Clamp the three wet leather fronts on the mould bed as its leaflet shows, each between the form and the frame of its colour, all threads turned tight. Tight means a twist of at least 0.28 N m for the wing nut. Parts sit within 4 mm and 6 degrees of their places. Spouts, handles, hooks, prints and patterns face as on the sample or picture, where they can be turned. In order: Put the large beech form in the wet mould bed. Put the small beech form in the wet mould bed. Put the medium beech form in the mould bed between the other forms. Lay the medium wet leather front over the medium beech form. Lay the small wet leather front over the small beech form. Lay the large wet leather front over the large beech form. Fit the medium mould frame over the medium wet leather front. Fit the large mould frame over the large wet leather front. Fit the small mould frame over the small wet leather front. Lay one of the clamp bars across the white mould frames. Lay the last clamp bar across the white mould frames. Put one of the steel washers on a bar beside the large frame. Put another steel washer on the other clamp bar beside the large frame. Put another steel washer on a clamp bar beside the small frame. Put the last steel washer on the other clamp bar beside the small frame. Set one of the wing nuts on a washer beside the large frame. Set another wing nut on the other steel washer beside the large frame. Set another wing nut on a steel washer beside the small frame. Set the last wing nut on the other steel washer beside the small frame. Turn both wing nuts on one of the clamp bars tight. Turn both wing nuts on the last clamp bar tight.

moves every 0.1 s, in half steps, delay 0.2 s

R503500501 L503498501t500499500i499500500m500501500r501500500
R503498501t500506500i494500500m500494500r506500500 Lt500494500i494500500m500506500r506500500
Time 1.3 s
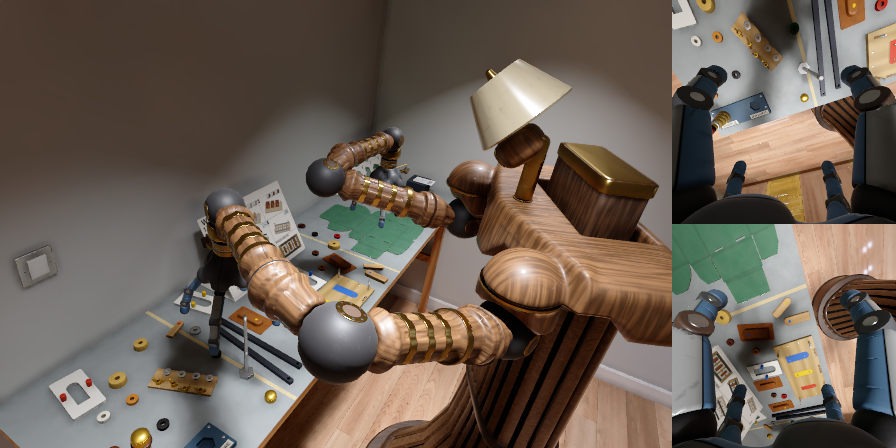C529 R555685604500600500490500400196t500390679i609500679m500609679r391500679e500619517 L448678438500600500510500600195t500610679i610500679m500390679r390500679e507609351

Rt500512500i489500500m500489500r511500500 L503496501t500488500i488500500m500512500r512500500
Rt500511500i489500500m500489500r511500500 Lt500489500i488500500m500512500r512500500
Rt500508500i489500500m500489500r511500500 Lt500492500i489500500m500511500r511500500
Rt500505500i489500500m500489500r511500500 Lt500495500i489500500m500511500r511500500
Rt500505500i489500500m500489500r511500500 Lt500495500i489500500m500511500r511500500
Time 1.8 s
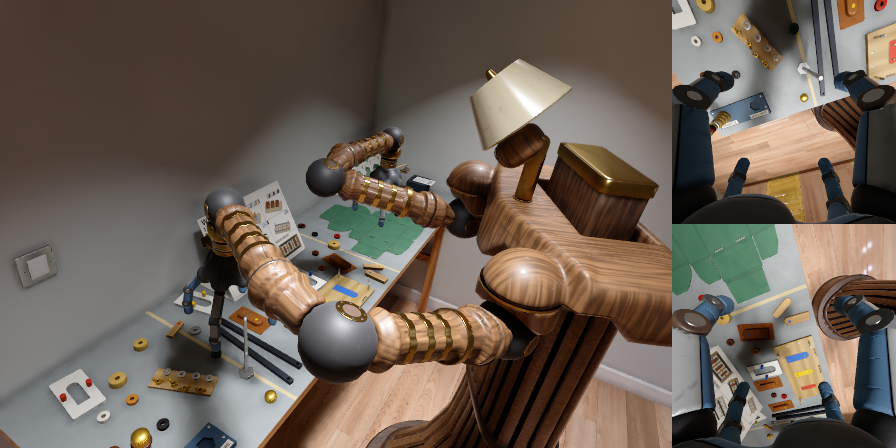C529 R555685604500600500490500400178t500402679i599500679m500599679r401500679e500619517 L448677438500600500510500600177t500598679i598500679m500402679r402500679e507609351

Rt500506500i489500500m500489500r511500500 Lt500494500i489500500m500511500r511500500
Rt500507500i489500500m500489500r511500500 Lt500492500i489500500m500511500r511500500
R503498501t500508500i489500500m500489500r511500500 Lt500492500i489500500m500511500r511500500
R504498500t500508500i489500500m500489500r511500500 L504496500t500491500i489500500m500511500r511500500
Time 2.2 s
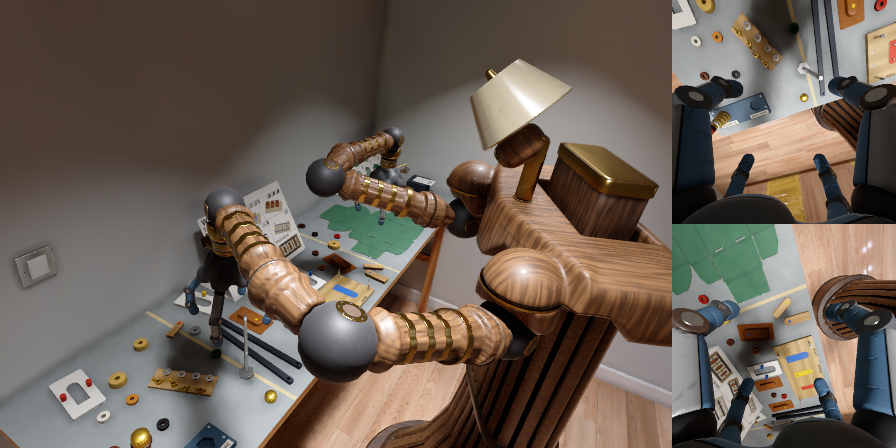C529 R555685604500600500490500400157t500409679i585500679m500585679r415500679e500619517 L448677438500600500510500600156t500591679i585500679m500415679r415500679e507609351

Rt500509500i489500500m500489500r511500500 Lt500491500i488500500m500512500r512500500
Rt500509500i488500500m500488500r512500500 Lt500491500i488500500m500512500r512500500
Rt500509500i488500500m500488500r512500500 Lt500491500i488500500m500512500r512500500
Rt500509500i488500500m500488500r512500500 Lt500491500i488500500m500512500r512500500
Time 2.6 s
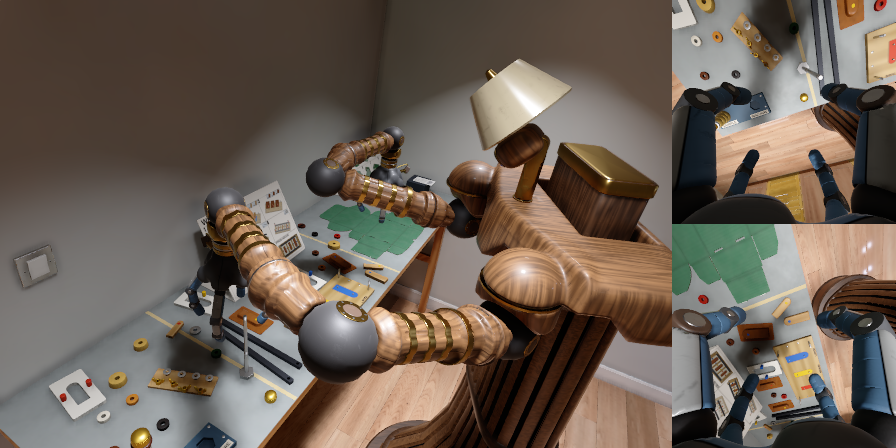C529 R556685604500600500490500400133t500420679i572500679m500572679r428500679e500619517 L448677438500600500510500600131t500579679i571500679m500429679r429500679e507609351

Rt500511500i488500500m500488500r512500500 Lt500489500i488500500m500512500r512500500
Rt500512500i487500500m500487500r513500500 Lt500488500i487500500m500513500r513500500
R503496501t500512500i487500500m500487500r513500500 L503496501t500488500i487500500m500513500r513500500
R503488501t500513500i487500500m500487500r513500500e500492496 L503488501t500487500i487500500m500513500r513500500e496492505
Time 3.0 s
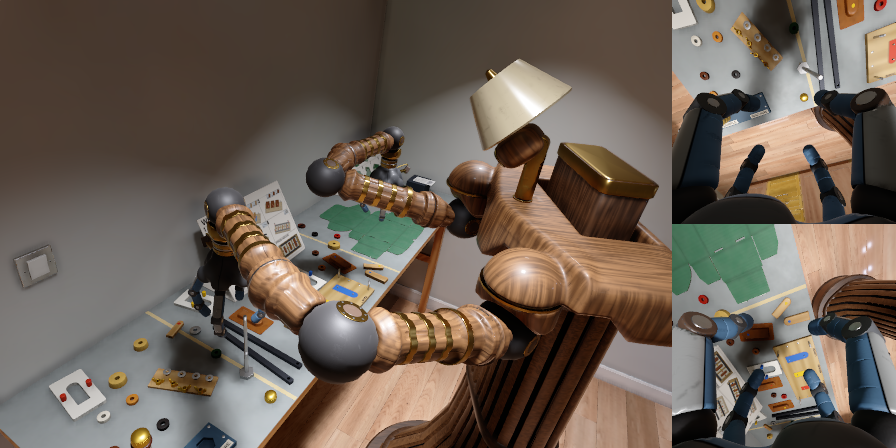C529 R556685604500600500490500400106t500432679i557500679m500557679r443500679e500619517 L448677438500600500510500600104t500567679i556500679m500444679r444500679e507609351

R503476501t500513499i494500499m500494499r506500499e498482497 L503476501t500487500i494500500m500506500r506500500e496480505
R504466500t500513499i494500499m500494499r506500499e498472497 L504466500t500487500i494500500m500506500r506500500e495472503
R504460500t500512500e500464496 L504458500t500494499i497500499m500503499r503500499e495466503
R503452501t500504498i490500497m500490497r510500497e500458496 L503450501t500491496i483500494m500517494r517500494e496458505
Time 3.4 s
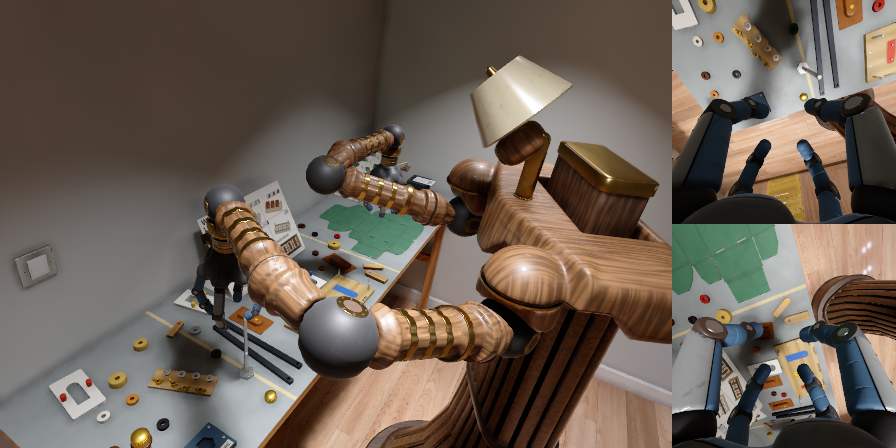C529 R556682604500600500490500400075t500449679i543500679m500543679r457500679e500616517 L448674438500600500510500600072t500550679i542500679m500458679r458500679e507606351

R503444501t500499500i500500501m500500501r500500501e501456494 L503442501t500496500i499500500m500501500r501500500e497454507
R503450501t500501500i501500500m500501500r499500500e501458494 L503448501t500496499i494500498m500506498r506500498e497458507
R503458501t500513496i486500494m500486494r514500494e500464496 L503456501t500487496i484500493m500516493r516500493e496464505
R501462502t500524490i469500484m500469484r531500484e498468497 L502462499t500477490i470500484m500530484r530500484e493468504
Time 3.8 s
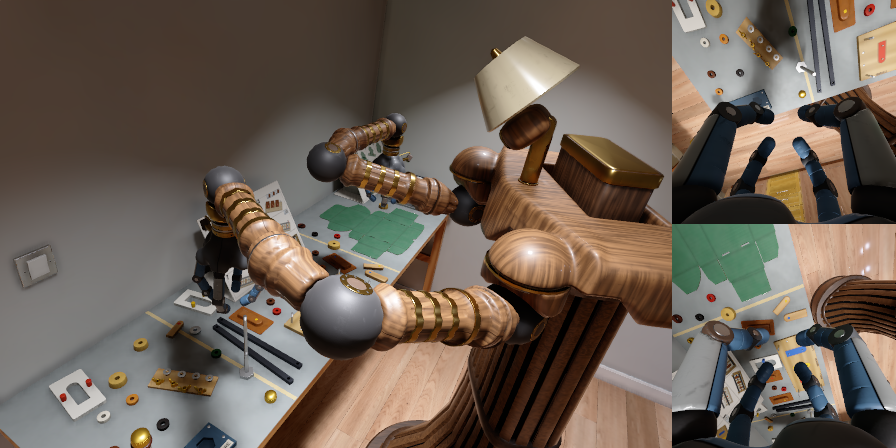C529 R556672604500600500490500400059t500457678i536500677m500536677r464500677e500606517 L448664438500600500510500600051t500539677i532500676m500468676r468500676e507596351

R501460502t500526487i465500480m500465480r535500480e498466497 L502460499t500503503i511500504m500489504r489500504e493464504
R503456501t500492504i511500506m500511506r489500506e500460496 L503454501e496460505
R504456500t500481510i528500514m500527514r472500514e500462496 L503456501t500514506e496462505
R504458500e499464494 L504456500i509500503m500491503r491500503e496464505
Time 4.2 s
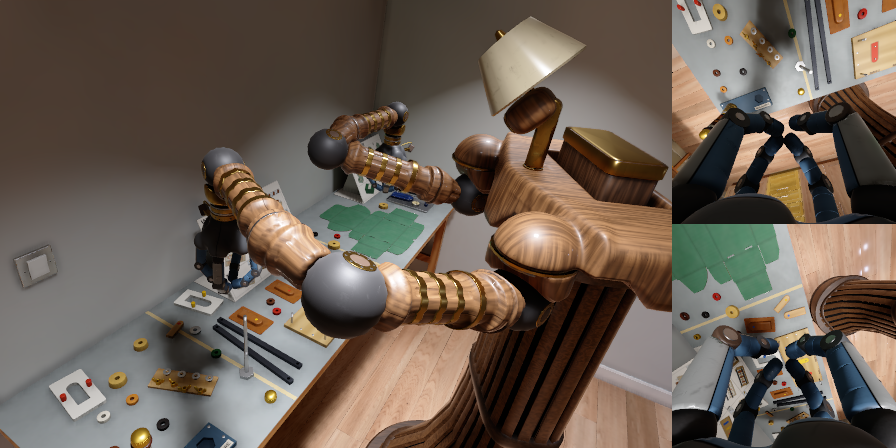C529 R556663604500600500490500400012t500480669i511500665m500512665r489500665e500597517 L448655438500600500510500600021t500525673i516500669m500484669r484500669e507587351

R503460501e499466494 L503460501e496464505
R502462499e499468494 L503462501e494466506
R502462499e499468494 L503460501e494466506
R503460501e500466496 L503458501e496464505
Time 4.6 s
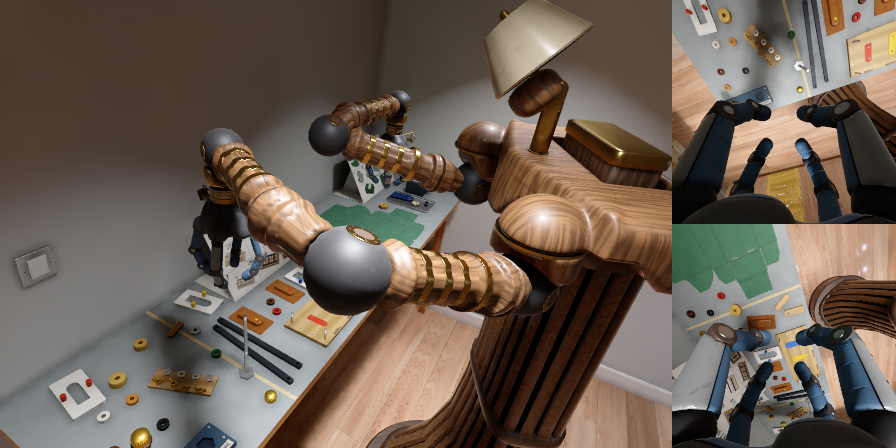C529 R556653604500600500490500400056t500462679i538500678m500537679r462500678e500588517 L448646438500600500510500600057t500538679i538500679m500462679r462500679e507578351

R503462501e498466497 L503462501e496466505
R503460501e498466497 L503460501e495466503
R503456501e500462496 L503454501e496462505
R503458501e500464496 L503456501e496464505
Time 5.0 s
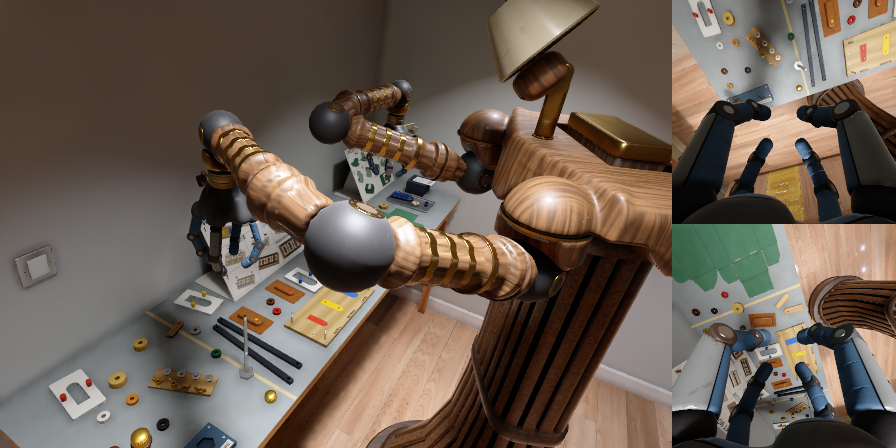C529 R556645604500600500490500400057t500461679i539500679m500538679r461500679e500580517 L448637438500600500510500600057t500539679i539500679m500461679r461500679e507570351

R503462501e500466496 L504460500e495466503
R503462501e500466496 L504460500e495466503
R503464501e498468497 L502464499e493468504
R504474500e497474495 L503474501e493472504
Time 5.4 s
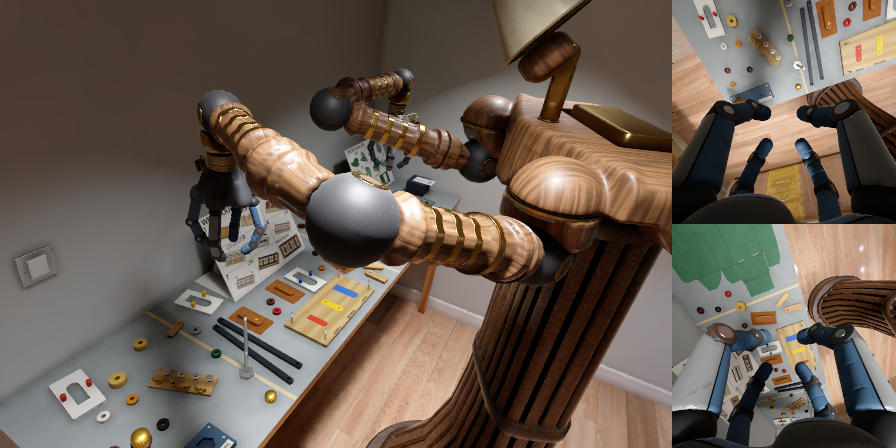C529 R556636604500600500490500400057t500461679i539500679m500538679r461500679e500571517 L448628438500600500510500600057t500539679i539500679m500461679r461500679e507561351

R503484501e497486495 L503484501e495486503
Le494498506
hold
hold
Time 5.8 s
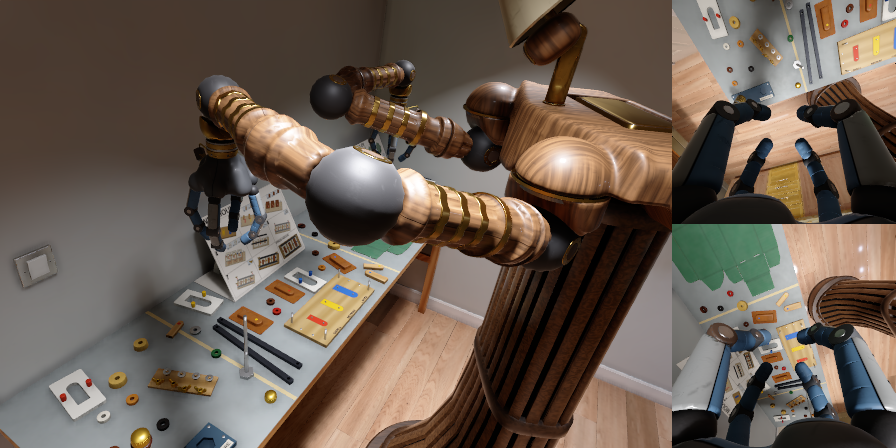C529 R556630604500600500490500400057t500461679i539500679m500538679r461500679e500564517 L448623438500600500510500600057t500539679i539500679m500461679r461500679e507554351

R504498500
hold
B501500499
B505501493
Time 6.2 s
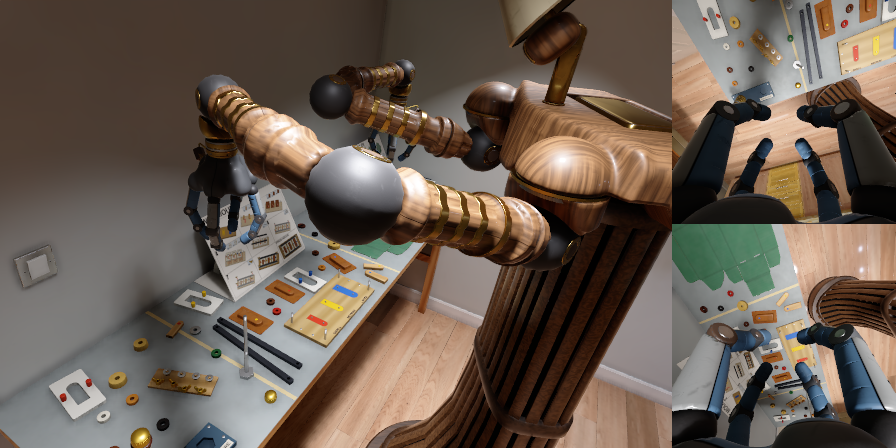C529 R556630604500600500490500400057t500461679i539500679m500538679r461500679e500564517 L448623438500600500510500600057t500539679i539500679m500461679r461500679e507554351

B512502484
B519502474
B526503465
B532503457
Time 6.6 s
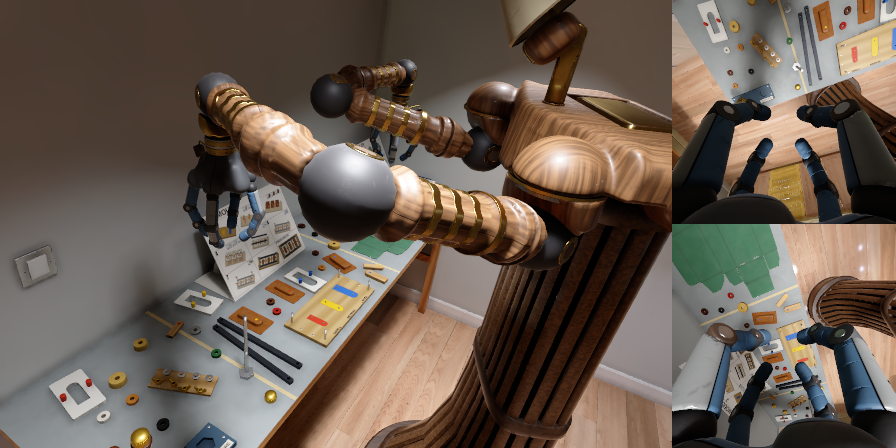C529 R558630605500600500488500401057t500461679i539500679m500538679r461500679e499564520 L446622441500600500512500599057t500539679i539500679m500461679r461500679e502554354

B536504451
B539504447
B540504445
B540503446
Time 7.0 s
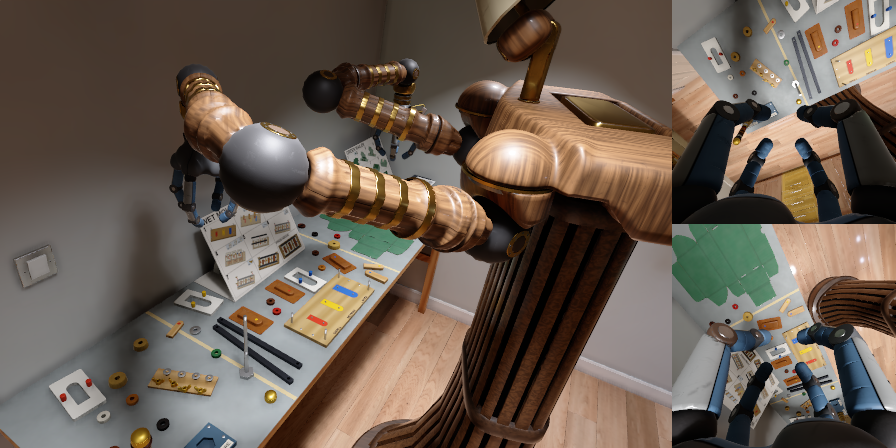C529 R561630612500600500476500403057t500461679i539500679m500538679r461500679e493565535 L430623464500600500525500597057t500539679i539500679m500461679r461500679e475554370

B538503448
B535503451
B531503457
B525503465
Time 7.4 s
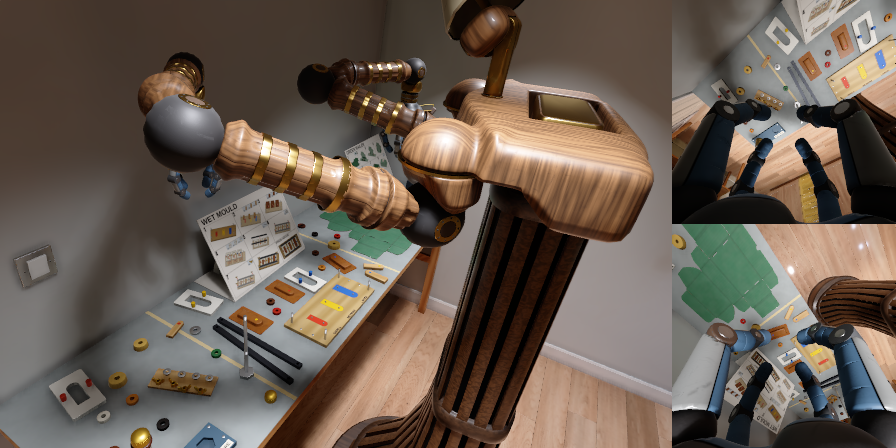C529 R569630621500600500460500408057t500461679i539500679m500538679r461500679e489564556 L415622496500600500540500592057t500539679i539500679m500461679r461500679e445554396

B519502473
B512502483
B505501493
hold
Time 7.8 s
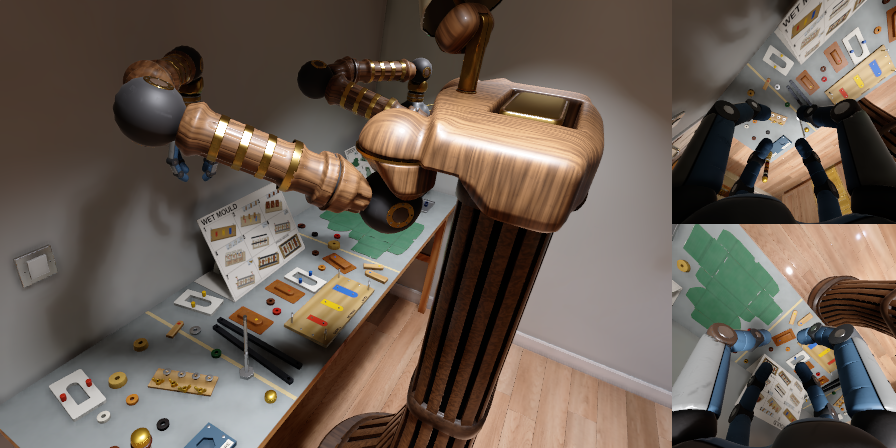C529 R575630626500600500450500413057t500461679i539500679m500538679r461500679e489564571 L408623520500600500550500587057t500539679i539500679m500461679r461500679e427554416

hold
hold
hold
hold
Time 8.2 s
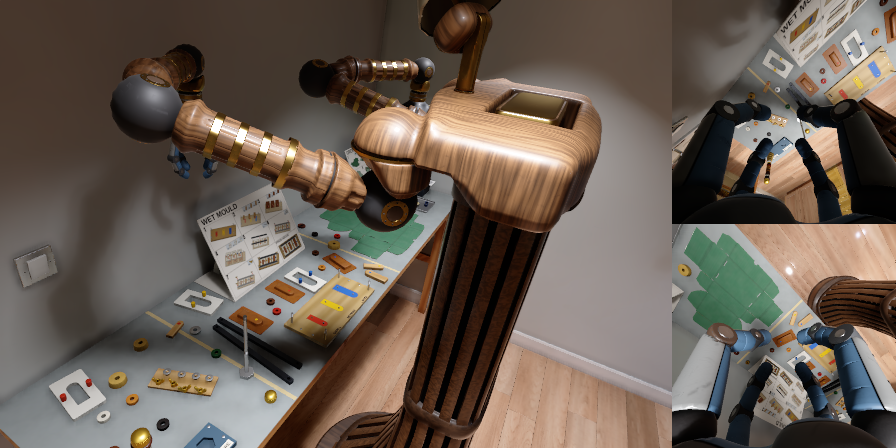C529 R576630626500600500449500414057t500461679i539500679m500538679r461500679e489564572 L408622521500600500551500586057t500539679i539500679m500461679r461500679e425554418

E509503
E532510
E563520
L505496496 E586527
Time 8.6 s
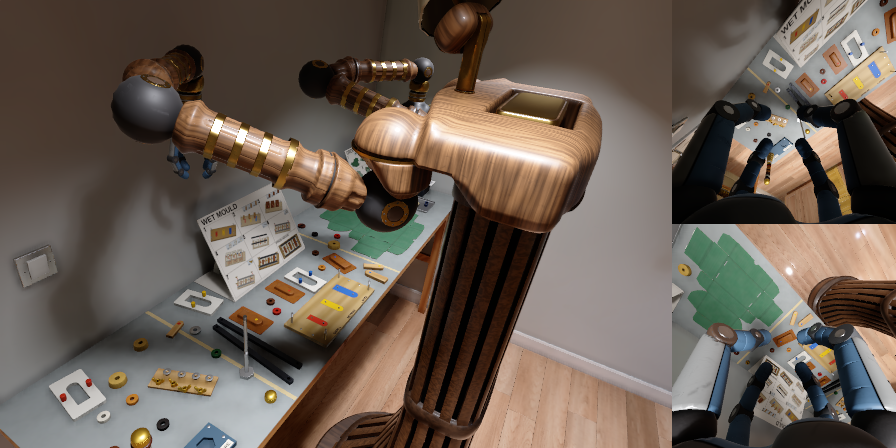C529 R576630627500600500449500414057t500461679i539500679m500538679r461500679e489564572 L408623522500600500551500586057t500539679i539500679m500461679r461500679e425554419

E589528
E569522
hold
hold
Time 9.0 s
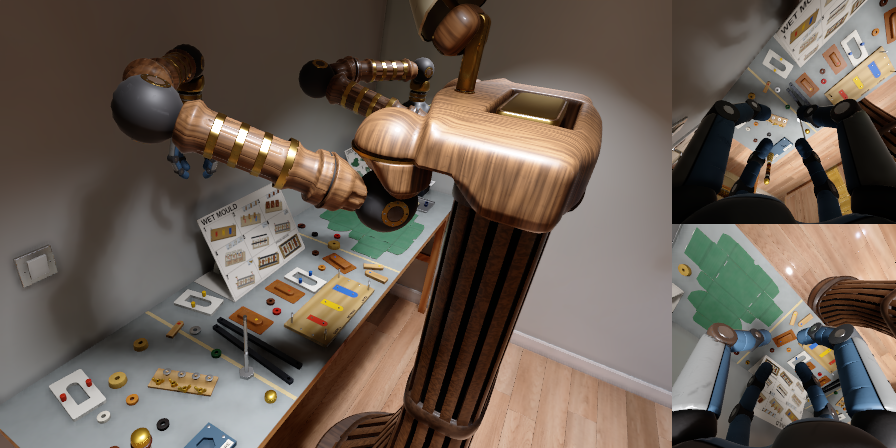C529 R576630626500600500449500414057t500461679i539500679m500538679r461500679e489564572 L408622522500600500551500586057t500539679i539500679m500461679r461500679e425554418

hold
hold
hold
hold
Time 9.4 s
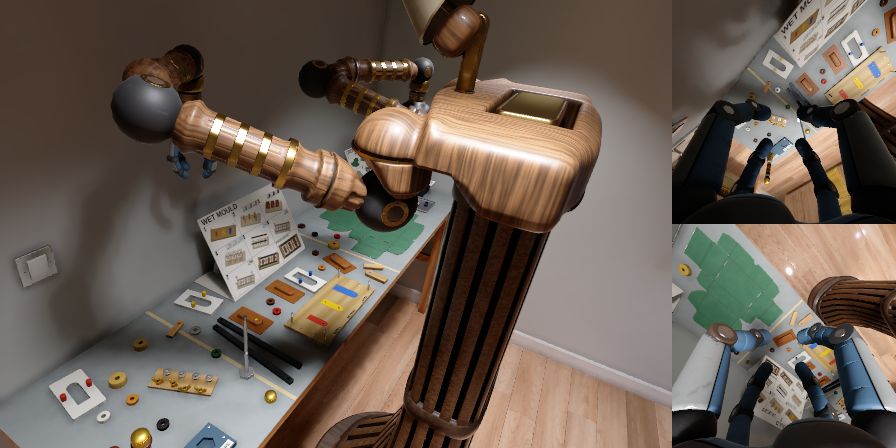C529 R576630627500600500449500414057t500461679i539500679m500538679r461500679e489564572 L408622522500600500551500586057t500539679i539500679m500461679r461500679e425554418

hold
R499498514506504490500 L501510497t500495500i495500500m500505500r505500500
R492496533513508476500 L499526494500502500500
R480496552521510464500e461586426 L492546491500504500500t500495500i495500500m500505500r505500500
R470496567527512456500e463616417 L488558488500506500500t500493498i489500496m500511496r511500496
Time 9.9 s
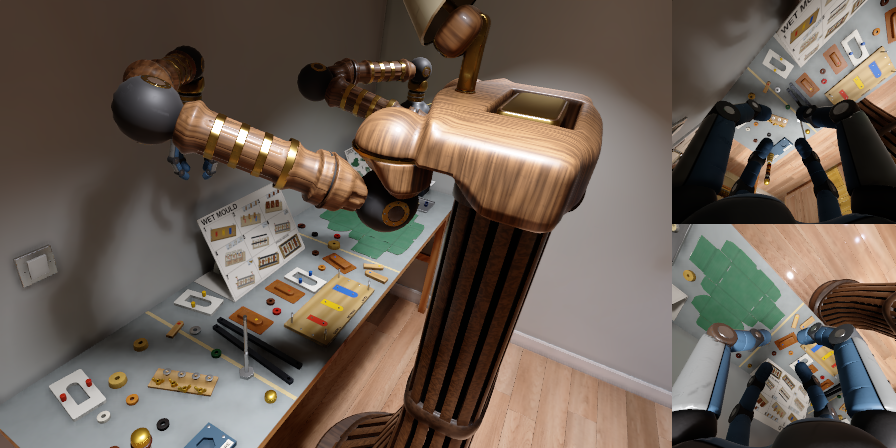C529 R576630629506600503447505415057t500461679i539500679m500538679r461500679e488566570 L408624522500600500551500586052t500536679i537500679m500463679r463500679e425554418

R467496573531512451500e470644422 L489566486500506500500t500498499i496500498m500504498r504500498
R469498577534510452500 L489568486500508500500t500501501i501500501m500499501r499500501
R471500577535510454500 L492570486501508502500i504500502m500496502r496500502
R476502577536508455500 L493570488501508502500
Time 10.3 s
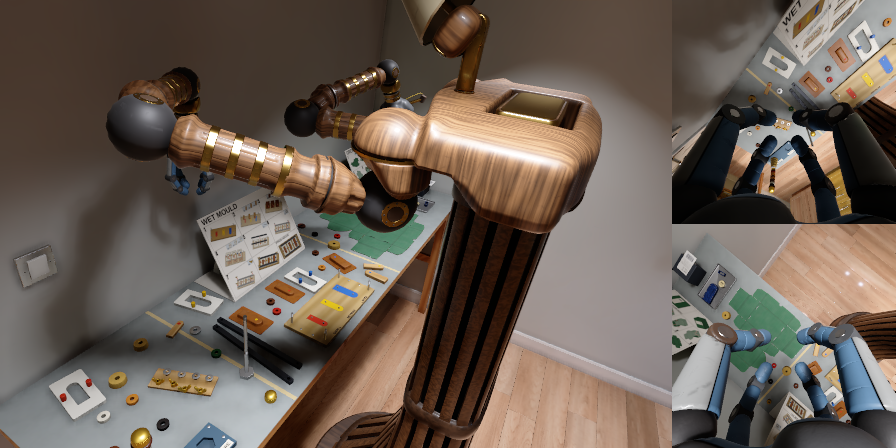C529 R570629644539590520448539425057t500461679i539500679m500538679r461500679e480590555 L405637519500600500555500583039t500530678i529500677m500471677r471500677e423561417

R476502577539506456500 L493570488500510500500
R474504578539504456500 L490568487500510500500
R474504578539502456500 L488570488501508502500
R478504576542498457500 L490570487501510502500
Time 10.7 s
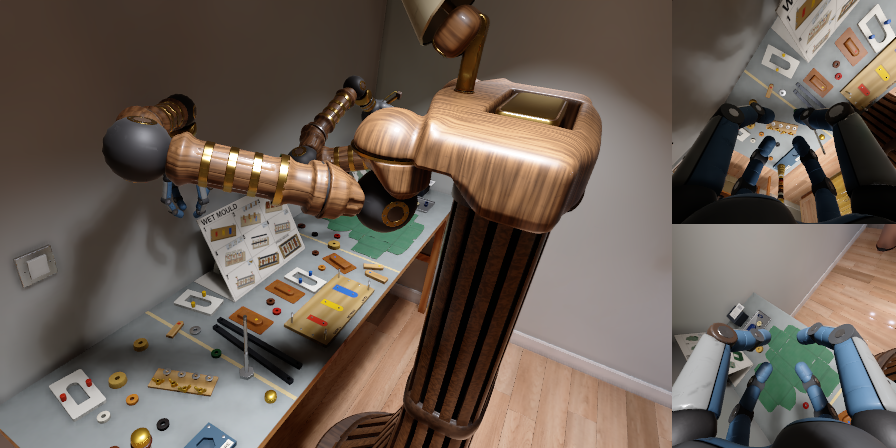C529 R564628662567563538463574443057t500461679i539500679m500538679r461500679e483622547 L402653516501600500561500579045t500533679i532500679m500468679r468500679e421570414

R477506574544494460500 L493568488500510500500
R478506573542492461500 L490566487500510500500
R478506573542488461500 L491566489501510502500
R479508575544482460500 L491568489501510502500
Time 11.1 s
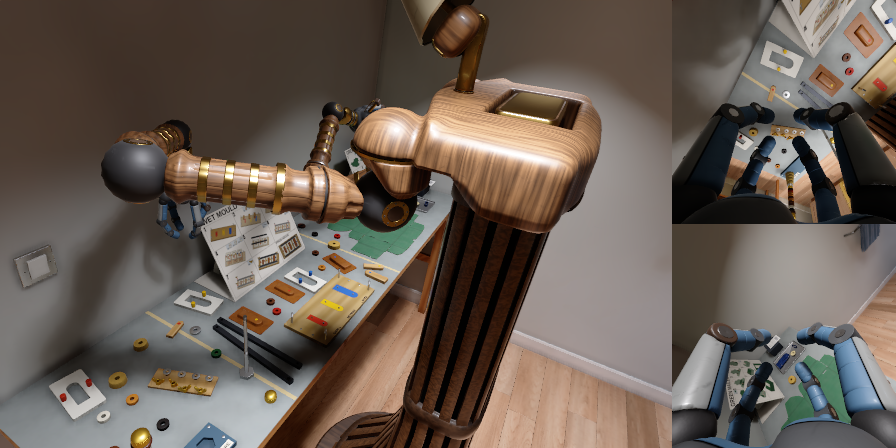C529 R558627679581525553490595470057t500461679i539500679m500538679r461500679e496653548 L399669513501600500566500575045t500533679i532500679m500468679r468500679e419579413

R478508576545478459500 L490570487501510502500
R477508574544476460500 L490570487500510500500
R475510568540472465500 L490564487500510500500
R475510564533468469500 L491560489501510502500
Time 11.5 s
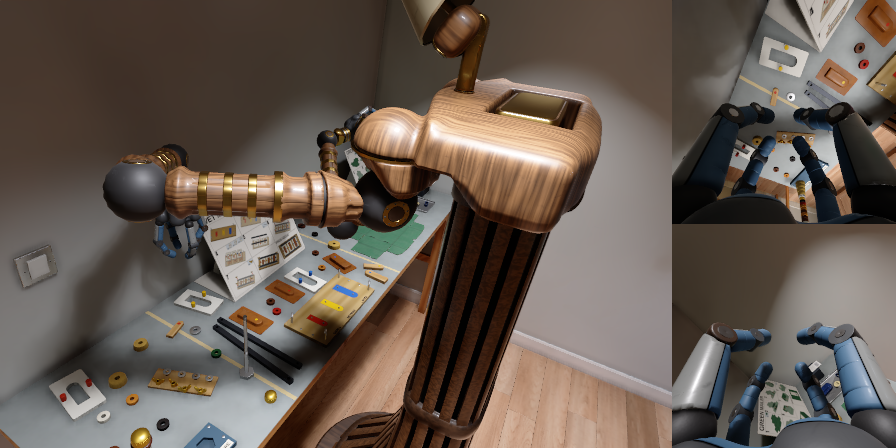C529 R552627695575482564521598503057t500461679i539500679m500538679r461500679e518676555 L396685511500600500572500569045t500533679i532500679m500468679r468500679e419588411

R477510560530466468500 L491558489501508502500
R475508556528466469500 L490558487498508501500
R470512555520464472500 L491558489500508500500
R464516554511460475500 L491560489501508502500
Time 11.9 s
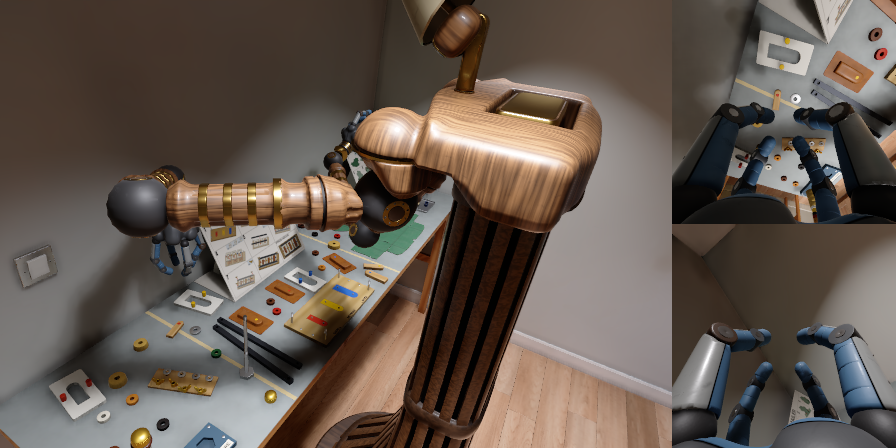C529 R545629709552450569539586533057t500461679i539500679m500538679r461500679e538688563 L394699508500600500577500564045t500533679i532500679m500468679r468500679e419596411

R463516552507460477500 L490562487501508502500
R464514549507462477500 L490562487501508502500
R459520548502462476500 L490564487500508500500
R456526547497464476500 L490568487500508500500
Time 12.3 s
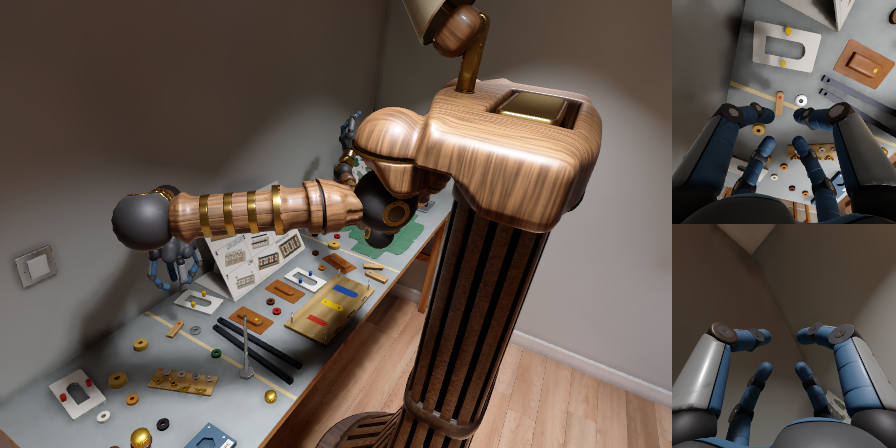C529 R535633721522437575541575552057t500461679i539500679m500538679r461500679e552692570 L391713506500600500581500559045t500533679i532500679m500468679r468500679e419603412

R453526546496466477500 L489568486501508502500
R453530542490468476500 L487564487501508502500
R451536536485470474500 L490560487500506500500
R453540530482472473500 L491554489501504502500
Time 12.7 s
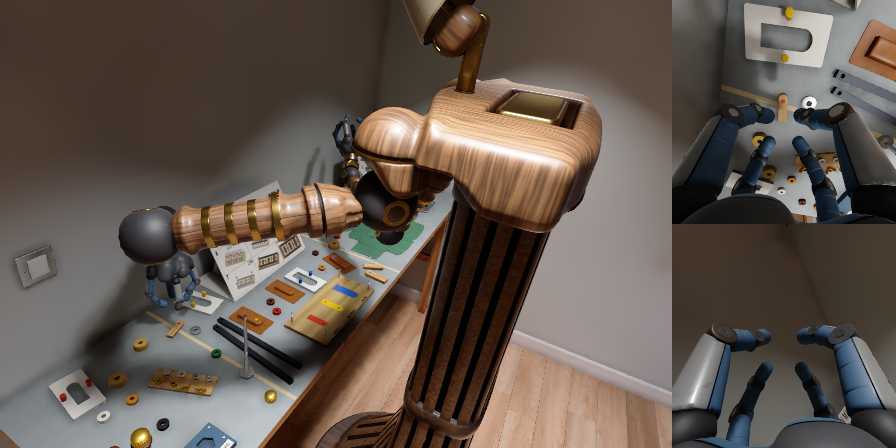C529 R523640732491438578538570560057t500461679i539500679m500538679r461500679e562693578 L388728503500600500584500554045t500533679i532500679m500468679r468500679e420612413

R462538518475480473500 L495540491
R469536502468488473500 L499524494501502502500
R470532492465492472500 L502514496
R474530488468492473500 L501510497
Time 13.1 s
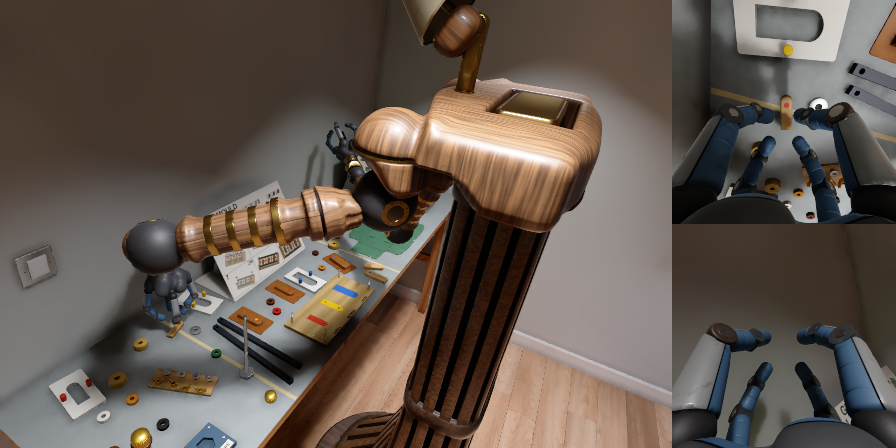C529 R512652738468456584541573554057t500461679i539500679m500538679r461500679e572693582 L386738502500600500586500551045t500533679i532500679m500468679r468500679e421619415

R481532479473494474500
R487536470477494477500e549502504 L502500499
R485534467478494478500e543502505 Le501510506
R489534469478494478500e531500505
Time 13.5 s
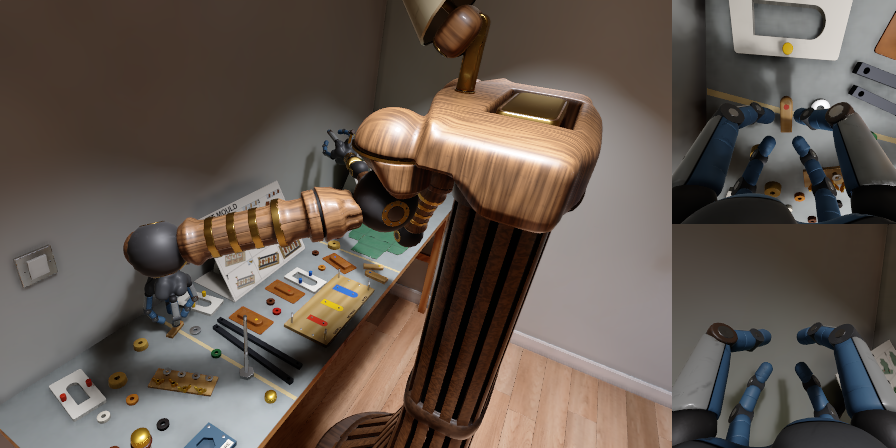C529 R506661734458483589554575539057t500461679i539500679m500538679r461500679e581695580 L386741501500600500586500551045t500533679i532500679m500468679r468500679e421620416

R489536462484488477500
R494538455490482476500
R497540453495478475500
R499540452496476477500
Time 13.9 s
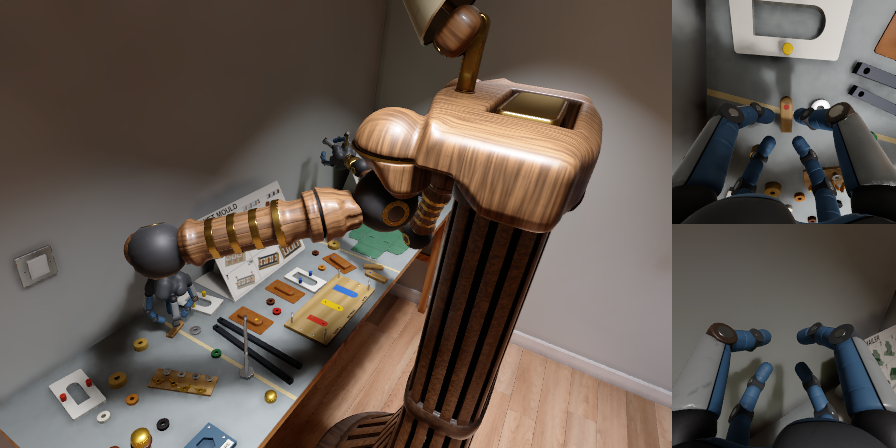C529 R504671727451503587564570533057t500461679i539500679m500538679r461500679e589696579 L386741501500600500586500551045t500533679i532500679m500468679r468500679e422621415

R504534456497474479500
R509526460498470478500e559490514
R513522462499466479500
R515522463498466480500
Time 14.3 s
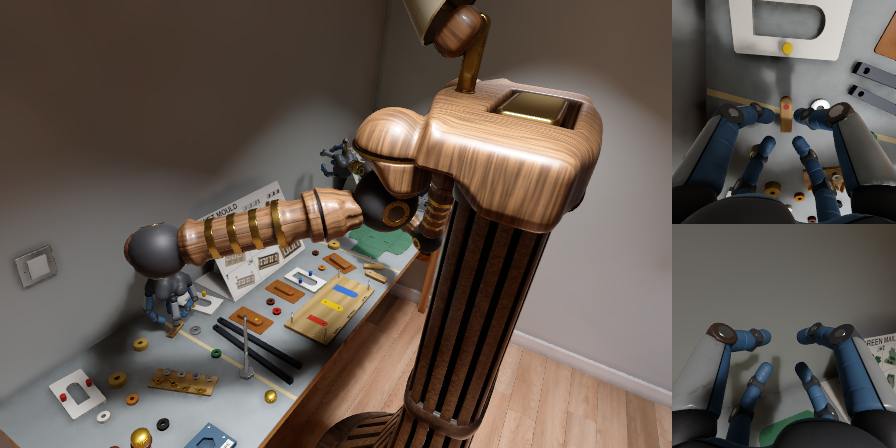C529 R503680716438515577568559543057t500461679i539500679m500538679r461500679e598697576 L386741501500600500586500551045t500533679i532500679m500468679r468500679e422621415

R515520463498466480500
R519522454496458474500
R528532430492442458500
R536538409491428445500e600420590
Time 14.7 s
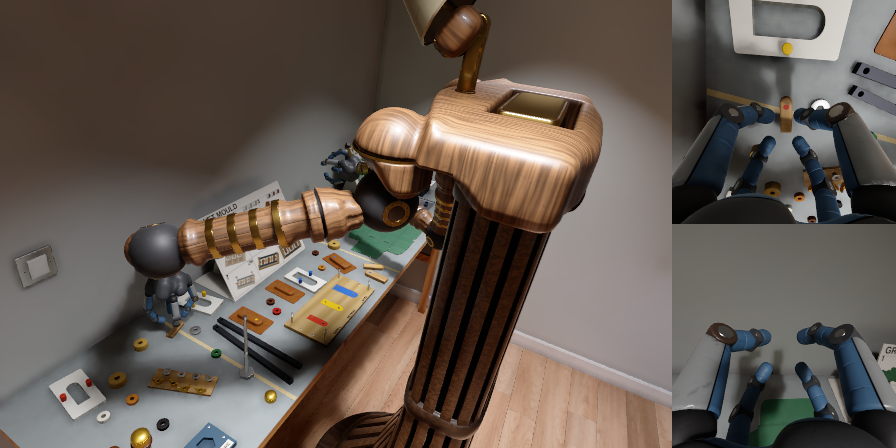C529 R505687707425527560564549559057t500461679i539500679m500538679r461500679e610695578 L386741501500600500586500551045t500533679i532500679m500468679r468500679e422621415

R543538400493426437500e593402605
R545538399494426431500e568394611
R542538394498426427500e541390613
R540538388505426423500e518390608
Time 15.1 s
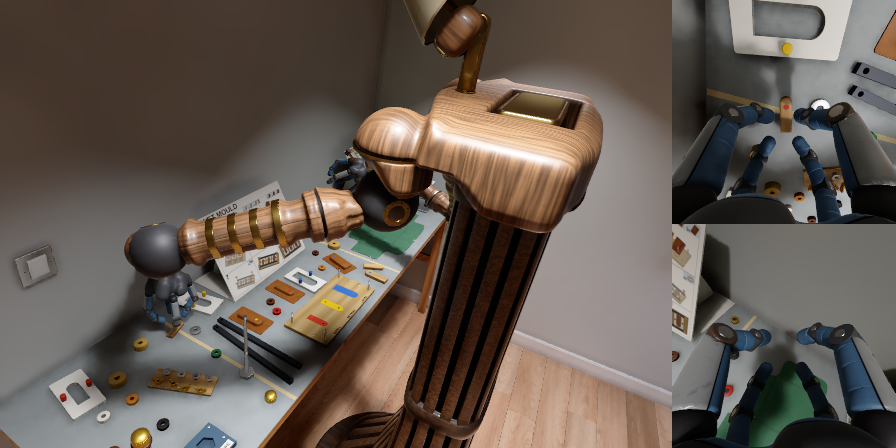C529 R512698685424562519545529584057t500461679i539500679m500538679r461500679e629681592 L386740501500600500586500551045t500533679i532500679m500468679r468500679e422621415

R541540385515424424500e502400594
R542540382523422428500e489412583
R543542381529418436500e484426567
R546542382534414443500e480436556
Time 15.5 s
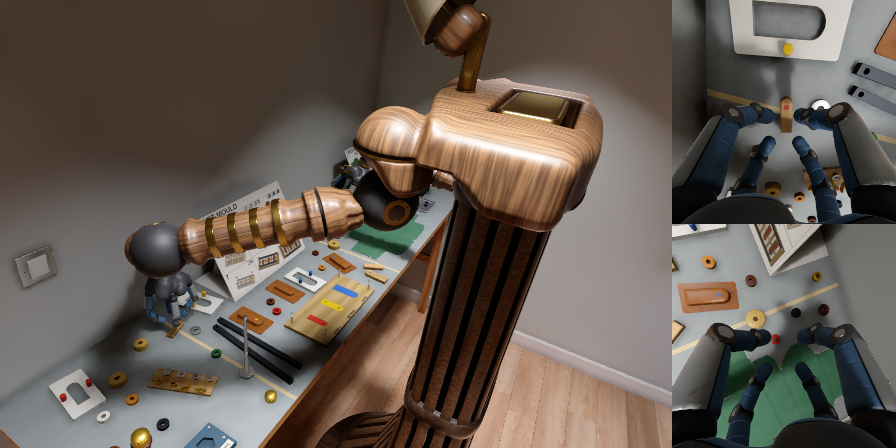C529 R523709659467594494503508600057t500461679i539500679m500538679r461500679e637661611 L386741502500600500586500551045t500533679i532500679m500468679r468500679e422621416

R548542381531412451500e480442549
R550544380525410460500e477448544
R552546381518408468500e484454535
R553546382509408476500e490456529
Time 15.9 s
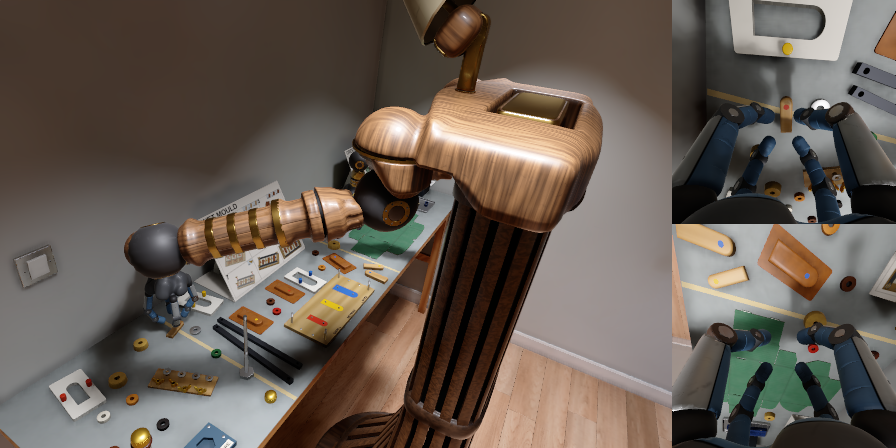C529 R535720634506599510443495582057t500461679i539500679m500538679r461500679e636647622 L386741501500600500586500551045t500533679i532500679m500468679r468500679e422621415

R557544385498410485500e503456521
R561544387488416491500e514456515
R559544395477426497500e523456507
R552540411470438501500
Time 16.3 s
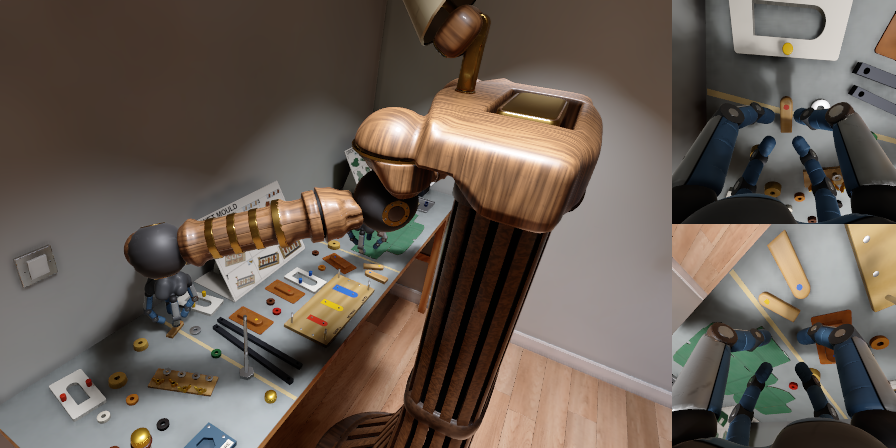C529 R548730609510597522404504527057t500461679i539500679m500538679r461500679e636638627 L386741501500600500586500551045t500533679i532500679m500468679r468500679e422621415

R538534438468456505500
R522528463472474507500
R510516482482488506500
R501502495493496504500
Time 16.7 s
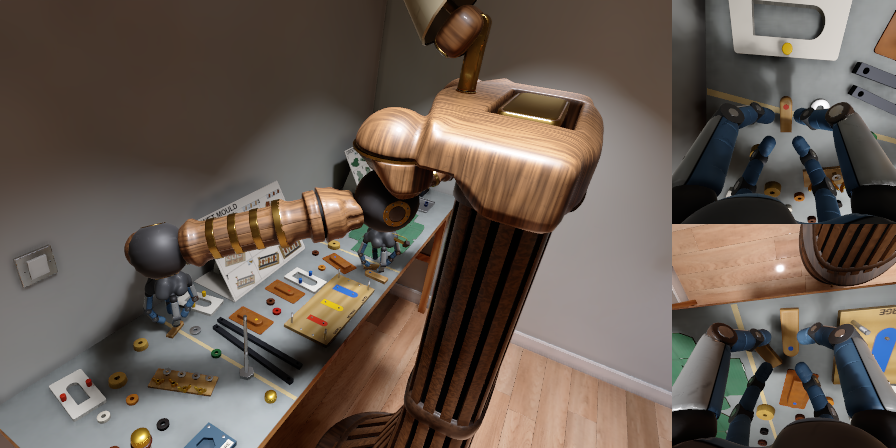C529 R558739591503600505401503485057t500461679i539500679m500538679r461500679e642629628 L386740501500600500586500551045t500533679i532500679m500468679r468500679e422621416

R498498501
hold
hold
hold
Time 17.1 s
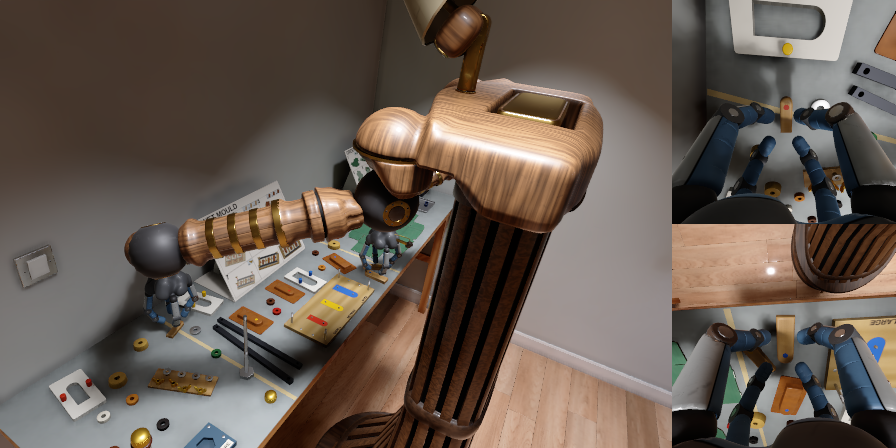C529 R559740590500600500402500481057t500461679i539500679m500538679r461500679e645626627 L386741502500600500586500551045t500533679i532500679m500468679r468500679e422621416

hold
L501498497
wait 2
R503512493
R507526491
R507538491
R502542496
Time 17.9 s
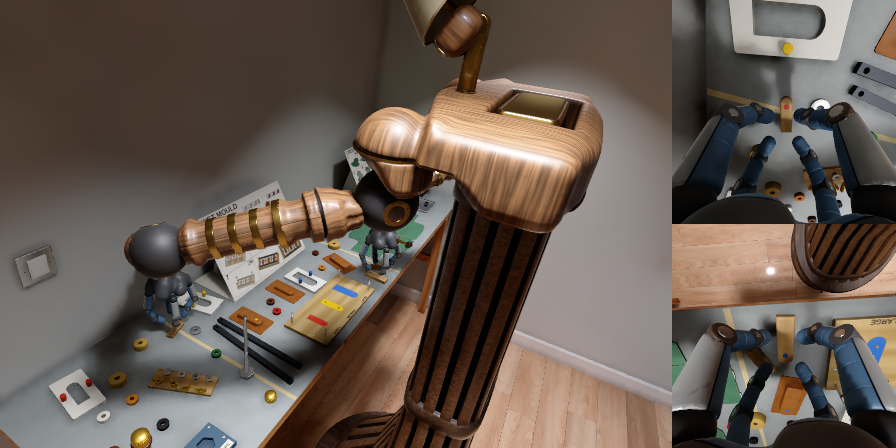C529 R559741590500600500402500481057t500461679i539500679m500538679r461500679e645627627 L386741501500600500586500551045t500533679i532500679m500468679r468500679e422621415

R501536497
R502524499
R502512499
R502504499i499500500m499500500
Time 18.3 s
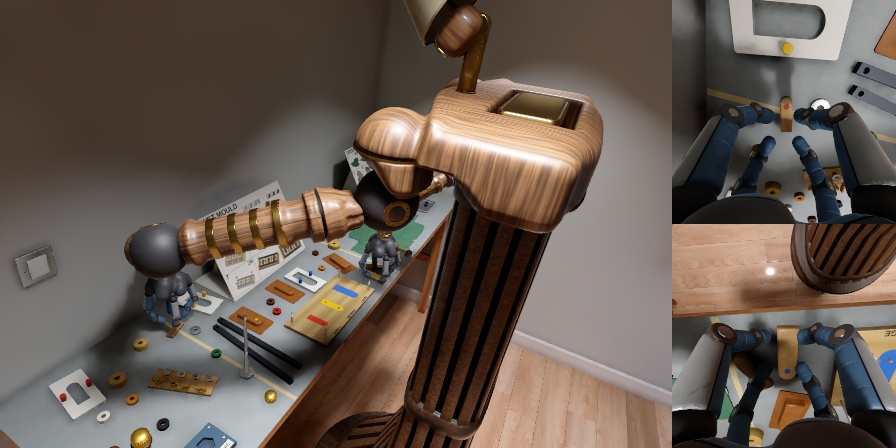C529 R559750589500600500402500481058t500461679i539500679m500538679r461500679e644632625 L386740501500600500586500551045t500533679i532500679m500468679r468500679e422621415

hold
Rr500501500
Rt500502500i498500500m499498500r502500500
R502504499t500505500i495500500m499495500r505500500
hold
Rt500505500i495500500m500499500r505500500
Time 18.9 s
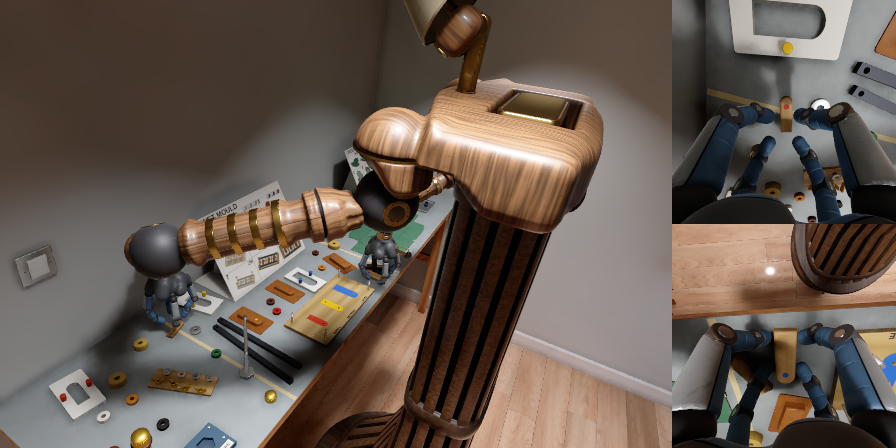C529 R559751589500600500402500481056t500462679i538500679m500538679r462500679e644633625 L386741501500600500586500551045t500533679i532500679m500468679r468500679e422621416

Rt500502500i499500500m500501500r505500500
Rt500499500r505500500
Rt500502499i496499499m500496499r503500499
Rt500507497i489499496m499489496r508500496
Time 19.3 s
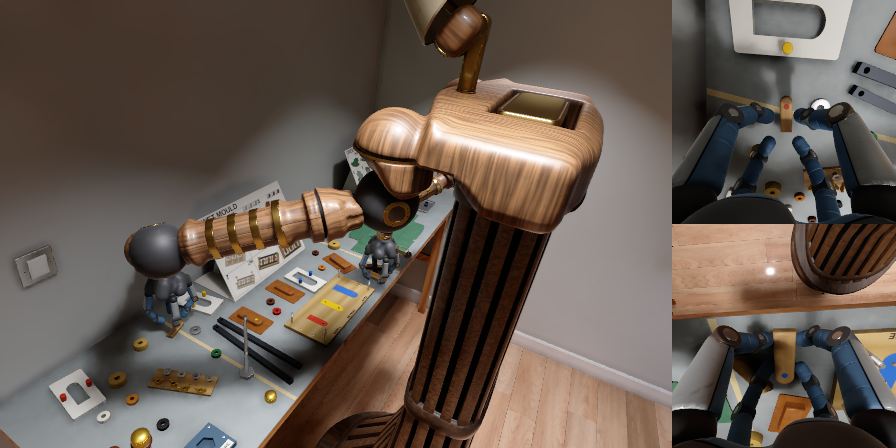C529 R559751589500600500402500481051t500466679i535501679m500537679r467500679e644633625 L386741501500600500586500551045t500533679i532500679m500468679r468500679e422621416

Rt500512495i483499493m499483493r515500493
R502492499t500512495i482499492m499483493r516501492
R501478497500496500500m499485494
R500452496500484500500i484498493m499486494
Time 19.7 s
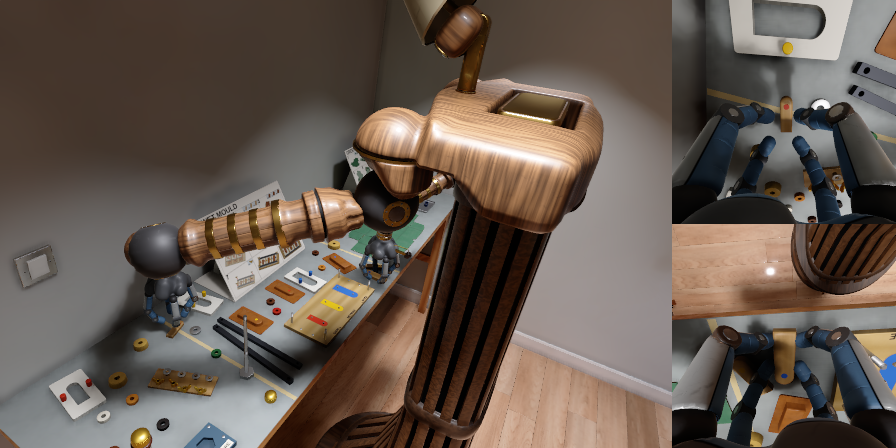C529 R559751589500600500402500481045t500468678i533501678m501533677r469498678e644633625 L386741501500600500586500551045t500533679i532500679m500468679r468500679e422621416

R497434495500468500500
R487434487500444500500
R476446479500422500500 L501500497
R468460473500412500500i484496493m498486494r514503494
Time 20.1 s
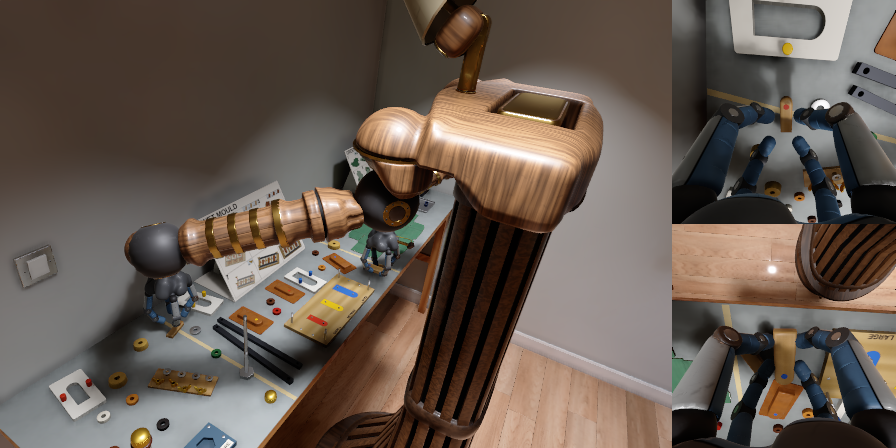C529 R559741588500600500407500464044t500469678i533502678m501533677r470498677e642625629 L386740501500600500586500551045t500533679i532500679m500468679r468500679e422621416

R463474469499410498500
R463484469499410498500
R464490468500410500500e401478526
R466494467498410501500e412492513
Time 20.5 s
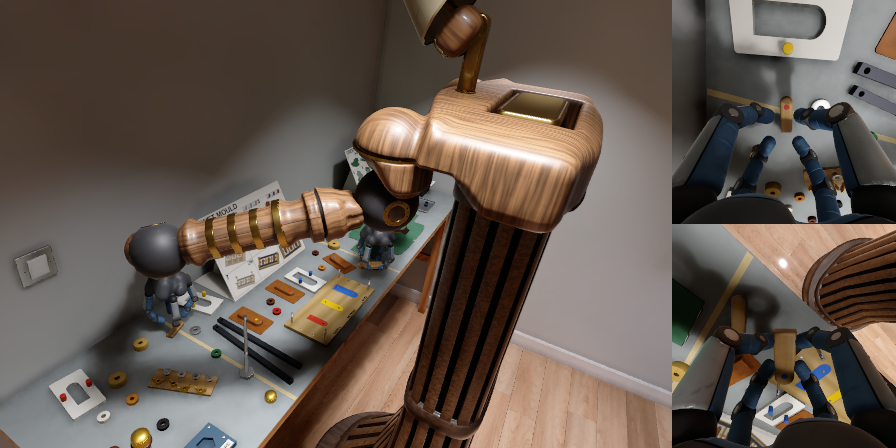C529 R551733583501600500449501414044t500469678i533502678m501533677r470499677e620610642 L386741501500600500586500551045t500533679i532500679m500468679r468500679e422621416

R467498468498410501500e421502508
R467500471500410500500e406492507
R466500469500412500500i484495493m497486494r514504494e413498503
R466498469500412500500e408490499
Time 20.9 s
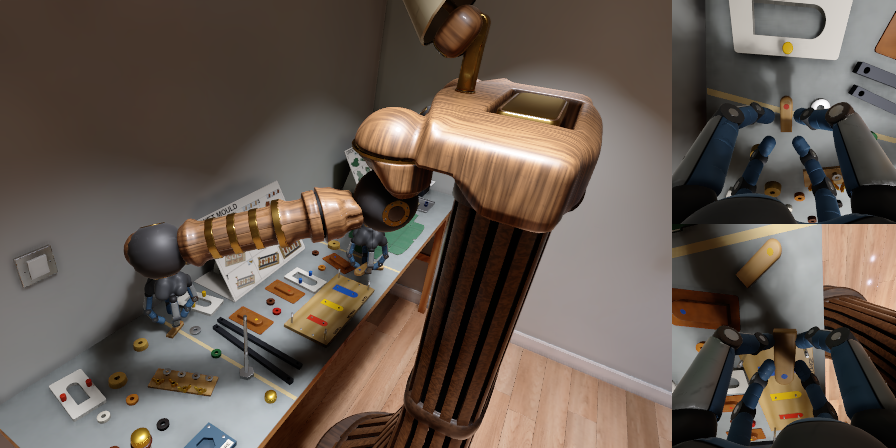C529 R543732576500600500516500401044t500469678i533502678m501533677r470499677e599607646 L386741501500600500586500551045t500533679i532500679m500468679r468500679e422621415

R466500469498410501500e415492494
R463500469498410501500e409486491
R463500466500410500500e414496488
R463506466500410500500e404494480
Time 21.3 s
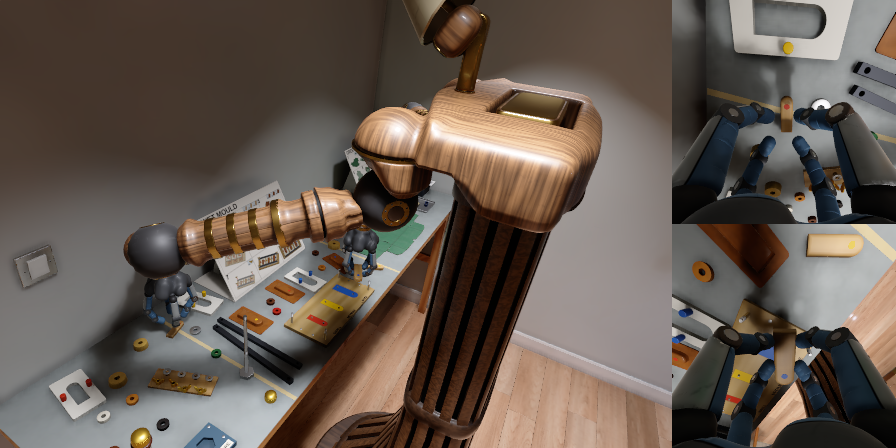C529 R535733570500600500575500434044t500469678i533501678m501533677r470499677e580605646 L386741501500600500586500551045t500533679i532500679m500468679r468500679e422621415

R463518466498412501500i484494493m496486494r514504494e396490473
R470536476498414501500e434518479
R482550485500422500500e486558488
R496546493501454502500e516564495
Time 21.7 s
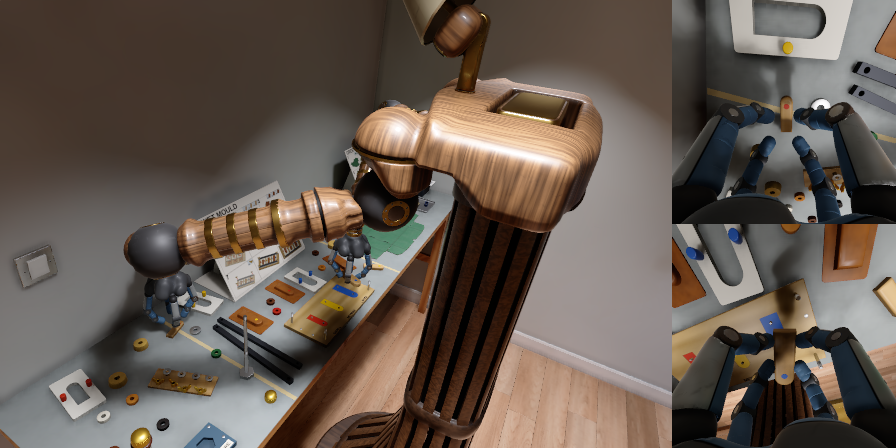C529 R527736563501600500600499496044t500469678i533501678m501533677r470499677e558603642 L386741501500600500586500551045t500533679i532500679m500468679r468500679e422621415

R503532498499484503500e524548497
R504514500e516522500
Re507506500
Ri484493492m495486494r514505493
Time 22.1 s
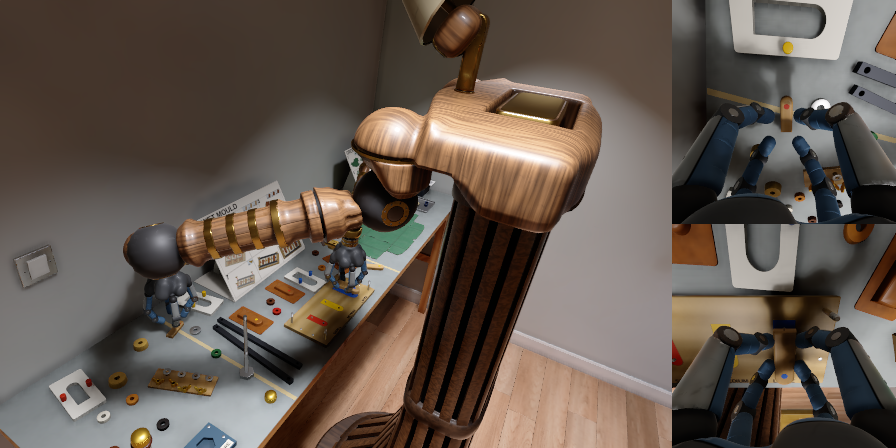C529 R525744561500600500597500525044t500469678i533501678m501533677r470499677e559615640 L386741501500600500586500551045t500533679i532500679m500468679r468500679e422621415

R501500497
hold
hold
hold
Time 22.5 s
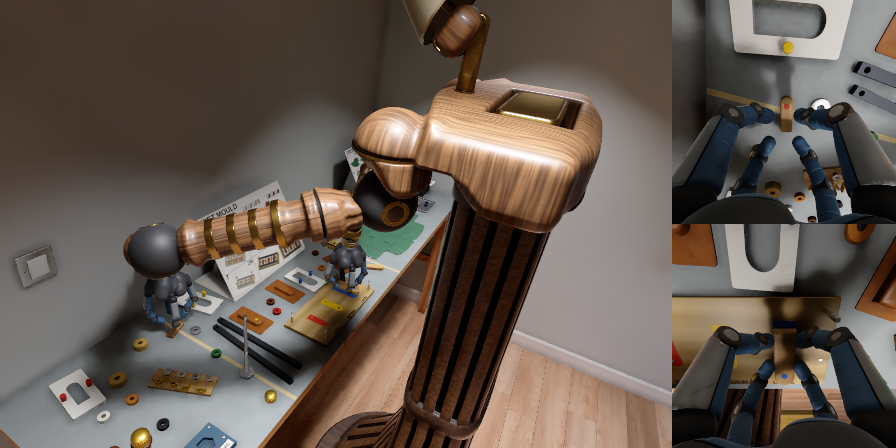C529 R525745561500600500597500525044t500469678i533501678m501533677r470499677e560616640 L386741501500600500586500551045t500533679i532500679m500468679r468500679e422621415

R499504503 L505510497
R498512504 L507524496498500501500
R498516501 L505536497
R500516500i484492493m494486494r514506494 L503540498
L503534498500500500500
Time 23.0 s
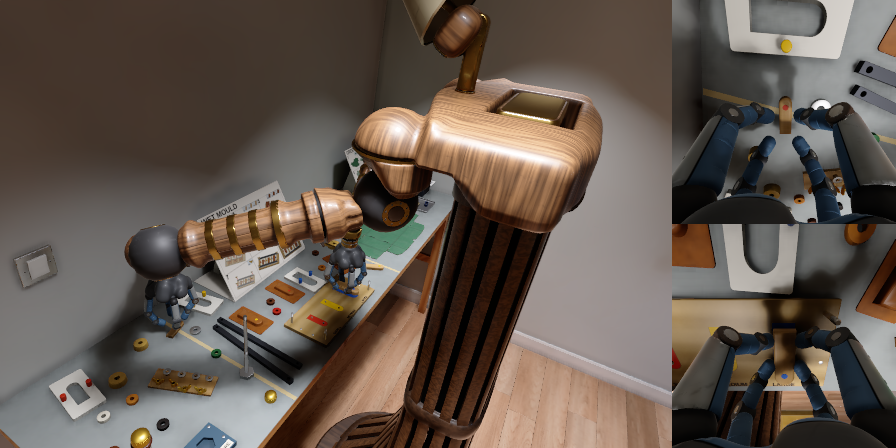C529 R525746562500600500597500525044t500469678i533501678m501533677r470499677e560617640 L387743501500600500586500551045t500533679i532500679m500468679r468500679e422622416

R501510502 L503524498
Ri484499494m499486494r514501494
hold
hold
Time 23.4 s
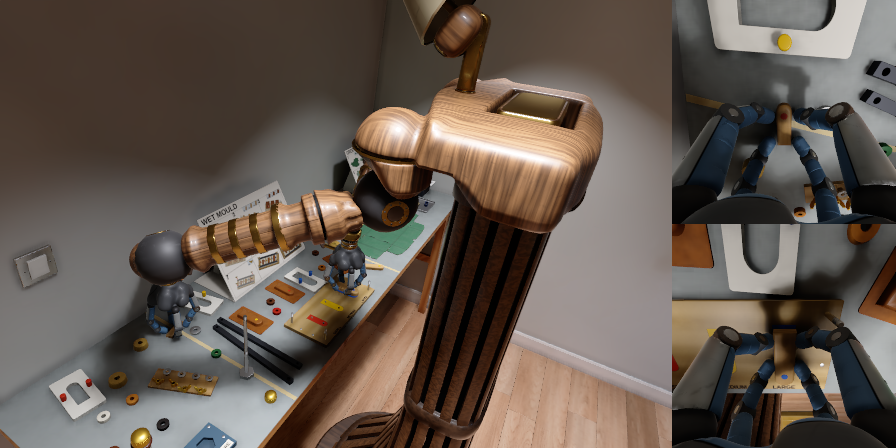C529 R524747562500600500597500525044t500469678i532501677m501533677r470499677e560617640 L387751500500600499586500551045t500533679i532500679m500468679r468500679e423627418

hold
R503502501i485495494m497486494
R503496501 Lt500500499
R501492502r513504494
R501488502 L502500499
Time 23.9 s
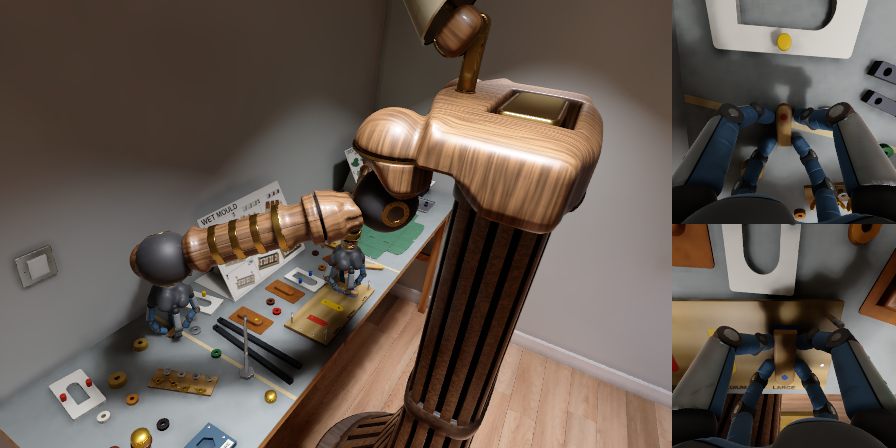C529 R524747562500600500597500525043t500470677i532503677m502532677r471498677e560617640 L387751500500600500586500551045t500532679i532500679m500468679r468500679e423627418

R502490499
hold
Ri485494493m496487494r513505494
Li501500500r499500500
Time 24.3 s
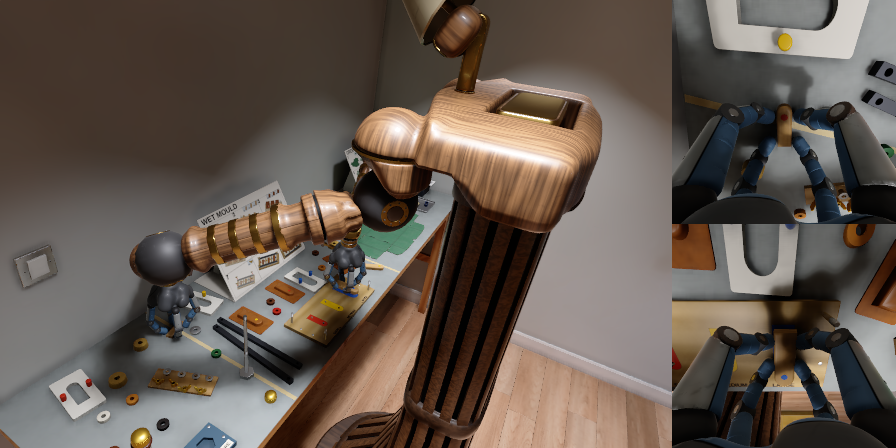C529 R524745562500600500597500525043t500469677i532503678m502532677r471498677e560616640 L387751501500600499586500551045t500532678i532500678m500468679r468500679e423627418

hold
Lt500500501i502500501
Ri484493493r513506494
Lm500499500
R502498499502498499500
R501502497505496504500 Lt500501500
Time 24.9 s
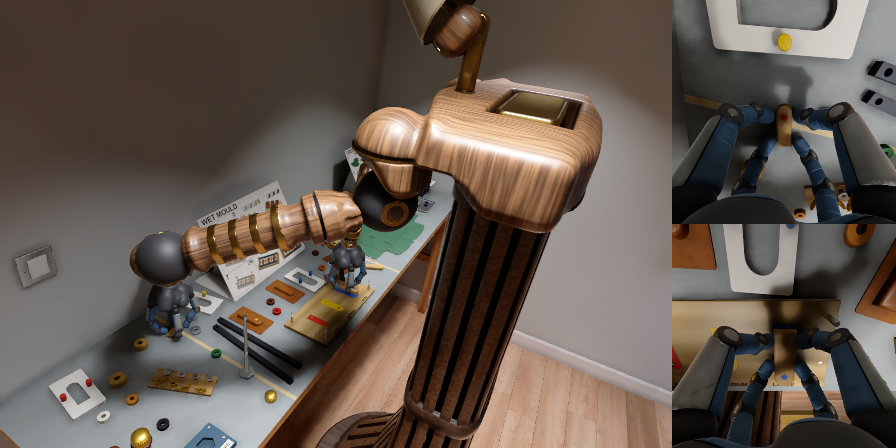C529 R524745562500600500597500525043t500469678i532502678m502532677r471498677e559616640 L387751501500600500586500551044t500532679i533500679m500468679r467500679e423627418

R500504496505496509500
R502508496i484492493m495487495r513506494 Li501499501
R502508499502500503500
R501506497
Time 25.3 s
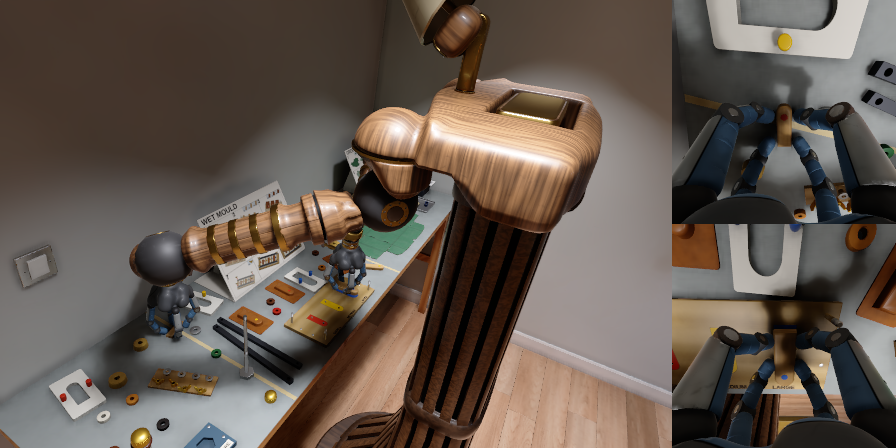C529 R524746562497600502596502527043t500469678i532502678m502532677r471498677e559617640 L387751501500600500586500551045t500532679i533500679m500467679r467500679e423627418

R500502496
R502500496
R504500500
hold
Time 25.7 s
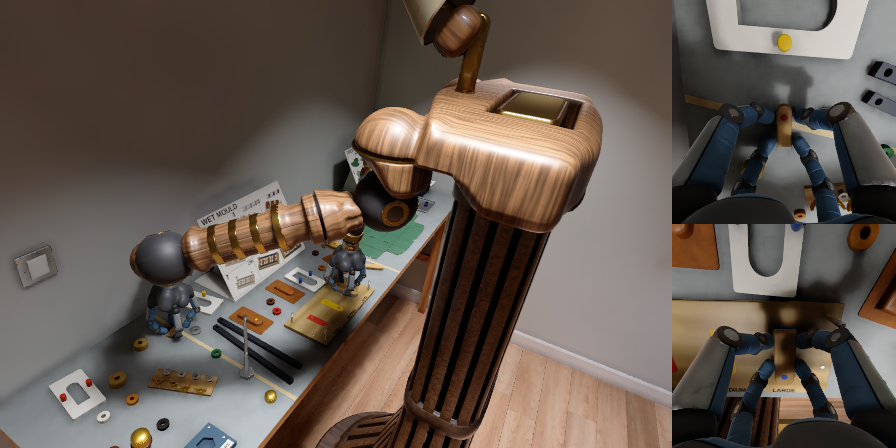C529 R524747562496600503596503527043t500469678i532502678m502532677r471498677e559619639 L387751501500600500586500551046t500533679i532500679m500467679r467500679e423627418

R504500502i484491492m494487494r513507494
R501502502
R498502501
R499500498
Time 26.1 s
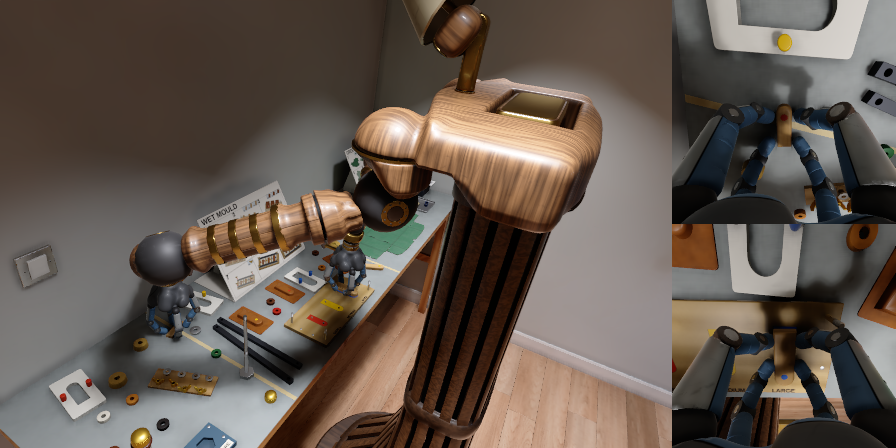C529 R524747562496600503596503527043t500469678i532502678m502532677r471498677e560619639 L387751501500600500586500551046t500533679i532500679m500467679r467500679e423627418

R500500496
Li502500500
R503500498
R503502498
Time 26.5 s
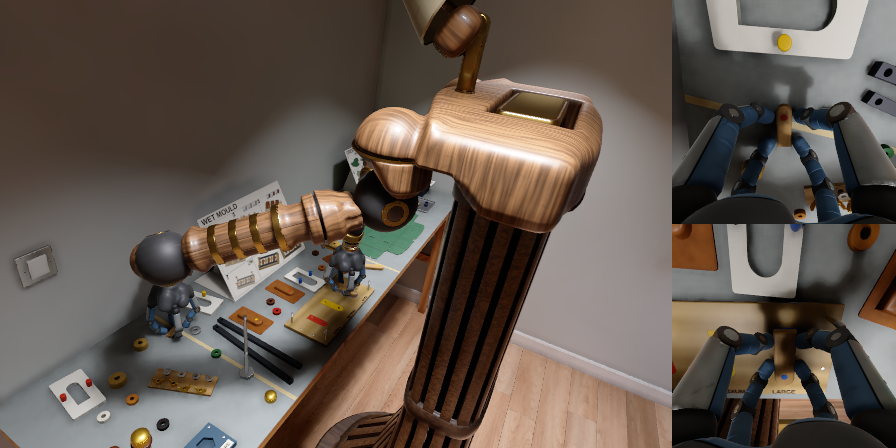C529 R524748562496600503596503527043t500469678i532502678m502532677r471498677e559619639 L387751501500600500586500551046t500533679i532500679m500467679r467500679e423627418

R502504499
R502504499i484490492r513508494
hold
Rm493488495r512509494
hold
Li500500501
hold
Rt500508496i487492494m496491496r509504496 Lt500497500i498500500m500502500r502500500
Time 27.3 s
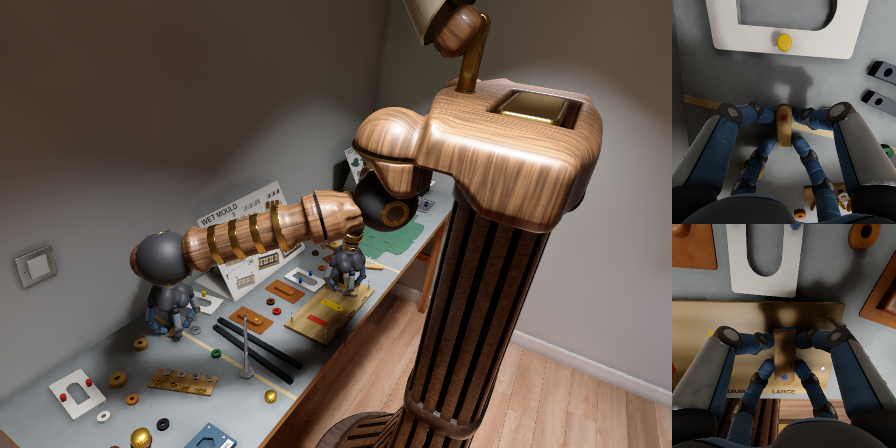C529 R524748562496600503596503527043t500469678i532502678m502532677r471498677e559619639 L387751501500600500586500551046t500533679i533500679m500467679r467500679e423627418

R502502499t500503499i496497498m498497499r503502499 Lt500495500i495500500m500505500r504500500
Rt500499500i501500500m500501500r499500500 L502502499t500495500i495500500r505500500
Rt500499500i501500500 Lt500495500i495500500m500505500r505500500
Rt500498500i501500500m499502500r498501500 Lt500495500i495500500m500505500r505500500
R502500499t500498499i502499499m499503500r497501500 Lt500500499i499500500m500505500r505500500
R502498499t500496500i504499500m499505501r495501501e504504500 Lt500498499i495500498m500504498r504500498
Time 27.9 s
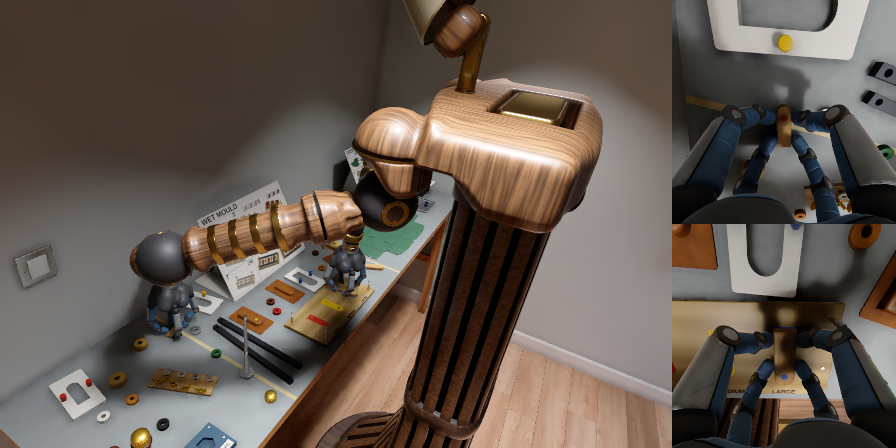C529 R524748562496600503596503527046t500467678i534502678m503532677r470497677e559619639 L387751501500600500586500551036t500527679i529500679m500472679r472500679e423627418

R502488499i504499500m499505501r494501501 Lt500493496i489500494m500510494r510500494
R503474501i502500500m499504500 L502500499t500488494i483500491m499515491r515499491
R506456506500506500500t500498501i501499501m499502501r496501501 L502490499i484501492m499515492r515499492
R513446513500516500500t500498501i501499501m499501501 L503474498t500493497i492503497m498508497r507497498
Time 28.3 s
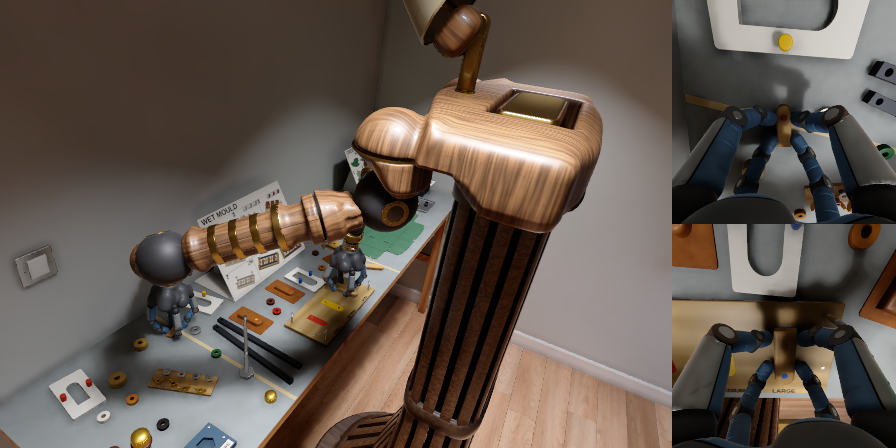C529 R524747562496600503596503527054t500464678i537502678m502537677r466498677e560619639 L387751501500600500586500551031t500526678i527500678m501475678r475501678e423627418

R526456531500542500500i501499501r497501501 L506450499500504500500i493503497m497507497r507497497
R537474548499568498500t500498500i501499500m499501501r498501501e610502521 L512428500500510500500t500496498i492503496m497508496r508496496
R542488554499582498500e628518515 L534426506500518500500t500495497i491503495m497509495r509496495
R542496554500588500500e628528503 L563436512499528498500t500494497i490503495m497510495r510496495
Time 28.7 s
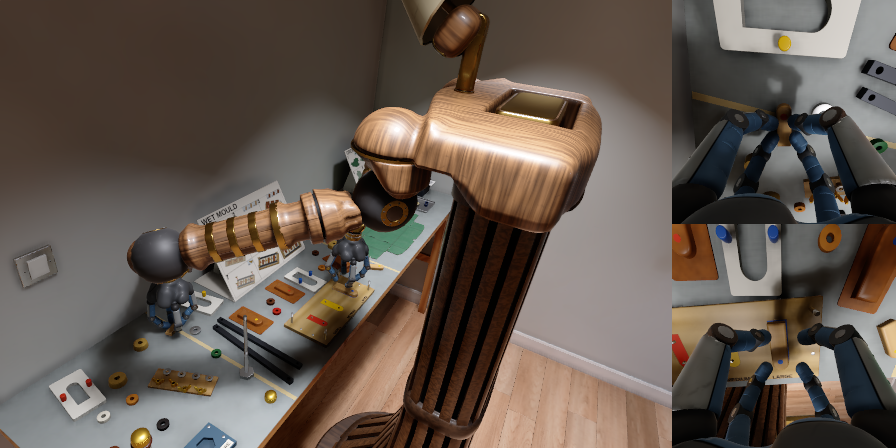C529 R526737565496600503599503511058t500462679i539501679m501539678r462499678e568613643 L387746501500600500587500550022t500521676i521497676m503479676r479504676e422623416

R537500550500590500500e624534494 L590460514499538498500t500493497i489504494m497511494r511496494
R535500547500590500500e621538484 L610482516499544498500
R534500545500588500500e616538476 L620496517499550498500
R534500545500588500500 L622498518499554498500i491505495e497500518
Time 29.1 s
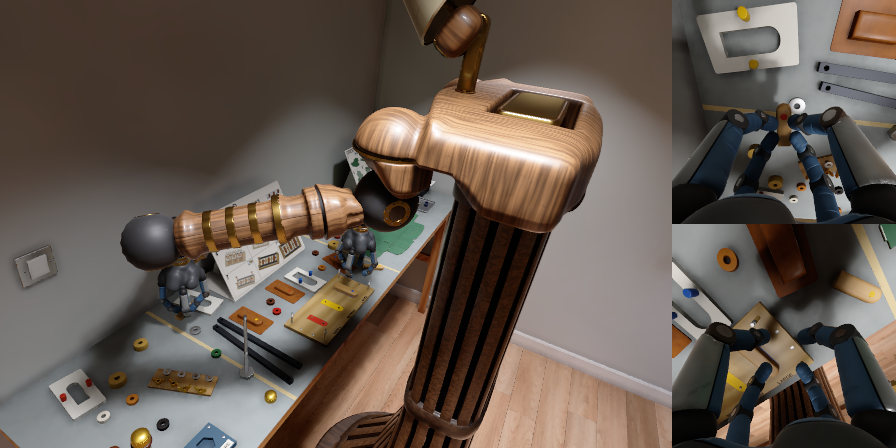C529 R535736577499600503585502448060t500460679i540500679m500540679r461500679e597618644 L399732503499600500595501531021t500521676i520496676m504480676r479504676e421614412

R533500543498588501500 L624500517499556498500
R534500545500588500500 L625500519501558497500m495509495
R534500545500588500500 L623500520501560497500
R535500547501588502500e594538442 L622500518499562498500
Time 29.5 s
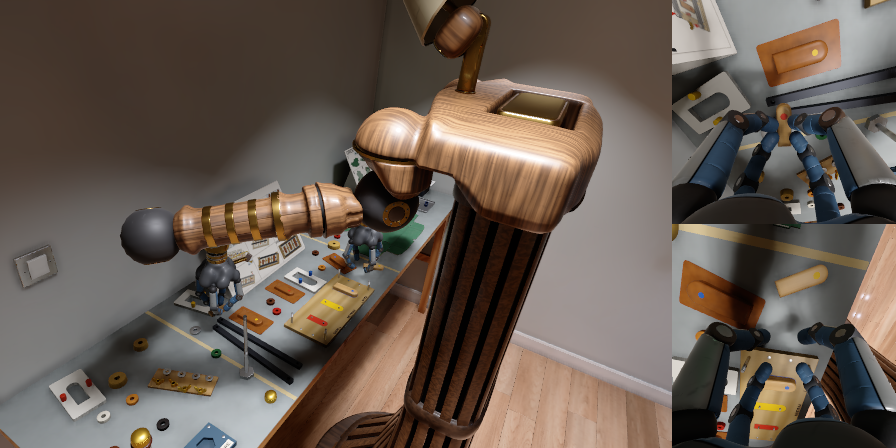C529 R542736587501600502534501406061t500460679i540500679m500540679r461500679e623626637 L426732507499600499600501492020t500521677i519495675m505481675r479504676e420612415

R537498550501588502500e591538437 L621500516499562498500
R540500551501586502500e570514454 L621500516499560498500
R536506546501576502500e543486479 L623500515499558498500
R530512538501560502500e518470499 L621498516501556497500
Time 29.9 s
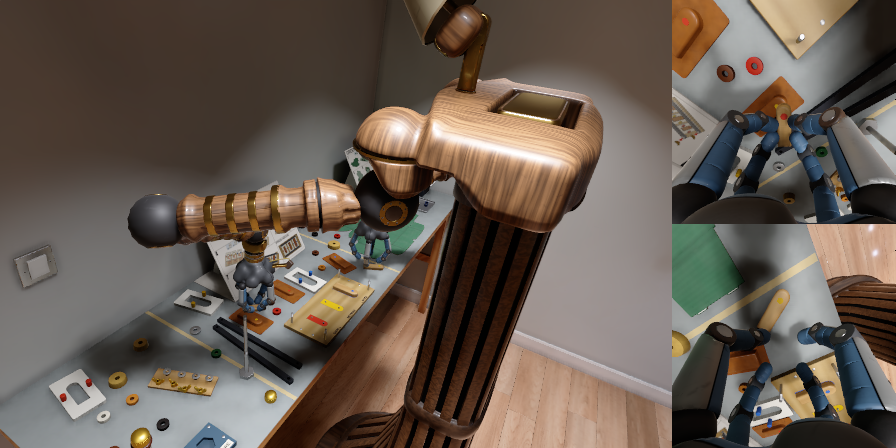C529 R550736598501600500467500406061t500460679i540500679m500540679r461500679e645633625 L453732511499600499585500447020t500521677i519495675m505481675r479504676e418611427

R517518525500536500500e500484504 L621500516501554497500
R506520506500514500500 L619502516500550500500
R502514499502504499500 L610508514500542500500
L595516511499536498500e526532580
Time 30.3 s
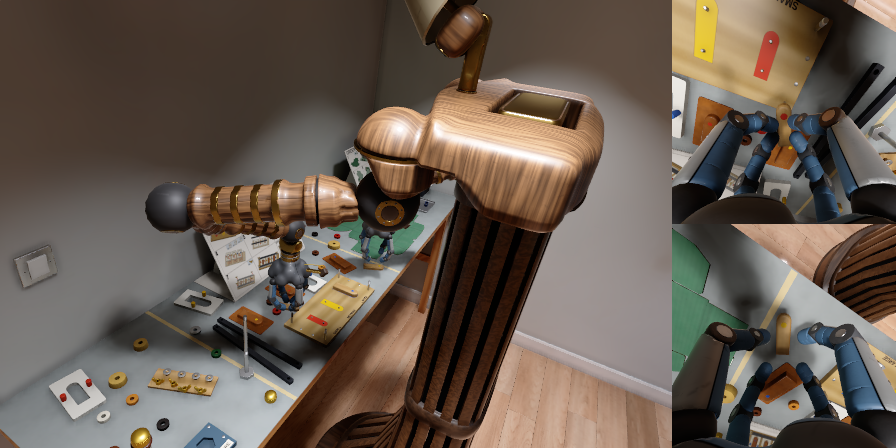C529 R556739607500600500429500430061t500460679i540500679m500540679r461500679e651630622 L479732515500600500555500416020t500521677i519495675m505481675r479504676e420613446

L564536506499528498500
L533552501501520497500
L512546500502510499500
L502532496
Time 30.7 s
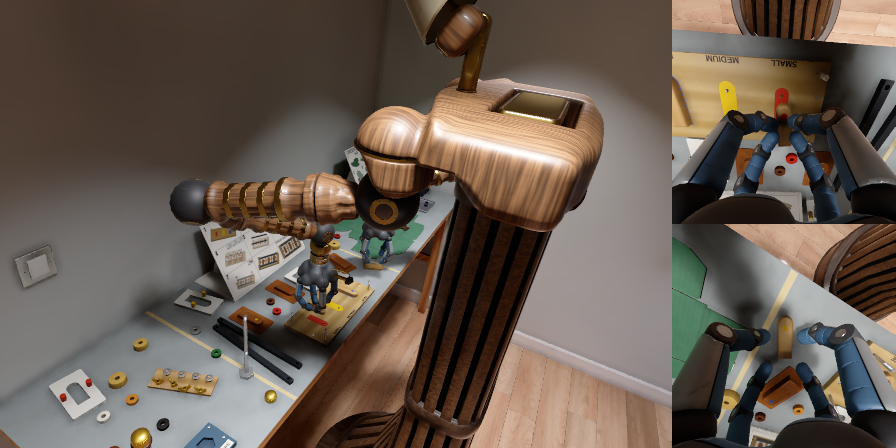C529 R556741607501600500427501431061t500460679i540500679m500540679r461500679e651631621 L499737518499600499529499404020t500521677i520495675m505481675r479504676e425620464

L501516497
hold
hold
hold
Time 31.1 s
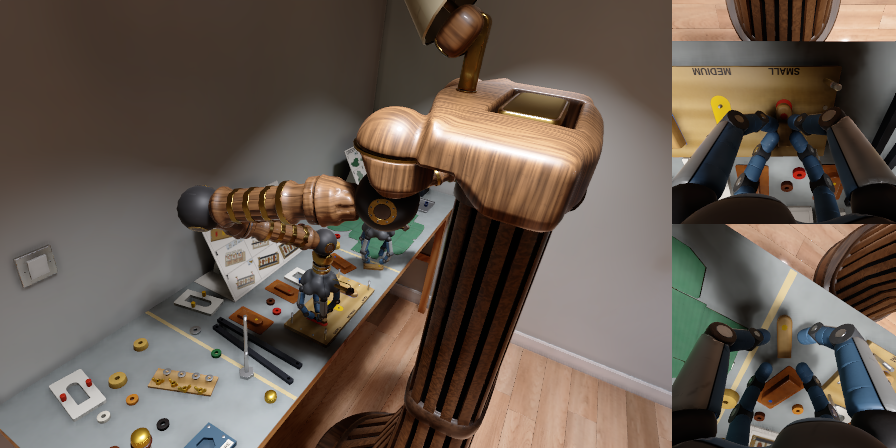C529 R556740607501600500427501431061t500460679i540500679m500540679r461500679e651631621 L501744519500600499525499403020t500521677i520495675m505481675r479504676e427624466

hold
hold
R500498496
R500496496
R500496496
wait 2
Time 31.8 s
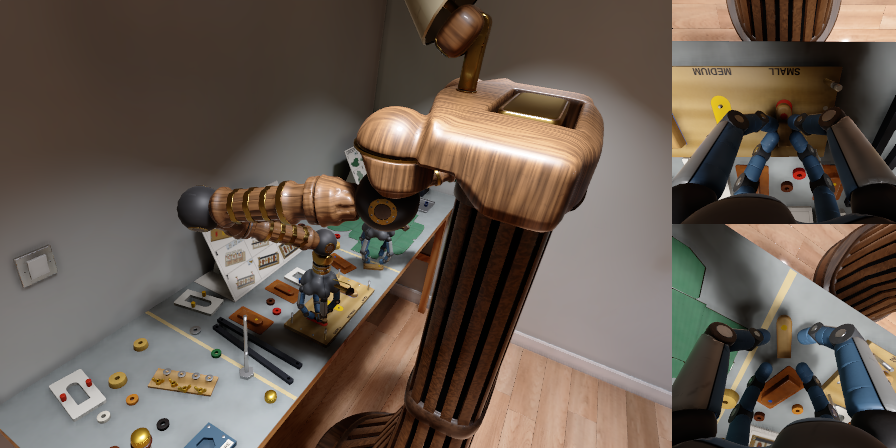C529 R556740607501600500427501431061t500460679i540500679m500540679r461500679e651631621 L501744519500600499525499403020t500521677i520495675m505481675r479504676e427624466

hold
R501512497t500502500m500499500 L501504497500504500500
R501526497499500503500t500504499i495500498m500494498r505500498 L501510497500506500500
R501538497t500502500i498500500m500498500r502500500 L498514497500504500500
R502542499t500501499i498500499m500498499r503500499 L499514498
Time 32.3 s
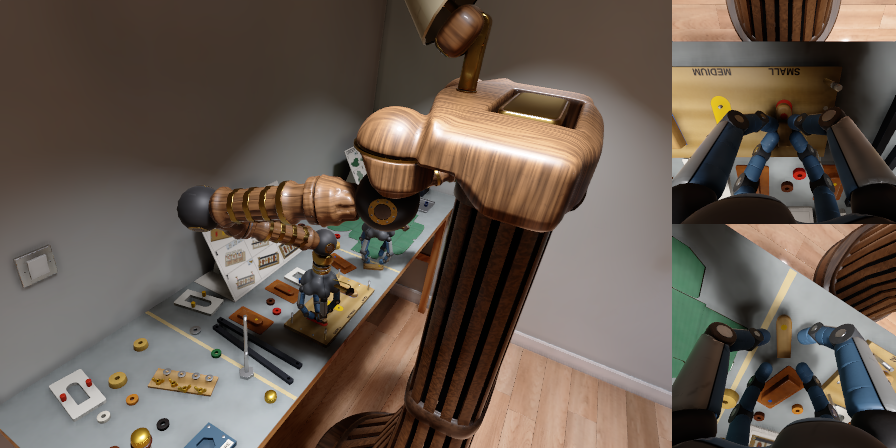C529 R556741607501600500427501431060t500460679i540500679m500540679r461500679e651631621 L501745519500600499524499403020t500521677i520495675m505481675r479504676e427624466

R501534497t500506498i492500497m500492497r508500497
R501522497t500499500i501500500m499500500r500501500 L501502497
R501510497t500503499i496500499m500495499r504500499
Rt500499501i503500502m500503502r497500502
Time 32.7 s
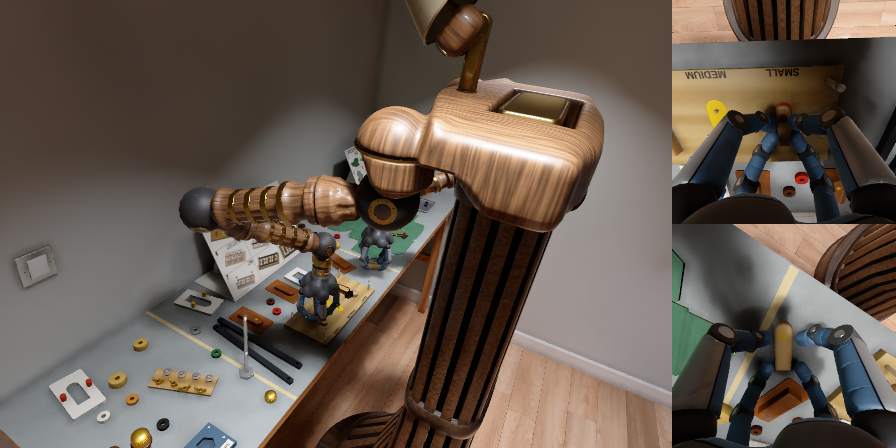C529 R556750607500600500427499431051t500464677i535500677m500535677r465500677e650636620 L501747519500600499522499403019t500520676i519495675m505481675r480505676e428625466

Rt500501500i499500500m500499500r501500500
Rt500505498i492500497m500492497r508500497
Rt500506498r509500497 Li491504495m496508495r510496494
R501500497t500508497i489500496m500489495r512500495 Lt500500498i498504498m496501498r503496497
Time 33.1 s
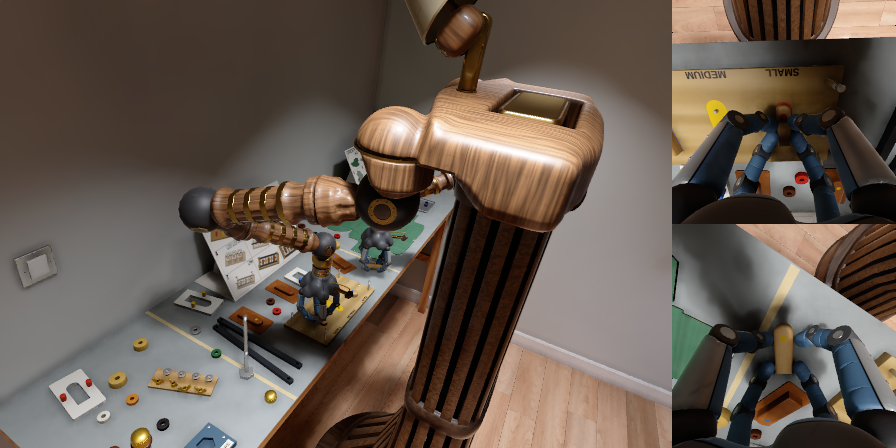C529 R556751607500600500427500431049t500465678i535500677m500534678r466500678e650637620 L501747519500600499522499403019t500520676i519495675m505481675r480505676e428625466

R501502497t500507497i490500496m499489495r511501495 L501500497t500512501i511504502m496488502r490496501
Lt500519503i520504504m496480504r481496503
Rt500505498i492499497 Lt500519503i521504504m497480504r480497504
Ri492498497m498491496r509502496 Lt500509501i512502502m499488502r488499502
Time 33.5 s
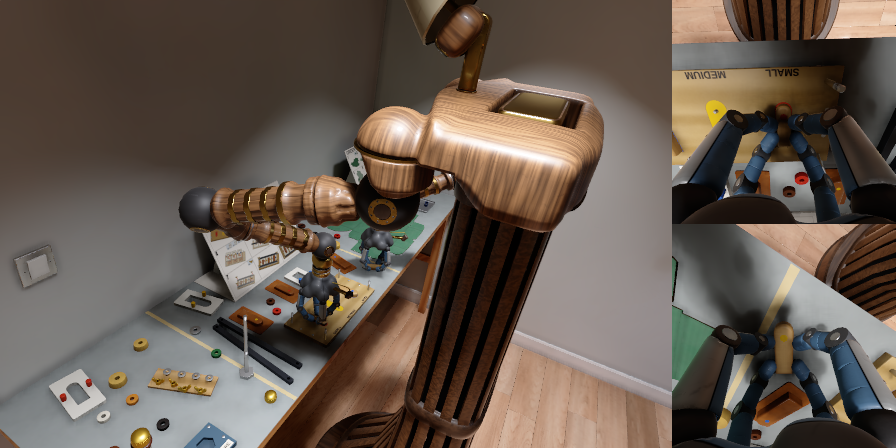C529 R556752607500600500427500431039t500470676i528501675m501528676r472499676e650637620 L501747519500600499522499403025t500523675i521496675m503479675r478503675e428625466

L501496497
L501486497
R501498497r509503496 L499470498
R501488497m497491496 L495450499e488470491
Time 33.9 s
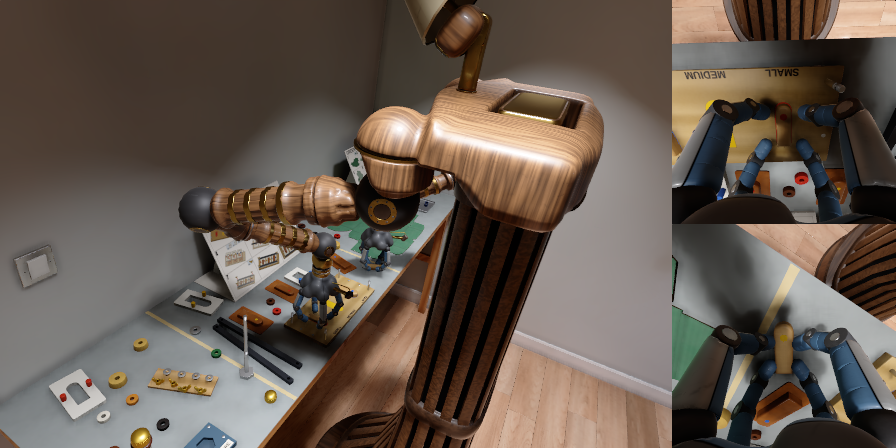C529 R556752607500600500427500431039t500470676i528501675m501528675r472499676e650637620 L501747518500600499522499403061t500540678i540500679m500460679r460500679e428625466

R501474497500502500500 L484438496
R499452494t500505498r509503496 L456444496
R494434485500504500500i495498498r510504496 L427462494
R479440464500508500500t500502499m495492497 L399482495
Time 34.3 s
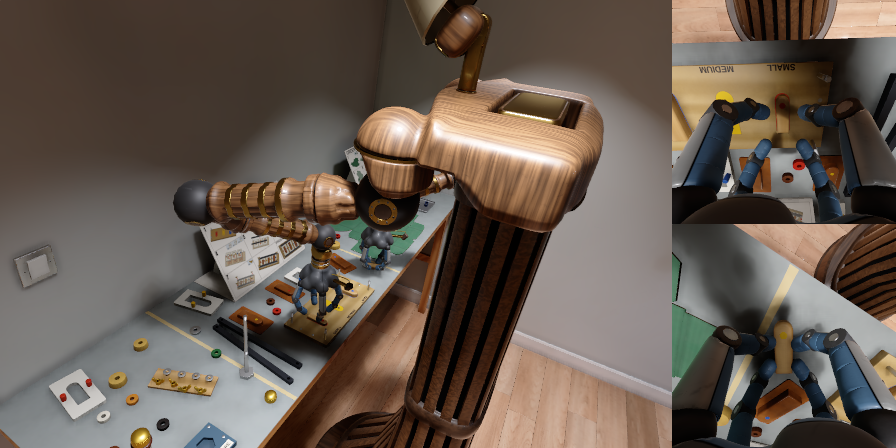C529 R556749607500600500427500432035t500472675i526501675m502527675r472498675e650636620 L499737519500600499522499403061t500541678i541500679m500459679r459500679e425618464

R463454441500512500500 L381494496502498499500e478456432
R448474417500516500500i495498497r510505495 L374500496
R438490400500518500500m494492496e433588493 L375500493500498500500
R434498393500522500500e421602484 L382500493501498502500
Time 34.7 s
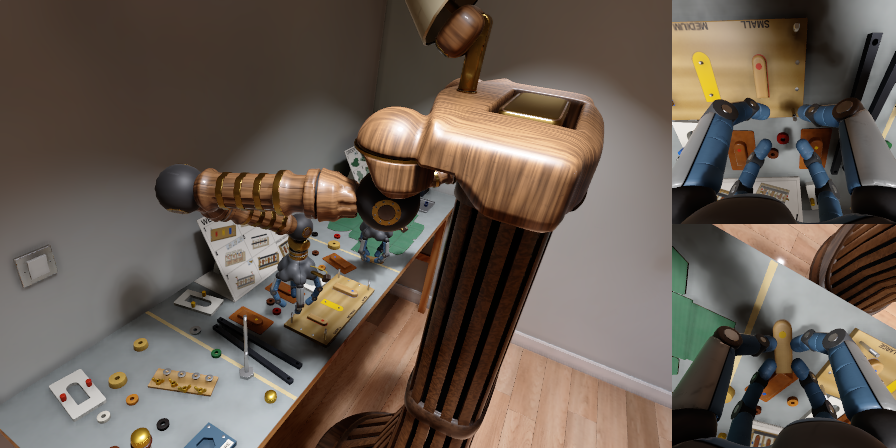C529 R551737600499600500423499436034t500473675i526500675m502527675r472498676e649635621 L479732518500600500523500403061t500541678i541500679m500459679r459500679e420606452

R434500393500524500500e412602478 L395502495501498502500
R435500394500524500500m493492496r510506495e407600469 L421514496
R434498393500524500500e403600458 L451530496500498500500
R434498393500522500500e399598448 L477534497
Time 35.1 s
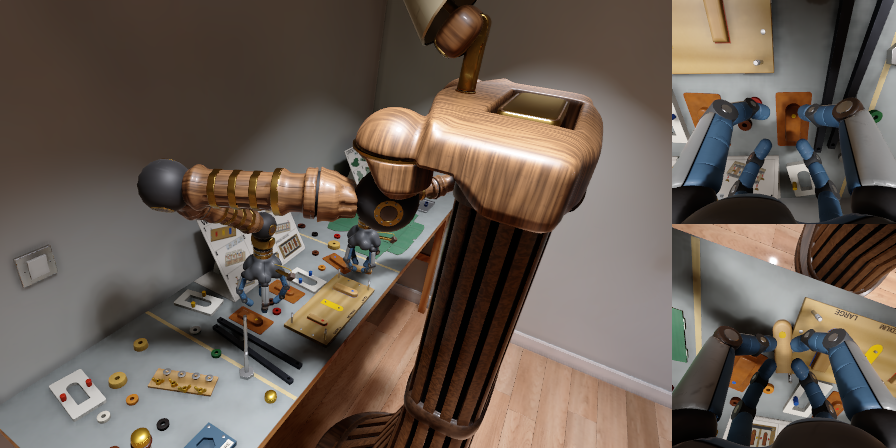C529 R537736578499600500414499449034t500473675i526500675m502526675r472498676e633655618 L452733517500600500524500403061t500541678i541500679m500459679r459500679e418599442

R437498393500520500500m493492496e400592438 L495528499
R441500400500518500500e408582431 L502516499
R447504411500516500500m492492496r510507495e418564437
R461520435501512502500i496497498e433530473
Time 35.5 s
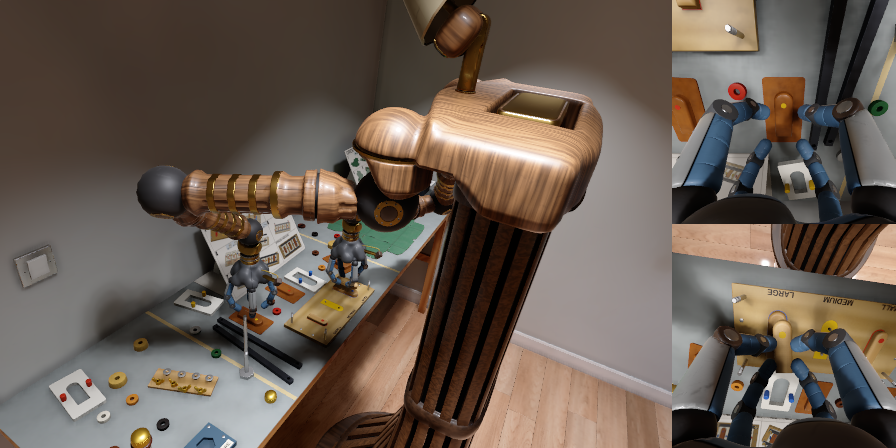C529 R523736555500600500406500465034t500473675i526500675m502526675r472498676e612676607 L445739517501600500525500403061t500541678i541500679m500459679r459500679e418603441

R477536460501508502500r511507494e457506498
R490536483e483500503
R500528496
R503516501
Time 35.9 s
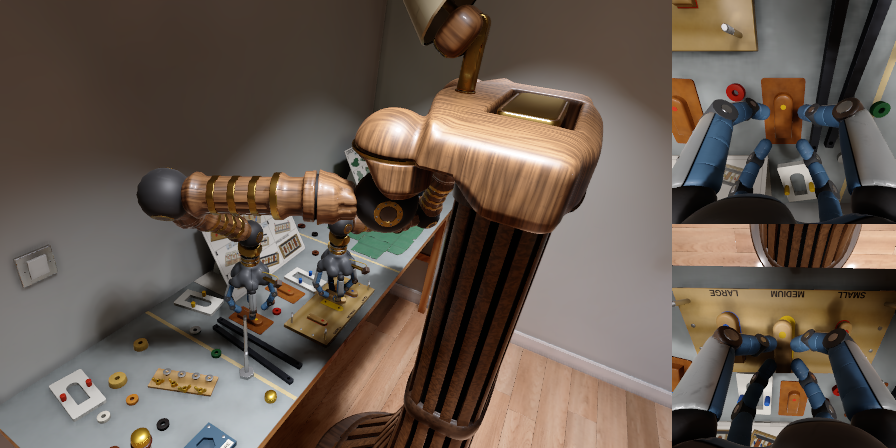C529 R513740540500600501403500474034t500473675i526500675m501526675r472498676e597685599 L445740517500600500525500403061t500541678i541500679m500459679r459500679e418603441

R503504501498500501500r511508494
hold
Rm491492495
hold
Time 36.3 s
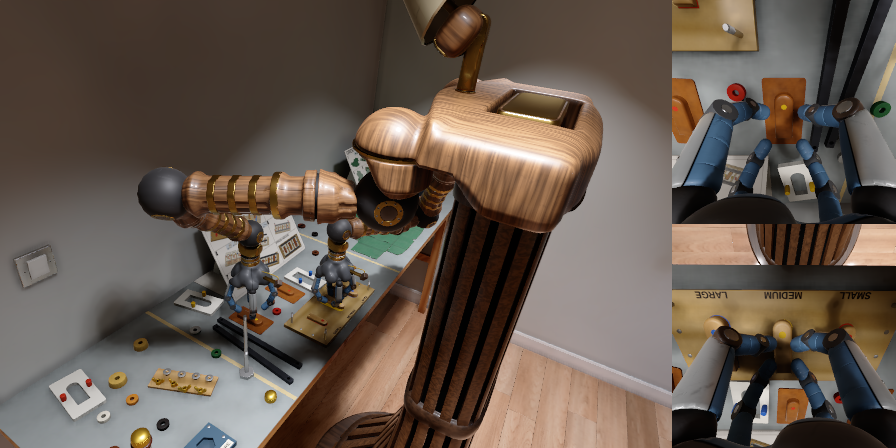C529 R513744539500600500403500475034t500473675i526500675m501527675r473498676e597684599 L446740517500600500525500403061t500541678i541500679m500459679r459500679e418603442

Rt500501500r512508494
Rm491491496
hold
Ri497497499
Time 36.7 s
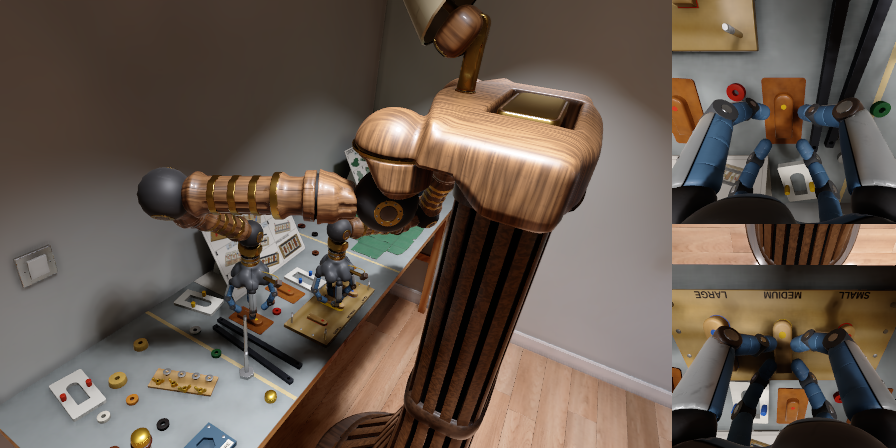C529 R513744539500600500403500475035t500473675i526500675m501527675r473499676e598684600 L445740517500600500525500403061t500541678i541500679m500459679r459500679e418604441

Rm490491495
R503500501
Rr512509493
Ri497496498
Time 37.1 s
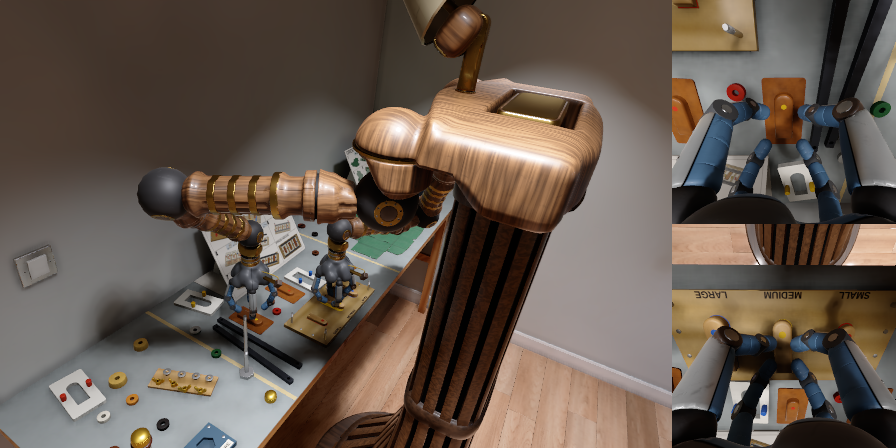C529 R513744540500600500403500475035t500472675i526500675m501527675r473499676e598684600 L446740517500600500525500403061t500541678i541500679m500459679r459500679e418604441

hold
hold
R498500501497502495500 L503510498
R497504502495504491500 L503524498
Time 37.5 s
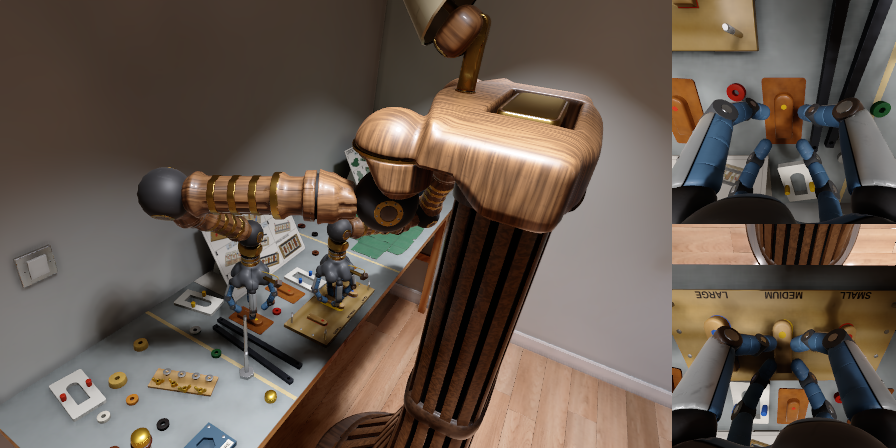C529 R513744540500600500403500475035t500472675i526500675m501527675r473499675e598684600 L445740517500600500525500403061t500541678i541500679m500459679r459500679e418604442

R497508502494506490500e482506492 L502536499
R496508500494504490500e478500502 L502540499501500502500
R498510501e480494510 L502534499
R500512500e486490515 L502522499
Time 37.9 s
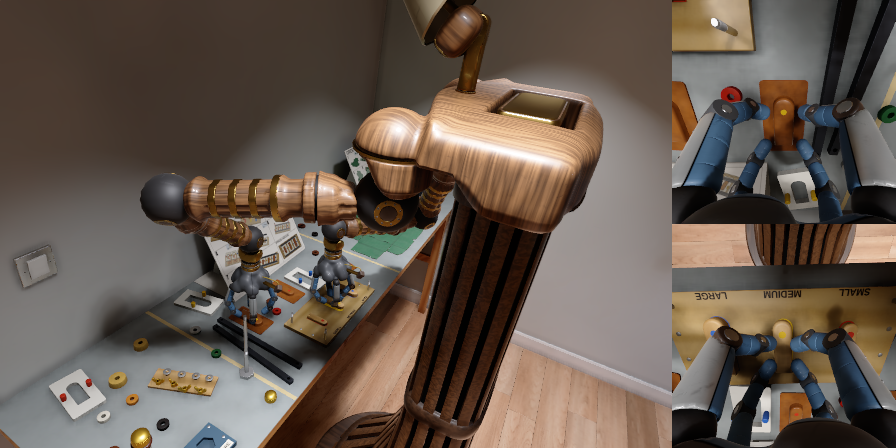C529 R512746540506600496403505478035t500472675i526500675m501527675r473499675e596685599 L446746517500600500525500403061t500541678i541500679m500459679r459500679e418607443

Re490492511 L503510498
hold
hold
Rr512509494
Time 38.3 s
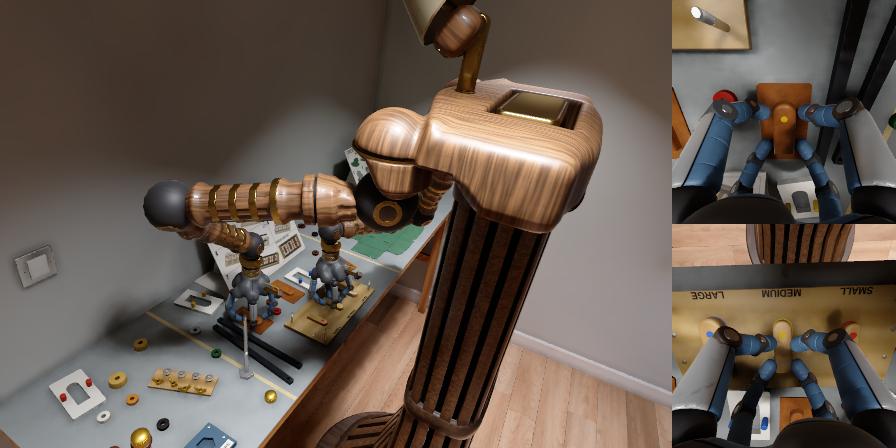C529 R512747540508600495403507478035t500472675i526500675m501527675r473499675e593684601 L446750517500600500525500403061t500541678i540500679m500459679r459500679e419611443

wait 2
Ri499498499m496495498r506504497 L502500499t500496500i496500500m500505500r504500500
R502498499t500501500i500501500m500499500r501500500 L502502499
Rt500499500i501500500m500501500r499500500 Lt500496500i496500500m500505500r504500500
Rt500498500i502500500m499502500r498500500 Lt500496500i496500500m500505500r505500500
Rt500497500i503499500m499502499r498501499 Lt500501500i496500500m500505500
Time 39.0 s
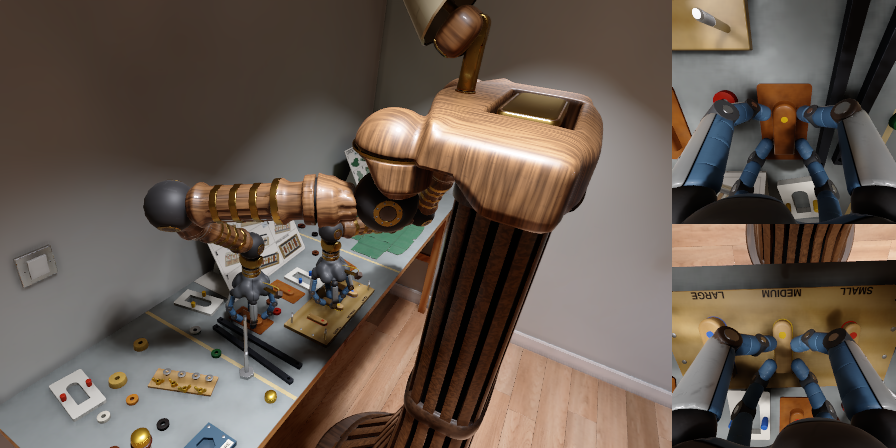C529 R512747540508600495403506478035t500473675i526500675m502527676r472499675e593684601 L446750517500600500525500403055t500538678i538500679m500463679r462500679e419611443

R502498499t500496500i503500500m499503500r497501500 Lt500499500i499500500m500501500r501500500
R502486499t500490502i511500503m499511502r490501502 Lt500496499i496500498m500504498r504500498
R503470501t500489503i512500504m499512503r489501503 Lt500492497i492500496m500508496r509499496
R502448508500502500500t500491503i511500503m499510503r490501503e478478529 Lt500491496i489500495m499512495r512499495
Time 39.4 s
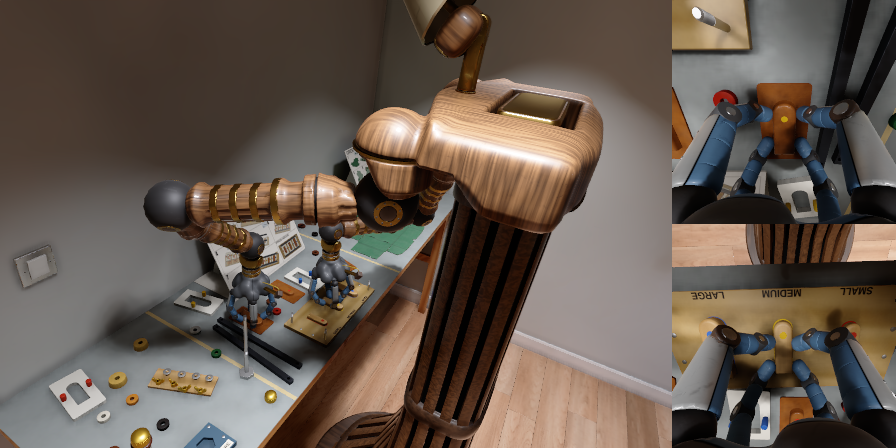C529 R512747540508600495403506478041t500469675i528500675m502530675r470499675e593684601 L446750517500600500525500403052t500537679i536500679m500465679r464501679e419611443

R504434519i507500502e466450560 L502500499i490501496
R506446545503504501500t500497501m499503501r497500501e485436572 L502488499r509499497
R511464573501508502500t500498500e523444558 L502474499t500494498i491502497
R515480600501510502500i502500500e559454544 L507448500
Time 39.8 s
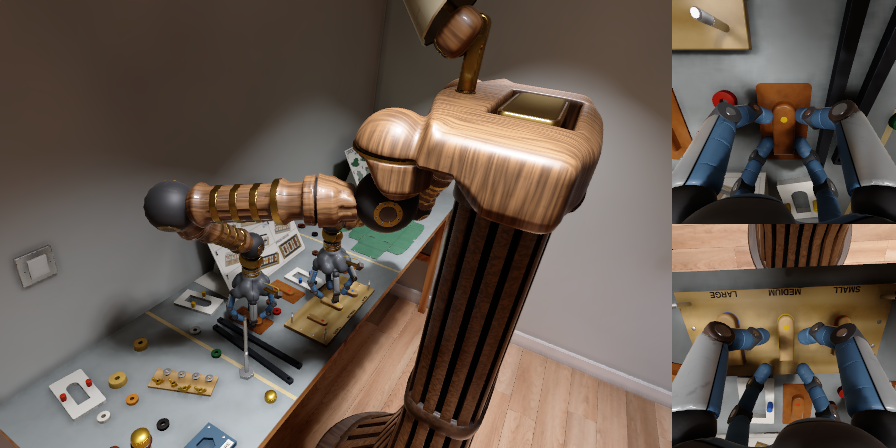C529 R512737542507600495403506479064t500458679i541500678m501542679r458500678e590678608 L446751517500600500525500403048t500534678i534499677m501466678r466501678e419611444

R519492619502512503500m500501500r499500500 L517424501
R519498626502514503500 L542424512i491503497r509497497
R519500626502514503500 L571444521
R516500625505514504500 L600468531
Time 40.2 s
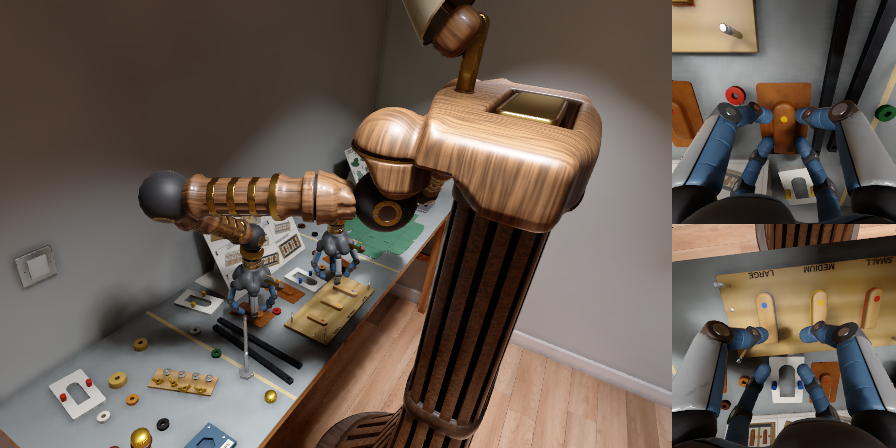C529 R515732563505600496401504486067t500456679i544500679m500543679r457500679e601667619 L447740518500600501525501403048t500534678i534499678m501467678r466501678e418604442

R516500625505514504500 L617488537e513532565
R514500622505512504500 L627498538e519546575
R515500612505512504500 L626500537e526542587
R512512583504510502500 L626498537i491503496m497510496r508496496
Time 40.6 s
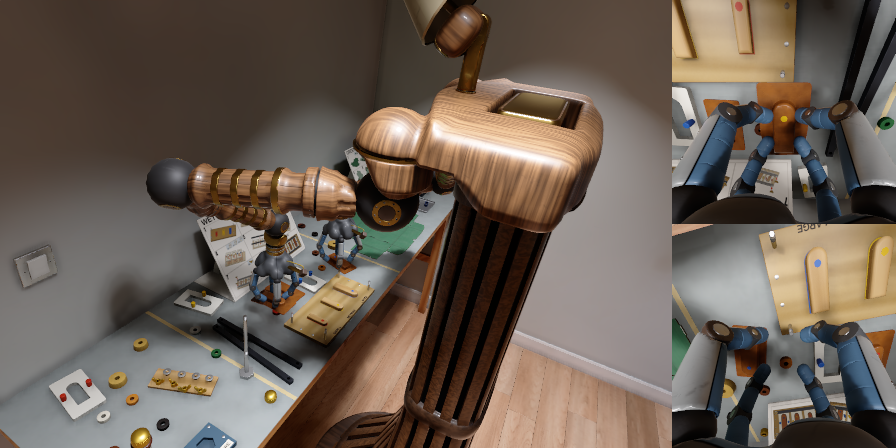C529 R518732591502600497400502497068t500456679i544500679m500544679r457500679e617658623 L467732524499600500525500403048t500535678i534499678m501467678r467501678e419603452

R508526556503506501500 L626498537
R503532524503502501500 L623500534
R500530504 L612504531
R500518496 L585520522
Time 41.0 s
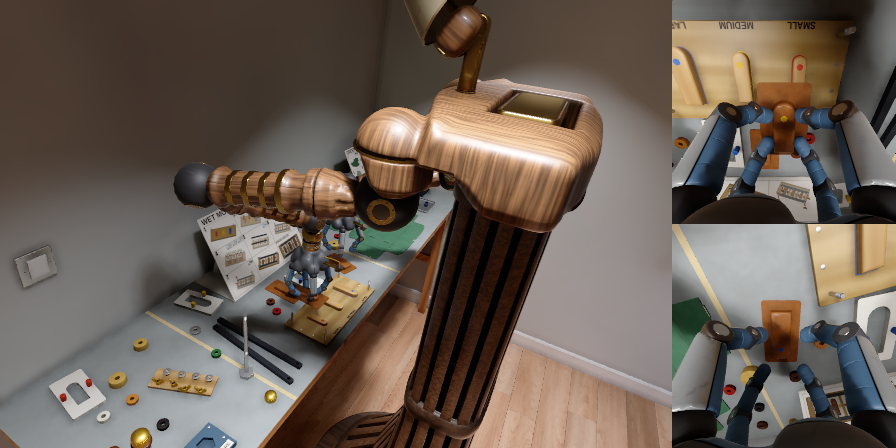C529 R521736611500600499400500503068t500456679i544500679m500544679r456500679e623654623 L495732533499600500525500403048t500535678i534500678m501467678r466501678e427612472

L557536513e532548534
L526538505
L507532500
L501520497
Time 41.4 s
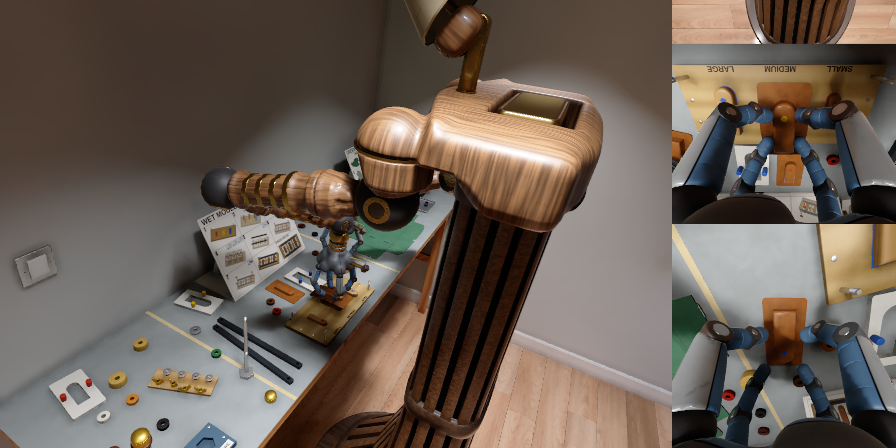C529 R521740612500600500400500504068t500456679i544500679m500544679r456500679e623655622 L514737539499600500525500403048t500535678i534500678m501467678r466501678e436621487

L501506497502500499500i491504497m496510496r508495497
hold
hold
hold
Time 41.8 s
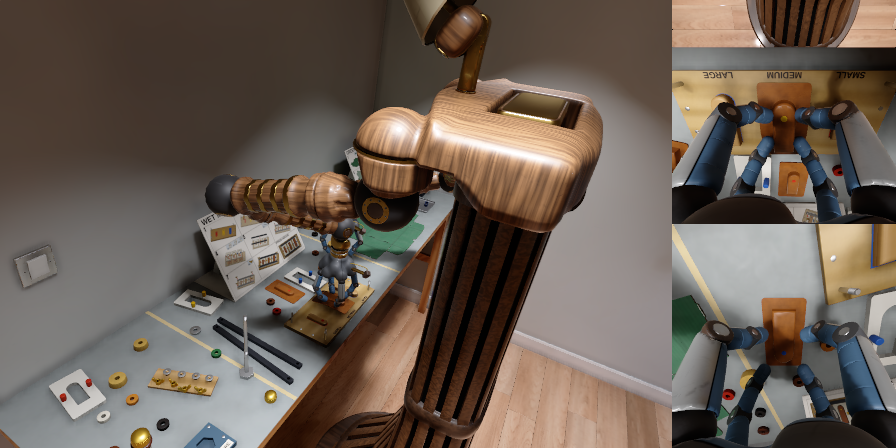C529 R520740612500600500400500504068t500456679i544500679m500544679r456500679e623655622 L515741539500600500525500403048t500535678i534500678m501467678r466501678e437625487

hold
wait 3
L500508496
L497516495500498500500
R500498496 L498518497
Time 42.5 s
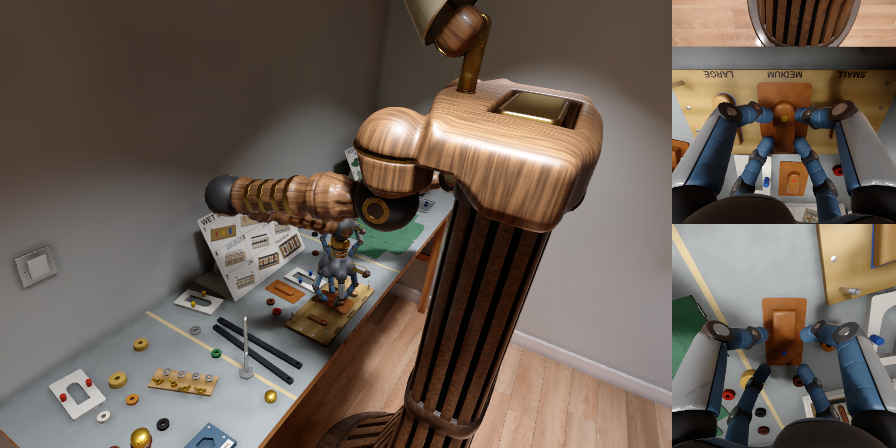C529 R521740612500600500400500504068t500456679i544500679m500544679r456500679e623655622 L515741539500600500525500403048t500535678i534500678m501467678r466500678e437625487

L501516497
L502516496
L501512497i490505496m495510496
L501506497
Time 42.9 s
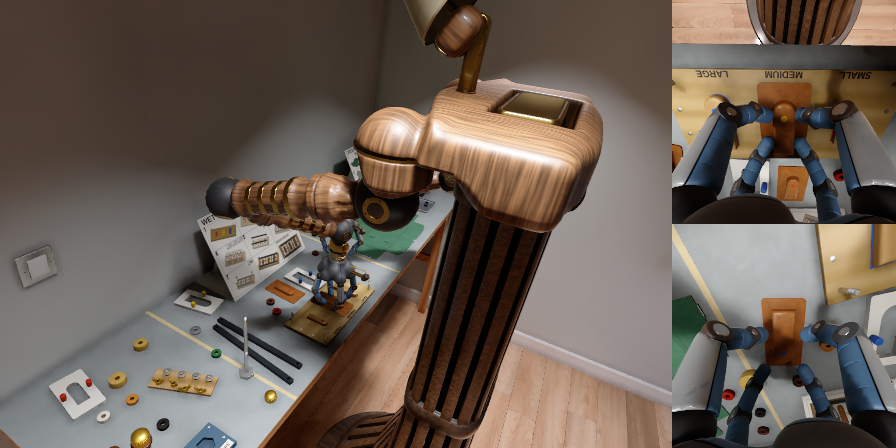C529 R520740612500600500400500504068t500456679i544500679m500544679r456500679e623655622 L514745539500600500526500403048t500535678i534500678m501467678r466500678e438627487

L501502497
hold
hold
Lt500497499i495502498m497505498r504498498
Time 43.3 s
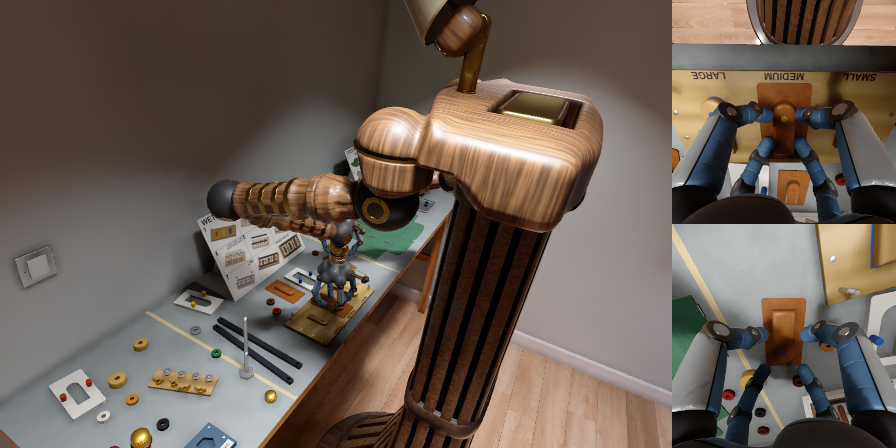C529 R520740612500600500400500504068t500456679i544500679m500544679r456500679e623655622 L514747539500600500526500403048t500535678i534500678m501467678r466500678e438628487

L501498497t500501500i499500500m500501500r501500500
Li501500500m500499500r499500500
Lt500502500i502501500m500498500r498500500
Lt500502500i502501500m499498500r498499500
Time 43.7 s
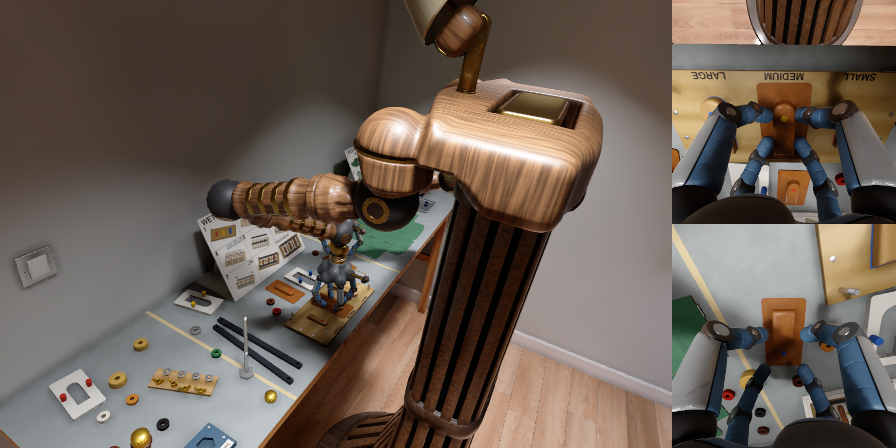C529 R520740612500600500400500504068t500456679i544500679m500544679r456500679e623656622 L514747539500600500526500403050t500536678i535499679m502466679r465501678e438628487

L501496497t500503500i503501500m499497500r497499500
L501486497t500504500i504501500m499496500r496499500
L497474499t500502500i504500500m500496500
L488468503t500501500m500496500r497500500
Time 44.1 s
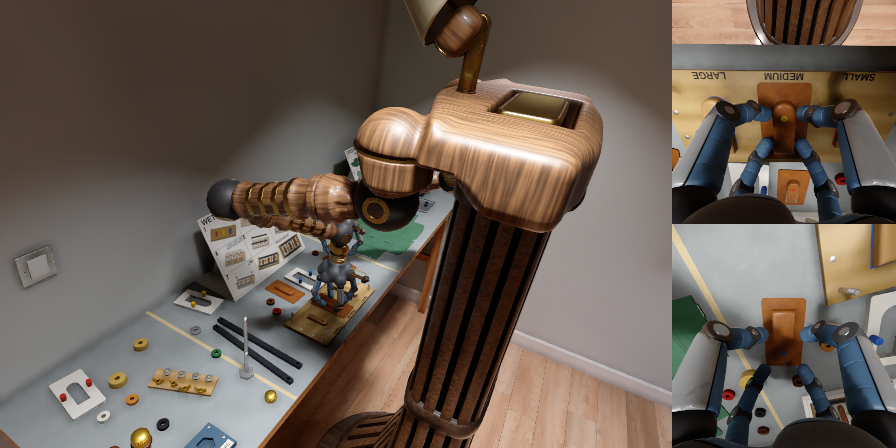C529 R520740612500600500400500504068t500456679i544500679m500544679r456500679e623656622 L514746539500600500526500403056t500539678i537500679m501463679r463500678e438628487

L476470510t500501500i502500500
L448478522m499498500e483476482
L423488532500502500500e480474477
R501498497 L402494539500504500500e480470477
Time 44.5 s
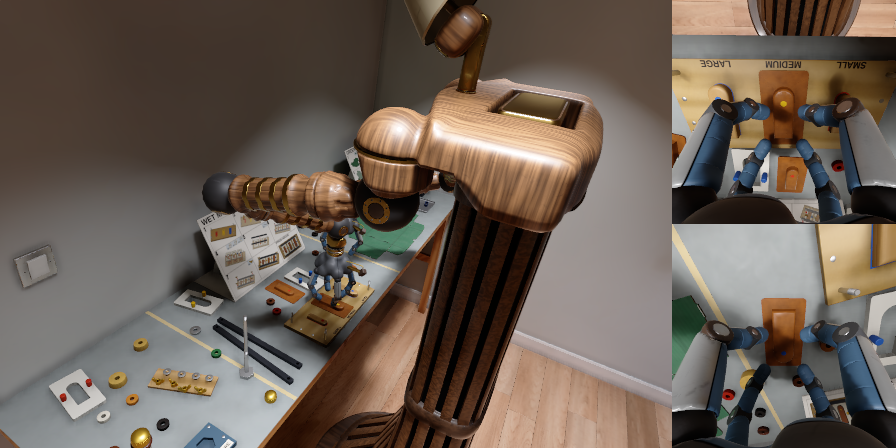C529 R520740612500600500400500504068t500456679i544500679m500544679r456500679e623655622 L510740541500600501526501403062t500541678i541500679m501459679r459500678e436623486

L390492546500506500500r499500500e482470481
L389492547500506500500e485476483
L394492544500504500500e489484486
L412492536500504500500
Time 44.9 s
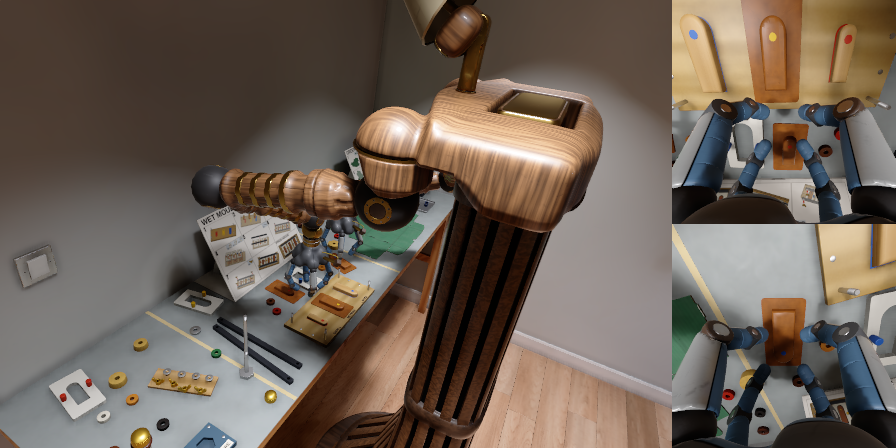C529 R520740612500600500400500504068t500456679i544500679m500544679r456500679e623655622 L488739551500600500522500403063t500541678i541500679m500458679r459500678e431617481

L435496527
L463506515
L484514505
L497510499
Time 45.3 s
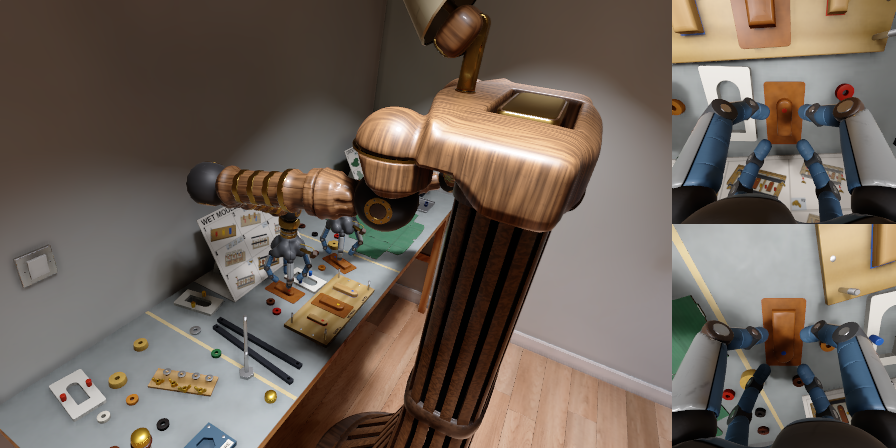C529 R520740612500600500400500504068t500456679i544500679m500544679r456500679e624655622 L470738558501600499520499402063t500541678i541500679m500458679r458500678e430614479

hold
L502498496501500502500
hold
hold
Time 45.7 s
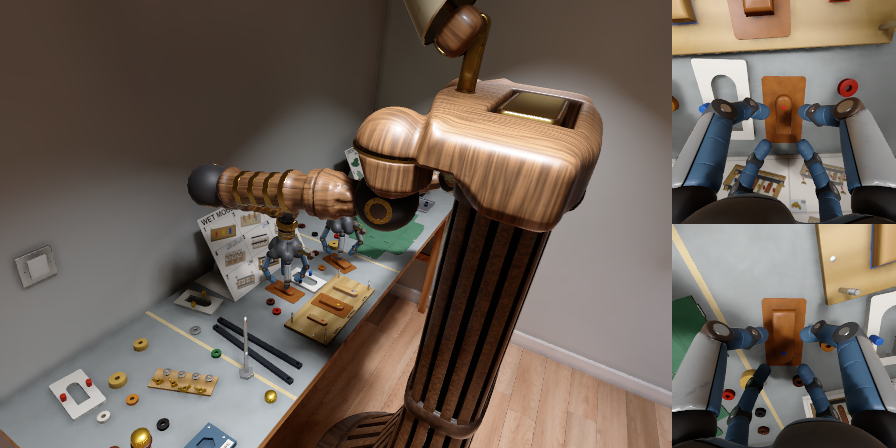C529 R521740612500600500400500504068t500456679i544500679m500544679r456500679e624655622 L469740559500600500520500402063t500541678i541500679m500458679r458500678e430615479

hold
L501512497t500496500i496500500m500504500r504500500
L501526497
L503536498t500500501i500500501m500501500r501500500
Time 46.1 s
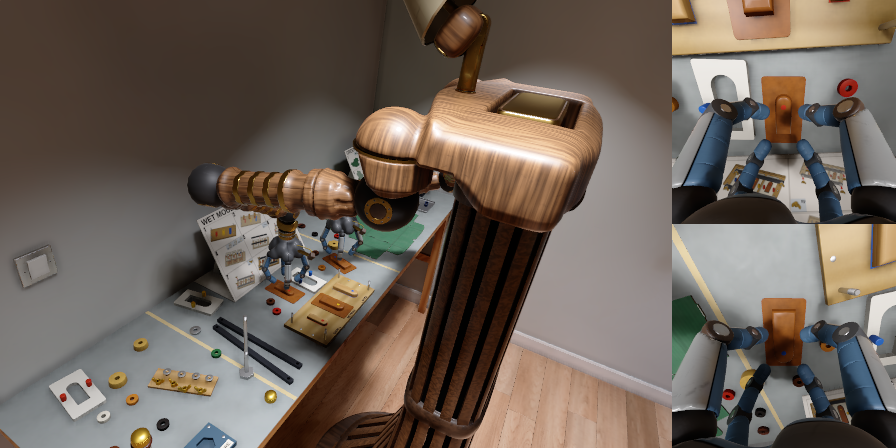C529 R521740612500600500400500504068t500456679i544500679m500544679r456500679e623655622 L469740559500600500520500402063t500541678i541500679m500458679r458500678e430615479

L501542497t500498500i495500499m500505499r504500499
L501534497t500499500i499500500m500502500r501500500
L501522497t500497499i496500498m500503499r503500499
L501510497t500500501i501500500m500499501r500500501
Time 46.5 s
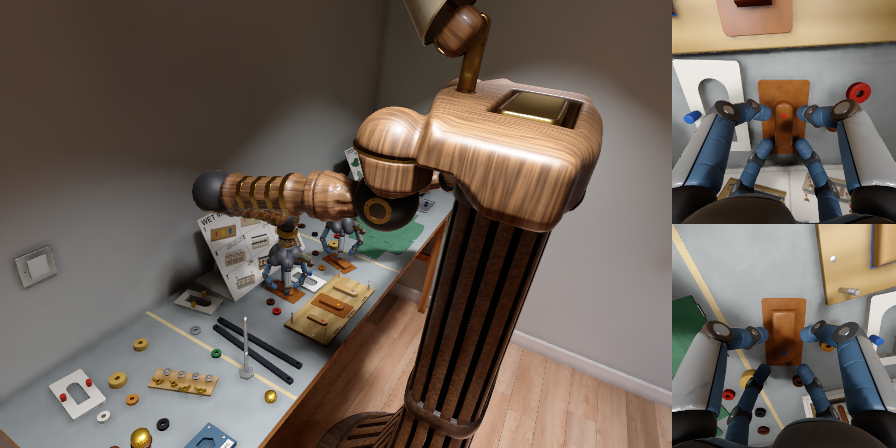C529 R521740612500600500400500504068t500456679i544500679m500544679r456500679e623655622 L470749559500600499520499402055t500538679i537500679m500463678r462500678e432620480

Lt500500501
hold
Lt500501500i501500501
Lt500497500i499500500m500502500r502500500
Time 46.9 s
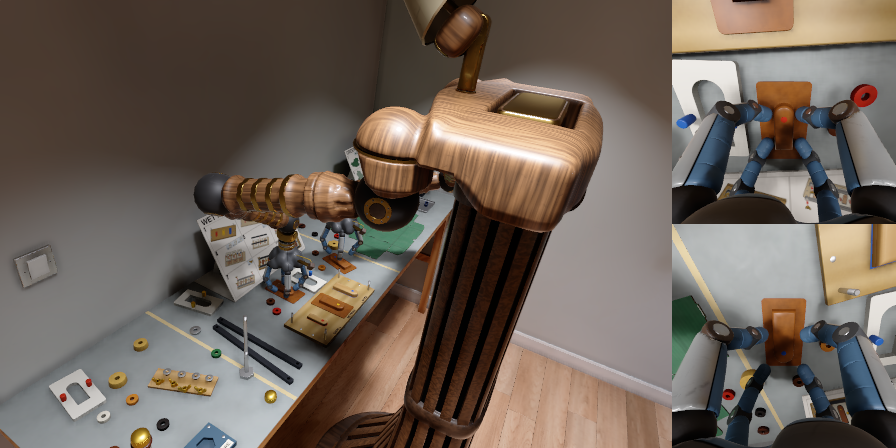C529 R521740612500600500400500504068t500456679i544500679m500544679r456500679e623655622 L470750559500600500520500402053t500536679i537500678m500463679r463500679e433621481

Lt500495500i496500500m500504500r505500500
L501504497m500504500
Lt500495500i496500500m500504500r505500500
Lt500495500i496500500m500505500r505500500
Lt500500499i496500500m500499500r505500500
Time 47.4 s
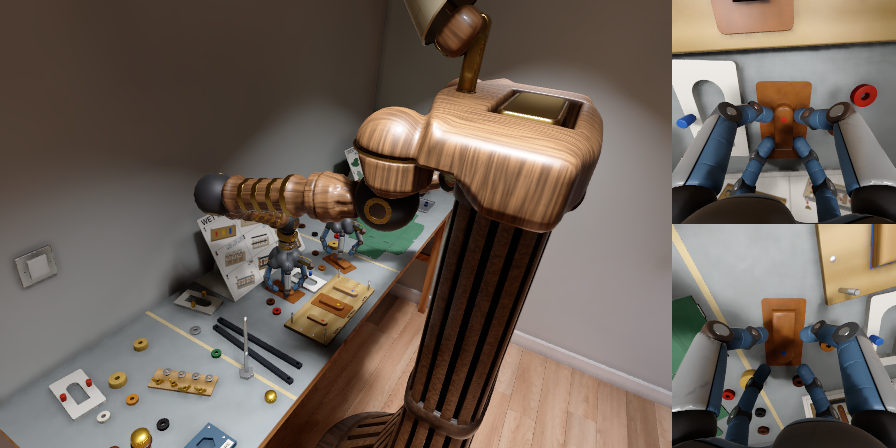C529 R521740612500600500400500504068t500456679i544500679m500544679r456500679e623655622 L470750559500600499520500402047t500533679i534500679m500466679r467500679e433621481

Lt500497499i498500499m500503499r503500499
Lt500494498i494500497m500507497r506499497
Lt500491496i490500495m500512495r510499495
Lt500491496i489501495m499512495r511499495
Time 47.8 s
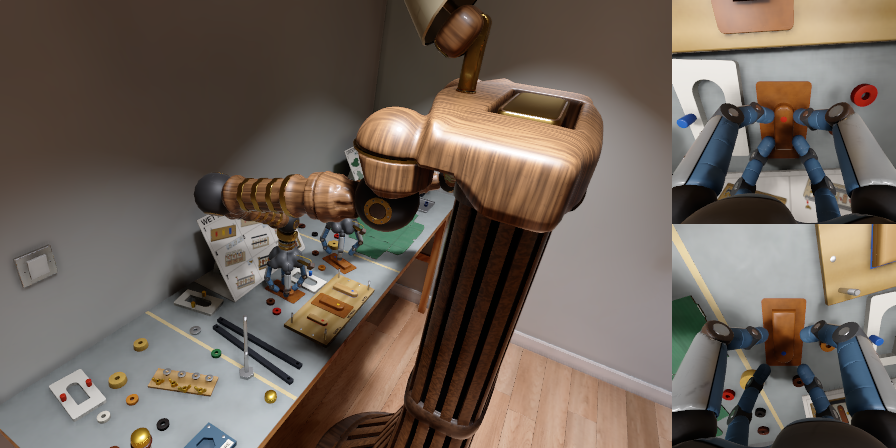C529 R521740612500600500400500504068t500456679i544500679m500544679r456500679e623655622 L470750559500600500520500402044t500531679i533500679m500467679r469501679e433621481

L501500497t500493497
L501490497m498510496
L502478496
L505454492
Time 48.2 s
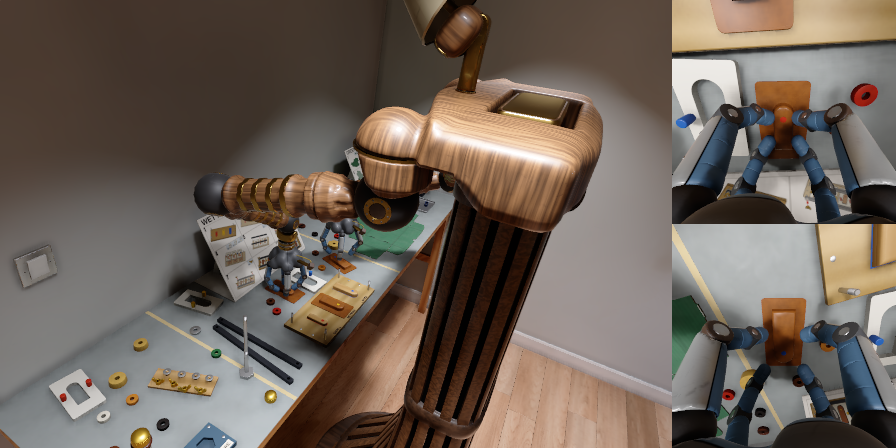C529 R520740612500600500400500504068t500456679i544500679m500544679r456500679e623655622 L469750559500600500520500402040t500529678i531499677m501470678r471501678e433621481

L510438485
L523440468
L542456445500498500500t500498499i498500500m499505498r505498498e483480471
L557478424t500498499i497500499m499503499r505499498e484496465
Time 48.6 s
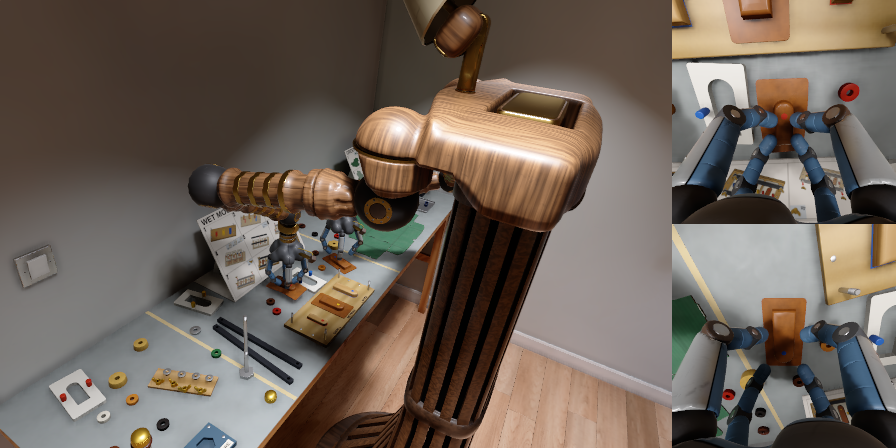C529 R521740612500600500400500504068t500456679i544500679m500544679r456500679e624655622 L471740557500600500520500402030t500525676i525500675m501475676r475501676e430615479

L570494410499496498500t500497499i495500498m499504498r506499497e488502472
L576500404499496498500m499505498e491510473
L576498404499496498500
L571498409
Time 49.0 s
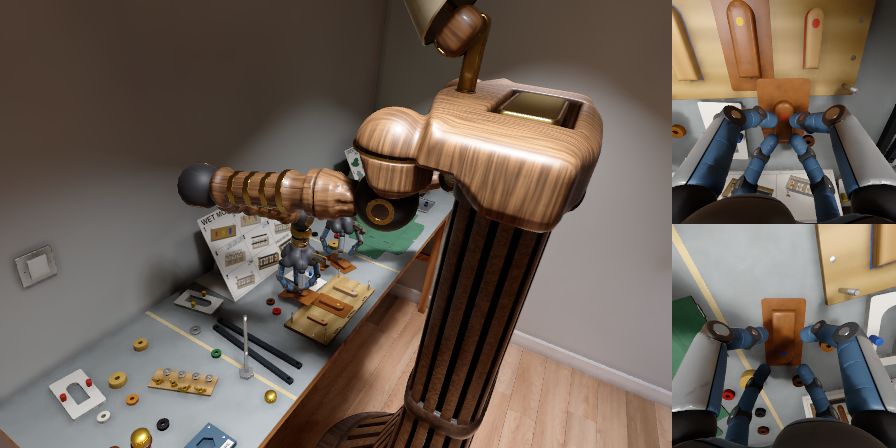C529 R521740612500600500400500504068t500456679i544500679m500544679r456500679e624655622 L484736540500600501522501403029t500524676i525499676m501475676r476501676e427612472

L563502418498498501500
L547510437498498501500
L533520457499498498500
L517526478e504530491
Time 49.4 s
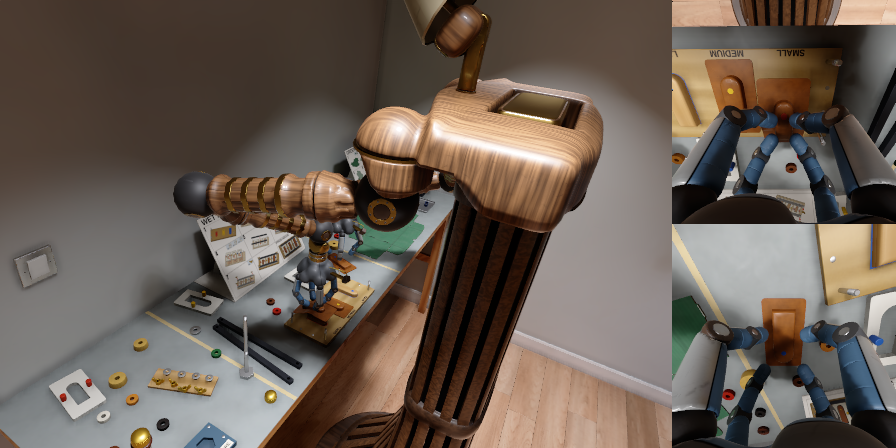C529 R521740612500600500400500504068t500456679i544500679m500544679r456500679e623655622 L499736522499600501524501403028t500524676i525499676m501476676r476501676e425616467

L504526491
L501516497
hold
hold
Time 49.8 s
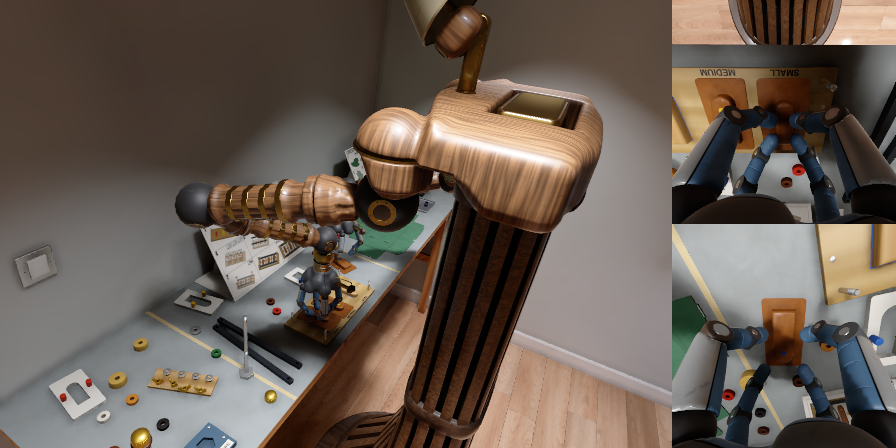C529 R520740612500600500400500504068t500456679i544500679m500544679r456500679e623656622 L501742518500600500525500403028t500524676i525499676m501476676r476501676e426622466

hold
hold
R501510497 L496504498
R499524498 L493510500
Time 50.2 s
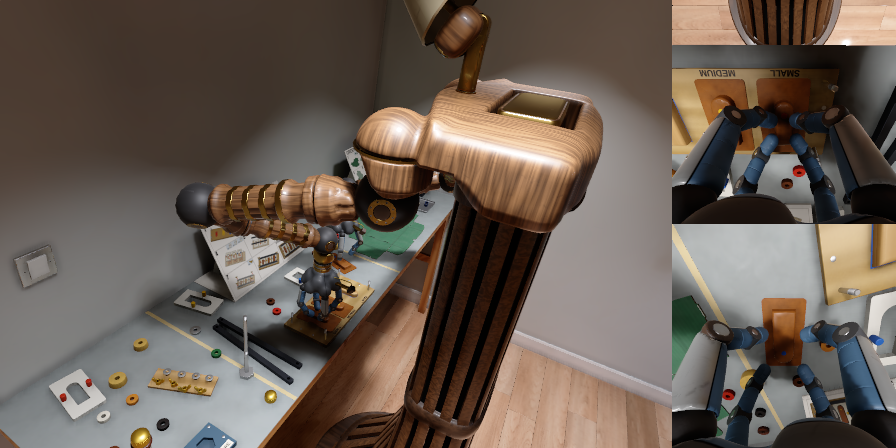C529 R521740612500600500400500504068t500456679i544500679m500544679r456500679e623656622 L502742518500600500525500403028t500524676i525499676m501476676r476501676e426622466

R499536498 L495514499
R501542497 L498514497
R501534497 L502514496
R501520497 L502512496
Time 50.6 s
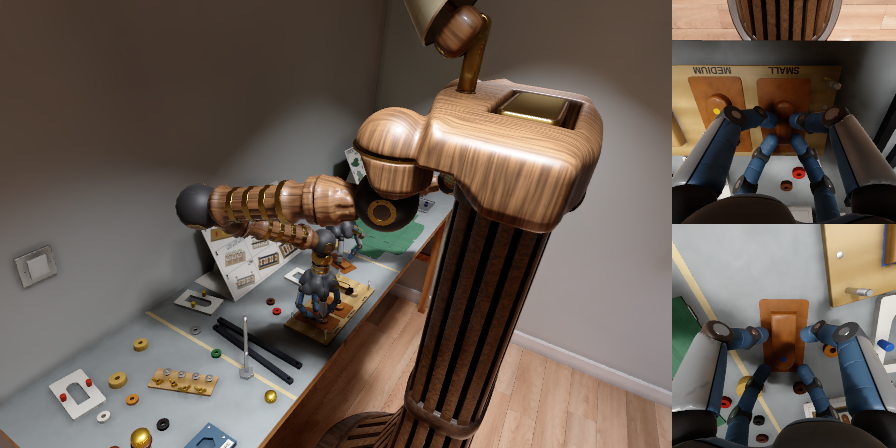C529 R520746612500600500400500504068t500456679i544500679m500544679r456500679e623657621 L500744519500600500525500403028t500524676i525499676m501476676r476501676e427623466

R501510497 L502510496
hold
hold
R501500497t500505500i495500500m500495500r504500500 Lt500499499i497501499m498502500r503498499
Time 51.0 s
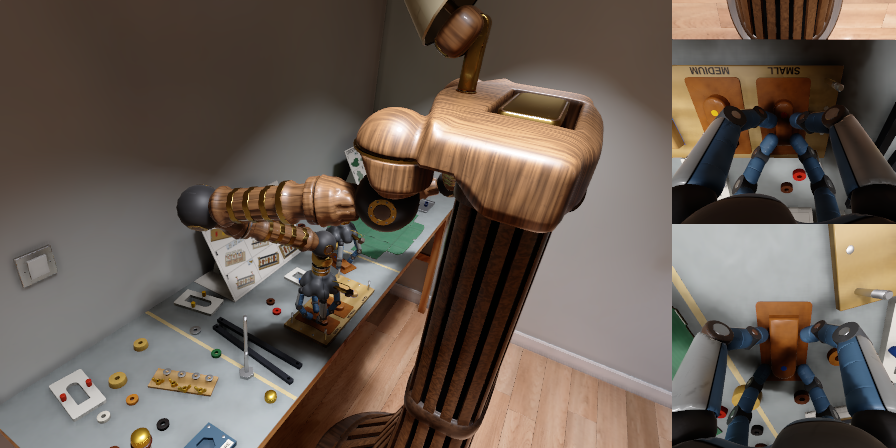C529 R520750612500600500400500504068t500456679i544500679m500543679r457500679e622659620 L500745519500600500525500403028t500524677i525499676m502476675r476502675e427624466

R501502497 L502506496t500504500i502501500m498496501r497498501
Rt500505500m500495500r505500500 Lt500510502i509501502m498490503r490498503
Rt500499500i495500500m500495500r504500500 Lt500511503i511502503m498488504r488498504
Rt500499500i495500500m500499500r505500500 Li510501503m498489503r486499504
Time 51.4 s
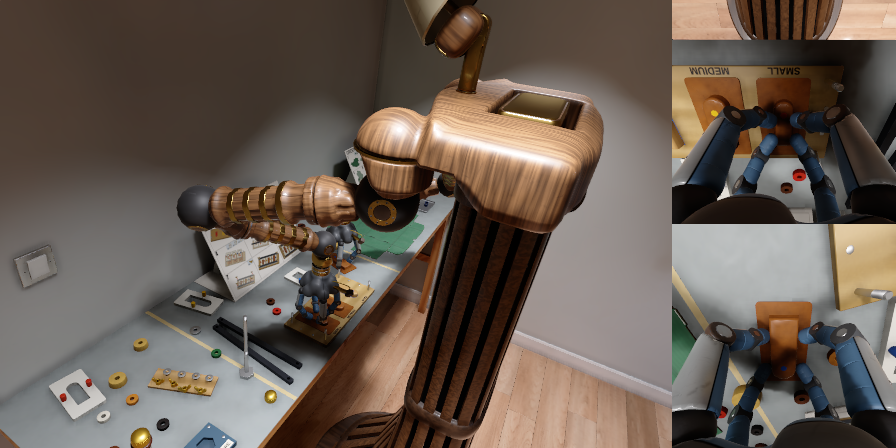C529 R520750612500600500400500504061t500460679i540500679m500540679r459500679e622659620 L501746518500600500525500403032t500527676i526499676m502475676r476501675e427624466

Rt500502500i499500500m500499500r501501500 L499500498i507501503m499495502r486499505
Rt500506499i495500498m500494498r506501498 L499488498t500501500i502500501r485500505
Rt500508497i490500496m500489496r510501496 L499470498r497500501
Rt500509496i488500495m500487495r512500495 L492448498i499500499m500501499r502500499
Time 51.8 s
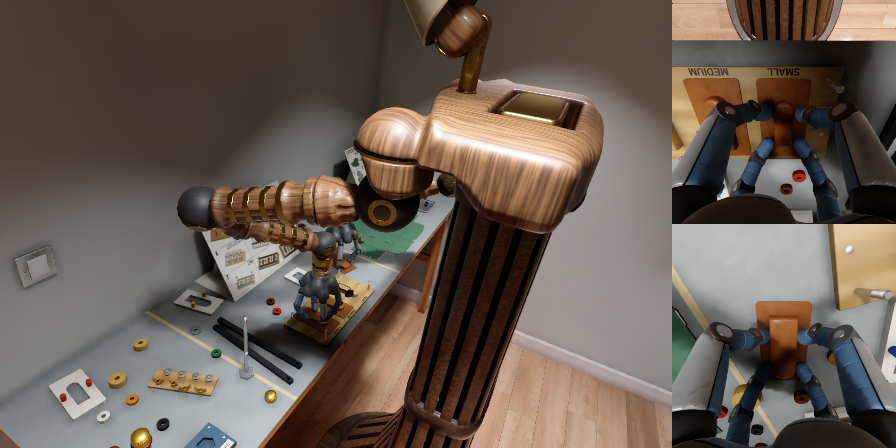C529 R520750612500600500400500504060t500460679i539500679m500539679r461499679e622659620 L501746518500600500525500403053t500536679i538500680m500463679r463500679e427624466

R501500497t500508497 L477436497r504500499e482448481
R501488497i489499496m499489496r511501496 L443448499500498500500e478444462
R502472496502498499500 L411470499500496500500e476446447
R501444495503482501500 L386488500500494500500e477452437
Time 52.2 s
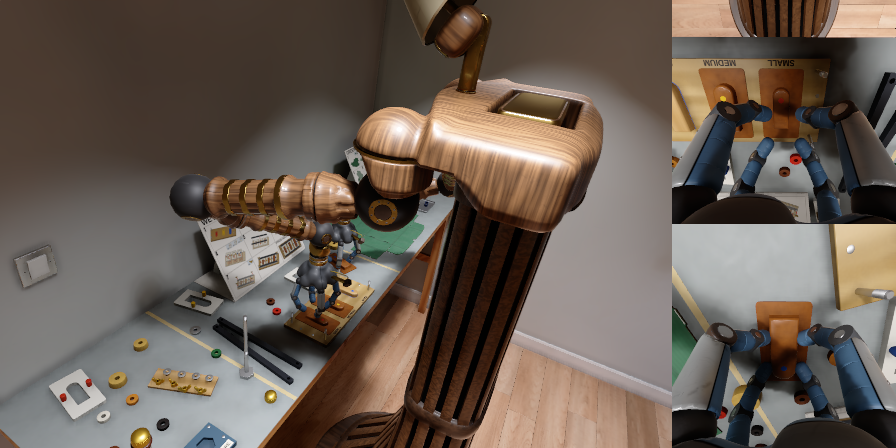C529 R520750612500600500400500504056t500462678i537501678m500537678r462499678e622659620 L497735519500600500525500403052t500536679i537500679m500464679r463500679e424616464

R501426490500460500500 L372496499500492500500
R503426477500434500500 L367498500500492500500
R504436463500414500500 L368498501501492502500
R506454452499406498500 L368498501501492502500
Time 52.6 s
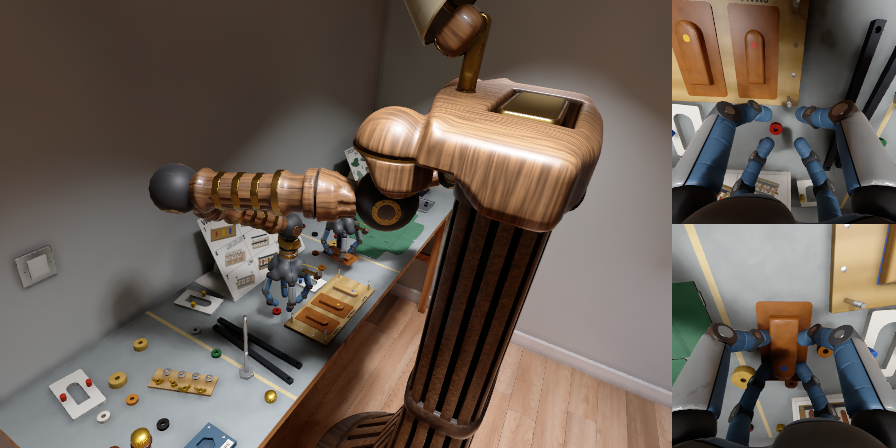C529 R521738611500600501402500482056t500462678i537501678m500537678r462499678e623652624 L471732519500600500530500405052t500536679i537500679m500464678r463500679e419605451

R509470444499404498500 L368500501500490500500e494486459
R508482439499404498500 L368500501500490500500e497498467
R506488440499404498500 L370498500501492502500
R507494442499404498500 L367498500501492502500
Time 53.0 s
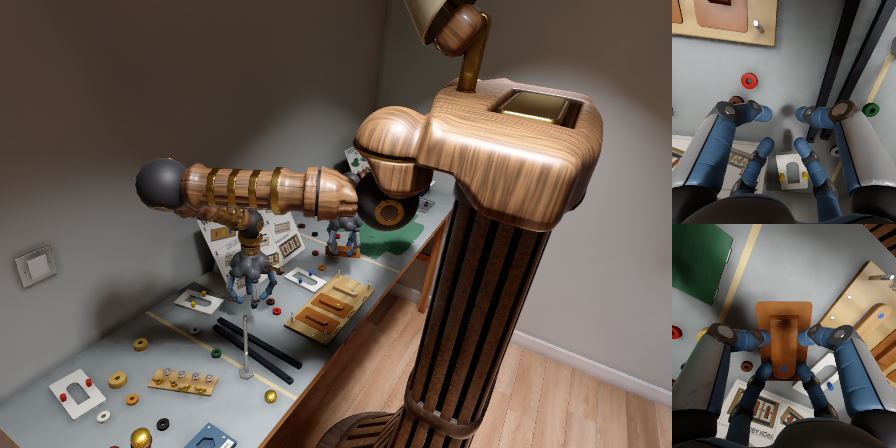C529 R522729600500600501437501422056t500462678i537501678m500537678r462499678e618637634 L442732520501600500537500407052t500536679i537500679m500464678r463500679e418599441

R509498444500404500500 L369498503501492502500
R509498444498404501500 L373498510501492502500
R509498444499404498500 L383498518499494503500
R509500444499406498500 L408504525499494503500
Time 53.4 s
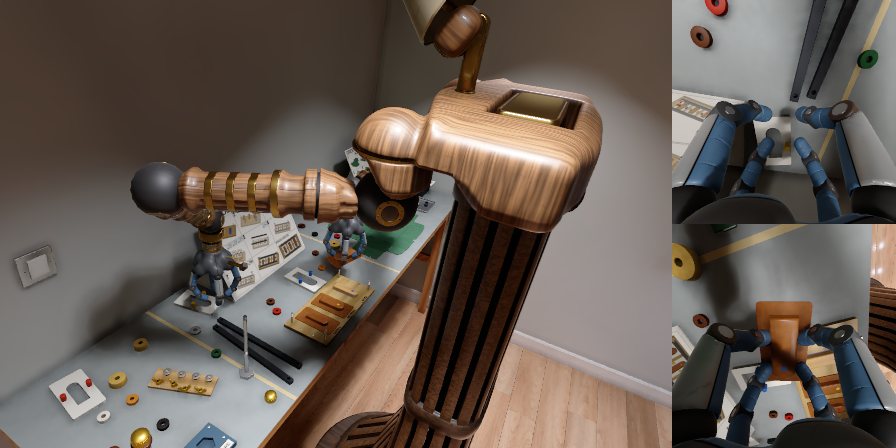C529 R523729588500600501506501400056t500462678i537501678m500537678r462499678e607625641 L413732521501600500542500409052t500536679i537500679m500464678r463500679e417599437

R509500444499406498500 L437510528
R509498441500404500500 L469520518
R510498438500404500500r510502496 L490522506
R509504437499406498500 L502516499
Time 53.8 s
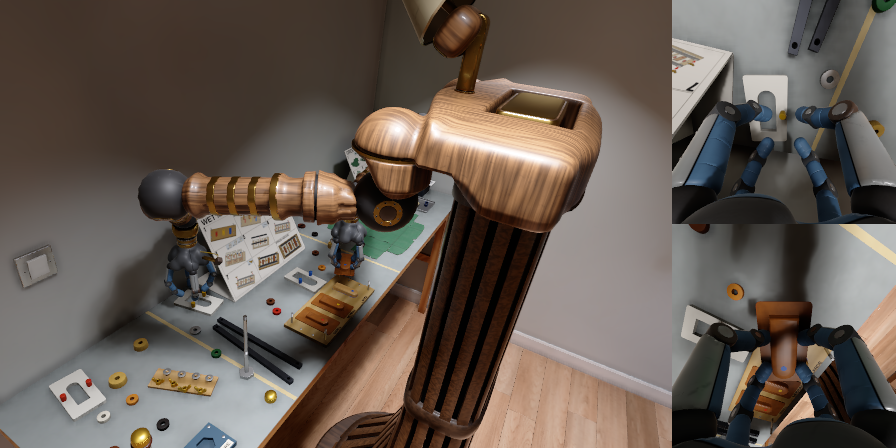C529 R525729576500600501571501430056t500462678i537501678m500537678r462499678e590614645 L394734527501600500545499411052t500536679i537500679m500464678r463500679e418605442

R509514437499406498500
R507534449500410500500
R506552466499422498500e414504477
R504550484497452499500e455518483
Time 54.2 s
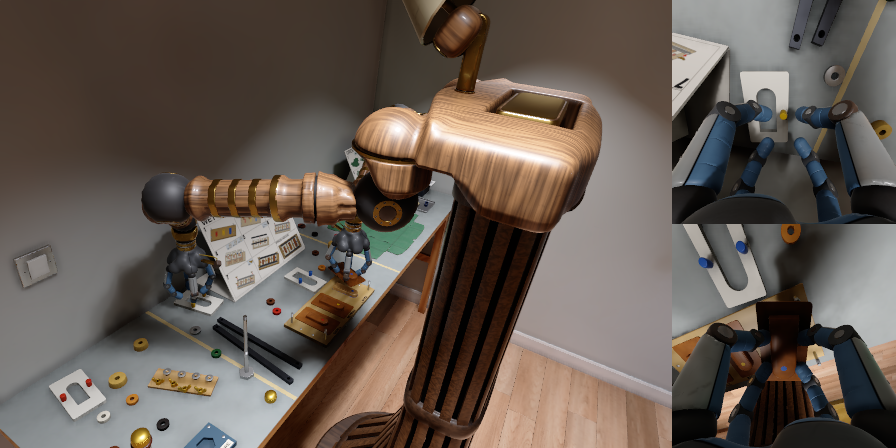C529 R526731563500600501600500495056t500462678i537501678m500537678r462499678e566607643 L394737527500600500545500411052t500536679i537500679m500464678r463500679e419607444

R503534493e500528496
R503516498500498500500e514526501
Re507510500
R502500499
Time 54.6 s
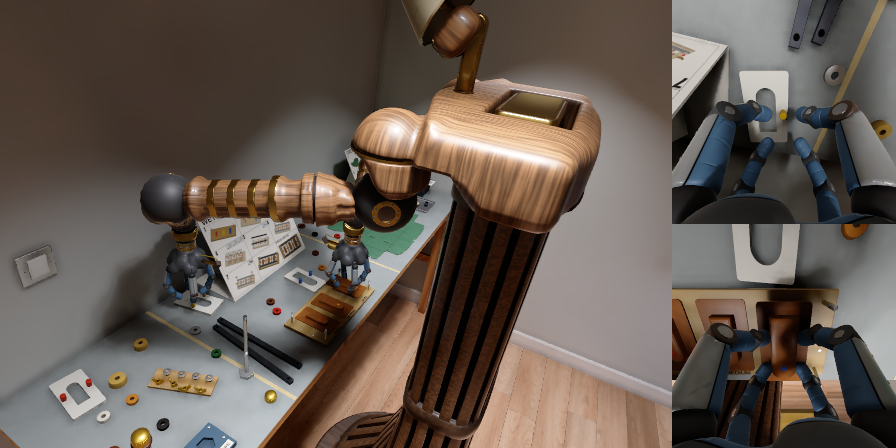C529 R527741560500600500597500525056t500462678i537501678m500537678r462499678e556611640 L393737527500600500545500411052t500536679i537500679m500464678r463500679e419607444

hold
hold
hold
Ri490498496m498489496r510503496
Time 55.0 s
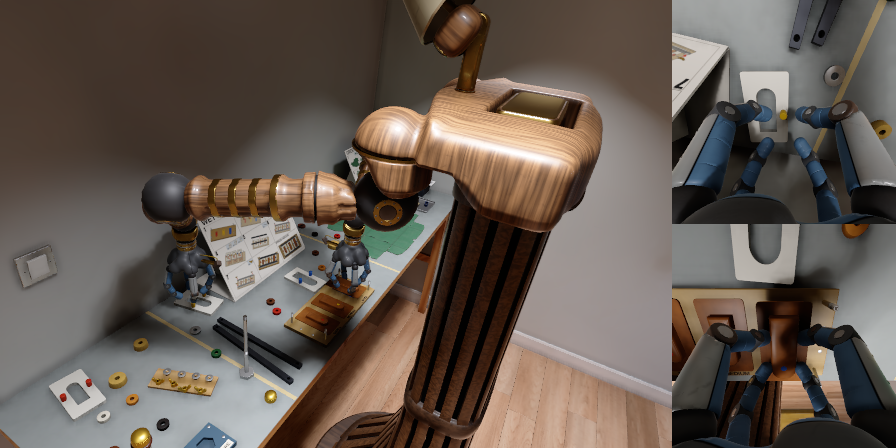C529 R527741560500600500597500525056t500462678i537501678m500537678r462499678e557613640 L394737527500600500545500411052t500536679i537500679m500464678r463500679e419607444

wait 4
R503500501
hold
R502498499
hold
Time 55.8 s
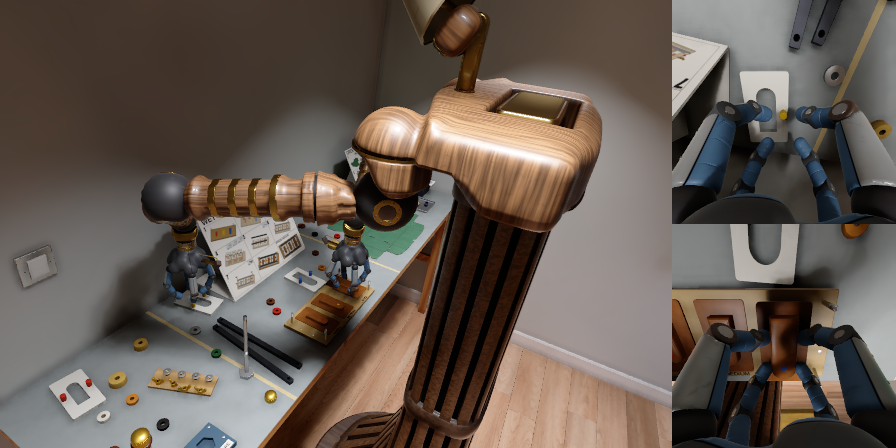C529 R527741560500600500597500525056t500462678i537501678m500537678r462500678e557613640 L394737527500600500545500411052t500536679i537500679m500464678r463500679e419607444

hold
R503508498 L503506498t500494500i495500500m500505500r506500500
R503516498 L504514500t500489500i489500500m500510500r512500500
R503520498 L504526500t500494500i494500500m500505500r505500500
R502518499 L503536501t500496498i494500498m500506498r507500497
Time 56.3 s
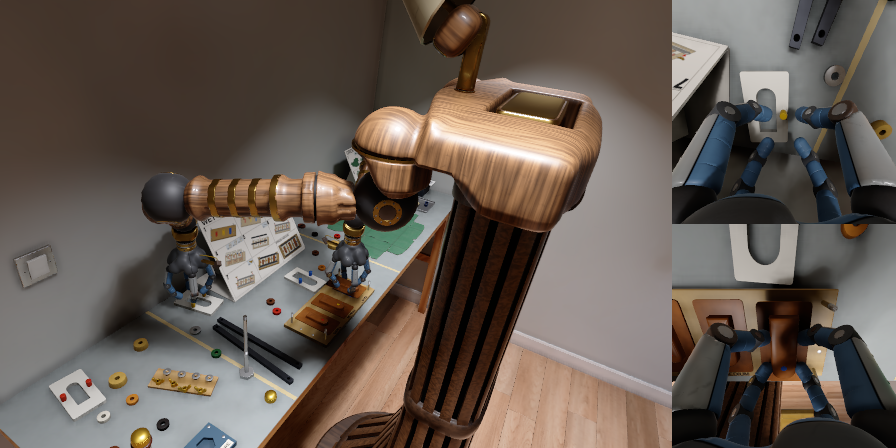C529 R527742560500600501597500525056t500462678i537501678m500537678r462500678e557613640 L394737527500600500545500411050t500535679i536500679m500465679r465500679e419607444

R501516497 L504536500t500498500i498500500m500502500r503500500
R501512497 L503526498t500497500i496500500m500503500r504500500
R503506498 L502518499i497500501m500503501
R503502498 L502512499t500498499i497500499m500503499r503500499
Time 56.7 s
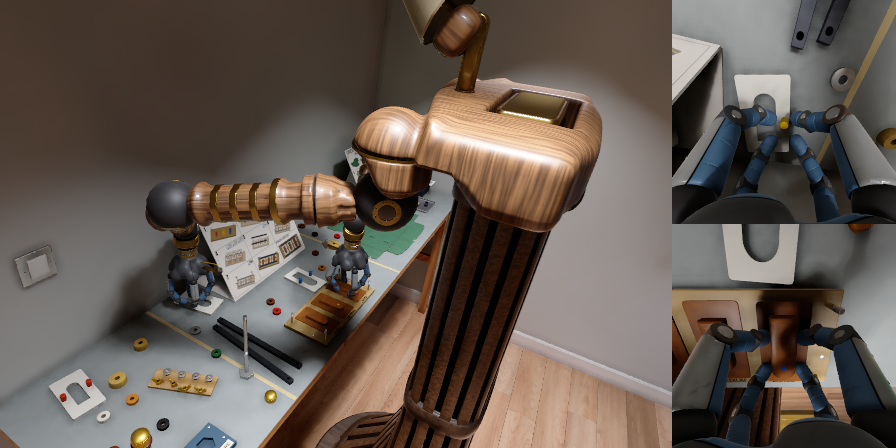C529 R527746560500600501597500525056t500462678i537501678m500537678r462500678e557616639 L394744527500600500545500411034t500527678i527500678m500473678r474500678e420613446

Lt500495498i493500497m500507497r508500497
L501500497t500499500i498500500m500501500r501500500
Lt500498500i496500499m500504499r503500499
Lt500502502i503500502m500498502r496500502
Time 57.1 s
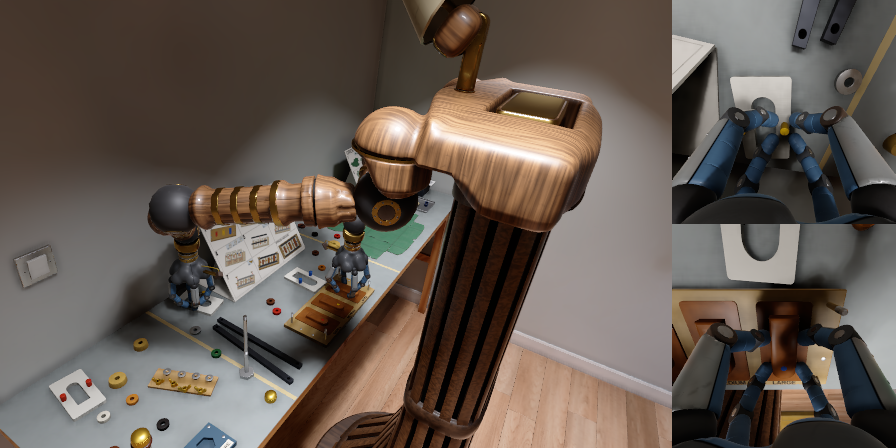C529 R527747560500600500597500525056t500462678i537501678m500537678r462500678e557617639 L394747527500600500545500411026t500523678i523500678m500477677r478500678e420615447

Rt500506498i492499497m498492497r508502498 Lt500500501i500500501m500500501r500500501
R502498499t500502499i497500499m499497499r503501499 L502500499t500496500i497500501m500502501r502500501
Rt500499500i501500500m500501500r499500500 Lt500495500r504500500
R501498497t500499500i501500500m500501500r499500500 Lt500495500i495500500m500504500r505500500
Rt500498500i502499500m500502500r498500500 Lt500496500i495500500m500504500r505500500
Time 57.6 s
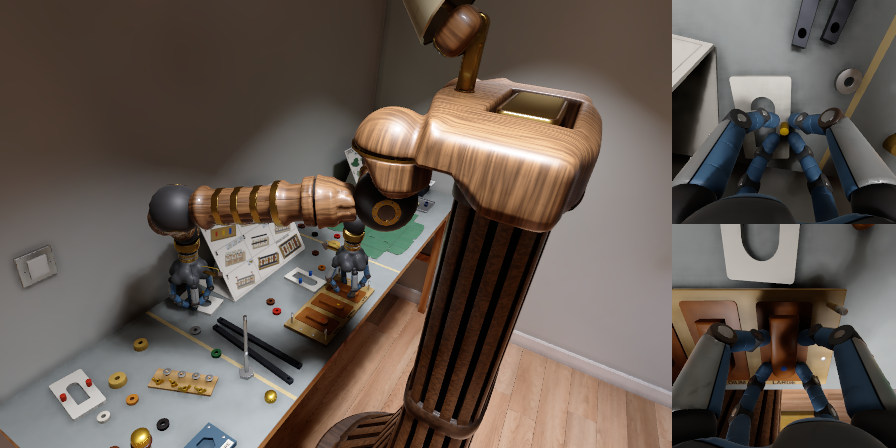C529 R527747560500600500597500525057t500462678i538501678m500538678r462500678e557617639 L394748527500600500545500411024t500522679i522500679m500478678r479500679e420615447

Rt500498500i502499500m500502500r498500500 Lt500495500i495500500m500504500r505500500
R502496499t500496500i504499500m500504500r496501500 Lt500495500i494500500m500505500r505500500
R502486499 Lt500501500i494500500m500505500r500501500
R500472500i503500500m500503500 Li499500499m500502500
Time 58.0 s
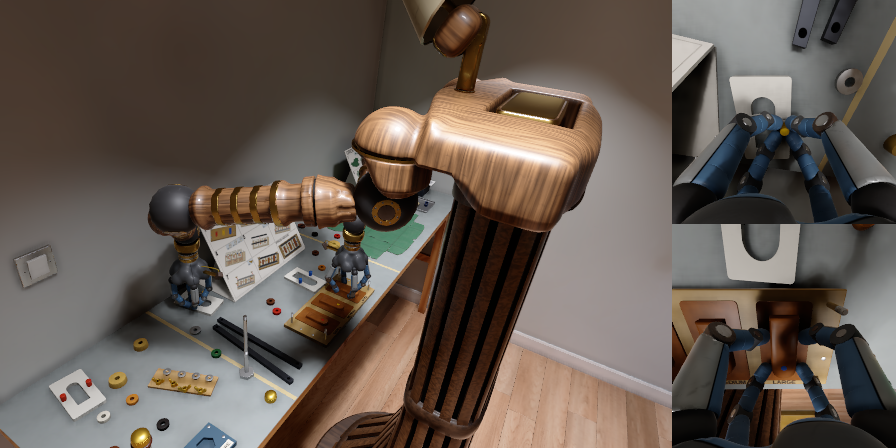C529 R527747560500600500597500525062t500459678i540501678m501540679r460499678e557617639 L394748527500600500545500411013t500516679i516500679m500483679r484500679e420615447

R491454505500502500500t500499500i502500500r498500500 Lt500487493i482500489m500516490r518501489
R478444513500506500500t500499500i502500500m499502500 Lt500477487i470500478m501528480r532500479
R449452528500520500500e500452507 Lt500476485i468500476m501530478r533500477
R422468544500534500500t500499500e504466507 L502496499i468500476
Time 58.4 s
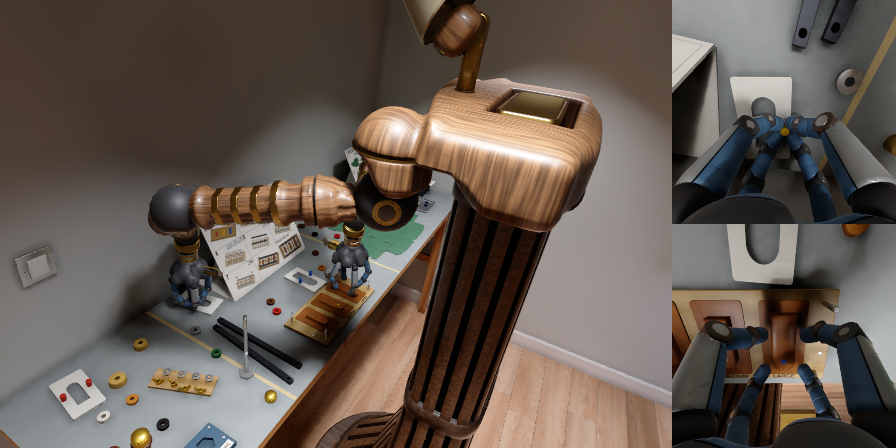C529 R526741561500600500597500524068t500456679i544500678m501544679r456500678e557612640 L394748527500600500545500411009t500515679i513500679m499486679r485500679e420615447

R404478557500546500500r499500500 L502486499i467500476m500531477r533501477
R395480562498556501500 L501470497t500477485i467500475r534501476
R393478563499560503500 L501446495i466500474m500532475r534501475
R395478562501556502500 L506426490t500476484i465500474m500533475r535501475
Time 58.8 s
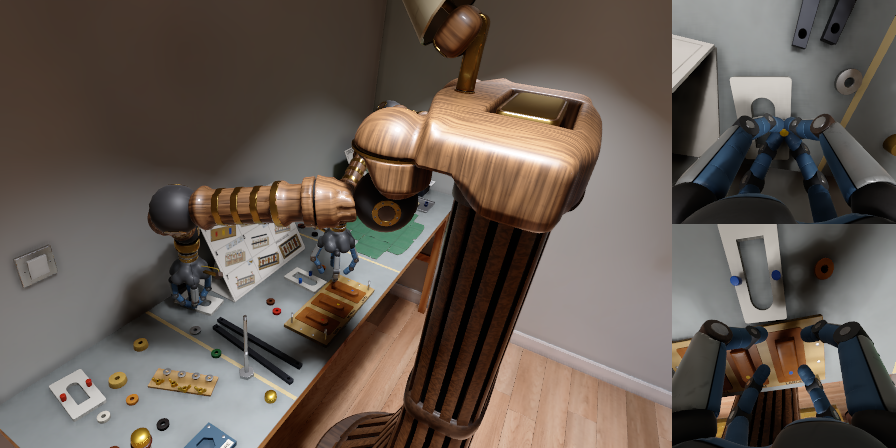C529 R511733570500600500600500501071t500455679i545500679m500545679r455500679e557603641 L394747527500600500545500411007t500513678i512500679m500487678r486499678e420615447

R407480555501546502500 L512424470t500473481i462500469m500536471r538501470
R421484547501536502500 L516438449502502499500t500471479i459500465m500539467r542501466
R444488531501524502500 L516462441i458500465m500540467
R468492517501512502500 L513482448
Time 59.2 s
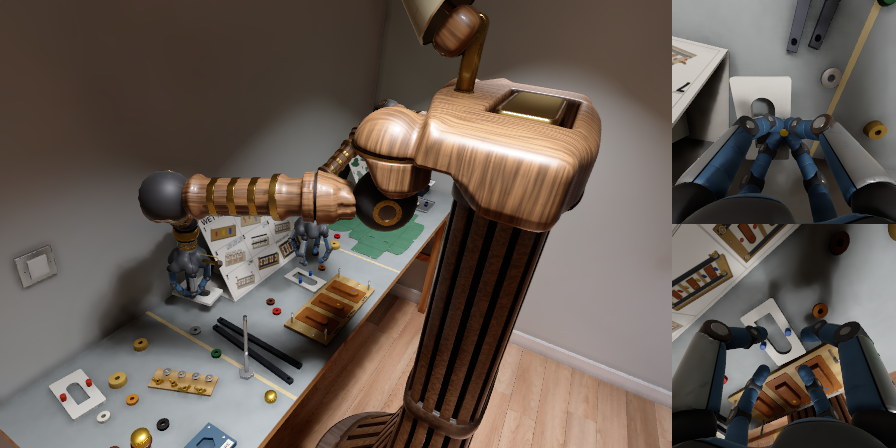C529 R488729584500600499592499460071t500455679i545500679m500545679r455500679e556603641 L395734525499600500545500411006t500513678i512500678m500487678r486499678e418604441

R486496508501504502500 L512494461499502498500
L515498470
L525498464500502500500
L543496456500502500500
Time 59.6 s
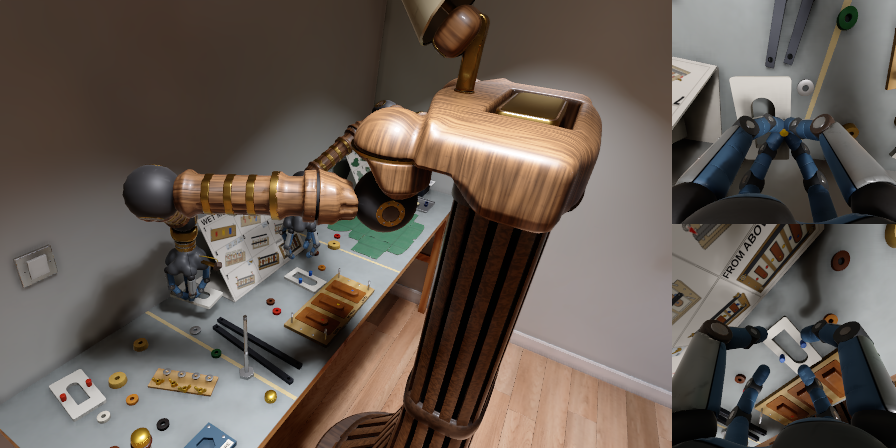C529 R479727589500600499586500449071t500455679i545500679m500545679r455500679e554604640 L398729514500600500544501410006t500513678i512500678m500487678r486499678e417597430

L575498465500504500500
L605498484500506500500
L618498507499506498500
L621498524499506498500e499512533
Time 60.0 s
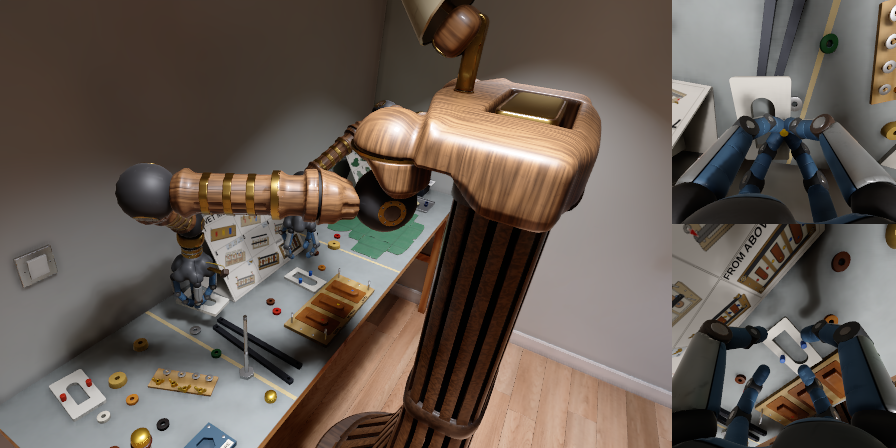C529 R479727589500600500586500450071t500455679i545500679m500545679r455500679e554604640 L407729506499600500542501409006t500513678i512500678m500487678r486499678e417594423

L624500533499506498500
L624498536499506498500
L624498536500506500500
L623498534502506499500t500470478r542500466
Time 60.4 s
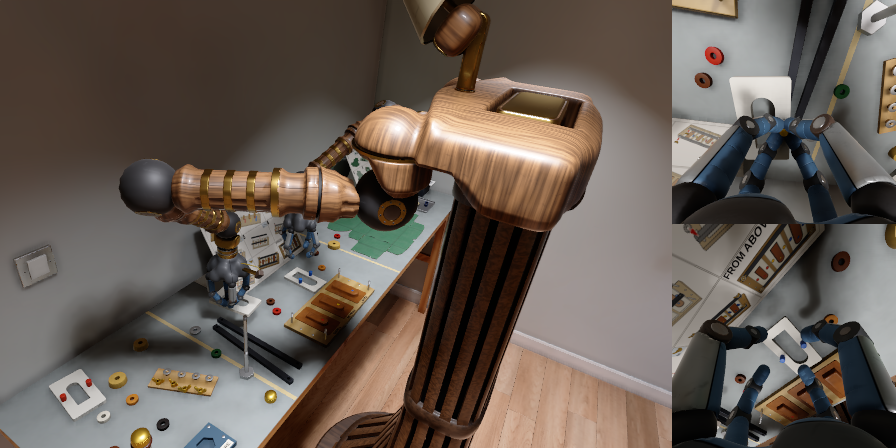C529 R479727589500600500586500450071t500455679i545500679m500545679r455500679e554604640 L433729510500600500538500407006t500513678i512500678m500487678r486499678e417594429

L623498534501508497500
L620498534499508498500
L621500535500506500500e516540581
L623498534502506499500e521548578
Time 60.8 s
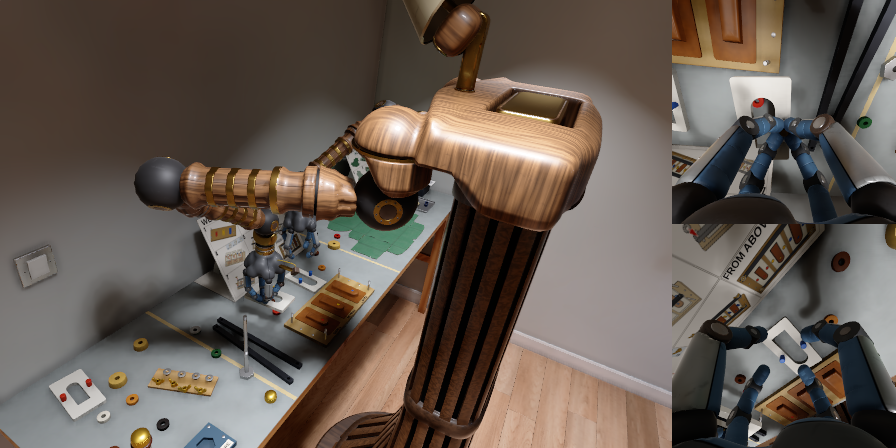C529 R479727589500600500586500450071t500455679i545500679m500545679r455500679e554604640 L460728518500600500533500406006t500512678i512499678m500487678r486499678e418599444

L623498534
L620498534502504499500
L615500529502506499500
L601504526
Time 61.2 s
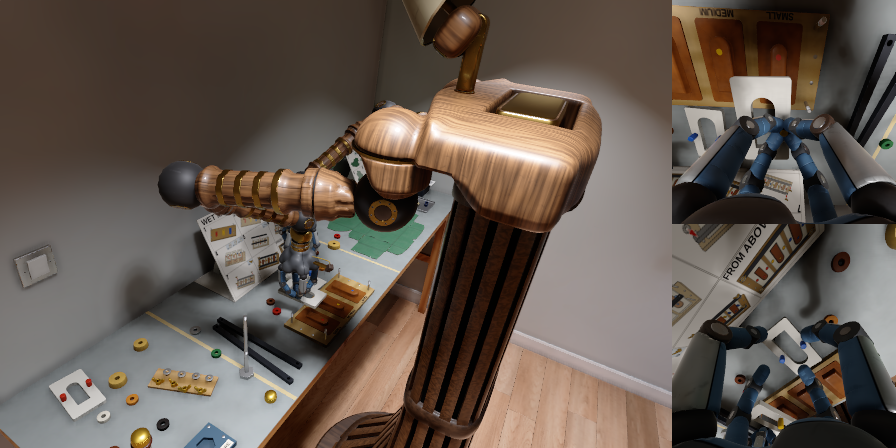C529 R479727589500600500586500450071t500455679i545500679m500545679r455500679e554604640 L486729526500600500529500404006t500512678i512499678m500487678r486499678e422608462

L574522519499504498500
L544538511
L518538503
L505530497
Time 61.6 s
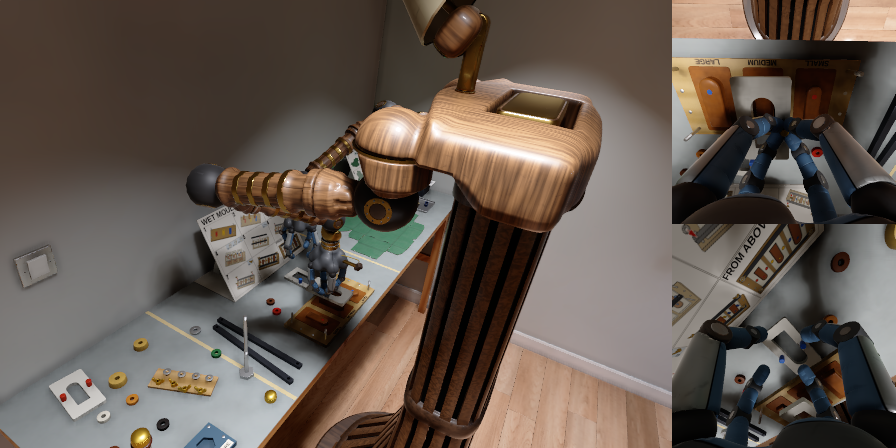C529 R479727589500600500586500450071t500455679i545500679m500545679r455500679e554604640 L508731532500600500526500403006t500512678i512499678m500487678r486499678e431616480

L500514496
hold
L501498497503500501500
hold
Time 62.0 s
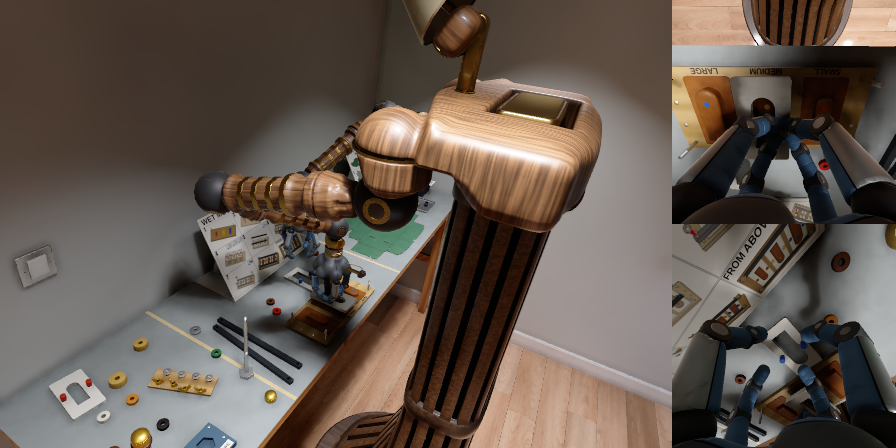C529 R479727589500600500586500450071t500455679i545500679m500545679r455500679e554604640 L510738533500600500525499403006t500512678i512499678m500487678r486499678e433621482

hold
hold
hold
hold
hold
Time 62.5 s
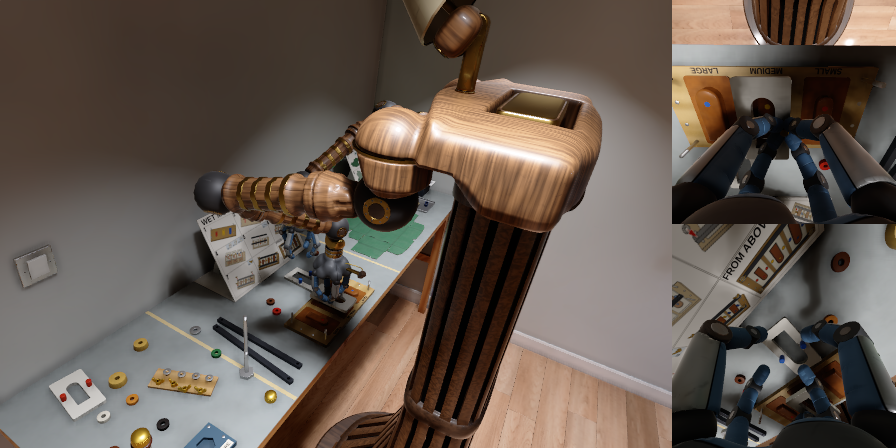C529 R479727589500600500586500450071t500455679i545500679m500545679r455500679e554604640 L510738533500600501525500403006t500512678i512499678m500487678r486499678e433621482

R500498496
hold
R501498497
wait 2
L498504497498500501500
L497512495
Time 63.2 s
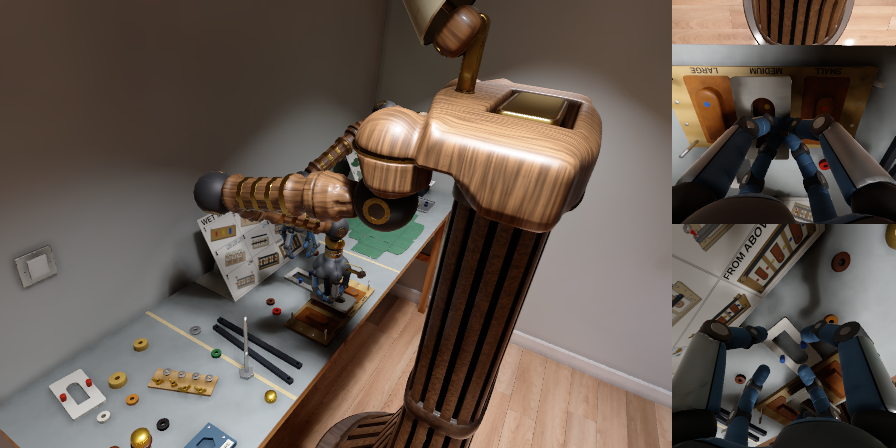C529 R479727589500600500586500450071t500455679i545500679m500545679r455500679e553604640 L510738533500600500525500403006t500512678i512499678m500487678r486499678e433621482

L499516494e500514493
L500514496
L501508497
hold
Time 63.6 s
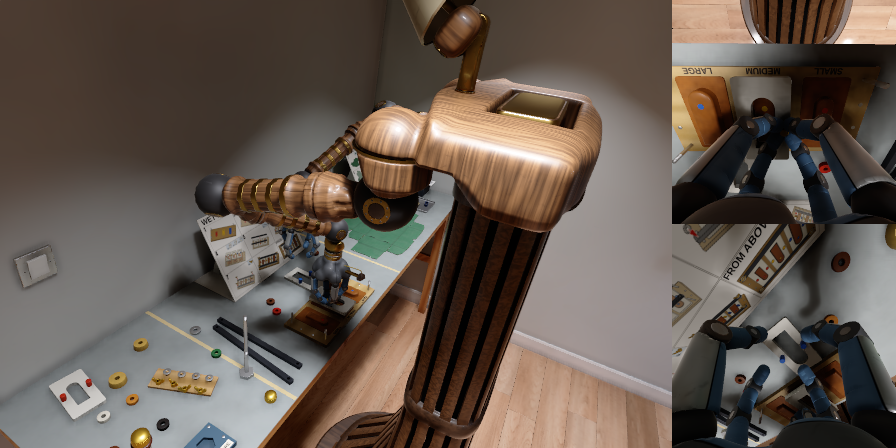C529 R479727589500600500586500450071t500455679i545500679m500545679r455500679e554604640 L510741533500600499525500403006t500512678i512499678m500487678r486499678e433622482

Lt501470478i459499466m501539468
hold
hold
Lt501484490i477500485m500522486r524500485
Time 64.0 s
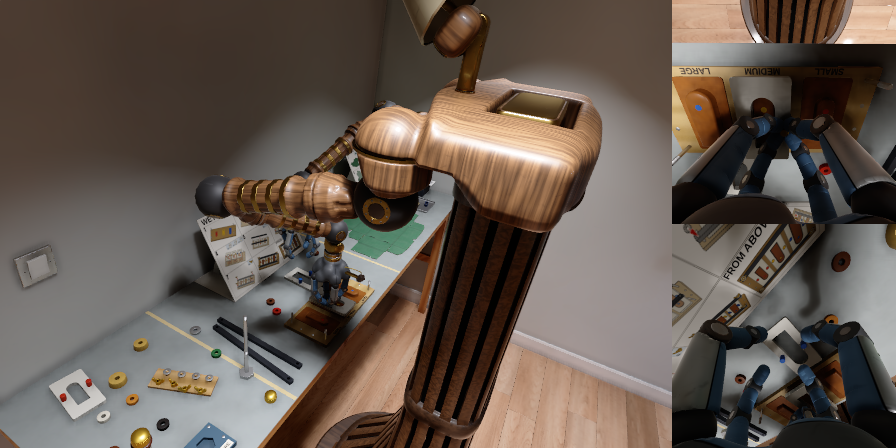C529 R479727589500600500586500450071t500455679i545500679m500545679r455500679e553604640 L510741533500600499525500403006t500512678i512499678m500486678r486499678e433623481

L501498497t500501500i499500500m500501500r501500500
Li501500500m500499500r499500500
Lt500501499i501500499m500499499r499500499
Lt500501499i501500499m500499499r499500499
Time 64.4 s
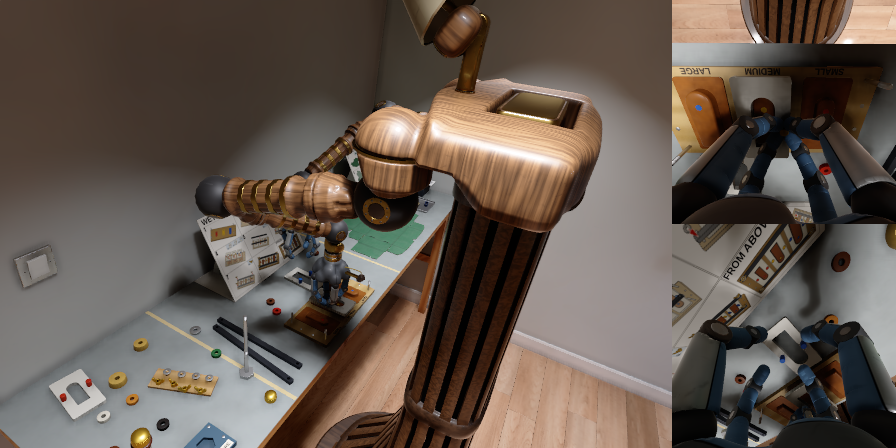C529 R479727589500600500586500450071t500455679i545500679m500545679r455500679e553604640 L510741533500600500525500403009t500514679i514499679m500485679r485499679e433623481

Lt500502499i502500499m500499499r498500499
Lt500509501i510500500m500492500r492501500
Lt500514501i515501500m500486500r487501500
Lt500517501i518501501m500482501r483501501
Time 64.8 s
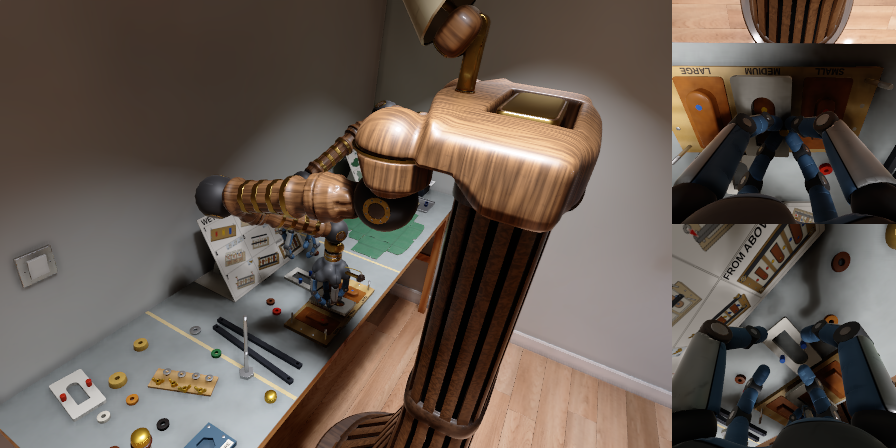C529 R479727589500600500586500450071t500455679i545500679m500545679r455500679e553604640 L510741533500600500525500403014t500516678i516499678m500483678r483499678e433623481

L502498499t500517500i518500501m500482501r482500501
L505498504
L509498511i507500500m500494500r493500500
L513498518
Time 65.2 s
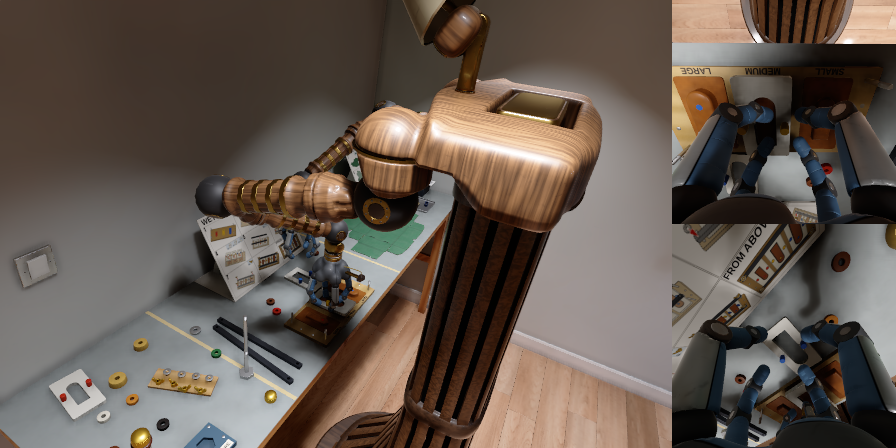C529 R479727589500600500586500450071t500455679i545500679m500545679r455500679e553604640 L510741533500600500525500403054t500537679i536500679m500463679r464500679e433623481

L514496520
L514500520
L513504518
L508512509
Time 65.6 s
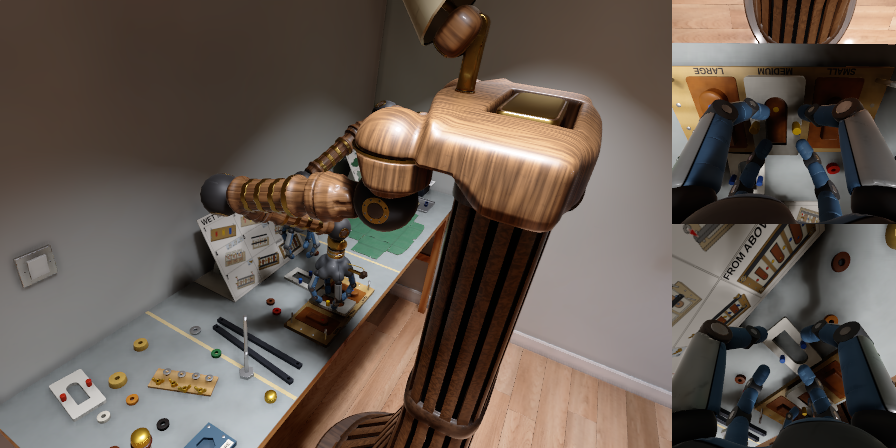C529 R479727589500600500586500450071t500455679i545500679m500545679r455500679e553604640 L512741537500600499525500403061t500541679i541500679m500460679r459500679e436623485

L503518501
L498520497
L500518496
L500520496
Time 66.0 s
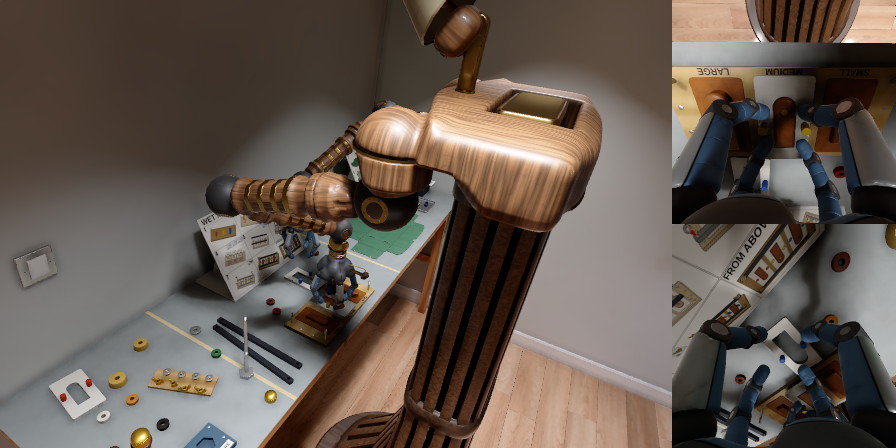C529 R479727589500600500586500450071t500455679i545500679m500545679r455500679e553604640 L514744540500600499525499403061t500541679i541500679m500460679r459500679e438625488

L500526496
hold
Lt500496499i494500498m501506498r507500498
L500514496t500491497i486500496m501514496r514500496
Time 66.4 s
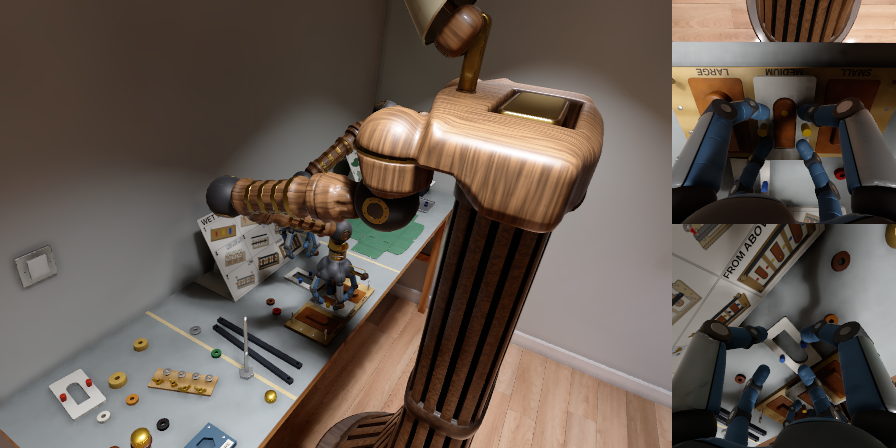C529 R479727589500600500586500450071t500455679i545500679m500545679r455500679e553604640 L514744540500600500525500403061t500540678i541500678m499460678r459500678e438626488

L499498498t500486495i480500492m500520492r520500492e498508492
L500472500e490488492
L502448496t500509504i513500505m500487505r487500505e487472494
L501446495i518500508e489468497
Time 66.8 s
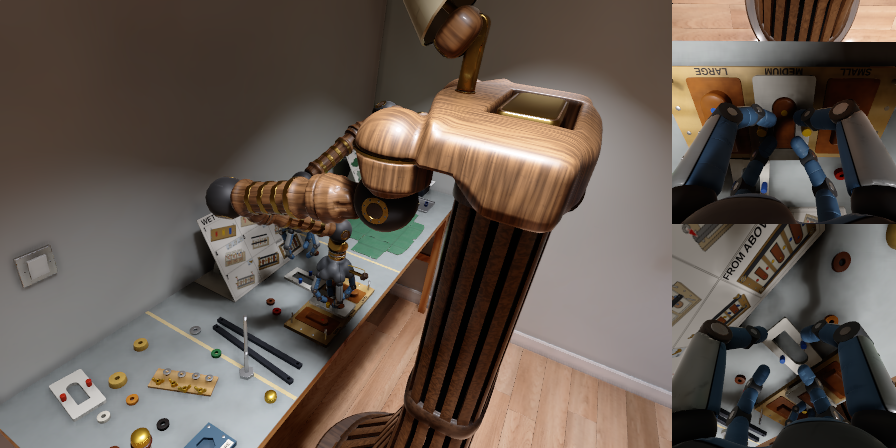C529 R479727589500600499586500450071t500455679i545500679m500545679r455500679e553604640 L513744540500600499525499403034t500529674i525500672m500475672r475500672e438627487

L502458496
L501478497
L499494498
hold
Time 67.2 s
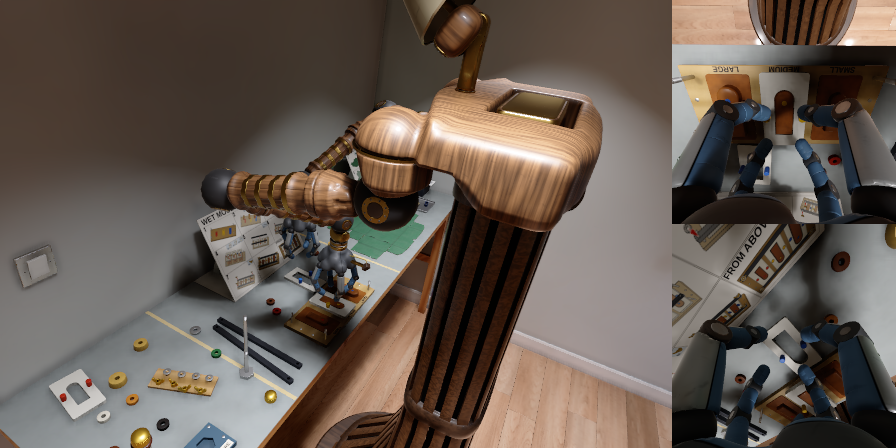C529 R479727589500600500586500450071t500455679i545500679m500545679r455500679e553604640 L514734540500600500525500403060t500540679i540500679m500460679r460500679e436621487

L501498497
hold
hold
Rt500502500i498500500m500498500r502500500 L500490496t500497500i497500500m500503500r503500500
R501498495t500508500i492500500m500492500r508500500 L493480492500498500500t500491500i492500500m500508500r508500500
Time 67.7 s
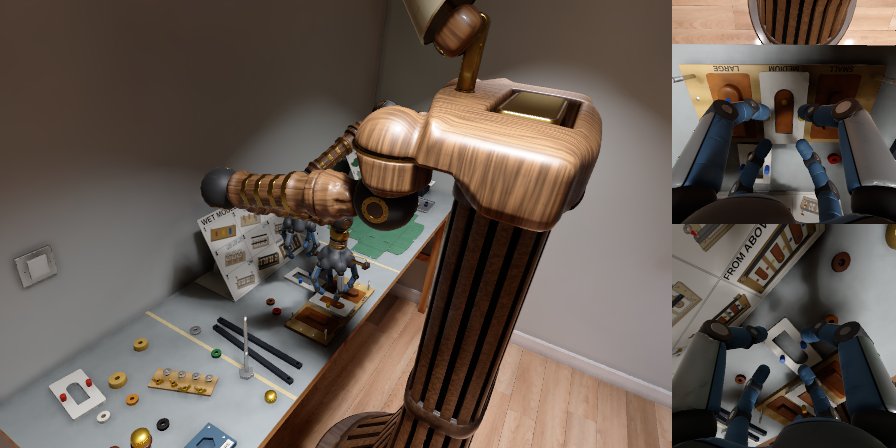C529 R479727589500600500586500450071t500455679i545500679m500545679r455500679e553604640 L513734540500600500525500403061t500541679i540500679m500459679r459500679e436620487

R503502486502492499500t500511500i489500500m500489500r511500500 L475484482500492500500t500487500i488500500m500512500r512500500
R505508474502478499500t500511500i489500500m500488500r511500500 L455494471500484500500t500488500i488500500m500512500r512500500
R508516451500452500500t500511500i488500500m500488500r512500500e464498486 L430500456500474500500t500496498i494500498m500506498r506500498
R512522435500428500500t500510500i489500500m500489500r511500500 L408500443500466500500t500487493i480500490m500520490r520500490
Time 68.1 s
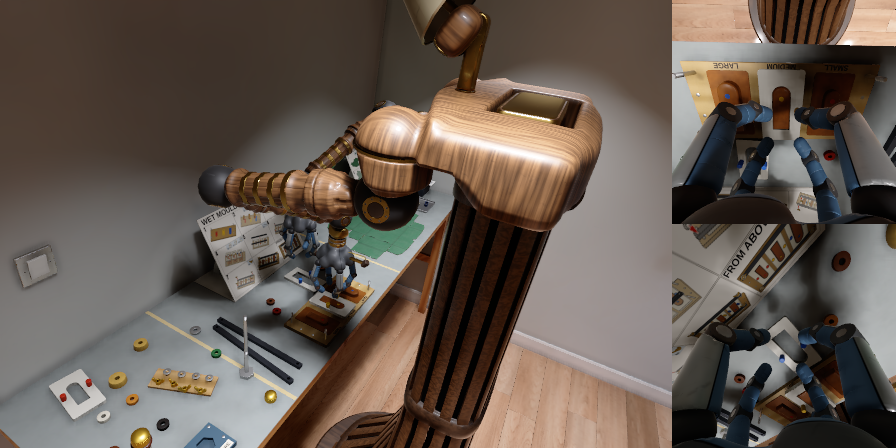C529 R479727588500600500588500452057t500462679i539500679m500539679r461500679e553604640 L511731538500600499528500404046t500532679i534500679m500466679r466500679e434618484

R514524429502422499500t500507497i489500495m500489495r511500495 L398502435502458499500t500498500i497500500m500503500r503500500
R514524434502430499500t500501500i498500500m500498500r502500500 L397502433502452499500t500492497i489500495m500511495r511500495e461494372
R512524458500456500500t500503499i495500498m500495498r505500498 L395502432500448500500t500485492i479500487m500521487r521500487e470496371
R506522483498482501500t500513494i482500491m500481491r518500491 L394502435498446501500t500502501i502500501m500498501r498500501e478490376
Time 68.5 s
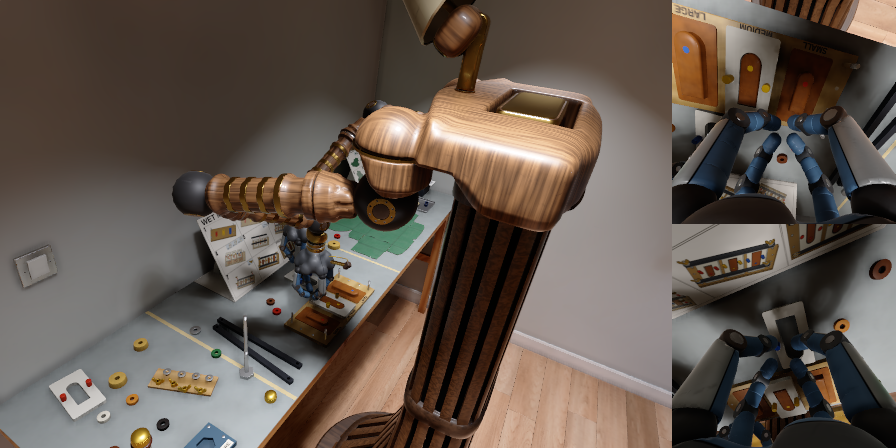C529 R481732576500600500600500497030t500475678i525500678m500525678r475500678e543604636 L492731527500600500551500414019t500520675i518500674m500482674r482500674e424615463

R504514495t500501501i500500501m500500501r500500501 L395502437498444501500t500499500i496500499m500504499r504500499e488494377
R502504499500500500500t500505498i492500497m500492497r508500497 L395502437498440501500t500510506i513499508m500487508r487500508
Rt500493504i510500506m500511506r490500506 L396502434500438500500m500490506
Rr493500504 L393502433501438502500
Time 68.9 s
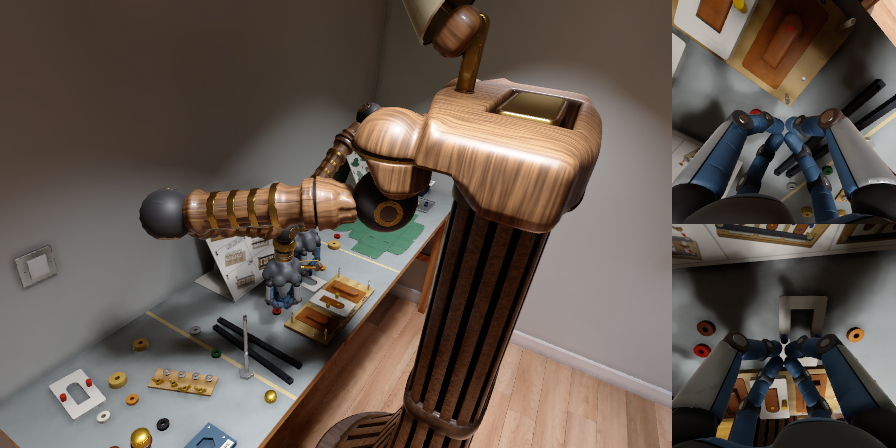C529 R483737570500600500598500518012t500483675i514500673m500514673r485500673e539606634 L469732513501600500581500442011t500517675i514500673m500486673r486500673e419614435

L393502433498436501500r496500502
R502498499 L397500436498434501500e518502408
L395500437501434502500
L394502435501434502500
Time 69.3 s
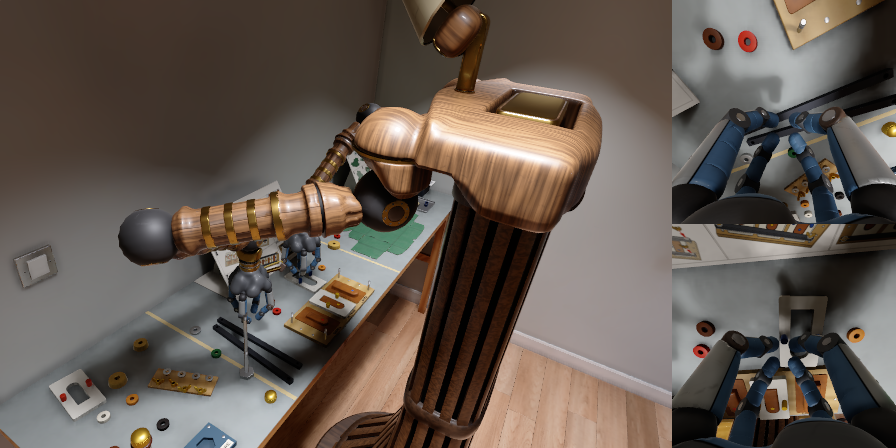C529 R483737570500600500598500518028t500476678i523500678m500523679r477500679e539606633 L445733498501600500599499486027t500524679i524500679m500477679r476500679e420612410

L396502434498434501500
L397502436498434501500
L395502437499434503500e522516454
L395500437499436503500
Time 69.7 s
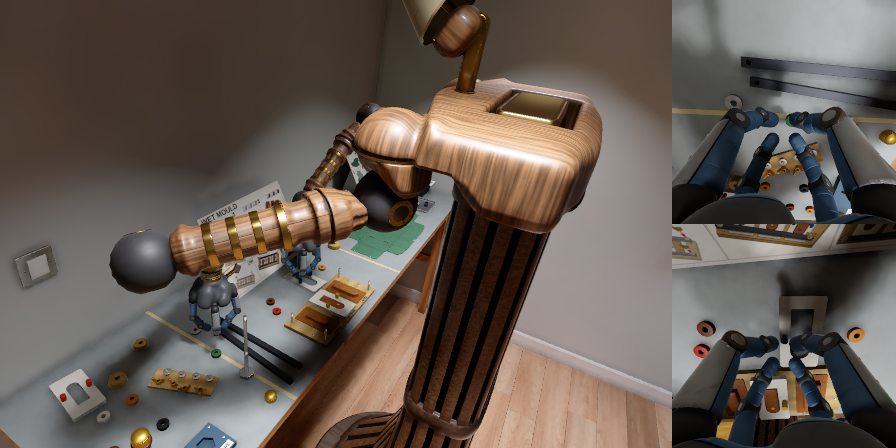C529 R483737570500600500598500517029t500476679i524500679m500524679r476500679e539606633 L422733484501600500593499536028t500524679i524500679m500476679r476500679e426612393

L397500436500438500500
L395500437501440502500
L395502437499442503500
L396500438499444503500
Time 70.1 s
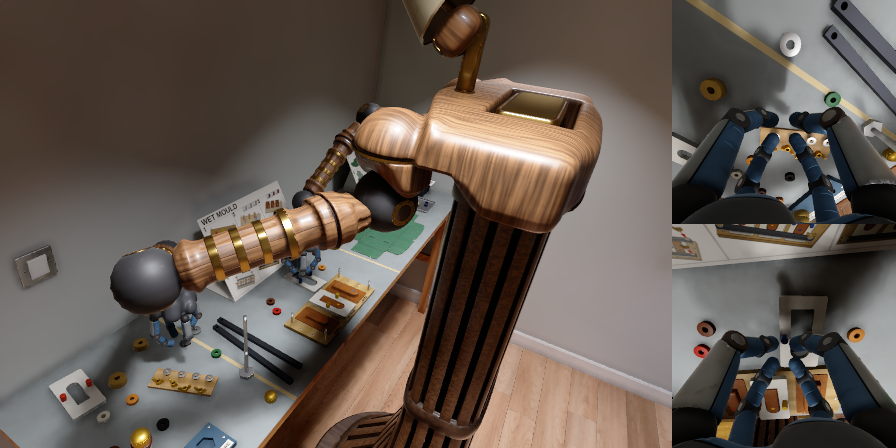C529 R483737570500600500598500517029t500476679i524500679m500524679r476500679e539606633 L398734470501600500565499576028t500524679i524500679m500476679r476500679e430614383

L397500436499446503500
L397500436499450503500
L398500437498454501500e493526527
L403500442498460501500e489524537
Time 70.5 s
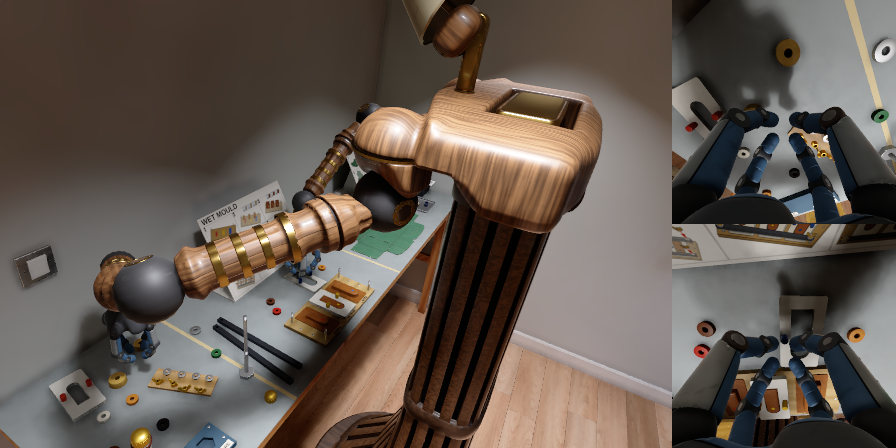C529 R483737570500600500598500517029t500476679i524500679m500524679r476500679e539606633 L374734456501600501526499597028t500524679i524500679m500476679r476500679e431617381

L420500452499470503500e486520539
L440500466498478504500
L467508480498488504500
L489512493499496503500
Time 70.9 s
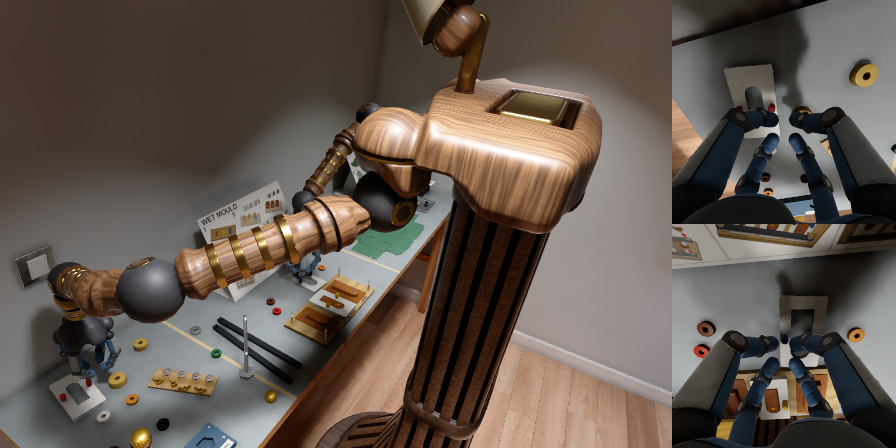C529 R483737570500600501598499517029t500476679i524500679m500524679r476500679e539606633 L353735443502600501496499600028t500524679i524500679m500476679r476500679e430621387

L499508498
hold
L504498502
hold
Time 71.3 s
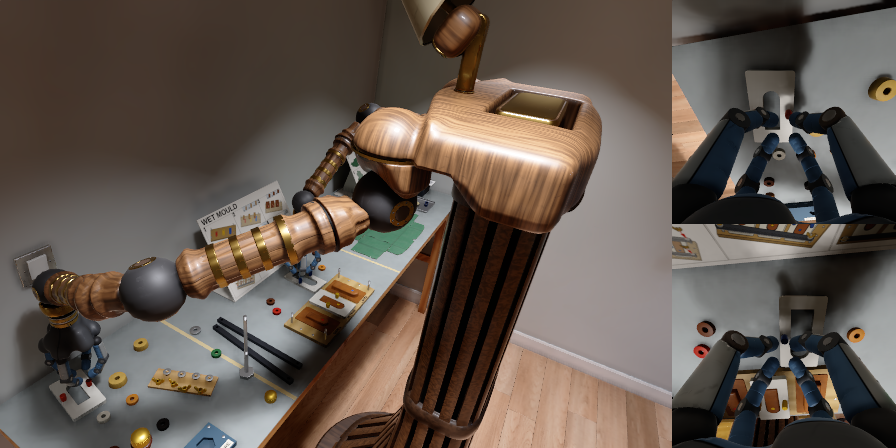C529 R483737570500600500598499517029t500476679i524500679m500524679r476500679e539606634 L348737440501600501489500599028t500524679i524500679m500476679r476500679e429623390

hold
hold
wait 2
R505500504 L505496504
hold
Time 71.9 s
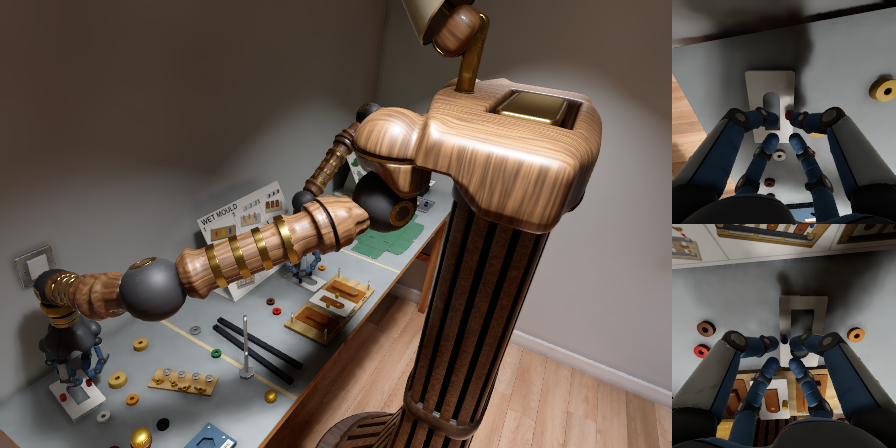C529 R483737570500600500598499517029t500476679i524500679m500524679r476500679e539606633 L348738440500600500490500599028t500524679i524500679m500476679r476500679e429623390

L504496502
hold
L503496501
hold
R503510501
R503522501
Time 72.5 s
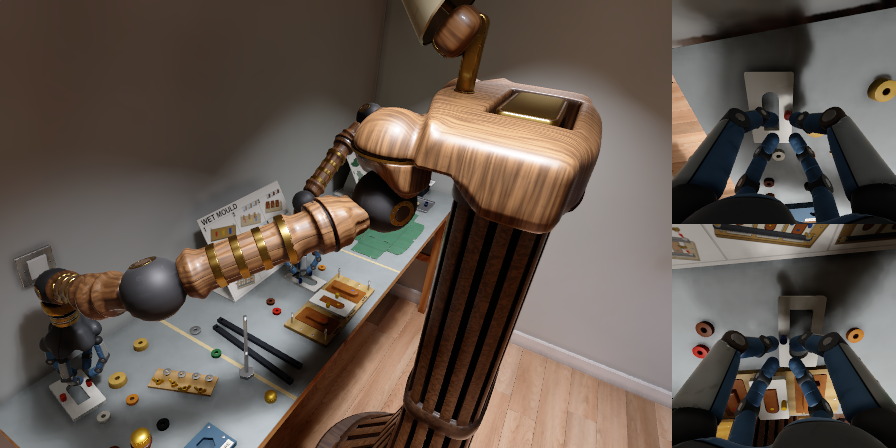C529 R483737570500600500598499517029t500476679i524500679m500524679r476500679e539606634 L348737440500600500490500599028t500524679i524500679m500476679r476500679e429623390

R502534499499498503500
R502542499
R503536501
R504524500
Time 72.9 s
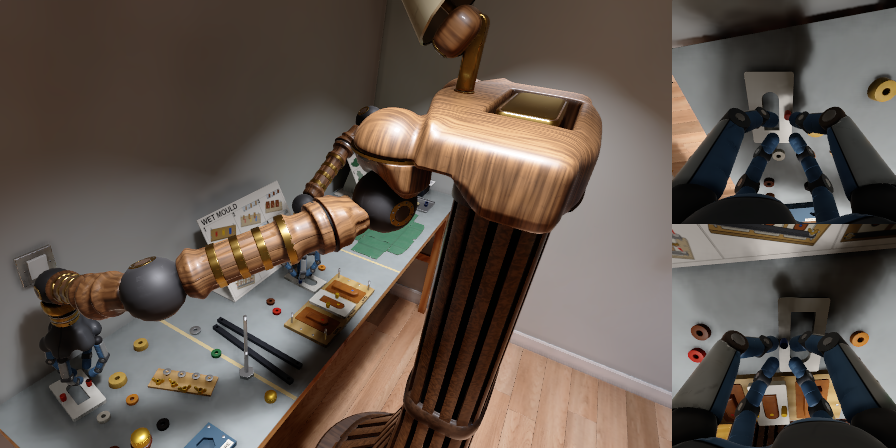C529 R483741570500600500598500518029t500476679i524500679m500524679r476500679e539610633 L348737440500600500490500599028t500524679i524500679m500476679r476500679e429623390

R503510501
hold
hold
R504500500t500502500i498500500m500498500r502500500
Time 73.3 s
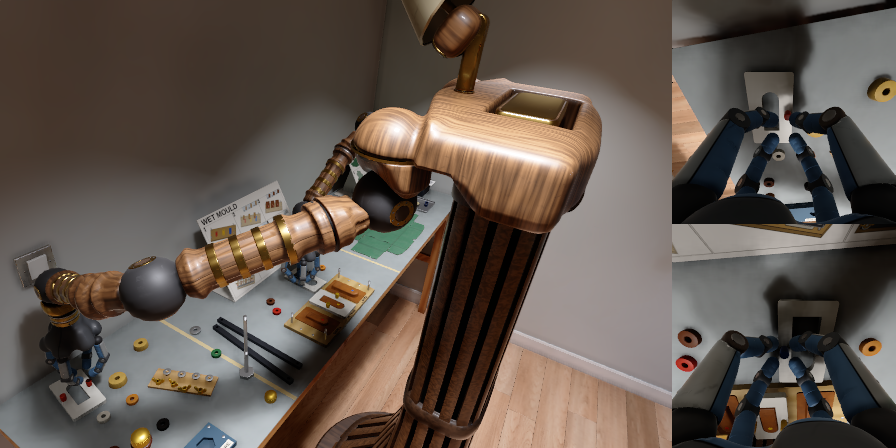C529 R483747570500600500598500518029t500476679i524500679m500524679r476500679e539614632 L348737440500600500490500599028t500524679i524500679m500476679r476500679e429623390

R503502501t500505500i495500500m500495500r505500500
Rm500495500r505500500
Rt500505500i495500500m500494500r505500500
Rt500505500i495500500m500494500r506500500
Rt500505500i495500500m500494500r506500500
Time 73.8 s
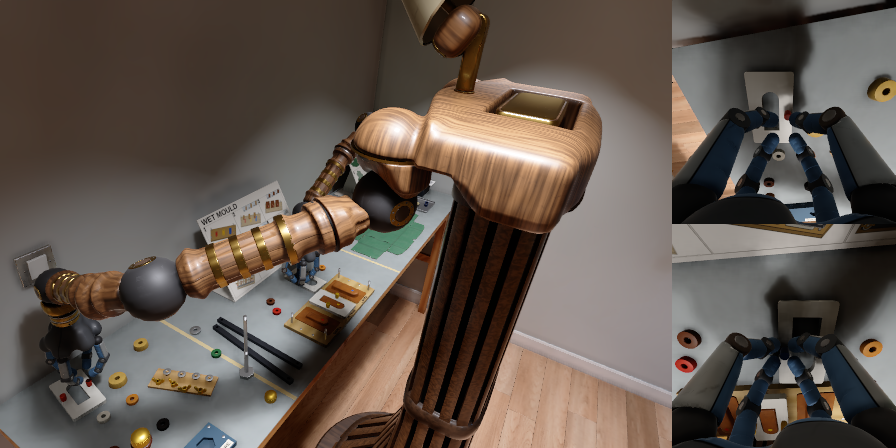C529 R482748570499600500598501518021t500480679i520500679m500521679r480500679e539614632 L348737440500600500490500599028t500524679i524500679m500476679r476500679e429623390

Rt500505500i494500500m500494500r506500500
Rt500505500i494500499m500499499r506500499
Rt500505497i491500495m500490494r509500495
Rt500516489i475500483m500472482r526500482
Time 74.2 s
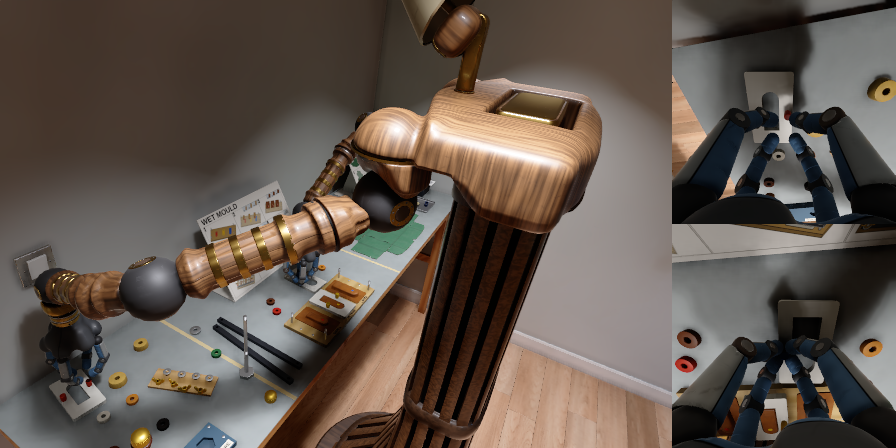C529 R483748570499600500598501518011t500485679i516500680m500516680r485500680e539614632 L348737440500600500490500599028t500524679i524500679m500476679r476500679e429623390

Rt500526480i461499468m500459468r539500468
R503496501t500529478i458500464m500456464r543500464
R504486500t500528479i459500465m500457465r542501465
R504474500
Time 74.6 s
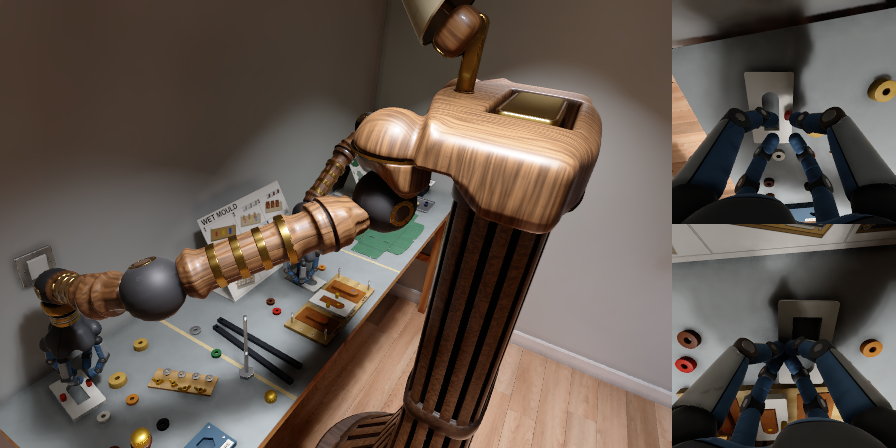C529 R482748570499600500598501518007t500487678i513500679m500514679r487500679e539614632 L348737440500600500490500599028t500524679i524500679m500476679r476500679e429623390

R511456498
R522442494
R547450481500498500500e512462512
R575468470499496498500
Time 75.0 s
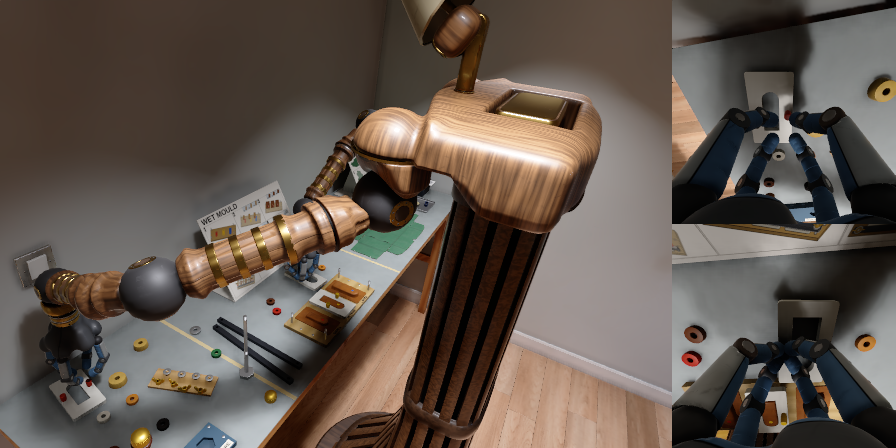C529 R483743570499600500598501518006t500488678i513500678m500514679r487500679e540611633 L348737440500600500490500599028t500524679i524500679m500476679r476500679e429623390

R599484460499494498500
R611490455500494500500
R610492458502494499500
R599492460501494497500
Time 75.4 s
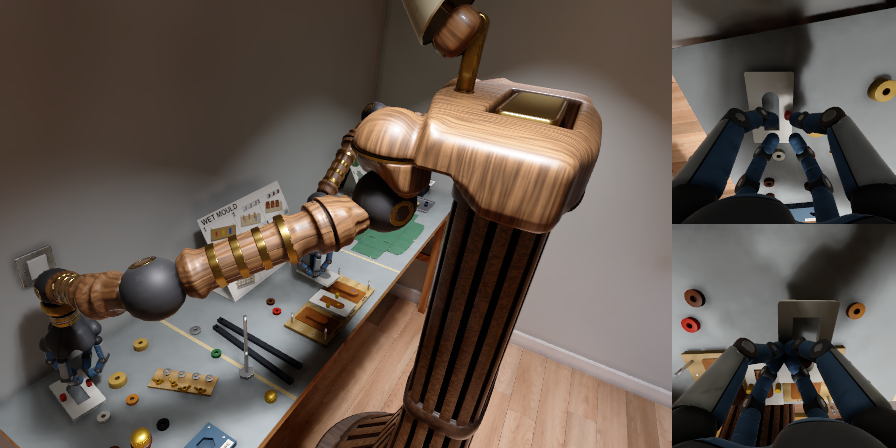C529 R498735564499600500598501521006t500488678i513500678m500514679r487500679e545606636 L348737440500600500490500599028t500524679i524500679m500476679r476500679e429623390

R578498467499496498500
R555506479
R532516491
R511520496
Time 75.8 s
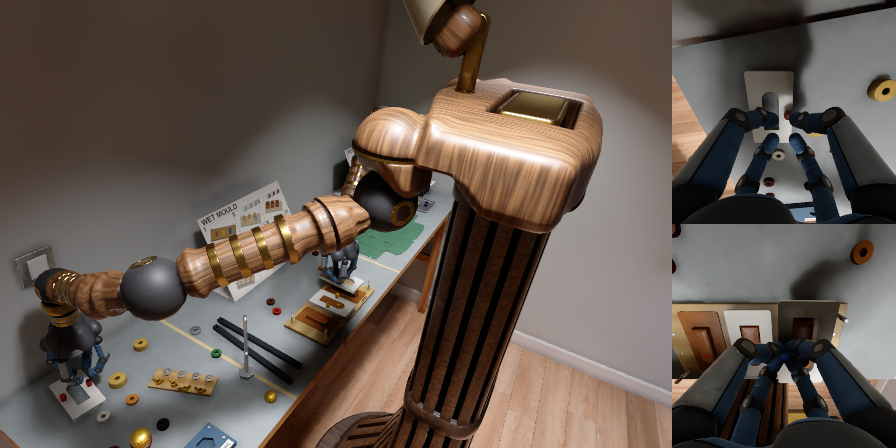C529 R519734555499600500597501525006t500488678i513501678m500514679r487500679e551610638 L348737440500600500490500599028t500524679i524500679m500476679r476500679e429623390

R504514500
hold
hold
hold
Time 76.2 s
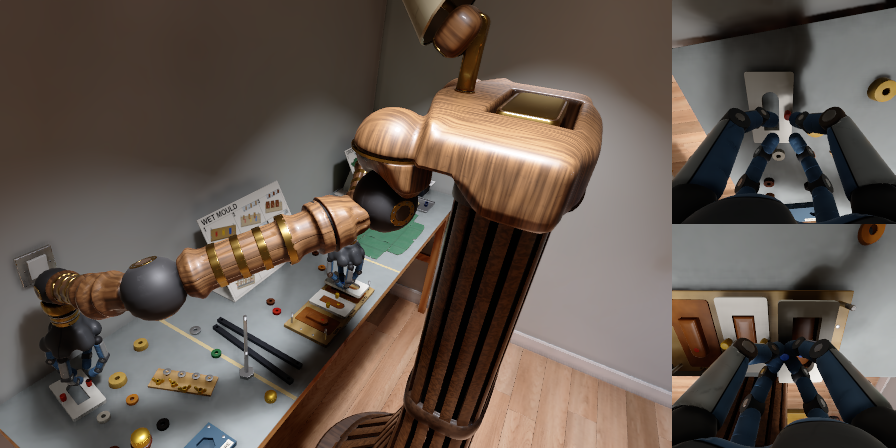C529 R522737554500600500597501525006t500488678i513500678m500514679r487500679e552614638 L348737440500600500490500599028t500524679i524500679m500476679r476500679e429623390

hold
R500504500502498496500
R499510498504498495500
R499514498504498495500
R500514500e491514493
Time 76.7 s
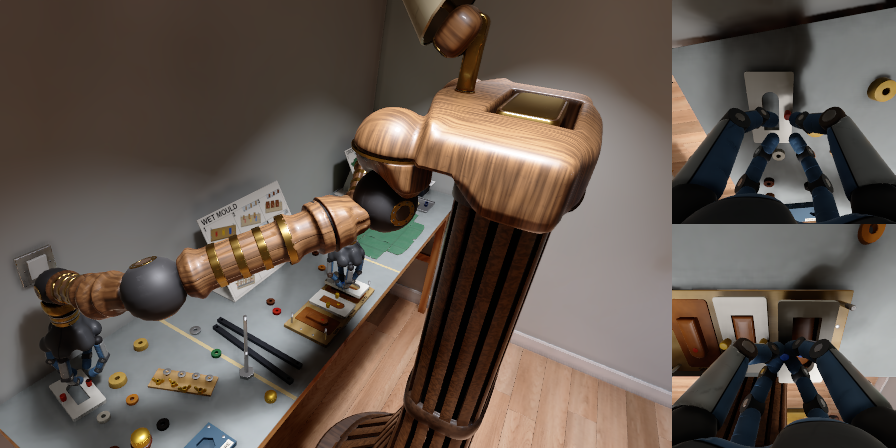C529 R522738554501600500597499525006t500488677i513500678m500514679r487500679e551614638 L348737440500600500490500599028t500524679i524500679m500476679r476500679e429623390

R503512501e501514497
R505510501e498508497
R504506502
hold
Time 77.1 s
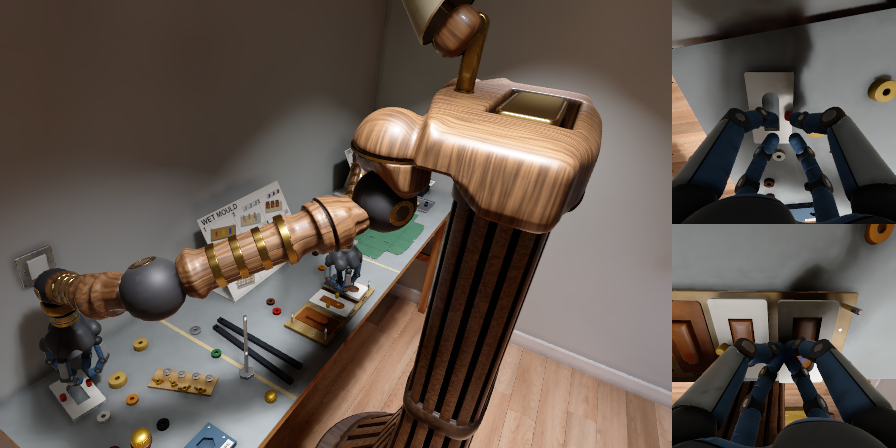C529 R522741553503600502596497526006t500488678i513500678m500514679r487500679e549617636 L348737440500600500490500599028t500524679i524500679m500476679r476500679e429623390

hold
hold
R503500501
hold
Rt500521486i467500476m501466476r534501475 L504498502
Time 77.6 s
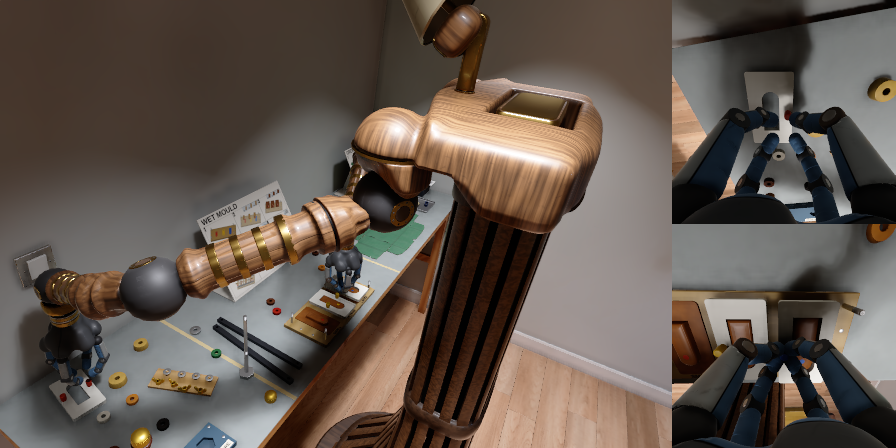C529 R522742554503600502596497526006t500488678i513500678m500514679r487500679e548617636 L348737440500600500490500599028t500524679i524500679m500476679r476500679e429623390

Rt500507496i488500493m500487493r513500493 L506508506
R503498501t500499500i501500500m500501500r499500500 L508520509
Rt500499500 L508532509
Rt500499499i501500499m500501499r499500499 L508538505
Rt500499499i501500499m500502499r499500499 L505532501
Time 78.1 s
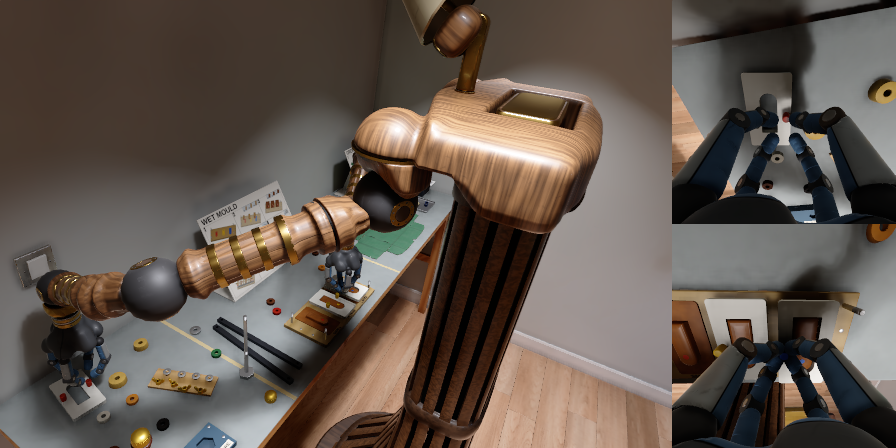C529 R522742554503600502596497526009t500486678i515500679m500515679r486500679e548617636 L348740441500600500490500599028t500524679i524500679m500476679r476500679e429624391

Rt500495499i505500499m500506499r494500499 L503520501499500503500
Rt500488501i512500500m500512500r487500500 L503508501
Rt500484501i516500500m500515500r483500500
Rt500482501i518500501m500517501r482500501
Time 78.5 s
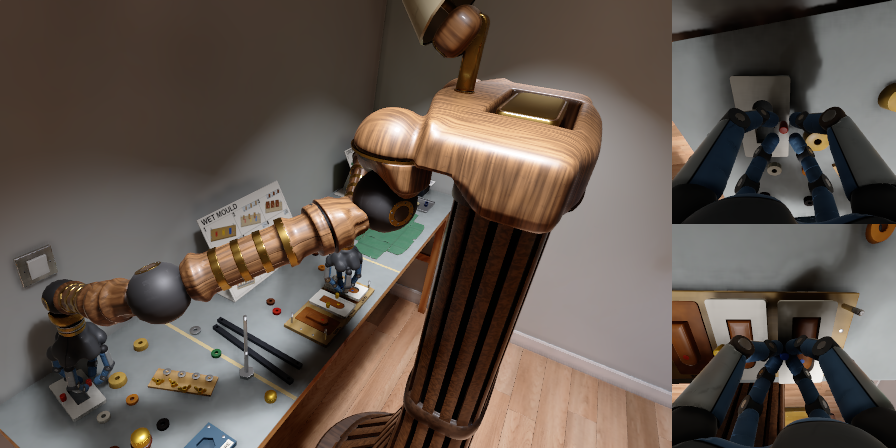C529 R522742554503600502596497526015t500484677i517500678m500518678r483500678e548617636 L349747442500600500490500599028t500524679i524500679m500476679r476500679e429629394

R504500502t500482501i518500501m500517501r482500501
R507500508t500488500m500513500
R511498514t500494500
R515496521i503500500
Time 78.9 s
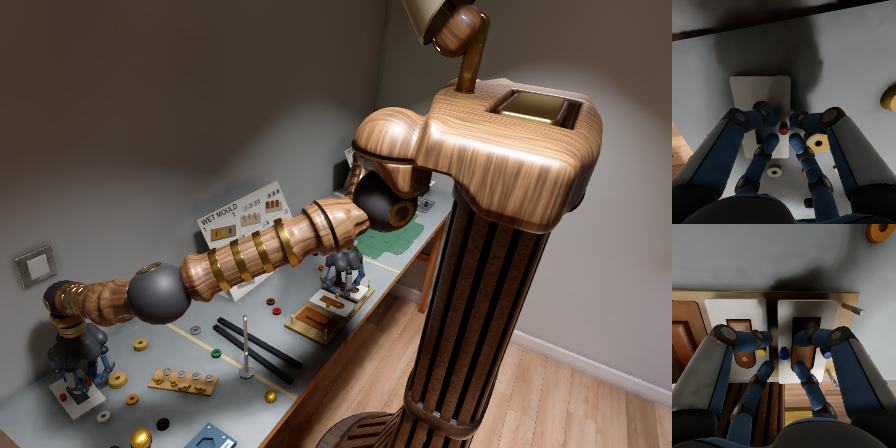C529 R522742554503600502596497526056t500462679i537500679m500537679r463500679e548617636 L349747442500600500490500599028t500524679i524500679m500476679r476500679e429629394

R517498525499500503500
R518500522498500504500
R515502521
R510510513498500501500
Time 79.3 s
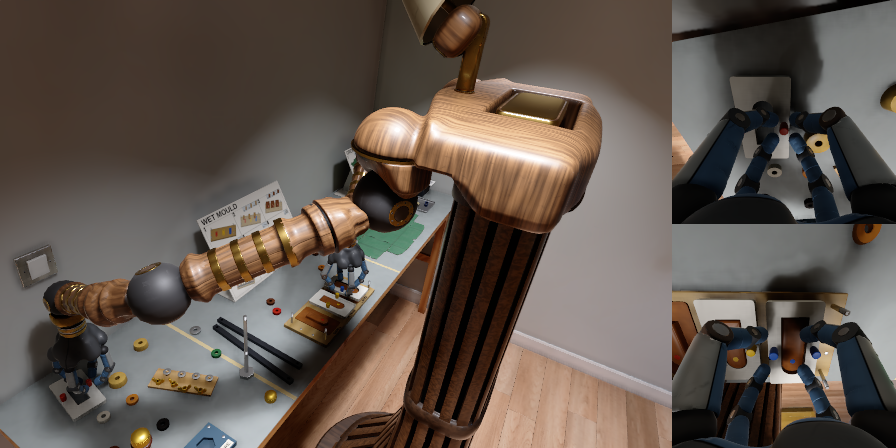C529 R524741558502600502596497526069t500456679i544500679m500544679r456500679e553614638 L349747442500600500490500599028t500524679i524500679m500476679r476500679e429629394

R505518504
R503520501
R503520501499500503500
R504522502r499500500
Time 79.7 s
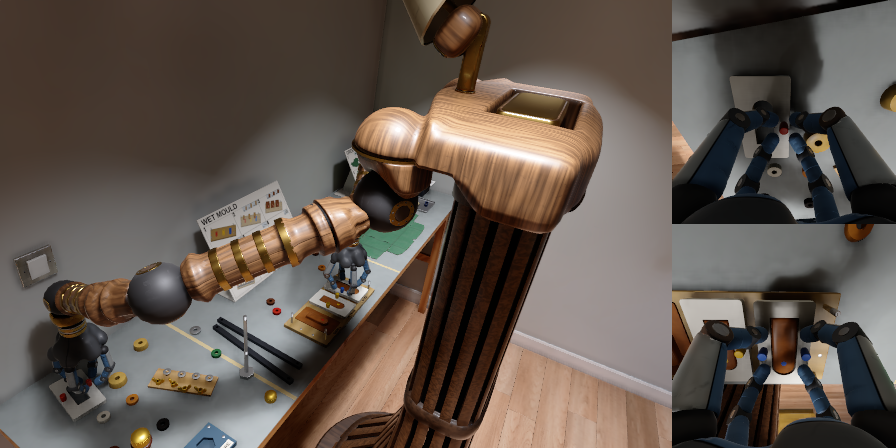C529 R526743560501600501596499526069t500456679i544500679m500545679r456500679e556614639 L349747442500600500490500599028t500524679i524500679m500476679r476500679e429629394

R504526502
R502526503t500499501m500500501
Rm500501501
R502514503t500504499i494500499m500495499r505500499e501514497
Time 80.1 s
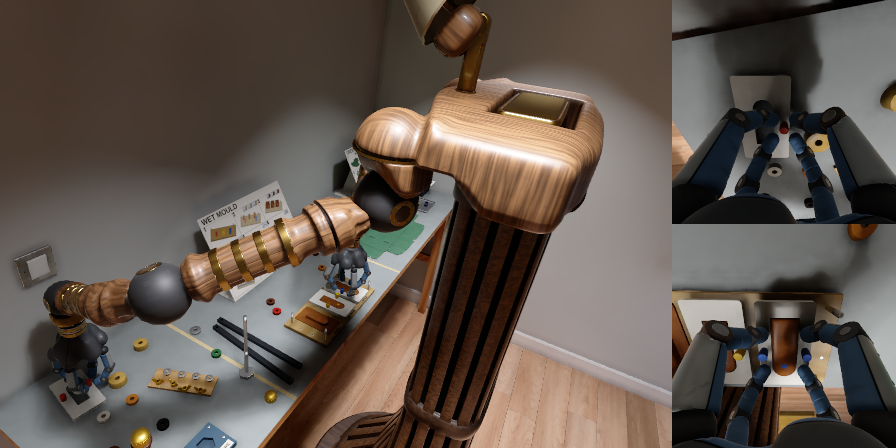C529 R526744560499600500596500526069t500456678i544500678m500544678r456500678e557615640 L349747442500600500490500599028t500524679i524500679m500476679r476500679e429629394

R502500503t500508498i488499497m500488497r511500497
R504476502t500510497i486499496m500486496r514500496
R503450498t500495502i505500502m500505502r495500502
R503446498
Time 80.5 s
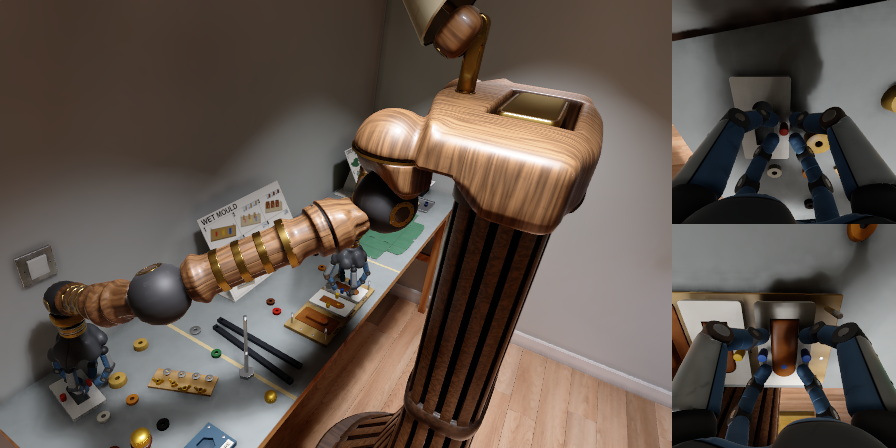C529 R526744561500600500596500526060t500460677i539500677m500540677r461500677e558615640 L349748442500600500490500599028t500524679i524500679m500476679r476500679e429629394

R503460498
R503478501t500498500
R503492501
hold
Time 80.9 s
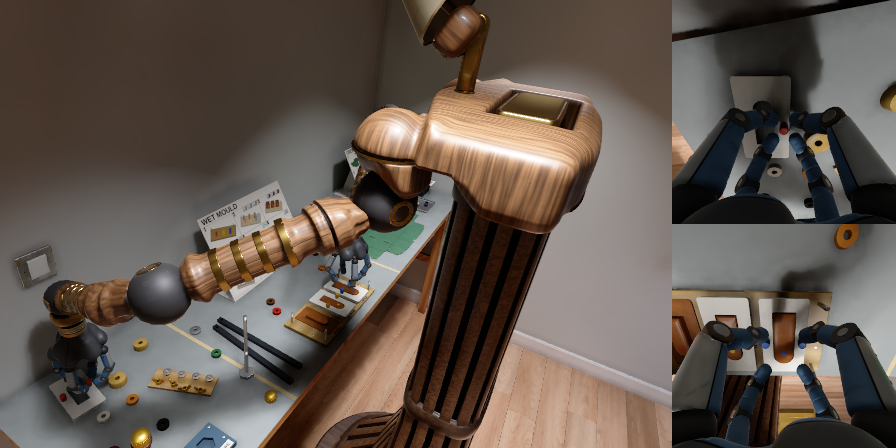C529 R526735561500600501596500526068t500456679i543500679m500543678r457500678e558607641 L349747442500600500490500599028t500524679i524500679m500476679r476500679e429629394

hold
hold
hold
R504490502t500504500i496500500m500496500r504500500 L504500500t500495500i495500500m500504500r505500500
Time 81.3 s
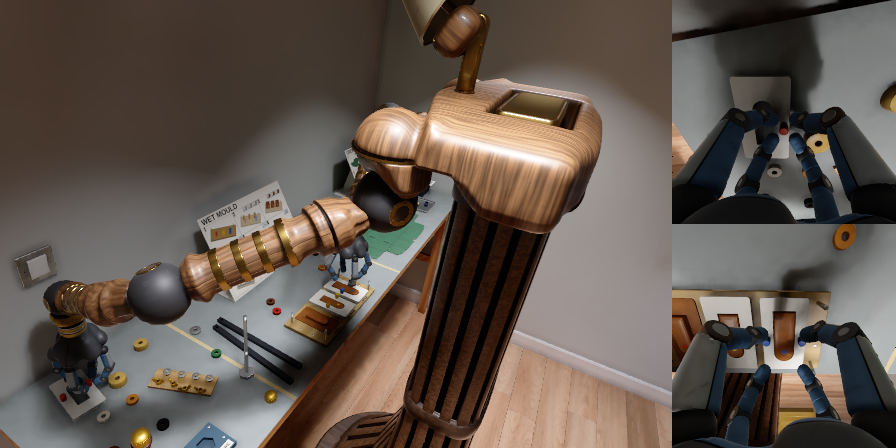C529 R526734561500600500596500526069t500456679i544500679m500544679r456500679e558606641 L349747442500600500490500599028t500524679i524500679m500476679r476500679e429629394

R508480509500502500500 L503500501
R516482530500512500500t500503499i495500498m500496499r504500499 Lt500494500i495500500m500505500r505500500
R524492553500524500500t500511496i482500493m500483494r517500494e571478521 Lt500495500i494500500m500505500r506500500
R536496581500544500500t500502499i496500499m500496499r504500499e613478526 Lt500495500i495500500m500505500r505500500
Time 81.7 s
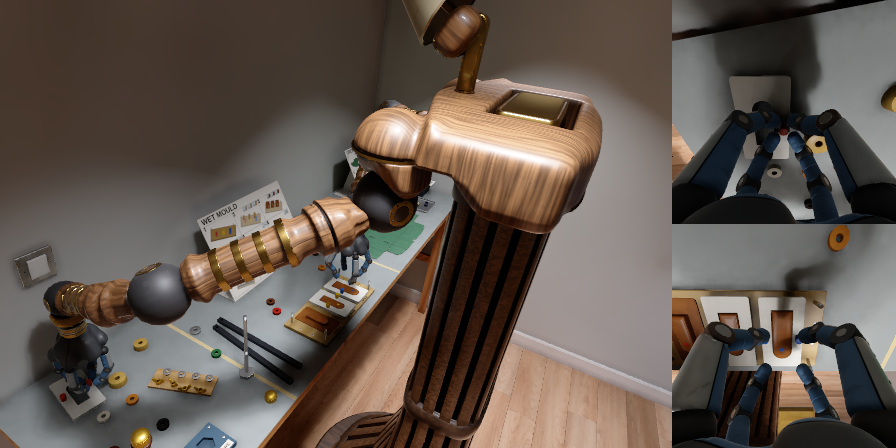C529 R527731562500600501597500525063t500459679i541500679m500541679r459500679e558604642 L349748442500600500490500599020t500520679i520500679m500479679r480500679e430629394

R548494600498562501500t500507498i490500497m500490497r510500497 Lt500494500i494500500m500505500r506500500
R553494613498574501500t500495503i509500504m500508504r492500504 Lt500494500i494500500m500505500r506500500
R553496617500582500500m500507503r492500503 Lt500498499i498500499m500502499r503500499
R551494617502588499500 Lt500488492i481501488m500519489r519500488
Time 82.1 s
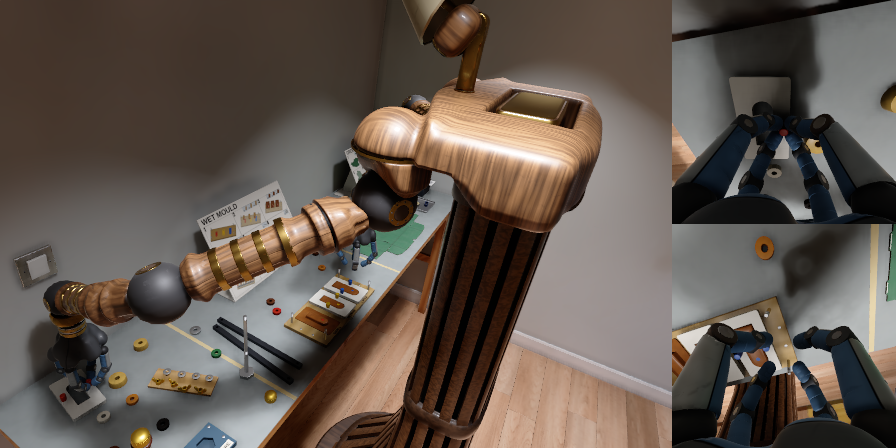C529 R535730581500600500599500487046t500466676i530500675m500531676r469500676e582598646 L349748442500600500490500599010t500514680i515500680m500484680r485500680e429629394

R551494617502590499500e636486482 L502500499t500477483i466501474m500534475r534500474
R550494617500586500500 Lt500469477i457500463m500543464r543500463
R551494614501580502500 L502496499t500470478i458500464m500541465r542500464
R547494602503566501500 L502484499i459500465r541500465
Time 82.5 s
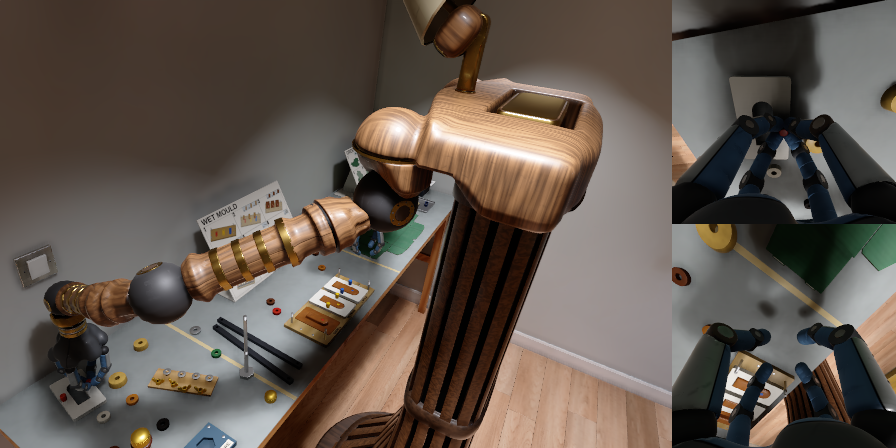C529 R546729607501600499570499428059t500461679i539500679m500539679r460500679e614593644 L349748442500600500490500599006t500512678i513500679m500486679r487500679e430629394

R539496586502548499500 L502468499500502500500t500471478
R527496561500530500500 L504444500500508500500
R516498535500516500500 L515426505500514500500
R508498514502508499500 L539424514500524500500
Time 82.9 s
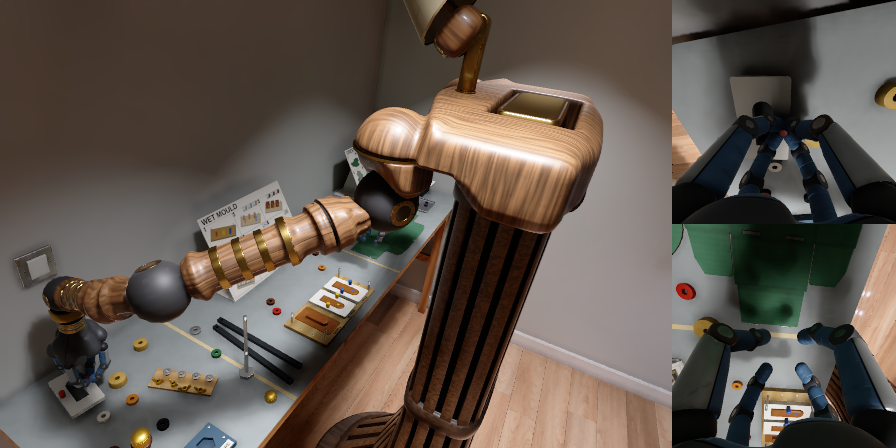C529 R555728628500600499531499405059t500461679i539500679m500539679r460500679e633590639 L349743442500600500491500600006t500512678i513499678m500486678r487500679e429627393

R504498502 L568438529500534500500
L594464542499546498500
L612486552501554497500
L620496557501560497500
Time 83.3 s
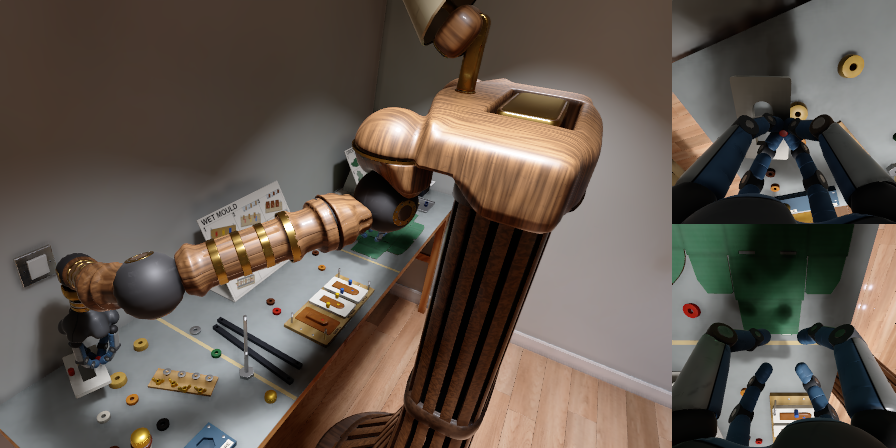C529 R556727631500600499526499403059t500461679i539500679m500539679r460500679e635589638 L360729447499600500512501599006t500512678i513499678m501486678r487500679e430616383

L622500556499564498500
L619500555499566498500e498494501
L618500553501568497500
L615500553501570497500
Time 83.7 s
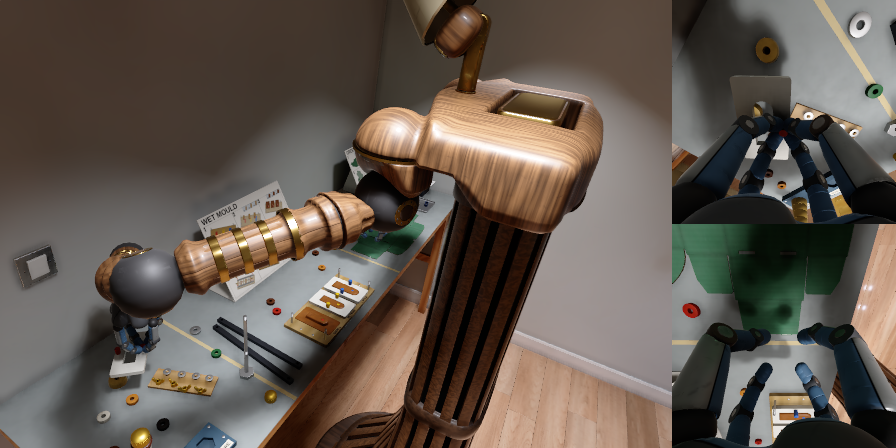C529 R556727631500600500526500403059t500461679i539500679m500539679r460500679e635589638 L385728459499600499556501583006t500512678i513499678m501486678r487500679e432611378

L612498552501568497500
L610498551501568497500
L608498550502568499500t500472479m499541465r541501465
L607500548500568500500e480500544
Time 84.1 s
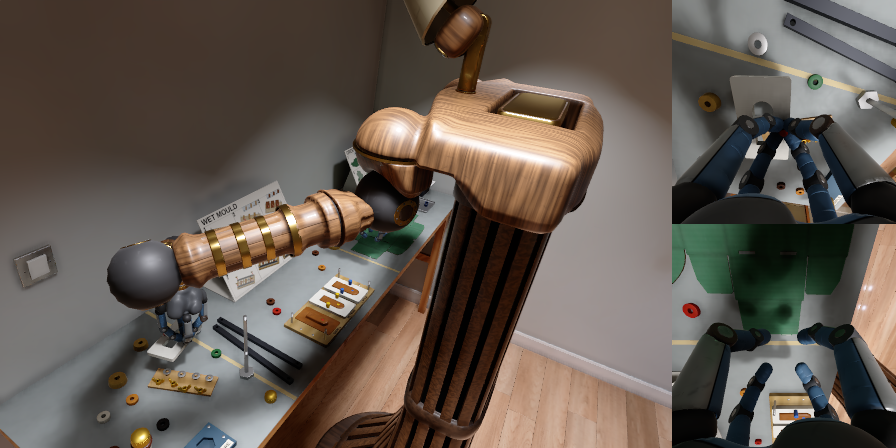C529 R556727631501600500526500403059t500461679i539500679m500539679r460500679e635589638 L410728471499600500590501544006t500512678i513499678m501486678r487500679e430609380

L606500546499570498500
L607498548499570498500
L608498550499568498500
L611498550501568497500
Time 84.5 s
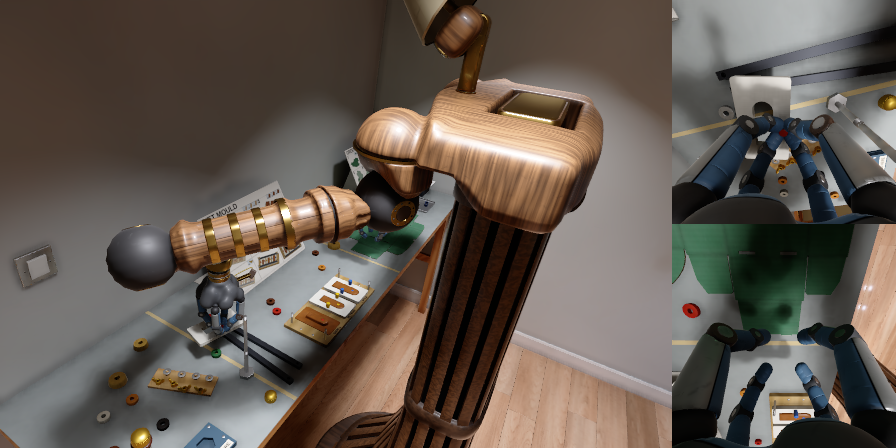C529 R556727631501600500526500403059t500461679i539500679m500539679r460500679e635589638 L433729482499600500600501492006t500512678i513499678m500486678r487500679e426607389

L614498551501568497500e479510589
L617498552502566499500
L619500552502564499500
L619500552500562500500
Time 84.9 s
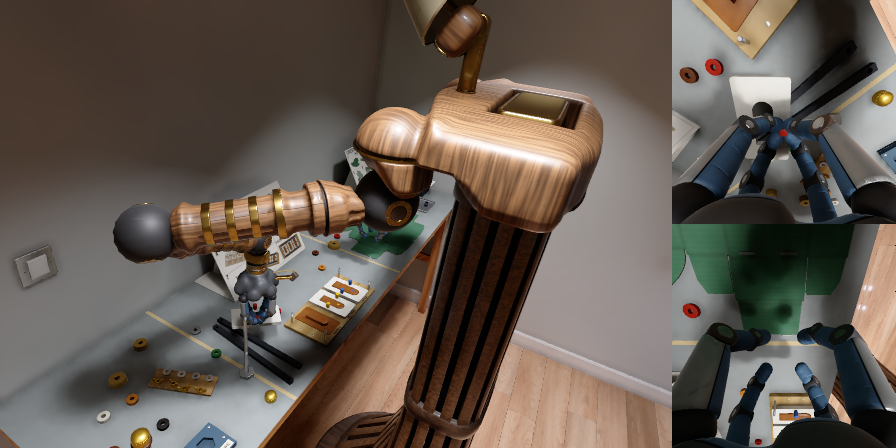C529 R556728631501600500526500403059t500461679i539500679m500539679r460500679e635589638 L458728493500600500583500444006t500512678i513499678m500486678r487500679e420607408

L617498552500560500500e500522630
L613500549501552497500
L601504545501544497500
L575522532502534499500
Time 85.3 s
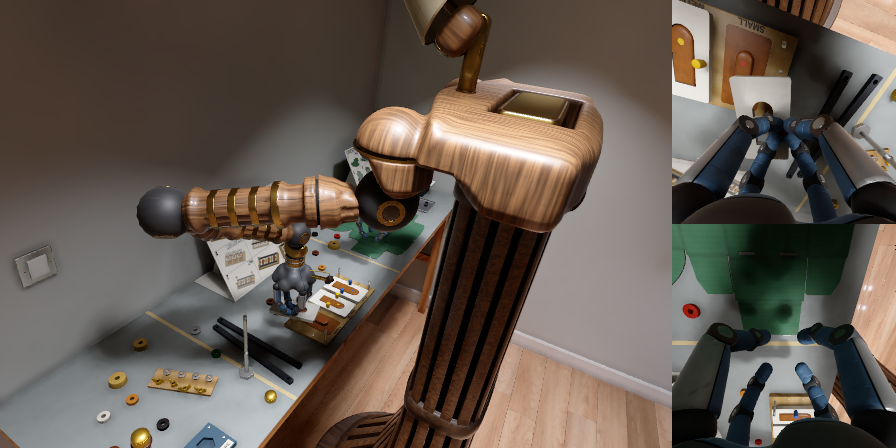C529 R556728631501600500526500403059t500461679i539500679m500539679r460500679e635589638 L483729505499600500548500412006t500512678i513499678m500486678r487500679e419611435

L545538517500524500500
L519540505500514500500
L506532499
L501518497
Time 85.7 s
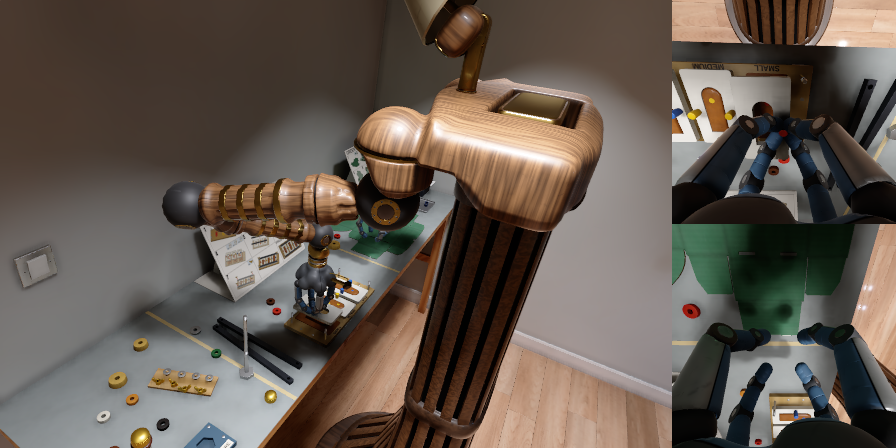C529 R556728631500600500526499403059t500461679i539500679m500539679r460500679e635589638 L498735512499600499526499403006t500512678i513499678m500486678r487500679e423618456

hold
hold
L501498497502500499500
hold
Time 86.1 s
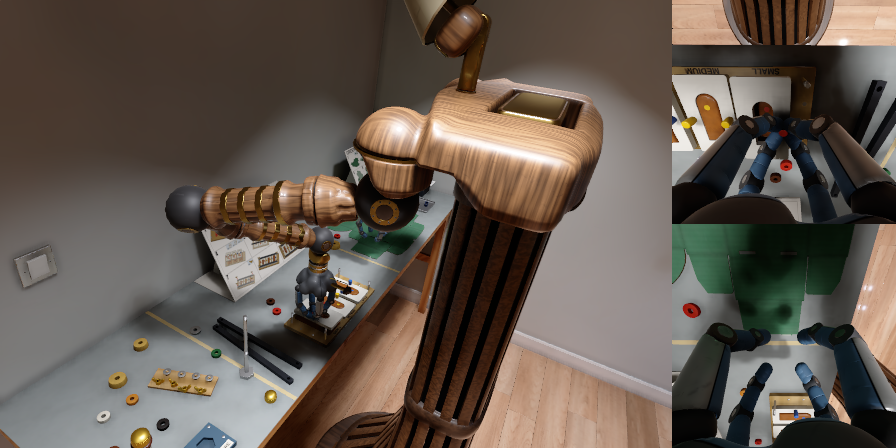C529 R556727631500600500526500403059t500461679i539500679m500539679r460500679e635589638 L498738512499600500525500403006t500512678i513499678m500486678r487500679e424620458

hold
hold
hold
L500498496
R499498494 L499500494e499502494
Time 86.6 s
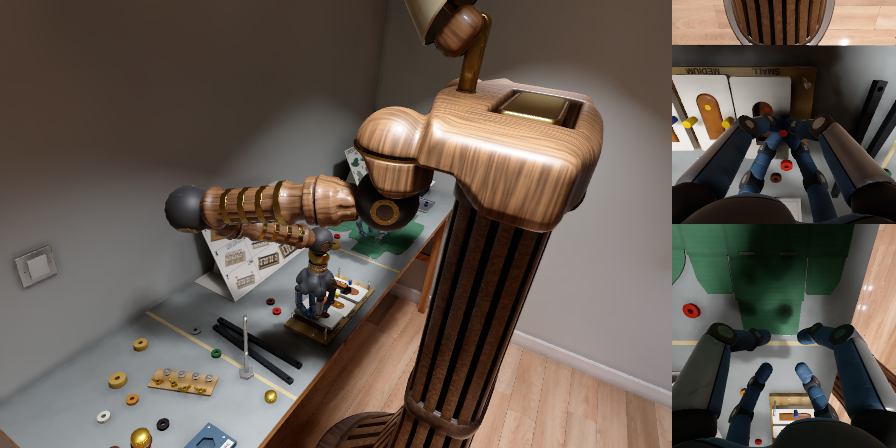C529 R556728631500600500526500403059t500461679i539500679m500539679r460500679e635589638 L498738512500600500525500403006t500512678i513499678m500486678r487500679e424620457

Le499502494
hold
hold
L501500497
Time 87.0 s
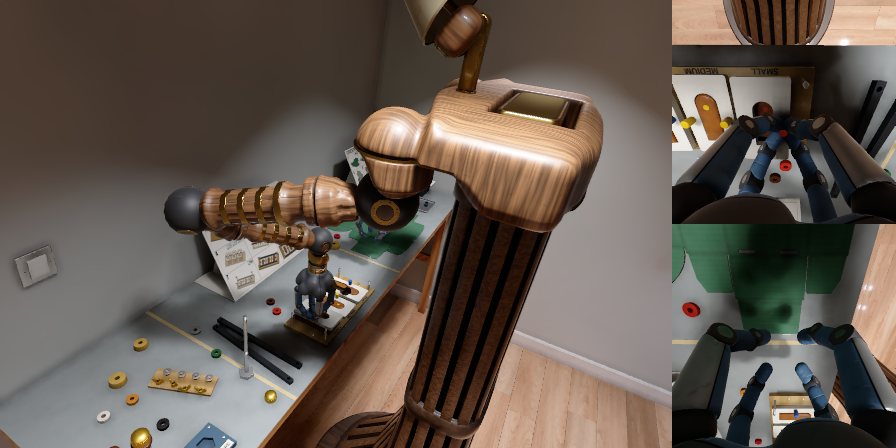C529 R556727631500600500526500403059t500461679i539500679m500539679r460500679e634589638 L497739512500600500525500403006t500512678i513499678m500486678r487500679e423621456

L498504497502500499500
L497510495504500500500
L498512497
L501512497
Lt501473480i458500465m499542465
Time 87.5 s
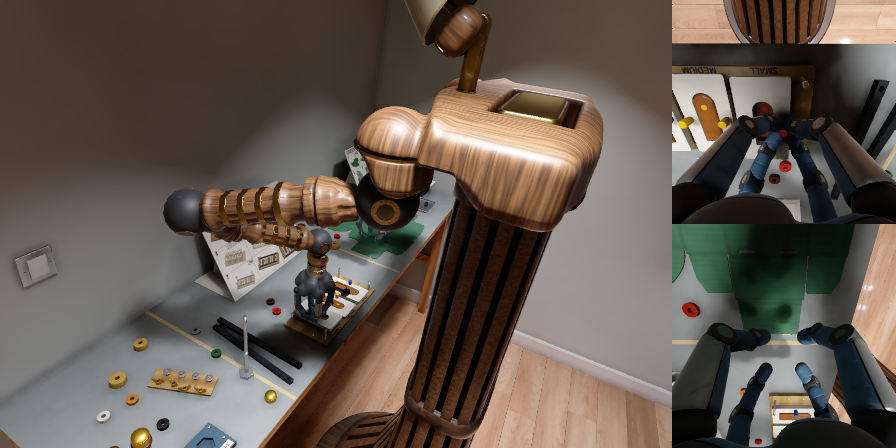C529 R556728631500600500526499403059t500461679i539500679m500539679r460500679e634589638 L497740511500600501525501403006t500512678i513499678m500486678r487500679e423622455

hold
hold
hold
Lt500485491i477500485m500523485r523501485
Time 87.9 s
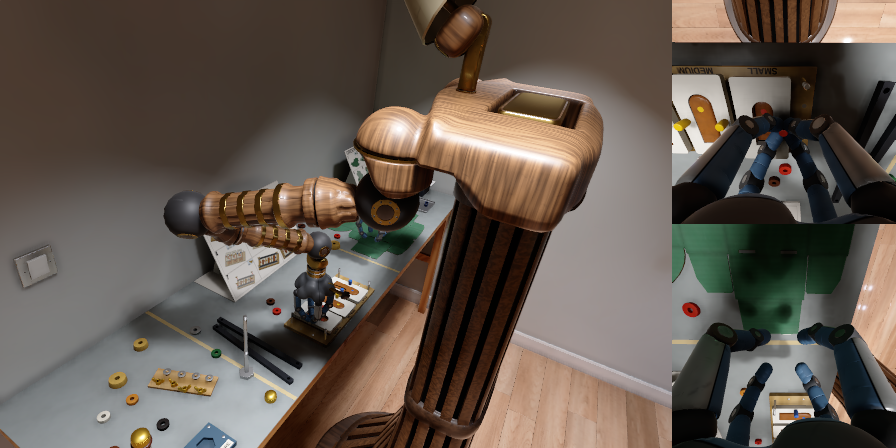C529 R556728631500600500526500403059t500461679i539500679m500539679r460500679e634589638 L497742511500600502525502403006t500512678i513500678m500486678r487500679e424623455

L501498497t500500501i499500500m500501500r501500500
Lt500501500i501500500m500499500r499500500
Lt500501499i501500499m500499499r499500499
Lt500501499i501500499m500499499r499500499
Lt500502499i502500499m500499499r498500499
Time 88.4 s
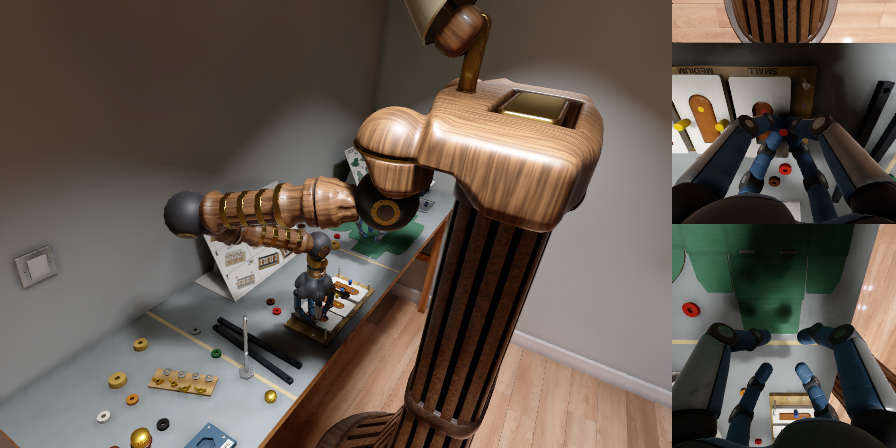C529 R556728631500600500526500403059t500461679i539500679m500539679r460500679e634589638 L497742511500600502525502403010t500514679i515500680m500484679r485500680e424623455

Lt500509500i509500500m500492500r491500500
Lt500514500i514500500m500487500r487500500
Lt500517500i517500500m500483500r483500500
L502498499t500514500i514500500m500486500r486500500
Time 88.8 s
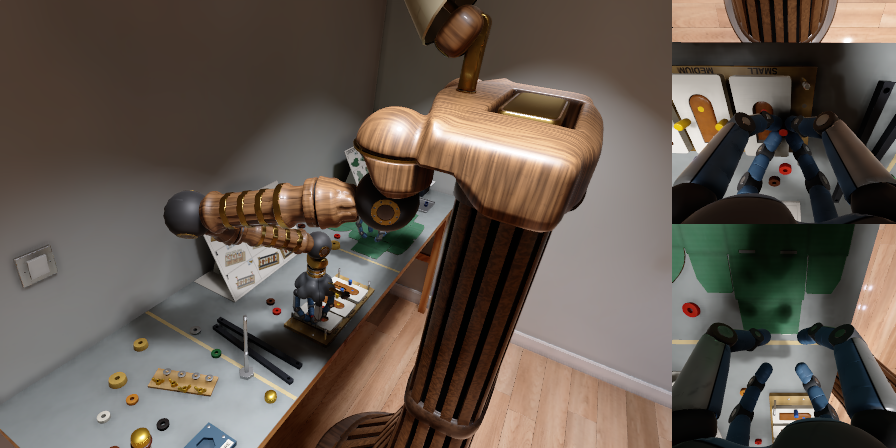C529 R556728631500600500526500403059t500461679i539500679m500539679r460500679e634589638 L497742511500600502525502403017t500518678i518500678m500481678r482500678e424623455

L505498504i509500501
L509498511t500503501m500496501
L513498518
L515496521e509510523
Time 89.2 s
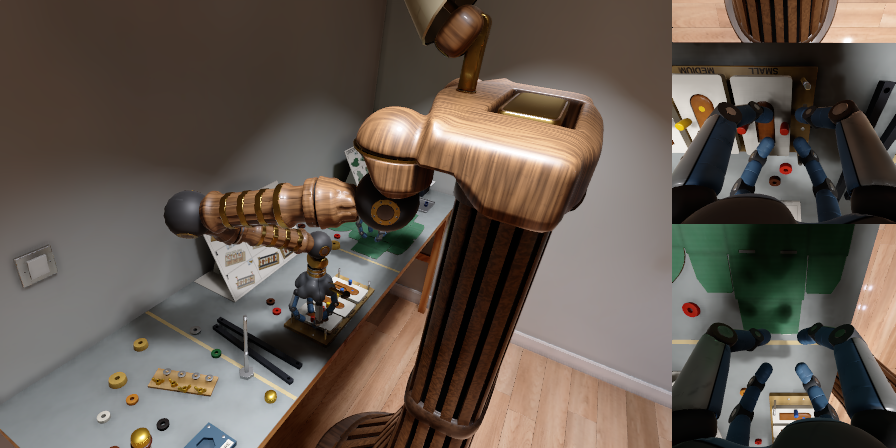C529 R556728631500600500526500403059t500461679i539500679m500539679r460500679e634589638 L497741512500600502525502403052t500536678i535500678m500464678r465500678e424623455

L515498521497500499500e510512524
L513504518e511510526
L507512512
L503518501
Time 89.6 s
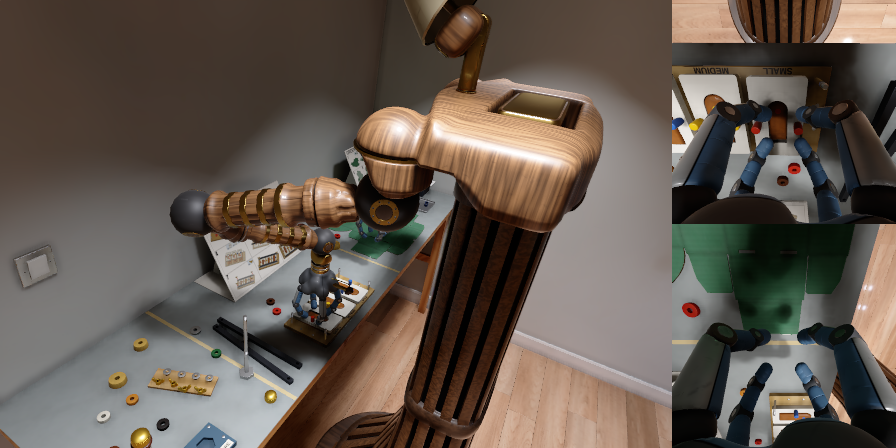C529 R556728631500600500526500403059t500461679i539500679m500539679r460500679e634589638 L500741517500600501525501403054t500537679i537500679m500463679r463500679e425624460

L500520496
L501518497500500500500
L501522497
L501528497
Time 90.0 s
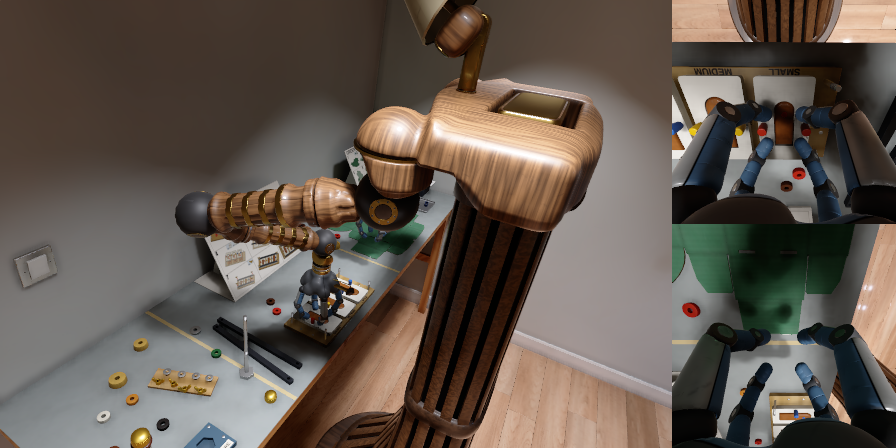C529 R556728631500600500526500403059t500461679i539500679m500539679r460500679e634589638 L501744518500600500525500403054t500536679i537500679m500463679r463500679e427626462

Li501501500
Lr500500501
L500516496t500501501i501501501m500501501
L500502496t500498499i497500499m500503499r503500499
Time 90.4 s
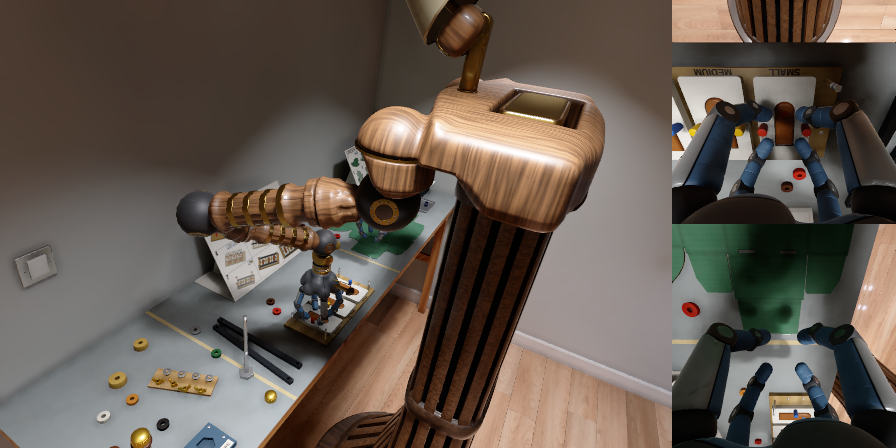C529 R556728631500600500526500403059t500461679i539500679m500539679r460500679e634589638 L501744519500600500525500403054t500536678i536500678m500463678r463500678e427626463

L501478497t500494498i491500497m500509497r509500497
L501454497t500491496i487500495m500512495r512500495e493476497
L501446497t500503502i503500502m500497502r497500502e492474495
L501458495500500500500t500506502i508500503
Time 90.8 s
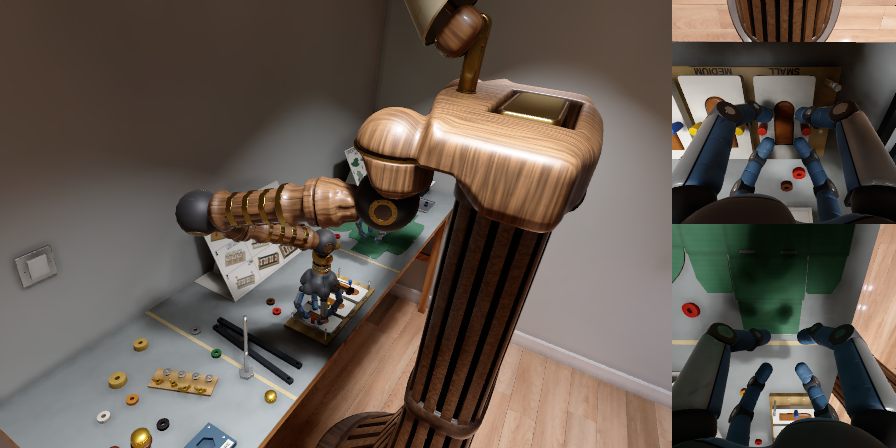C529 R556728631501600500526499403059t500461679i539500679m500539679r460500679e634589638 L501743519500600500525500403048t500534678i533500677m500466677r466500677e426625463

L501476497t500506502
L501492497
hold
R501498497 Lm500499500
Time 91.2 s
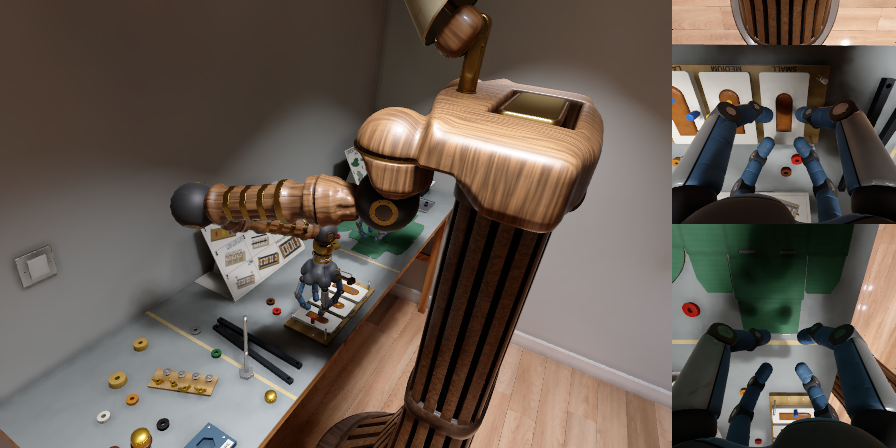C529 R556727631500600500526500403059t500461679i539500679m500539679r460500679e635589638 L501734518500600500525500403052t500536678i535500678m500465679r465500679e425620462

hold
hold
L500490496t500496500i496500500m500505500r506500500
L493482492500496500500
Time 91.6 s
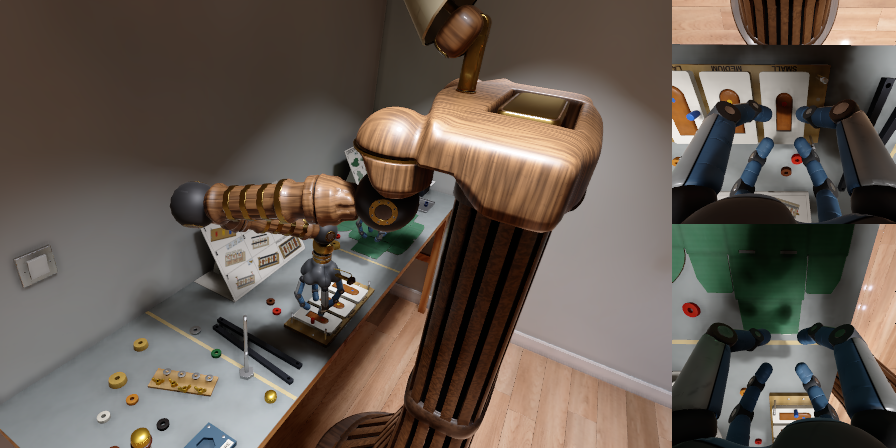C529 R556727631500600500526500403059t500461679i539500679m500539679r460500679e635589638 L501734519500600500525500403054t500537679i537500679m500463679r464500679e425620462

L472488480500482500500t500496500i496500500m500505500r506500500
L452500466500462500500t500496500i495500500m500504499
L431508450500436500500t500497499i495500498m500506497r506500497e483518389
L419512441501414502500t500488495i482500492m500519492r519500491e491534363
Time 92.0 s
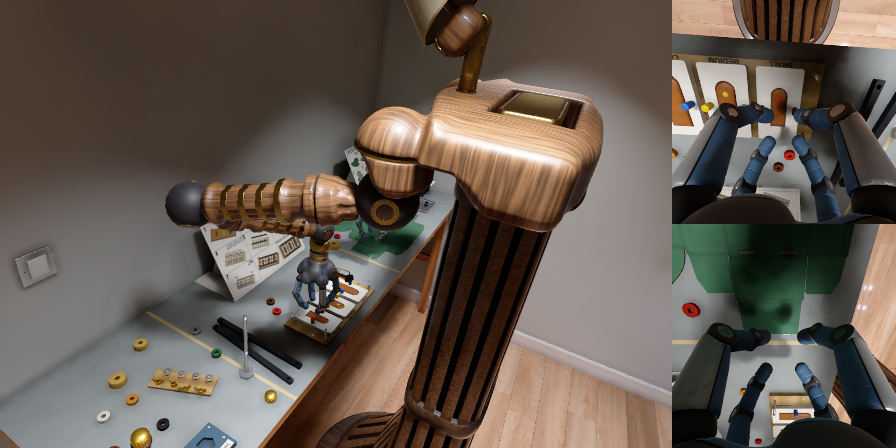C529 R556728631500600500526499403059t500461679i539500679m500539679r460500679e635589638 L497732516500600500535500406044t500532679i533500679m500468679r470500679e423618459

L418514440501404502500t500499500i497500499m500502500r503500499
L421514442501402502500t500494497i491500496m500508496r509500496
L421514445500402500500t500505503i508500505m500491505r489500505e522536368
L418514444500404500500i507500504m500492504e531536372
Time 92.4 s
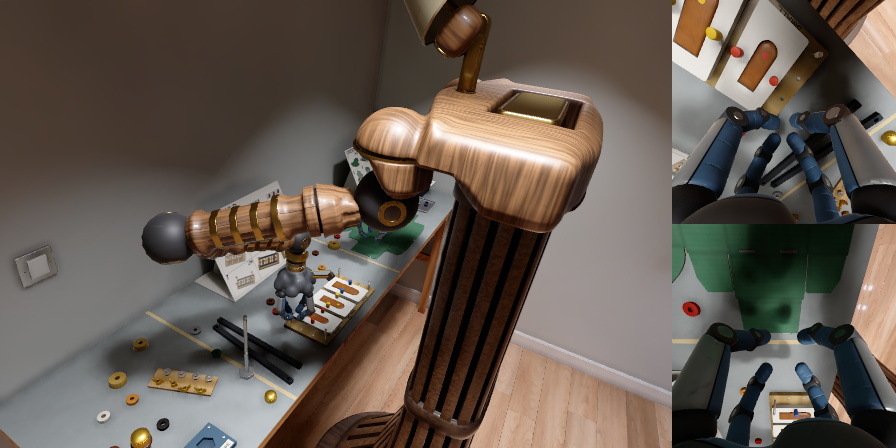C529 R556727630500600500526500403059t500461679i539500679m500539679r460500679e635589638 L479734504500600500585500447028t500526677i522500675m500478675r480500675e421624431

L423514445501418502500m500492504e532526393
L432512452499438503500e527516416
L458516469498464501500
L481520483500486500500
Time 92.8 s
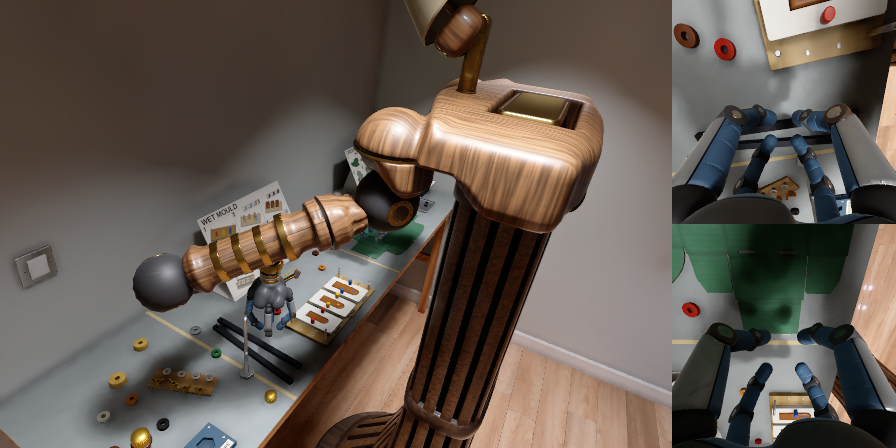C529 R556727631500600500526500403059t500461679i539500679m500539679r460500679e635589638 L462738493500600500599500510038t500529679i528500679m500471679r471500679e427630403

L494514494501496502500
hold
hold
hold
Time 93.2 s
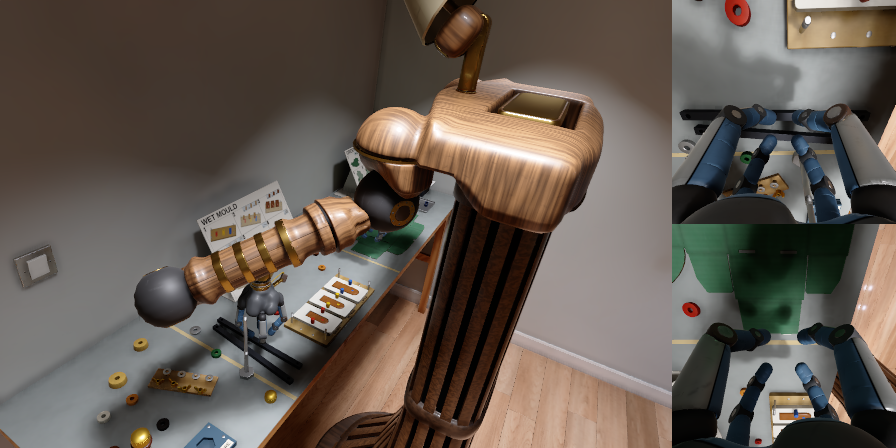C529 R556727631500600500526500403059t500461679i539500679m500539679r460500679e635589638 L458741490500600500597500523039t500529679i529500679m500471679r471500679e430633396

hold
L502512499
L502526499500502500500
L501536497
L501540497
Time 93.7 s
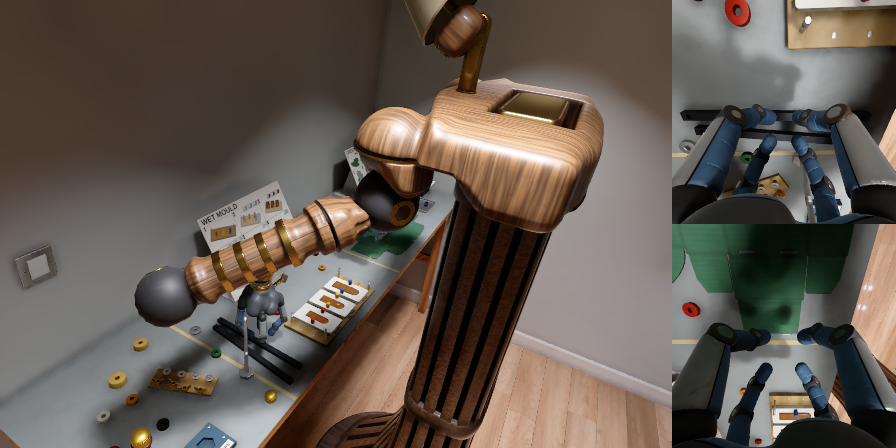C529 R556727631500600500526500403059t500461679i539500679m500539679r460500679e635589638 L458742490500600500598500522039t500529679i529500679m500471679r471500679e430633396

L501536497
L501524497
L501510497
L501502497
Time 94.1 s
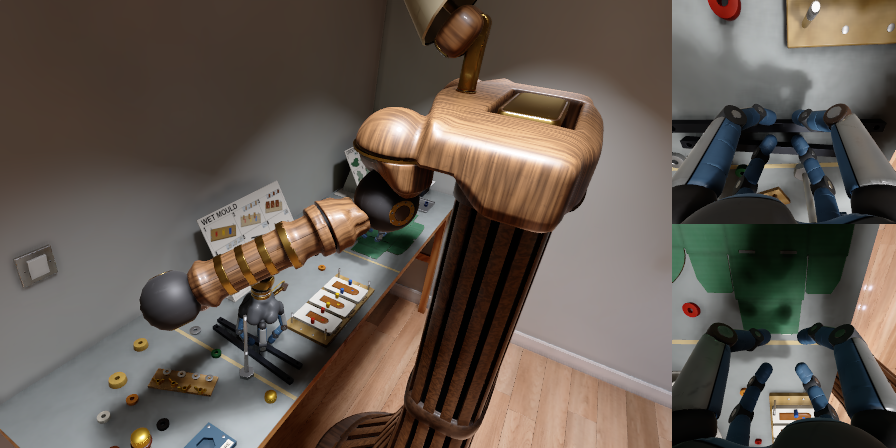C529 R556727631500600500526500403059t500461679i539500679m500539679r460500679e635589638 L458750490500600500598500521039t500529679i529500679m500471679r471500679e431637398

hold
hold
L501502497t500495500i495500500m500505500r505500500
L501504497
Lt500495500i495500500m500505500r505500500
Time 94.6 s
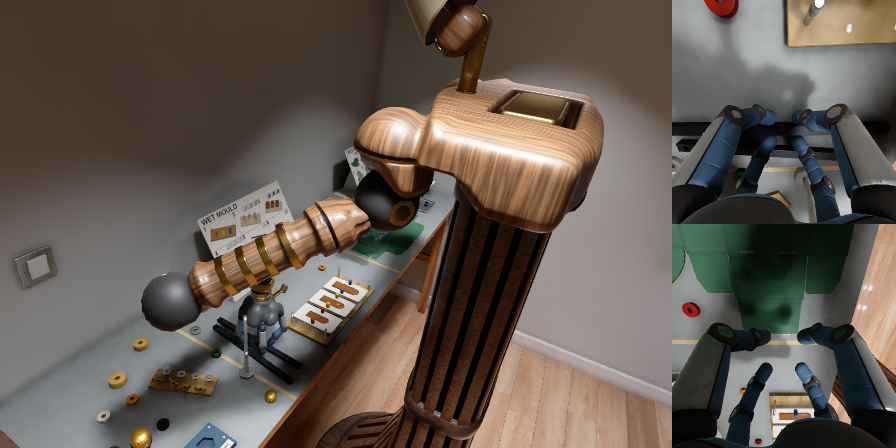C529 R556727631500600500526500403059t500461679i539500679m500539679r460500679e635589638 L458751490500600500598500521038t500529679i529500679m500471679r471500679e431638399

Lt500495500i495500500m500505500r505500500
Lt500498500i495500500m500503500r505500500
Lt500496498i494500497m500507497r507500497
Lt500487493i481500489m500520489r519500489
Lt500479487i470500480m500531480r530500480
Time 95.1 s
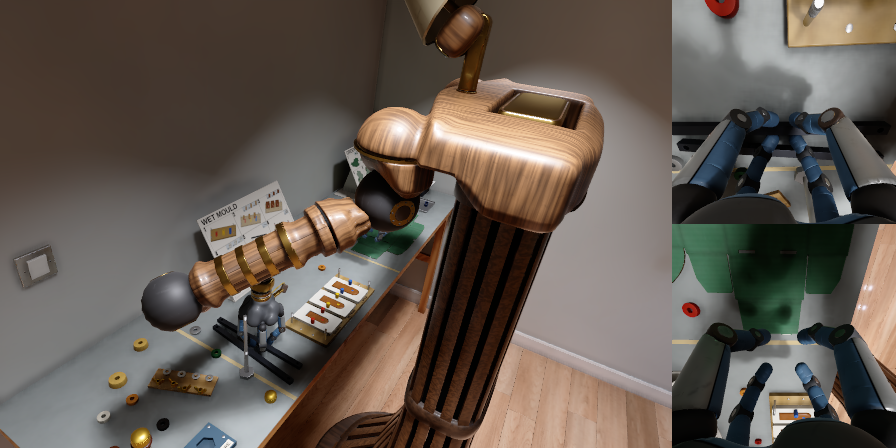C529 R556727631500600500526500403059t500461679i539500679m500539679r460500679e634589638 L458751490500600500598500521028t500524680i523500680m500476680r476500680e431638399

Lt500478486i468499479m501532479r532501479
Li471497481m503529481r529503481
Lr529505481
L501498497i473495482
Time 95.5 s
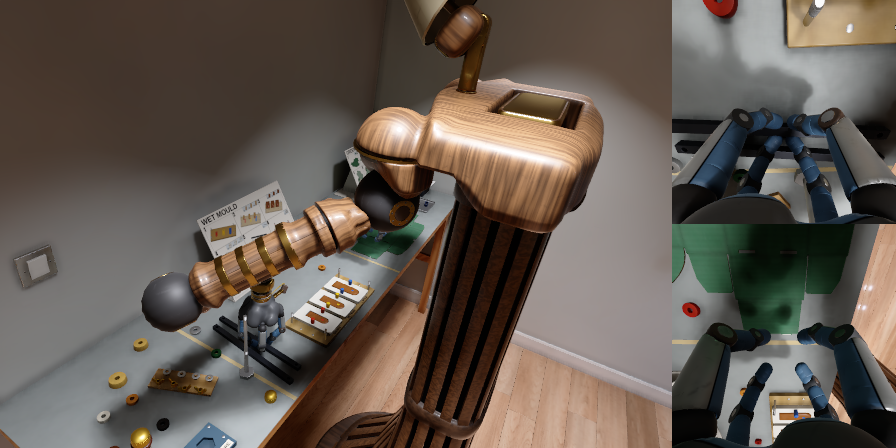C529 R556727631500600500526500403059t500461679i539500679m500539679r460500679e635589638 L458752490500600500598500521019t500520677i519503676m498481677r480497677e432638399

L501488497e501500497
L502474499t500481488i473494482m504528481r529507481
L504450502500506500500
L510432508500514500500
L526434531500528500500e473464541
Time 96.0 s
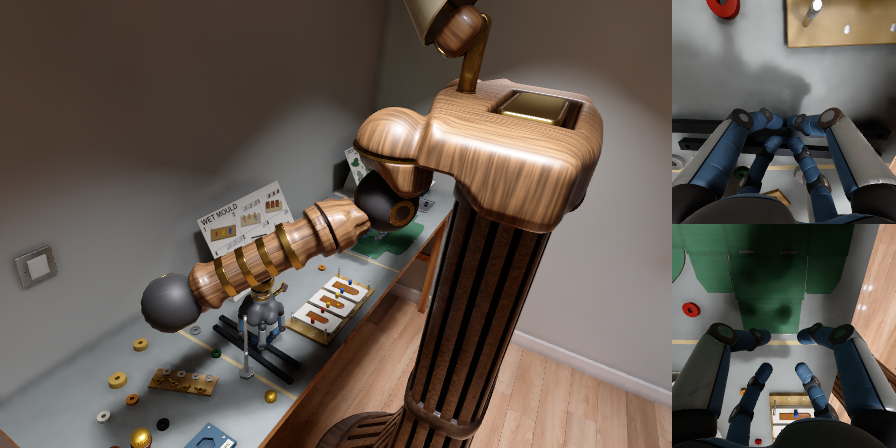C529 R556727631500600500526500403059t500461679i539500679m500539679r460500679e635589638 L458749490500600500598500521019t500520677i519503677m498481677r480497677e432637398

L542450554500544500500i473493482m505528482r529508481e470474576
L552468569500556500500e469478604
L558482575500562500500i473492482m506528481r529509481e475484619
L557490573500564500500e483486620
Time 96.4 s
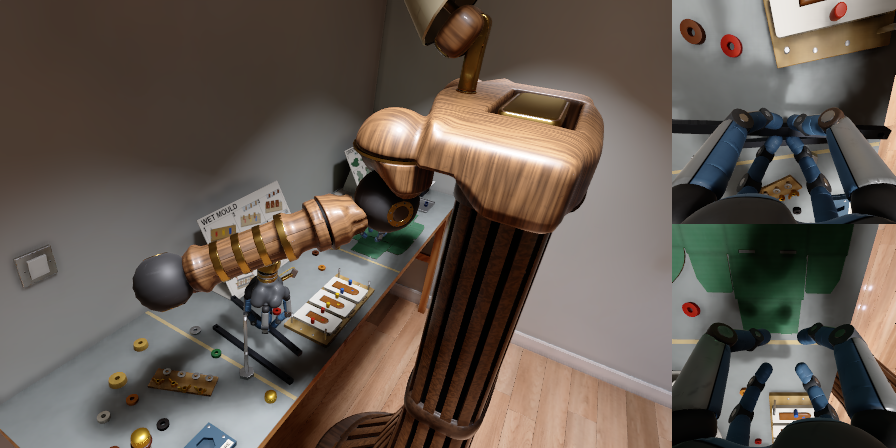C529 R556727631500600500526500403059t500461679i539500679m500539679r460500679e635589638 L463736497500600500600500500019t500520677i519503677m498481677r480497677e426630406

L555490570500564500500i473491482r529510481e490484617
L554490568500566500500e496480614
L554490568502566499500e504480612
L553490571502564499500i473491482m507528481r529511481e510480610
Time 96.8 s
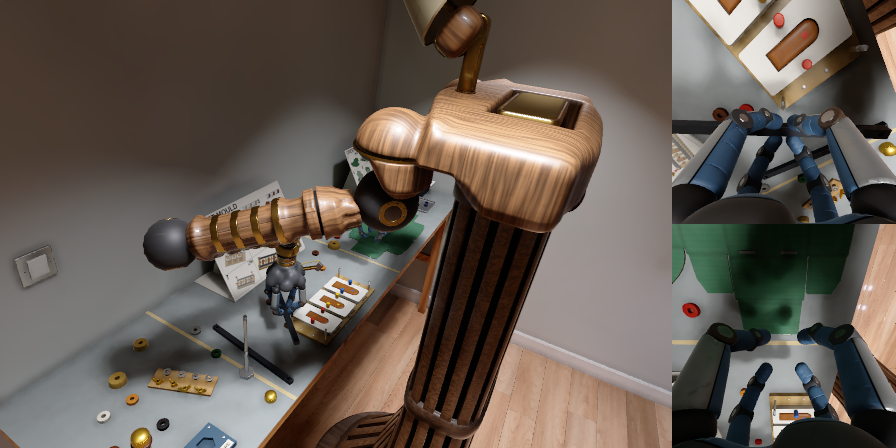C529 R556728631501600500526499403059t500461679i539500679m500539679r460500679e635589638 L475734513499600500589500454019t500520677i519502677m498481677r480498677e422626432

L557488573500564500500e515480612
L559488576500562500500e525486613
L558490575502556499500t499480488i473490482r529512481e530486605
L547496560502540499500e527490581
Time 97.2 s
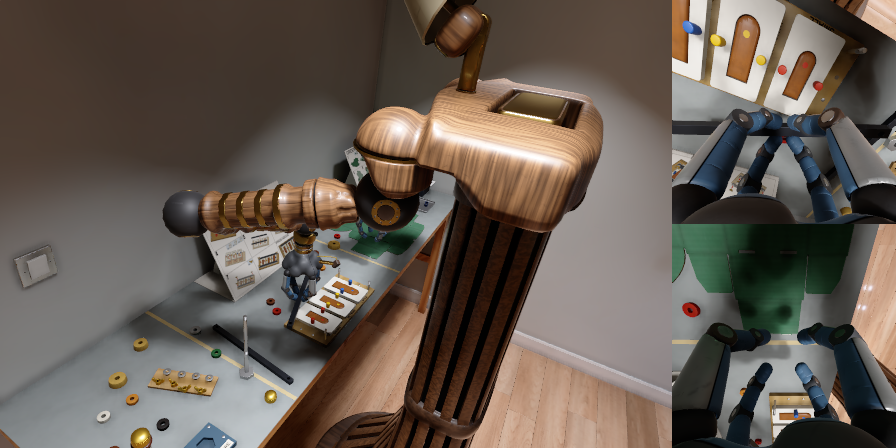C529 R556727631501600500526500403059t500461679i539500679m500539679r460500679e635589638 L487732529499600499556500417019t500520677i519502677m498481677r480498677e424622457

L534500542502526499500t499480488i473489482m508528482r529513481e524500556
L518510519502512499500
L505518504
L501514497t499480488m509528481r529514480
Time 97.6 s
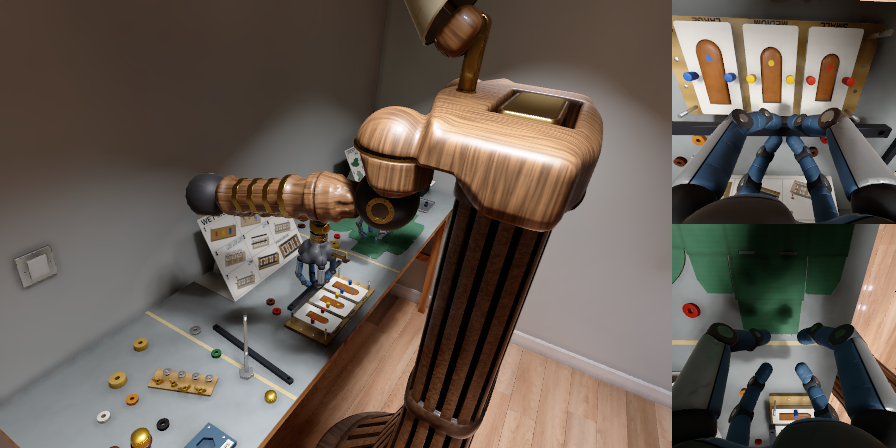C529 R556728631500600500526499403059t500461679i539500679m500539679r460500679e635589638 L498731544500600499526499403020t500520677i519502677m498481677r480498677e430620476

hold
L501498497t499480487i473488481
hold
hold
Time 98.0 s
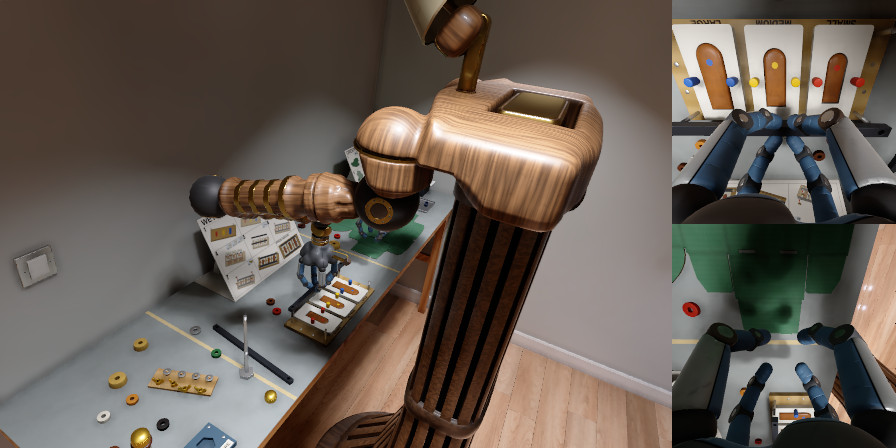C529 R556727631500600500526500403059t500461679i539500679m500539679r460500679e634589638 L498734544500600500525500403020t500520677i519502677m498481677r480498677e431621477

Lt499480488i473487482m510528482r529515480
hold
hold
L499504498t499480488i473487481m511528481r529516480
L497512499t499480487
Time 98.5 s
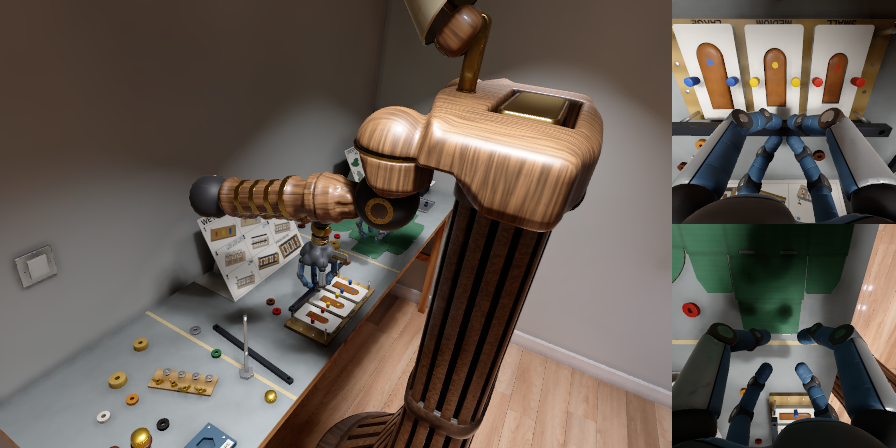C529 R556727631500600500526500403059t500461679i539500679m500539679r460500679e635589638 L498734544500600500525500403020t500520677i519502677m498481677r480499677e431621477

L498514497t499480487i473486481r529517479
L500514496t499479487
L501512497502500499500t499480488
L501510497t499480488m512528481r529518480
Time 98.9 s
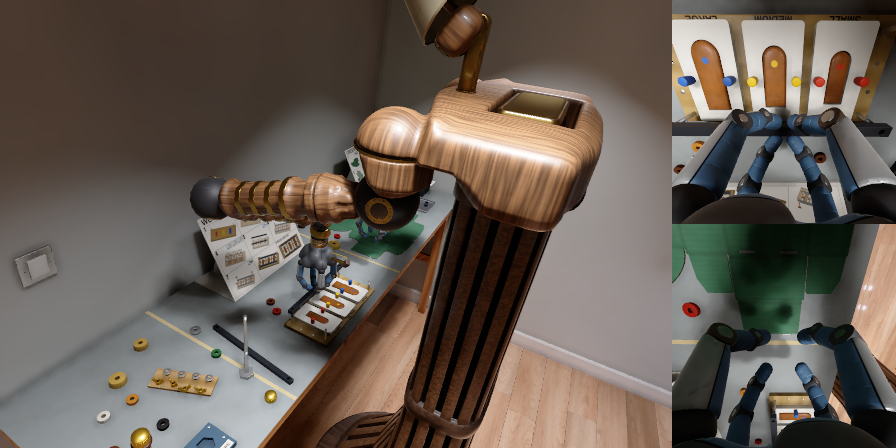C529 R556727631500600500526500403059t500461679i539500679m500539679r460500679e635589638 L498737545500600500525500403020t500520677i519502677m498481677r480499677e431623477

L501506497t499480488
Lt499480487i473485481
Lt499480487
Lt499480487
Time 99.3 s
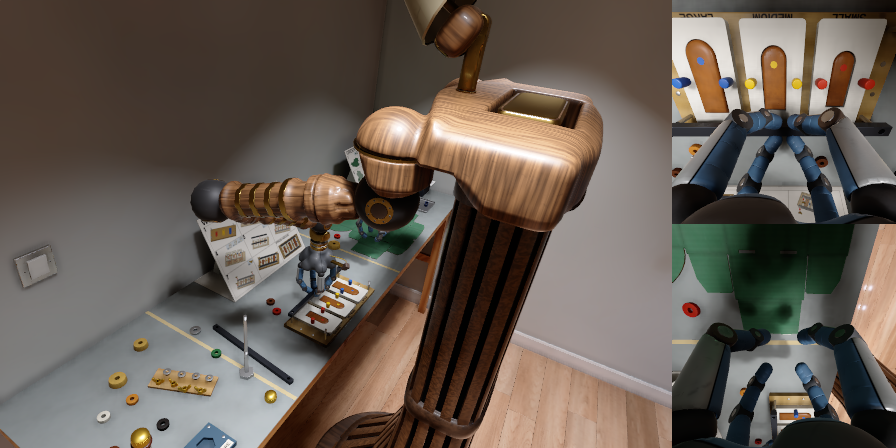C529 R556727631500600500526500403059t500461679i539500679m500539679r460500679e635589638 L498739544500600500525500403020t500520677i519502677m498481677r480499677e432624477

Lt498480487m513528481
Lt498480488
Lt498480488
L501510497t498480488i473484481
L501522497t498480488
L501526497t498479488m514528481
L501522497t498479487
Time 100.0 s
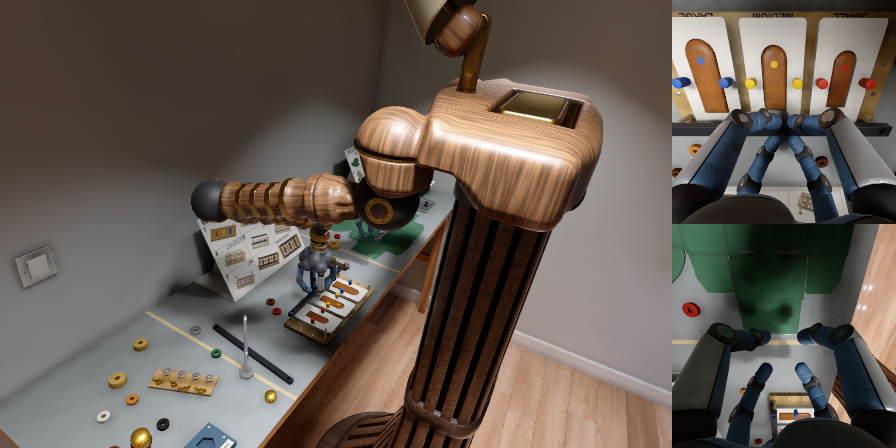C529 R556727631500600500526500403059t500461679i539500679m500539679r460500679e635589638 L498740545500600500525500403020t500520677i519502677m498481677r480499677e432625477

L501512495t498479487r529517479
Lt498479487
L501502497t498480487i473483481
Lt498480488m515528481
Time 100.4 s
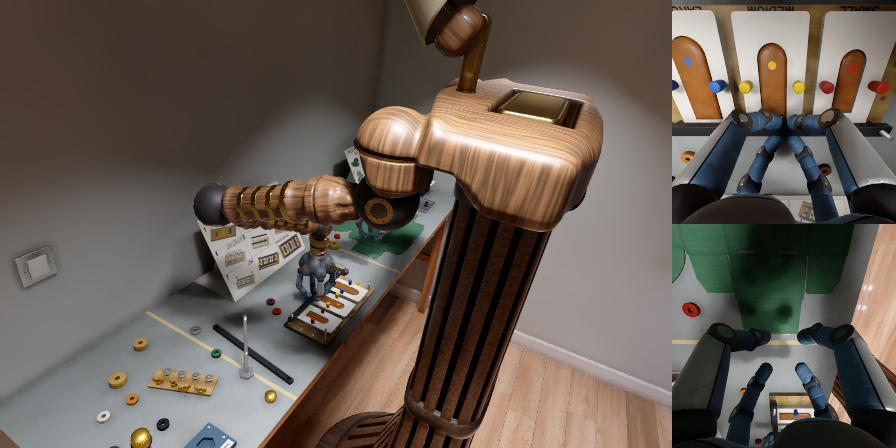C529 R556727631500600500526500403059t500461679i539500679m500539679r460500679e635589638 L498745544500600500525500403020t500520677i519501677m498481677r480499677e433627477

Lt498480488
Lt498480488
Lt499484491i477491486m507523486r524510485
L501500497t500495497i492496496m504508496r508504496
Lt500501500i501500500m500499500r499500500
L501500497t500501500
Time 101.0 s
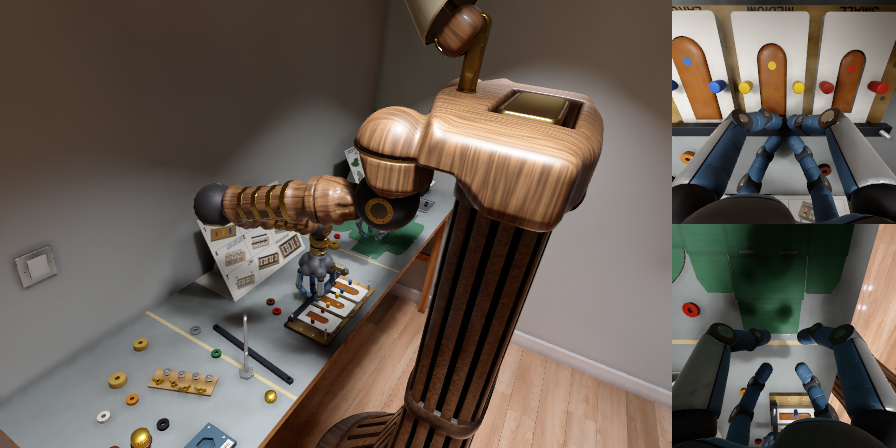C529 R556727631500600500526500403059t500461679i539500679m500539679r460500679e634589638 L498745544500600500525500403020t500520677i519502677m497480677r480498677e433627477

Lt500502500i502499500m501499500r499501500
Lt500502500i502499500m501498500r498501500
L501498497t500506500i507498500m502493500r494502500
L501488497t500509501i510498501m503491501r492503501
L500474496t500508502m503492501r493502501
L495454491500498500500t500503501i504499501m502496501e489482490
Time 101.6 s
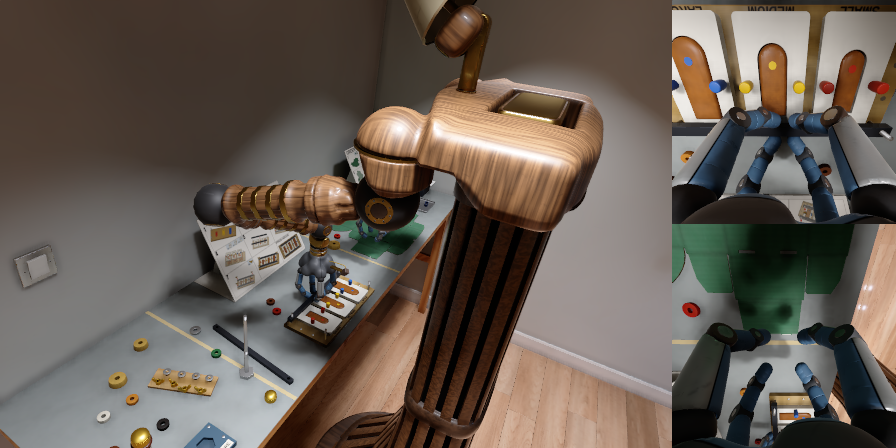C529 R556727631500600500526500403059t500461679i539500679m500539679r460500679e635589638 L498744545500600500525500403028t500524677i523502677m497476677r476498677e433627477

L489444481500492500500t500500501r499500501e482474478
L469454463500482500500i500500501e473474455
L452472442500470500500e469486428
L435488422500456500500
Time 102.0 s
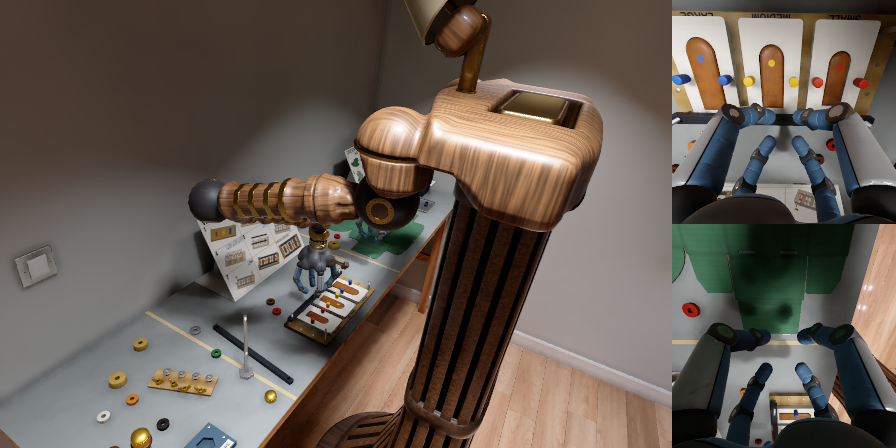C529 R556727631500600500526499403059t500461679i539500679m500539679r460500679e635589638 L496736543500600501528500404042t500531679i530500678m500469678r469500679e430623474

L424496410500444500500
L421500405500436500500
L421500405498432501500e486510367
L422500407497430499500e496512363
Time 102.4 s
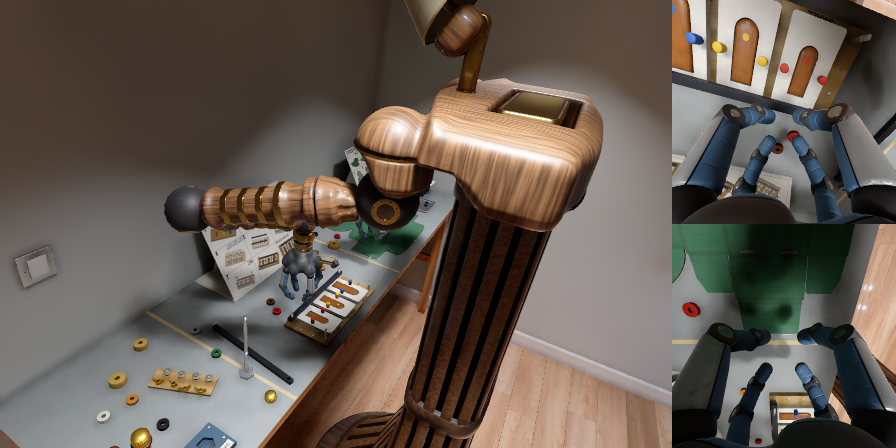C529 R556727631500600500526499403059t500461679i539500679m500539679r460500679e635589638 L483732528500600501556501417042t500531679i531500679m500469678r469500679e422620453

L422500407499430498500e505504367
L422500407498430501500e511500370
L422500407498434501500e521500374
L427502413498442501500e524498388
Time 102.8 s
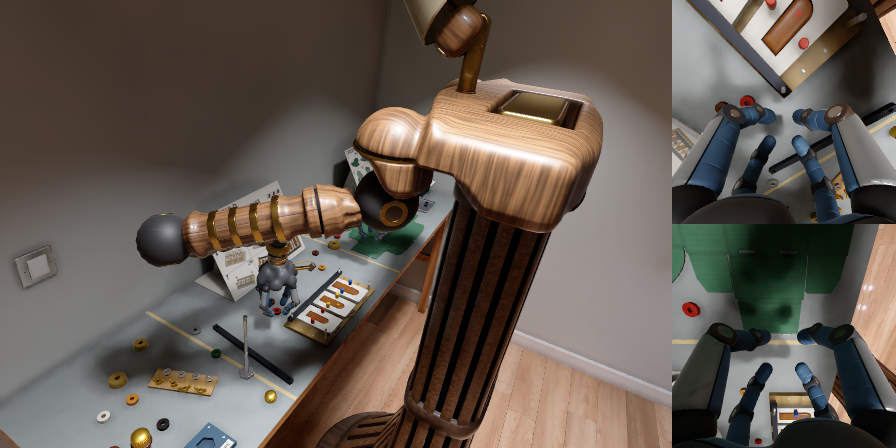C529 R556727631500600500526500403059t500461679i539500679m500539679r460500679e635589638 L465732508501600500590500457042t500531679i530500679m500469678r469500679e421622422

L434506420498452501500e525496406
L452520442500464500500
L471534466500476500500
L488536484499488503500
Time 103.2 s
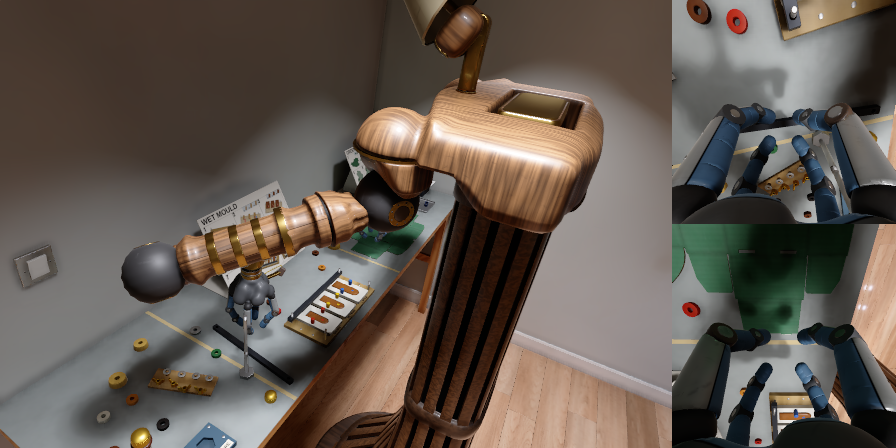C529 R556727631500600500526500403059t500461679i539500679m500539679r460500679e635589638 L449733489500600500600500501042t500531679i530500679m500469678r469500679e426621396

L497528495499494503500
L502516499
hold
hold
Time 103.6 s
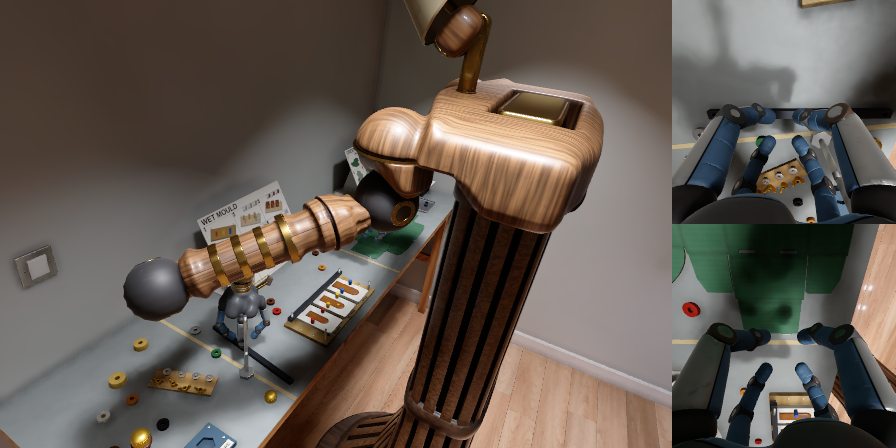C529 R556727631500600500526500403059t500461679i539500679m500539679r460500679e635589638 L445740484500600500599500514042t500531679i530500679m500469678r469500679e429625391

hold
hold
L501512497m500501500
L502524499
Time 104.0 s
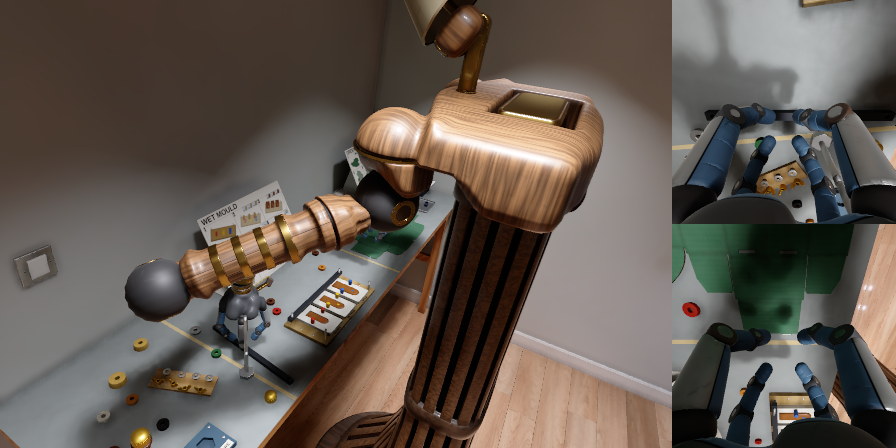C529 R556727631500600500526500403059t500461679i539500679m500539679r460500679e635589638 L445741484500600500599500514042t500531679i530500679m500469678r469500679e429626392

L503536498
L503542498e509530507
L502534496e509528504
L501522497
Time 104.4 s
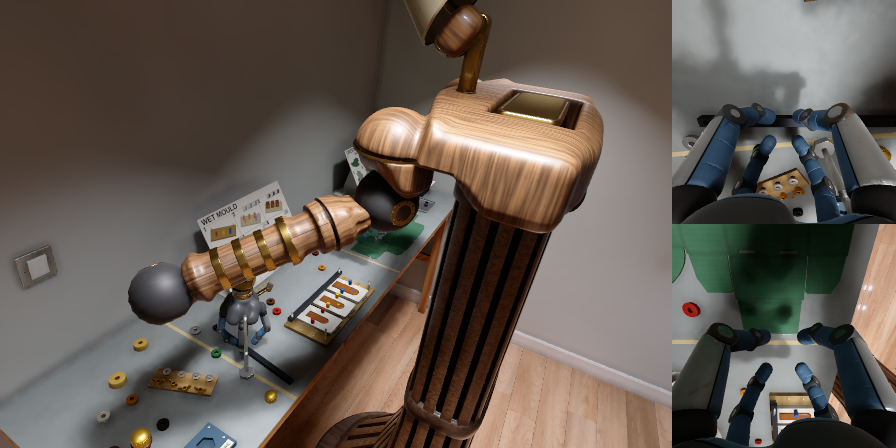C529 R556727631500600500526500403059t500461679i539500679m500539679r460500679e635589638 L445747485500600500599500514041t500531679i530500679m500470678r469500679e430628393

L501510497
hold
hold
L501502497t500497500i497500500m500502500r503500500
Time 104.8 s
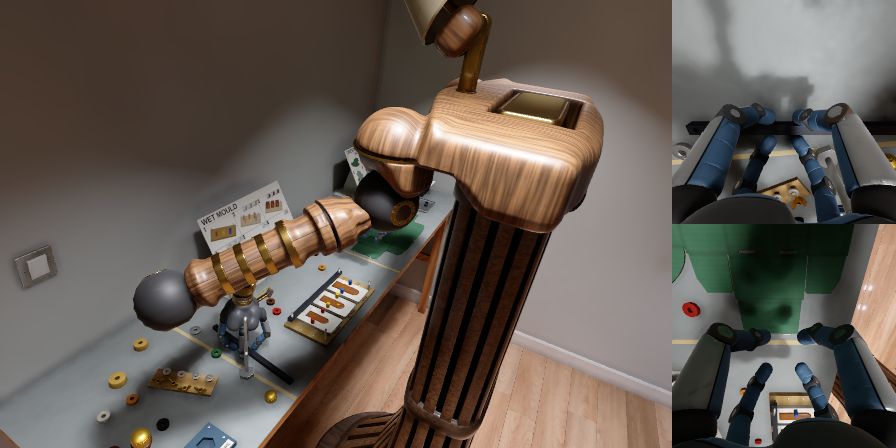C529 R556727631500600500526500403059t500461679i539500679m500539679r460500679e635589638 L446751484500600500599500514041t500530679i530500679m500470678r469500679e431632393

Lt500495500i495500500m500504500r505500500
L499504498t500495500i495500500m500504500r505500500
Lt500495500i495500500m500504500r506500500
Lt500495500i495500500m500504500r505500500
Lt500495500i495500500m500504500r505500500
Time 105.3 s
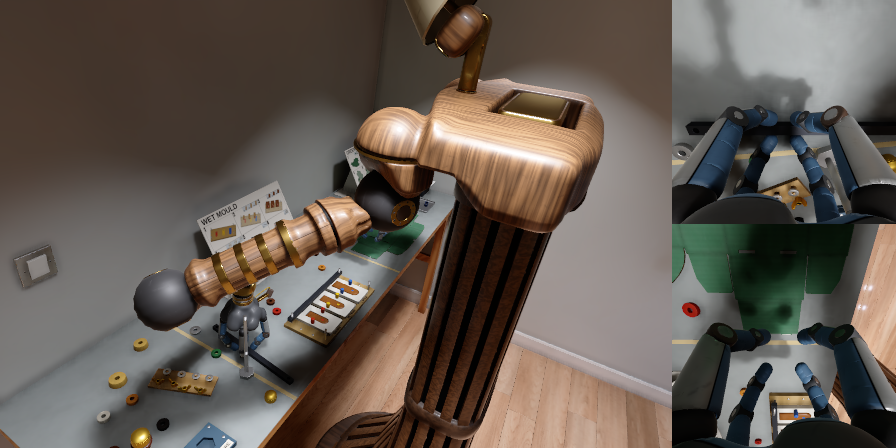C529 R556727631500600500526500403059t500461679i539500679m500539679r460500679e635589638 L445751485500600500599500514032t500525679i526500679m500473679r474500679e431632393

Lt500500499i498500500m499500500r501500500
Lt500491495i487500493m500513493r513501493
Lt500483490i475500485m500525485r526501485
Lt500476486i468499478m501532479r534500478
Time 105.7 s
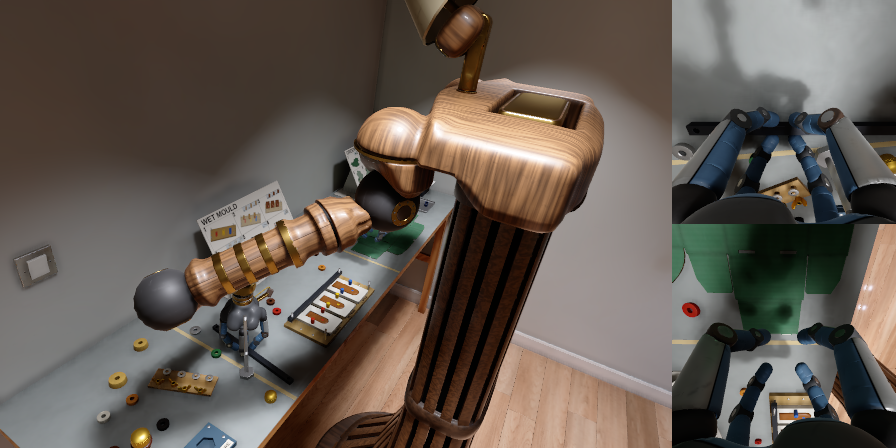C529 R556727631500600500526500403059t500461679i539500679m500539679r460500679e634589638 L445751485500600500599500514028t500524679i523501679m500475679r476500679e431632393

Lt500478487i471498480m502529481r532501479
L501498497i473496482r531503480
L501488497t500481488r530505480
L502472499i473494483r530506480
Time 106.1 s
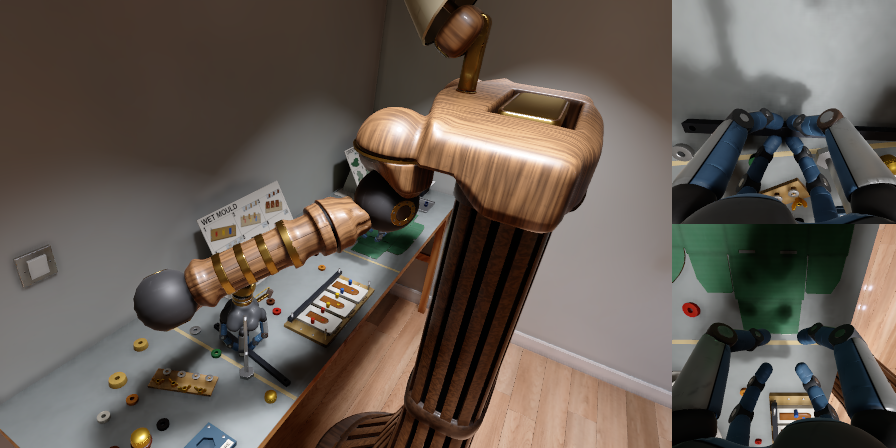C529 R556727631500600500526500403059t500461679i539500679m500539679r460500679e635589638 L445752485500600500599500514019t500519677i518503676m498480676r480496677e431633393

L505448501502504499500
L516432507500510500500m503527483r530507480
L543436521500520500500e480470526
L569452538500530500500i474493483r531508480e478488550
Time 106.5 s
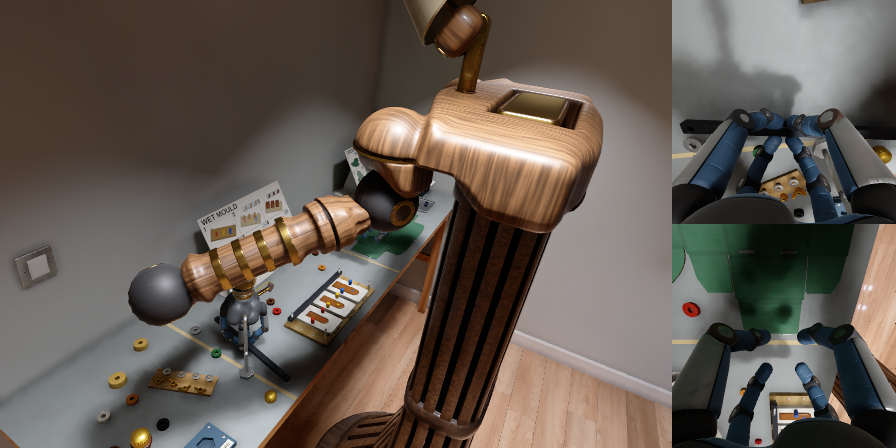C529 R556727631500600500526500403059t500461679i539500679m500539679r460500679e635589638 L446744485500600500599500512019t500519677i518503676m498480676r480497677e430629392

L589470552500540500500e478504580
L602484563499548498500i474492482m504527483r531509479e477512607
L610492565499554498500e480514623
L610492565500556500500e487514631
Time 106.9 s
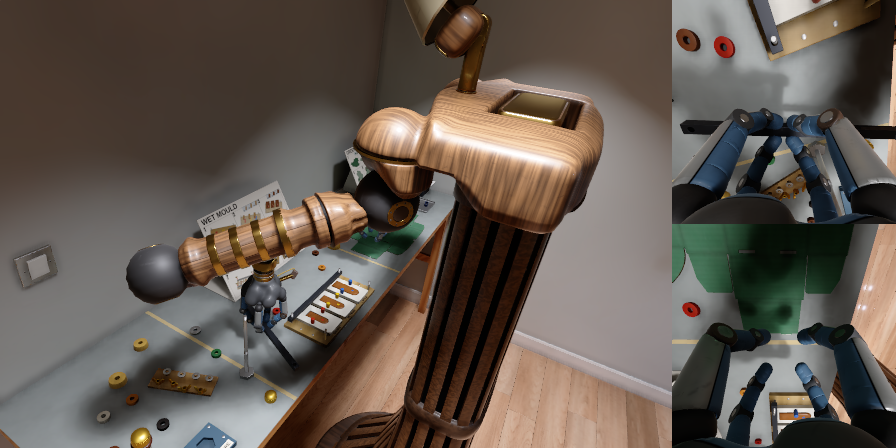C529 R556727631500600500526500403059t500461679i539500679m500539679r460500679e635589638 L462735495500600500599500486019t500519677i518503676m498480676r480497677e425625402

L610490565500558500500i474491483r531510479e496514638
L612490564501560497500
L611490562501560497500
L609490563502560499500t499480488i474490483m505527483r531511479e527506647
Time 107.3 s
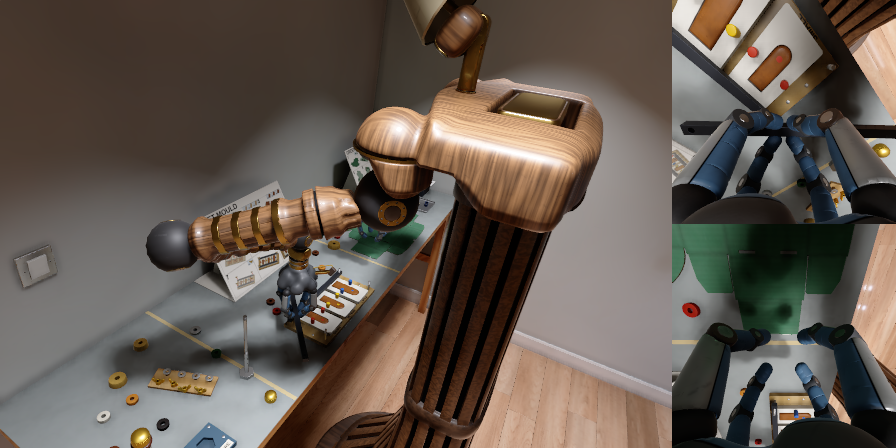C529 R556728631501600500526499403059t500461679i539500679m500539679r460500679e635589638 L486733510500600500584500445019t500519677i518503676m498480676r480497677e423628431

L608490564502558499500e538506643
L608490564500554500500e548506639
L606490561500546500500t499480487i474489483m506527483r531512478e556508630
L598492556502538499500
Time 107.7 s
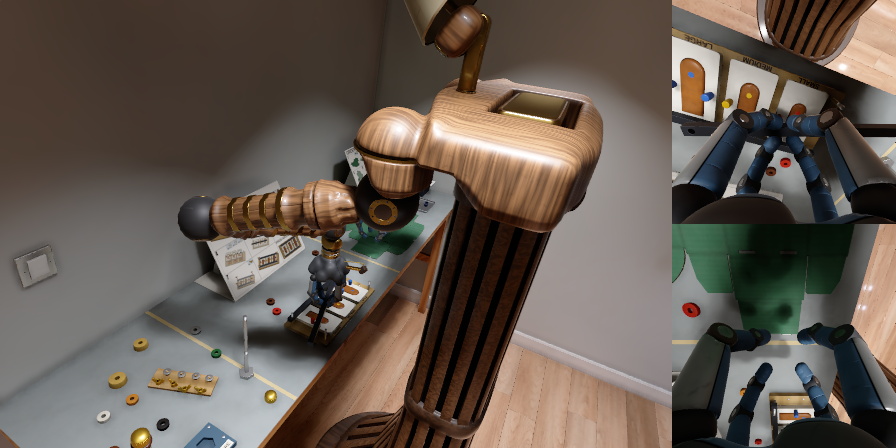C529 R556727631501600500526500403059t500461679i539500679m500539679r460500679e635589638 L510731524500600500552500414019t500519677i518503676m498480676r480497677e428629463

L577496543502528499500
L552502529502518499500
L529512513501510497500t499480488i474488483r532513478
L508518502t499480488i474487483m507527483
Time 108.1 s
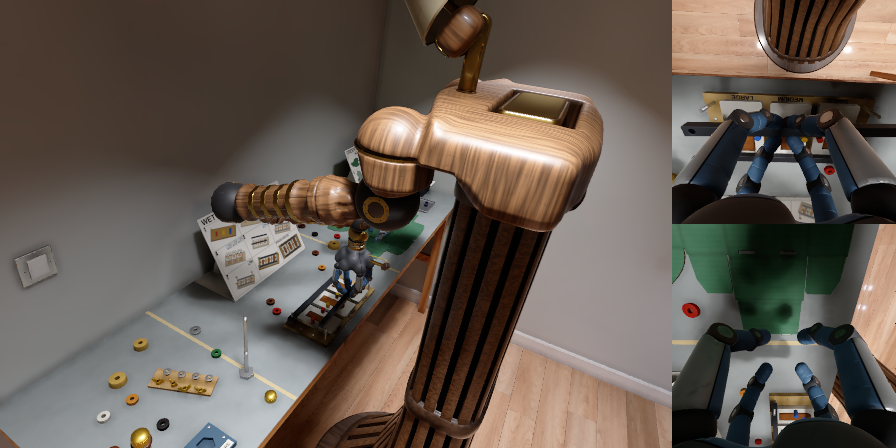C529 R556728631500600500526499403059t500461679i539500679m500539679r460500679e634589638 L529731536500600500527500404019t500519677i518502676m498480676r480498677e440631488

L501514497502500499500t499480487r532514478
hold
Lt499480487r531514478
Lt499480487i474487482
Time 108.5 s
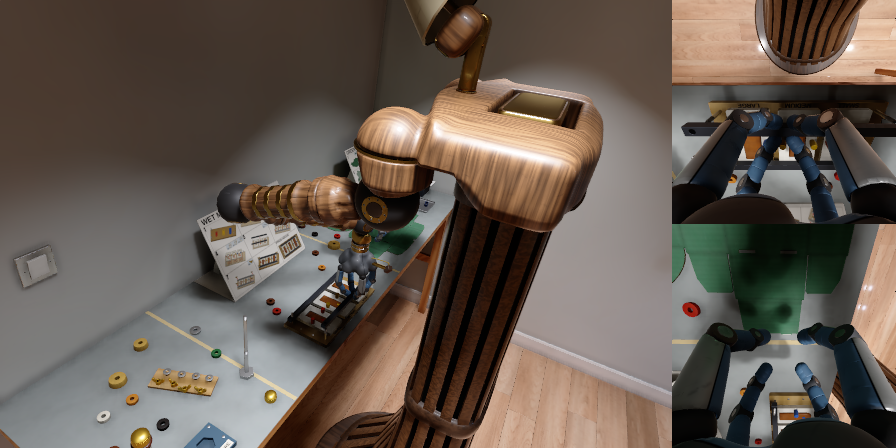C529 R556727631500600500526500403059t500461679i539500679m500539679r460500679e634589638 L532734537501600500525500403020t500519677i518502677m498480676r480498677e443632491

Lt499480488r531515478
Lt499480487i474486482m508527483
Lt498480487
Lt498480487
Lt498480487r532516477
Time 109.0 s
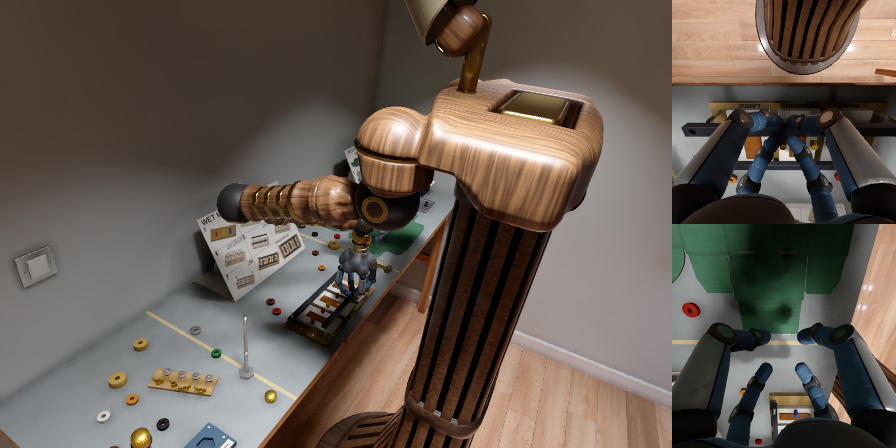C529 R556727631500600500526500403059t500461679i539500679m500539679r460500679e635589638 L532734537501600500525500403020t500519677i518502676m498480676r480498677e443632491

L498504497499498503500t498480487i474485483
L498512497498496504500t498480487m509527483
L500516496497498502500t498480487
L501514497497498502500t498480487i474485482r532517477e507514500
L501512497t498480487e506514499
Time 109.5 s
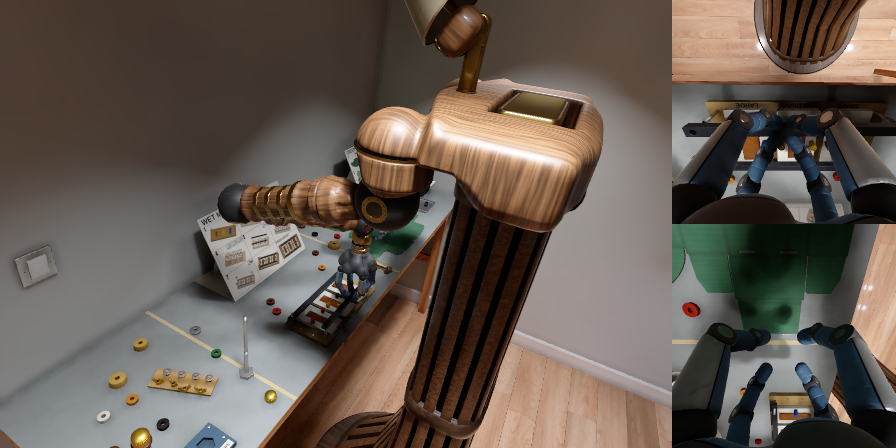C529 R556727631500600500526500403059t500461679i539500679m500539679r460500679e634589638 L531735537499600499526500404020t500519677i518502677m498480676r480498677e444633492

L501512497500500500500t498480487i474484482e504508500
Lt498480487m510527483
Lt498480487i475484483r532517476
Lt498479487
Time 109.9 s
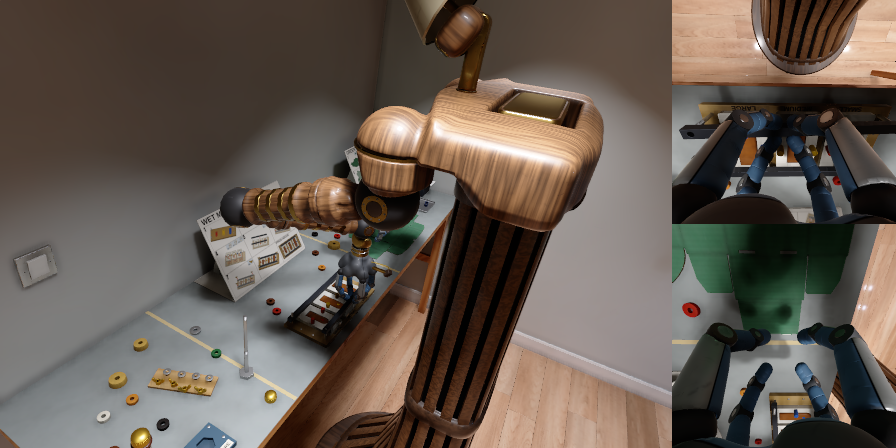C529 R556727631500600500526500403059t500461679i539500679m500539679r460500679e634589638 L531739537499600498527498404020t500519677i518502676m498480676r479498678e445636492

Lt498479487i475483483
Lt498479487
Lt498479487m511526483
Lt498479487
L501492497t498479487
L501484497t498479487
L501480497t498479487i475482483m512526483
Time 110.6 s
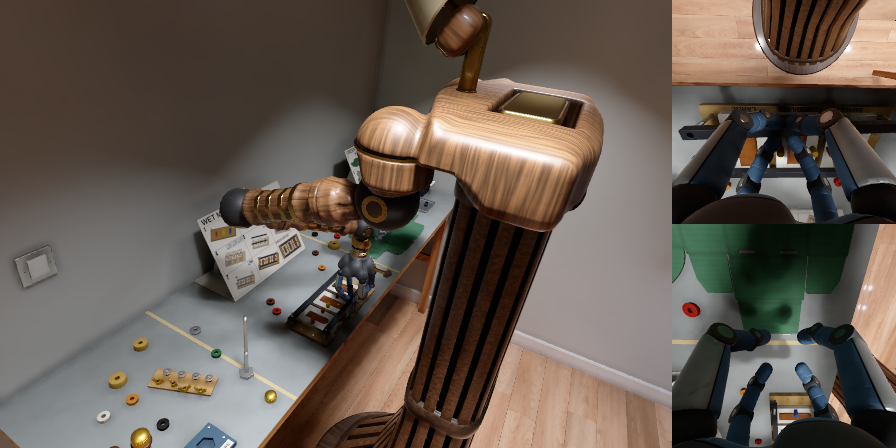C529 R556727631500600500526500403059t500461679i539500679m500539679r460500679e634589638 L531739537499600498527499404020t500520677i518502676m498480676r479498678e445636491

L501480497t497479487
Lt497479487
L501494497t497479486
L501498497t497479486
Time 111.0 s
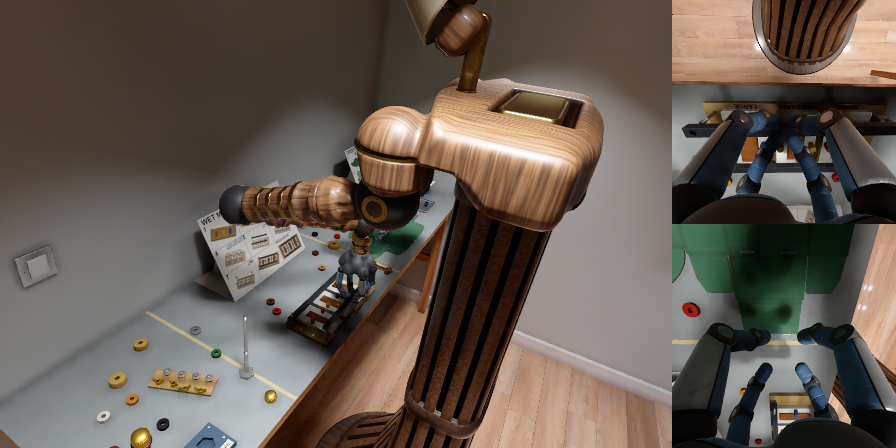C529 R556727631500600500526500403059t500461679i539500679m500539679r460500679e634589638 L531735537499600498527498404020t500519677i518501677m498480676r480498677e444634492

Lt497479486
Lt497480487m513527483
Lt497480487
Lt497480487
Lt497480487
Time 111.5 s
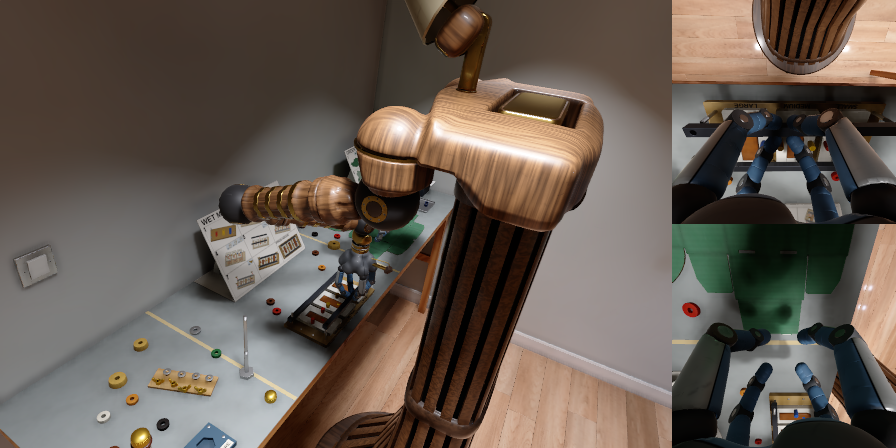C529 R556727631500600500526500403059t500461679i539500679m500539679r460500679e634589638 L531735537499600498527498404020t500519677i518501677m498479677r480498677e444633492

Lt497480487
L501504497500502500500t497480487
L502508496502502499500t497480487m514527482
L502510496502502499500t497480487
L500510496t497480487
L500506496t497480487
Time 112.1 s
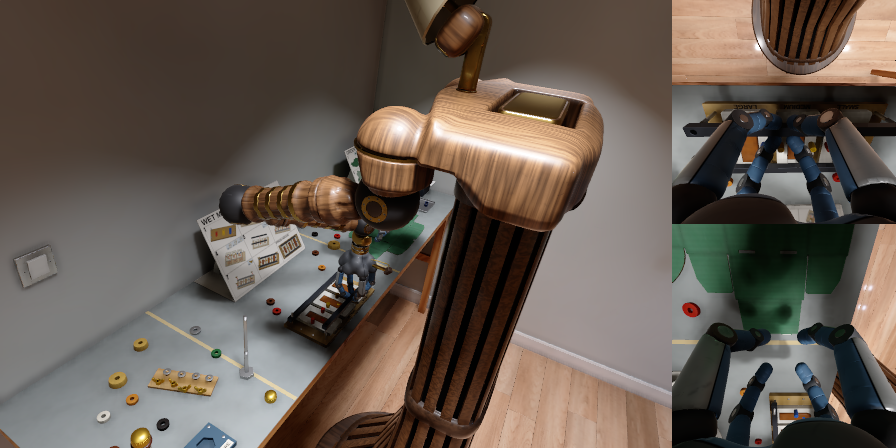C529 R556727631500600500526500403059t500461679i539500679m500539679r460500679e634589638 L531736537499600498526498403020t500519677i518501677m498479677r480498677e444634492

Lt497480487
L502498496t497480487
L503500498t497480487
L503500501t497480487m514527482
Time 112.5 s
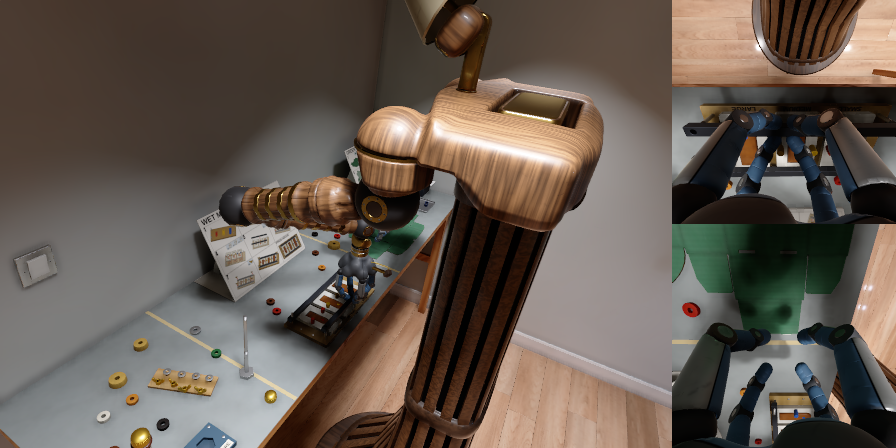C529 R556727631500600500526500403059t500461679i539500679m500539679r460500679e634589638 L531738536499600499525499403020t500519677i518501677m499479677r480498677e444634492

L501498502t497480487
L497498499t497480487m515527482
Lt497480487
L497498495t496480487
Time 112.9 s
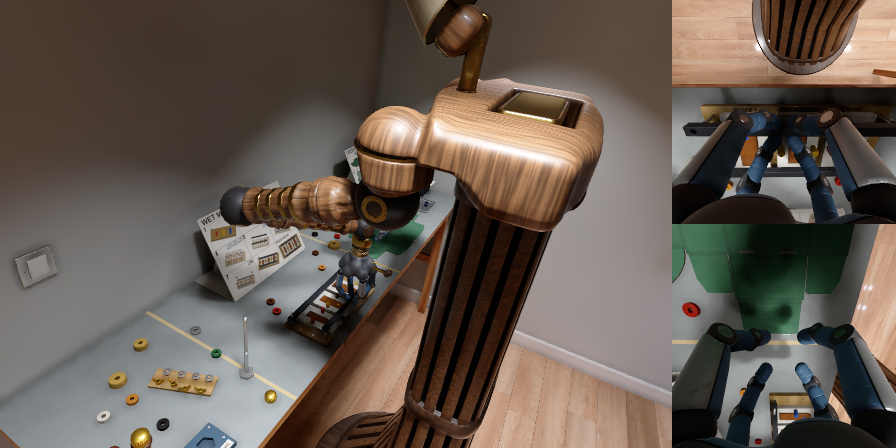C529 R556727631500600500526500403059t500461679i539500679m500539679r460500679e634589638 L532738537499600498525499403020t500519677i518501677m499479677r480498677e445635492

L499498494t496480487
L500500496t496480487
L502500499t496480487
L502500499t496480487
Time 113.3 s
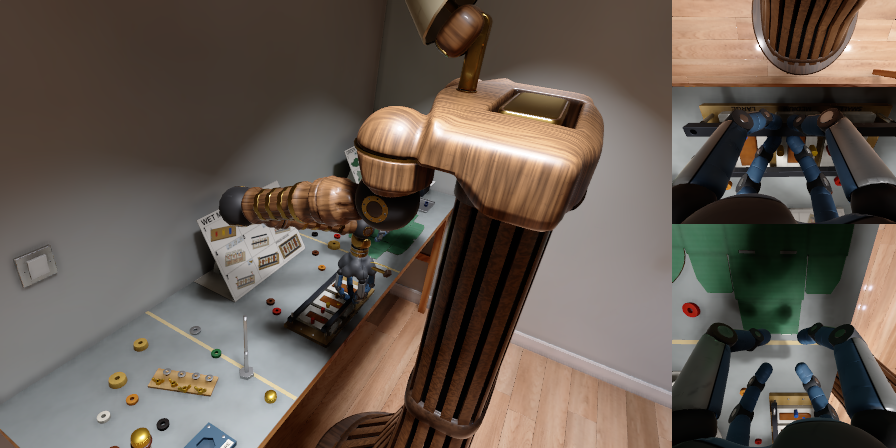C529 R556727631500600500526500403059t500461679i539500679m500539679r460500679e634589638 L531738537500600499526499403020t500519677i518501677m499479677r480498677e444635491

L502500499t496480487
L501500497t496480487m516527482
Lt496480487
Lt496480487
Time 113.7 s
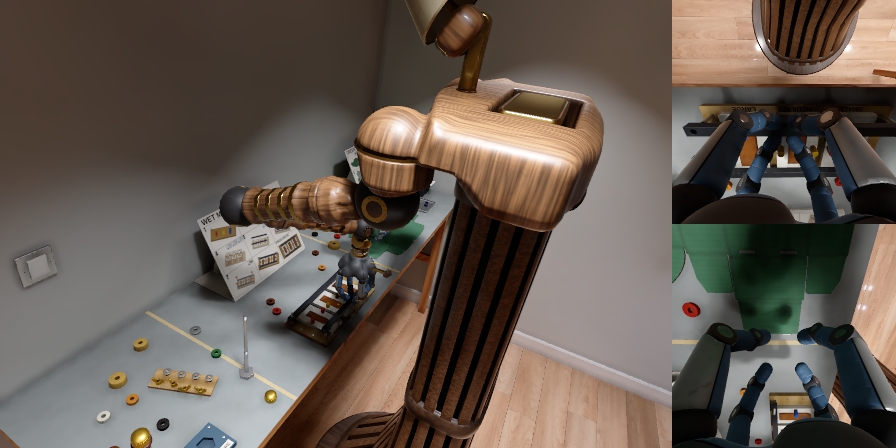C529 R556727631500600500526500403059t500461679i539500679m500539679r460500679e634589638 L531739537499600498526499403020t500519677i518501677m499479677r480498677e445635492

Lt496480487
Lt496480487
Lt496480487
L501500497t496480487
L501512497t496480487
L501524497t496480487m517527482
L501526497t496480487
L501520497t496480487e505516497
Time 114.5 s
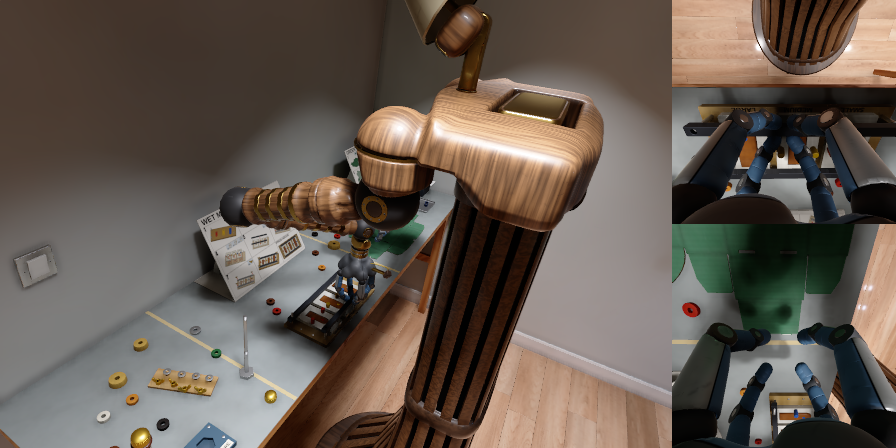C529 R556727631500600500526500403059t500461679i539500679m500539679r460500679e634589638 L531740537499600499526499403020t500519677i518501677m499479677r480498677e445635492

L501510497t496480487
Lt496480487i474482482
Lt496480487
Lt496480487
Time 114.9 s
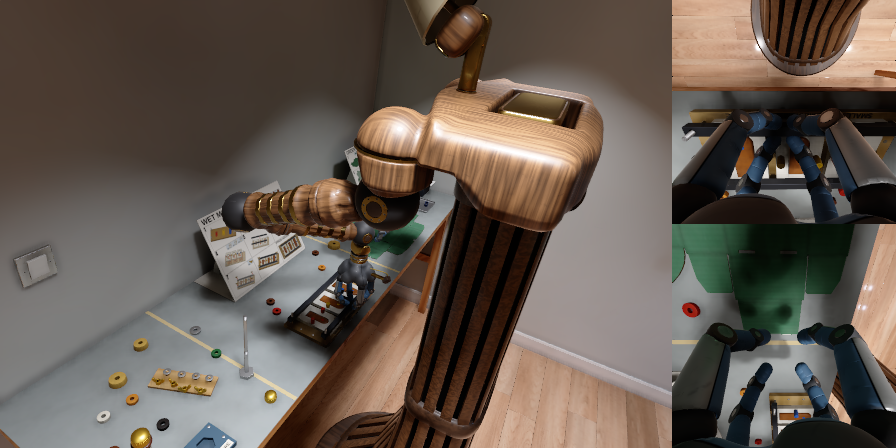C529 R556727631500600500526500403059t500461679i539500679m500539679r460500679e634589638 L531745537500600498526499403020t500519677i519501677m499479677r480498677e446638491

Lt496480487
Lt496480487
L501500497t497484490i478490486m510523486r527510482
Lt499495497i493496496m504507496r509504495
L501498497t500501500i501500500m500499500r499500500
Lt500501500i501499500
Lt500501500i502499500m501498500r499501500
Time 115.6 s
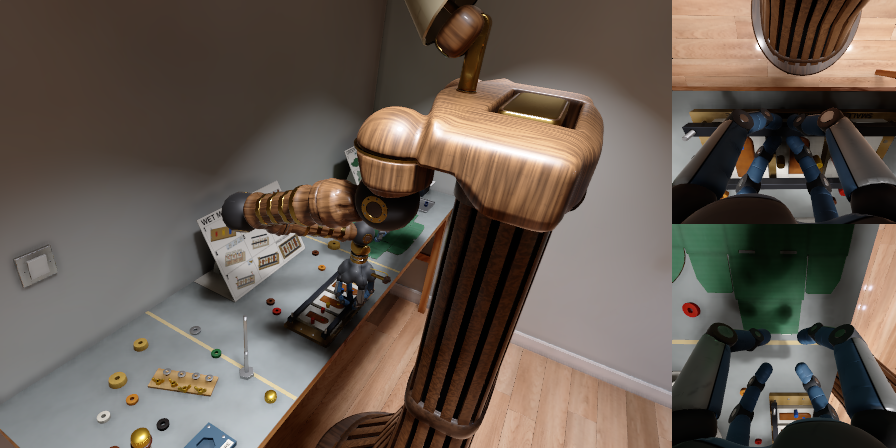C529 R556727631500600500526500403059t500461679i539500679m500539679r460500679e634589638 L531744537499600499526499403022t500521677i519502677m498479677r479498678e446638491

Lt500502500i502499500m502498500r498501500
L501498497t500506500i507498500m502494500r494501500
L501486497t500508500i510497501m503492501r492502500
L500472496t500506501m502492502r493502501
L487464487i504499502m501497502r497502501
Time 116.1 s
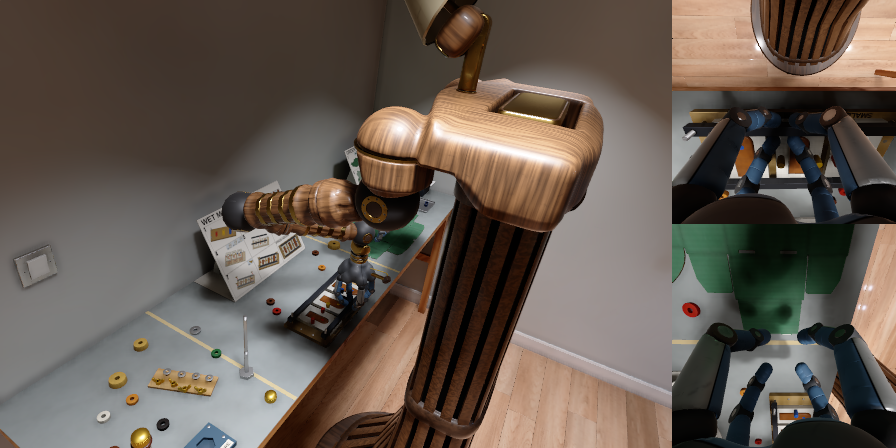C529 R556727631500600500526500403059t500461679i539500679m500539679r460500679e634589638 L531744537499600498525499403029t500524678i522502677m498475677r476497678e446638491

L473462474i501500501m500500501
L450462455e454468450
L429462440e441460428
L427464436e440454422
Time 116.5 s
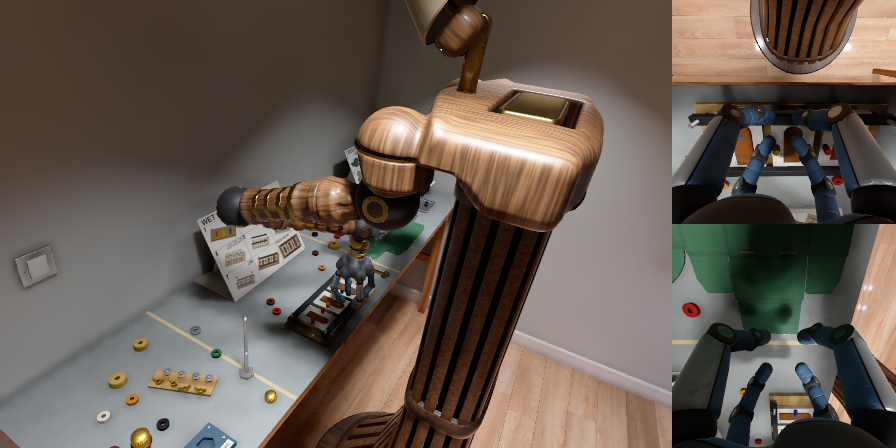C529 R556728631500600500526499403059t500461679i539500679m500539679r460500679e634589638 L528737534499600499525499403041t500530679i530500679m500469679r470500679e442633489

L435468441e452454431
L454478458e469466451
L472486477
L488494488
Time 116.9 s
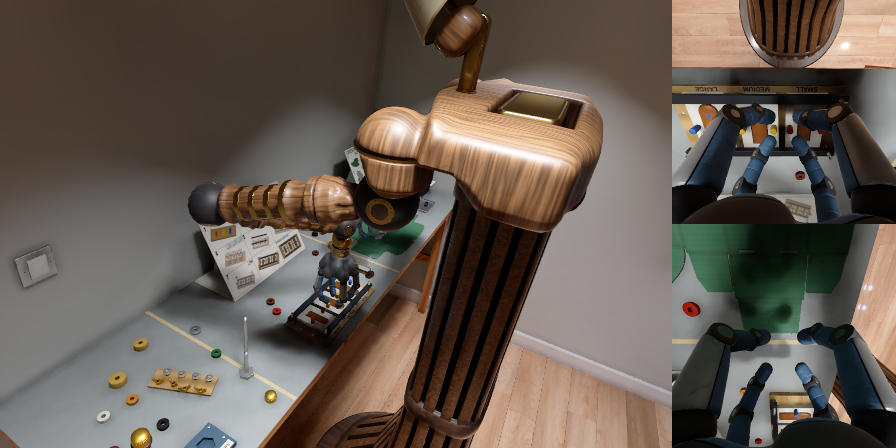C529 R556727631500600500526500403059t500461679i539500679m500539679r460500679e634589638 L513730522500600499525499403041t500530679i530500679m500470679r470500679e430624472

hold
hold
hold
Li501500500m500499500r499500501
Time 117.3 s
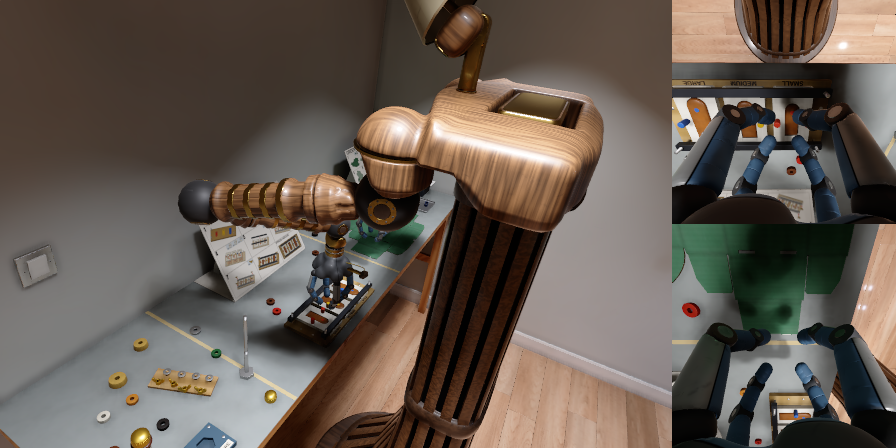C529 R556728631500600500526499403059t500461679i539500679m500539679r460500679e635589638 L510728519500600499525499403041t500530679i530500679m500470679r470500679e427621468

Lt500511504i517500505m500488504r484500505
Lt500537508i551500507m500463507r449500507
Lt500558505i592500491m500438504r408500491
Lt500561496i590500478m500436496r410500478
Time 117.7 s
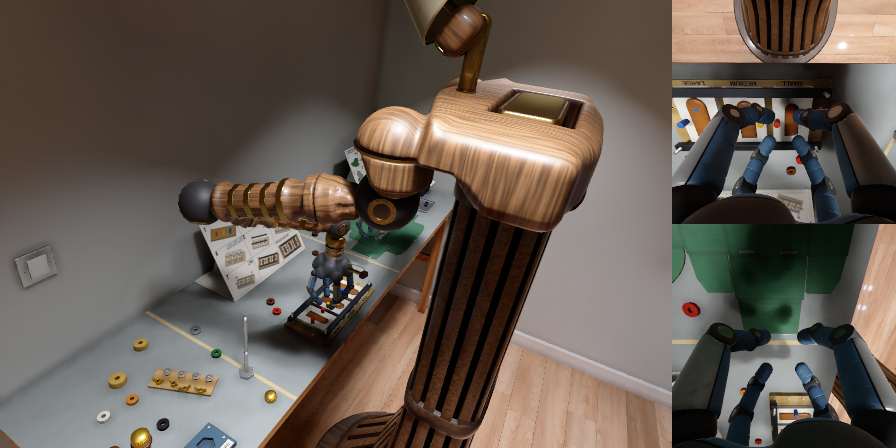C529 R556727631500600500526500403059t500461679i539500679m500539679r460500679e634589638 L509728519499600498525499403046t500533680i534500680m500467680r466500680e427621468

Lt500542492i557500478m500456492r443500477
Li523500486
Li509500493r487500489
hold
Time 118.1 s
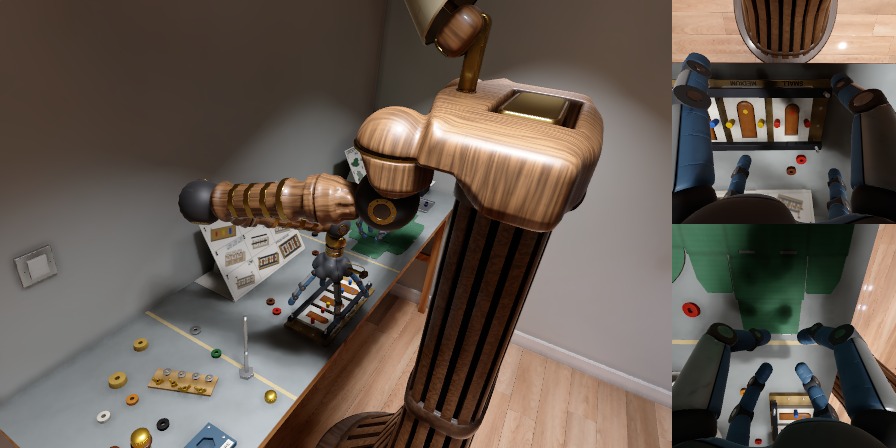C529 R556727631500600500526500403059t500461679i539500679m500539679r460500679e635589638 L510728519499600498525499403185t500603681i634500668m500398682r367500668e427621468

Li505500496m500499500
Li505500495
Lt500495500i504500496m500504500
L495498496500498500500t500489500m500510500r499500500
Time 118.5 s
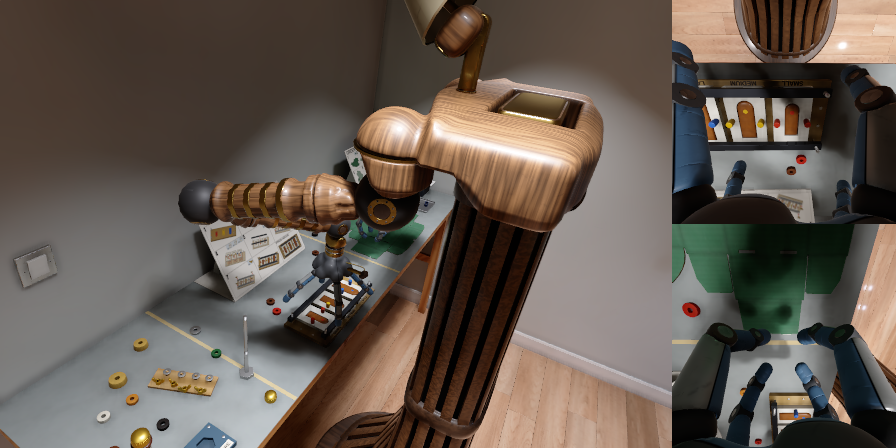C529 R556727631500600500526500403059t500461679i539500679m500539679r460500679e635589638 L510728519499600498525499403195t500610679i642500661m500390679r355500658e427621468

L489498493500496500500t500488500m500512500
L477500488502494499500t500491500m500511500
L465500484502492499500t500494500m500511500
L453498479500486500500t500495500m500511500
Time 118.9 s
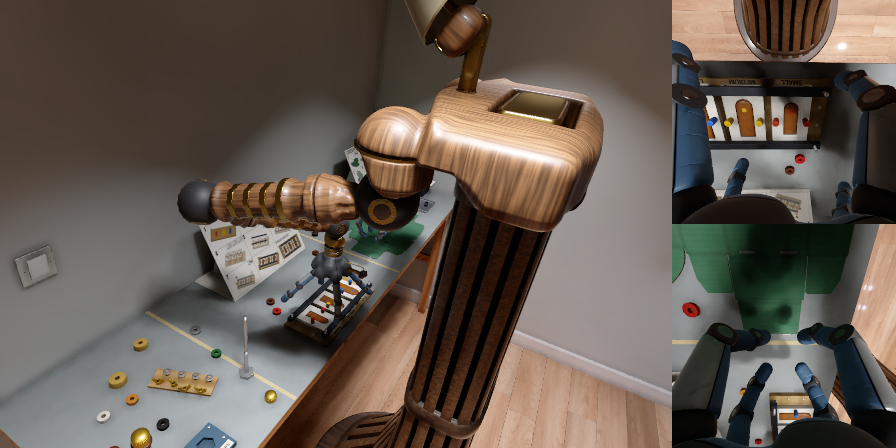C529 R556727631500600500526500403059t500461679i539500679m500539679r460500679e635589638 L508728518499600498527498404179t500599679i642500661m500400679r353500657e427621467

L444498475500482500500t500495500m500511500
L434500472500478500500t500493500m500512500e479486426
L426500469501474502500t500492500m500512500e482488418
L422500467501470502500t500492500m500512500
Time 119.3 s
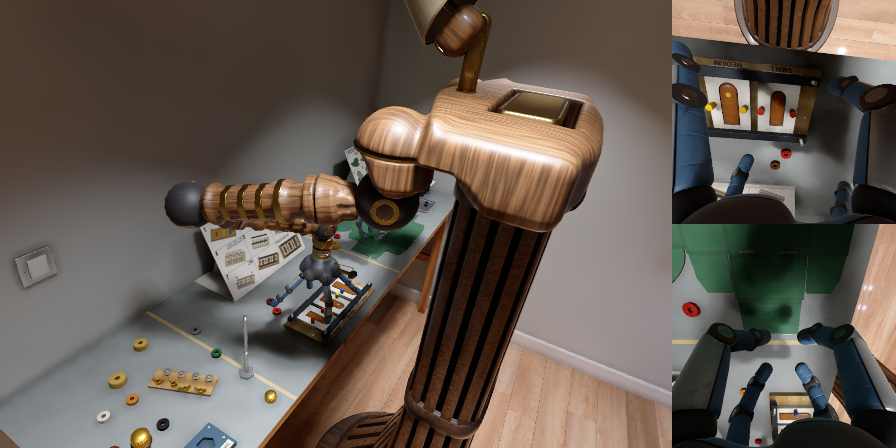C529 R556727631500600500526500403059t500461679i539500679m500539679r460500679e635589638 L498728515500600499536499407158t500591679i642500661m500414679r354500657e423618456

L422500467500470500500t500492500m500512500
L423500469500468500500t500492500m500512500
L423500469500466500500t500492500m500512500
L423500469500466500500t500492500m500512500e500492421
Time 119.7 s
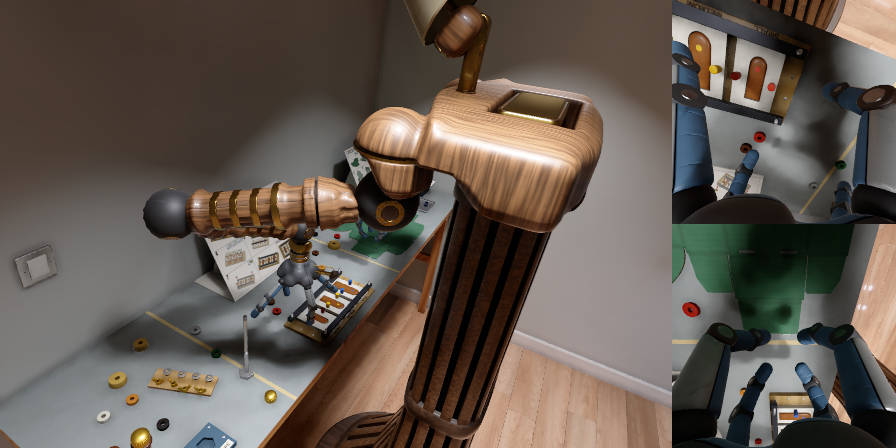C529 R556727631500600500526500403059t500461679i539500679m500539679r460500679e635589638 L482728508500600499555499417133t500581679i642500661m500429679r354500657e419614438

L423500469501464502500t500492500m500512500
L424500466501464502500t500489500m500512500
L423500464500464500500t500488500m500512498
L425500463500462500500t500488500m500512493
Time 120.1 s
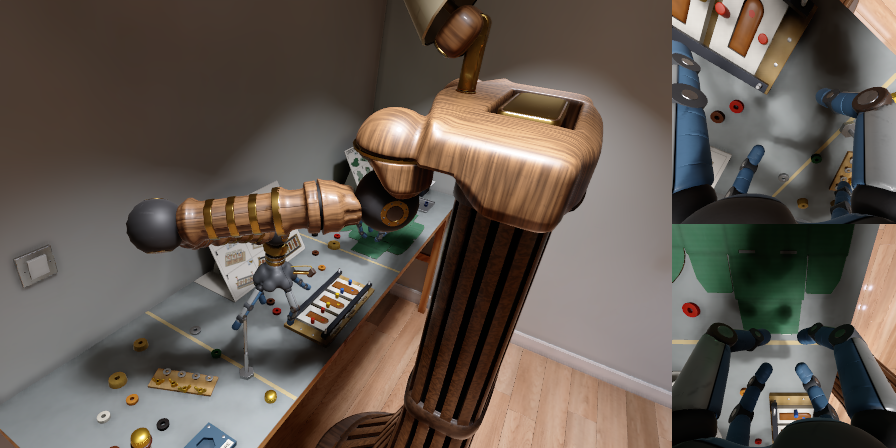C529 R556727631500600500526499403059t500461679i539500679m500539679r460500679e635589638 L465728502501600499575499434108t500571679i642500661m500443679r354500657e419612420

L426500462501462502500t500488500m500512490
L428500457501464502500t500487500m500511488
L429500454500464500500t500487495m500512490e517502439
L430500453500464500500t500487490m500510495e517502443
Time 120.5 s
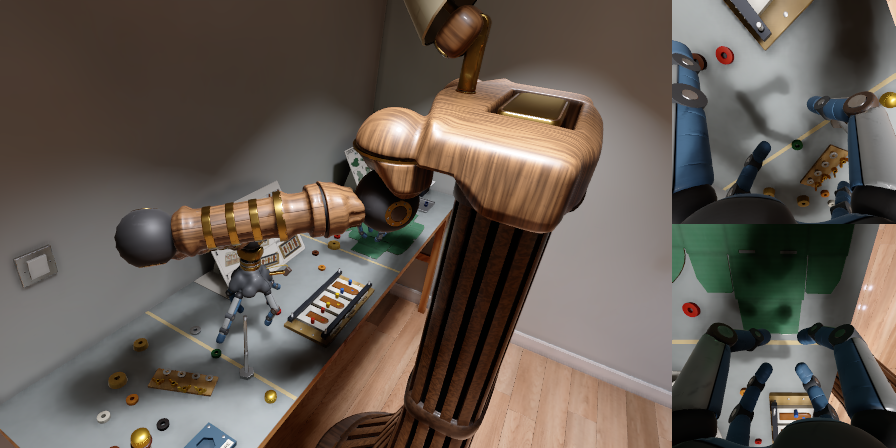C529 R556727631500600500526500403059t500461679i539500679m500539679r460500679e635589638 L448728494501600500591499458076t500555679i642500661m500459672r354500657e421609406

L434500451501464502500t500489487m500503498e518498448
L434500448501464502500t500489489m500504499
L436500447501464502500t500490494
L436500447500466500500m500502500
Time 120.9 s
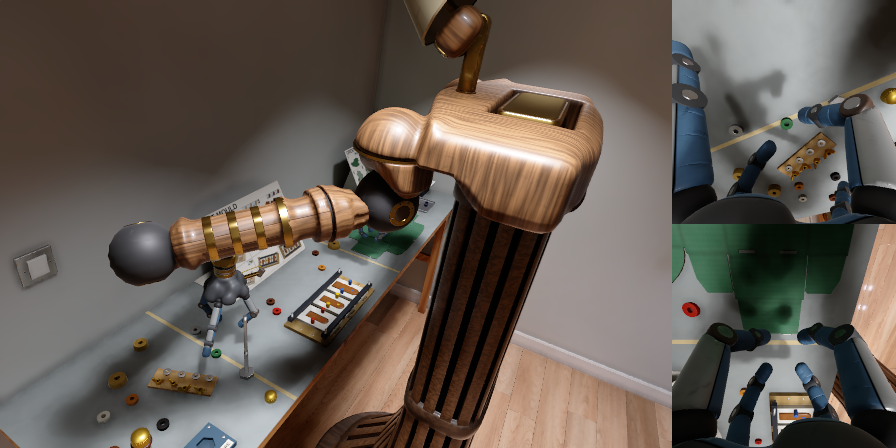C529 R556727631500600500526500403059t500461679i539500679m500539679r460500679e635589638 L432729484501600500599499485047t500538669i642500661m500471663r354500657e425609393

L435500445500468500500t500501502i504500497m500504498r501500501
L437500444499470503500t500499499i501500499m500513492r504500503e518502464
L439500443499472503500t500502499i504500496m500499500r501500500
L441500447500474500500t500498499m500496503r499500499
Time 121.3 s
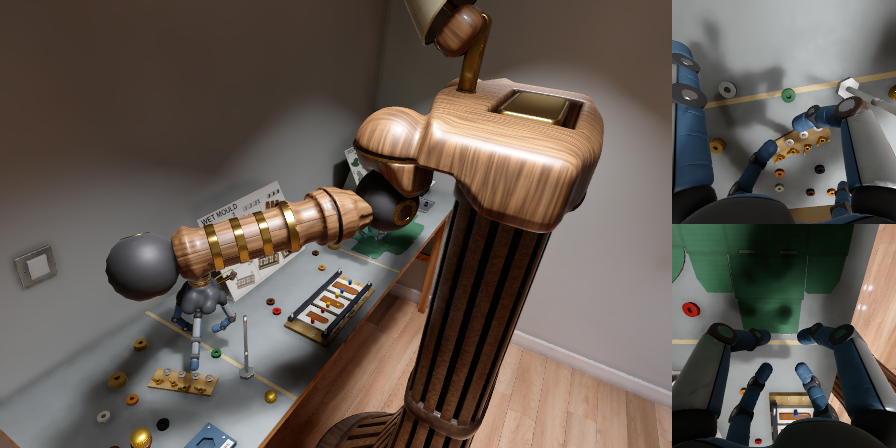C529 R556727631500600500526500403059t500461679i539500679m500539679r460500679e635589638 L418729473501600501599499511036t500529664i642500661m500474663r354500657e429607382

L443500450500476500500t500498500
L450500455501480502500t500497500i501500499
L459500462501486502500
L471504471498490501500
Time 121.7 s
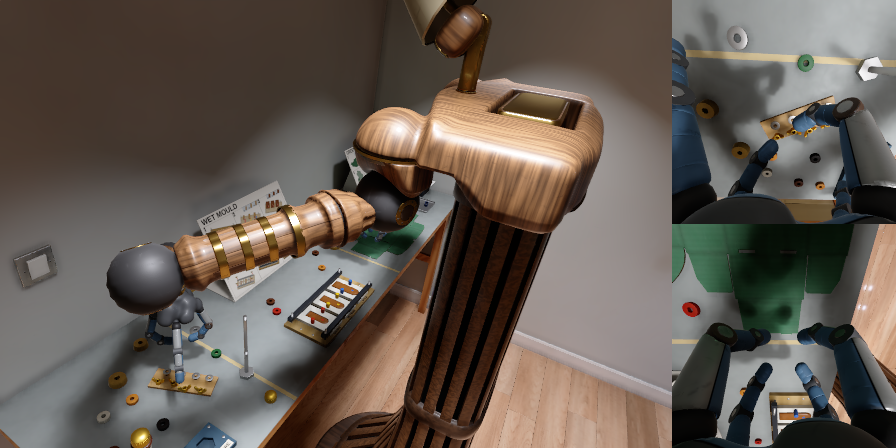C529 R556727631500600500526500403059t500461679i539500679m500539679r460500679e635589638 L404729462501600500595499531034t500528663i646500657m500474663r354500658e433607375

L480508482498494501500
L490510492
L498510497
hold
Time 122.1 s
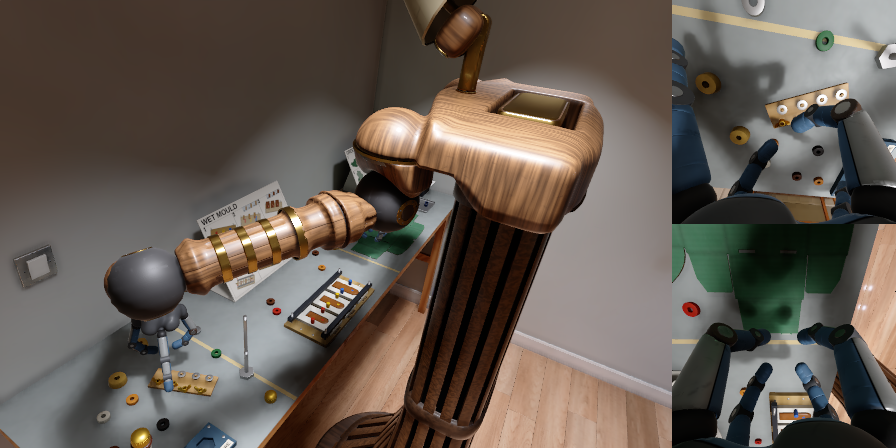C529 R556727631500600500526500403059t500461679i539500679m500539679r460500679e635589638 L397730456500600500592499539033t500527663i646500657m500474663r354500658e434607373

hold
hold
hold
L502500499500498500500
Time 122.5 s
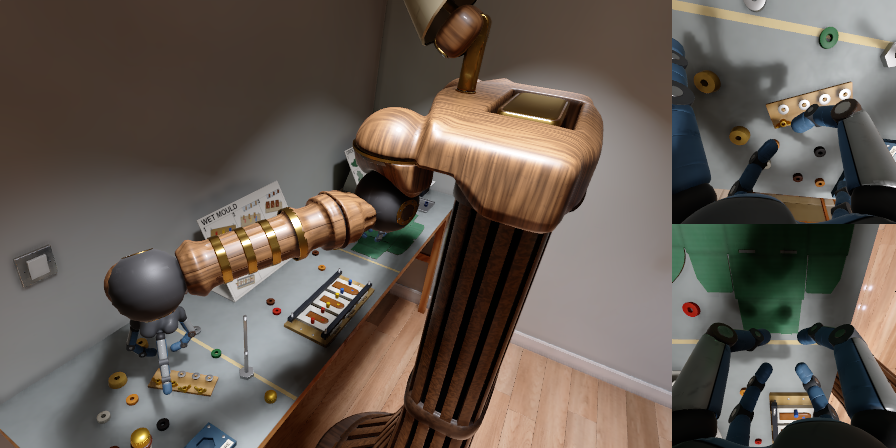C529 R556727631500600500526500403059t500461679i539500679m500539679r460500679e635589638 L397732455500600500592500539033t500527663i646500657m500474663r354500658e434608373

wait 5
L502498499
hold
hold
L502512499
L502526499
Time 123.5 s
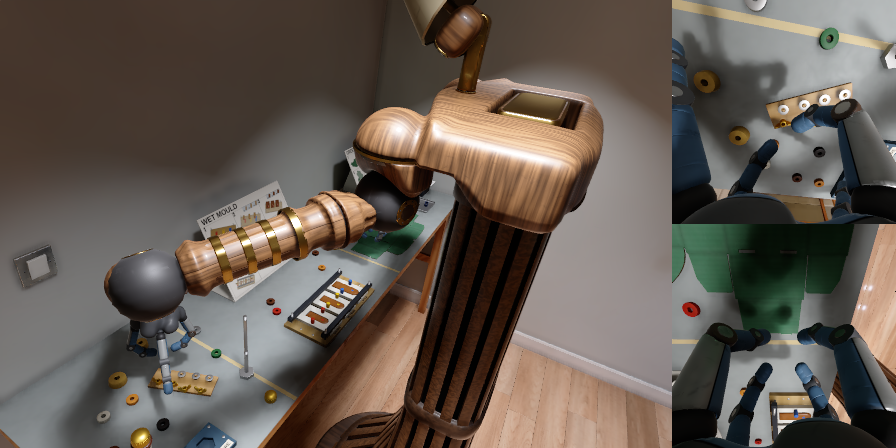C529 R556727631500600500526500403059t500461679i539500679m500539679r460500679e635589638 L397732455500600500592500540033t500527663i646500657m500474663r354500658e434608373

L502550499e502542511
L499566498
L502566499
L502552499
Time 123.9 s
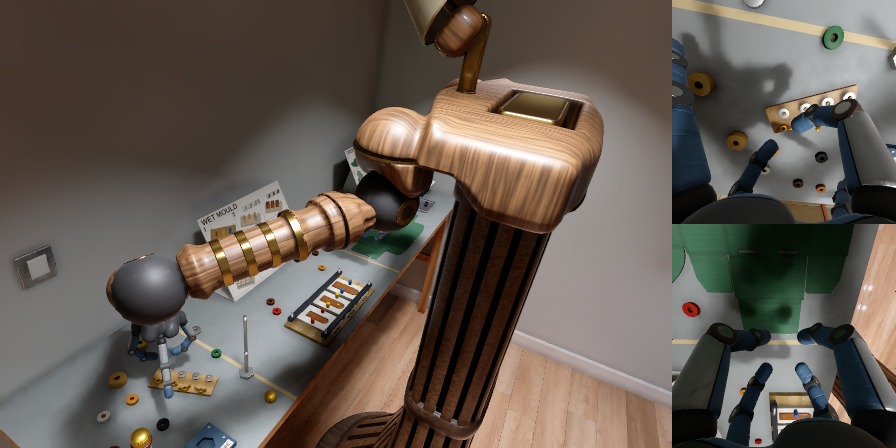C529 R556727631500600500526500403059t500461679i539500679m500539679r460500679e635589638 L396738456500600500592500540033t500527663i646500657m500474663r354500658e434613374

L502536499
L502522499
L502508499
hold
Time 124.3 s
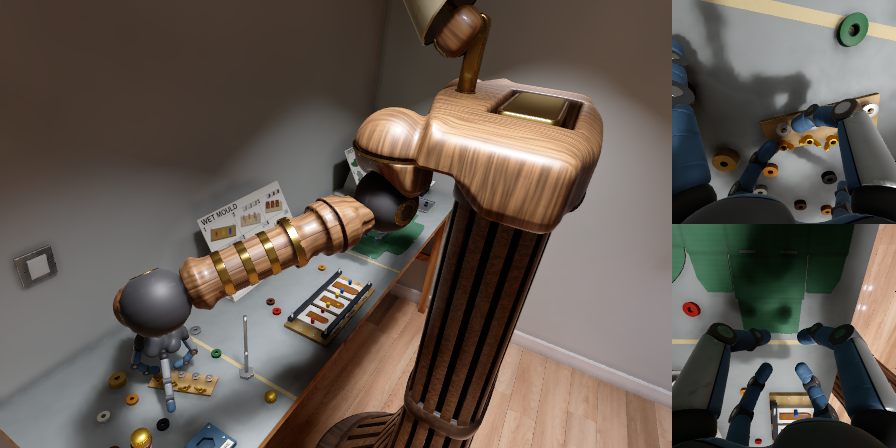C529 R556727631501600500526500403059t500461679i539500679m500539679r460500679e635589638 L396750456501600500592499540033t500527663i646500657m500474663r354500658e434621378

L501498497
hold
Lt500497500m500503500
L502500499t500495500m500505500
Lt500495500m500505500
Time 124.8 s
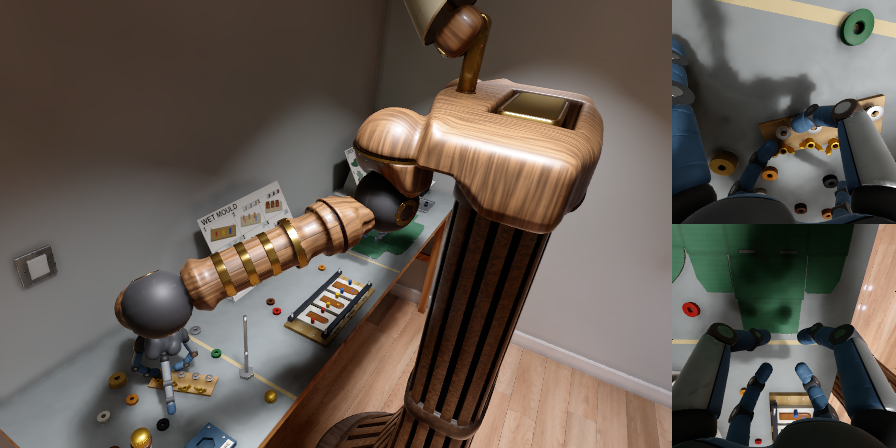C529 R556727631500600500526500403059t500461679i539500679m500539679r460500679e635589638 L396751456500600500592500540033t500527663i646500657m500474663r354500658e434622378

L502500499t500495500m500505500
Lt500495500m500505500
Lt500495500m500505500
Lt500495500m500506500
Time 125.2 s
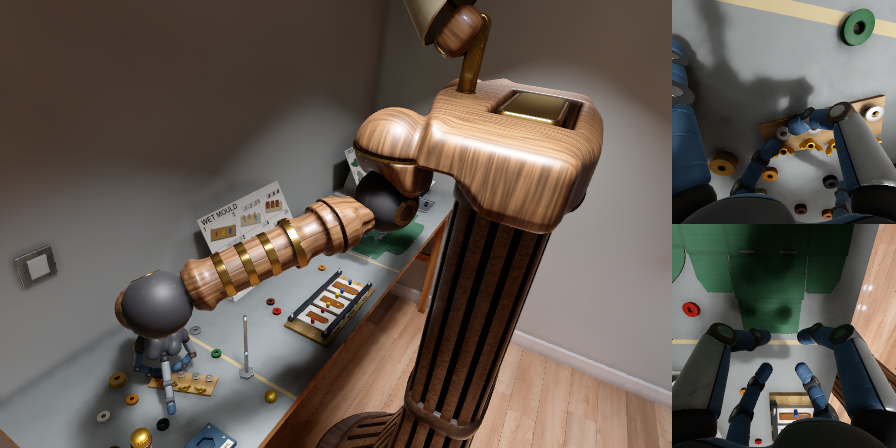C529 R556727631500600500526500403059t500461679i539500679m500539679r460500679e635589638 L396752456500600500592500540020t500520663i646500657m500480663r354500658e434622378

Lt500500499m500501499
L501498497t500498498i498500502m500504497r502500502
L501492497t500497497i493500506m500506495r507500506
L502478499i492500506m500505496
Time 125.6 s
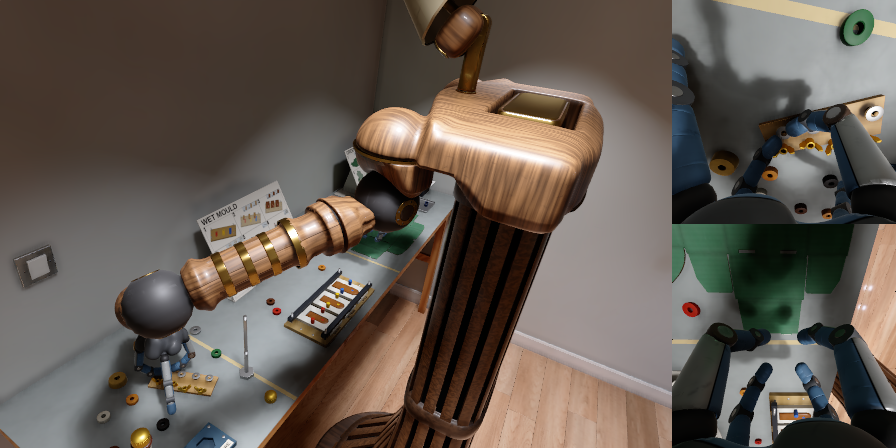C529 R556727631500600500526500403059t500461679i539500679m500539679r460500679e635589638 L396751456500600500592500540015t500517663i646500657m500483664r354500658e434622378

L502456499500502500500t500496497i492500506r508500506
L504438500i492500506r508500506
L512424512500506500500i492500505r508500506
L526420531500510500500i492500505r508500505e491458501
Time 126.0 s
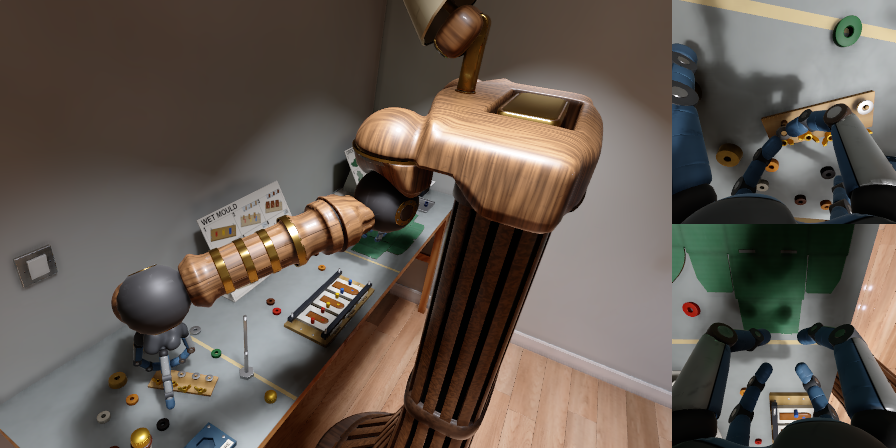C529 R556727631501600500526500403059t500461679i539500679m500539679r460500679e635589638 L396745456500600500592500539015t500517663i637500664m500483663r363500665e434618377

L545436557500516500500i492500505r506500504
L563460579500518500500i494500504r505500503
L572480594500520500500i494500504r505500503
L575492599499524498500
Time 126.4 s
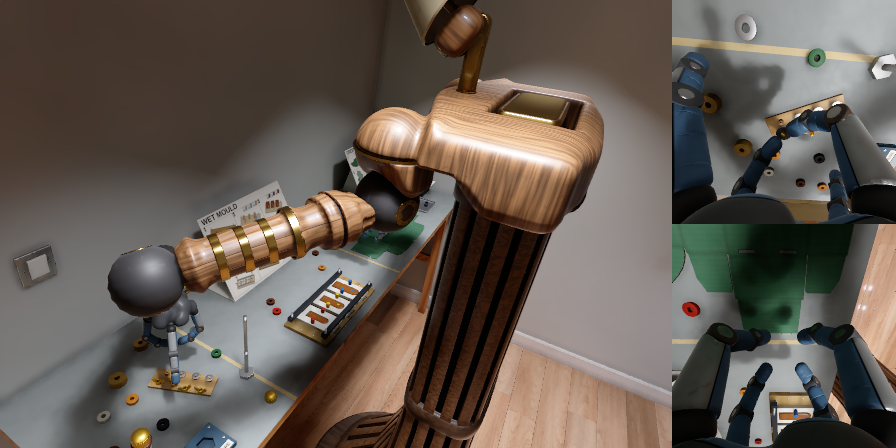C529 R556727630500600500526500403059t500461679i539500679m500539679r460500679e635589638 L404730465499600500595501531015t500517663i627500671m500483663r372500671e432609376

L578498600499524498500i496500502e469522581
L580500599502524499500
L579500597502524499500r502500501
L579498597502524499500
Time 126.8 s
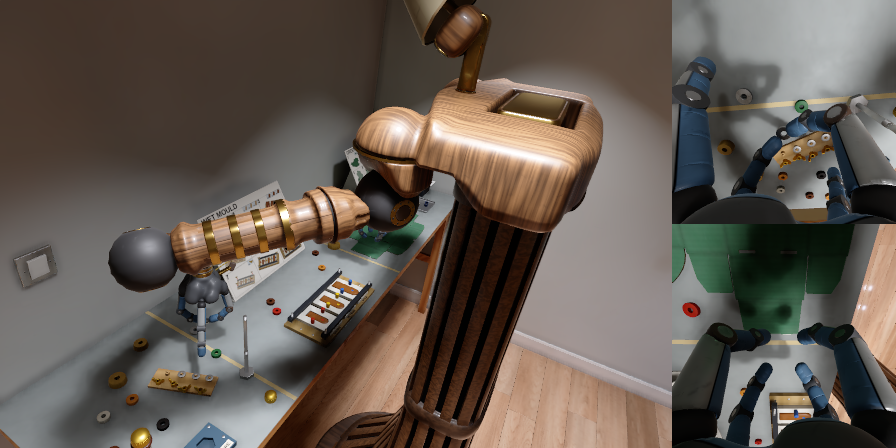C529 R556727631501600500526500403059t500461679i539500679m500539679r460500679e635589638 L420728487500600500599500514015t500517663i622500674m500483663r376500673e425610392

L579498597502522499500
L579498595500520500500e488526605
L584498590500516500500e495530601
L593500582502514499500
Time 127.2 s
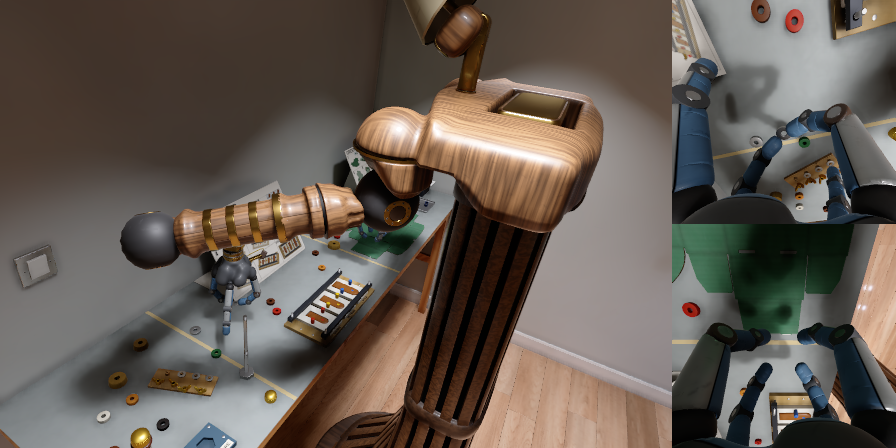C529 R556727631501600500526500403059t500461679i539500679m500539679r460500679e635589638 L437728509500600500600500497015t500517663i620500675m500483663r377500674e420614412

L599500574
L606498565
L610498556e516534590
L615498548e522538587
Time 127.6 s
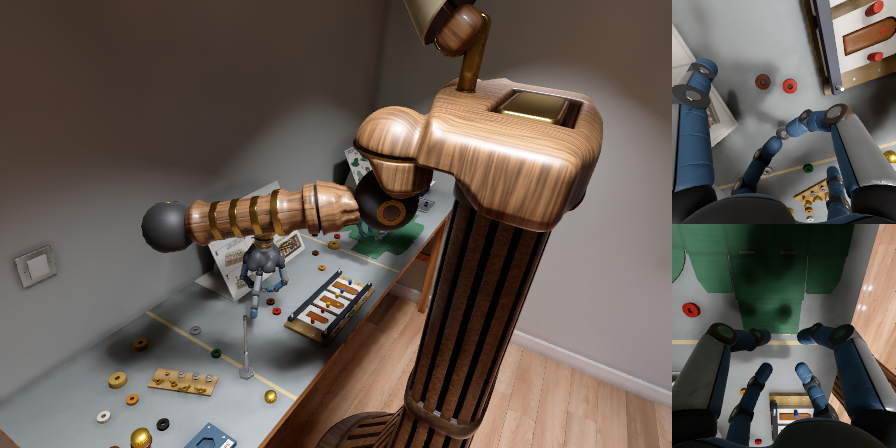C529 R556727631501600500526500403059t500461679i539500679m500539679r460500679e635589638 L458728527500600500599500489015t500517663i620500675m500483663r377500674e420619434

L616500547e526534591
L615498546e533532594
L617498544e540534595
L617500544e547536595
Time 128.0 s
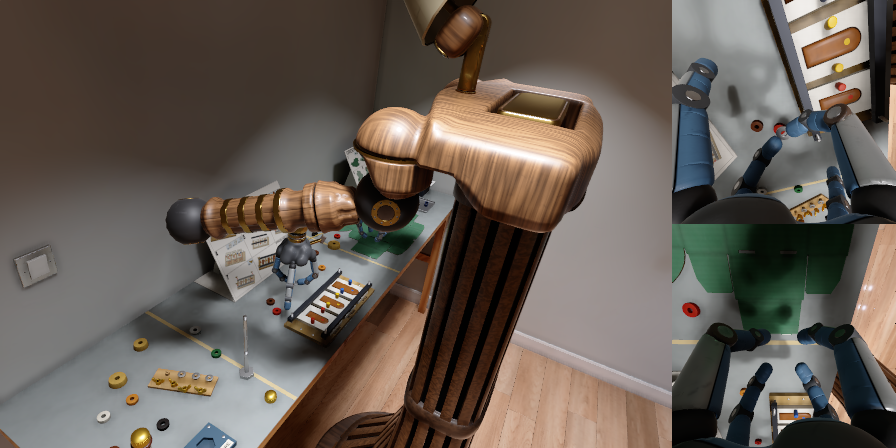C529 R556727631500600500526500403059t500461679i539500679m500539679r460500679e635589638 L483728539500600500599500489015t500517663i620500675m500483663r377500674e424626454

L617500544e553532597
L616498543e559530595
L614498544e565528594
L617500544e571526593
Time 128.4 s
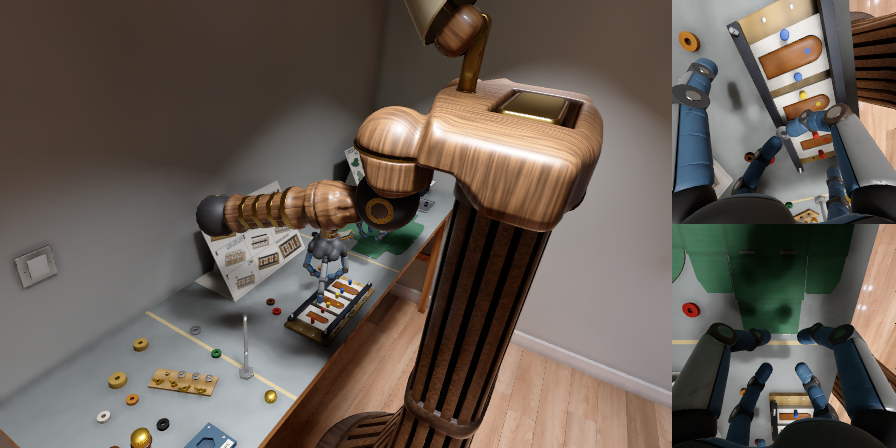C529 R556728631501600500526500403059t500461679i539500679m500539679r460500679e635589638 L508728549500600500599500489015t500517663i620500675m500483663r377500674e434633475

L616498543e576522590
L612498543e578518581
L596498536e570514568
L575500525e558510551
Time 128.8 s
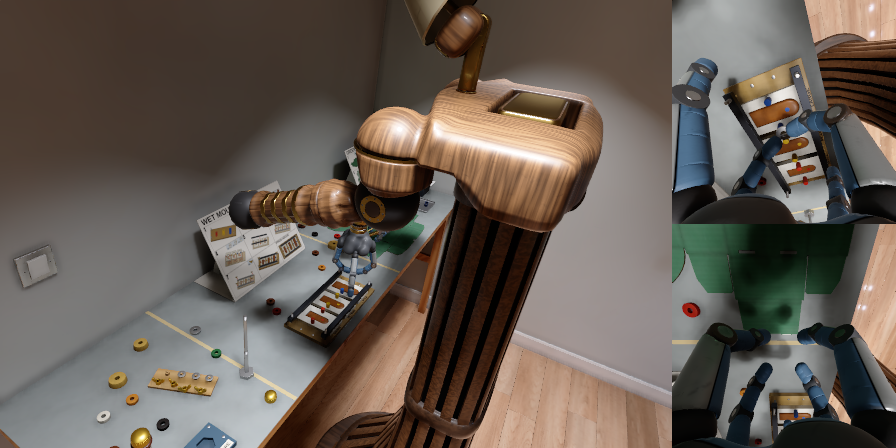C529 R556727631500600500526500403059t500461679i539500679m500539679r460500679e634589638 L534728559500600499599500489015t500517663i620500675m500483663r377500674e450639496

L546508515e538510529
L519512505e521510511
L504510500
hold
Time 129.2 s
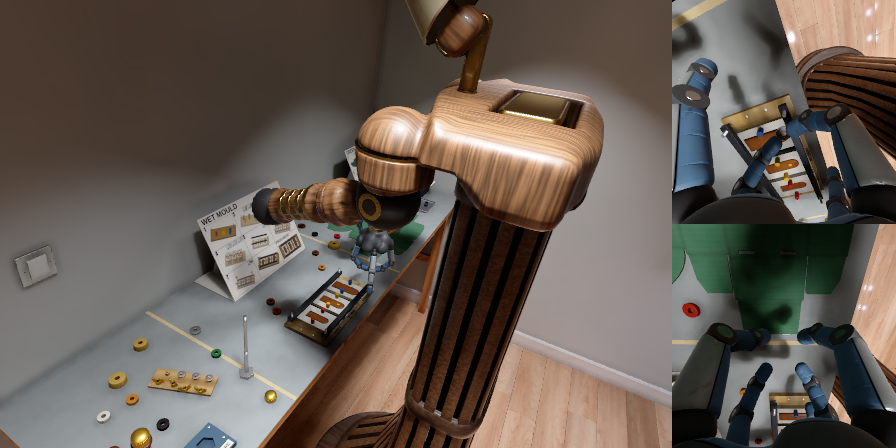C529 R556727631500600500526500403059t500461679i539500679m500539679r460500679e634589638 L548730565500600500599500489015t500517663i620500675m500483663r377500674e462641507

hold
hold
hold
hold
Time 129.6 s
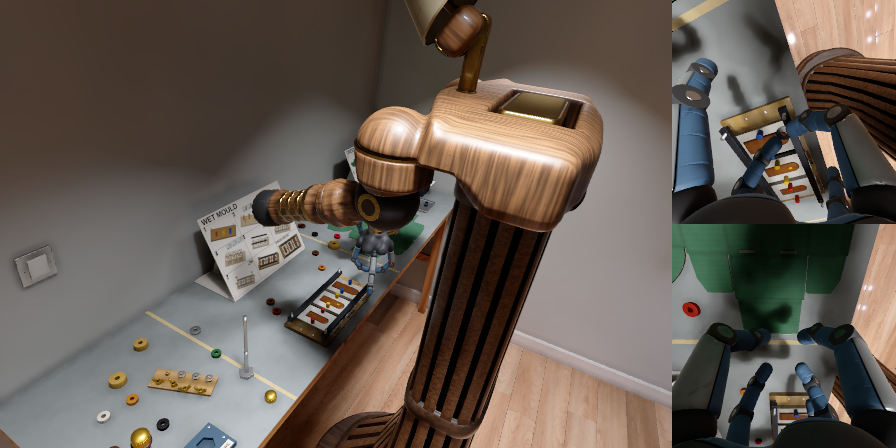C529 R556727631500600500526500403059t500461679i539500679m500539679r460500679e634589638 L548731565500600500599500489015t500517663i620500675m500483663r377500674e463642507

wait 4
L500498496
hold
hold
hold
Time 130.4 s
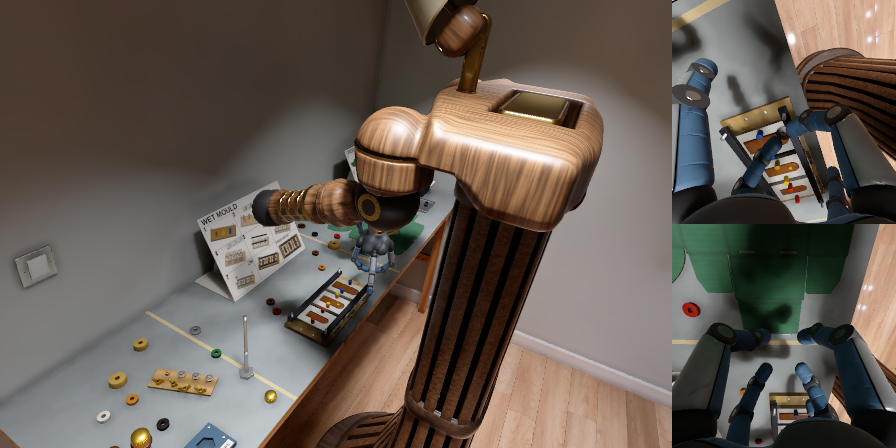C529 R556727631500600500526500403059t500461679i539500679m500539679r460500679e634589638 L548731565500600500599500489015t500517663i620500675m500483663r377500674e463642507

L501514497
L501530497
L500540496
L500540496
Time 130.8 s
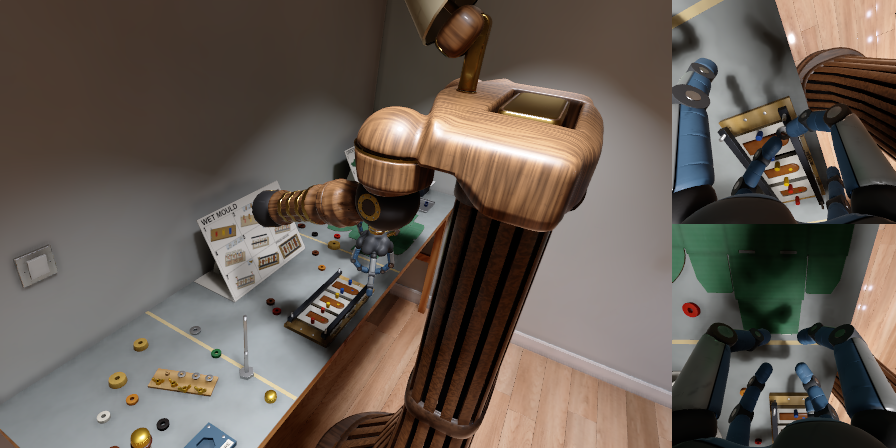C529 R556727631500600500526500403059t500461679i539500679m500539679r460500679e634589638 L548733565500600500599500489015t500517663i621500675m500483663r377500674e463642507

L500532496
L501520497
L501510497
L501502497
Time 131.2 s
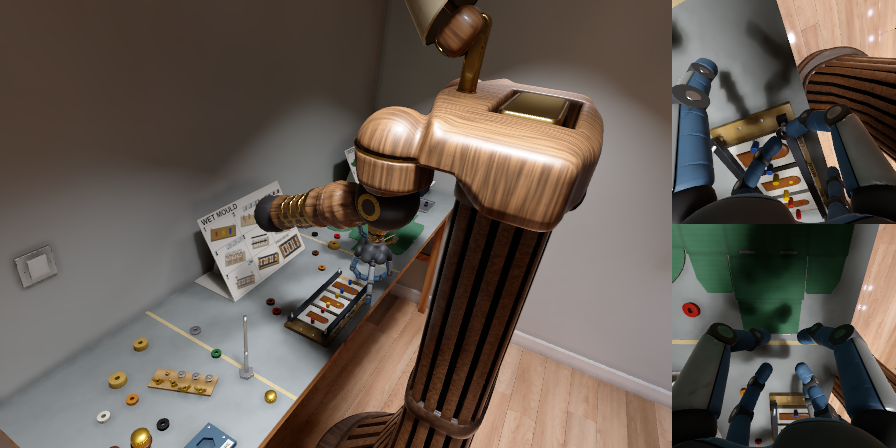C529 R556727631500600500526500403059t500461679i539500679m500539679r460500679e634589638 L548741565500600500599500489015t500517663i621500675m500483663r377500674e464646506

hold
hold
L501510497t500498499m500503499r501500500
L501518497t500499500m500500501r499500500
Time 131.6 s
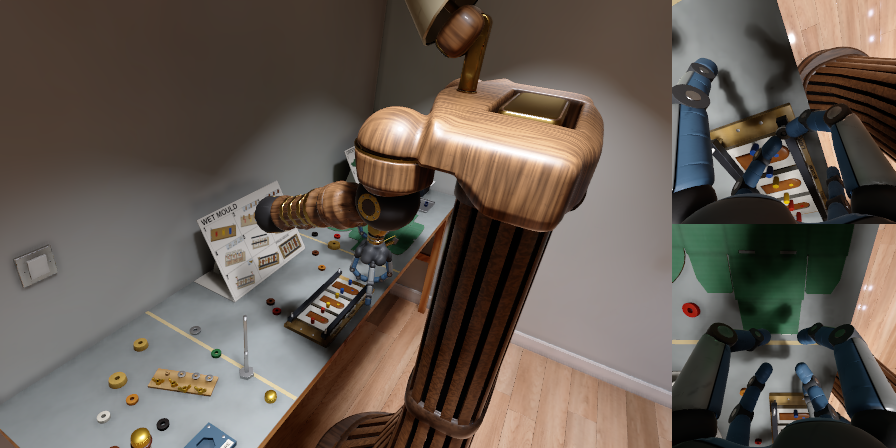C529 R556727631500600500526500403059t500461679i539500679m500539679r460500679e634589638 L548742565500600500599500489015t500517663i621500675m500483663r377500674e465646506

L500514496t500501500m500499500r499500500
Lt500502500m500498500
L499498498t500503500m500497500r501500500
L502496499t500505500i507500496m500494500r494500496
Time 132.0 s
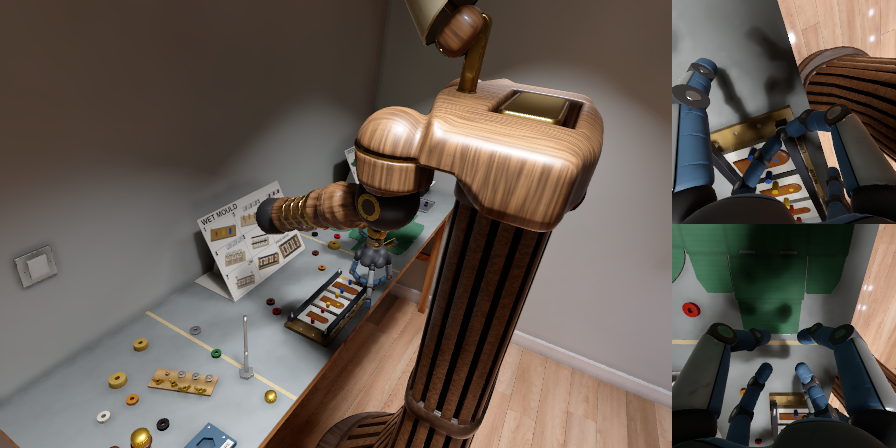C529 R556727631500600500526500403059t500461679i539500679m500539679r460500679e634589638 L548745565500600500599500489016t500518663i621500675m500482663r376500674e465648506

L502484499t500508500i515500491m500492500r487500491
L498472497t500506500i516500490r484500489
L486468488i514500490r485500489e485490495
L472472477i511500492m500499500r490500492e473492481
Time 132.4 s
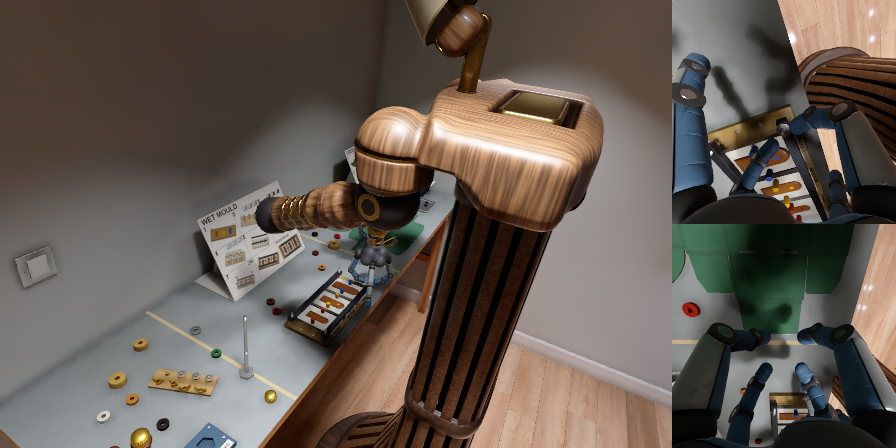C529 R556727631500600500526500403059t500461679i539500679m500539679r460500679e634589638 L548742565500600501599500489030t500525663i631500669m500475663r368500668e465647506

L448482459i508500494r494500495e454490462
L423490445i505500496e438488442
L405494433r498500498e428486426
L396496427498500501500e423480413
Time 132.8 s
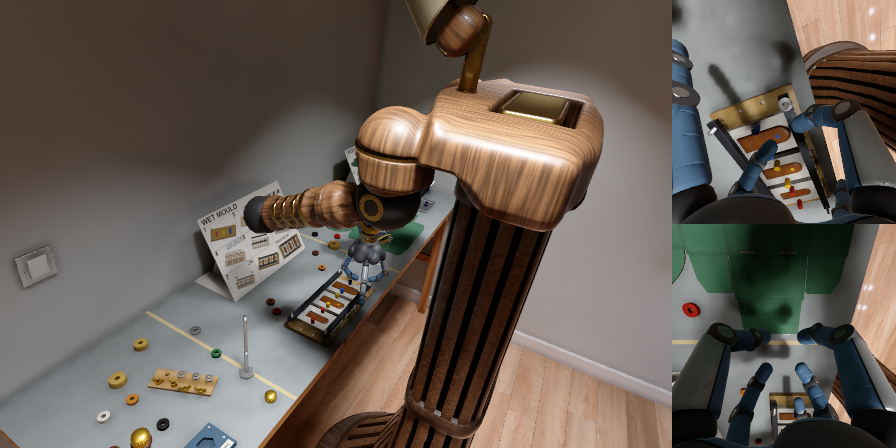C529 R556727631500600500526499403059t500461679i539500679m500539679r460500679e634589638 L539738559500600501599500489033t500526663i645500659m500473663r356500659e458645501

L392496424r499500499e424474408
L392494424e428470403
L394496423e435466399
L394496423e443462396
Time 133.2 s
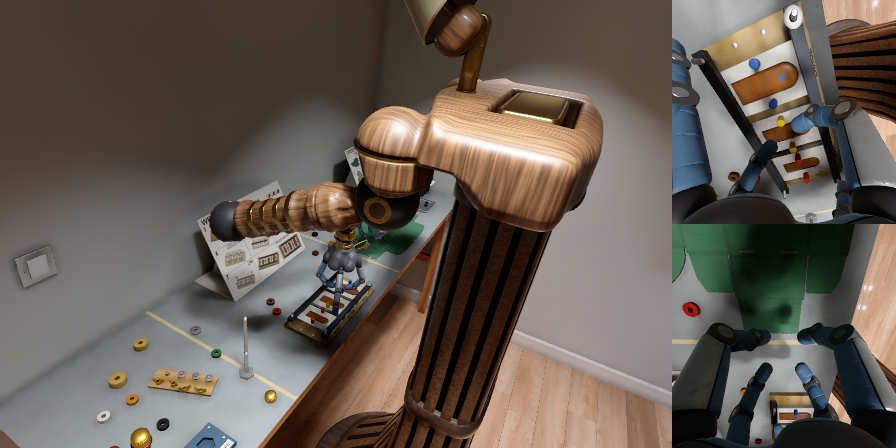C529 R556727631500600500526499403059t500461679i539500679m500539679r460500679e634589638 L516737543500600501599500489033t500527663i646500658m500473663r354500658e440640481

L392494424
L392494424
L392496424
L394496423498496501500e472456391
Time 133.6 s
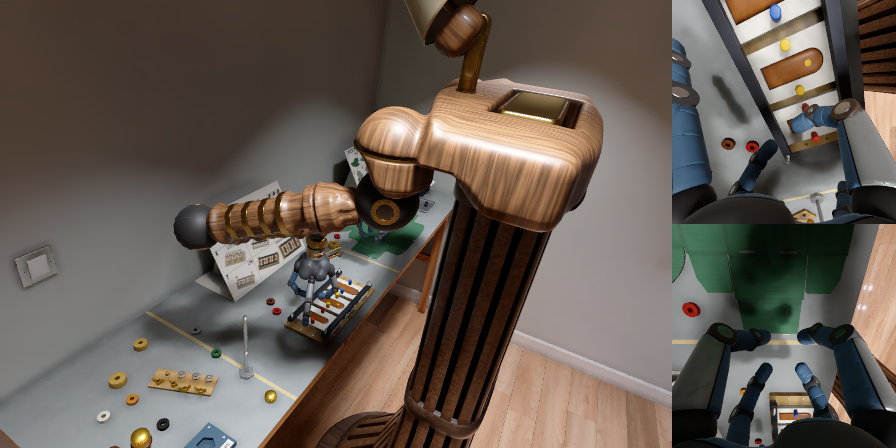C529 R556727631500600500526499403059t500461679i539500679m500539679r460500679e635589638 L492736527500600501599500489033t500527663i646500658m500473663r354500657e427632457

L392494424500472500500
L392494424500444500500
L398496426498424501500
L403496430498410501500e519514384
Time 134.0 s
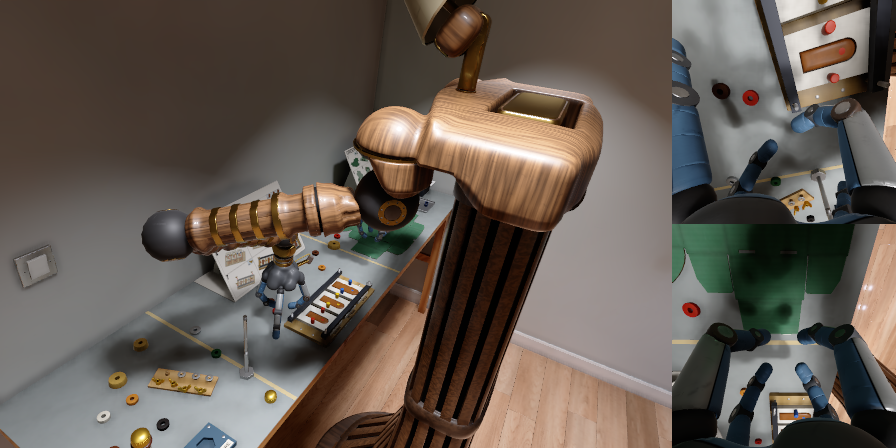C529 R556727631500600500526499403059t500461679i539500679m500539679r460500679e635589638 L469735511500600501600500503033t500527663i646500658m500473663r354500657e421623431

L408496436500404500500e528522390
L415496439501404502500e533526403
L419496441499404503500e536528416
L420496443498404501500e538530426
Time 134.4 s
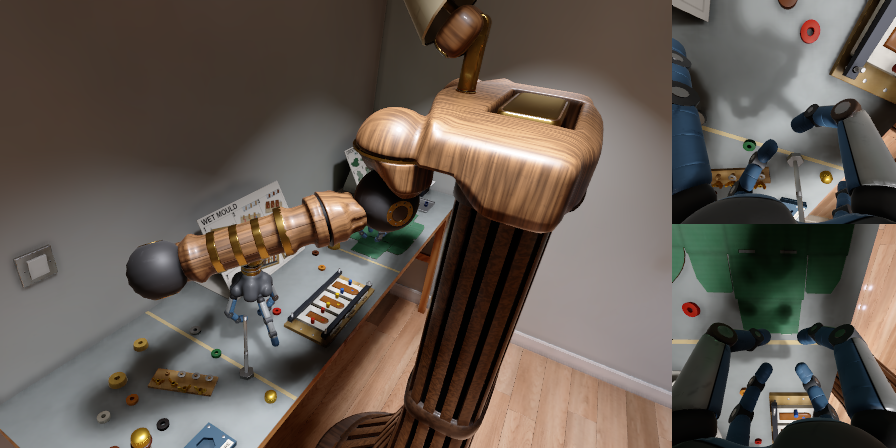C529 R556727631500600500526500403059t500461679i539500679m500539679r460500679e635589638 L447734496500600501575499566033t500527663i646500658m500473663r354500657e425624404

L422496439500406500500e539528433
L423494437501406502500e540524434
L426492430499404503500e543526440
L429490423498404501500e545526443
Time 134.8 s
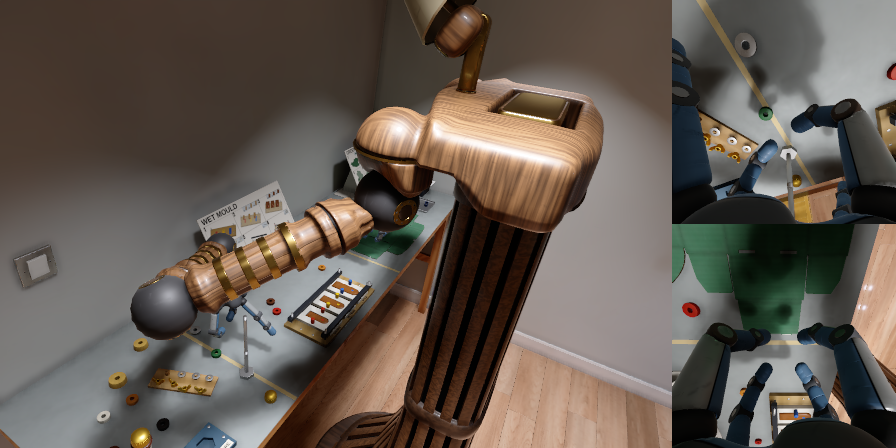C529 R556728631500600500526500403059t500461679i539500679m500539679r460500679e635589638 L430733484500600501512499599033t500527663i646500658m500473663r354500657e433630386

L433488414500408500500
L437484409501414502500
L448486417499430503500
L463490434498452501500
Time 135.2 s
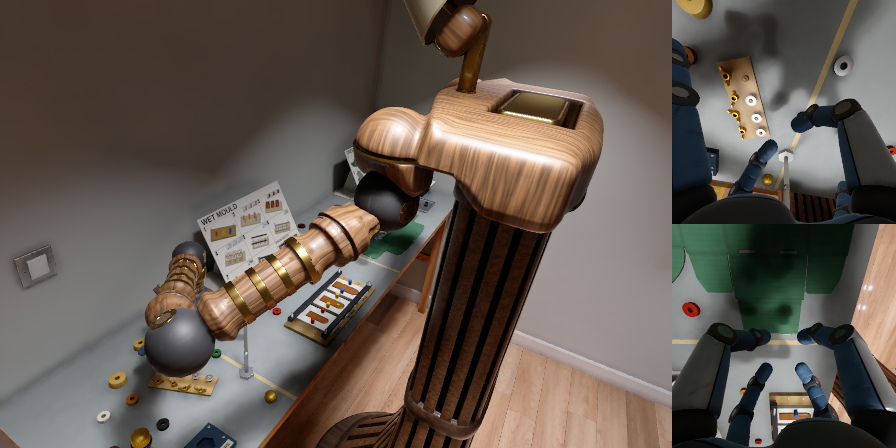C529 R556727631500600500526500403059t500461679i539500679m500539679r460500679e635589638 L414731466500600500443500582033t500527663i646500658m500473663r354500657e444635371

L478502459500474500500
L490512483500490500500
L500510496
hold
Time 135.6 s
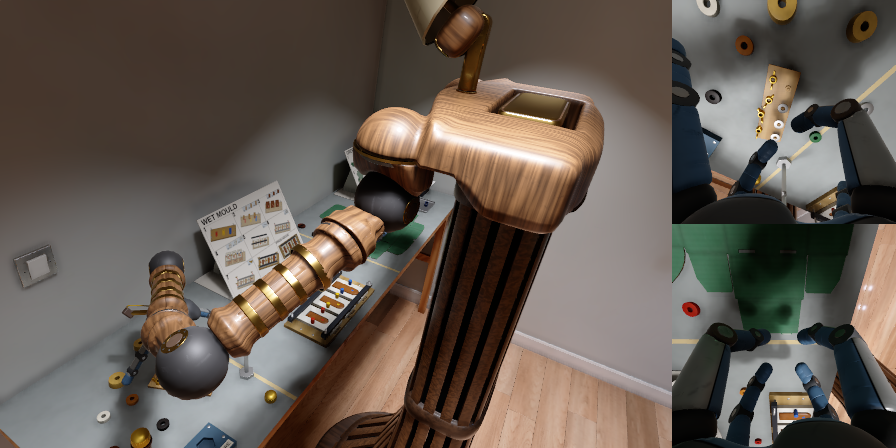C529 R556727630500600500526500403059t500461679i539500679m500539679r460500679e635589638 L407730454500600501420500559033t500527663i646500658m500473663r354500657e452636362

hold
hold
hold
hold
hold
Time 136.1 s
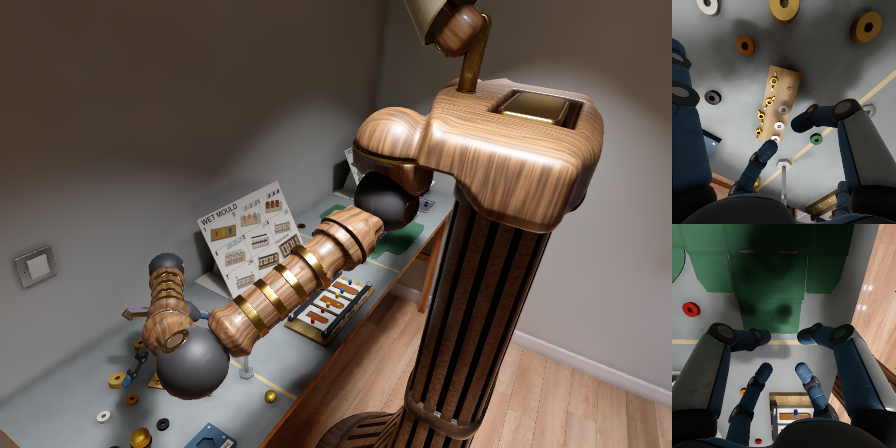C529 R556727631500600500526500403059t500461679i539500679m500539679r460500679e635589638 L407731454500600500420500560033t500527663i646500658m500473663r354500657e452637362

L500500500
hold
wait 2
L503512498
L503528498e503520510
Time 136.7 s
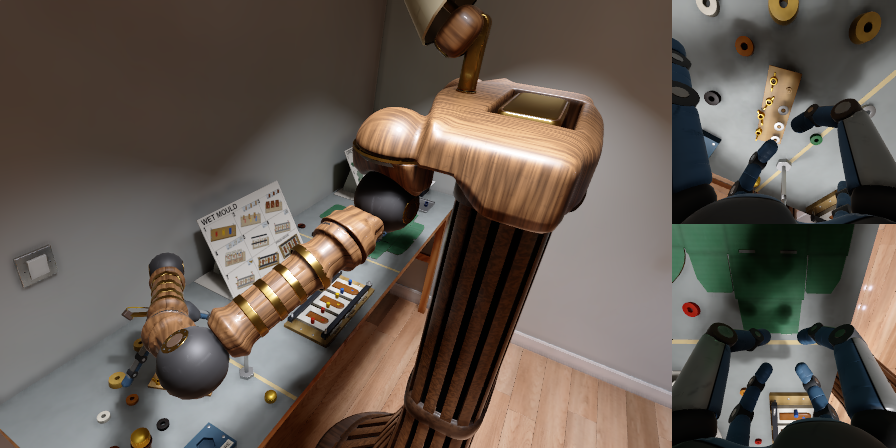C529 R556727631500600500526500403059t500461679i539500679m500539679r460500679e635589638 L406731454500600500420500560033t500527663i646500658m500473663r354500657e452637363

L502550499e505532516
L504568500e505536520
L504568500498500501500e505534520
L503554498
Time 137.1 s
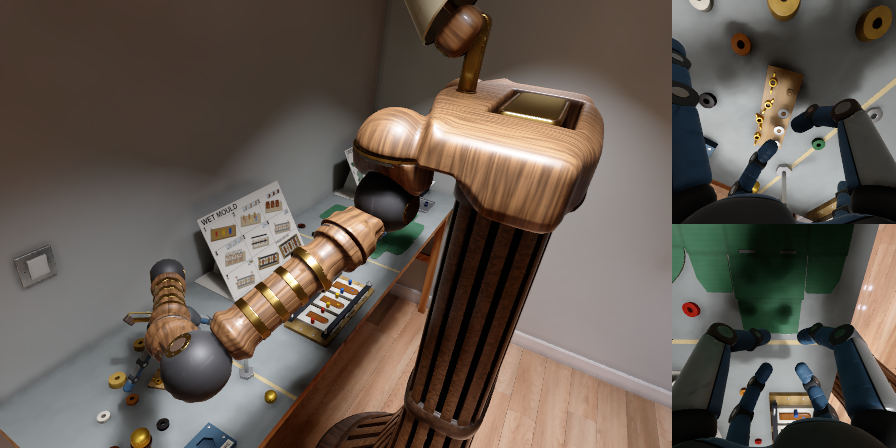C529 R556727631500600500526500403059t500461679i539500679m500539679r460500679e635589638 L407737454500600500420500560033t500527663i646500658m500473663r354500657e453640364

L502536499
L501522497
L501510497
hold
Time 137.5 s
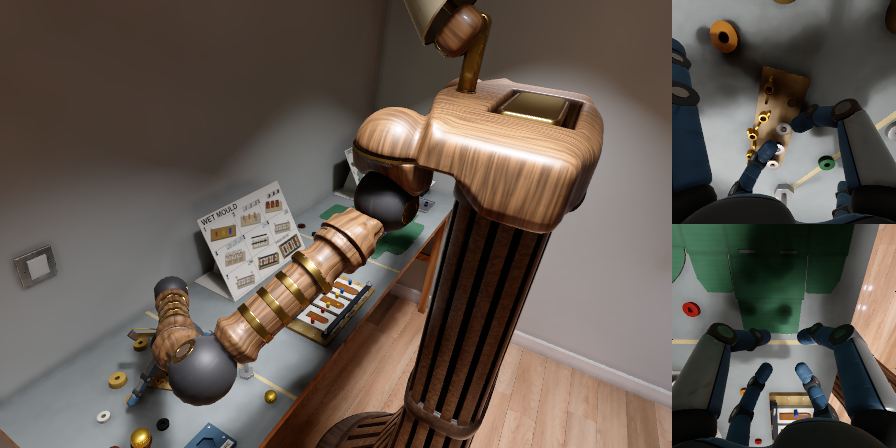C529 R556727631500600500526500403059t500461679i539500679m500539679r460500679e635589638 L407750454500600499420501560033t500527663i646500658m500473663r354500657e454646367

hold
L502498499
Lt500497500m500503500
L502500499t500495500m500506500
Lt500495500
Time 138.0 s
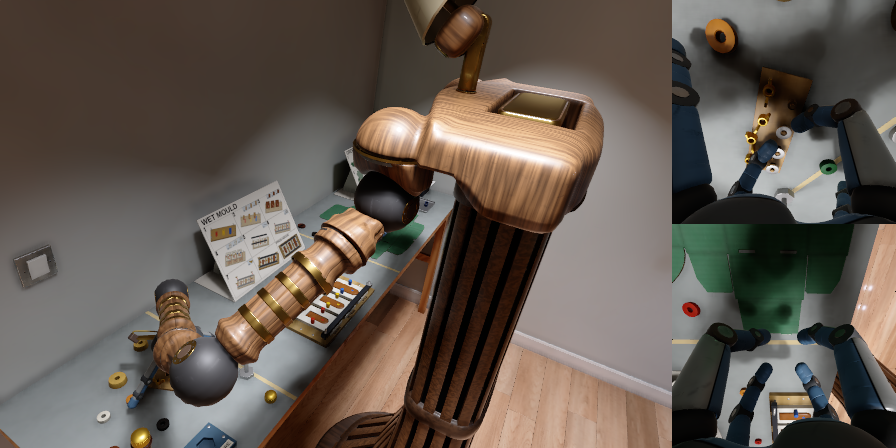C529 R556727631500600500526500403059t500461679i539500679m500539679r460500679e635589638 L407751454500600499420500560033t500526663i646500658m500473663r354500657e454647368

Lt500495500m500506499
Lt500495500m500506499
Lt500495500m500506500
Lt500495500m500505500
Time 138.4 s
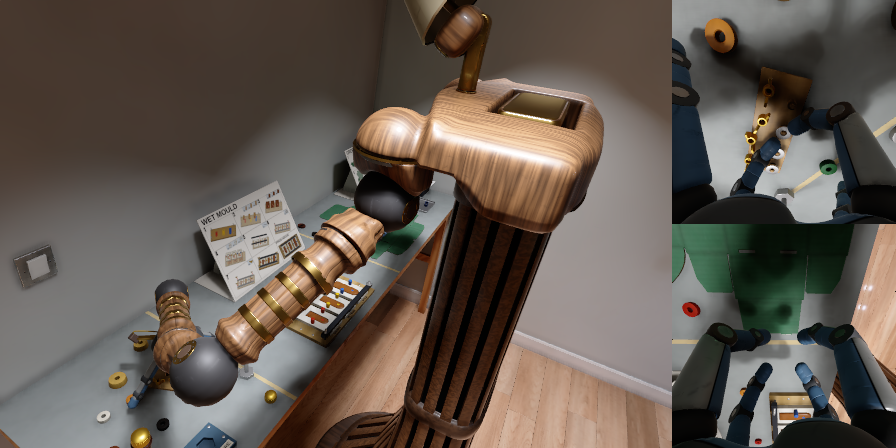C529 R556727631500600500526500403059t500461679i539500679m500539679r460500679e635589638 L407751454500600499420500560020t500520663i646500658m500480663r354500657e454647368

Lt500499500m500501500
Lt500498497i499500501m500504496r502500502
L501492497t500496496i495500504m500506495r506500505
L502478499t500496497i492500507r508500506
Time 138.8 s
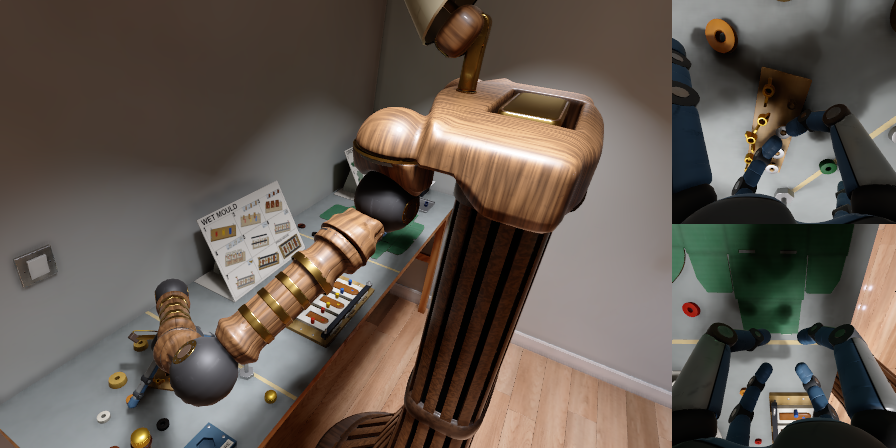C529 R556727631500600500526500403059t500461679i539500679m500539679r460500679e635589638 L407751454500600499420500560014t500517664i646500658m500483664r354500657e454647368

L503458501i492500506r508500506
L506444506i492500506r508500506
L516440523500506500500i493500505r507500505
L530446547500512500500i492500505r508500505
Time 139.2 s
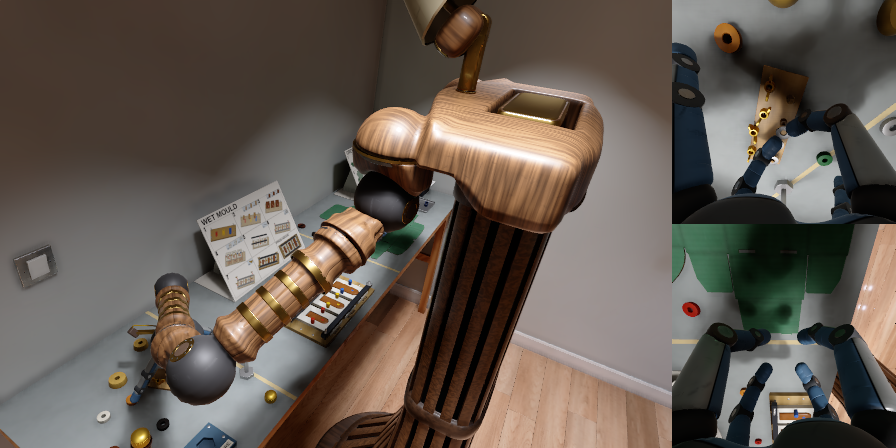C529 R556727631501600500526500403059t500461679i539500679m500539679r460500679e635589638 L407745455499600499420500560015t500517663i637500665m500483663r363500664e453645366

L545462576499518498500i493500505r508500505e468500540
L557480596501520497500i494500504r507500504
L567492605500524500500i495500503r506500503
L568494604500526500500i498500501r505500503
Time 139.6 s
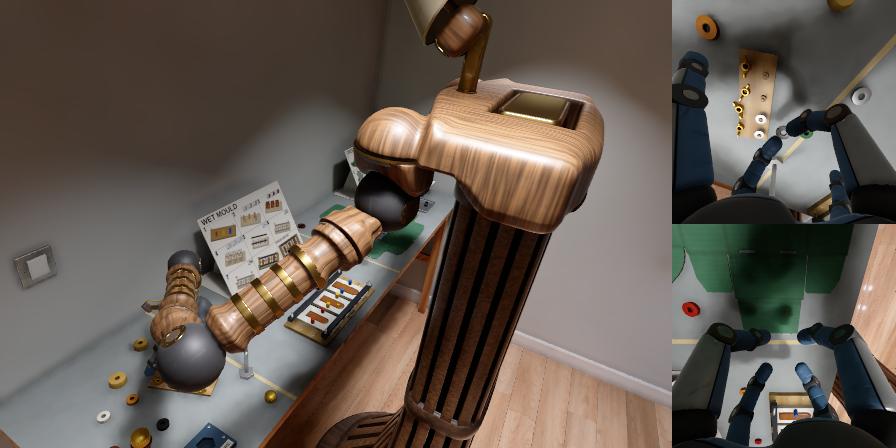C529 R556727630501600500526500403059t500461679i539500679m500539679r460500679e634589638 L415735468500600500426500568015t500517663i629500671m500483663r372500670e449641370

L572494602502528499500e463516582
L574494598502528499500i498500500r502500502e468518587
L579494595500526500500e472520591
L582494591500524500500i497500501r501500501
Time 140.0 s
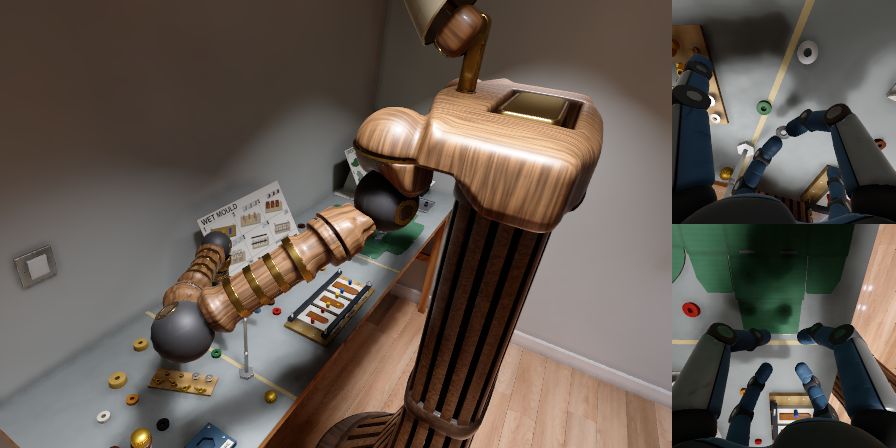C529 R556728631501600500526500403059t500461679i539500679m500539679r460500679e634589638 L430734491500600500441500581015t500517663i625500673m500483663r378500674e440644386

L584496587502522499500
L588498585502520499500
L589498584502512499500e496528600
L589496584e506534601
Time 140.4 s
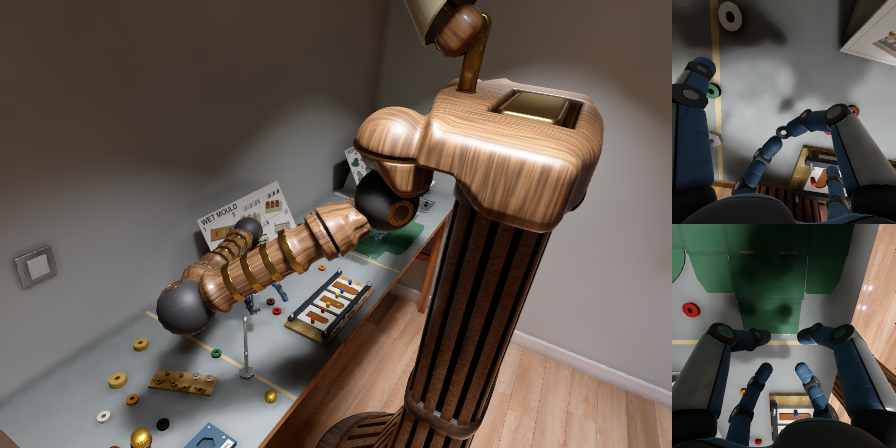C529 R556727631501600500526500403059t500461679i539500679m500539679r460500679e635589638 L448733511500600499457501590014t500517663i622500674m500483663r379500675e434648406

L589496584e511532605
L588496585e516526609
L589498584e523524610
L589498584e528522609
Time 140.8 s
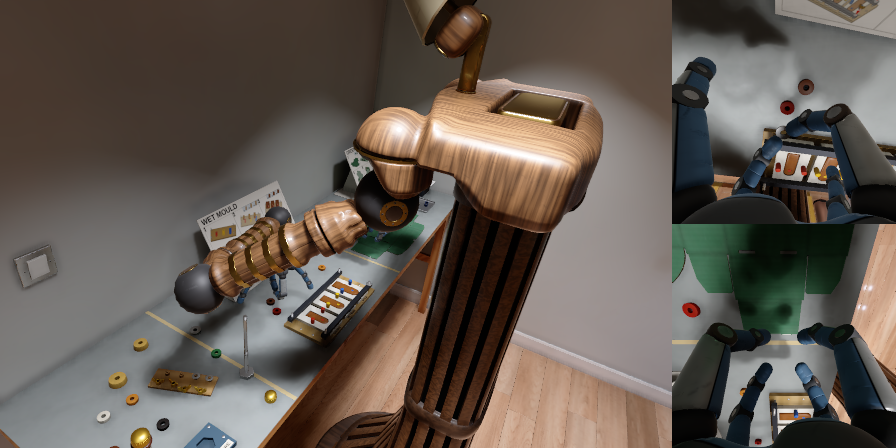C529 R556727631500600500526500403059t500461679i539500679m500539679r460500679e635589638 L467733530500600499460501591014t500517663i622500674m500483663r379500675e435654429

L589496584e533518611
L589496584e539514609
L589496584503502501500e544508609
L589496584e547504607
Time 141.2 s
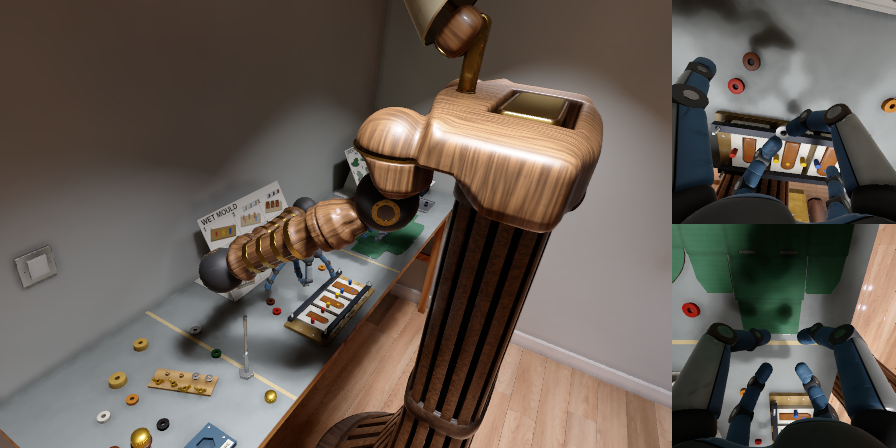C529 R556727631501600500526500403059t500461679i539500679m500539679r460500679e635589638 L487732550500600499459501591014t500517663i622500674m500483663r379500675e441658453

L588496582
L586498582
L576498573
L565496562
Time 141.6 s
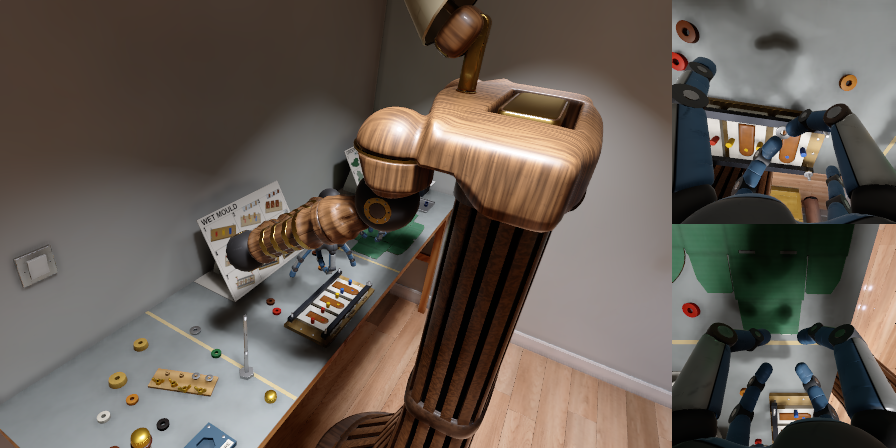C529 R556727631501600500526500403059t500461679i539500679m500539679r460500679e634589638 L506732569500600499460501592014t500517663i622500674m500483663r379500675e451659477

L543496542
L526496524
L510496508
hold
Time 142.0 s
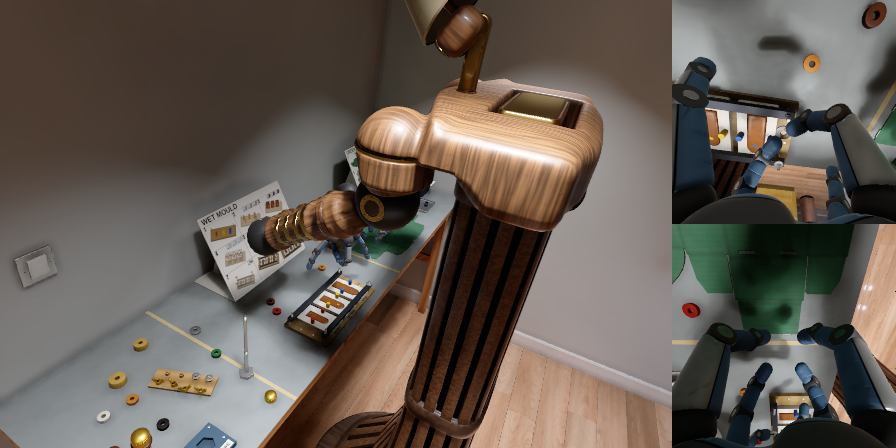C529 R556728631500600500526500403059t500461679i539500679m500539679r460500679e634589638 L519732581499600499460501592014t500517663i622500674m500483663r379500675e461657494

hold
hold
hold
hold
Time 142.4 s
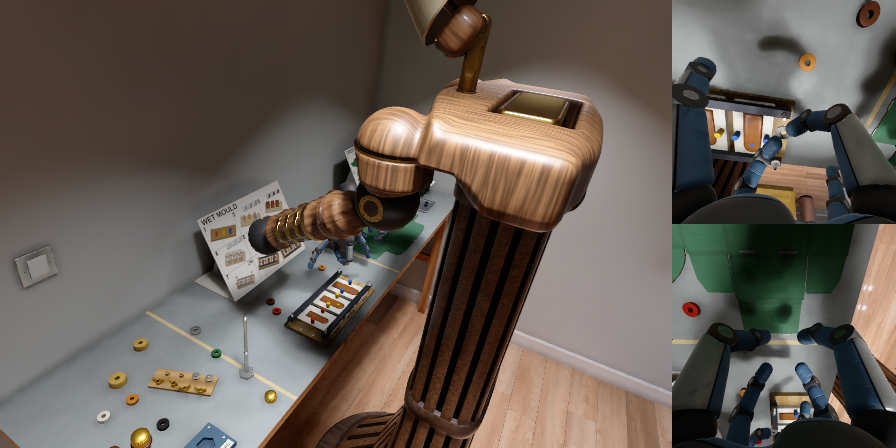C529 R556727631500600500526500403059t500461679i539500679m500539679r460500679e634589638 L520731582500600500460500592014t500517663i622500674m500483663r379500675e462657495

hold
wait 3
L500498496
hold
hold
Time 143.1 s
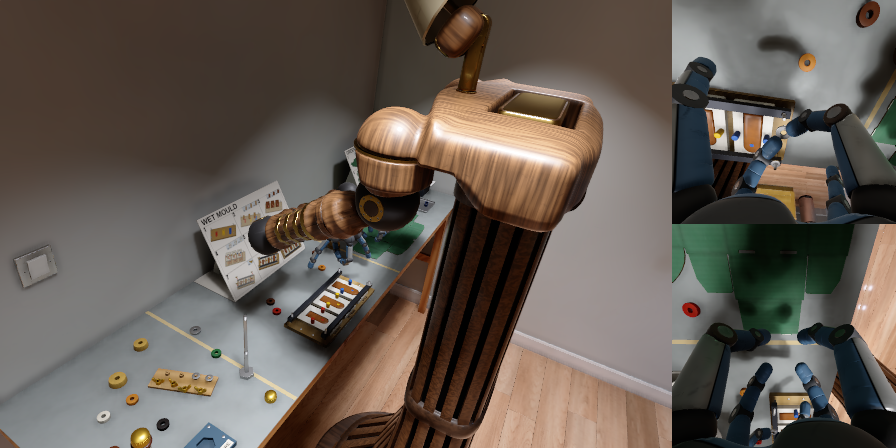C529 R556727631500600500526500403059t500461679i539500679m500539679r460500679e634589638 L520731582500600500460500592014t500517663i622500674m500483663r379500675e462657495

hold
L501512497
L502526496
L502536496
L501538497
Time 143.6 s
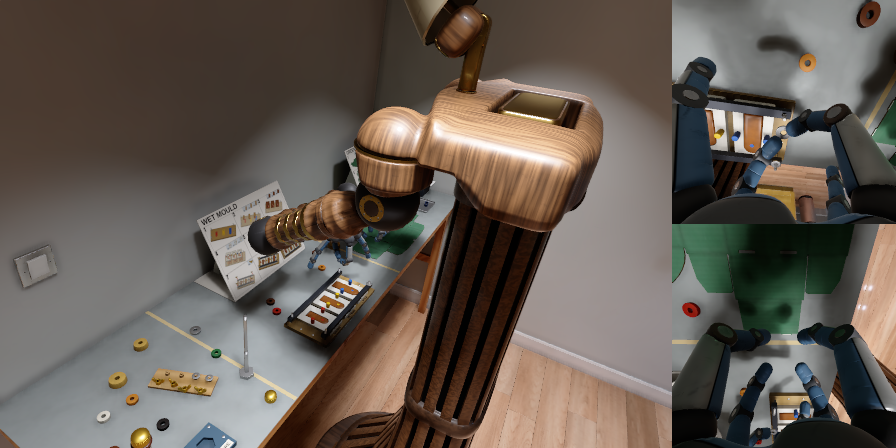C529 R556727631500600500526500403059t500461679i539500679m500539679r460500679e634589638 L520733581500600500460500592014t500517663i622500674m500483663r379500675e462657494

L502530496
L502520496
L501508497
L501502497
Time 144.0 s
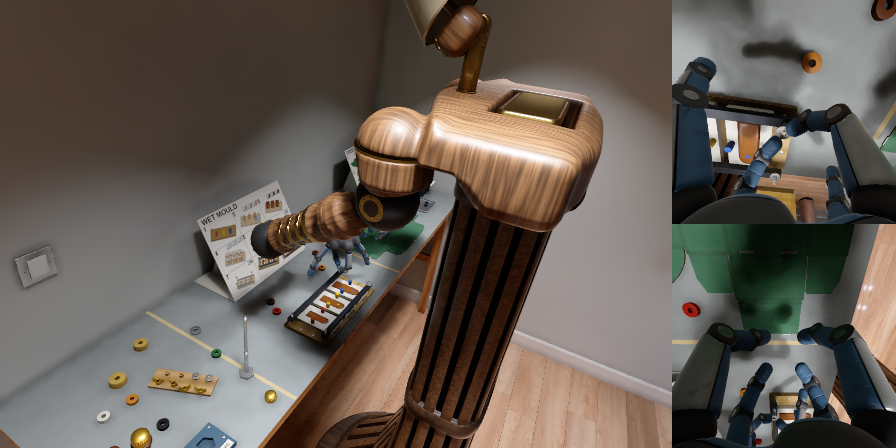C529 R556727631500600500526500403059t500461679i539500679m500539679r460500679e634589638 L520740581500600500460500592014t500517663i622500674m500483663r379500675e464660494

hold
hold
hold
L500500493
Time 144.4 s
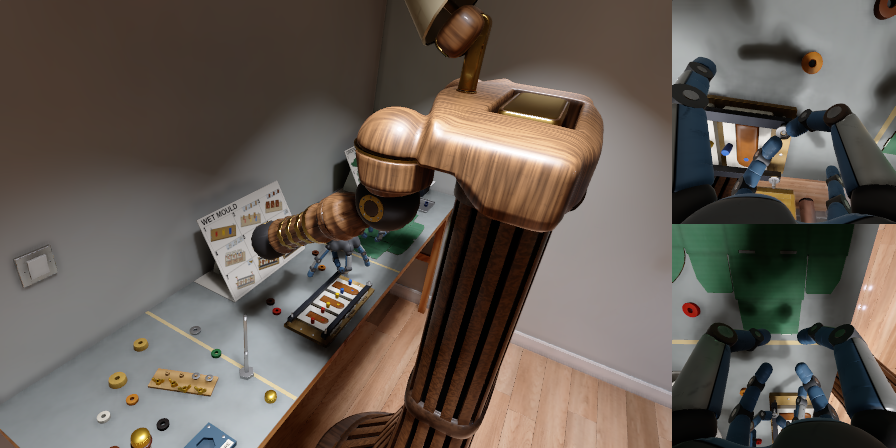C529 R556727631500600500526500403059t500461679i539500679m500539679r460500679e634589638 L520741582500600500460500592015t500517663i622500674m500483663r379500675e464660494

L501498495
L502498496
L503498498
L502498499
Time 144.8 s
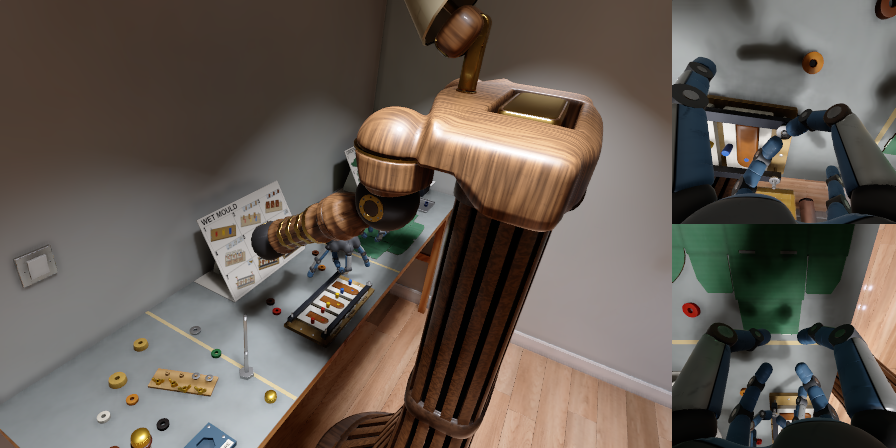C529 R556727631500600500526499403059t500461679i539500679m500539679r460500679e634589638 L520742581500600500460500592014t500518664i622500674m500484663r379500675e464660493

L500498500
L499498498
L498498497
L499498494
L500498493
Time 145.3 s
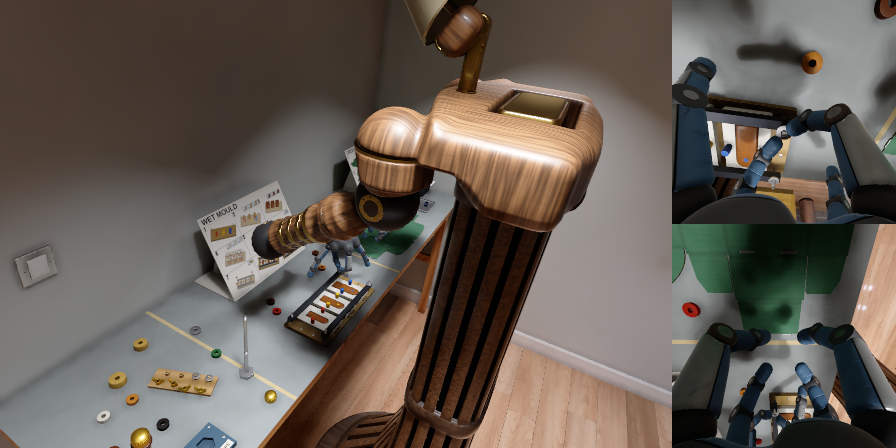C529 R556727631500600500526500403059t500461679i539500679m500539679r460500679e634589638 L520742582500600500460500592014t500518664i622500674m500483663r379500675e464660494

L503498493
L502498496
Lt500494496i499500501m501504498
L501498497
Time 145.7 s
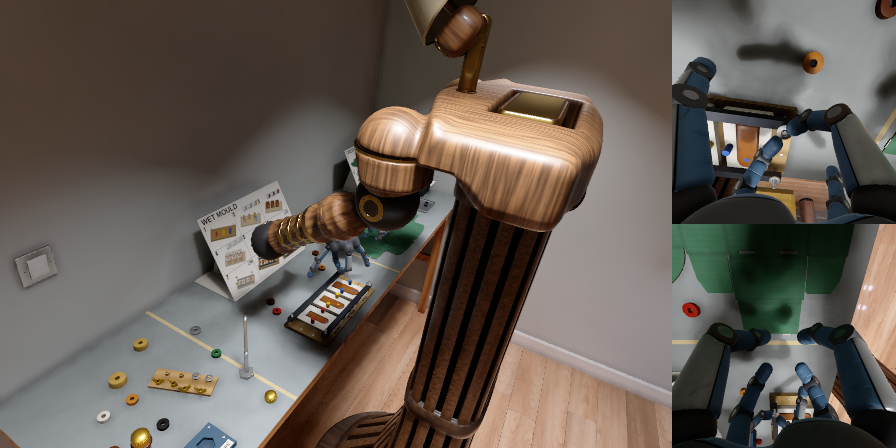C529 R556727631500600500526499403059t500461679i539500679m500539679r460500679e634589638 L520742581500600500460500592014t500518664i622500674m500484663r379500675e464660493

hold
hold
L501510497t500496497m500504498
L501518497t500499499m500501499
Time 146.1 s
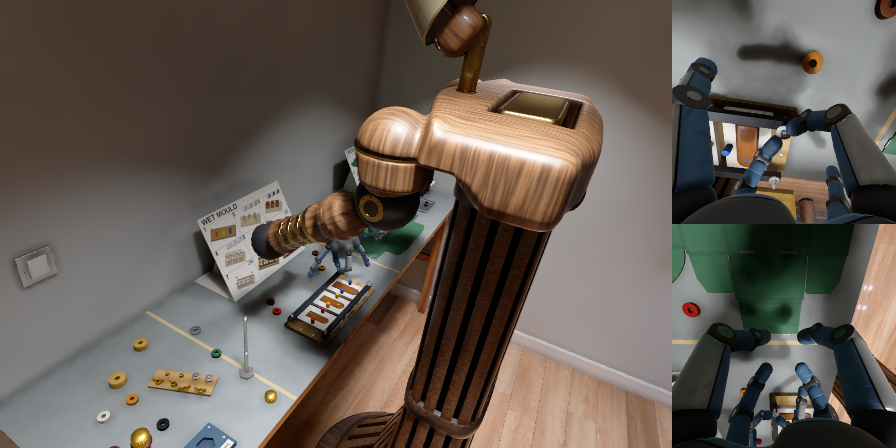C529 R556727631500600500526500403059t500461679i539500679m500539679r460500679e634589638 L520742581500600500460500592014t500518664i621500675m500483663r379500675e464660494

L501514497t500501500m500500499
Lt500502500m500499500
Lt500503500m500497500
L501496497t500505500i508500495m500494500r492500495
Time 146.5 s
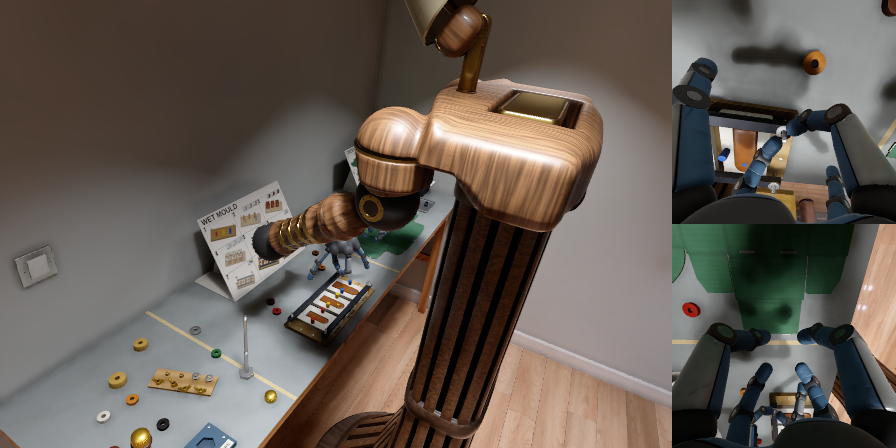C529 R556727631500600500526500403059t500461679i539500679m500539679r460500679e634589638 L520745581500600500460500592015t500518664i621500675m500483663r379500675e465661494

L501486497t500508500i516500490m500491500r484500490e504500502
L500474496t500506499i516500490r484500489
L490468487i514500490r486500490
L478470478500498500500i510500492m500498500r490500492
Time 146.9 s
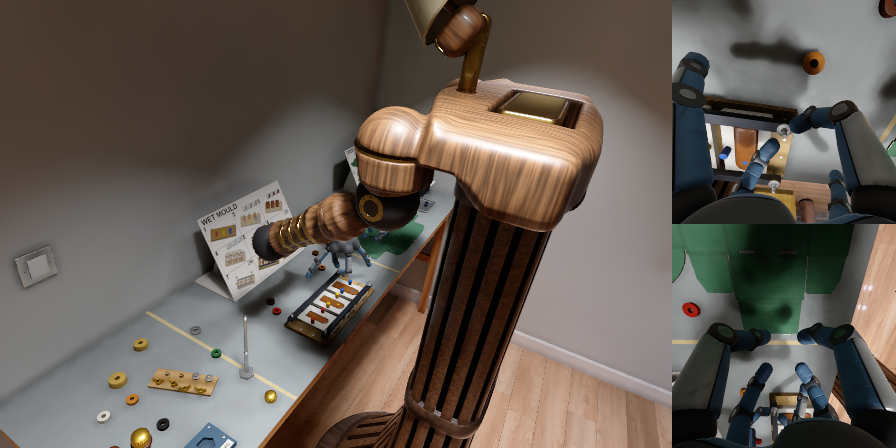C529 R556727631500600500526500403059t500461679i539500679m500539679r460500679e634589638 L520743581500600500460500592029t500525664i632500668m500476663r368500668e465661493

L454480462i507500494r493500494
L434490444500496500500
L414494430500494500500i503500498r498500498
L406494421497494499500
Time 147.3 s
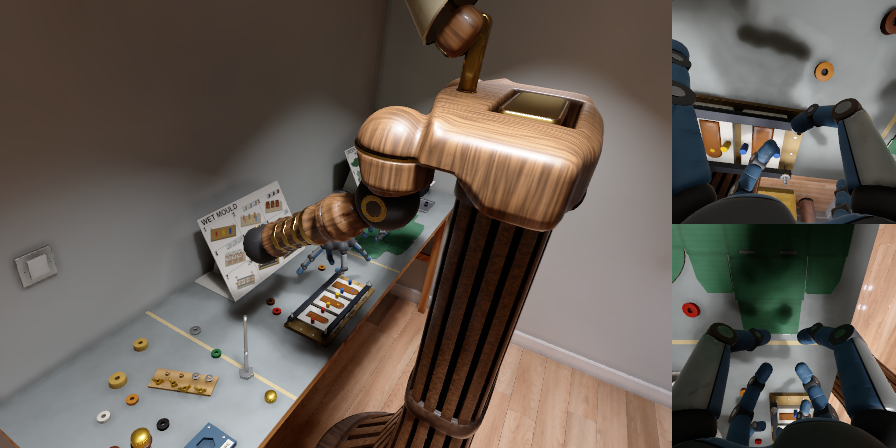C529 R556728631500600500526499403059t500461679i539500679m500539679r460500679e634589638 L513738576500600500459500591034t500527663i644500659m500473663r356500659e460660488

L404494420497494499500e452502407
L404494420498494501500e457500404
L404494420498492501500e460494405
L402494421498492501500e463488406
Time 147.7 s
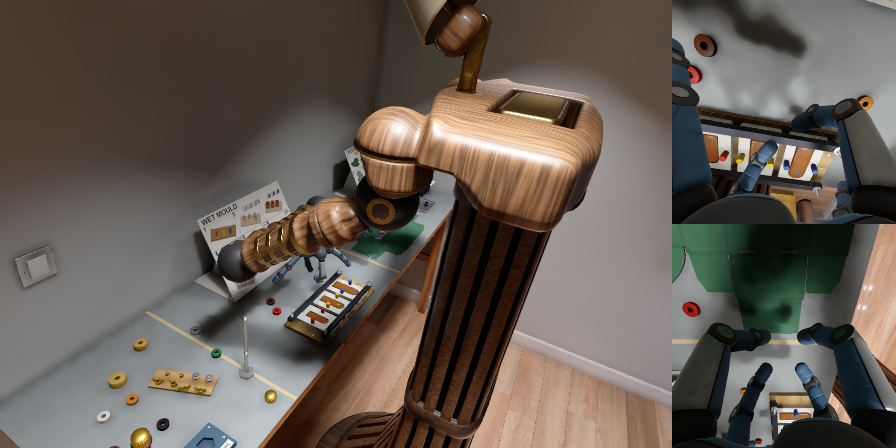C529 R556727631500600500526500403059t500461679i539500679m500539679r460500679e634589638 L492737559500600500455500589034t500527663i646500657m500473663r354500657e448661468

L401494419497492499500e468486407
L403496418497492499500e474484409
L404494420498492501500e479480410
L404494420498492501500e483478412
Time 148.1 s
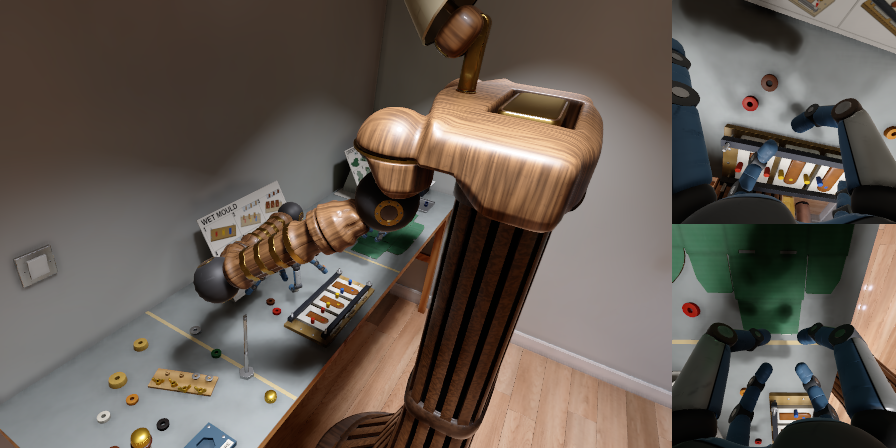C529 R556727631500600500526499403059t500461679i539500679m500539679r460500679e635589638 L471735542500600500450500586034t500527663i646500657m500473663r354500657e440660445

L404494420498490501500e487478415
L403496418498490501500e490476417
L404494417500490500500e496476419
L409492412500492500500e499476419
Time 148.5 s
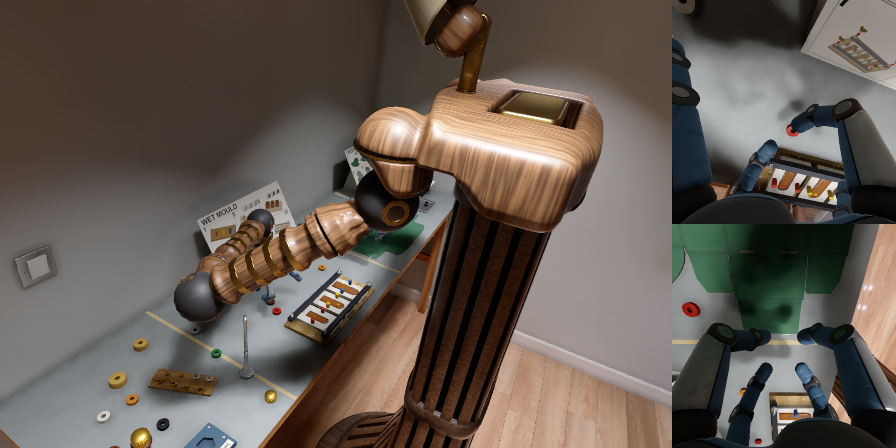C529 R556727631500600500526499403059t500461679i539500679m500539679r460500679e635589638 L449735525500600500444500583034t500527663i646500657m500473663r354500657e436655424

L420492404498492501500e504476416
L432492396498492501500e511476412
L445490388500492500500e521476406
L458488383500492500500e528476402
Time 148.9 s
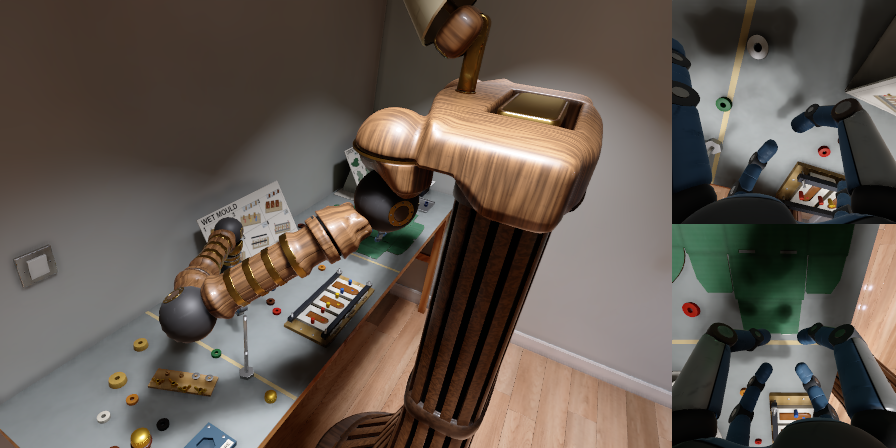C529 R556727631500600500526499403059t500461679i539500679m500539679r460500679e635589638 L430733505500600500439500579034t500527663i646500657m500473663r354500657e436650404

L469488377500492500500e534474401
L479490375499492498500e541474404
L483488377498494501500e545472408
L485490385498494501500e548472416
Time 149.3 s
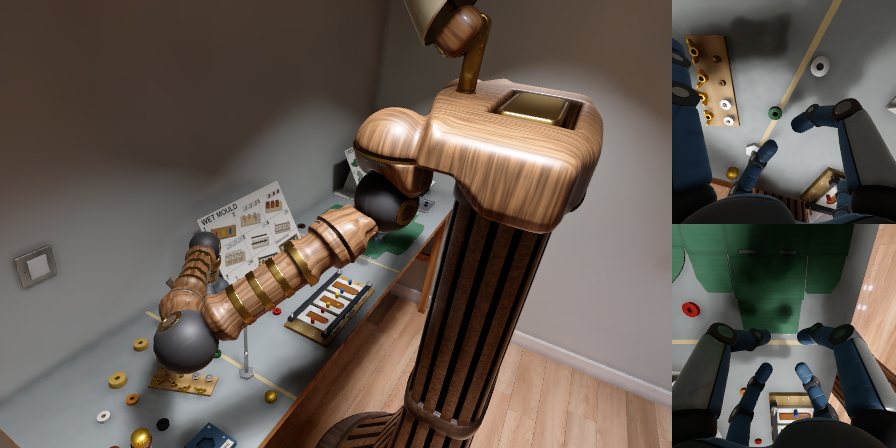C529 R556727631500600500526500403059t500461679i539500679m500539679r460500679e635589638 L422731479500600500434500575034t500527663i646500657m500473663r354500657e443645381

L487492403e540476434
L491496426499496498500
L495506456
L499514482
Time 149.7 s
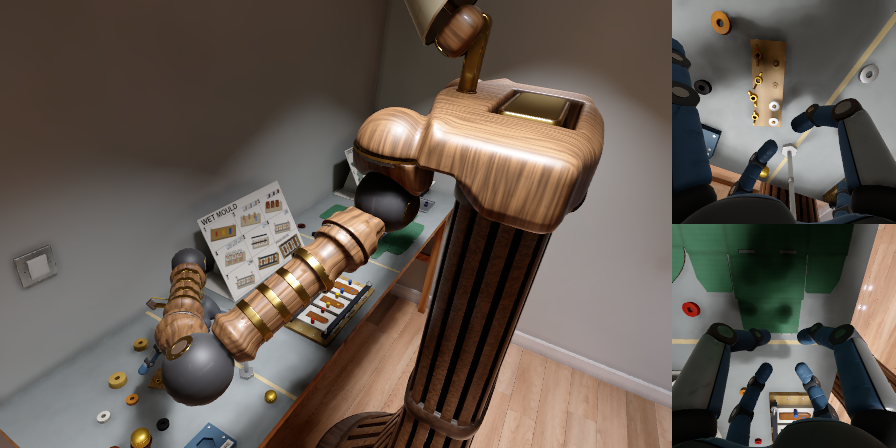C529 R556727630500600500526500403059t500461679i539500679m500539679r460500679e635589638 L418729456500600500432500573034t500527663i646500657m500473663r354500657e454639362

L500512496
hold
hold
hold
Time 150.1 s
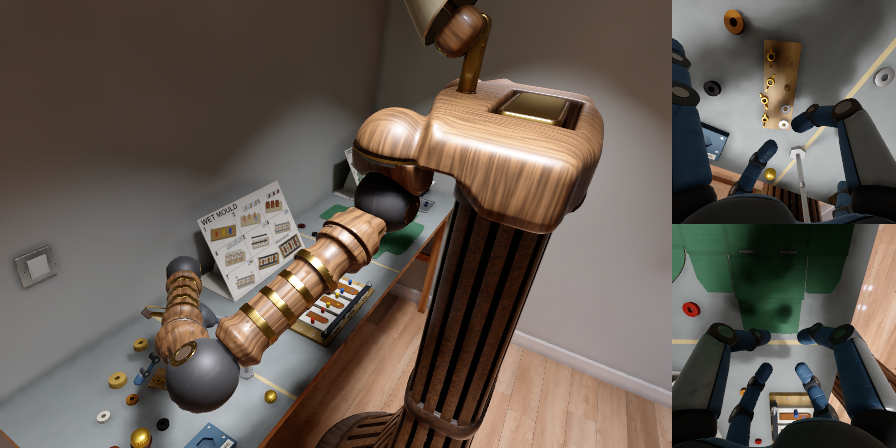C529 R556727631501600500526500403059t500461679i539500679m500539679r460500679e634589638 L418731452500600500431500572034t500527663i646500657m500473663r354500657e456638358

hold
hold
hold
L503500501
hold
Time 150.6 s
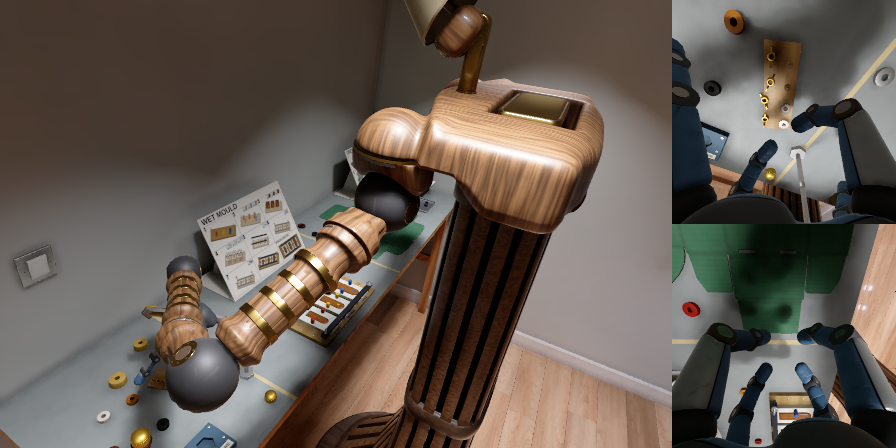C529 R556727631500600500526500403059t500461679i539500679m500539679r460500679e634589638 L418731452500600500431500572034t500527663i646500657m500473663r354500657e456638358

hold
hold
L502510499
L500526500
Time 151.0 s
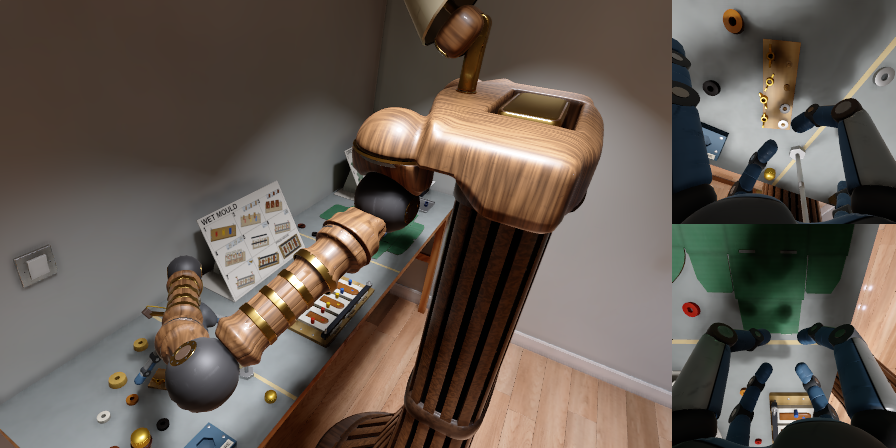C529 R556727631500600500526500403059t500461679i539500679m500539679r460500679e634589638 L418731453500600500431500572034t500527663i646500657m500473663r354500657e456638359

L500550500
L500568500
L500566500501502502500e508536518
L501552502
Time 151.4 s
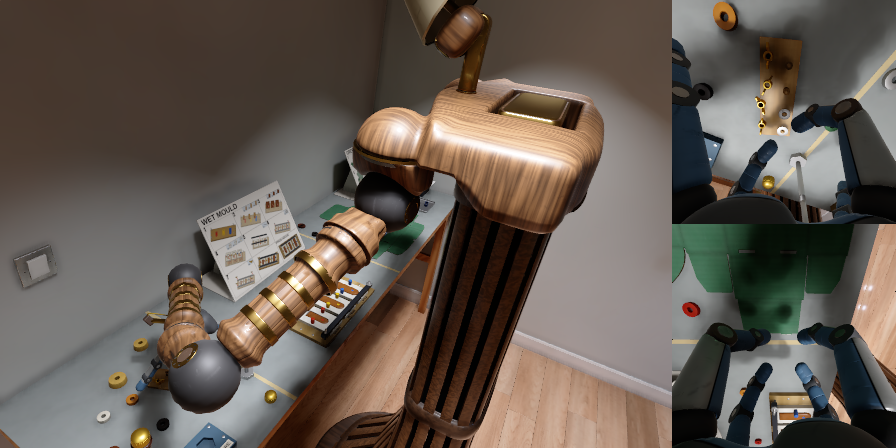C529 R556727631500600500526500403059t500461679i539500679m500539679r460500679e635589638 L418740453500600500431501572034t500527663i646500657m500473663r354500657e456641360

L502536499
L502522499
L501510497
L502502499
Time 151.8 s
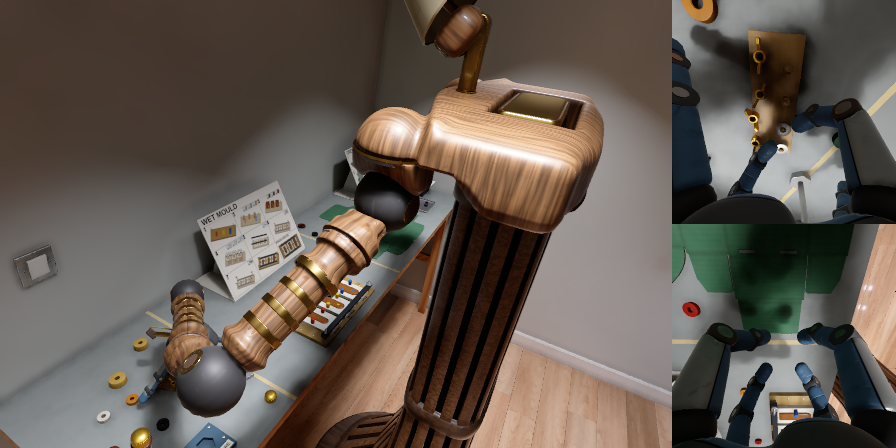C529 R556727631500600500526500403059t500461679i539500679m500539679r460500679e634589638 L418750453500600500431500573034t500527663i646500657m500473663r354500657e458647363

hold
hold
L502500499t500497500m500503500
Lt500495500m500505500
Lt500495500m500505500
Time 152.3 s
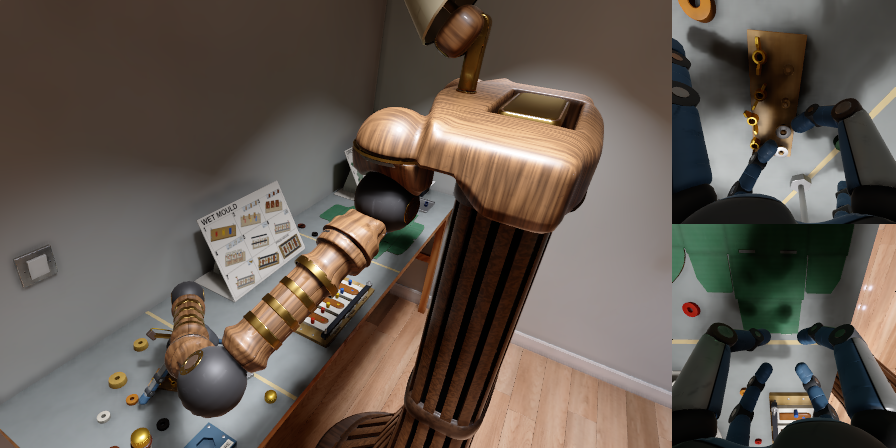C529 R556727631500600500526500403059t500461679i539500679m500539679r460500679e634589638 L418751453500600500431500573034t500527663i646500657m500473663r354500657e458647363

Lt500495500m500506500
L501500497t500495500m500506500
Lt500495500m500506499
Lt500495500m500506499
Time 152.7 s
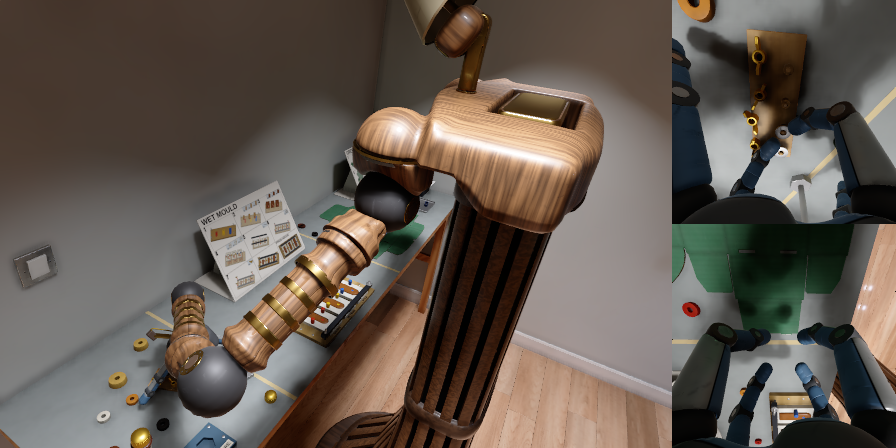C529 R556727631500600500526500403059t500461679i539500679m500539679r460500679e634589638 L418751454500600500431500573021t500520663i646500657m500480663r354500657e458647363

L502498499t500498500m500505500
L502490499t500498498i499500501m500503497r501500501
L502478499t500497497i495500504m500506495r504500504
L501456502500502500500i492500507r507500506
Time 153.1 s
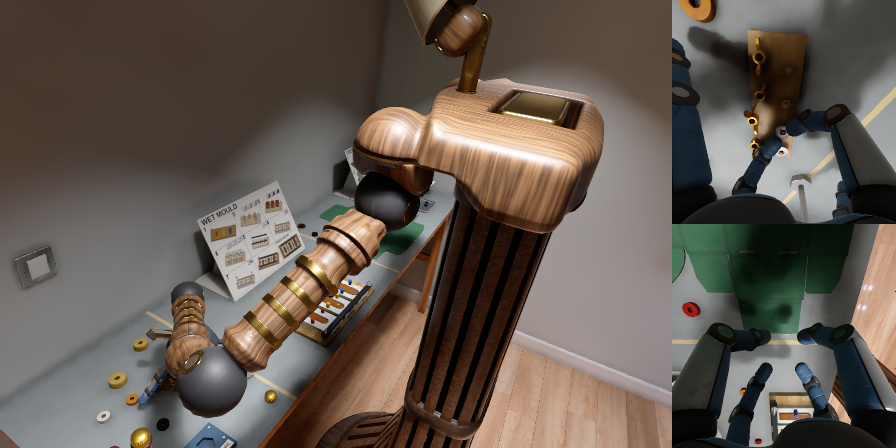C529 R556727631500600500526500403059t500461679i539500679m500539679r460500679e634589638 L418751453500600500431500573014t500517664i646500657m500483665r354500657e458647363

L504440507500506500500t500495497i492500506m500507496r508500506
L514438531500516500500i492500506r508500506
L525448562500528500500i492500506r508500506e458484534
L535466591500542500500i492500505m499507495r508500505e444494563
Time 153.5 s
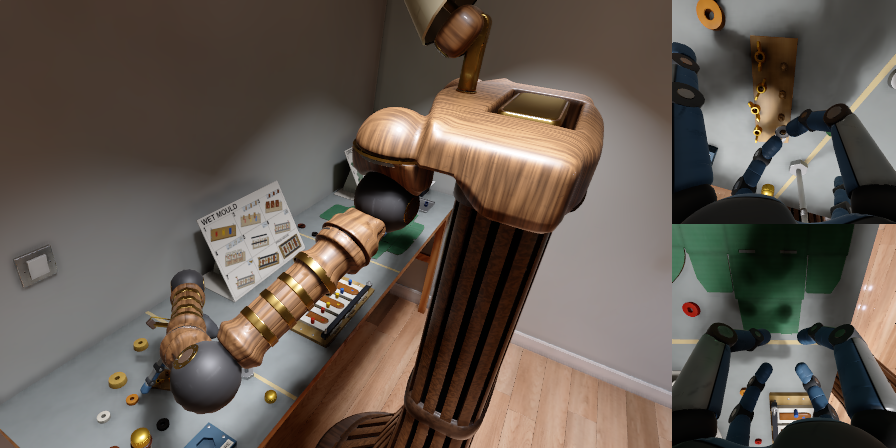C529 R556727631500600500526500403059t500461679i539500679m500539679r460500679e634589638 L418741455500600500434500575014t500517663i637500665m500483664r362500664e457643362

L545484611499550498500i493500505r508500505e434498585
L550492619499550498500i495500503r508500505e434502600
L554492619500542500500i495500503r507500504e443508604
L565492610503526501500i498500501r506500503e460518598
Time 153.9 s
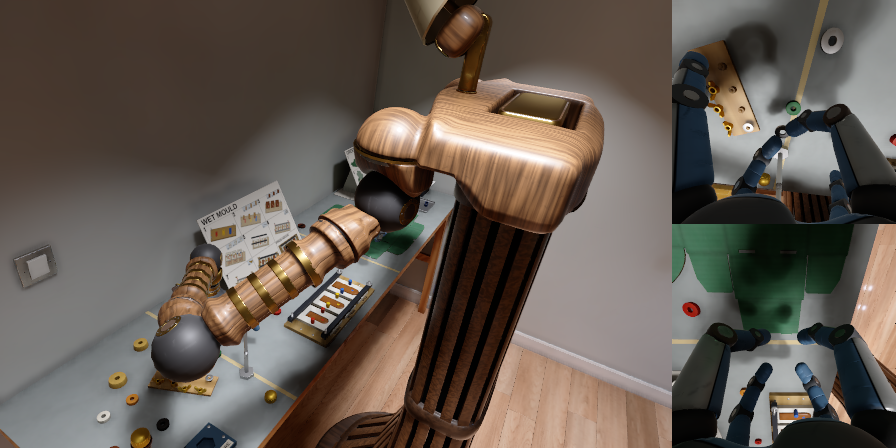C529 R556727631501600500526500403059t500461679i539500679m500539679r460500679e634589638 L426735476500600500462500592014t500517663i629500671m500483664r372500670e445640373

L579492597i498500501r504500502e477530590
L596492580e489536583
L609490566i498500501e497538576
L618490551e503538568
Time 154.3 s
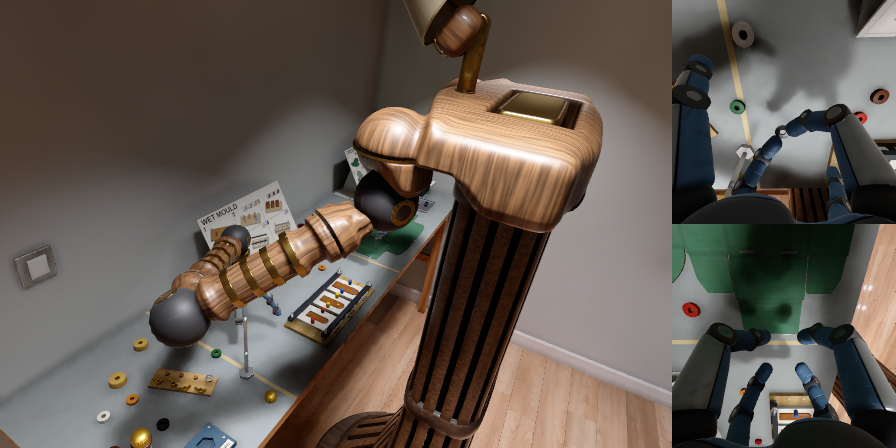C529 R556728631501600500526499403059t500461679i539500679m500539679r460500679e635589638 L442733500500600500477500597014t500517663i625500673m500483664r379500674e436644395

L620492538e509540562
L610494528i498500501e512538556
L594494521e512534551
L565496512e510524541
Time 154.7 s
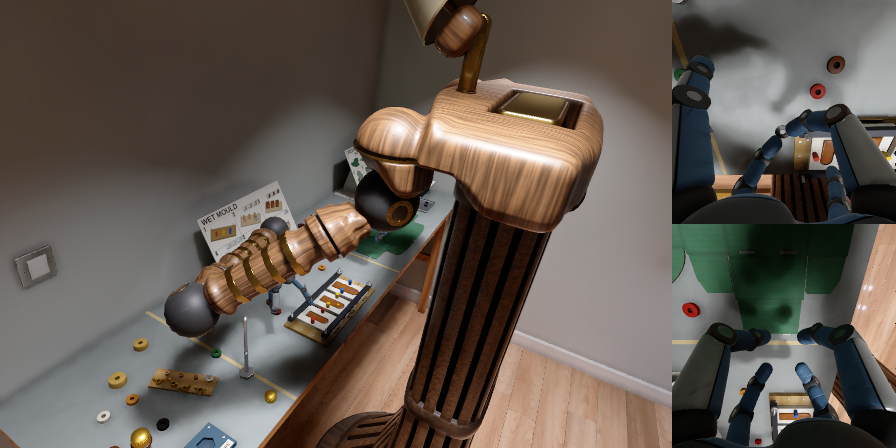C529 R556727631500600500526500403059t500461679i539500679m500539679r460500679e635589638 L467731511499600500477500597014t500517663i624500673m500483664r379500674e436652410

L541498506e506514526
L519498500e504506514
Le501502506
L499498498499500498500
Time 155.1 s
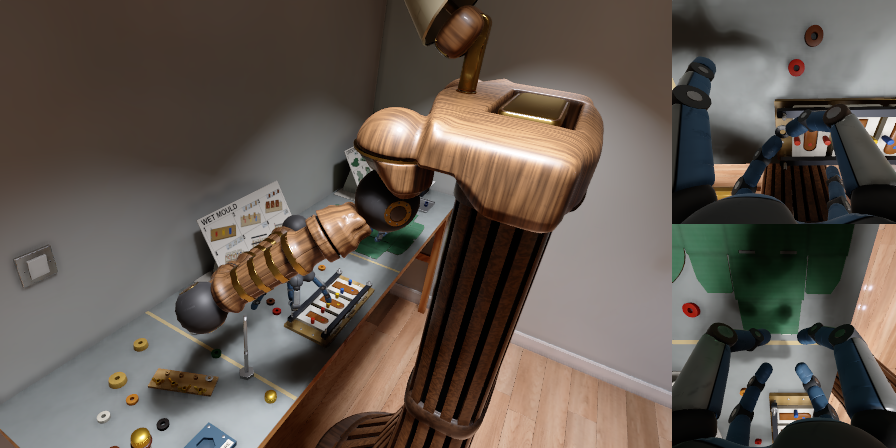C529 R556727631500600500526500403059t500461679i539500679m500539679r460500679e635589638 L480731514499600500477500597014t500517663i622500674m500483664r379500674e438658418

hold
L501500497
hold
hold
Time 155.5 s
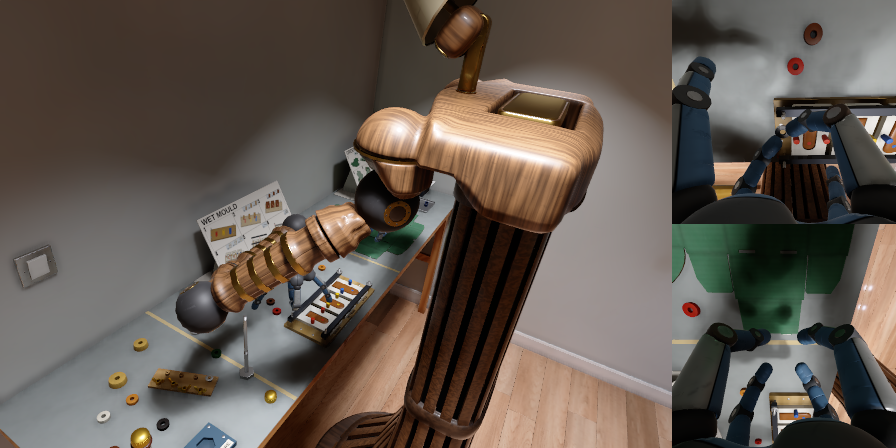C529 R556727631500600500526500403059t500461679i539500679m500539679r460500679e635589638 L480731514500600500477500597014t500517663i622500674m500483664r379500674e438658419

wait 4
L500498496
hold
hold
L501500497
L501502497
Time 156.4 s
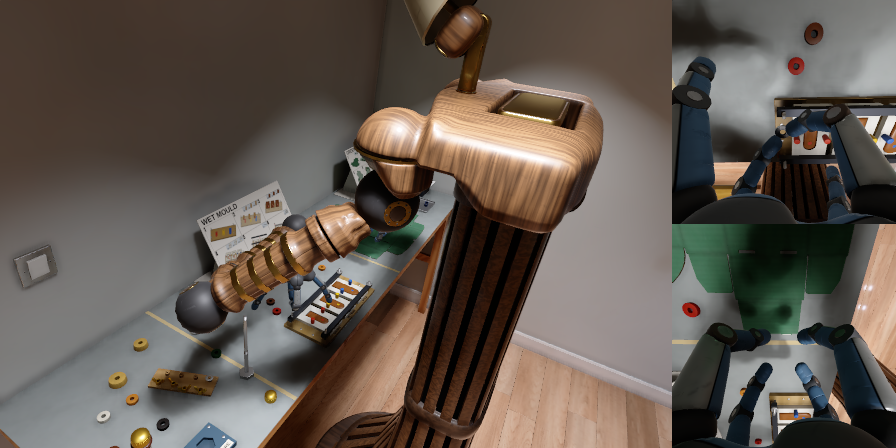C529 R556727631500600500526500403059t500461679i539500679m500539679r460500679e635589638 L480731514500600500477500597014t500517663i622500674m500483664r379500674e438658418

L501514497
L501528497
L501538497
L503542498
L503534498
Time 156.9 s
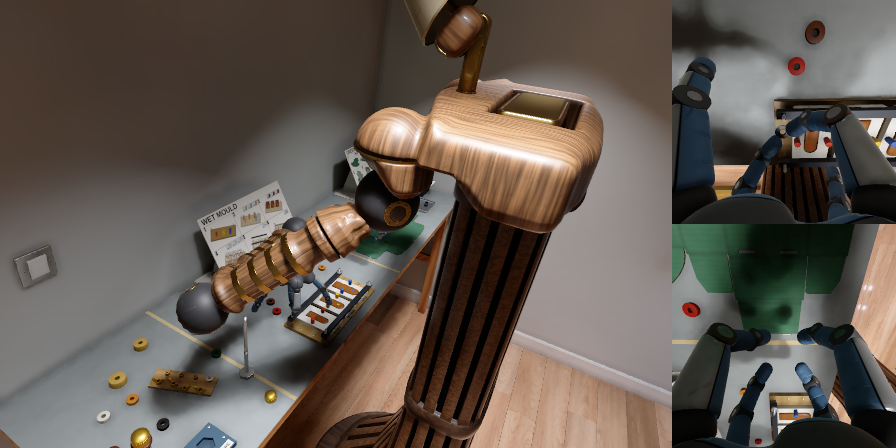C529 R556727631500600500526500403059t500461679i539500679m500539679r460500679e635589638 L480734514500600500477500597014t500517663i622500674m500483664r379500674e439659418

L502520496
L501510497
hold
hold
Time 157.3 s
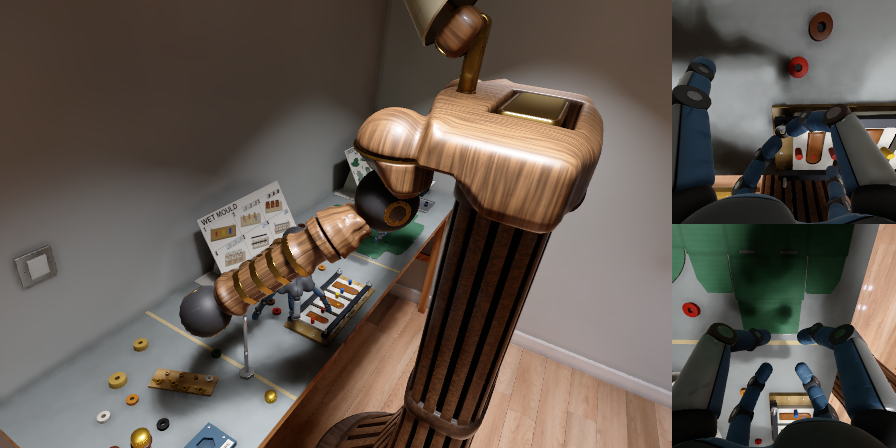C529 R556727631500600500526500403059t500461679i539500679m500539679r460500679e635589638 L480741514500600500477500597014t500517664i622500674m500483664r379500674e440660418

hold
L501508497t500498499m500504498e508508498
L501518497t500501500m500501500
L501514497m500499500
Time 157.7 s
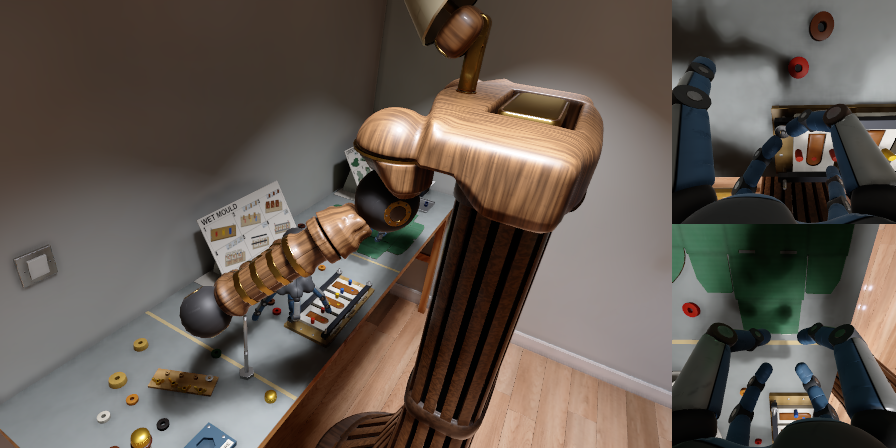C529 R556727631500600500526500403059t500461679i539500679m500539679r460500679e635589638 L480742514500600500477500597014t500517664i622500674m500483664r379500674e440661418

Lt500502500m500498500
Lt500504500i506500497m500495500r494500497
L501496497t500509499i514500491m500491499r486500492
L501486497i515500490r484500490
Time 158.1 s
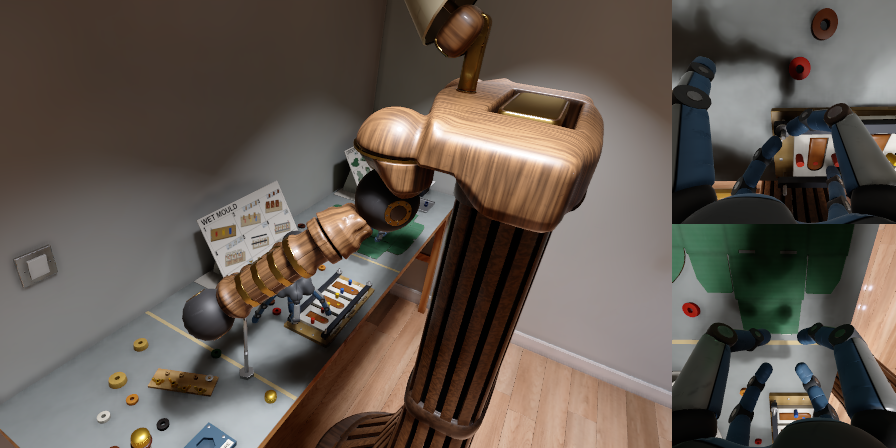C529 R556727631500600500526500403059t500461679i539500679m500539679r460500679e634589638 L480745514500600500477500597017t500519664i623500674m500482664r379500674e442662418

L498474497i514500490r485500489
L487468489t500501500i511500492r489500491
L469470483501498502500i507500494r492500494
L440480473500492500500r495500496
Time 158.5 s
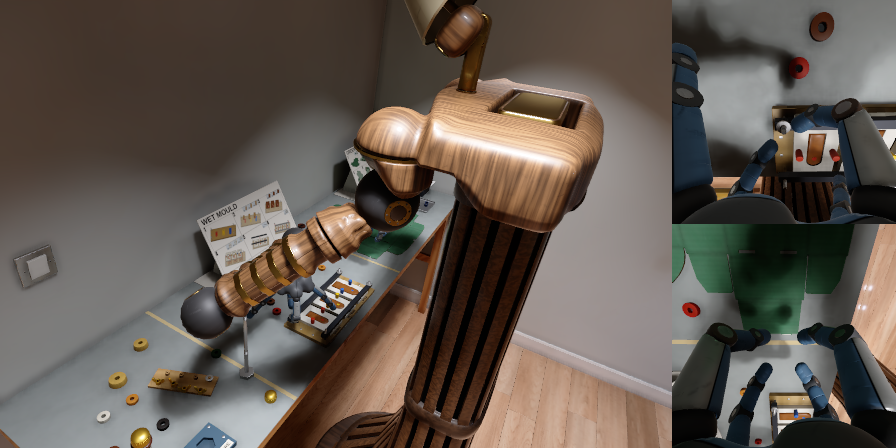C529 R556727631500600500526500403059t500461679i539500679m500539679r460500679e634589638 L480741514500600500477500597033t500527663i641500662m500474663r361500663e441661418

L414490460500488500500i503500497e493474441
L394494451500486500500i504500496e497472432
L385494447500482500500r497500497
L381494448500480500500
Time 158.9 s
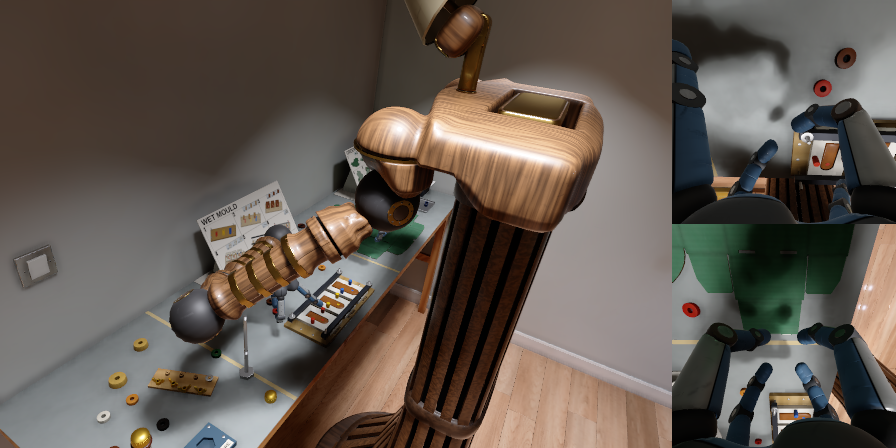C529 R556728631500600500526499403059t500461679i539500679m500539679r460500679e635589638 L465737507500600500471500596033t500527663i643500660m500474663r357500660e439655409

L381494448500478500500i503500497
L381492448500476500500e506478452
L381492448501476502500e508482458
L381494448501476502500i503500497r496500496e504482467
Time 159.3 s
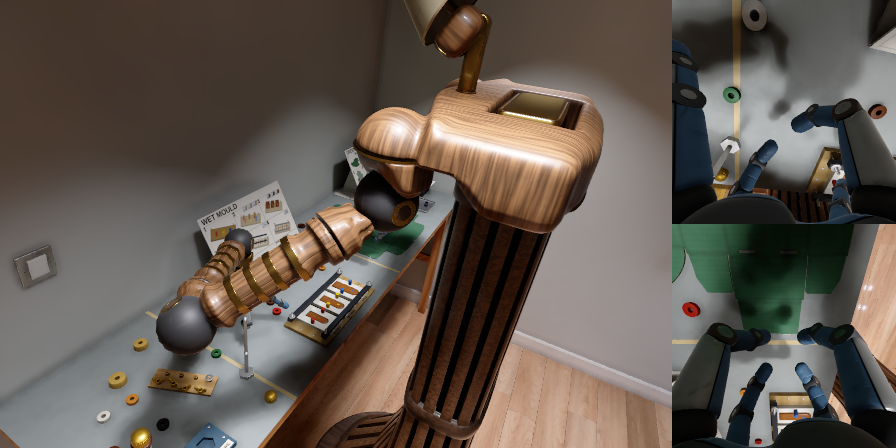C529 R556727631500600500526500403059t500461679i539500679m500539679r460500679e635589638 L438736496500600500456500590033t500527663i642500661m500474663r357500660e438648395

L381494445501476502500e500480477
L386492445501476502500e499482482
L395492441499478503500i503500497e500484481
L432490436498482501500e507488473
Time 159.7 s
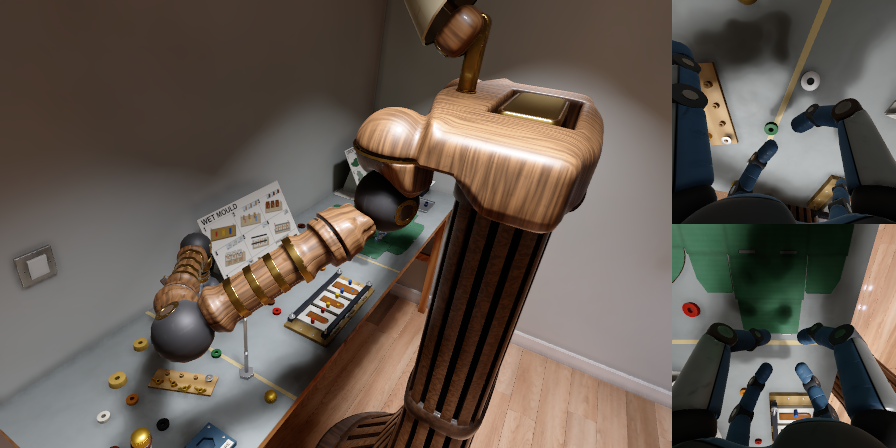C529 R556727631500600500526500403059t500461679i539500679m500539679r460500679e635589638 L412735485501600501440500580033t500527663i641500662m500474663r357500660e440644387

L471488431501484502500i503500497
L523486428501486502500i503500497
L566486426500484500500i503500497
L593488429498484501500i503500497
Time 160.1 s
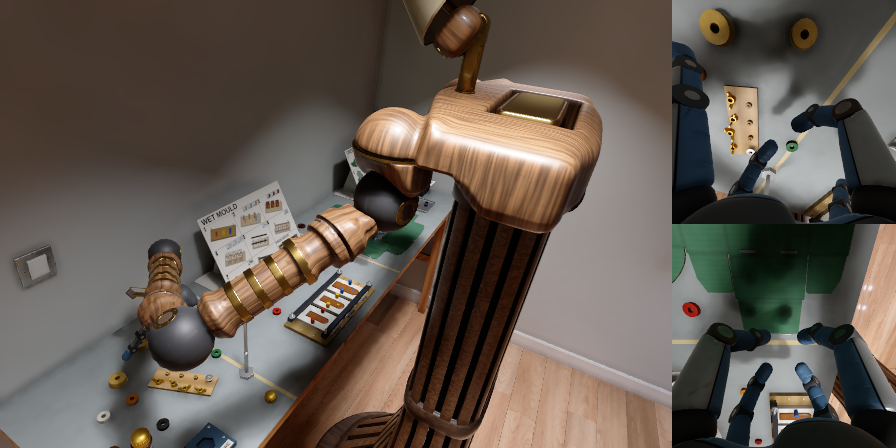C529 R556727631501600500526499403059t500461679i539500679m500539679r460500679e635589638 L400733471500600501430500571033t500527663i639500663m500474663r357500660e442641379

L601488435498484501500e567510428
L590490449500488500500i505500496
L570496461499490498500
L541506476i506500495
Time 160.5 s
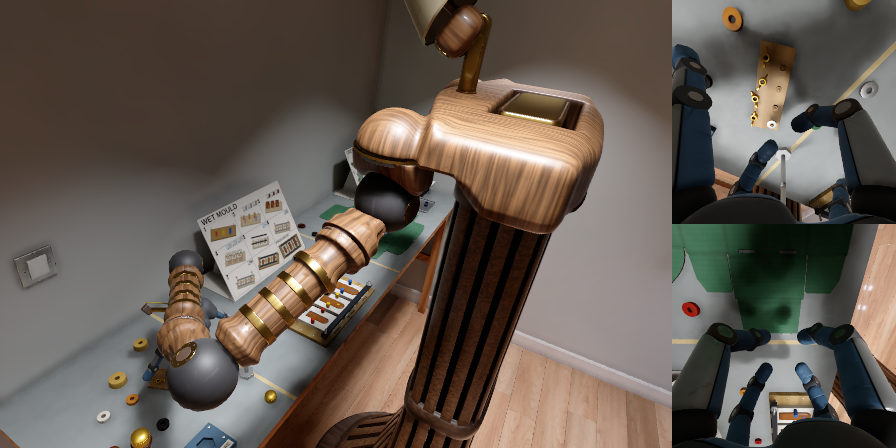C529 R556727630500600500526500403059t500461679i539500679m500539679r460500679e635589638 L419730456499600501422498562033t500527663i637500665m500474663r357500660e455642362

L519516489i505500496
L507512496i504500496
hold
Li502500498
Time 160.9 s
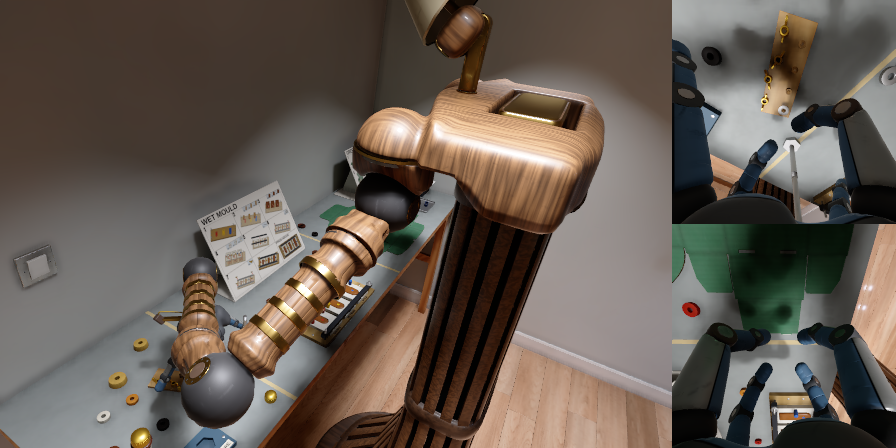C529 R556727631500600500526500403059t500461679i539500679m500539679r460500679e634589638 L427732452499600500420499560033t500527663i643500660m500474663r357500660e462643355

hold
hold
hold
hold
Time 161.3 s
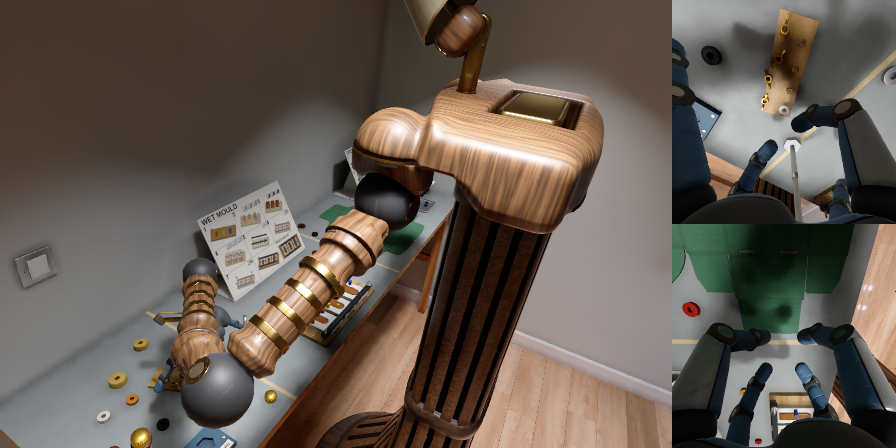C529 R556727631500600500526500403059t500461679i539500679m500539679r460500679e634589638 L427732452500600500420500560033t500527663i646500658m500474663r357500660e463643355

L502512499
L502528499
L503550498
L502566499502498499500e513534513
L503564498e514536515
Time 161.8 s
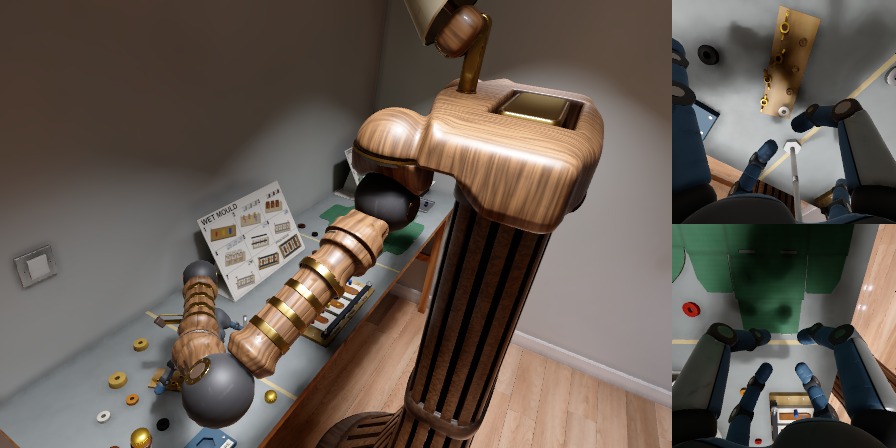C529 R556727631500600500526500403059t500461679i539500679m500539679r460500679e634589638 L427735452500600500420500560033t500527663i646500658m500474663r357500660e463644356

L502552499
L503536498
L502522499
L502510499
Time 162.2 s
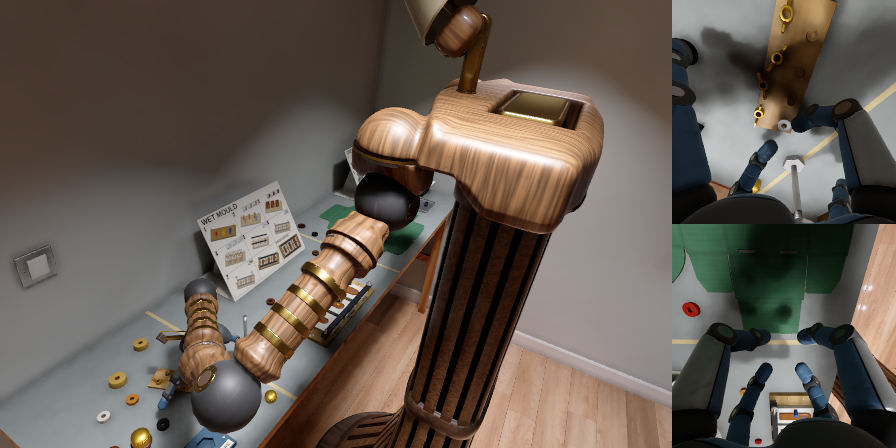C529 R556727631500600500526500403059t500461679i539500679m500539679r460500679e634589638 L427748452501600500419500559033t500527663i646500658m500474663r357500660e465650359

hold
hold
hold
hold
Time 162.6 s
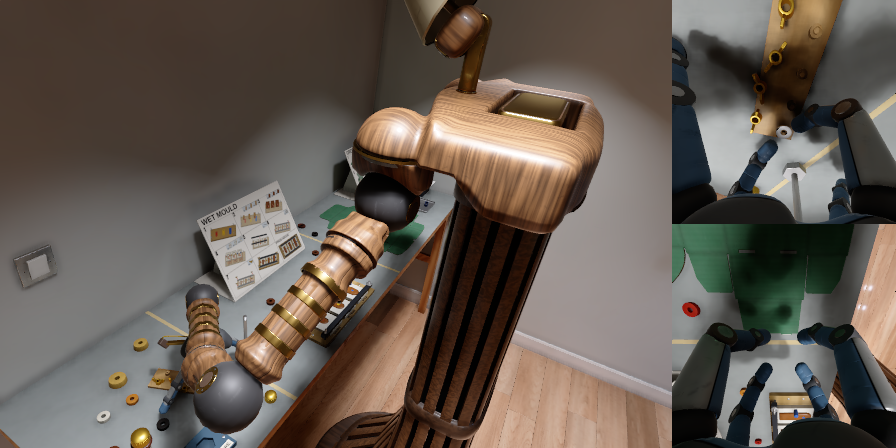C529 R556727631500600500526500403059t500461679i539500679m500539679r460500679e634589638 L427751452500600501419500559033t500527663i646500658m500474663r357500660e465651359

L501500497t500497500m500503500r497500497
Lt500495500m500505500
Lt500495500m500505500
L502500499t500495500m500505500
Lt500495500m500505500
Lt500495500m500505500
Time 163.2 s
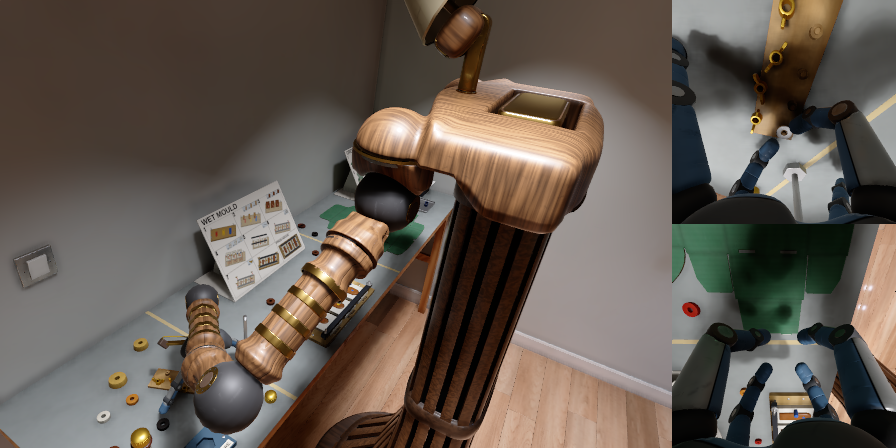C529 R556727631500600500526500403059t500461679i539500679m500539679r460500679e634589638 L427752452500600501419500559025t500522663i646500658m500477663r358500661e466651359

Lt500495500m500505500
L501498497t500499500m500501500
L501490497t500498498i498500502m500504497r497500497
L499482498t500497497i492500506m500506495r502500501
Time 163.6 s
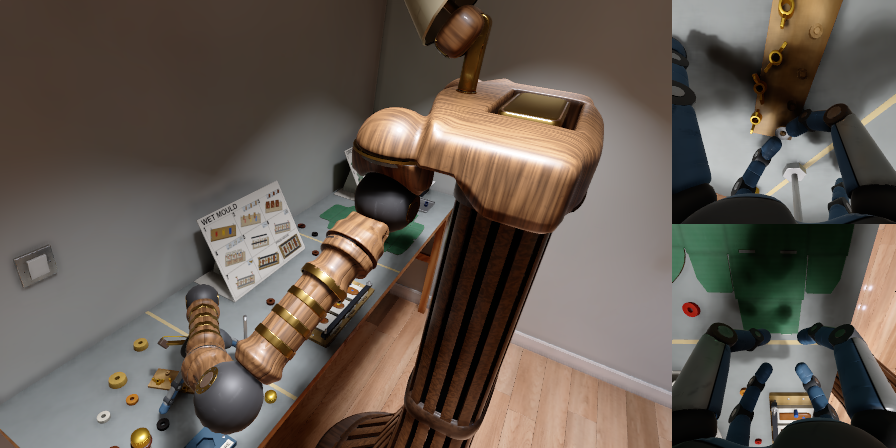C529 R556727631500600500526500403059t500461679i539500679m500539679r460500679e634589638 L427751452500600501419500559015t500517663i646500658m500482664r358500661e465651359

L491472505r505500504
L479470512i492500506m499505497r504500503
L456476524t500497498i493500505m499504498
L432486538r498500498e452500549
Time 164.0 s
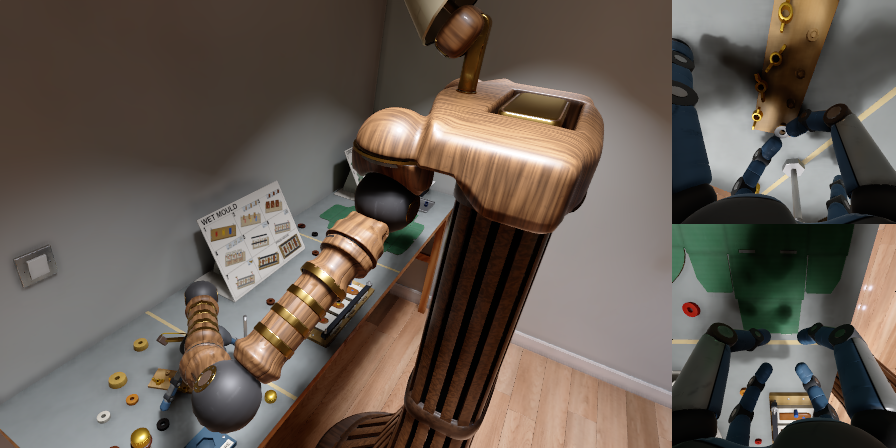C529 R556727631500600500526500403059t500461679i539500679m500539679r460500679e634589638 L427748453500600501419500559015t500517663i639500663m500483663r364500666e464650359

L411488550i495500504r496500497e441500565
L399486557e434496577
L396484560e434490581
L396484560e437488586
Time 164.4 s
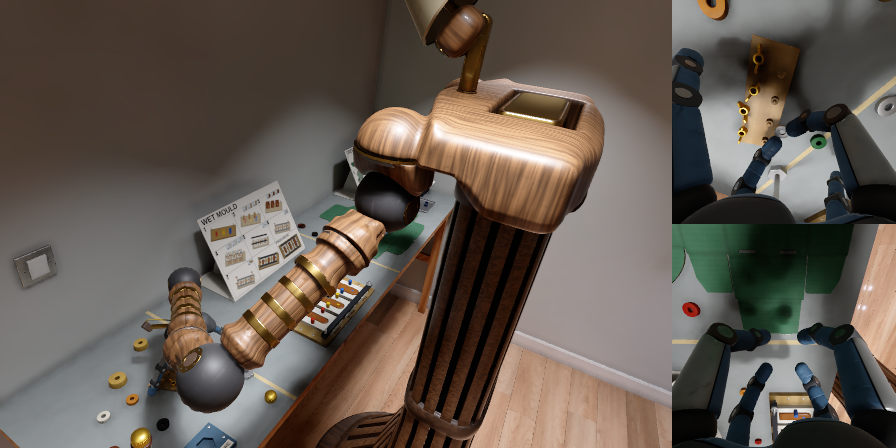C529 R556727631501600500526500403059t500461679i539500679m500539679r460500679e634589638 L413744461501600500419501559015t500517663i632500668m500482663r368500669e455649368

L400484559t500497498i498500501m500505497
L409484559t500496498i497500501r499500499
L434484553t500496497i496500502m500506496
L466484548i495500503r501500500
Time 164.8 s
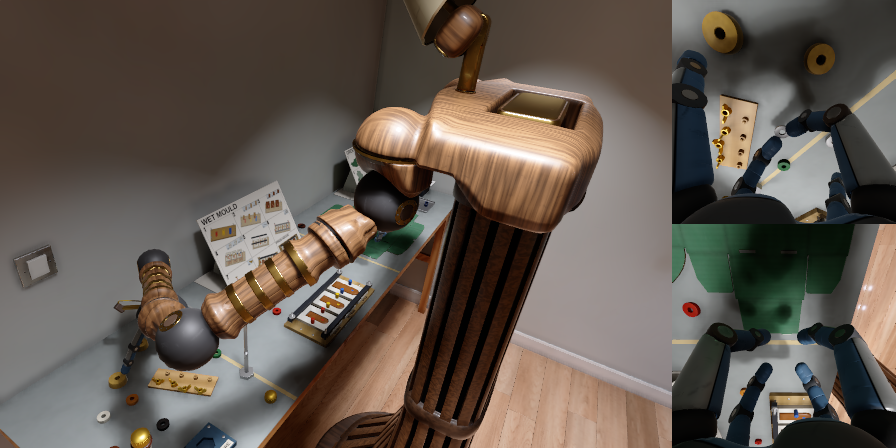C529 R556727631501600500526500403059t500461679i539500679m500539679r460500679e635589638 L390741474502600500419501559015t500517663i630500670m500482663r366500668e441646387

L512486540i495500503
L551488528t500497498m499505497
L589490517i499500500r495500496
L611490511i503500498m499504497r492500494e523524472
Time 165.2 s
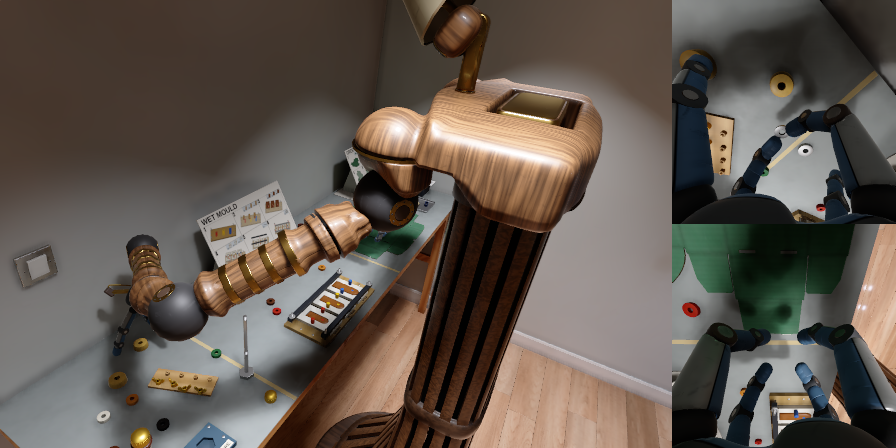C529 R556728631501600500526499403059t500461679i539500679m500539679r460500679e635589638 L382738486501600500419501559014t500517663i625500673m500482663r372500672e434643398

L622494509i506500497r491500493
L625494507i506500497r490500493
L625494507499504498500m500505497
L625494507499510498500i500500499r494500496
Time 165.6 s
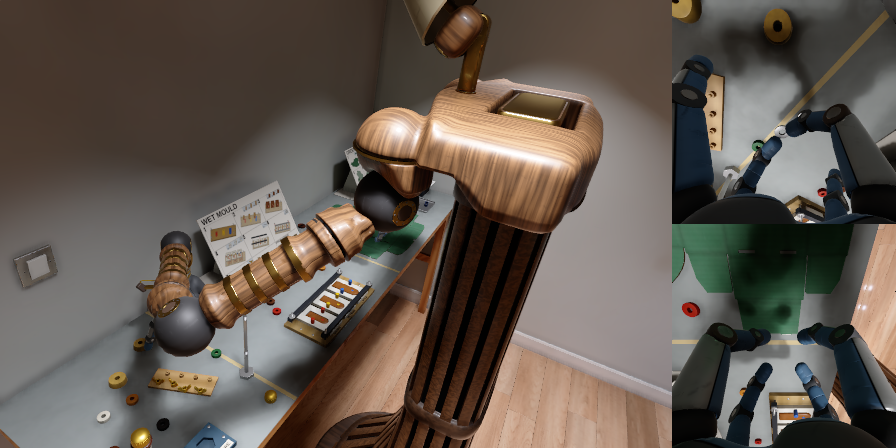C529 R556727631500600500526500403059t500461679i539500679m500539679r460500679e635589638 L404736489500600501419499559015t500517663i626500672m500482663r372500671e439648392

L626494509499518498500i498500501m500506496r498500499e514518496
L626492509499526498500t500496497i496500502r501500501e510516501
L626492509499532498500i495500503m499506496r503500502
L623494508499536498500i495500503
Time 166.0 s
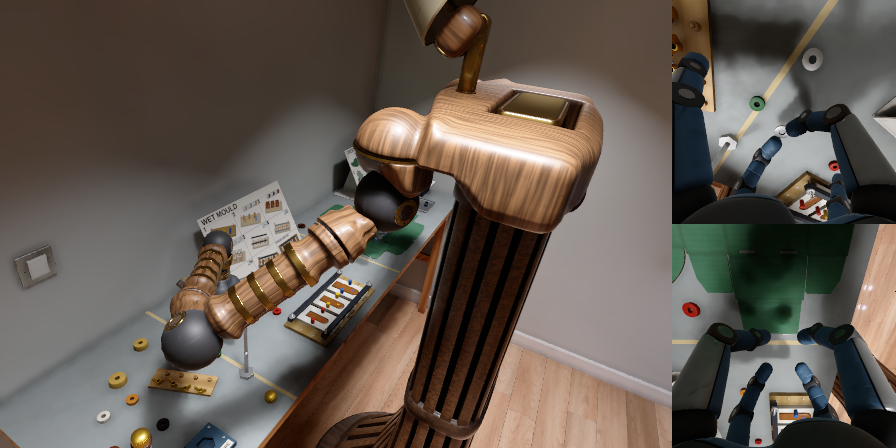C529 R556727631500600500526500403059t500461679i539500679m500539679r460500679e635589638 L431735491499600501424499565015t500517663i628500670m500482663r364500666e443651388

L623494508501538497500
L623492508501538497500i497500501r503500502e493510532
L625492507499538498500e493516544
L625494507499536498500e492518553
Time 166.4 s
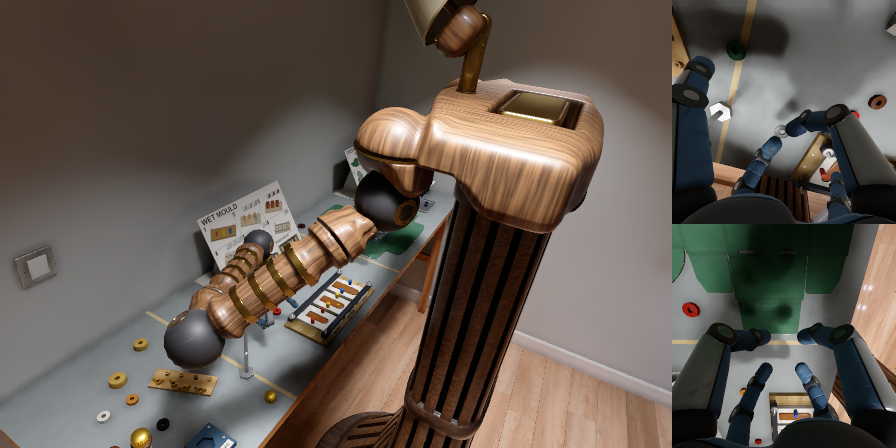C529 R556727631500600500526500403059t500461679i539500679m500539679r460500679e635589638 L459733494499600501443499582015t500517663i623500673m500482663r367500668e443652391

L625494507499534498500i501500500r502500501e493522562
L621492507499532498500t500498498i504500498m499504497r500500499e497528569
L609492507501526497500i506500497r498500499e503530568
L592494506501520497500i507500497r500500499e508530560
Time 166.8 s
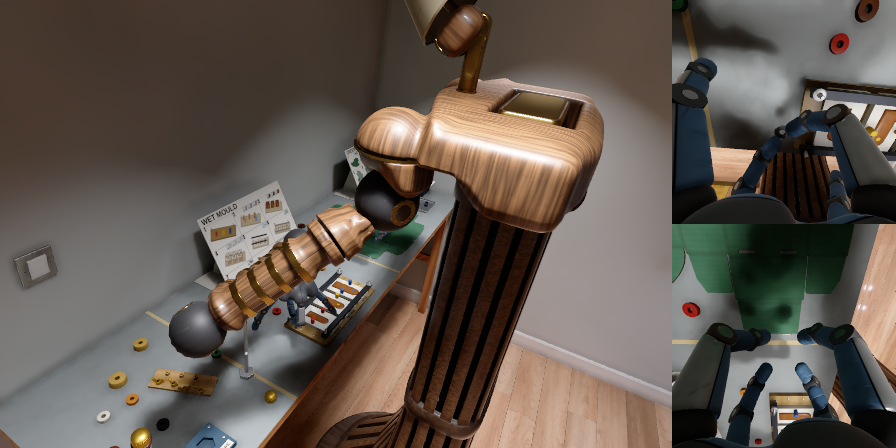C529 R556727631500600500526500403059t500461679i539500679m500539679r460500679e634589638 L486732496499600500468500595015t500517663i621500674m500482663r370500670e441656402

L564496502500514500500t500497498i506500497m500504498r500500499e509524543
L539498500r498500498e506516526
L517498497501502497500i502500499r498500499
L505500497
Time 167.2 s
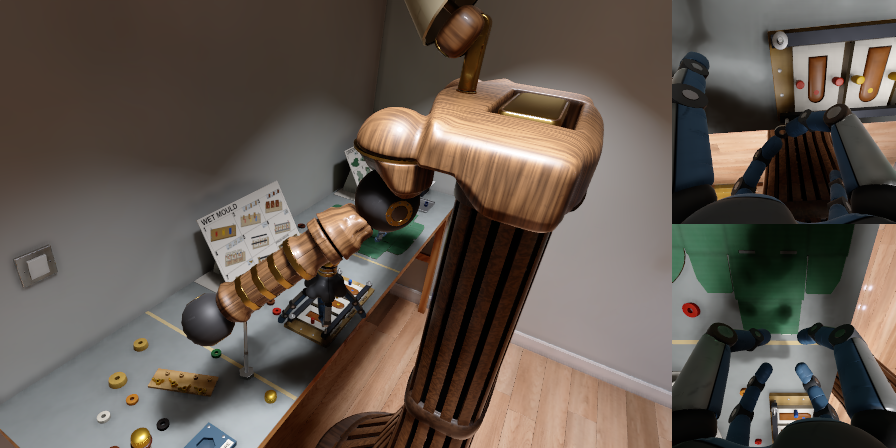C529 R556727631500600500526500403059t500461679i539500679m500539679r460500679e634589638 L506730498500600500484500599015t500517663i629500670m500483663r371500670e443663415

hold
L499500498500500500500i501500499
hold
hold
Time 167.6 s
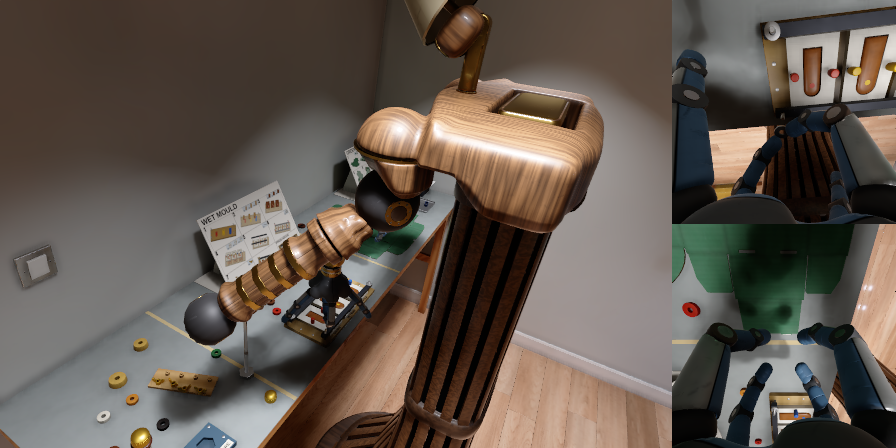C529 R556727631500600500526500403059t500461679i539500679m500539679r460500679e634589638 L508730498501600501485500599015t500517663i631500669m500482664r369500669e443663416

hold
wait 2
L501514497
L502530496
L502540496
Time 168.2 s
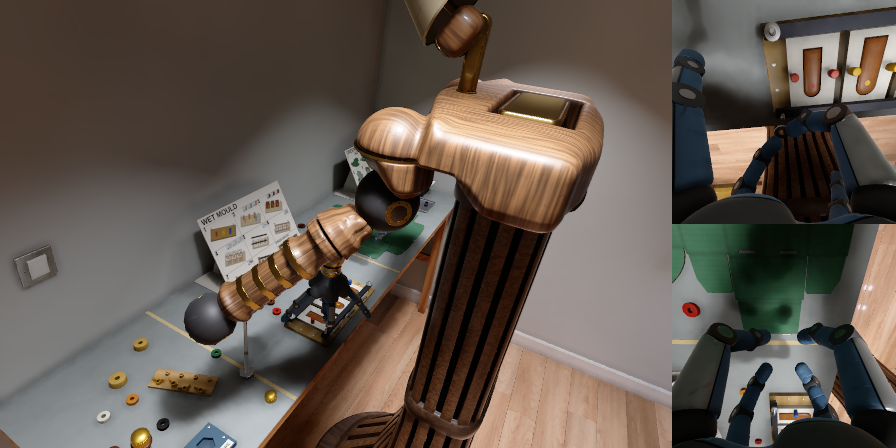C529 R556727631500600500526500403059t500461679i539500679m500539679r460500679e634589638 L508730498501600500485500599015t500517663i632500668m500482664r369500669e443663416

L502542496
L501534497
L502522496e508508498
L501510497i499500501e505506497
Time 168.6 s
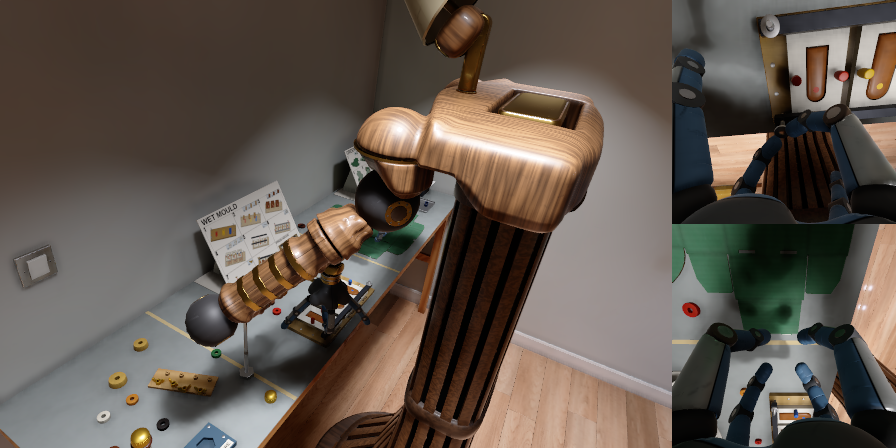C529 R556727631500600500526500403059t500461679i539500679m500539679r460500679e634589638 L508739498501600500485500599015t500517663i632500668m500482664r369500669e444664416

Le502502499
hold
hold
L500502496i499500500m499505497r502500501
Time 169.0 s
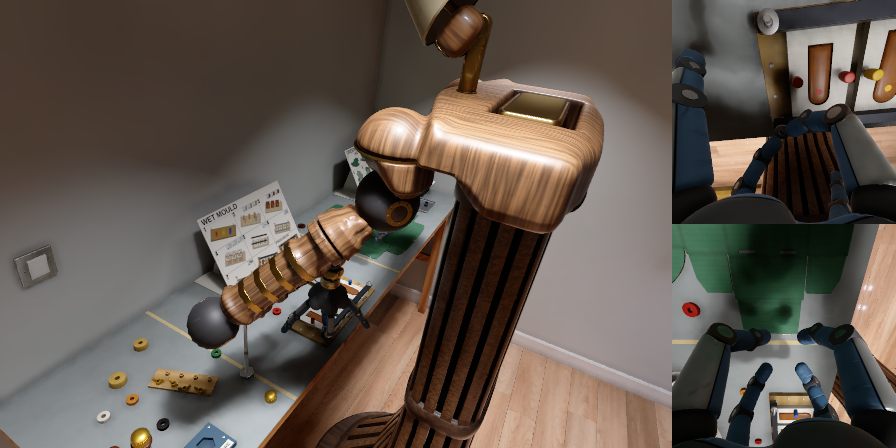C529 R556727631500600500526500403059t500461679i539500679m500539679r460500679e634589638 L508741498501600500485500599015t500517663i632500669m500483663r369500669e444665415

Lt500496498i498500501m499506497r504500503
L502502496i496500502r506500503
Lt500496497i494500504r505500503
L502502499i494500504r504500502
Lt500495497i495500503r504500502
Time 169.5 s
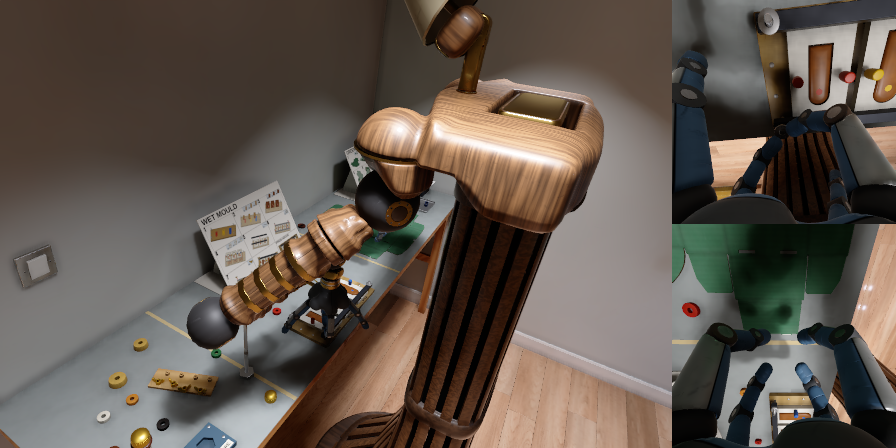C529 R556727631500600500526500403059t500461679i539500679m500539679r460500679e634589638 L508741498501600500485500599015t500517664i629500670m500483663r373500671e444665415

L500502500
L497502499
L498502497
hold
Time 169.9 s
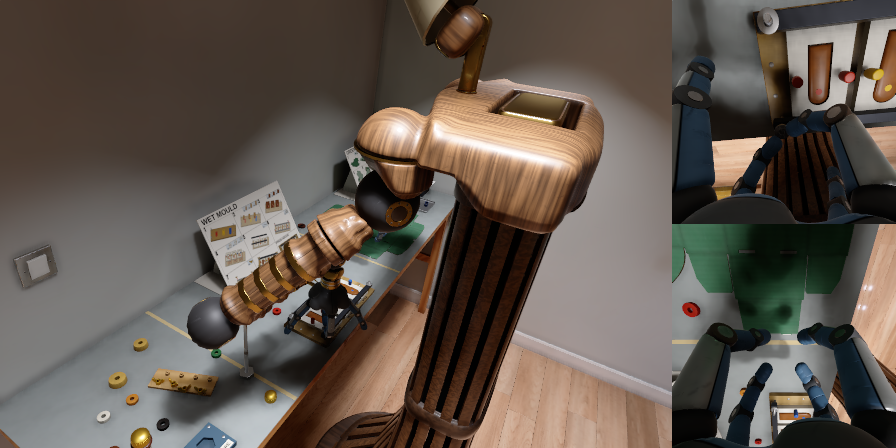C529 R556727631500600500526500403059t500461679i539500679m500539679r460500679e634589638 L508741498501600500485500599015t500517663i623500674m500483663r378500674e444665415

L500502496
L501502495
L502502496
L501502497
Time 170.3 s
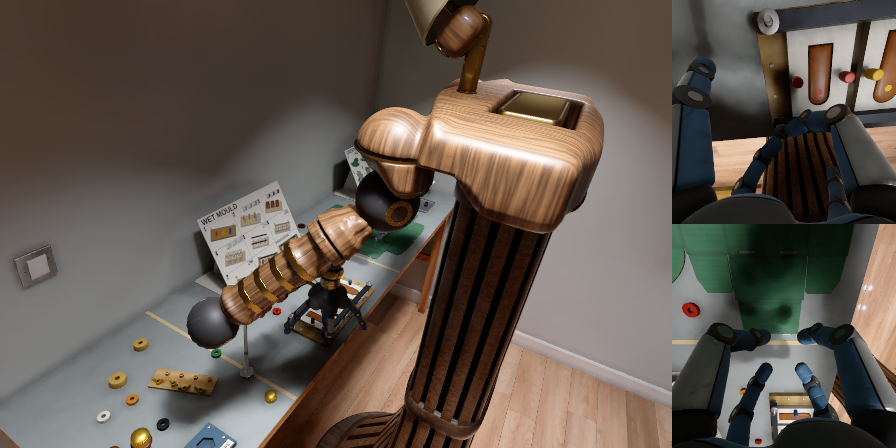C529 R556727631500600500526500403059t500461679i539500679m500539679r460500679e634589638 L508741498501600500485500599015t500517664i622500674m500483663r378500674e444665415

hold
hold
hold
L500502496t500495496i499500500m499504498
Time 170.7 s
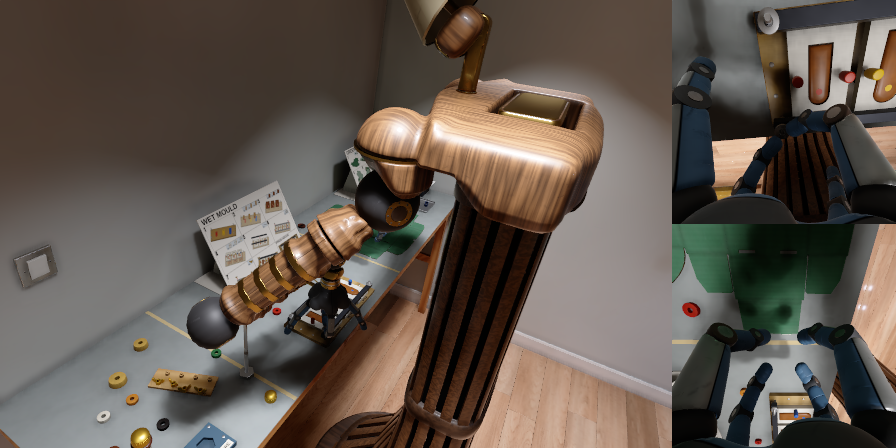C529 R556727631500600500526500403059t500461679i539500679m500539679r460500679e634589638 L508741498501600500485500599015t500517664i622500674m500483663r378500674e444665415

L499502494
L501502495
L505502497
L504500500
L500500504
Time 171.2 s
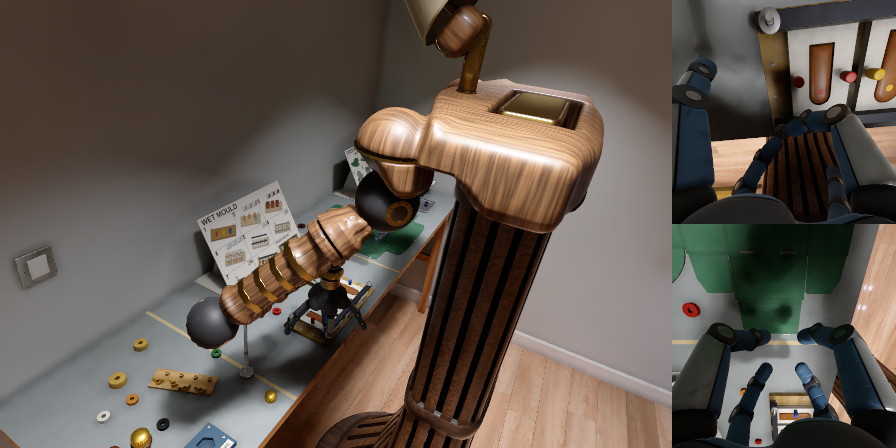C529 R556727631500600500526500403059t500461679i539500679m500539679r460500679e634589638 L508741497501600500485500599015t500517663i621500674m499483663r378500674e444665415

L497498502t500497498i502500499m501504498r499500499
L495498499t500498499i505500497r495500498
L494500494t500499499i507500496m501506496r493500496
L498500492i507500496r494500496
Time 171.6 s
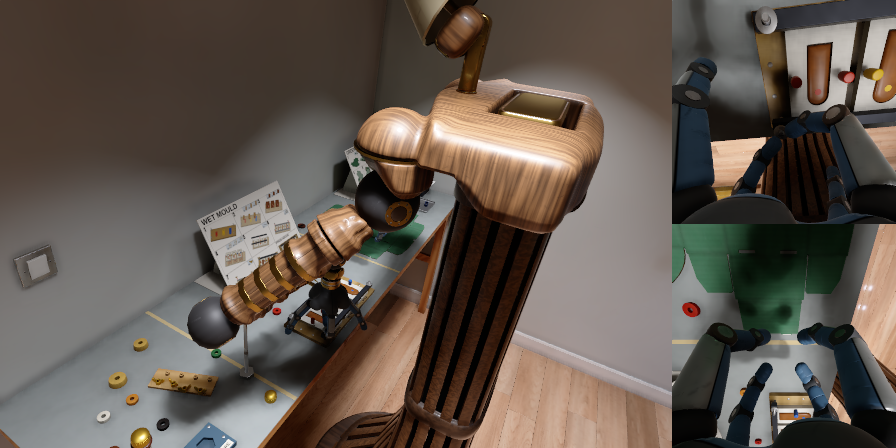C529 R556727631500600500526500403059t500461679i539500679m500539679r460500679e634589638 L508742498501600500485500599014t500515662i622500674m499481665r378500674e444665416

L503500493t500499499r496500497
L506498494
L505498497
L503500501i502500499m500504497r498500499
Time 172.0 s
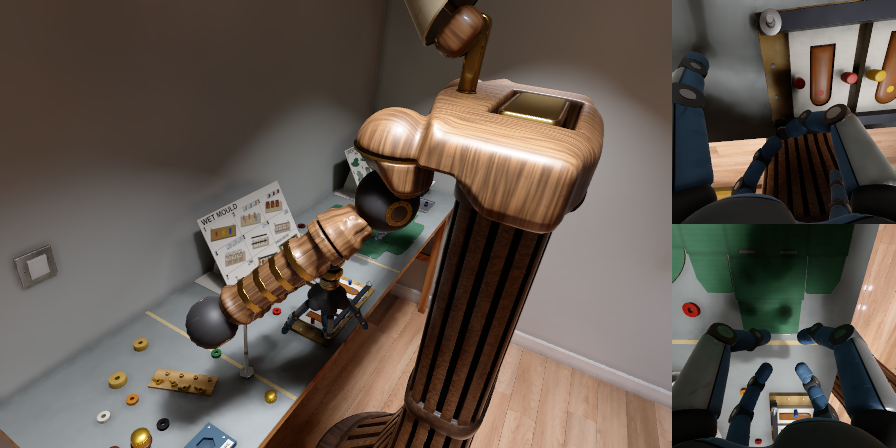C529 R556727631500600500526500403059t500461679i539500679m500539679r460500679e634589638 L508742497501600500485500599015t500516663i629500670m500482664r371500670e444665415

hold
hold
hold
L499510498t500499499m500502499
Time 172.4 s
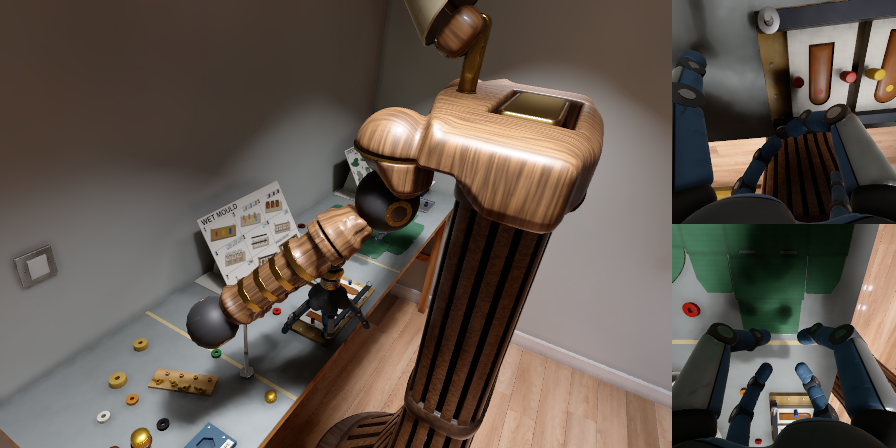C529 R556727631500600500526500403059t500461679i539500679m500539679r460500679e634589638 L508742498501600500485500599015t500517663i631500669m501482663r369500668e444665415

L499518498t500501500m500501500
L501514497m500499500
Lt500502500m500498500
Lt500503500m500497500
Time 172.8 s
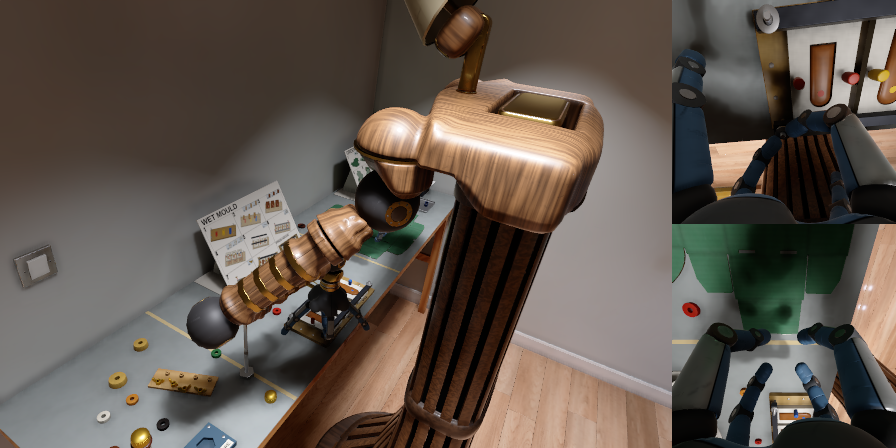C529 R556727631500600500526500403059t500461679i539500679m500539679r460500679e634589638 L508744498501600500485500599015t500517663i632500669m501482664r368500668e444665415

L501498497t500507500i506500496m500494500r494500496
L501488497t500507500i510500493m500493499r490500493
L498476497i510500492r489500492e500498500
L490466494i507500494r492500494e496492493
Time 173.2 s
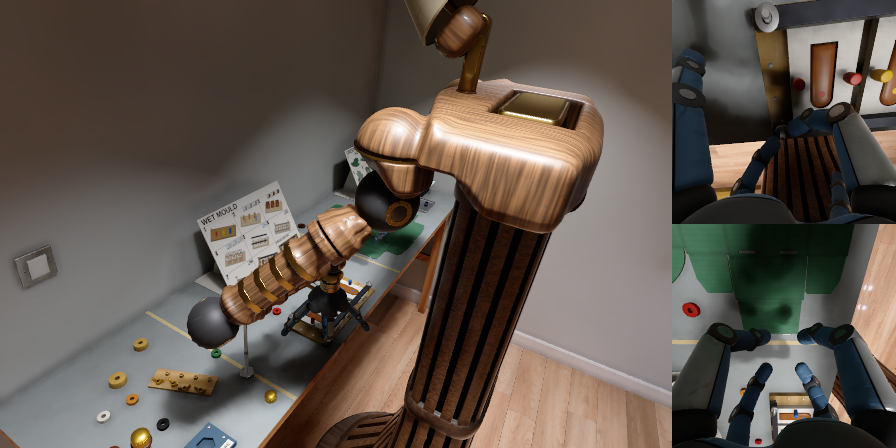C529 R556727631500600500526500403059t500461679i539500679m500539679r460500679e634589638 L508744498501600500485500599022t500521663i633500668m501479664r367500668e444665415

L479460489i505500496m499499500r495500496e487480487
L454458478i505500496e478460471
L433460473i505500496r499500499e473448451
L428466468e476444444
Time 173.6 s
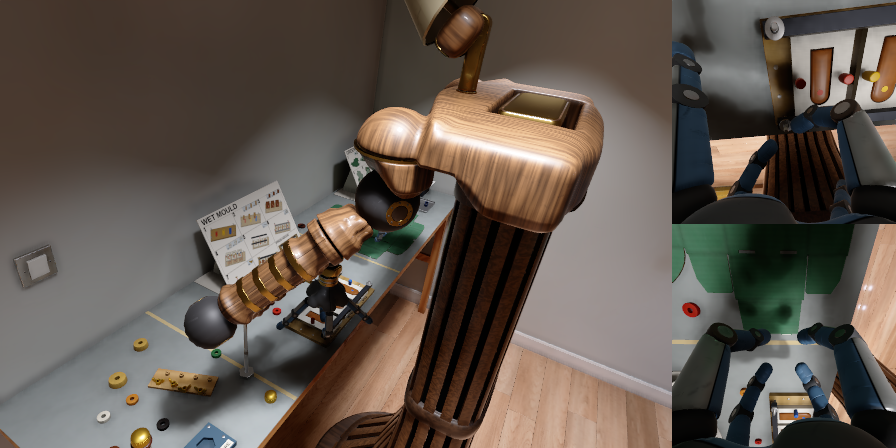C529 R556727631500600500526500403059t500461679i539500679m500539679r460500679e634589638 L506738497501600501485500599032t500526663i641500662m500474663r355500659e443663413

L436470471e483450452
L453476479
L472486489r498500498
L490494494
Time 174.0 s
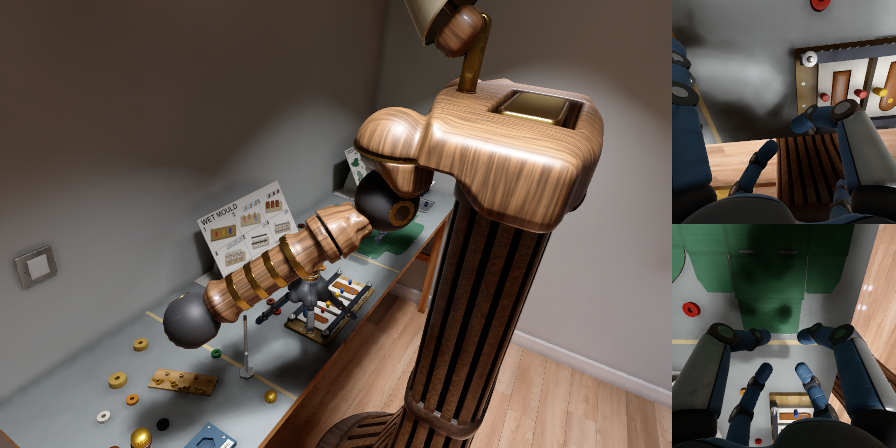C529 R556727631500600500526500403059t500461679i539500679m500539679r460500679e634589638 L491730491501600501485500599032t500526663i646500658m500474663r356500659e438651401

L498498497
hold
Lr497500497
hold
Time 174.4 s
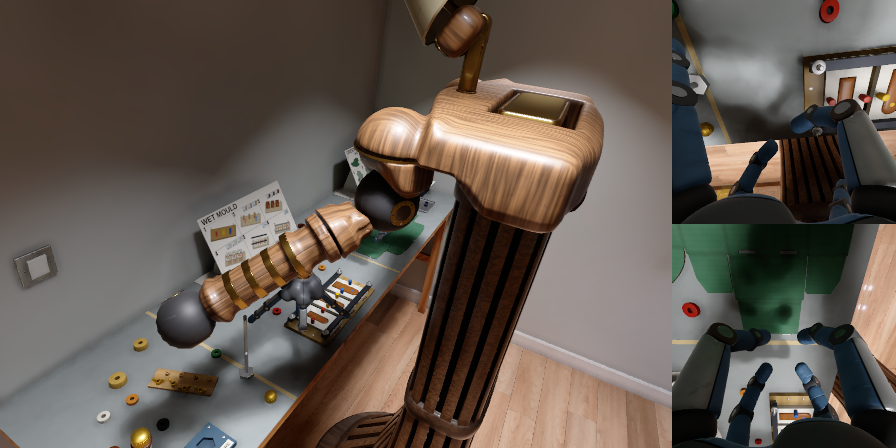C529 R556728631500600500526499403059t500461679i539500679m500539679r460500679e635589638 L487728490501600501485500599032t500526663i646500658m500474663r356500660e437648399

Lt500510508i495500504m500490508r502500502
Lt500531516i484500512m500465518r514500510
Lt500559518i473500518m500440518r525500516
Lt500568508i471500516m500437508r525500514
Lt500548499i479500510m500451498
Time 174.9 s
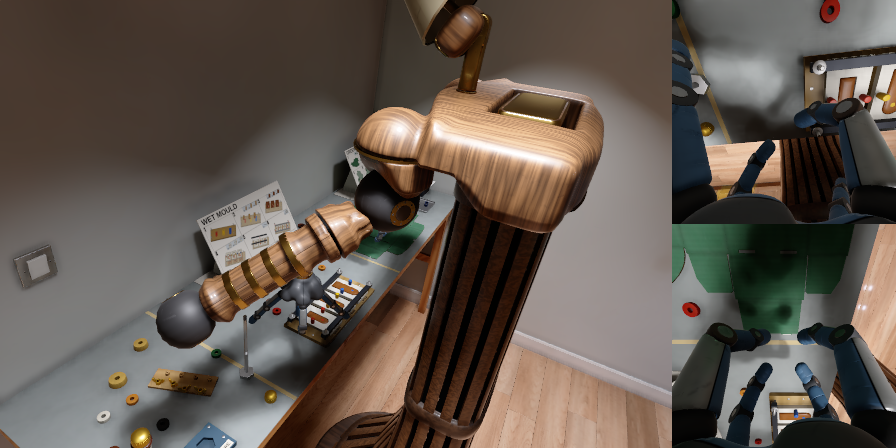C529 R556727631500600500526500403059t500461679i539500679m500539679r460500679e634589638 L487728490501600500485500599058t500539672i640500663m500461673r361500664e437648399

Lt500524496r509500502
Lt500508497m500488497r504500500
Lt500503499
Lt500494500i496500500m500502500r503500500
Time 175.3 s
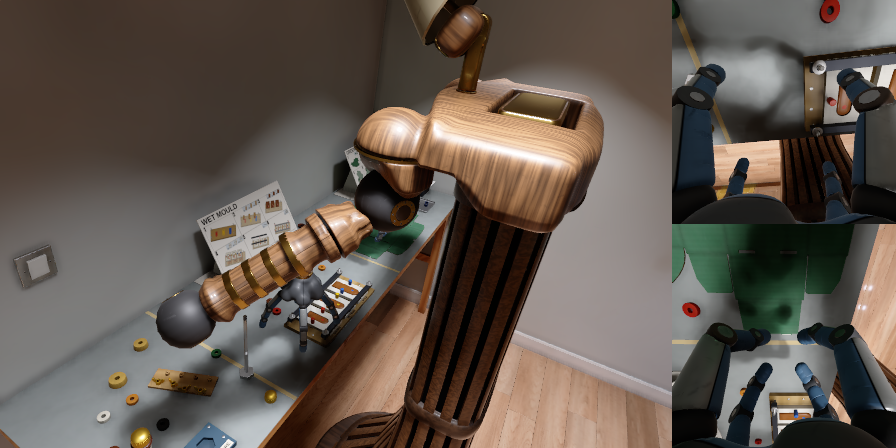C529 R556727631500600500526500403059t500461679i539500679m500539679r460500679e634589638 L487728490501600500485500599193t500607680i611500679m500394680r388500679e437648399

L496500498t500487500i491500500m500508500r508500500
L493500497500498500500i488500500m500511500r512500500
L486500497500496500500t500492499i489500499m500510499r511500499
L479498496501494502500t500495500i489500500m500510500r511500500
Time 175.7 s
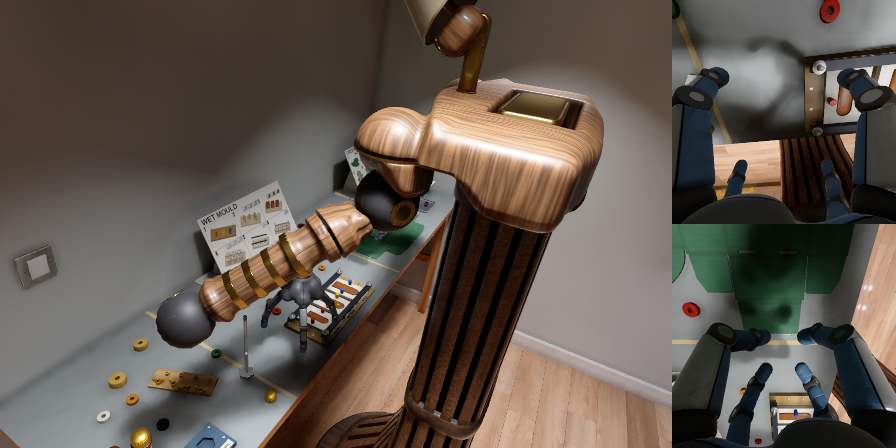C529 R556727631500600500526500403059t500461679i539500679m500539679r460500679e634589638 L487728490501600500485500599187t500602679i605500679m500395680r394500679e437648398

L471498494501492502500t500496500i489500500m500511500r511500500
L464498494500490500500t500495500i488500500m500511500r512500500
L456500496500486500500t500494500i488500500m500511500r511500500
L450500497500484500500t500493500i488500500m500511500r511500500
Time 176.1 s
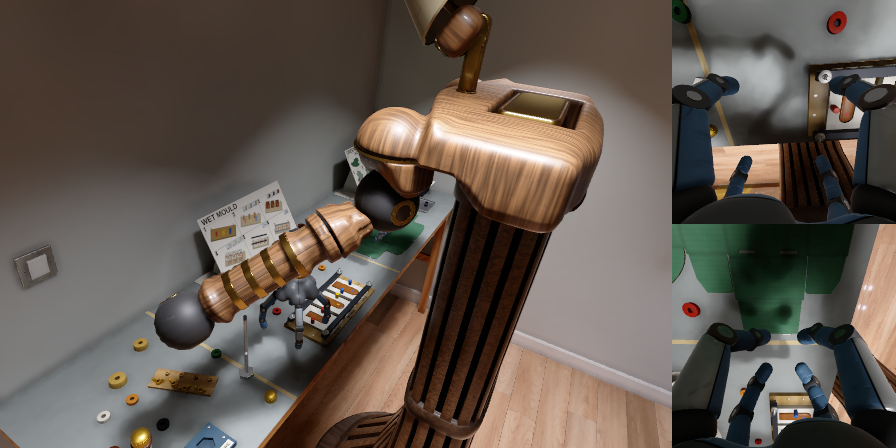C529 R556727631500600500526500403059t500461679i539500679m500539679r460500679e634589638 L482728489500600501481499598164t500593679i590500679m500409679r409500679e437647396

L443498494500480500500t500492500i488500500m500511500r512500500e508496474
L439498495501476502500t500492500i488500500m500511500r512500500e512500474
L438500493501474502500t500491500i488500500m500512500r512500500
L439498495500474500500t500491500i488500500m500512500r512500500
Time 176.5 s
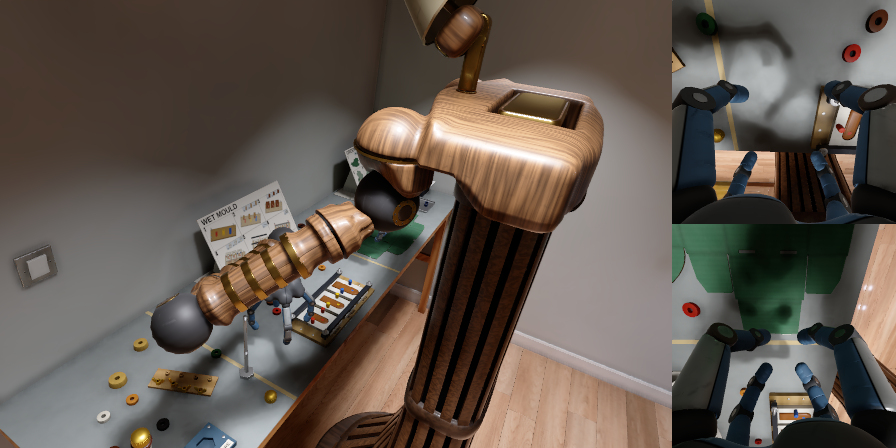C529 R556727631500600500526500403059t500461679i539500679m500539679r460500679e635589638 L471728489500600500469500595141t500584679i575500679m500423679r424500679e438645391

L437498496500474500500t500491500i488500500m500512500r512500500
L437498496501474502500t500490500i488500500m500512500r512500500
L436500494501474502500t500488500i488500500m500512500r512500500
L439500495500476500500t500488500i488500500m500513500r512500500
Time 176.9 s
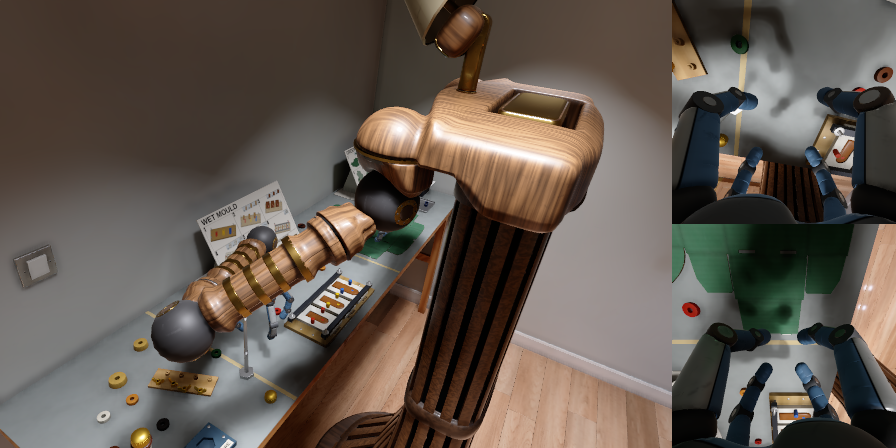C529 R556727631500600500526500403059t500461679i539500679m500539679r460500679e635589638 L457728488501600500450500587116t500573679i561500679m500437679r438500679e440644386

L439498495498478501500t500488500i488500500m500513500r513500500e503506498
L439498495499478503500t500488500i488500500m500513500r513500500
L438498493501480502500t500487500i487500500m500513500r513500500
L437498491501484502500t500487500i487500500m500513500r513500500
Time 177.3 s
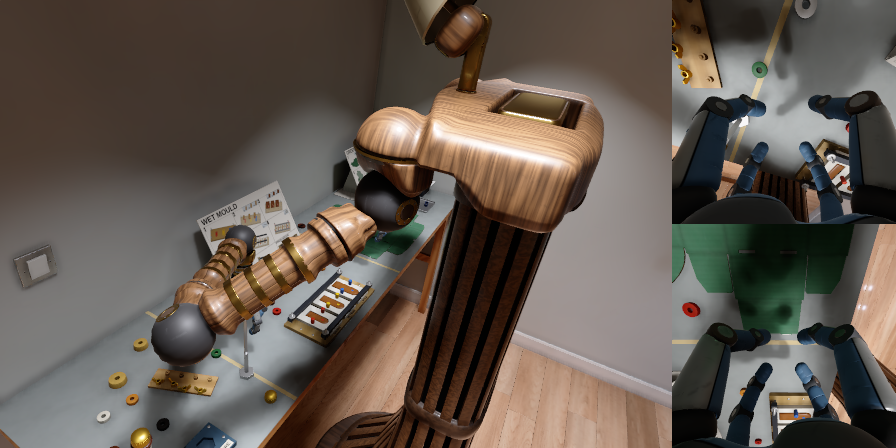C529 R556727631500600500526500403059t500461679i539500679m500539679r460500679e635589638 L443728488500600500435500576085t500557679i546500679m500452679r453500679e441644384

L438498486t500487500i487500500m500513500r513500500
L440498482t500487499i487500499m500514499r513500499
L442498476t500487499i494500499m500507499r507500499
L443498471t500488500i494500499m500507499r506500499
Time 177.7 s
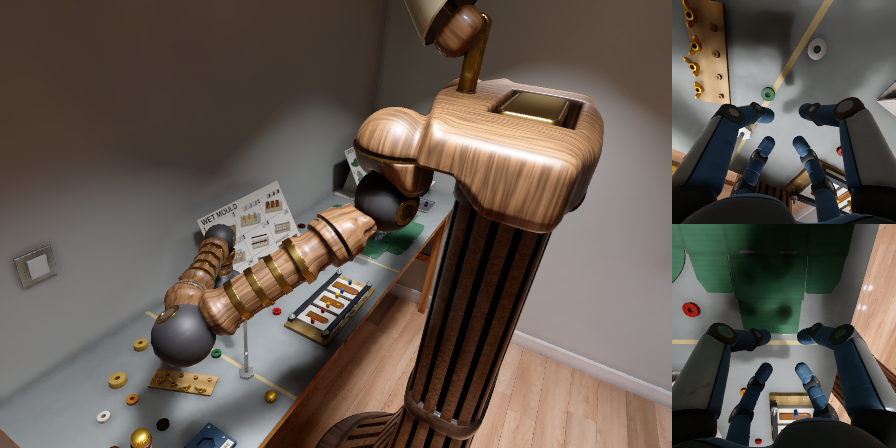C529 R556727631500600500526500403059t500461679i539500679m500539679r460500679e635589638 L429727486500600500427500568053t500541679i531500679m500468680r469500680e441643383

L446498464t500489500i497500500r503500500
L451498461t500495497i488500495m500513495r512500495
L453498456t500499500i499500500m500501500r501500500e508492479
L455498452t500496499i495500498m500505498r505500498
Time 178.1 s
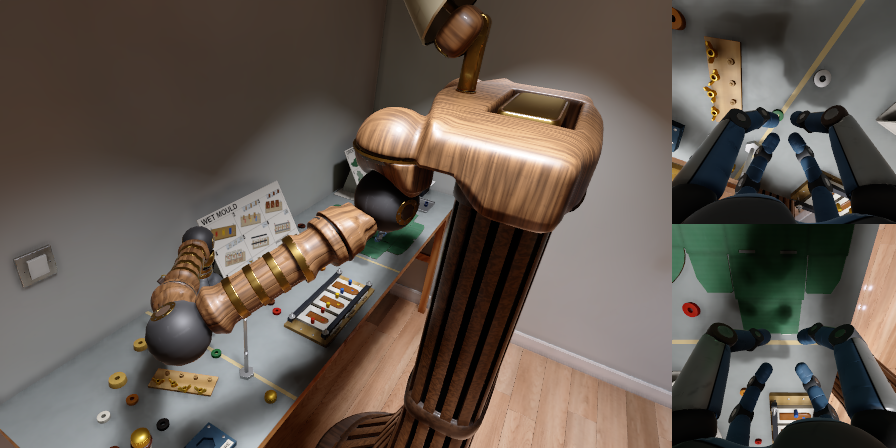C529 R556727631500600500526500403059t500461679i539500679m500539679r460500679e635589638 L417727481500600500427500568027t500525679i522500679m500478679r478500679e440639380

L462500448t500487494i485500491m500515491r515500491
L464498447t500499501i503500502m500496502r497500502
L467498445i508500504r492500504
L469498444
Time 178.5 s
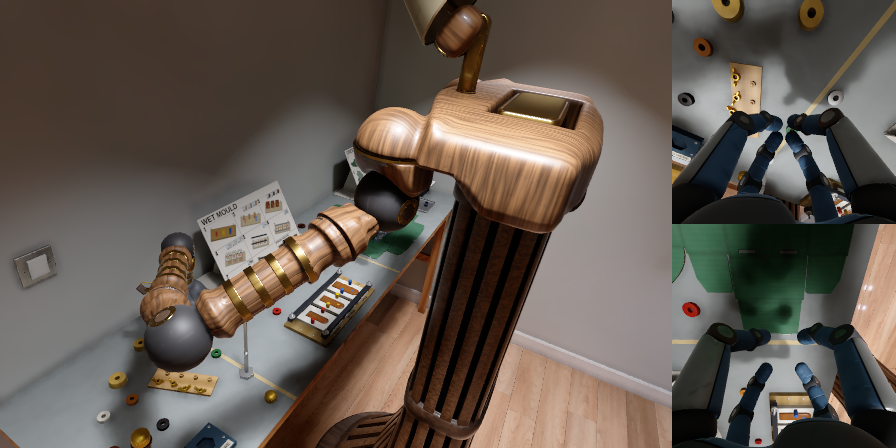C529 R556727631500600500526500403059t500461679i539500679m500539679r460500679e635589638 L407727471500600500427500568010t500517676i513500675m500487675r487500675e443636374

L470498446
L471498447
L474498453e511498484
L478498459
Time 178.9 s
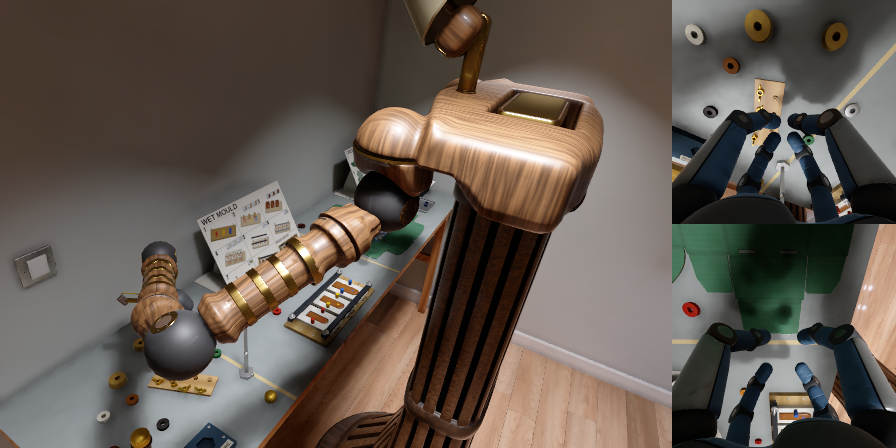C529 R556727631500600500526500403059t500461679i539500679m500539679r460500679e635589638 L400727459500600500427500568022t500521679i520500678m500479679r480500678e446633368

L485500467
L486500473
L492504482
L496510489
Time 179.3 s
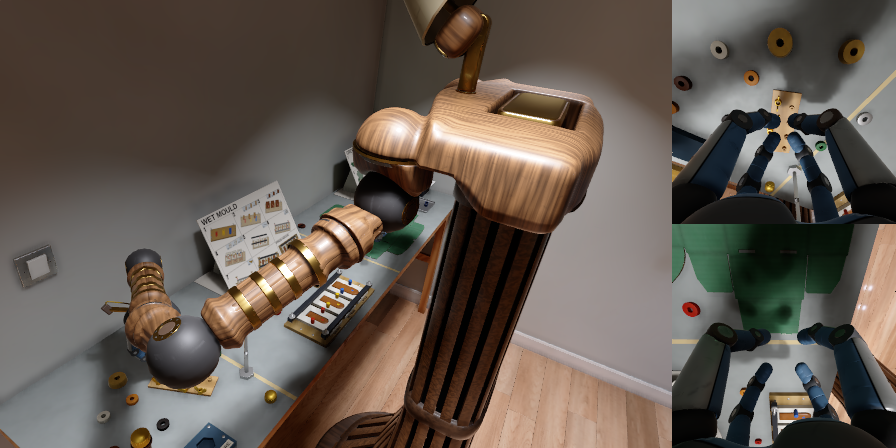C529 R556727631500600500526500403059t500461679i539500679m500539679r460500679e635589638 L395727450500600500427500568023t500521679i521500678m500479679r479500678e448632363

L500510496
L501506497
L502504499
hold
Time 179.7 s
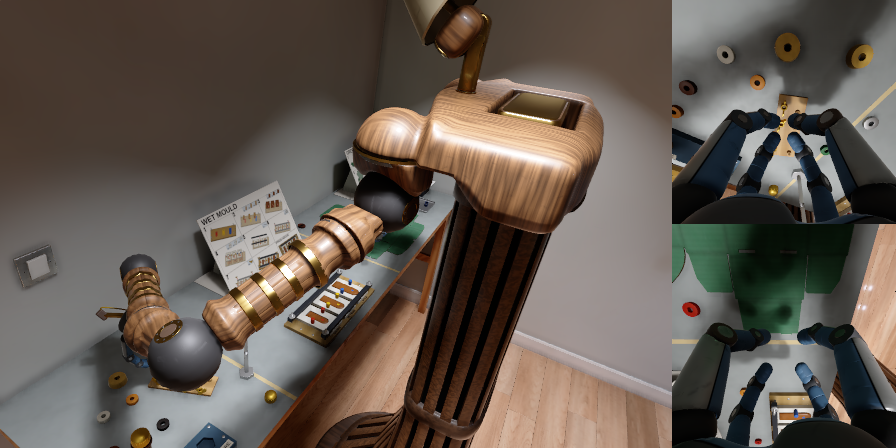C529 R556727631500600500526500403059t500461679i539500679m500539679r460500679e635589638 L393729447500600500427500568023t500521679i521500678m500479679r479500678e449632363

hold
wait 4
L503498498
hold
L502498499
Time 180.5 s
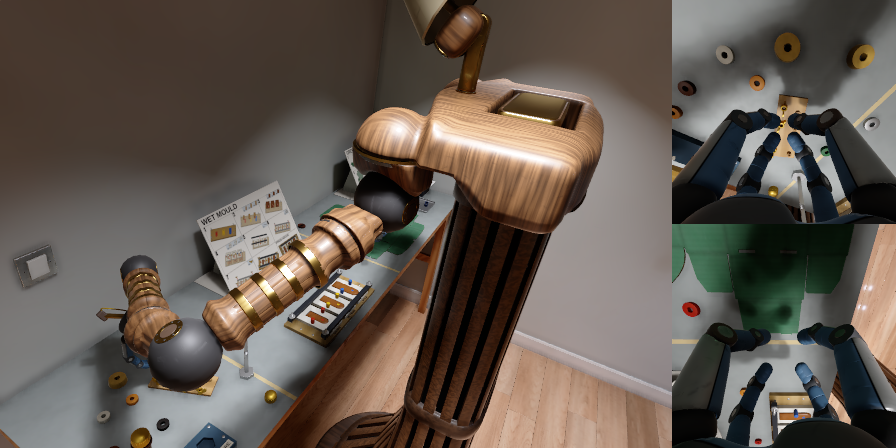C529 R556727631500600500526500403059t500461679i539500679m500539679r460500679e635589638 L393729448500600500427500568023t500521679i521500678m500479679r479500678e449633363

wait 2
L502512499
L502528499
L502550499
L503566501500500500500
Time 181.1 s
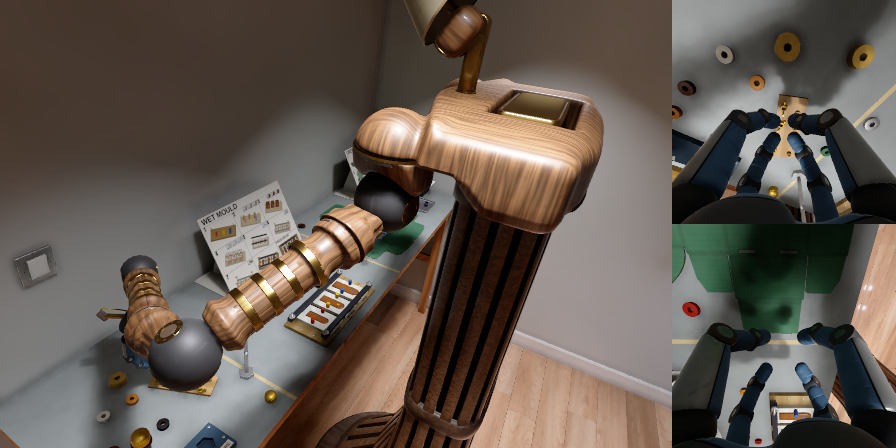C529 R556727631500600500526500403059t500461679i539500679m500539679r460500679e635589638 L393730448500600500427500568023t500521679i521500678m500479679r479500678e449633363

L503566501
L503554498
L502536496
L502522499
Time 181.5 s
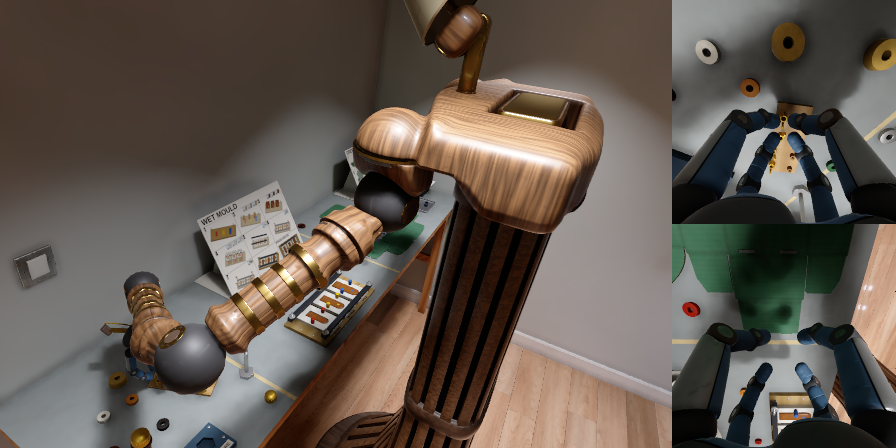C529 R556727631500600500526500403059t500461679i539500679m500539679r460500679e635589638 L393743448500600500427500568023t500521679i521500678m500479679r479500678e450639367

L502510499
hold
hold
hold
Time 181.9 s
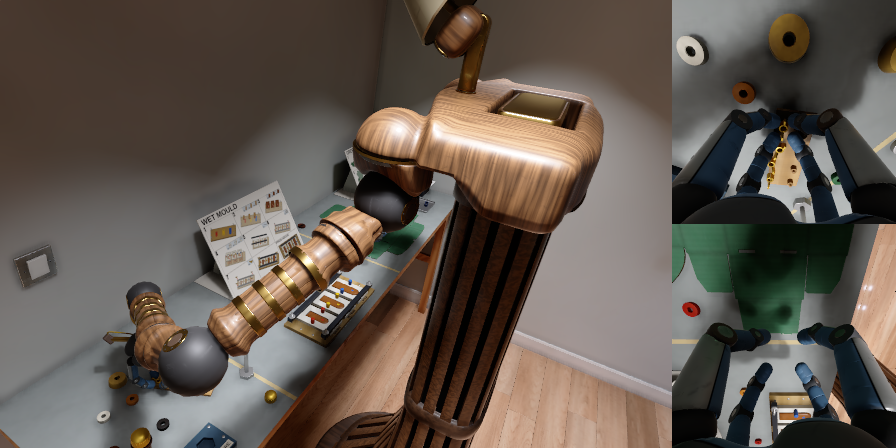C529 R556727631500600500526500403059t500461679i539500679m500539679r460500679e635589638 L393749448500600500427500568022t500521679i521500678m500479679r479500678e450642368

L502500499t500495500i496500500m501505500r504500500
L502502499
Lt500495500i496500500m500505500r505500500
Lt500495500i495500500m500505500r505500500
Lt500495500m500505500r505500500
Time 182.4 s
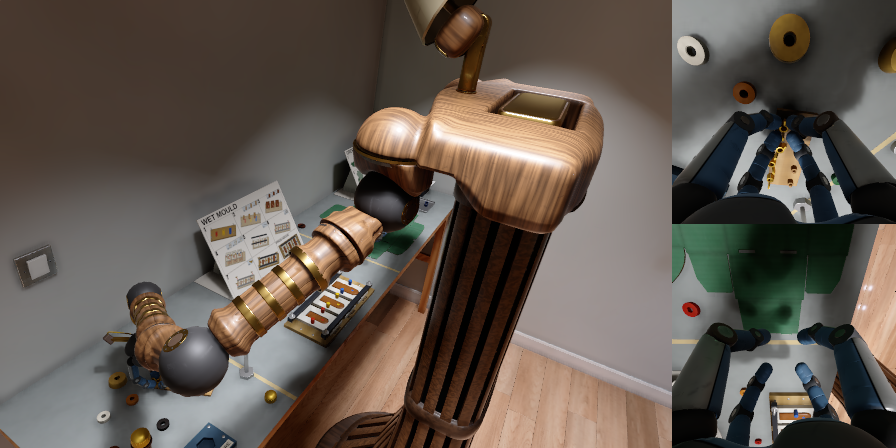C529 R556727631500600500526500403059t500461679i539500679m500539679r460500679e635589638 L393749448500600500427500568014t500517679i518500679m500483679r482500679e450642368

Lt500500499i498500500m500501500r505500500
Lt500497498i496500498m500505497r504500498
Lt500496498i495500497m500506497r504500497
Lt500496498
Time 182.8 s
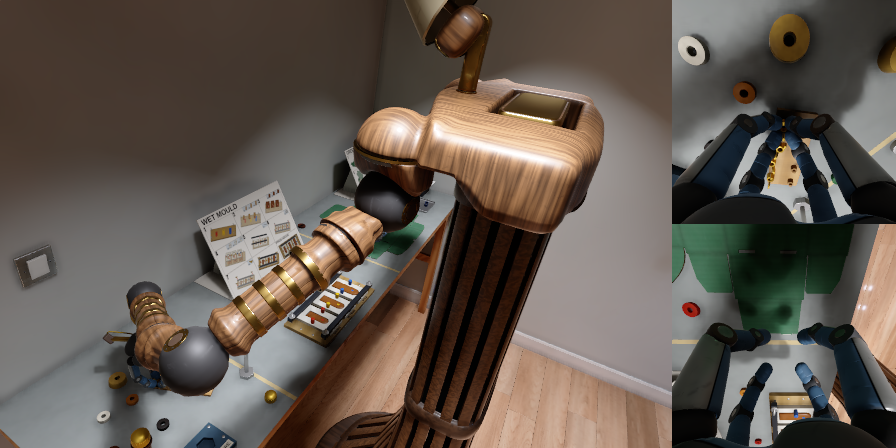C529 R556727631500600500526500403059t500461679i539500679m500539679r460500679e634589638 L393749448500600500427500568011t500515679i516500680m500484680r486500680e450642368

Lm500505497
hold
L501500497
L501490497
L502474499e499496498
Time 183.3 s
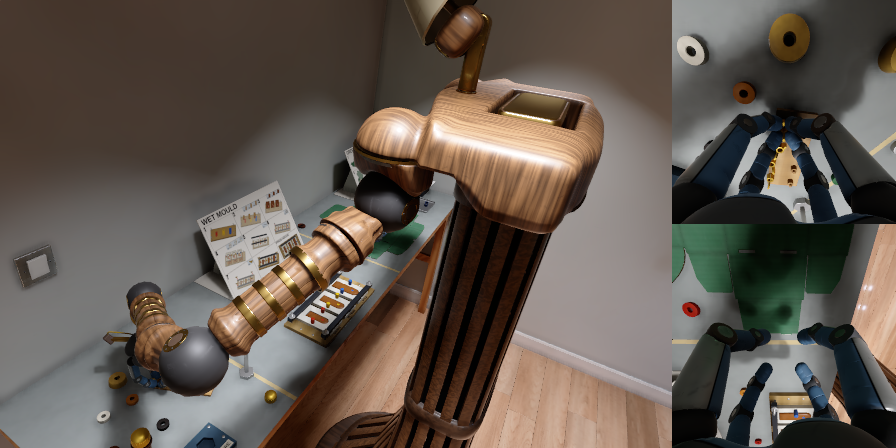C529 R556727631500600500526500403059t500461679i539500679m500539679r460500679e634589638 L393749448500600500427500568009t500514679i515500679m500485679r486500679e450642368

L508450505500504500500
L519438512500510500500
L542446528500522500500
L566464549502534499500
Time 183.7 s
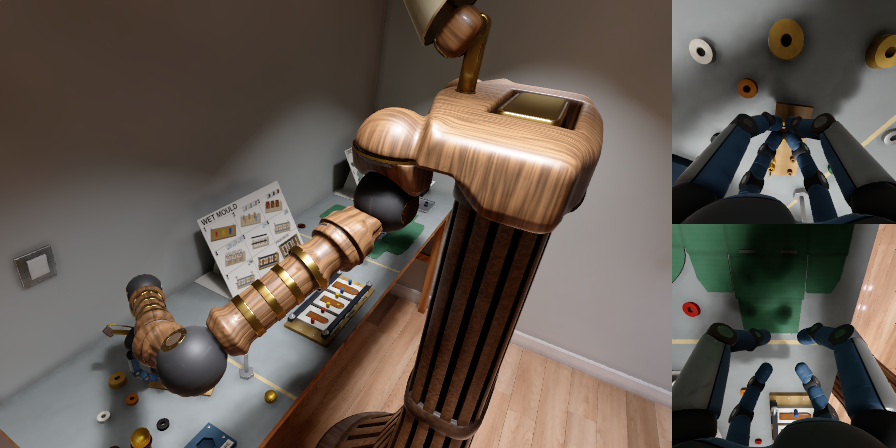C529 R556727631501600500526500403059t500461679i539500679m500539679r460500679e635589638 L394742448500600500428500570009t500514679i515500679m500485679r486500679e450640366

L585482566499548498500
L597492573499560498500e473494530
L601494577501568497500e470496539
L603494576502570499500e465492546
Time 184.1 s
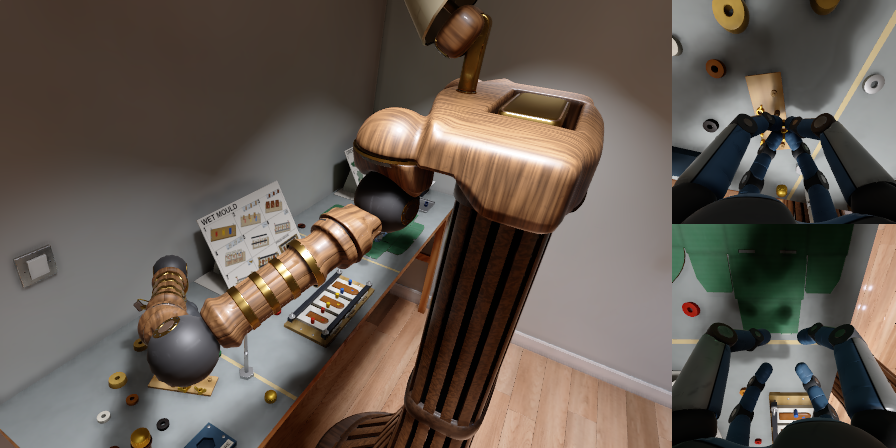C529 R556727630500600500526500403059t500461679i539500679m500539679r460500679e635589638 L409735460499600500452500588009t500514679i515500679m500485679r486500679e447634366

L603494576500572500500e458490558
L602494574500574500500e455492569
L603494576501572497500e455494580
L603494576501570497500e457496588
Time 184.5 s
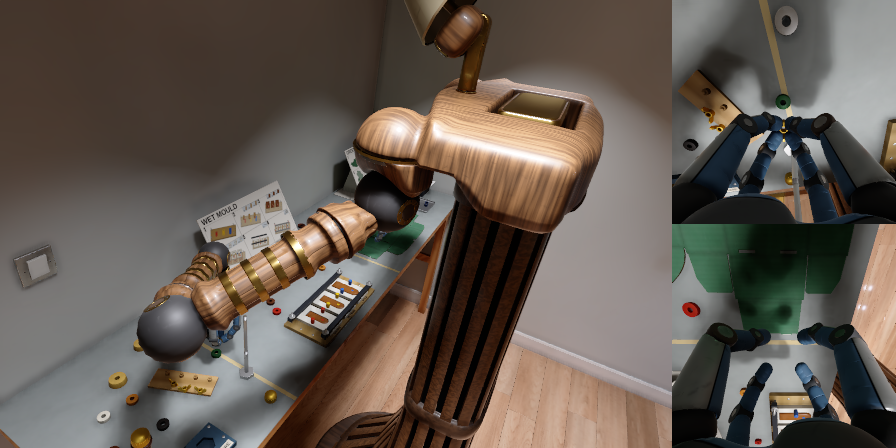C529 R556727631501600500526500403059t500461679i539500679m500539679r460500679e634589638 L432734477499600500505500600009t500514679i515500679m500485679r486500679e440633376

L600494575501564497500e460502598
L602496574502556499500e466508604
L603494576502542499500e476520609
L602492574502528499500e488530609
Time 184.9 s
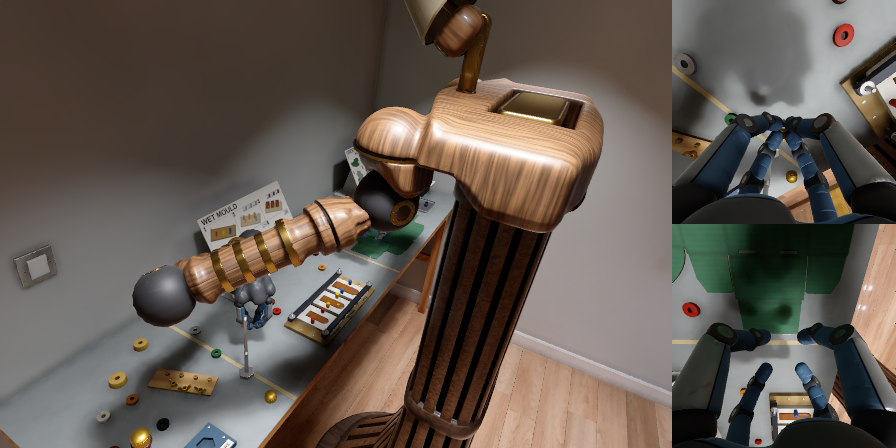C529 R556728631501600500526500403059t500461679i539500679m500539679r460500679e634589638 L454733494500600499553501585009t500514679i515500679m500485679r486500679e430632395

L602494574501514497500e500542609
L600496575e509546613
L600494575e517548615
L602494574e526548615
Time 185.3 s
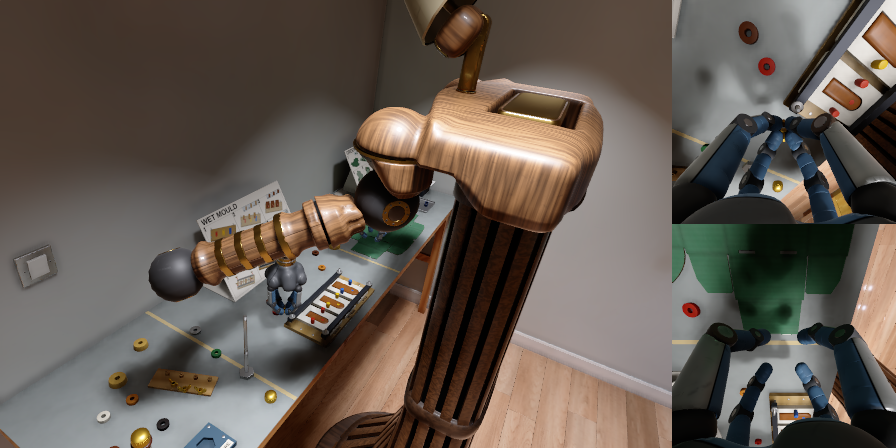C529 R556727631501600500526500403059t500461679i539500679m500539679r460500679e635589638 L477732511501600500568500573009t500514679i515500679m500485679r486500679e427638419

L602494574e534544617
L601494573e542540617
L601494573e548536616
L602494574e555530616
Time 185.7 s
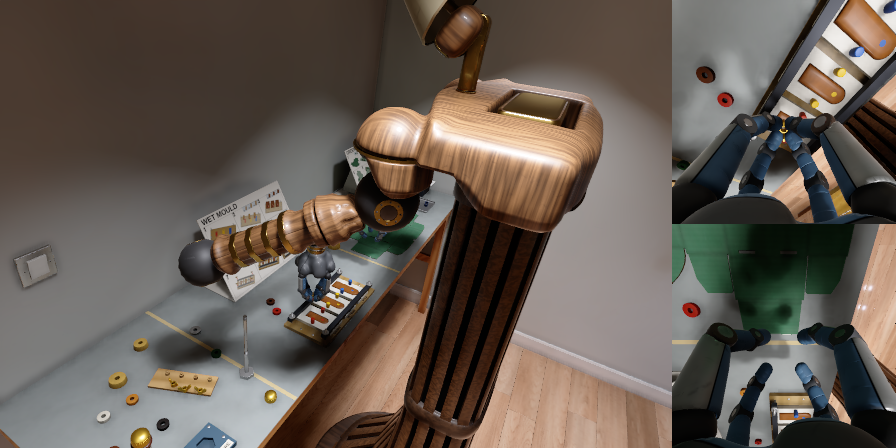C529 R556727631501600500526500403059t500461679i539500679m500539679r460500679e635589638 L499731528501600499568500574009t500514679i515500679m500485679r486500679e432648445

L602494574e562524612
L601494573e567520609
L600494575e572514606
L599494574e576508601
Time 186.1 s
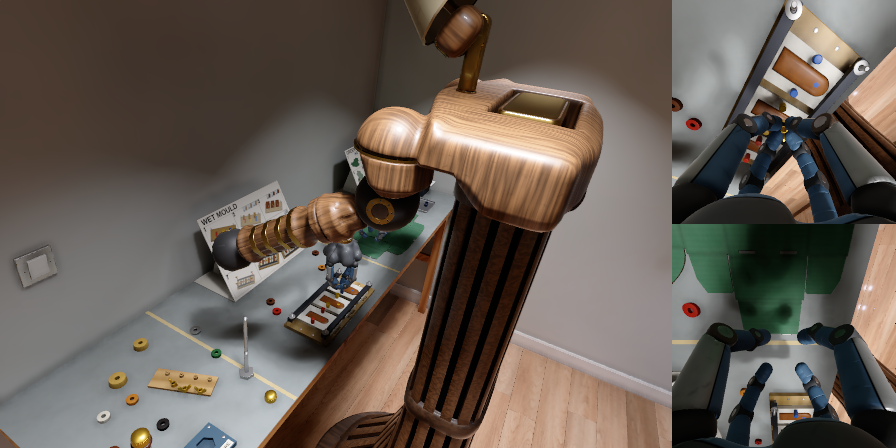C529 R556727631501600500526500403059t500461679i539500679m500539679r460500679e634589638 L521730545501600499568500574009t500514679i515500679m500485679r486500679e444655471

L588494566e570502586
L574494554e562500570
L552494537e545498548
L531496521e526498529
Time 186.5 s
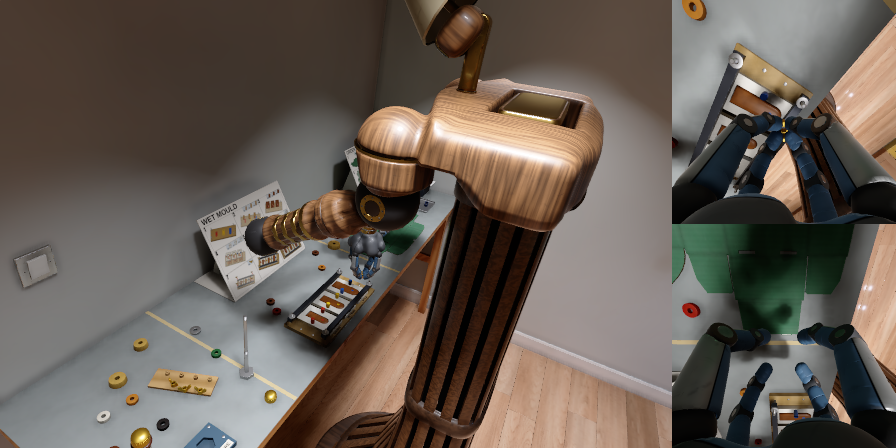C529 R556728631500600500526500403059t500461679i539500679m500539679r460500679e634589638 L542729561500600499568501574009t500514679i515500679m500485679r486500679e460657493

L511498507e512498512
L501498502t500497499i495501497m500504498e505500504
L499498498
hold
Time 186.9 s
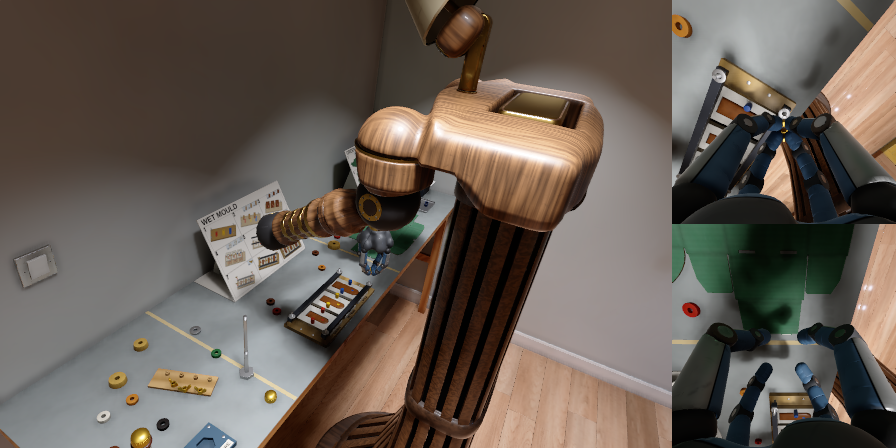C529 R556727631500600500526500403059t500461679i539500679m500539679r460500679e634589638 L548729566500600499568500574009t500514679i515500679m500485679r486500679e467656500

hold
hold
hold
L500498496501500502500
hold
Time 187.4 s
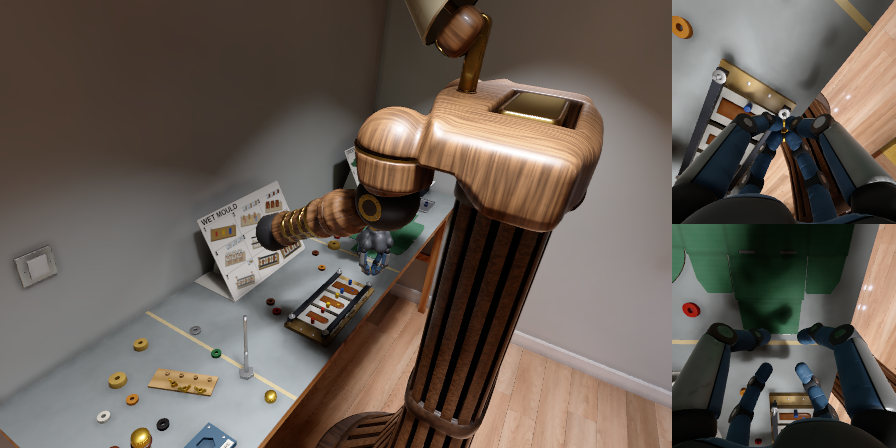C529 R556727631500600500526500403059t500461679i539500679m500539679r460500679e634589638 L547729566501600500568499574010t500515679i515500678m500485679r486500679e466656499

hold
hold
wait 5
L501512495
L503524493
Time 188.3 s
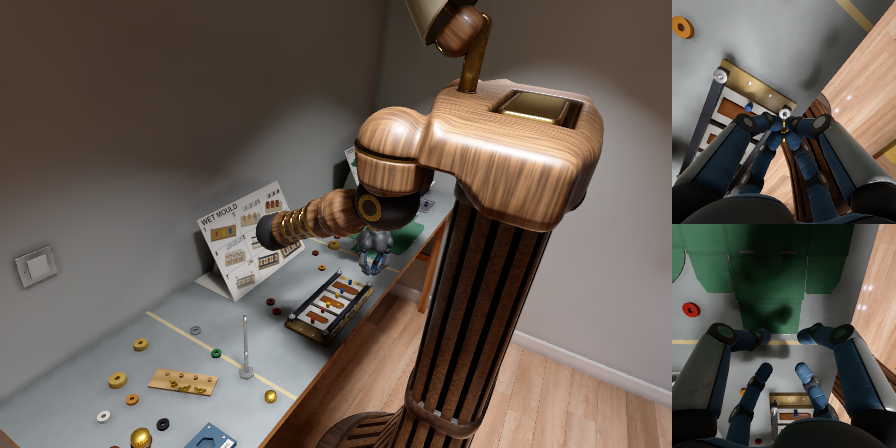C529 R556727631500600500526500403059t500461679i539500679m500539679r460500679e634589638 L547729566500600500568500574010t500515679i515500678m500485679r486500679e466656499

L503532493
L503532493
L502526496
L501518497
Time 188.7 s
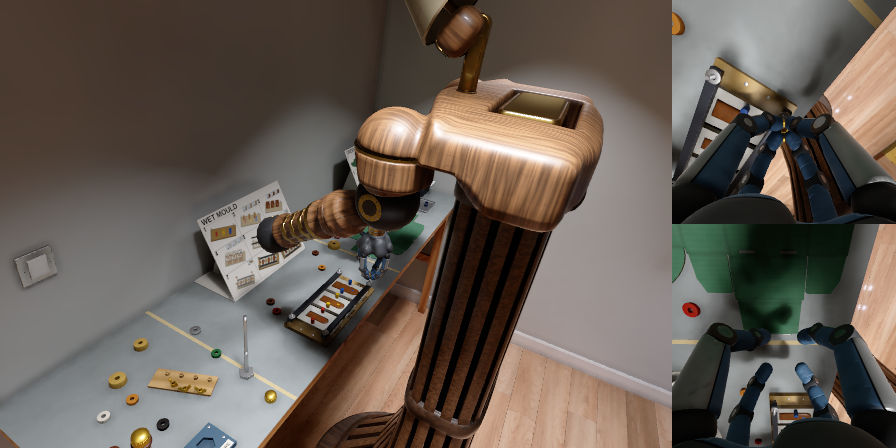C529 R556727631500600500526500403059t500461679i539500679m500539679r460500679e634589638 L548734565500600500568500574010t500515679i515500678m500485679r486500679e467658499

Lt500496498i496500498r505501497
hold
hold
L501504497500544500500
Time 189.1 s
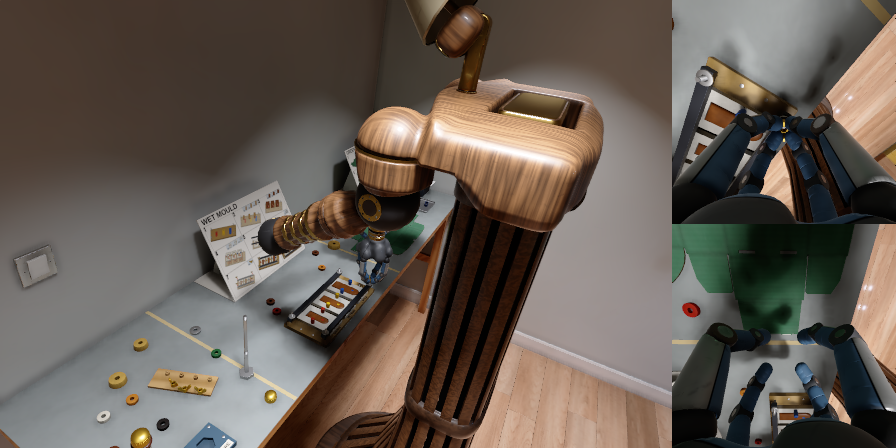C529 R556727631500600500526500403059t500461679i539500679m500539679r460500679e634589638 L548738565500600500568500574010t500515679i515500679m500485679r486501679e468659498

L501508497500588500500e491460528
L499506498500604500500e491452531
L499504498500604500500
L501504497499604498500
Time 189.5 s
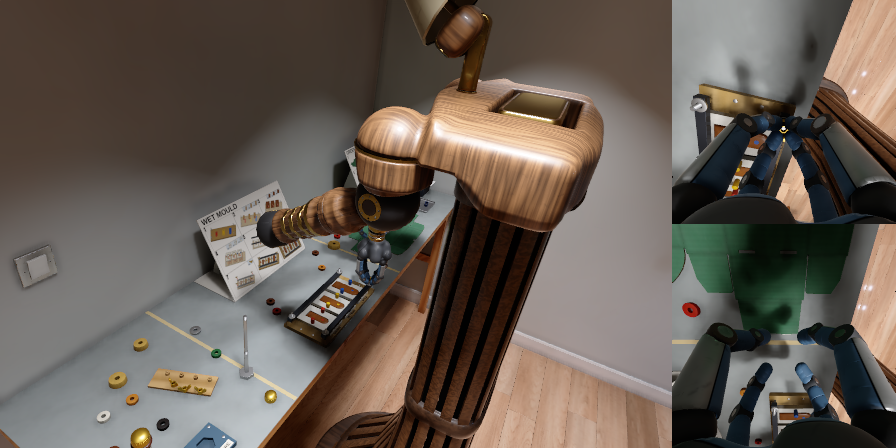C529 R556727631500600500526500403059t500461679i539500679m500539679r460500679e634589638 L548739565500600500592500539010t500515679i515500679m500485679r486501678e467655501

L500502496499602498500i496502498r504499498e494454529
L500502496500600500500
L501502497500598500500
L501502497498592501500e504460526
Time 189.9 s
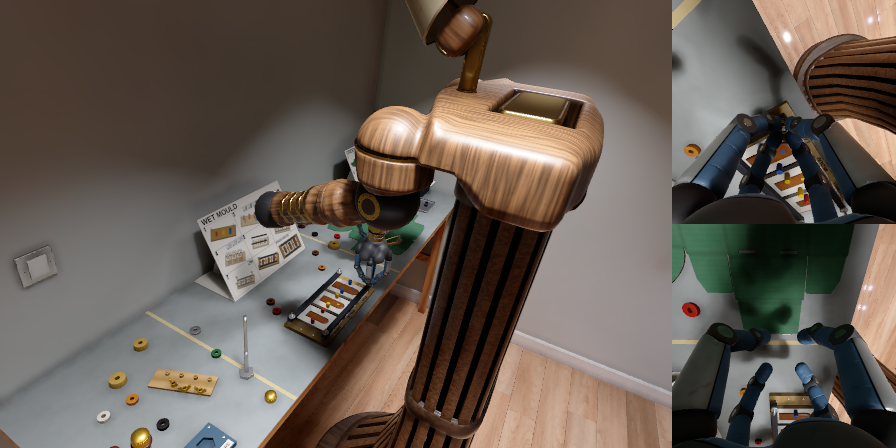C529 R556728631500600500526500403059t500461679i539500679m500539679r460500679e634589638 L548739565500600500593500463009t500514679i515500678m500485679r486501678e464644508

L501502497498558501500
L501502497499520498500
hold
hold
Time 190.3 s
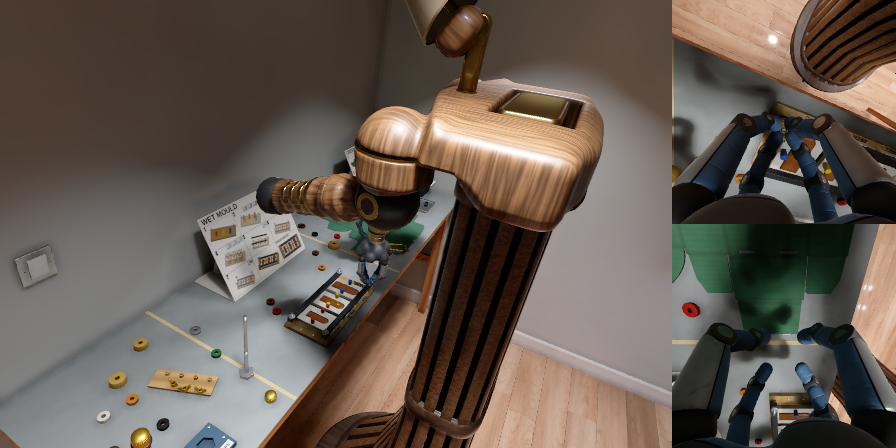C529 R556727631500600500526500403059t500461679i539500679m500539679r460500679e634589638 L548739565500600500560500420009t500514679i515500678m500485679r485500678e465635513

Lt500497499i497501499m501503499r503499499
L501504497t500499500i499500500m500501500r501500500
Lt500501500i501500500m500499500r499500500
L500502496t500501500m500499500r499500500
L500492496t500502500i502500500m500498500r498500500
L500478496t500503500i503500500m500497500r497500500
L489466490501496502500t500506500i506501500m500495500r495500500
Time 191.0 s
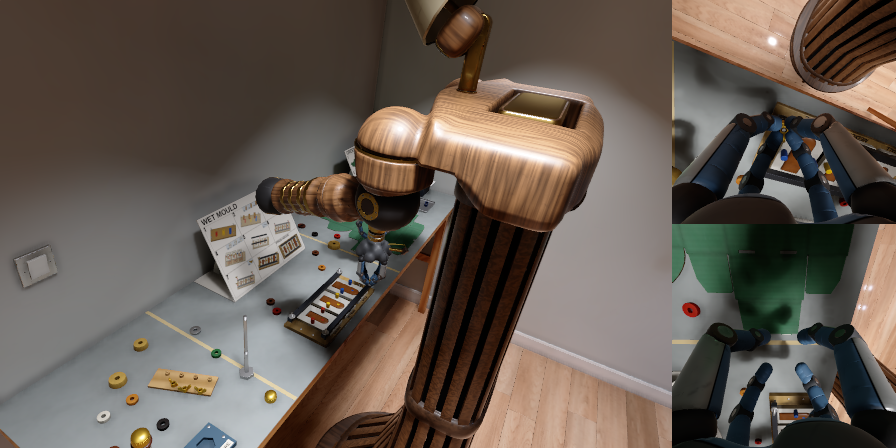C529 R556727631500600500526500403059t500461679i539500679m500539679r460500679e634589638 L548739565500600499560499420012t500515679i516499679m500484679r484500679e464635512

L475462482500488500500m500496500
L453474468500466500500t500503499i502500500
L429488451500446500500e440514433
L412496443500426500500e431528411
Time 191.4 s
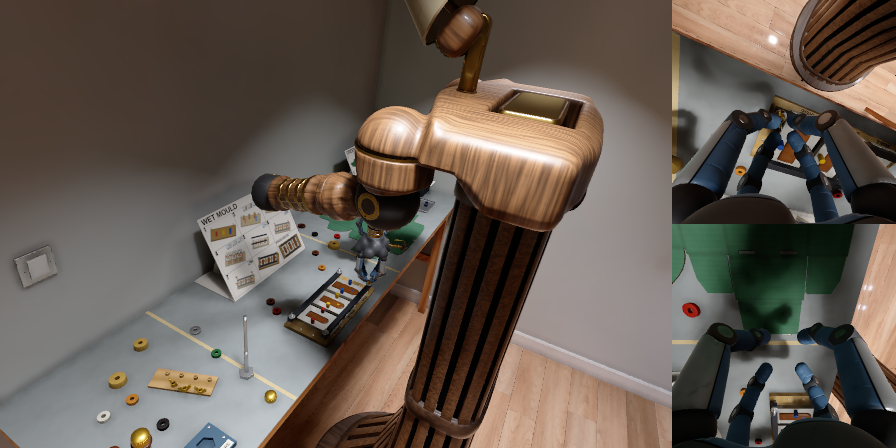C529 R556727631500600500526500403059t500461679i539500679m500539679r460500679e634589638 L545733563500600500563500423021t500521680i521500679m500480679r480500679e460632511

L406496439500412500500e434530400
L410496439498406501500e443534396
L416496445498406501500e453534398
L422498446498406501500e463536399
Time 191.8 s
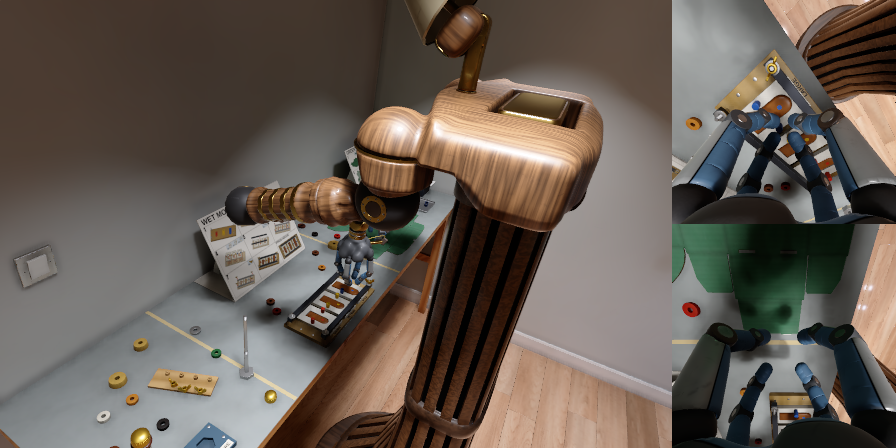C529 R556727631500600500526499403059t500461679i539500679m500539679r460500679e634589638 L527732552501600500594499465023t500522678i521500678m500479679r479500679e445637492

L422496446499406503500e471534396
L422496446499406503500e479536394
L420496447498406501500e488536393
L417498447498408501500e494536392
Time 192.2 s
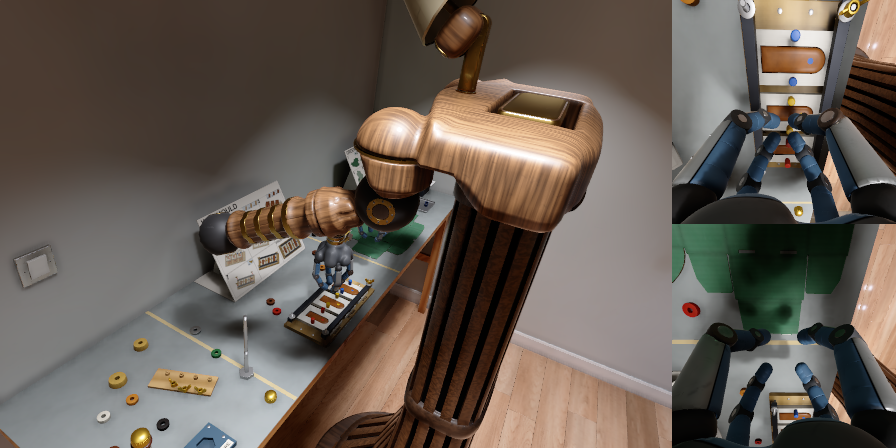C529 R556727631500600500526499403059t500461679i539500679m500539679r460500679e635589638 L509731541501600500593499536023t500522678i521500678m500479679r479500679e436644467

L415498443499408503500e502534390
L410496439499406503500e508530384
L406494432498410501500e512524383
L404496424498428501500e511510384
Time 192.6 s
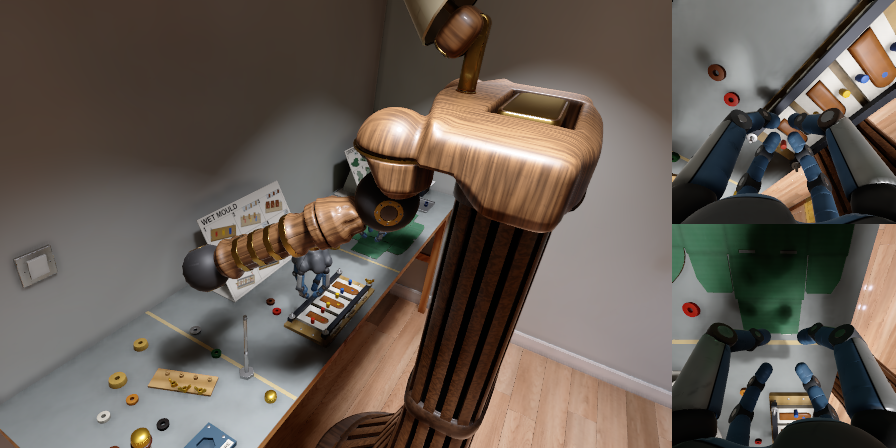C529 R556727631500600500526499403059t500461679i539500679m500539679r460500679e635589638 L491730529500600500547500588023t500522678i521500678m500479679r479500679e434652441

L404496420499450503500e508494388
L405496414499474503500e504476393
L409496412498492501500e500460398
L409494410e502454401
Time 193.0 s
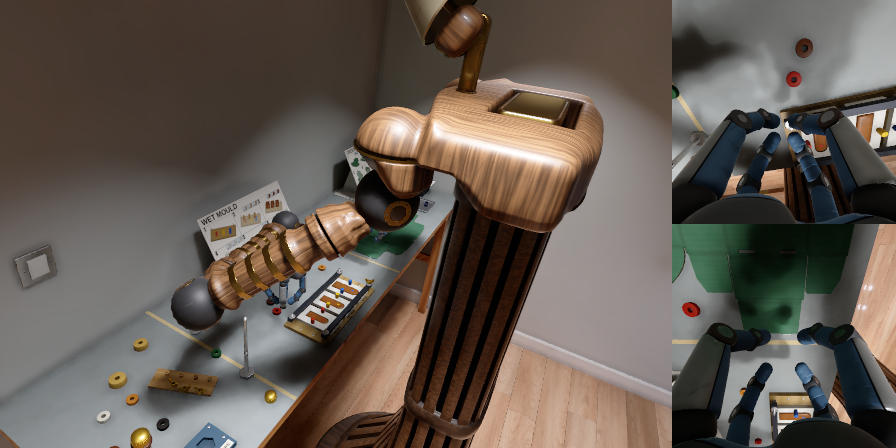C529 R556727631500600500526500403059t500461679i539500679m500539679r460500679e635589638 L470729514500600500493500600023t500522678i521500678m500479679r479500679e437655414

L411494409e507452405
L413496408e511452410
L412496406e517454415
L412496406e520456421
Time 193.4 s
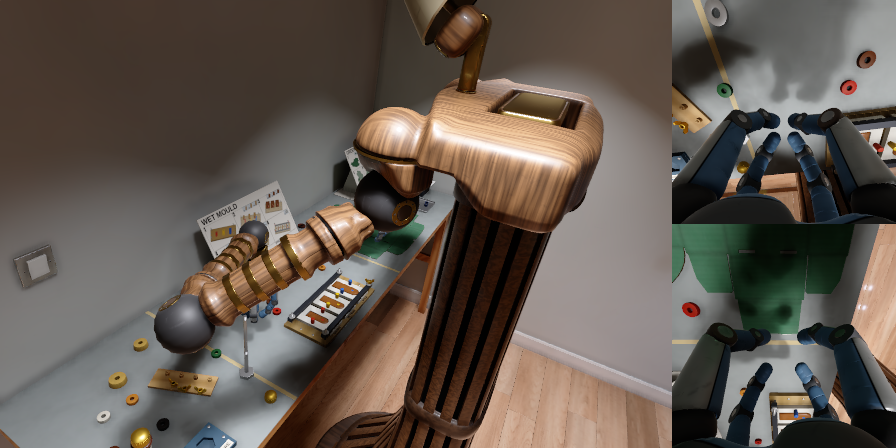C529 R556728631500600500526499403059t500461679i539500679m500539679r460500679e635589638 L450728494500600500490500599023t500522678i521500678m500479679r479500679e438646391

L413494408e521456429
L413494408e522458438
L413494408e523462445
L414496409e523468452
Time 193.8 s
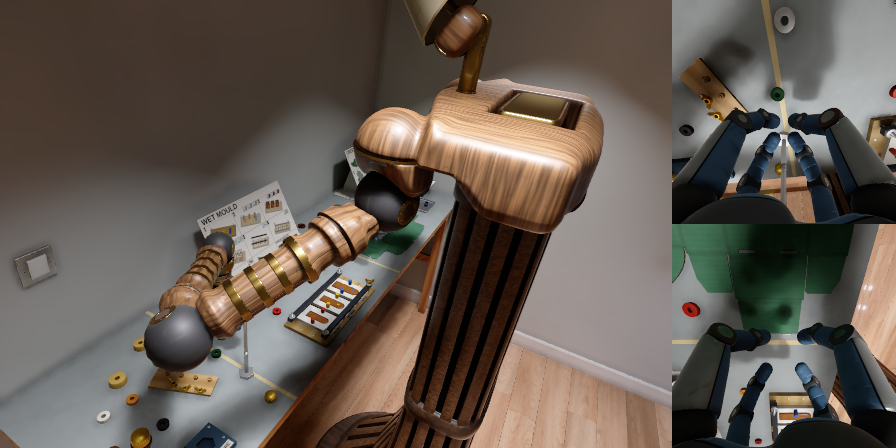C529 R556727631500600500526500403059t500461679i539500679m500539679r460500679e635589638 L430728474500600500490500599023t500522678i521500678m500479679r479500679e443635373

L418496413
L433496426
L448498445
L471508466
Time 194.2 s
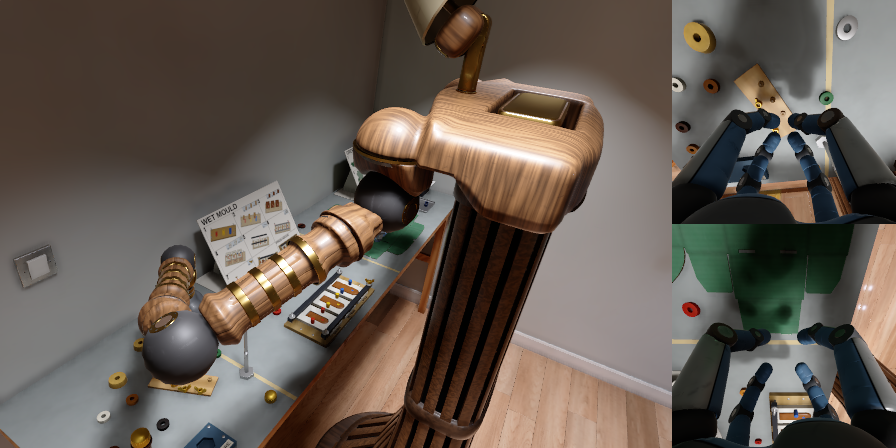C529 R556727631500600500526500403059t500461679i539500679m500539679r460500679e635589638 L411727455500600500490500599023t500522678i521500678m500479679r479500679e448628362

L489514486
L498510497
hold
hold
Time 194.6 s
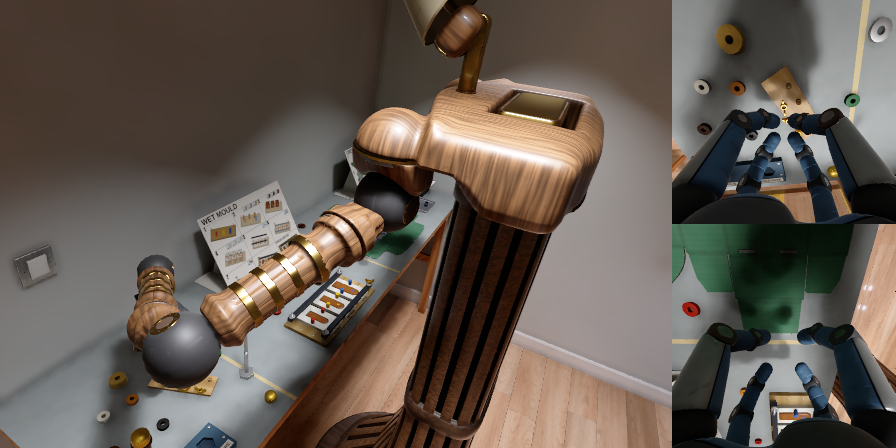C529 R556727630500600500526500403059t500461679i539500679m500539679r460500679e635589638 L403728447500600500490500599023t500522678i521500678m500479679r479500679e450626359

hold
hold
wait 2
L503500501
hold
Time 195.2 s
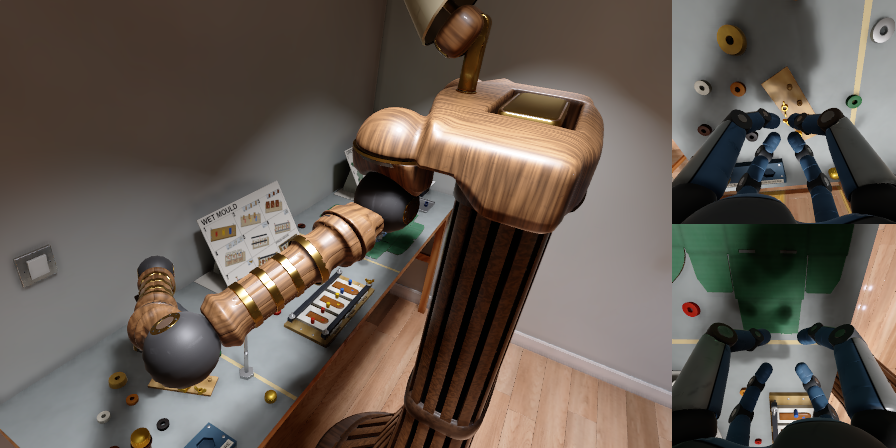C529 R556727631500600500526500403059t500461679i539500679m500539679r460500679e635589638 L403729447500600499490501599023t500522678i521500678m500479679r479500679e450626359

hold
hold
L503512498
L504528500
L504550500502500499500e506534510
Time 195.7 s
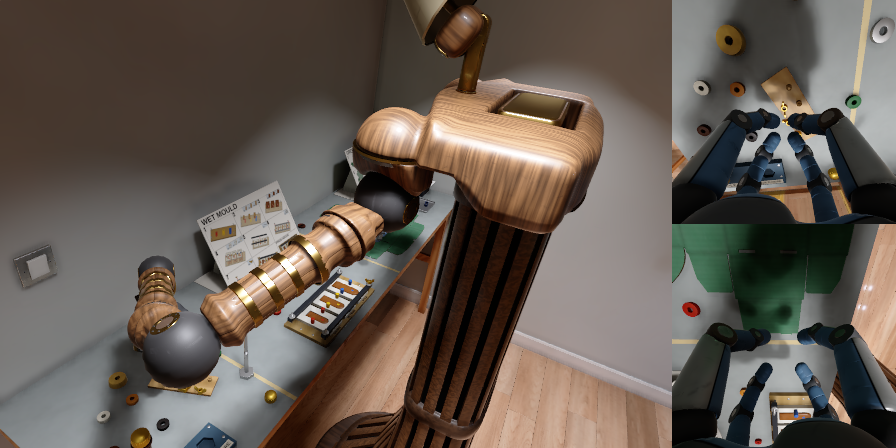C529 R556727631500600500526500403059t500461679i539500679m500539679r460500679e635589638 L403729447500600499490501599023t500522678i521500678m500479679r479500679e450626359

L503568498e508544514
L503568498e506540515
L503556498
L502538499
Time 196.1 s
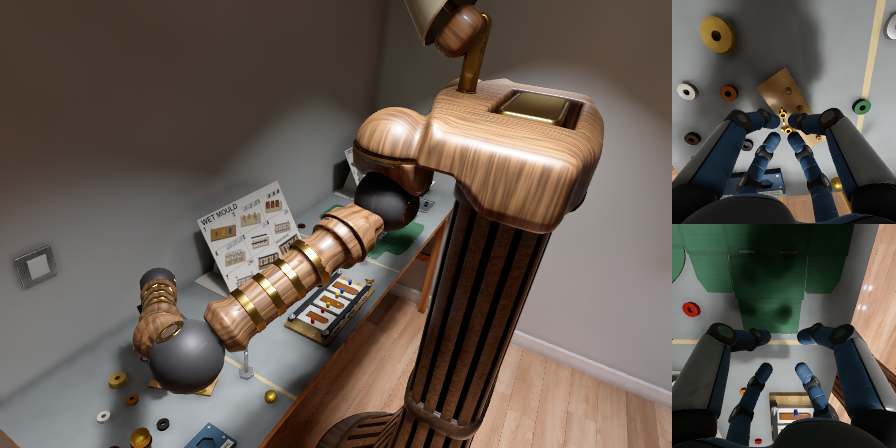C529 R556727631500600500526500403059t500461679i539500679m500539679r460500679e635589638 L404739447500600500490500599023t500522678i521500678m500479679r479500679e451632361

L503524498
hold
L502500499
hold
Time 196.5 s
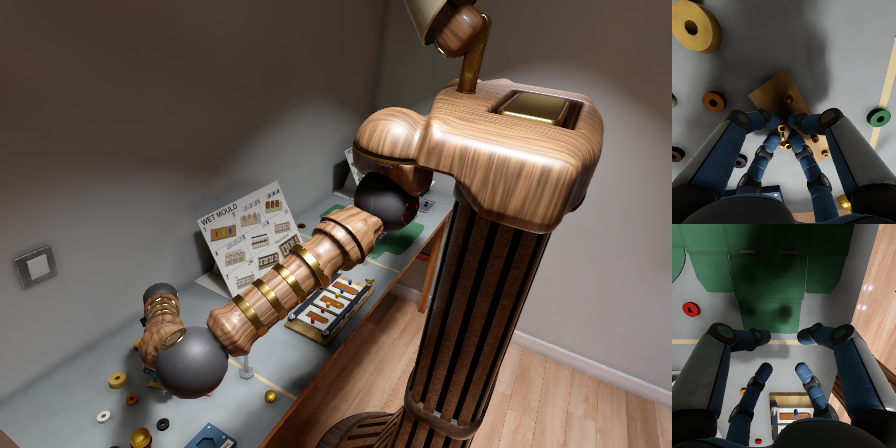C529 R556727631500600500526500403059t500461679i539500679m500539679r460500679e635589638 L404749447501600500490500599023t500522678i521500678m500479679r479500679e451637363

hold
L502500499t500498500i498500500m500503499r503500500
L502502499t500496500i496500500m500506499r505500500
Lm500505500
Lt500496500i495500500m501500500r505499500
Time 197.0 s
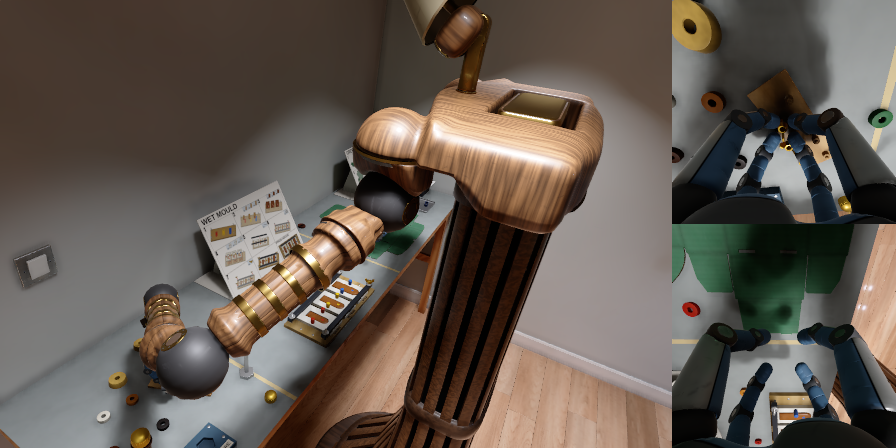C529 R556727631500600500526500403059t500461679i539500679m500539679r460500679e635589638 L404749447500600500490500599022t500521678i521500679m500479679r480500679e451637363

Lt500496500i495500500m500499499r505499500
Lt500496500i495500500m500499499r505500500
Lt500496501i500501500r500500499
Lt500496500r499500499
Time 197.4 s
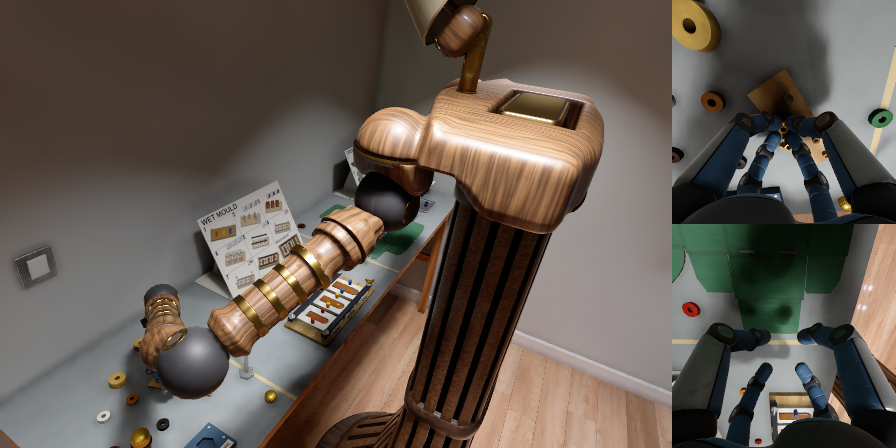C529 R556727631500600500526500403059t500461679i539500679m500539679r460500679e634589638 L404749447500600500490500599015t500516678i516499679m500481679r485500679e451637363

Lt500498498i494501497m500504498r506500497
Li493501497m500505498r508501497
hold
L501500497m500502499r506500498
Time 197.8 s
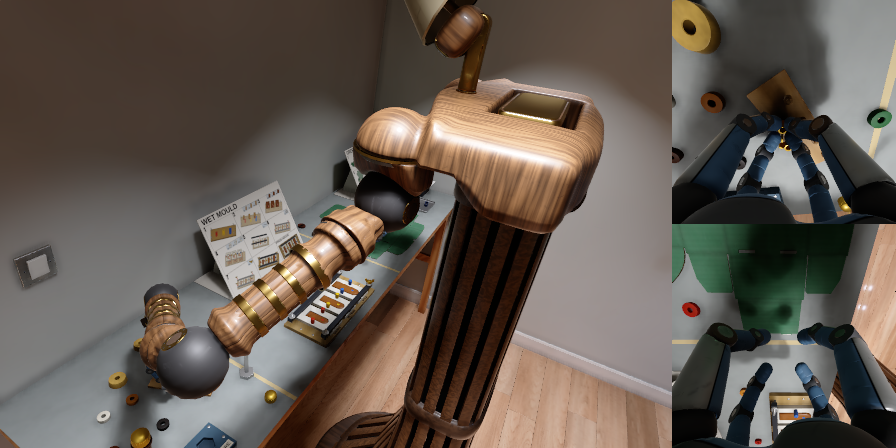C529 R556727631500600500526500403059t500461679i539500679m500539679r460500679e634589638 L404749447500600500490500599012t500513679i516499679m500481678r485499679e451637363

L501490497
L502478499
L511472510r506500497
L523472523
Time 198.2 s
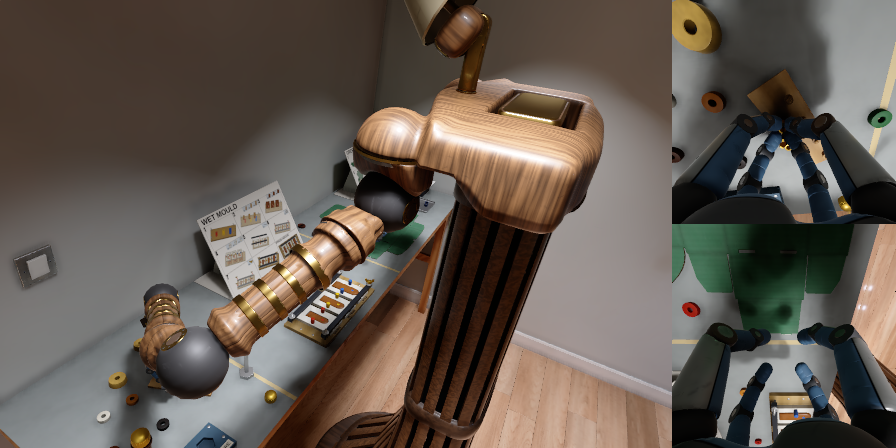C529 R556727631500600500526500403059t500461679i539500679m500539679r460500679e635589638 L404749447500600500490500599011t500514678i515499679m500483678r486500680e451637363

L543480544e493510516
L559488565
L572490583i494501497
L579488590
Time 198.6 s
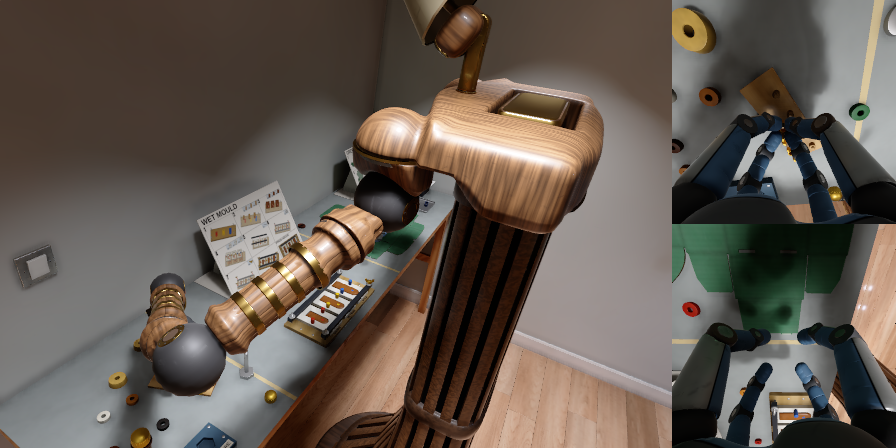C529 R556727630501600500526500403059t500461679i539500679m500539679r460500679e635589638 L409743452500600500490500599011t500514678i515499679m500483678r486500680e450636364

L583488593e478534557
L583488593m499501500e479540563
L583490593e479540571
L582490591i494502497e479538578
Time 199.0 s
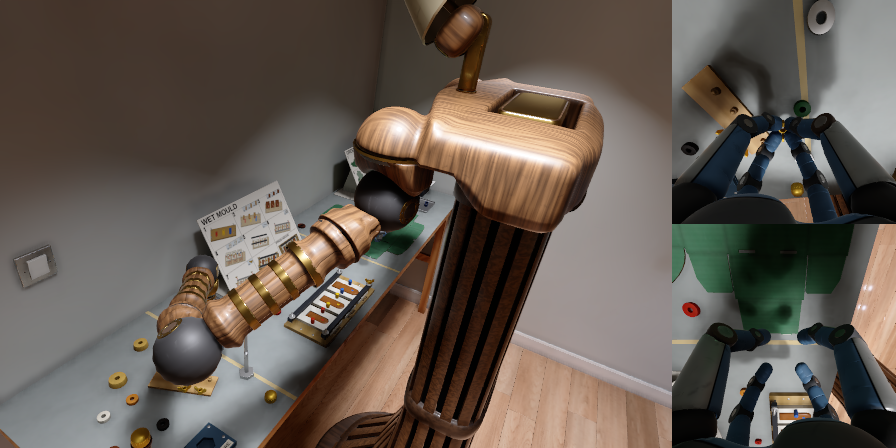C529 R556727631501600500526500403059t500461679i539500679m500539679r460500679e634589638 L425741472500600500490500599011t500514678i515499679m500483678r486500680e446641373

L581488594m500501499e480538584
L581488594e483538589
L582488591e486536594
L582488591e492538600
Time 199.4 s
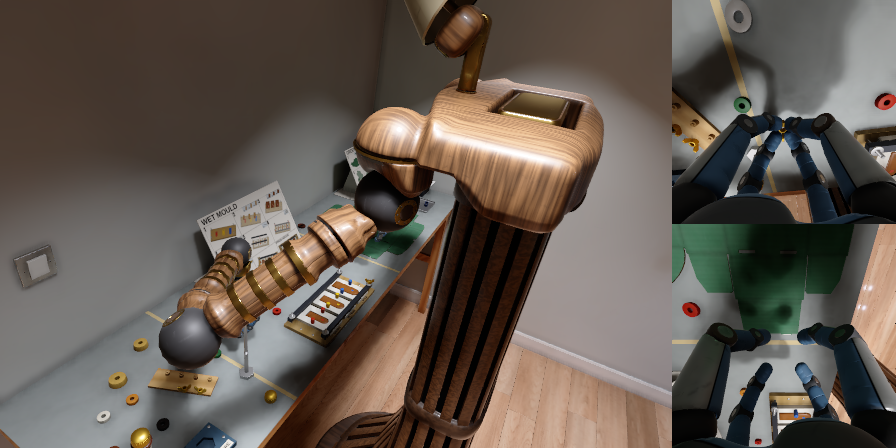C529 R556727631501600500526500403059t500461679i539500679m500539679r460500679e634589638 L443739492500600500490500599011t500514678i515500679m500483678r486500680e442650390

L580488592e497536604
L582490591e503534607
L582490591e507530610
L582488591e512528611
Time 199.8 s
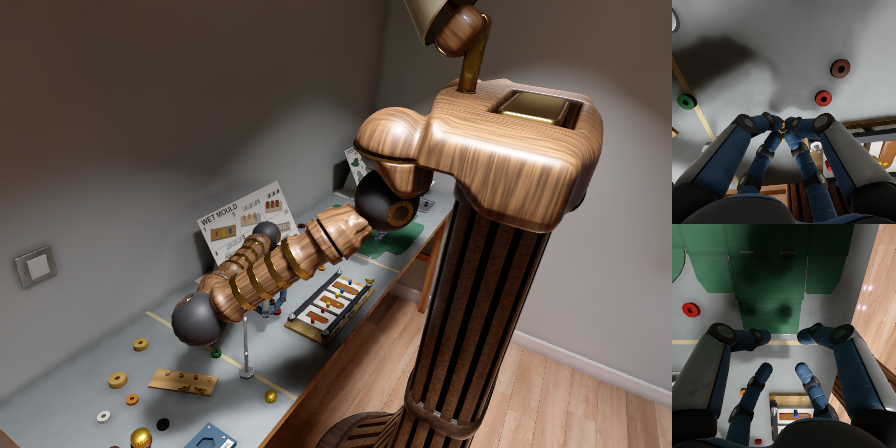C529 R556727631501600500526500403059t500461679i539500679m500539679r460500679e635589638 L461736513500600500490500599011t500514678i515500679m500483678r486500680e440658412

L582488591m499500500r507501496e518524613
L582488591e523518614
L582488591e528512614
L579486590e532508613
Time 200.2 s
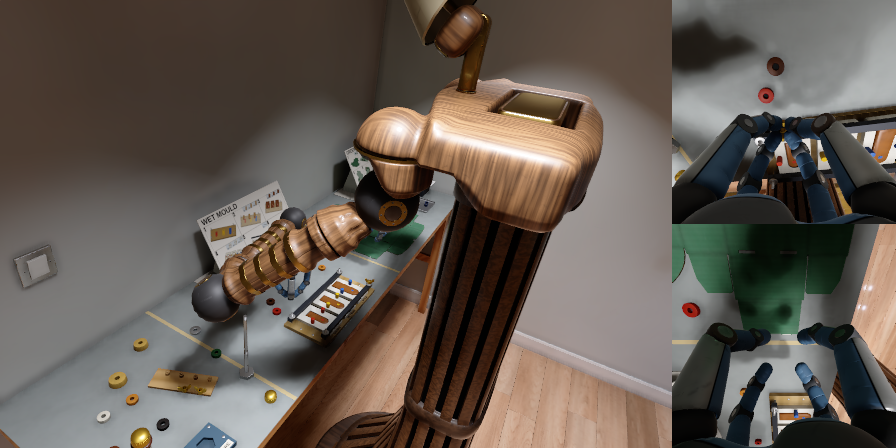C529 R556727631501600500526500403059t500461679i539500679m500539679r460500679e634589638 L479734534500600499490501599011t500514678i515500679m500483678r486500680e442664437

L580488592
L582488591
L582488591
L578488589
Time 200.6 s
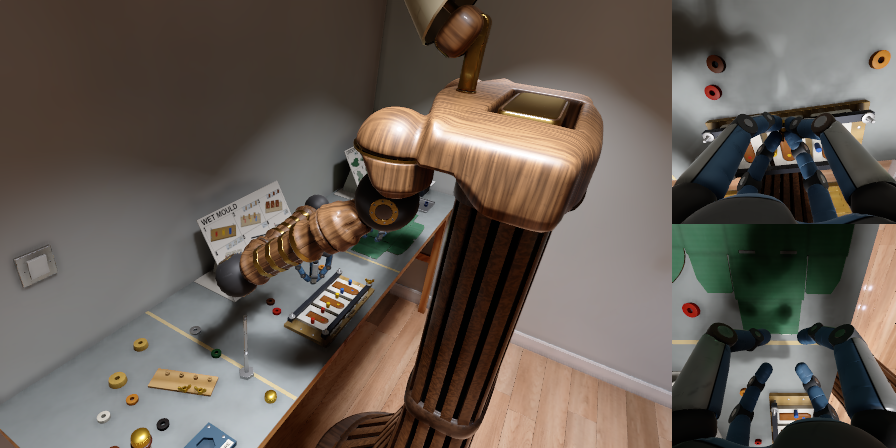C529 R556728631501600500526500403059t500461679i539500679m500539679r460500679e634589638 L497732555500600499490501599011t500514678i515500679m500483678r486501679e449666462

L570488579
L559488568e546488573
L539490547
L523494526
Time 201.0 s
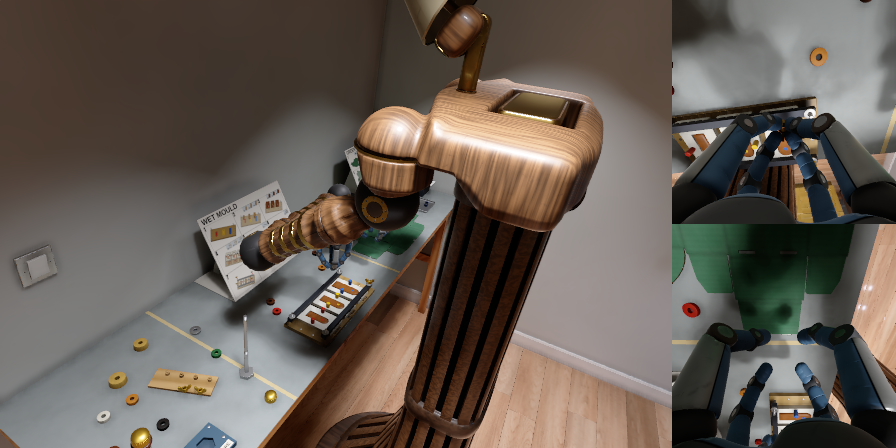C529 R556728631501600500526500403059t500461679i539500679m500539679r460500679e634589638 L514730574500600499490501599011t500514678i515500679m500483678r486501679e460662486

L508496509
L500498500
hold
L499498498502500499500
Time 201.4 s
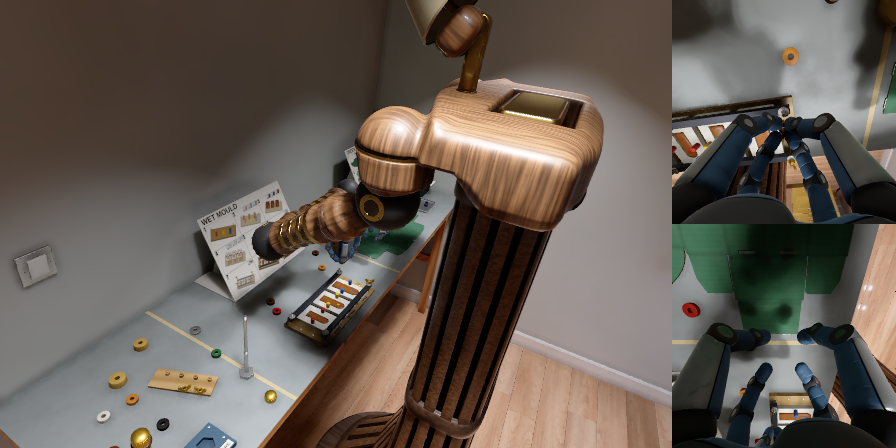C529 R556727631500600500526500403059t500461679i539500679m500539679r460500679e634589638 L520728582500600499490501599011t500514678i515500679m500483678r486501679e465661493

hold
L501498497
hold
hold
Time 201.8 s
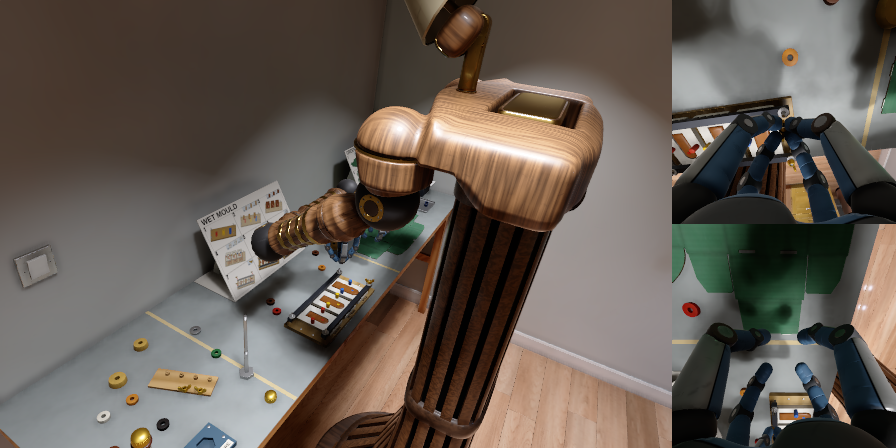C529 R556727631500600500526500403059t500461679i539500679m500539679r460500679e634589638 L520728582501600500490500599011t500514678i515500679m500483678r486501679e464661493

hold
hold
L500498496
hold
L500498496
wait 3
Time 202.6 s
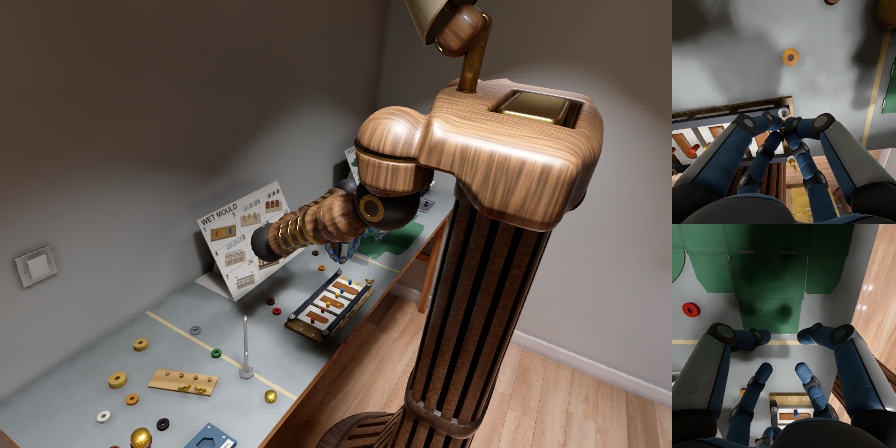C529 R556727631500600500526500403059t500461679i539500679m500539679r460500679e634589638 L520728582501600500490500599011t500514678i515500679m500483678r486501679e464661492

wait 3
L501510497
L500524500
L500534500
L500534500
L501526497
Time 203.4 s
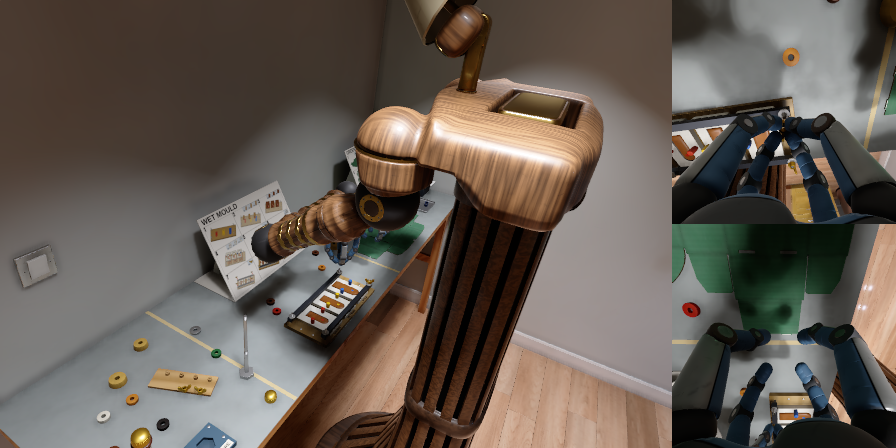C529 R556727631500600500526500403059t500461679i539500679m500539679r460500679e634589638 L520731582501600500490500599011t500514678i515500679m500483678r486501679e465662492

L501516497
L502508496
hold
L501500497
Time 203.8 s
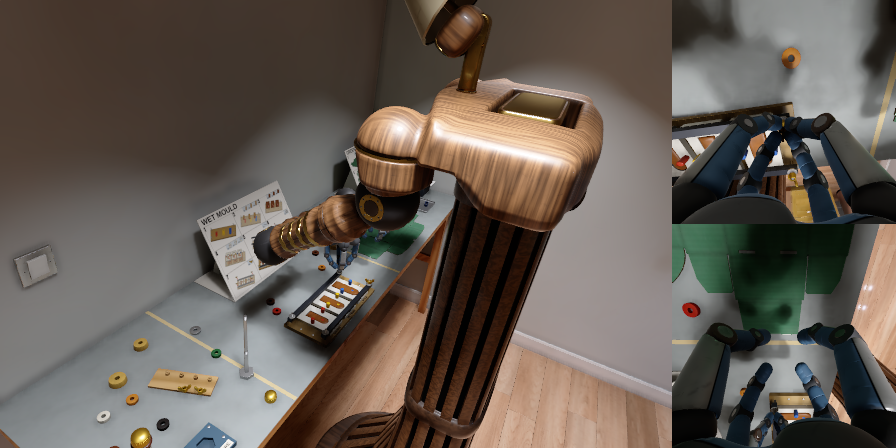C529 R556727631500600500526500403059t500461679i539500679m500539679r460500679e634589638 L520737582501600500490500599011t500514678i515500679m500483678r486501679e466663492

hold
hold
L501502497500544500500i494502497m501500500r507499496
L501506497500588500500
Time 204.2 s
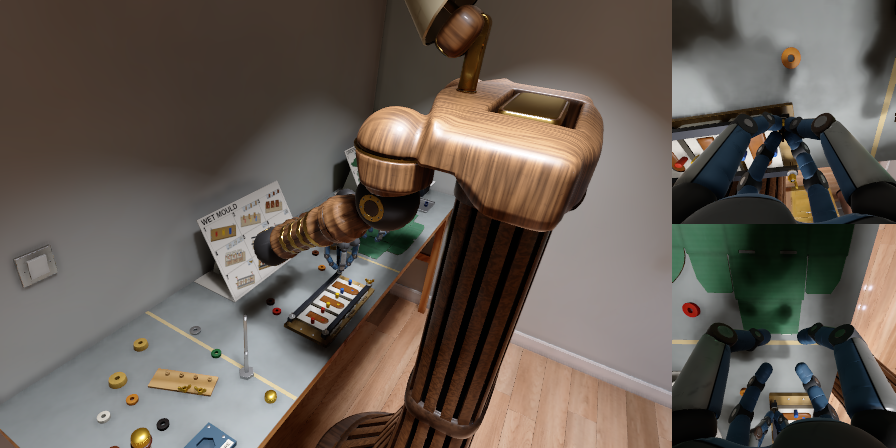C529 R556727631500600500526500403059t500461679i539500679m500539679r460500679e634589638 L520738582501600500490500599011t500514678i515500679m500482678r486501679e466664492

L499506498501602502500e482460525
L499506498500600500500m499502499r507500497
L499504498500600500500m499503499
L498502497500600500500m499502499e487462522
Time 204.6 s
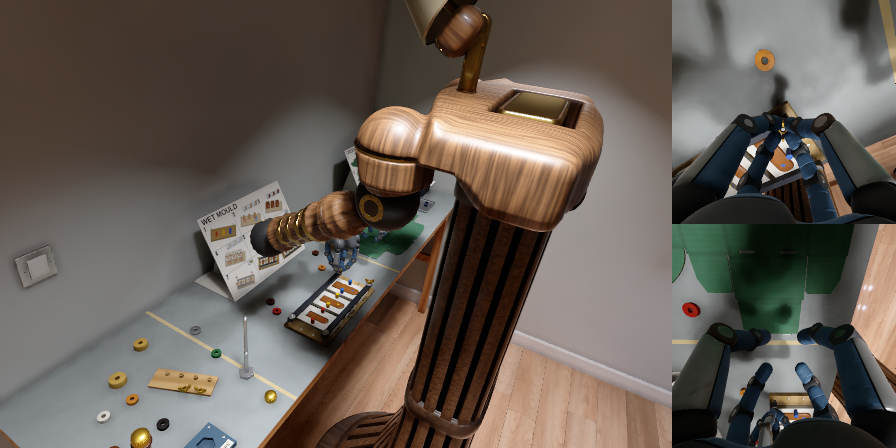C529 R556727631500600500526500403059t500461679i539500679m500539679r460500679e634589638 L520739582500600500540500591011t500513678i515499679m501482678r486500679e463658495

L499502498499600498500r508499496
L499502498499600498500
L499502498500596500500
L499502498500562500500
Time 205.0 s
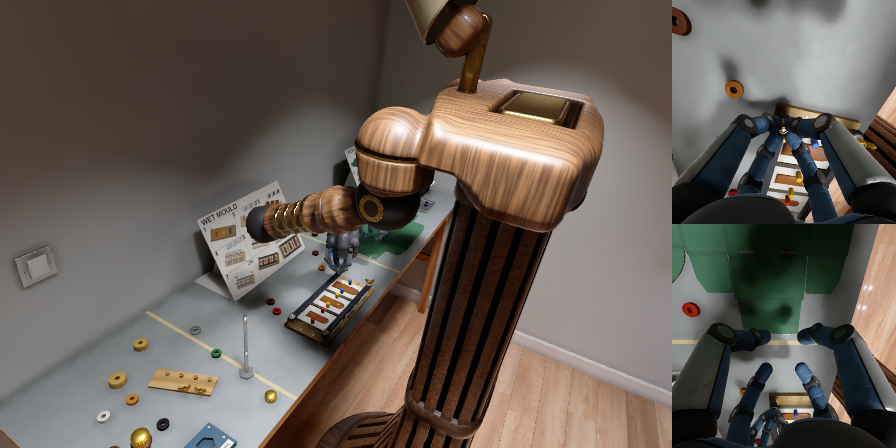C529 R556727631500600500526500403059t500461679i539500679m500539679r460500679e634589638 L520739582500600499592500539010t500514678i514500679m500483677r485501680e460649499

L499502498500522500500
hold
hold
Lt500499500i498501499r505499498
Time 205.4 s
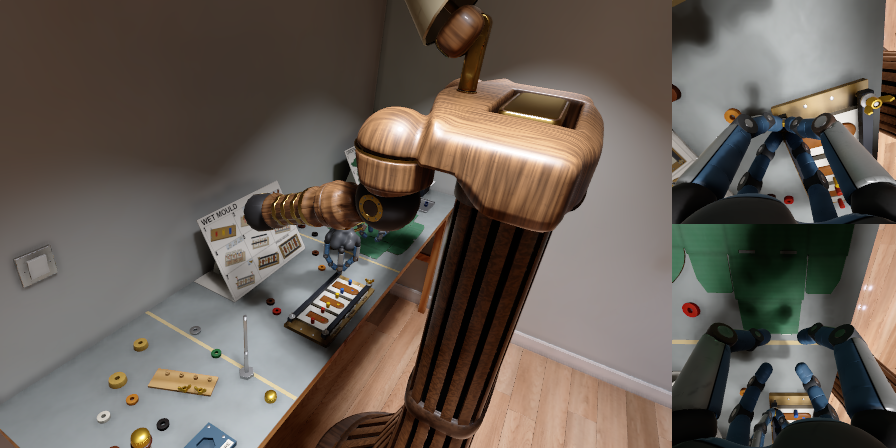C529 R556727631500600500526500403059t500461679i539500679m500539679r460500679e634589638 L520739582500600499600500493011t500514678i514500679m500484677r485501680e458643502

L499504498t500499500i499500500m500501500r501500500e506510499
Lt500501500i501500500m500499500r499500500
L499502498t500502500i502500500m500498500r498500500
L499490498t500503500i503500500m500497500r498500500
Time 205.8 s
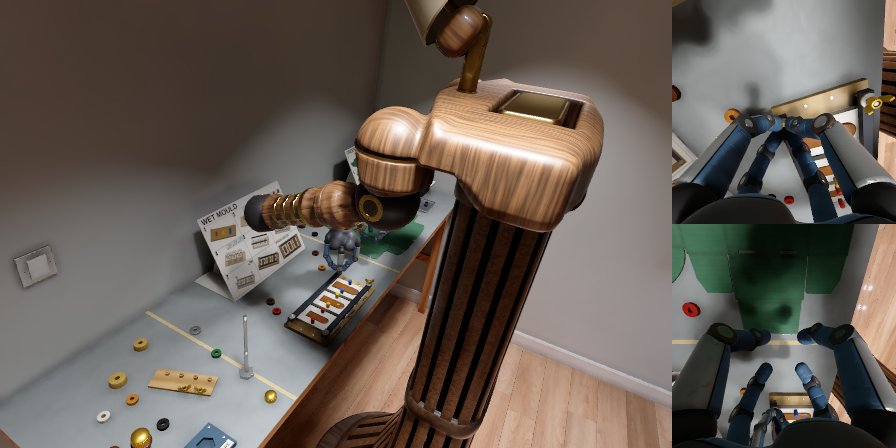C529 R556727631500600500526500403059t500461679i539500679m500539679r460500679e634589638 L520739582500600499600500493011t500514679i515500679m500484677r485501680e458644502

L498476497t500503500i503500500m500496500r497499500
L491464489t500503499i504500500r497499499
L483462475m500499500
L463474452t500502500i503500500m500500501r496500500
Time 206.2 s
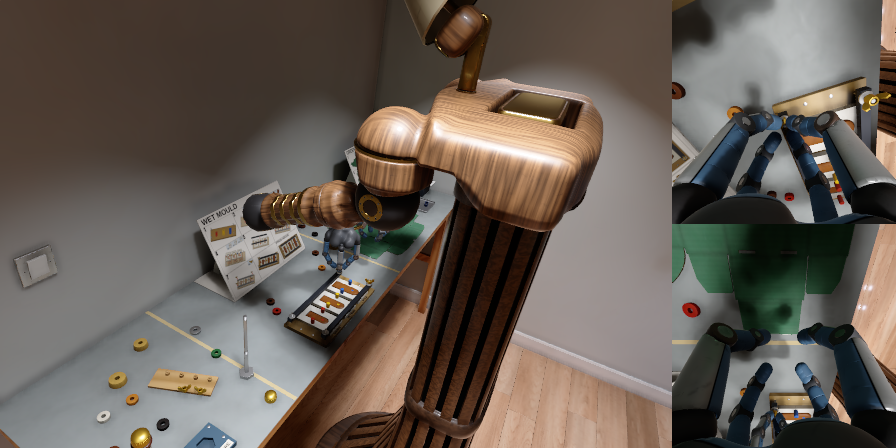C529 R556728631500600500526499403059t500461679i539500679m500539679r460500679e634589638 L519736582500600499600500493018t500518679i518500679m500480677r482501680e457643502

L443490431r497500500
L427496416t500501501m500500501e438502416
L419496406t500501501m500499501r500499500e437500402
L416496401e440492399
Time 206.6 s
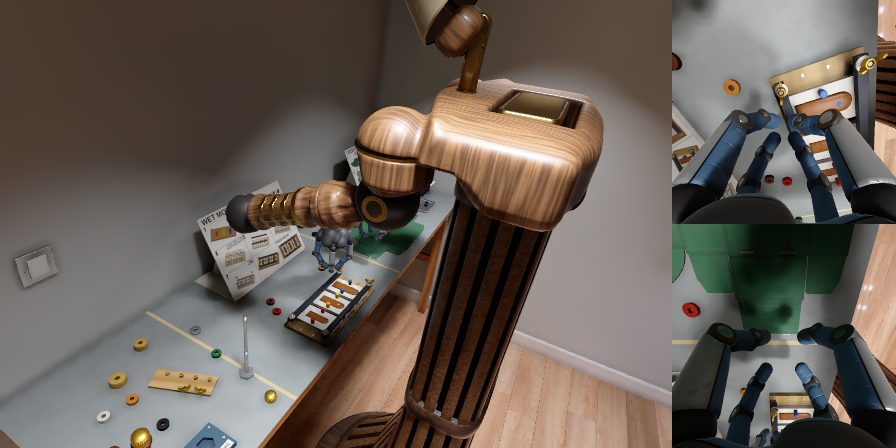C529 R556727631500600500526500403059t500461679i539500679m500539679r460500679e634589638 L509732571500600500600500493021t500520678i521500679m500480678r478501679e448640493

L414496402e443484396
L415498404e449482395
L415496404e456478394
L417496403e461474391
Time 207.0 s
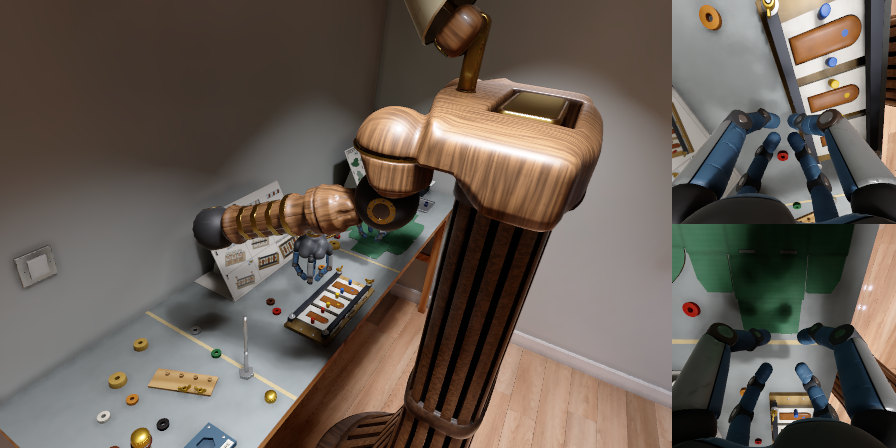C529 R556727631500600500526500403059t500461679i539500679m500539679r460500679e635589638 L491731550500600500600500493022t500521679i521500679m500479679r479500679e434639469

L416496401e467470389
L414496402e476470389
L417496403
L417496403497490499500
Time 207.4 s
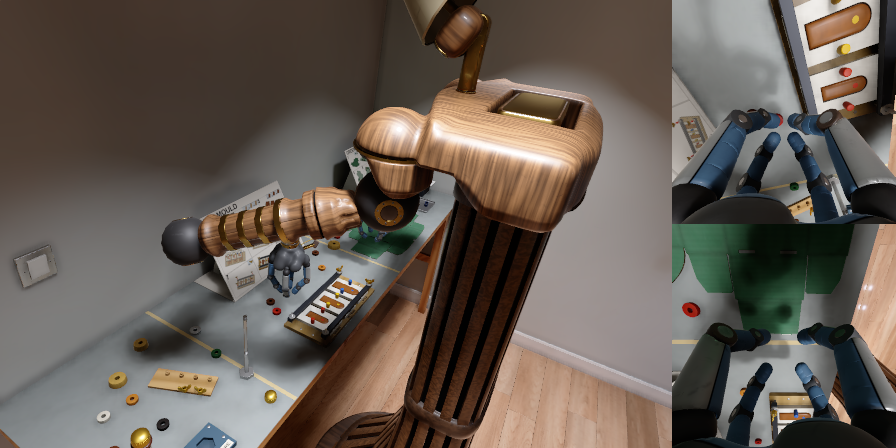C529 R556727631500600500526499403059t500461679i539500679m500539679r460500679e635589638 L472730529500600500600500493022t500521679i521500679m500479679r479500679e425633443

L417496403500478500500e499472384
L421496398500468500500e510480380
L424494396498460501500e520488381
L428494394498454501500
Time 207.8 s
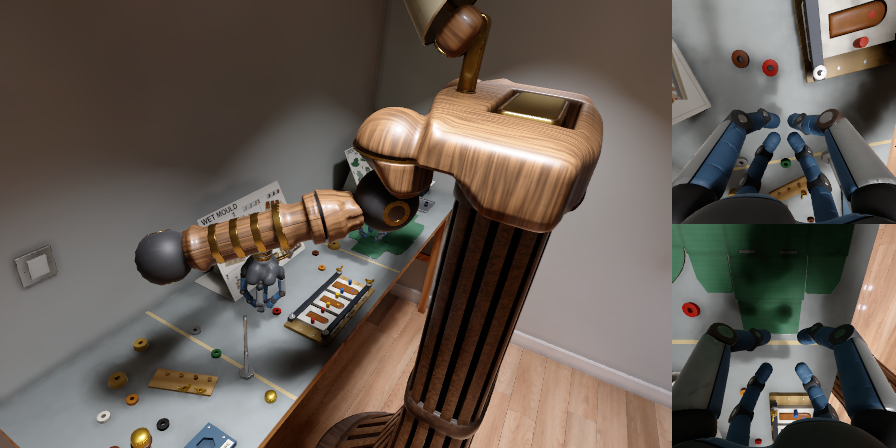C529 R556728631500600500526499403059t500461679i539500679m500539679r460500679e635589638 L454730508500600500600500504022t500521679i521500679m500479679r479500679e423626417

L430496393500452500500
L433494391500450500500
L435494390498450501500e547488395
L436494389498450501500e553492401
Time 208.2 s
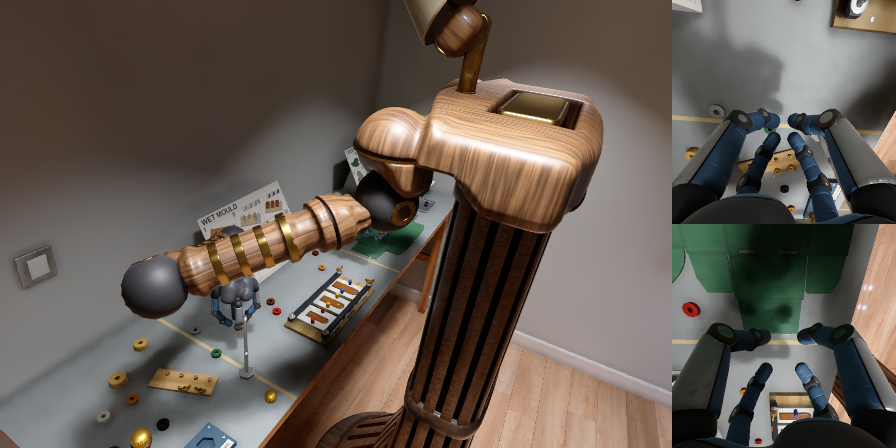C529 R556727631500600500526500403059t500461679i539500679m500539679r460500679e635589638 L438729485500600500592499538022t500521679i521500679m500479679r479500679e429623390

L436494389498452501500e554488410
L437494391498456501500
L439496394501462502500
L451496413501470502500
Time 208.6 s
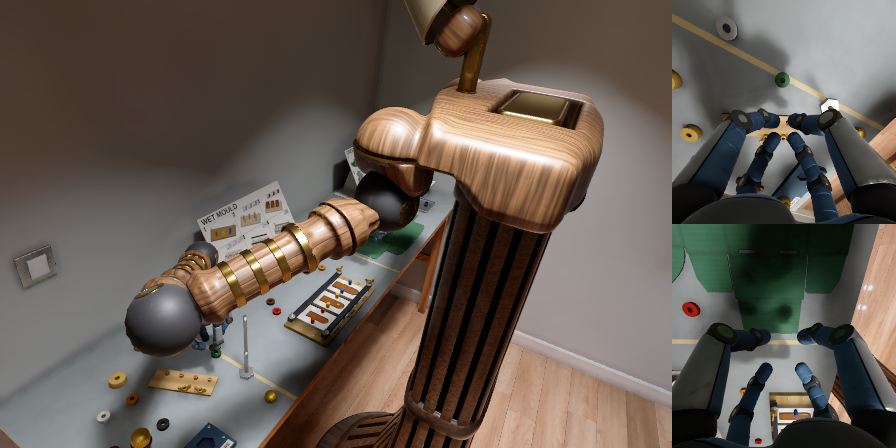C529 R556727631500600500526500403059t500461679i539500679m500539679r460500679e635589638 L423727461500600500572500569022t500521679i521500679m500479679r479500679e441620367

L463498434498480501500
L479508461498490501500e513504487
L492516482
L500510496
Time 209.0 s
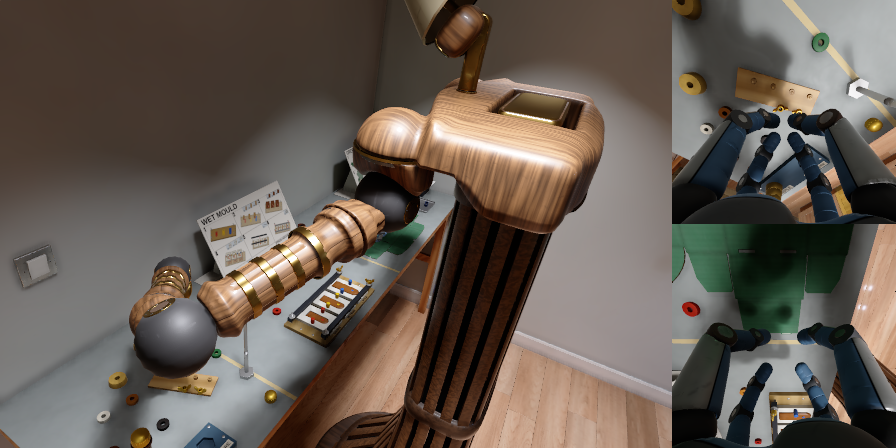C529 R556727630500600500526500403059t500461679i539500679m500539679r460500679e635589638 L413727444500600500557500582022t500521679i521500679m500479679r479500679e450616355

hold
L502500499500500500500
hold
hold
hold
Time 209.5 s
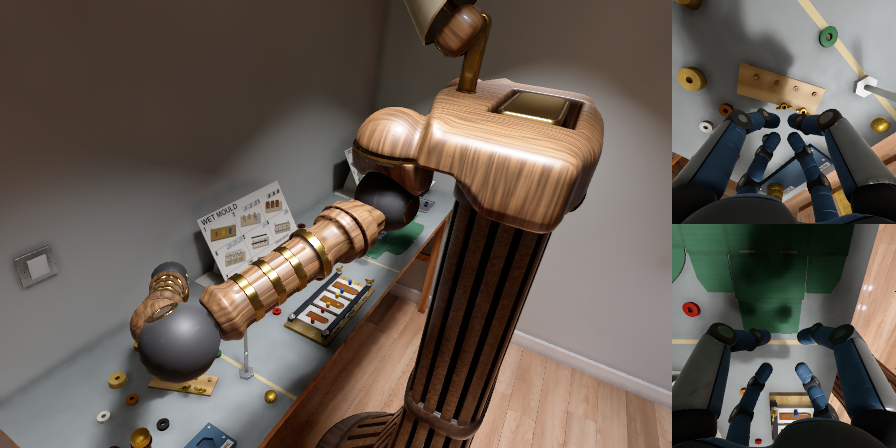C529 R556727631500600500526500403059t500461679i539500679m500539679r460500679e634589638 L413729442500600500556500583022t500521679i521500679m500479679r479500679e451617354

hold
L503498501
hold
L503498501
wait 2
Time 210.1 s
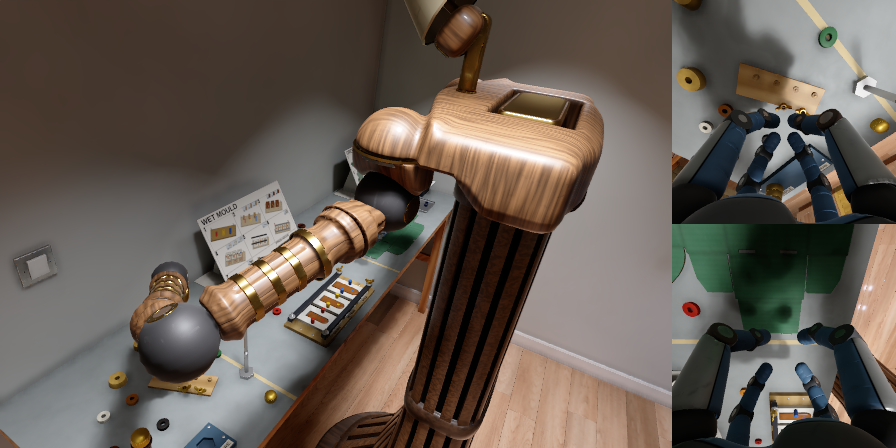C529 R556727631500600500526500403059t500461679i539500679m500539679r460500679e634589638 L413729443500600500556500583022t500521679i521500679m500479679r479500679e451618354

L502500499
L502502499
L502512499
L502526499
L500550500
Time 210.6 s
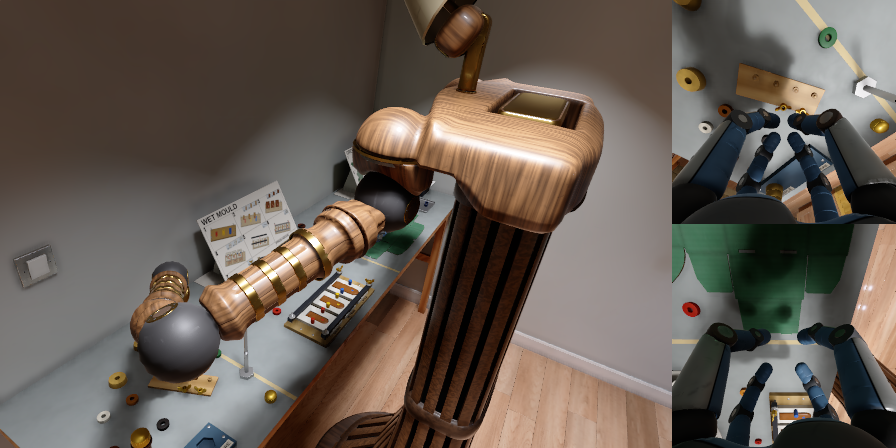C529 R556727631500600500526500403059t500461679i539500679m500539679r460500679e634589638 L413729443500600500556500583022t500521679i521500679m500479679r479500679e451618355

L500568500
L501568497e501546518
L501554497e505542513
L502536499e502528511
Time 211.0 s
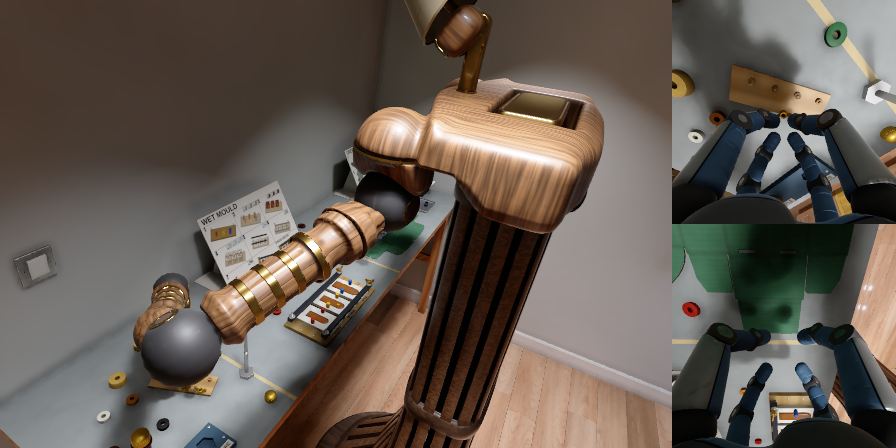C529 R556727631500600500526500403059t500461679i539500679m500539679r460500679e634589638 L413740443500600500556500583022t500521679i521500679m500479679r479500679e450623357

L502522499
L502510499
hold
hold
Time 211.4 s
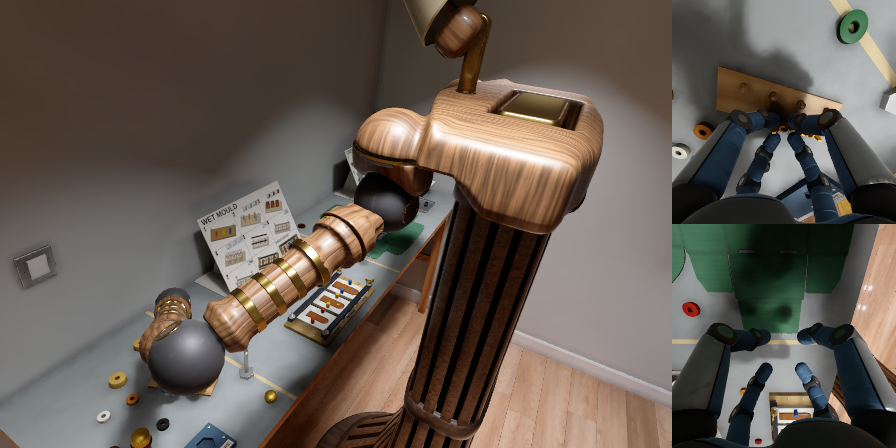C529 R556727630500600500526500403059t500461679i539500679m500539679r460500679e635589638 L413749443500600500556500583022t500521679i521500679m500479679r479500679e451630359

L502502499t500495500i495500500m500505500r506500500
hold
Lt500495500i495500500m500505500r507501499
Lt500495500i495500500m500506500r508501499
Lt500495500i495500500m500506500r508502498
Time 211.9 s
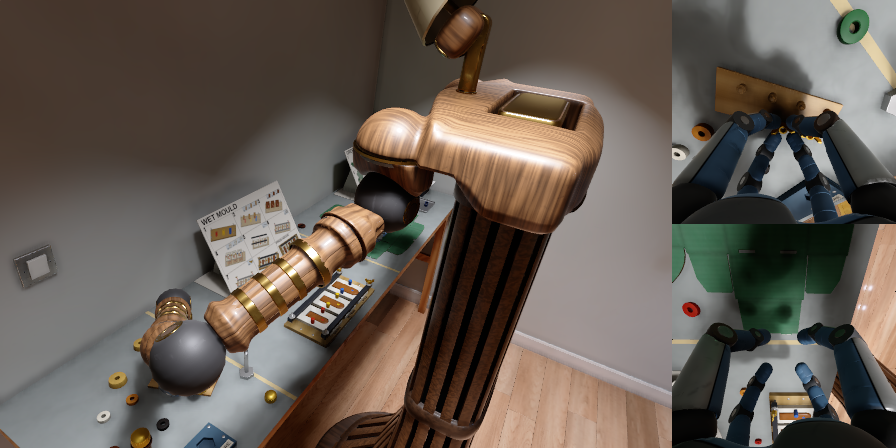C529 R556727631500600500526500403059t500461679i539500679m500539679r460500679e634589638 L413749443500600500556500583015t500517679i518500679m500482679r481499680e451630359

Lt500500499i497500500m500501499r509502498
L501504497t500501499i500500499r510502497
Lt500496498i496500498m500505497r506502496
Lt500493498i494499497m500508497r508502495
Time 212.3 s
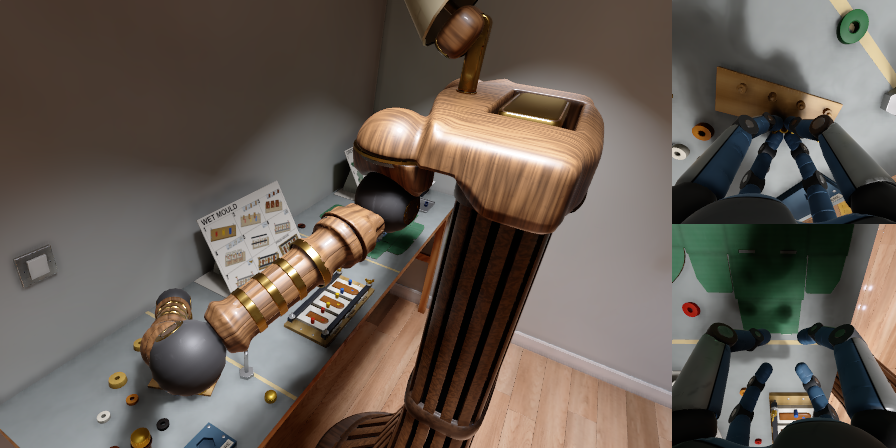C529 R556727631500600500526500403059t500461679i539500679m500539679r460500679e634589638 L413749443500600500556500583010t500514680i515500680m500484680r484498681e451630359

Lt500494498i493499497
Lr508503496
L502502499
L502490499
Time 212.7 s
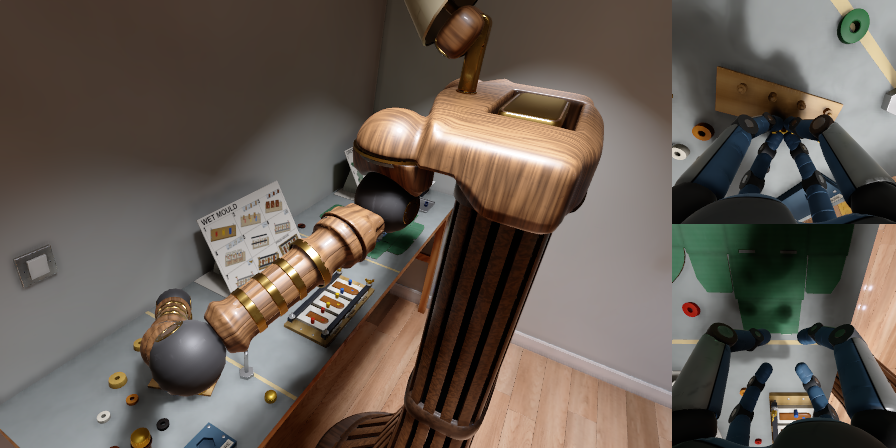C529 R556727631500600500526500403059t500461679i539500679m500539679r460500679e634589638 L413749443500600500556500583009t500513679i514500679m500485680r485497681e451630359

L503478501
L505468516500498500500
L511466538
L517468569
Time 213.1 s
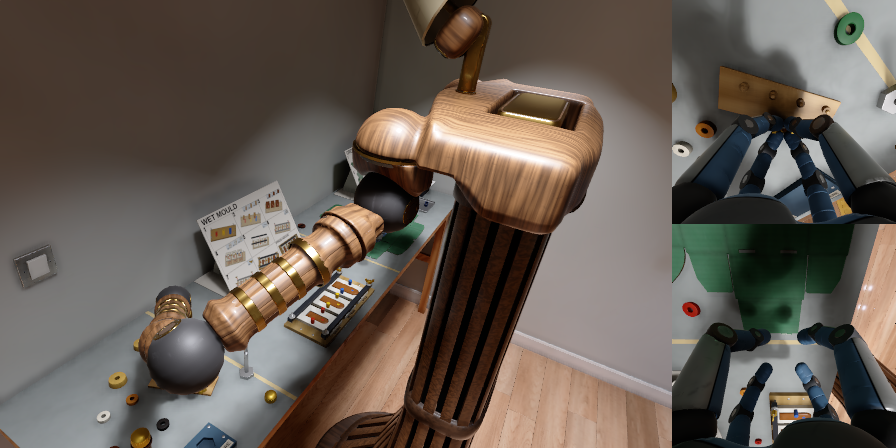C529 R556727631501600500526500403059t500461679i539500679m500539679r460500679e634589638 L413746443500600500556500583009t500514679i514500679m500485680r485499681e451629359

L527470593e461514556
L543472607e460522566
L557474608e460522570
L576476601e466526569
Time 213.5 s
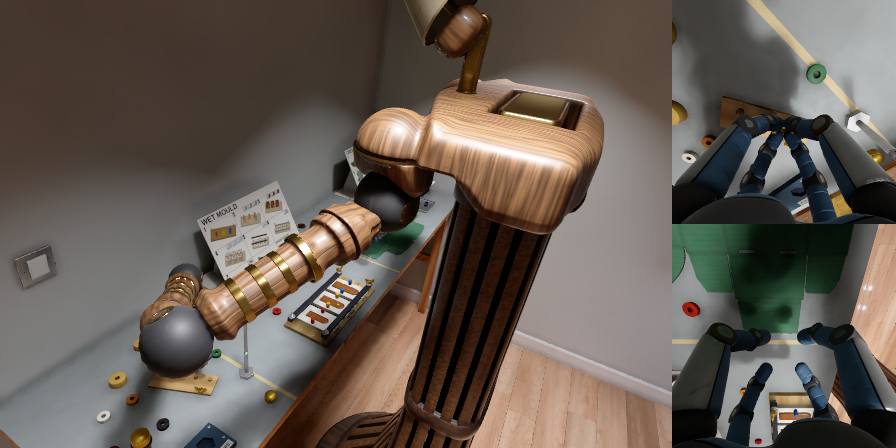C529 R556727631501600500526500403059t500461679i539500679m500539679r460500679e635589638 L417739460500600500556500583009t500514679i514500679m500485680r485499681e445629366

L591478590m501507497r508500496e473530567
L600482582e479534566
L603484576e484538570
L605486575e487542575
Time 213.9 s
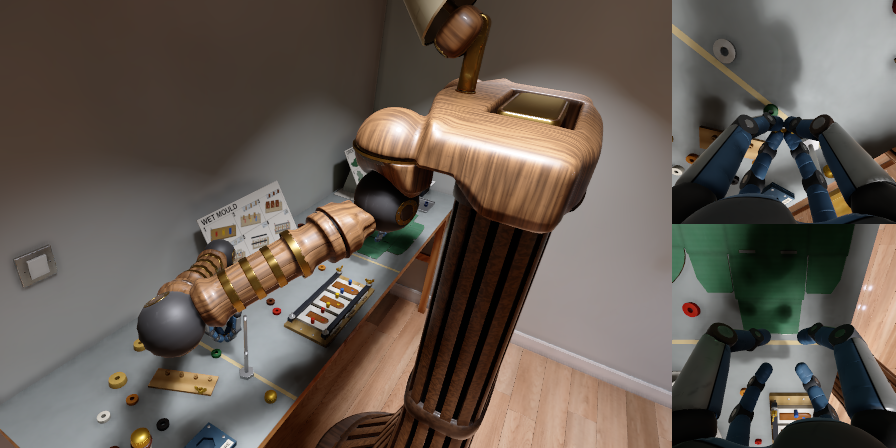C529 R556727631501600500526500403059t500461679i539500679m500539679r460500679e635589638 L435735482500600500556500583009t500514679i514500679m500485680r485498681e438634380

L606488572e488544582
L606488572r507501496e490544589
L605486570e496544595
L596488564e501540592
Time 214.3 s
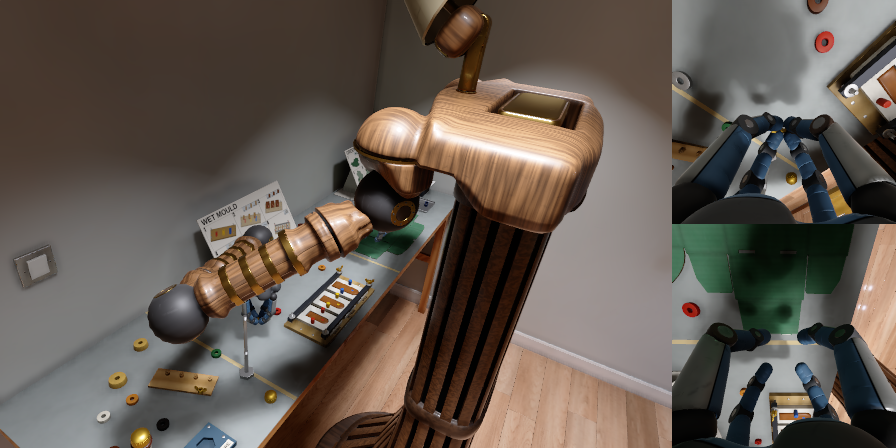C529 R556728631500600500526500403059t500461679i539500679m500539679r460500679e635589638 L458732499500600500555500583009t500514679i514500679m500485680r485498681e435643396

L580490553e504534581
L556492536e504524558
L536494521e504516535
L516498507
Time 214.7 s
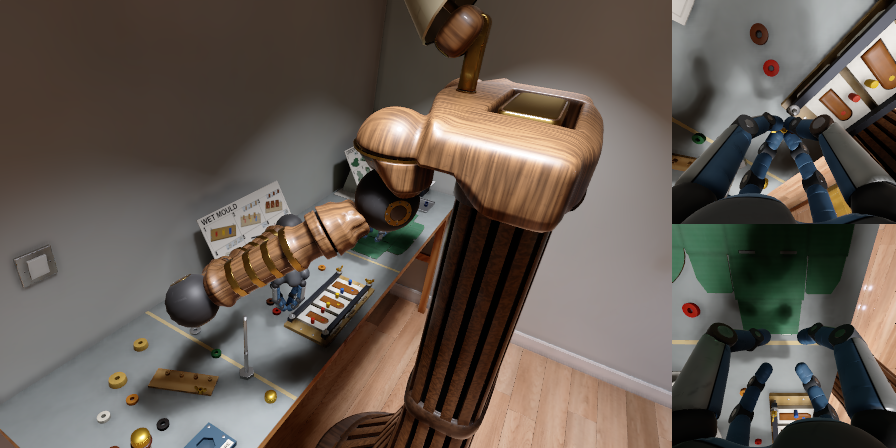C529 R556728631500600500526499403059t500461679i539500679m500539679r460500679e634589638 L477729512500600500556501583009t500514679i515500679m500485680r485498680e435651416

L504500500
hold
hold
hold
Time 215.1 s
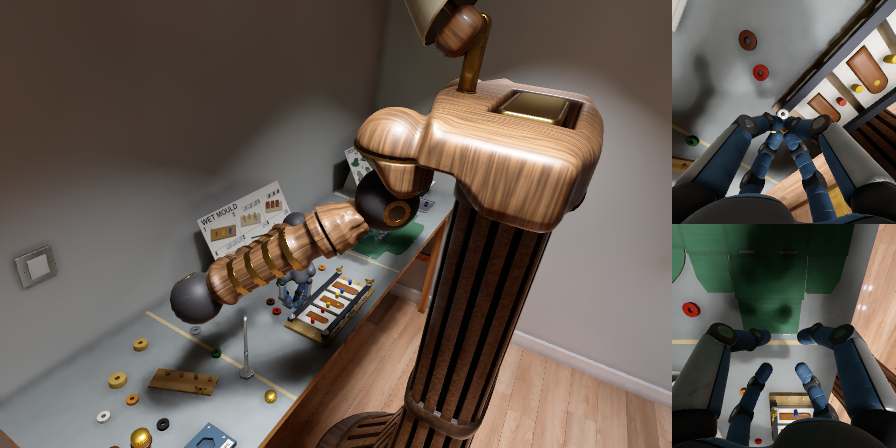C529 R556727631500600500526500403059t500461679i539500679m500539679r460500679e634589638 L480729514500600500556500583009t500514679i515500679m500485680r485498680e435654420

L501498497
hold
Lt501495498i493500497m500508496r506501497
hold
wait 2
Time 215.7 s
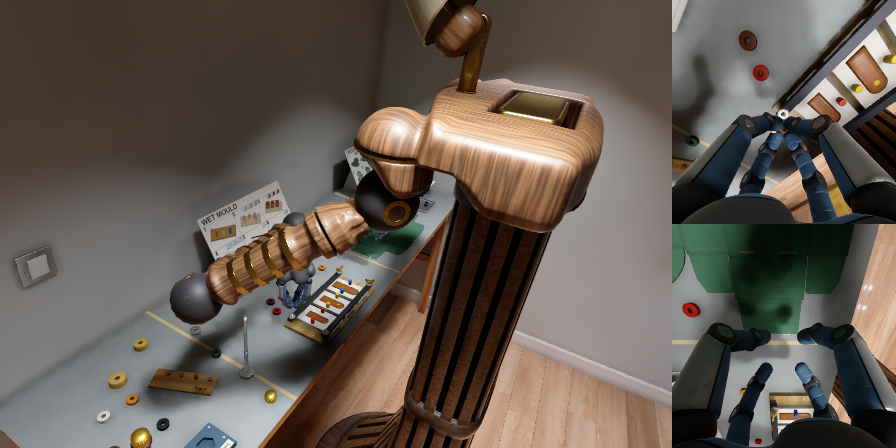C529 R556727631500600500526500403059t500461679i539500679m500539679r460500679e635589638 L480729514500600500556500583009t500514680i515500679m500485680r485498680e435654420

hold
hold
L500500496
hold
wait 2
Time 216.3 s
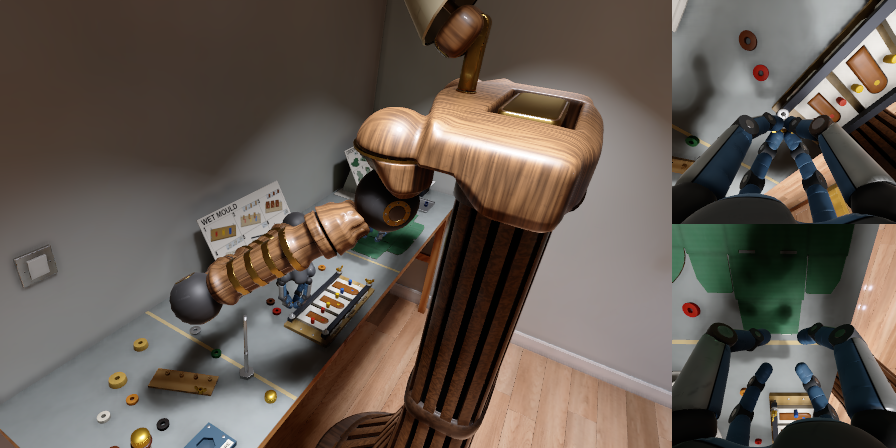C529 R556727631500600500526500403059t500461679i539500679m500539679r460500679e635589638 L480729514500600500556500583009t500514680i514500680m500485680r485498680e435653420

L502510496
L501522495
L500530493
L500530493
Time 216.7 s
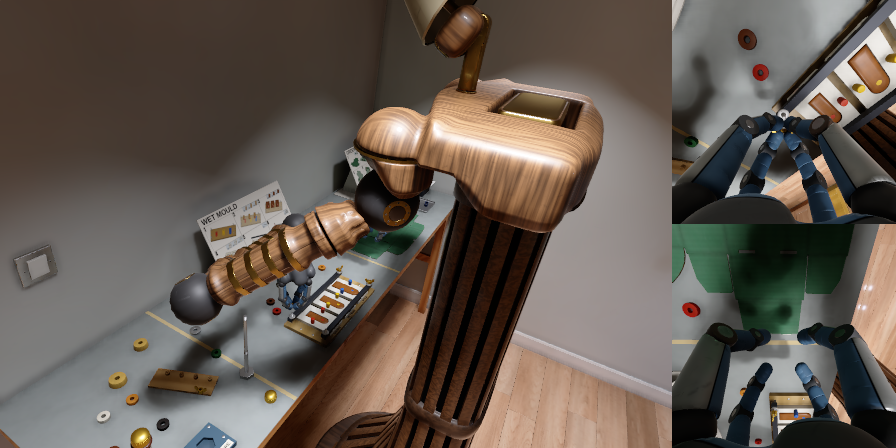C529 R556727631500600500526500403059t500461679i539500679m500539679r460500679e635589638 L480731514500600500556500583009t500514680i514500680m500485680r485498680e435654420

L502524496
L501516497
L501508497
hold
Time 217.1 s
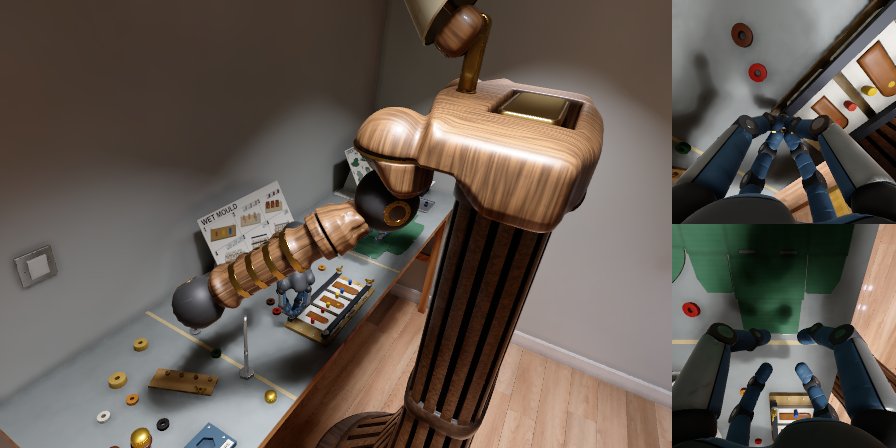C529 R556727631500600500526500403059t500461679i539500679m500539679r460500679e635589638 L480737514500600500556500583009t500514680i514500680m500485680r485498680e436655419

hold
L500502496
hold
L501502495
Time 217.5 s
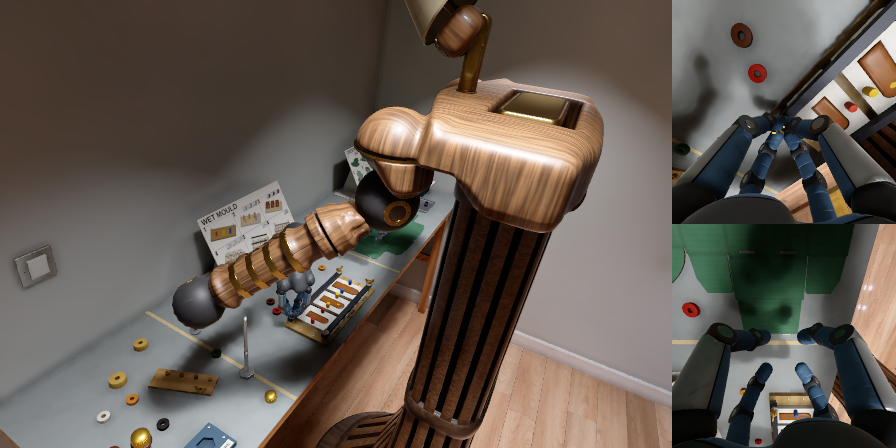C529 R556727631500600500526500403059t500461679i539500679m500539679r460500679e634589638 L480737514500600500556500583009t500514680i514500680m500485680r485498680e437655419

L502502496
hold
L501502497
L499502498
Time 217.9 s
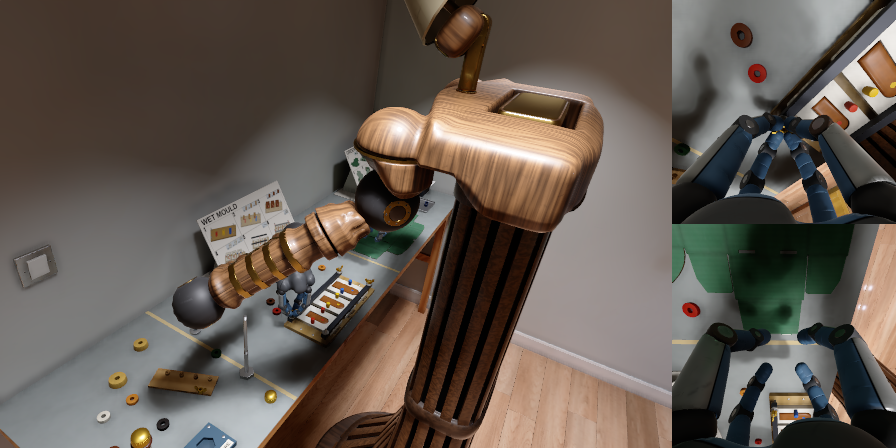C529 R556727631500600500526500403059t500461679i539500679m500539679r460500679e634589638 L480737514500600500556500583009t500514680i514500680m500485680r485498680e437655419

hold
L500502496
hold
L501498495
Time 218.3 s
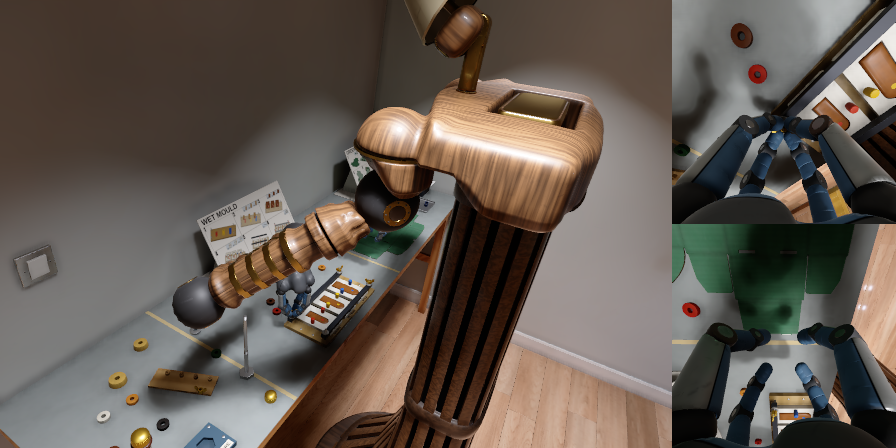C529 R556727631500600500526500403059t500461679i539500679m500539679r460500679e634589638 L480738514500600500556500583009t500514680i514500680m500485680r485498680e437656419

hold
hold
hold
hold
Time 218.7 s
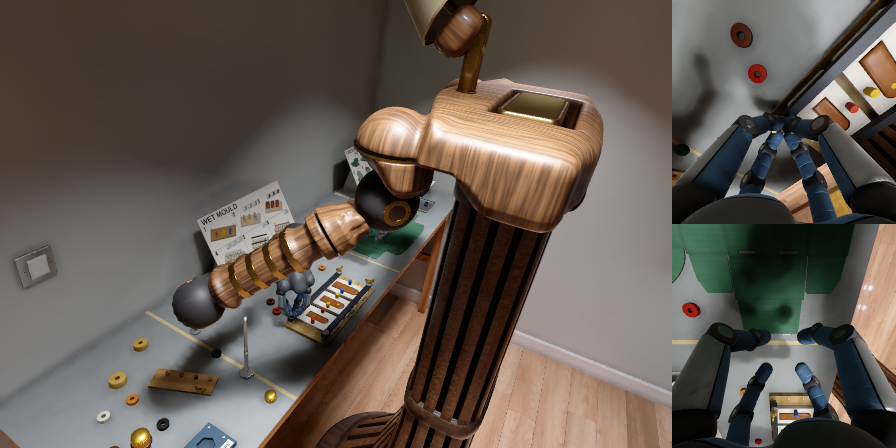C529 R556727631500600500526500403059t500461679i539500679m500539679r460500679e635589638 L480738514500600500556500583009t500514680i514500680m500485680r485498680e437655419

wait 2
L501504497500548500500e479470519
L501508497500598500500i492499496m501507497
L500508496500616500500e451418550
L501506495500616500500e458420551
L501504495500616500500
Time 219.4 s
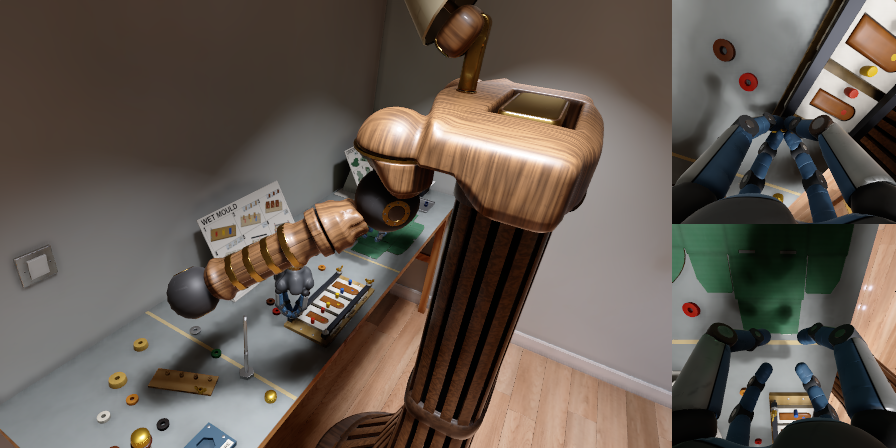C529 R556727631500600500526500403059t500461679i539500679m500539679r460500679e635589638 L480739514500600500581500559009t500514680i515500680m500486680r486499680e432648423

L500504496499616498500e467416559
L500504496499616498500
L500504496500608500500
L500504496500568500500
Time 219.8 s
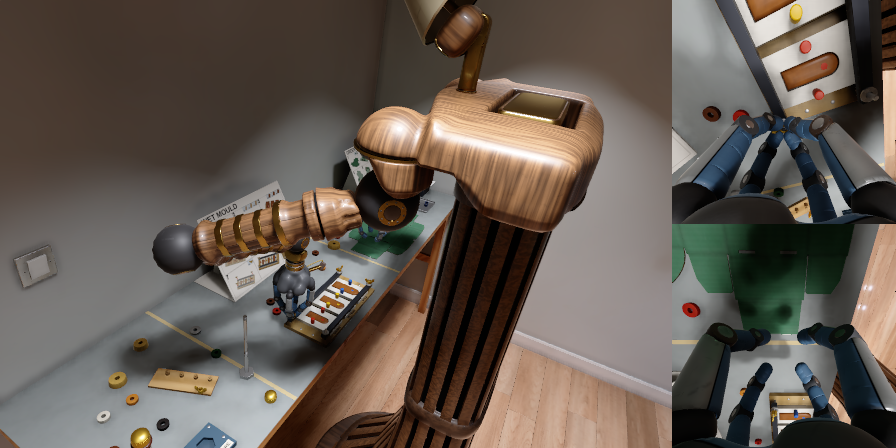C529 R556727631500600500526500403059t500461679i539500679m500539679r460500679e634589638 L480739514500600500597501476009t500514680i514500680m500485680r486499680e423630435

hold
L500502496499504498500
Le502508499
hold
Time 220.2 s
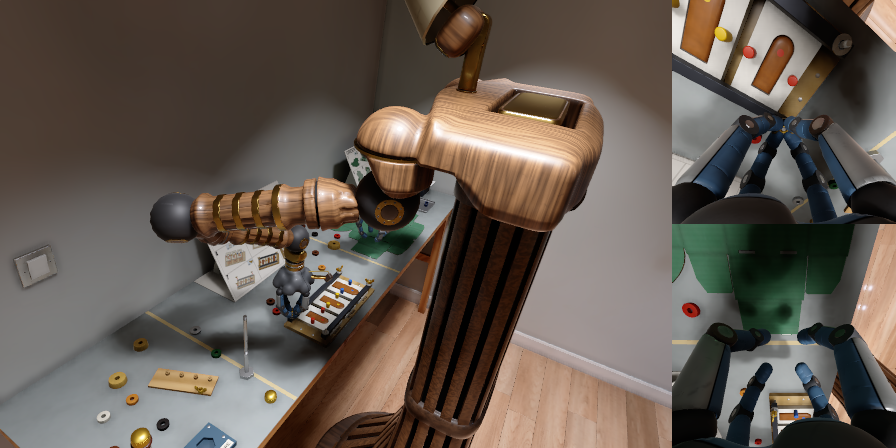C529 R556728631500600500526499403059t500461679i539500679m500539679r460500679e634589638 L480739514500600501572501431009t500514680i514500680m500485680r486499680e421619443

Lt501494497i492501496
L500504496t500496498i494501497m501506497r504500498
Lt500499499i498500499m500502499r501500499
L501506495t500501500i501500500m500499500r499500500
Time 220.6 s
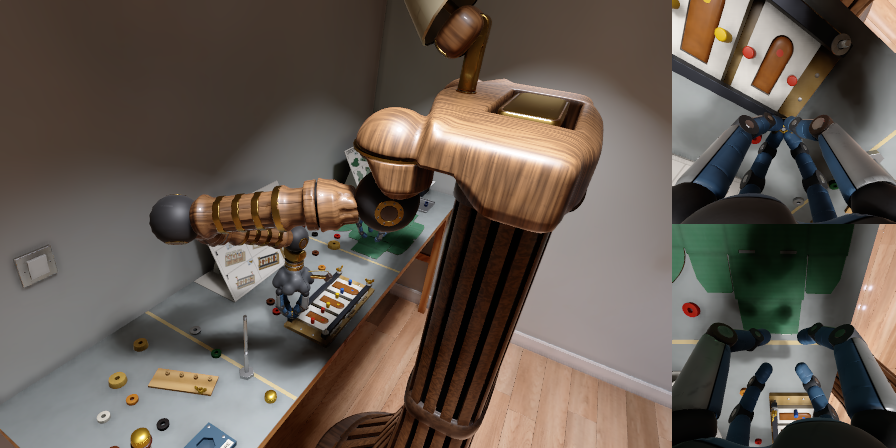C529 R556727631500600500526500403059t500461679i539500679m500539679r460500679e635589638 L480739514500600500572500431009t500514680i514500680m500485680r486499680e421620443

Lt500501500i501500500m500499500r499500500
L500502496t500502500i502500500m500498500r498500500
L501490497t500503500i502500500m500498500r497500500
L500478496t500506500i505500500m500494500r495500500
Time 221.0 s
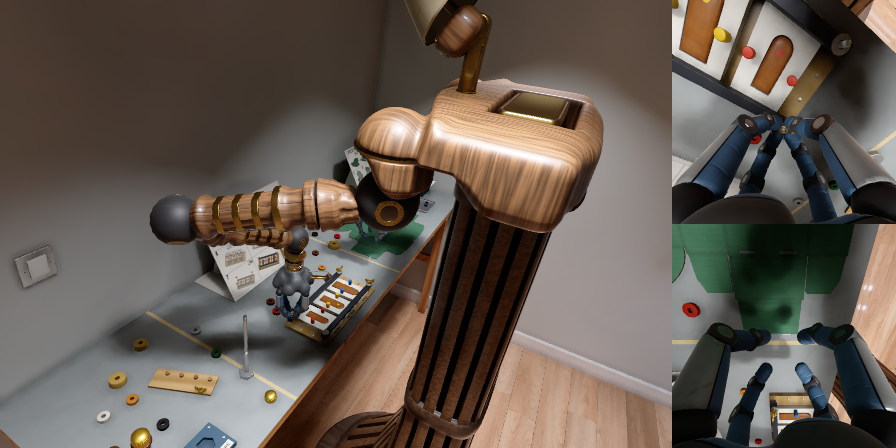C529 R556727631500600500526500403059t500461679i539500679m500539679r460500679e635589638 L480739514500600500572500431011t500515680i516500680m500484681r485498680e421620443

L492468491t500506499i506500499m500494499r494501499
L480466482500496500500t500504499i504500499m500496499r496501499
L456478465500486500500t500501499m500499499
L434490451500476500500r500501500
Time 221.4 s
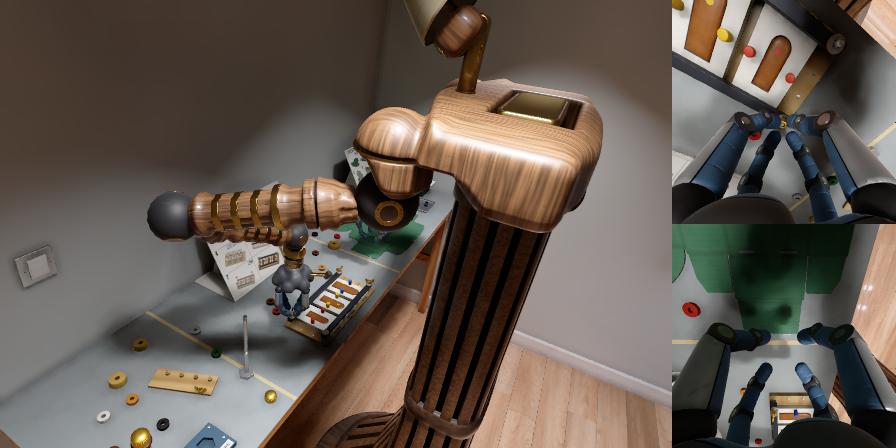C529 R556727631500600500526499403059t500461679i539500679m500539679r460500679e635589638 L479735513500600500572500431022t500521680i520500680m500479680r480499679e420617442

L416496436500466500500i499500500e497480397
L404496429500458500500e504480389
L401496426500452500500e510480387
L401494426500448500500e516480393
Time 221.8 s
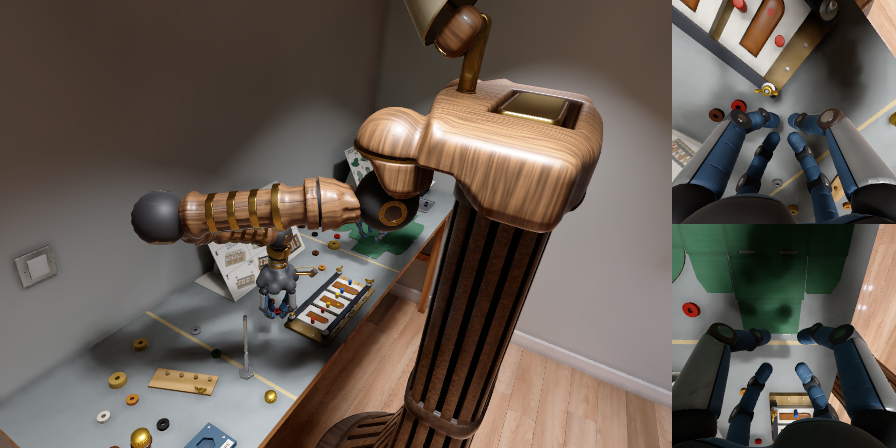C529 R556727631500600500526499403059t500461679i539500679m500539679r460500679e635589638 L465732504500600500583500444024t500522679i522500679m500478679r479500679e418611425

L401494426500444500500e521484402
L401494426498444501500e524486407
L405496422498444501500
L409494417501444502500
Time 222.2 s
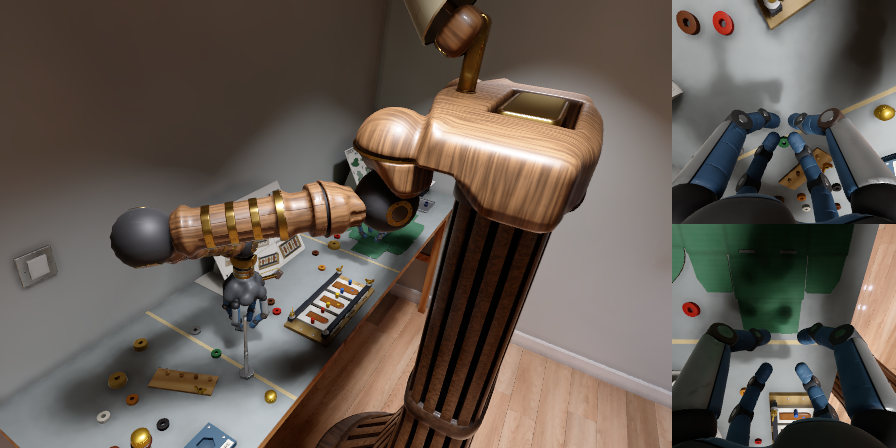C529 R556727631500600500526500403059t500461679i539500679m500539679r460500679e635589638 L443731488501600500598499480024t500522679i521500679m500478679r479500679e422606401

L423492406501446502500
L445490395500450500500
L477490390500456500500e551488409
L506490392498462501500e556492411
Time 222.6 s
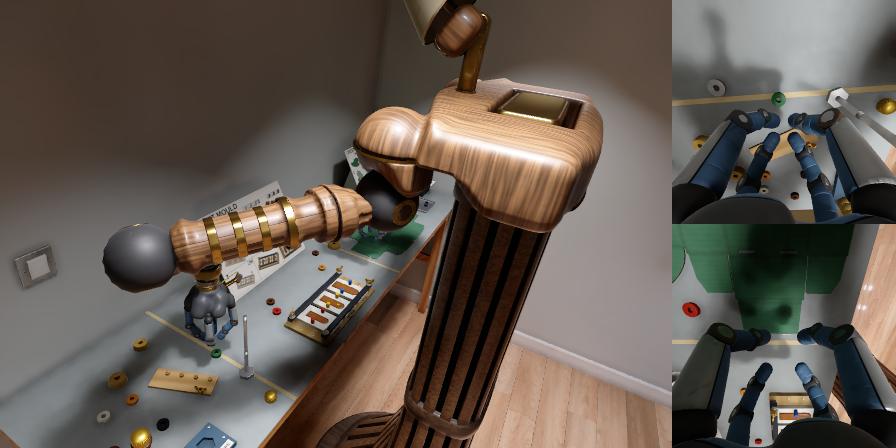C529 R556727631500600500526499403059t500461679i539500679m500539679r460500679e635589638 L424730470500600500597499523024t500522679i521500679m500478679r479500679e429603381

L519490410498470501500e549488429
L518494431498480501500
L510506462500490500500
L505516485500496500500
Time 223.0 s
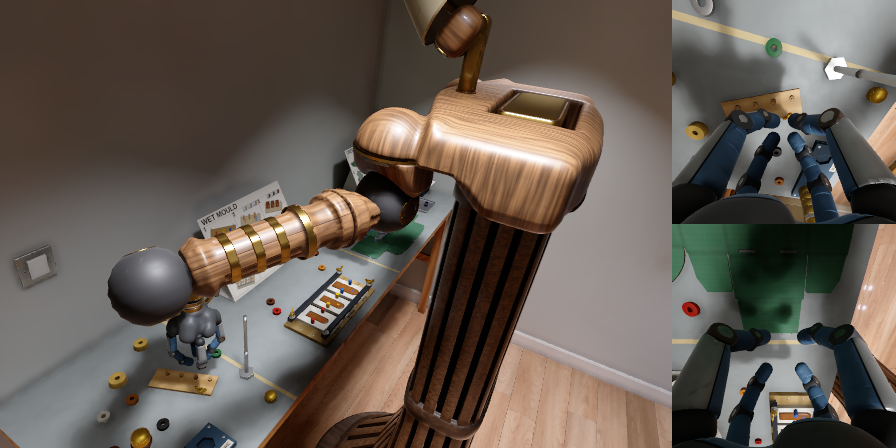C529 R556727630500600500526500403059t500461679i539500679m500539679r460500679e635589638 L422728447500600500587499550024t500522679i521500679m500478679r479500679e441600362

L502512496
hold
L502498496
hold
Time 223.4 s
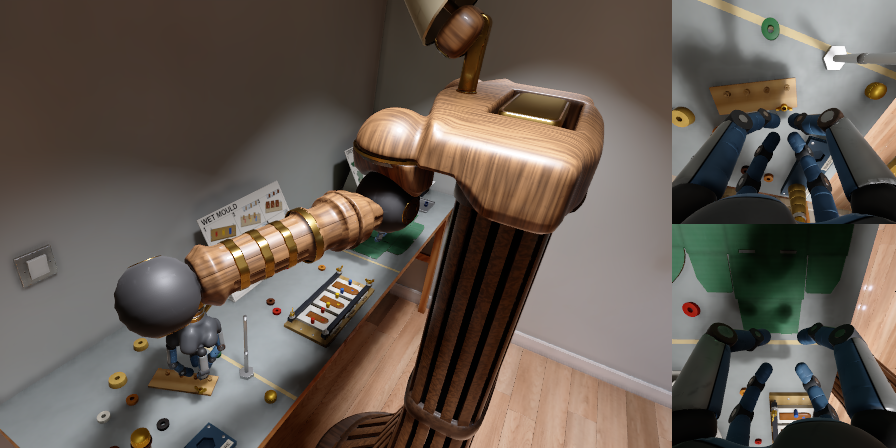C529 R556727631501600500526500403059t500461679i539500679m500539679r460500679e634589638 L423730442500600500584500554024t500522679i521500679m500478679r479500679e444601358

hold
hold
hold
hold
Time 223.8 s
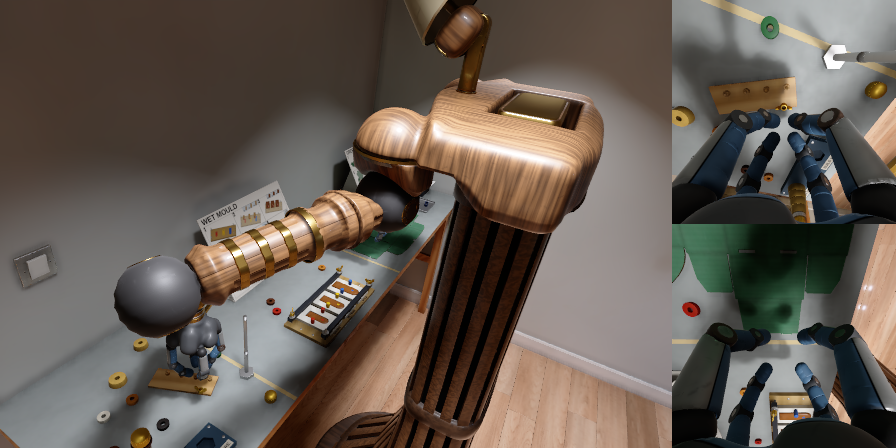C529 R556727630500600500526500403059t500461679i539500679m500539679r460500679e635589638 L424730442500600500584500554024t500522679i521500679m500478679r479500679e444600358

hold
hold
L503498501
hold
hold
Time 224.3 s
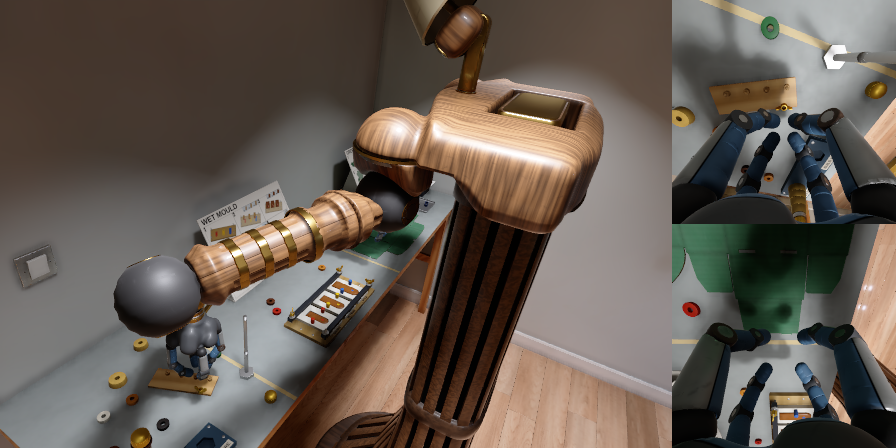C529 R556727631500600500526500403059t500461679i539500679m500539679r460500679e634589638 L423730442500600500584500554024t500522679i521500679m500478679r479500679e444601358

hold
L502512499
L502528499
L502550499
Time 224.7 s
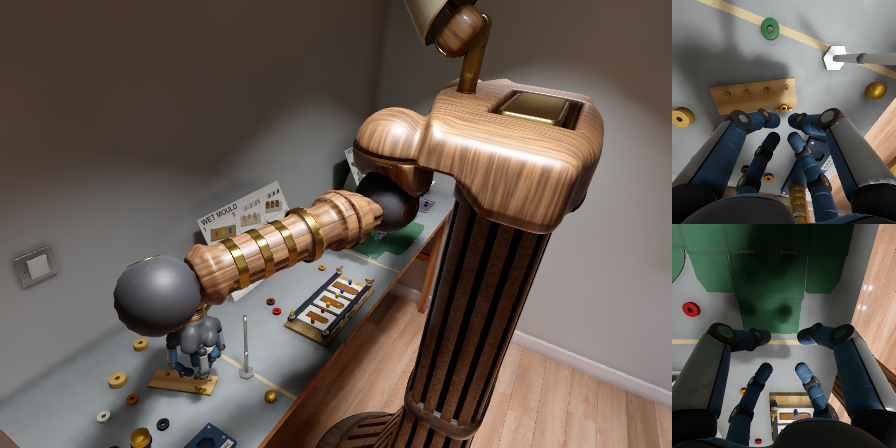C529 R556727631500600500526500403059t500461679i539500679m500539679r460500679e634589638 L424730442500600500584500554024t500522679i521500679m500478679r479500679e444601358

L502566499
L502566499
L502554499
L502536499
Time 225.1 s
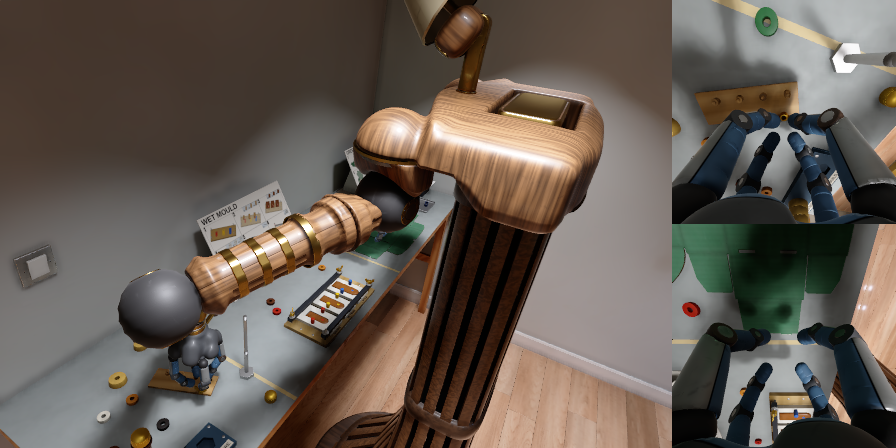C529 R556727631500600500526500403059t500461679i539500679m500539679r460500679e634589638 L424742443501600500584499554024t500522679i521500679m500478679r479500679e443608360

L502522499
L503510498
hold
L501500497500498500500
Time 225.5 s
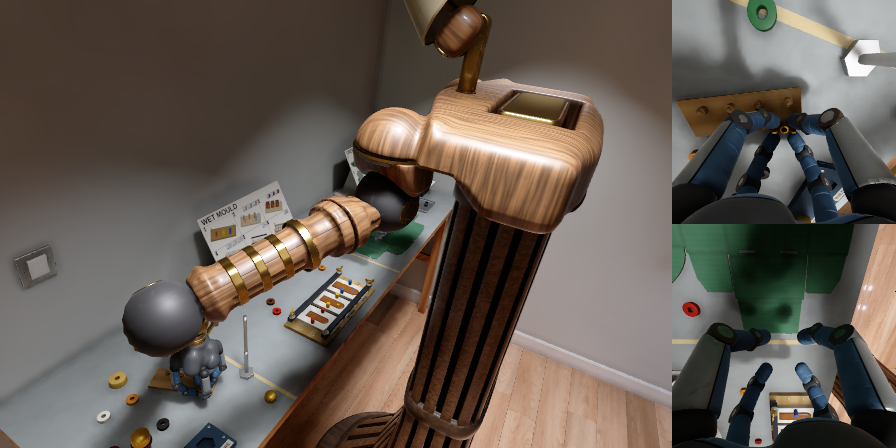C529 R556727631500600500526500403059t500461679i539500679m500539679r460500679e635589638 L424749443500600500584500554023t500522679i521500679m500478679r479500679e443614362

hold
Lt500498500i498500500m500503500r503500500
Lt500496500i495500500m500506500r505500500
L502502499t500496500r505500500
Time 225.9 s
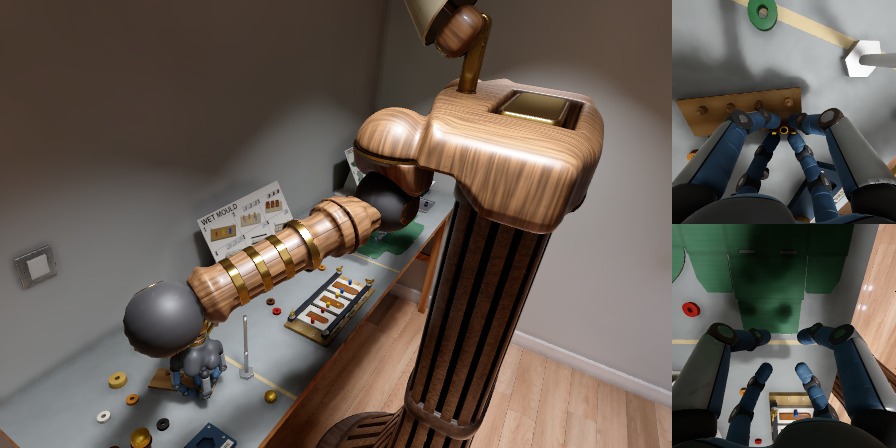C529 R556727631500600500526500403059t500461679i539500679m500539679r460500679e635589638 L424749442500600500584500555023t500522679i521500679m500478679r479500679e443615362

Lt500496500i495500500m500506499r506500499
Lt500496500i495500500m500501499r506500499
Lt500496500i498500500r503500500
Lt500495500i501500500r500500499
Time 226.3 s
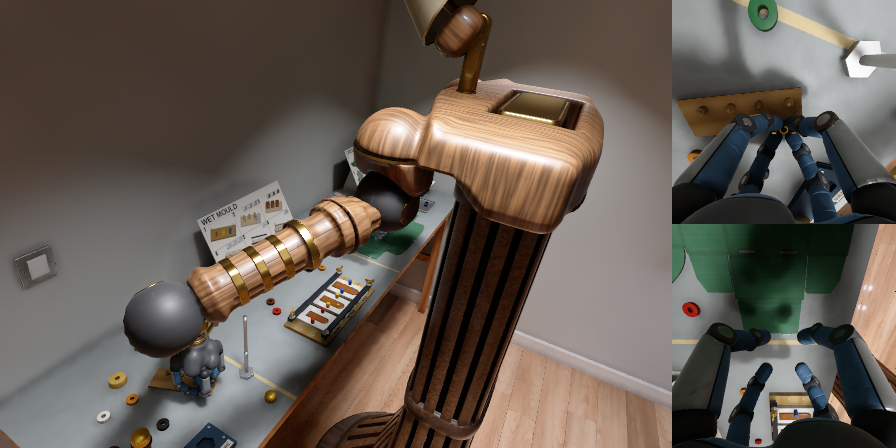C529 R556727631500600500526500403059t500461679i539500679m500539679r460500679e634589638 L424749443500600500584500555014t500516679i515500679m499483680r484500679e443615362

Lt500499499i497500498m501505498r505500497
Lt500499498i494500497m501507497r507501496
Li493501497r507501497
Lt500498499i495500498m501505498r506501498
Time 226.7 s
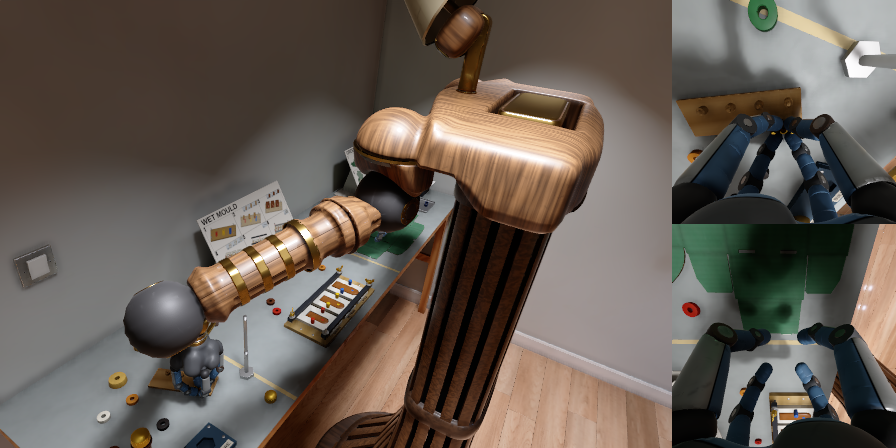C529 R556727631500600500526500403059t500461679i539500679m500539679r460500679e634589638 L424749443500600500584500555011t500514679i515499679m499483679r485499679e443615362

hold
L503500498
L503490498e502500499
L503478501e501492497
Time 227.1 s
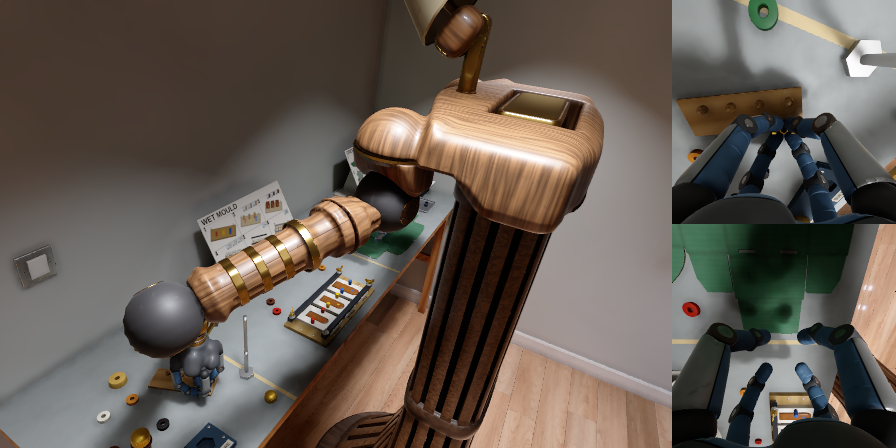C529 R556727631500600500526500403059t500461679i539500679m500539679r460500679e634589638 L423749442500600500584500555011t500515678i514500679m499484679r485500680e443615362

L502470515
L504470535
L506476564
L506482589
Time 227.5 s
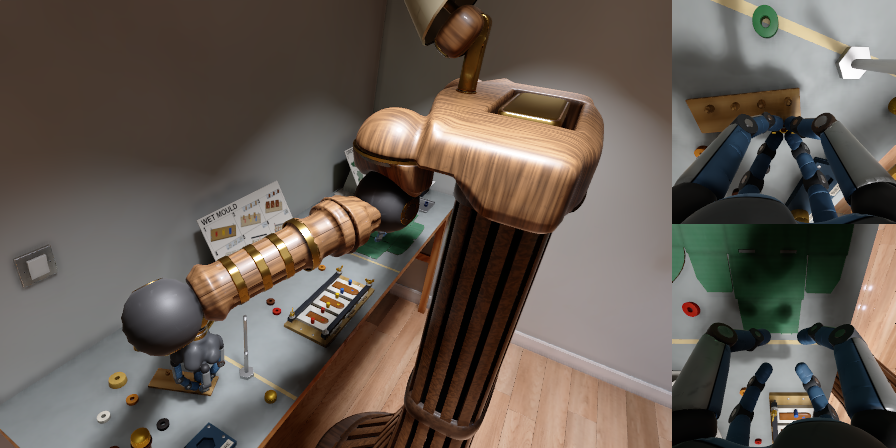C529 R556727630500600500526500403059t500461679i539500679m500539679r460500679e634589638 L424745445500600500584500555010t500515679i515500679m500485679r485500680e443613362

L509484609
L510482619m500503499r506500497e454528590
L520478620e459530592
L538478615e464526591
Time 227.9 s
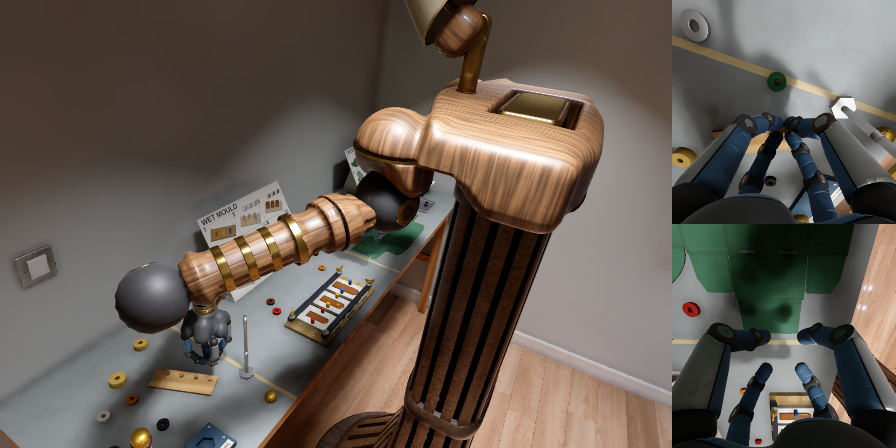C529 R556727631501600500526500403059t500461679i539500679m500539679r460500679e634589638 L425741465500600500584500555010t500515679i515500679m500485679r485500680e435615374

L564480597e473526584
L590480577e482528569
L608482550e492530549
L619486525e498532536
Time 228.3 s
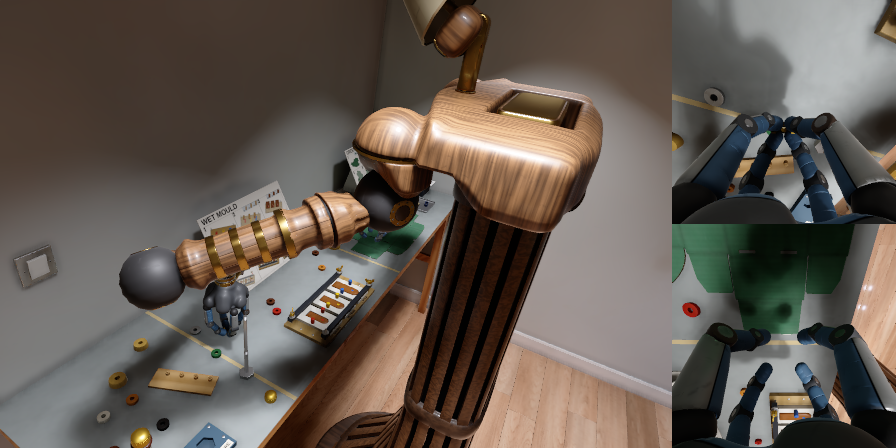C529 R556727631501600500526500403059t500461679i539500679m500539679r460500679e635589638 L436736489500600500584500555010t500515679i515500679m500484679r485500680e427621393

L624488510e502534531
L624488505e504538535
L626488504e506544541
L626488504i494501497m499503498e509552550
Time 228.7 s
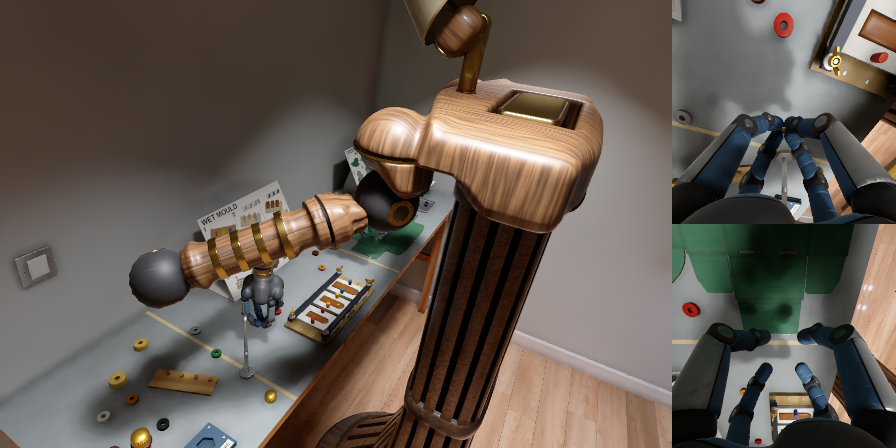C529 R556727631500600500526500403059t500461679i539500679m500539679r460500679e635589638 L462733495500600500584500555010t500515679i515500679m500484679r485500680e426627402

L624488505e511556558
L623488504e517560564
L611490504e518556566
L593492503e520550560
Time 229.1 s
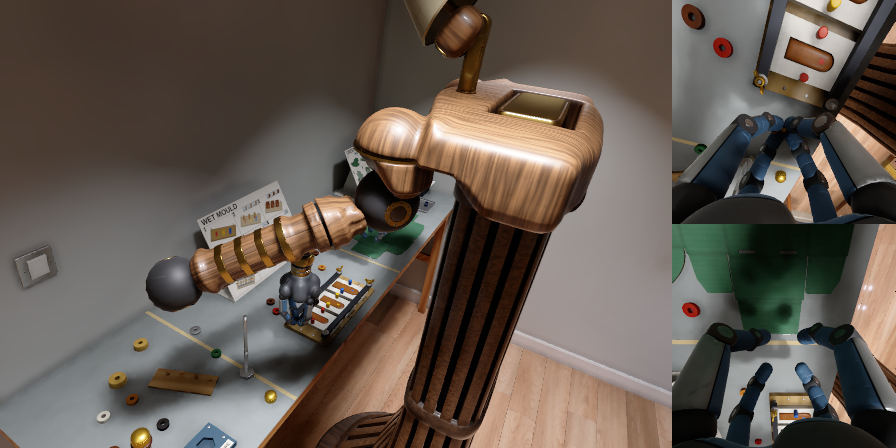C529 R556727631500600500526500403059t500461679i539500679m500539679r460500679e635589638 L489731497500600500584500555010t500515679i515501679m499485679r485500680e428638412

L566494501e517536544
L538496498e513522525
L517498497i494500497m500502499r506501496
L505500497
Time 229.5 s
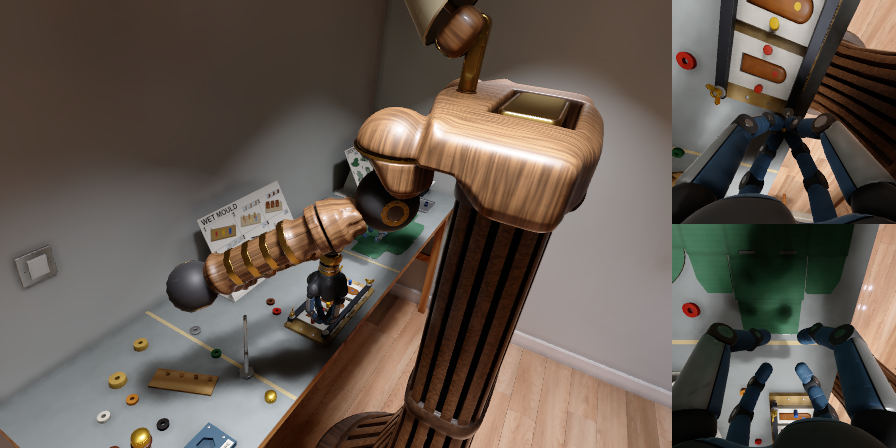C529 R556727631500600500526500403059t500461679i539500679m500539679r460500679e634589638 L507729498500600500584500555010t500515679i515501679m499485679r485500680e432649425

hold
hold
hold
L501498497
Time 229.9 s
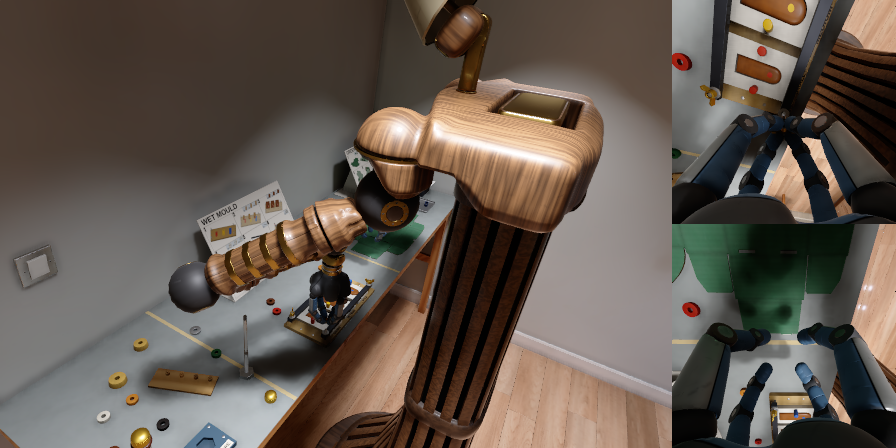C529 R556727631500600500526500403059t500461679i539500679m500539679r460500679e634589638 L508729498500600500584500555010t500515679i515500679m499485679r485500679e433651426

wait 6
L500500496
hold
hold
hold
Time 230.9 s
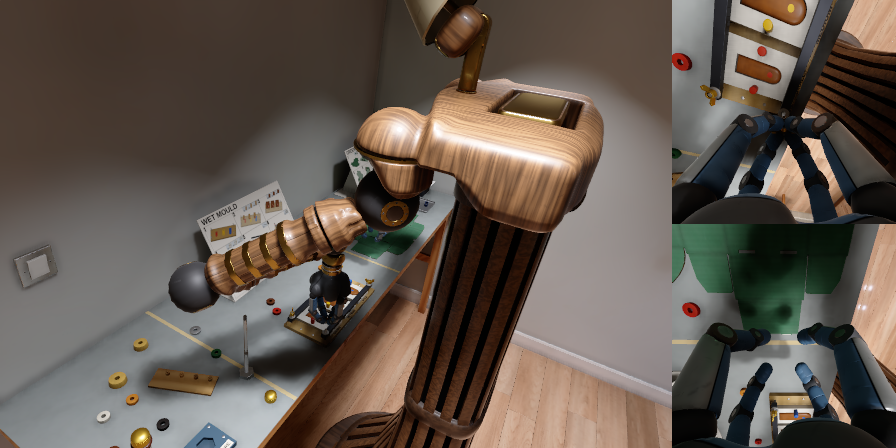C529 R556727631500600500526500403059t500461679i539500679m500539679r460500679e634589638 L508729497500600500584500555010t500515679i515500679m499485679r485500679e433650426

L502510496
L501524495t501497498r505501498
L500532496
L500532496
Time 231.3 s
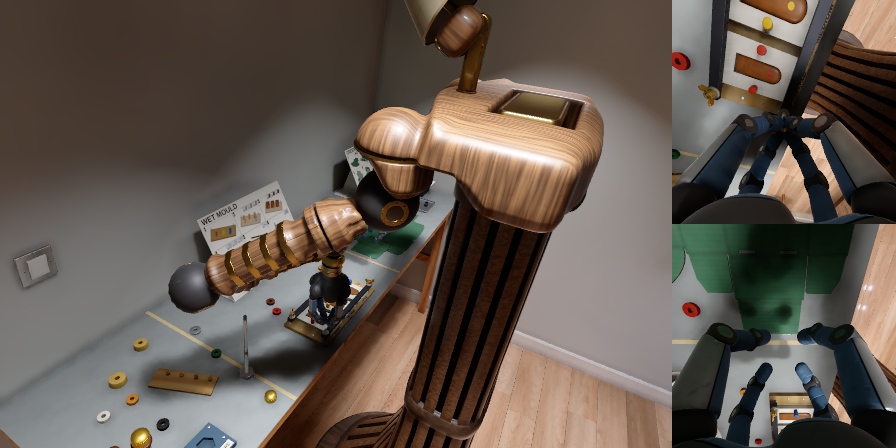C529 R556727631500600500526500403059t500461679i539500679m500539679r460500679e634589638 L508731497500600500584500555010t500515679i515500679m499485679r485500679e433651426

L501524497
L501516497
L501508497
hold
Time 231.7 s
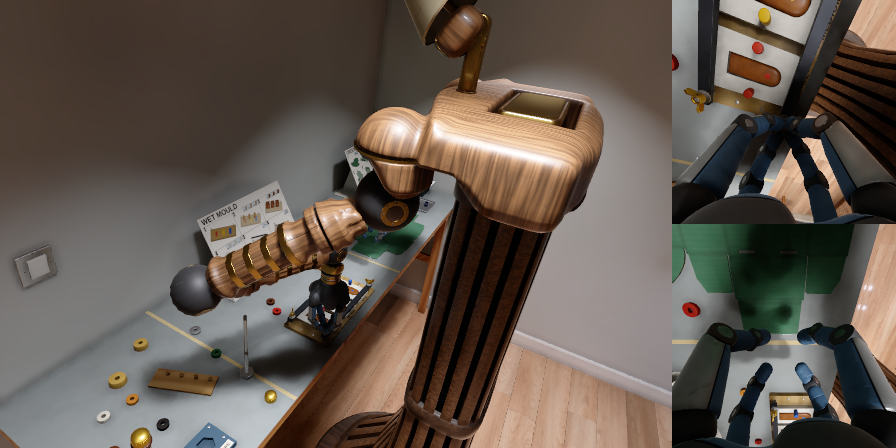C529 R556727631500600500526500403059t500461679i539500679m500539679r460500679e634589638 L508737497500600500584500555010t500514678i514500679m499484679r485500679e434652425

hold
L502504496500548500500e479466536
L502510496500598500500
L501510497500614500500e455406596
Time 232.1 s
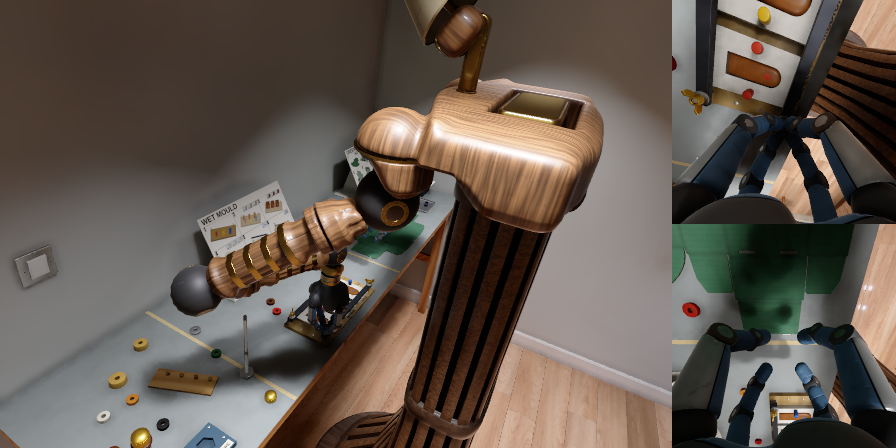C529 R556727631500600500526500403059t500461679i539500679m500539679r460500679e634589638 L508738497500600500586500551010t500514678i514500679m499484679r485500679e434652425

L501506497499616498500e466404599
L500502496499616498500
L500502496500614500500e487402608
L500502496500614500500e499406608
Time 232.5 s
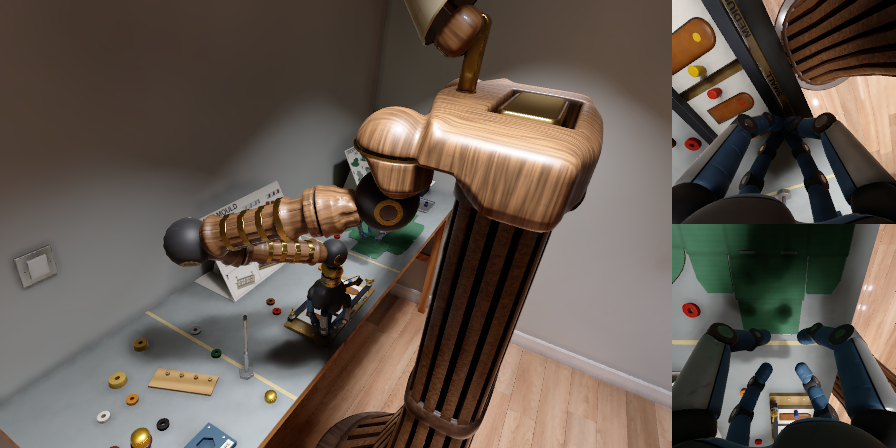C529 R556728631501600500526499403059t500461679i539500679m500539679r460500679e634589638 L508739497500600500595500468010t500514678i515500679m499484679r486501679e426634444

L500502496497608499500
L500502496497568499500
hold
L500502496
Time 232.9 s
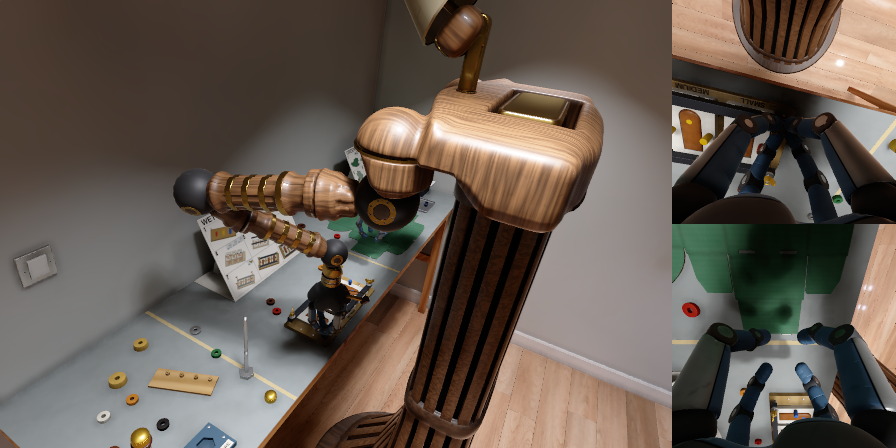C529 R556728631500600500526499403059t500461679i539500679m500539679r460500679e634589638 L508739497499600499543500410010t500514678i515500679m499484679r486501679e425614468

hold
R500498496501498502500t500504500i497500500m500497500r503500500 L500502496500500500500
R499500482501488502500t500509500i491500500m500492500r508500500
R498500462500474500500t500513500i488500500m500488500r512500500
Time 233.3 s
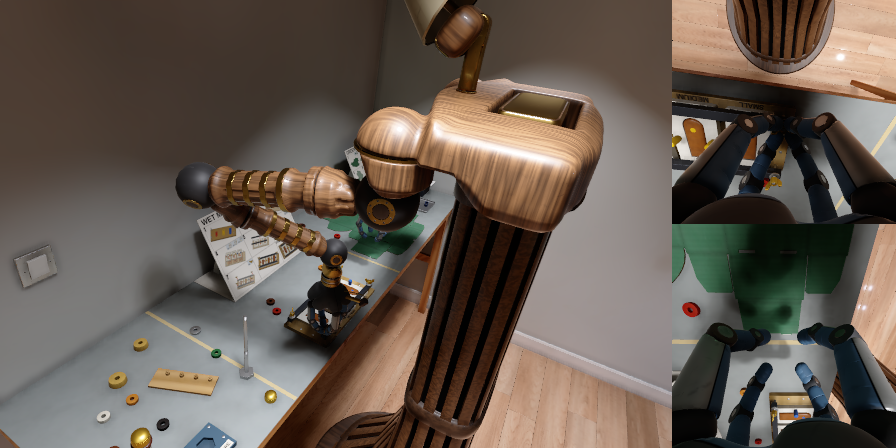C529 R556727631500600500526500403059t500461679i539500679m500539679r460500679e634589638 L508739497500600499539499408010t500514678i515500679m499484679r486501679e426612471

R492502432500448500500t500513500i487500500m500488500r512500500 Lt501498499m502503499r505500497
R488504409502424499500i488500500m500487500r513500500e477522512
R488504402502410499500t500506500i494500500m500494500r506500500e485544506 Le499502498
R491504406500406500500i495500499m500495499r506500499e475540508
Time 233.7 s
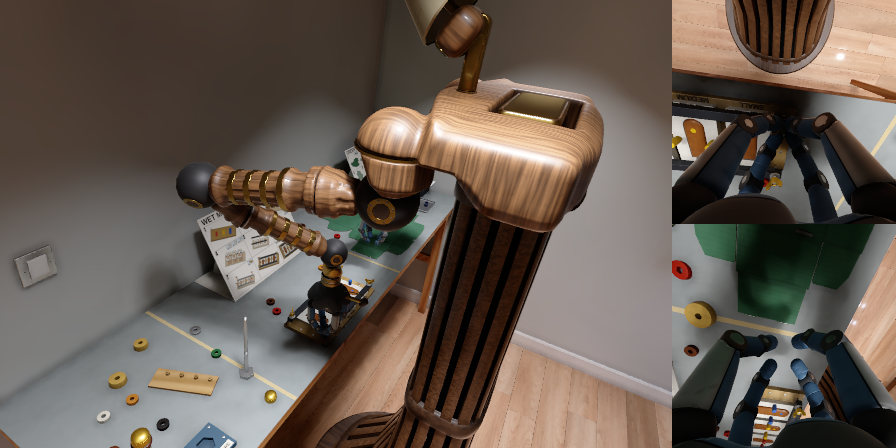C529 R555728620500600500553500415032t500475679i526500680m500527679r472500679e632589639 L508739497500600499539499408010t500514678i515500679m499484679r486500679e426611471

R491502410500404500500t500507497i491500496m500492496r508500496e467534510
R490504413500404500500t500501500i498500500m500498500r503500500e446524516
R489504416500404500500t500499500e417502524
R490504413499404498500t500498501i503500501e391492528
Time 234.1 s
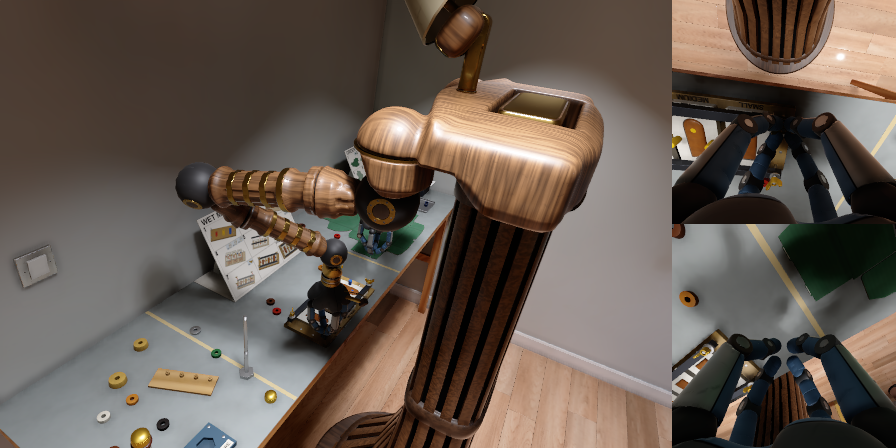C529 R552729600500600501596500472016t500482678i518500678m500518677r482500677e627597641 L508739497500600499539499408010t500514678i515500679m500484679r486500679e426612471

R489504411499404498500i501500500e378500521
R489504407500406500500e375514513
R491504403500414500500e401542505
R493504409499426498500e429560498
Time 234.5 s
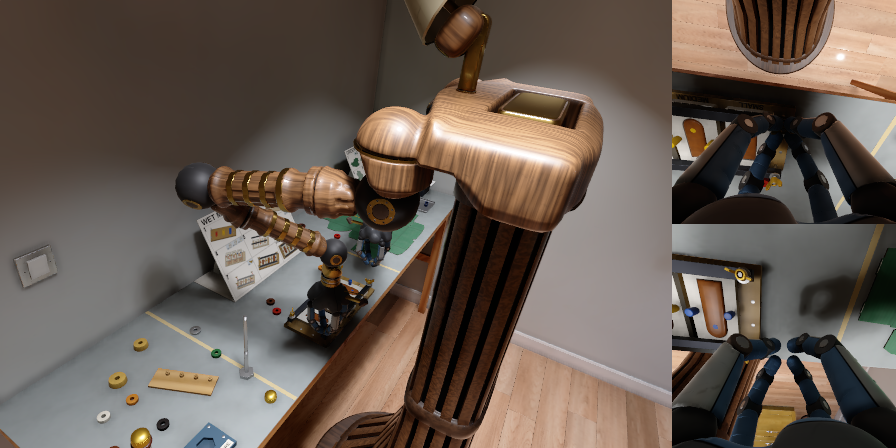C529 R550731582500600501590500544020t500480679i520500679m500520679r480500679e605598646 L508739497500600499539499408010t500514678i515500679m500484679r486500679e426612471

R494510436499452498500e466562494
R497514464500476500500e493550492 L501502497
R500510484e504528495
hold
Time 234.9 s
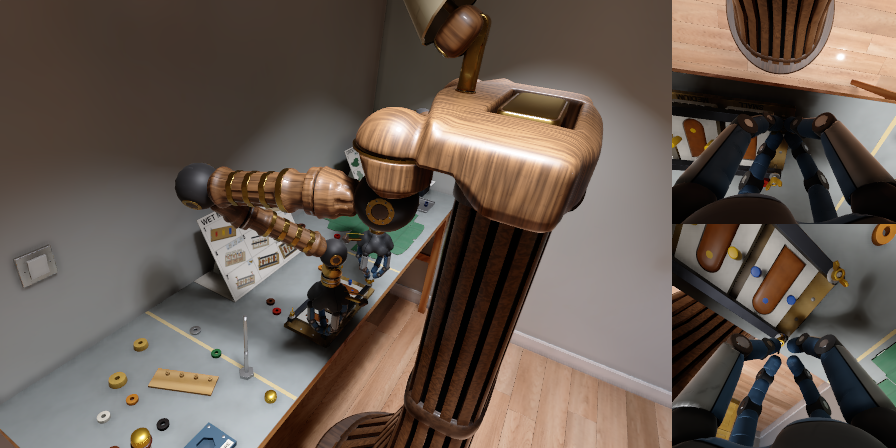C529 R548733566500600501560500580020t500480679i520500679m500520679r480500679e590610646 L508739497500600499539499408010t500514678i515500679m500484679r486500679e426612471

hold
hold
R499504498 Lt500499500i497500498m500502499r503500499
R499510498500508500500e511512498 L501500497t500501500i499500500m499500500r500500501
R499518498497548499500e562550487 L500498496i501500500m500499500r499500500
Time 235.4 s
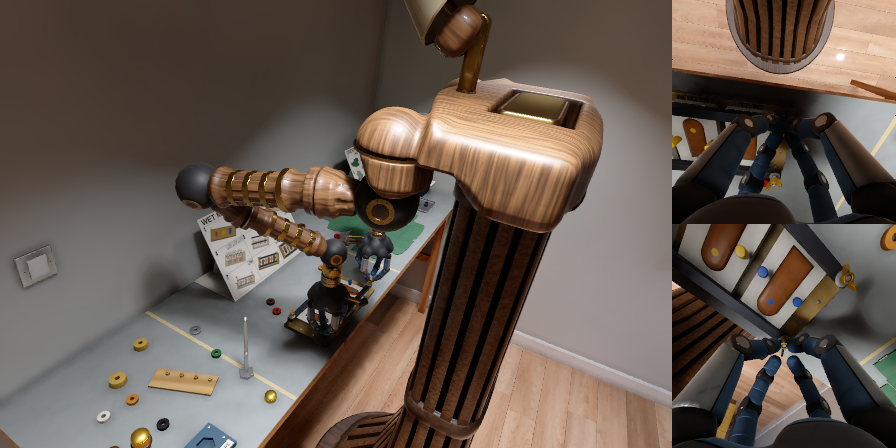C529 R548734565500600501559500581020t500480679i520500679m500520679r480500679e590614645 L508739497500600499539499408010t500514678i515500679m500484679r486500679e426612471

R499522498497594499500e613588470 L500496496t500502500i502500500m500498500r498500500
R503516498500614500500e627602452 L502488496t500502500i502500499m500497500r497500499
R502506496503616501500e622602439 L503478498501492502500t500503500i502500500m500497500r497500500
R501502497502616499500e612600426 L502472499503452501500t500502500i503500500r497500500
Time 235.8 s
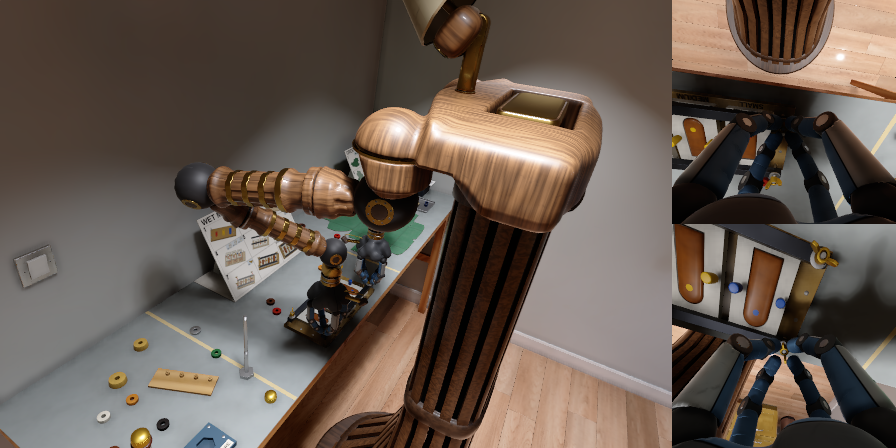C529 R547738565500600499589500545020t500480679i520500679m500520679r480500679e603624642 L508739497500600499539499408014t500516678i517500679m500483679r484500679e426611471

R501502497502616499500 L502472499502410499500
R500500496502616499500e593596405 L499482498500392500500t500501501
R500500496502616499500e585596392 L499494498500388500500r499500500
R501500497502616499500e570592386 L502500499501388502500
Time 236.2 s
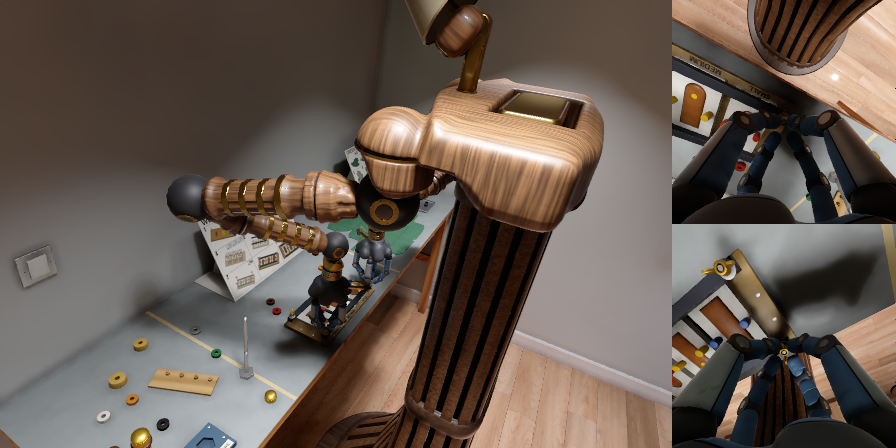C529 R548738565500600499591499459020t500480679i520500679m501520679r480500679e628645627 L508733497500600500575500434018t500519678i520500679m500480679r481500679e423615461

R501500497502614499500e554584384 L502500499501390502500
R501500497502606499500m498500499 L502500499501398502500e529592415
R500500496502598499500e512536446 L501500497501408502500
R500500496502594499500m497500500e495506496 L501502497501412502500
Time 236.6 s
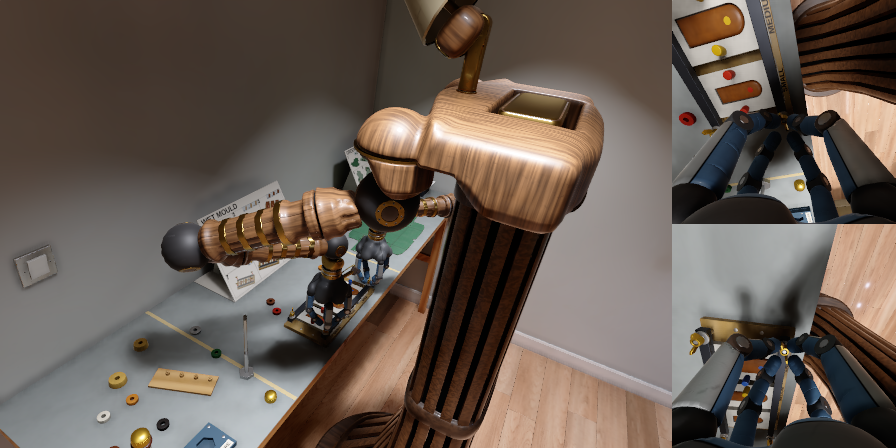C529 R548738565500600499528499404020t500480679i520500679m501520679r480500679e645664602 L508733497500600499599500512019t500519679i520500679m500480679r480500679e426635441

R500500500502592499500e492498507 L502502499501412502500
R500500500500592500500e494502501 L502500499501412502500
R501500497500594500500e496502500 L502498499501412502500
R501500497499594498500e496502500 L503500498501412502500
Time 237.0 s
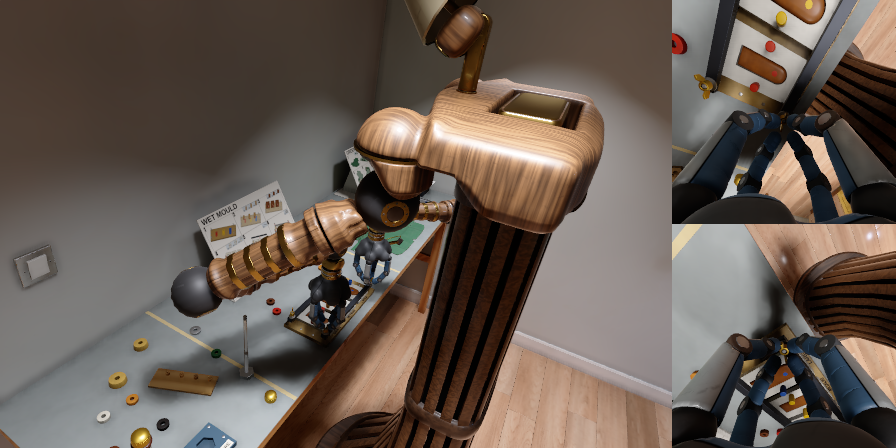C529 R548738565500600499458499409021t500480679i520500679m500520679r480500679e647669595 L508733497500600499569500572019t500519679i520500679m500480679r480500679e434653425

R501500497499592498500m498500500e494502501 L502500496501412502500
R501500497500592500500e497500502 L501500497501412502500
R502500499502594499500e497500502 L501500497499412503500
R502498499500594500500m501500500e497500502 L501502497498412501500
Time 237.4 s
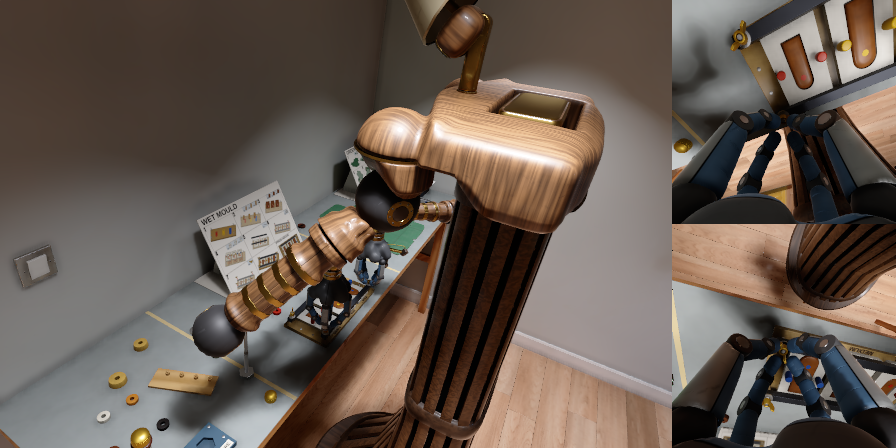C529 R548738565500600499409500459020t500480679i520500679m499520679r480500679e647669595 L508733497500600500509500600019t500519679i520500679m500480679r480500679e448668413

R501498497500592500500e498500501 L502504499500412500500
R501500497500592500500e498502501 L502510499501454502500
R501500497500594500500e498500501 L502522499499526503500
R501500497500594500500e498500501 L501528497499578503500
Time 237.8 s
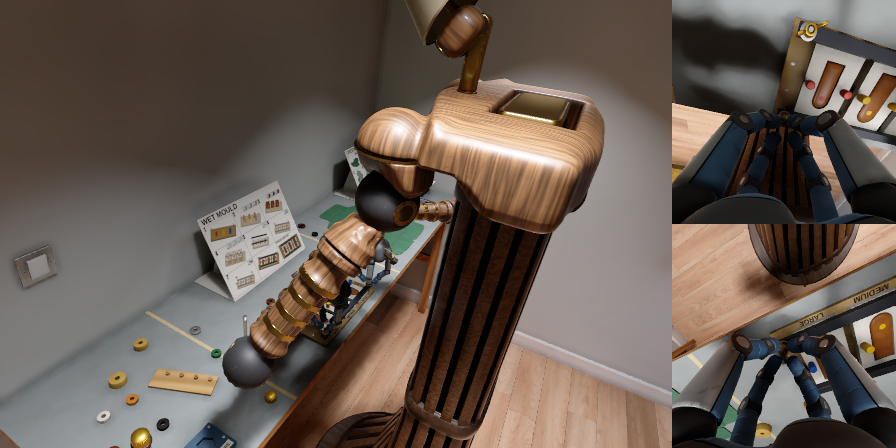C529 R548738565500600500404500528020t500480679i520500679m500520679r480500679e647669595 L508733497501600500448500585019t500519679i520500679m500480679r480500679e465681404

R499498498500592500500e498500501 L499518498500594500500
R501498497500592500500e498500501 L501508497501594497500
R501498497500594500500t500500499e498500501 L501502497501594497500t500501500
R501500497500594500500e498500501 L502500496500594500500
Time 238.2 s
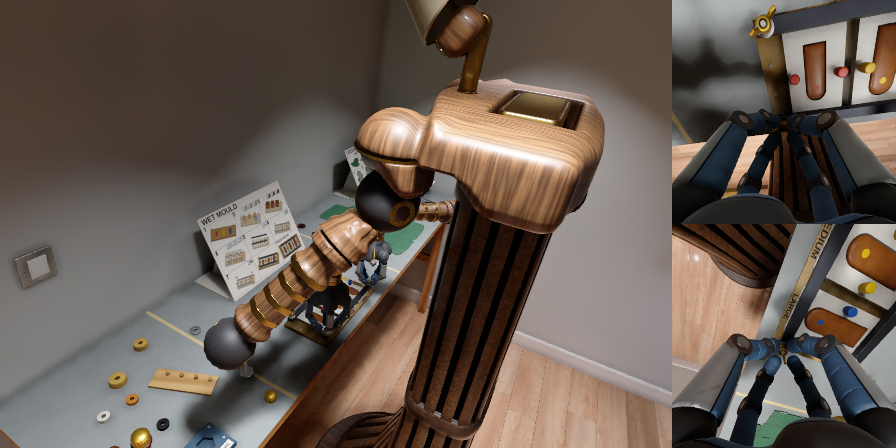C529 R548738565500600500446500584020t500480679i520500679m500520679r480500679e647669595 L508738498499600500500500600020t500519679i520500679m499480679r480500679e454674410

R501500497500592500500e498500501 L501500497500592500500
R501498497500592500500e500500500 L501500497499592498500m501500499
R501498497500594500500e500500500 L501500497499592498500
R501498497500572500500t500500501e499500503 L501498497501598497500
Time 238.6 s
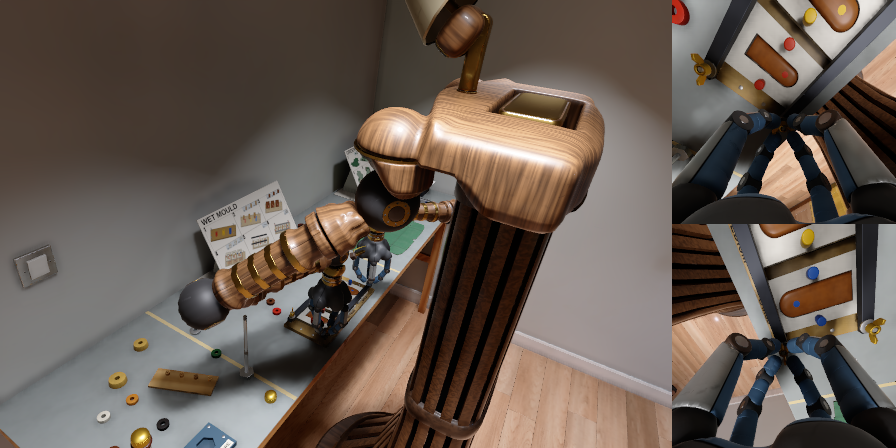C529 R548739565500600500513500599020t500480678i520500679m500520679r480500679e647669595 L508738497499600500565501576020t500520679i520500679m499480679r480500679e438658422

R501498497500534500500 L501498497501608497500t500500499
L501498497499614498500m501501500e465404593
L501500497499616498500
L502498499499616498500t500499500m502501500
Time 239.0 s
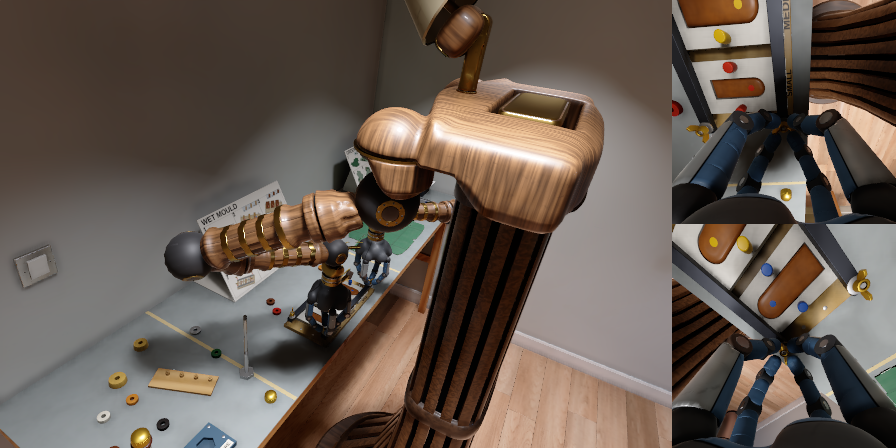C529 R548739565500600499553500585020t500481679i520500679m500520679r480500679e647669595 L508738497499600500600501508021t500520679i520500679m499480679r480500679e427640439

L502498499500616500500
Rm500499500 L501500497500616500500m502501500e508406604
L501498497499616498500
L502498499497610499500
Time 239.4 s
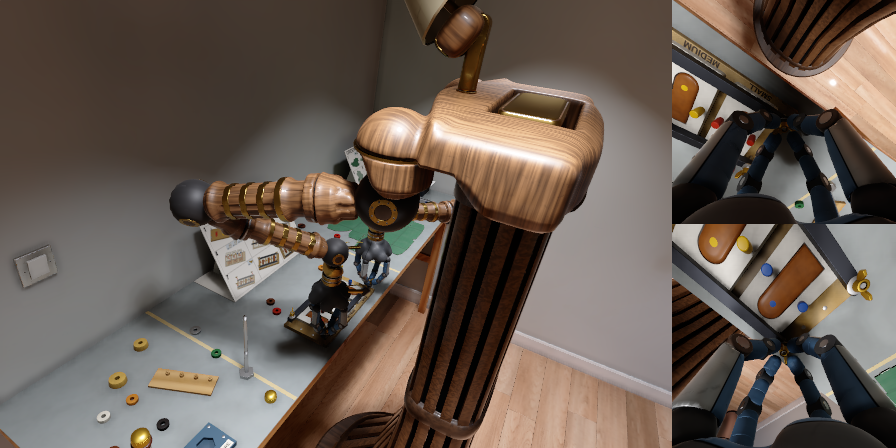C529 R548739565500600499552500585020t500480679i520500679m500520679r480500679e647669595 L508739497499600500569501428020t500520679i520500679m499480679r480500679e425619463

L502498499497600499500m503501500e533428587
L501500497499594498500e523462547
L500500496500592500500m503500500e507484517
L500498496500592500500e501496502
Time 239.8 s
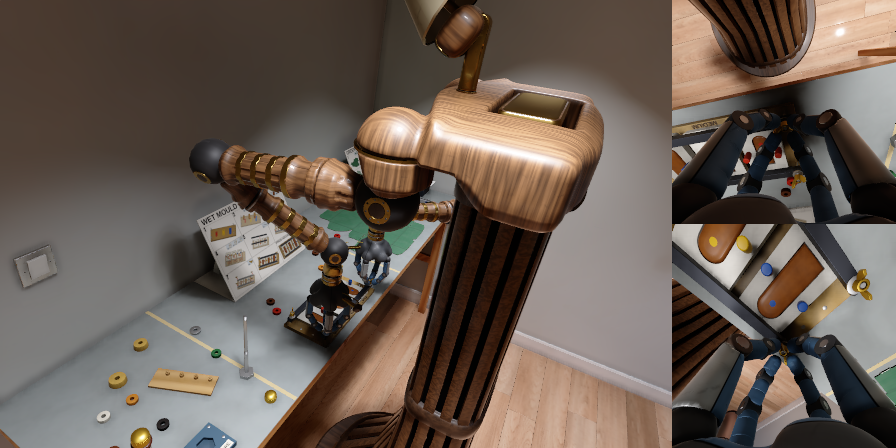C529 R548739565500600499552500585020t500480679i520500679m500520679r480500679e647669595 L508738498500600500495500400019t500520679i520500679m500481679r480500679e431601484

L501500497500594500500m502499500e501498502
L501500497500594500500m501500500e499500498
L501500497498586501500e497498499
L501500497498554501500e500502500
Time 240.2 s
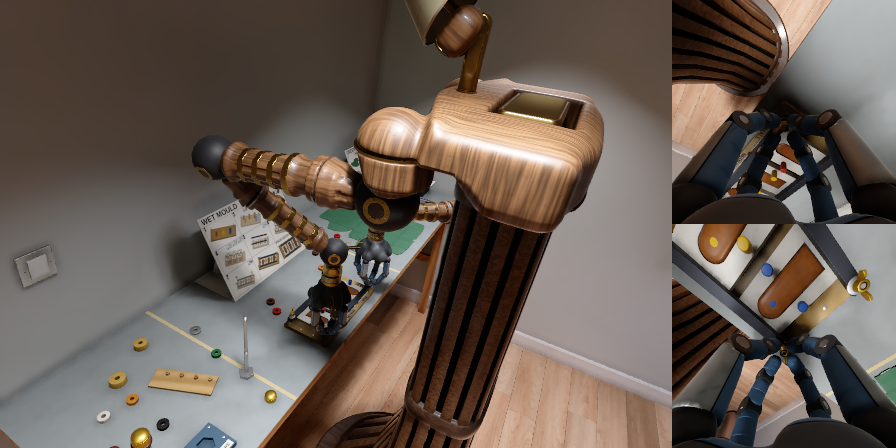C529 R548739565500600499552500585020t500480679i520500679m500520679r480500679e647669595 L508738497500600500431500428019t500520679i520500679m501481679r480500679e432599486

Lt500500501
hold
hold
R501478497501452502500 L501478497502452499500m500499500
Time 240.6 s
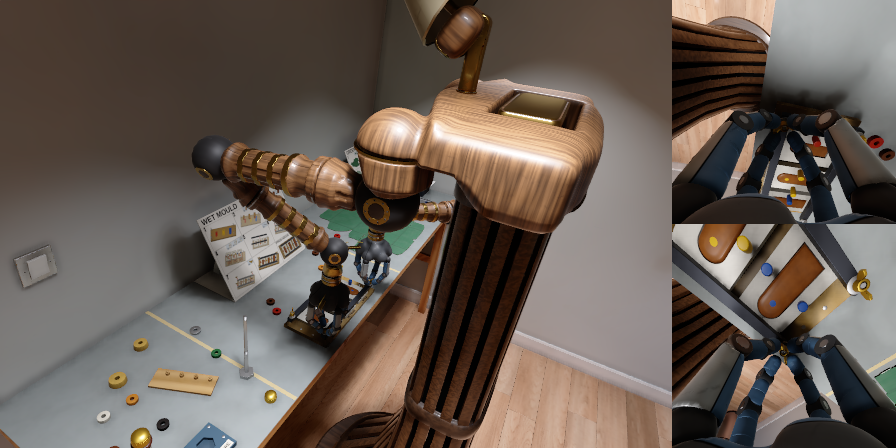C529 R548739565500600499552500585020t500480679i520500679m500520679r480500679e647669595 L508738497499600499411499454019t500520679i520500679m501480679r480500679e432600486

R501460497501404502500 L502462499502404499500
R500470496501388502500 L498472497502386499500t500500499m499500500
R500490496500388500500 L498492497502386499500e471584389
R502498499500386500500 L502498496502386499500e483596389
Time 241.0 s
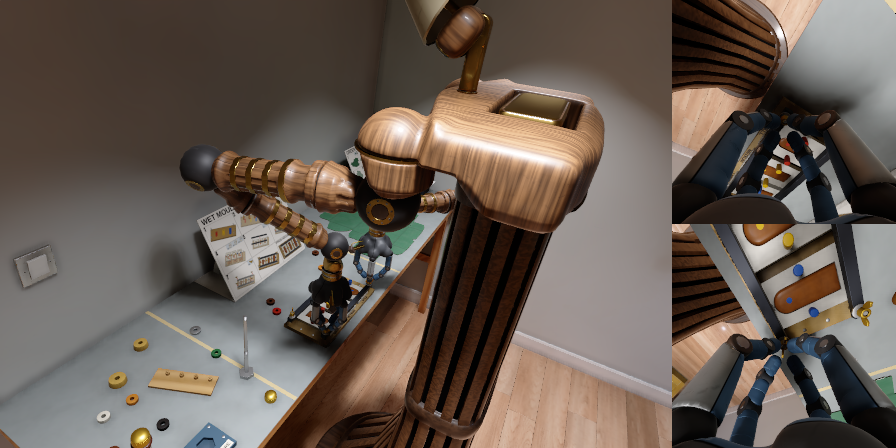C529 R548733565499600500509500600020t500480679i520500679m500520679r480500679e643662606 L508733498500600500441500419020t500520680i520500679m501480679r480500679e427603476

R502498499500386500500 L502500496500386500500
R502498499500386500500e399400588 L502500496500386500500e509598402
R501498497499388498500 L502500499501386502500
R501498497499388498500 L501500497501386502500e530600405
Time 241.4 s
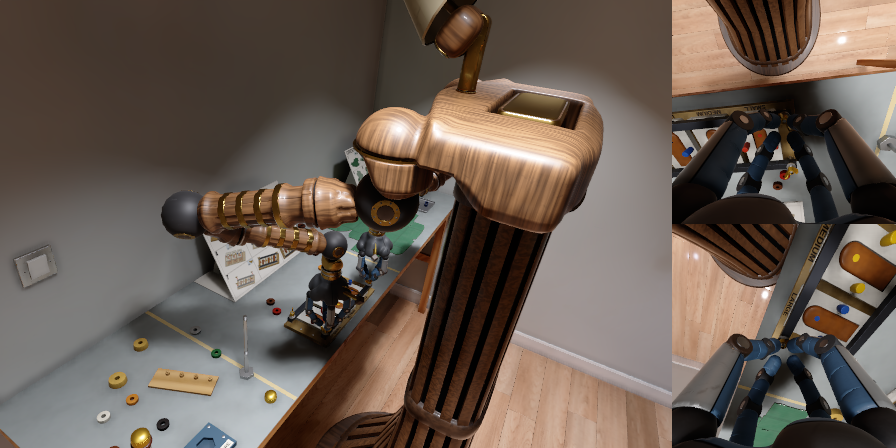C529 R548733565499600501430499571020t500480679i520500679m500520679r480500679e627642629 L508733497501600500524500403020t500520679i520500679m500480679r480500679e423622453

R501498497500388500500 L501500497500388500500
R502500496500394500500 L502500496500396500500e544590418
R501498497499402498500e401428521 L502500496501402502500
R502498499499406498500e445458509 L502500496501404502500
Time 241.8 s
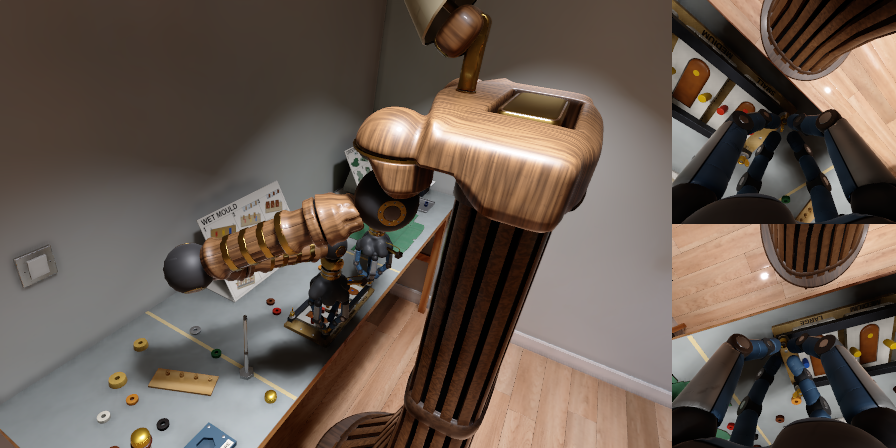C529 R548733565499600501400499493020t500480679i520500679m500520679r480500679e602621643 L508733498501600500589499455020t500520679i520500679m500480679r480500679e429643433

R502498499500406500500e483484503 L502500499501406502500
R503500498500406500500e497496502 L502500499501406502500
R503500498500406500500e500500500 L502500499501406502500
R501500497500406500500e497500499 L502500499500406500500
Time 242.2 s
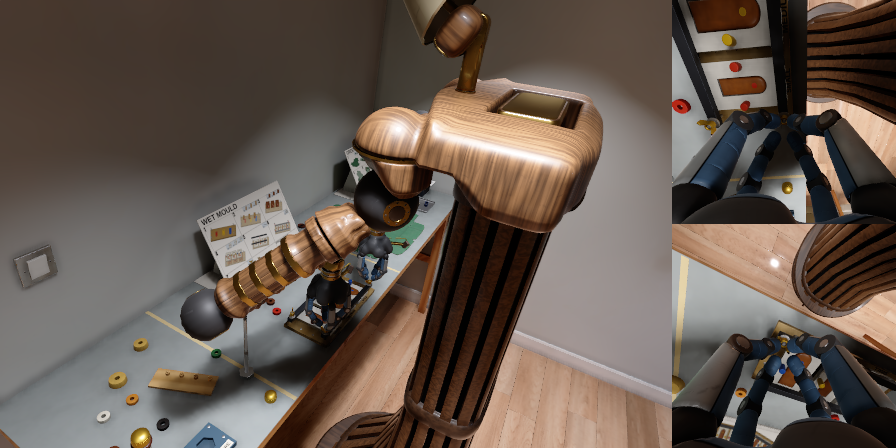C529 R548733565500600500430500429020t500480679i520500679m500520679r480500679e589612645 L508733497501600500597499526020t500520679i520500679m500480679r480500679e441661417

R499498498500406500500e496500498 L501500497500406500500
R499498498500406500500e497498499 L501500497498406501500
R501498497500406500500e500502500 L501498497498406501500e584556473
R501500497501404502500e500504500 L503498498501406502500e584550478
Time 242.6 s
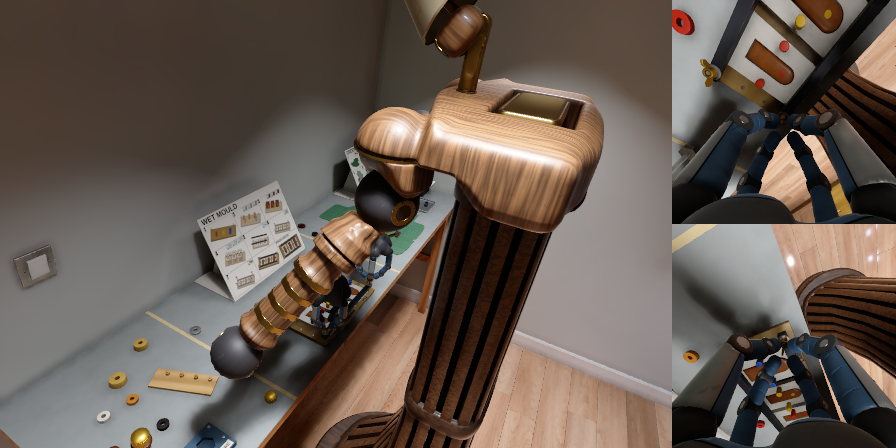C529 R548733565500600500494500400020t500480679i520500679m500520679r480500679e589612645 L508733497501600501555499583020t500520679i520500679m500480679r480500679e458676406

R501500497501404502500e500502500 L503500498501408502500e582546482
R501498497500406500500e500500500 L501500497498408501500
R501498497502406499500e499500503 L501500497498406501500
R501500497503406501500e497504499 L501502497500406500500
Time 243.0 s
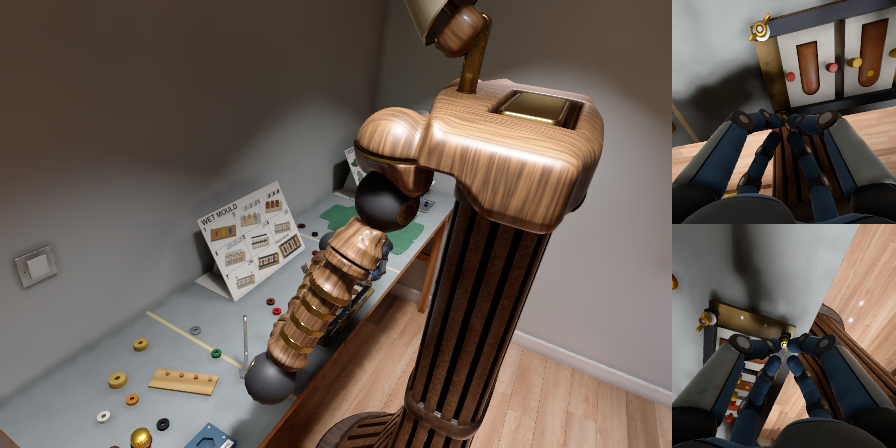C529 R548733565500600500562500421020t500480679i520500679m500520679r480500679e589612645 L508733497501600501487499599020t500520679i520500679m500480679r480500679e477688401

R501502497500408500500e503506498 L501504497500408500500
R501508497500428500500e522518498 L501508497498430501500
R501520497500506500500e571562486 L502520499499506503500
R502528499500580500500e615600467 L502528499501580502500e436476498
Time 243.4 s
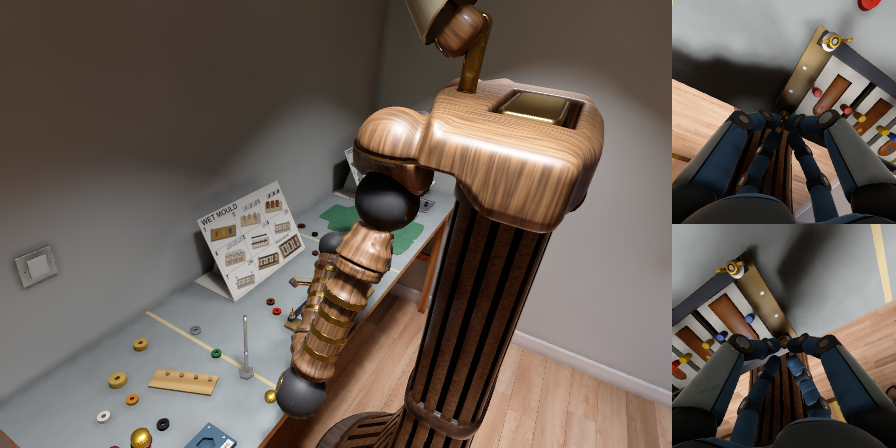C529 R548734565500600500598500479020t500480679i520500679m500520679r480500679e589612645 L508734497501600501426500568020t500520679i520500679m500480679r480500679e493694398

R502522499500612500500e629608451 L501522497500612500500e409464503
R501510497501618502500e624602438 L501508497500618500500e400458513
R501502497503618501500e617600426 L501502497502618499500e397450522
R501500497502616499500r500499500 L501500497502618499500i499502500e395442527
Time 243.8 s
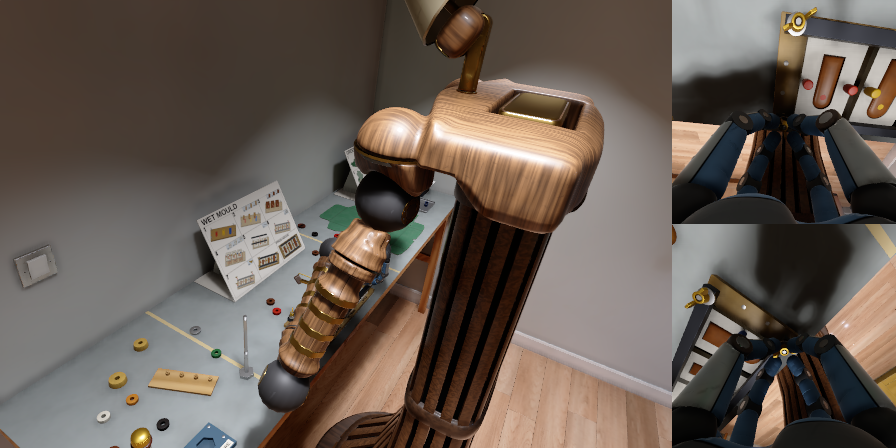C529 R548738565500600499571499430020t500480679i520500679m500520679r480501679e610630639 L508738498500600500474500597020t500520679i520499679m500480679r480500679e484691399

R501500497500616500500 L499500498502616499500e393434535
R501500497500618500500r500499499 L499500498502616499500e394426544
R501500497502618499500 L501500497500616500500e399422553
R500500496502614499500i500502500r500499499 L501500497500614500500i500503500e407418560
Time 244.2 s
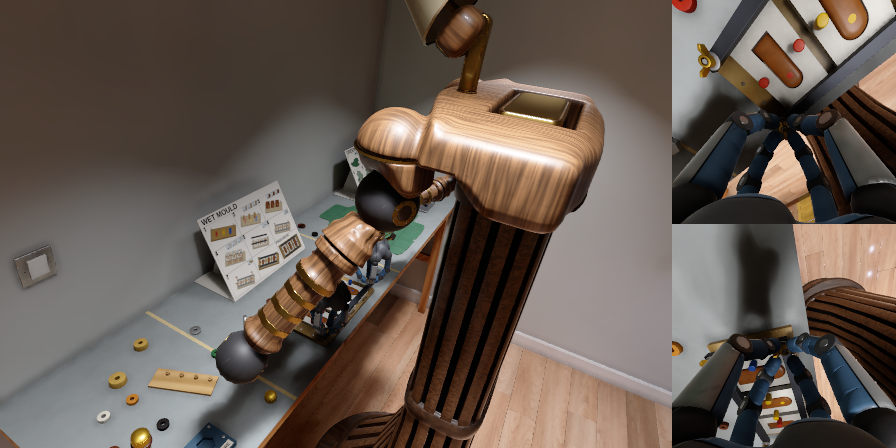C529 R548739565500600499490499400020t500480679i520499679m500520679r480501679e634651621 L508739497500600500559500581020t500520679i519499679m500480679r480500679e461678405

R500500496502604499500e534564405 L502500499501606497500e420420561
R501500497502596499500r500499500e513532451 L502500499501596497500
R501500497502594499500r500500501e500510488 L501500497499592498500e442424562
R501500497500592500500e497502502 L501500497500592500500
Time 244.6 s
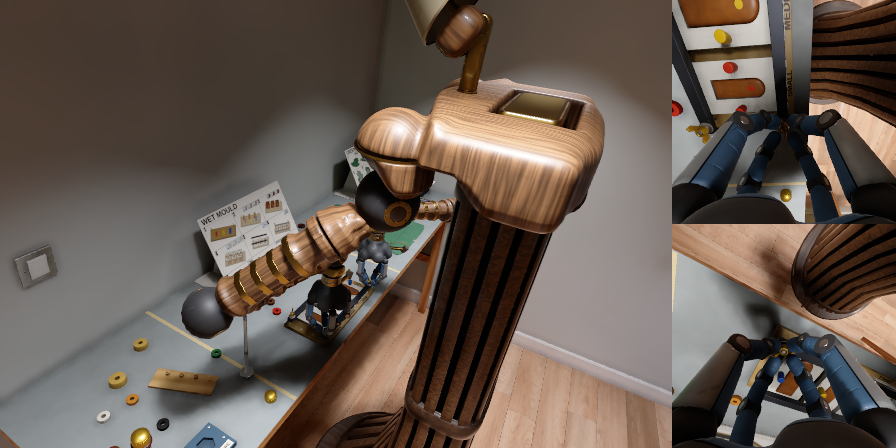C529 R548739565500600499420499440020t500480679i520499679m500520679r480500678e647668597 L508739497500600500599500510020t500520679i519499679m500480679r480500679e441661419

R501498497500592500500e498500504 L501498497500592500500i501502500
R501498497500594500500i500503501e497500502 L502498499499592498500i501502500
R501500497500594500500e498500501 L502500499499592498500
R501500497500592500500e498502501 L501500497500594500500
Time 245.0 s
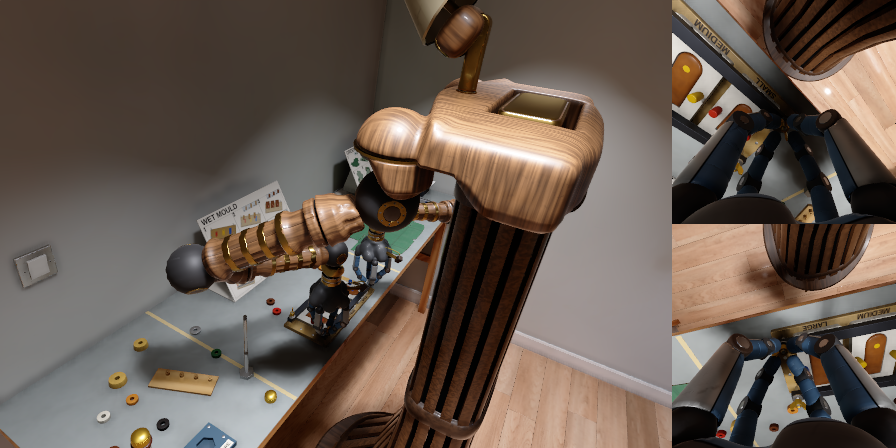C529 R548739565500600500400500507020t500480679i520499679m500520679r480500679e647669595 L508739497499600500582501443020t500520679i519500679m500480679r480501679e429645434

R501498497500592500500e498500501 L501498497500594500500i501501500r501499500
R501498497500594500500e498500501 L501498497500592500500
R501500497500594500500i501502500e498500501 L499500498500592500500r501498499
R501500497500592500500e498500501 L499500498499592498500
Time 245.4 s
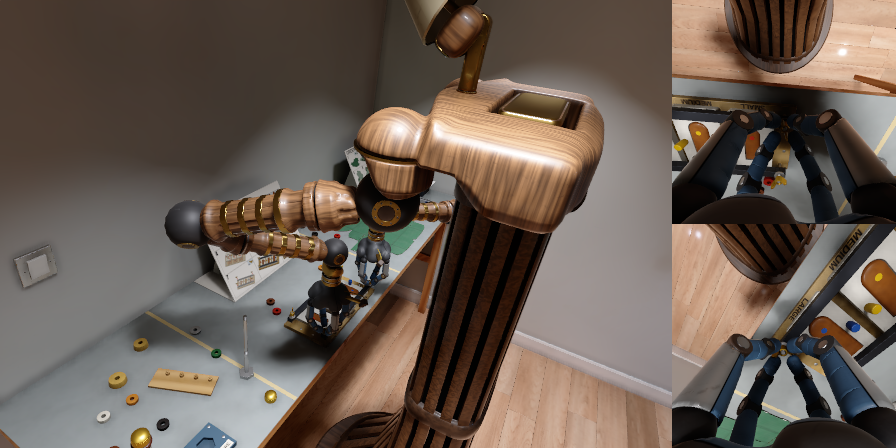C529 R548739565500600500429500570020t500480679i519500679m500520679r480500679e647669595 L508739497499600501525501403020t500520679i520501679m500480679r480501679e424627452

R501498497500592500500r501500499e499500503 L501498497500592500500i499500500
R501498497500594500500e499500503 L502498499500592500500i499499500r501498500
R501500497500594500500i501501500r501499499e498502501 L502498499500592500500
R501500497500592500500e498500501 L501498497500592500500e527444570
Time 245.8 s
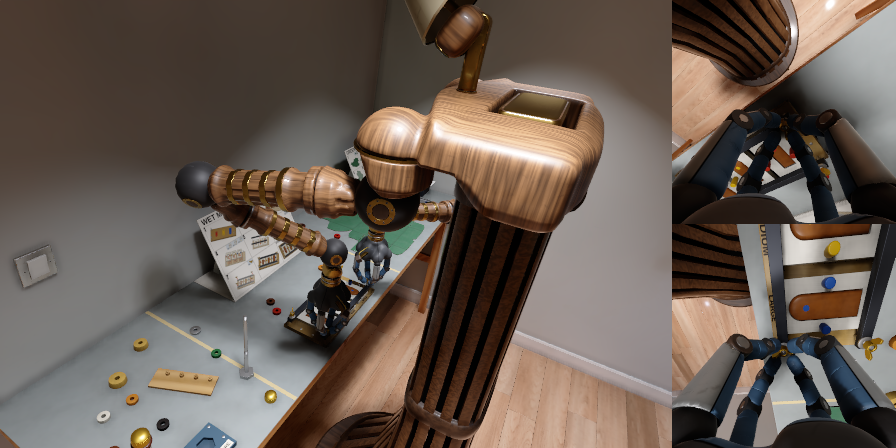C529 R548739565500600500492500600020t500480679i520501679m500520679r480501679e647669595 L508739497500600501456501410020t500520679i520501679m500480679r480501679e426611471

R501498497500592500500e498500501 L501498497498592501500r500497500e516472535
R501498497501568502500e498500501 L501500497498568501500e505492509
R501498497501530502500 L501500497500532500500
R501498497500508500500r501498500
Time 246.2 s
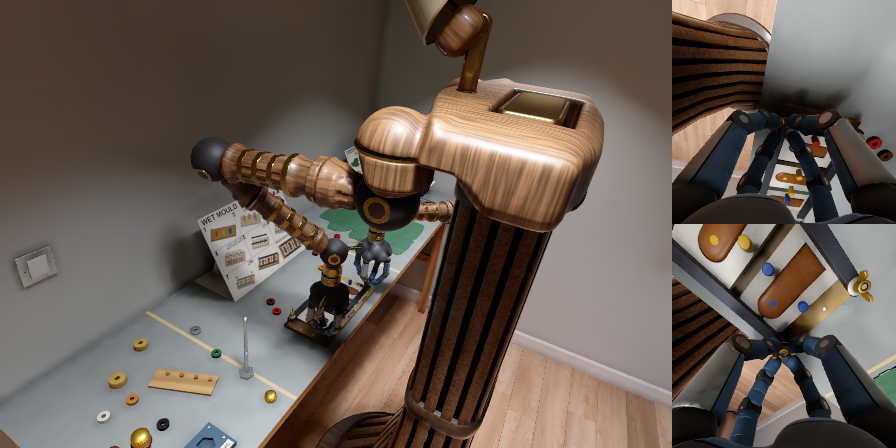C529 R548739565500600500557500582020t500480679i520501679m500520679r480501679e647669595 L508739498500600500409500458020t500520679i520500679m500480679r481500679e431600485

Ri500499500
hold
Rr501498499
R501486497502468499500r501498499 L501486497500468500500
R501466495502422499500 L501466497500422500500
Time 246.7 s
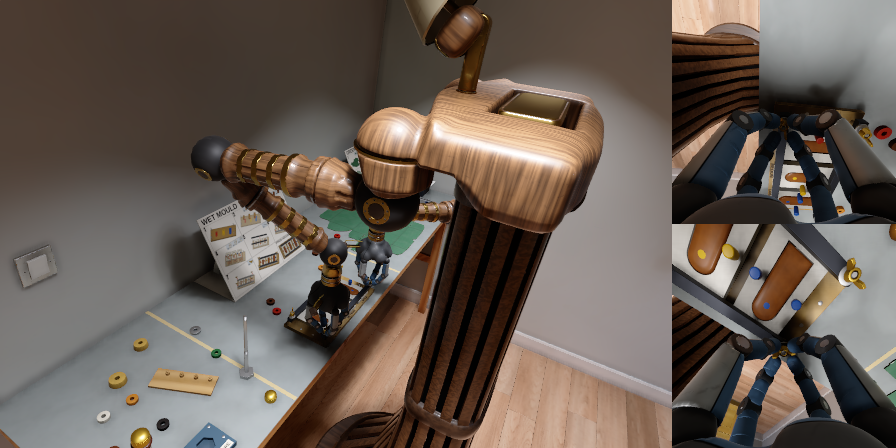C529 R548739565500600500563500578020t500480679i520500679m500520679r480500679e648669595 L508739498500600500406500465020t500520679i520500679m500480679r481500679e431600486

R500464496500394500500 L500466496500394500500r500499500e459554396
R500482496500388500500r500501501 L500484496500388500500r500501500e467580389
R501496497499386498500r499501501 L501498497502386499500r500502500
R502498499499386498500e414404602 L502500496502386499500
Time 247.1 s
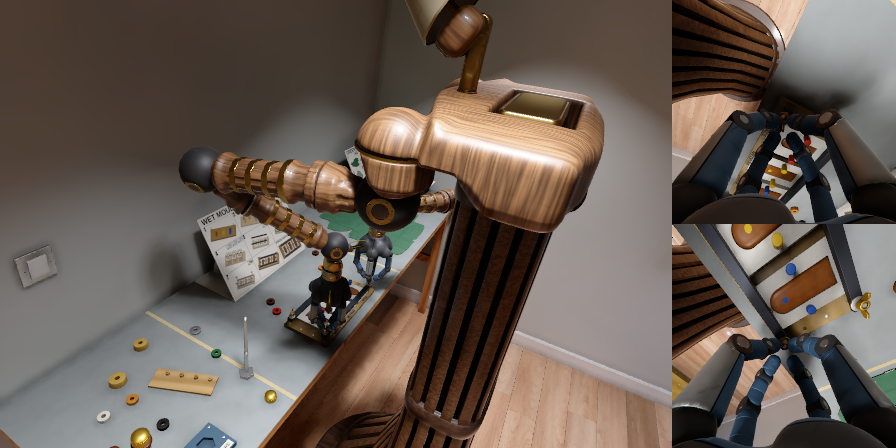C529 R548734565500600500518500598020t500480679i520500679m500520679r481499678e641659610 L508733498500600500434500425020t500520679i520500679m500480679r480498679e426605472

R500498500498388501500 L502500496500386500500
R502498499498388501500 L501500497501386502500e516598405
R503498498499386498500 L502500499501386502500
R501498497499386498500e375402556 L502500496500388500500e536598409
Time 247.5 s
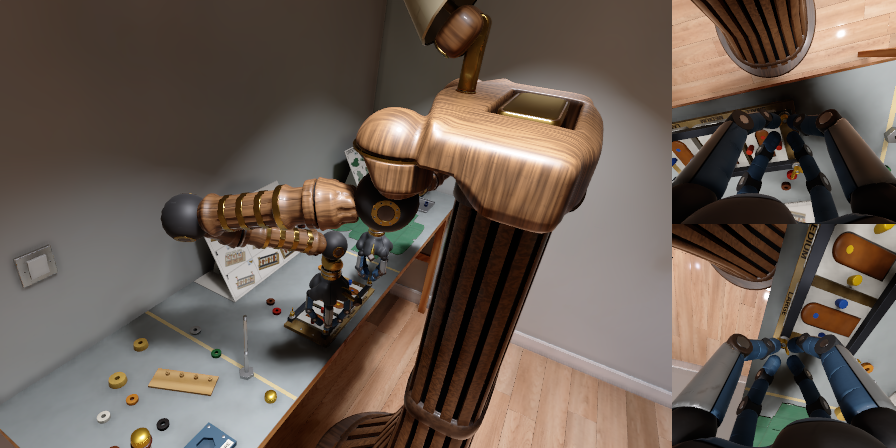C529 R548733565500600501437500578020t500480679i520500679m500520679r480499679e623639632 L508733497501600500515500401020t500520679i520500679m500480679r480500679e423625450

R501500497499392498500 L501500497500392500500
R501498497500400500500 L501500497501398502500e548586425
R501498497500404500500e424446513 L502500496501404502500
R501498497499406498500e470476504 L502500496501406502500e558578438
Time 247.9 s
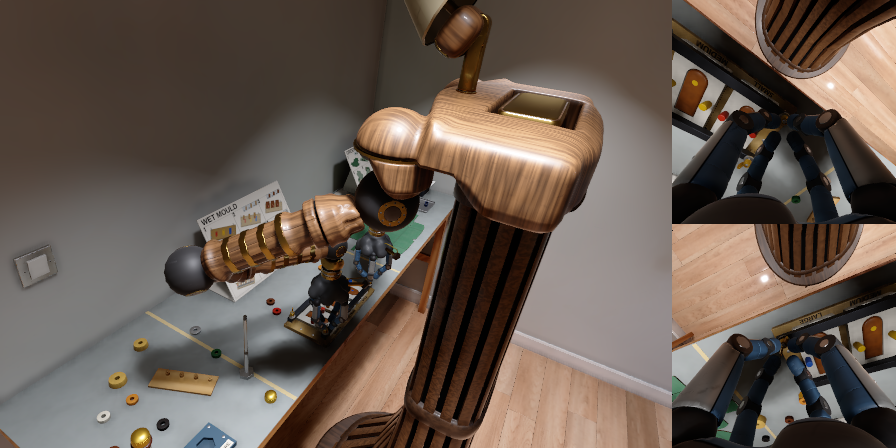C529 R548733565500600501400500503020t500480679i520500679m500520679r480500679e598619644 L508733498501600500584499446020t500520679i520500679m500480679r480500679e430647430

R503500498499406498500e496494500 L503500498501406502500e564574443
R503500498499406498500e500498500 L503500498500406500500e570572449
R502498499500406500500e500500500 L502500499498406501500e575570453
R499498498500406500500e500500500 L499500498499406503500e579566460
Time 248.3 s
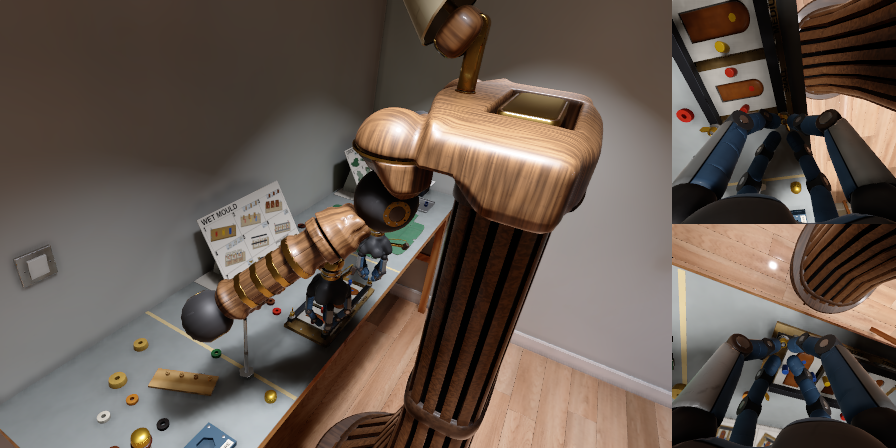C529 R548733565500600500423500436020t500480679i520500679m500520679r480500679e588612645 L508733497501600500599499516020t500520679i520500679m500480679r480500679e444664416

R499500498500406500500e500500500 L501500497501406502500e581560464
R501500497500406500500e498500501 L502500496501406502500e584558469
R501498497500406500500e500500500 L501498497498408501500e585554475
R501498497500404500500e500500500 L502498499498408501500
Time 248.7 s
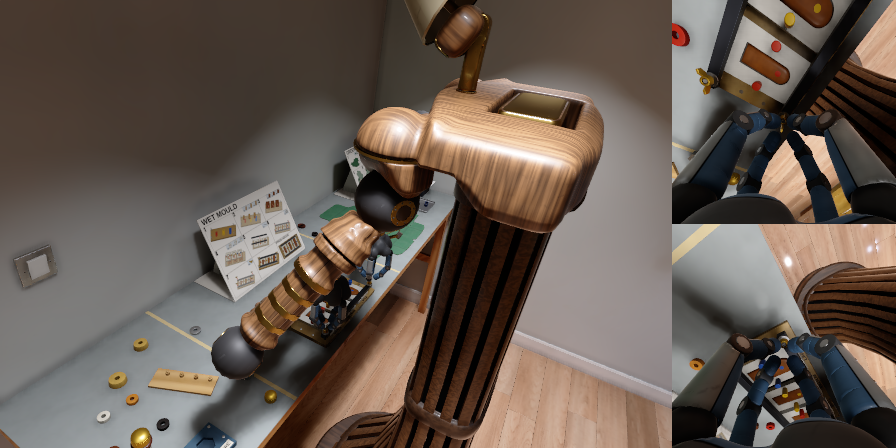C529 R548733565500600500484500401020t500480679i520500679m500520679r480500679e588612645 L508733497501600500563499577020t500520679i520500679m500480679r480500679e461678406

R501500497500404500500e501500502 L502500499500406500500
R501500497500406500500e500502500 L502500496501406502500
R501500497500406500500e500502500 L501500497499406503500
R501502497500408500500e503504501 L502502499498408501500
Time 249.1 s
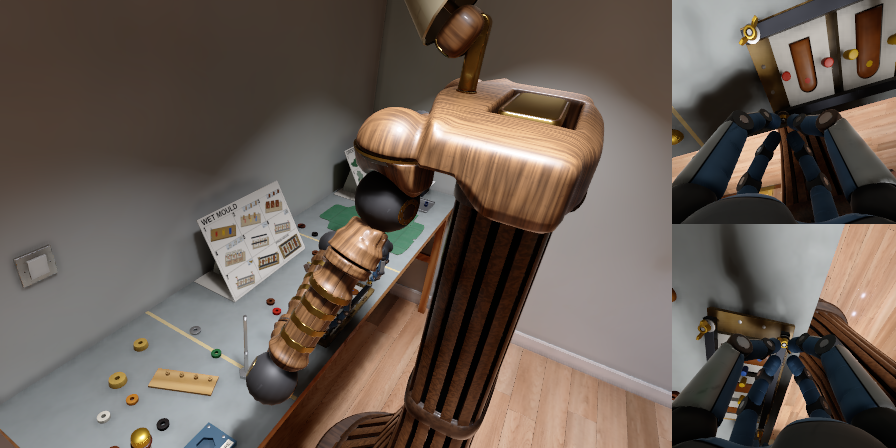C529 R548733565500600500554500416020t500480679i520500679m500520679r480500679e588612645 L508733498501600500497500600020t500520679i520500679m500480679r480500679e480689400

R502504499500412500500e509508499 L501506497498412501500
R502514499501472502500e548542490 L501516497500472500500
R501528497501556502500e600588476 L502528496500556500500
R501526497500604500500e626608458 L501526497500606500500
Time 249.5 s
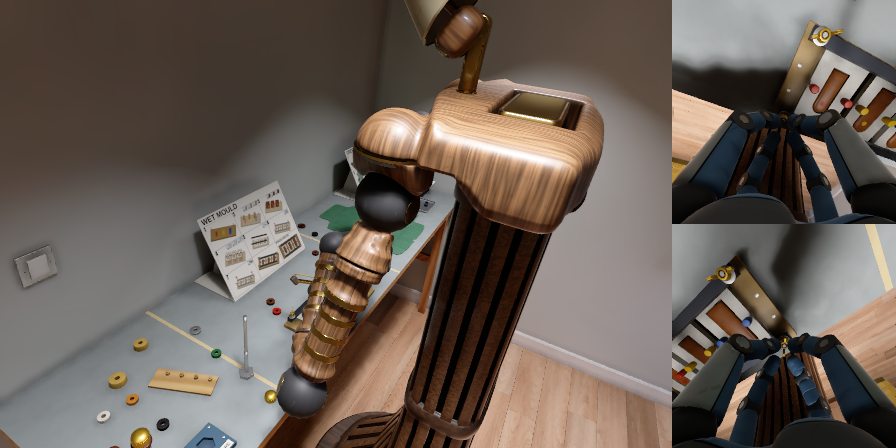C529 R548734565501600500595499470020t500480679i520500679m500520679r480500679e589613645 L508734498500600500433500574020t500520679i520500679m500480679r480500679e495695399

R501512497500616500500e629606442 L502512499500618500500
R501502497503618501500e620600431 L501502497502618499500
R501502497503618501500 L500502496502616499500
R501500497503616501500m499500500e598596410 L501500497502616499500e391438532
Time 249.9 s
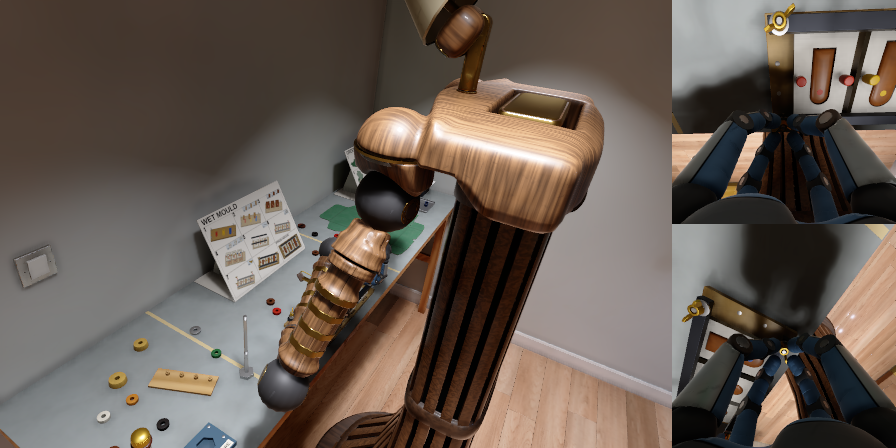C529 R548739565501600499560499420020t500480679i520500679m500520679r480500679e614633637 L508738498500600499489501599019t500519678i520500679m500480679r480500679e481690400

R501500497502616499500 L501500497502616499500e396434541
R501500497500616500500 L501500497502616499500t500500501e399426549
R501500497503614501500e562584384 L499500498500616500500e404418557
R501500497503608501500 L499500498500608500500
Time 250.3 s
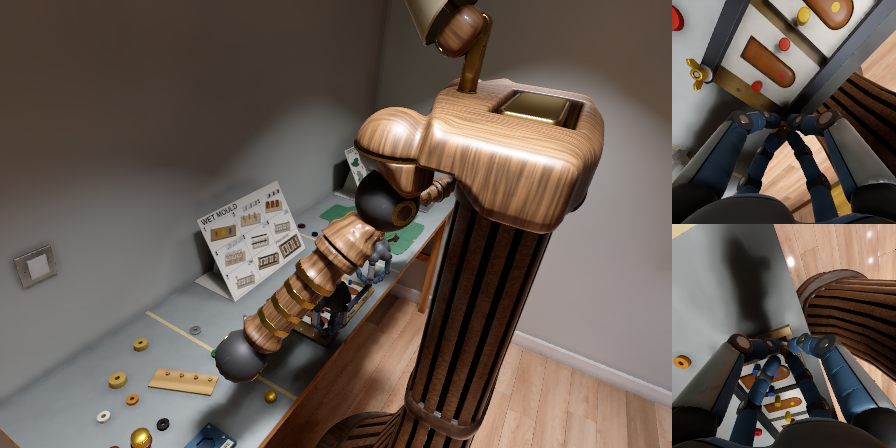C529 R548739565500600500476500403020t500480679i520500679m500520679r480500679e636654617 L508739497500600500570500571020t500520679i520500679m500480679r480500679e458676407

R501500497502600499500e523548428 L499500498501598497500e428422559
R501500497502594499500e504522472 L499500498501594497500t500500499
R500500496500592500500e498506497 L499500498499594498500m502501499
R501500497500592500500e498500504 L502500499499592498500
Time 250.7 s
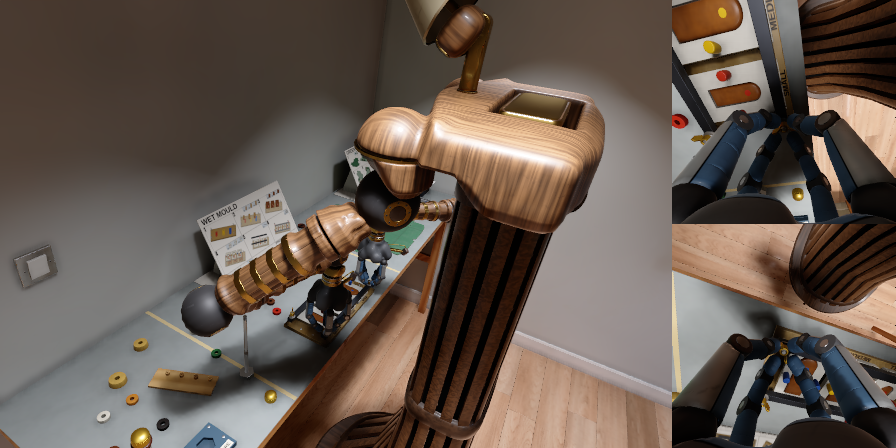C529 R548739565500600500412500452020t500480679i520500679m500520679r480500679e647669595 L508739497499600500600501497020t500520680i520500679m499480679r480500679e439659421

R502500499500592500500t500500499e498500504 L502500499500592500500m503500500
R502498496500592500500e498498501 L501498497502592499500
R502498496501594502500e500498500 L502498496499592498500
R501500497501594502500e498500501 L501498497499592498500m503499500
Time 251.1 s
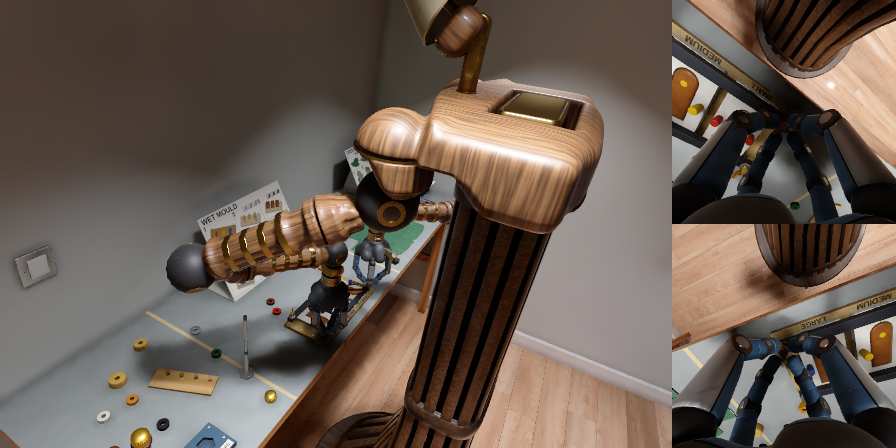C529 R548739565500600500402500520020t500480679i520500679m500520679r480500679e647669595 L508739498499600500574501432019t500520679i520500679m499481678r480500679e428642437

R501500497500592500500t500501500e497502502 L501500497500592500500m503499500
R501498497500592500500e497502502 L501500497500592500500
R501498497500594500500e497500502 L501498497500594500500m503499501
R501498497500594500500e498500501 L502498499499594498500
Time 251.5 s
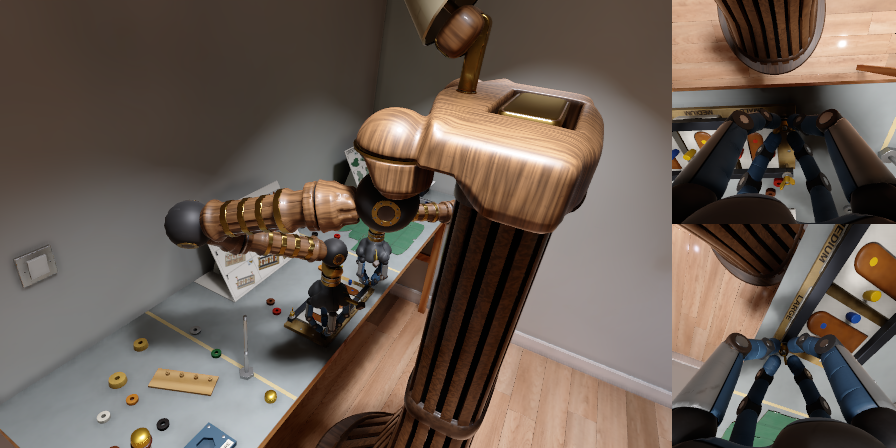C529 R548739565500600500439500579020t500480678i520500679m500520679r480500679e647669595 L508739498500600500512500401019t500520679i520500679m500481678r480500679e424625455

R501498497501594502500e498500501 L502500499499592498500
R501500497501592502500e498500501 L501500497500590500500t500499500
R501500497500592500500t500500501m500499499e498500501 L500498496500564500500m501500500
R501498497500594500500e497500502 L501498497500528500500m499500500
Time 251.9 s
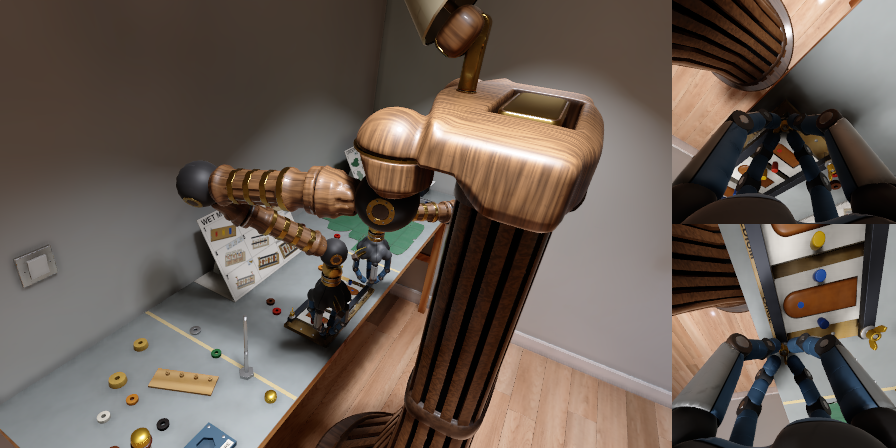C529 R548739565500600500506500600020t500481678i520500679m500520679r480500679e647669595 L508739498500600500444500417021t500521679i520500679m502480679r480500679e427609474

R500498496500582500500m500499499e497502502
R500498496500546500500 Lm498501500
Lt500498500
hold
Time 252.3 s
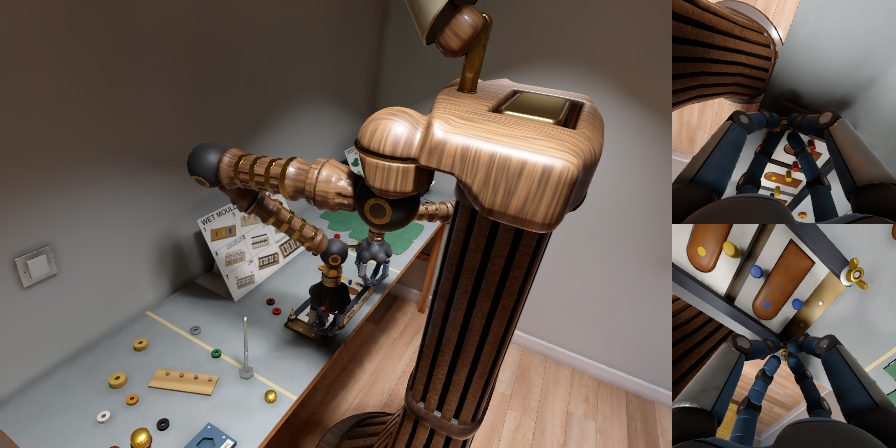C529 R548739565500600500567500574020t500481679i520500679m500520679r480500679e647669595 L508739498500600500422500437021t500520679i520500679m501479679r480500679e430603482

hold
R502478499503454501500t500499499e478466557 L499480498500454500500t500499499
R502462499503408501500m499498499 L499462498500408500500
R499470498500392500500 L498472497500392500500
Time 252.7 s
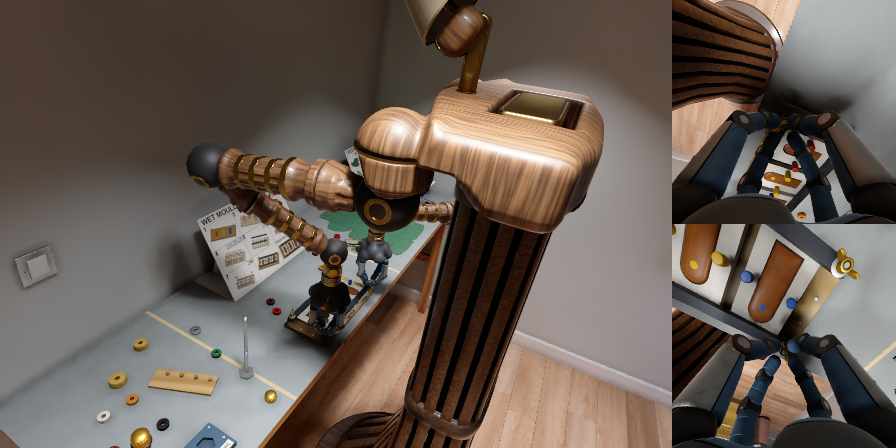C529 R548739565500600500571500570021t500481679i520500679m501521679r480500679e647670594 L508739498500600500423500437020t500520680i520500679m500480679r480500679e430603482

R498490497499392498500m500500501 L500492496500390500500t500501500
R501498497499392498500 L502498496500390500500e491590403
R502498499500392500500 L501500497501392502500
R502498499500392500500 L501500497501392502500e509592406
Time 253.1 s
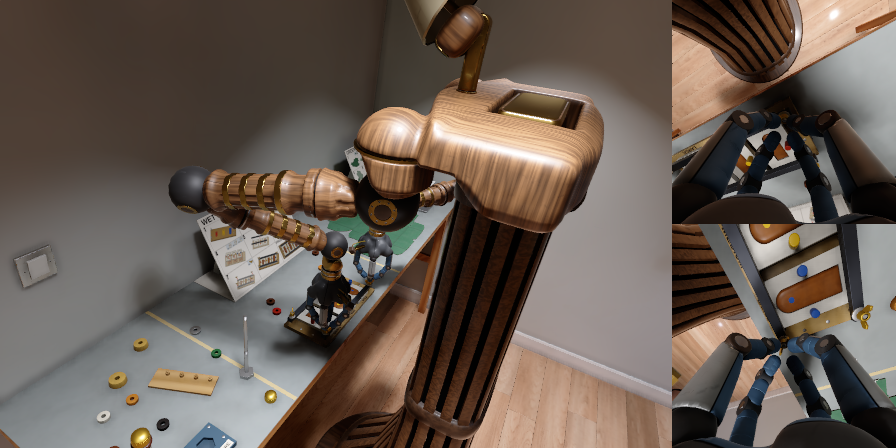C529 R548734565500600501504499600020t500480678i520500679m500519678r480500679e636654618 L508734498500600500487500401019t500519679i520500679m500480679r480500679e423614463

R501498497499392498500 L502500496501392502500
R501498497499392498500e390404565 L502500496501392502500e529594411
R501498497499392498500 L501500497501392502500
R501498497499392498500 L501500497501392502500e548592416
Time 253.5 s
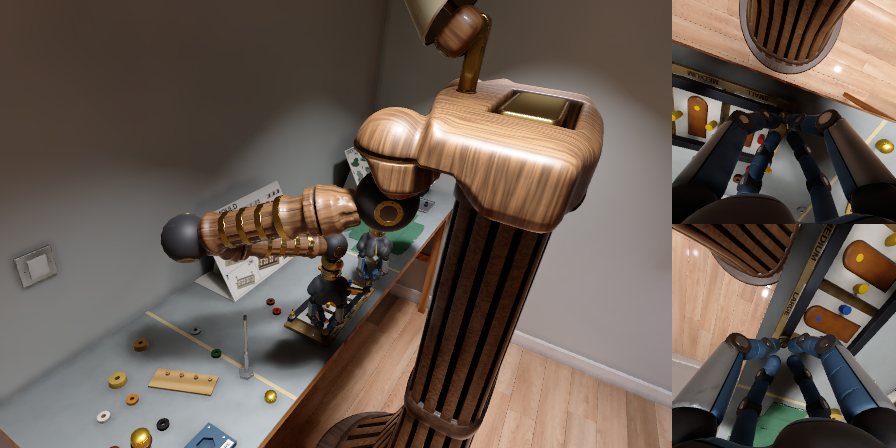C529 R548734565500600501429499570021t500480678i520500679m500520679r480500679e617634636 L508733497500600499564499423019t500520679i520500679m500480679r480500679e425634442

R501498497499394498500e391418528 L502500499501394502500
R502498499499400498500e433450512 L502500496501398502500
R503498498499404498500e479482503 L502500496501404502500
R503498498499406498500e498496501 L503498498501406502500
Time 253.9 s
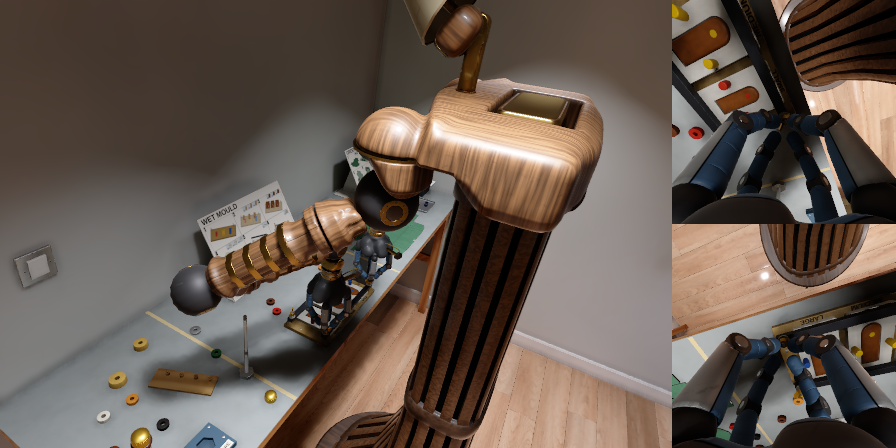C529 R548734565500600501400500495020t500480678i520500679m500520679r480500679e592615645 L508733498500600499600500495019t500520679i520500679m500480679r480500679e436655424

R503500498500406500500e500500500 L504500500501406502500
R501500497500406500500e497500499 L502500499501406502500
R499500498500406500500e496500498 L501500497499408503500
R499500498500406500500e496500498 L501500497498408501500
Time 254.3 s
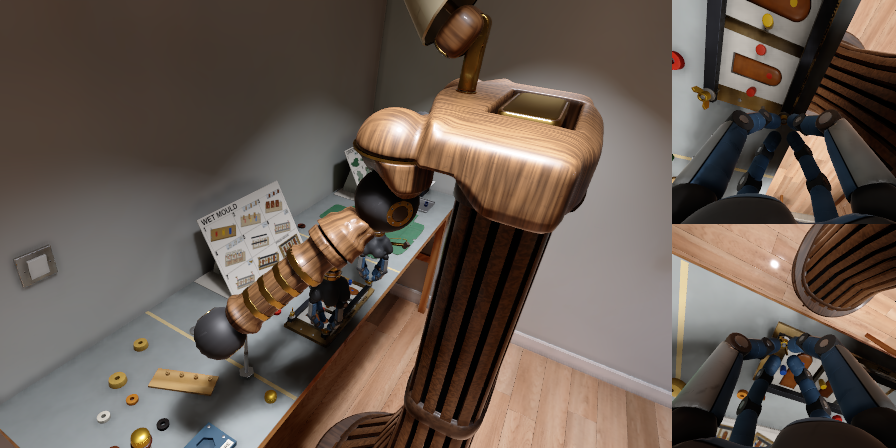C529 R548734565500600501428500430020t500480678i520500679m500520679r480500679e590613645 L508733498501600500577500563019t500520679i520500679m500480679r480500679e451671411

R501500497502406499500e499502503 L501500497500406500500
R501498497502406499500e498502501 L501500497501406502500
R501498497500406500500e499500498 L502500496499406503500
R501498497500406500500e499500498 L503500498498406501500
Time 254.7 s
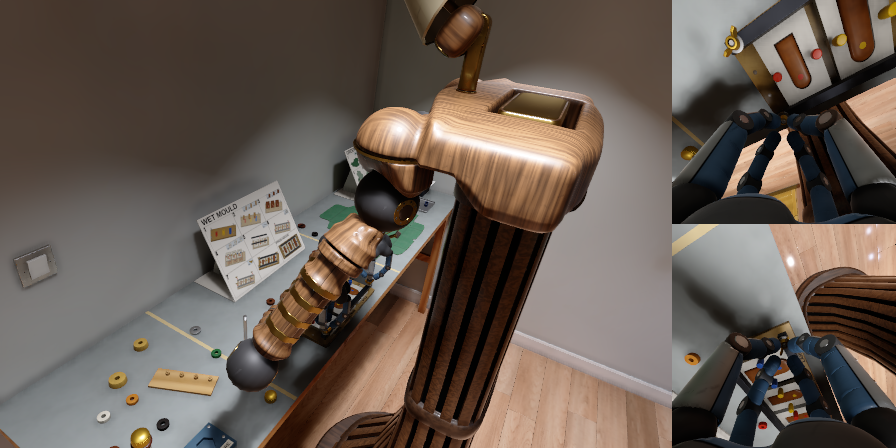C529 R548734565500600500492500400020t500480678i520500679m500520679r480500679e589613645 L508733498501600500517500599019t500520679i520500679m500480679r480500679e469684403

R502500499500406500500e503504498 L502500499500408500500
R501502497500408500500e506508499 L501502497501410502500
R501508497500418500500e511516496 L501508497499420503500
R501524497502452499500e532542491 L502524499498452501500e512502497
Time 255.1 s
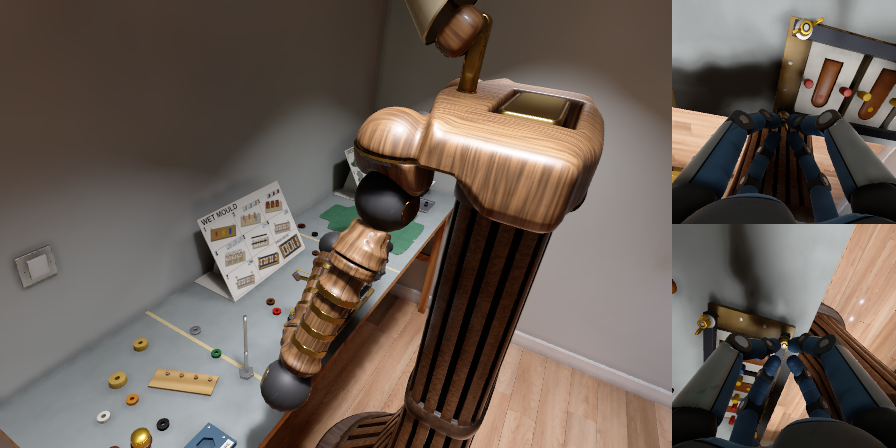C529 R548734565500600500560500420020t500480678i520500679m500520679r480500679e589613645 L508734498501600500448500585019t500520679i520500679m500480679r480500679e487692400

R502534499e549558485 L501536497e474488495
R501524497e535540489 L501524497e474490495
L501506497e489496497
hold
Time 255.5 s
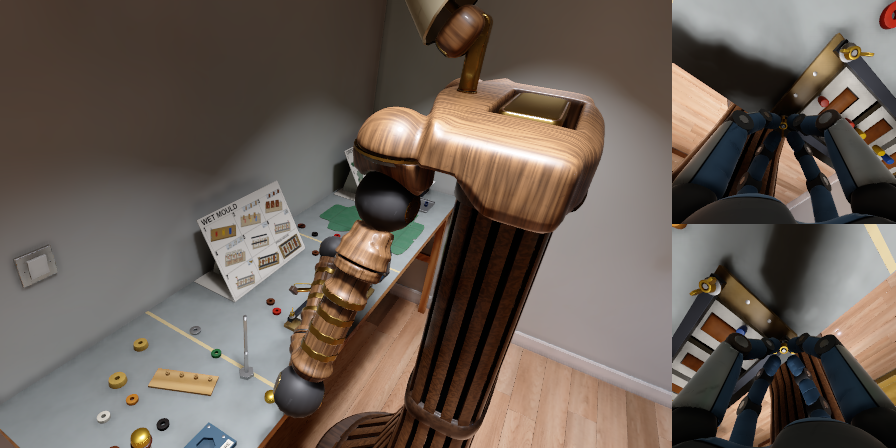C529 R548738565500600501586500448020t500480678i520500679m500520679r480500679e596621643 L508738498500600499419500559019t500520679i520500679m500480679r480500679e491693398

hold
R500498496499548503500t500502501i496500500m500496500r504500500 L501500497502550499500t500497500i497500500m500504499r503500500e462484502
R500500496499598503500t500504501i495500500m500494500r506500500 L502502496502598499500t500495500i495500500m500506499r505500500e419466508
R502500496498616501500t500505500i494500499m500494499 L502500496500616500500t500495500i495500500m500506500r505500500e400456515
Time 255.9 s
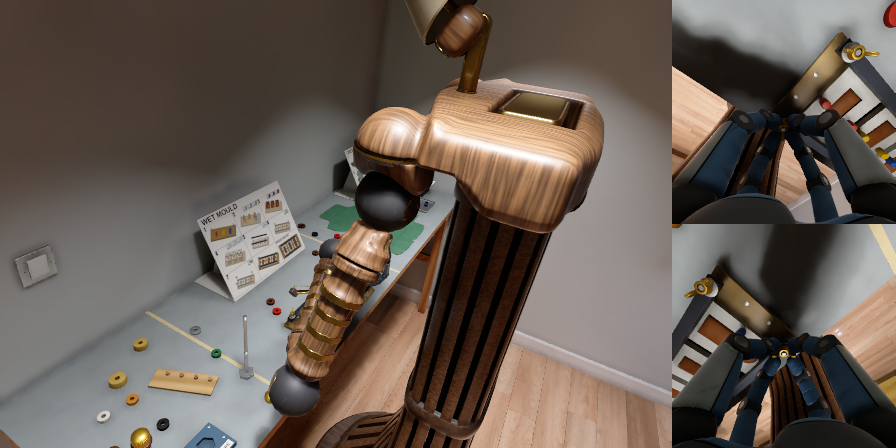C529 R548739565500600501585500448020t500480678i520500679m500520679r480500679e597623643 L508739498500600500420500560019t500520679i520500679m500480679r480500679e490693398

R501500497498618501500t500506499i500500499m500493499r500500499 L502500499502616499500t500495500i500500499m500505500r500500499e396448525
R501500497500618500500m500494499 L501500497502616499500t500498499i495500498m500503498r504500498e394440533
R501500497502616499500t500503498i493501497m500495497r507500497 L501500497502616499500t500494496i488501493m500510493r510500494e393432540
R501500497502616499500t500507495i485501493m500488492r514500493 L499500498502616499500t500490493i481501490m500516489r516499491e397424550
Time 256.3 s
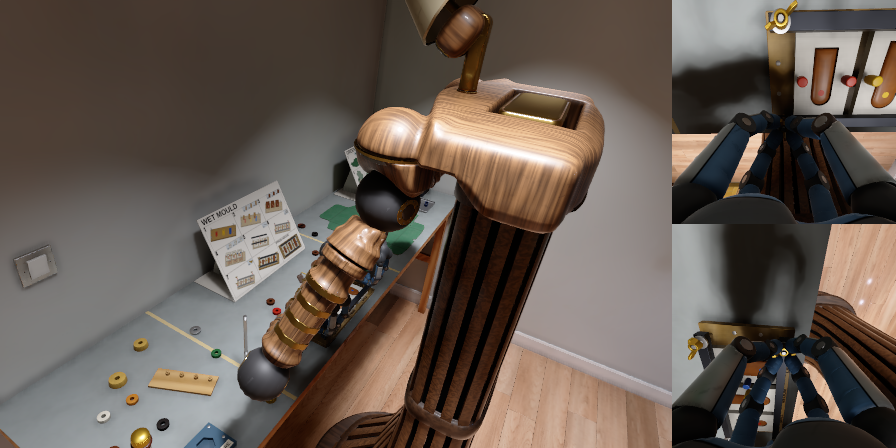C529 R548740565499600499522499402011t500484679i517499679m500514680r484500680e624641631 L508740497500600500487500599010t500515679i518499680m500485680r484500679e470684402

R501500497500616500500t500512493i480501490m500482488r519500490 L499500498502614499500t500489493i481501489m500518489r516499491e404420557
R501500497500608500500t500512493 L501498497500606500500i484501491r514499492e416422559
R501498497502598499500i484501491m501483490e534560408 L502498499500598500500
R501500497502594499500e513534451 L500500500501594497500
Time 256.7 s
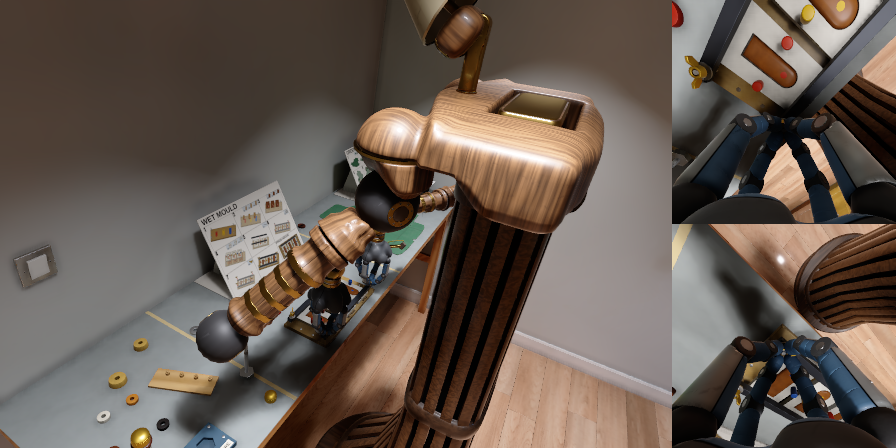C529 R548740565499600499438499421008t500485678i514499678m499512678r487500678e643661608 L508740497500600500569500573007t500513678i514499678m500486678r487500677e447668413

R501500497500592500500e501512486 L499500498501592497500
R501500497500592500500m502484490e497502499 L502498499500592500500
R502500496500592500500e497500502 L502498499500592500500
R501500495498592501500e497500502 L502500499502592499500
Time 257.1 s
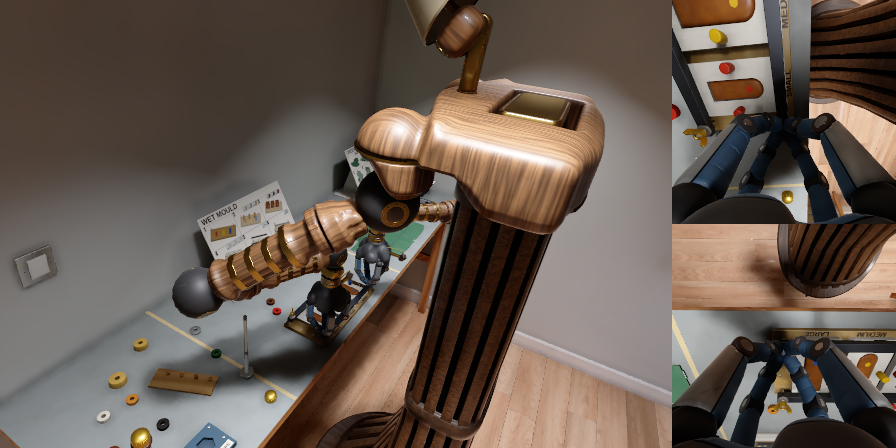C529 R548740565499600500402499483007t500485678i514499678m499512678r487499678e648669595 L508740497500600500600500508007t500513677i514500678m500486678r487500677e433651427

R501500495498594501500e498502501 L502500499502592499500
R501500495498594501500e498500501 L502498499500594500500
R501500495498592501500e497500502 L502500499499594498500
R500500496498592501500e497500502 L502500499499592498500
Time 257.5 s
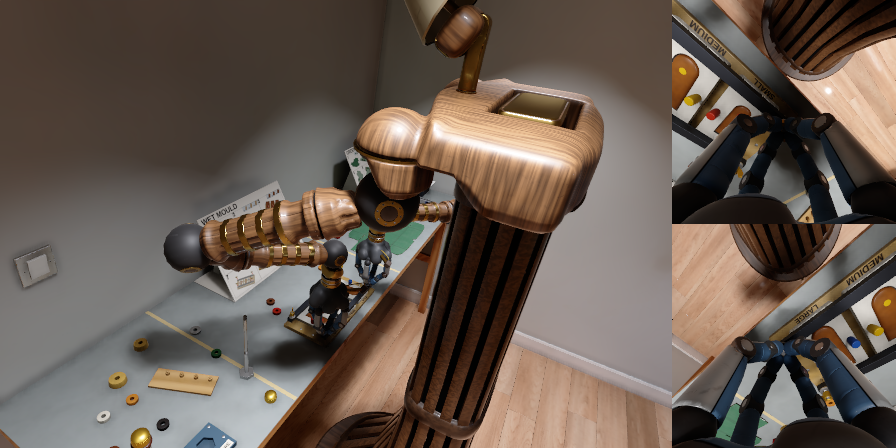C529 R548740565499600501414499551007t500486678i514499678m499512678r487500678e648669595 L508740497499600501581501442007t500513678i514500678m500486678r487500677e426634445

R500500496498592501500e496502500 L502500499500592500500i486500492
R500500496498594501500i485500491m503483489e496502500 L502500499500592500500
R500500496498594501500e496502500 L502500499499592498500
R499500494498586501500e497500502 L502500499499592498500
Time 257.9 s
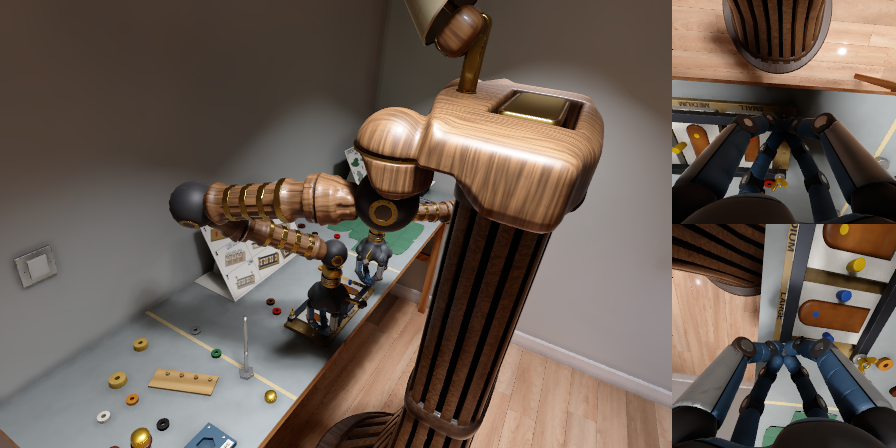C529 R548740565500600500468500595007t500486678i514500678m499513678r487500678e648669595 L508740497499600500523500403007t500514678i514500678m500487678r487501677e425617464

R499500494498552501500e497500502 L502500499500594500500e529438576
R499500494500518500500 L501500497502594499500e517464541
L501500497502572499500i486499492r513497493e506490510
L502500496500534500500
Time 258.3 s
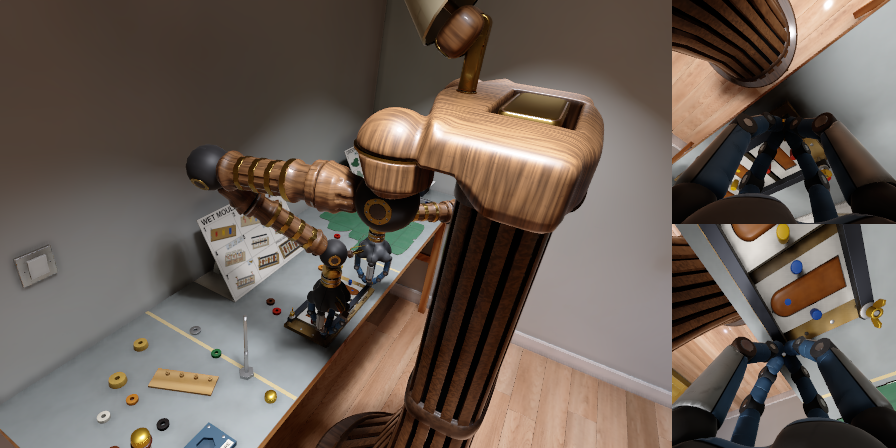C529 R548740565500600500525500597007t500486678i514500678m500513678r487500678e648669595 L508740497500600500454500411007t500514678i514500678m500488677r487501677e430603483

hold
hold
R500498496t500508496i488499494m502487493r512499494e497494511 L501500497500494500500t500491495i489499494m500512493r510498495e489514478
Rt500503499i496500498m501495498r504500498e493486523 L501498497502490499500t500497498i496500498m500504498r503499498e483522464
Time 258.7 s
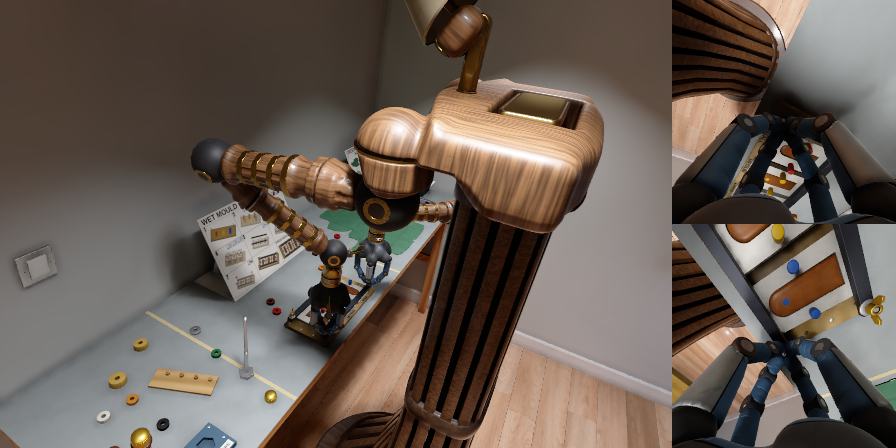C529 R548740565500600500527500596007t500487678i514500678m500513678r487501678e647669595 L508740497500600500427500431007t500514678i514500678m500488677r487501677e431601485

R500496496t500499500i501500500m500501500r499500500e490484527 L501498497502488499500t500501500i501500500m500499500r499500500e483522464
R500494496m500501499e490484527 L502496496t500501500r499500500e487518470
R500486496t500498499i501500499m500501499r499500499e490484527 L502486496500502500500t500502500i501500500m499499500r498500500e494498485
R501476497498492501500t500497499i502500499m500501499r498499499e485478534 L502476496500502500500t500502499i502500499m499498499r498500499
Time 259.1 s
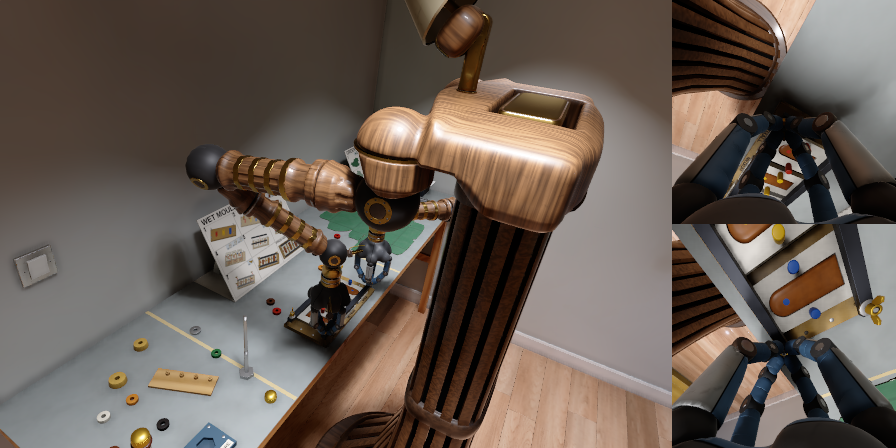C529 R548739565500600500527500596010t500486678i515500679m500515679r486501679e646667599 L508740498500600500431500428009t500515678i516501679m501486678r486501678e429604480

R501472497500452500500t500498500i503500500m500502500r498499499e468456568 L501474497500460500500
R502476499501410502500t500498500m500503500r497499500e449426598 L500478496500412500500t500501500i502500500m500497500r497499500
R498486497501390502500t500498501i502500501m500503500r497500501 L500488496500390500500t500501501i502499501m500496501r497499501
R498494497500388500500r498500501 L500496496500388500500t500501501
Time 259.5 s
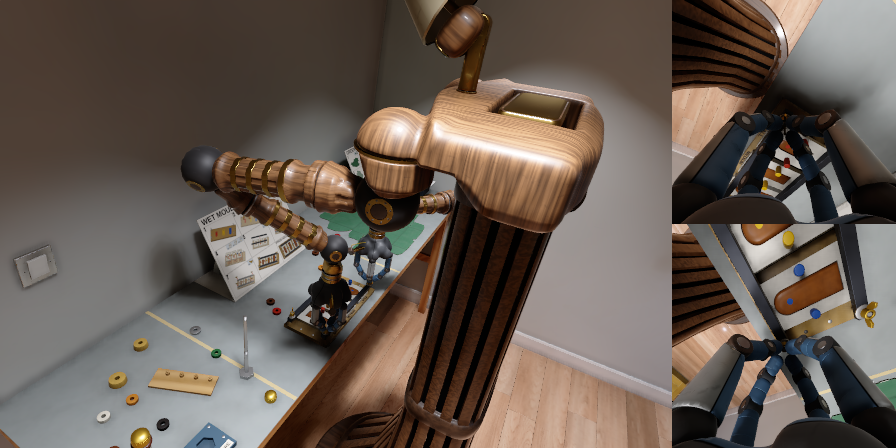C529 R548735565500600500512500599014t500483677i517500678m500516678r484501678e642660608 L508735498500600500440500420013t500518678i517501678m500485677r484501677e427605475

R501498497500388500500i502500501 L501500497500388500500m500498501r498500501e495594398
R503498501500388500500t500499501 L501500497500388500500t500501500i501500500m500499501
R503498498500388500500i501500500r499500500 L502500496501388502500e516596402
R501498497500390500500 L502500496501390502500
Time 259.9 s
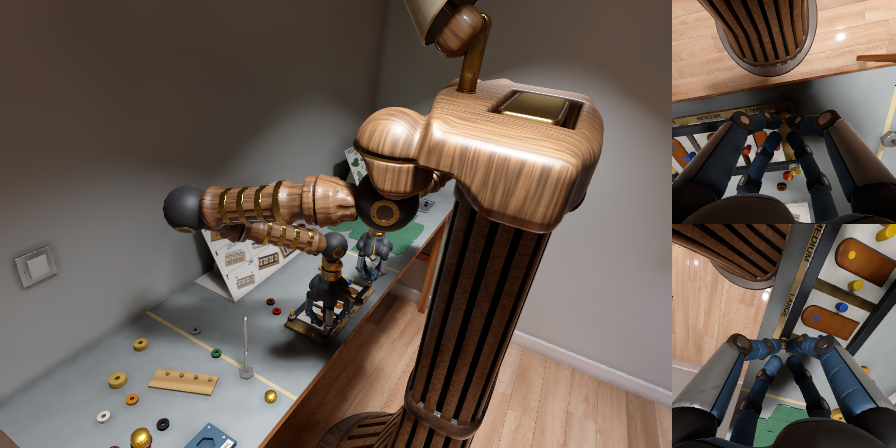C529 R547734565499600500434499575018t500481678i519500679m500519678r481500678e625641630 L508734497501600500519499402018t500519679i519500679m500481678r481500678e423623453

R501500497500402500500e387414544 L502500496503402501500e534584417
R501498497500414500500 L501500497501414502500
R502498499499418498500e413440519 L502500499501418502500e531556451
R502498499499414498500e450466506 L502500499501414502500
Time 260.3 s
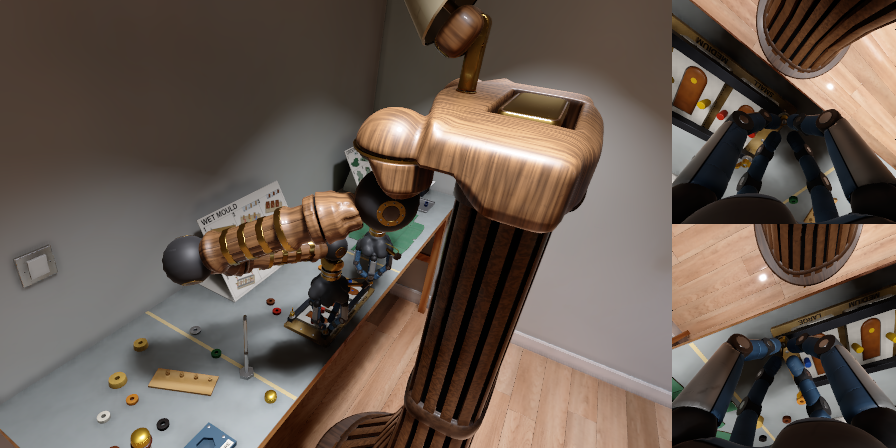C529 R548734565499600500400499503019t500480679i520500679m500519678r481500678e602621643 L508734497501600500585500447019t500520678i519500678m500480679r481501678e428643433

R502500499500410500500e485490502 L501500497500408500500
R503498498500408500500e495498499 L502498496500406500500
R502498496500406500500e497500499 L502498496501408502500
R501498497501406502500e496500498 L502500499501408502500
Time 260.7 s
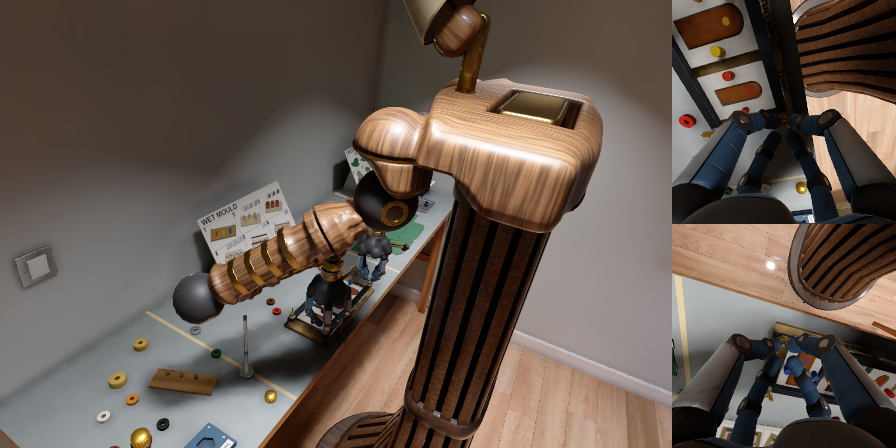C529 R548734565499600500419499441019t500480679i520500679m500519678r480500678e591613645 L508734497501600500599499510019t500520678i519500678m500480679r481501678e438657421

R499500498501406502500e499502498 L502500499500406500500
R499500498502406499500e496502500 L501500497500406500500
R501500497502406499500e498504501 L501500497498408501500
R501498497501406502500e503500501 L501500497498408501500
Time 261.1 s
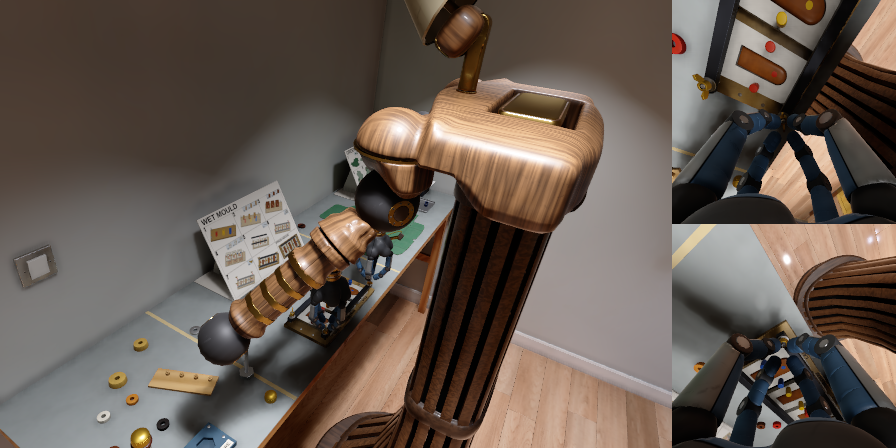C529 R548734565499600500478499402019t500480679i520500679m500519678r480500678e590613645 L508734497501600501568499573019t500520678i519500678m500480679r481501678e453673409

R501498497501408502500e500500500 L503500498499408503500
R502498499500408500500e496498498 L503500498499408503500
R501500497500406500500e502502499 L501500497500408500500
R501502497501408502500e503506498 L499502498500408500500
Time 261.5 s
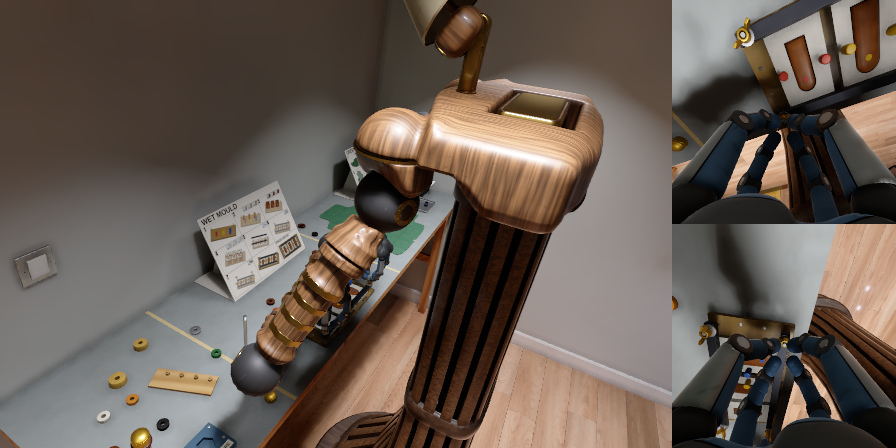C529 R548734565499600500547500412019t500480679i520500679m500519678r480500678e590613645 L508734497501600500504500600019t500520678i519500678m500480679r481501678e472685402

R501504497503412501500e507510500 L501504497498412501500
R501516497502438499500e524530493 L501518497498438501500e527508495
R501534497500474500500e547556486 L501534497501474502500e480488493
R501530497e543550486 L502530499e470488497
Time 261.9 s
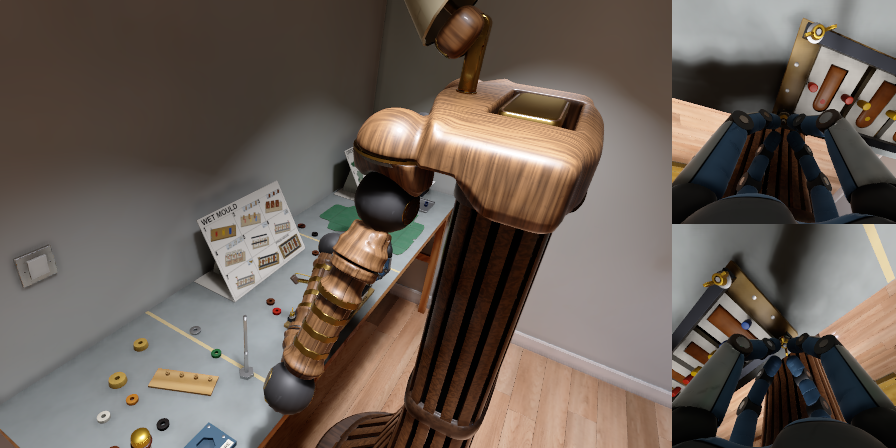C529 R548734565499600500593501463019t500480679i520500679m500519678r480500678e591614645 L508734497501600500439500579019t500520678i519500678m500480679r481501678e489693399

R501512497e519522493 L501512497e486494499
Re503504498 Le497498502
R501498497
Rt500502500i499500500 L501500497500502500500m500501500
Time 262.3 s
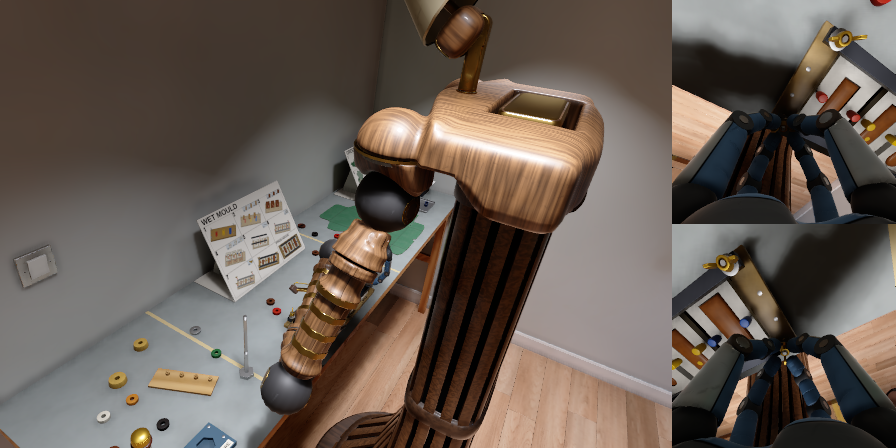C529 R548740565499600500596500474019t500480679i520500679m500519678r480500678e598623643 L508740498500600500430500572019t500520678i519500678m500480679r481501678e485691398

R502500499500534500500t500505500i495500500m500496501r504500501 L501500497500536500500t500496500i496500500m500505500r504499500
R502502499502582499500t500505500e592568467 L499500498500582500500e431470517
R502500499502610499500t500506500i495500500m500501500r505500500 L501500497498610501500t500496500i496500500m500505500r504500500e409456526
R501500497500618500500t500500499r506500499 L502500499500616500500t500501500i495500500m500500499r504500500e398446532
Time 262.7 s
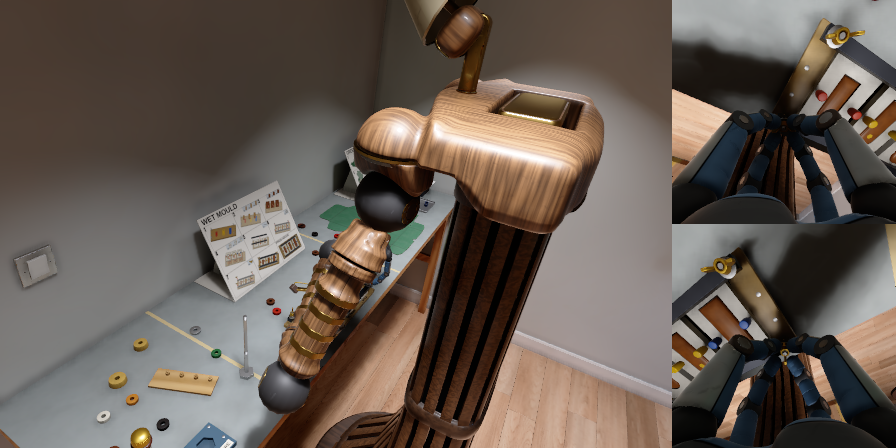C529 R548740565500600500593500464017t500483679i518500679m500519679r481500679e602625642 L508740497500600500438500579017t500519679i519500679m500482679r481500678e482690398

R501500497500618500500t500499499i500500499r506500499 L501500497502616499500i495500500r504500500e394436537
R501500497502616499500t500505498i495500497m500494498r504500498 L501500497501616497500t500499499i499500499m500504498r501500499e397428545
R502500496502616499500t500511496i488500494m500487495r510499494e585594396 L501500497499616498500t500493497i493500495m501511495r507500496e400422555
R502500496503616501500t500515493i481500490m500482491r516499490 L501502497500616500500t500489495i486500491m501517492r513500492e407418562
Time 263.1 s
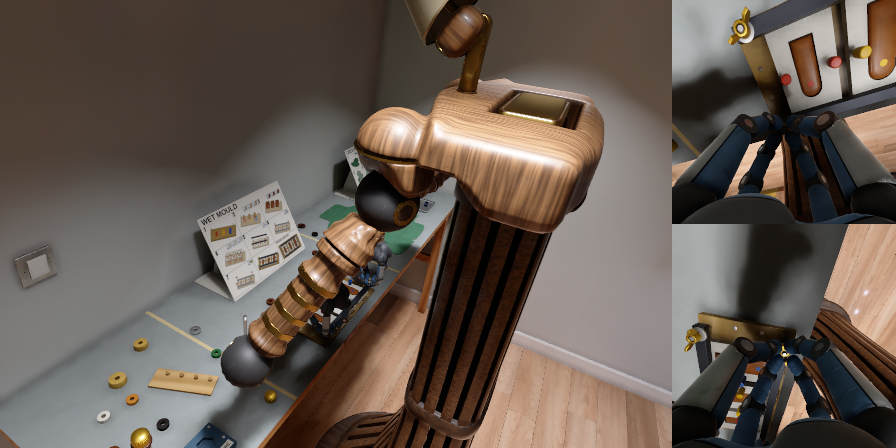C529 R548740565500600499534499406016t500484679i516500680m500520679r486501680e628645627 L508740497499600500519500598016t500518679i515500680m499482679r485500679e461678405

R500500496503610501500i481500489m500484491r517500489 L501500497502610499500t500488494i482500490m501519490r517500490
R500500496500600500500e539568398 L501498497501600497500i483500490r517500489e430420562
R500500496500594500500t500512493e522544431 L502500499501594497500
R500500496500594500500i482499489r516499490e505518474 L502500499499592498500
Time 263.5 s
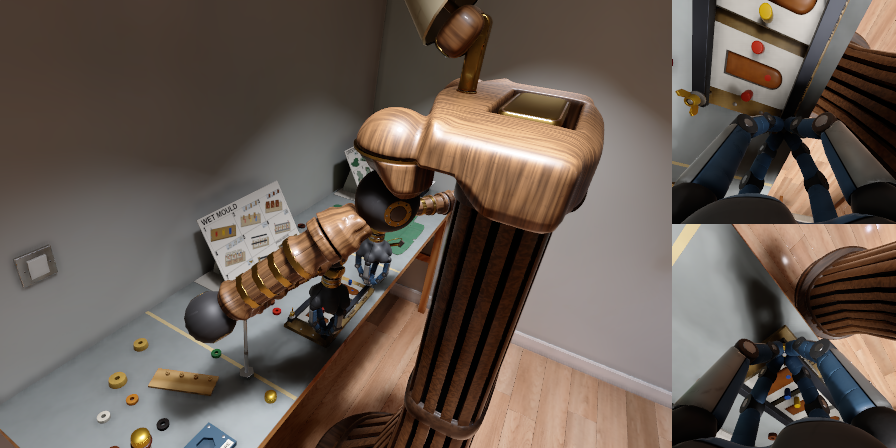C529 R548740565500600500450500413008t500487679i514500679m500515678r487500678e644663604 L508740497499600500587501549008t500514678i513500678m500486678r486500678e440661420

R500500496500592500500e496504498 L502500499499592498500i484499490
R500500496500592500500e495502503 L502500499499592498500m500517490r516500491
R500500496501592502500e497500502 L501500497501592497500
R498500497501592502500e497500502 L501500497501592497500
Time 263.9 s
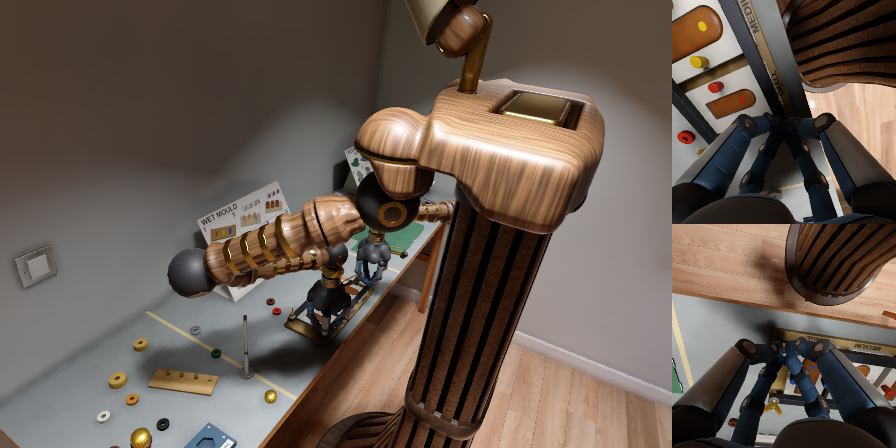C529 R548740565500600500405500468007t500487679i513500678m501514678r487500678e648669595 L508740497499600500598501479007t500514677i513500678m500486679r487500677e429644435

R498500497500594500500e495502503 L501500497500592500500
R499500498500594500500i483498489m499487492e497502502 L502500499500592500500
R499500498501592502500e499500503 L502500499499592498500
R499500498501592502500e499498503 L501500497499594498500
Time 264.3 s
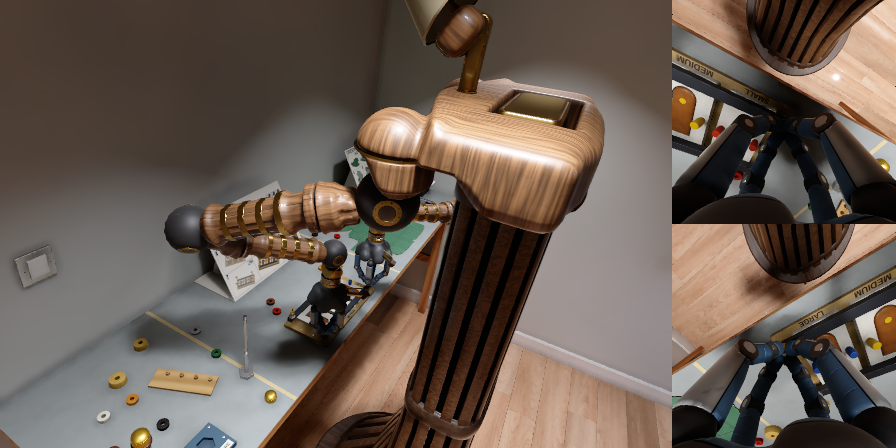C529 R548740565501600500407500537007t500487679i513500678m501514678r487500678e647669595 L508740497500600500561500421007t500514678i513500678m499486679r486500678e424627453

R499500498501594502500e498498504 L501500497500594500500
R499500498501594502500e498498504 L501500497500592500500
R499500498501592502500e498500504 L502500499500590500500
R499500498501592502500e499500503 L500500500500564500500t500491495i485498491r517500489
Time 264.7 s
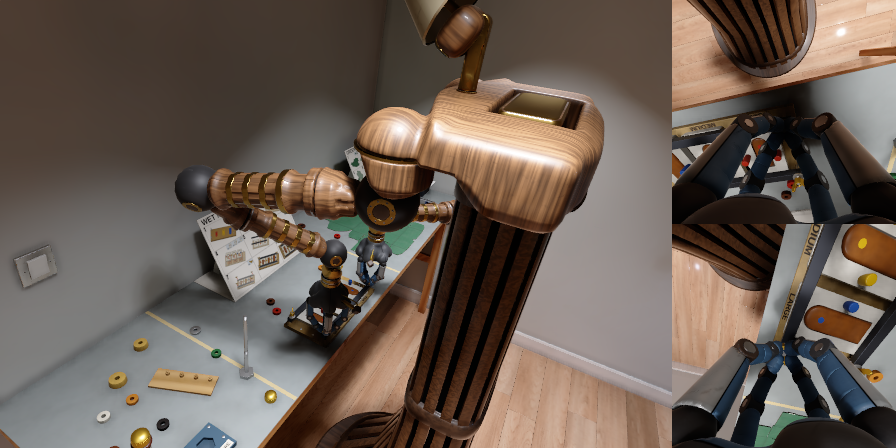C529 R548740565501600500454500589008t500487679i513499678m501514677r487500678e647669595 L508740497500600500494500400007t500514678i513500678m499487678r486500678e426611472

R499500498501594502500e499500503 L499500498500528500500
R499500498501582502500e498498504
R497500499500546500500i483500490m495486492r515497491
R497500499500516500500
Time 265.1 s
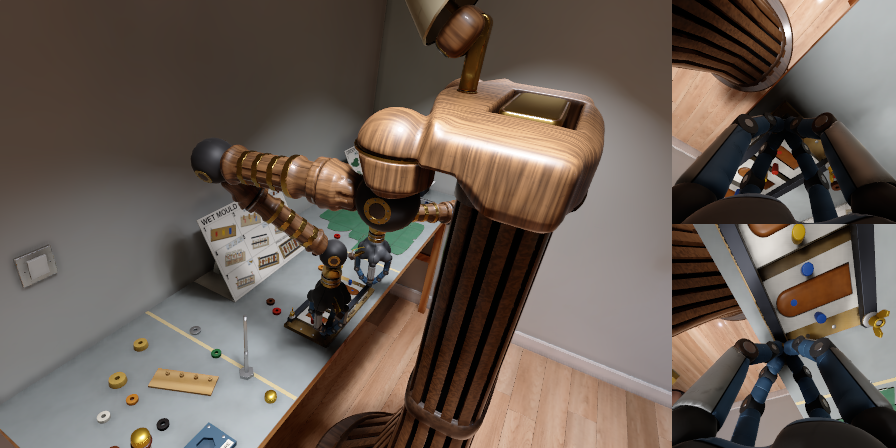C529 R548740565500600500522500598008t500487679i514498678m503514678r488501678e647669595 L508740497500600500450500414007t500514678i513500678m499487678r487501677e431601485

hold
R498500501501500502500t501513492i482501490m493486492r513497492
hold
hold
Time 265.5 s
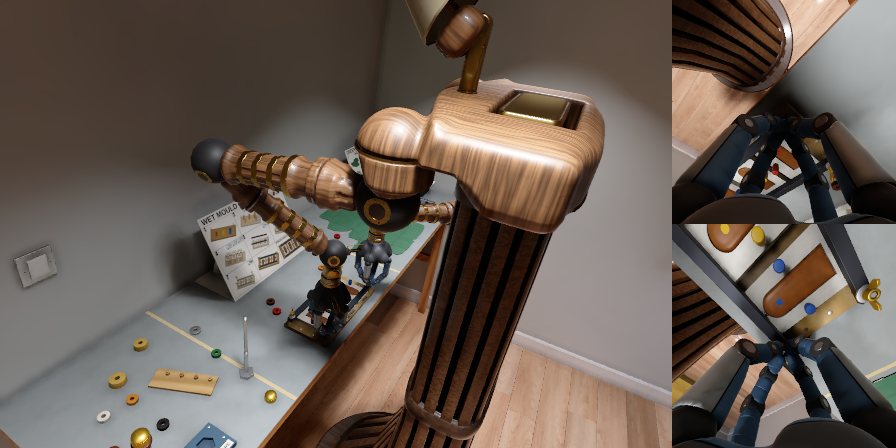C529 R548740565500600500542500591008t500487679i514498678m504515678r488501677e647670594 L508740497500600500450500413007t500514678i513500678m499487678r487500677e431601485

Rt501513493m492486492r513496493 L502500499500496500500t500494496i490499494m500510494r511499494e495512487
Rt501513493m491486492 L502498499500492500500t500499499i498500499m500502499r503500499e485518471
Rt501513492r513496492 L501496497500492500500t500501500i501500500m500499500r499500500e489512478
R497500499t501513492i482502490 L501496497t500501500i501499500m500498500e495502491
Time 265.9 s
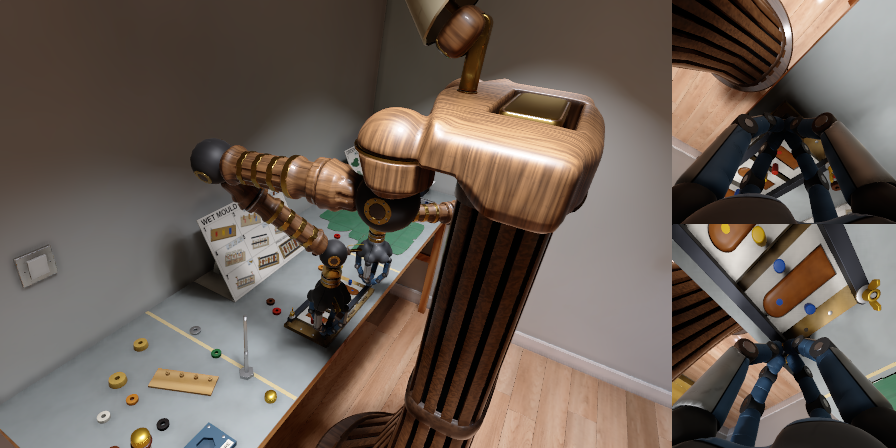C529 R548740565500600500542500591008t500487679i514498679m504515678r488500677e648669594 L508740497500600500451500413007t500514678i513501678m499487678r487500677e431602484

Rt501513492 L501486497500504500500t500502500i501499499m500498499r499500499
Rt502513492m491486491 L501476497500502500500t500502499i502499499m500498499r498500499
Rt502513492 L502474499500460500500t500502500m500498500
Rt502513492 L501476497500412500500i503500501m500497501r497500501
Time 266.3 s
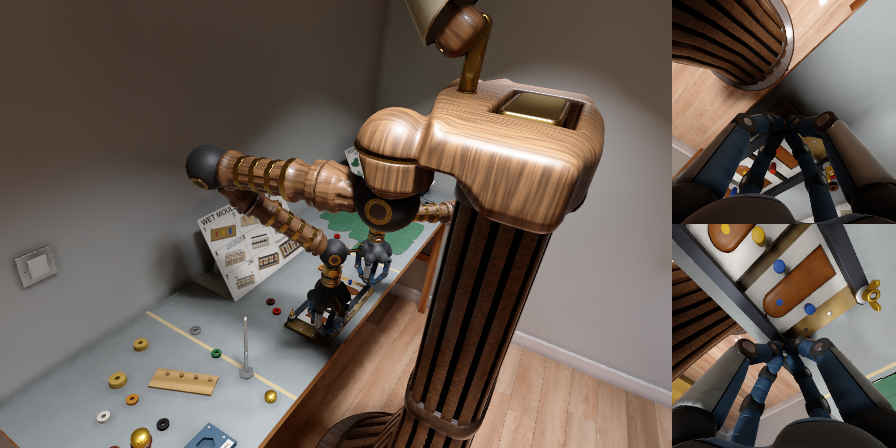C529 R548740565500600500542500591008t500487679i514498679m503515678r488499678e648669594 L508739497500600500453500412012t500516678i515501678m499485678r485500678e429603481

Rt502513492m490486492 L500486496500390500500t500501501i503500501m500497501
Rt502513492 L500496496500388500500r498500501e479588394
Rt502513492i482501489 L501500497500388500500t500501500i502500501r498500501
Rt502513492m490485491 L502500499501388502500t500501500
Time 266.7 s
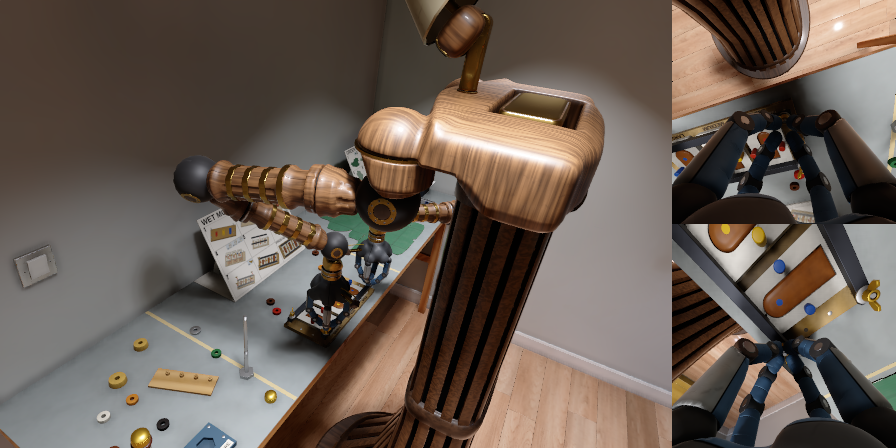C529 R548740565500600500541500591008t500487679i514499679m503515678r488499678e647669594 L508734497500600499505499400017t500519678i518500678m499482679r482500678e424610468

Rt502513492 L502502499501388502500e512598402
Rt502513492 L501502497501388502500
Rt502513492 L501500497501388502500e533598406
Rt502513492m489485491 L501500497501388502500
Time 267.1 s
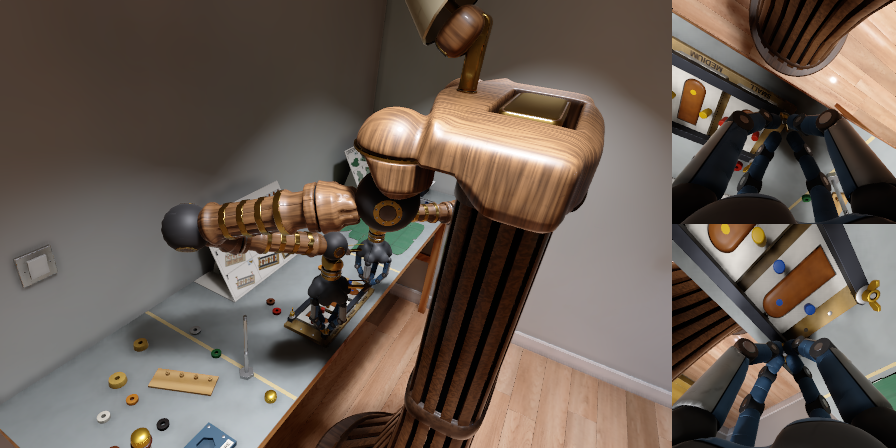C529 R548740565500600500541500591008t500487679i514499678m502515678r488499678e648669594 L508734498500600499578499438019t500520678i520500679m499481679r481500679e424630446

Rt502513493 L501500497501388502500e554596415
Rt502513493r513497493 L502500499501388502500
Rt503513493 L503500498501388502500e571592428
Rt503513492 L501500497501388502500e581590433
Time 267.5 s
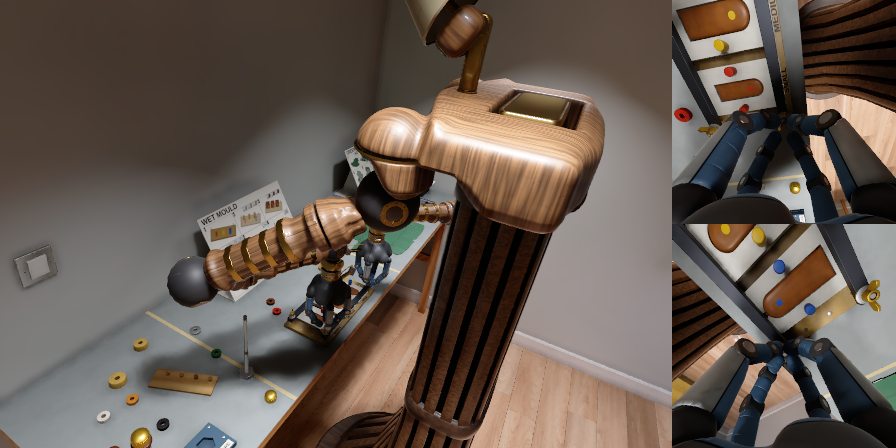C529 R548740565500600500541500591008t500487679i514499678m502515678r488499678e648669594 L508734497501600500598499519019t500520679i520500679m499481679r481500679e433651426

Rt503513492m488485491r513497492 L501500497499388503500e588586441
Rt503513492 L502500499498388501500e594580451
Rt503513492 L502500499501388502500e598574458
Rt503513493m489485491e497498507 L502500499499388503500e600568464
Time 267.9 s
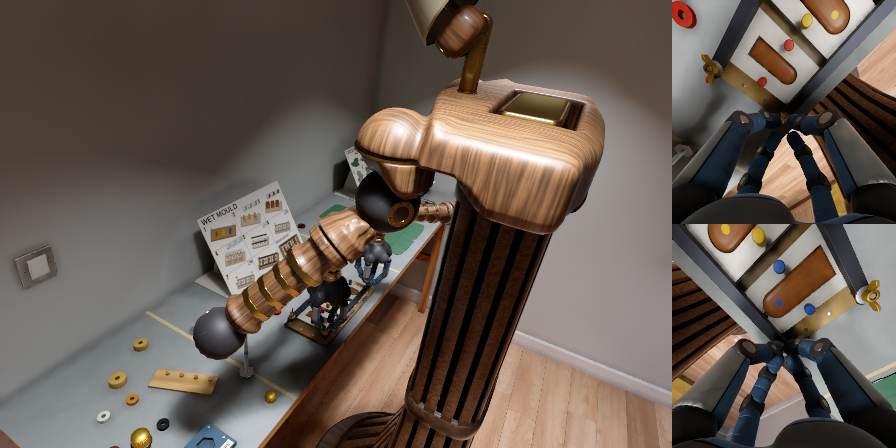C529 R548740565500600500541500591008t500487679i514499678m502515678r488499678e648669594 L508734497501600500550500587019t500520679i520500679m499481679r481500679e451671410

Rt503513492r513498492 L503500498498388501500e602560472
Rt503513492 L503500498498390501500e599552479
Rt503513492 L502504499499390503500e596546485
Rt503513493 L502508499499396503500
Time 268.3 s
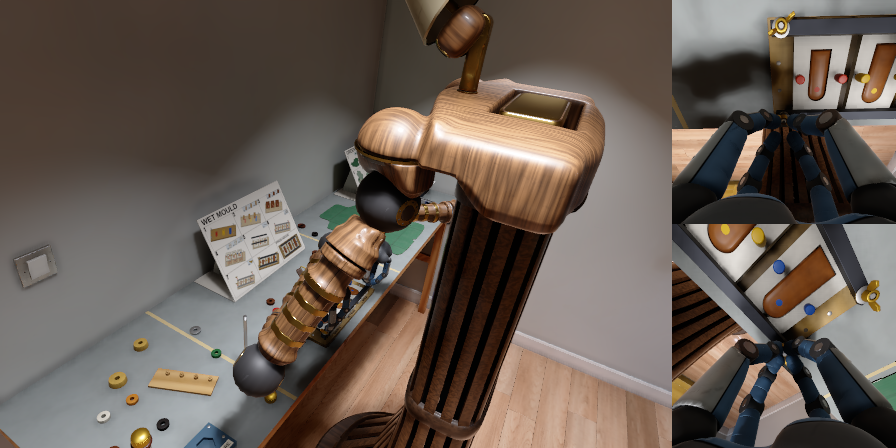C529 R548740565500600500541500591008t500487679i513499678m502515678r488499678e647669595 L508734497501600500467500594019t500520679i520500679m499481679r481500679e473686402

Rt503513493 L501524497499436503500e530512492
Rt503513492r513498493 L501536497500478500500e483490494
Rt503513492 L501526497500498500500e475488496
Rt503513492 Le488494500
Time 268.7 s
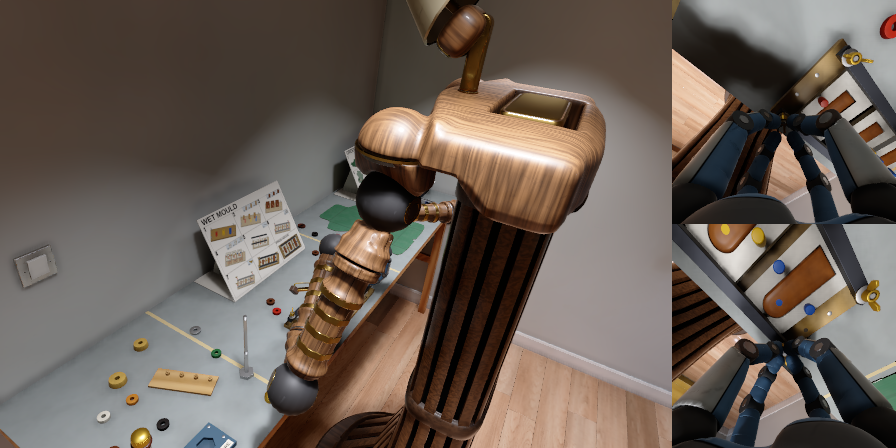C529 R548740565500600500542500591008t500487679i513499678m502515678r488499678e647669595 L508736497500600500414500551019t500520679i520500679m499481679r481500679e488692399

Rt503513492
Rt503513492
Rt503513492
Rt503513492
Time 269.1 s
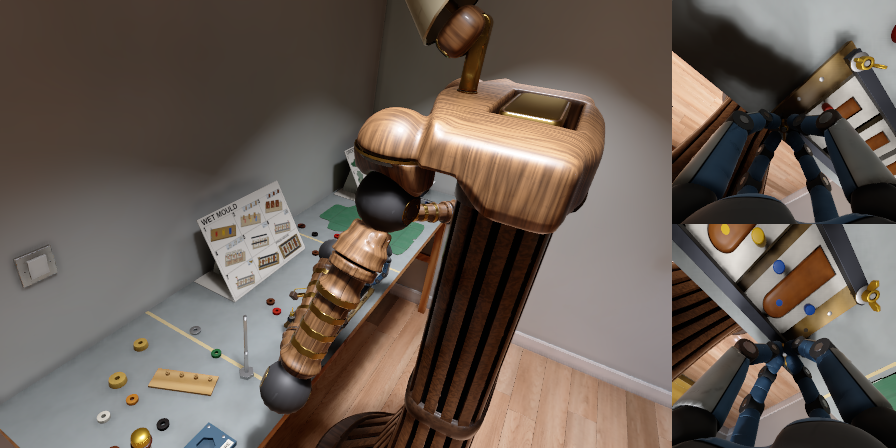C529 R548740565500600500541500591008t500487679i513499678m502515678r487499678e647669595 L508740497500600500413500550019t500520679i520500679m499481679r481500679e485691398

Rt503513492i483500490 L500500500500526500500t500496500i495500500m501505500r505500500
Rt503513492 L500502500500574500500e437472512
Rt503513492 L500502500500606500500t500495500i495500500m500506500r505500500e409456519
Rt503513492 L499502498502616499500t500496500i500501499m500506499r500499499e395444527
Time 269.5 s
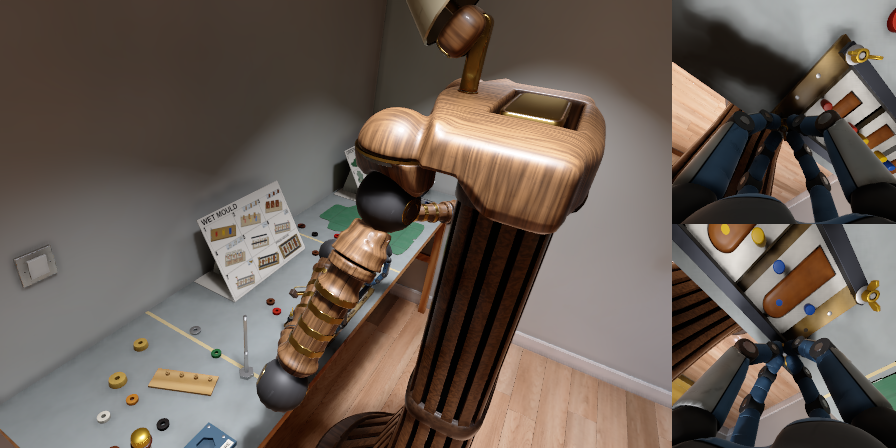C529 R548740565500600500542500591008t500487679i513499678m502515678r487499678e647669595 L508740497500600500422500563015t500518679i518500679m500482679r482500679e483690399

Rt503513492 L499502498502616499500t500495500m500501499e390436535
Rt503513492 L502500499502616499500t500498499i493503497m500506497r507498497e394428544
Rt503513492 L502500499500618500500t500494496i486504494m501513493r515497494e399422553
Rt503513492 L501500497499618498500t500490493i480505490m501520489r521497489
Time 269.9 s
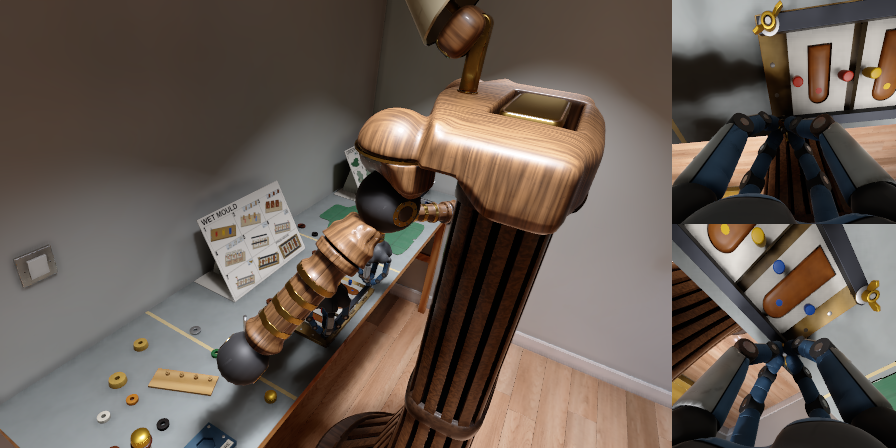C529 R548740565500600500542500591008t500487679i513499678m502515678r487499678e647669595 L508740497499600500497500600010t500514680i519496679m499484680r481502679e461679405

Rt503513492 L500500500501618497500t500489493i479505489m501520488r521496488e411410569
Rt503513492 L500500500501618497500
Rt503513492 L502500499501618497500i482507490r519493489e431404583
Rt503513492r513499492 L502500499500618500500i482509490m503519489r519491489
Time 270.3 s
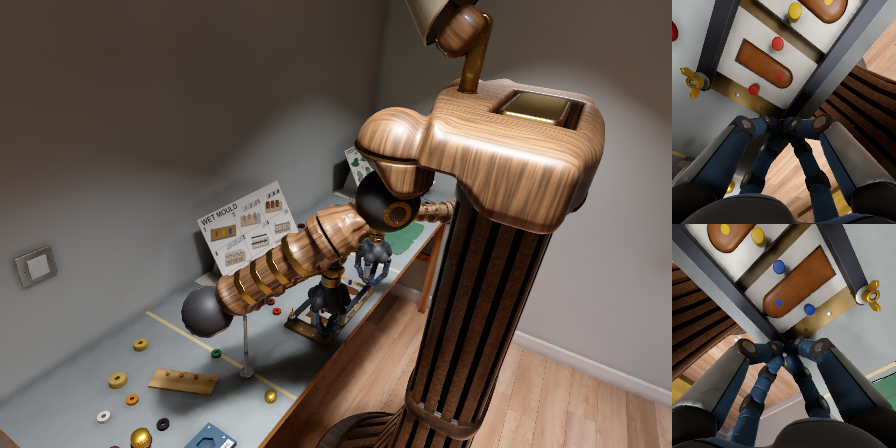C529 R548740565500600500541500591008t500487679i513499678m502515678r487499678e647669595 L508740497499600500576500565007t500513678i515495679m498486679r485505679e441661420

Rt503513492 L501500497500600500500i483511490m504519489r519489489e458416578
Rt503513492 L501500497499568498500i483513490m505519489r519487489
Rt503513492 L499500498501548497500
Rt503513493r513498493 L499500498501542497500i483515490m506518489r519485489
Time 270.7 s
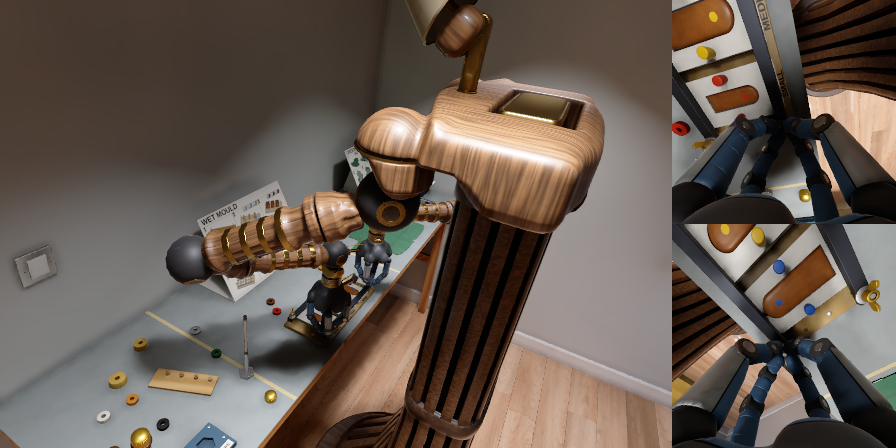C529 R548740565500600500541500591008t500487679i513499678m502515678r488499678e647669595 L508740497499600500600501493006t500513678i514493679m497487679r485507679e428641438

R501498497500500500500t503513492 L501500497500488500500
Rt503513492 Li483516490r519484489
Rt503513492
Rt503513492
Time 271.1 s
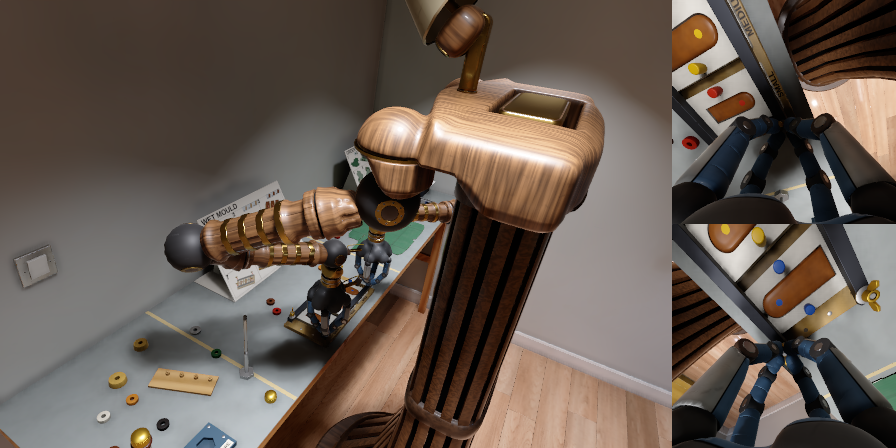C529 R548740565500600500541500591008t500487679i513499678m502515678r488499678e647669595 L508740497500600500599500486006t500513678i514495679m498487679r485505679e426636443

Rt503513492
R501500497500508500500t503513492e498500504 L502500499500510500500
R501500497500522500500t503513492e493492516 L502500499500530500500e494480525
R501498497500534500500t503513492m489484490e489486528 L502500499500538500500
R499498498500540500500t503513492r512498493e488484530 L502500499500524500500
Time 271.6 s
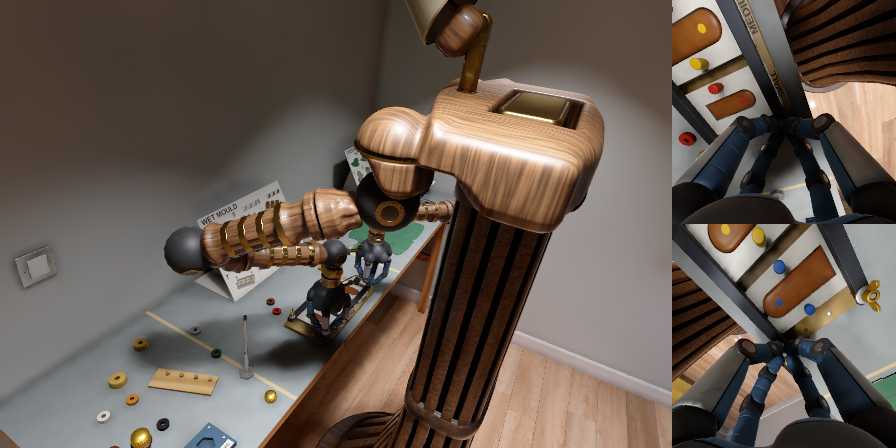C529 R548740565500600500543500590008t500487679i513499678m502515678r488499678e647668596 L508740497500600500599500485006t500513678i515495679m499487679r485506679e427637442

R500500500501536502500t500509495i487502493m496489494r509500494e489484525 L502500499500510500500
Rt500506497i492502496m496494497r504500497 Lt499489494m506518490
R500500500500508500500
R498500501
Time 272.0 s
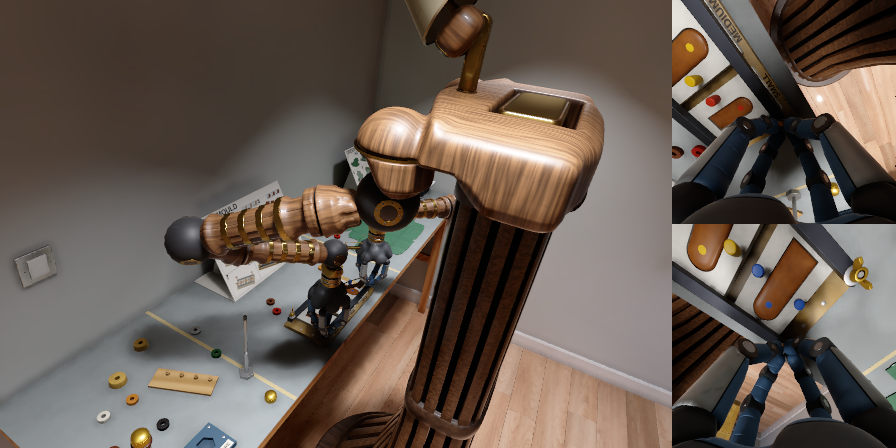C529 R548740564500600500563500577009t500487679i515498679m505515678r490500677e645665602 L508740497500600500595500469006t500513678i514494679m498487679r485506679e426634446

hold
R498500501501496502500t500505497i491502496m496494497r503499499e494492513
R500498500501486502500t500501498i496502497m496497498r499499500e479472543
R498498501500478500500t500496499i501502499m496501500r494499502e469462558 Lt499489494m507518489
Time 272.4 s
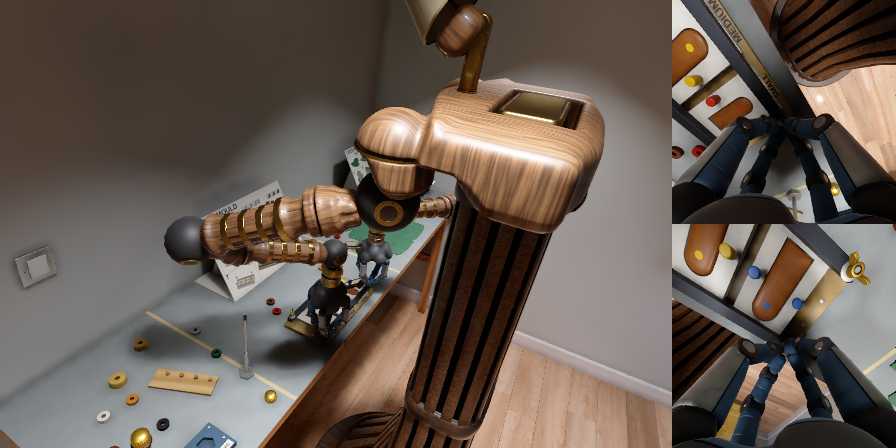C529 R548740564501600500565500576010t500487679i516498679m507516678r490501676e644665602 L508740497500600500595500469006t500513678i514494679m498487679r485506679e426634446

R498496501500476500500t500494500i504502500m496503501r491500502
R499490498500478500500t500494500m495504501r492500502
R501482497500476500500t500496501m495504501 Lt499489493
R502476499500460500500m497502500r498500500e486478527
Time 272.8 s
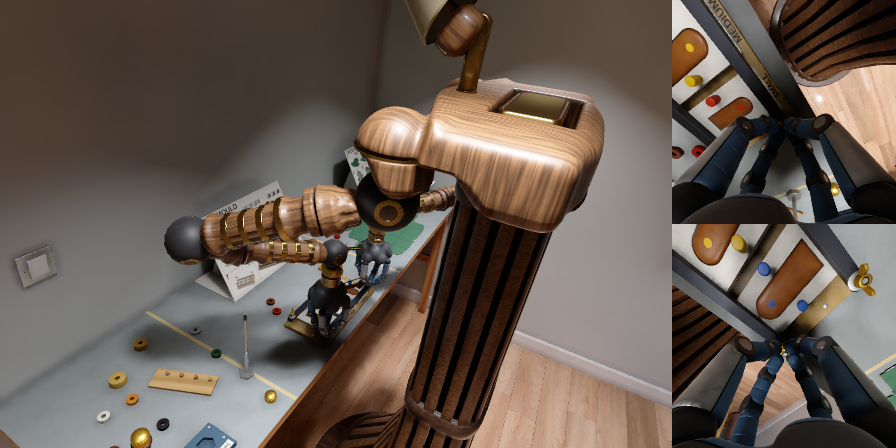C529 R548740565500600500554500584015t500483678i517499678m504517678r485500678e640658612 L508740497500600500595500469006t500513678i514494679m499487679r485506679e426634446

R502474499500426500500m498500500e464450556
R501478497500400500500t500501500m500499500e431420587 Lt499489494m507518489
R501488497500390500500e411406593 Lt499491495i484514491m507516490r517485490
R500496500500388500500e403404583 Lt499493496i488513493m508513492r513487492
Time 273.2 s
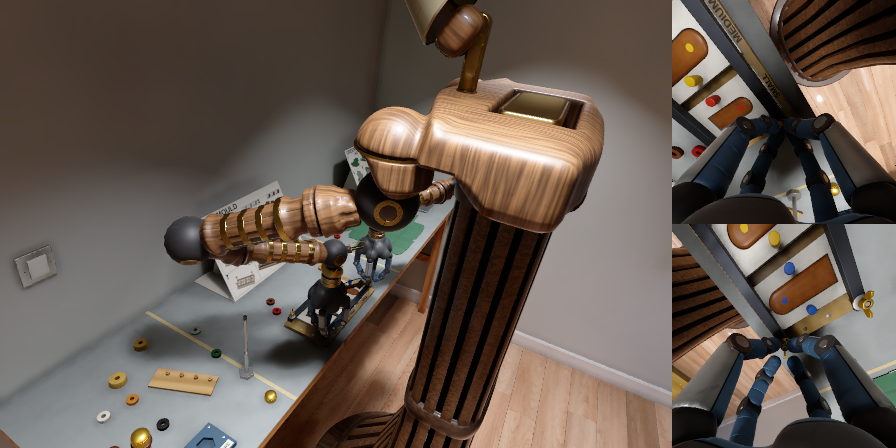C529 R548735565500600500522500598022t500479679i520500679m499521679r480500679e635651620 L508740497500600500595500469006t500513677i514494679m499487679r485506679e426634446

R501498497497388499500 Lt499493496m508513493
R501498497497388499500 Lt499492496
R501498497500388500500e377404547 Lt499492496
R501498497500392500500 Lt499492495
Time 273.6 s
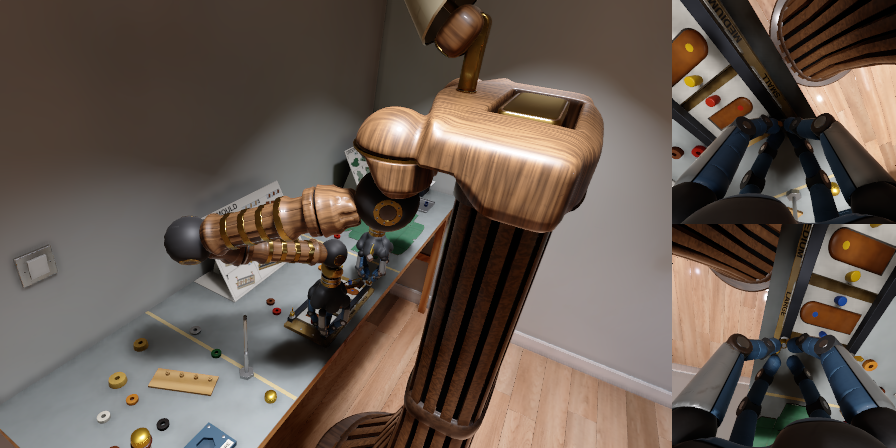C529 R548734565500600500441500581020t500480679i520500679m500520679r480500679e614631638 L508740497500600500595500469007t500513678i515494679m499487679r485506679e426634446

R501498497499398498500e416438519 Lt499492495m507514492r514487492
R502498499499404498500e469474507 Lt498492495
R503500498500408500500e492492502 Lt498492496
R503500498500408500500e497500499 Lt498492496
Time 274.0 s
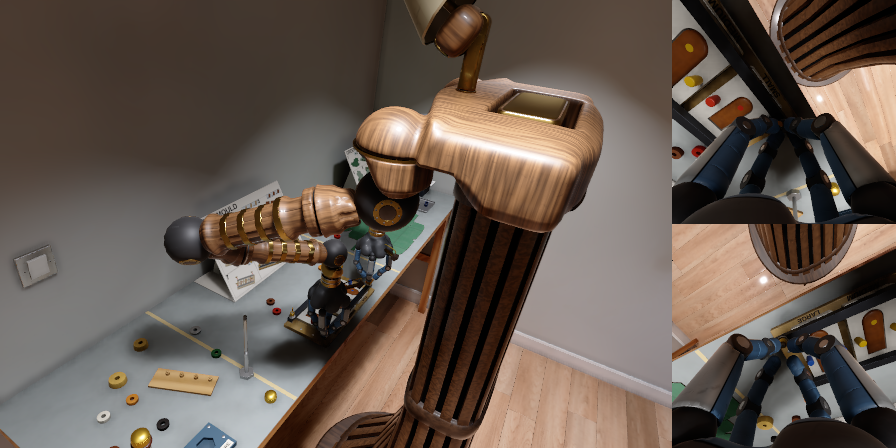C529 R548734565500600500401500512020t500480679i520500679m500520679r480500679e591614645 L508740497500600500595500468007t500513678i515494679m499487679r485506679e426634446

R501500497500406500500e498500501 Lt498492496
R501498497500406500500e498498501 Lt498492495
R501498497500406500500e497498499 Lt498491495i487513492
R501498497500406500500e496500498 Lt498491495
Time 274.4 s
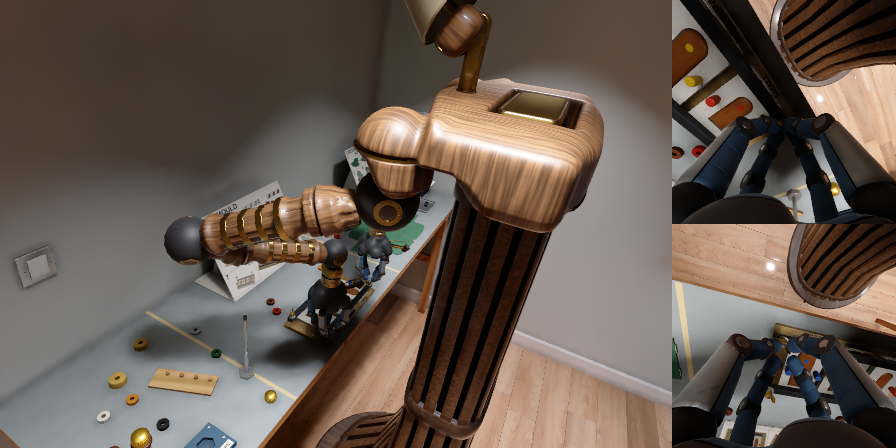C529 R548734565500600500417500444020t500480679i520500679m500520679r480500679e590613645 L508740497500600500595500469007t500513678i515494679m499487679r485506679e426634446

R501500497500406500500e500502500 Lt498492495
R502500499500408500500e499502498 Lt498492496
R502498499500408500500e497498499 Lt498492496
R501498497501406502500e497500499 Lt498492496
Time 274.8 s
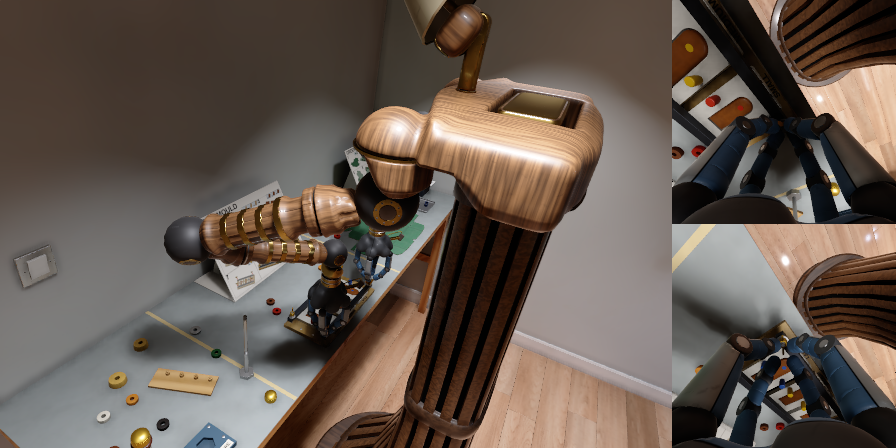C529 R548734565500600500475500403020t500480679i520500679m500520679r480500679e590613645 L508740497500600500595500469007t500513678i515494679m499487679r485506679e426634446

R501500497501406502500e498500501 Lt498491495m508515491r515486492
R501500497500406500500e500502500 Lt498490494i486514492m508516490r516486491
R501500497500408500500e502504499 Lt498490494i484514491m508517490r517485490
R501502497500410500500e506508499 Lt498490494
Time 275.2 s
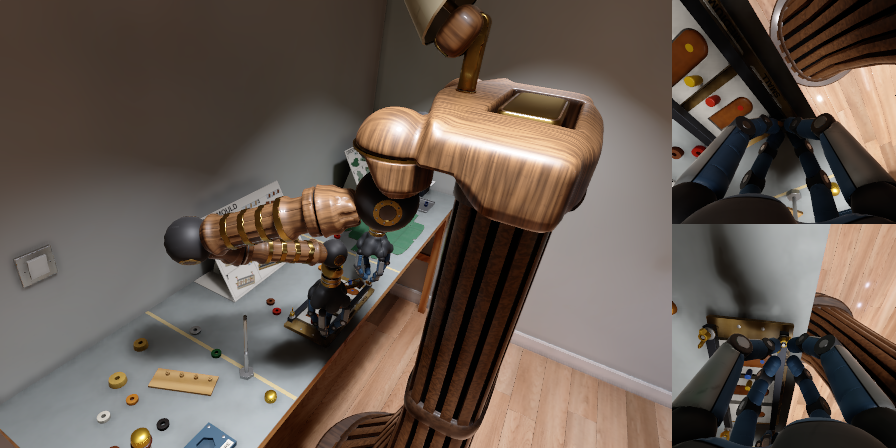C529 R548734565500600500544500410020t500480679i520500679m500520679r480500679e590613645 L508740497500600500595500469007t500513678i515494679m499487679r485506679e426634446

R502512499500428500500e518522494 Lt498490494
R502528499500464500500e540548488 Lt498490494
R502532499501490502500e545554485 Lt498490494
R501518497e524532490 Lt498490495
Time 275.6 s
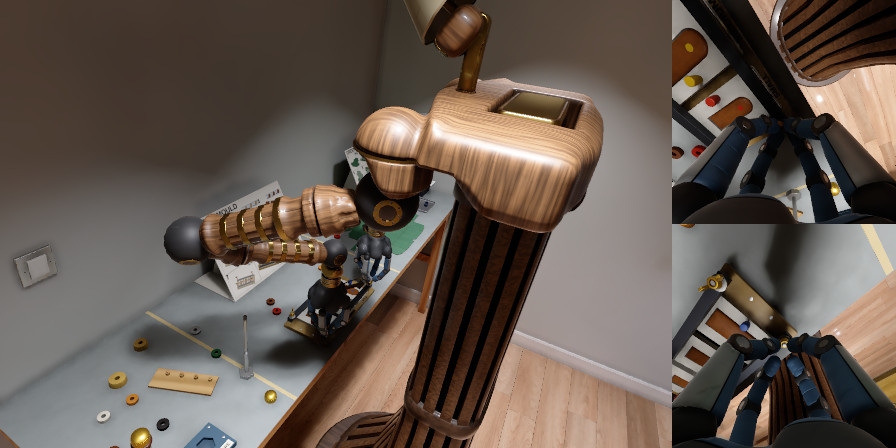C529 R548735565500600500589499454020t500480679i520500679m500520679r480500679e592615645 L508740497500600500595500469006t500513678i515494679m500487679r485506679e426634446

Re504510495 Lt498491495i485513492m507516491r515486491
Lt498494497i489511495m506511494r511488494
Lt498494496i489511494
R502500499500522500500t500505500i494500500m500495500r504500500 Lt498494497
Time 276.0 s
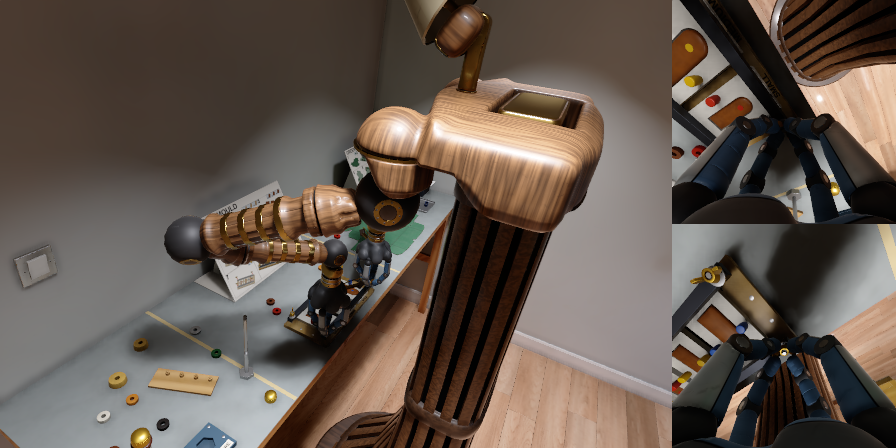C529 R548740565500600500591500459020t500480679i520500679m500520679r480500679e598623643 L508740497500600500595500468006t500513678i515494679m500487679r485506679e426634446

R502500499500568500500e578554475 Lt498494496m506512493
R502502499500604500500t500506499i499500499m500494499r505500500 Lt498493497
R502502496500616500500t500506499m500494499r500498499e621598433 Lt498493496
R501502497502618499500t500501499i496505498m500499499r503495498 Lt498493496
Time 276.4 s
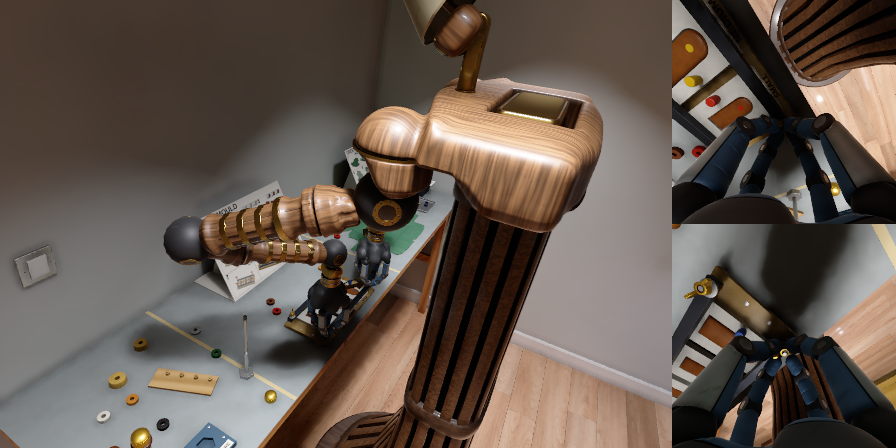C529 R548740565500600500579500439013t500484679i518498680m500517679r481502679e606628640 L508740497500600500595500468007t500513678i515494679m500487679r485506679e426634446

R502502499502620499500t500504497i488511495m499493496r510490495e603600407 Lt498494496
R502502496502620499500t500509494i482517492m498487492r517485492 Lt498494496
R503500493502620499500t500511494i479521489m497480488r524486487e580596388 Lt498494497
R501500490500602500500i483523492m496478487r516500491 Lt498494497
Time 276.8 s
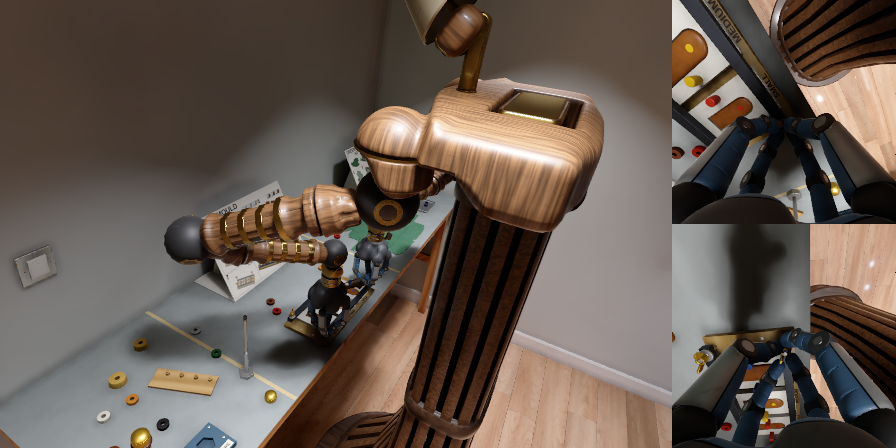C529 R547740565500600500504500400010t500486678i518486679m502515679r478509680e631648624 L508740497500600500595500468007t500513678i515494679m500487679r485506679e426634446

R498500489500568500500t500507496i486526492m494479487r510502494e532556425 Lt498494497
R497500488500542500500t500508495i485517491m495479488 Lt498494497
R497500488500534500500i485517492 Lt498494496
R499500487500534500500 Lt498493496
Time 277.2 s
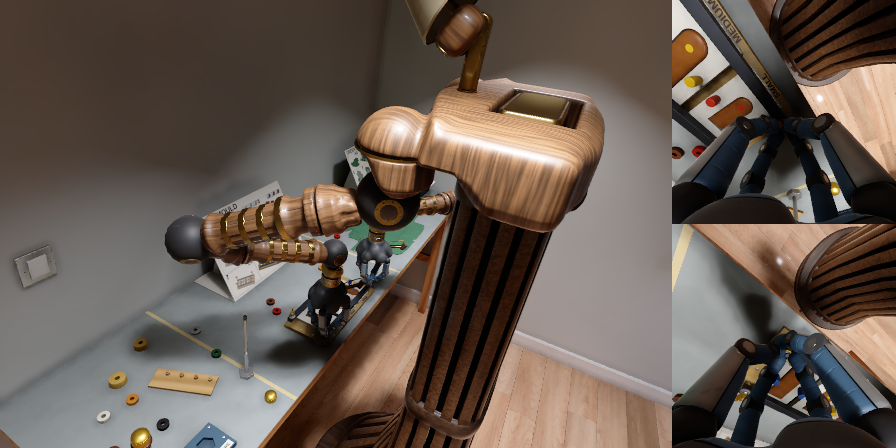C529 R548740566500600500437500422008t500490677i512483676m507517679r491500674e645663604 L508740497500600500595500468007t500513678i515494679m499486679r485506679e426634446

R498500485500534500500 Lt498494496
R501498497500500500500 L501500497500500500500t498494497
Lt498494497
L501500497t498494497
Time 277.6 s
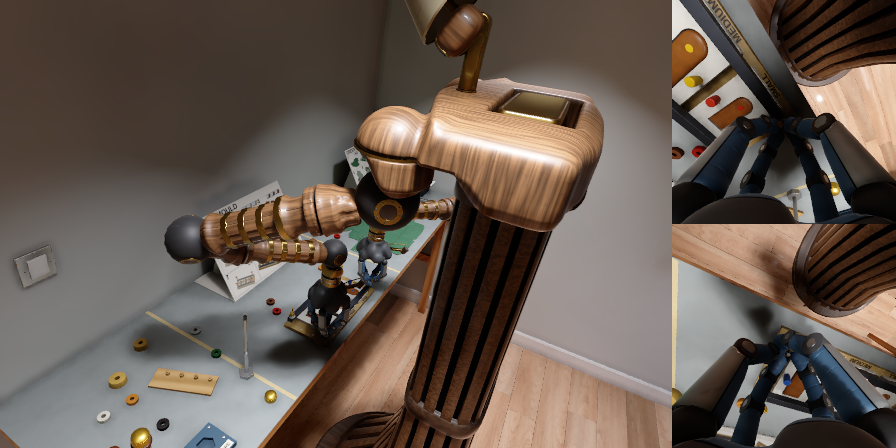C529 R548740567500600500420500440007t500489677i510481675m512516678r491501674e647667597 L508740497500600499595500468007t500513677i515494679m499487679r485506679e426634446

Lt498494497
Lt498494497
Lt498494497
R500498493502510499500 Lt498494497
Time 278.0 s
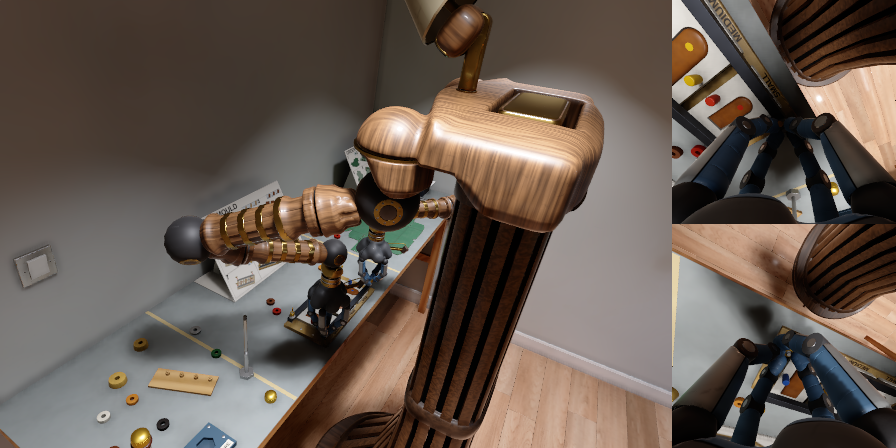C529 R548740567500600500424500435007t500490676i511482675m512516679r491501674e647665600 L508740497500600499595500469007t500513678i515494679m500487679r485506679e426634446

R498500489502522499500e490506503 Lt498494497
R500500488502530499500e486498515 Lt498494497
R500498488500532500500e486496515 Lt498494497
R499498487500526500500e489500509 Lt498494497
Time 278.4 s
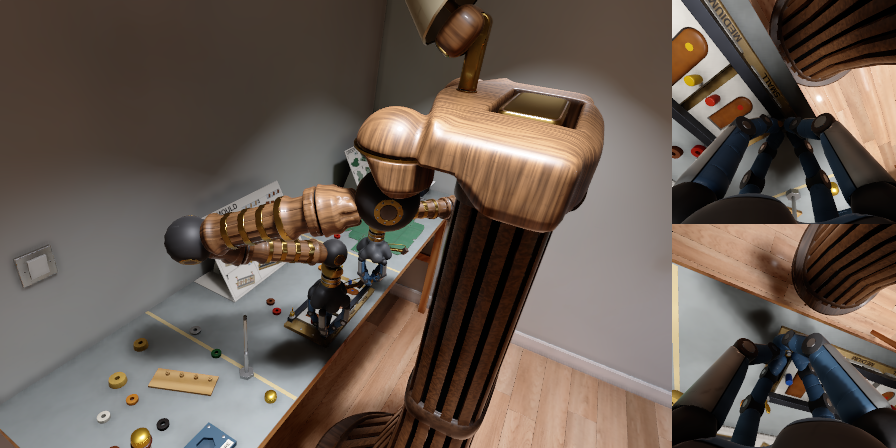C529 R548740567500600501418500443007t500490677i510481675m513516679r491501674e647665599 L508740497500600499595500469007t500513678i515494679m500487679r485506679e426634446

Lt498493497
Lt498493497
Lt498494496
Rt500504498i491519496m484488495r504498498 Lt498494496
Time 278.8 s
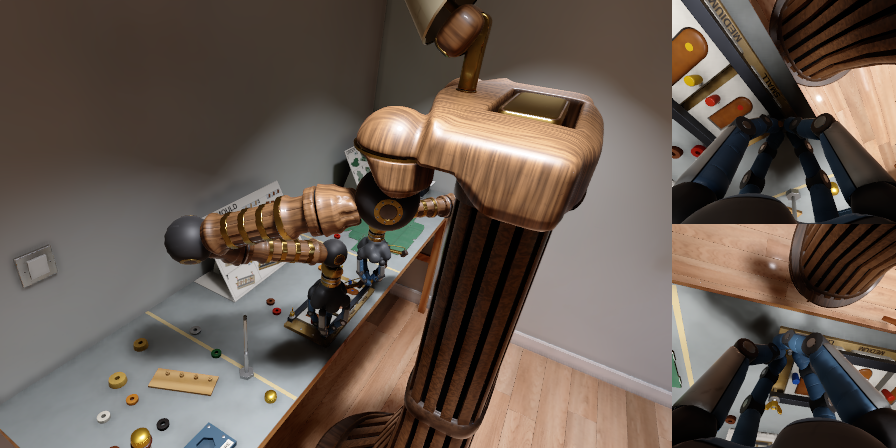C529 R548740567500600501411501454003t500490676i511481676m516513677r491502674e645664602 L508740497500600499595500469007t500513678i515494679m500487679r485506679e426634446

Rt500502499i493519497m484491496r503498499 L501500497500516500500t498494496
Rt500503498i492519496m484489495r504498498 L501500497500536500500t498494497
R499500487t500505497i491519496m484488494r506498497 L501500497500536500500t498494497i489512494
Ri490519495m484487494r507498496 Lt498494497
Rt500506496i489519494m484486493r508498495 Lt498493496
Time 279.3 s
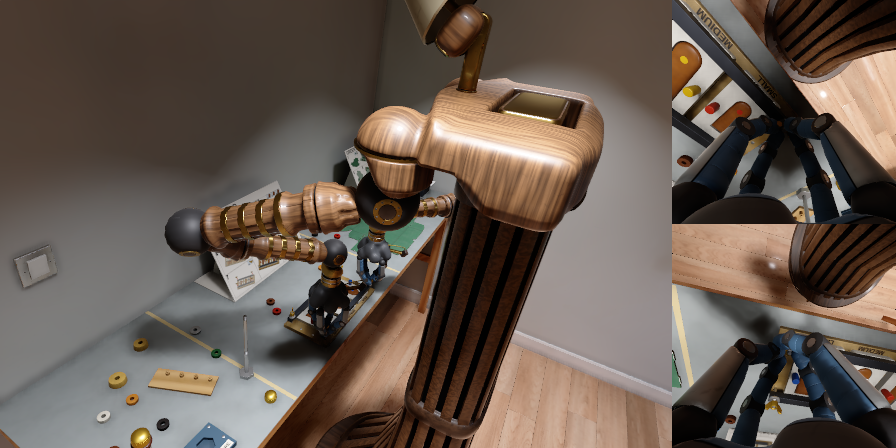C529 R548740567500600501411500454004t500490677i511481675m516513677r490502675e645664602 L508740497500600499589500455007t500513678i515492679m499487679r485508679e425631449

Rt500507496i487519494m484485492r509498495 Lt498493496
Rt500508495i486516493m487484491r510498494 Lt498494497i489511495m504511494r511489494
R498498485499490498500t500505497i489516495m487486493r507498496e478488529 L501498497500492500500t499497498i495504497m503505497r505496497
R500498484499470498500t500498499i497516498m487495497r498498500e461466560 L501498497500472500500t500501500i501500500m501500500r499500500
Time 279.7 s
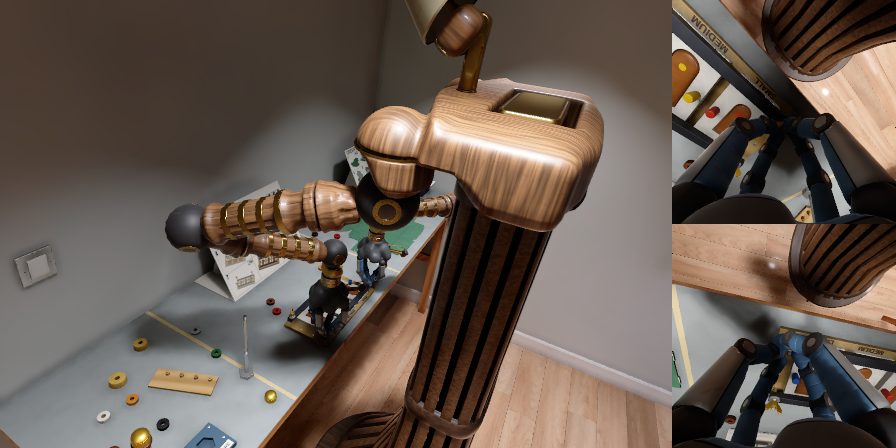C529 R548740567500600501411500454003t500490677i511481675m516513677r491502675e646664602 L508740497500600499588500452007t500514678i515492679m499487679r485508679e425629451

R499496482500460500500t500490502i507516502m488505501r489498504e465470551 L501498497502462499500m501499500
R499496482500462500500t500489502i511516503m489509502r487498504e473482532 L502496496503464501500t500502500i502500500m501498500r499500500
R499490482500476500500t500488503i511518503m490510502 L501492495501476502500t500502500i503500500m501498500r498500500
R502486487499490498500t500489503i506512501m490511503 L502490496t500503500i504502500m501495500r496498500
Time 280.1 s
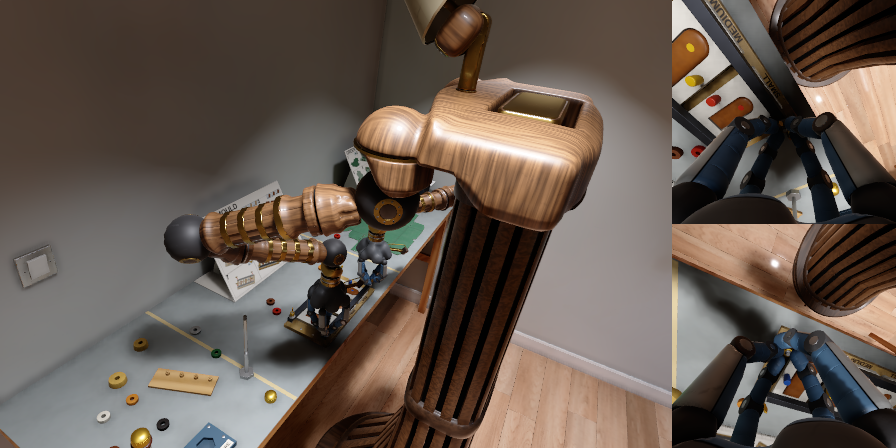C529 R548740566500600501423500436008t500486676i516482676m511514676r485500676e641658611 L508740498500600500596500472010t500515678i516492679m498485679r483509679e425633446

R508478493i502505501m492508502 L502480499i503504500r497496499
R509464495i499502501m496502501 L502466499t500502501i502505501r498494500
R503460498500498500500m499498500 L500460500500494500500i501505500r500495500e492486491
R497464502500492500500t500503500i499500500m501497500 L496464500500486500500t500501500r500496500e497496483
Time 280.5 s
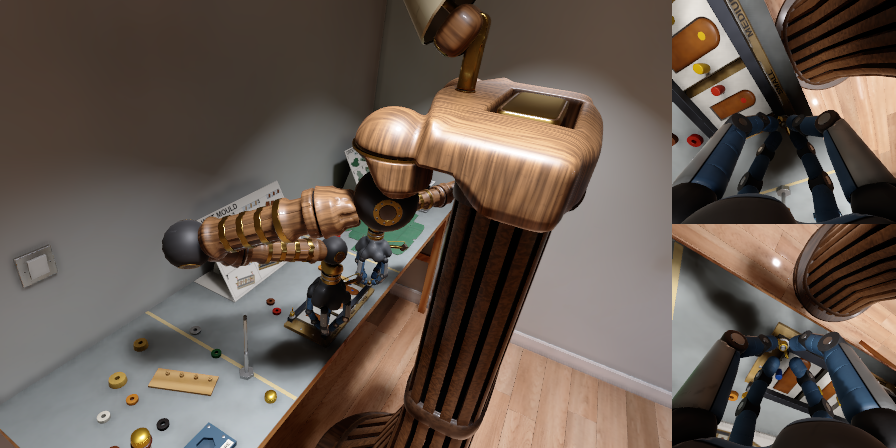C529 R547736565500600500429500430032t500474679i524500679m499526679r478500679e638656614 L508736497500600500598500479017t500518678i519495679m499481679r480506679e426635443

R485474509502468499500t500504499 L484474507500460500500i500502500
R470482520502436499500e438452565 L469484514500426500500i500501500
R460490523499416498500e421436575 L460492519500406500500i500501500
R461494521499410498500e416426573 L463496520501402502500
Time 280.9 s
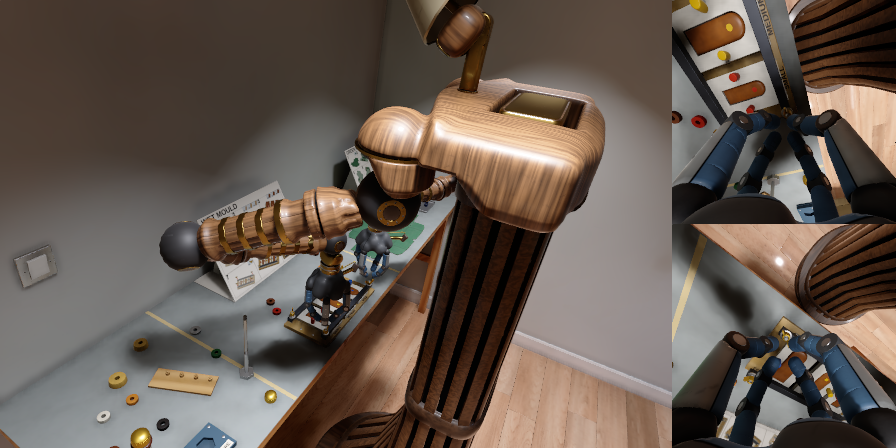C529 R546729566500600501442501418027t500477679i523500679m500523679r478500679e635652619 L506729499500600500600500502019t500519678i520499679m499480679r480501679e425634439

R466498518500408500500e414422567 L469498518501402502500
R470498516498408501500e415420557 L471500517501400502500
R470496516498408501500e415418548 L471500515501400502500
R470496516500408500500 L471500515501400502500
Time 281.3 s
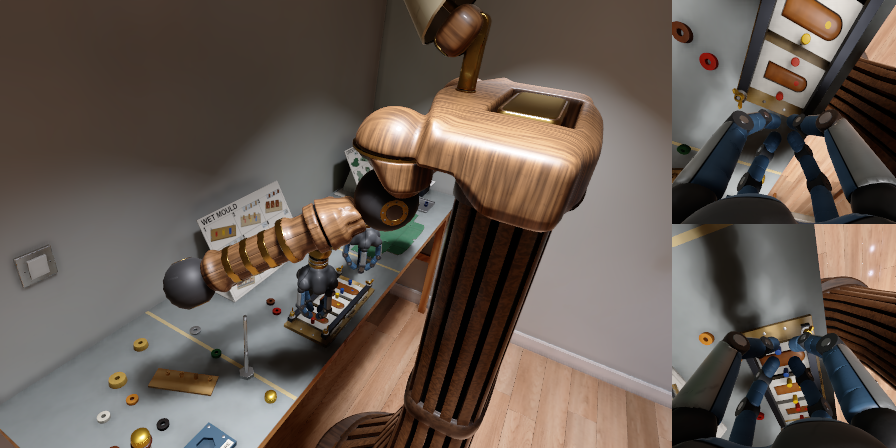C529 R537729571501600501507501400026t500477679i522500679m500523679r478500679e617637634 L497728504500600499572500570019t500519678i520500679m499480679r480501679e431647425

R470498516500408500500 L471500515501400502500e559570467
R469500514498408501500 L470500516499400503500e565572476
R467498515498410501500 L470500516499400503500e567570484
R468498517500410500500 L468500517499402503500e569568491
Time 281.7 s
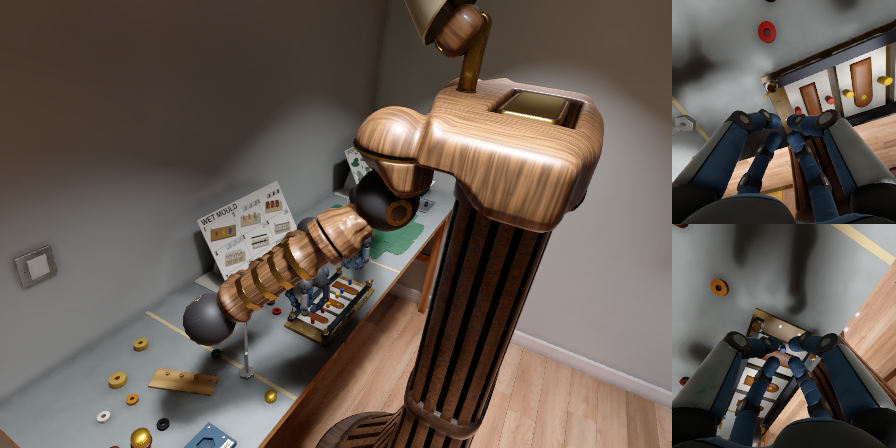C529 R530729575501600501570500429026t500477679i522500679m500523679r478500679e597619644 L491728508501600500503500600019t500519678i520500679m499480679r480501679e443663415

R466502518500408500500 L466502518502402503500e572566499
R463506520500410500500 L466506520502402503500e571562507
R471514515500428500500e443464494 L472514516499418503500e552542509
R487522505500454500500e476502495 L486526508499444503500e517512506
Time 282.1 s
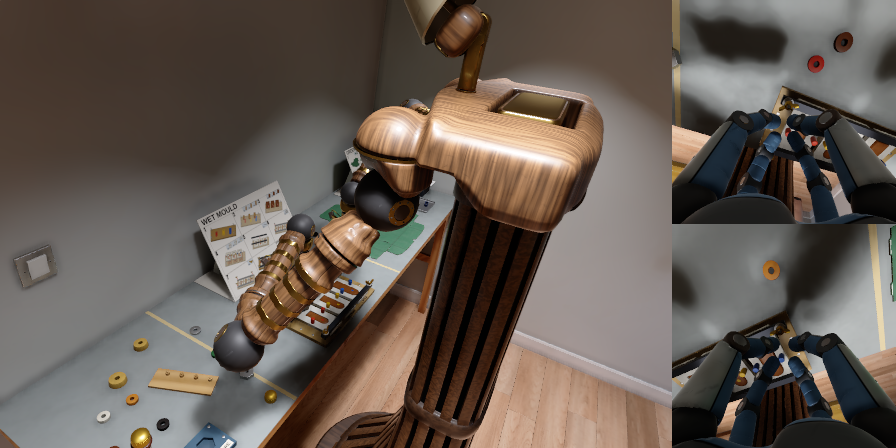C529 R523729579500600501600500491026t500477679i522500679m500523679r478500679e578602646 L483729512501600500433501575019t500519678i520500679m499480679r480501679e458678412

R498520501498476501500 L497524502499470503500e497498499
R502510499 L500510500501488502500e495496499
hold
hold
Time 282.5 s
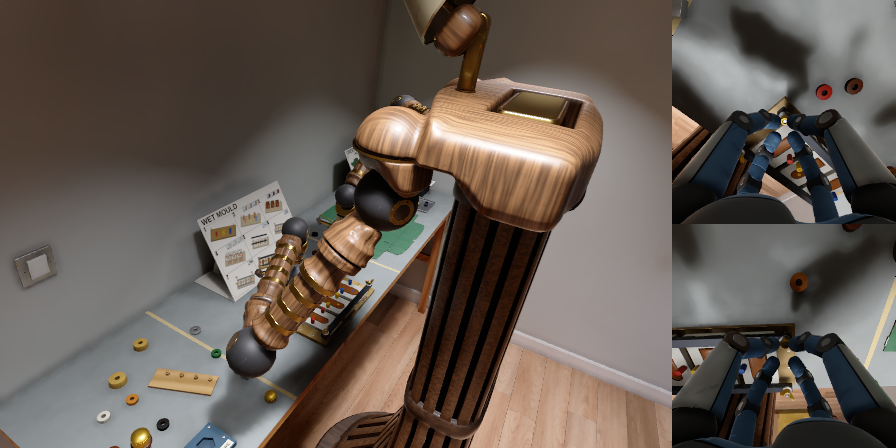C529 R519733581500600500598500522026t500477679i523500679m500523679r478500679e570599645 L480733514500600499411501545019t500519678i520500679m499480679r480501679e465683413

Ri499500499m500498499 L501500497
R501502497t500502499i496500498m500496498r503500499 L501504497e489494502
R502506499500508500500t500509495i485500492m500485492r514500493 L501510497500508500500e475482501
R502516499500550500500t500501499i498500499m500498499r502500499 L502518499500550500500e447458501
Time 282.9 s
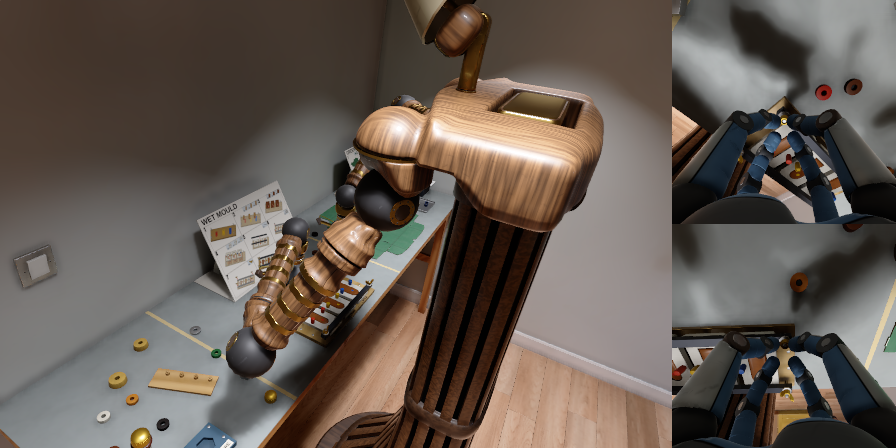C529 R520734581500600500598500522025t500478679i522500679m500522679r478500679e570599645 L480733514500600500411500545019t500519678i520500679m499480679r480501679e465683413

R502522499501594502500t500507496i490500494m500489494r511500494 L502524499502594499500e422434506
R502518499501612502500t500513493i482500488m500481488r519500488 L501518497502614499500e412420513
R502508499500616500500t500519488i474500481m500473481r527500481 L501506497502616499500e414414523
R502502499500618500500t500512493i480501487m500481487r520501486 L501500497502616499500e421412531
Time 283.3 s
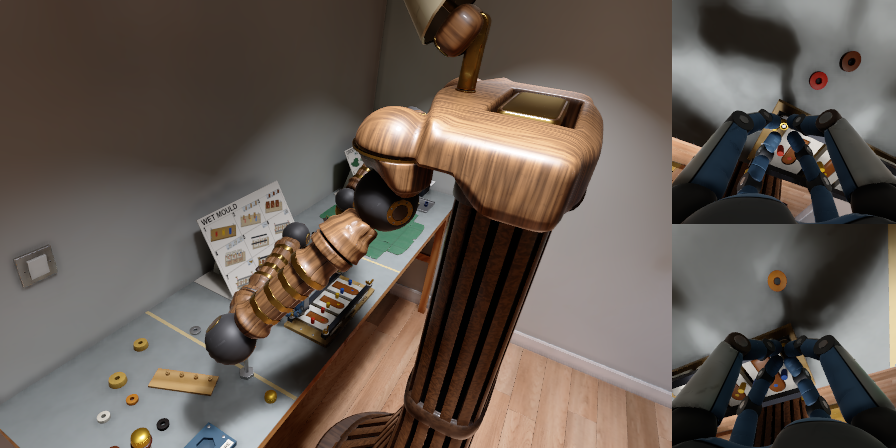C529 R520737581500600500597500475007t500485674i513499674m500511673r487500674e579609645 L480738514499600500441500581020t500519678i520500679m499480679r480501679e454674414

R502502499503618501500t500509494i483501489m500484489r518501488 L501500497500616500500t500500501
R503502498503616501500t500491506i510501507m500511507r489501506 L502498499499616498500e437412542
R503502498500616500500t500495503i503501503m500503503r498501502 L502498499499616498500
R503502498500614500500t500504498i493502496m500492495r509501495 L502500496499614498500e454416544
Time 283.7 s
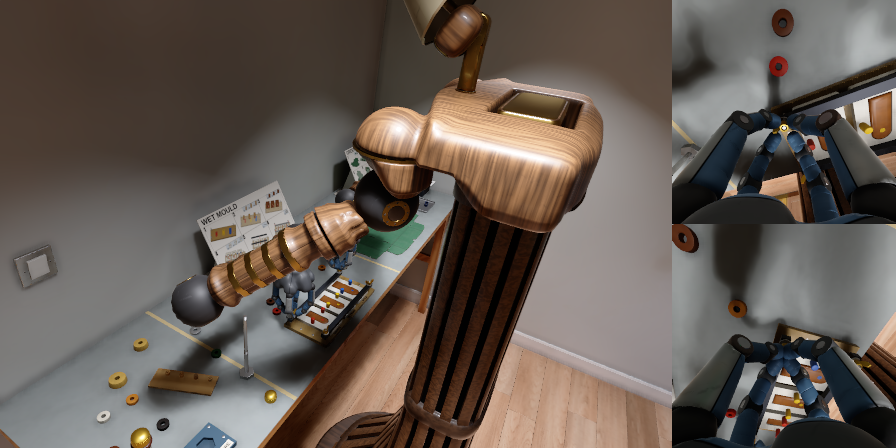C529 R519738581500600500541500409001t500488673i510499672m500509672r489499673e596629641 L480738514499600500525500597020t500520679i520500679m499480679r480501679e436655421

R504504495502612499500t500497503i510503506m500506503r494499504 L502500496501612497500t500501500
R504504495502612499500t500496503i513503507r491499505e548598432 L501498497501610497500
R504502495500590500500i512502507r490500506 L501498497500590500500
R501502495500544500500i512503506r493499504 L501498497500544500500m501500499
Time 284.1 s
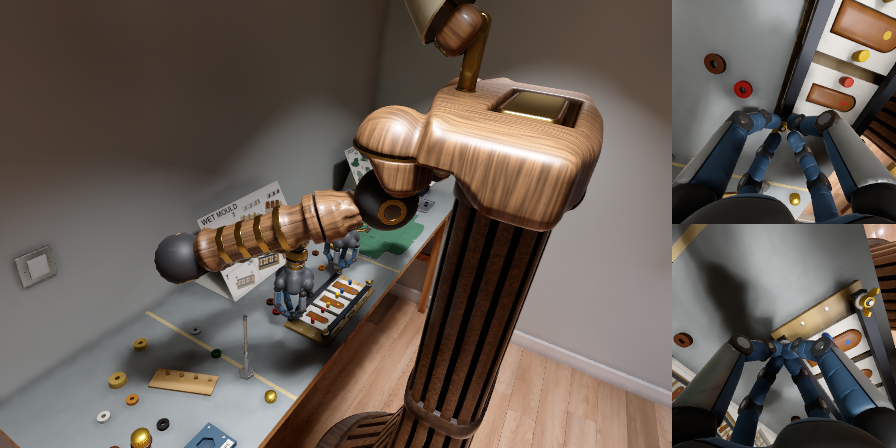C529 R519738582500600500458500409012t500483677i510498673m500514676r486501676e610649630 L480738514500600500590500544020t500519679i520500679m499480679r480501679e426636431

hold
Ri504502501r498499500 Lm502501499
R501498497500502500500i500501499r502500498 L501500497500502500500m502502500
R501498497500510500500i497500498r503500498 L501498497500510500500
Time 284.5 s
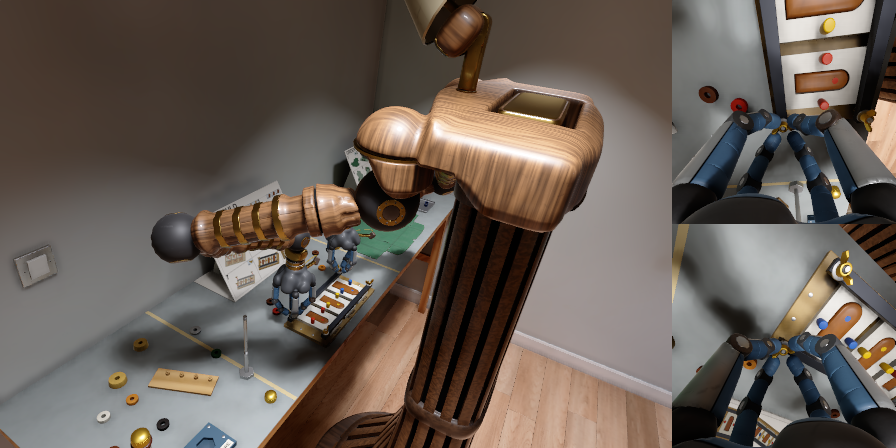C529 R520738581500600500433500426019t500481679i523500681m500519679r477500681e615659622 L480738514500600500599500515021t500520679i520500679m499479679r480501679e423627437

R501498497500514500500i496499499 L499498498500514500500
R501500497500516500500i496499499r503500499 L499498498500516500500t500499499m502501499
R499500498502528499500i496500498 L499500498500528500500
R499498498503564501500i496500498 L502500499500564500500
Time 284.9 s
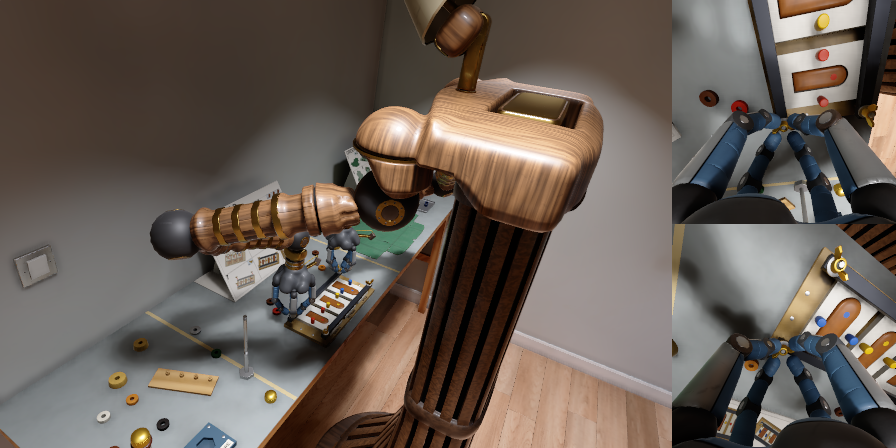C529 R520738581500600500427500431019t500481679i523500680m500519679r478501680e616660621 L480738514500600500600500507020t500521679i520500679m500480679r480501679e422626438

R502498499501598502500i495501498r503499498 L502498499500596500500
R502500499500610500500r503499499e523584405 L501498497500610500500t500499500e493426558
R502500499502610499500i494501498r503499499 L502498499500612500500
R501498497502610499500 L502498499499610498500
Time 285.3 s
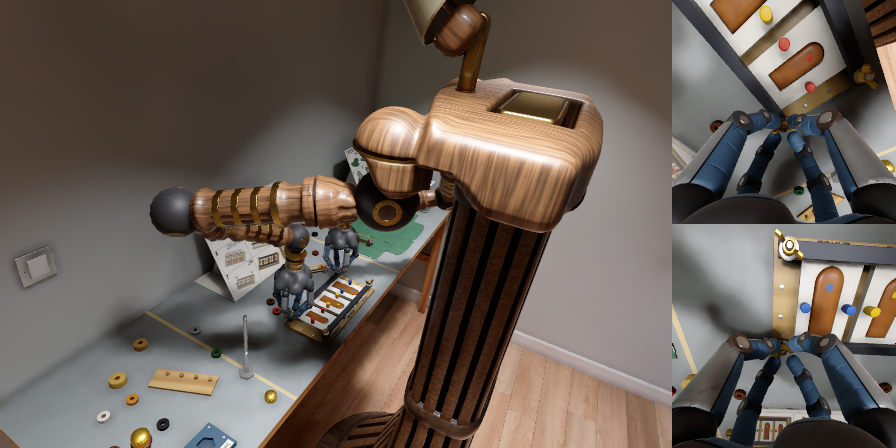C529 R519738582500600500402500480019t500481679i522500680m500519679r480501679e620670611 L480738514499600500589501454019t500520679i520500679m500481678r480501679e420616446

R501498497502610499500i495500498e498570394 L500498500499610498500
R501500497502612499500 L501498497500612500500
R501500497502610499500i496500498 L501498497500610500500
R501498497502604499500e484538426 L501498497500604500500m501500500
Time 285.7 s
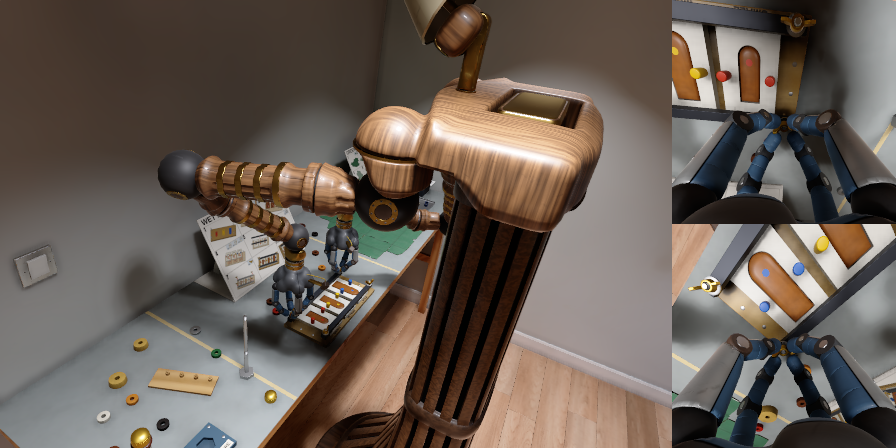C529 R519738582500600499420500560019t500481679i519500679m500519679r480500679e622686589 L480738514500600500525500403019t500520679i520500679m500481678r480501679e421601461

R501498497503598501500e489520462 L502498499500598500500
R501498497502594499500i498500498r502498498e494506490 L501498497500580500500
R501498497500592500500e494502501 L501498497498542501500
R501500497500592500500i500501499e497500502
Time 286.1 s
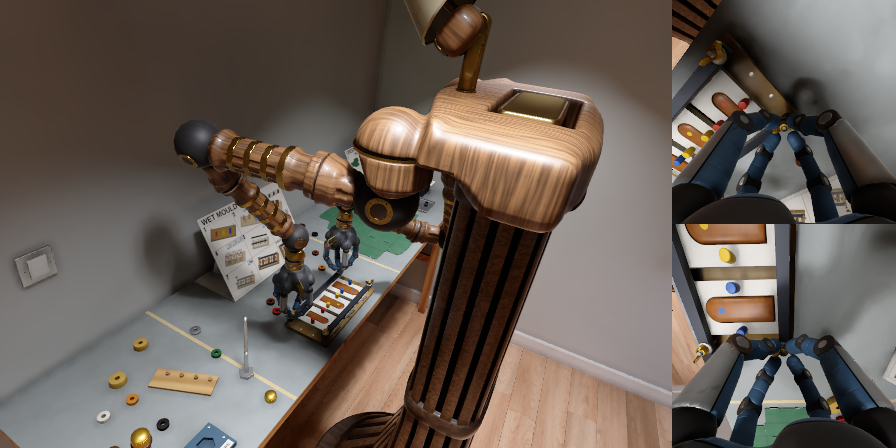C529 R519738582500600500485500599019t500481679i517500678m500519679r480501679e620694573 L480738514500600501450501413020t500520679i520500679m500480679r480500679e426587476

R500498496500592500500r502498499e496502500 L501500497500500500500m501500501
R500496496503594501500i501501500e496500500
R501498497503578501500i501501501e497502499
R501498497500542500500i502500502 Lm500501500
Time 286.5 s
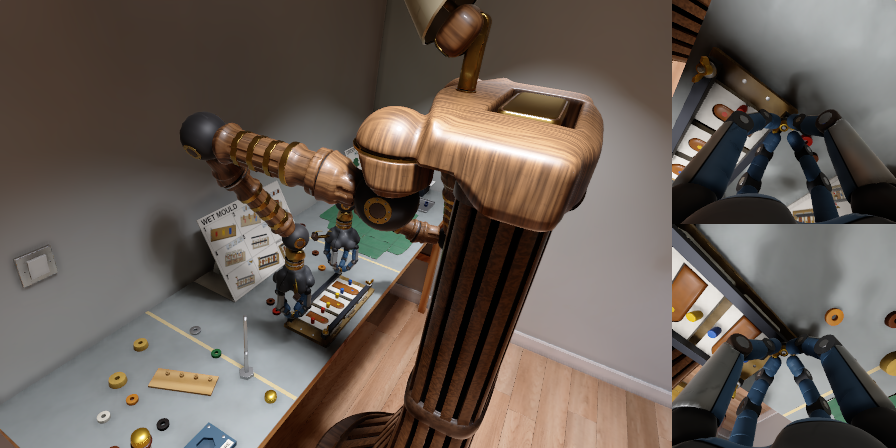C529 R519738582500600500553500585019t500481679i518500677m500519679r481500678e620694573 L480738514500600500441500419020t500520679i520500679m501480679r480501679e428584480

Rr501498500
R501498497 Lm500500499
hold
R501490497500482500500 L501492497500482500500m500500499
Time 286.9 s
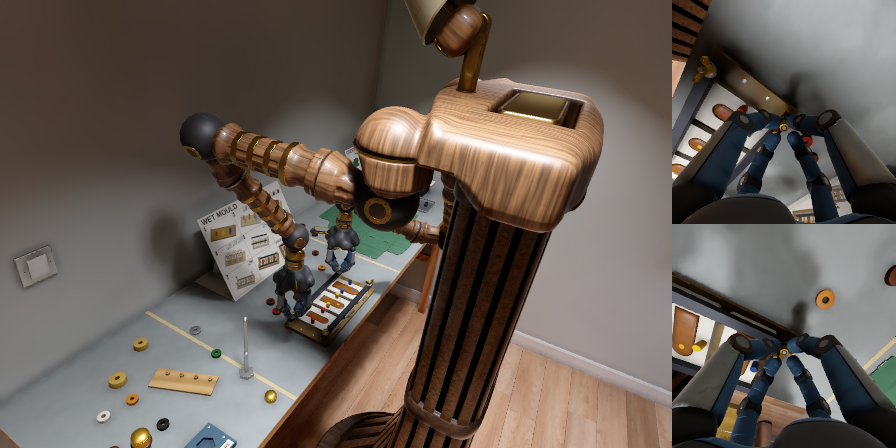C529 R519738582500600500574500567019t500481679i520500679m500519679r481500678e620695572 L480738514500600500441500419019t500520679i520500679m501480679r480501679e428584480

R502472496500438500500 L502472496500438500500
R502464496501402502500 L502462496500402500500
R501476497500390500500r500501500 L501476497500390500500
R501492497500390500500r499501501 L501494497500390500500
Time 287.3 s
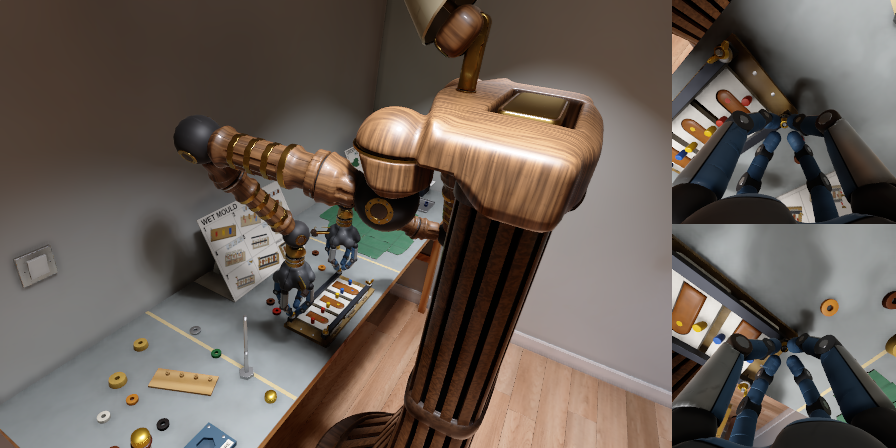C529 R520735581500600500550500587019t500481679i520500679m500519679r481499678e620693577 L480734514500600500469500405019t500520679i520500679m501481678r480501679e426585475

R501500497498392501500 L501502497500392500500
R502500499497392499500r499501500 L501500497500392500500e485572432
R502498499499392498500 L502498499501392502500
R502498499500392500500 L501500497503392501500
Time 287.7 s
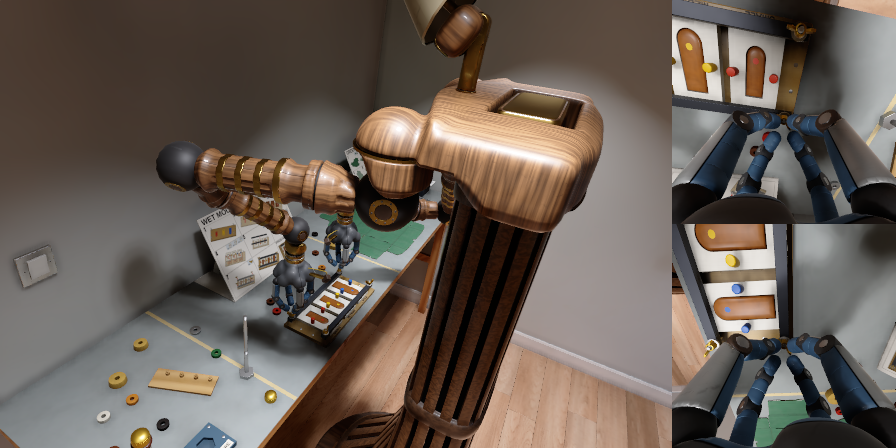C529 R520733581500600501469499595019t500481679i520500679m500519679r480499679e621679600 L480733514500600499549499413019t500519679i520500679m501481678r480501679e421596461

R501498497498392501500 L501500497503392501500
R501498497498394501500 L502500496500392500500
R502498499498394501500 L502500496500392500500
R502500499499392498500e455408569 L501500497501392502500e514578445
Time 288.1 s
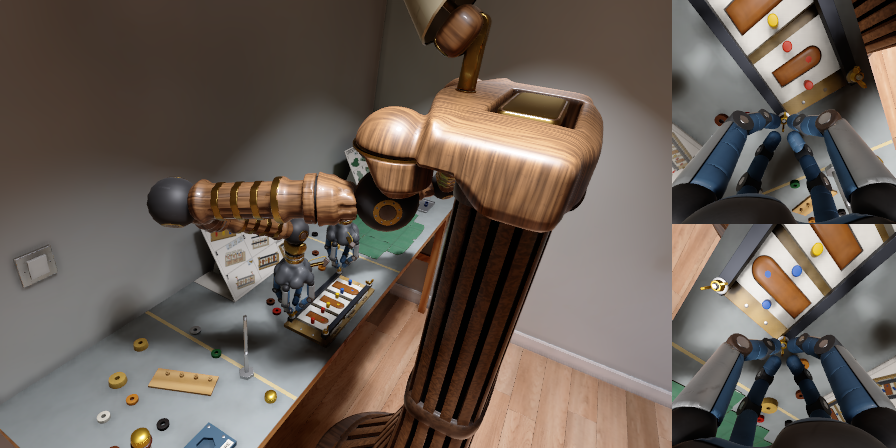C529 R519733581500600501409500542019t500481679i520500679m500519679r480500679e616662619 L480733514500600500597500478019t500519679i520500679m501481678r480501679e419611447

R502500499499392498500 L501500497501392502500
R501498497500392500500 L501500497501392502500
R501496497498392501500 L503500498500392500500e529578455
R502498496499392498500 L503498498500392500500
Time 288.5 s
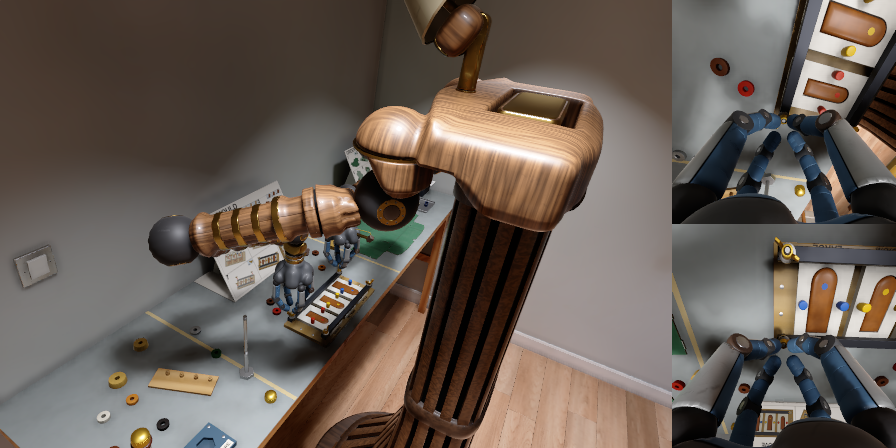C529 R520733582500600501408500462019t500481679i520500679m500519679r480500679e607642634 L480733514501600500583500556019t500519679i520500679m501481678r480501679e422627434

R502498499500390500500 L501498497501390502500e540580458
R501498497500388500500 L501500497499388503500
R501498497500388500500 L502500496498388501500e556588465
R501498497499388498500 L501500497500388500500
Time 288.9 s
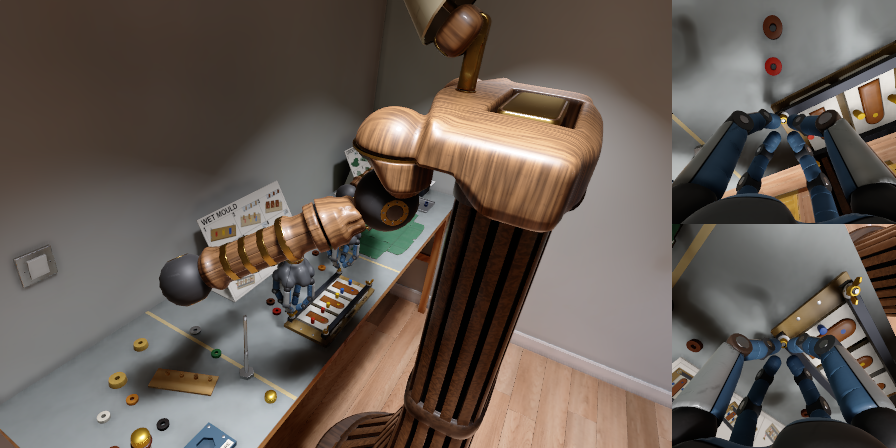C529 R520733582500600501466501406019t500481679i520500679m500519679r480500679e594624643 L480733514501600500513500599019t500519679i520500679m501481678r480501679e430644424

R502498499499386498500 L501500497501386502500
R502498499500386500500 L502500499499386503500e574584479
R501498497500386500500 L503502498499386503500
R501502497500388500500 L503506498498388501500e587582490
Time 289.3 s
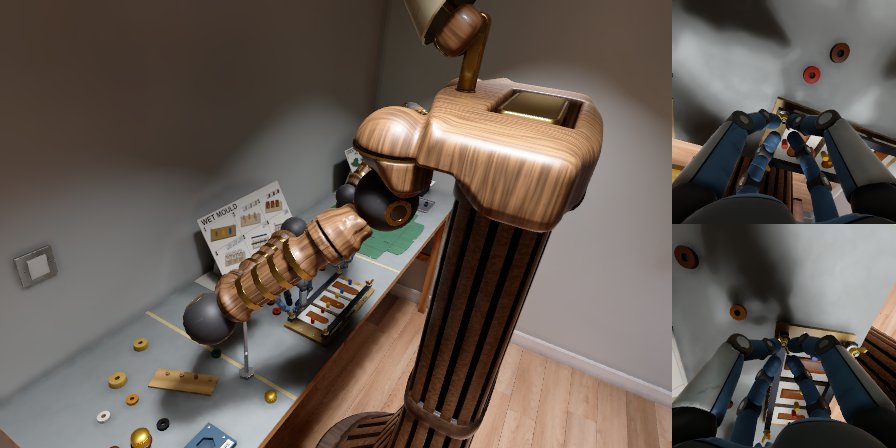C529 R520733581500600500550500413019t500481679i520500679m500519679r480500679e577605645 L480733514501600500433500574019t500519679i520500679m501481678r480501679e443663416

R499512498500448500500 L501514497498448501500
R502526499499542498500 L502528499499542503500
R503526501498600501500 L502528499501600502500e423430515
R503516501500616500500 L503514501500616500500e418418523
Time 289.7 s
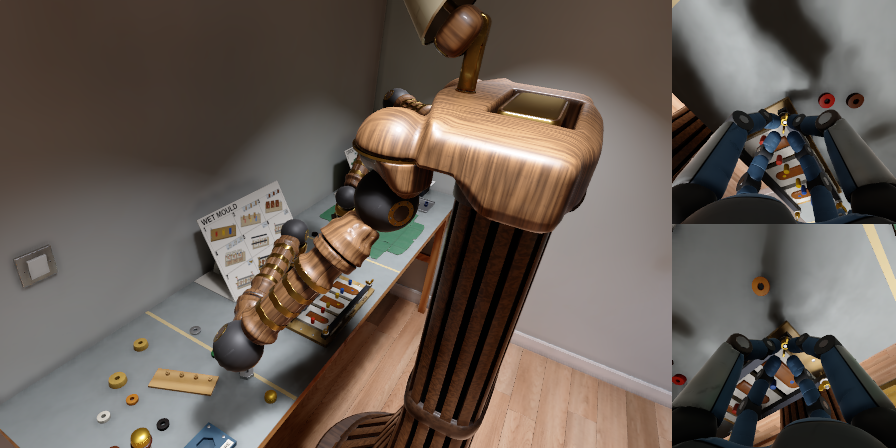C529 R519735581500600501587501450019t500481679i520500679m500519679r480500679e563593643 L480735514501600500405501531019t500519679i520500679m501481678r480501679e458678413

R502504499500618500500 L502502499500620500500e421414531
R502502496501618502500 L501500497502620499500r500499500
R502500496501616502500 L501500497501618497500
R501500497500616500500t500499501 L501498497501616497500e442412544
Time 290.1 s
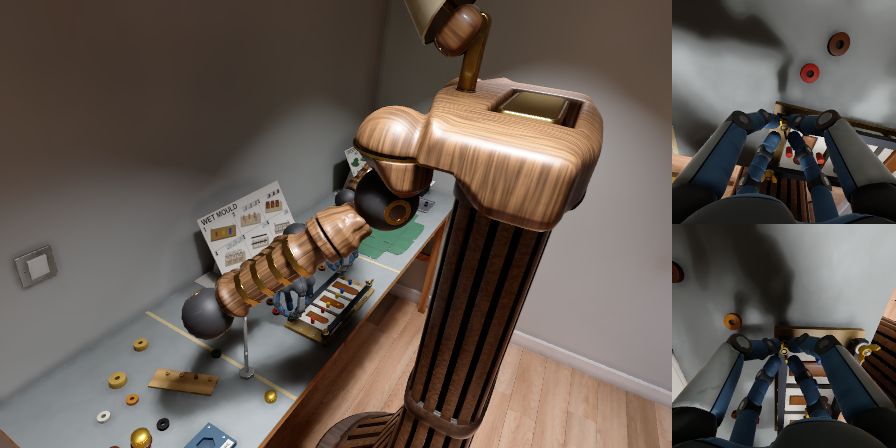C529 R520738582500600499517499402020t500481678i520500679m500520679r480500679e581612645 L480738514499600499463500593019t500519679i520499679m501481678r480501679e441661418

R501500497500616500500 L501498497501614497500r500499500
R502500496502612499500 L501498497502612499500i499501499
R502500496502610499500 L501498497502612499500i499502499r500499500e467420550
R501500495502610499500 L501500497499610498500
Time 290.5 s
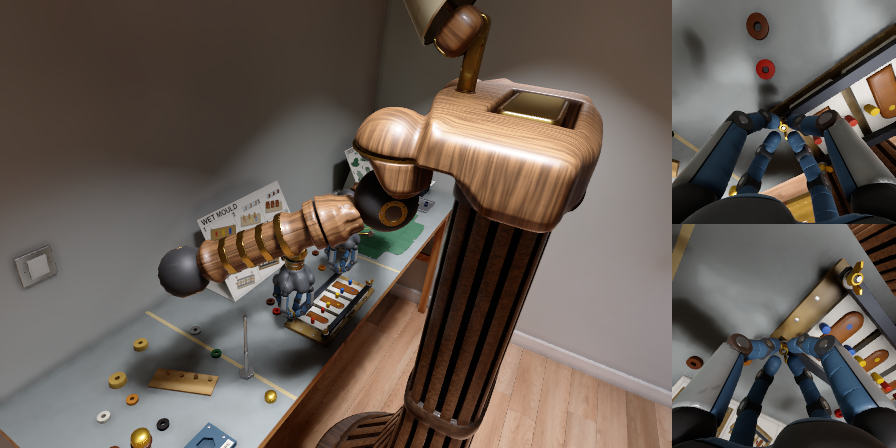C529 R519738582500600499435499424021t500480679i520500679m500520679r480500679e599633639 L480738514500600500548500588019t500519679i520499679m501481678r480501679e428642428

R501500495503612501500 L501500497499610498500i499502500r501499500
R501500495501612502500 L502498499501610497500
R500498496501610502500 L502498499501610497500e490426557
R501498497502610499500t500500499 L501498497500612500500
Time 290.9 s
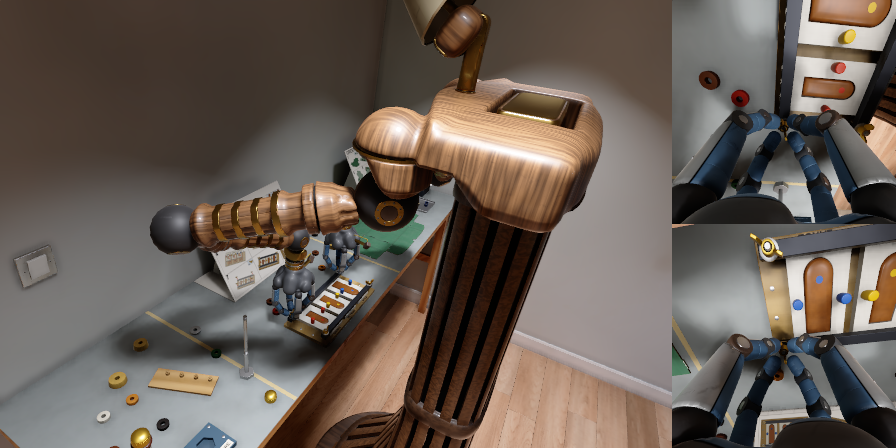C529 R520738582500600500400500498020t500480679i520500679m500520679r480500679e612652628 L480739514500600500597500523019t500519679i520500679m501481678r480500679e422624440

R500500496502610499500 L501498497500612500500
R500500496500610500500 L501498497499610498500
R501498495501610502500 L501498497499610498500i500502500
R501498495503610501500 L501500497500610500500
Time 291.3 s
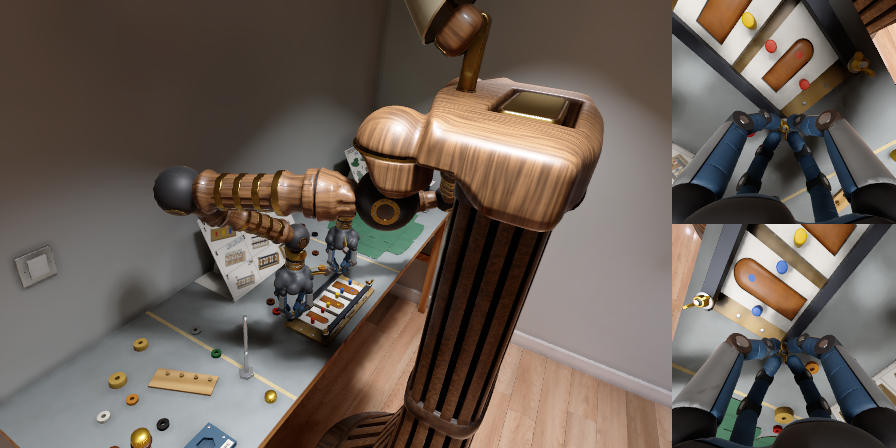C529 R520739582500600499432500573020t500480678i520500679m500520679r480500679e620671610 L480738514500600500581500442019t500519679i519500679m501481678r480500679e420608454

R500498496502612499500 L501500497500610500500r501500499
R500498496502614499500 L501498497500614500500
R500498496502614499500t500500501 L501498497500614500500e530438570
R501498497502606499500m499499499e484536433 L501498497499606498500e524462548
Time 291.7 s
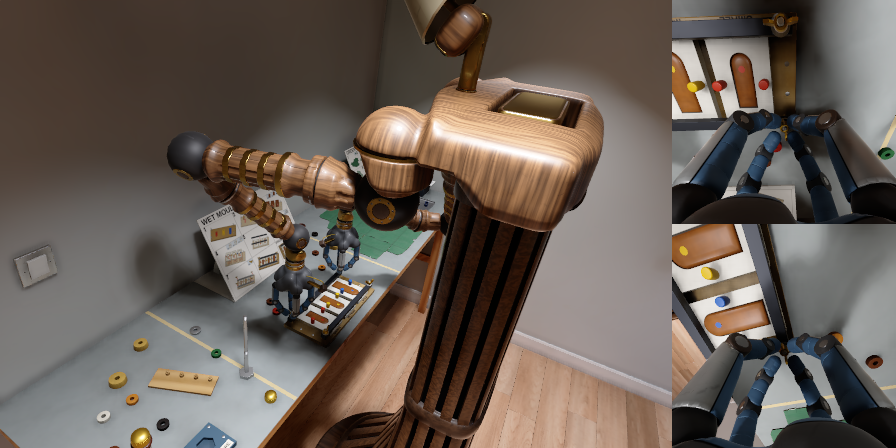C529 R520739582500600499510501599021t500480678i520500679m500521679r480500679e623686588 L480739514500600500511500401019t500519679i519501679m501481678r480500679e424593470

R500498496502596499500m499498499e487516475 L501498497500598500500e511484522
R500500496502572499500e492506495 L501500497500572500500i500499500e504496507
R501498497500534500500 L501500497500534500500r501498500
R501498497500508500500
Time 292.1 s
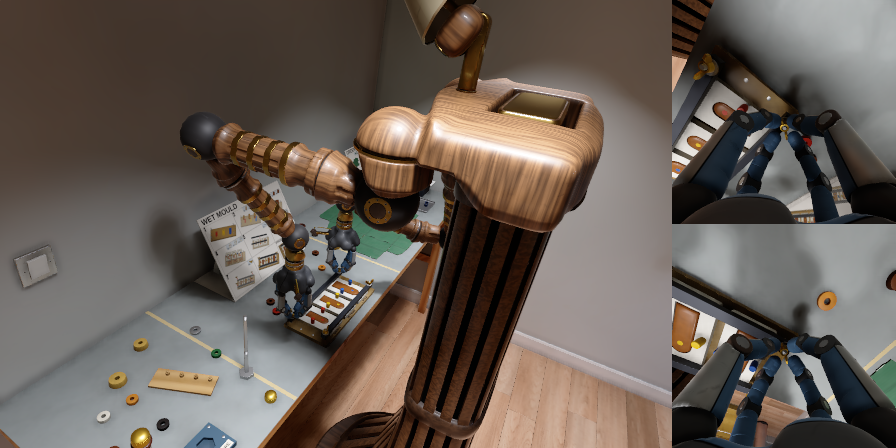C529 R520739581500600500576500565021t500480679i520500679m501521679r480500679e620694573 L480739514500600500438500421019t500519679i520501679m501481678r480501679e428584480

hold
Rt500500499m498497498
hold
R501488497500474500500 L503488498500474500500
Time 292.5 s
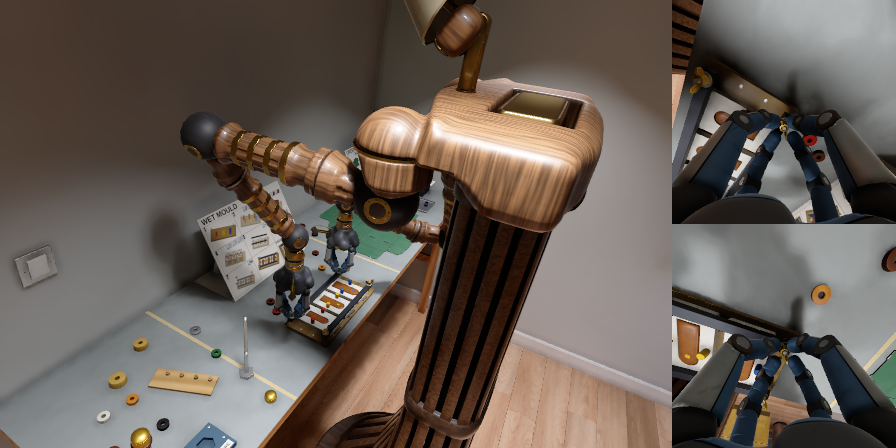C529 R520739581500600500582500558021t500480679i520500679m501521679r480500679e620694573 L480739514500600500432500427019t500519679i520500679m501481678r480500679e429584480

R502466496503428501500 L503466498500428500500
R502464496503398501500 L502464496498398501500
R501480497500390500500m501501501 L500482496500390500500
R501496497499390498500 L501496497501390502500r500501500
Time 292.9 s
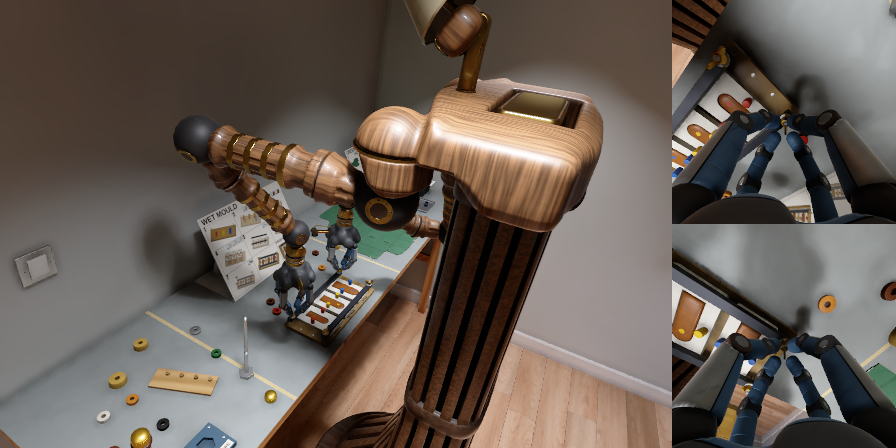C529 R520734581500600501556499583019t500480678i520500679m499518678r480500679e621691579 L480734514500600500462500408019t500519679i520500679m501481678r481499679e426585475

R501500497499392498500 L499500498501392502500
R502500499499394498500 L499500498500392500500
R502498499498392501500 L501500497500392500500e489574430
R502498499498392501500 L502500496501392502500
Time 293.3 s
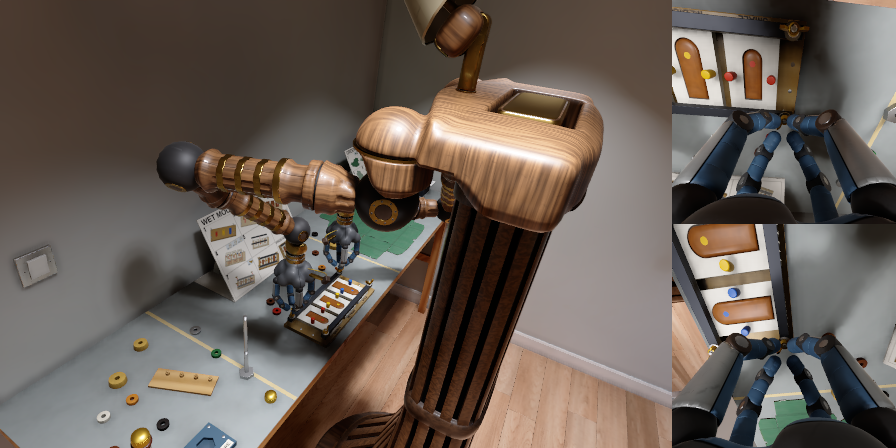C529 R520733581500600501477499597020t500480678i520500679m500519679r480500679e620678602 L480733514500600499543500410019t500519679i520500679m501481678r481500679e421596461

R502498499499392498500 L502500496501392502500
R502498499499392498500 L501500497501392502500
R501500497498392501500 L499500498501392502500
R501500497498392501500 L501500497501392502500e514578441
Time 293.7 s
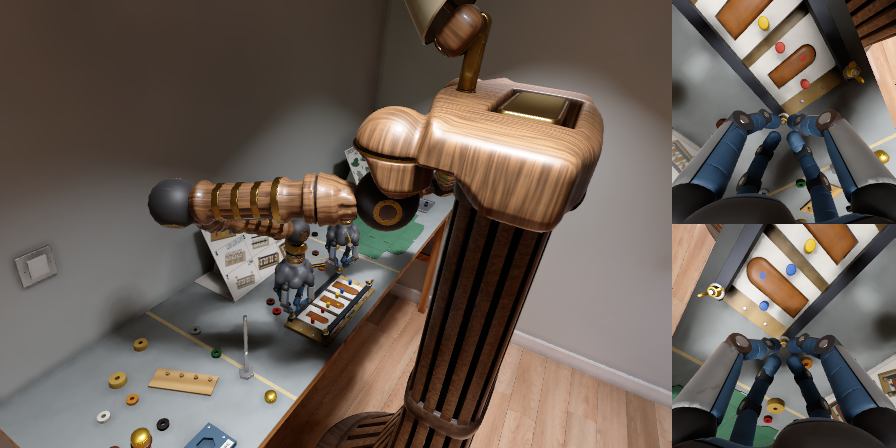C529 R520733581500600501413500549020t500480678i520500679m500520679r480500679e615660621 L480733514500600499595500470019t500519679i520500679m501481678r481500679e420612447

R501498497499392498500 L502500496501392502500
R501496497499392498500e440408552 L502500496501392502500
R502498499500394500500 L501498497501392502500
R502498499500394500500 L502500499501392502500
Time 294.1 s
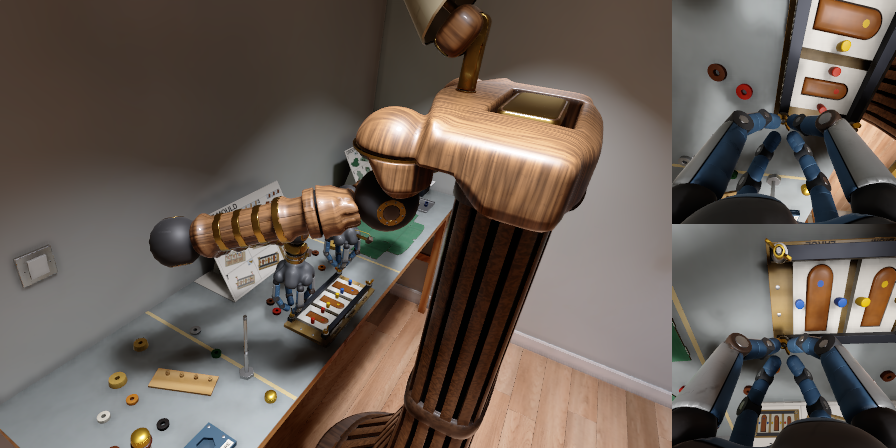C529 R520733581500600501405500469020t500480678i520500679m500520679r480500679e606641635 L480733514500600499587500550019t500519679i520500679m501481678r481500679e423628435

R501498497499390498500 L503500498501390502500e542584457
R501498497499388498500 L501500497501388502500
R501498497500386500500 L501500497501388502500e554586461
R503498498500386500500 L502500496501388502500
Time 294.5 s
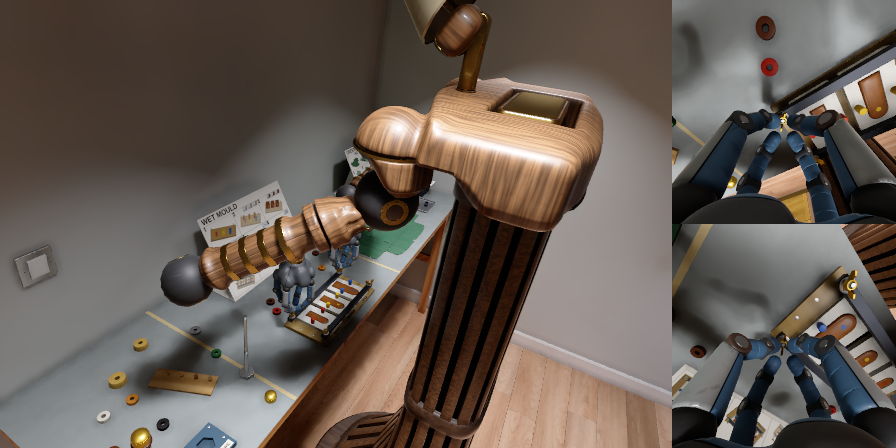C529 R520733581500600501459501409020t500480678i520500679m500520679r480500679e592622643 L480733514500600500521500598019t500519679i520500679m501481678r481500679e430645425

R503498498499386498500 L503498498501386502500e568584474
R502498499499388498500 L501500497498386501500
R499500498500388500500 L501502497498386501500e581582484
R501504497500392500500 L502506499499394503500
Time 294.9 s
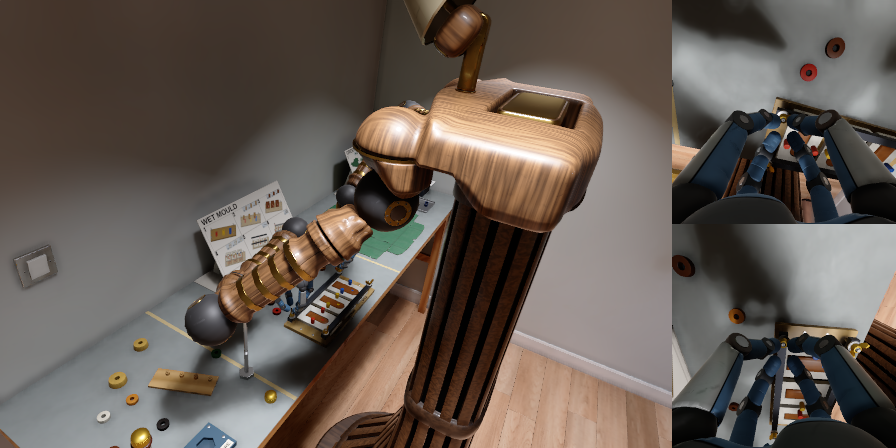C529 R520733581500600501543500410020t500480678i520500679m500520679r480500679e576603645 L480733514501600500439500579019t500519679i520500679m501481678r481500679e443664416

R502514499500464500500 L503518498501466502500
R502528499500558500500 L503530498501558502500e460466507
R502526499500608500500 L502524499498606501500e423430520
R503512501500618500500e583592507 L502510499500618500500e417416528
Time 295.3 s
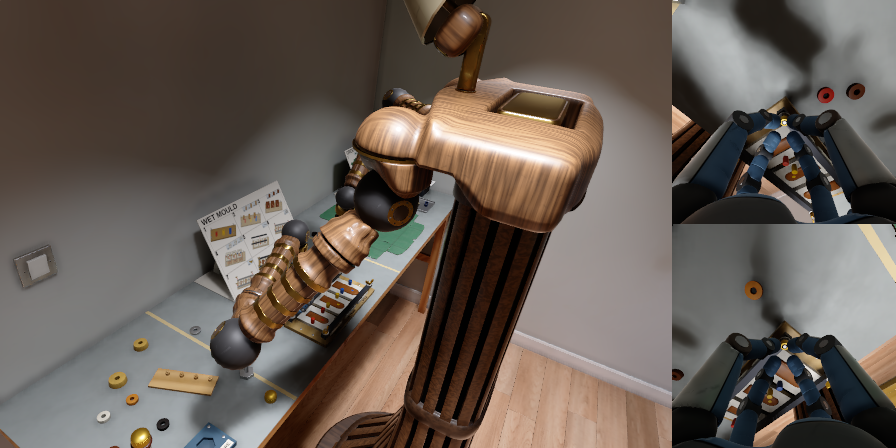C529 R520736581500600501578501437020t500480678i520500679m500520679r480500679e562593643 L480736514500600500411500545019t500519679i520500679m501481678r481500679e457677413

R503502498501618502500e583586499 L502502499502618499500e421410531
R501500495501618502500 L502500496501616497500t500501500
R501500495501618502500 L501498497499616498500e438412544
R502500496500616500500 L501500497500616500500
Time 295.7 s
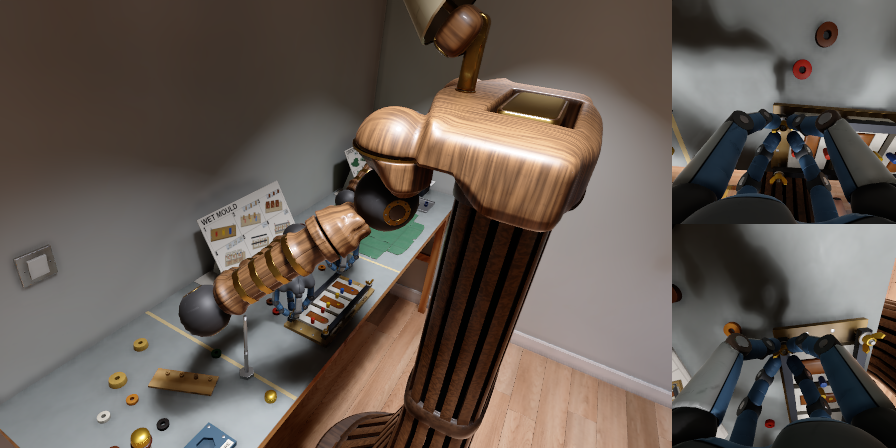C529 R520738582500600500501500400020t500480678i520499679m500520679r480501679e580612645 L480739514499600500478500598019t500519679i520500679m501481678r481500679e440660419

R501500497500616500500i500502499 L502500499501616497500
R501498497501614502500i500503499r501499500 L501498497501612497500t500501501e460418547
R501498497501612502500 L501498497501610497500
R500498496501610502500i500503500 L501498497499610498500
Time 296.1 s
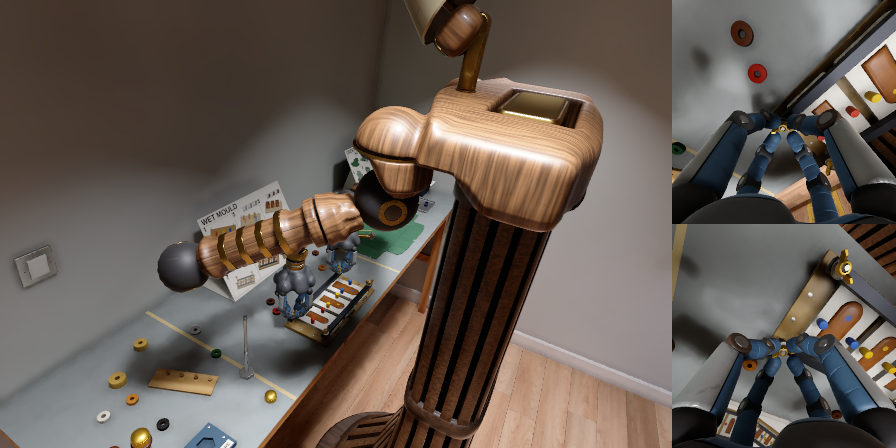C529 R520739582500600500424500435020t500480678i519499679m500520679r480501679e598632639 L480739514499600500561501579020t500520678i520500679m500480678r481500679e427640429

R501500497502610499500 L501498497500610500500e480422556
R501500497502610499500 L501498497499610498500t500499500m500501501
R501500497501612502500 L499500498499612498500m501501500
R501500497501612502500 L500500500501612497500
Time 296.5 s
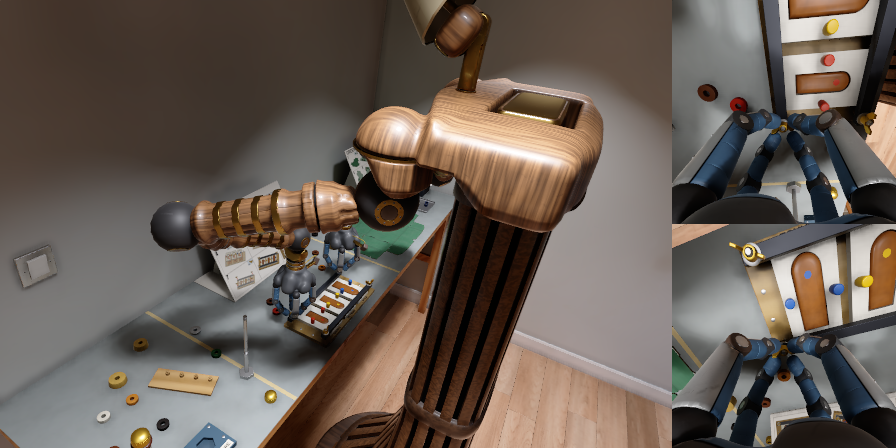C529 R520739582500600500401500514020t500480678i520501678m500520679r480501679e612652628 L480739514499600500600501507021t500521679i520500679m499479679r481500679e422623442

R501498497502610499500r501498499 L501498497499610498500e501432560
R501498497502610499500i500500501 L501498497500610500500
R500500496503610501500r501498500 L501500497500610500500m503501500
R502500496503610501500 L502498499499610498500
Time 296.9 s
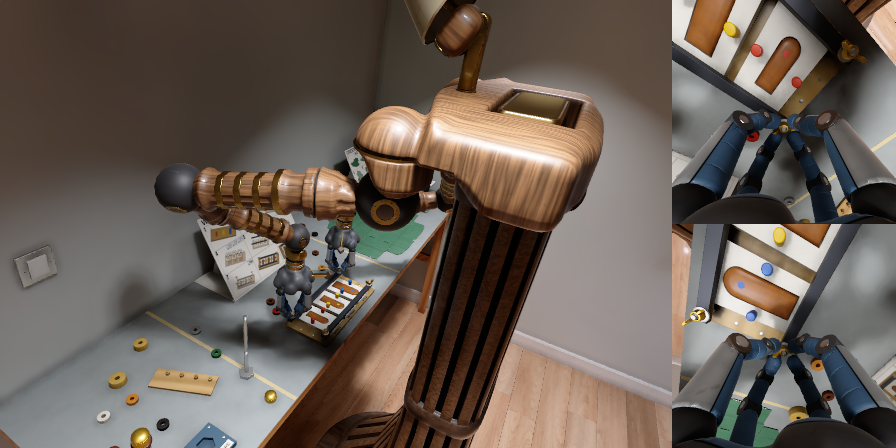C529 R520739582500600500445500583020t500480678i520501679m500520679r480500679e620671609 L480739514500600500571500430020t500520679i520500679m499480679r481500679e421607455

R502500496500612500500 L502498499499612498500m503500500
R500500496500614500500i499500499 L501500497500614500500
R500498496502612499500 L502500496500612500500m503499500e531446568
R500498496502604499500i499499499e485532439 L502498496500604500500e521466543
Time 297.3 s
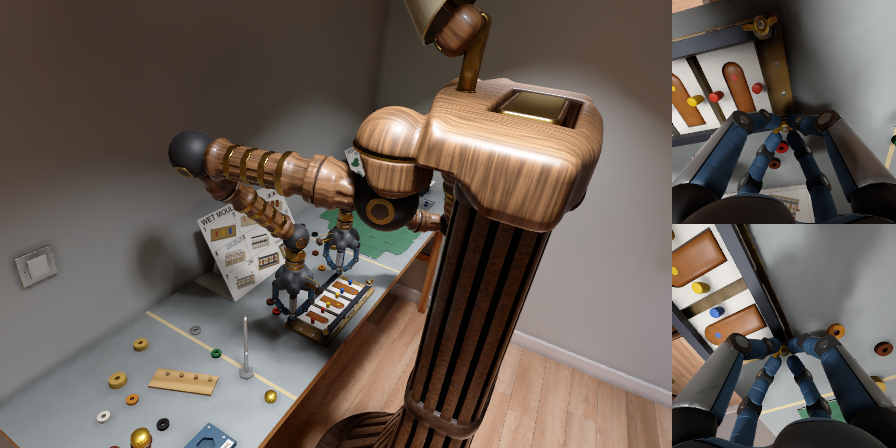C529 R520739582499600499526501596020t500480678i520501680m500520679r481500679e623687587 L480739514500600500494500400019t500520679i520500679m499481679r481500679e424592471

R500500496502594499500e492510482 L501498497500596500500e510488517
R500500496502564499500e496500500 L501498497498566501500e502498503
R501498497502526499500 Lt500500499m502500500
Rr500498499 L501500497500504500500
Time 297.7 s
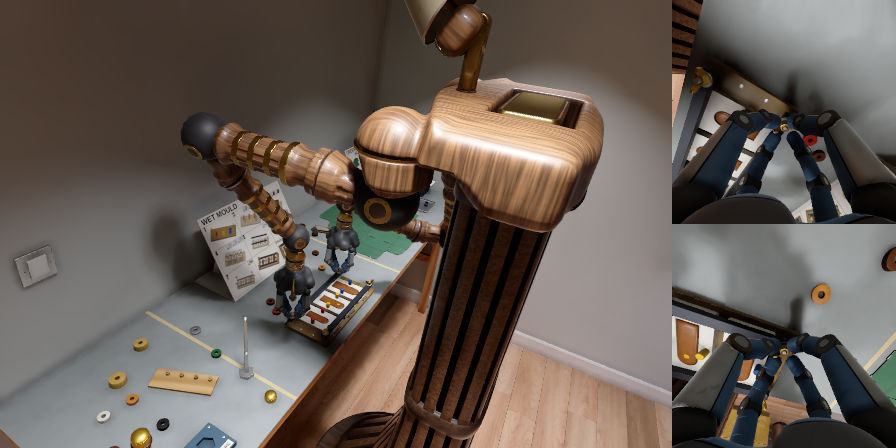C529 R520739582500600500585500553020t500480678i520500679m500520679r481500679e620694573 L480739514500600500428500431020t500520679i520500679m501480679r481500679e429584480

R501498497501500502500r499498499
Ri500501500 L501498497500500500500m501500500
L501498497
R501498497500498500500r500498500 L501498497500498500500
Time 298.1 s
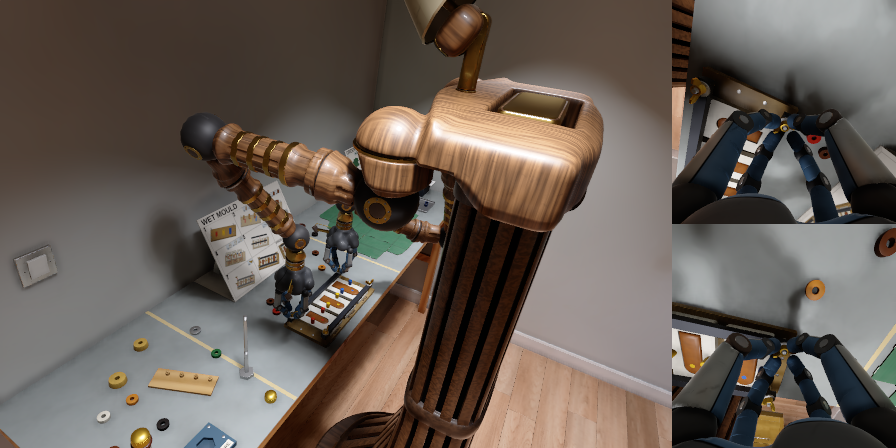C529 R520739582500600501588500548020t500480678i520499679m500520679r480500678e621694574 L480739514500600500424500435020t500520679i520500679m501480679r481500679e429585480

R501484497499466498500 L501484497500466500500t500499500
R501464497499420498500 L500464496500420500500m500501500
R500466496500392500500r500500501 L500468496502392499500m499500500
R500484496498386501500r500501500 L498486497502386499500
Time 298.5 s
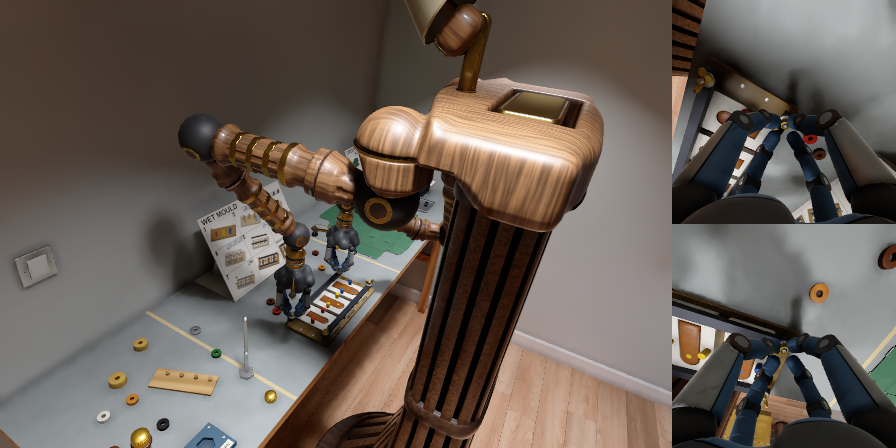C529 R520736581500600500577500563020t500480678i520500679m500520679r480498678e621693576 L480736514500600499437500422020t500520679i520500679m502480679r481500679e428585478

R501496497498388501500r500502500 L501498497500388500500m499500500
R502500499500390500500 L502500499500390500500
R503500501500392500500 L502500499501392502500
R502500499497392499500 L501500497501392502500e492572435
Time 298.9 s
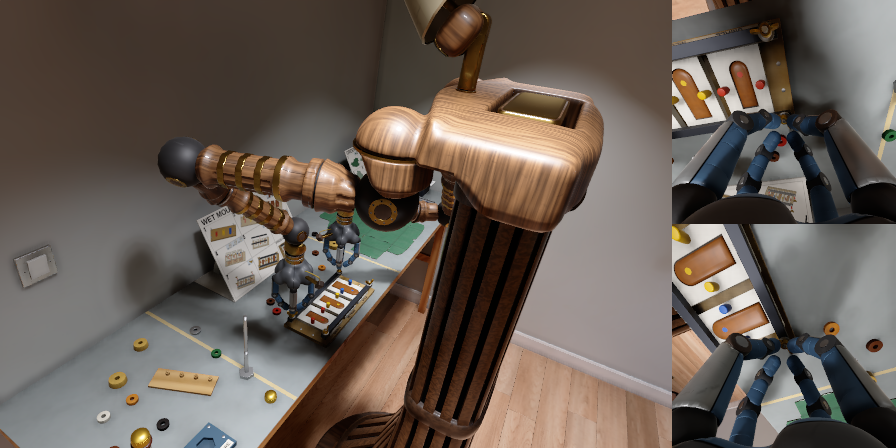C529 R519733581500600500503500600020t500480678i520500679m500520679r480500678e621681598 L480733514500600500517499402019t500519679i520500679m501480679r481500679e421594463

R502500496497392499500 L501500495500392500500
R502498496498392501500 L501500495500392500500
R501498497498392501500 L501500497501392502500
R502498499498392501500 L502500499501392502500e512580442
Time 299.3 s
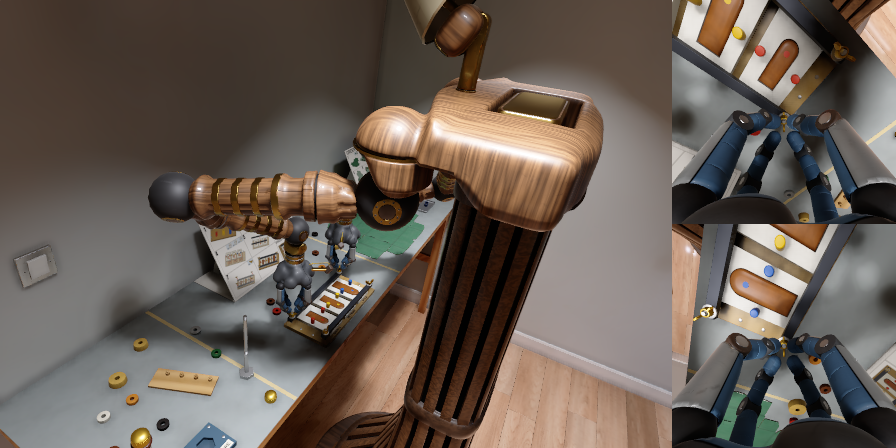C529 R520734581500600500428500570020t500480678i520500679m500520679r480500678e617664618 L480733514500600499584499446019t500519679i520500679m500480679r481500679e420609449

R502498499498392501500 L501500497501392502500
R502498499500392500500 L501500497501392502500
R501498497499392498500 L501500497501392502500
R501498497499392498500 L501500497501392502500e531580451
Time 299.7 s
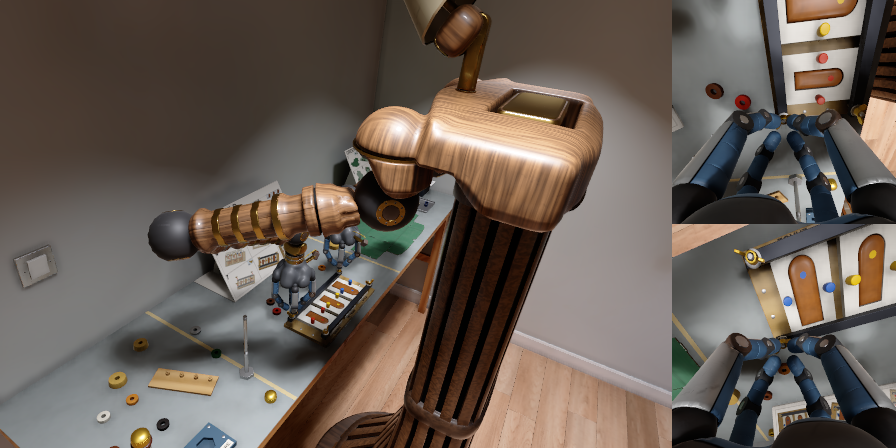C529 R520733581500600500400500495020t500480678i520500679m500520679r480500679e608645633 L480733514500600499597500525019t500519679i520500679m500480679r481500679e422625436

R502498499500392500500 L502500496500392500500
R502498496498390501500e431410529 L502500496500390500500e544584457
R501498497498388501500 L503498498501388502500
R500498500500386500500 L502500499501386502500e558586465
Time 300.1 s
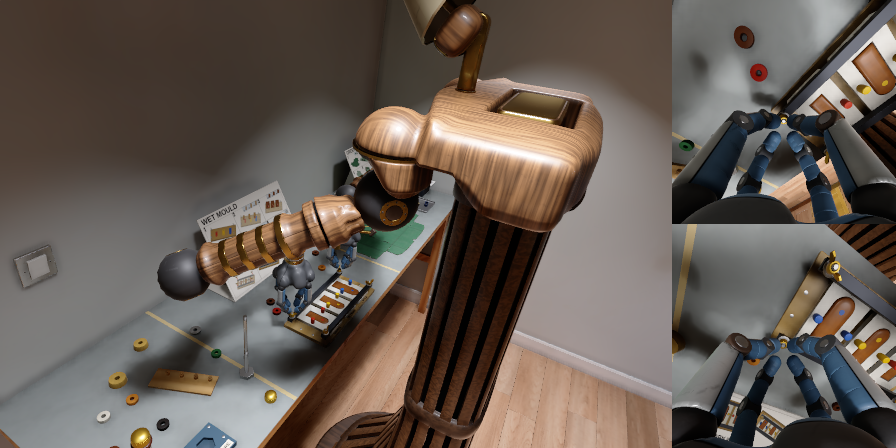C529 R520734581500600500436500423020t500480678i520500679m500520679r480500679e596626642 L480733514501600500547500588019t500519679i520500679m500480679r481500679e429642426

R502498499500386500500 L501500497499386503500
R501498497499388498500 L501500497499386503500e571584474
R501498497499388498500 L503500498501386502500
R501500497500386500500 L503504498500388500500e586582484
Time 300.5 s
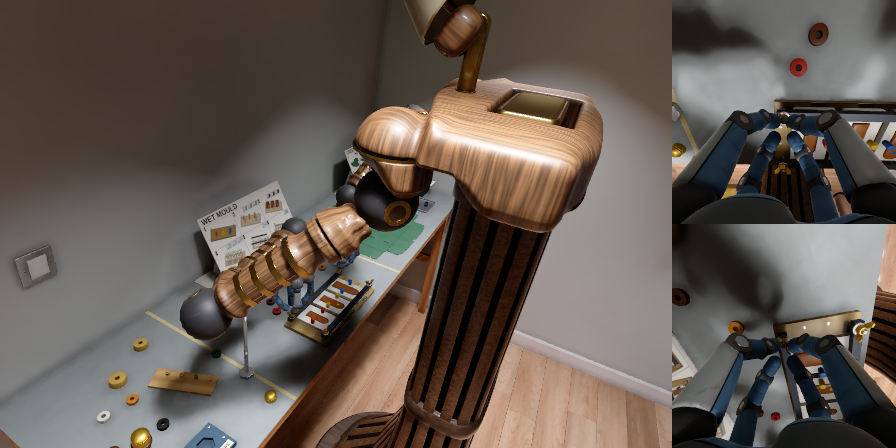C529 R520734581500600500518500402020t500480678i520500679m500520679r480500679e579607645 L480733514501600500463500593019t500519679i520500679m500480679r481500679e441661417

R502506499500408500500 L501508497498410501500
R502520499500494500500 L503522498499494503500
R502528499500576500500 L502530499501576502500e442450511
R503522498500612500500 L500522500501612502500e417424521
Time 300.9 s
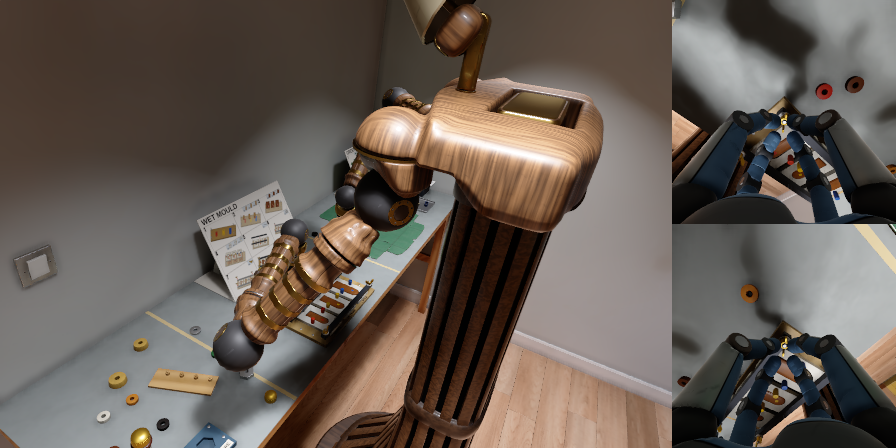C529 R519735581500600500577500436020t500480678i520500679m500520679r480500678e562592643 L480735514501600500412501547019t500519679i520500679m500480679r481500679e458678413

R502510499500618500500 L503508501500618500500e417416528
R502502499501618502500 L503500498500620500500e423410534
R502500496501618502500 L502498496502620499500
R502500496500618500500t500500501m499500500 L501498497501616497500e437410542
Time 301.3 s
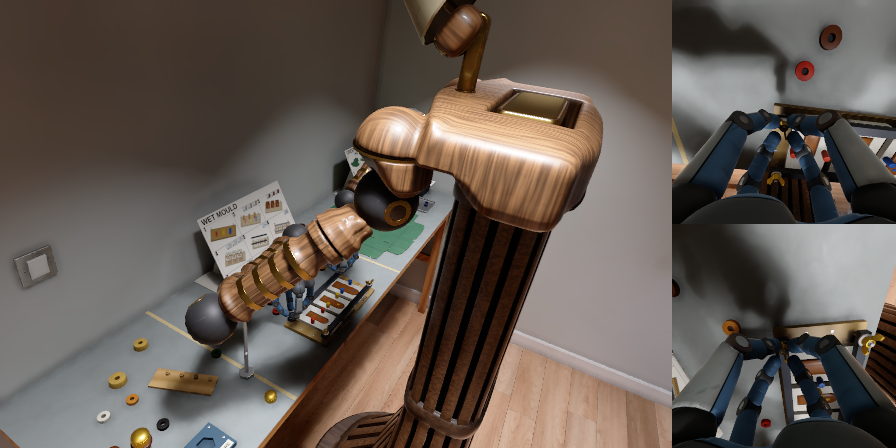C529 R519739581501600500505499400020t500480678i520500679m501520679r480500679e578610645 L480739514499600499474500597019t500519679i520499679m500480679r481501679e443664417

R501500497502616499500 L501498497499614498500
R501500497502614499500 L501498497499614498500e454416548
R502500496500612500500 L501500497501612497500
R501500495501610502500 L501500497501610497500r500499500
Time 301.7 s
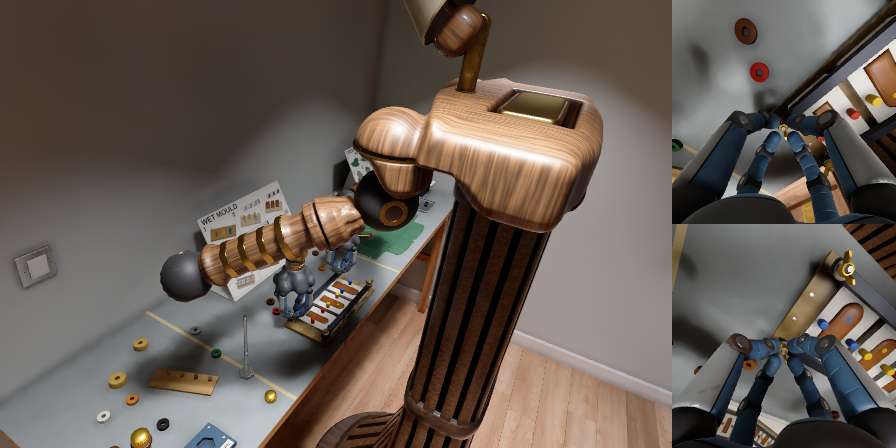C529 R519739582501600500426500433020t500480679i520500679m500520679r480500679e596630640 L480739514499600500559501581019t500519679i520499679m500480679r480501679e429644427

R501498495503610501500 L501498497500610500500i499502500e474422555
R501498495502610499500 L501498497500612500500
R501500495502610499500 L501498497499612498500
R500500496502612499500e532584425 L501498497499610498500
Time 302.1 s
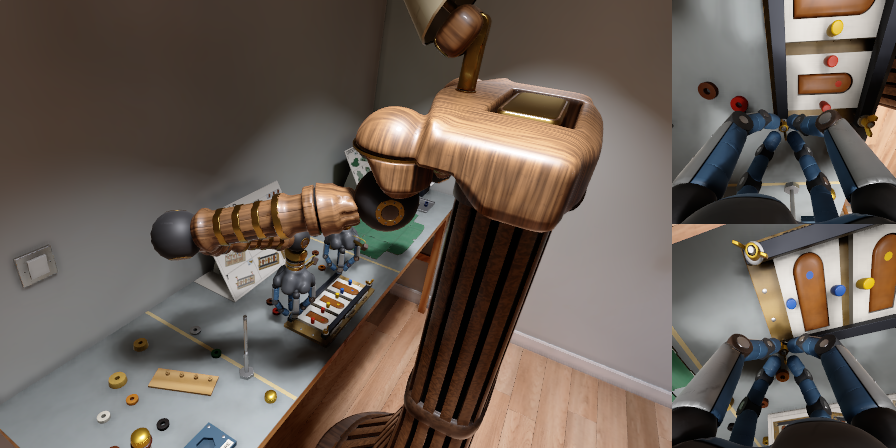C529 R520739582500600499401500511020t500480679i520500679m500520679r480500679e610650630 L480739514499600500600501510019t500519679i520499679m500480679r480500679e422626439

R500500496502612499500 L501500497499610498500
R501498497503610501500 L501500497499610498500i500502499e502432562
R501498497503610501500 L501498497500610500500
R501500495502610499500 L501498497500610500500i500502500
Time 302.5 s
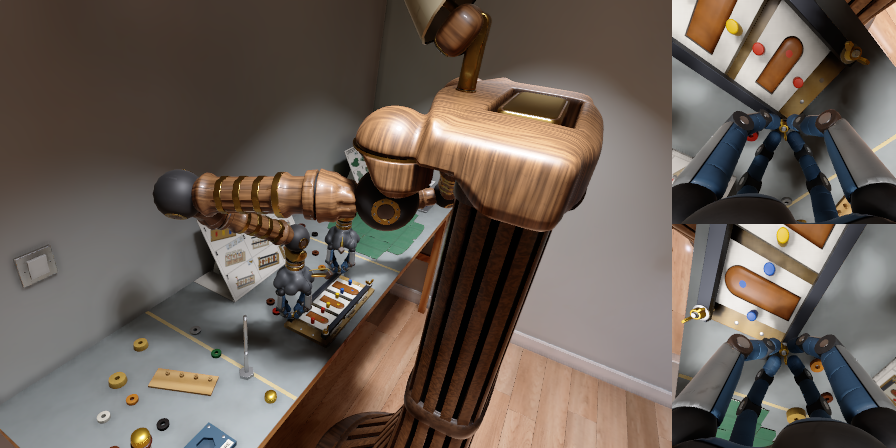C529 R520739582501600499442501582020t500480679i520500679m500520679r480500679e619668613 L480739514500600500573500432019t500519679i519500679m500480679r480500679e420609453

R500500496502610499500 L501498497499612498500i500502500
R500500496502612499500t500500499 L502498499499612498500
R501500497502614499500m499499500 L501498497500614500500i500502500
R501498497502610499500 L501498497500590500500
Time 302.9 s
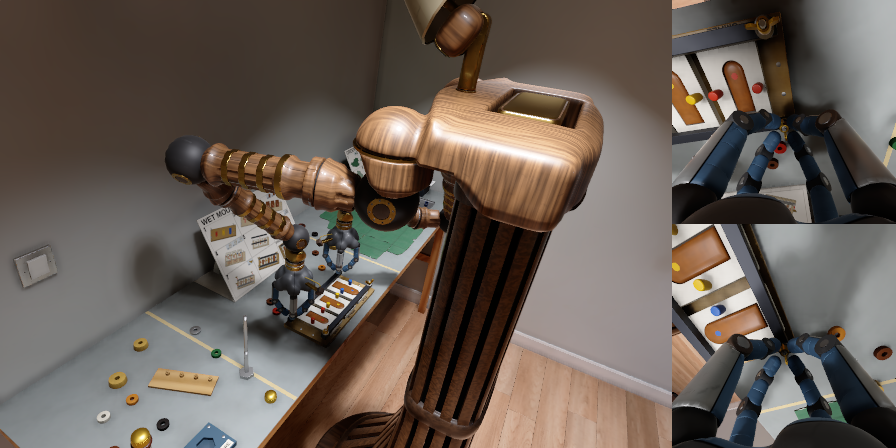C529 R520739582500600499523501597021t500480679i520500679m501520679r480500679e622684591 L480739514500600500497500400019t500519679i519500679m500480679r480500679e423595468

R501498495502602499500e486528448 L501498497500542500500
R501498495502590499500t500501500e493508488 L501500497500510500500i500500501
R501498497502554499500 Li500499500r501499499
Rm498499499
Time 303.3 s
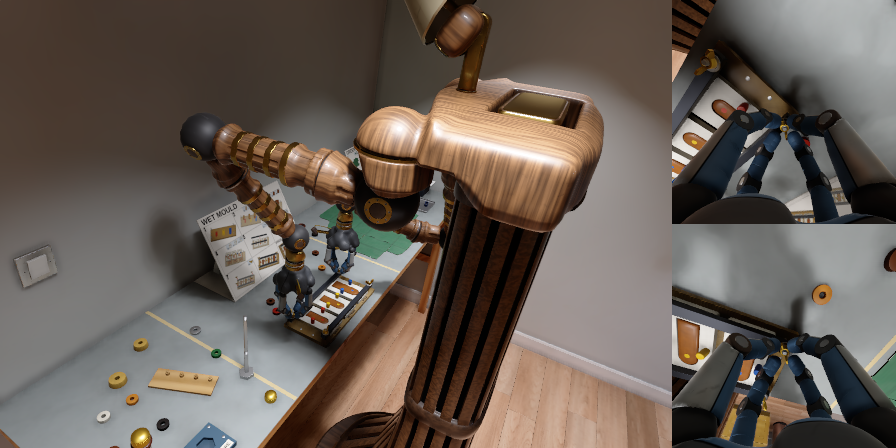C529 R520739581500600499586500551021t500480678i520500679m501520679r480500679e620694573 L480739514500600500448500414019t500519679i520501679m500480679r480500679e428585480

Rm497498499
L501498497
hold
Lr500499500
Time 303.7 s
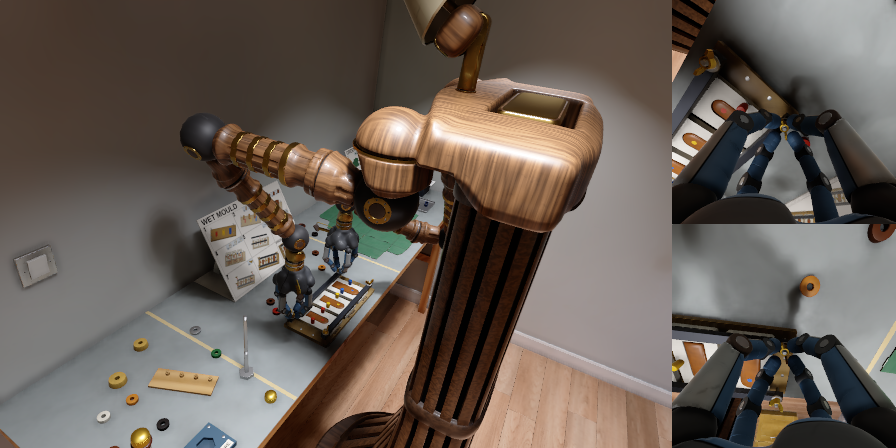C529 R520739582500600499593500537020t500481679i520500679m501520679r480500679e620694573 L480739514500600500448500414019t500519679i520500679m500480679r480500679e429585480

L501498497500498500500
R501484497502468499500 L502484499500466500500
R502464496503424501500e499468573 L502464499500420500500
R501466495501400502500 L500466496500394500500
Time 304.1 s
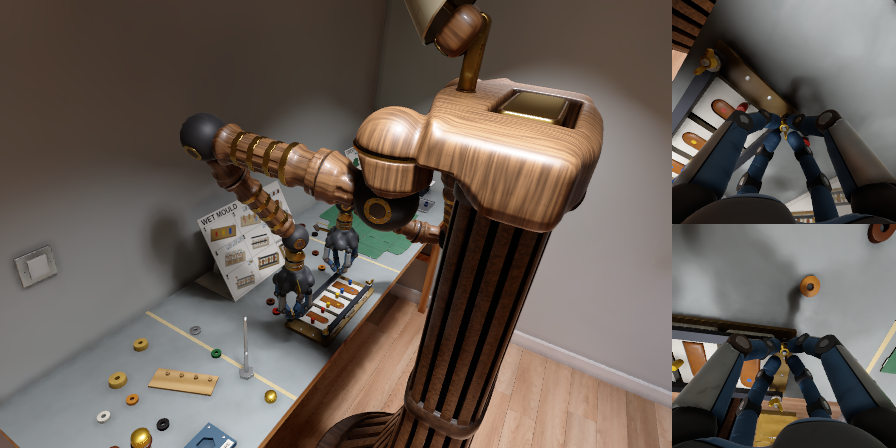C529 R520739582500600500592500540020t500481679i520500679m500520679r480500679e620694573 L480739514500600500452500412019t500519679i520500679m500480679r480500679e428585480

R501484497500394500500m501501500 L500486496500390500500
R499496498499396498500 L502498496500390500500
R499500498499398498500 L502500499500390500500
R502500499498398501500 L501500497501390502500
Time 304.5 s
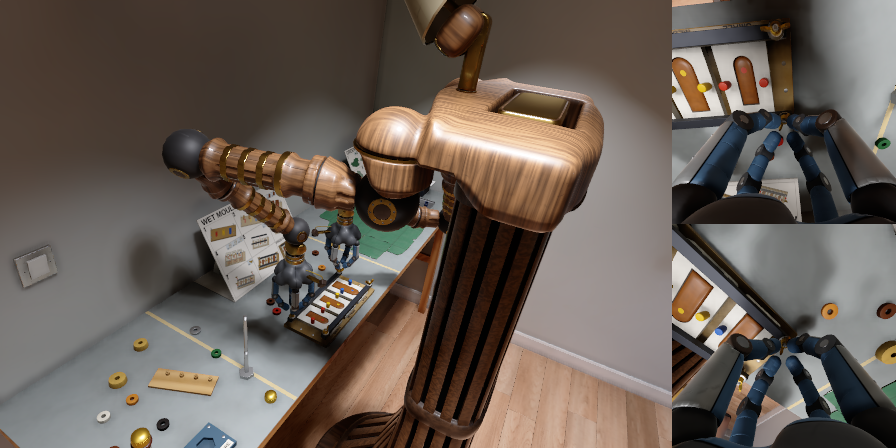C529 R520733581500600501540499592019t500481679i520500679m499519678r480500679e621685591 L480733514500600500527499404019t500519679i520500679m500480679r480500679e423590466

R503498498498396501500 L501500497501392502500
R503498498500396500500 L502500496501392502500
R501498497499398498500 L502500496500392500500e502578436
R501498497499398498500 L501500497502392499500
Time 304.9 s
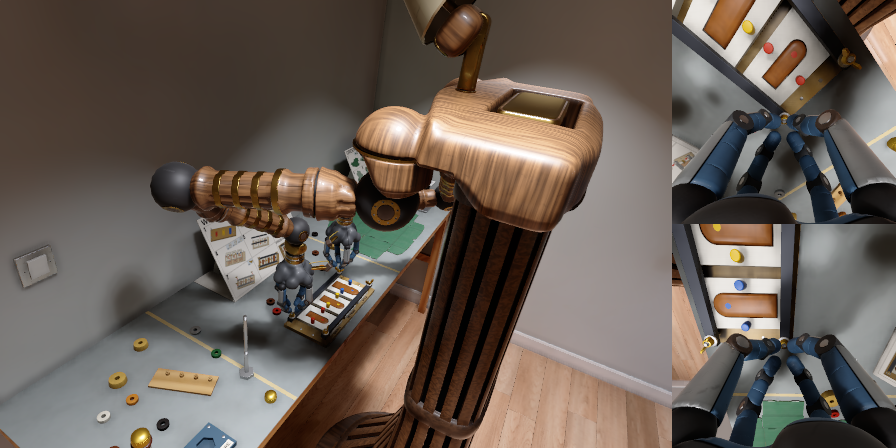C529 R520734581500600501463499593020t500481679i520500679m500520679r480500679e619670611 L480733514500600499589500455019t500519679i520500679m500480679r480500679e420605453

R501498497497398499500e463414571 L499500498501392502500
R502498499497398499500 L501500497501392502500
R502498499500398500500 L502500496501392502500
R501500497500396500500 L502500496501392502500
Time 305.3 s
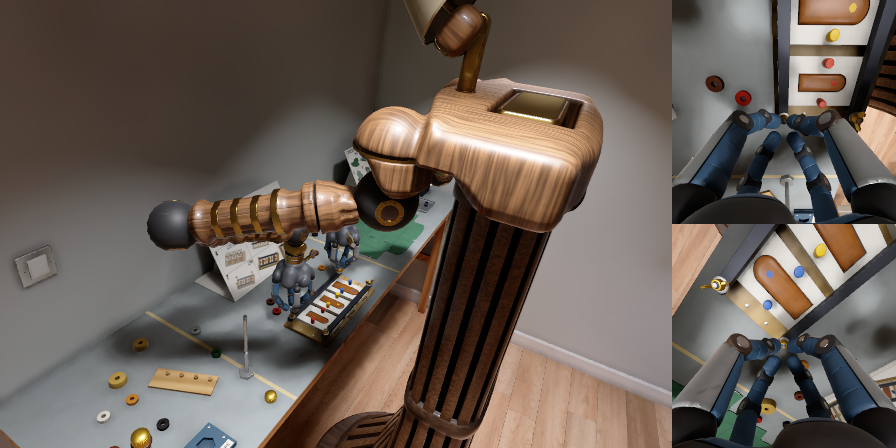C529 R520734581500600501408500540020t500481679i520500679m500520679r480500679e612652628 L480733514500600499594500535019t500519679i520500679m500480679r480500679e421621440

R501498497499396498500 L501498497501390502500e532582453
R502498499499398498500 L501500497501390502500
R502498499500396500500e438414532 L502500496500390500500
R501498497498394501500 L503500498500388500500e552584462
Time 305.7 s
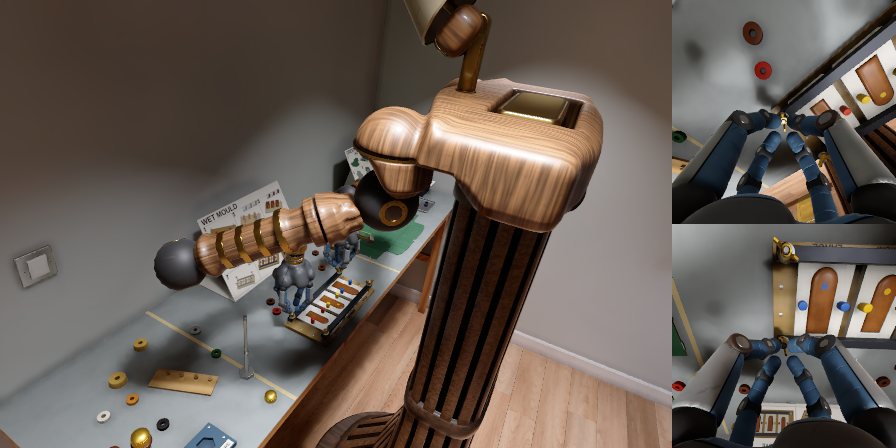C529 R520734581500600501407501463020t500481679i520500679m500520679r480500679e600634639 L480733514500600500536500593019t500519679i520500679m500480679r480500679e426638428

R501498497499392498500 L502500499499386503500
R502498499499392498500 L501500497499386503500e564586471
R501498497499392498500 L501500497499386503500
R501498497500392500500 L503500498501386502500e578584479
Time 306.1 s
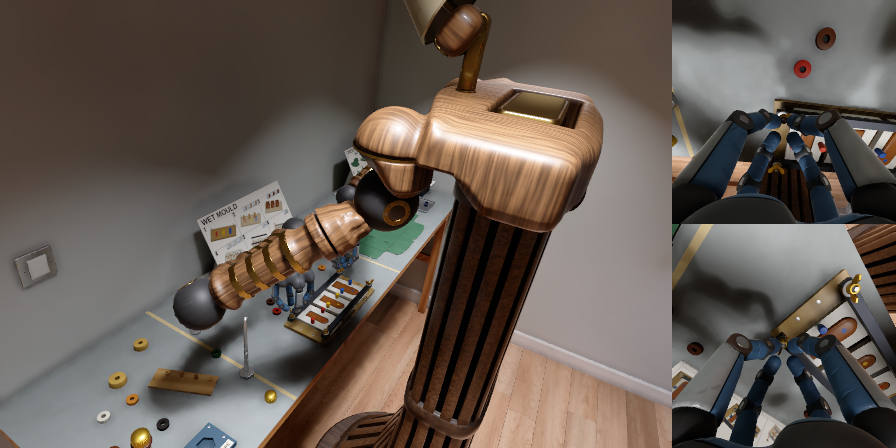C529 R520734581500600501463501407020t500481679i520500679m500520679r480500679e586615645 L480733514500600500453500588019t500519679i520500679m500480679r480500679e437656419

R501500497500392500500 L503500498501386502500
R502506499499400498500 L502500499498386501500e591580493
R502520499500438500500e463490492 L502500499498388501500
R501534497500478500500e506544499 L503500498499388503500
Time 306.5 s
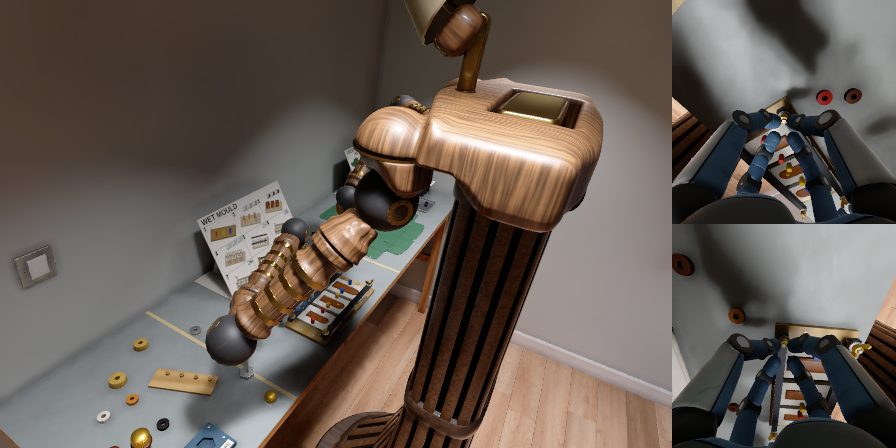C529 R520734581500600501543501410020t500481679i520500679m500520679r480500679e570599645 L480733514500600500402500521019t500519679i520500679m500480679r480500679e454675413

R503526498e517544501 L503500498499386503500
Re510518501 L504500500498386501500
L502502499498392501500
R501498497 L501506497499400503500
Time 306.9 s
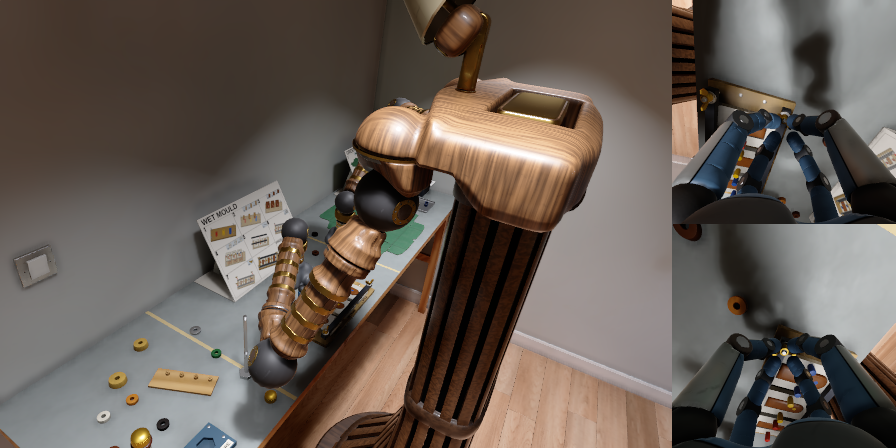C529 R520740581500600500559500419020t500481679i520500679m500520679r480500679e567601644 L480733514501600500421501439019t500519679i520500679m500480679r480500679e477690413

L500518496499432503500e534514506
L501534497498472501500e481492488
L501530497e470488488
L501512497
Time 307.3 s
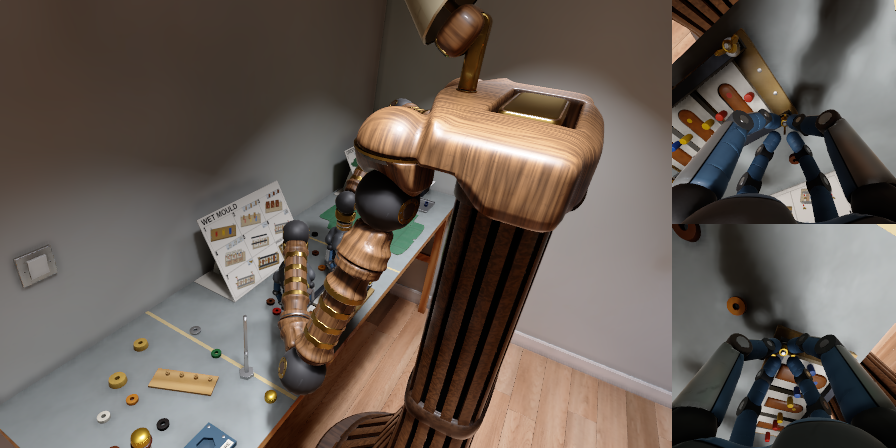C529 R520740581500600500559500419020t500481679i520500679m500520679r480500679e568602644 L480736514500600500471500404019t500519679i520500679m500480679r480499679e493698416

hold
hold
R502498499500550500500i499500500m500499500 L502502496503550501500t500499500i499500500m500501500
R502500499500598500500t500504500i495500500m500495500r504500500 L501504497503600501500t500495500i495500500m500505500r505501500e406454479
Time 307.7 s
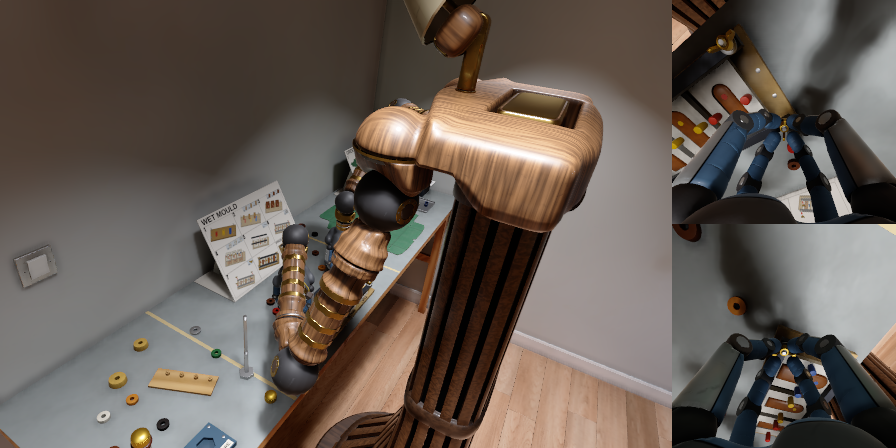C529 R520740581500600500559500419020t500481679i520500679m500520679r480500679e568602644 L480739514500600499471499404019t500519679i520500679m500480679r480499679e489696414

R501502497500616500500i498500500 L501502497502616499500r500501500
R501500497501616502500t500505500i501500500m500495500r499500500 L502500499502616499500t500495500i501500500m500506500r499499500
R501500497501616502500m500495500 L501498497500616500500t500501500i502500500m500506500e394428505
R501500497500618500500t500499500m500495500r498499500 L501498497500616500500t500501499m500503499
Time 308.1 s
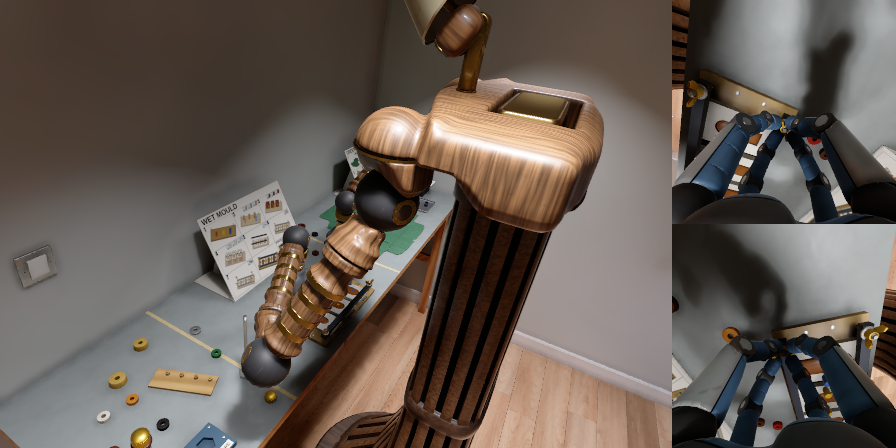C529 R520740582500600500493500400013t500484679i519500679m500516679r482501679e581614644 L480740514499600500416500445012t500516679i517500679m500484679r481501679e473688412

R501500497500618500500t500504498i492501497m500494497r508498497 L502500499501616497500t500494497i491500496m500507495r507499497
R501502497503616501500t500509495i485502493m500488492r515498493 L501500497501616497500t500488494i484500492m500512491r514499493e414416523
R501500497503616501500t500513493i481502490m500483489r520499490 L501498497502616499500t500485493i481500490m499517489r517499491
R501500497501616502500i486501492m501483489r515499492 L502498499502616499500i485500492r513500493e428414536
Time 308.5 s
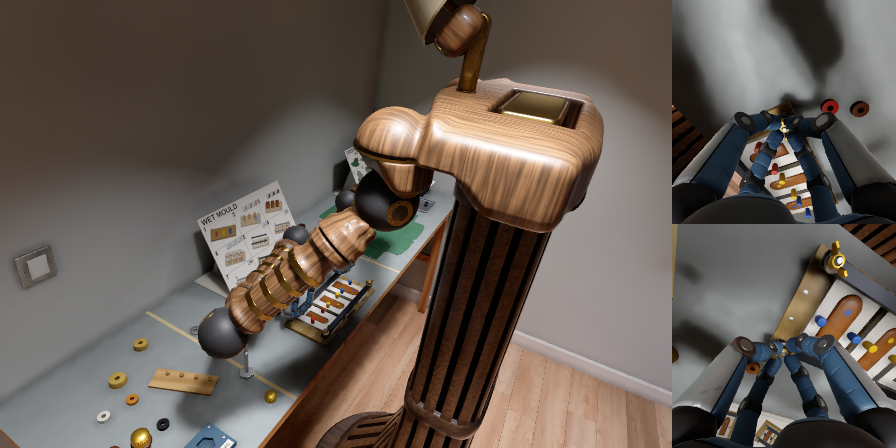C529 R520740582500600500418500443009t500485679i518499679m500514679r482501678e599634639 L480740514499600500405500530009t500516679i516500678m501487679r483501678e450671414

R502500496500616500500i489501493r512500493 L502498499500616500500m499517490r511500494
R502500496500616500500i490501494 L503498498500616500500t500488493r510500494e443414545
R501500497502616499500 L503498498499618498500
R502500496503616501500 L503498498499616498500
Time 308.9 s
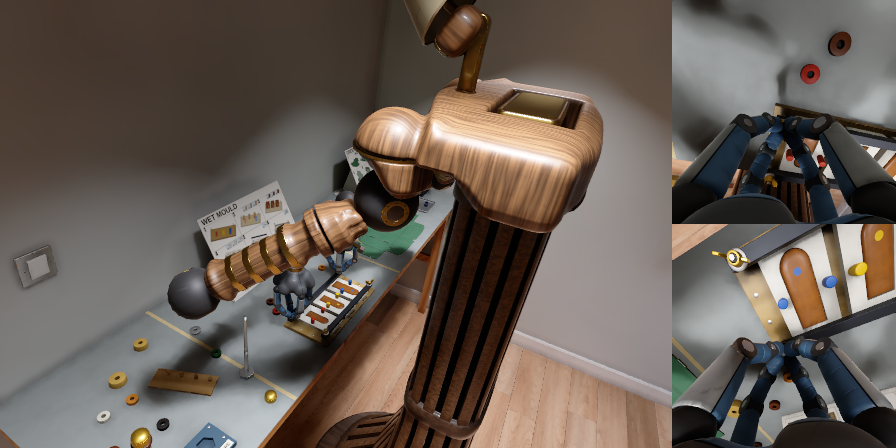C529 R520740582500600500404500527006t500487678i513499676m499513678r487501677e613655626 L480740514499600500463499593007t500514679i514499678m501487678r486501676e434652422

R502500496503614501500 L503500498501614497500
R502500496500612500500 L503498498501612497500e472422551
R502502496500612500500 L503498498500612500500i485502491r509500495
R502502496502610499500 L503500498500610500500
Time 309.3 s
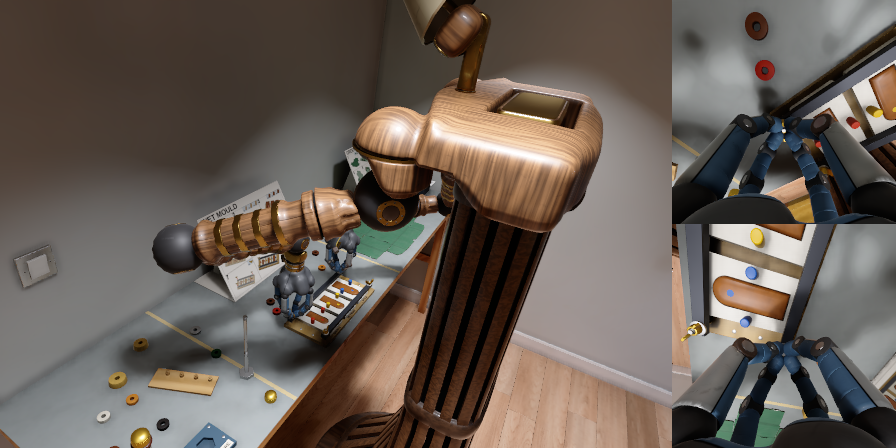C529 R520740582500600500459500591006t500487678i513499676m499513678r487501677e621674606 L480740514500600500548500588007t500513678i514499678m500486678r486501676e424632435

R501500495502610499500t500510494r510498494 L503500498499610498500
R501502495502610499500i490503494m499483489r510497494 L503500498499612498500
R501502497502578499500i491505495m498484490r510495495 L503500498500612500500i486503492r509499495
R502500496502532499500t500506497i496507498m498490494r504494498 L503498498500610500500
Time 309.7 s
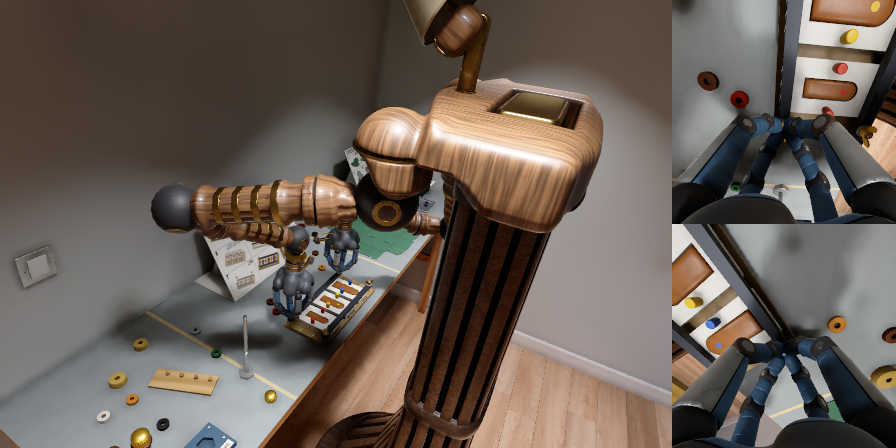C529 R520740582500600500541500591006t500488678i513497677m501513678r487503677e622689584 L480740514500600500597500523007t500513678i513498677m500486678r486501676e421615448

Rt500503498i499507500m498493496r501493499 L503500498500612500500i487504492m501518489r509498495
L503500498500616500500
L502498496498616501500
Rm497493496r503493499 L502500496498612501500i487505492m502519488r510497494
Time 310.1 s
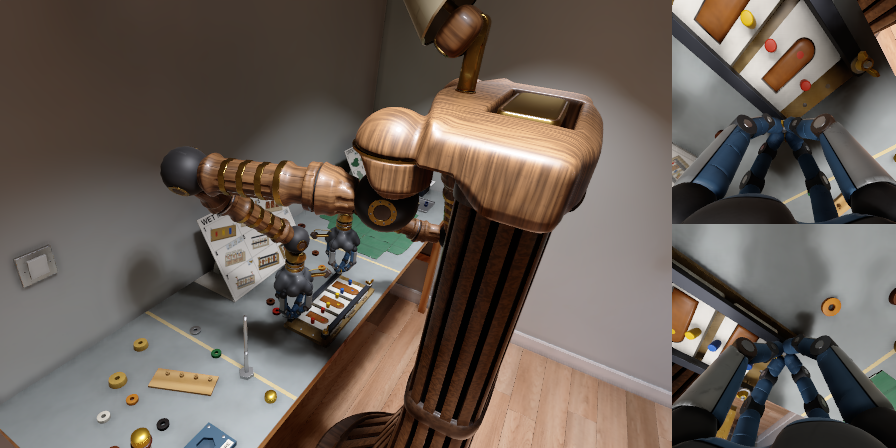C529 R520740582500600500562500578007t500487678i515496678m501513678r486504677e621693575 L480740514500600501581501442007t500513678i513498677m499486678r485502677e422600463

L501500497498592501500e529458560
Ri497508498 L501498497500562500500i488507493m502518489r510495494e514478527
R500502496 L501500497499540498500e505496509
R500502496 L501500497500532500500e501502502
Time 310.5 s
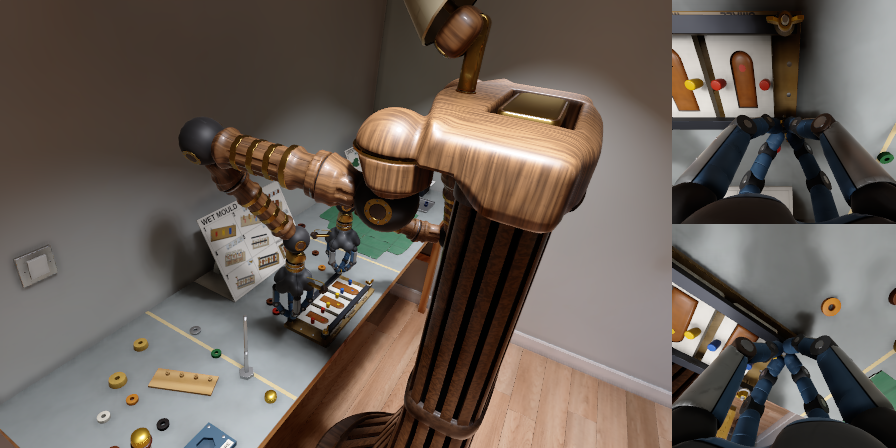C529 R520740582500600500562500579007t500486678i515496678m501513678r486503677e621694575 L480740514499600501520501402007t500514679i512497677m499487678r485503677e428587479

L501498497500532500500i488509493r511492495e501498502
L501500497500532500500e501500502
L501500497500532500500e501500502
L501500497500528500500i488510492m502518489r511491494e501500502
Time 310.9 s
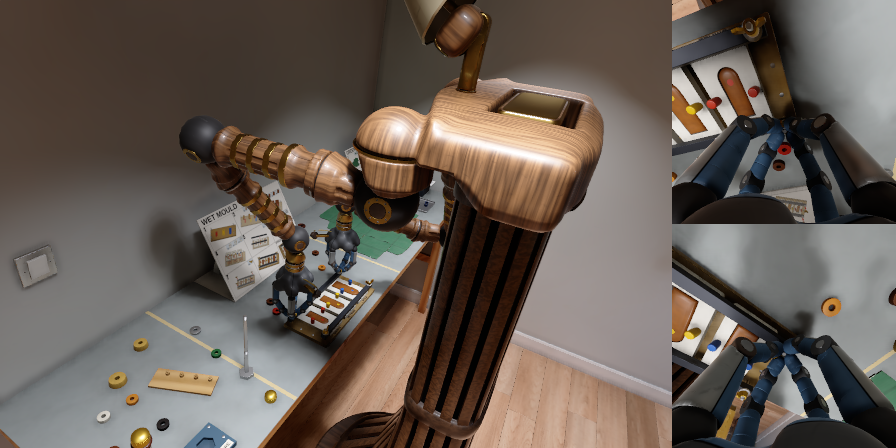C529 R520740582501600500562499579007t500487678i515496677m501513678r486504677e621693575 L480740514500600501494501400007t500514679i513497677m499487678r485503677e428586479

L501500497500516500500
L502500499500506500500t500488493i487513492m503518489r511488493
hold
R501498497 L501498497500500500500
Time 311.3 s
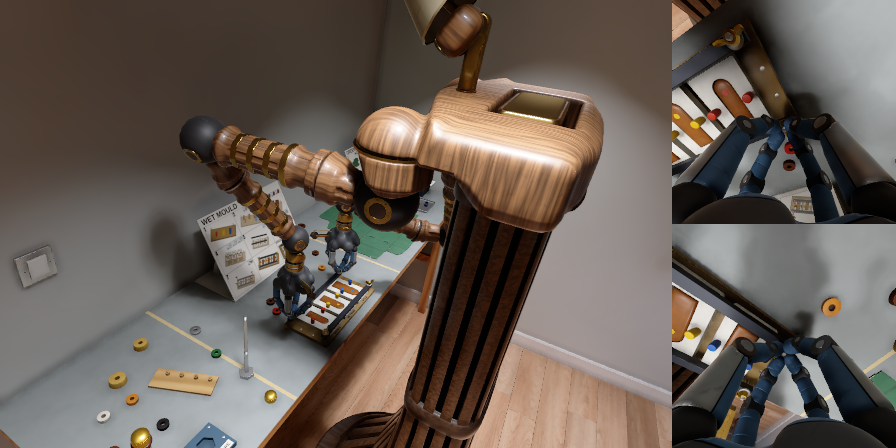C529 R520740582501600500562499579007t500487678i515496677m501513678r486504677e621693575 L480740514500600501479501402007t500514678i513496677m499487678r485505677e428586480

hold
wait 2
Lt500487492m504518489r511487493
R501500497500504500500 L501500497500504500500
R501502497500518500500e500496512 L501500497500518500500e500502500
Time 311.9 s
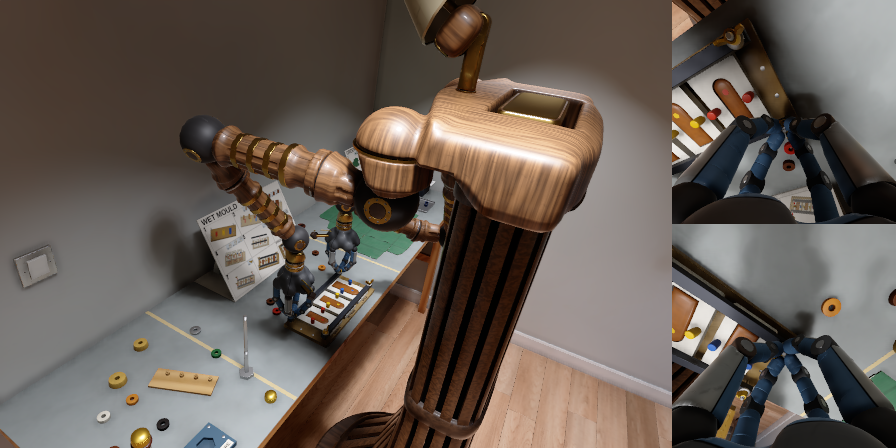C529 R520739582501600500561499579007t500487678i515496677m500513678r486504677e621693575 L480740514500600500480500402007t500514678i513496677m499487678r485505677e428586480

R501504497501534502500e504488526 L501500497500532500500e500502500
R501504497501540502500e504486530 L501500497500538500500e501502502
R501502497500540500500e502488527 L501500497500536500500e502500503
R501502497500526500500 L502500499500524500500m506518489r512484493
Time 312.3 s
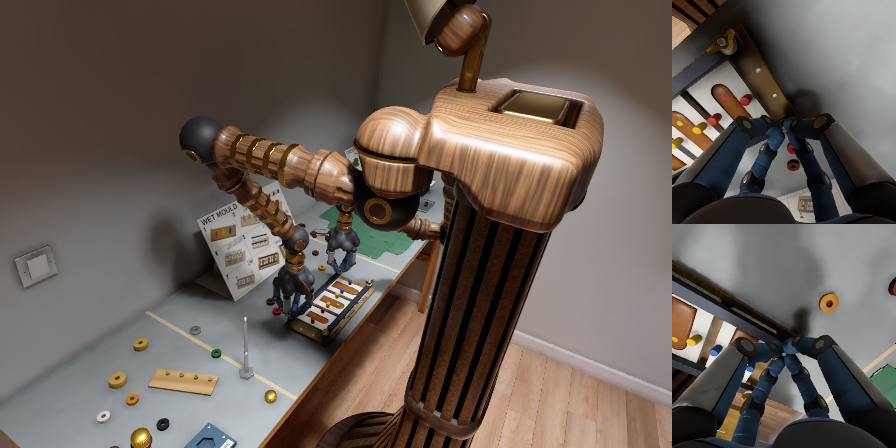C529 R520740582500600500571499571007t500487678i515496677m500513678r486504677e621692578 L480740514500600500469500405006t500513678i513495677m499487678r485506677e428586479

Rt500505498m496492496r503491498
Lt499488493m508518489
hold
R501502497500504500500e499498505
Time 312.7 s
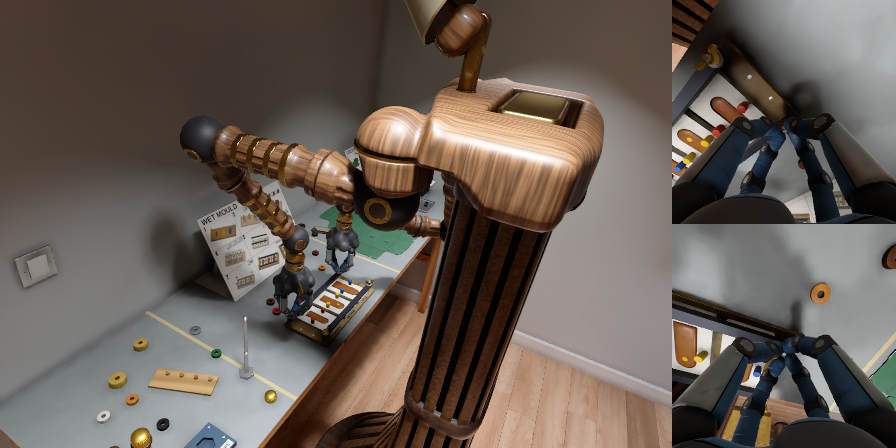C529 R520740582500600501582500557007t500487678i515495677m501513678r486505677e622690581 L480740514500600500454500411006t500513678i512493677m497487678r485508677e428586480

R501502497500520500500e499494514
R501502497500538500500e500490523 Lt499488493m509518489r513483493
R501502497500544500500e500486528
R501502497498542501500e499486526
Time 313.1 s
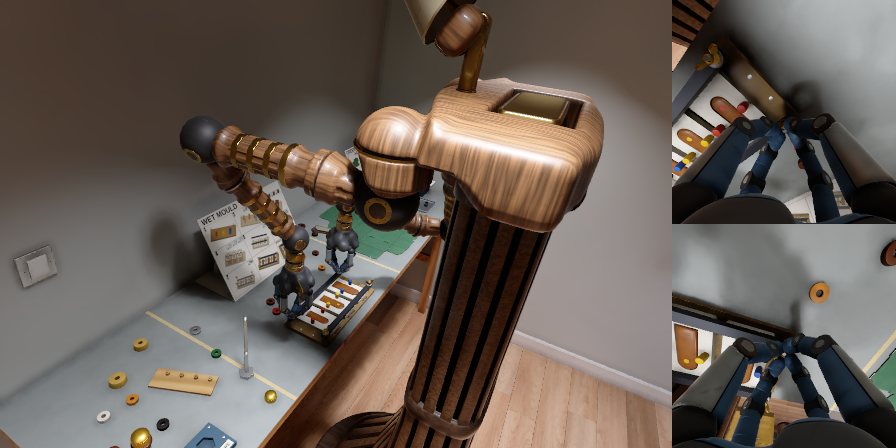C529 R520740582500600501586500552007t500487678i515495677m501513678r485505677e622689583 L480740514500600500454500411006t500513678i512493677m497487678r485508677e428586480

R501502497500528500500 Lt499488493m510518489
hold
hold
R501502497498478501500t500504498i497507499m496494497r503493499e499486526 Lt499488493m510518489r513483492
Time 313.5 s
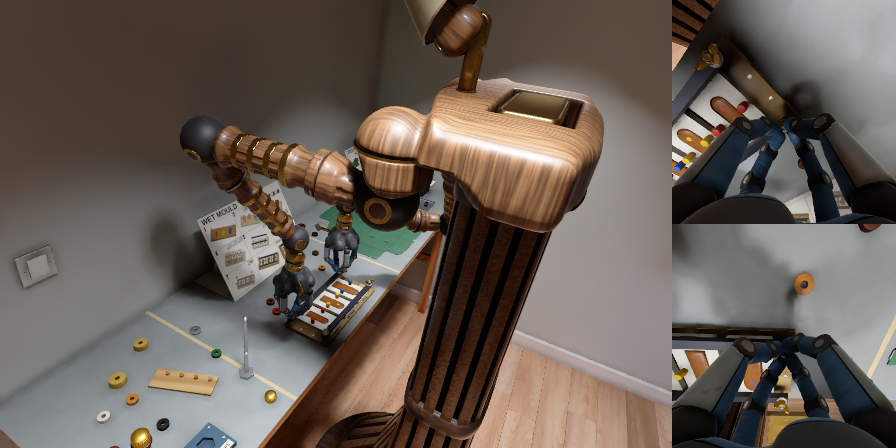C529 R520740582500600500596500527007t500487678i515494677m501513678r485506677e622687588 L480740514500600500454500411006t500513678i512493677m498487678r485508677e428586480

R501500497498456501500t500501499i499503500m499498499r501497500 Lt499488493
R501500497500454500500t500499500i500499500m500501500r499501500 Lt499488493
R501498497500460500500t500499500i502499500m500501500r498501500 Lt499488493m510518489
R501488497500460500500t500498500i503499500m500502500r497501500 Lt498488493
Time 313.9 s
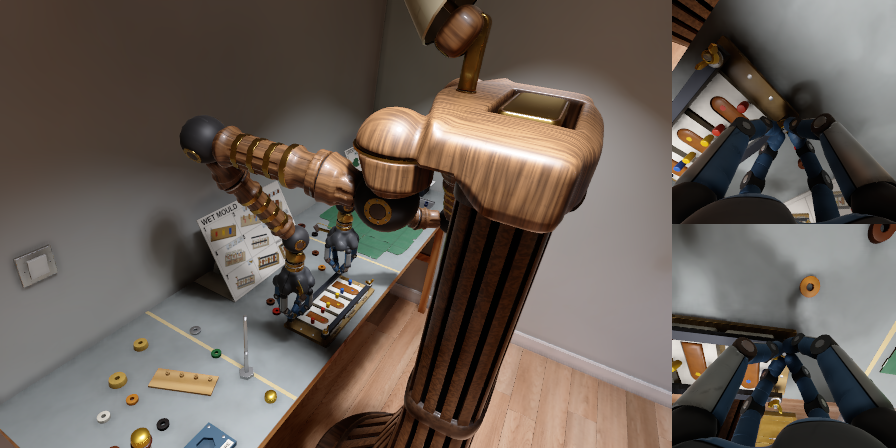C529 R520740582500600500591500542008t500487678i515495678m501514678r485505677e622684593 L480740514500600500454500411006t500513678i512493677m498487678r485508677e428586480

R501476497500452500500t500498500m500502500 Lt498488493
R501472497500426500500t500496500i501501500m500503500r499499500e486444574 Lt498488493
R501476497500398500500i501503501m500503500r499496501e477420595 Lt498488493
R501484497500386500500i501504501m499503500r498495501e471412596 Lt498488493
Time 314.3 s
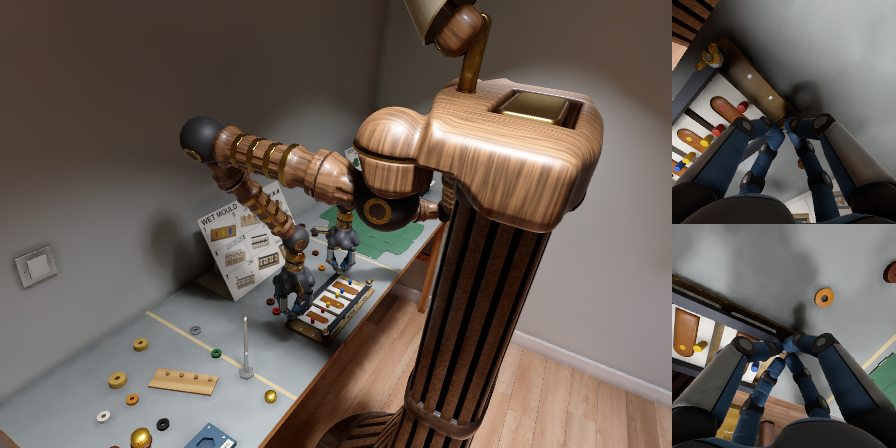C529 R520737581500600500572499569012t500484678i518494678m501516678r483506677e621678601 L480740514500600500454500411006t500513678i512493677m499487678r485508677e428586480

R499494498498384501500i501504501r498496501e467410589 Lt498487493
R500498500497384499500t500499501 L501500497t498487493
R502498499499384498500r499499501 Lt498487493
R501498497500384500500e448406566 Lt498487492
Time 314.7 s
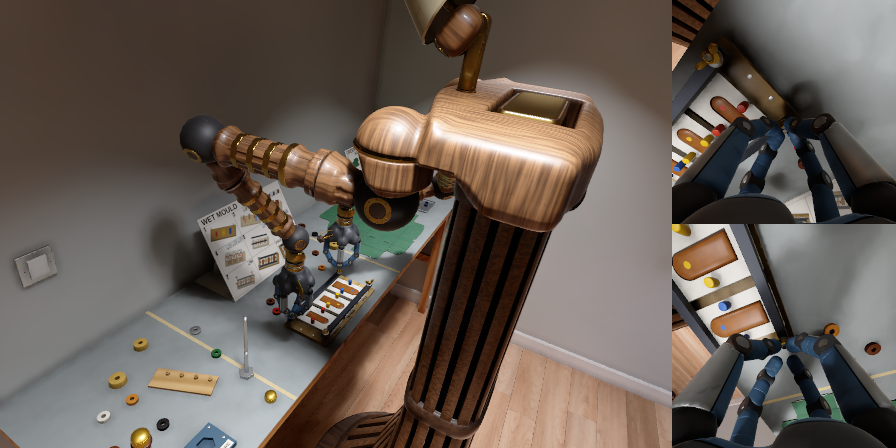C529 R520734581500600501498499600018t500481678i519498679m500519678r481501678e615660621 L480740514500600500454500411006t500513678i512493677m499487678r485508677e428586480

R501498497498384501500 Lt498487492
R501498497497384499500 Lt498487492
R502498499499384498500e435406543 Lt498487493
R502498499500386500500 Lt498487493
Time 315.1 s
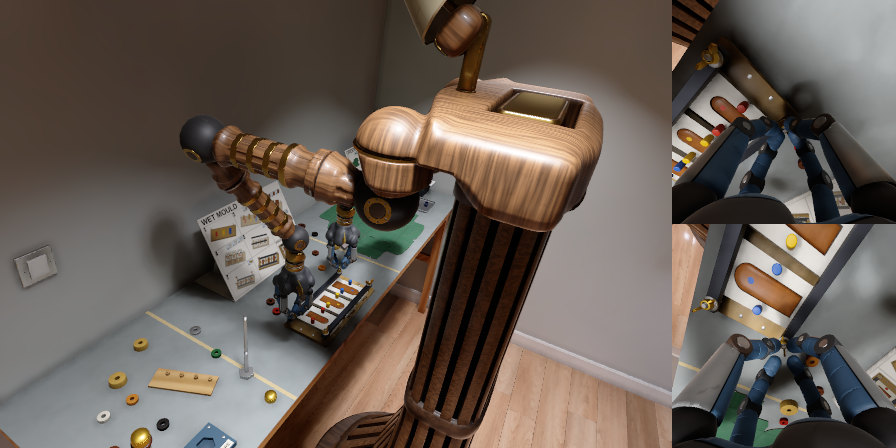C529 R520734581500600501421499562020t500480679i519499679m500520678r480501679e604639636 L480740514500600500454500411006t500513678i512493677m499487678r485508677e428586480

R501498497500386500500e426408528 Lt498487492
R501500497499384498500 Lt498487492
R501506497499390498500 Lt498487492
R501522497500428500500 Lt498487492
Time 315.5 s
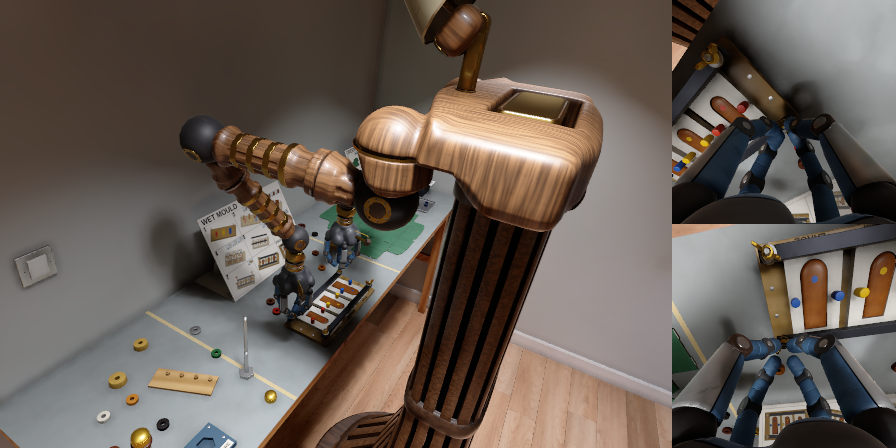C529 R520734581500600501402500479020t500480679i519499679m500520678r480501679e590619644 L480740514500600500454500411006t500513678i512493677m499487678r485508677e428586480

R501534497500468500500 Lt498487492
R501524497500490500500 Lt498487492
Lt498487492
Lt498487492
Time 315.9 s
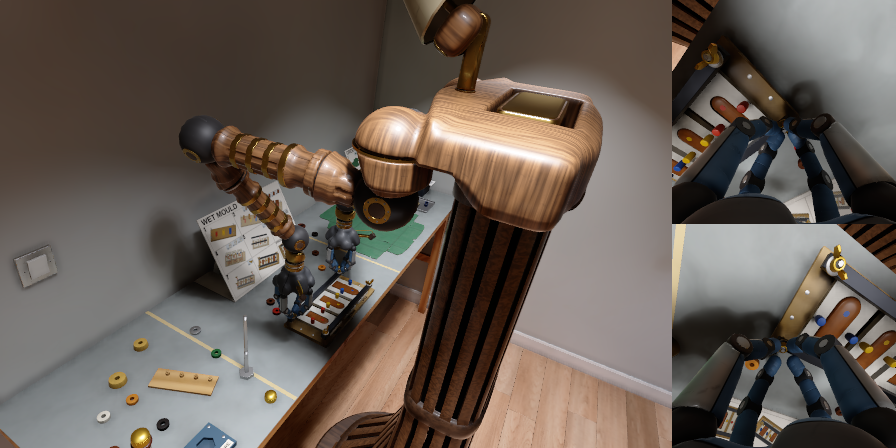C529 R519739581500600501429500430020t500480679i519499679m500520678r480501679e579611645 L480740514500600500454500411006t500513678i512493677m499487678r485508677e428586480

R502498496 Lt498487492
Rt500503500i497501500m500498501r503499500 Lt498487492
R502500499497502499500t500506500i495501500m500496501r506499500 Lt498487492
R501500497497504499500i495500500m500495500 Lt498487492
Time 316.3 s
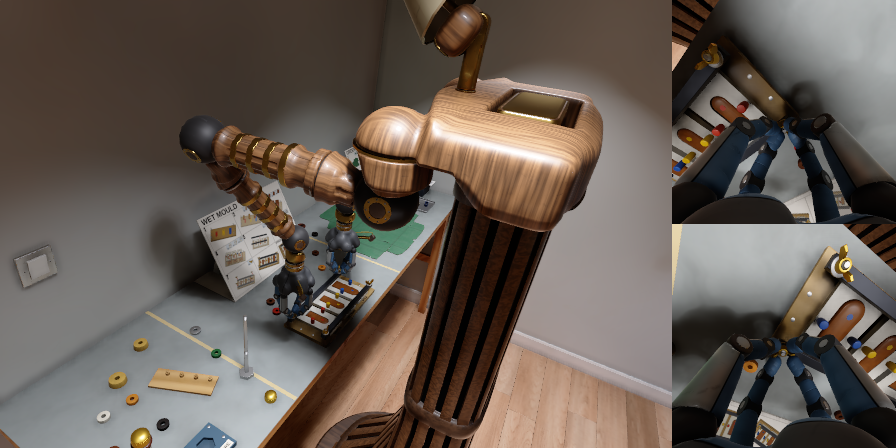C529 R520740581500600501429500429020t500480679i519500679m500520678r480501679e578612645 L480740514500600500454500411006t500513678i512493677m499487678r485508677e428586480

R501500497500510500500t500506500i495500500m500494500r501500500 Lt498487492
R501500497500518500500t500501499i500500499m500494499r500500499 Lt498489493i489515493m509516490r510484494
R501500497500532500500t500503498i497500498m500498499r503500498 Lt498490494i491515494m508514492r508485495
R501502497500546500500t500507496i491501495m500492495r511499495e526530496 Lt498490495
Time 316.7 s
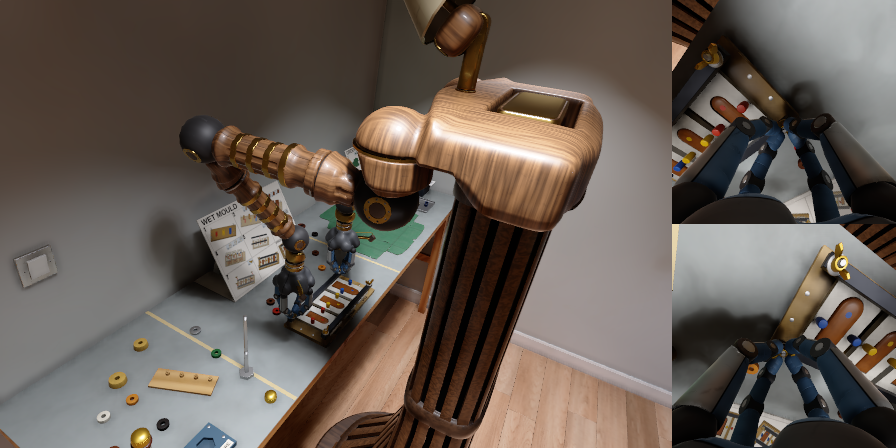C529 R520740581500600499425500433011t500485681i516500680m500515680r483501680e580612645 L480740514500600500454500411006t500513678i512493677m499487678r485508677e428586480

R501500497500554500500t500512494i483502491m499486491r517498491 Lt498490495
R501500497502558499500t500514492i479504488m499482488r522496488 Lt498490494r509485495
R501500497500560500500i479506488m498482489r520493488 Lt498489494m508515491
R501500497500560500500i480509489m496483490r519490489 Lt498488493i489515494m508516490r510484494
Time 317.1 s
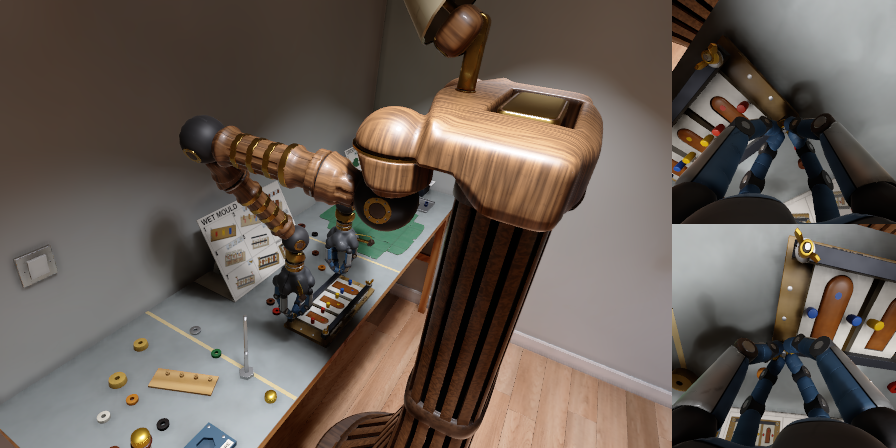C529 R520740582500600499407500463008t500486679i515495679m502514679r484505679e586618644 L480740514500600500454500411007t500514678i513493677m499487678r485508677e428586480

R501500497500560500500i481512489r518487490 Lt498488493
R501500497502554499500i481513489m495483490r518485490 Lt498489493m509516490
R501500497503534501500i481515489r518483490 Lt498489493
Lt498489493
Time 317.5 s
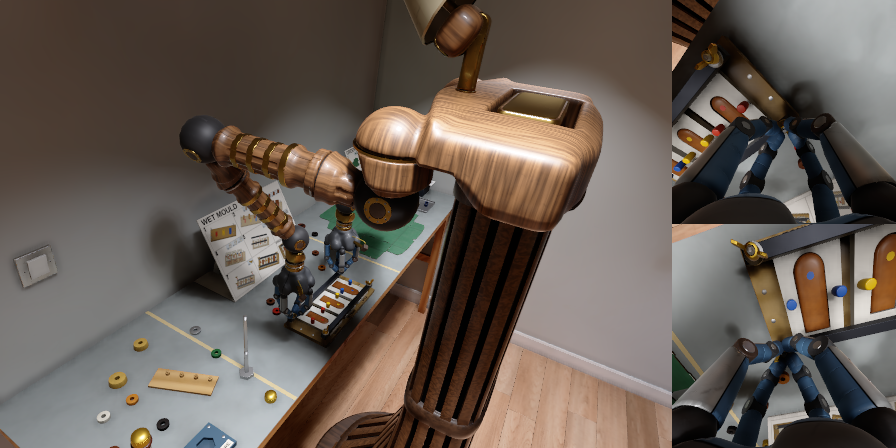C529 R520740582500600499400500506007t500487679i515493679m503513678r485508679e595629641 L480740514500600500454500411006t500513678i513493677m499487678r485508677e428586480

R501500497500504500500 Lt498489494
Ri480516488m493483490r519483489 Lt498489494
Lt498489494
R501500497500498500500t500510495i484507492m496487493r515492492 L501500497500502500500t498491495i491506495m504512493r508493496e498504497
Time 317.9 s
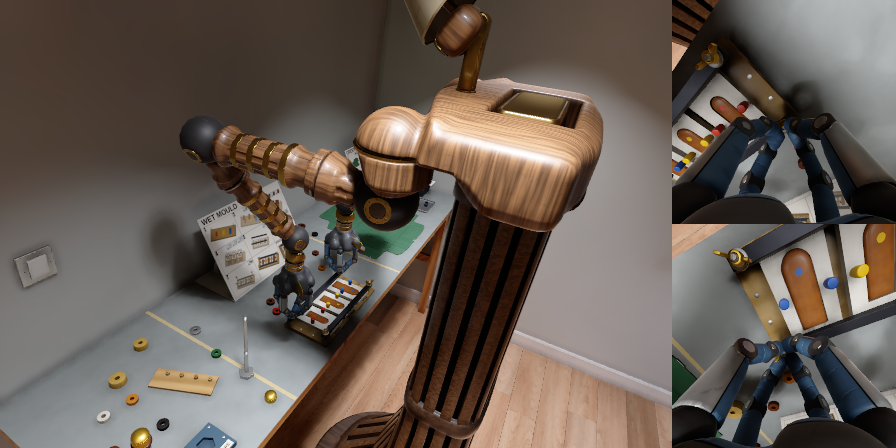C529 R520740582500600499401500515007t500487679i515493679m503513678r485508679e598632640 L480740514500600500454500411006t500513678i513493677m499487678r485508677e428586480

R501498497500480500500t500503499i495504498m499495498r505496498 L501500497500488500500t499497499i497504499m502504498r503496499e484532465
R501498497501462502500t500499500i501500500m501500500r499500500e470466513 L501498497500472500500t500501500i501500500m500499500r499500500e470554434
R500496496501460502500i501500500m500501500 L501498497502470499500i502500500m501499500r499500500e473556430
R501496497500466500500t500498499i502500499m500501499r498500499 L501498497503474501500t500501499m501498499r498500499e479552438
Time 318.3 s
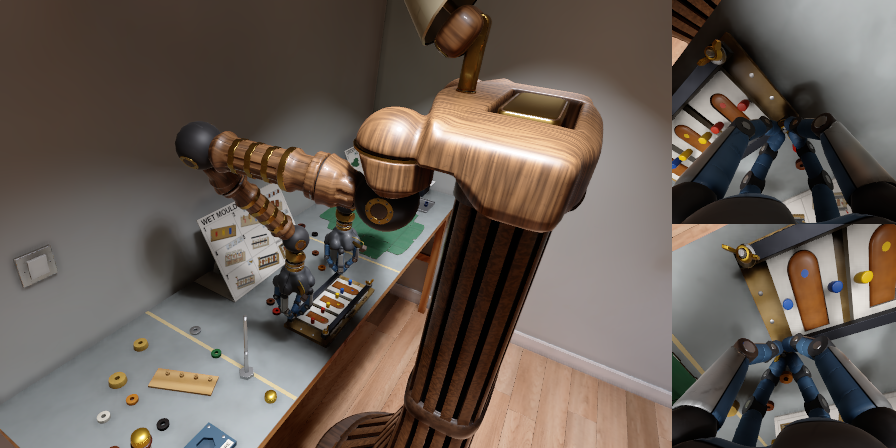C529 R520740582500600499400500504009t500486680i515494679m503514679r485507679e596631640 L480740514500600500461500408008t500515679i513493677m498487678r484508677e426589476

R501492497500480500500t500498499i502500499m500502499r497500500 L502492496501484502500t500502500i502500500m501498500r498500500e486536453
R502484499t500494499i506501499m500506499r494499500 L502484499t500507500i506501500m501493500r494498500e491514468
R503474498t500490500i510503500m499511500r489496500 L503474498500500500500t500512501i512504501m501488501r488495502e495494484
R502462499t500486500i515504501m498516501r485495500 L502462496t500516501i517505502m501483501r483494502
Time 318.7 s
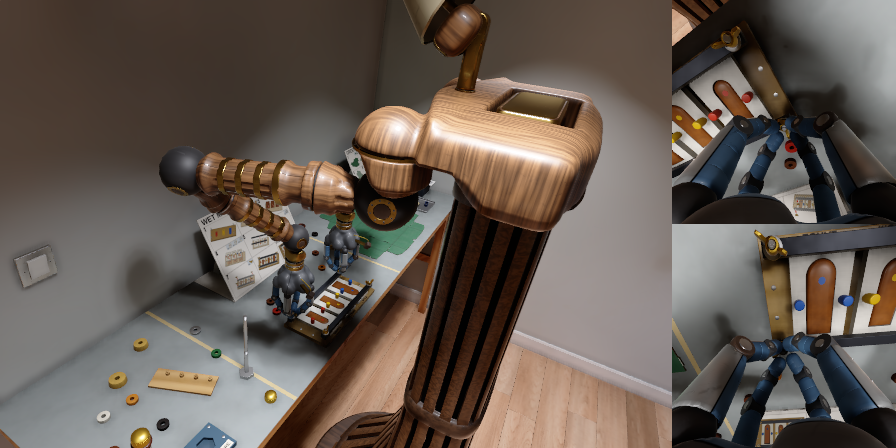C529 R519739581500600500401500483013t500483679i518494678m503516678r483507679e592624643 L480739514500600500477500403013t500517678i516493677m498484678r482508677e422599463

R501464497t500484500i517504501m498518501r483495500 L501462497t500517500i519505501m501481500r480495501
R501468497t500483501i518503501m499519501r482497501 L500462496t500517500i520503501m501481501r480497501
R503454501t500483500i518502500m499519500r482498500 L499442487t500517500i520502501m500481501r480498501
R511436507t500483500i518501500m499519500r482499500 L499420475t500518500i519501500m500481500r481499500
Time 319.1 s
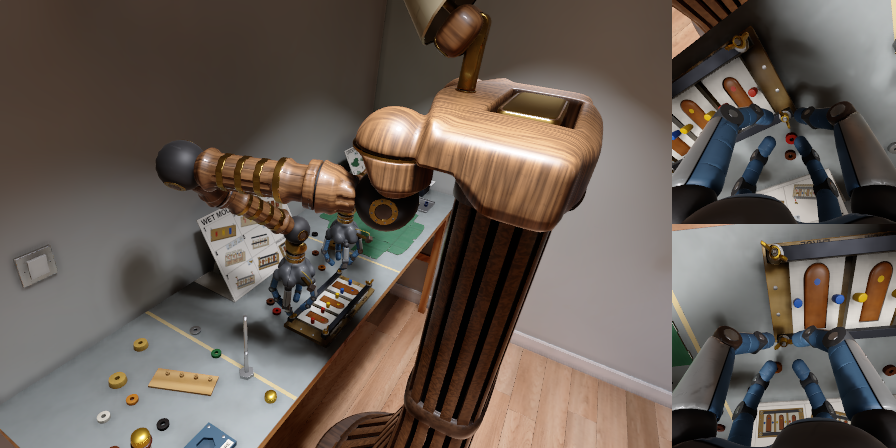C529 R520732581500600499401499483049t500465679i534498679m501534678r466502678e592620644 L480731514500600500476500403052t500536679i534498678m500465678r463502678e421595460

R530428524t500483500i518501500m499517500r482499500 L499414459t500515500i516501500m500484500r485499500
R547430540t500489500i512500500 L499424447r492500500
R552438544m500506500 L500446456m500495500r498500500
R544452539e556434497 L499468470
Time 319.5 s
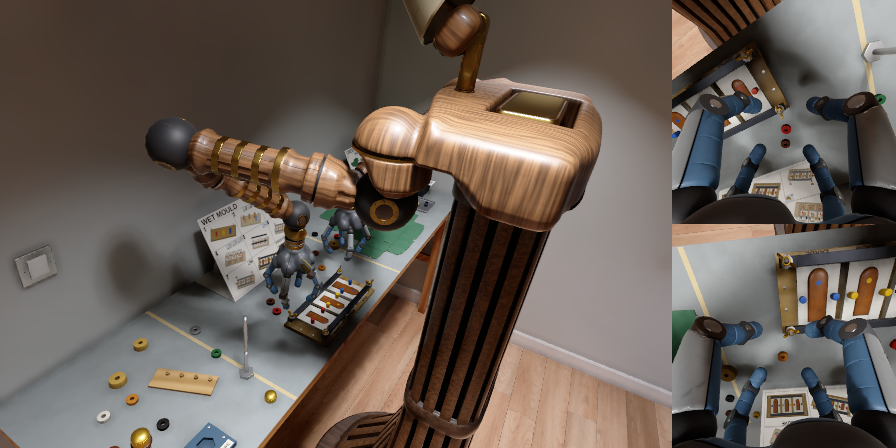C529 R524718586500600500401499483093t500443679i556500679m500556679r444500679e598610645 L479715508500600501476500403095t500558679i557500679m500443679r441500679e420581454

R531470528 L498486485
R516482516 L499496494
R506490506
R502496499
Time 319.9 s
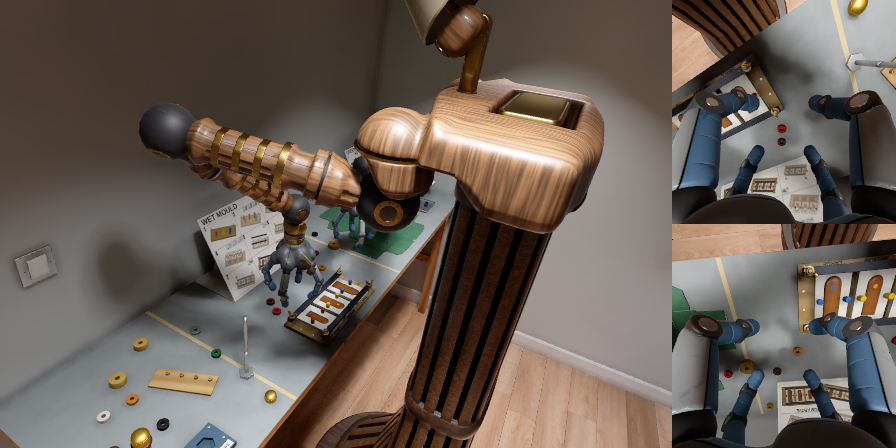C529 R533709593499600499401499483100t500440679i560500679m500560679r440500679e612596645 L479709503500600500476500403099t500560679i559500679m500440679r440500679e420573448

hold
hold
hold
hold
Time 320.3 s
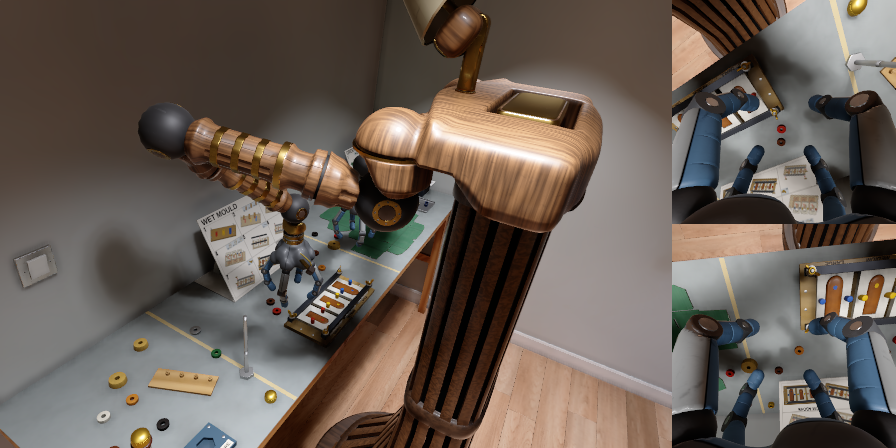C529 R533709594500600499401500483100t500440679i560500679m500560679r440500679e613595645 L479709503500600500476500403100t500560679i559500679m500440679r440500679e420572448

hold
hold
hold
hold
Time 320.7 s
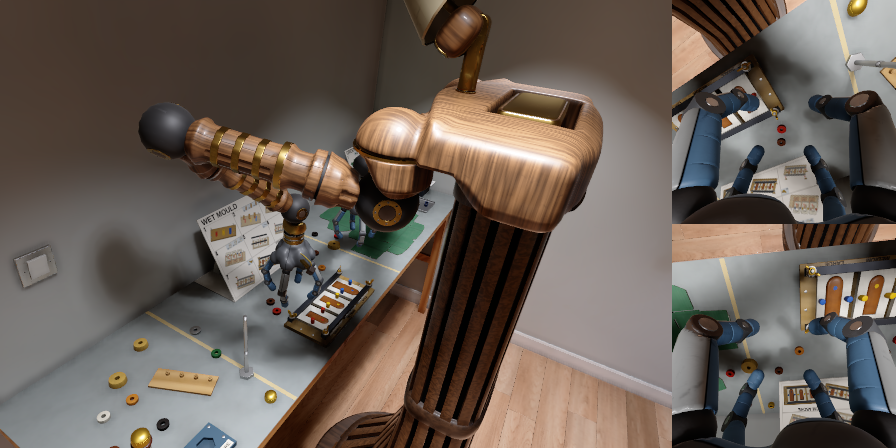C529 R533709594500600499401500483100t500440679i560500679m500560679r440500679e613595645 L479709503500600500476500403100t500560679i559500679m500440679r440500679e420572448

hold
hold
hold
hold
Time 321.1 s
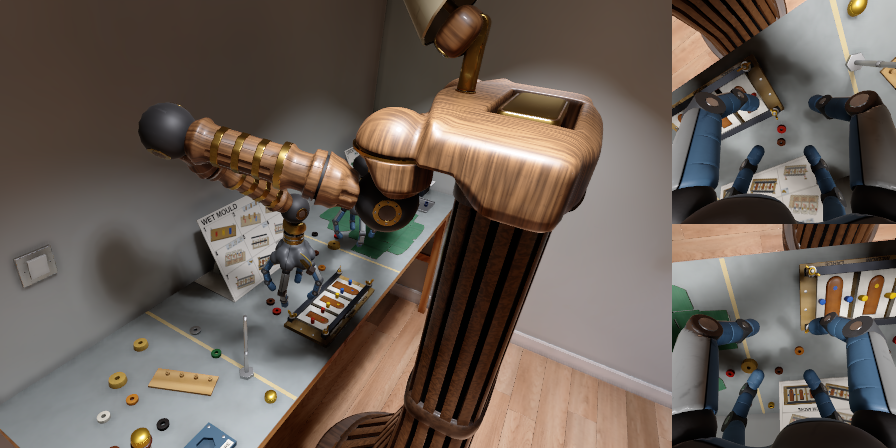C529 R533709594500600499401500483100t500440679i560500679m500560679r440500679e613595645 L479709503500600500476500403100t500560679i559500679m500440679r440500679e420572448

done
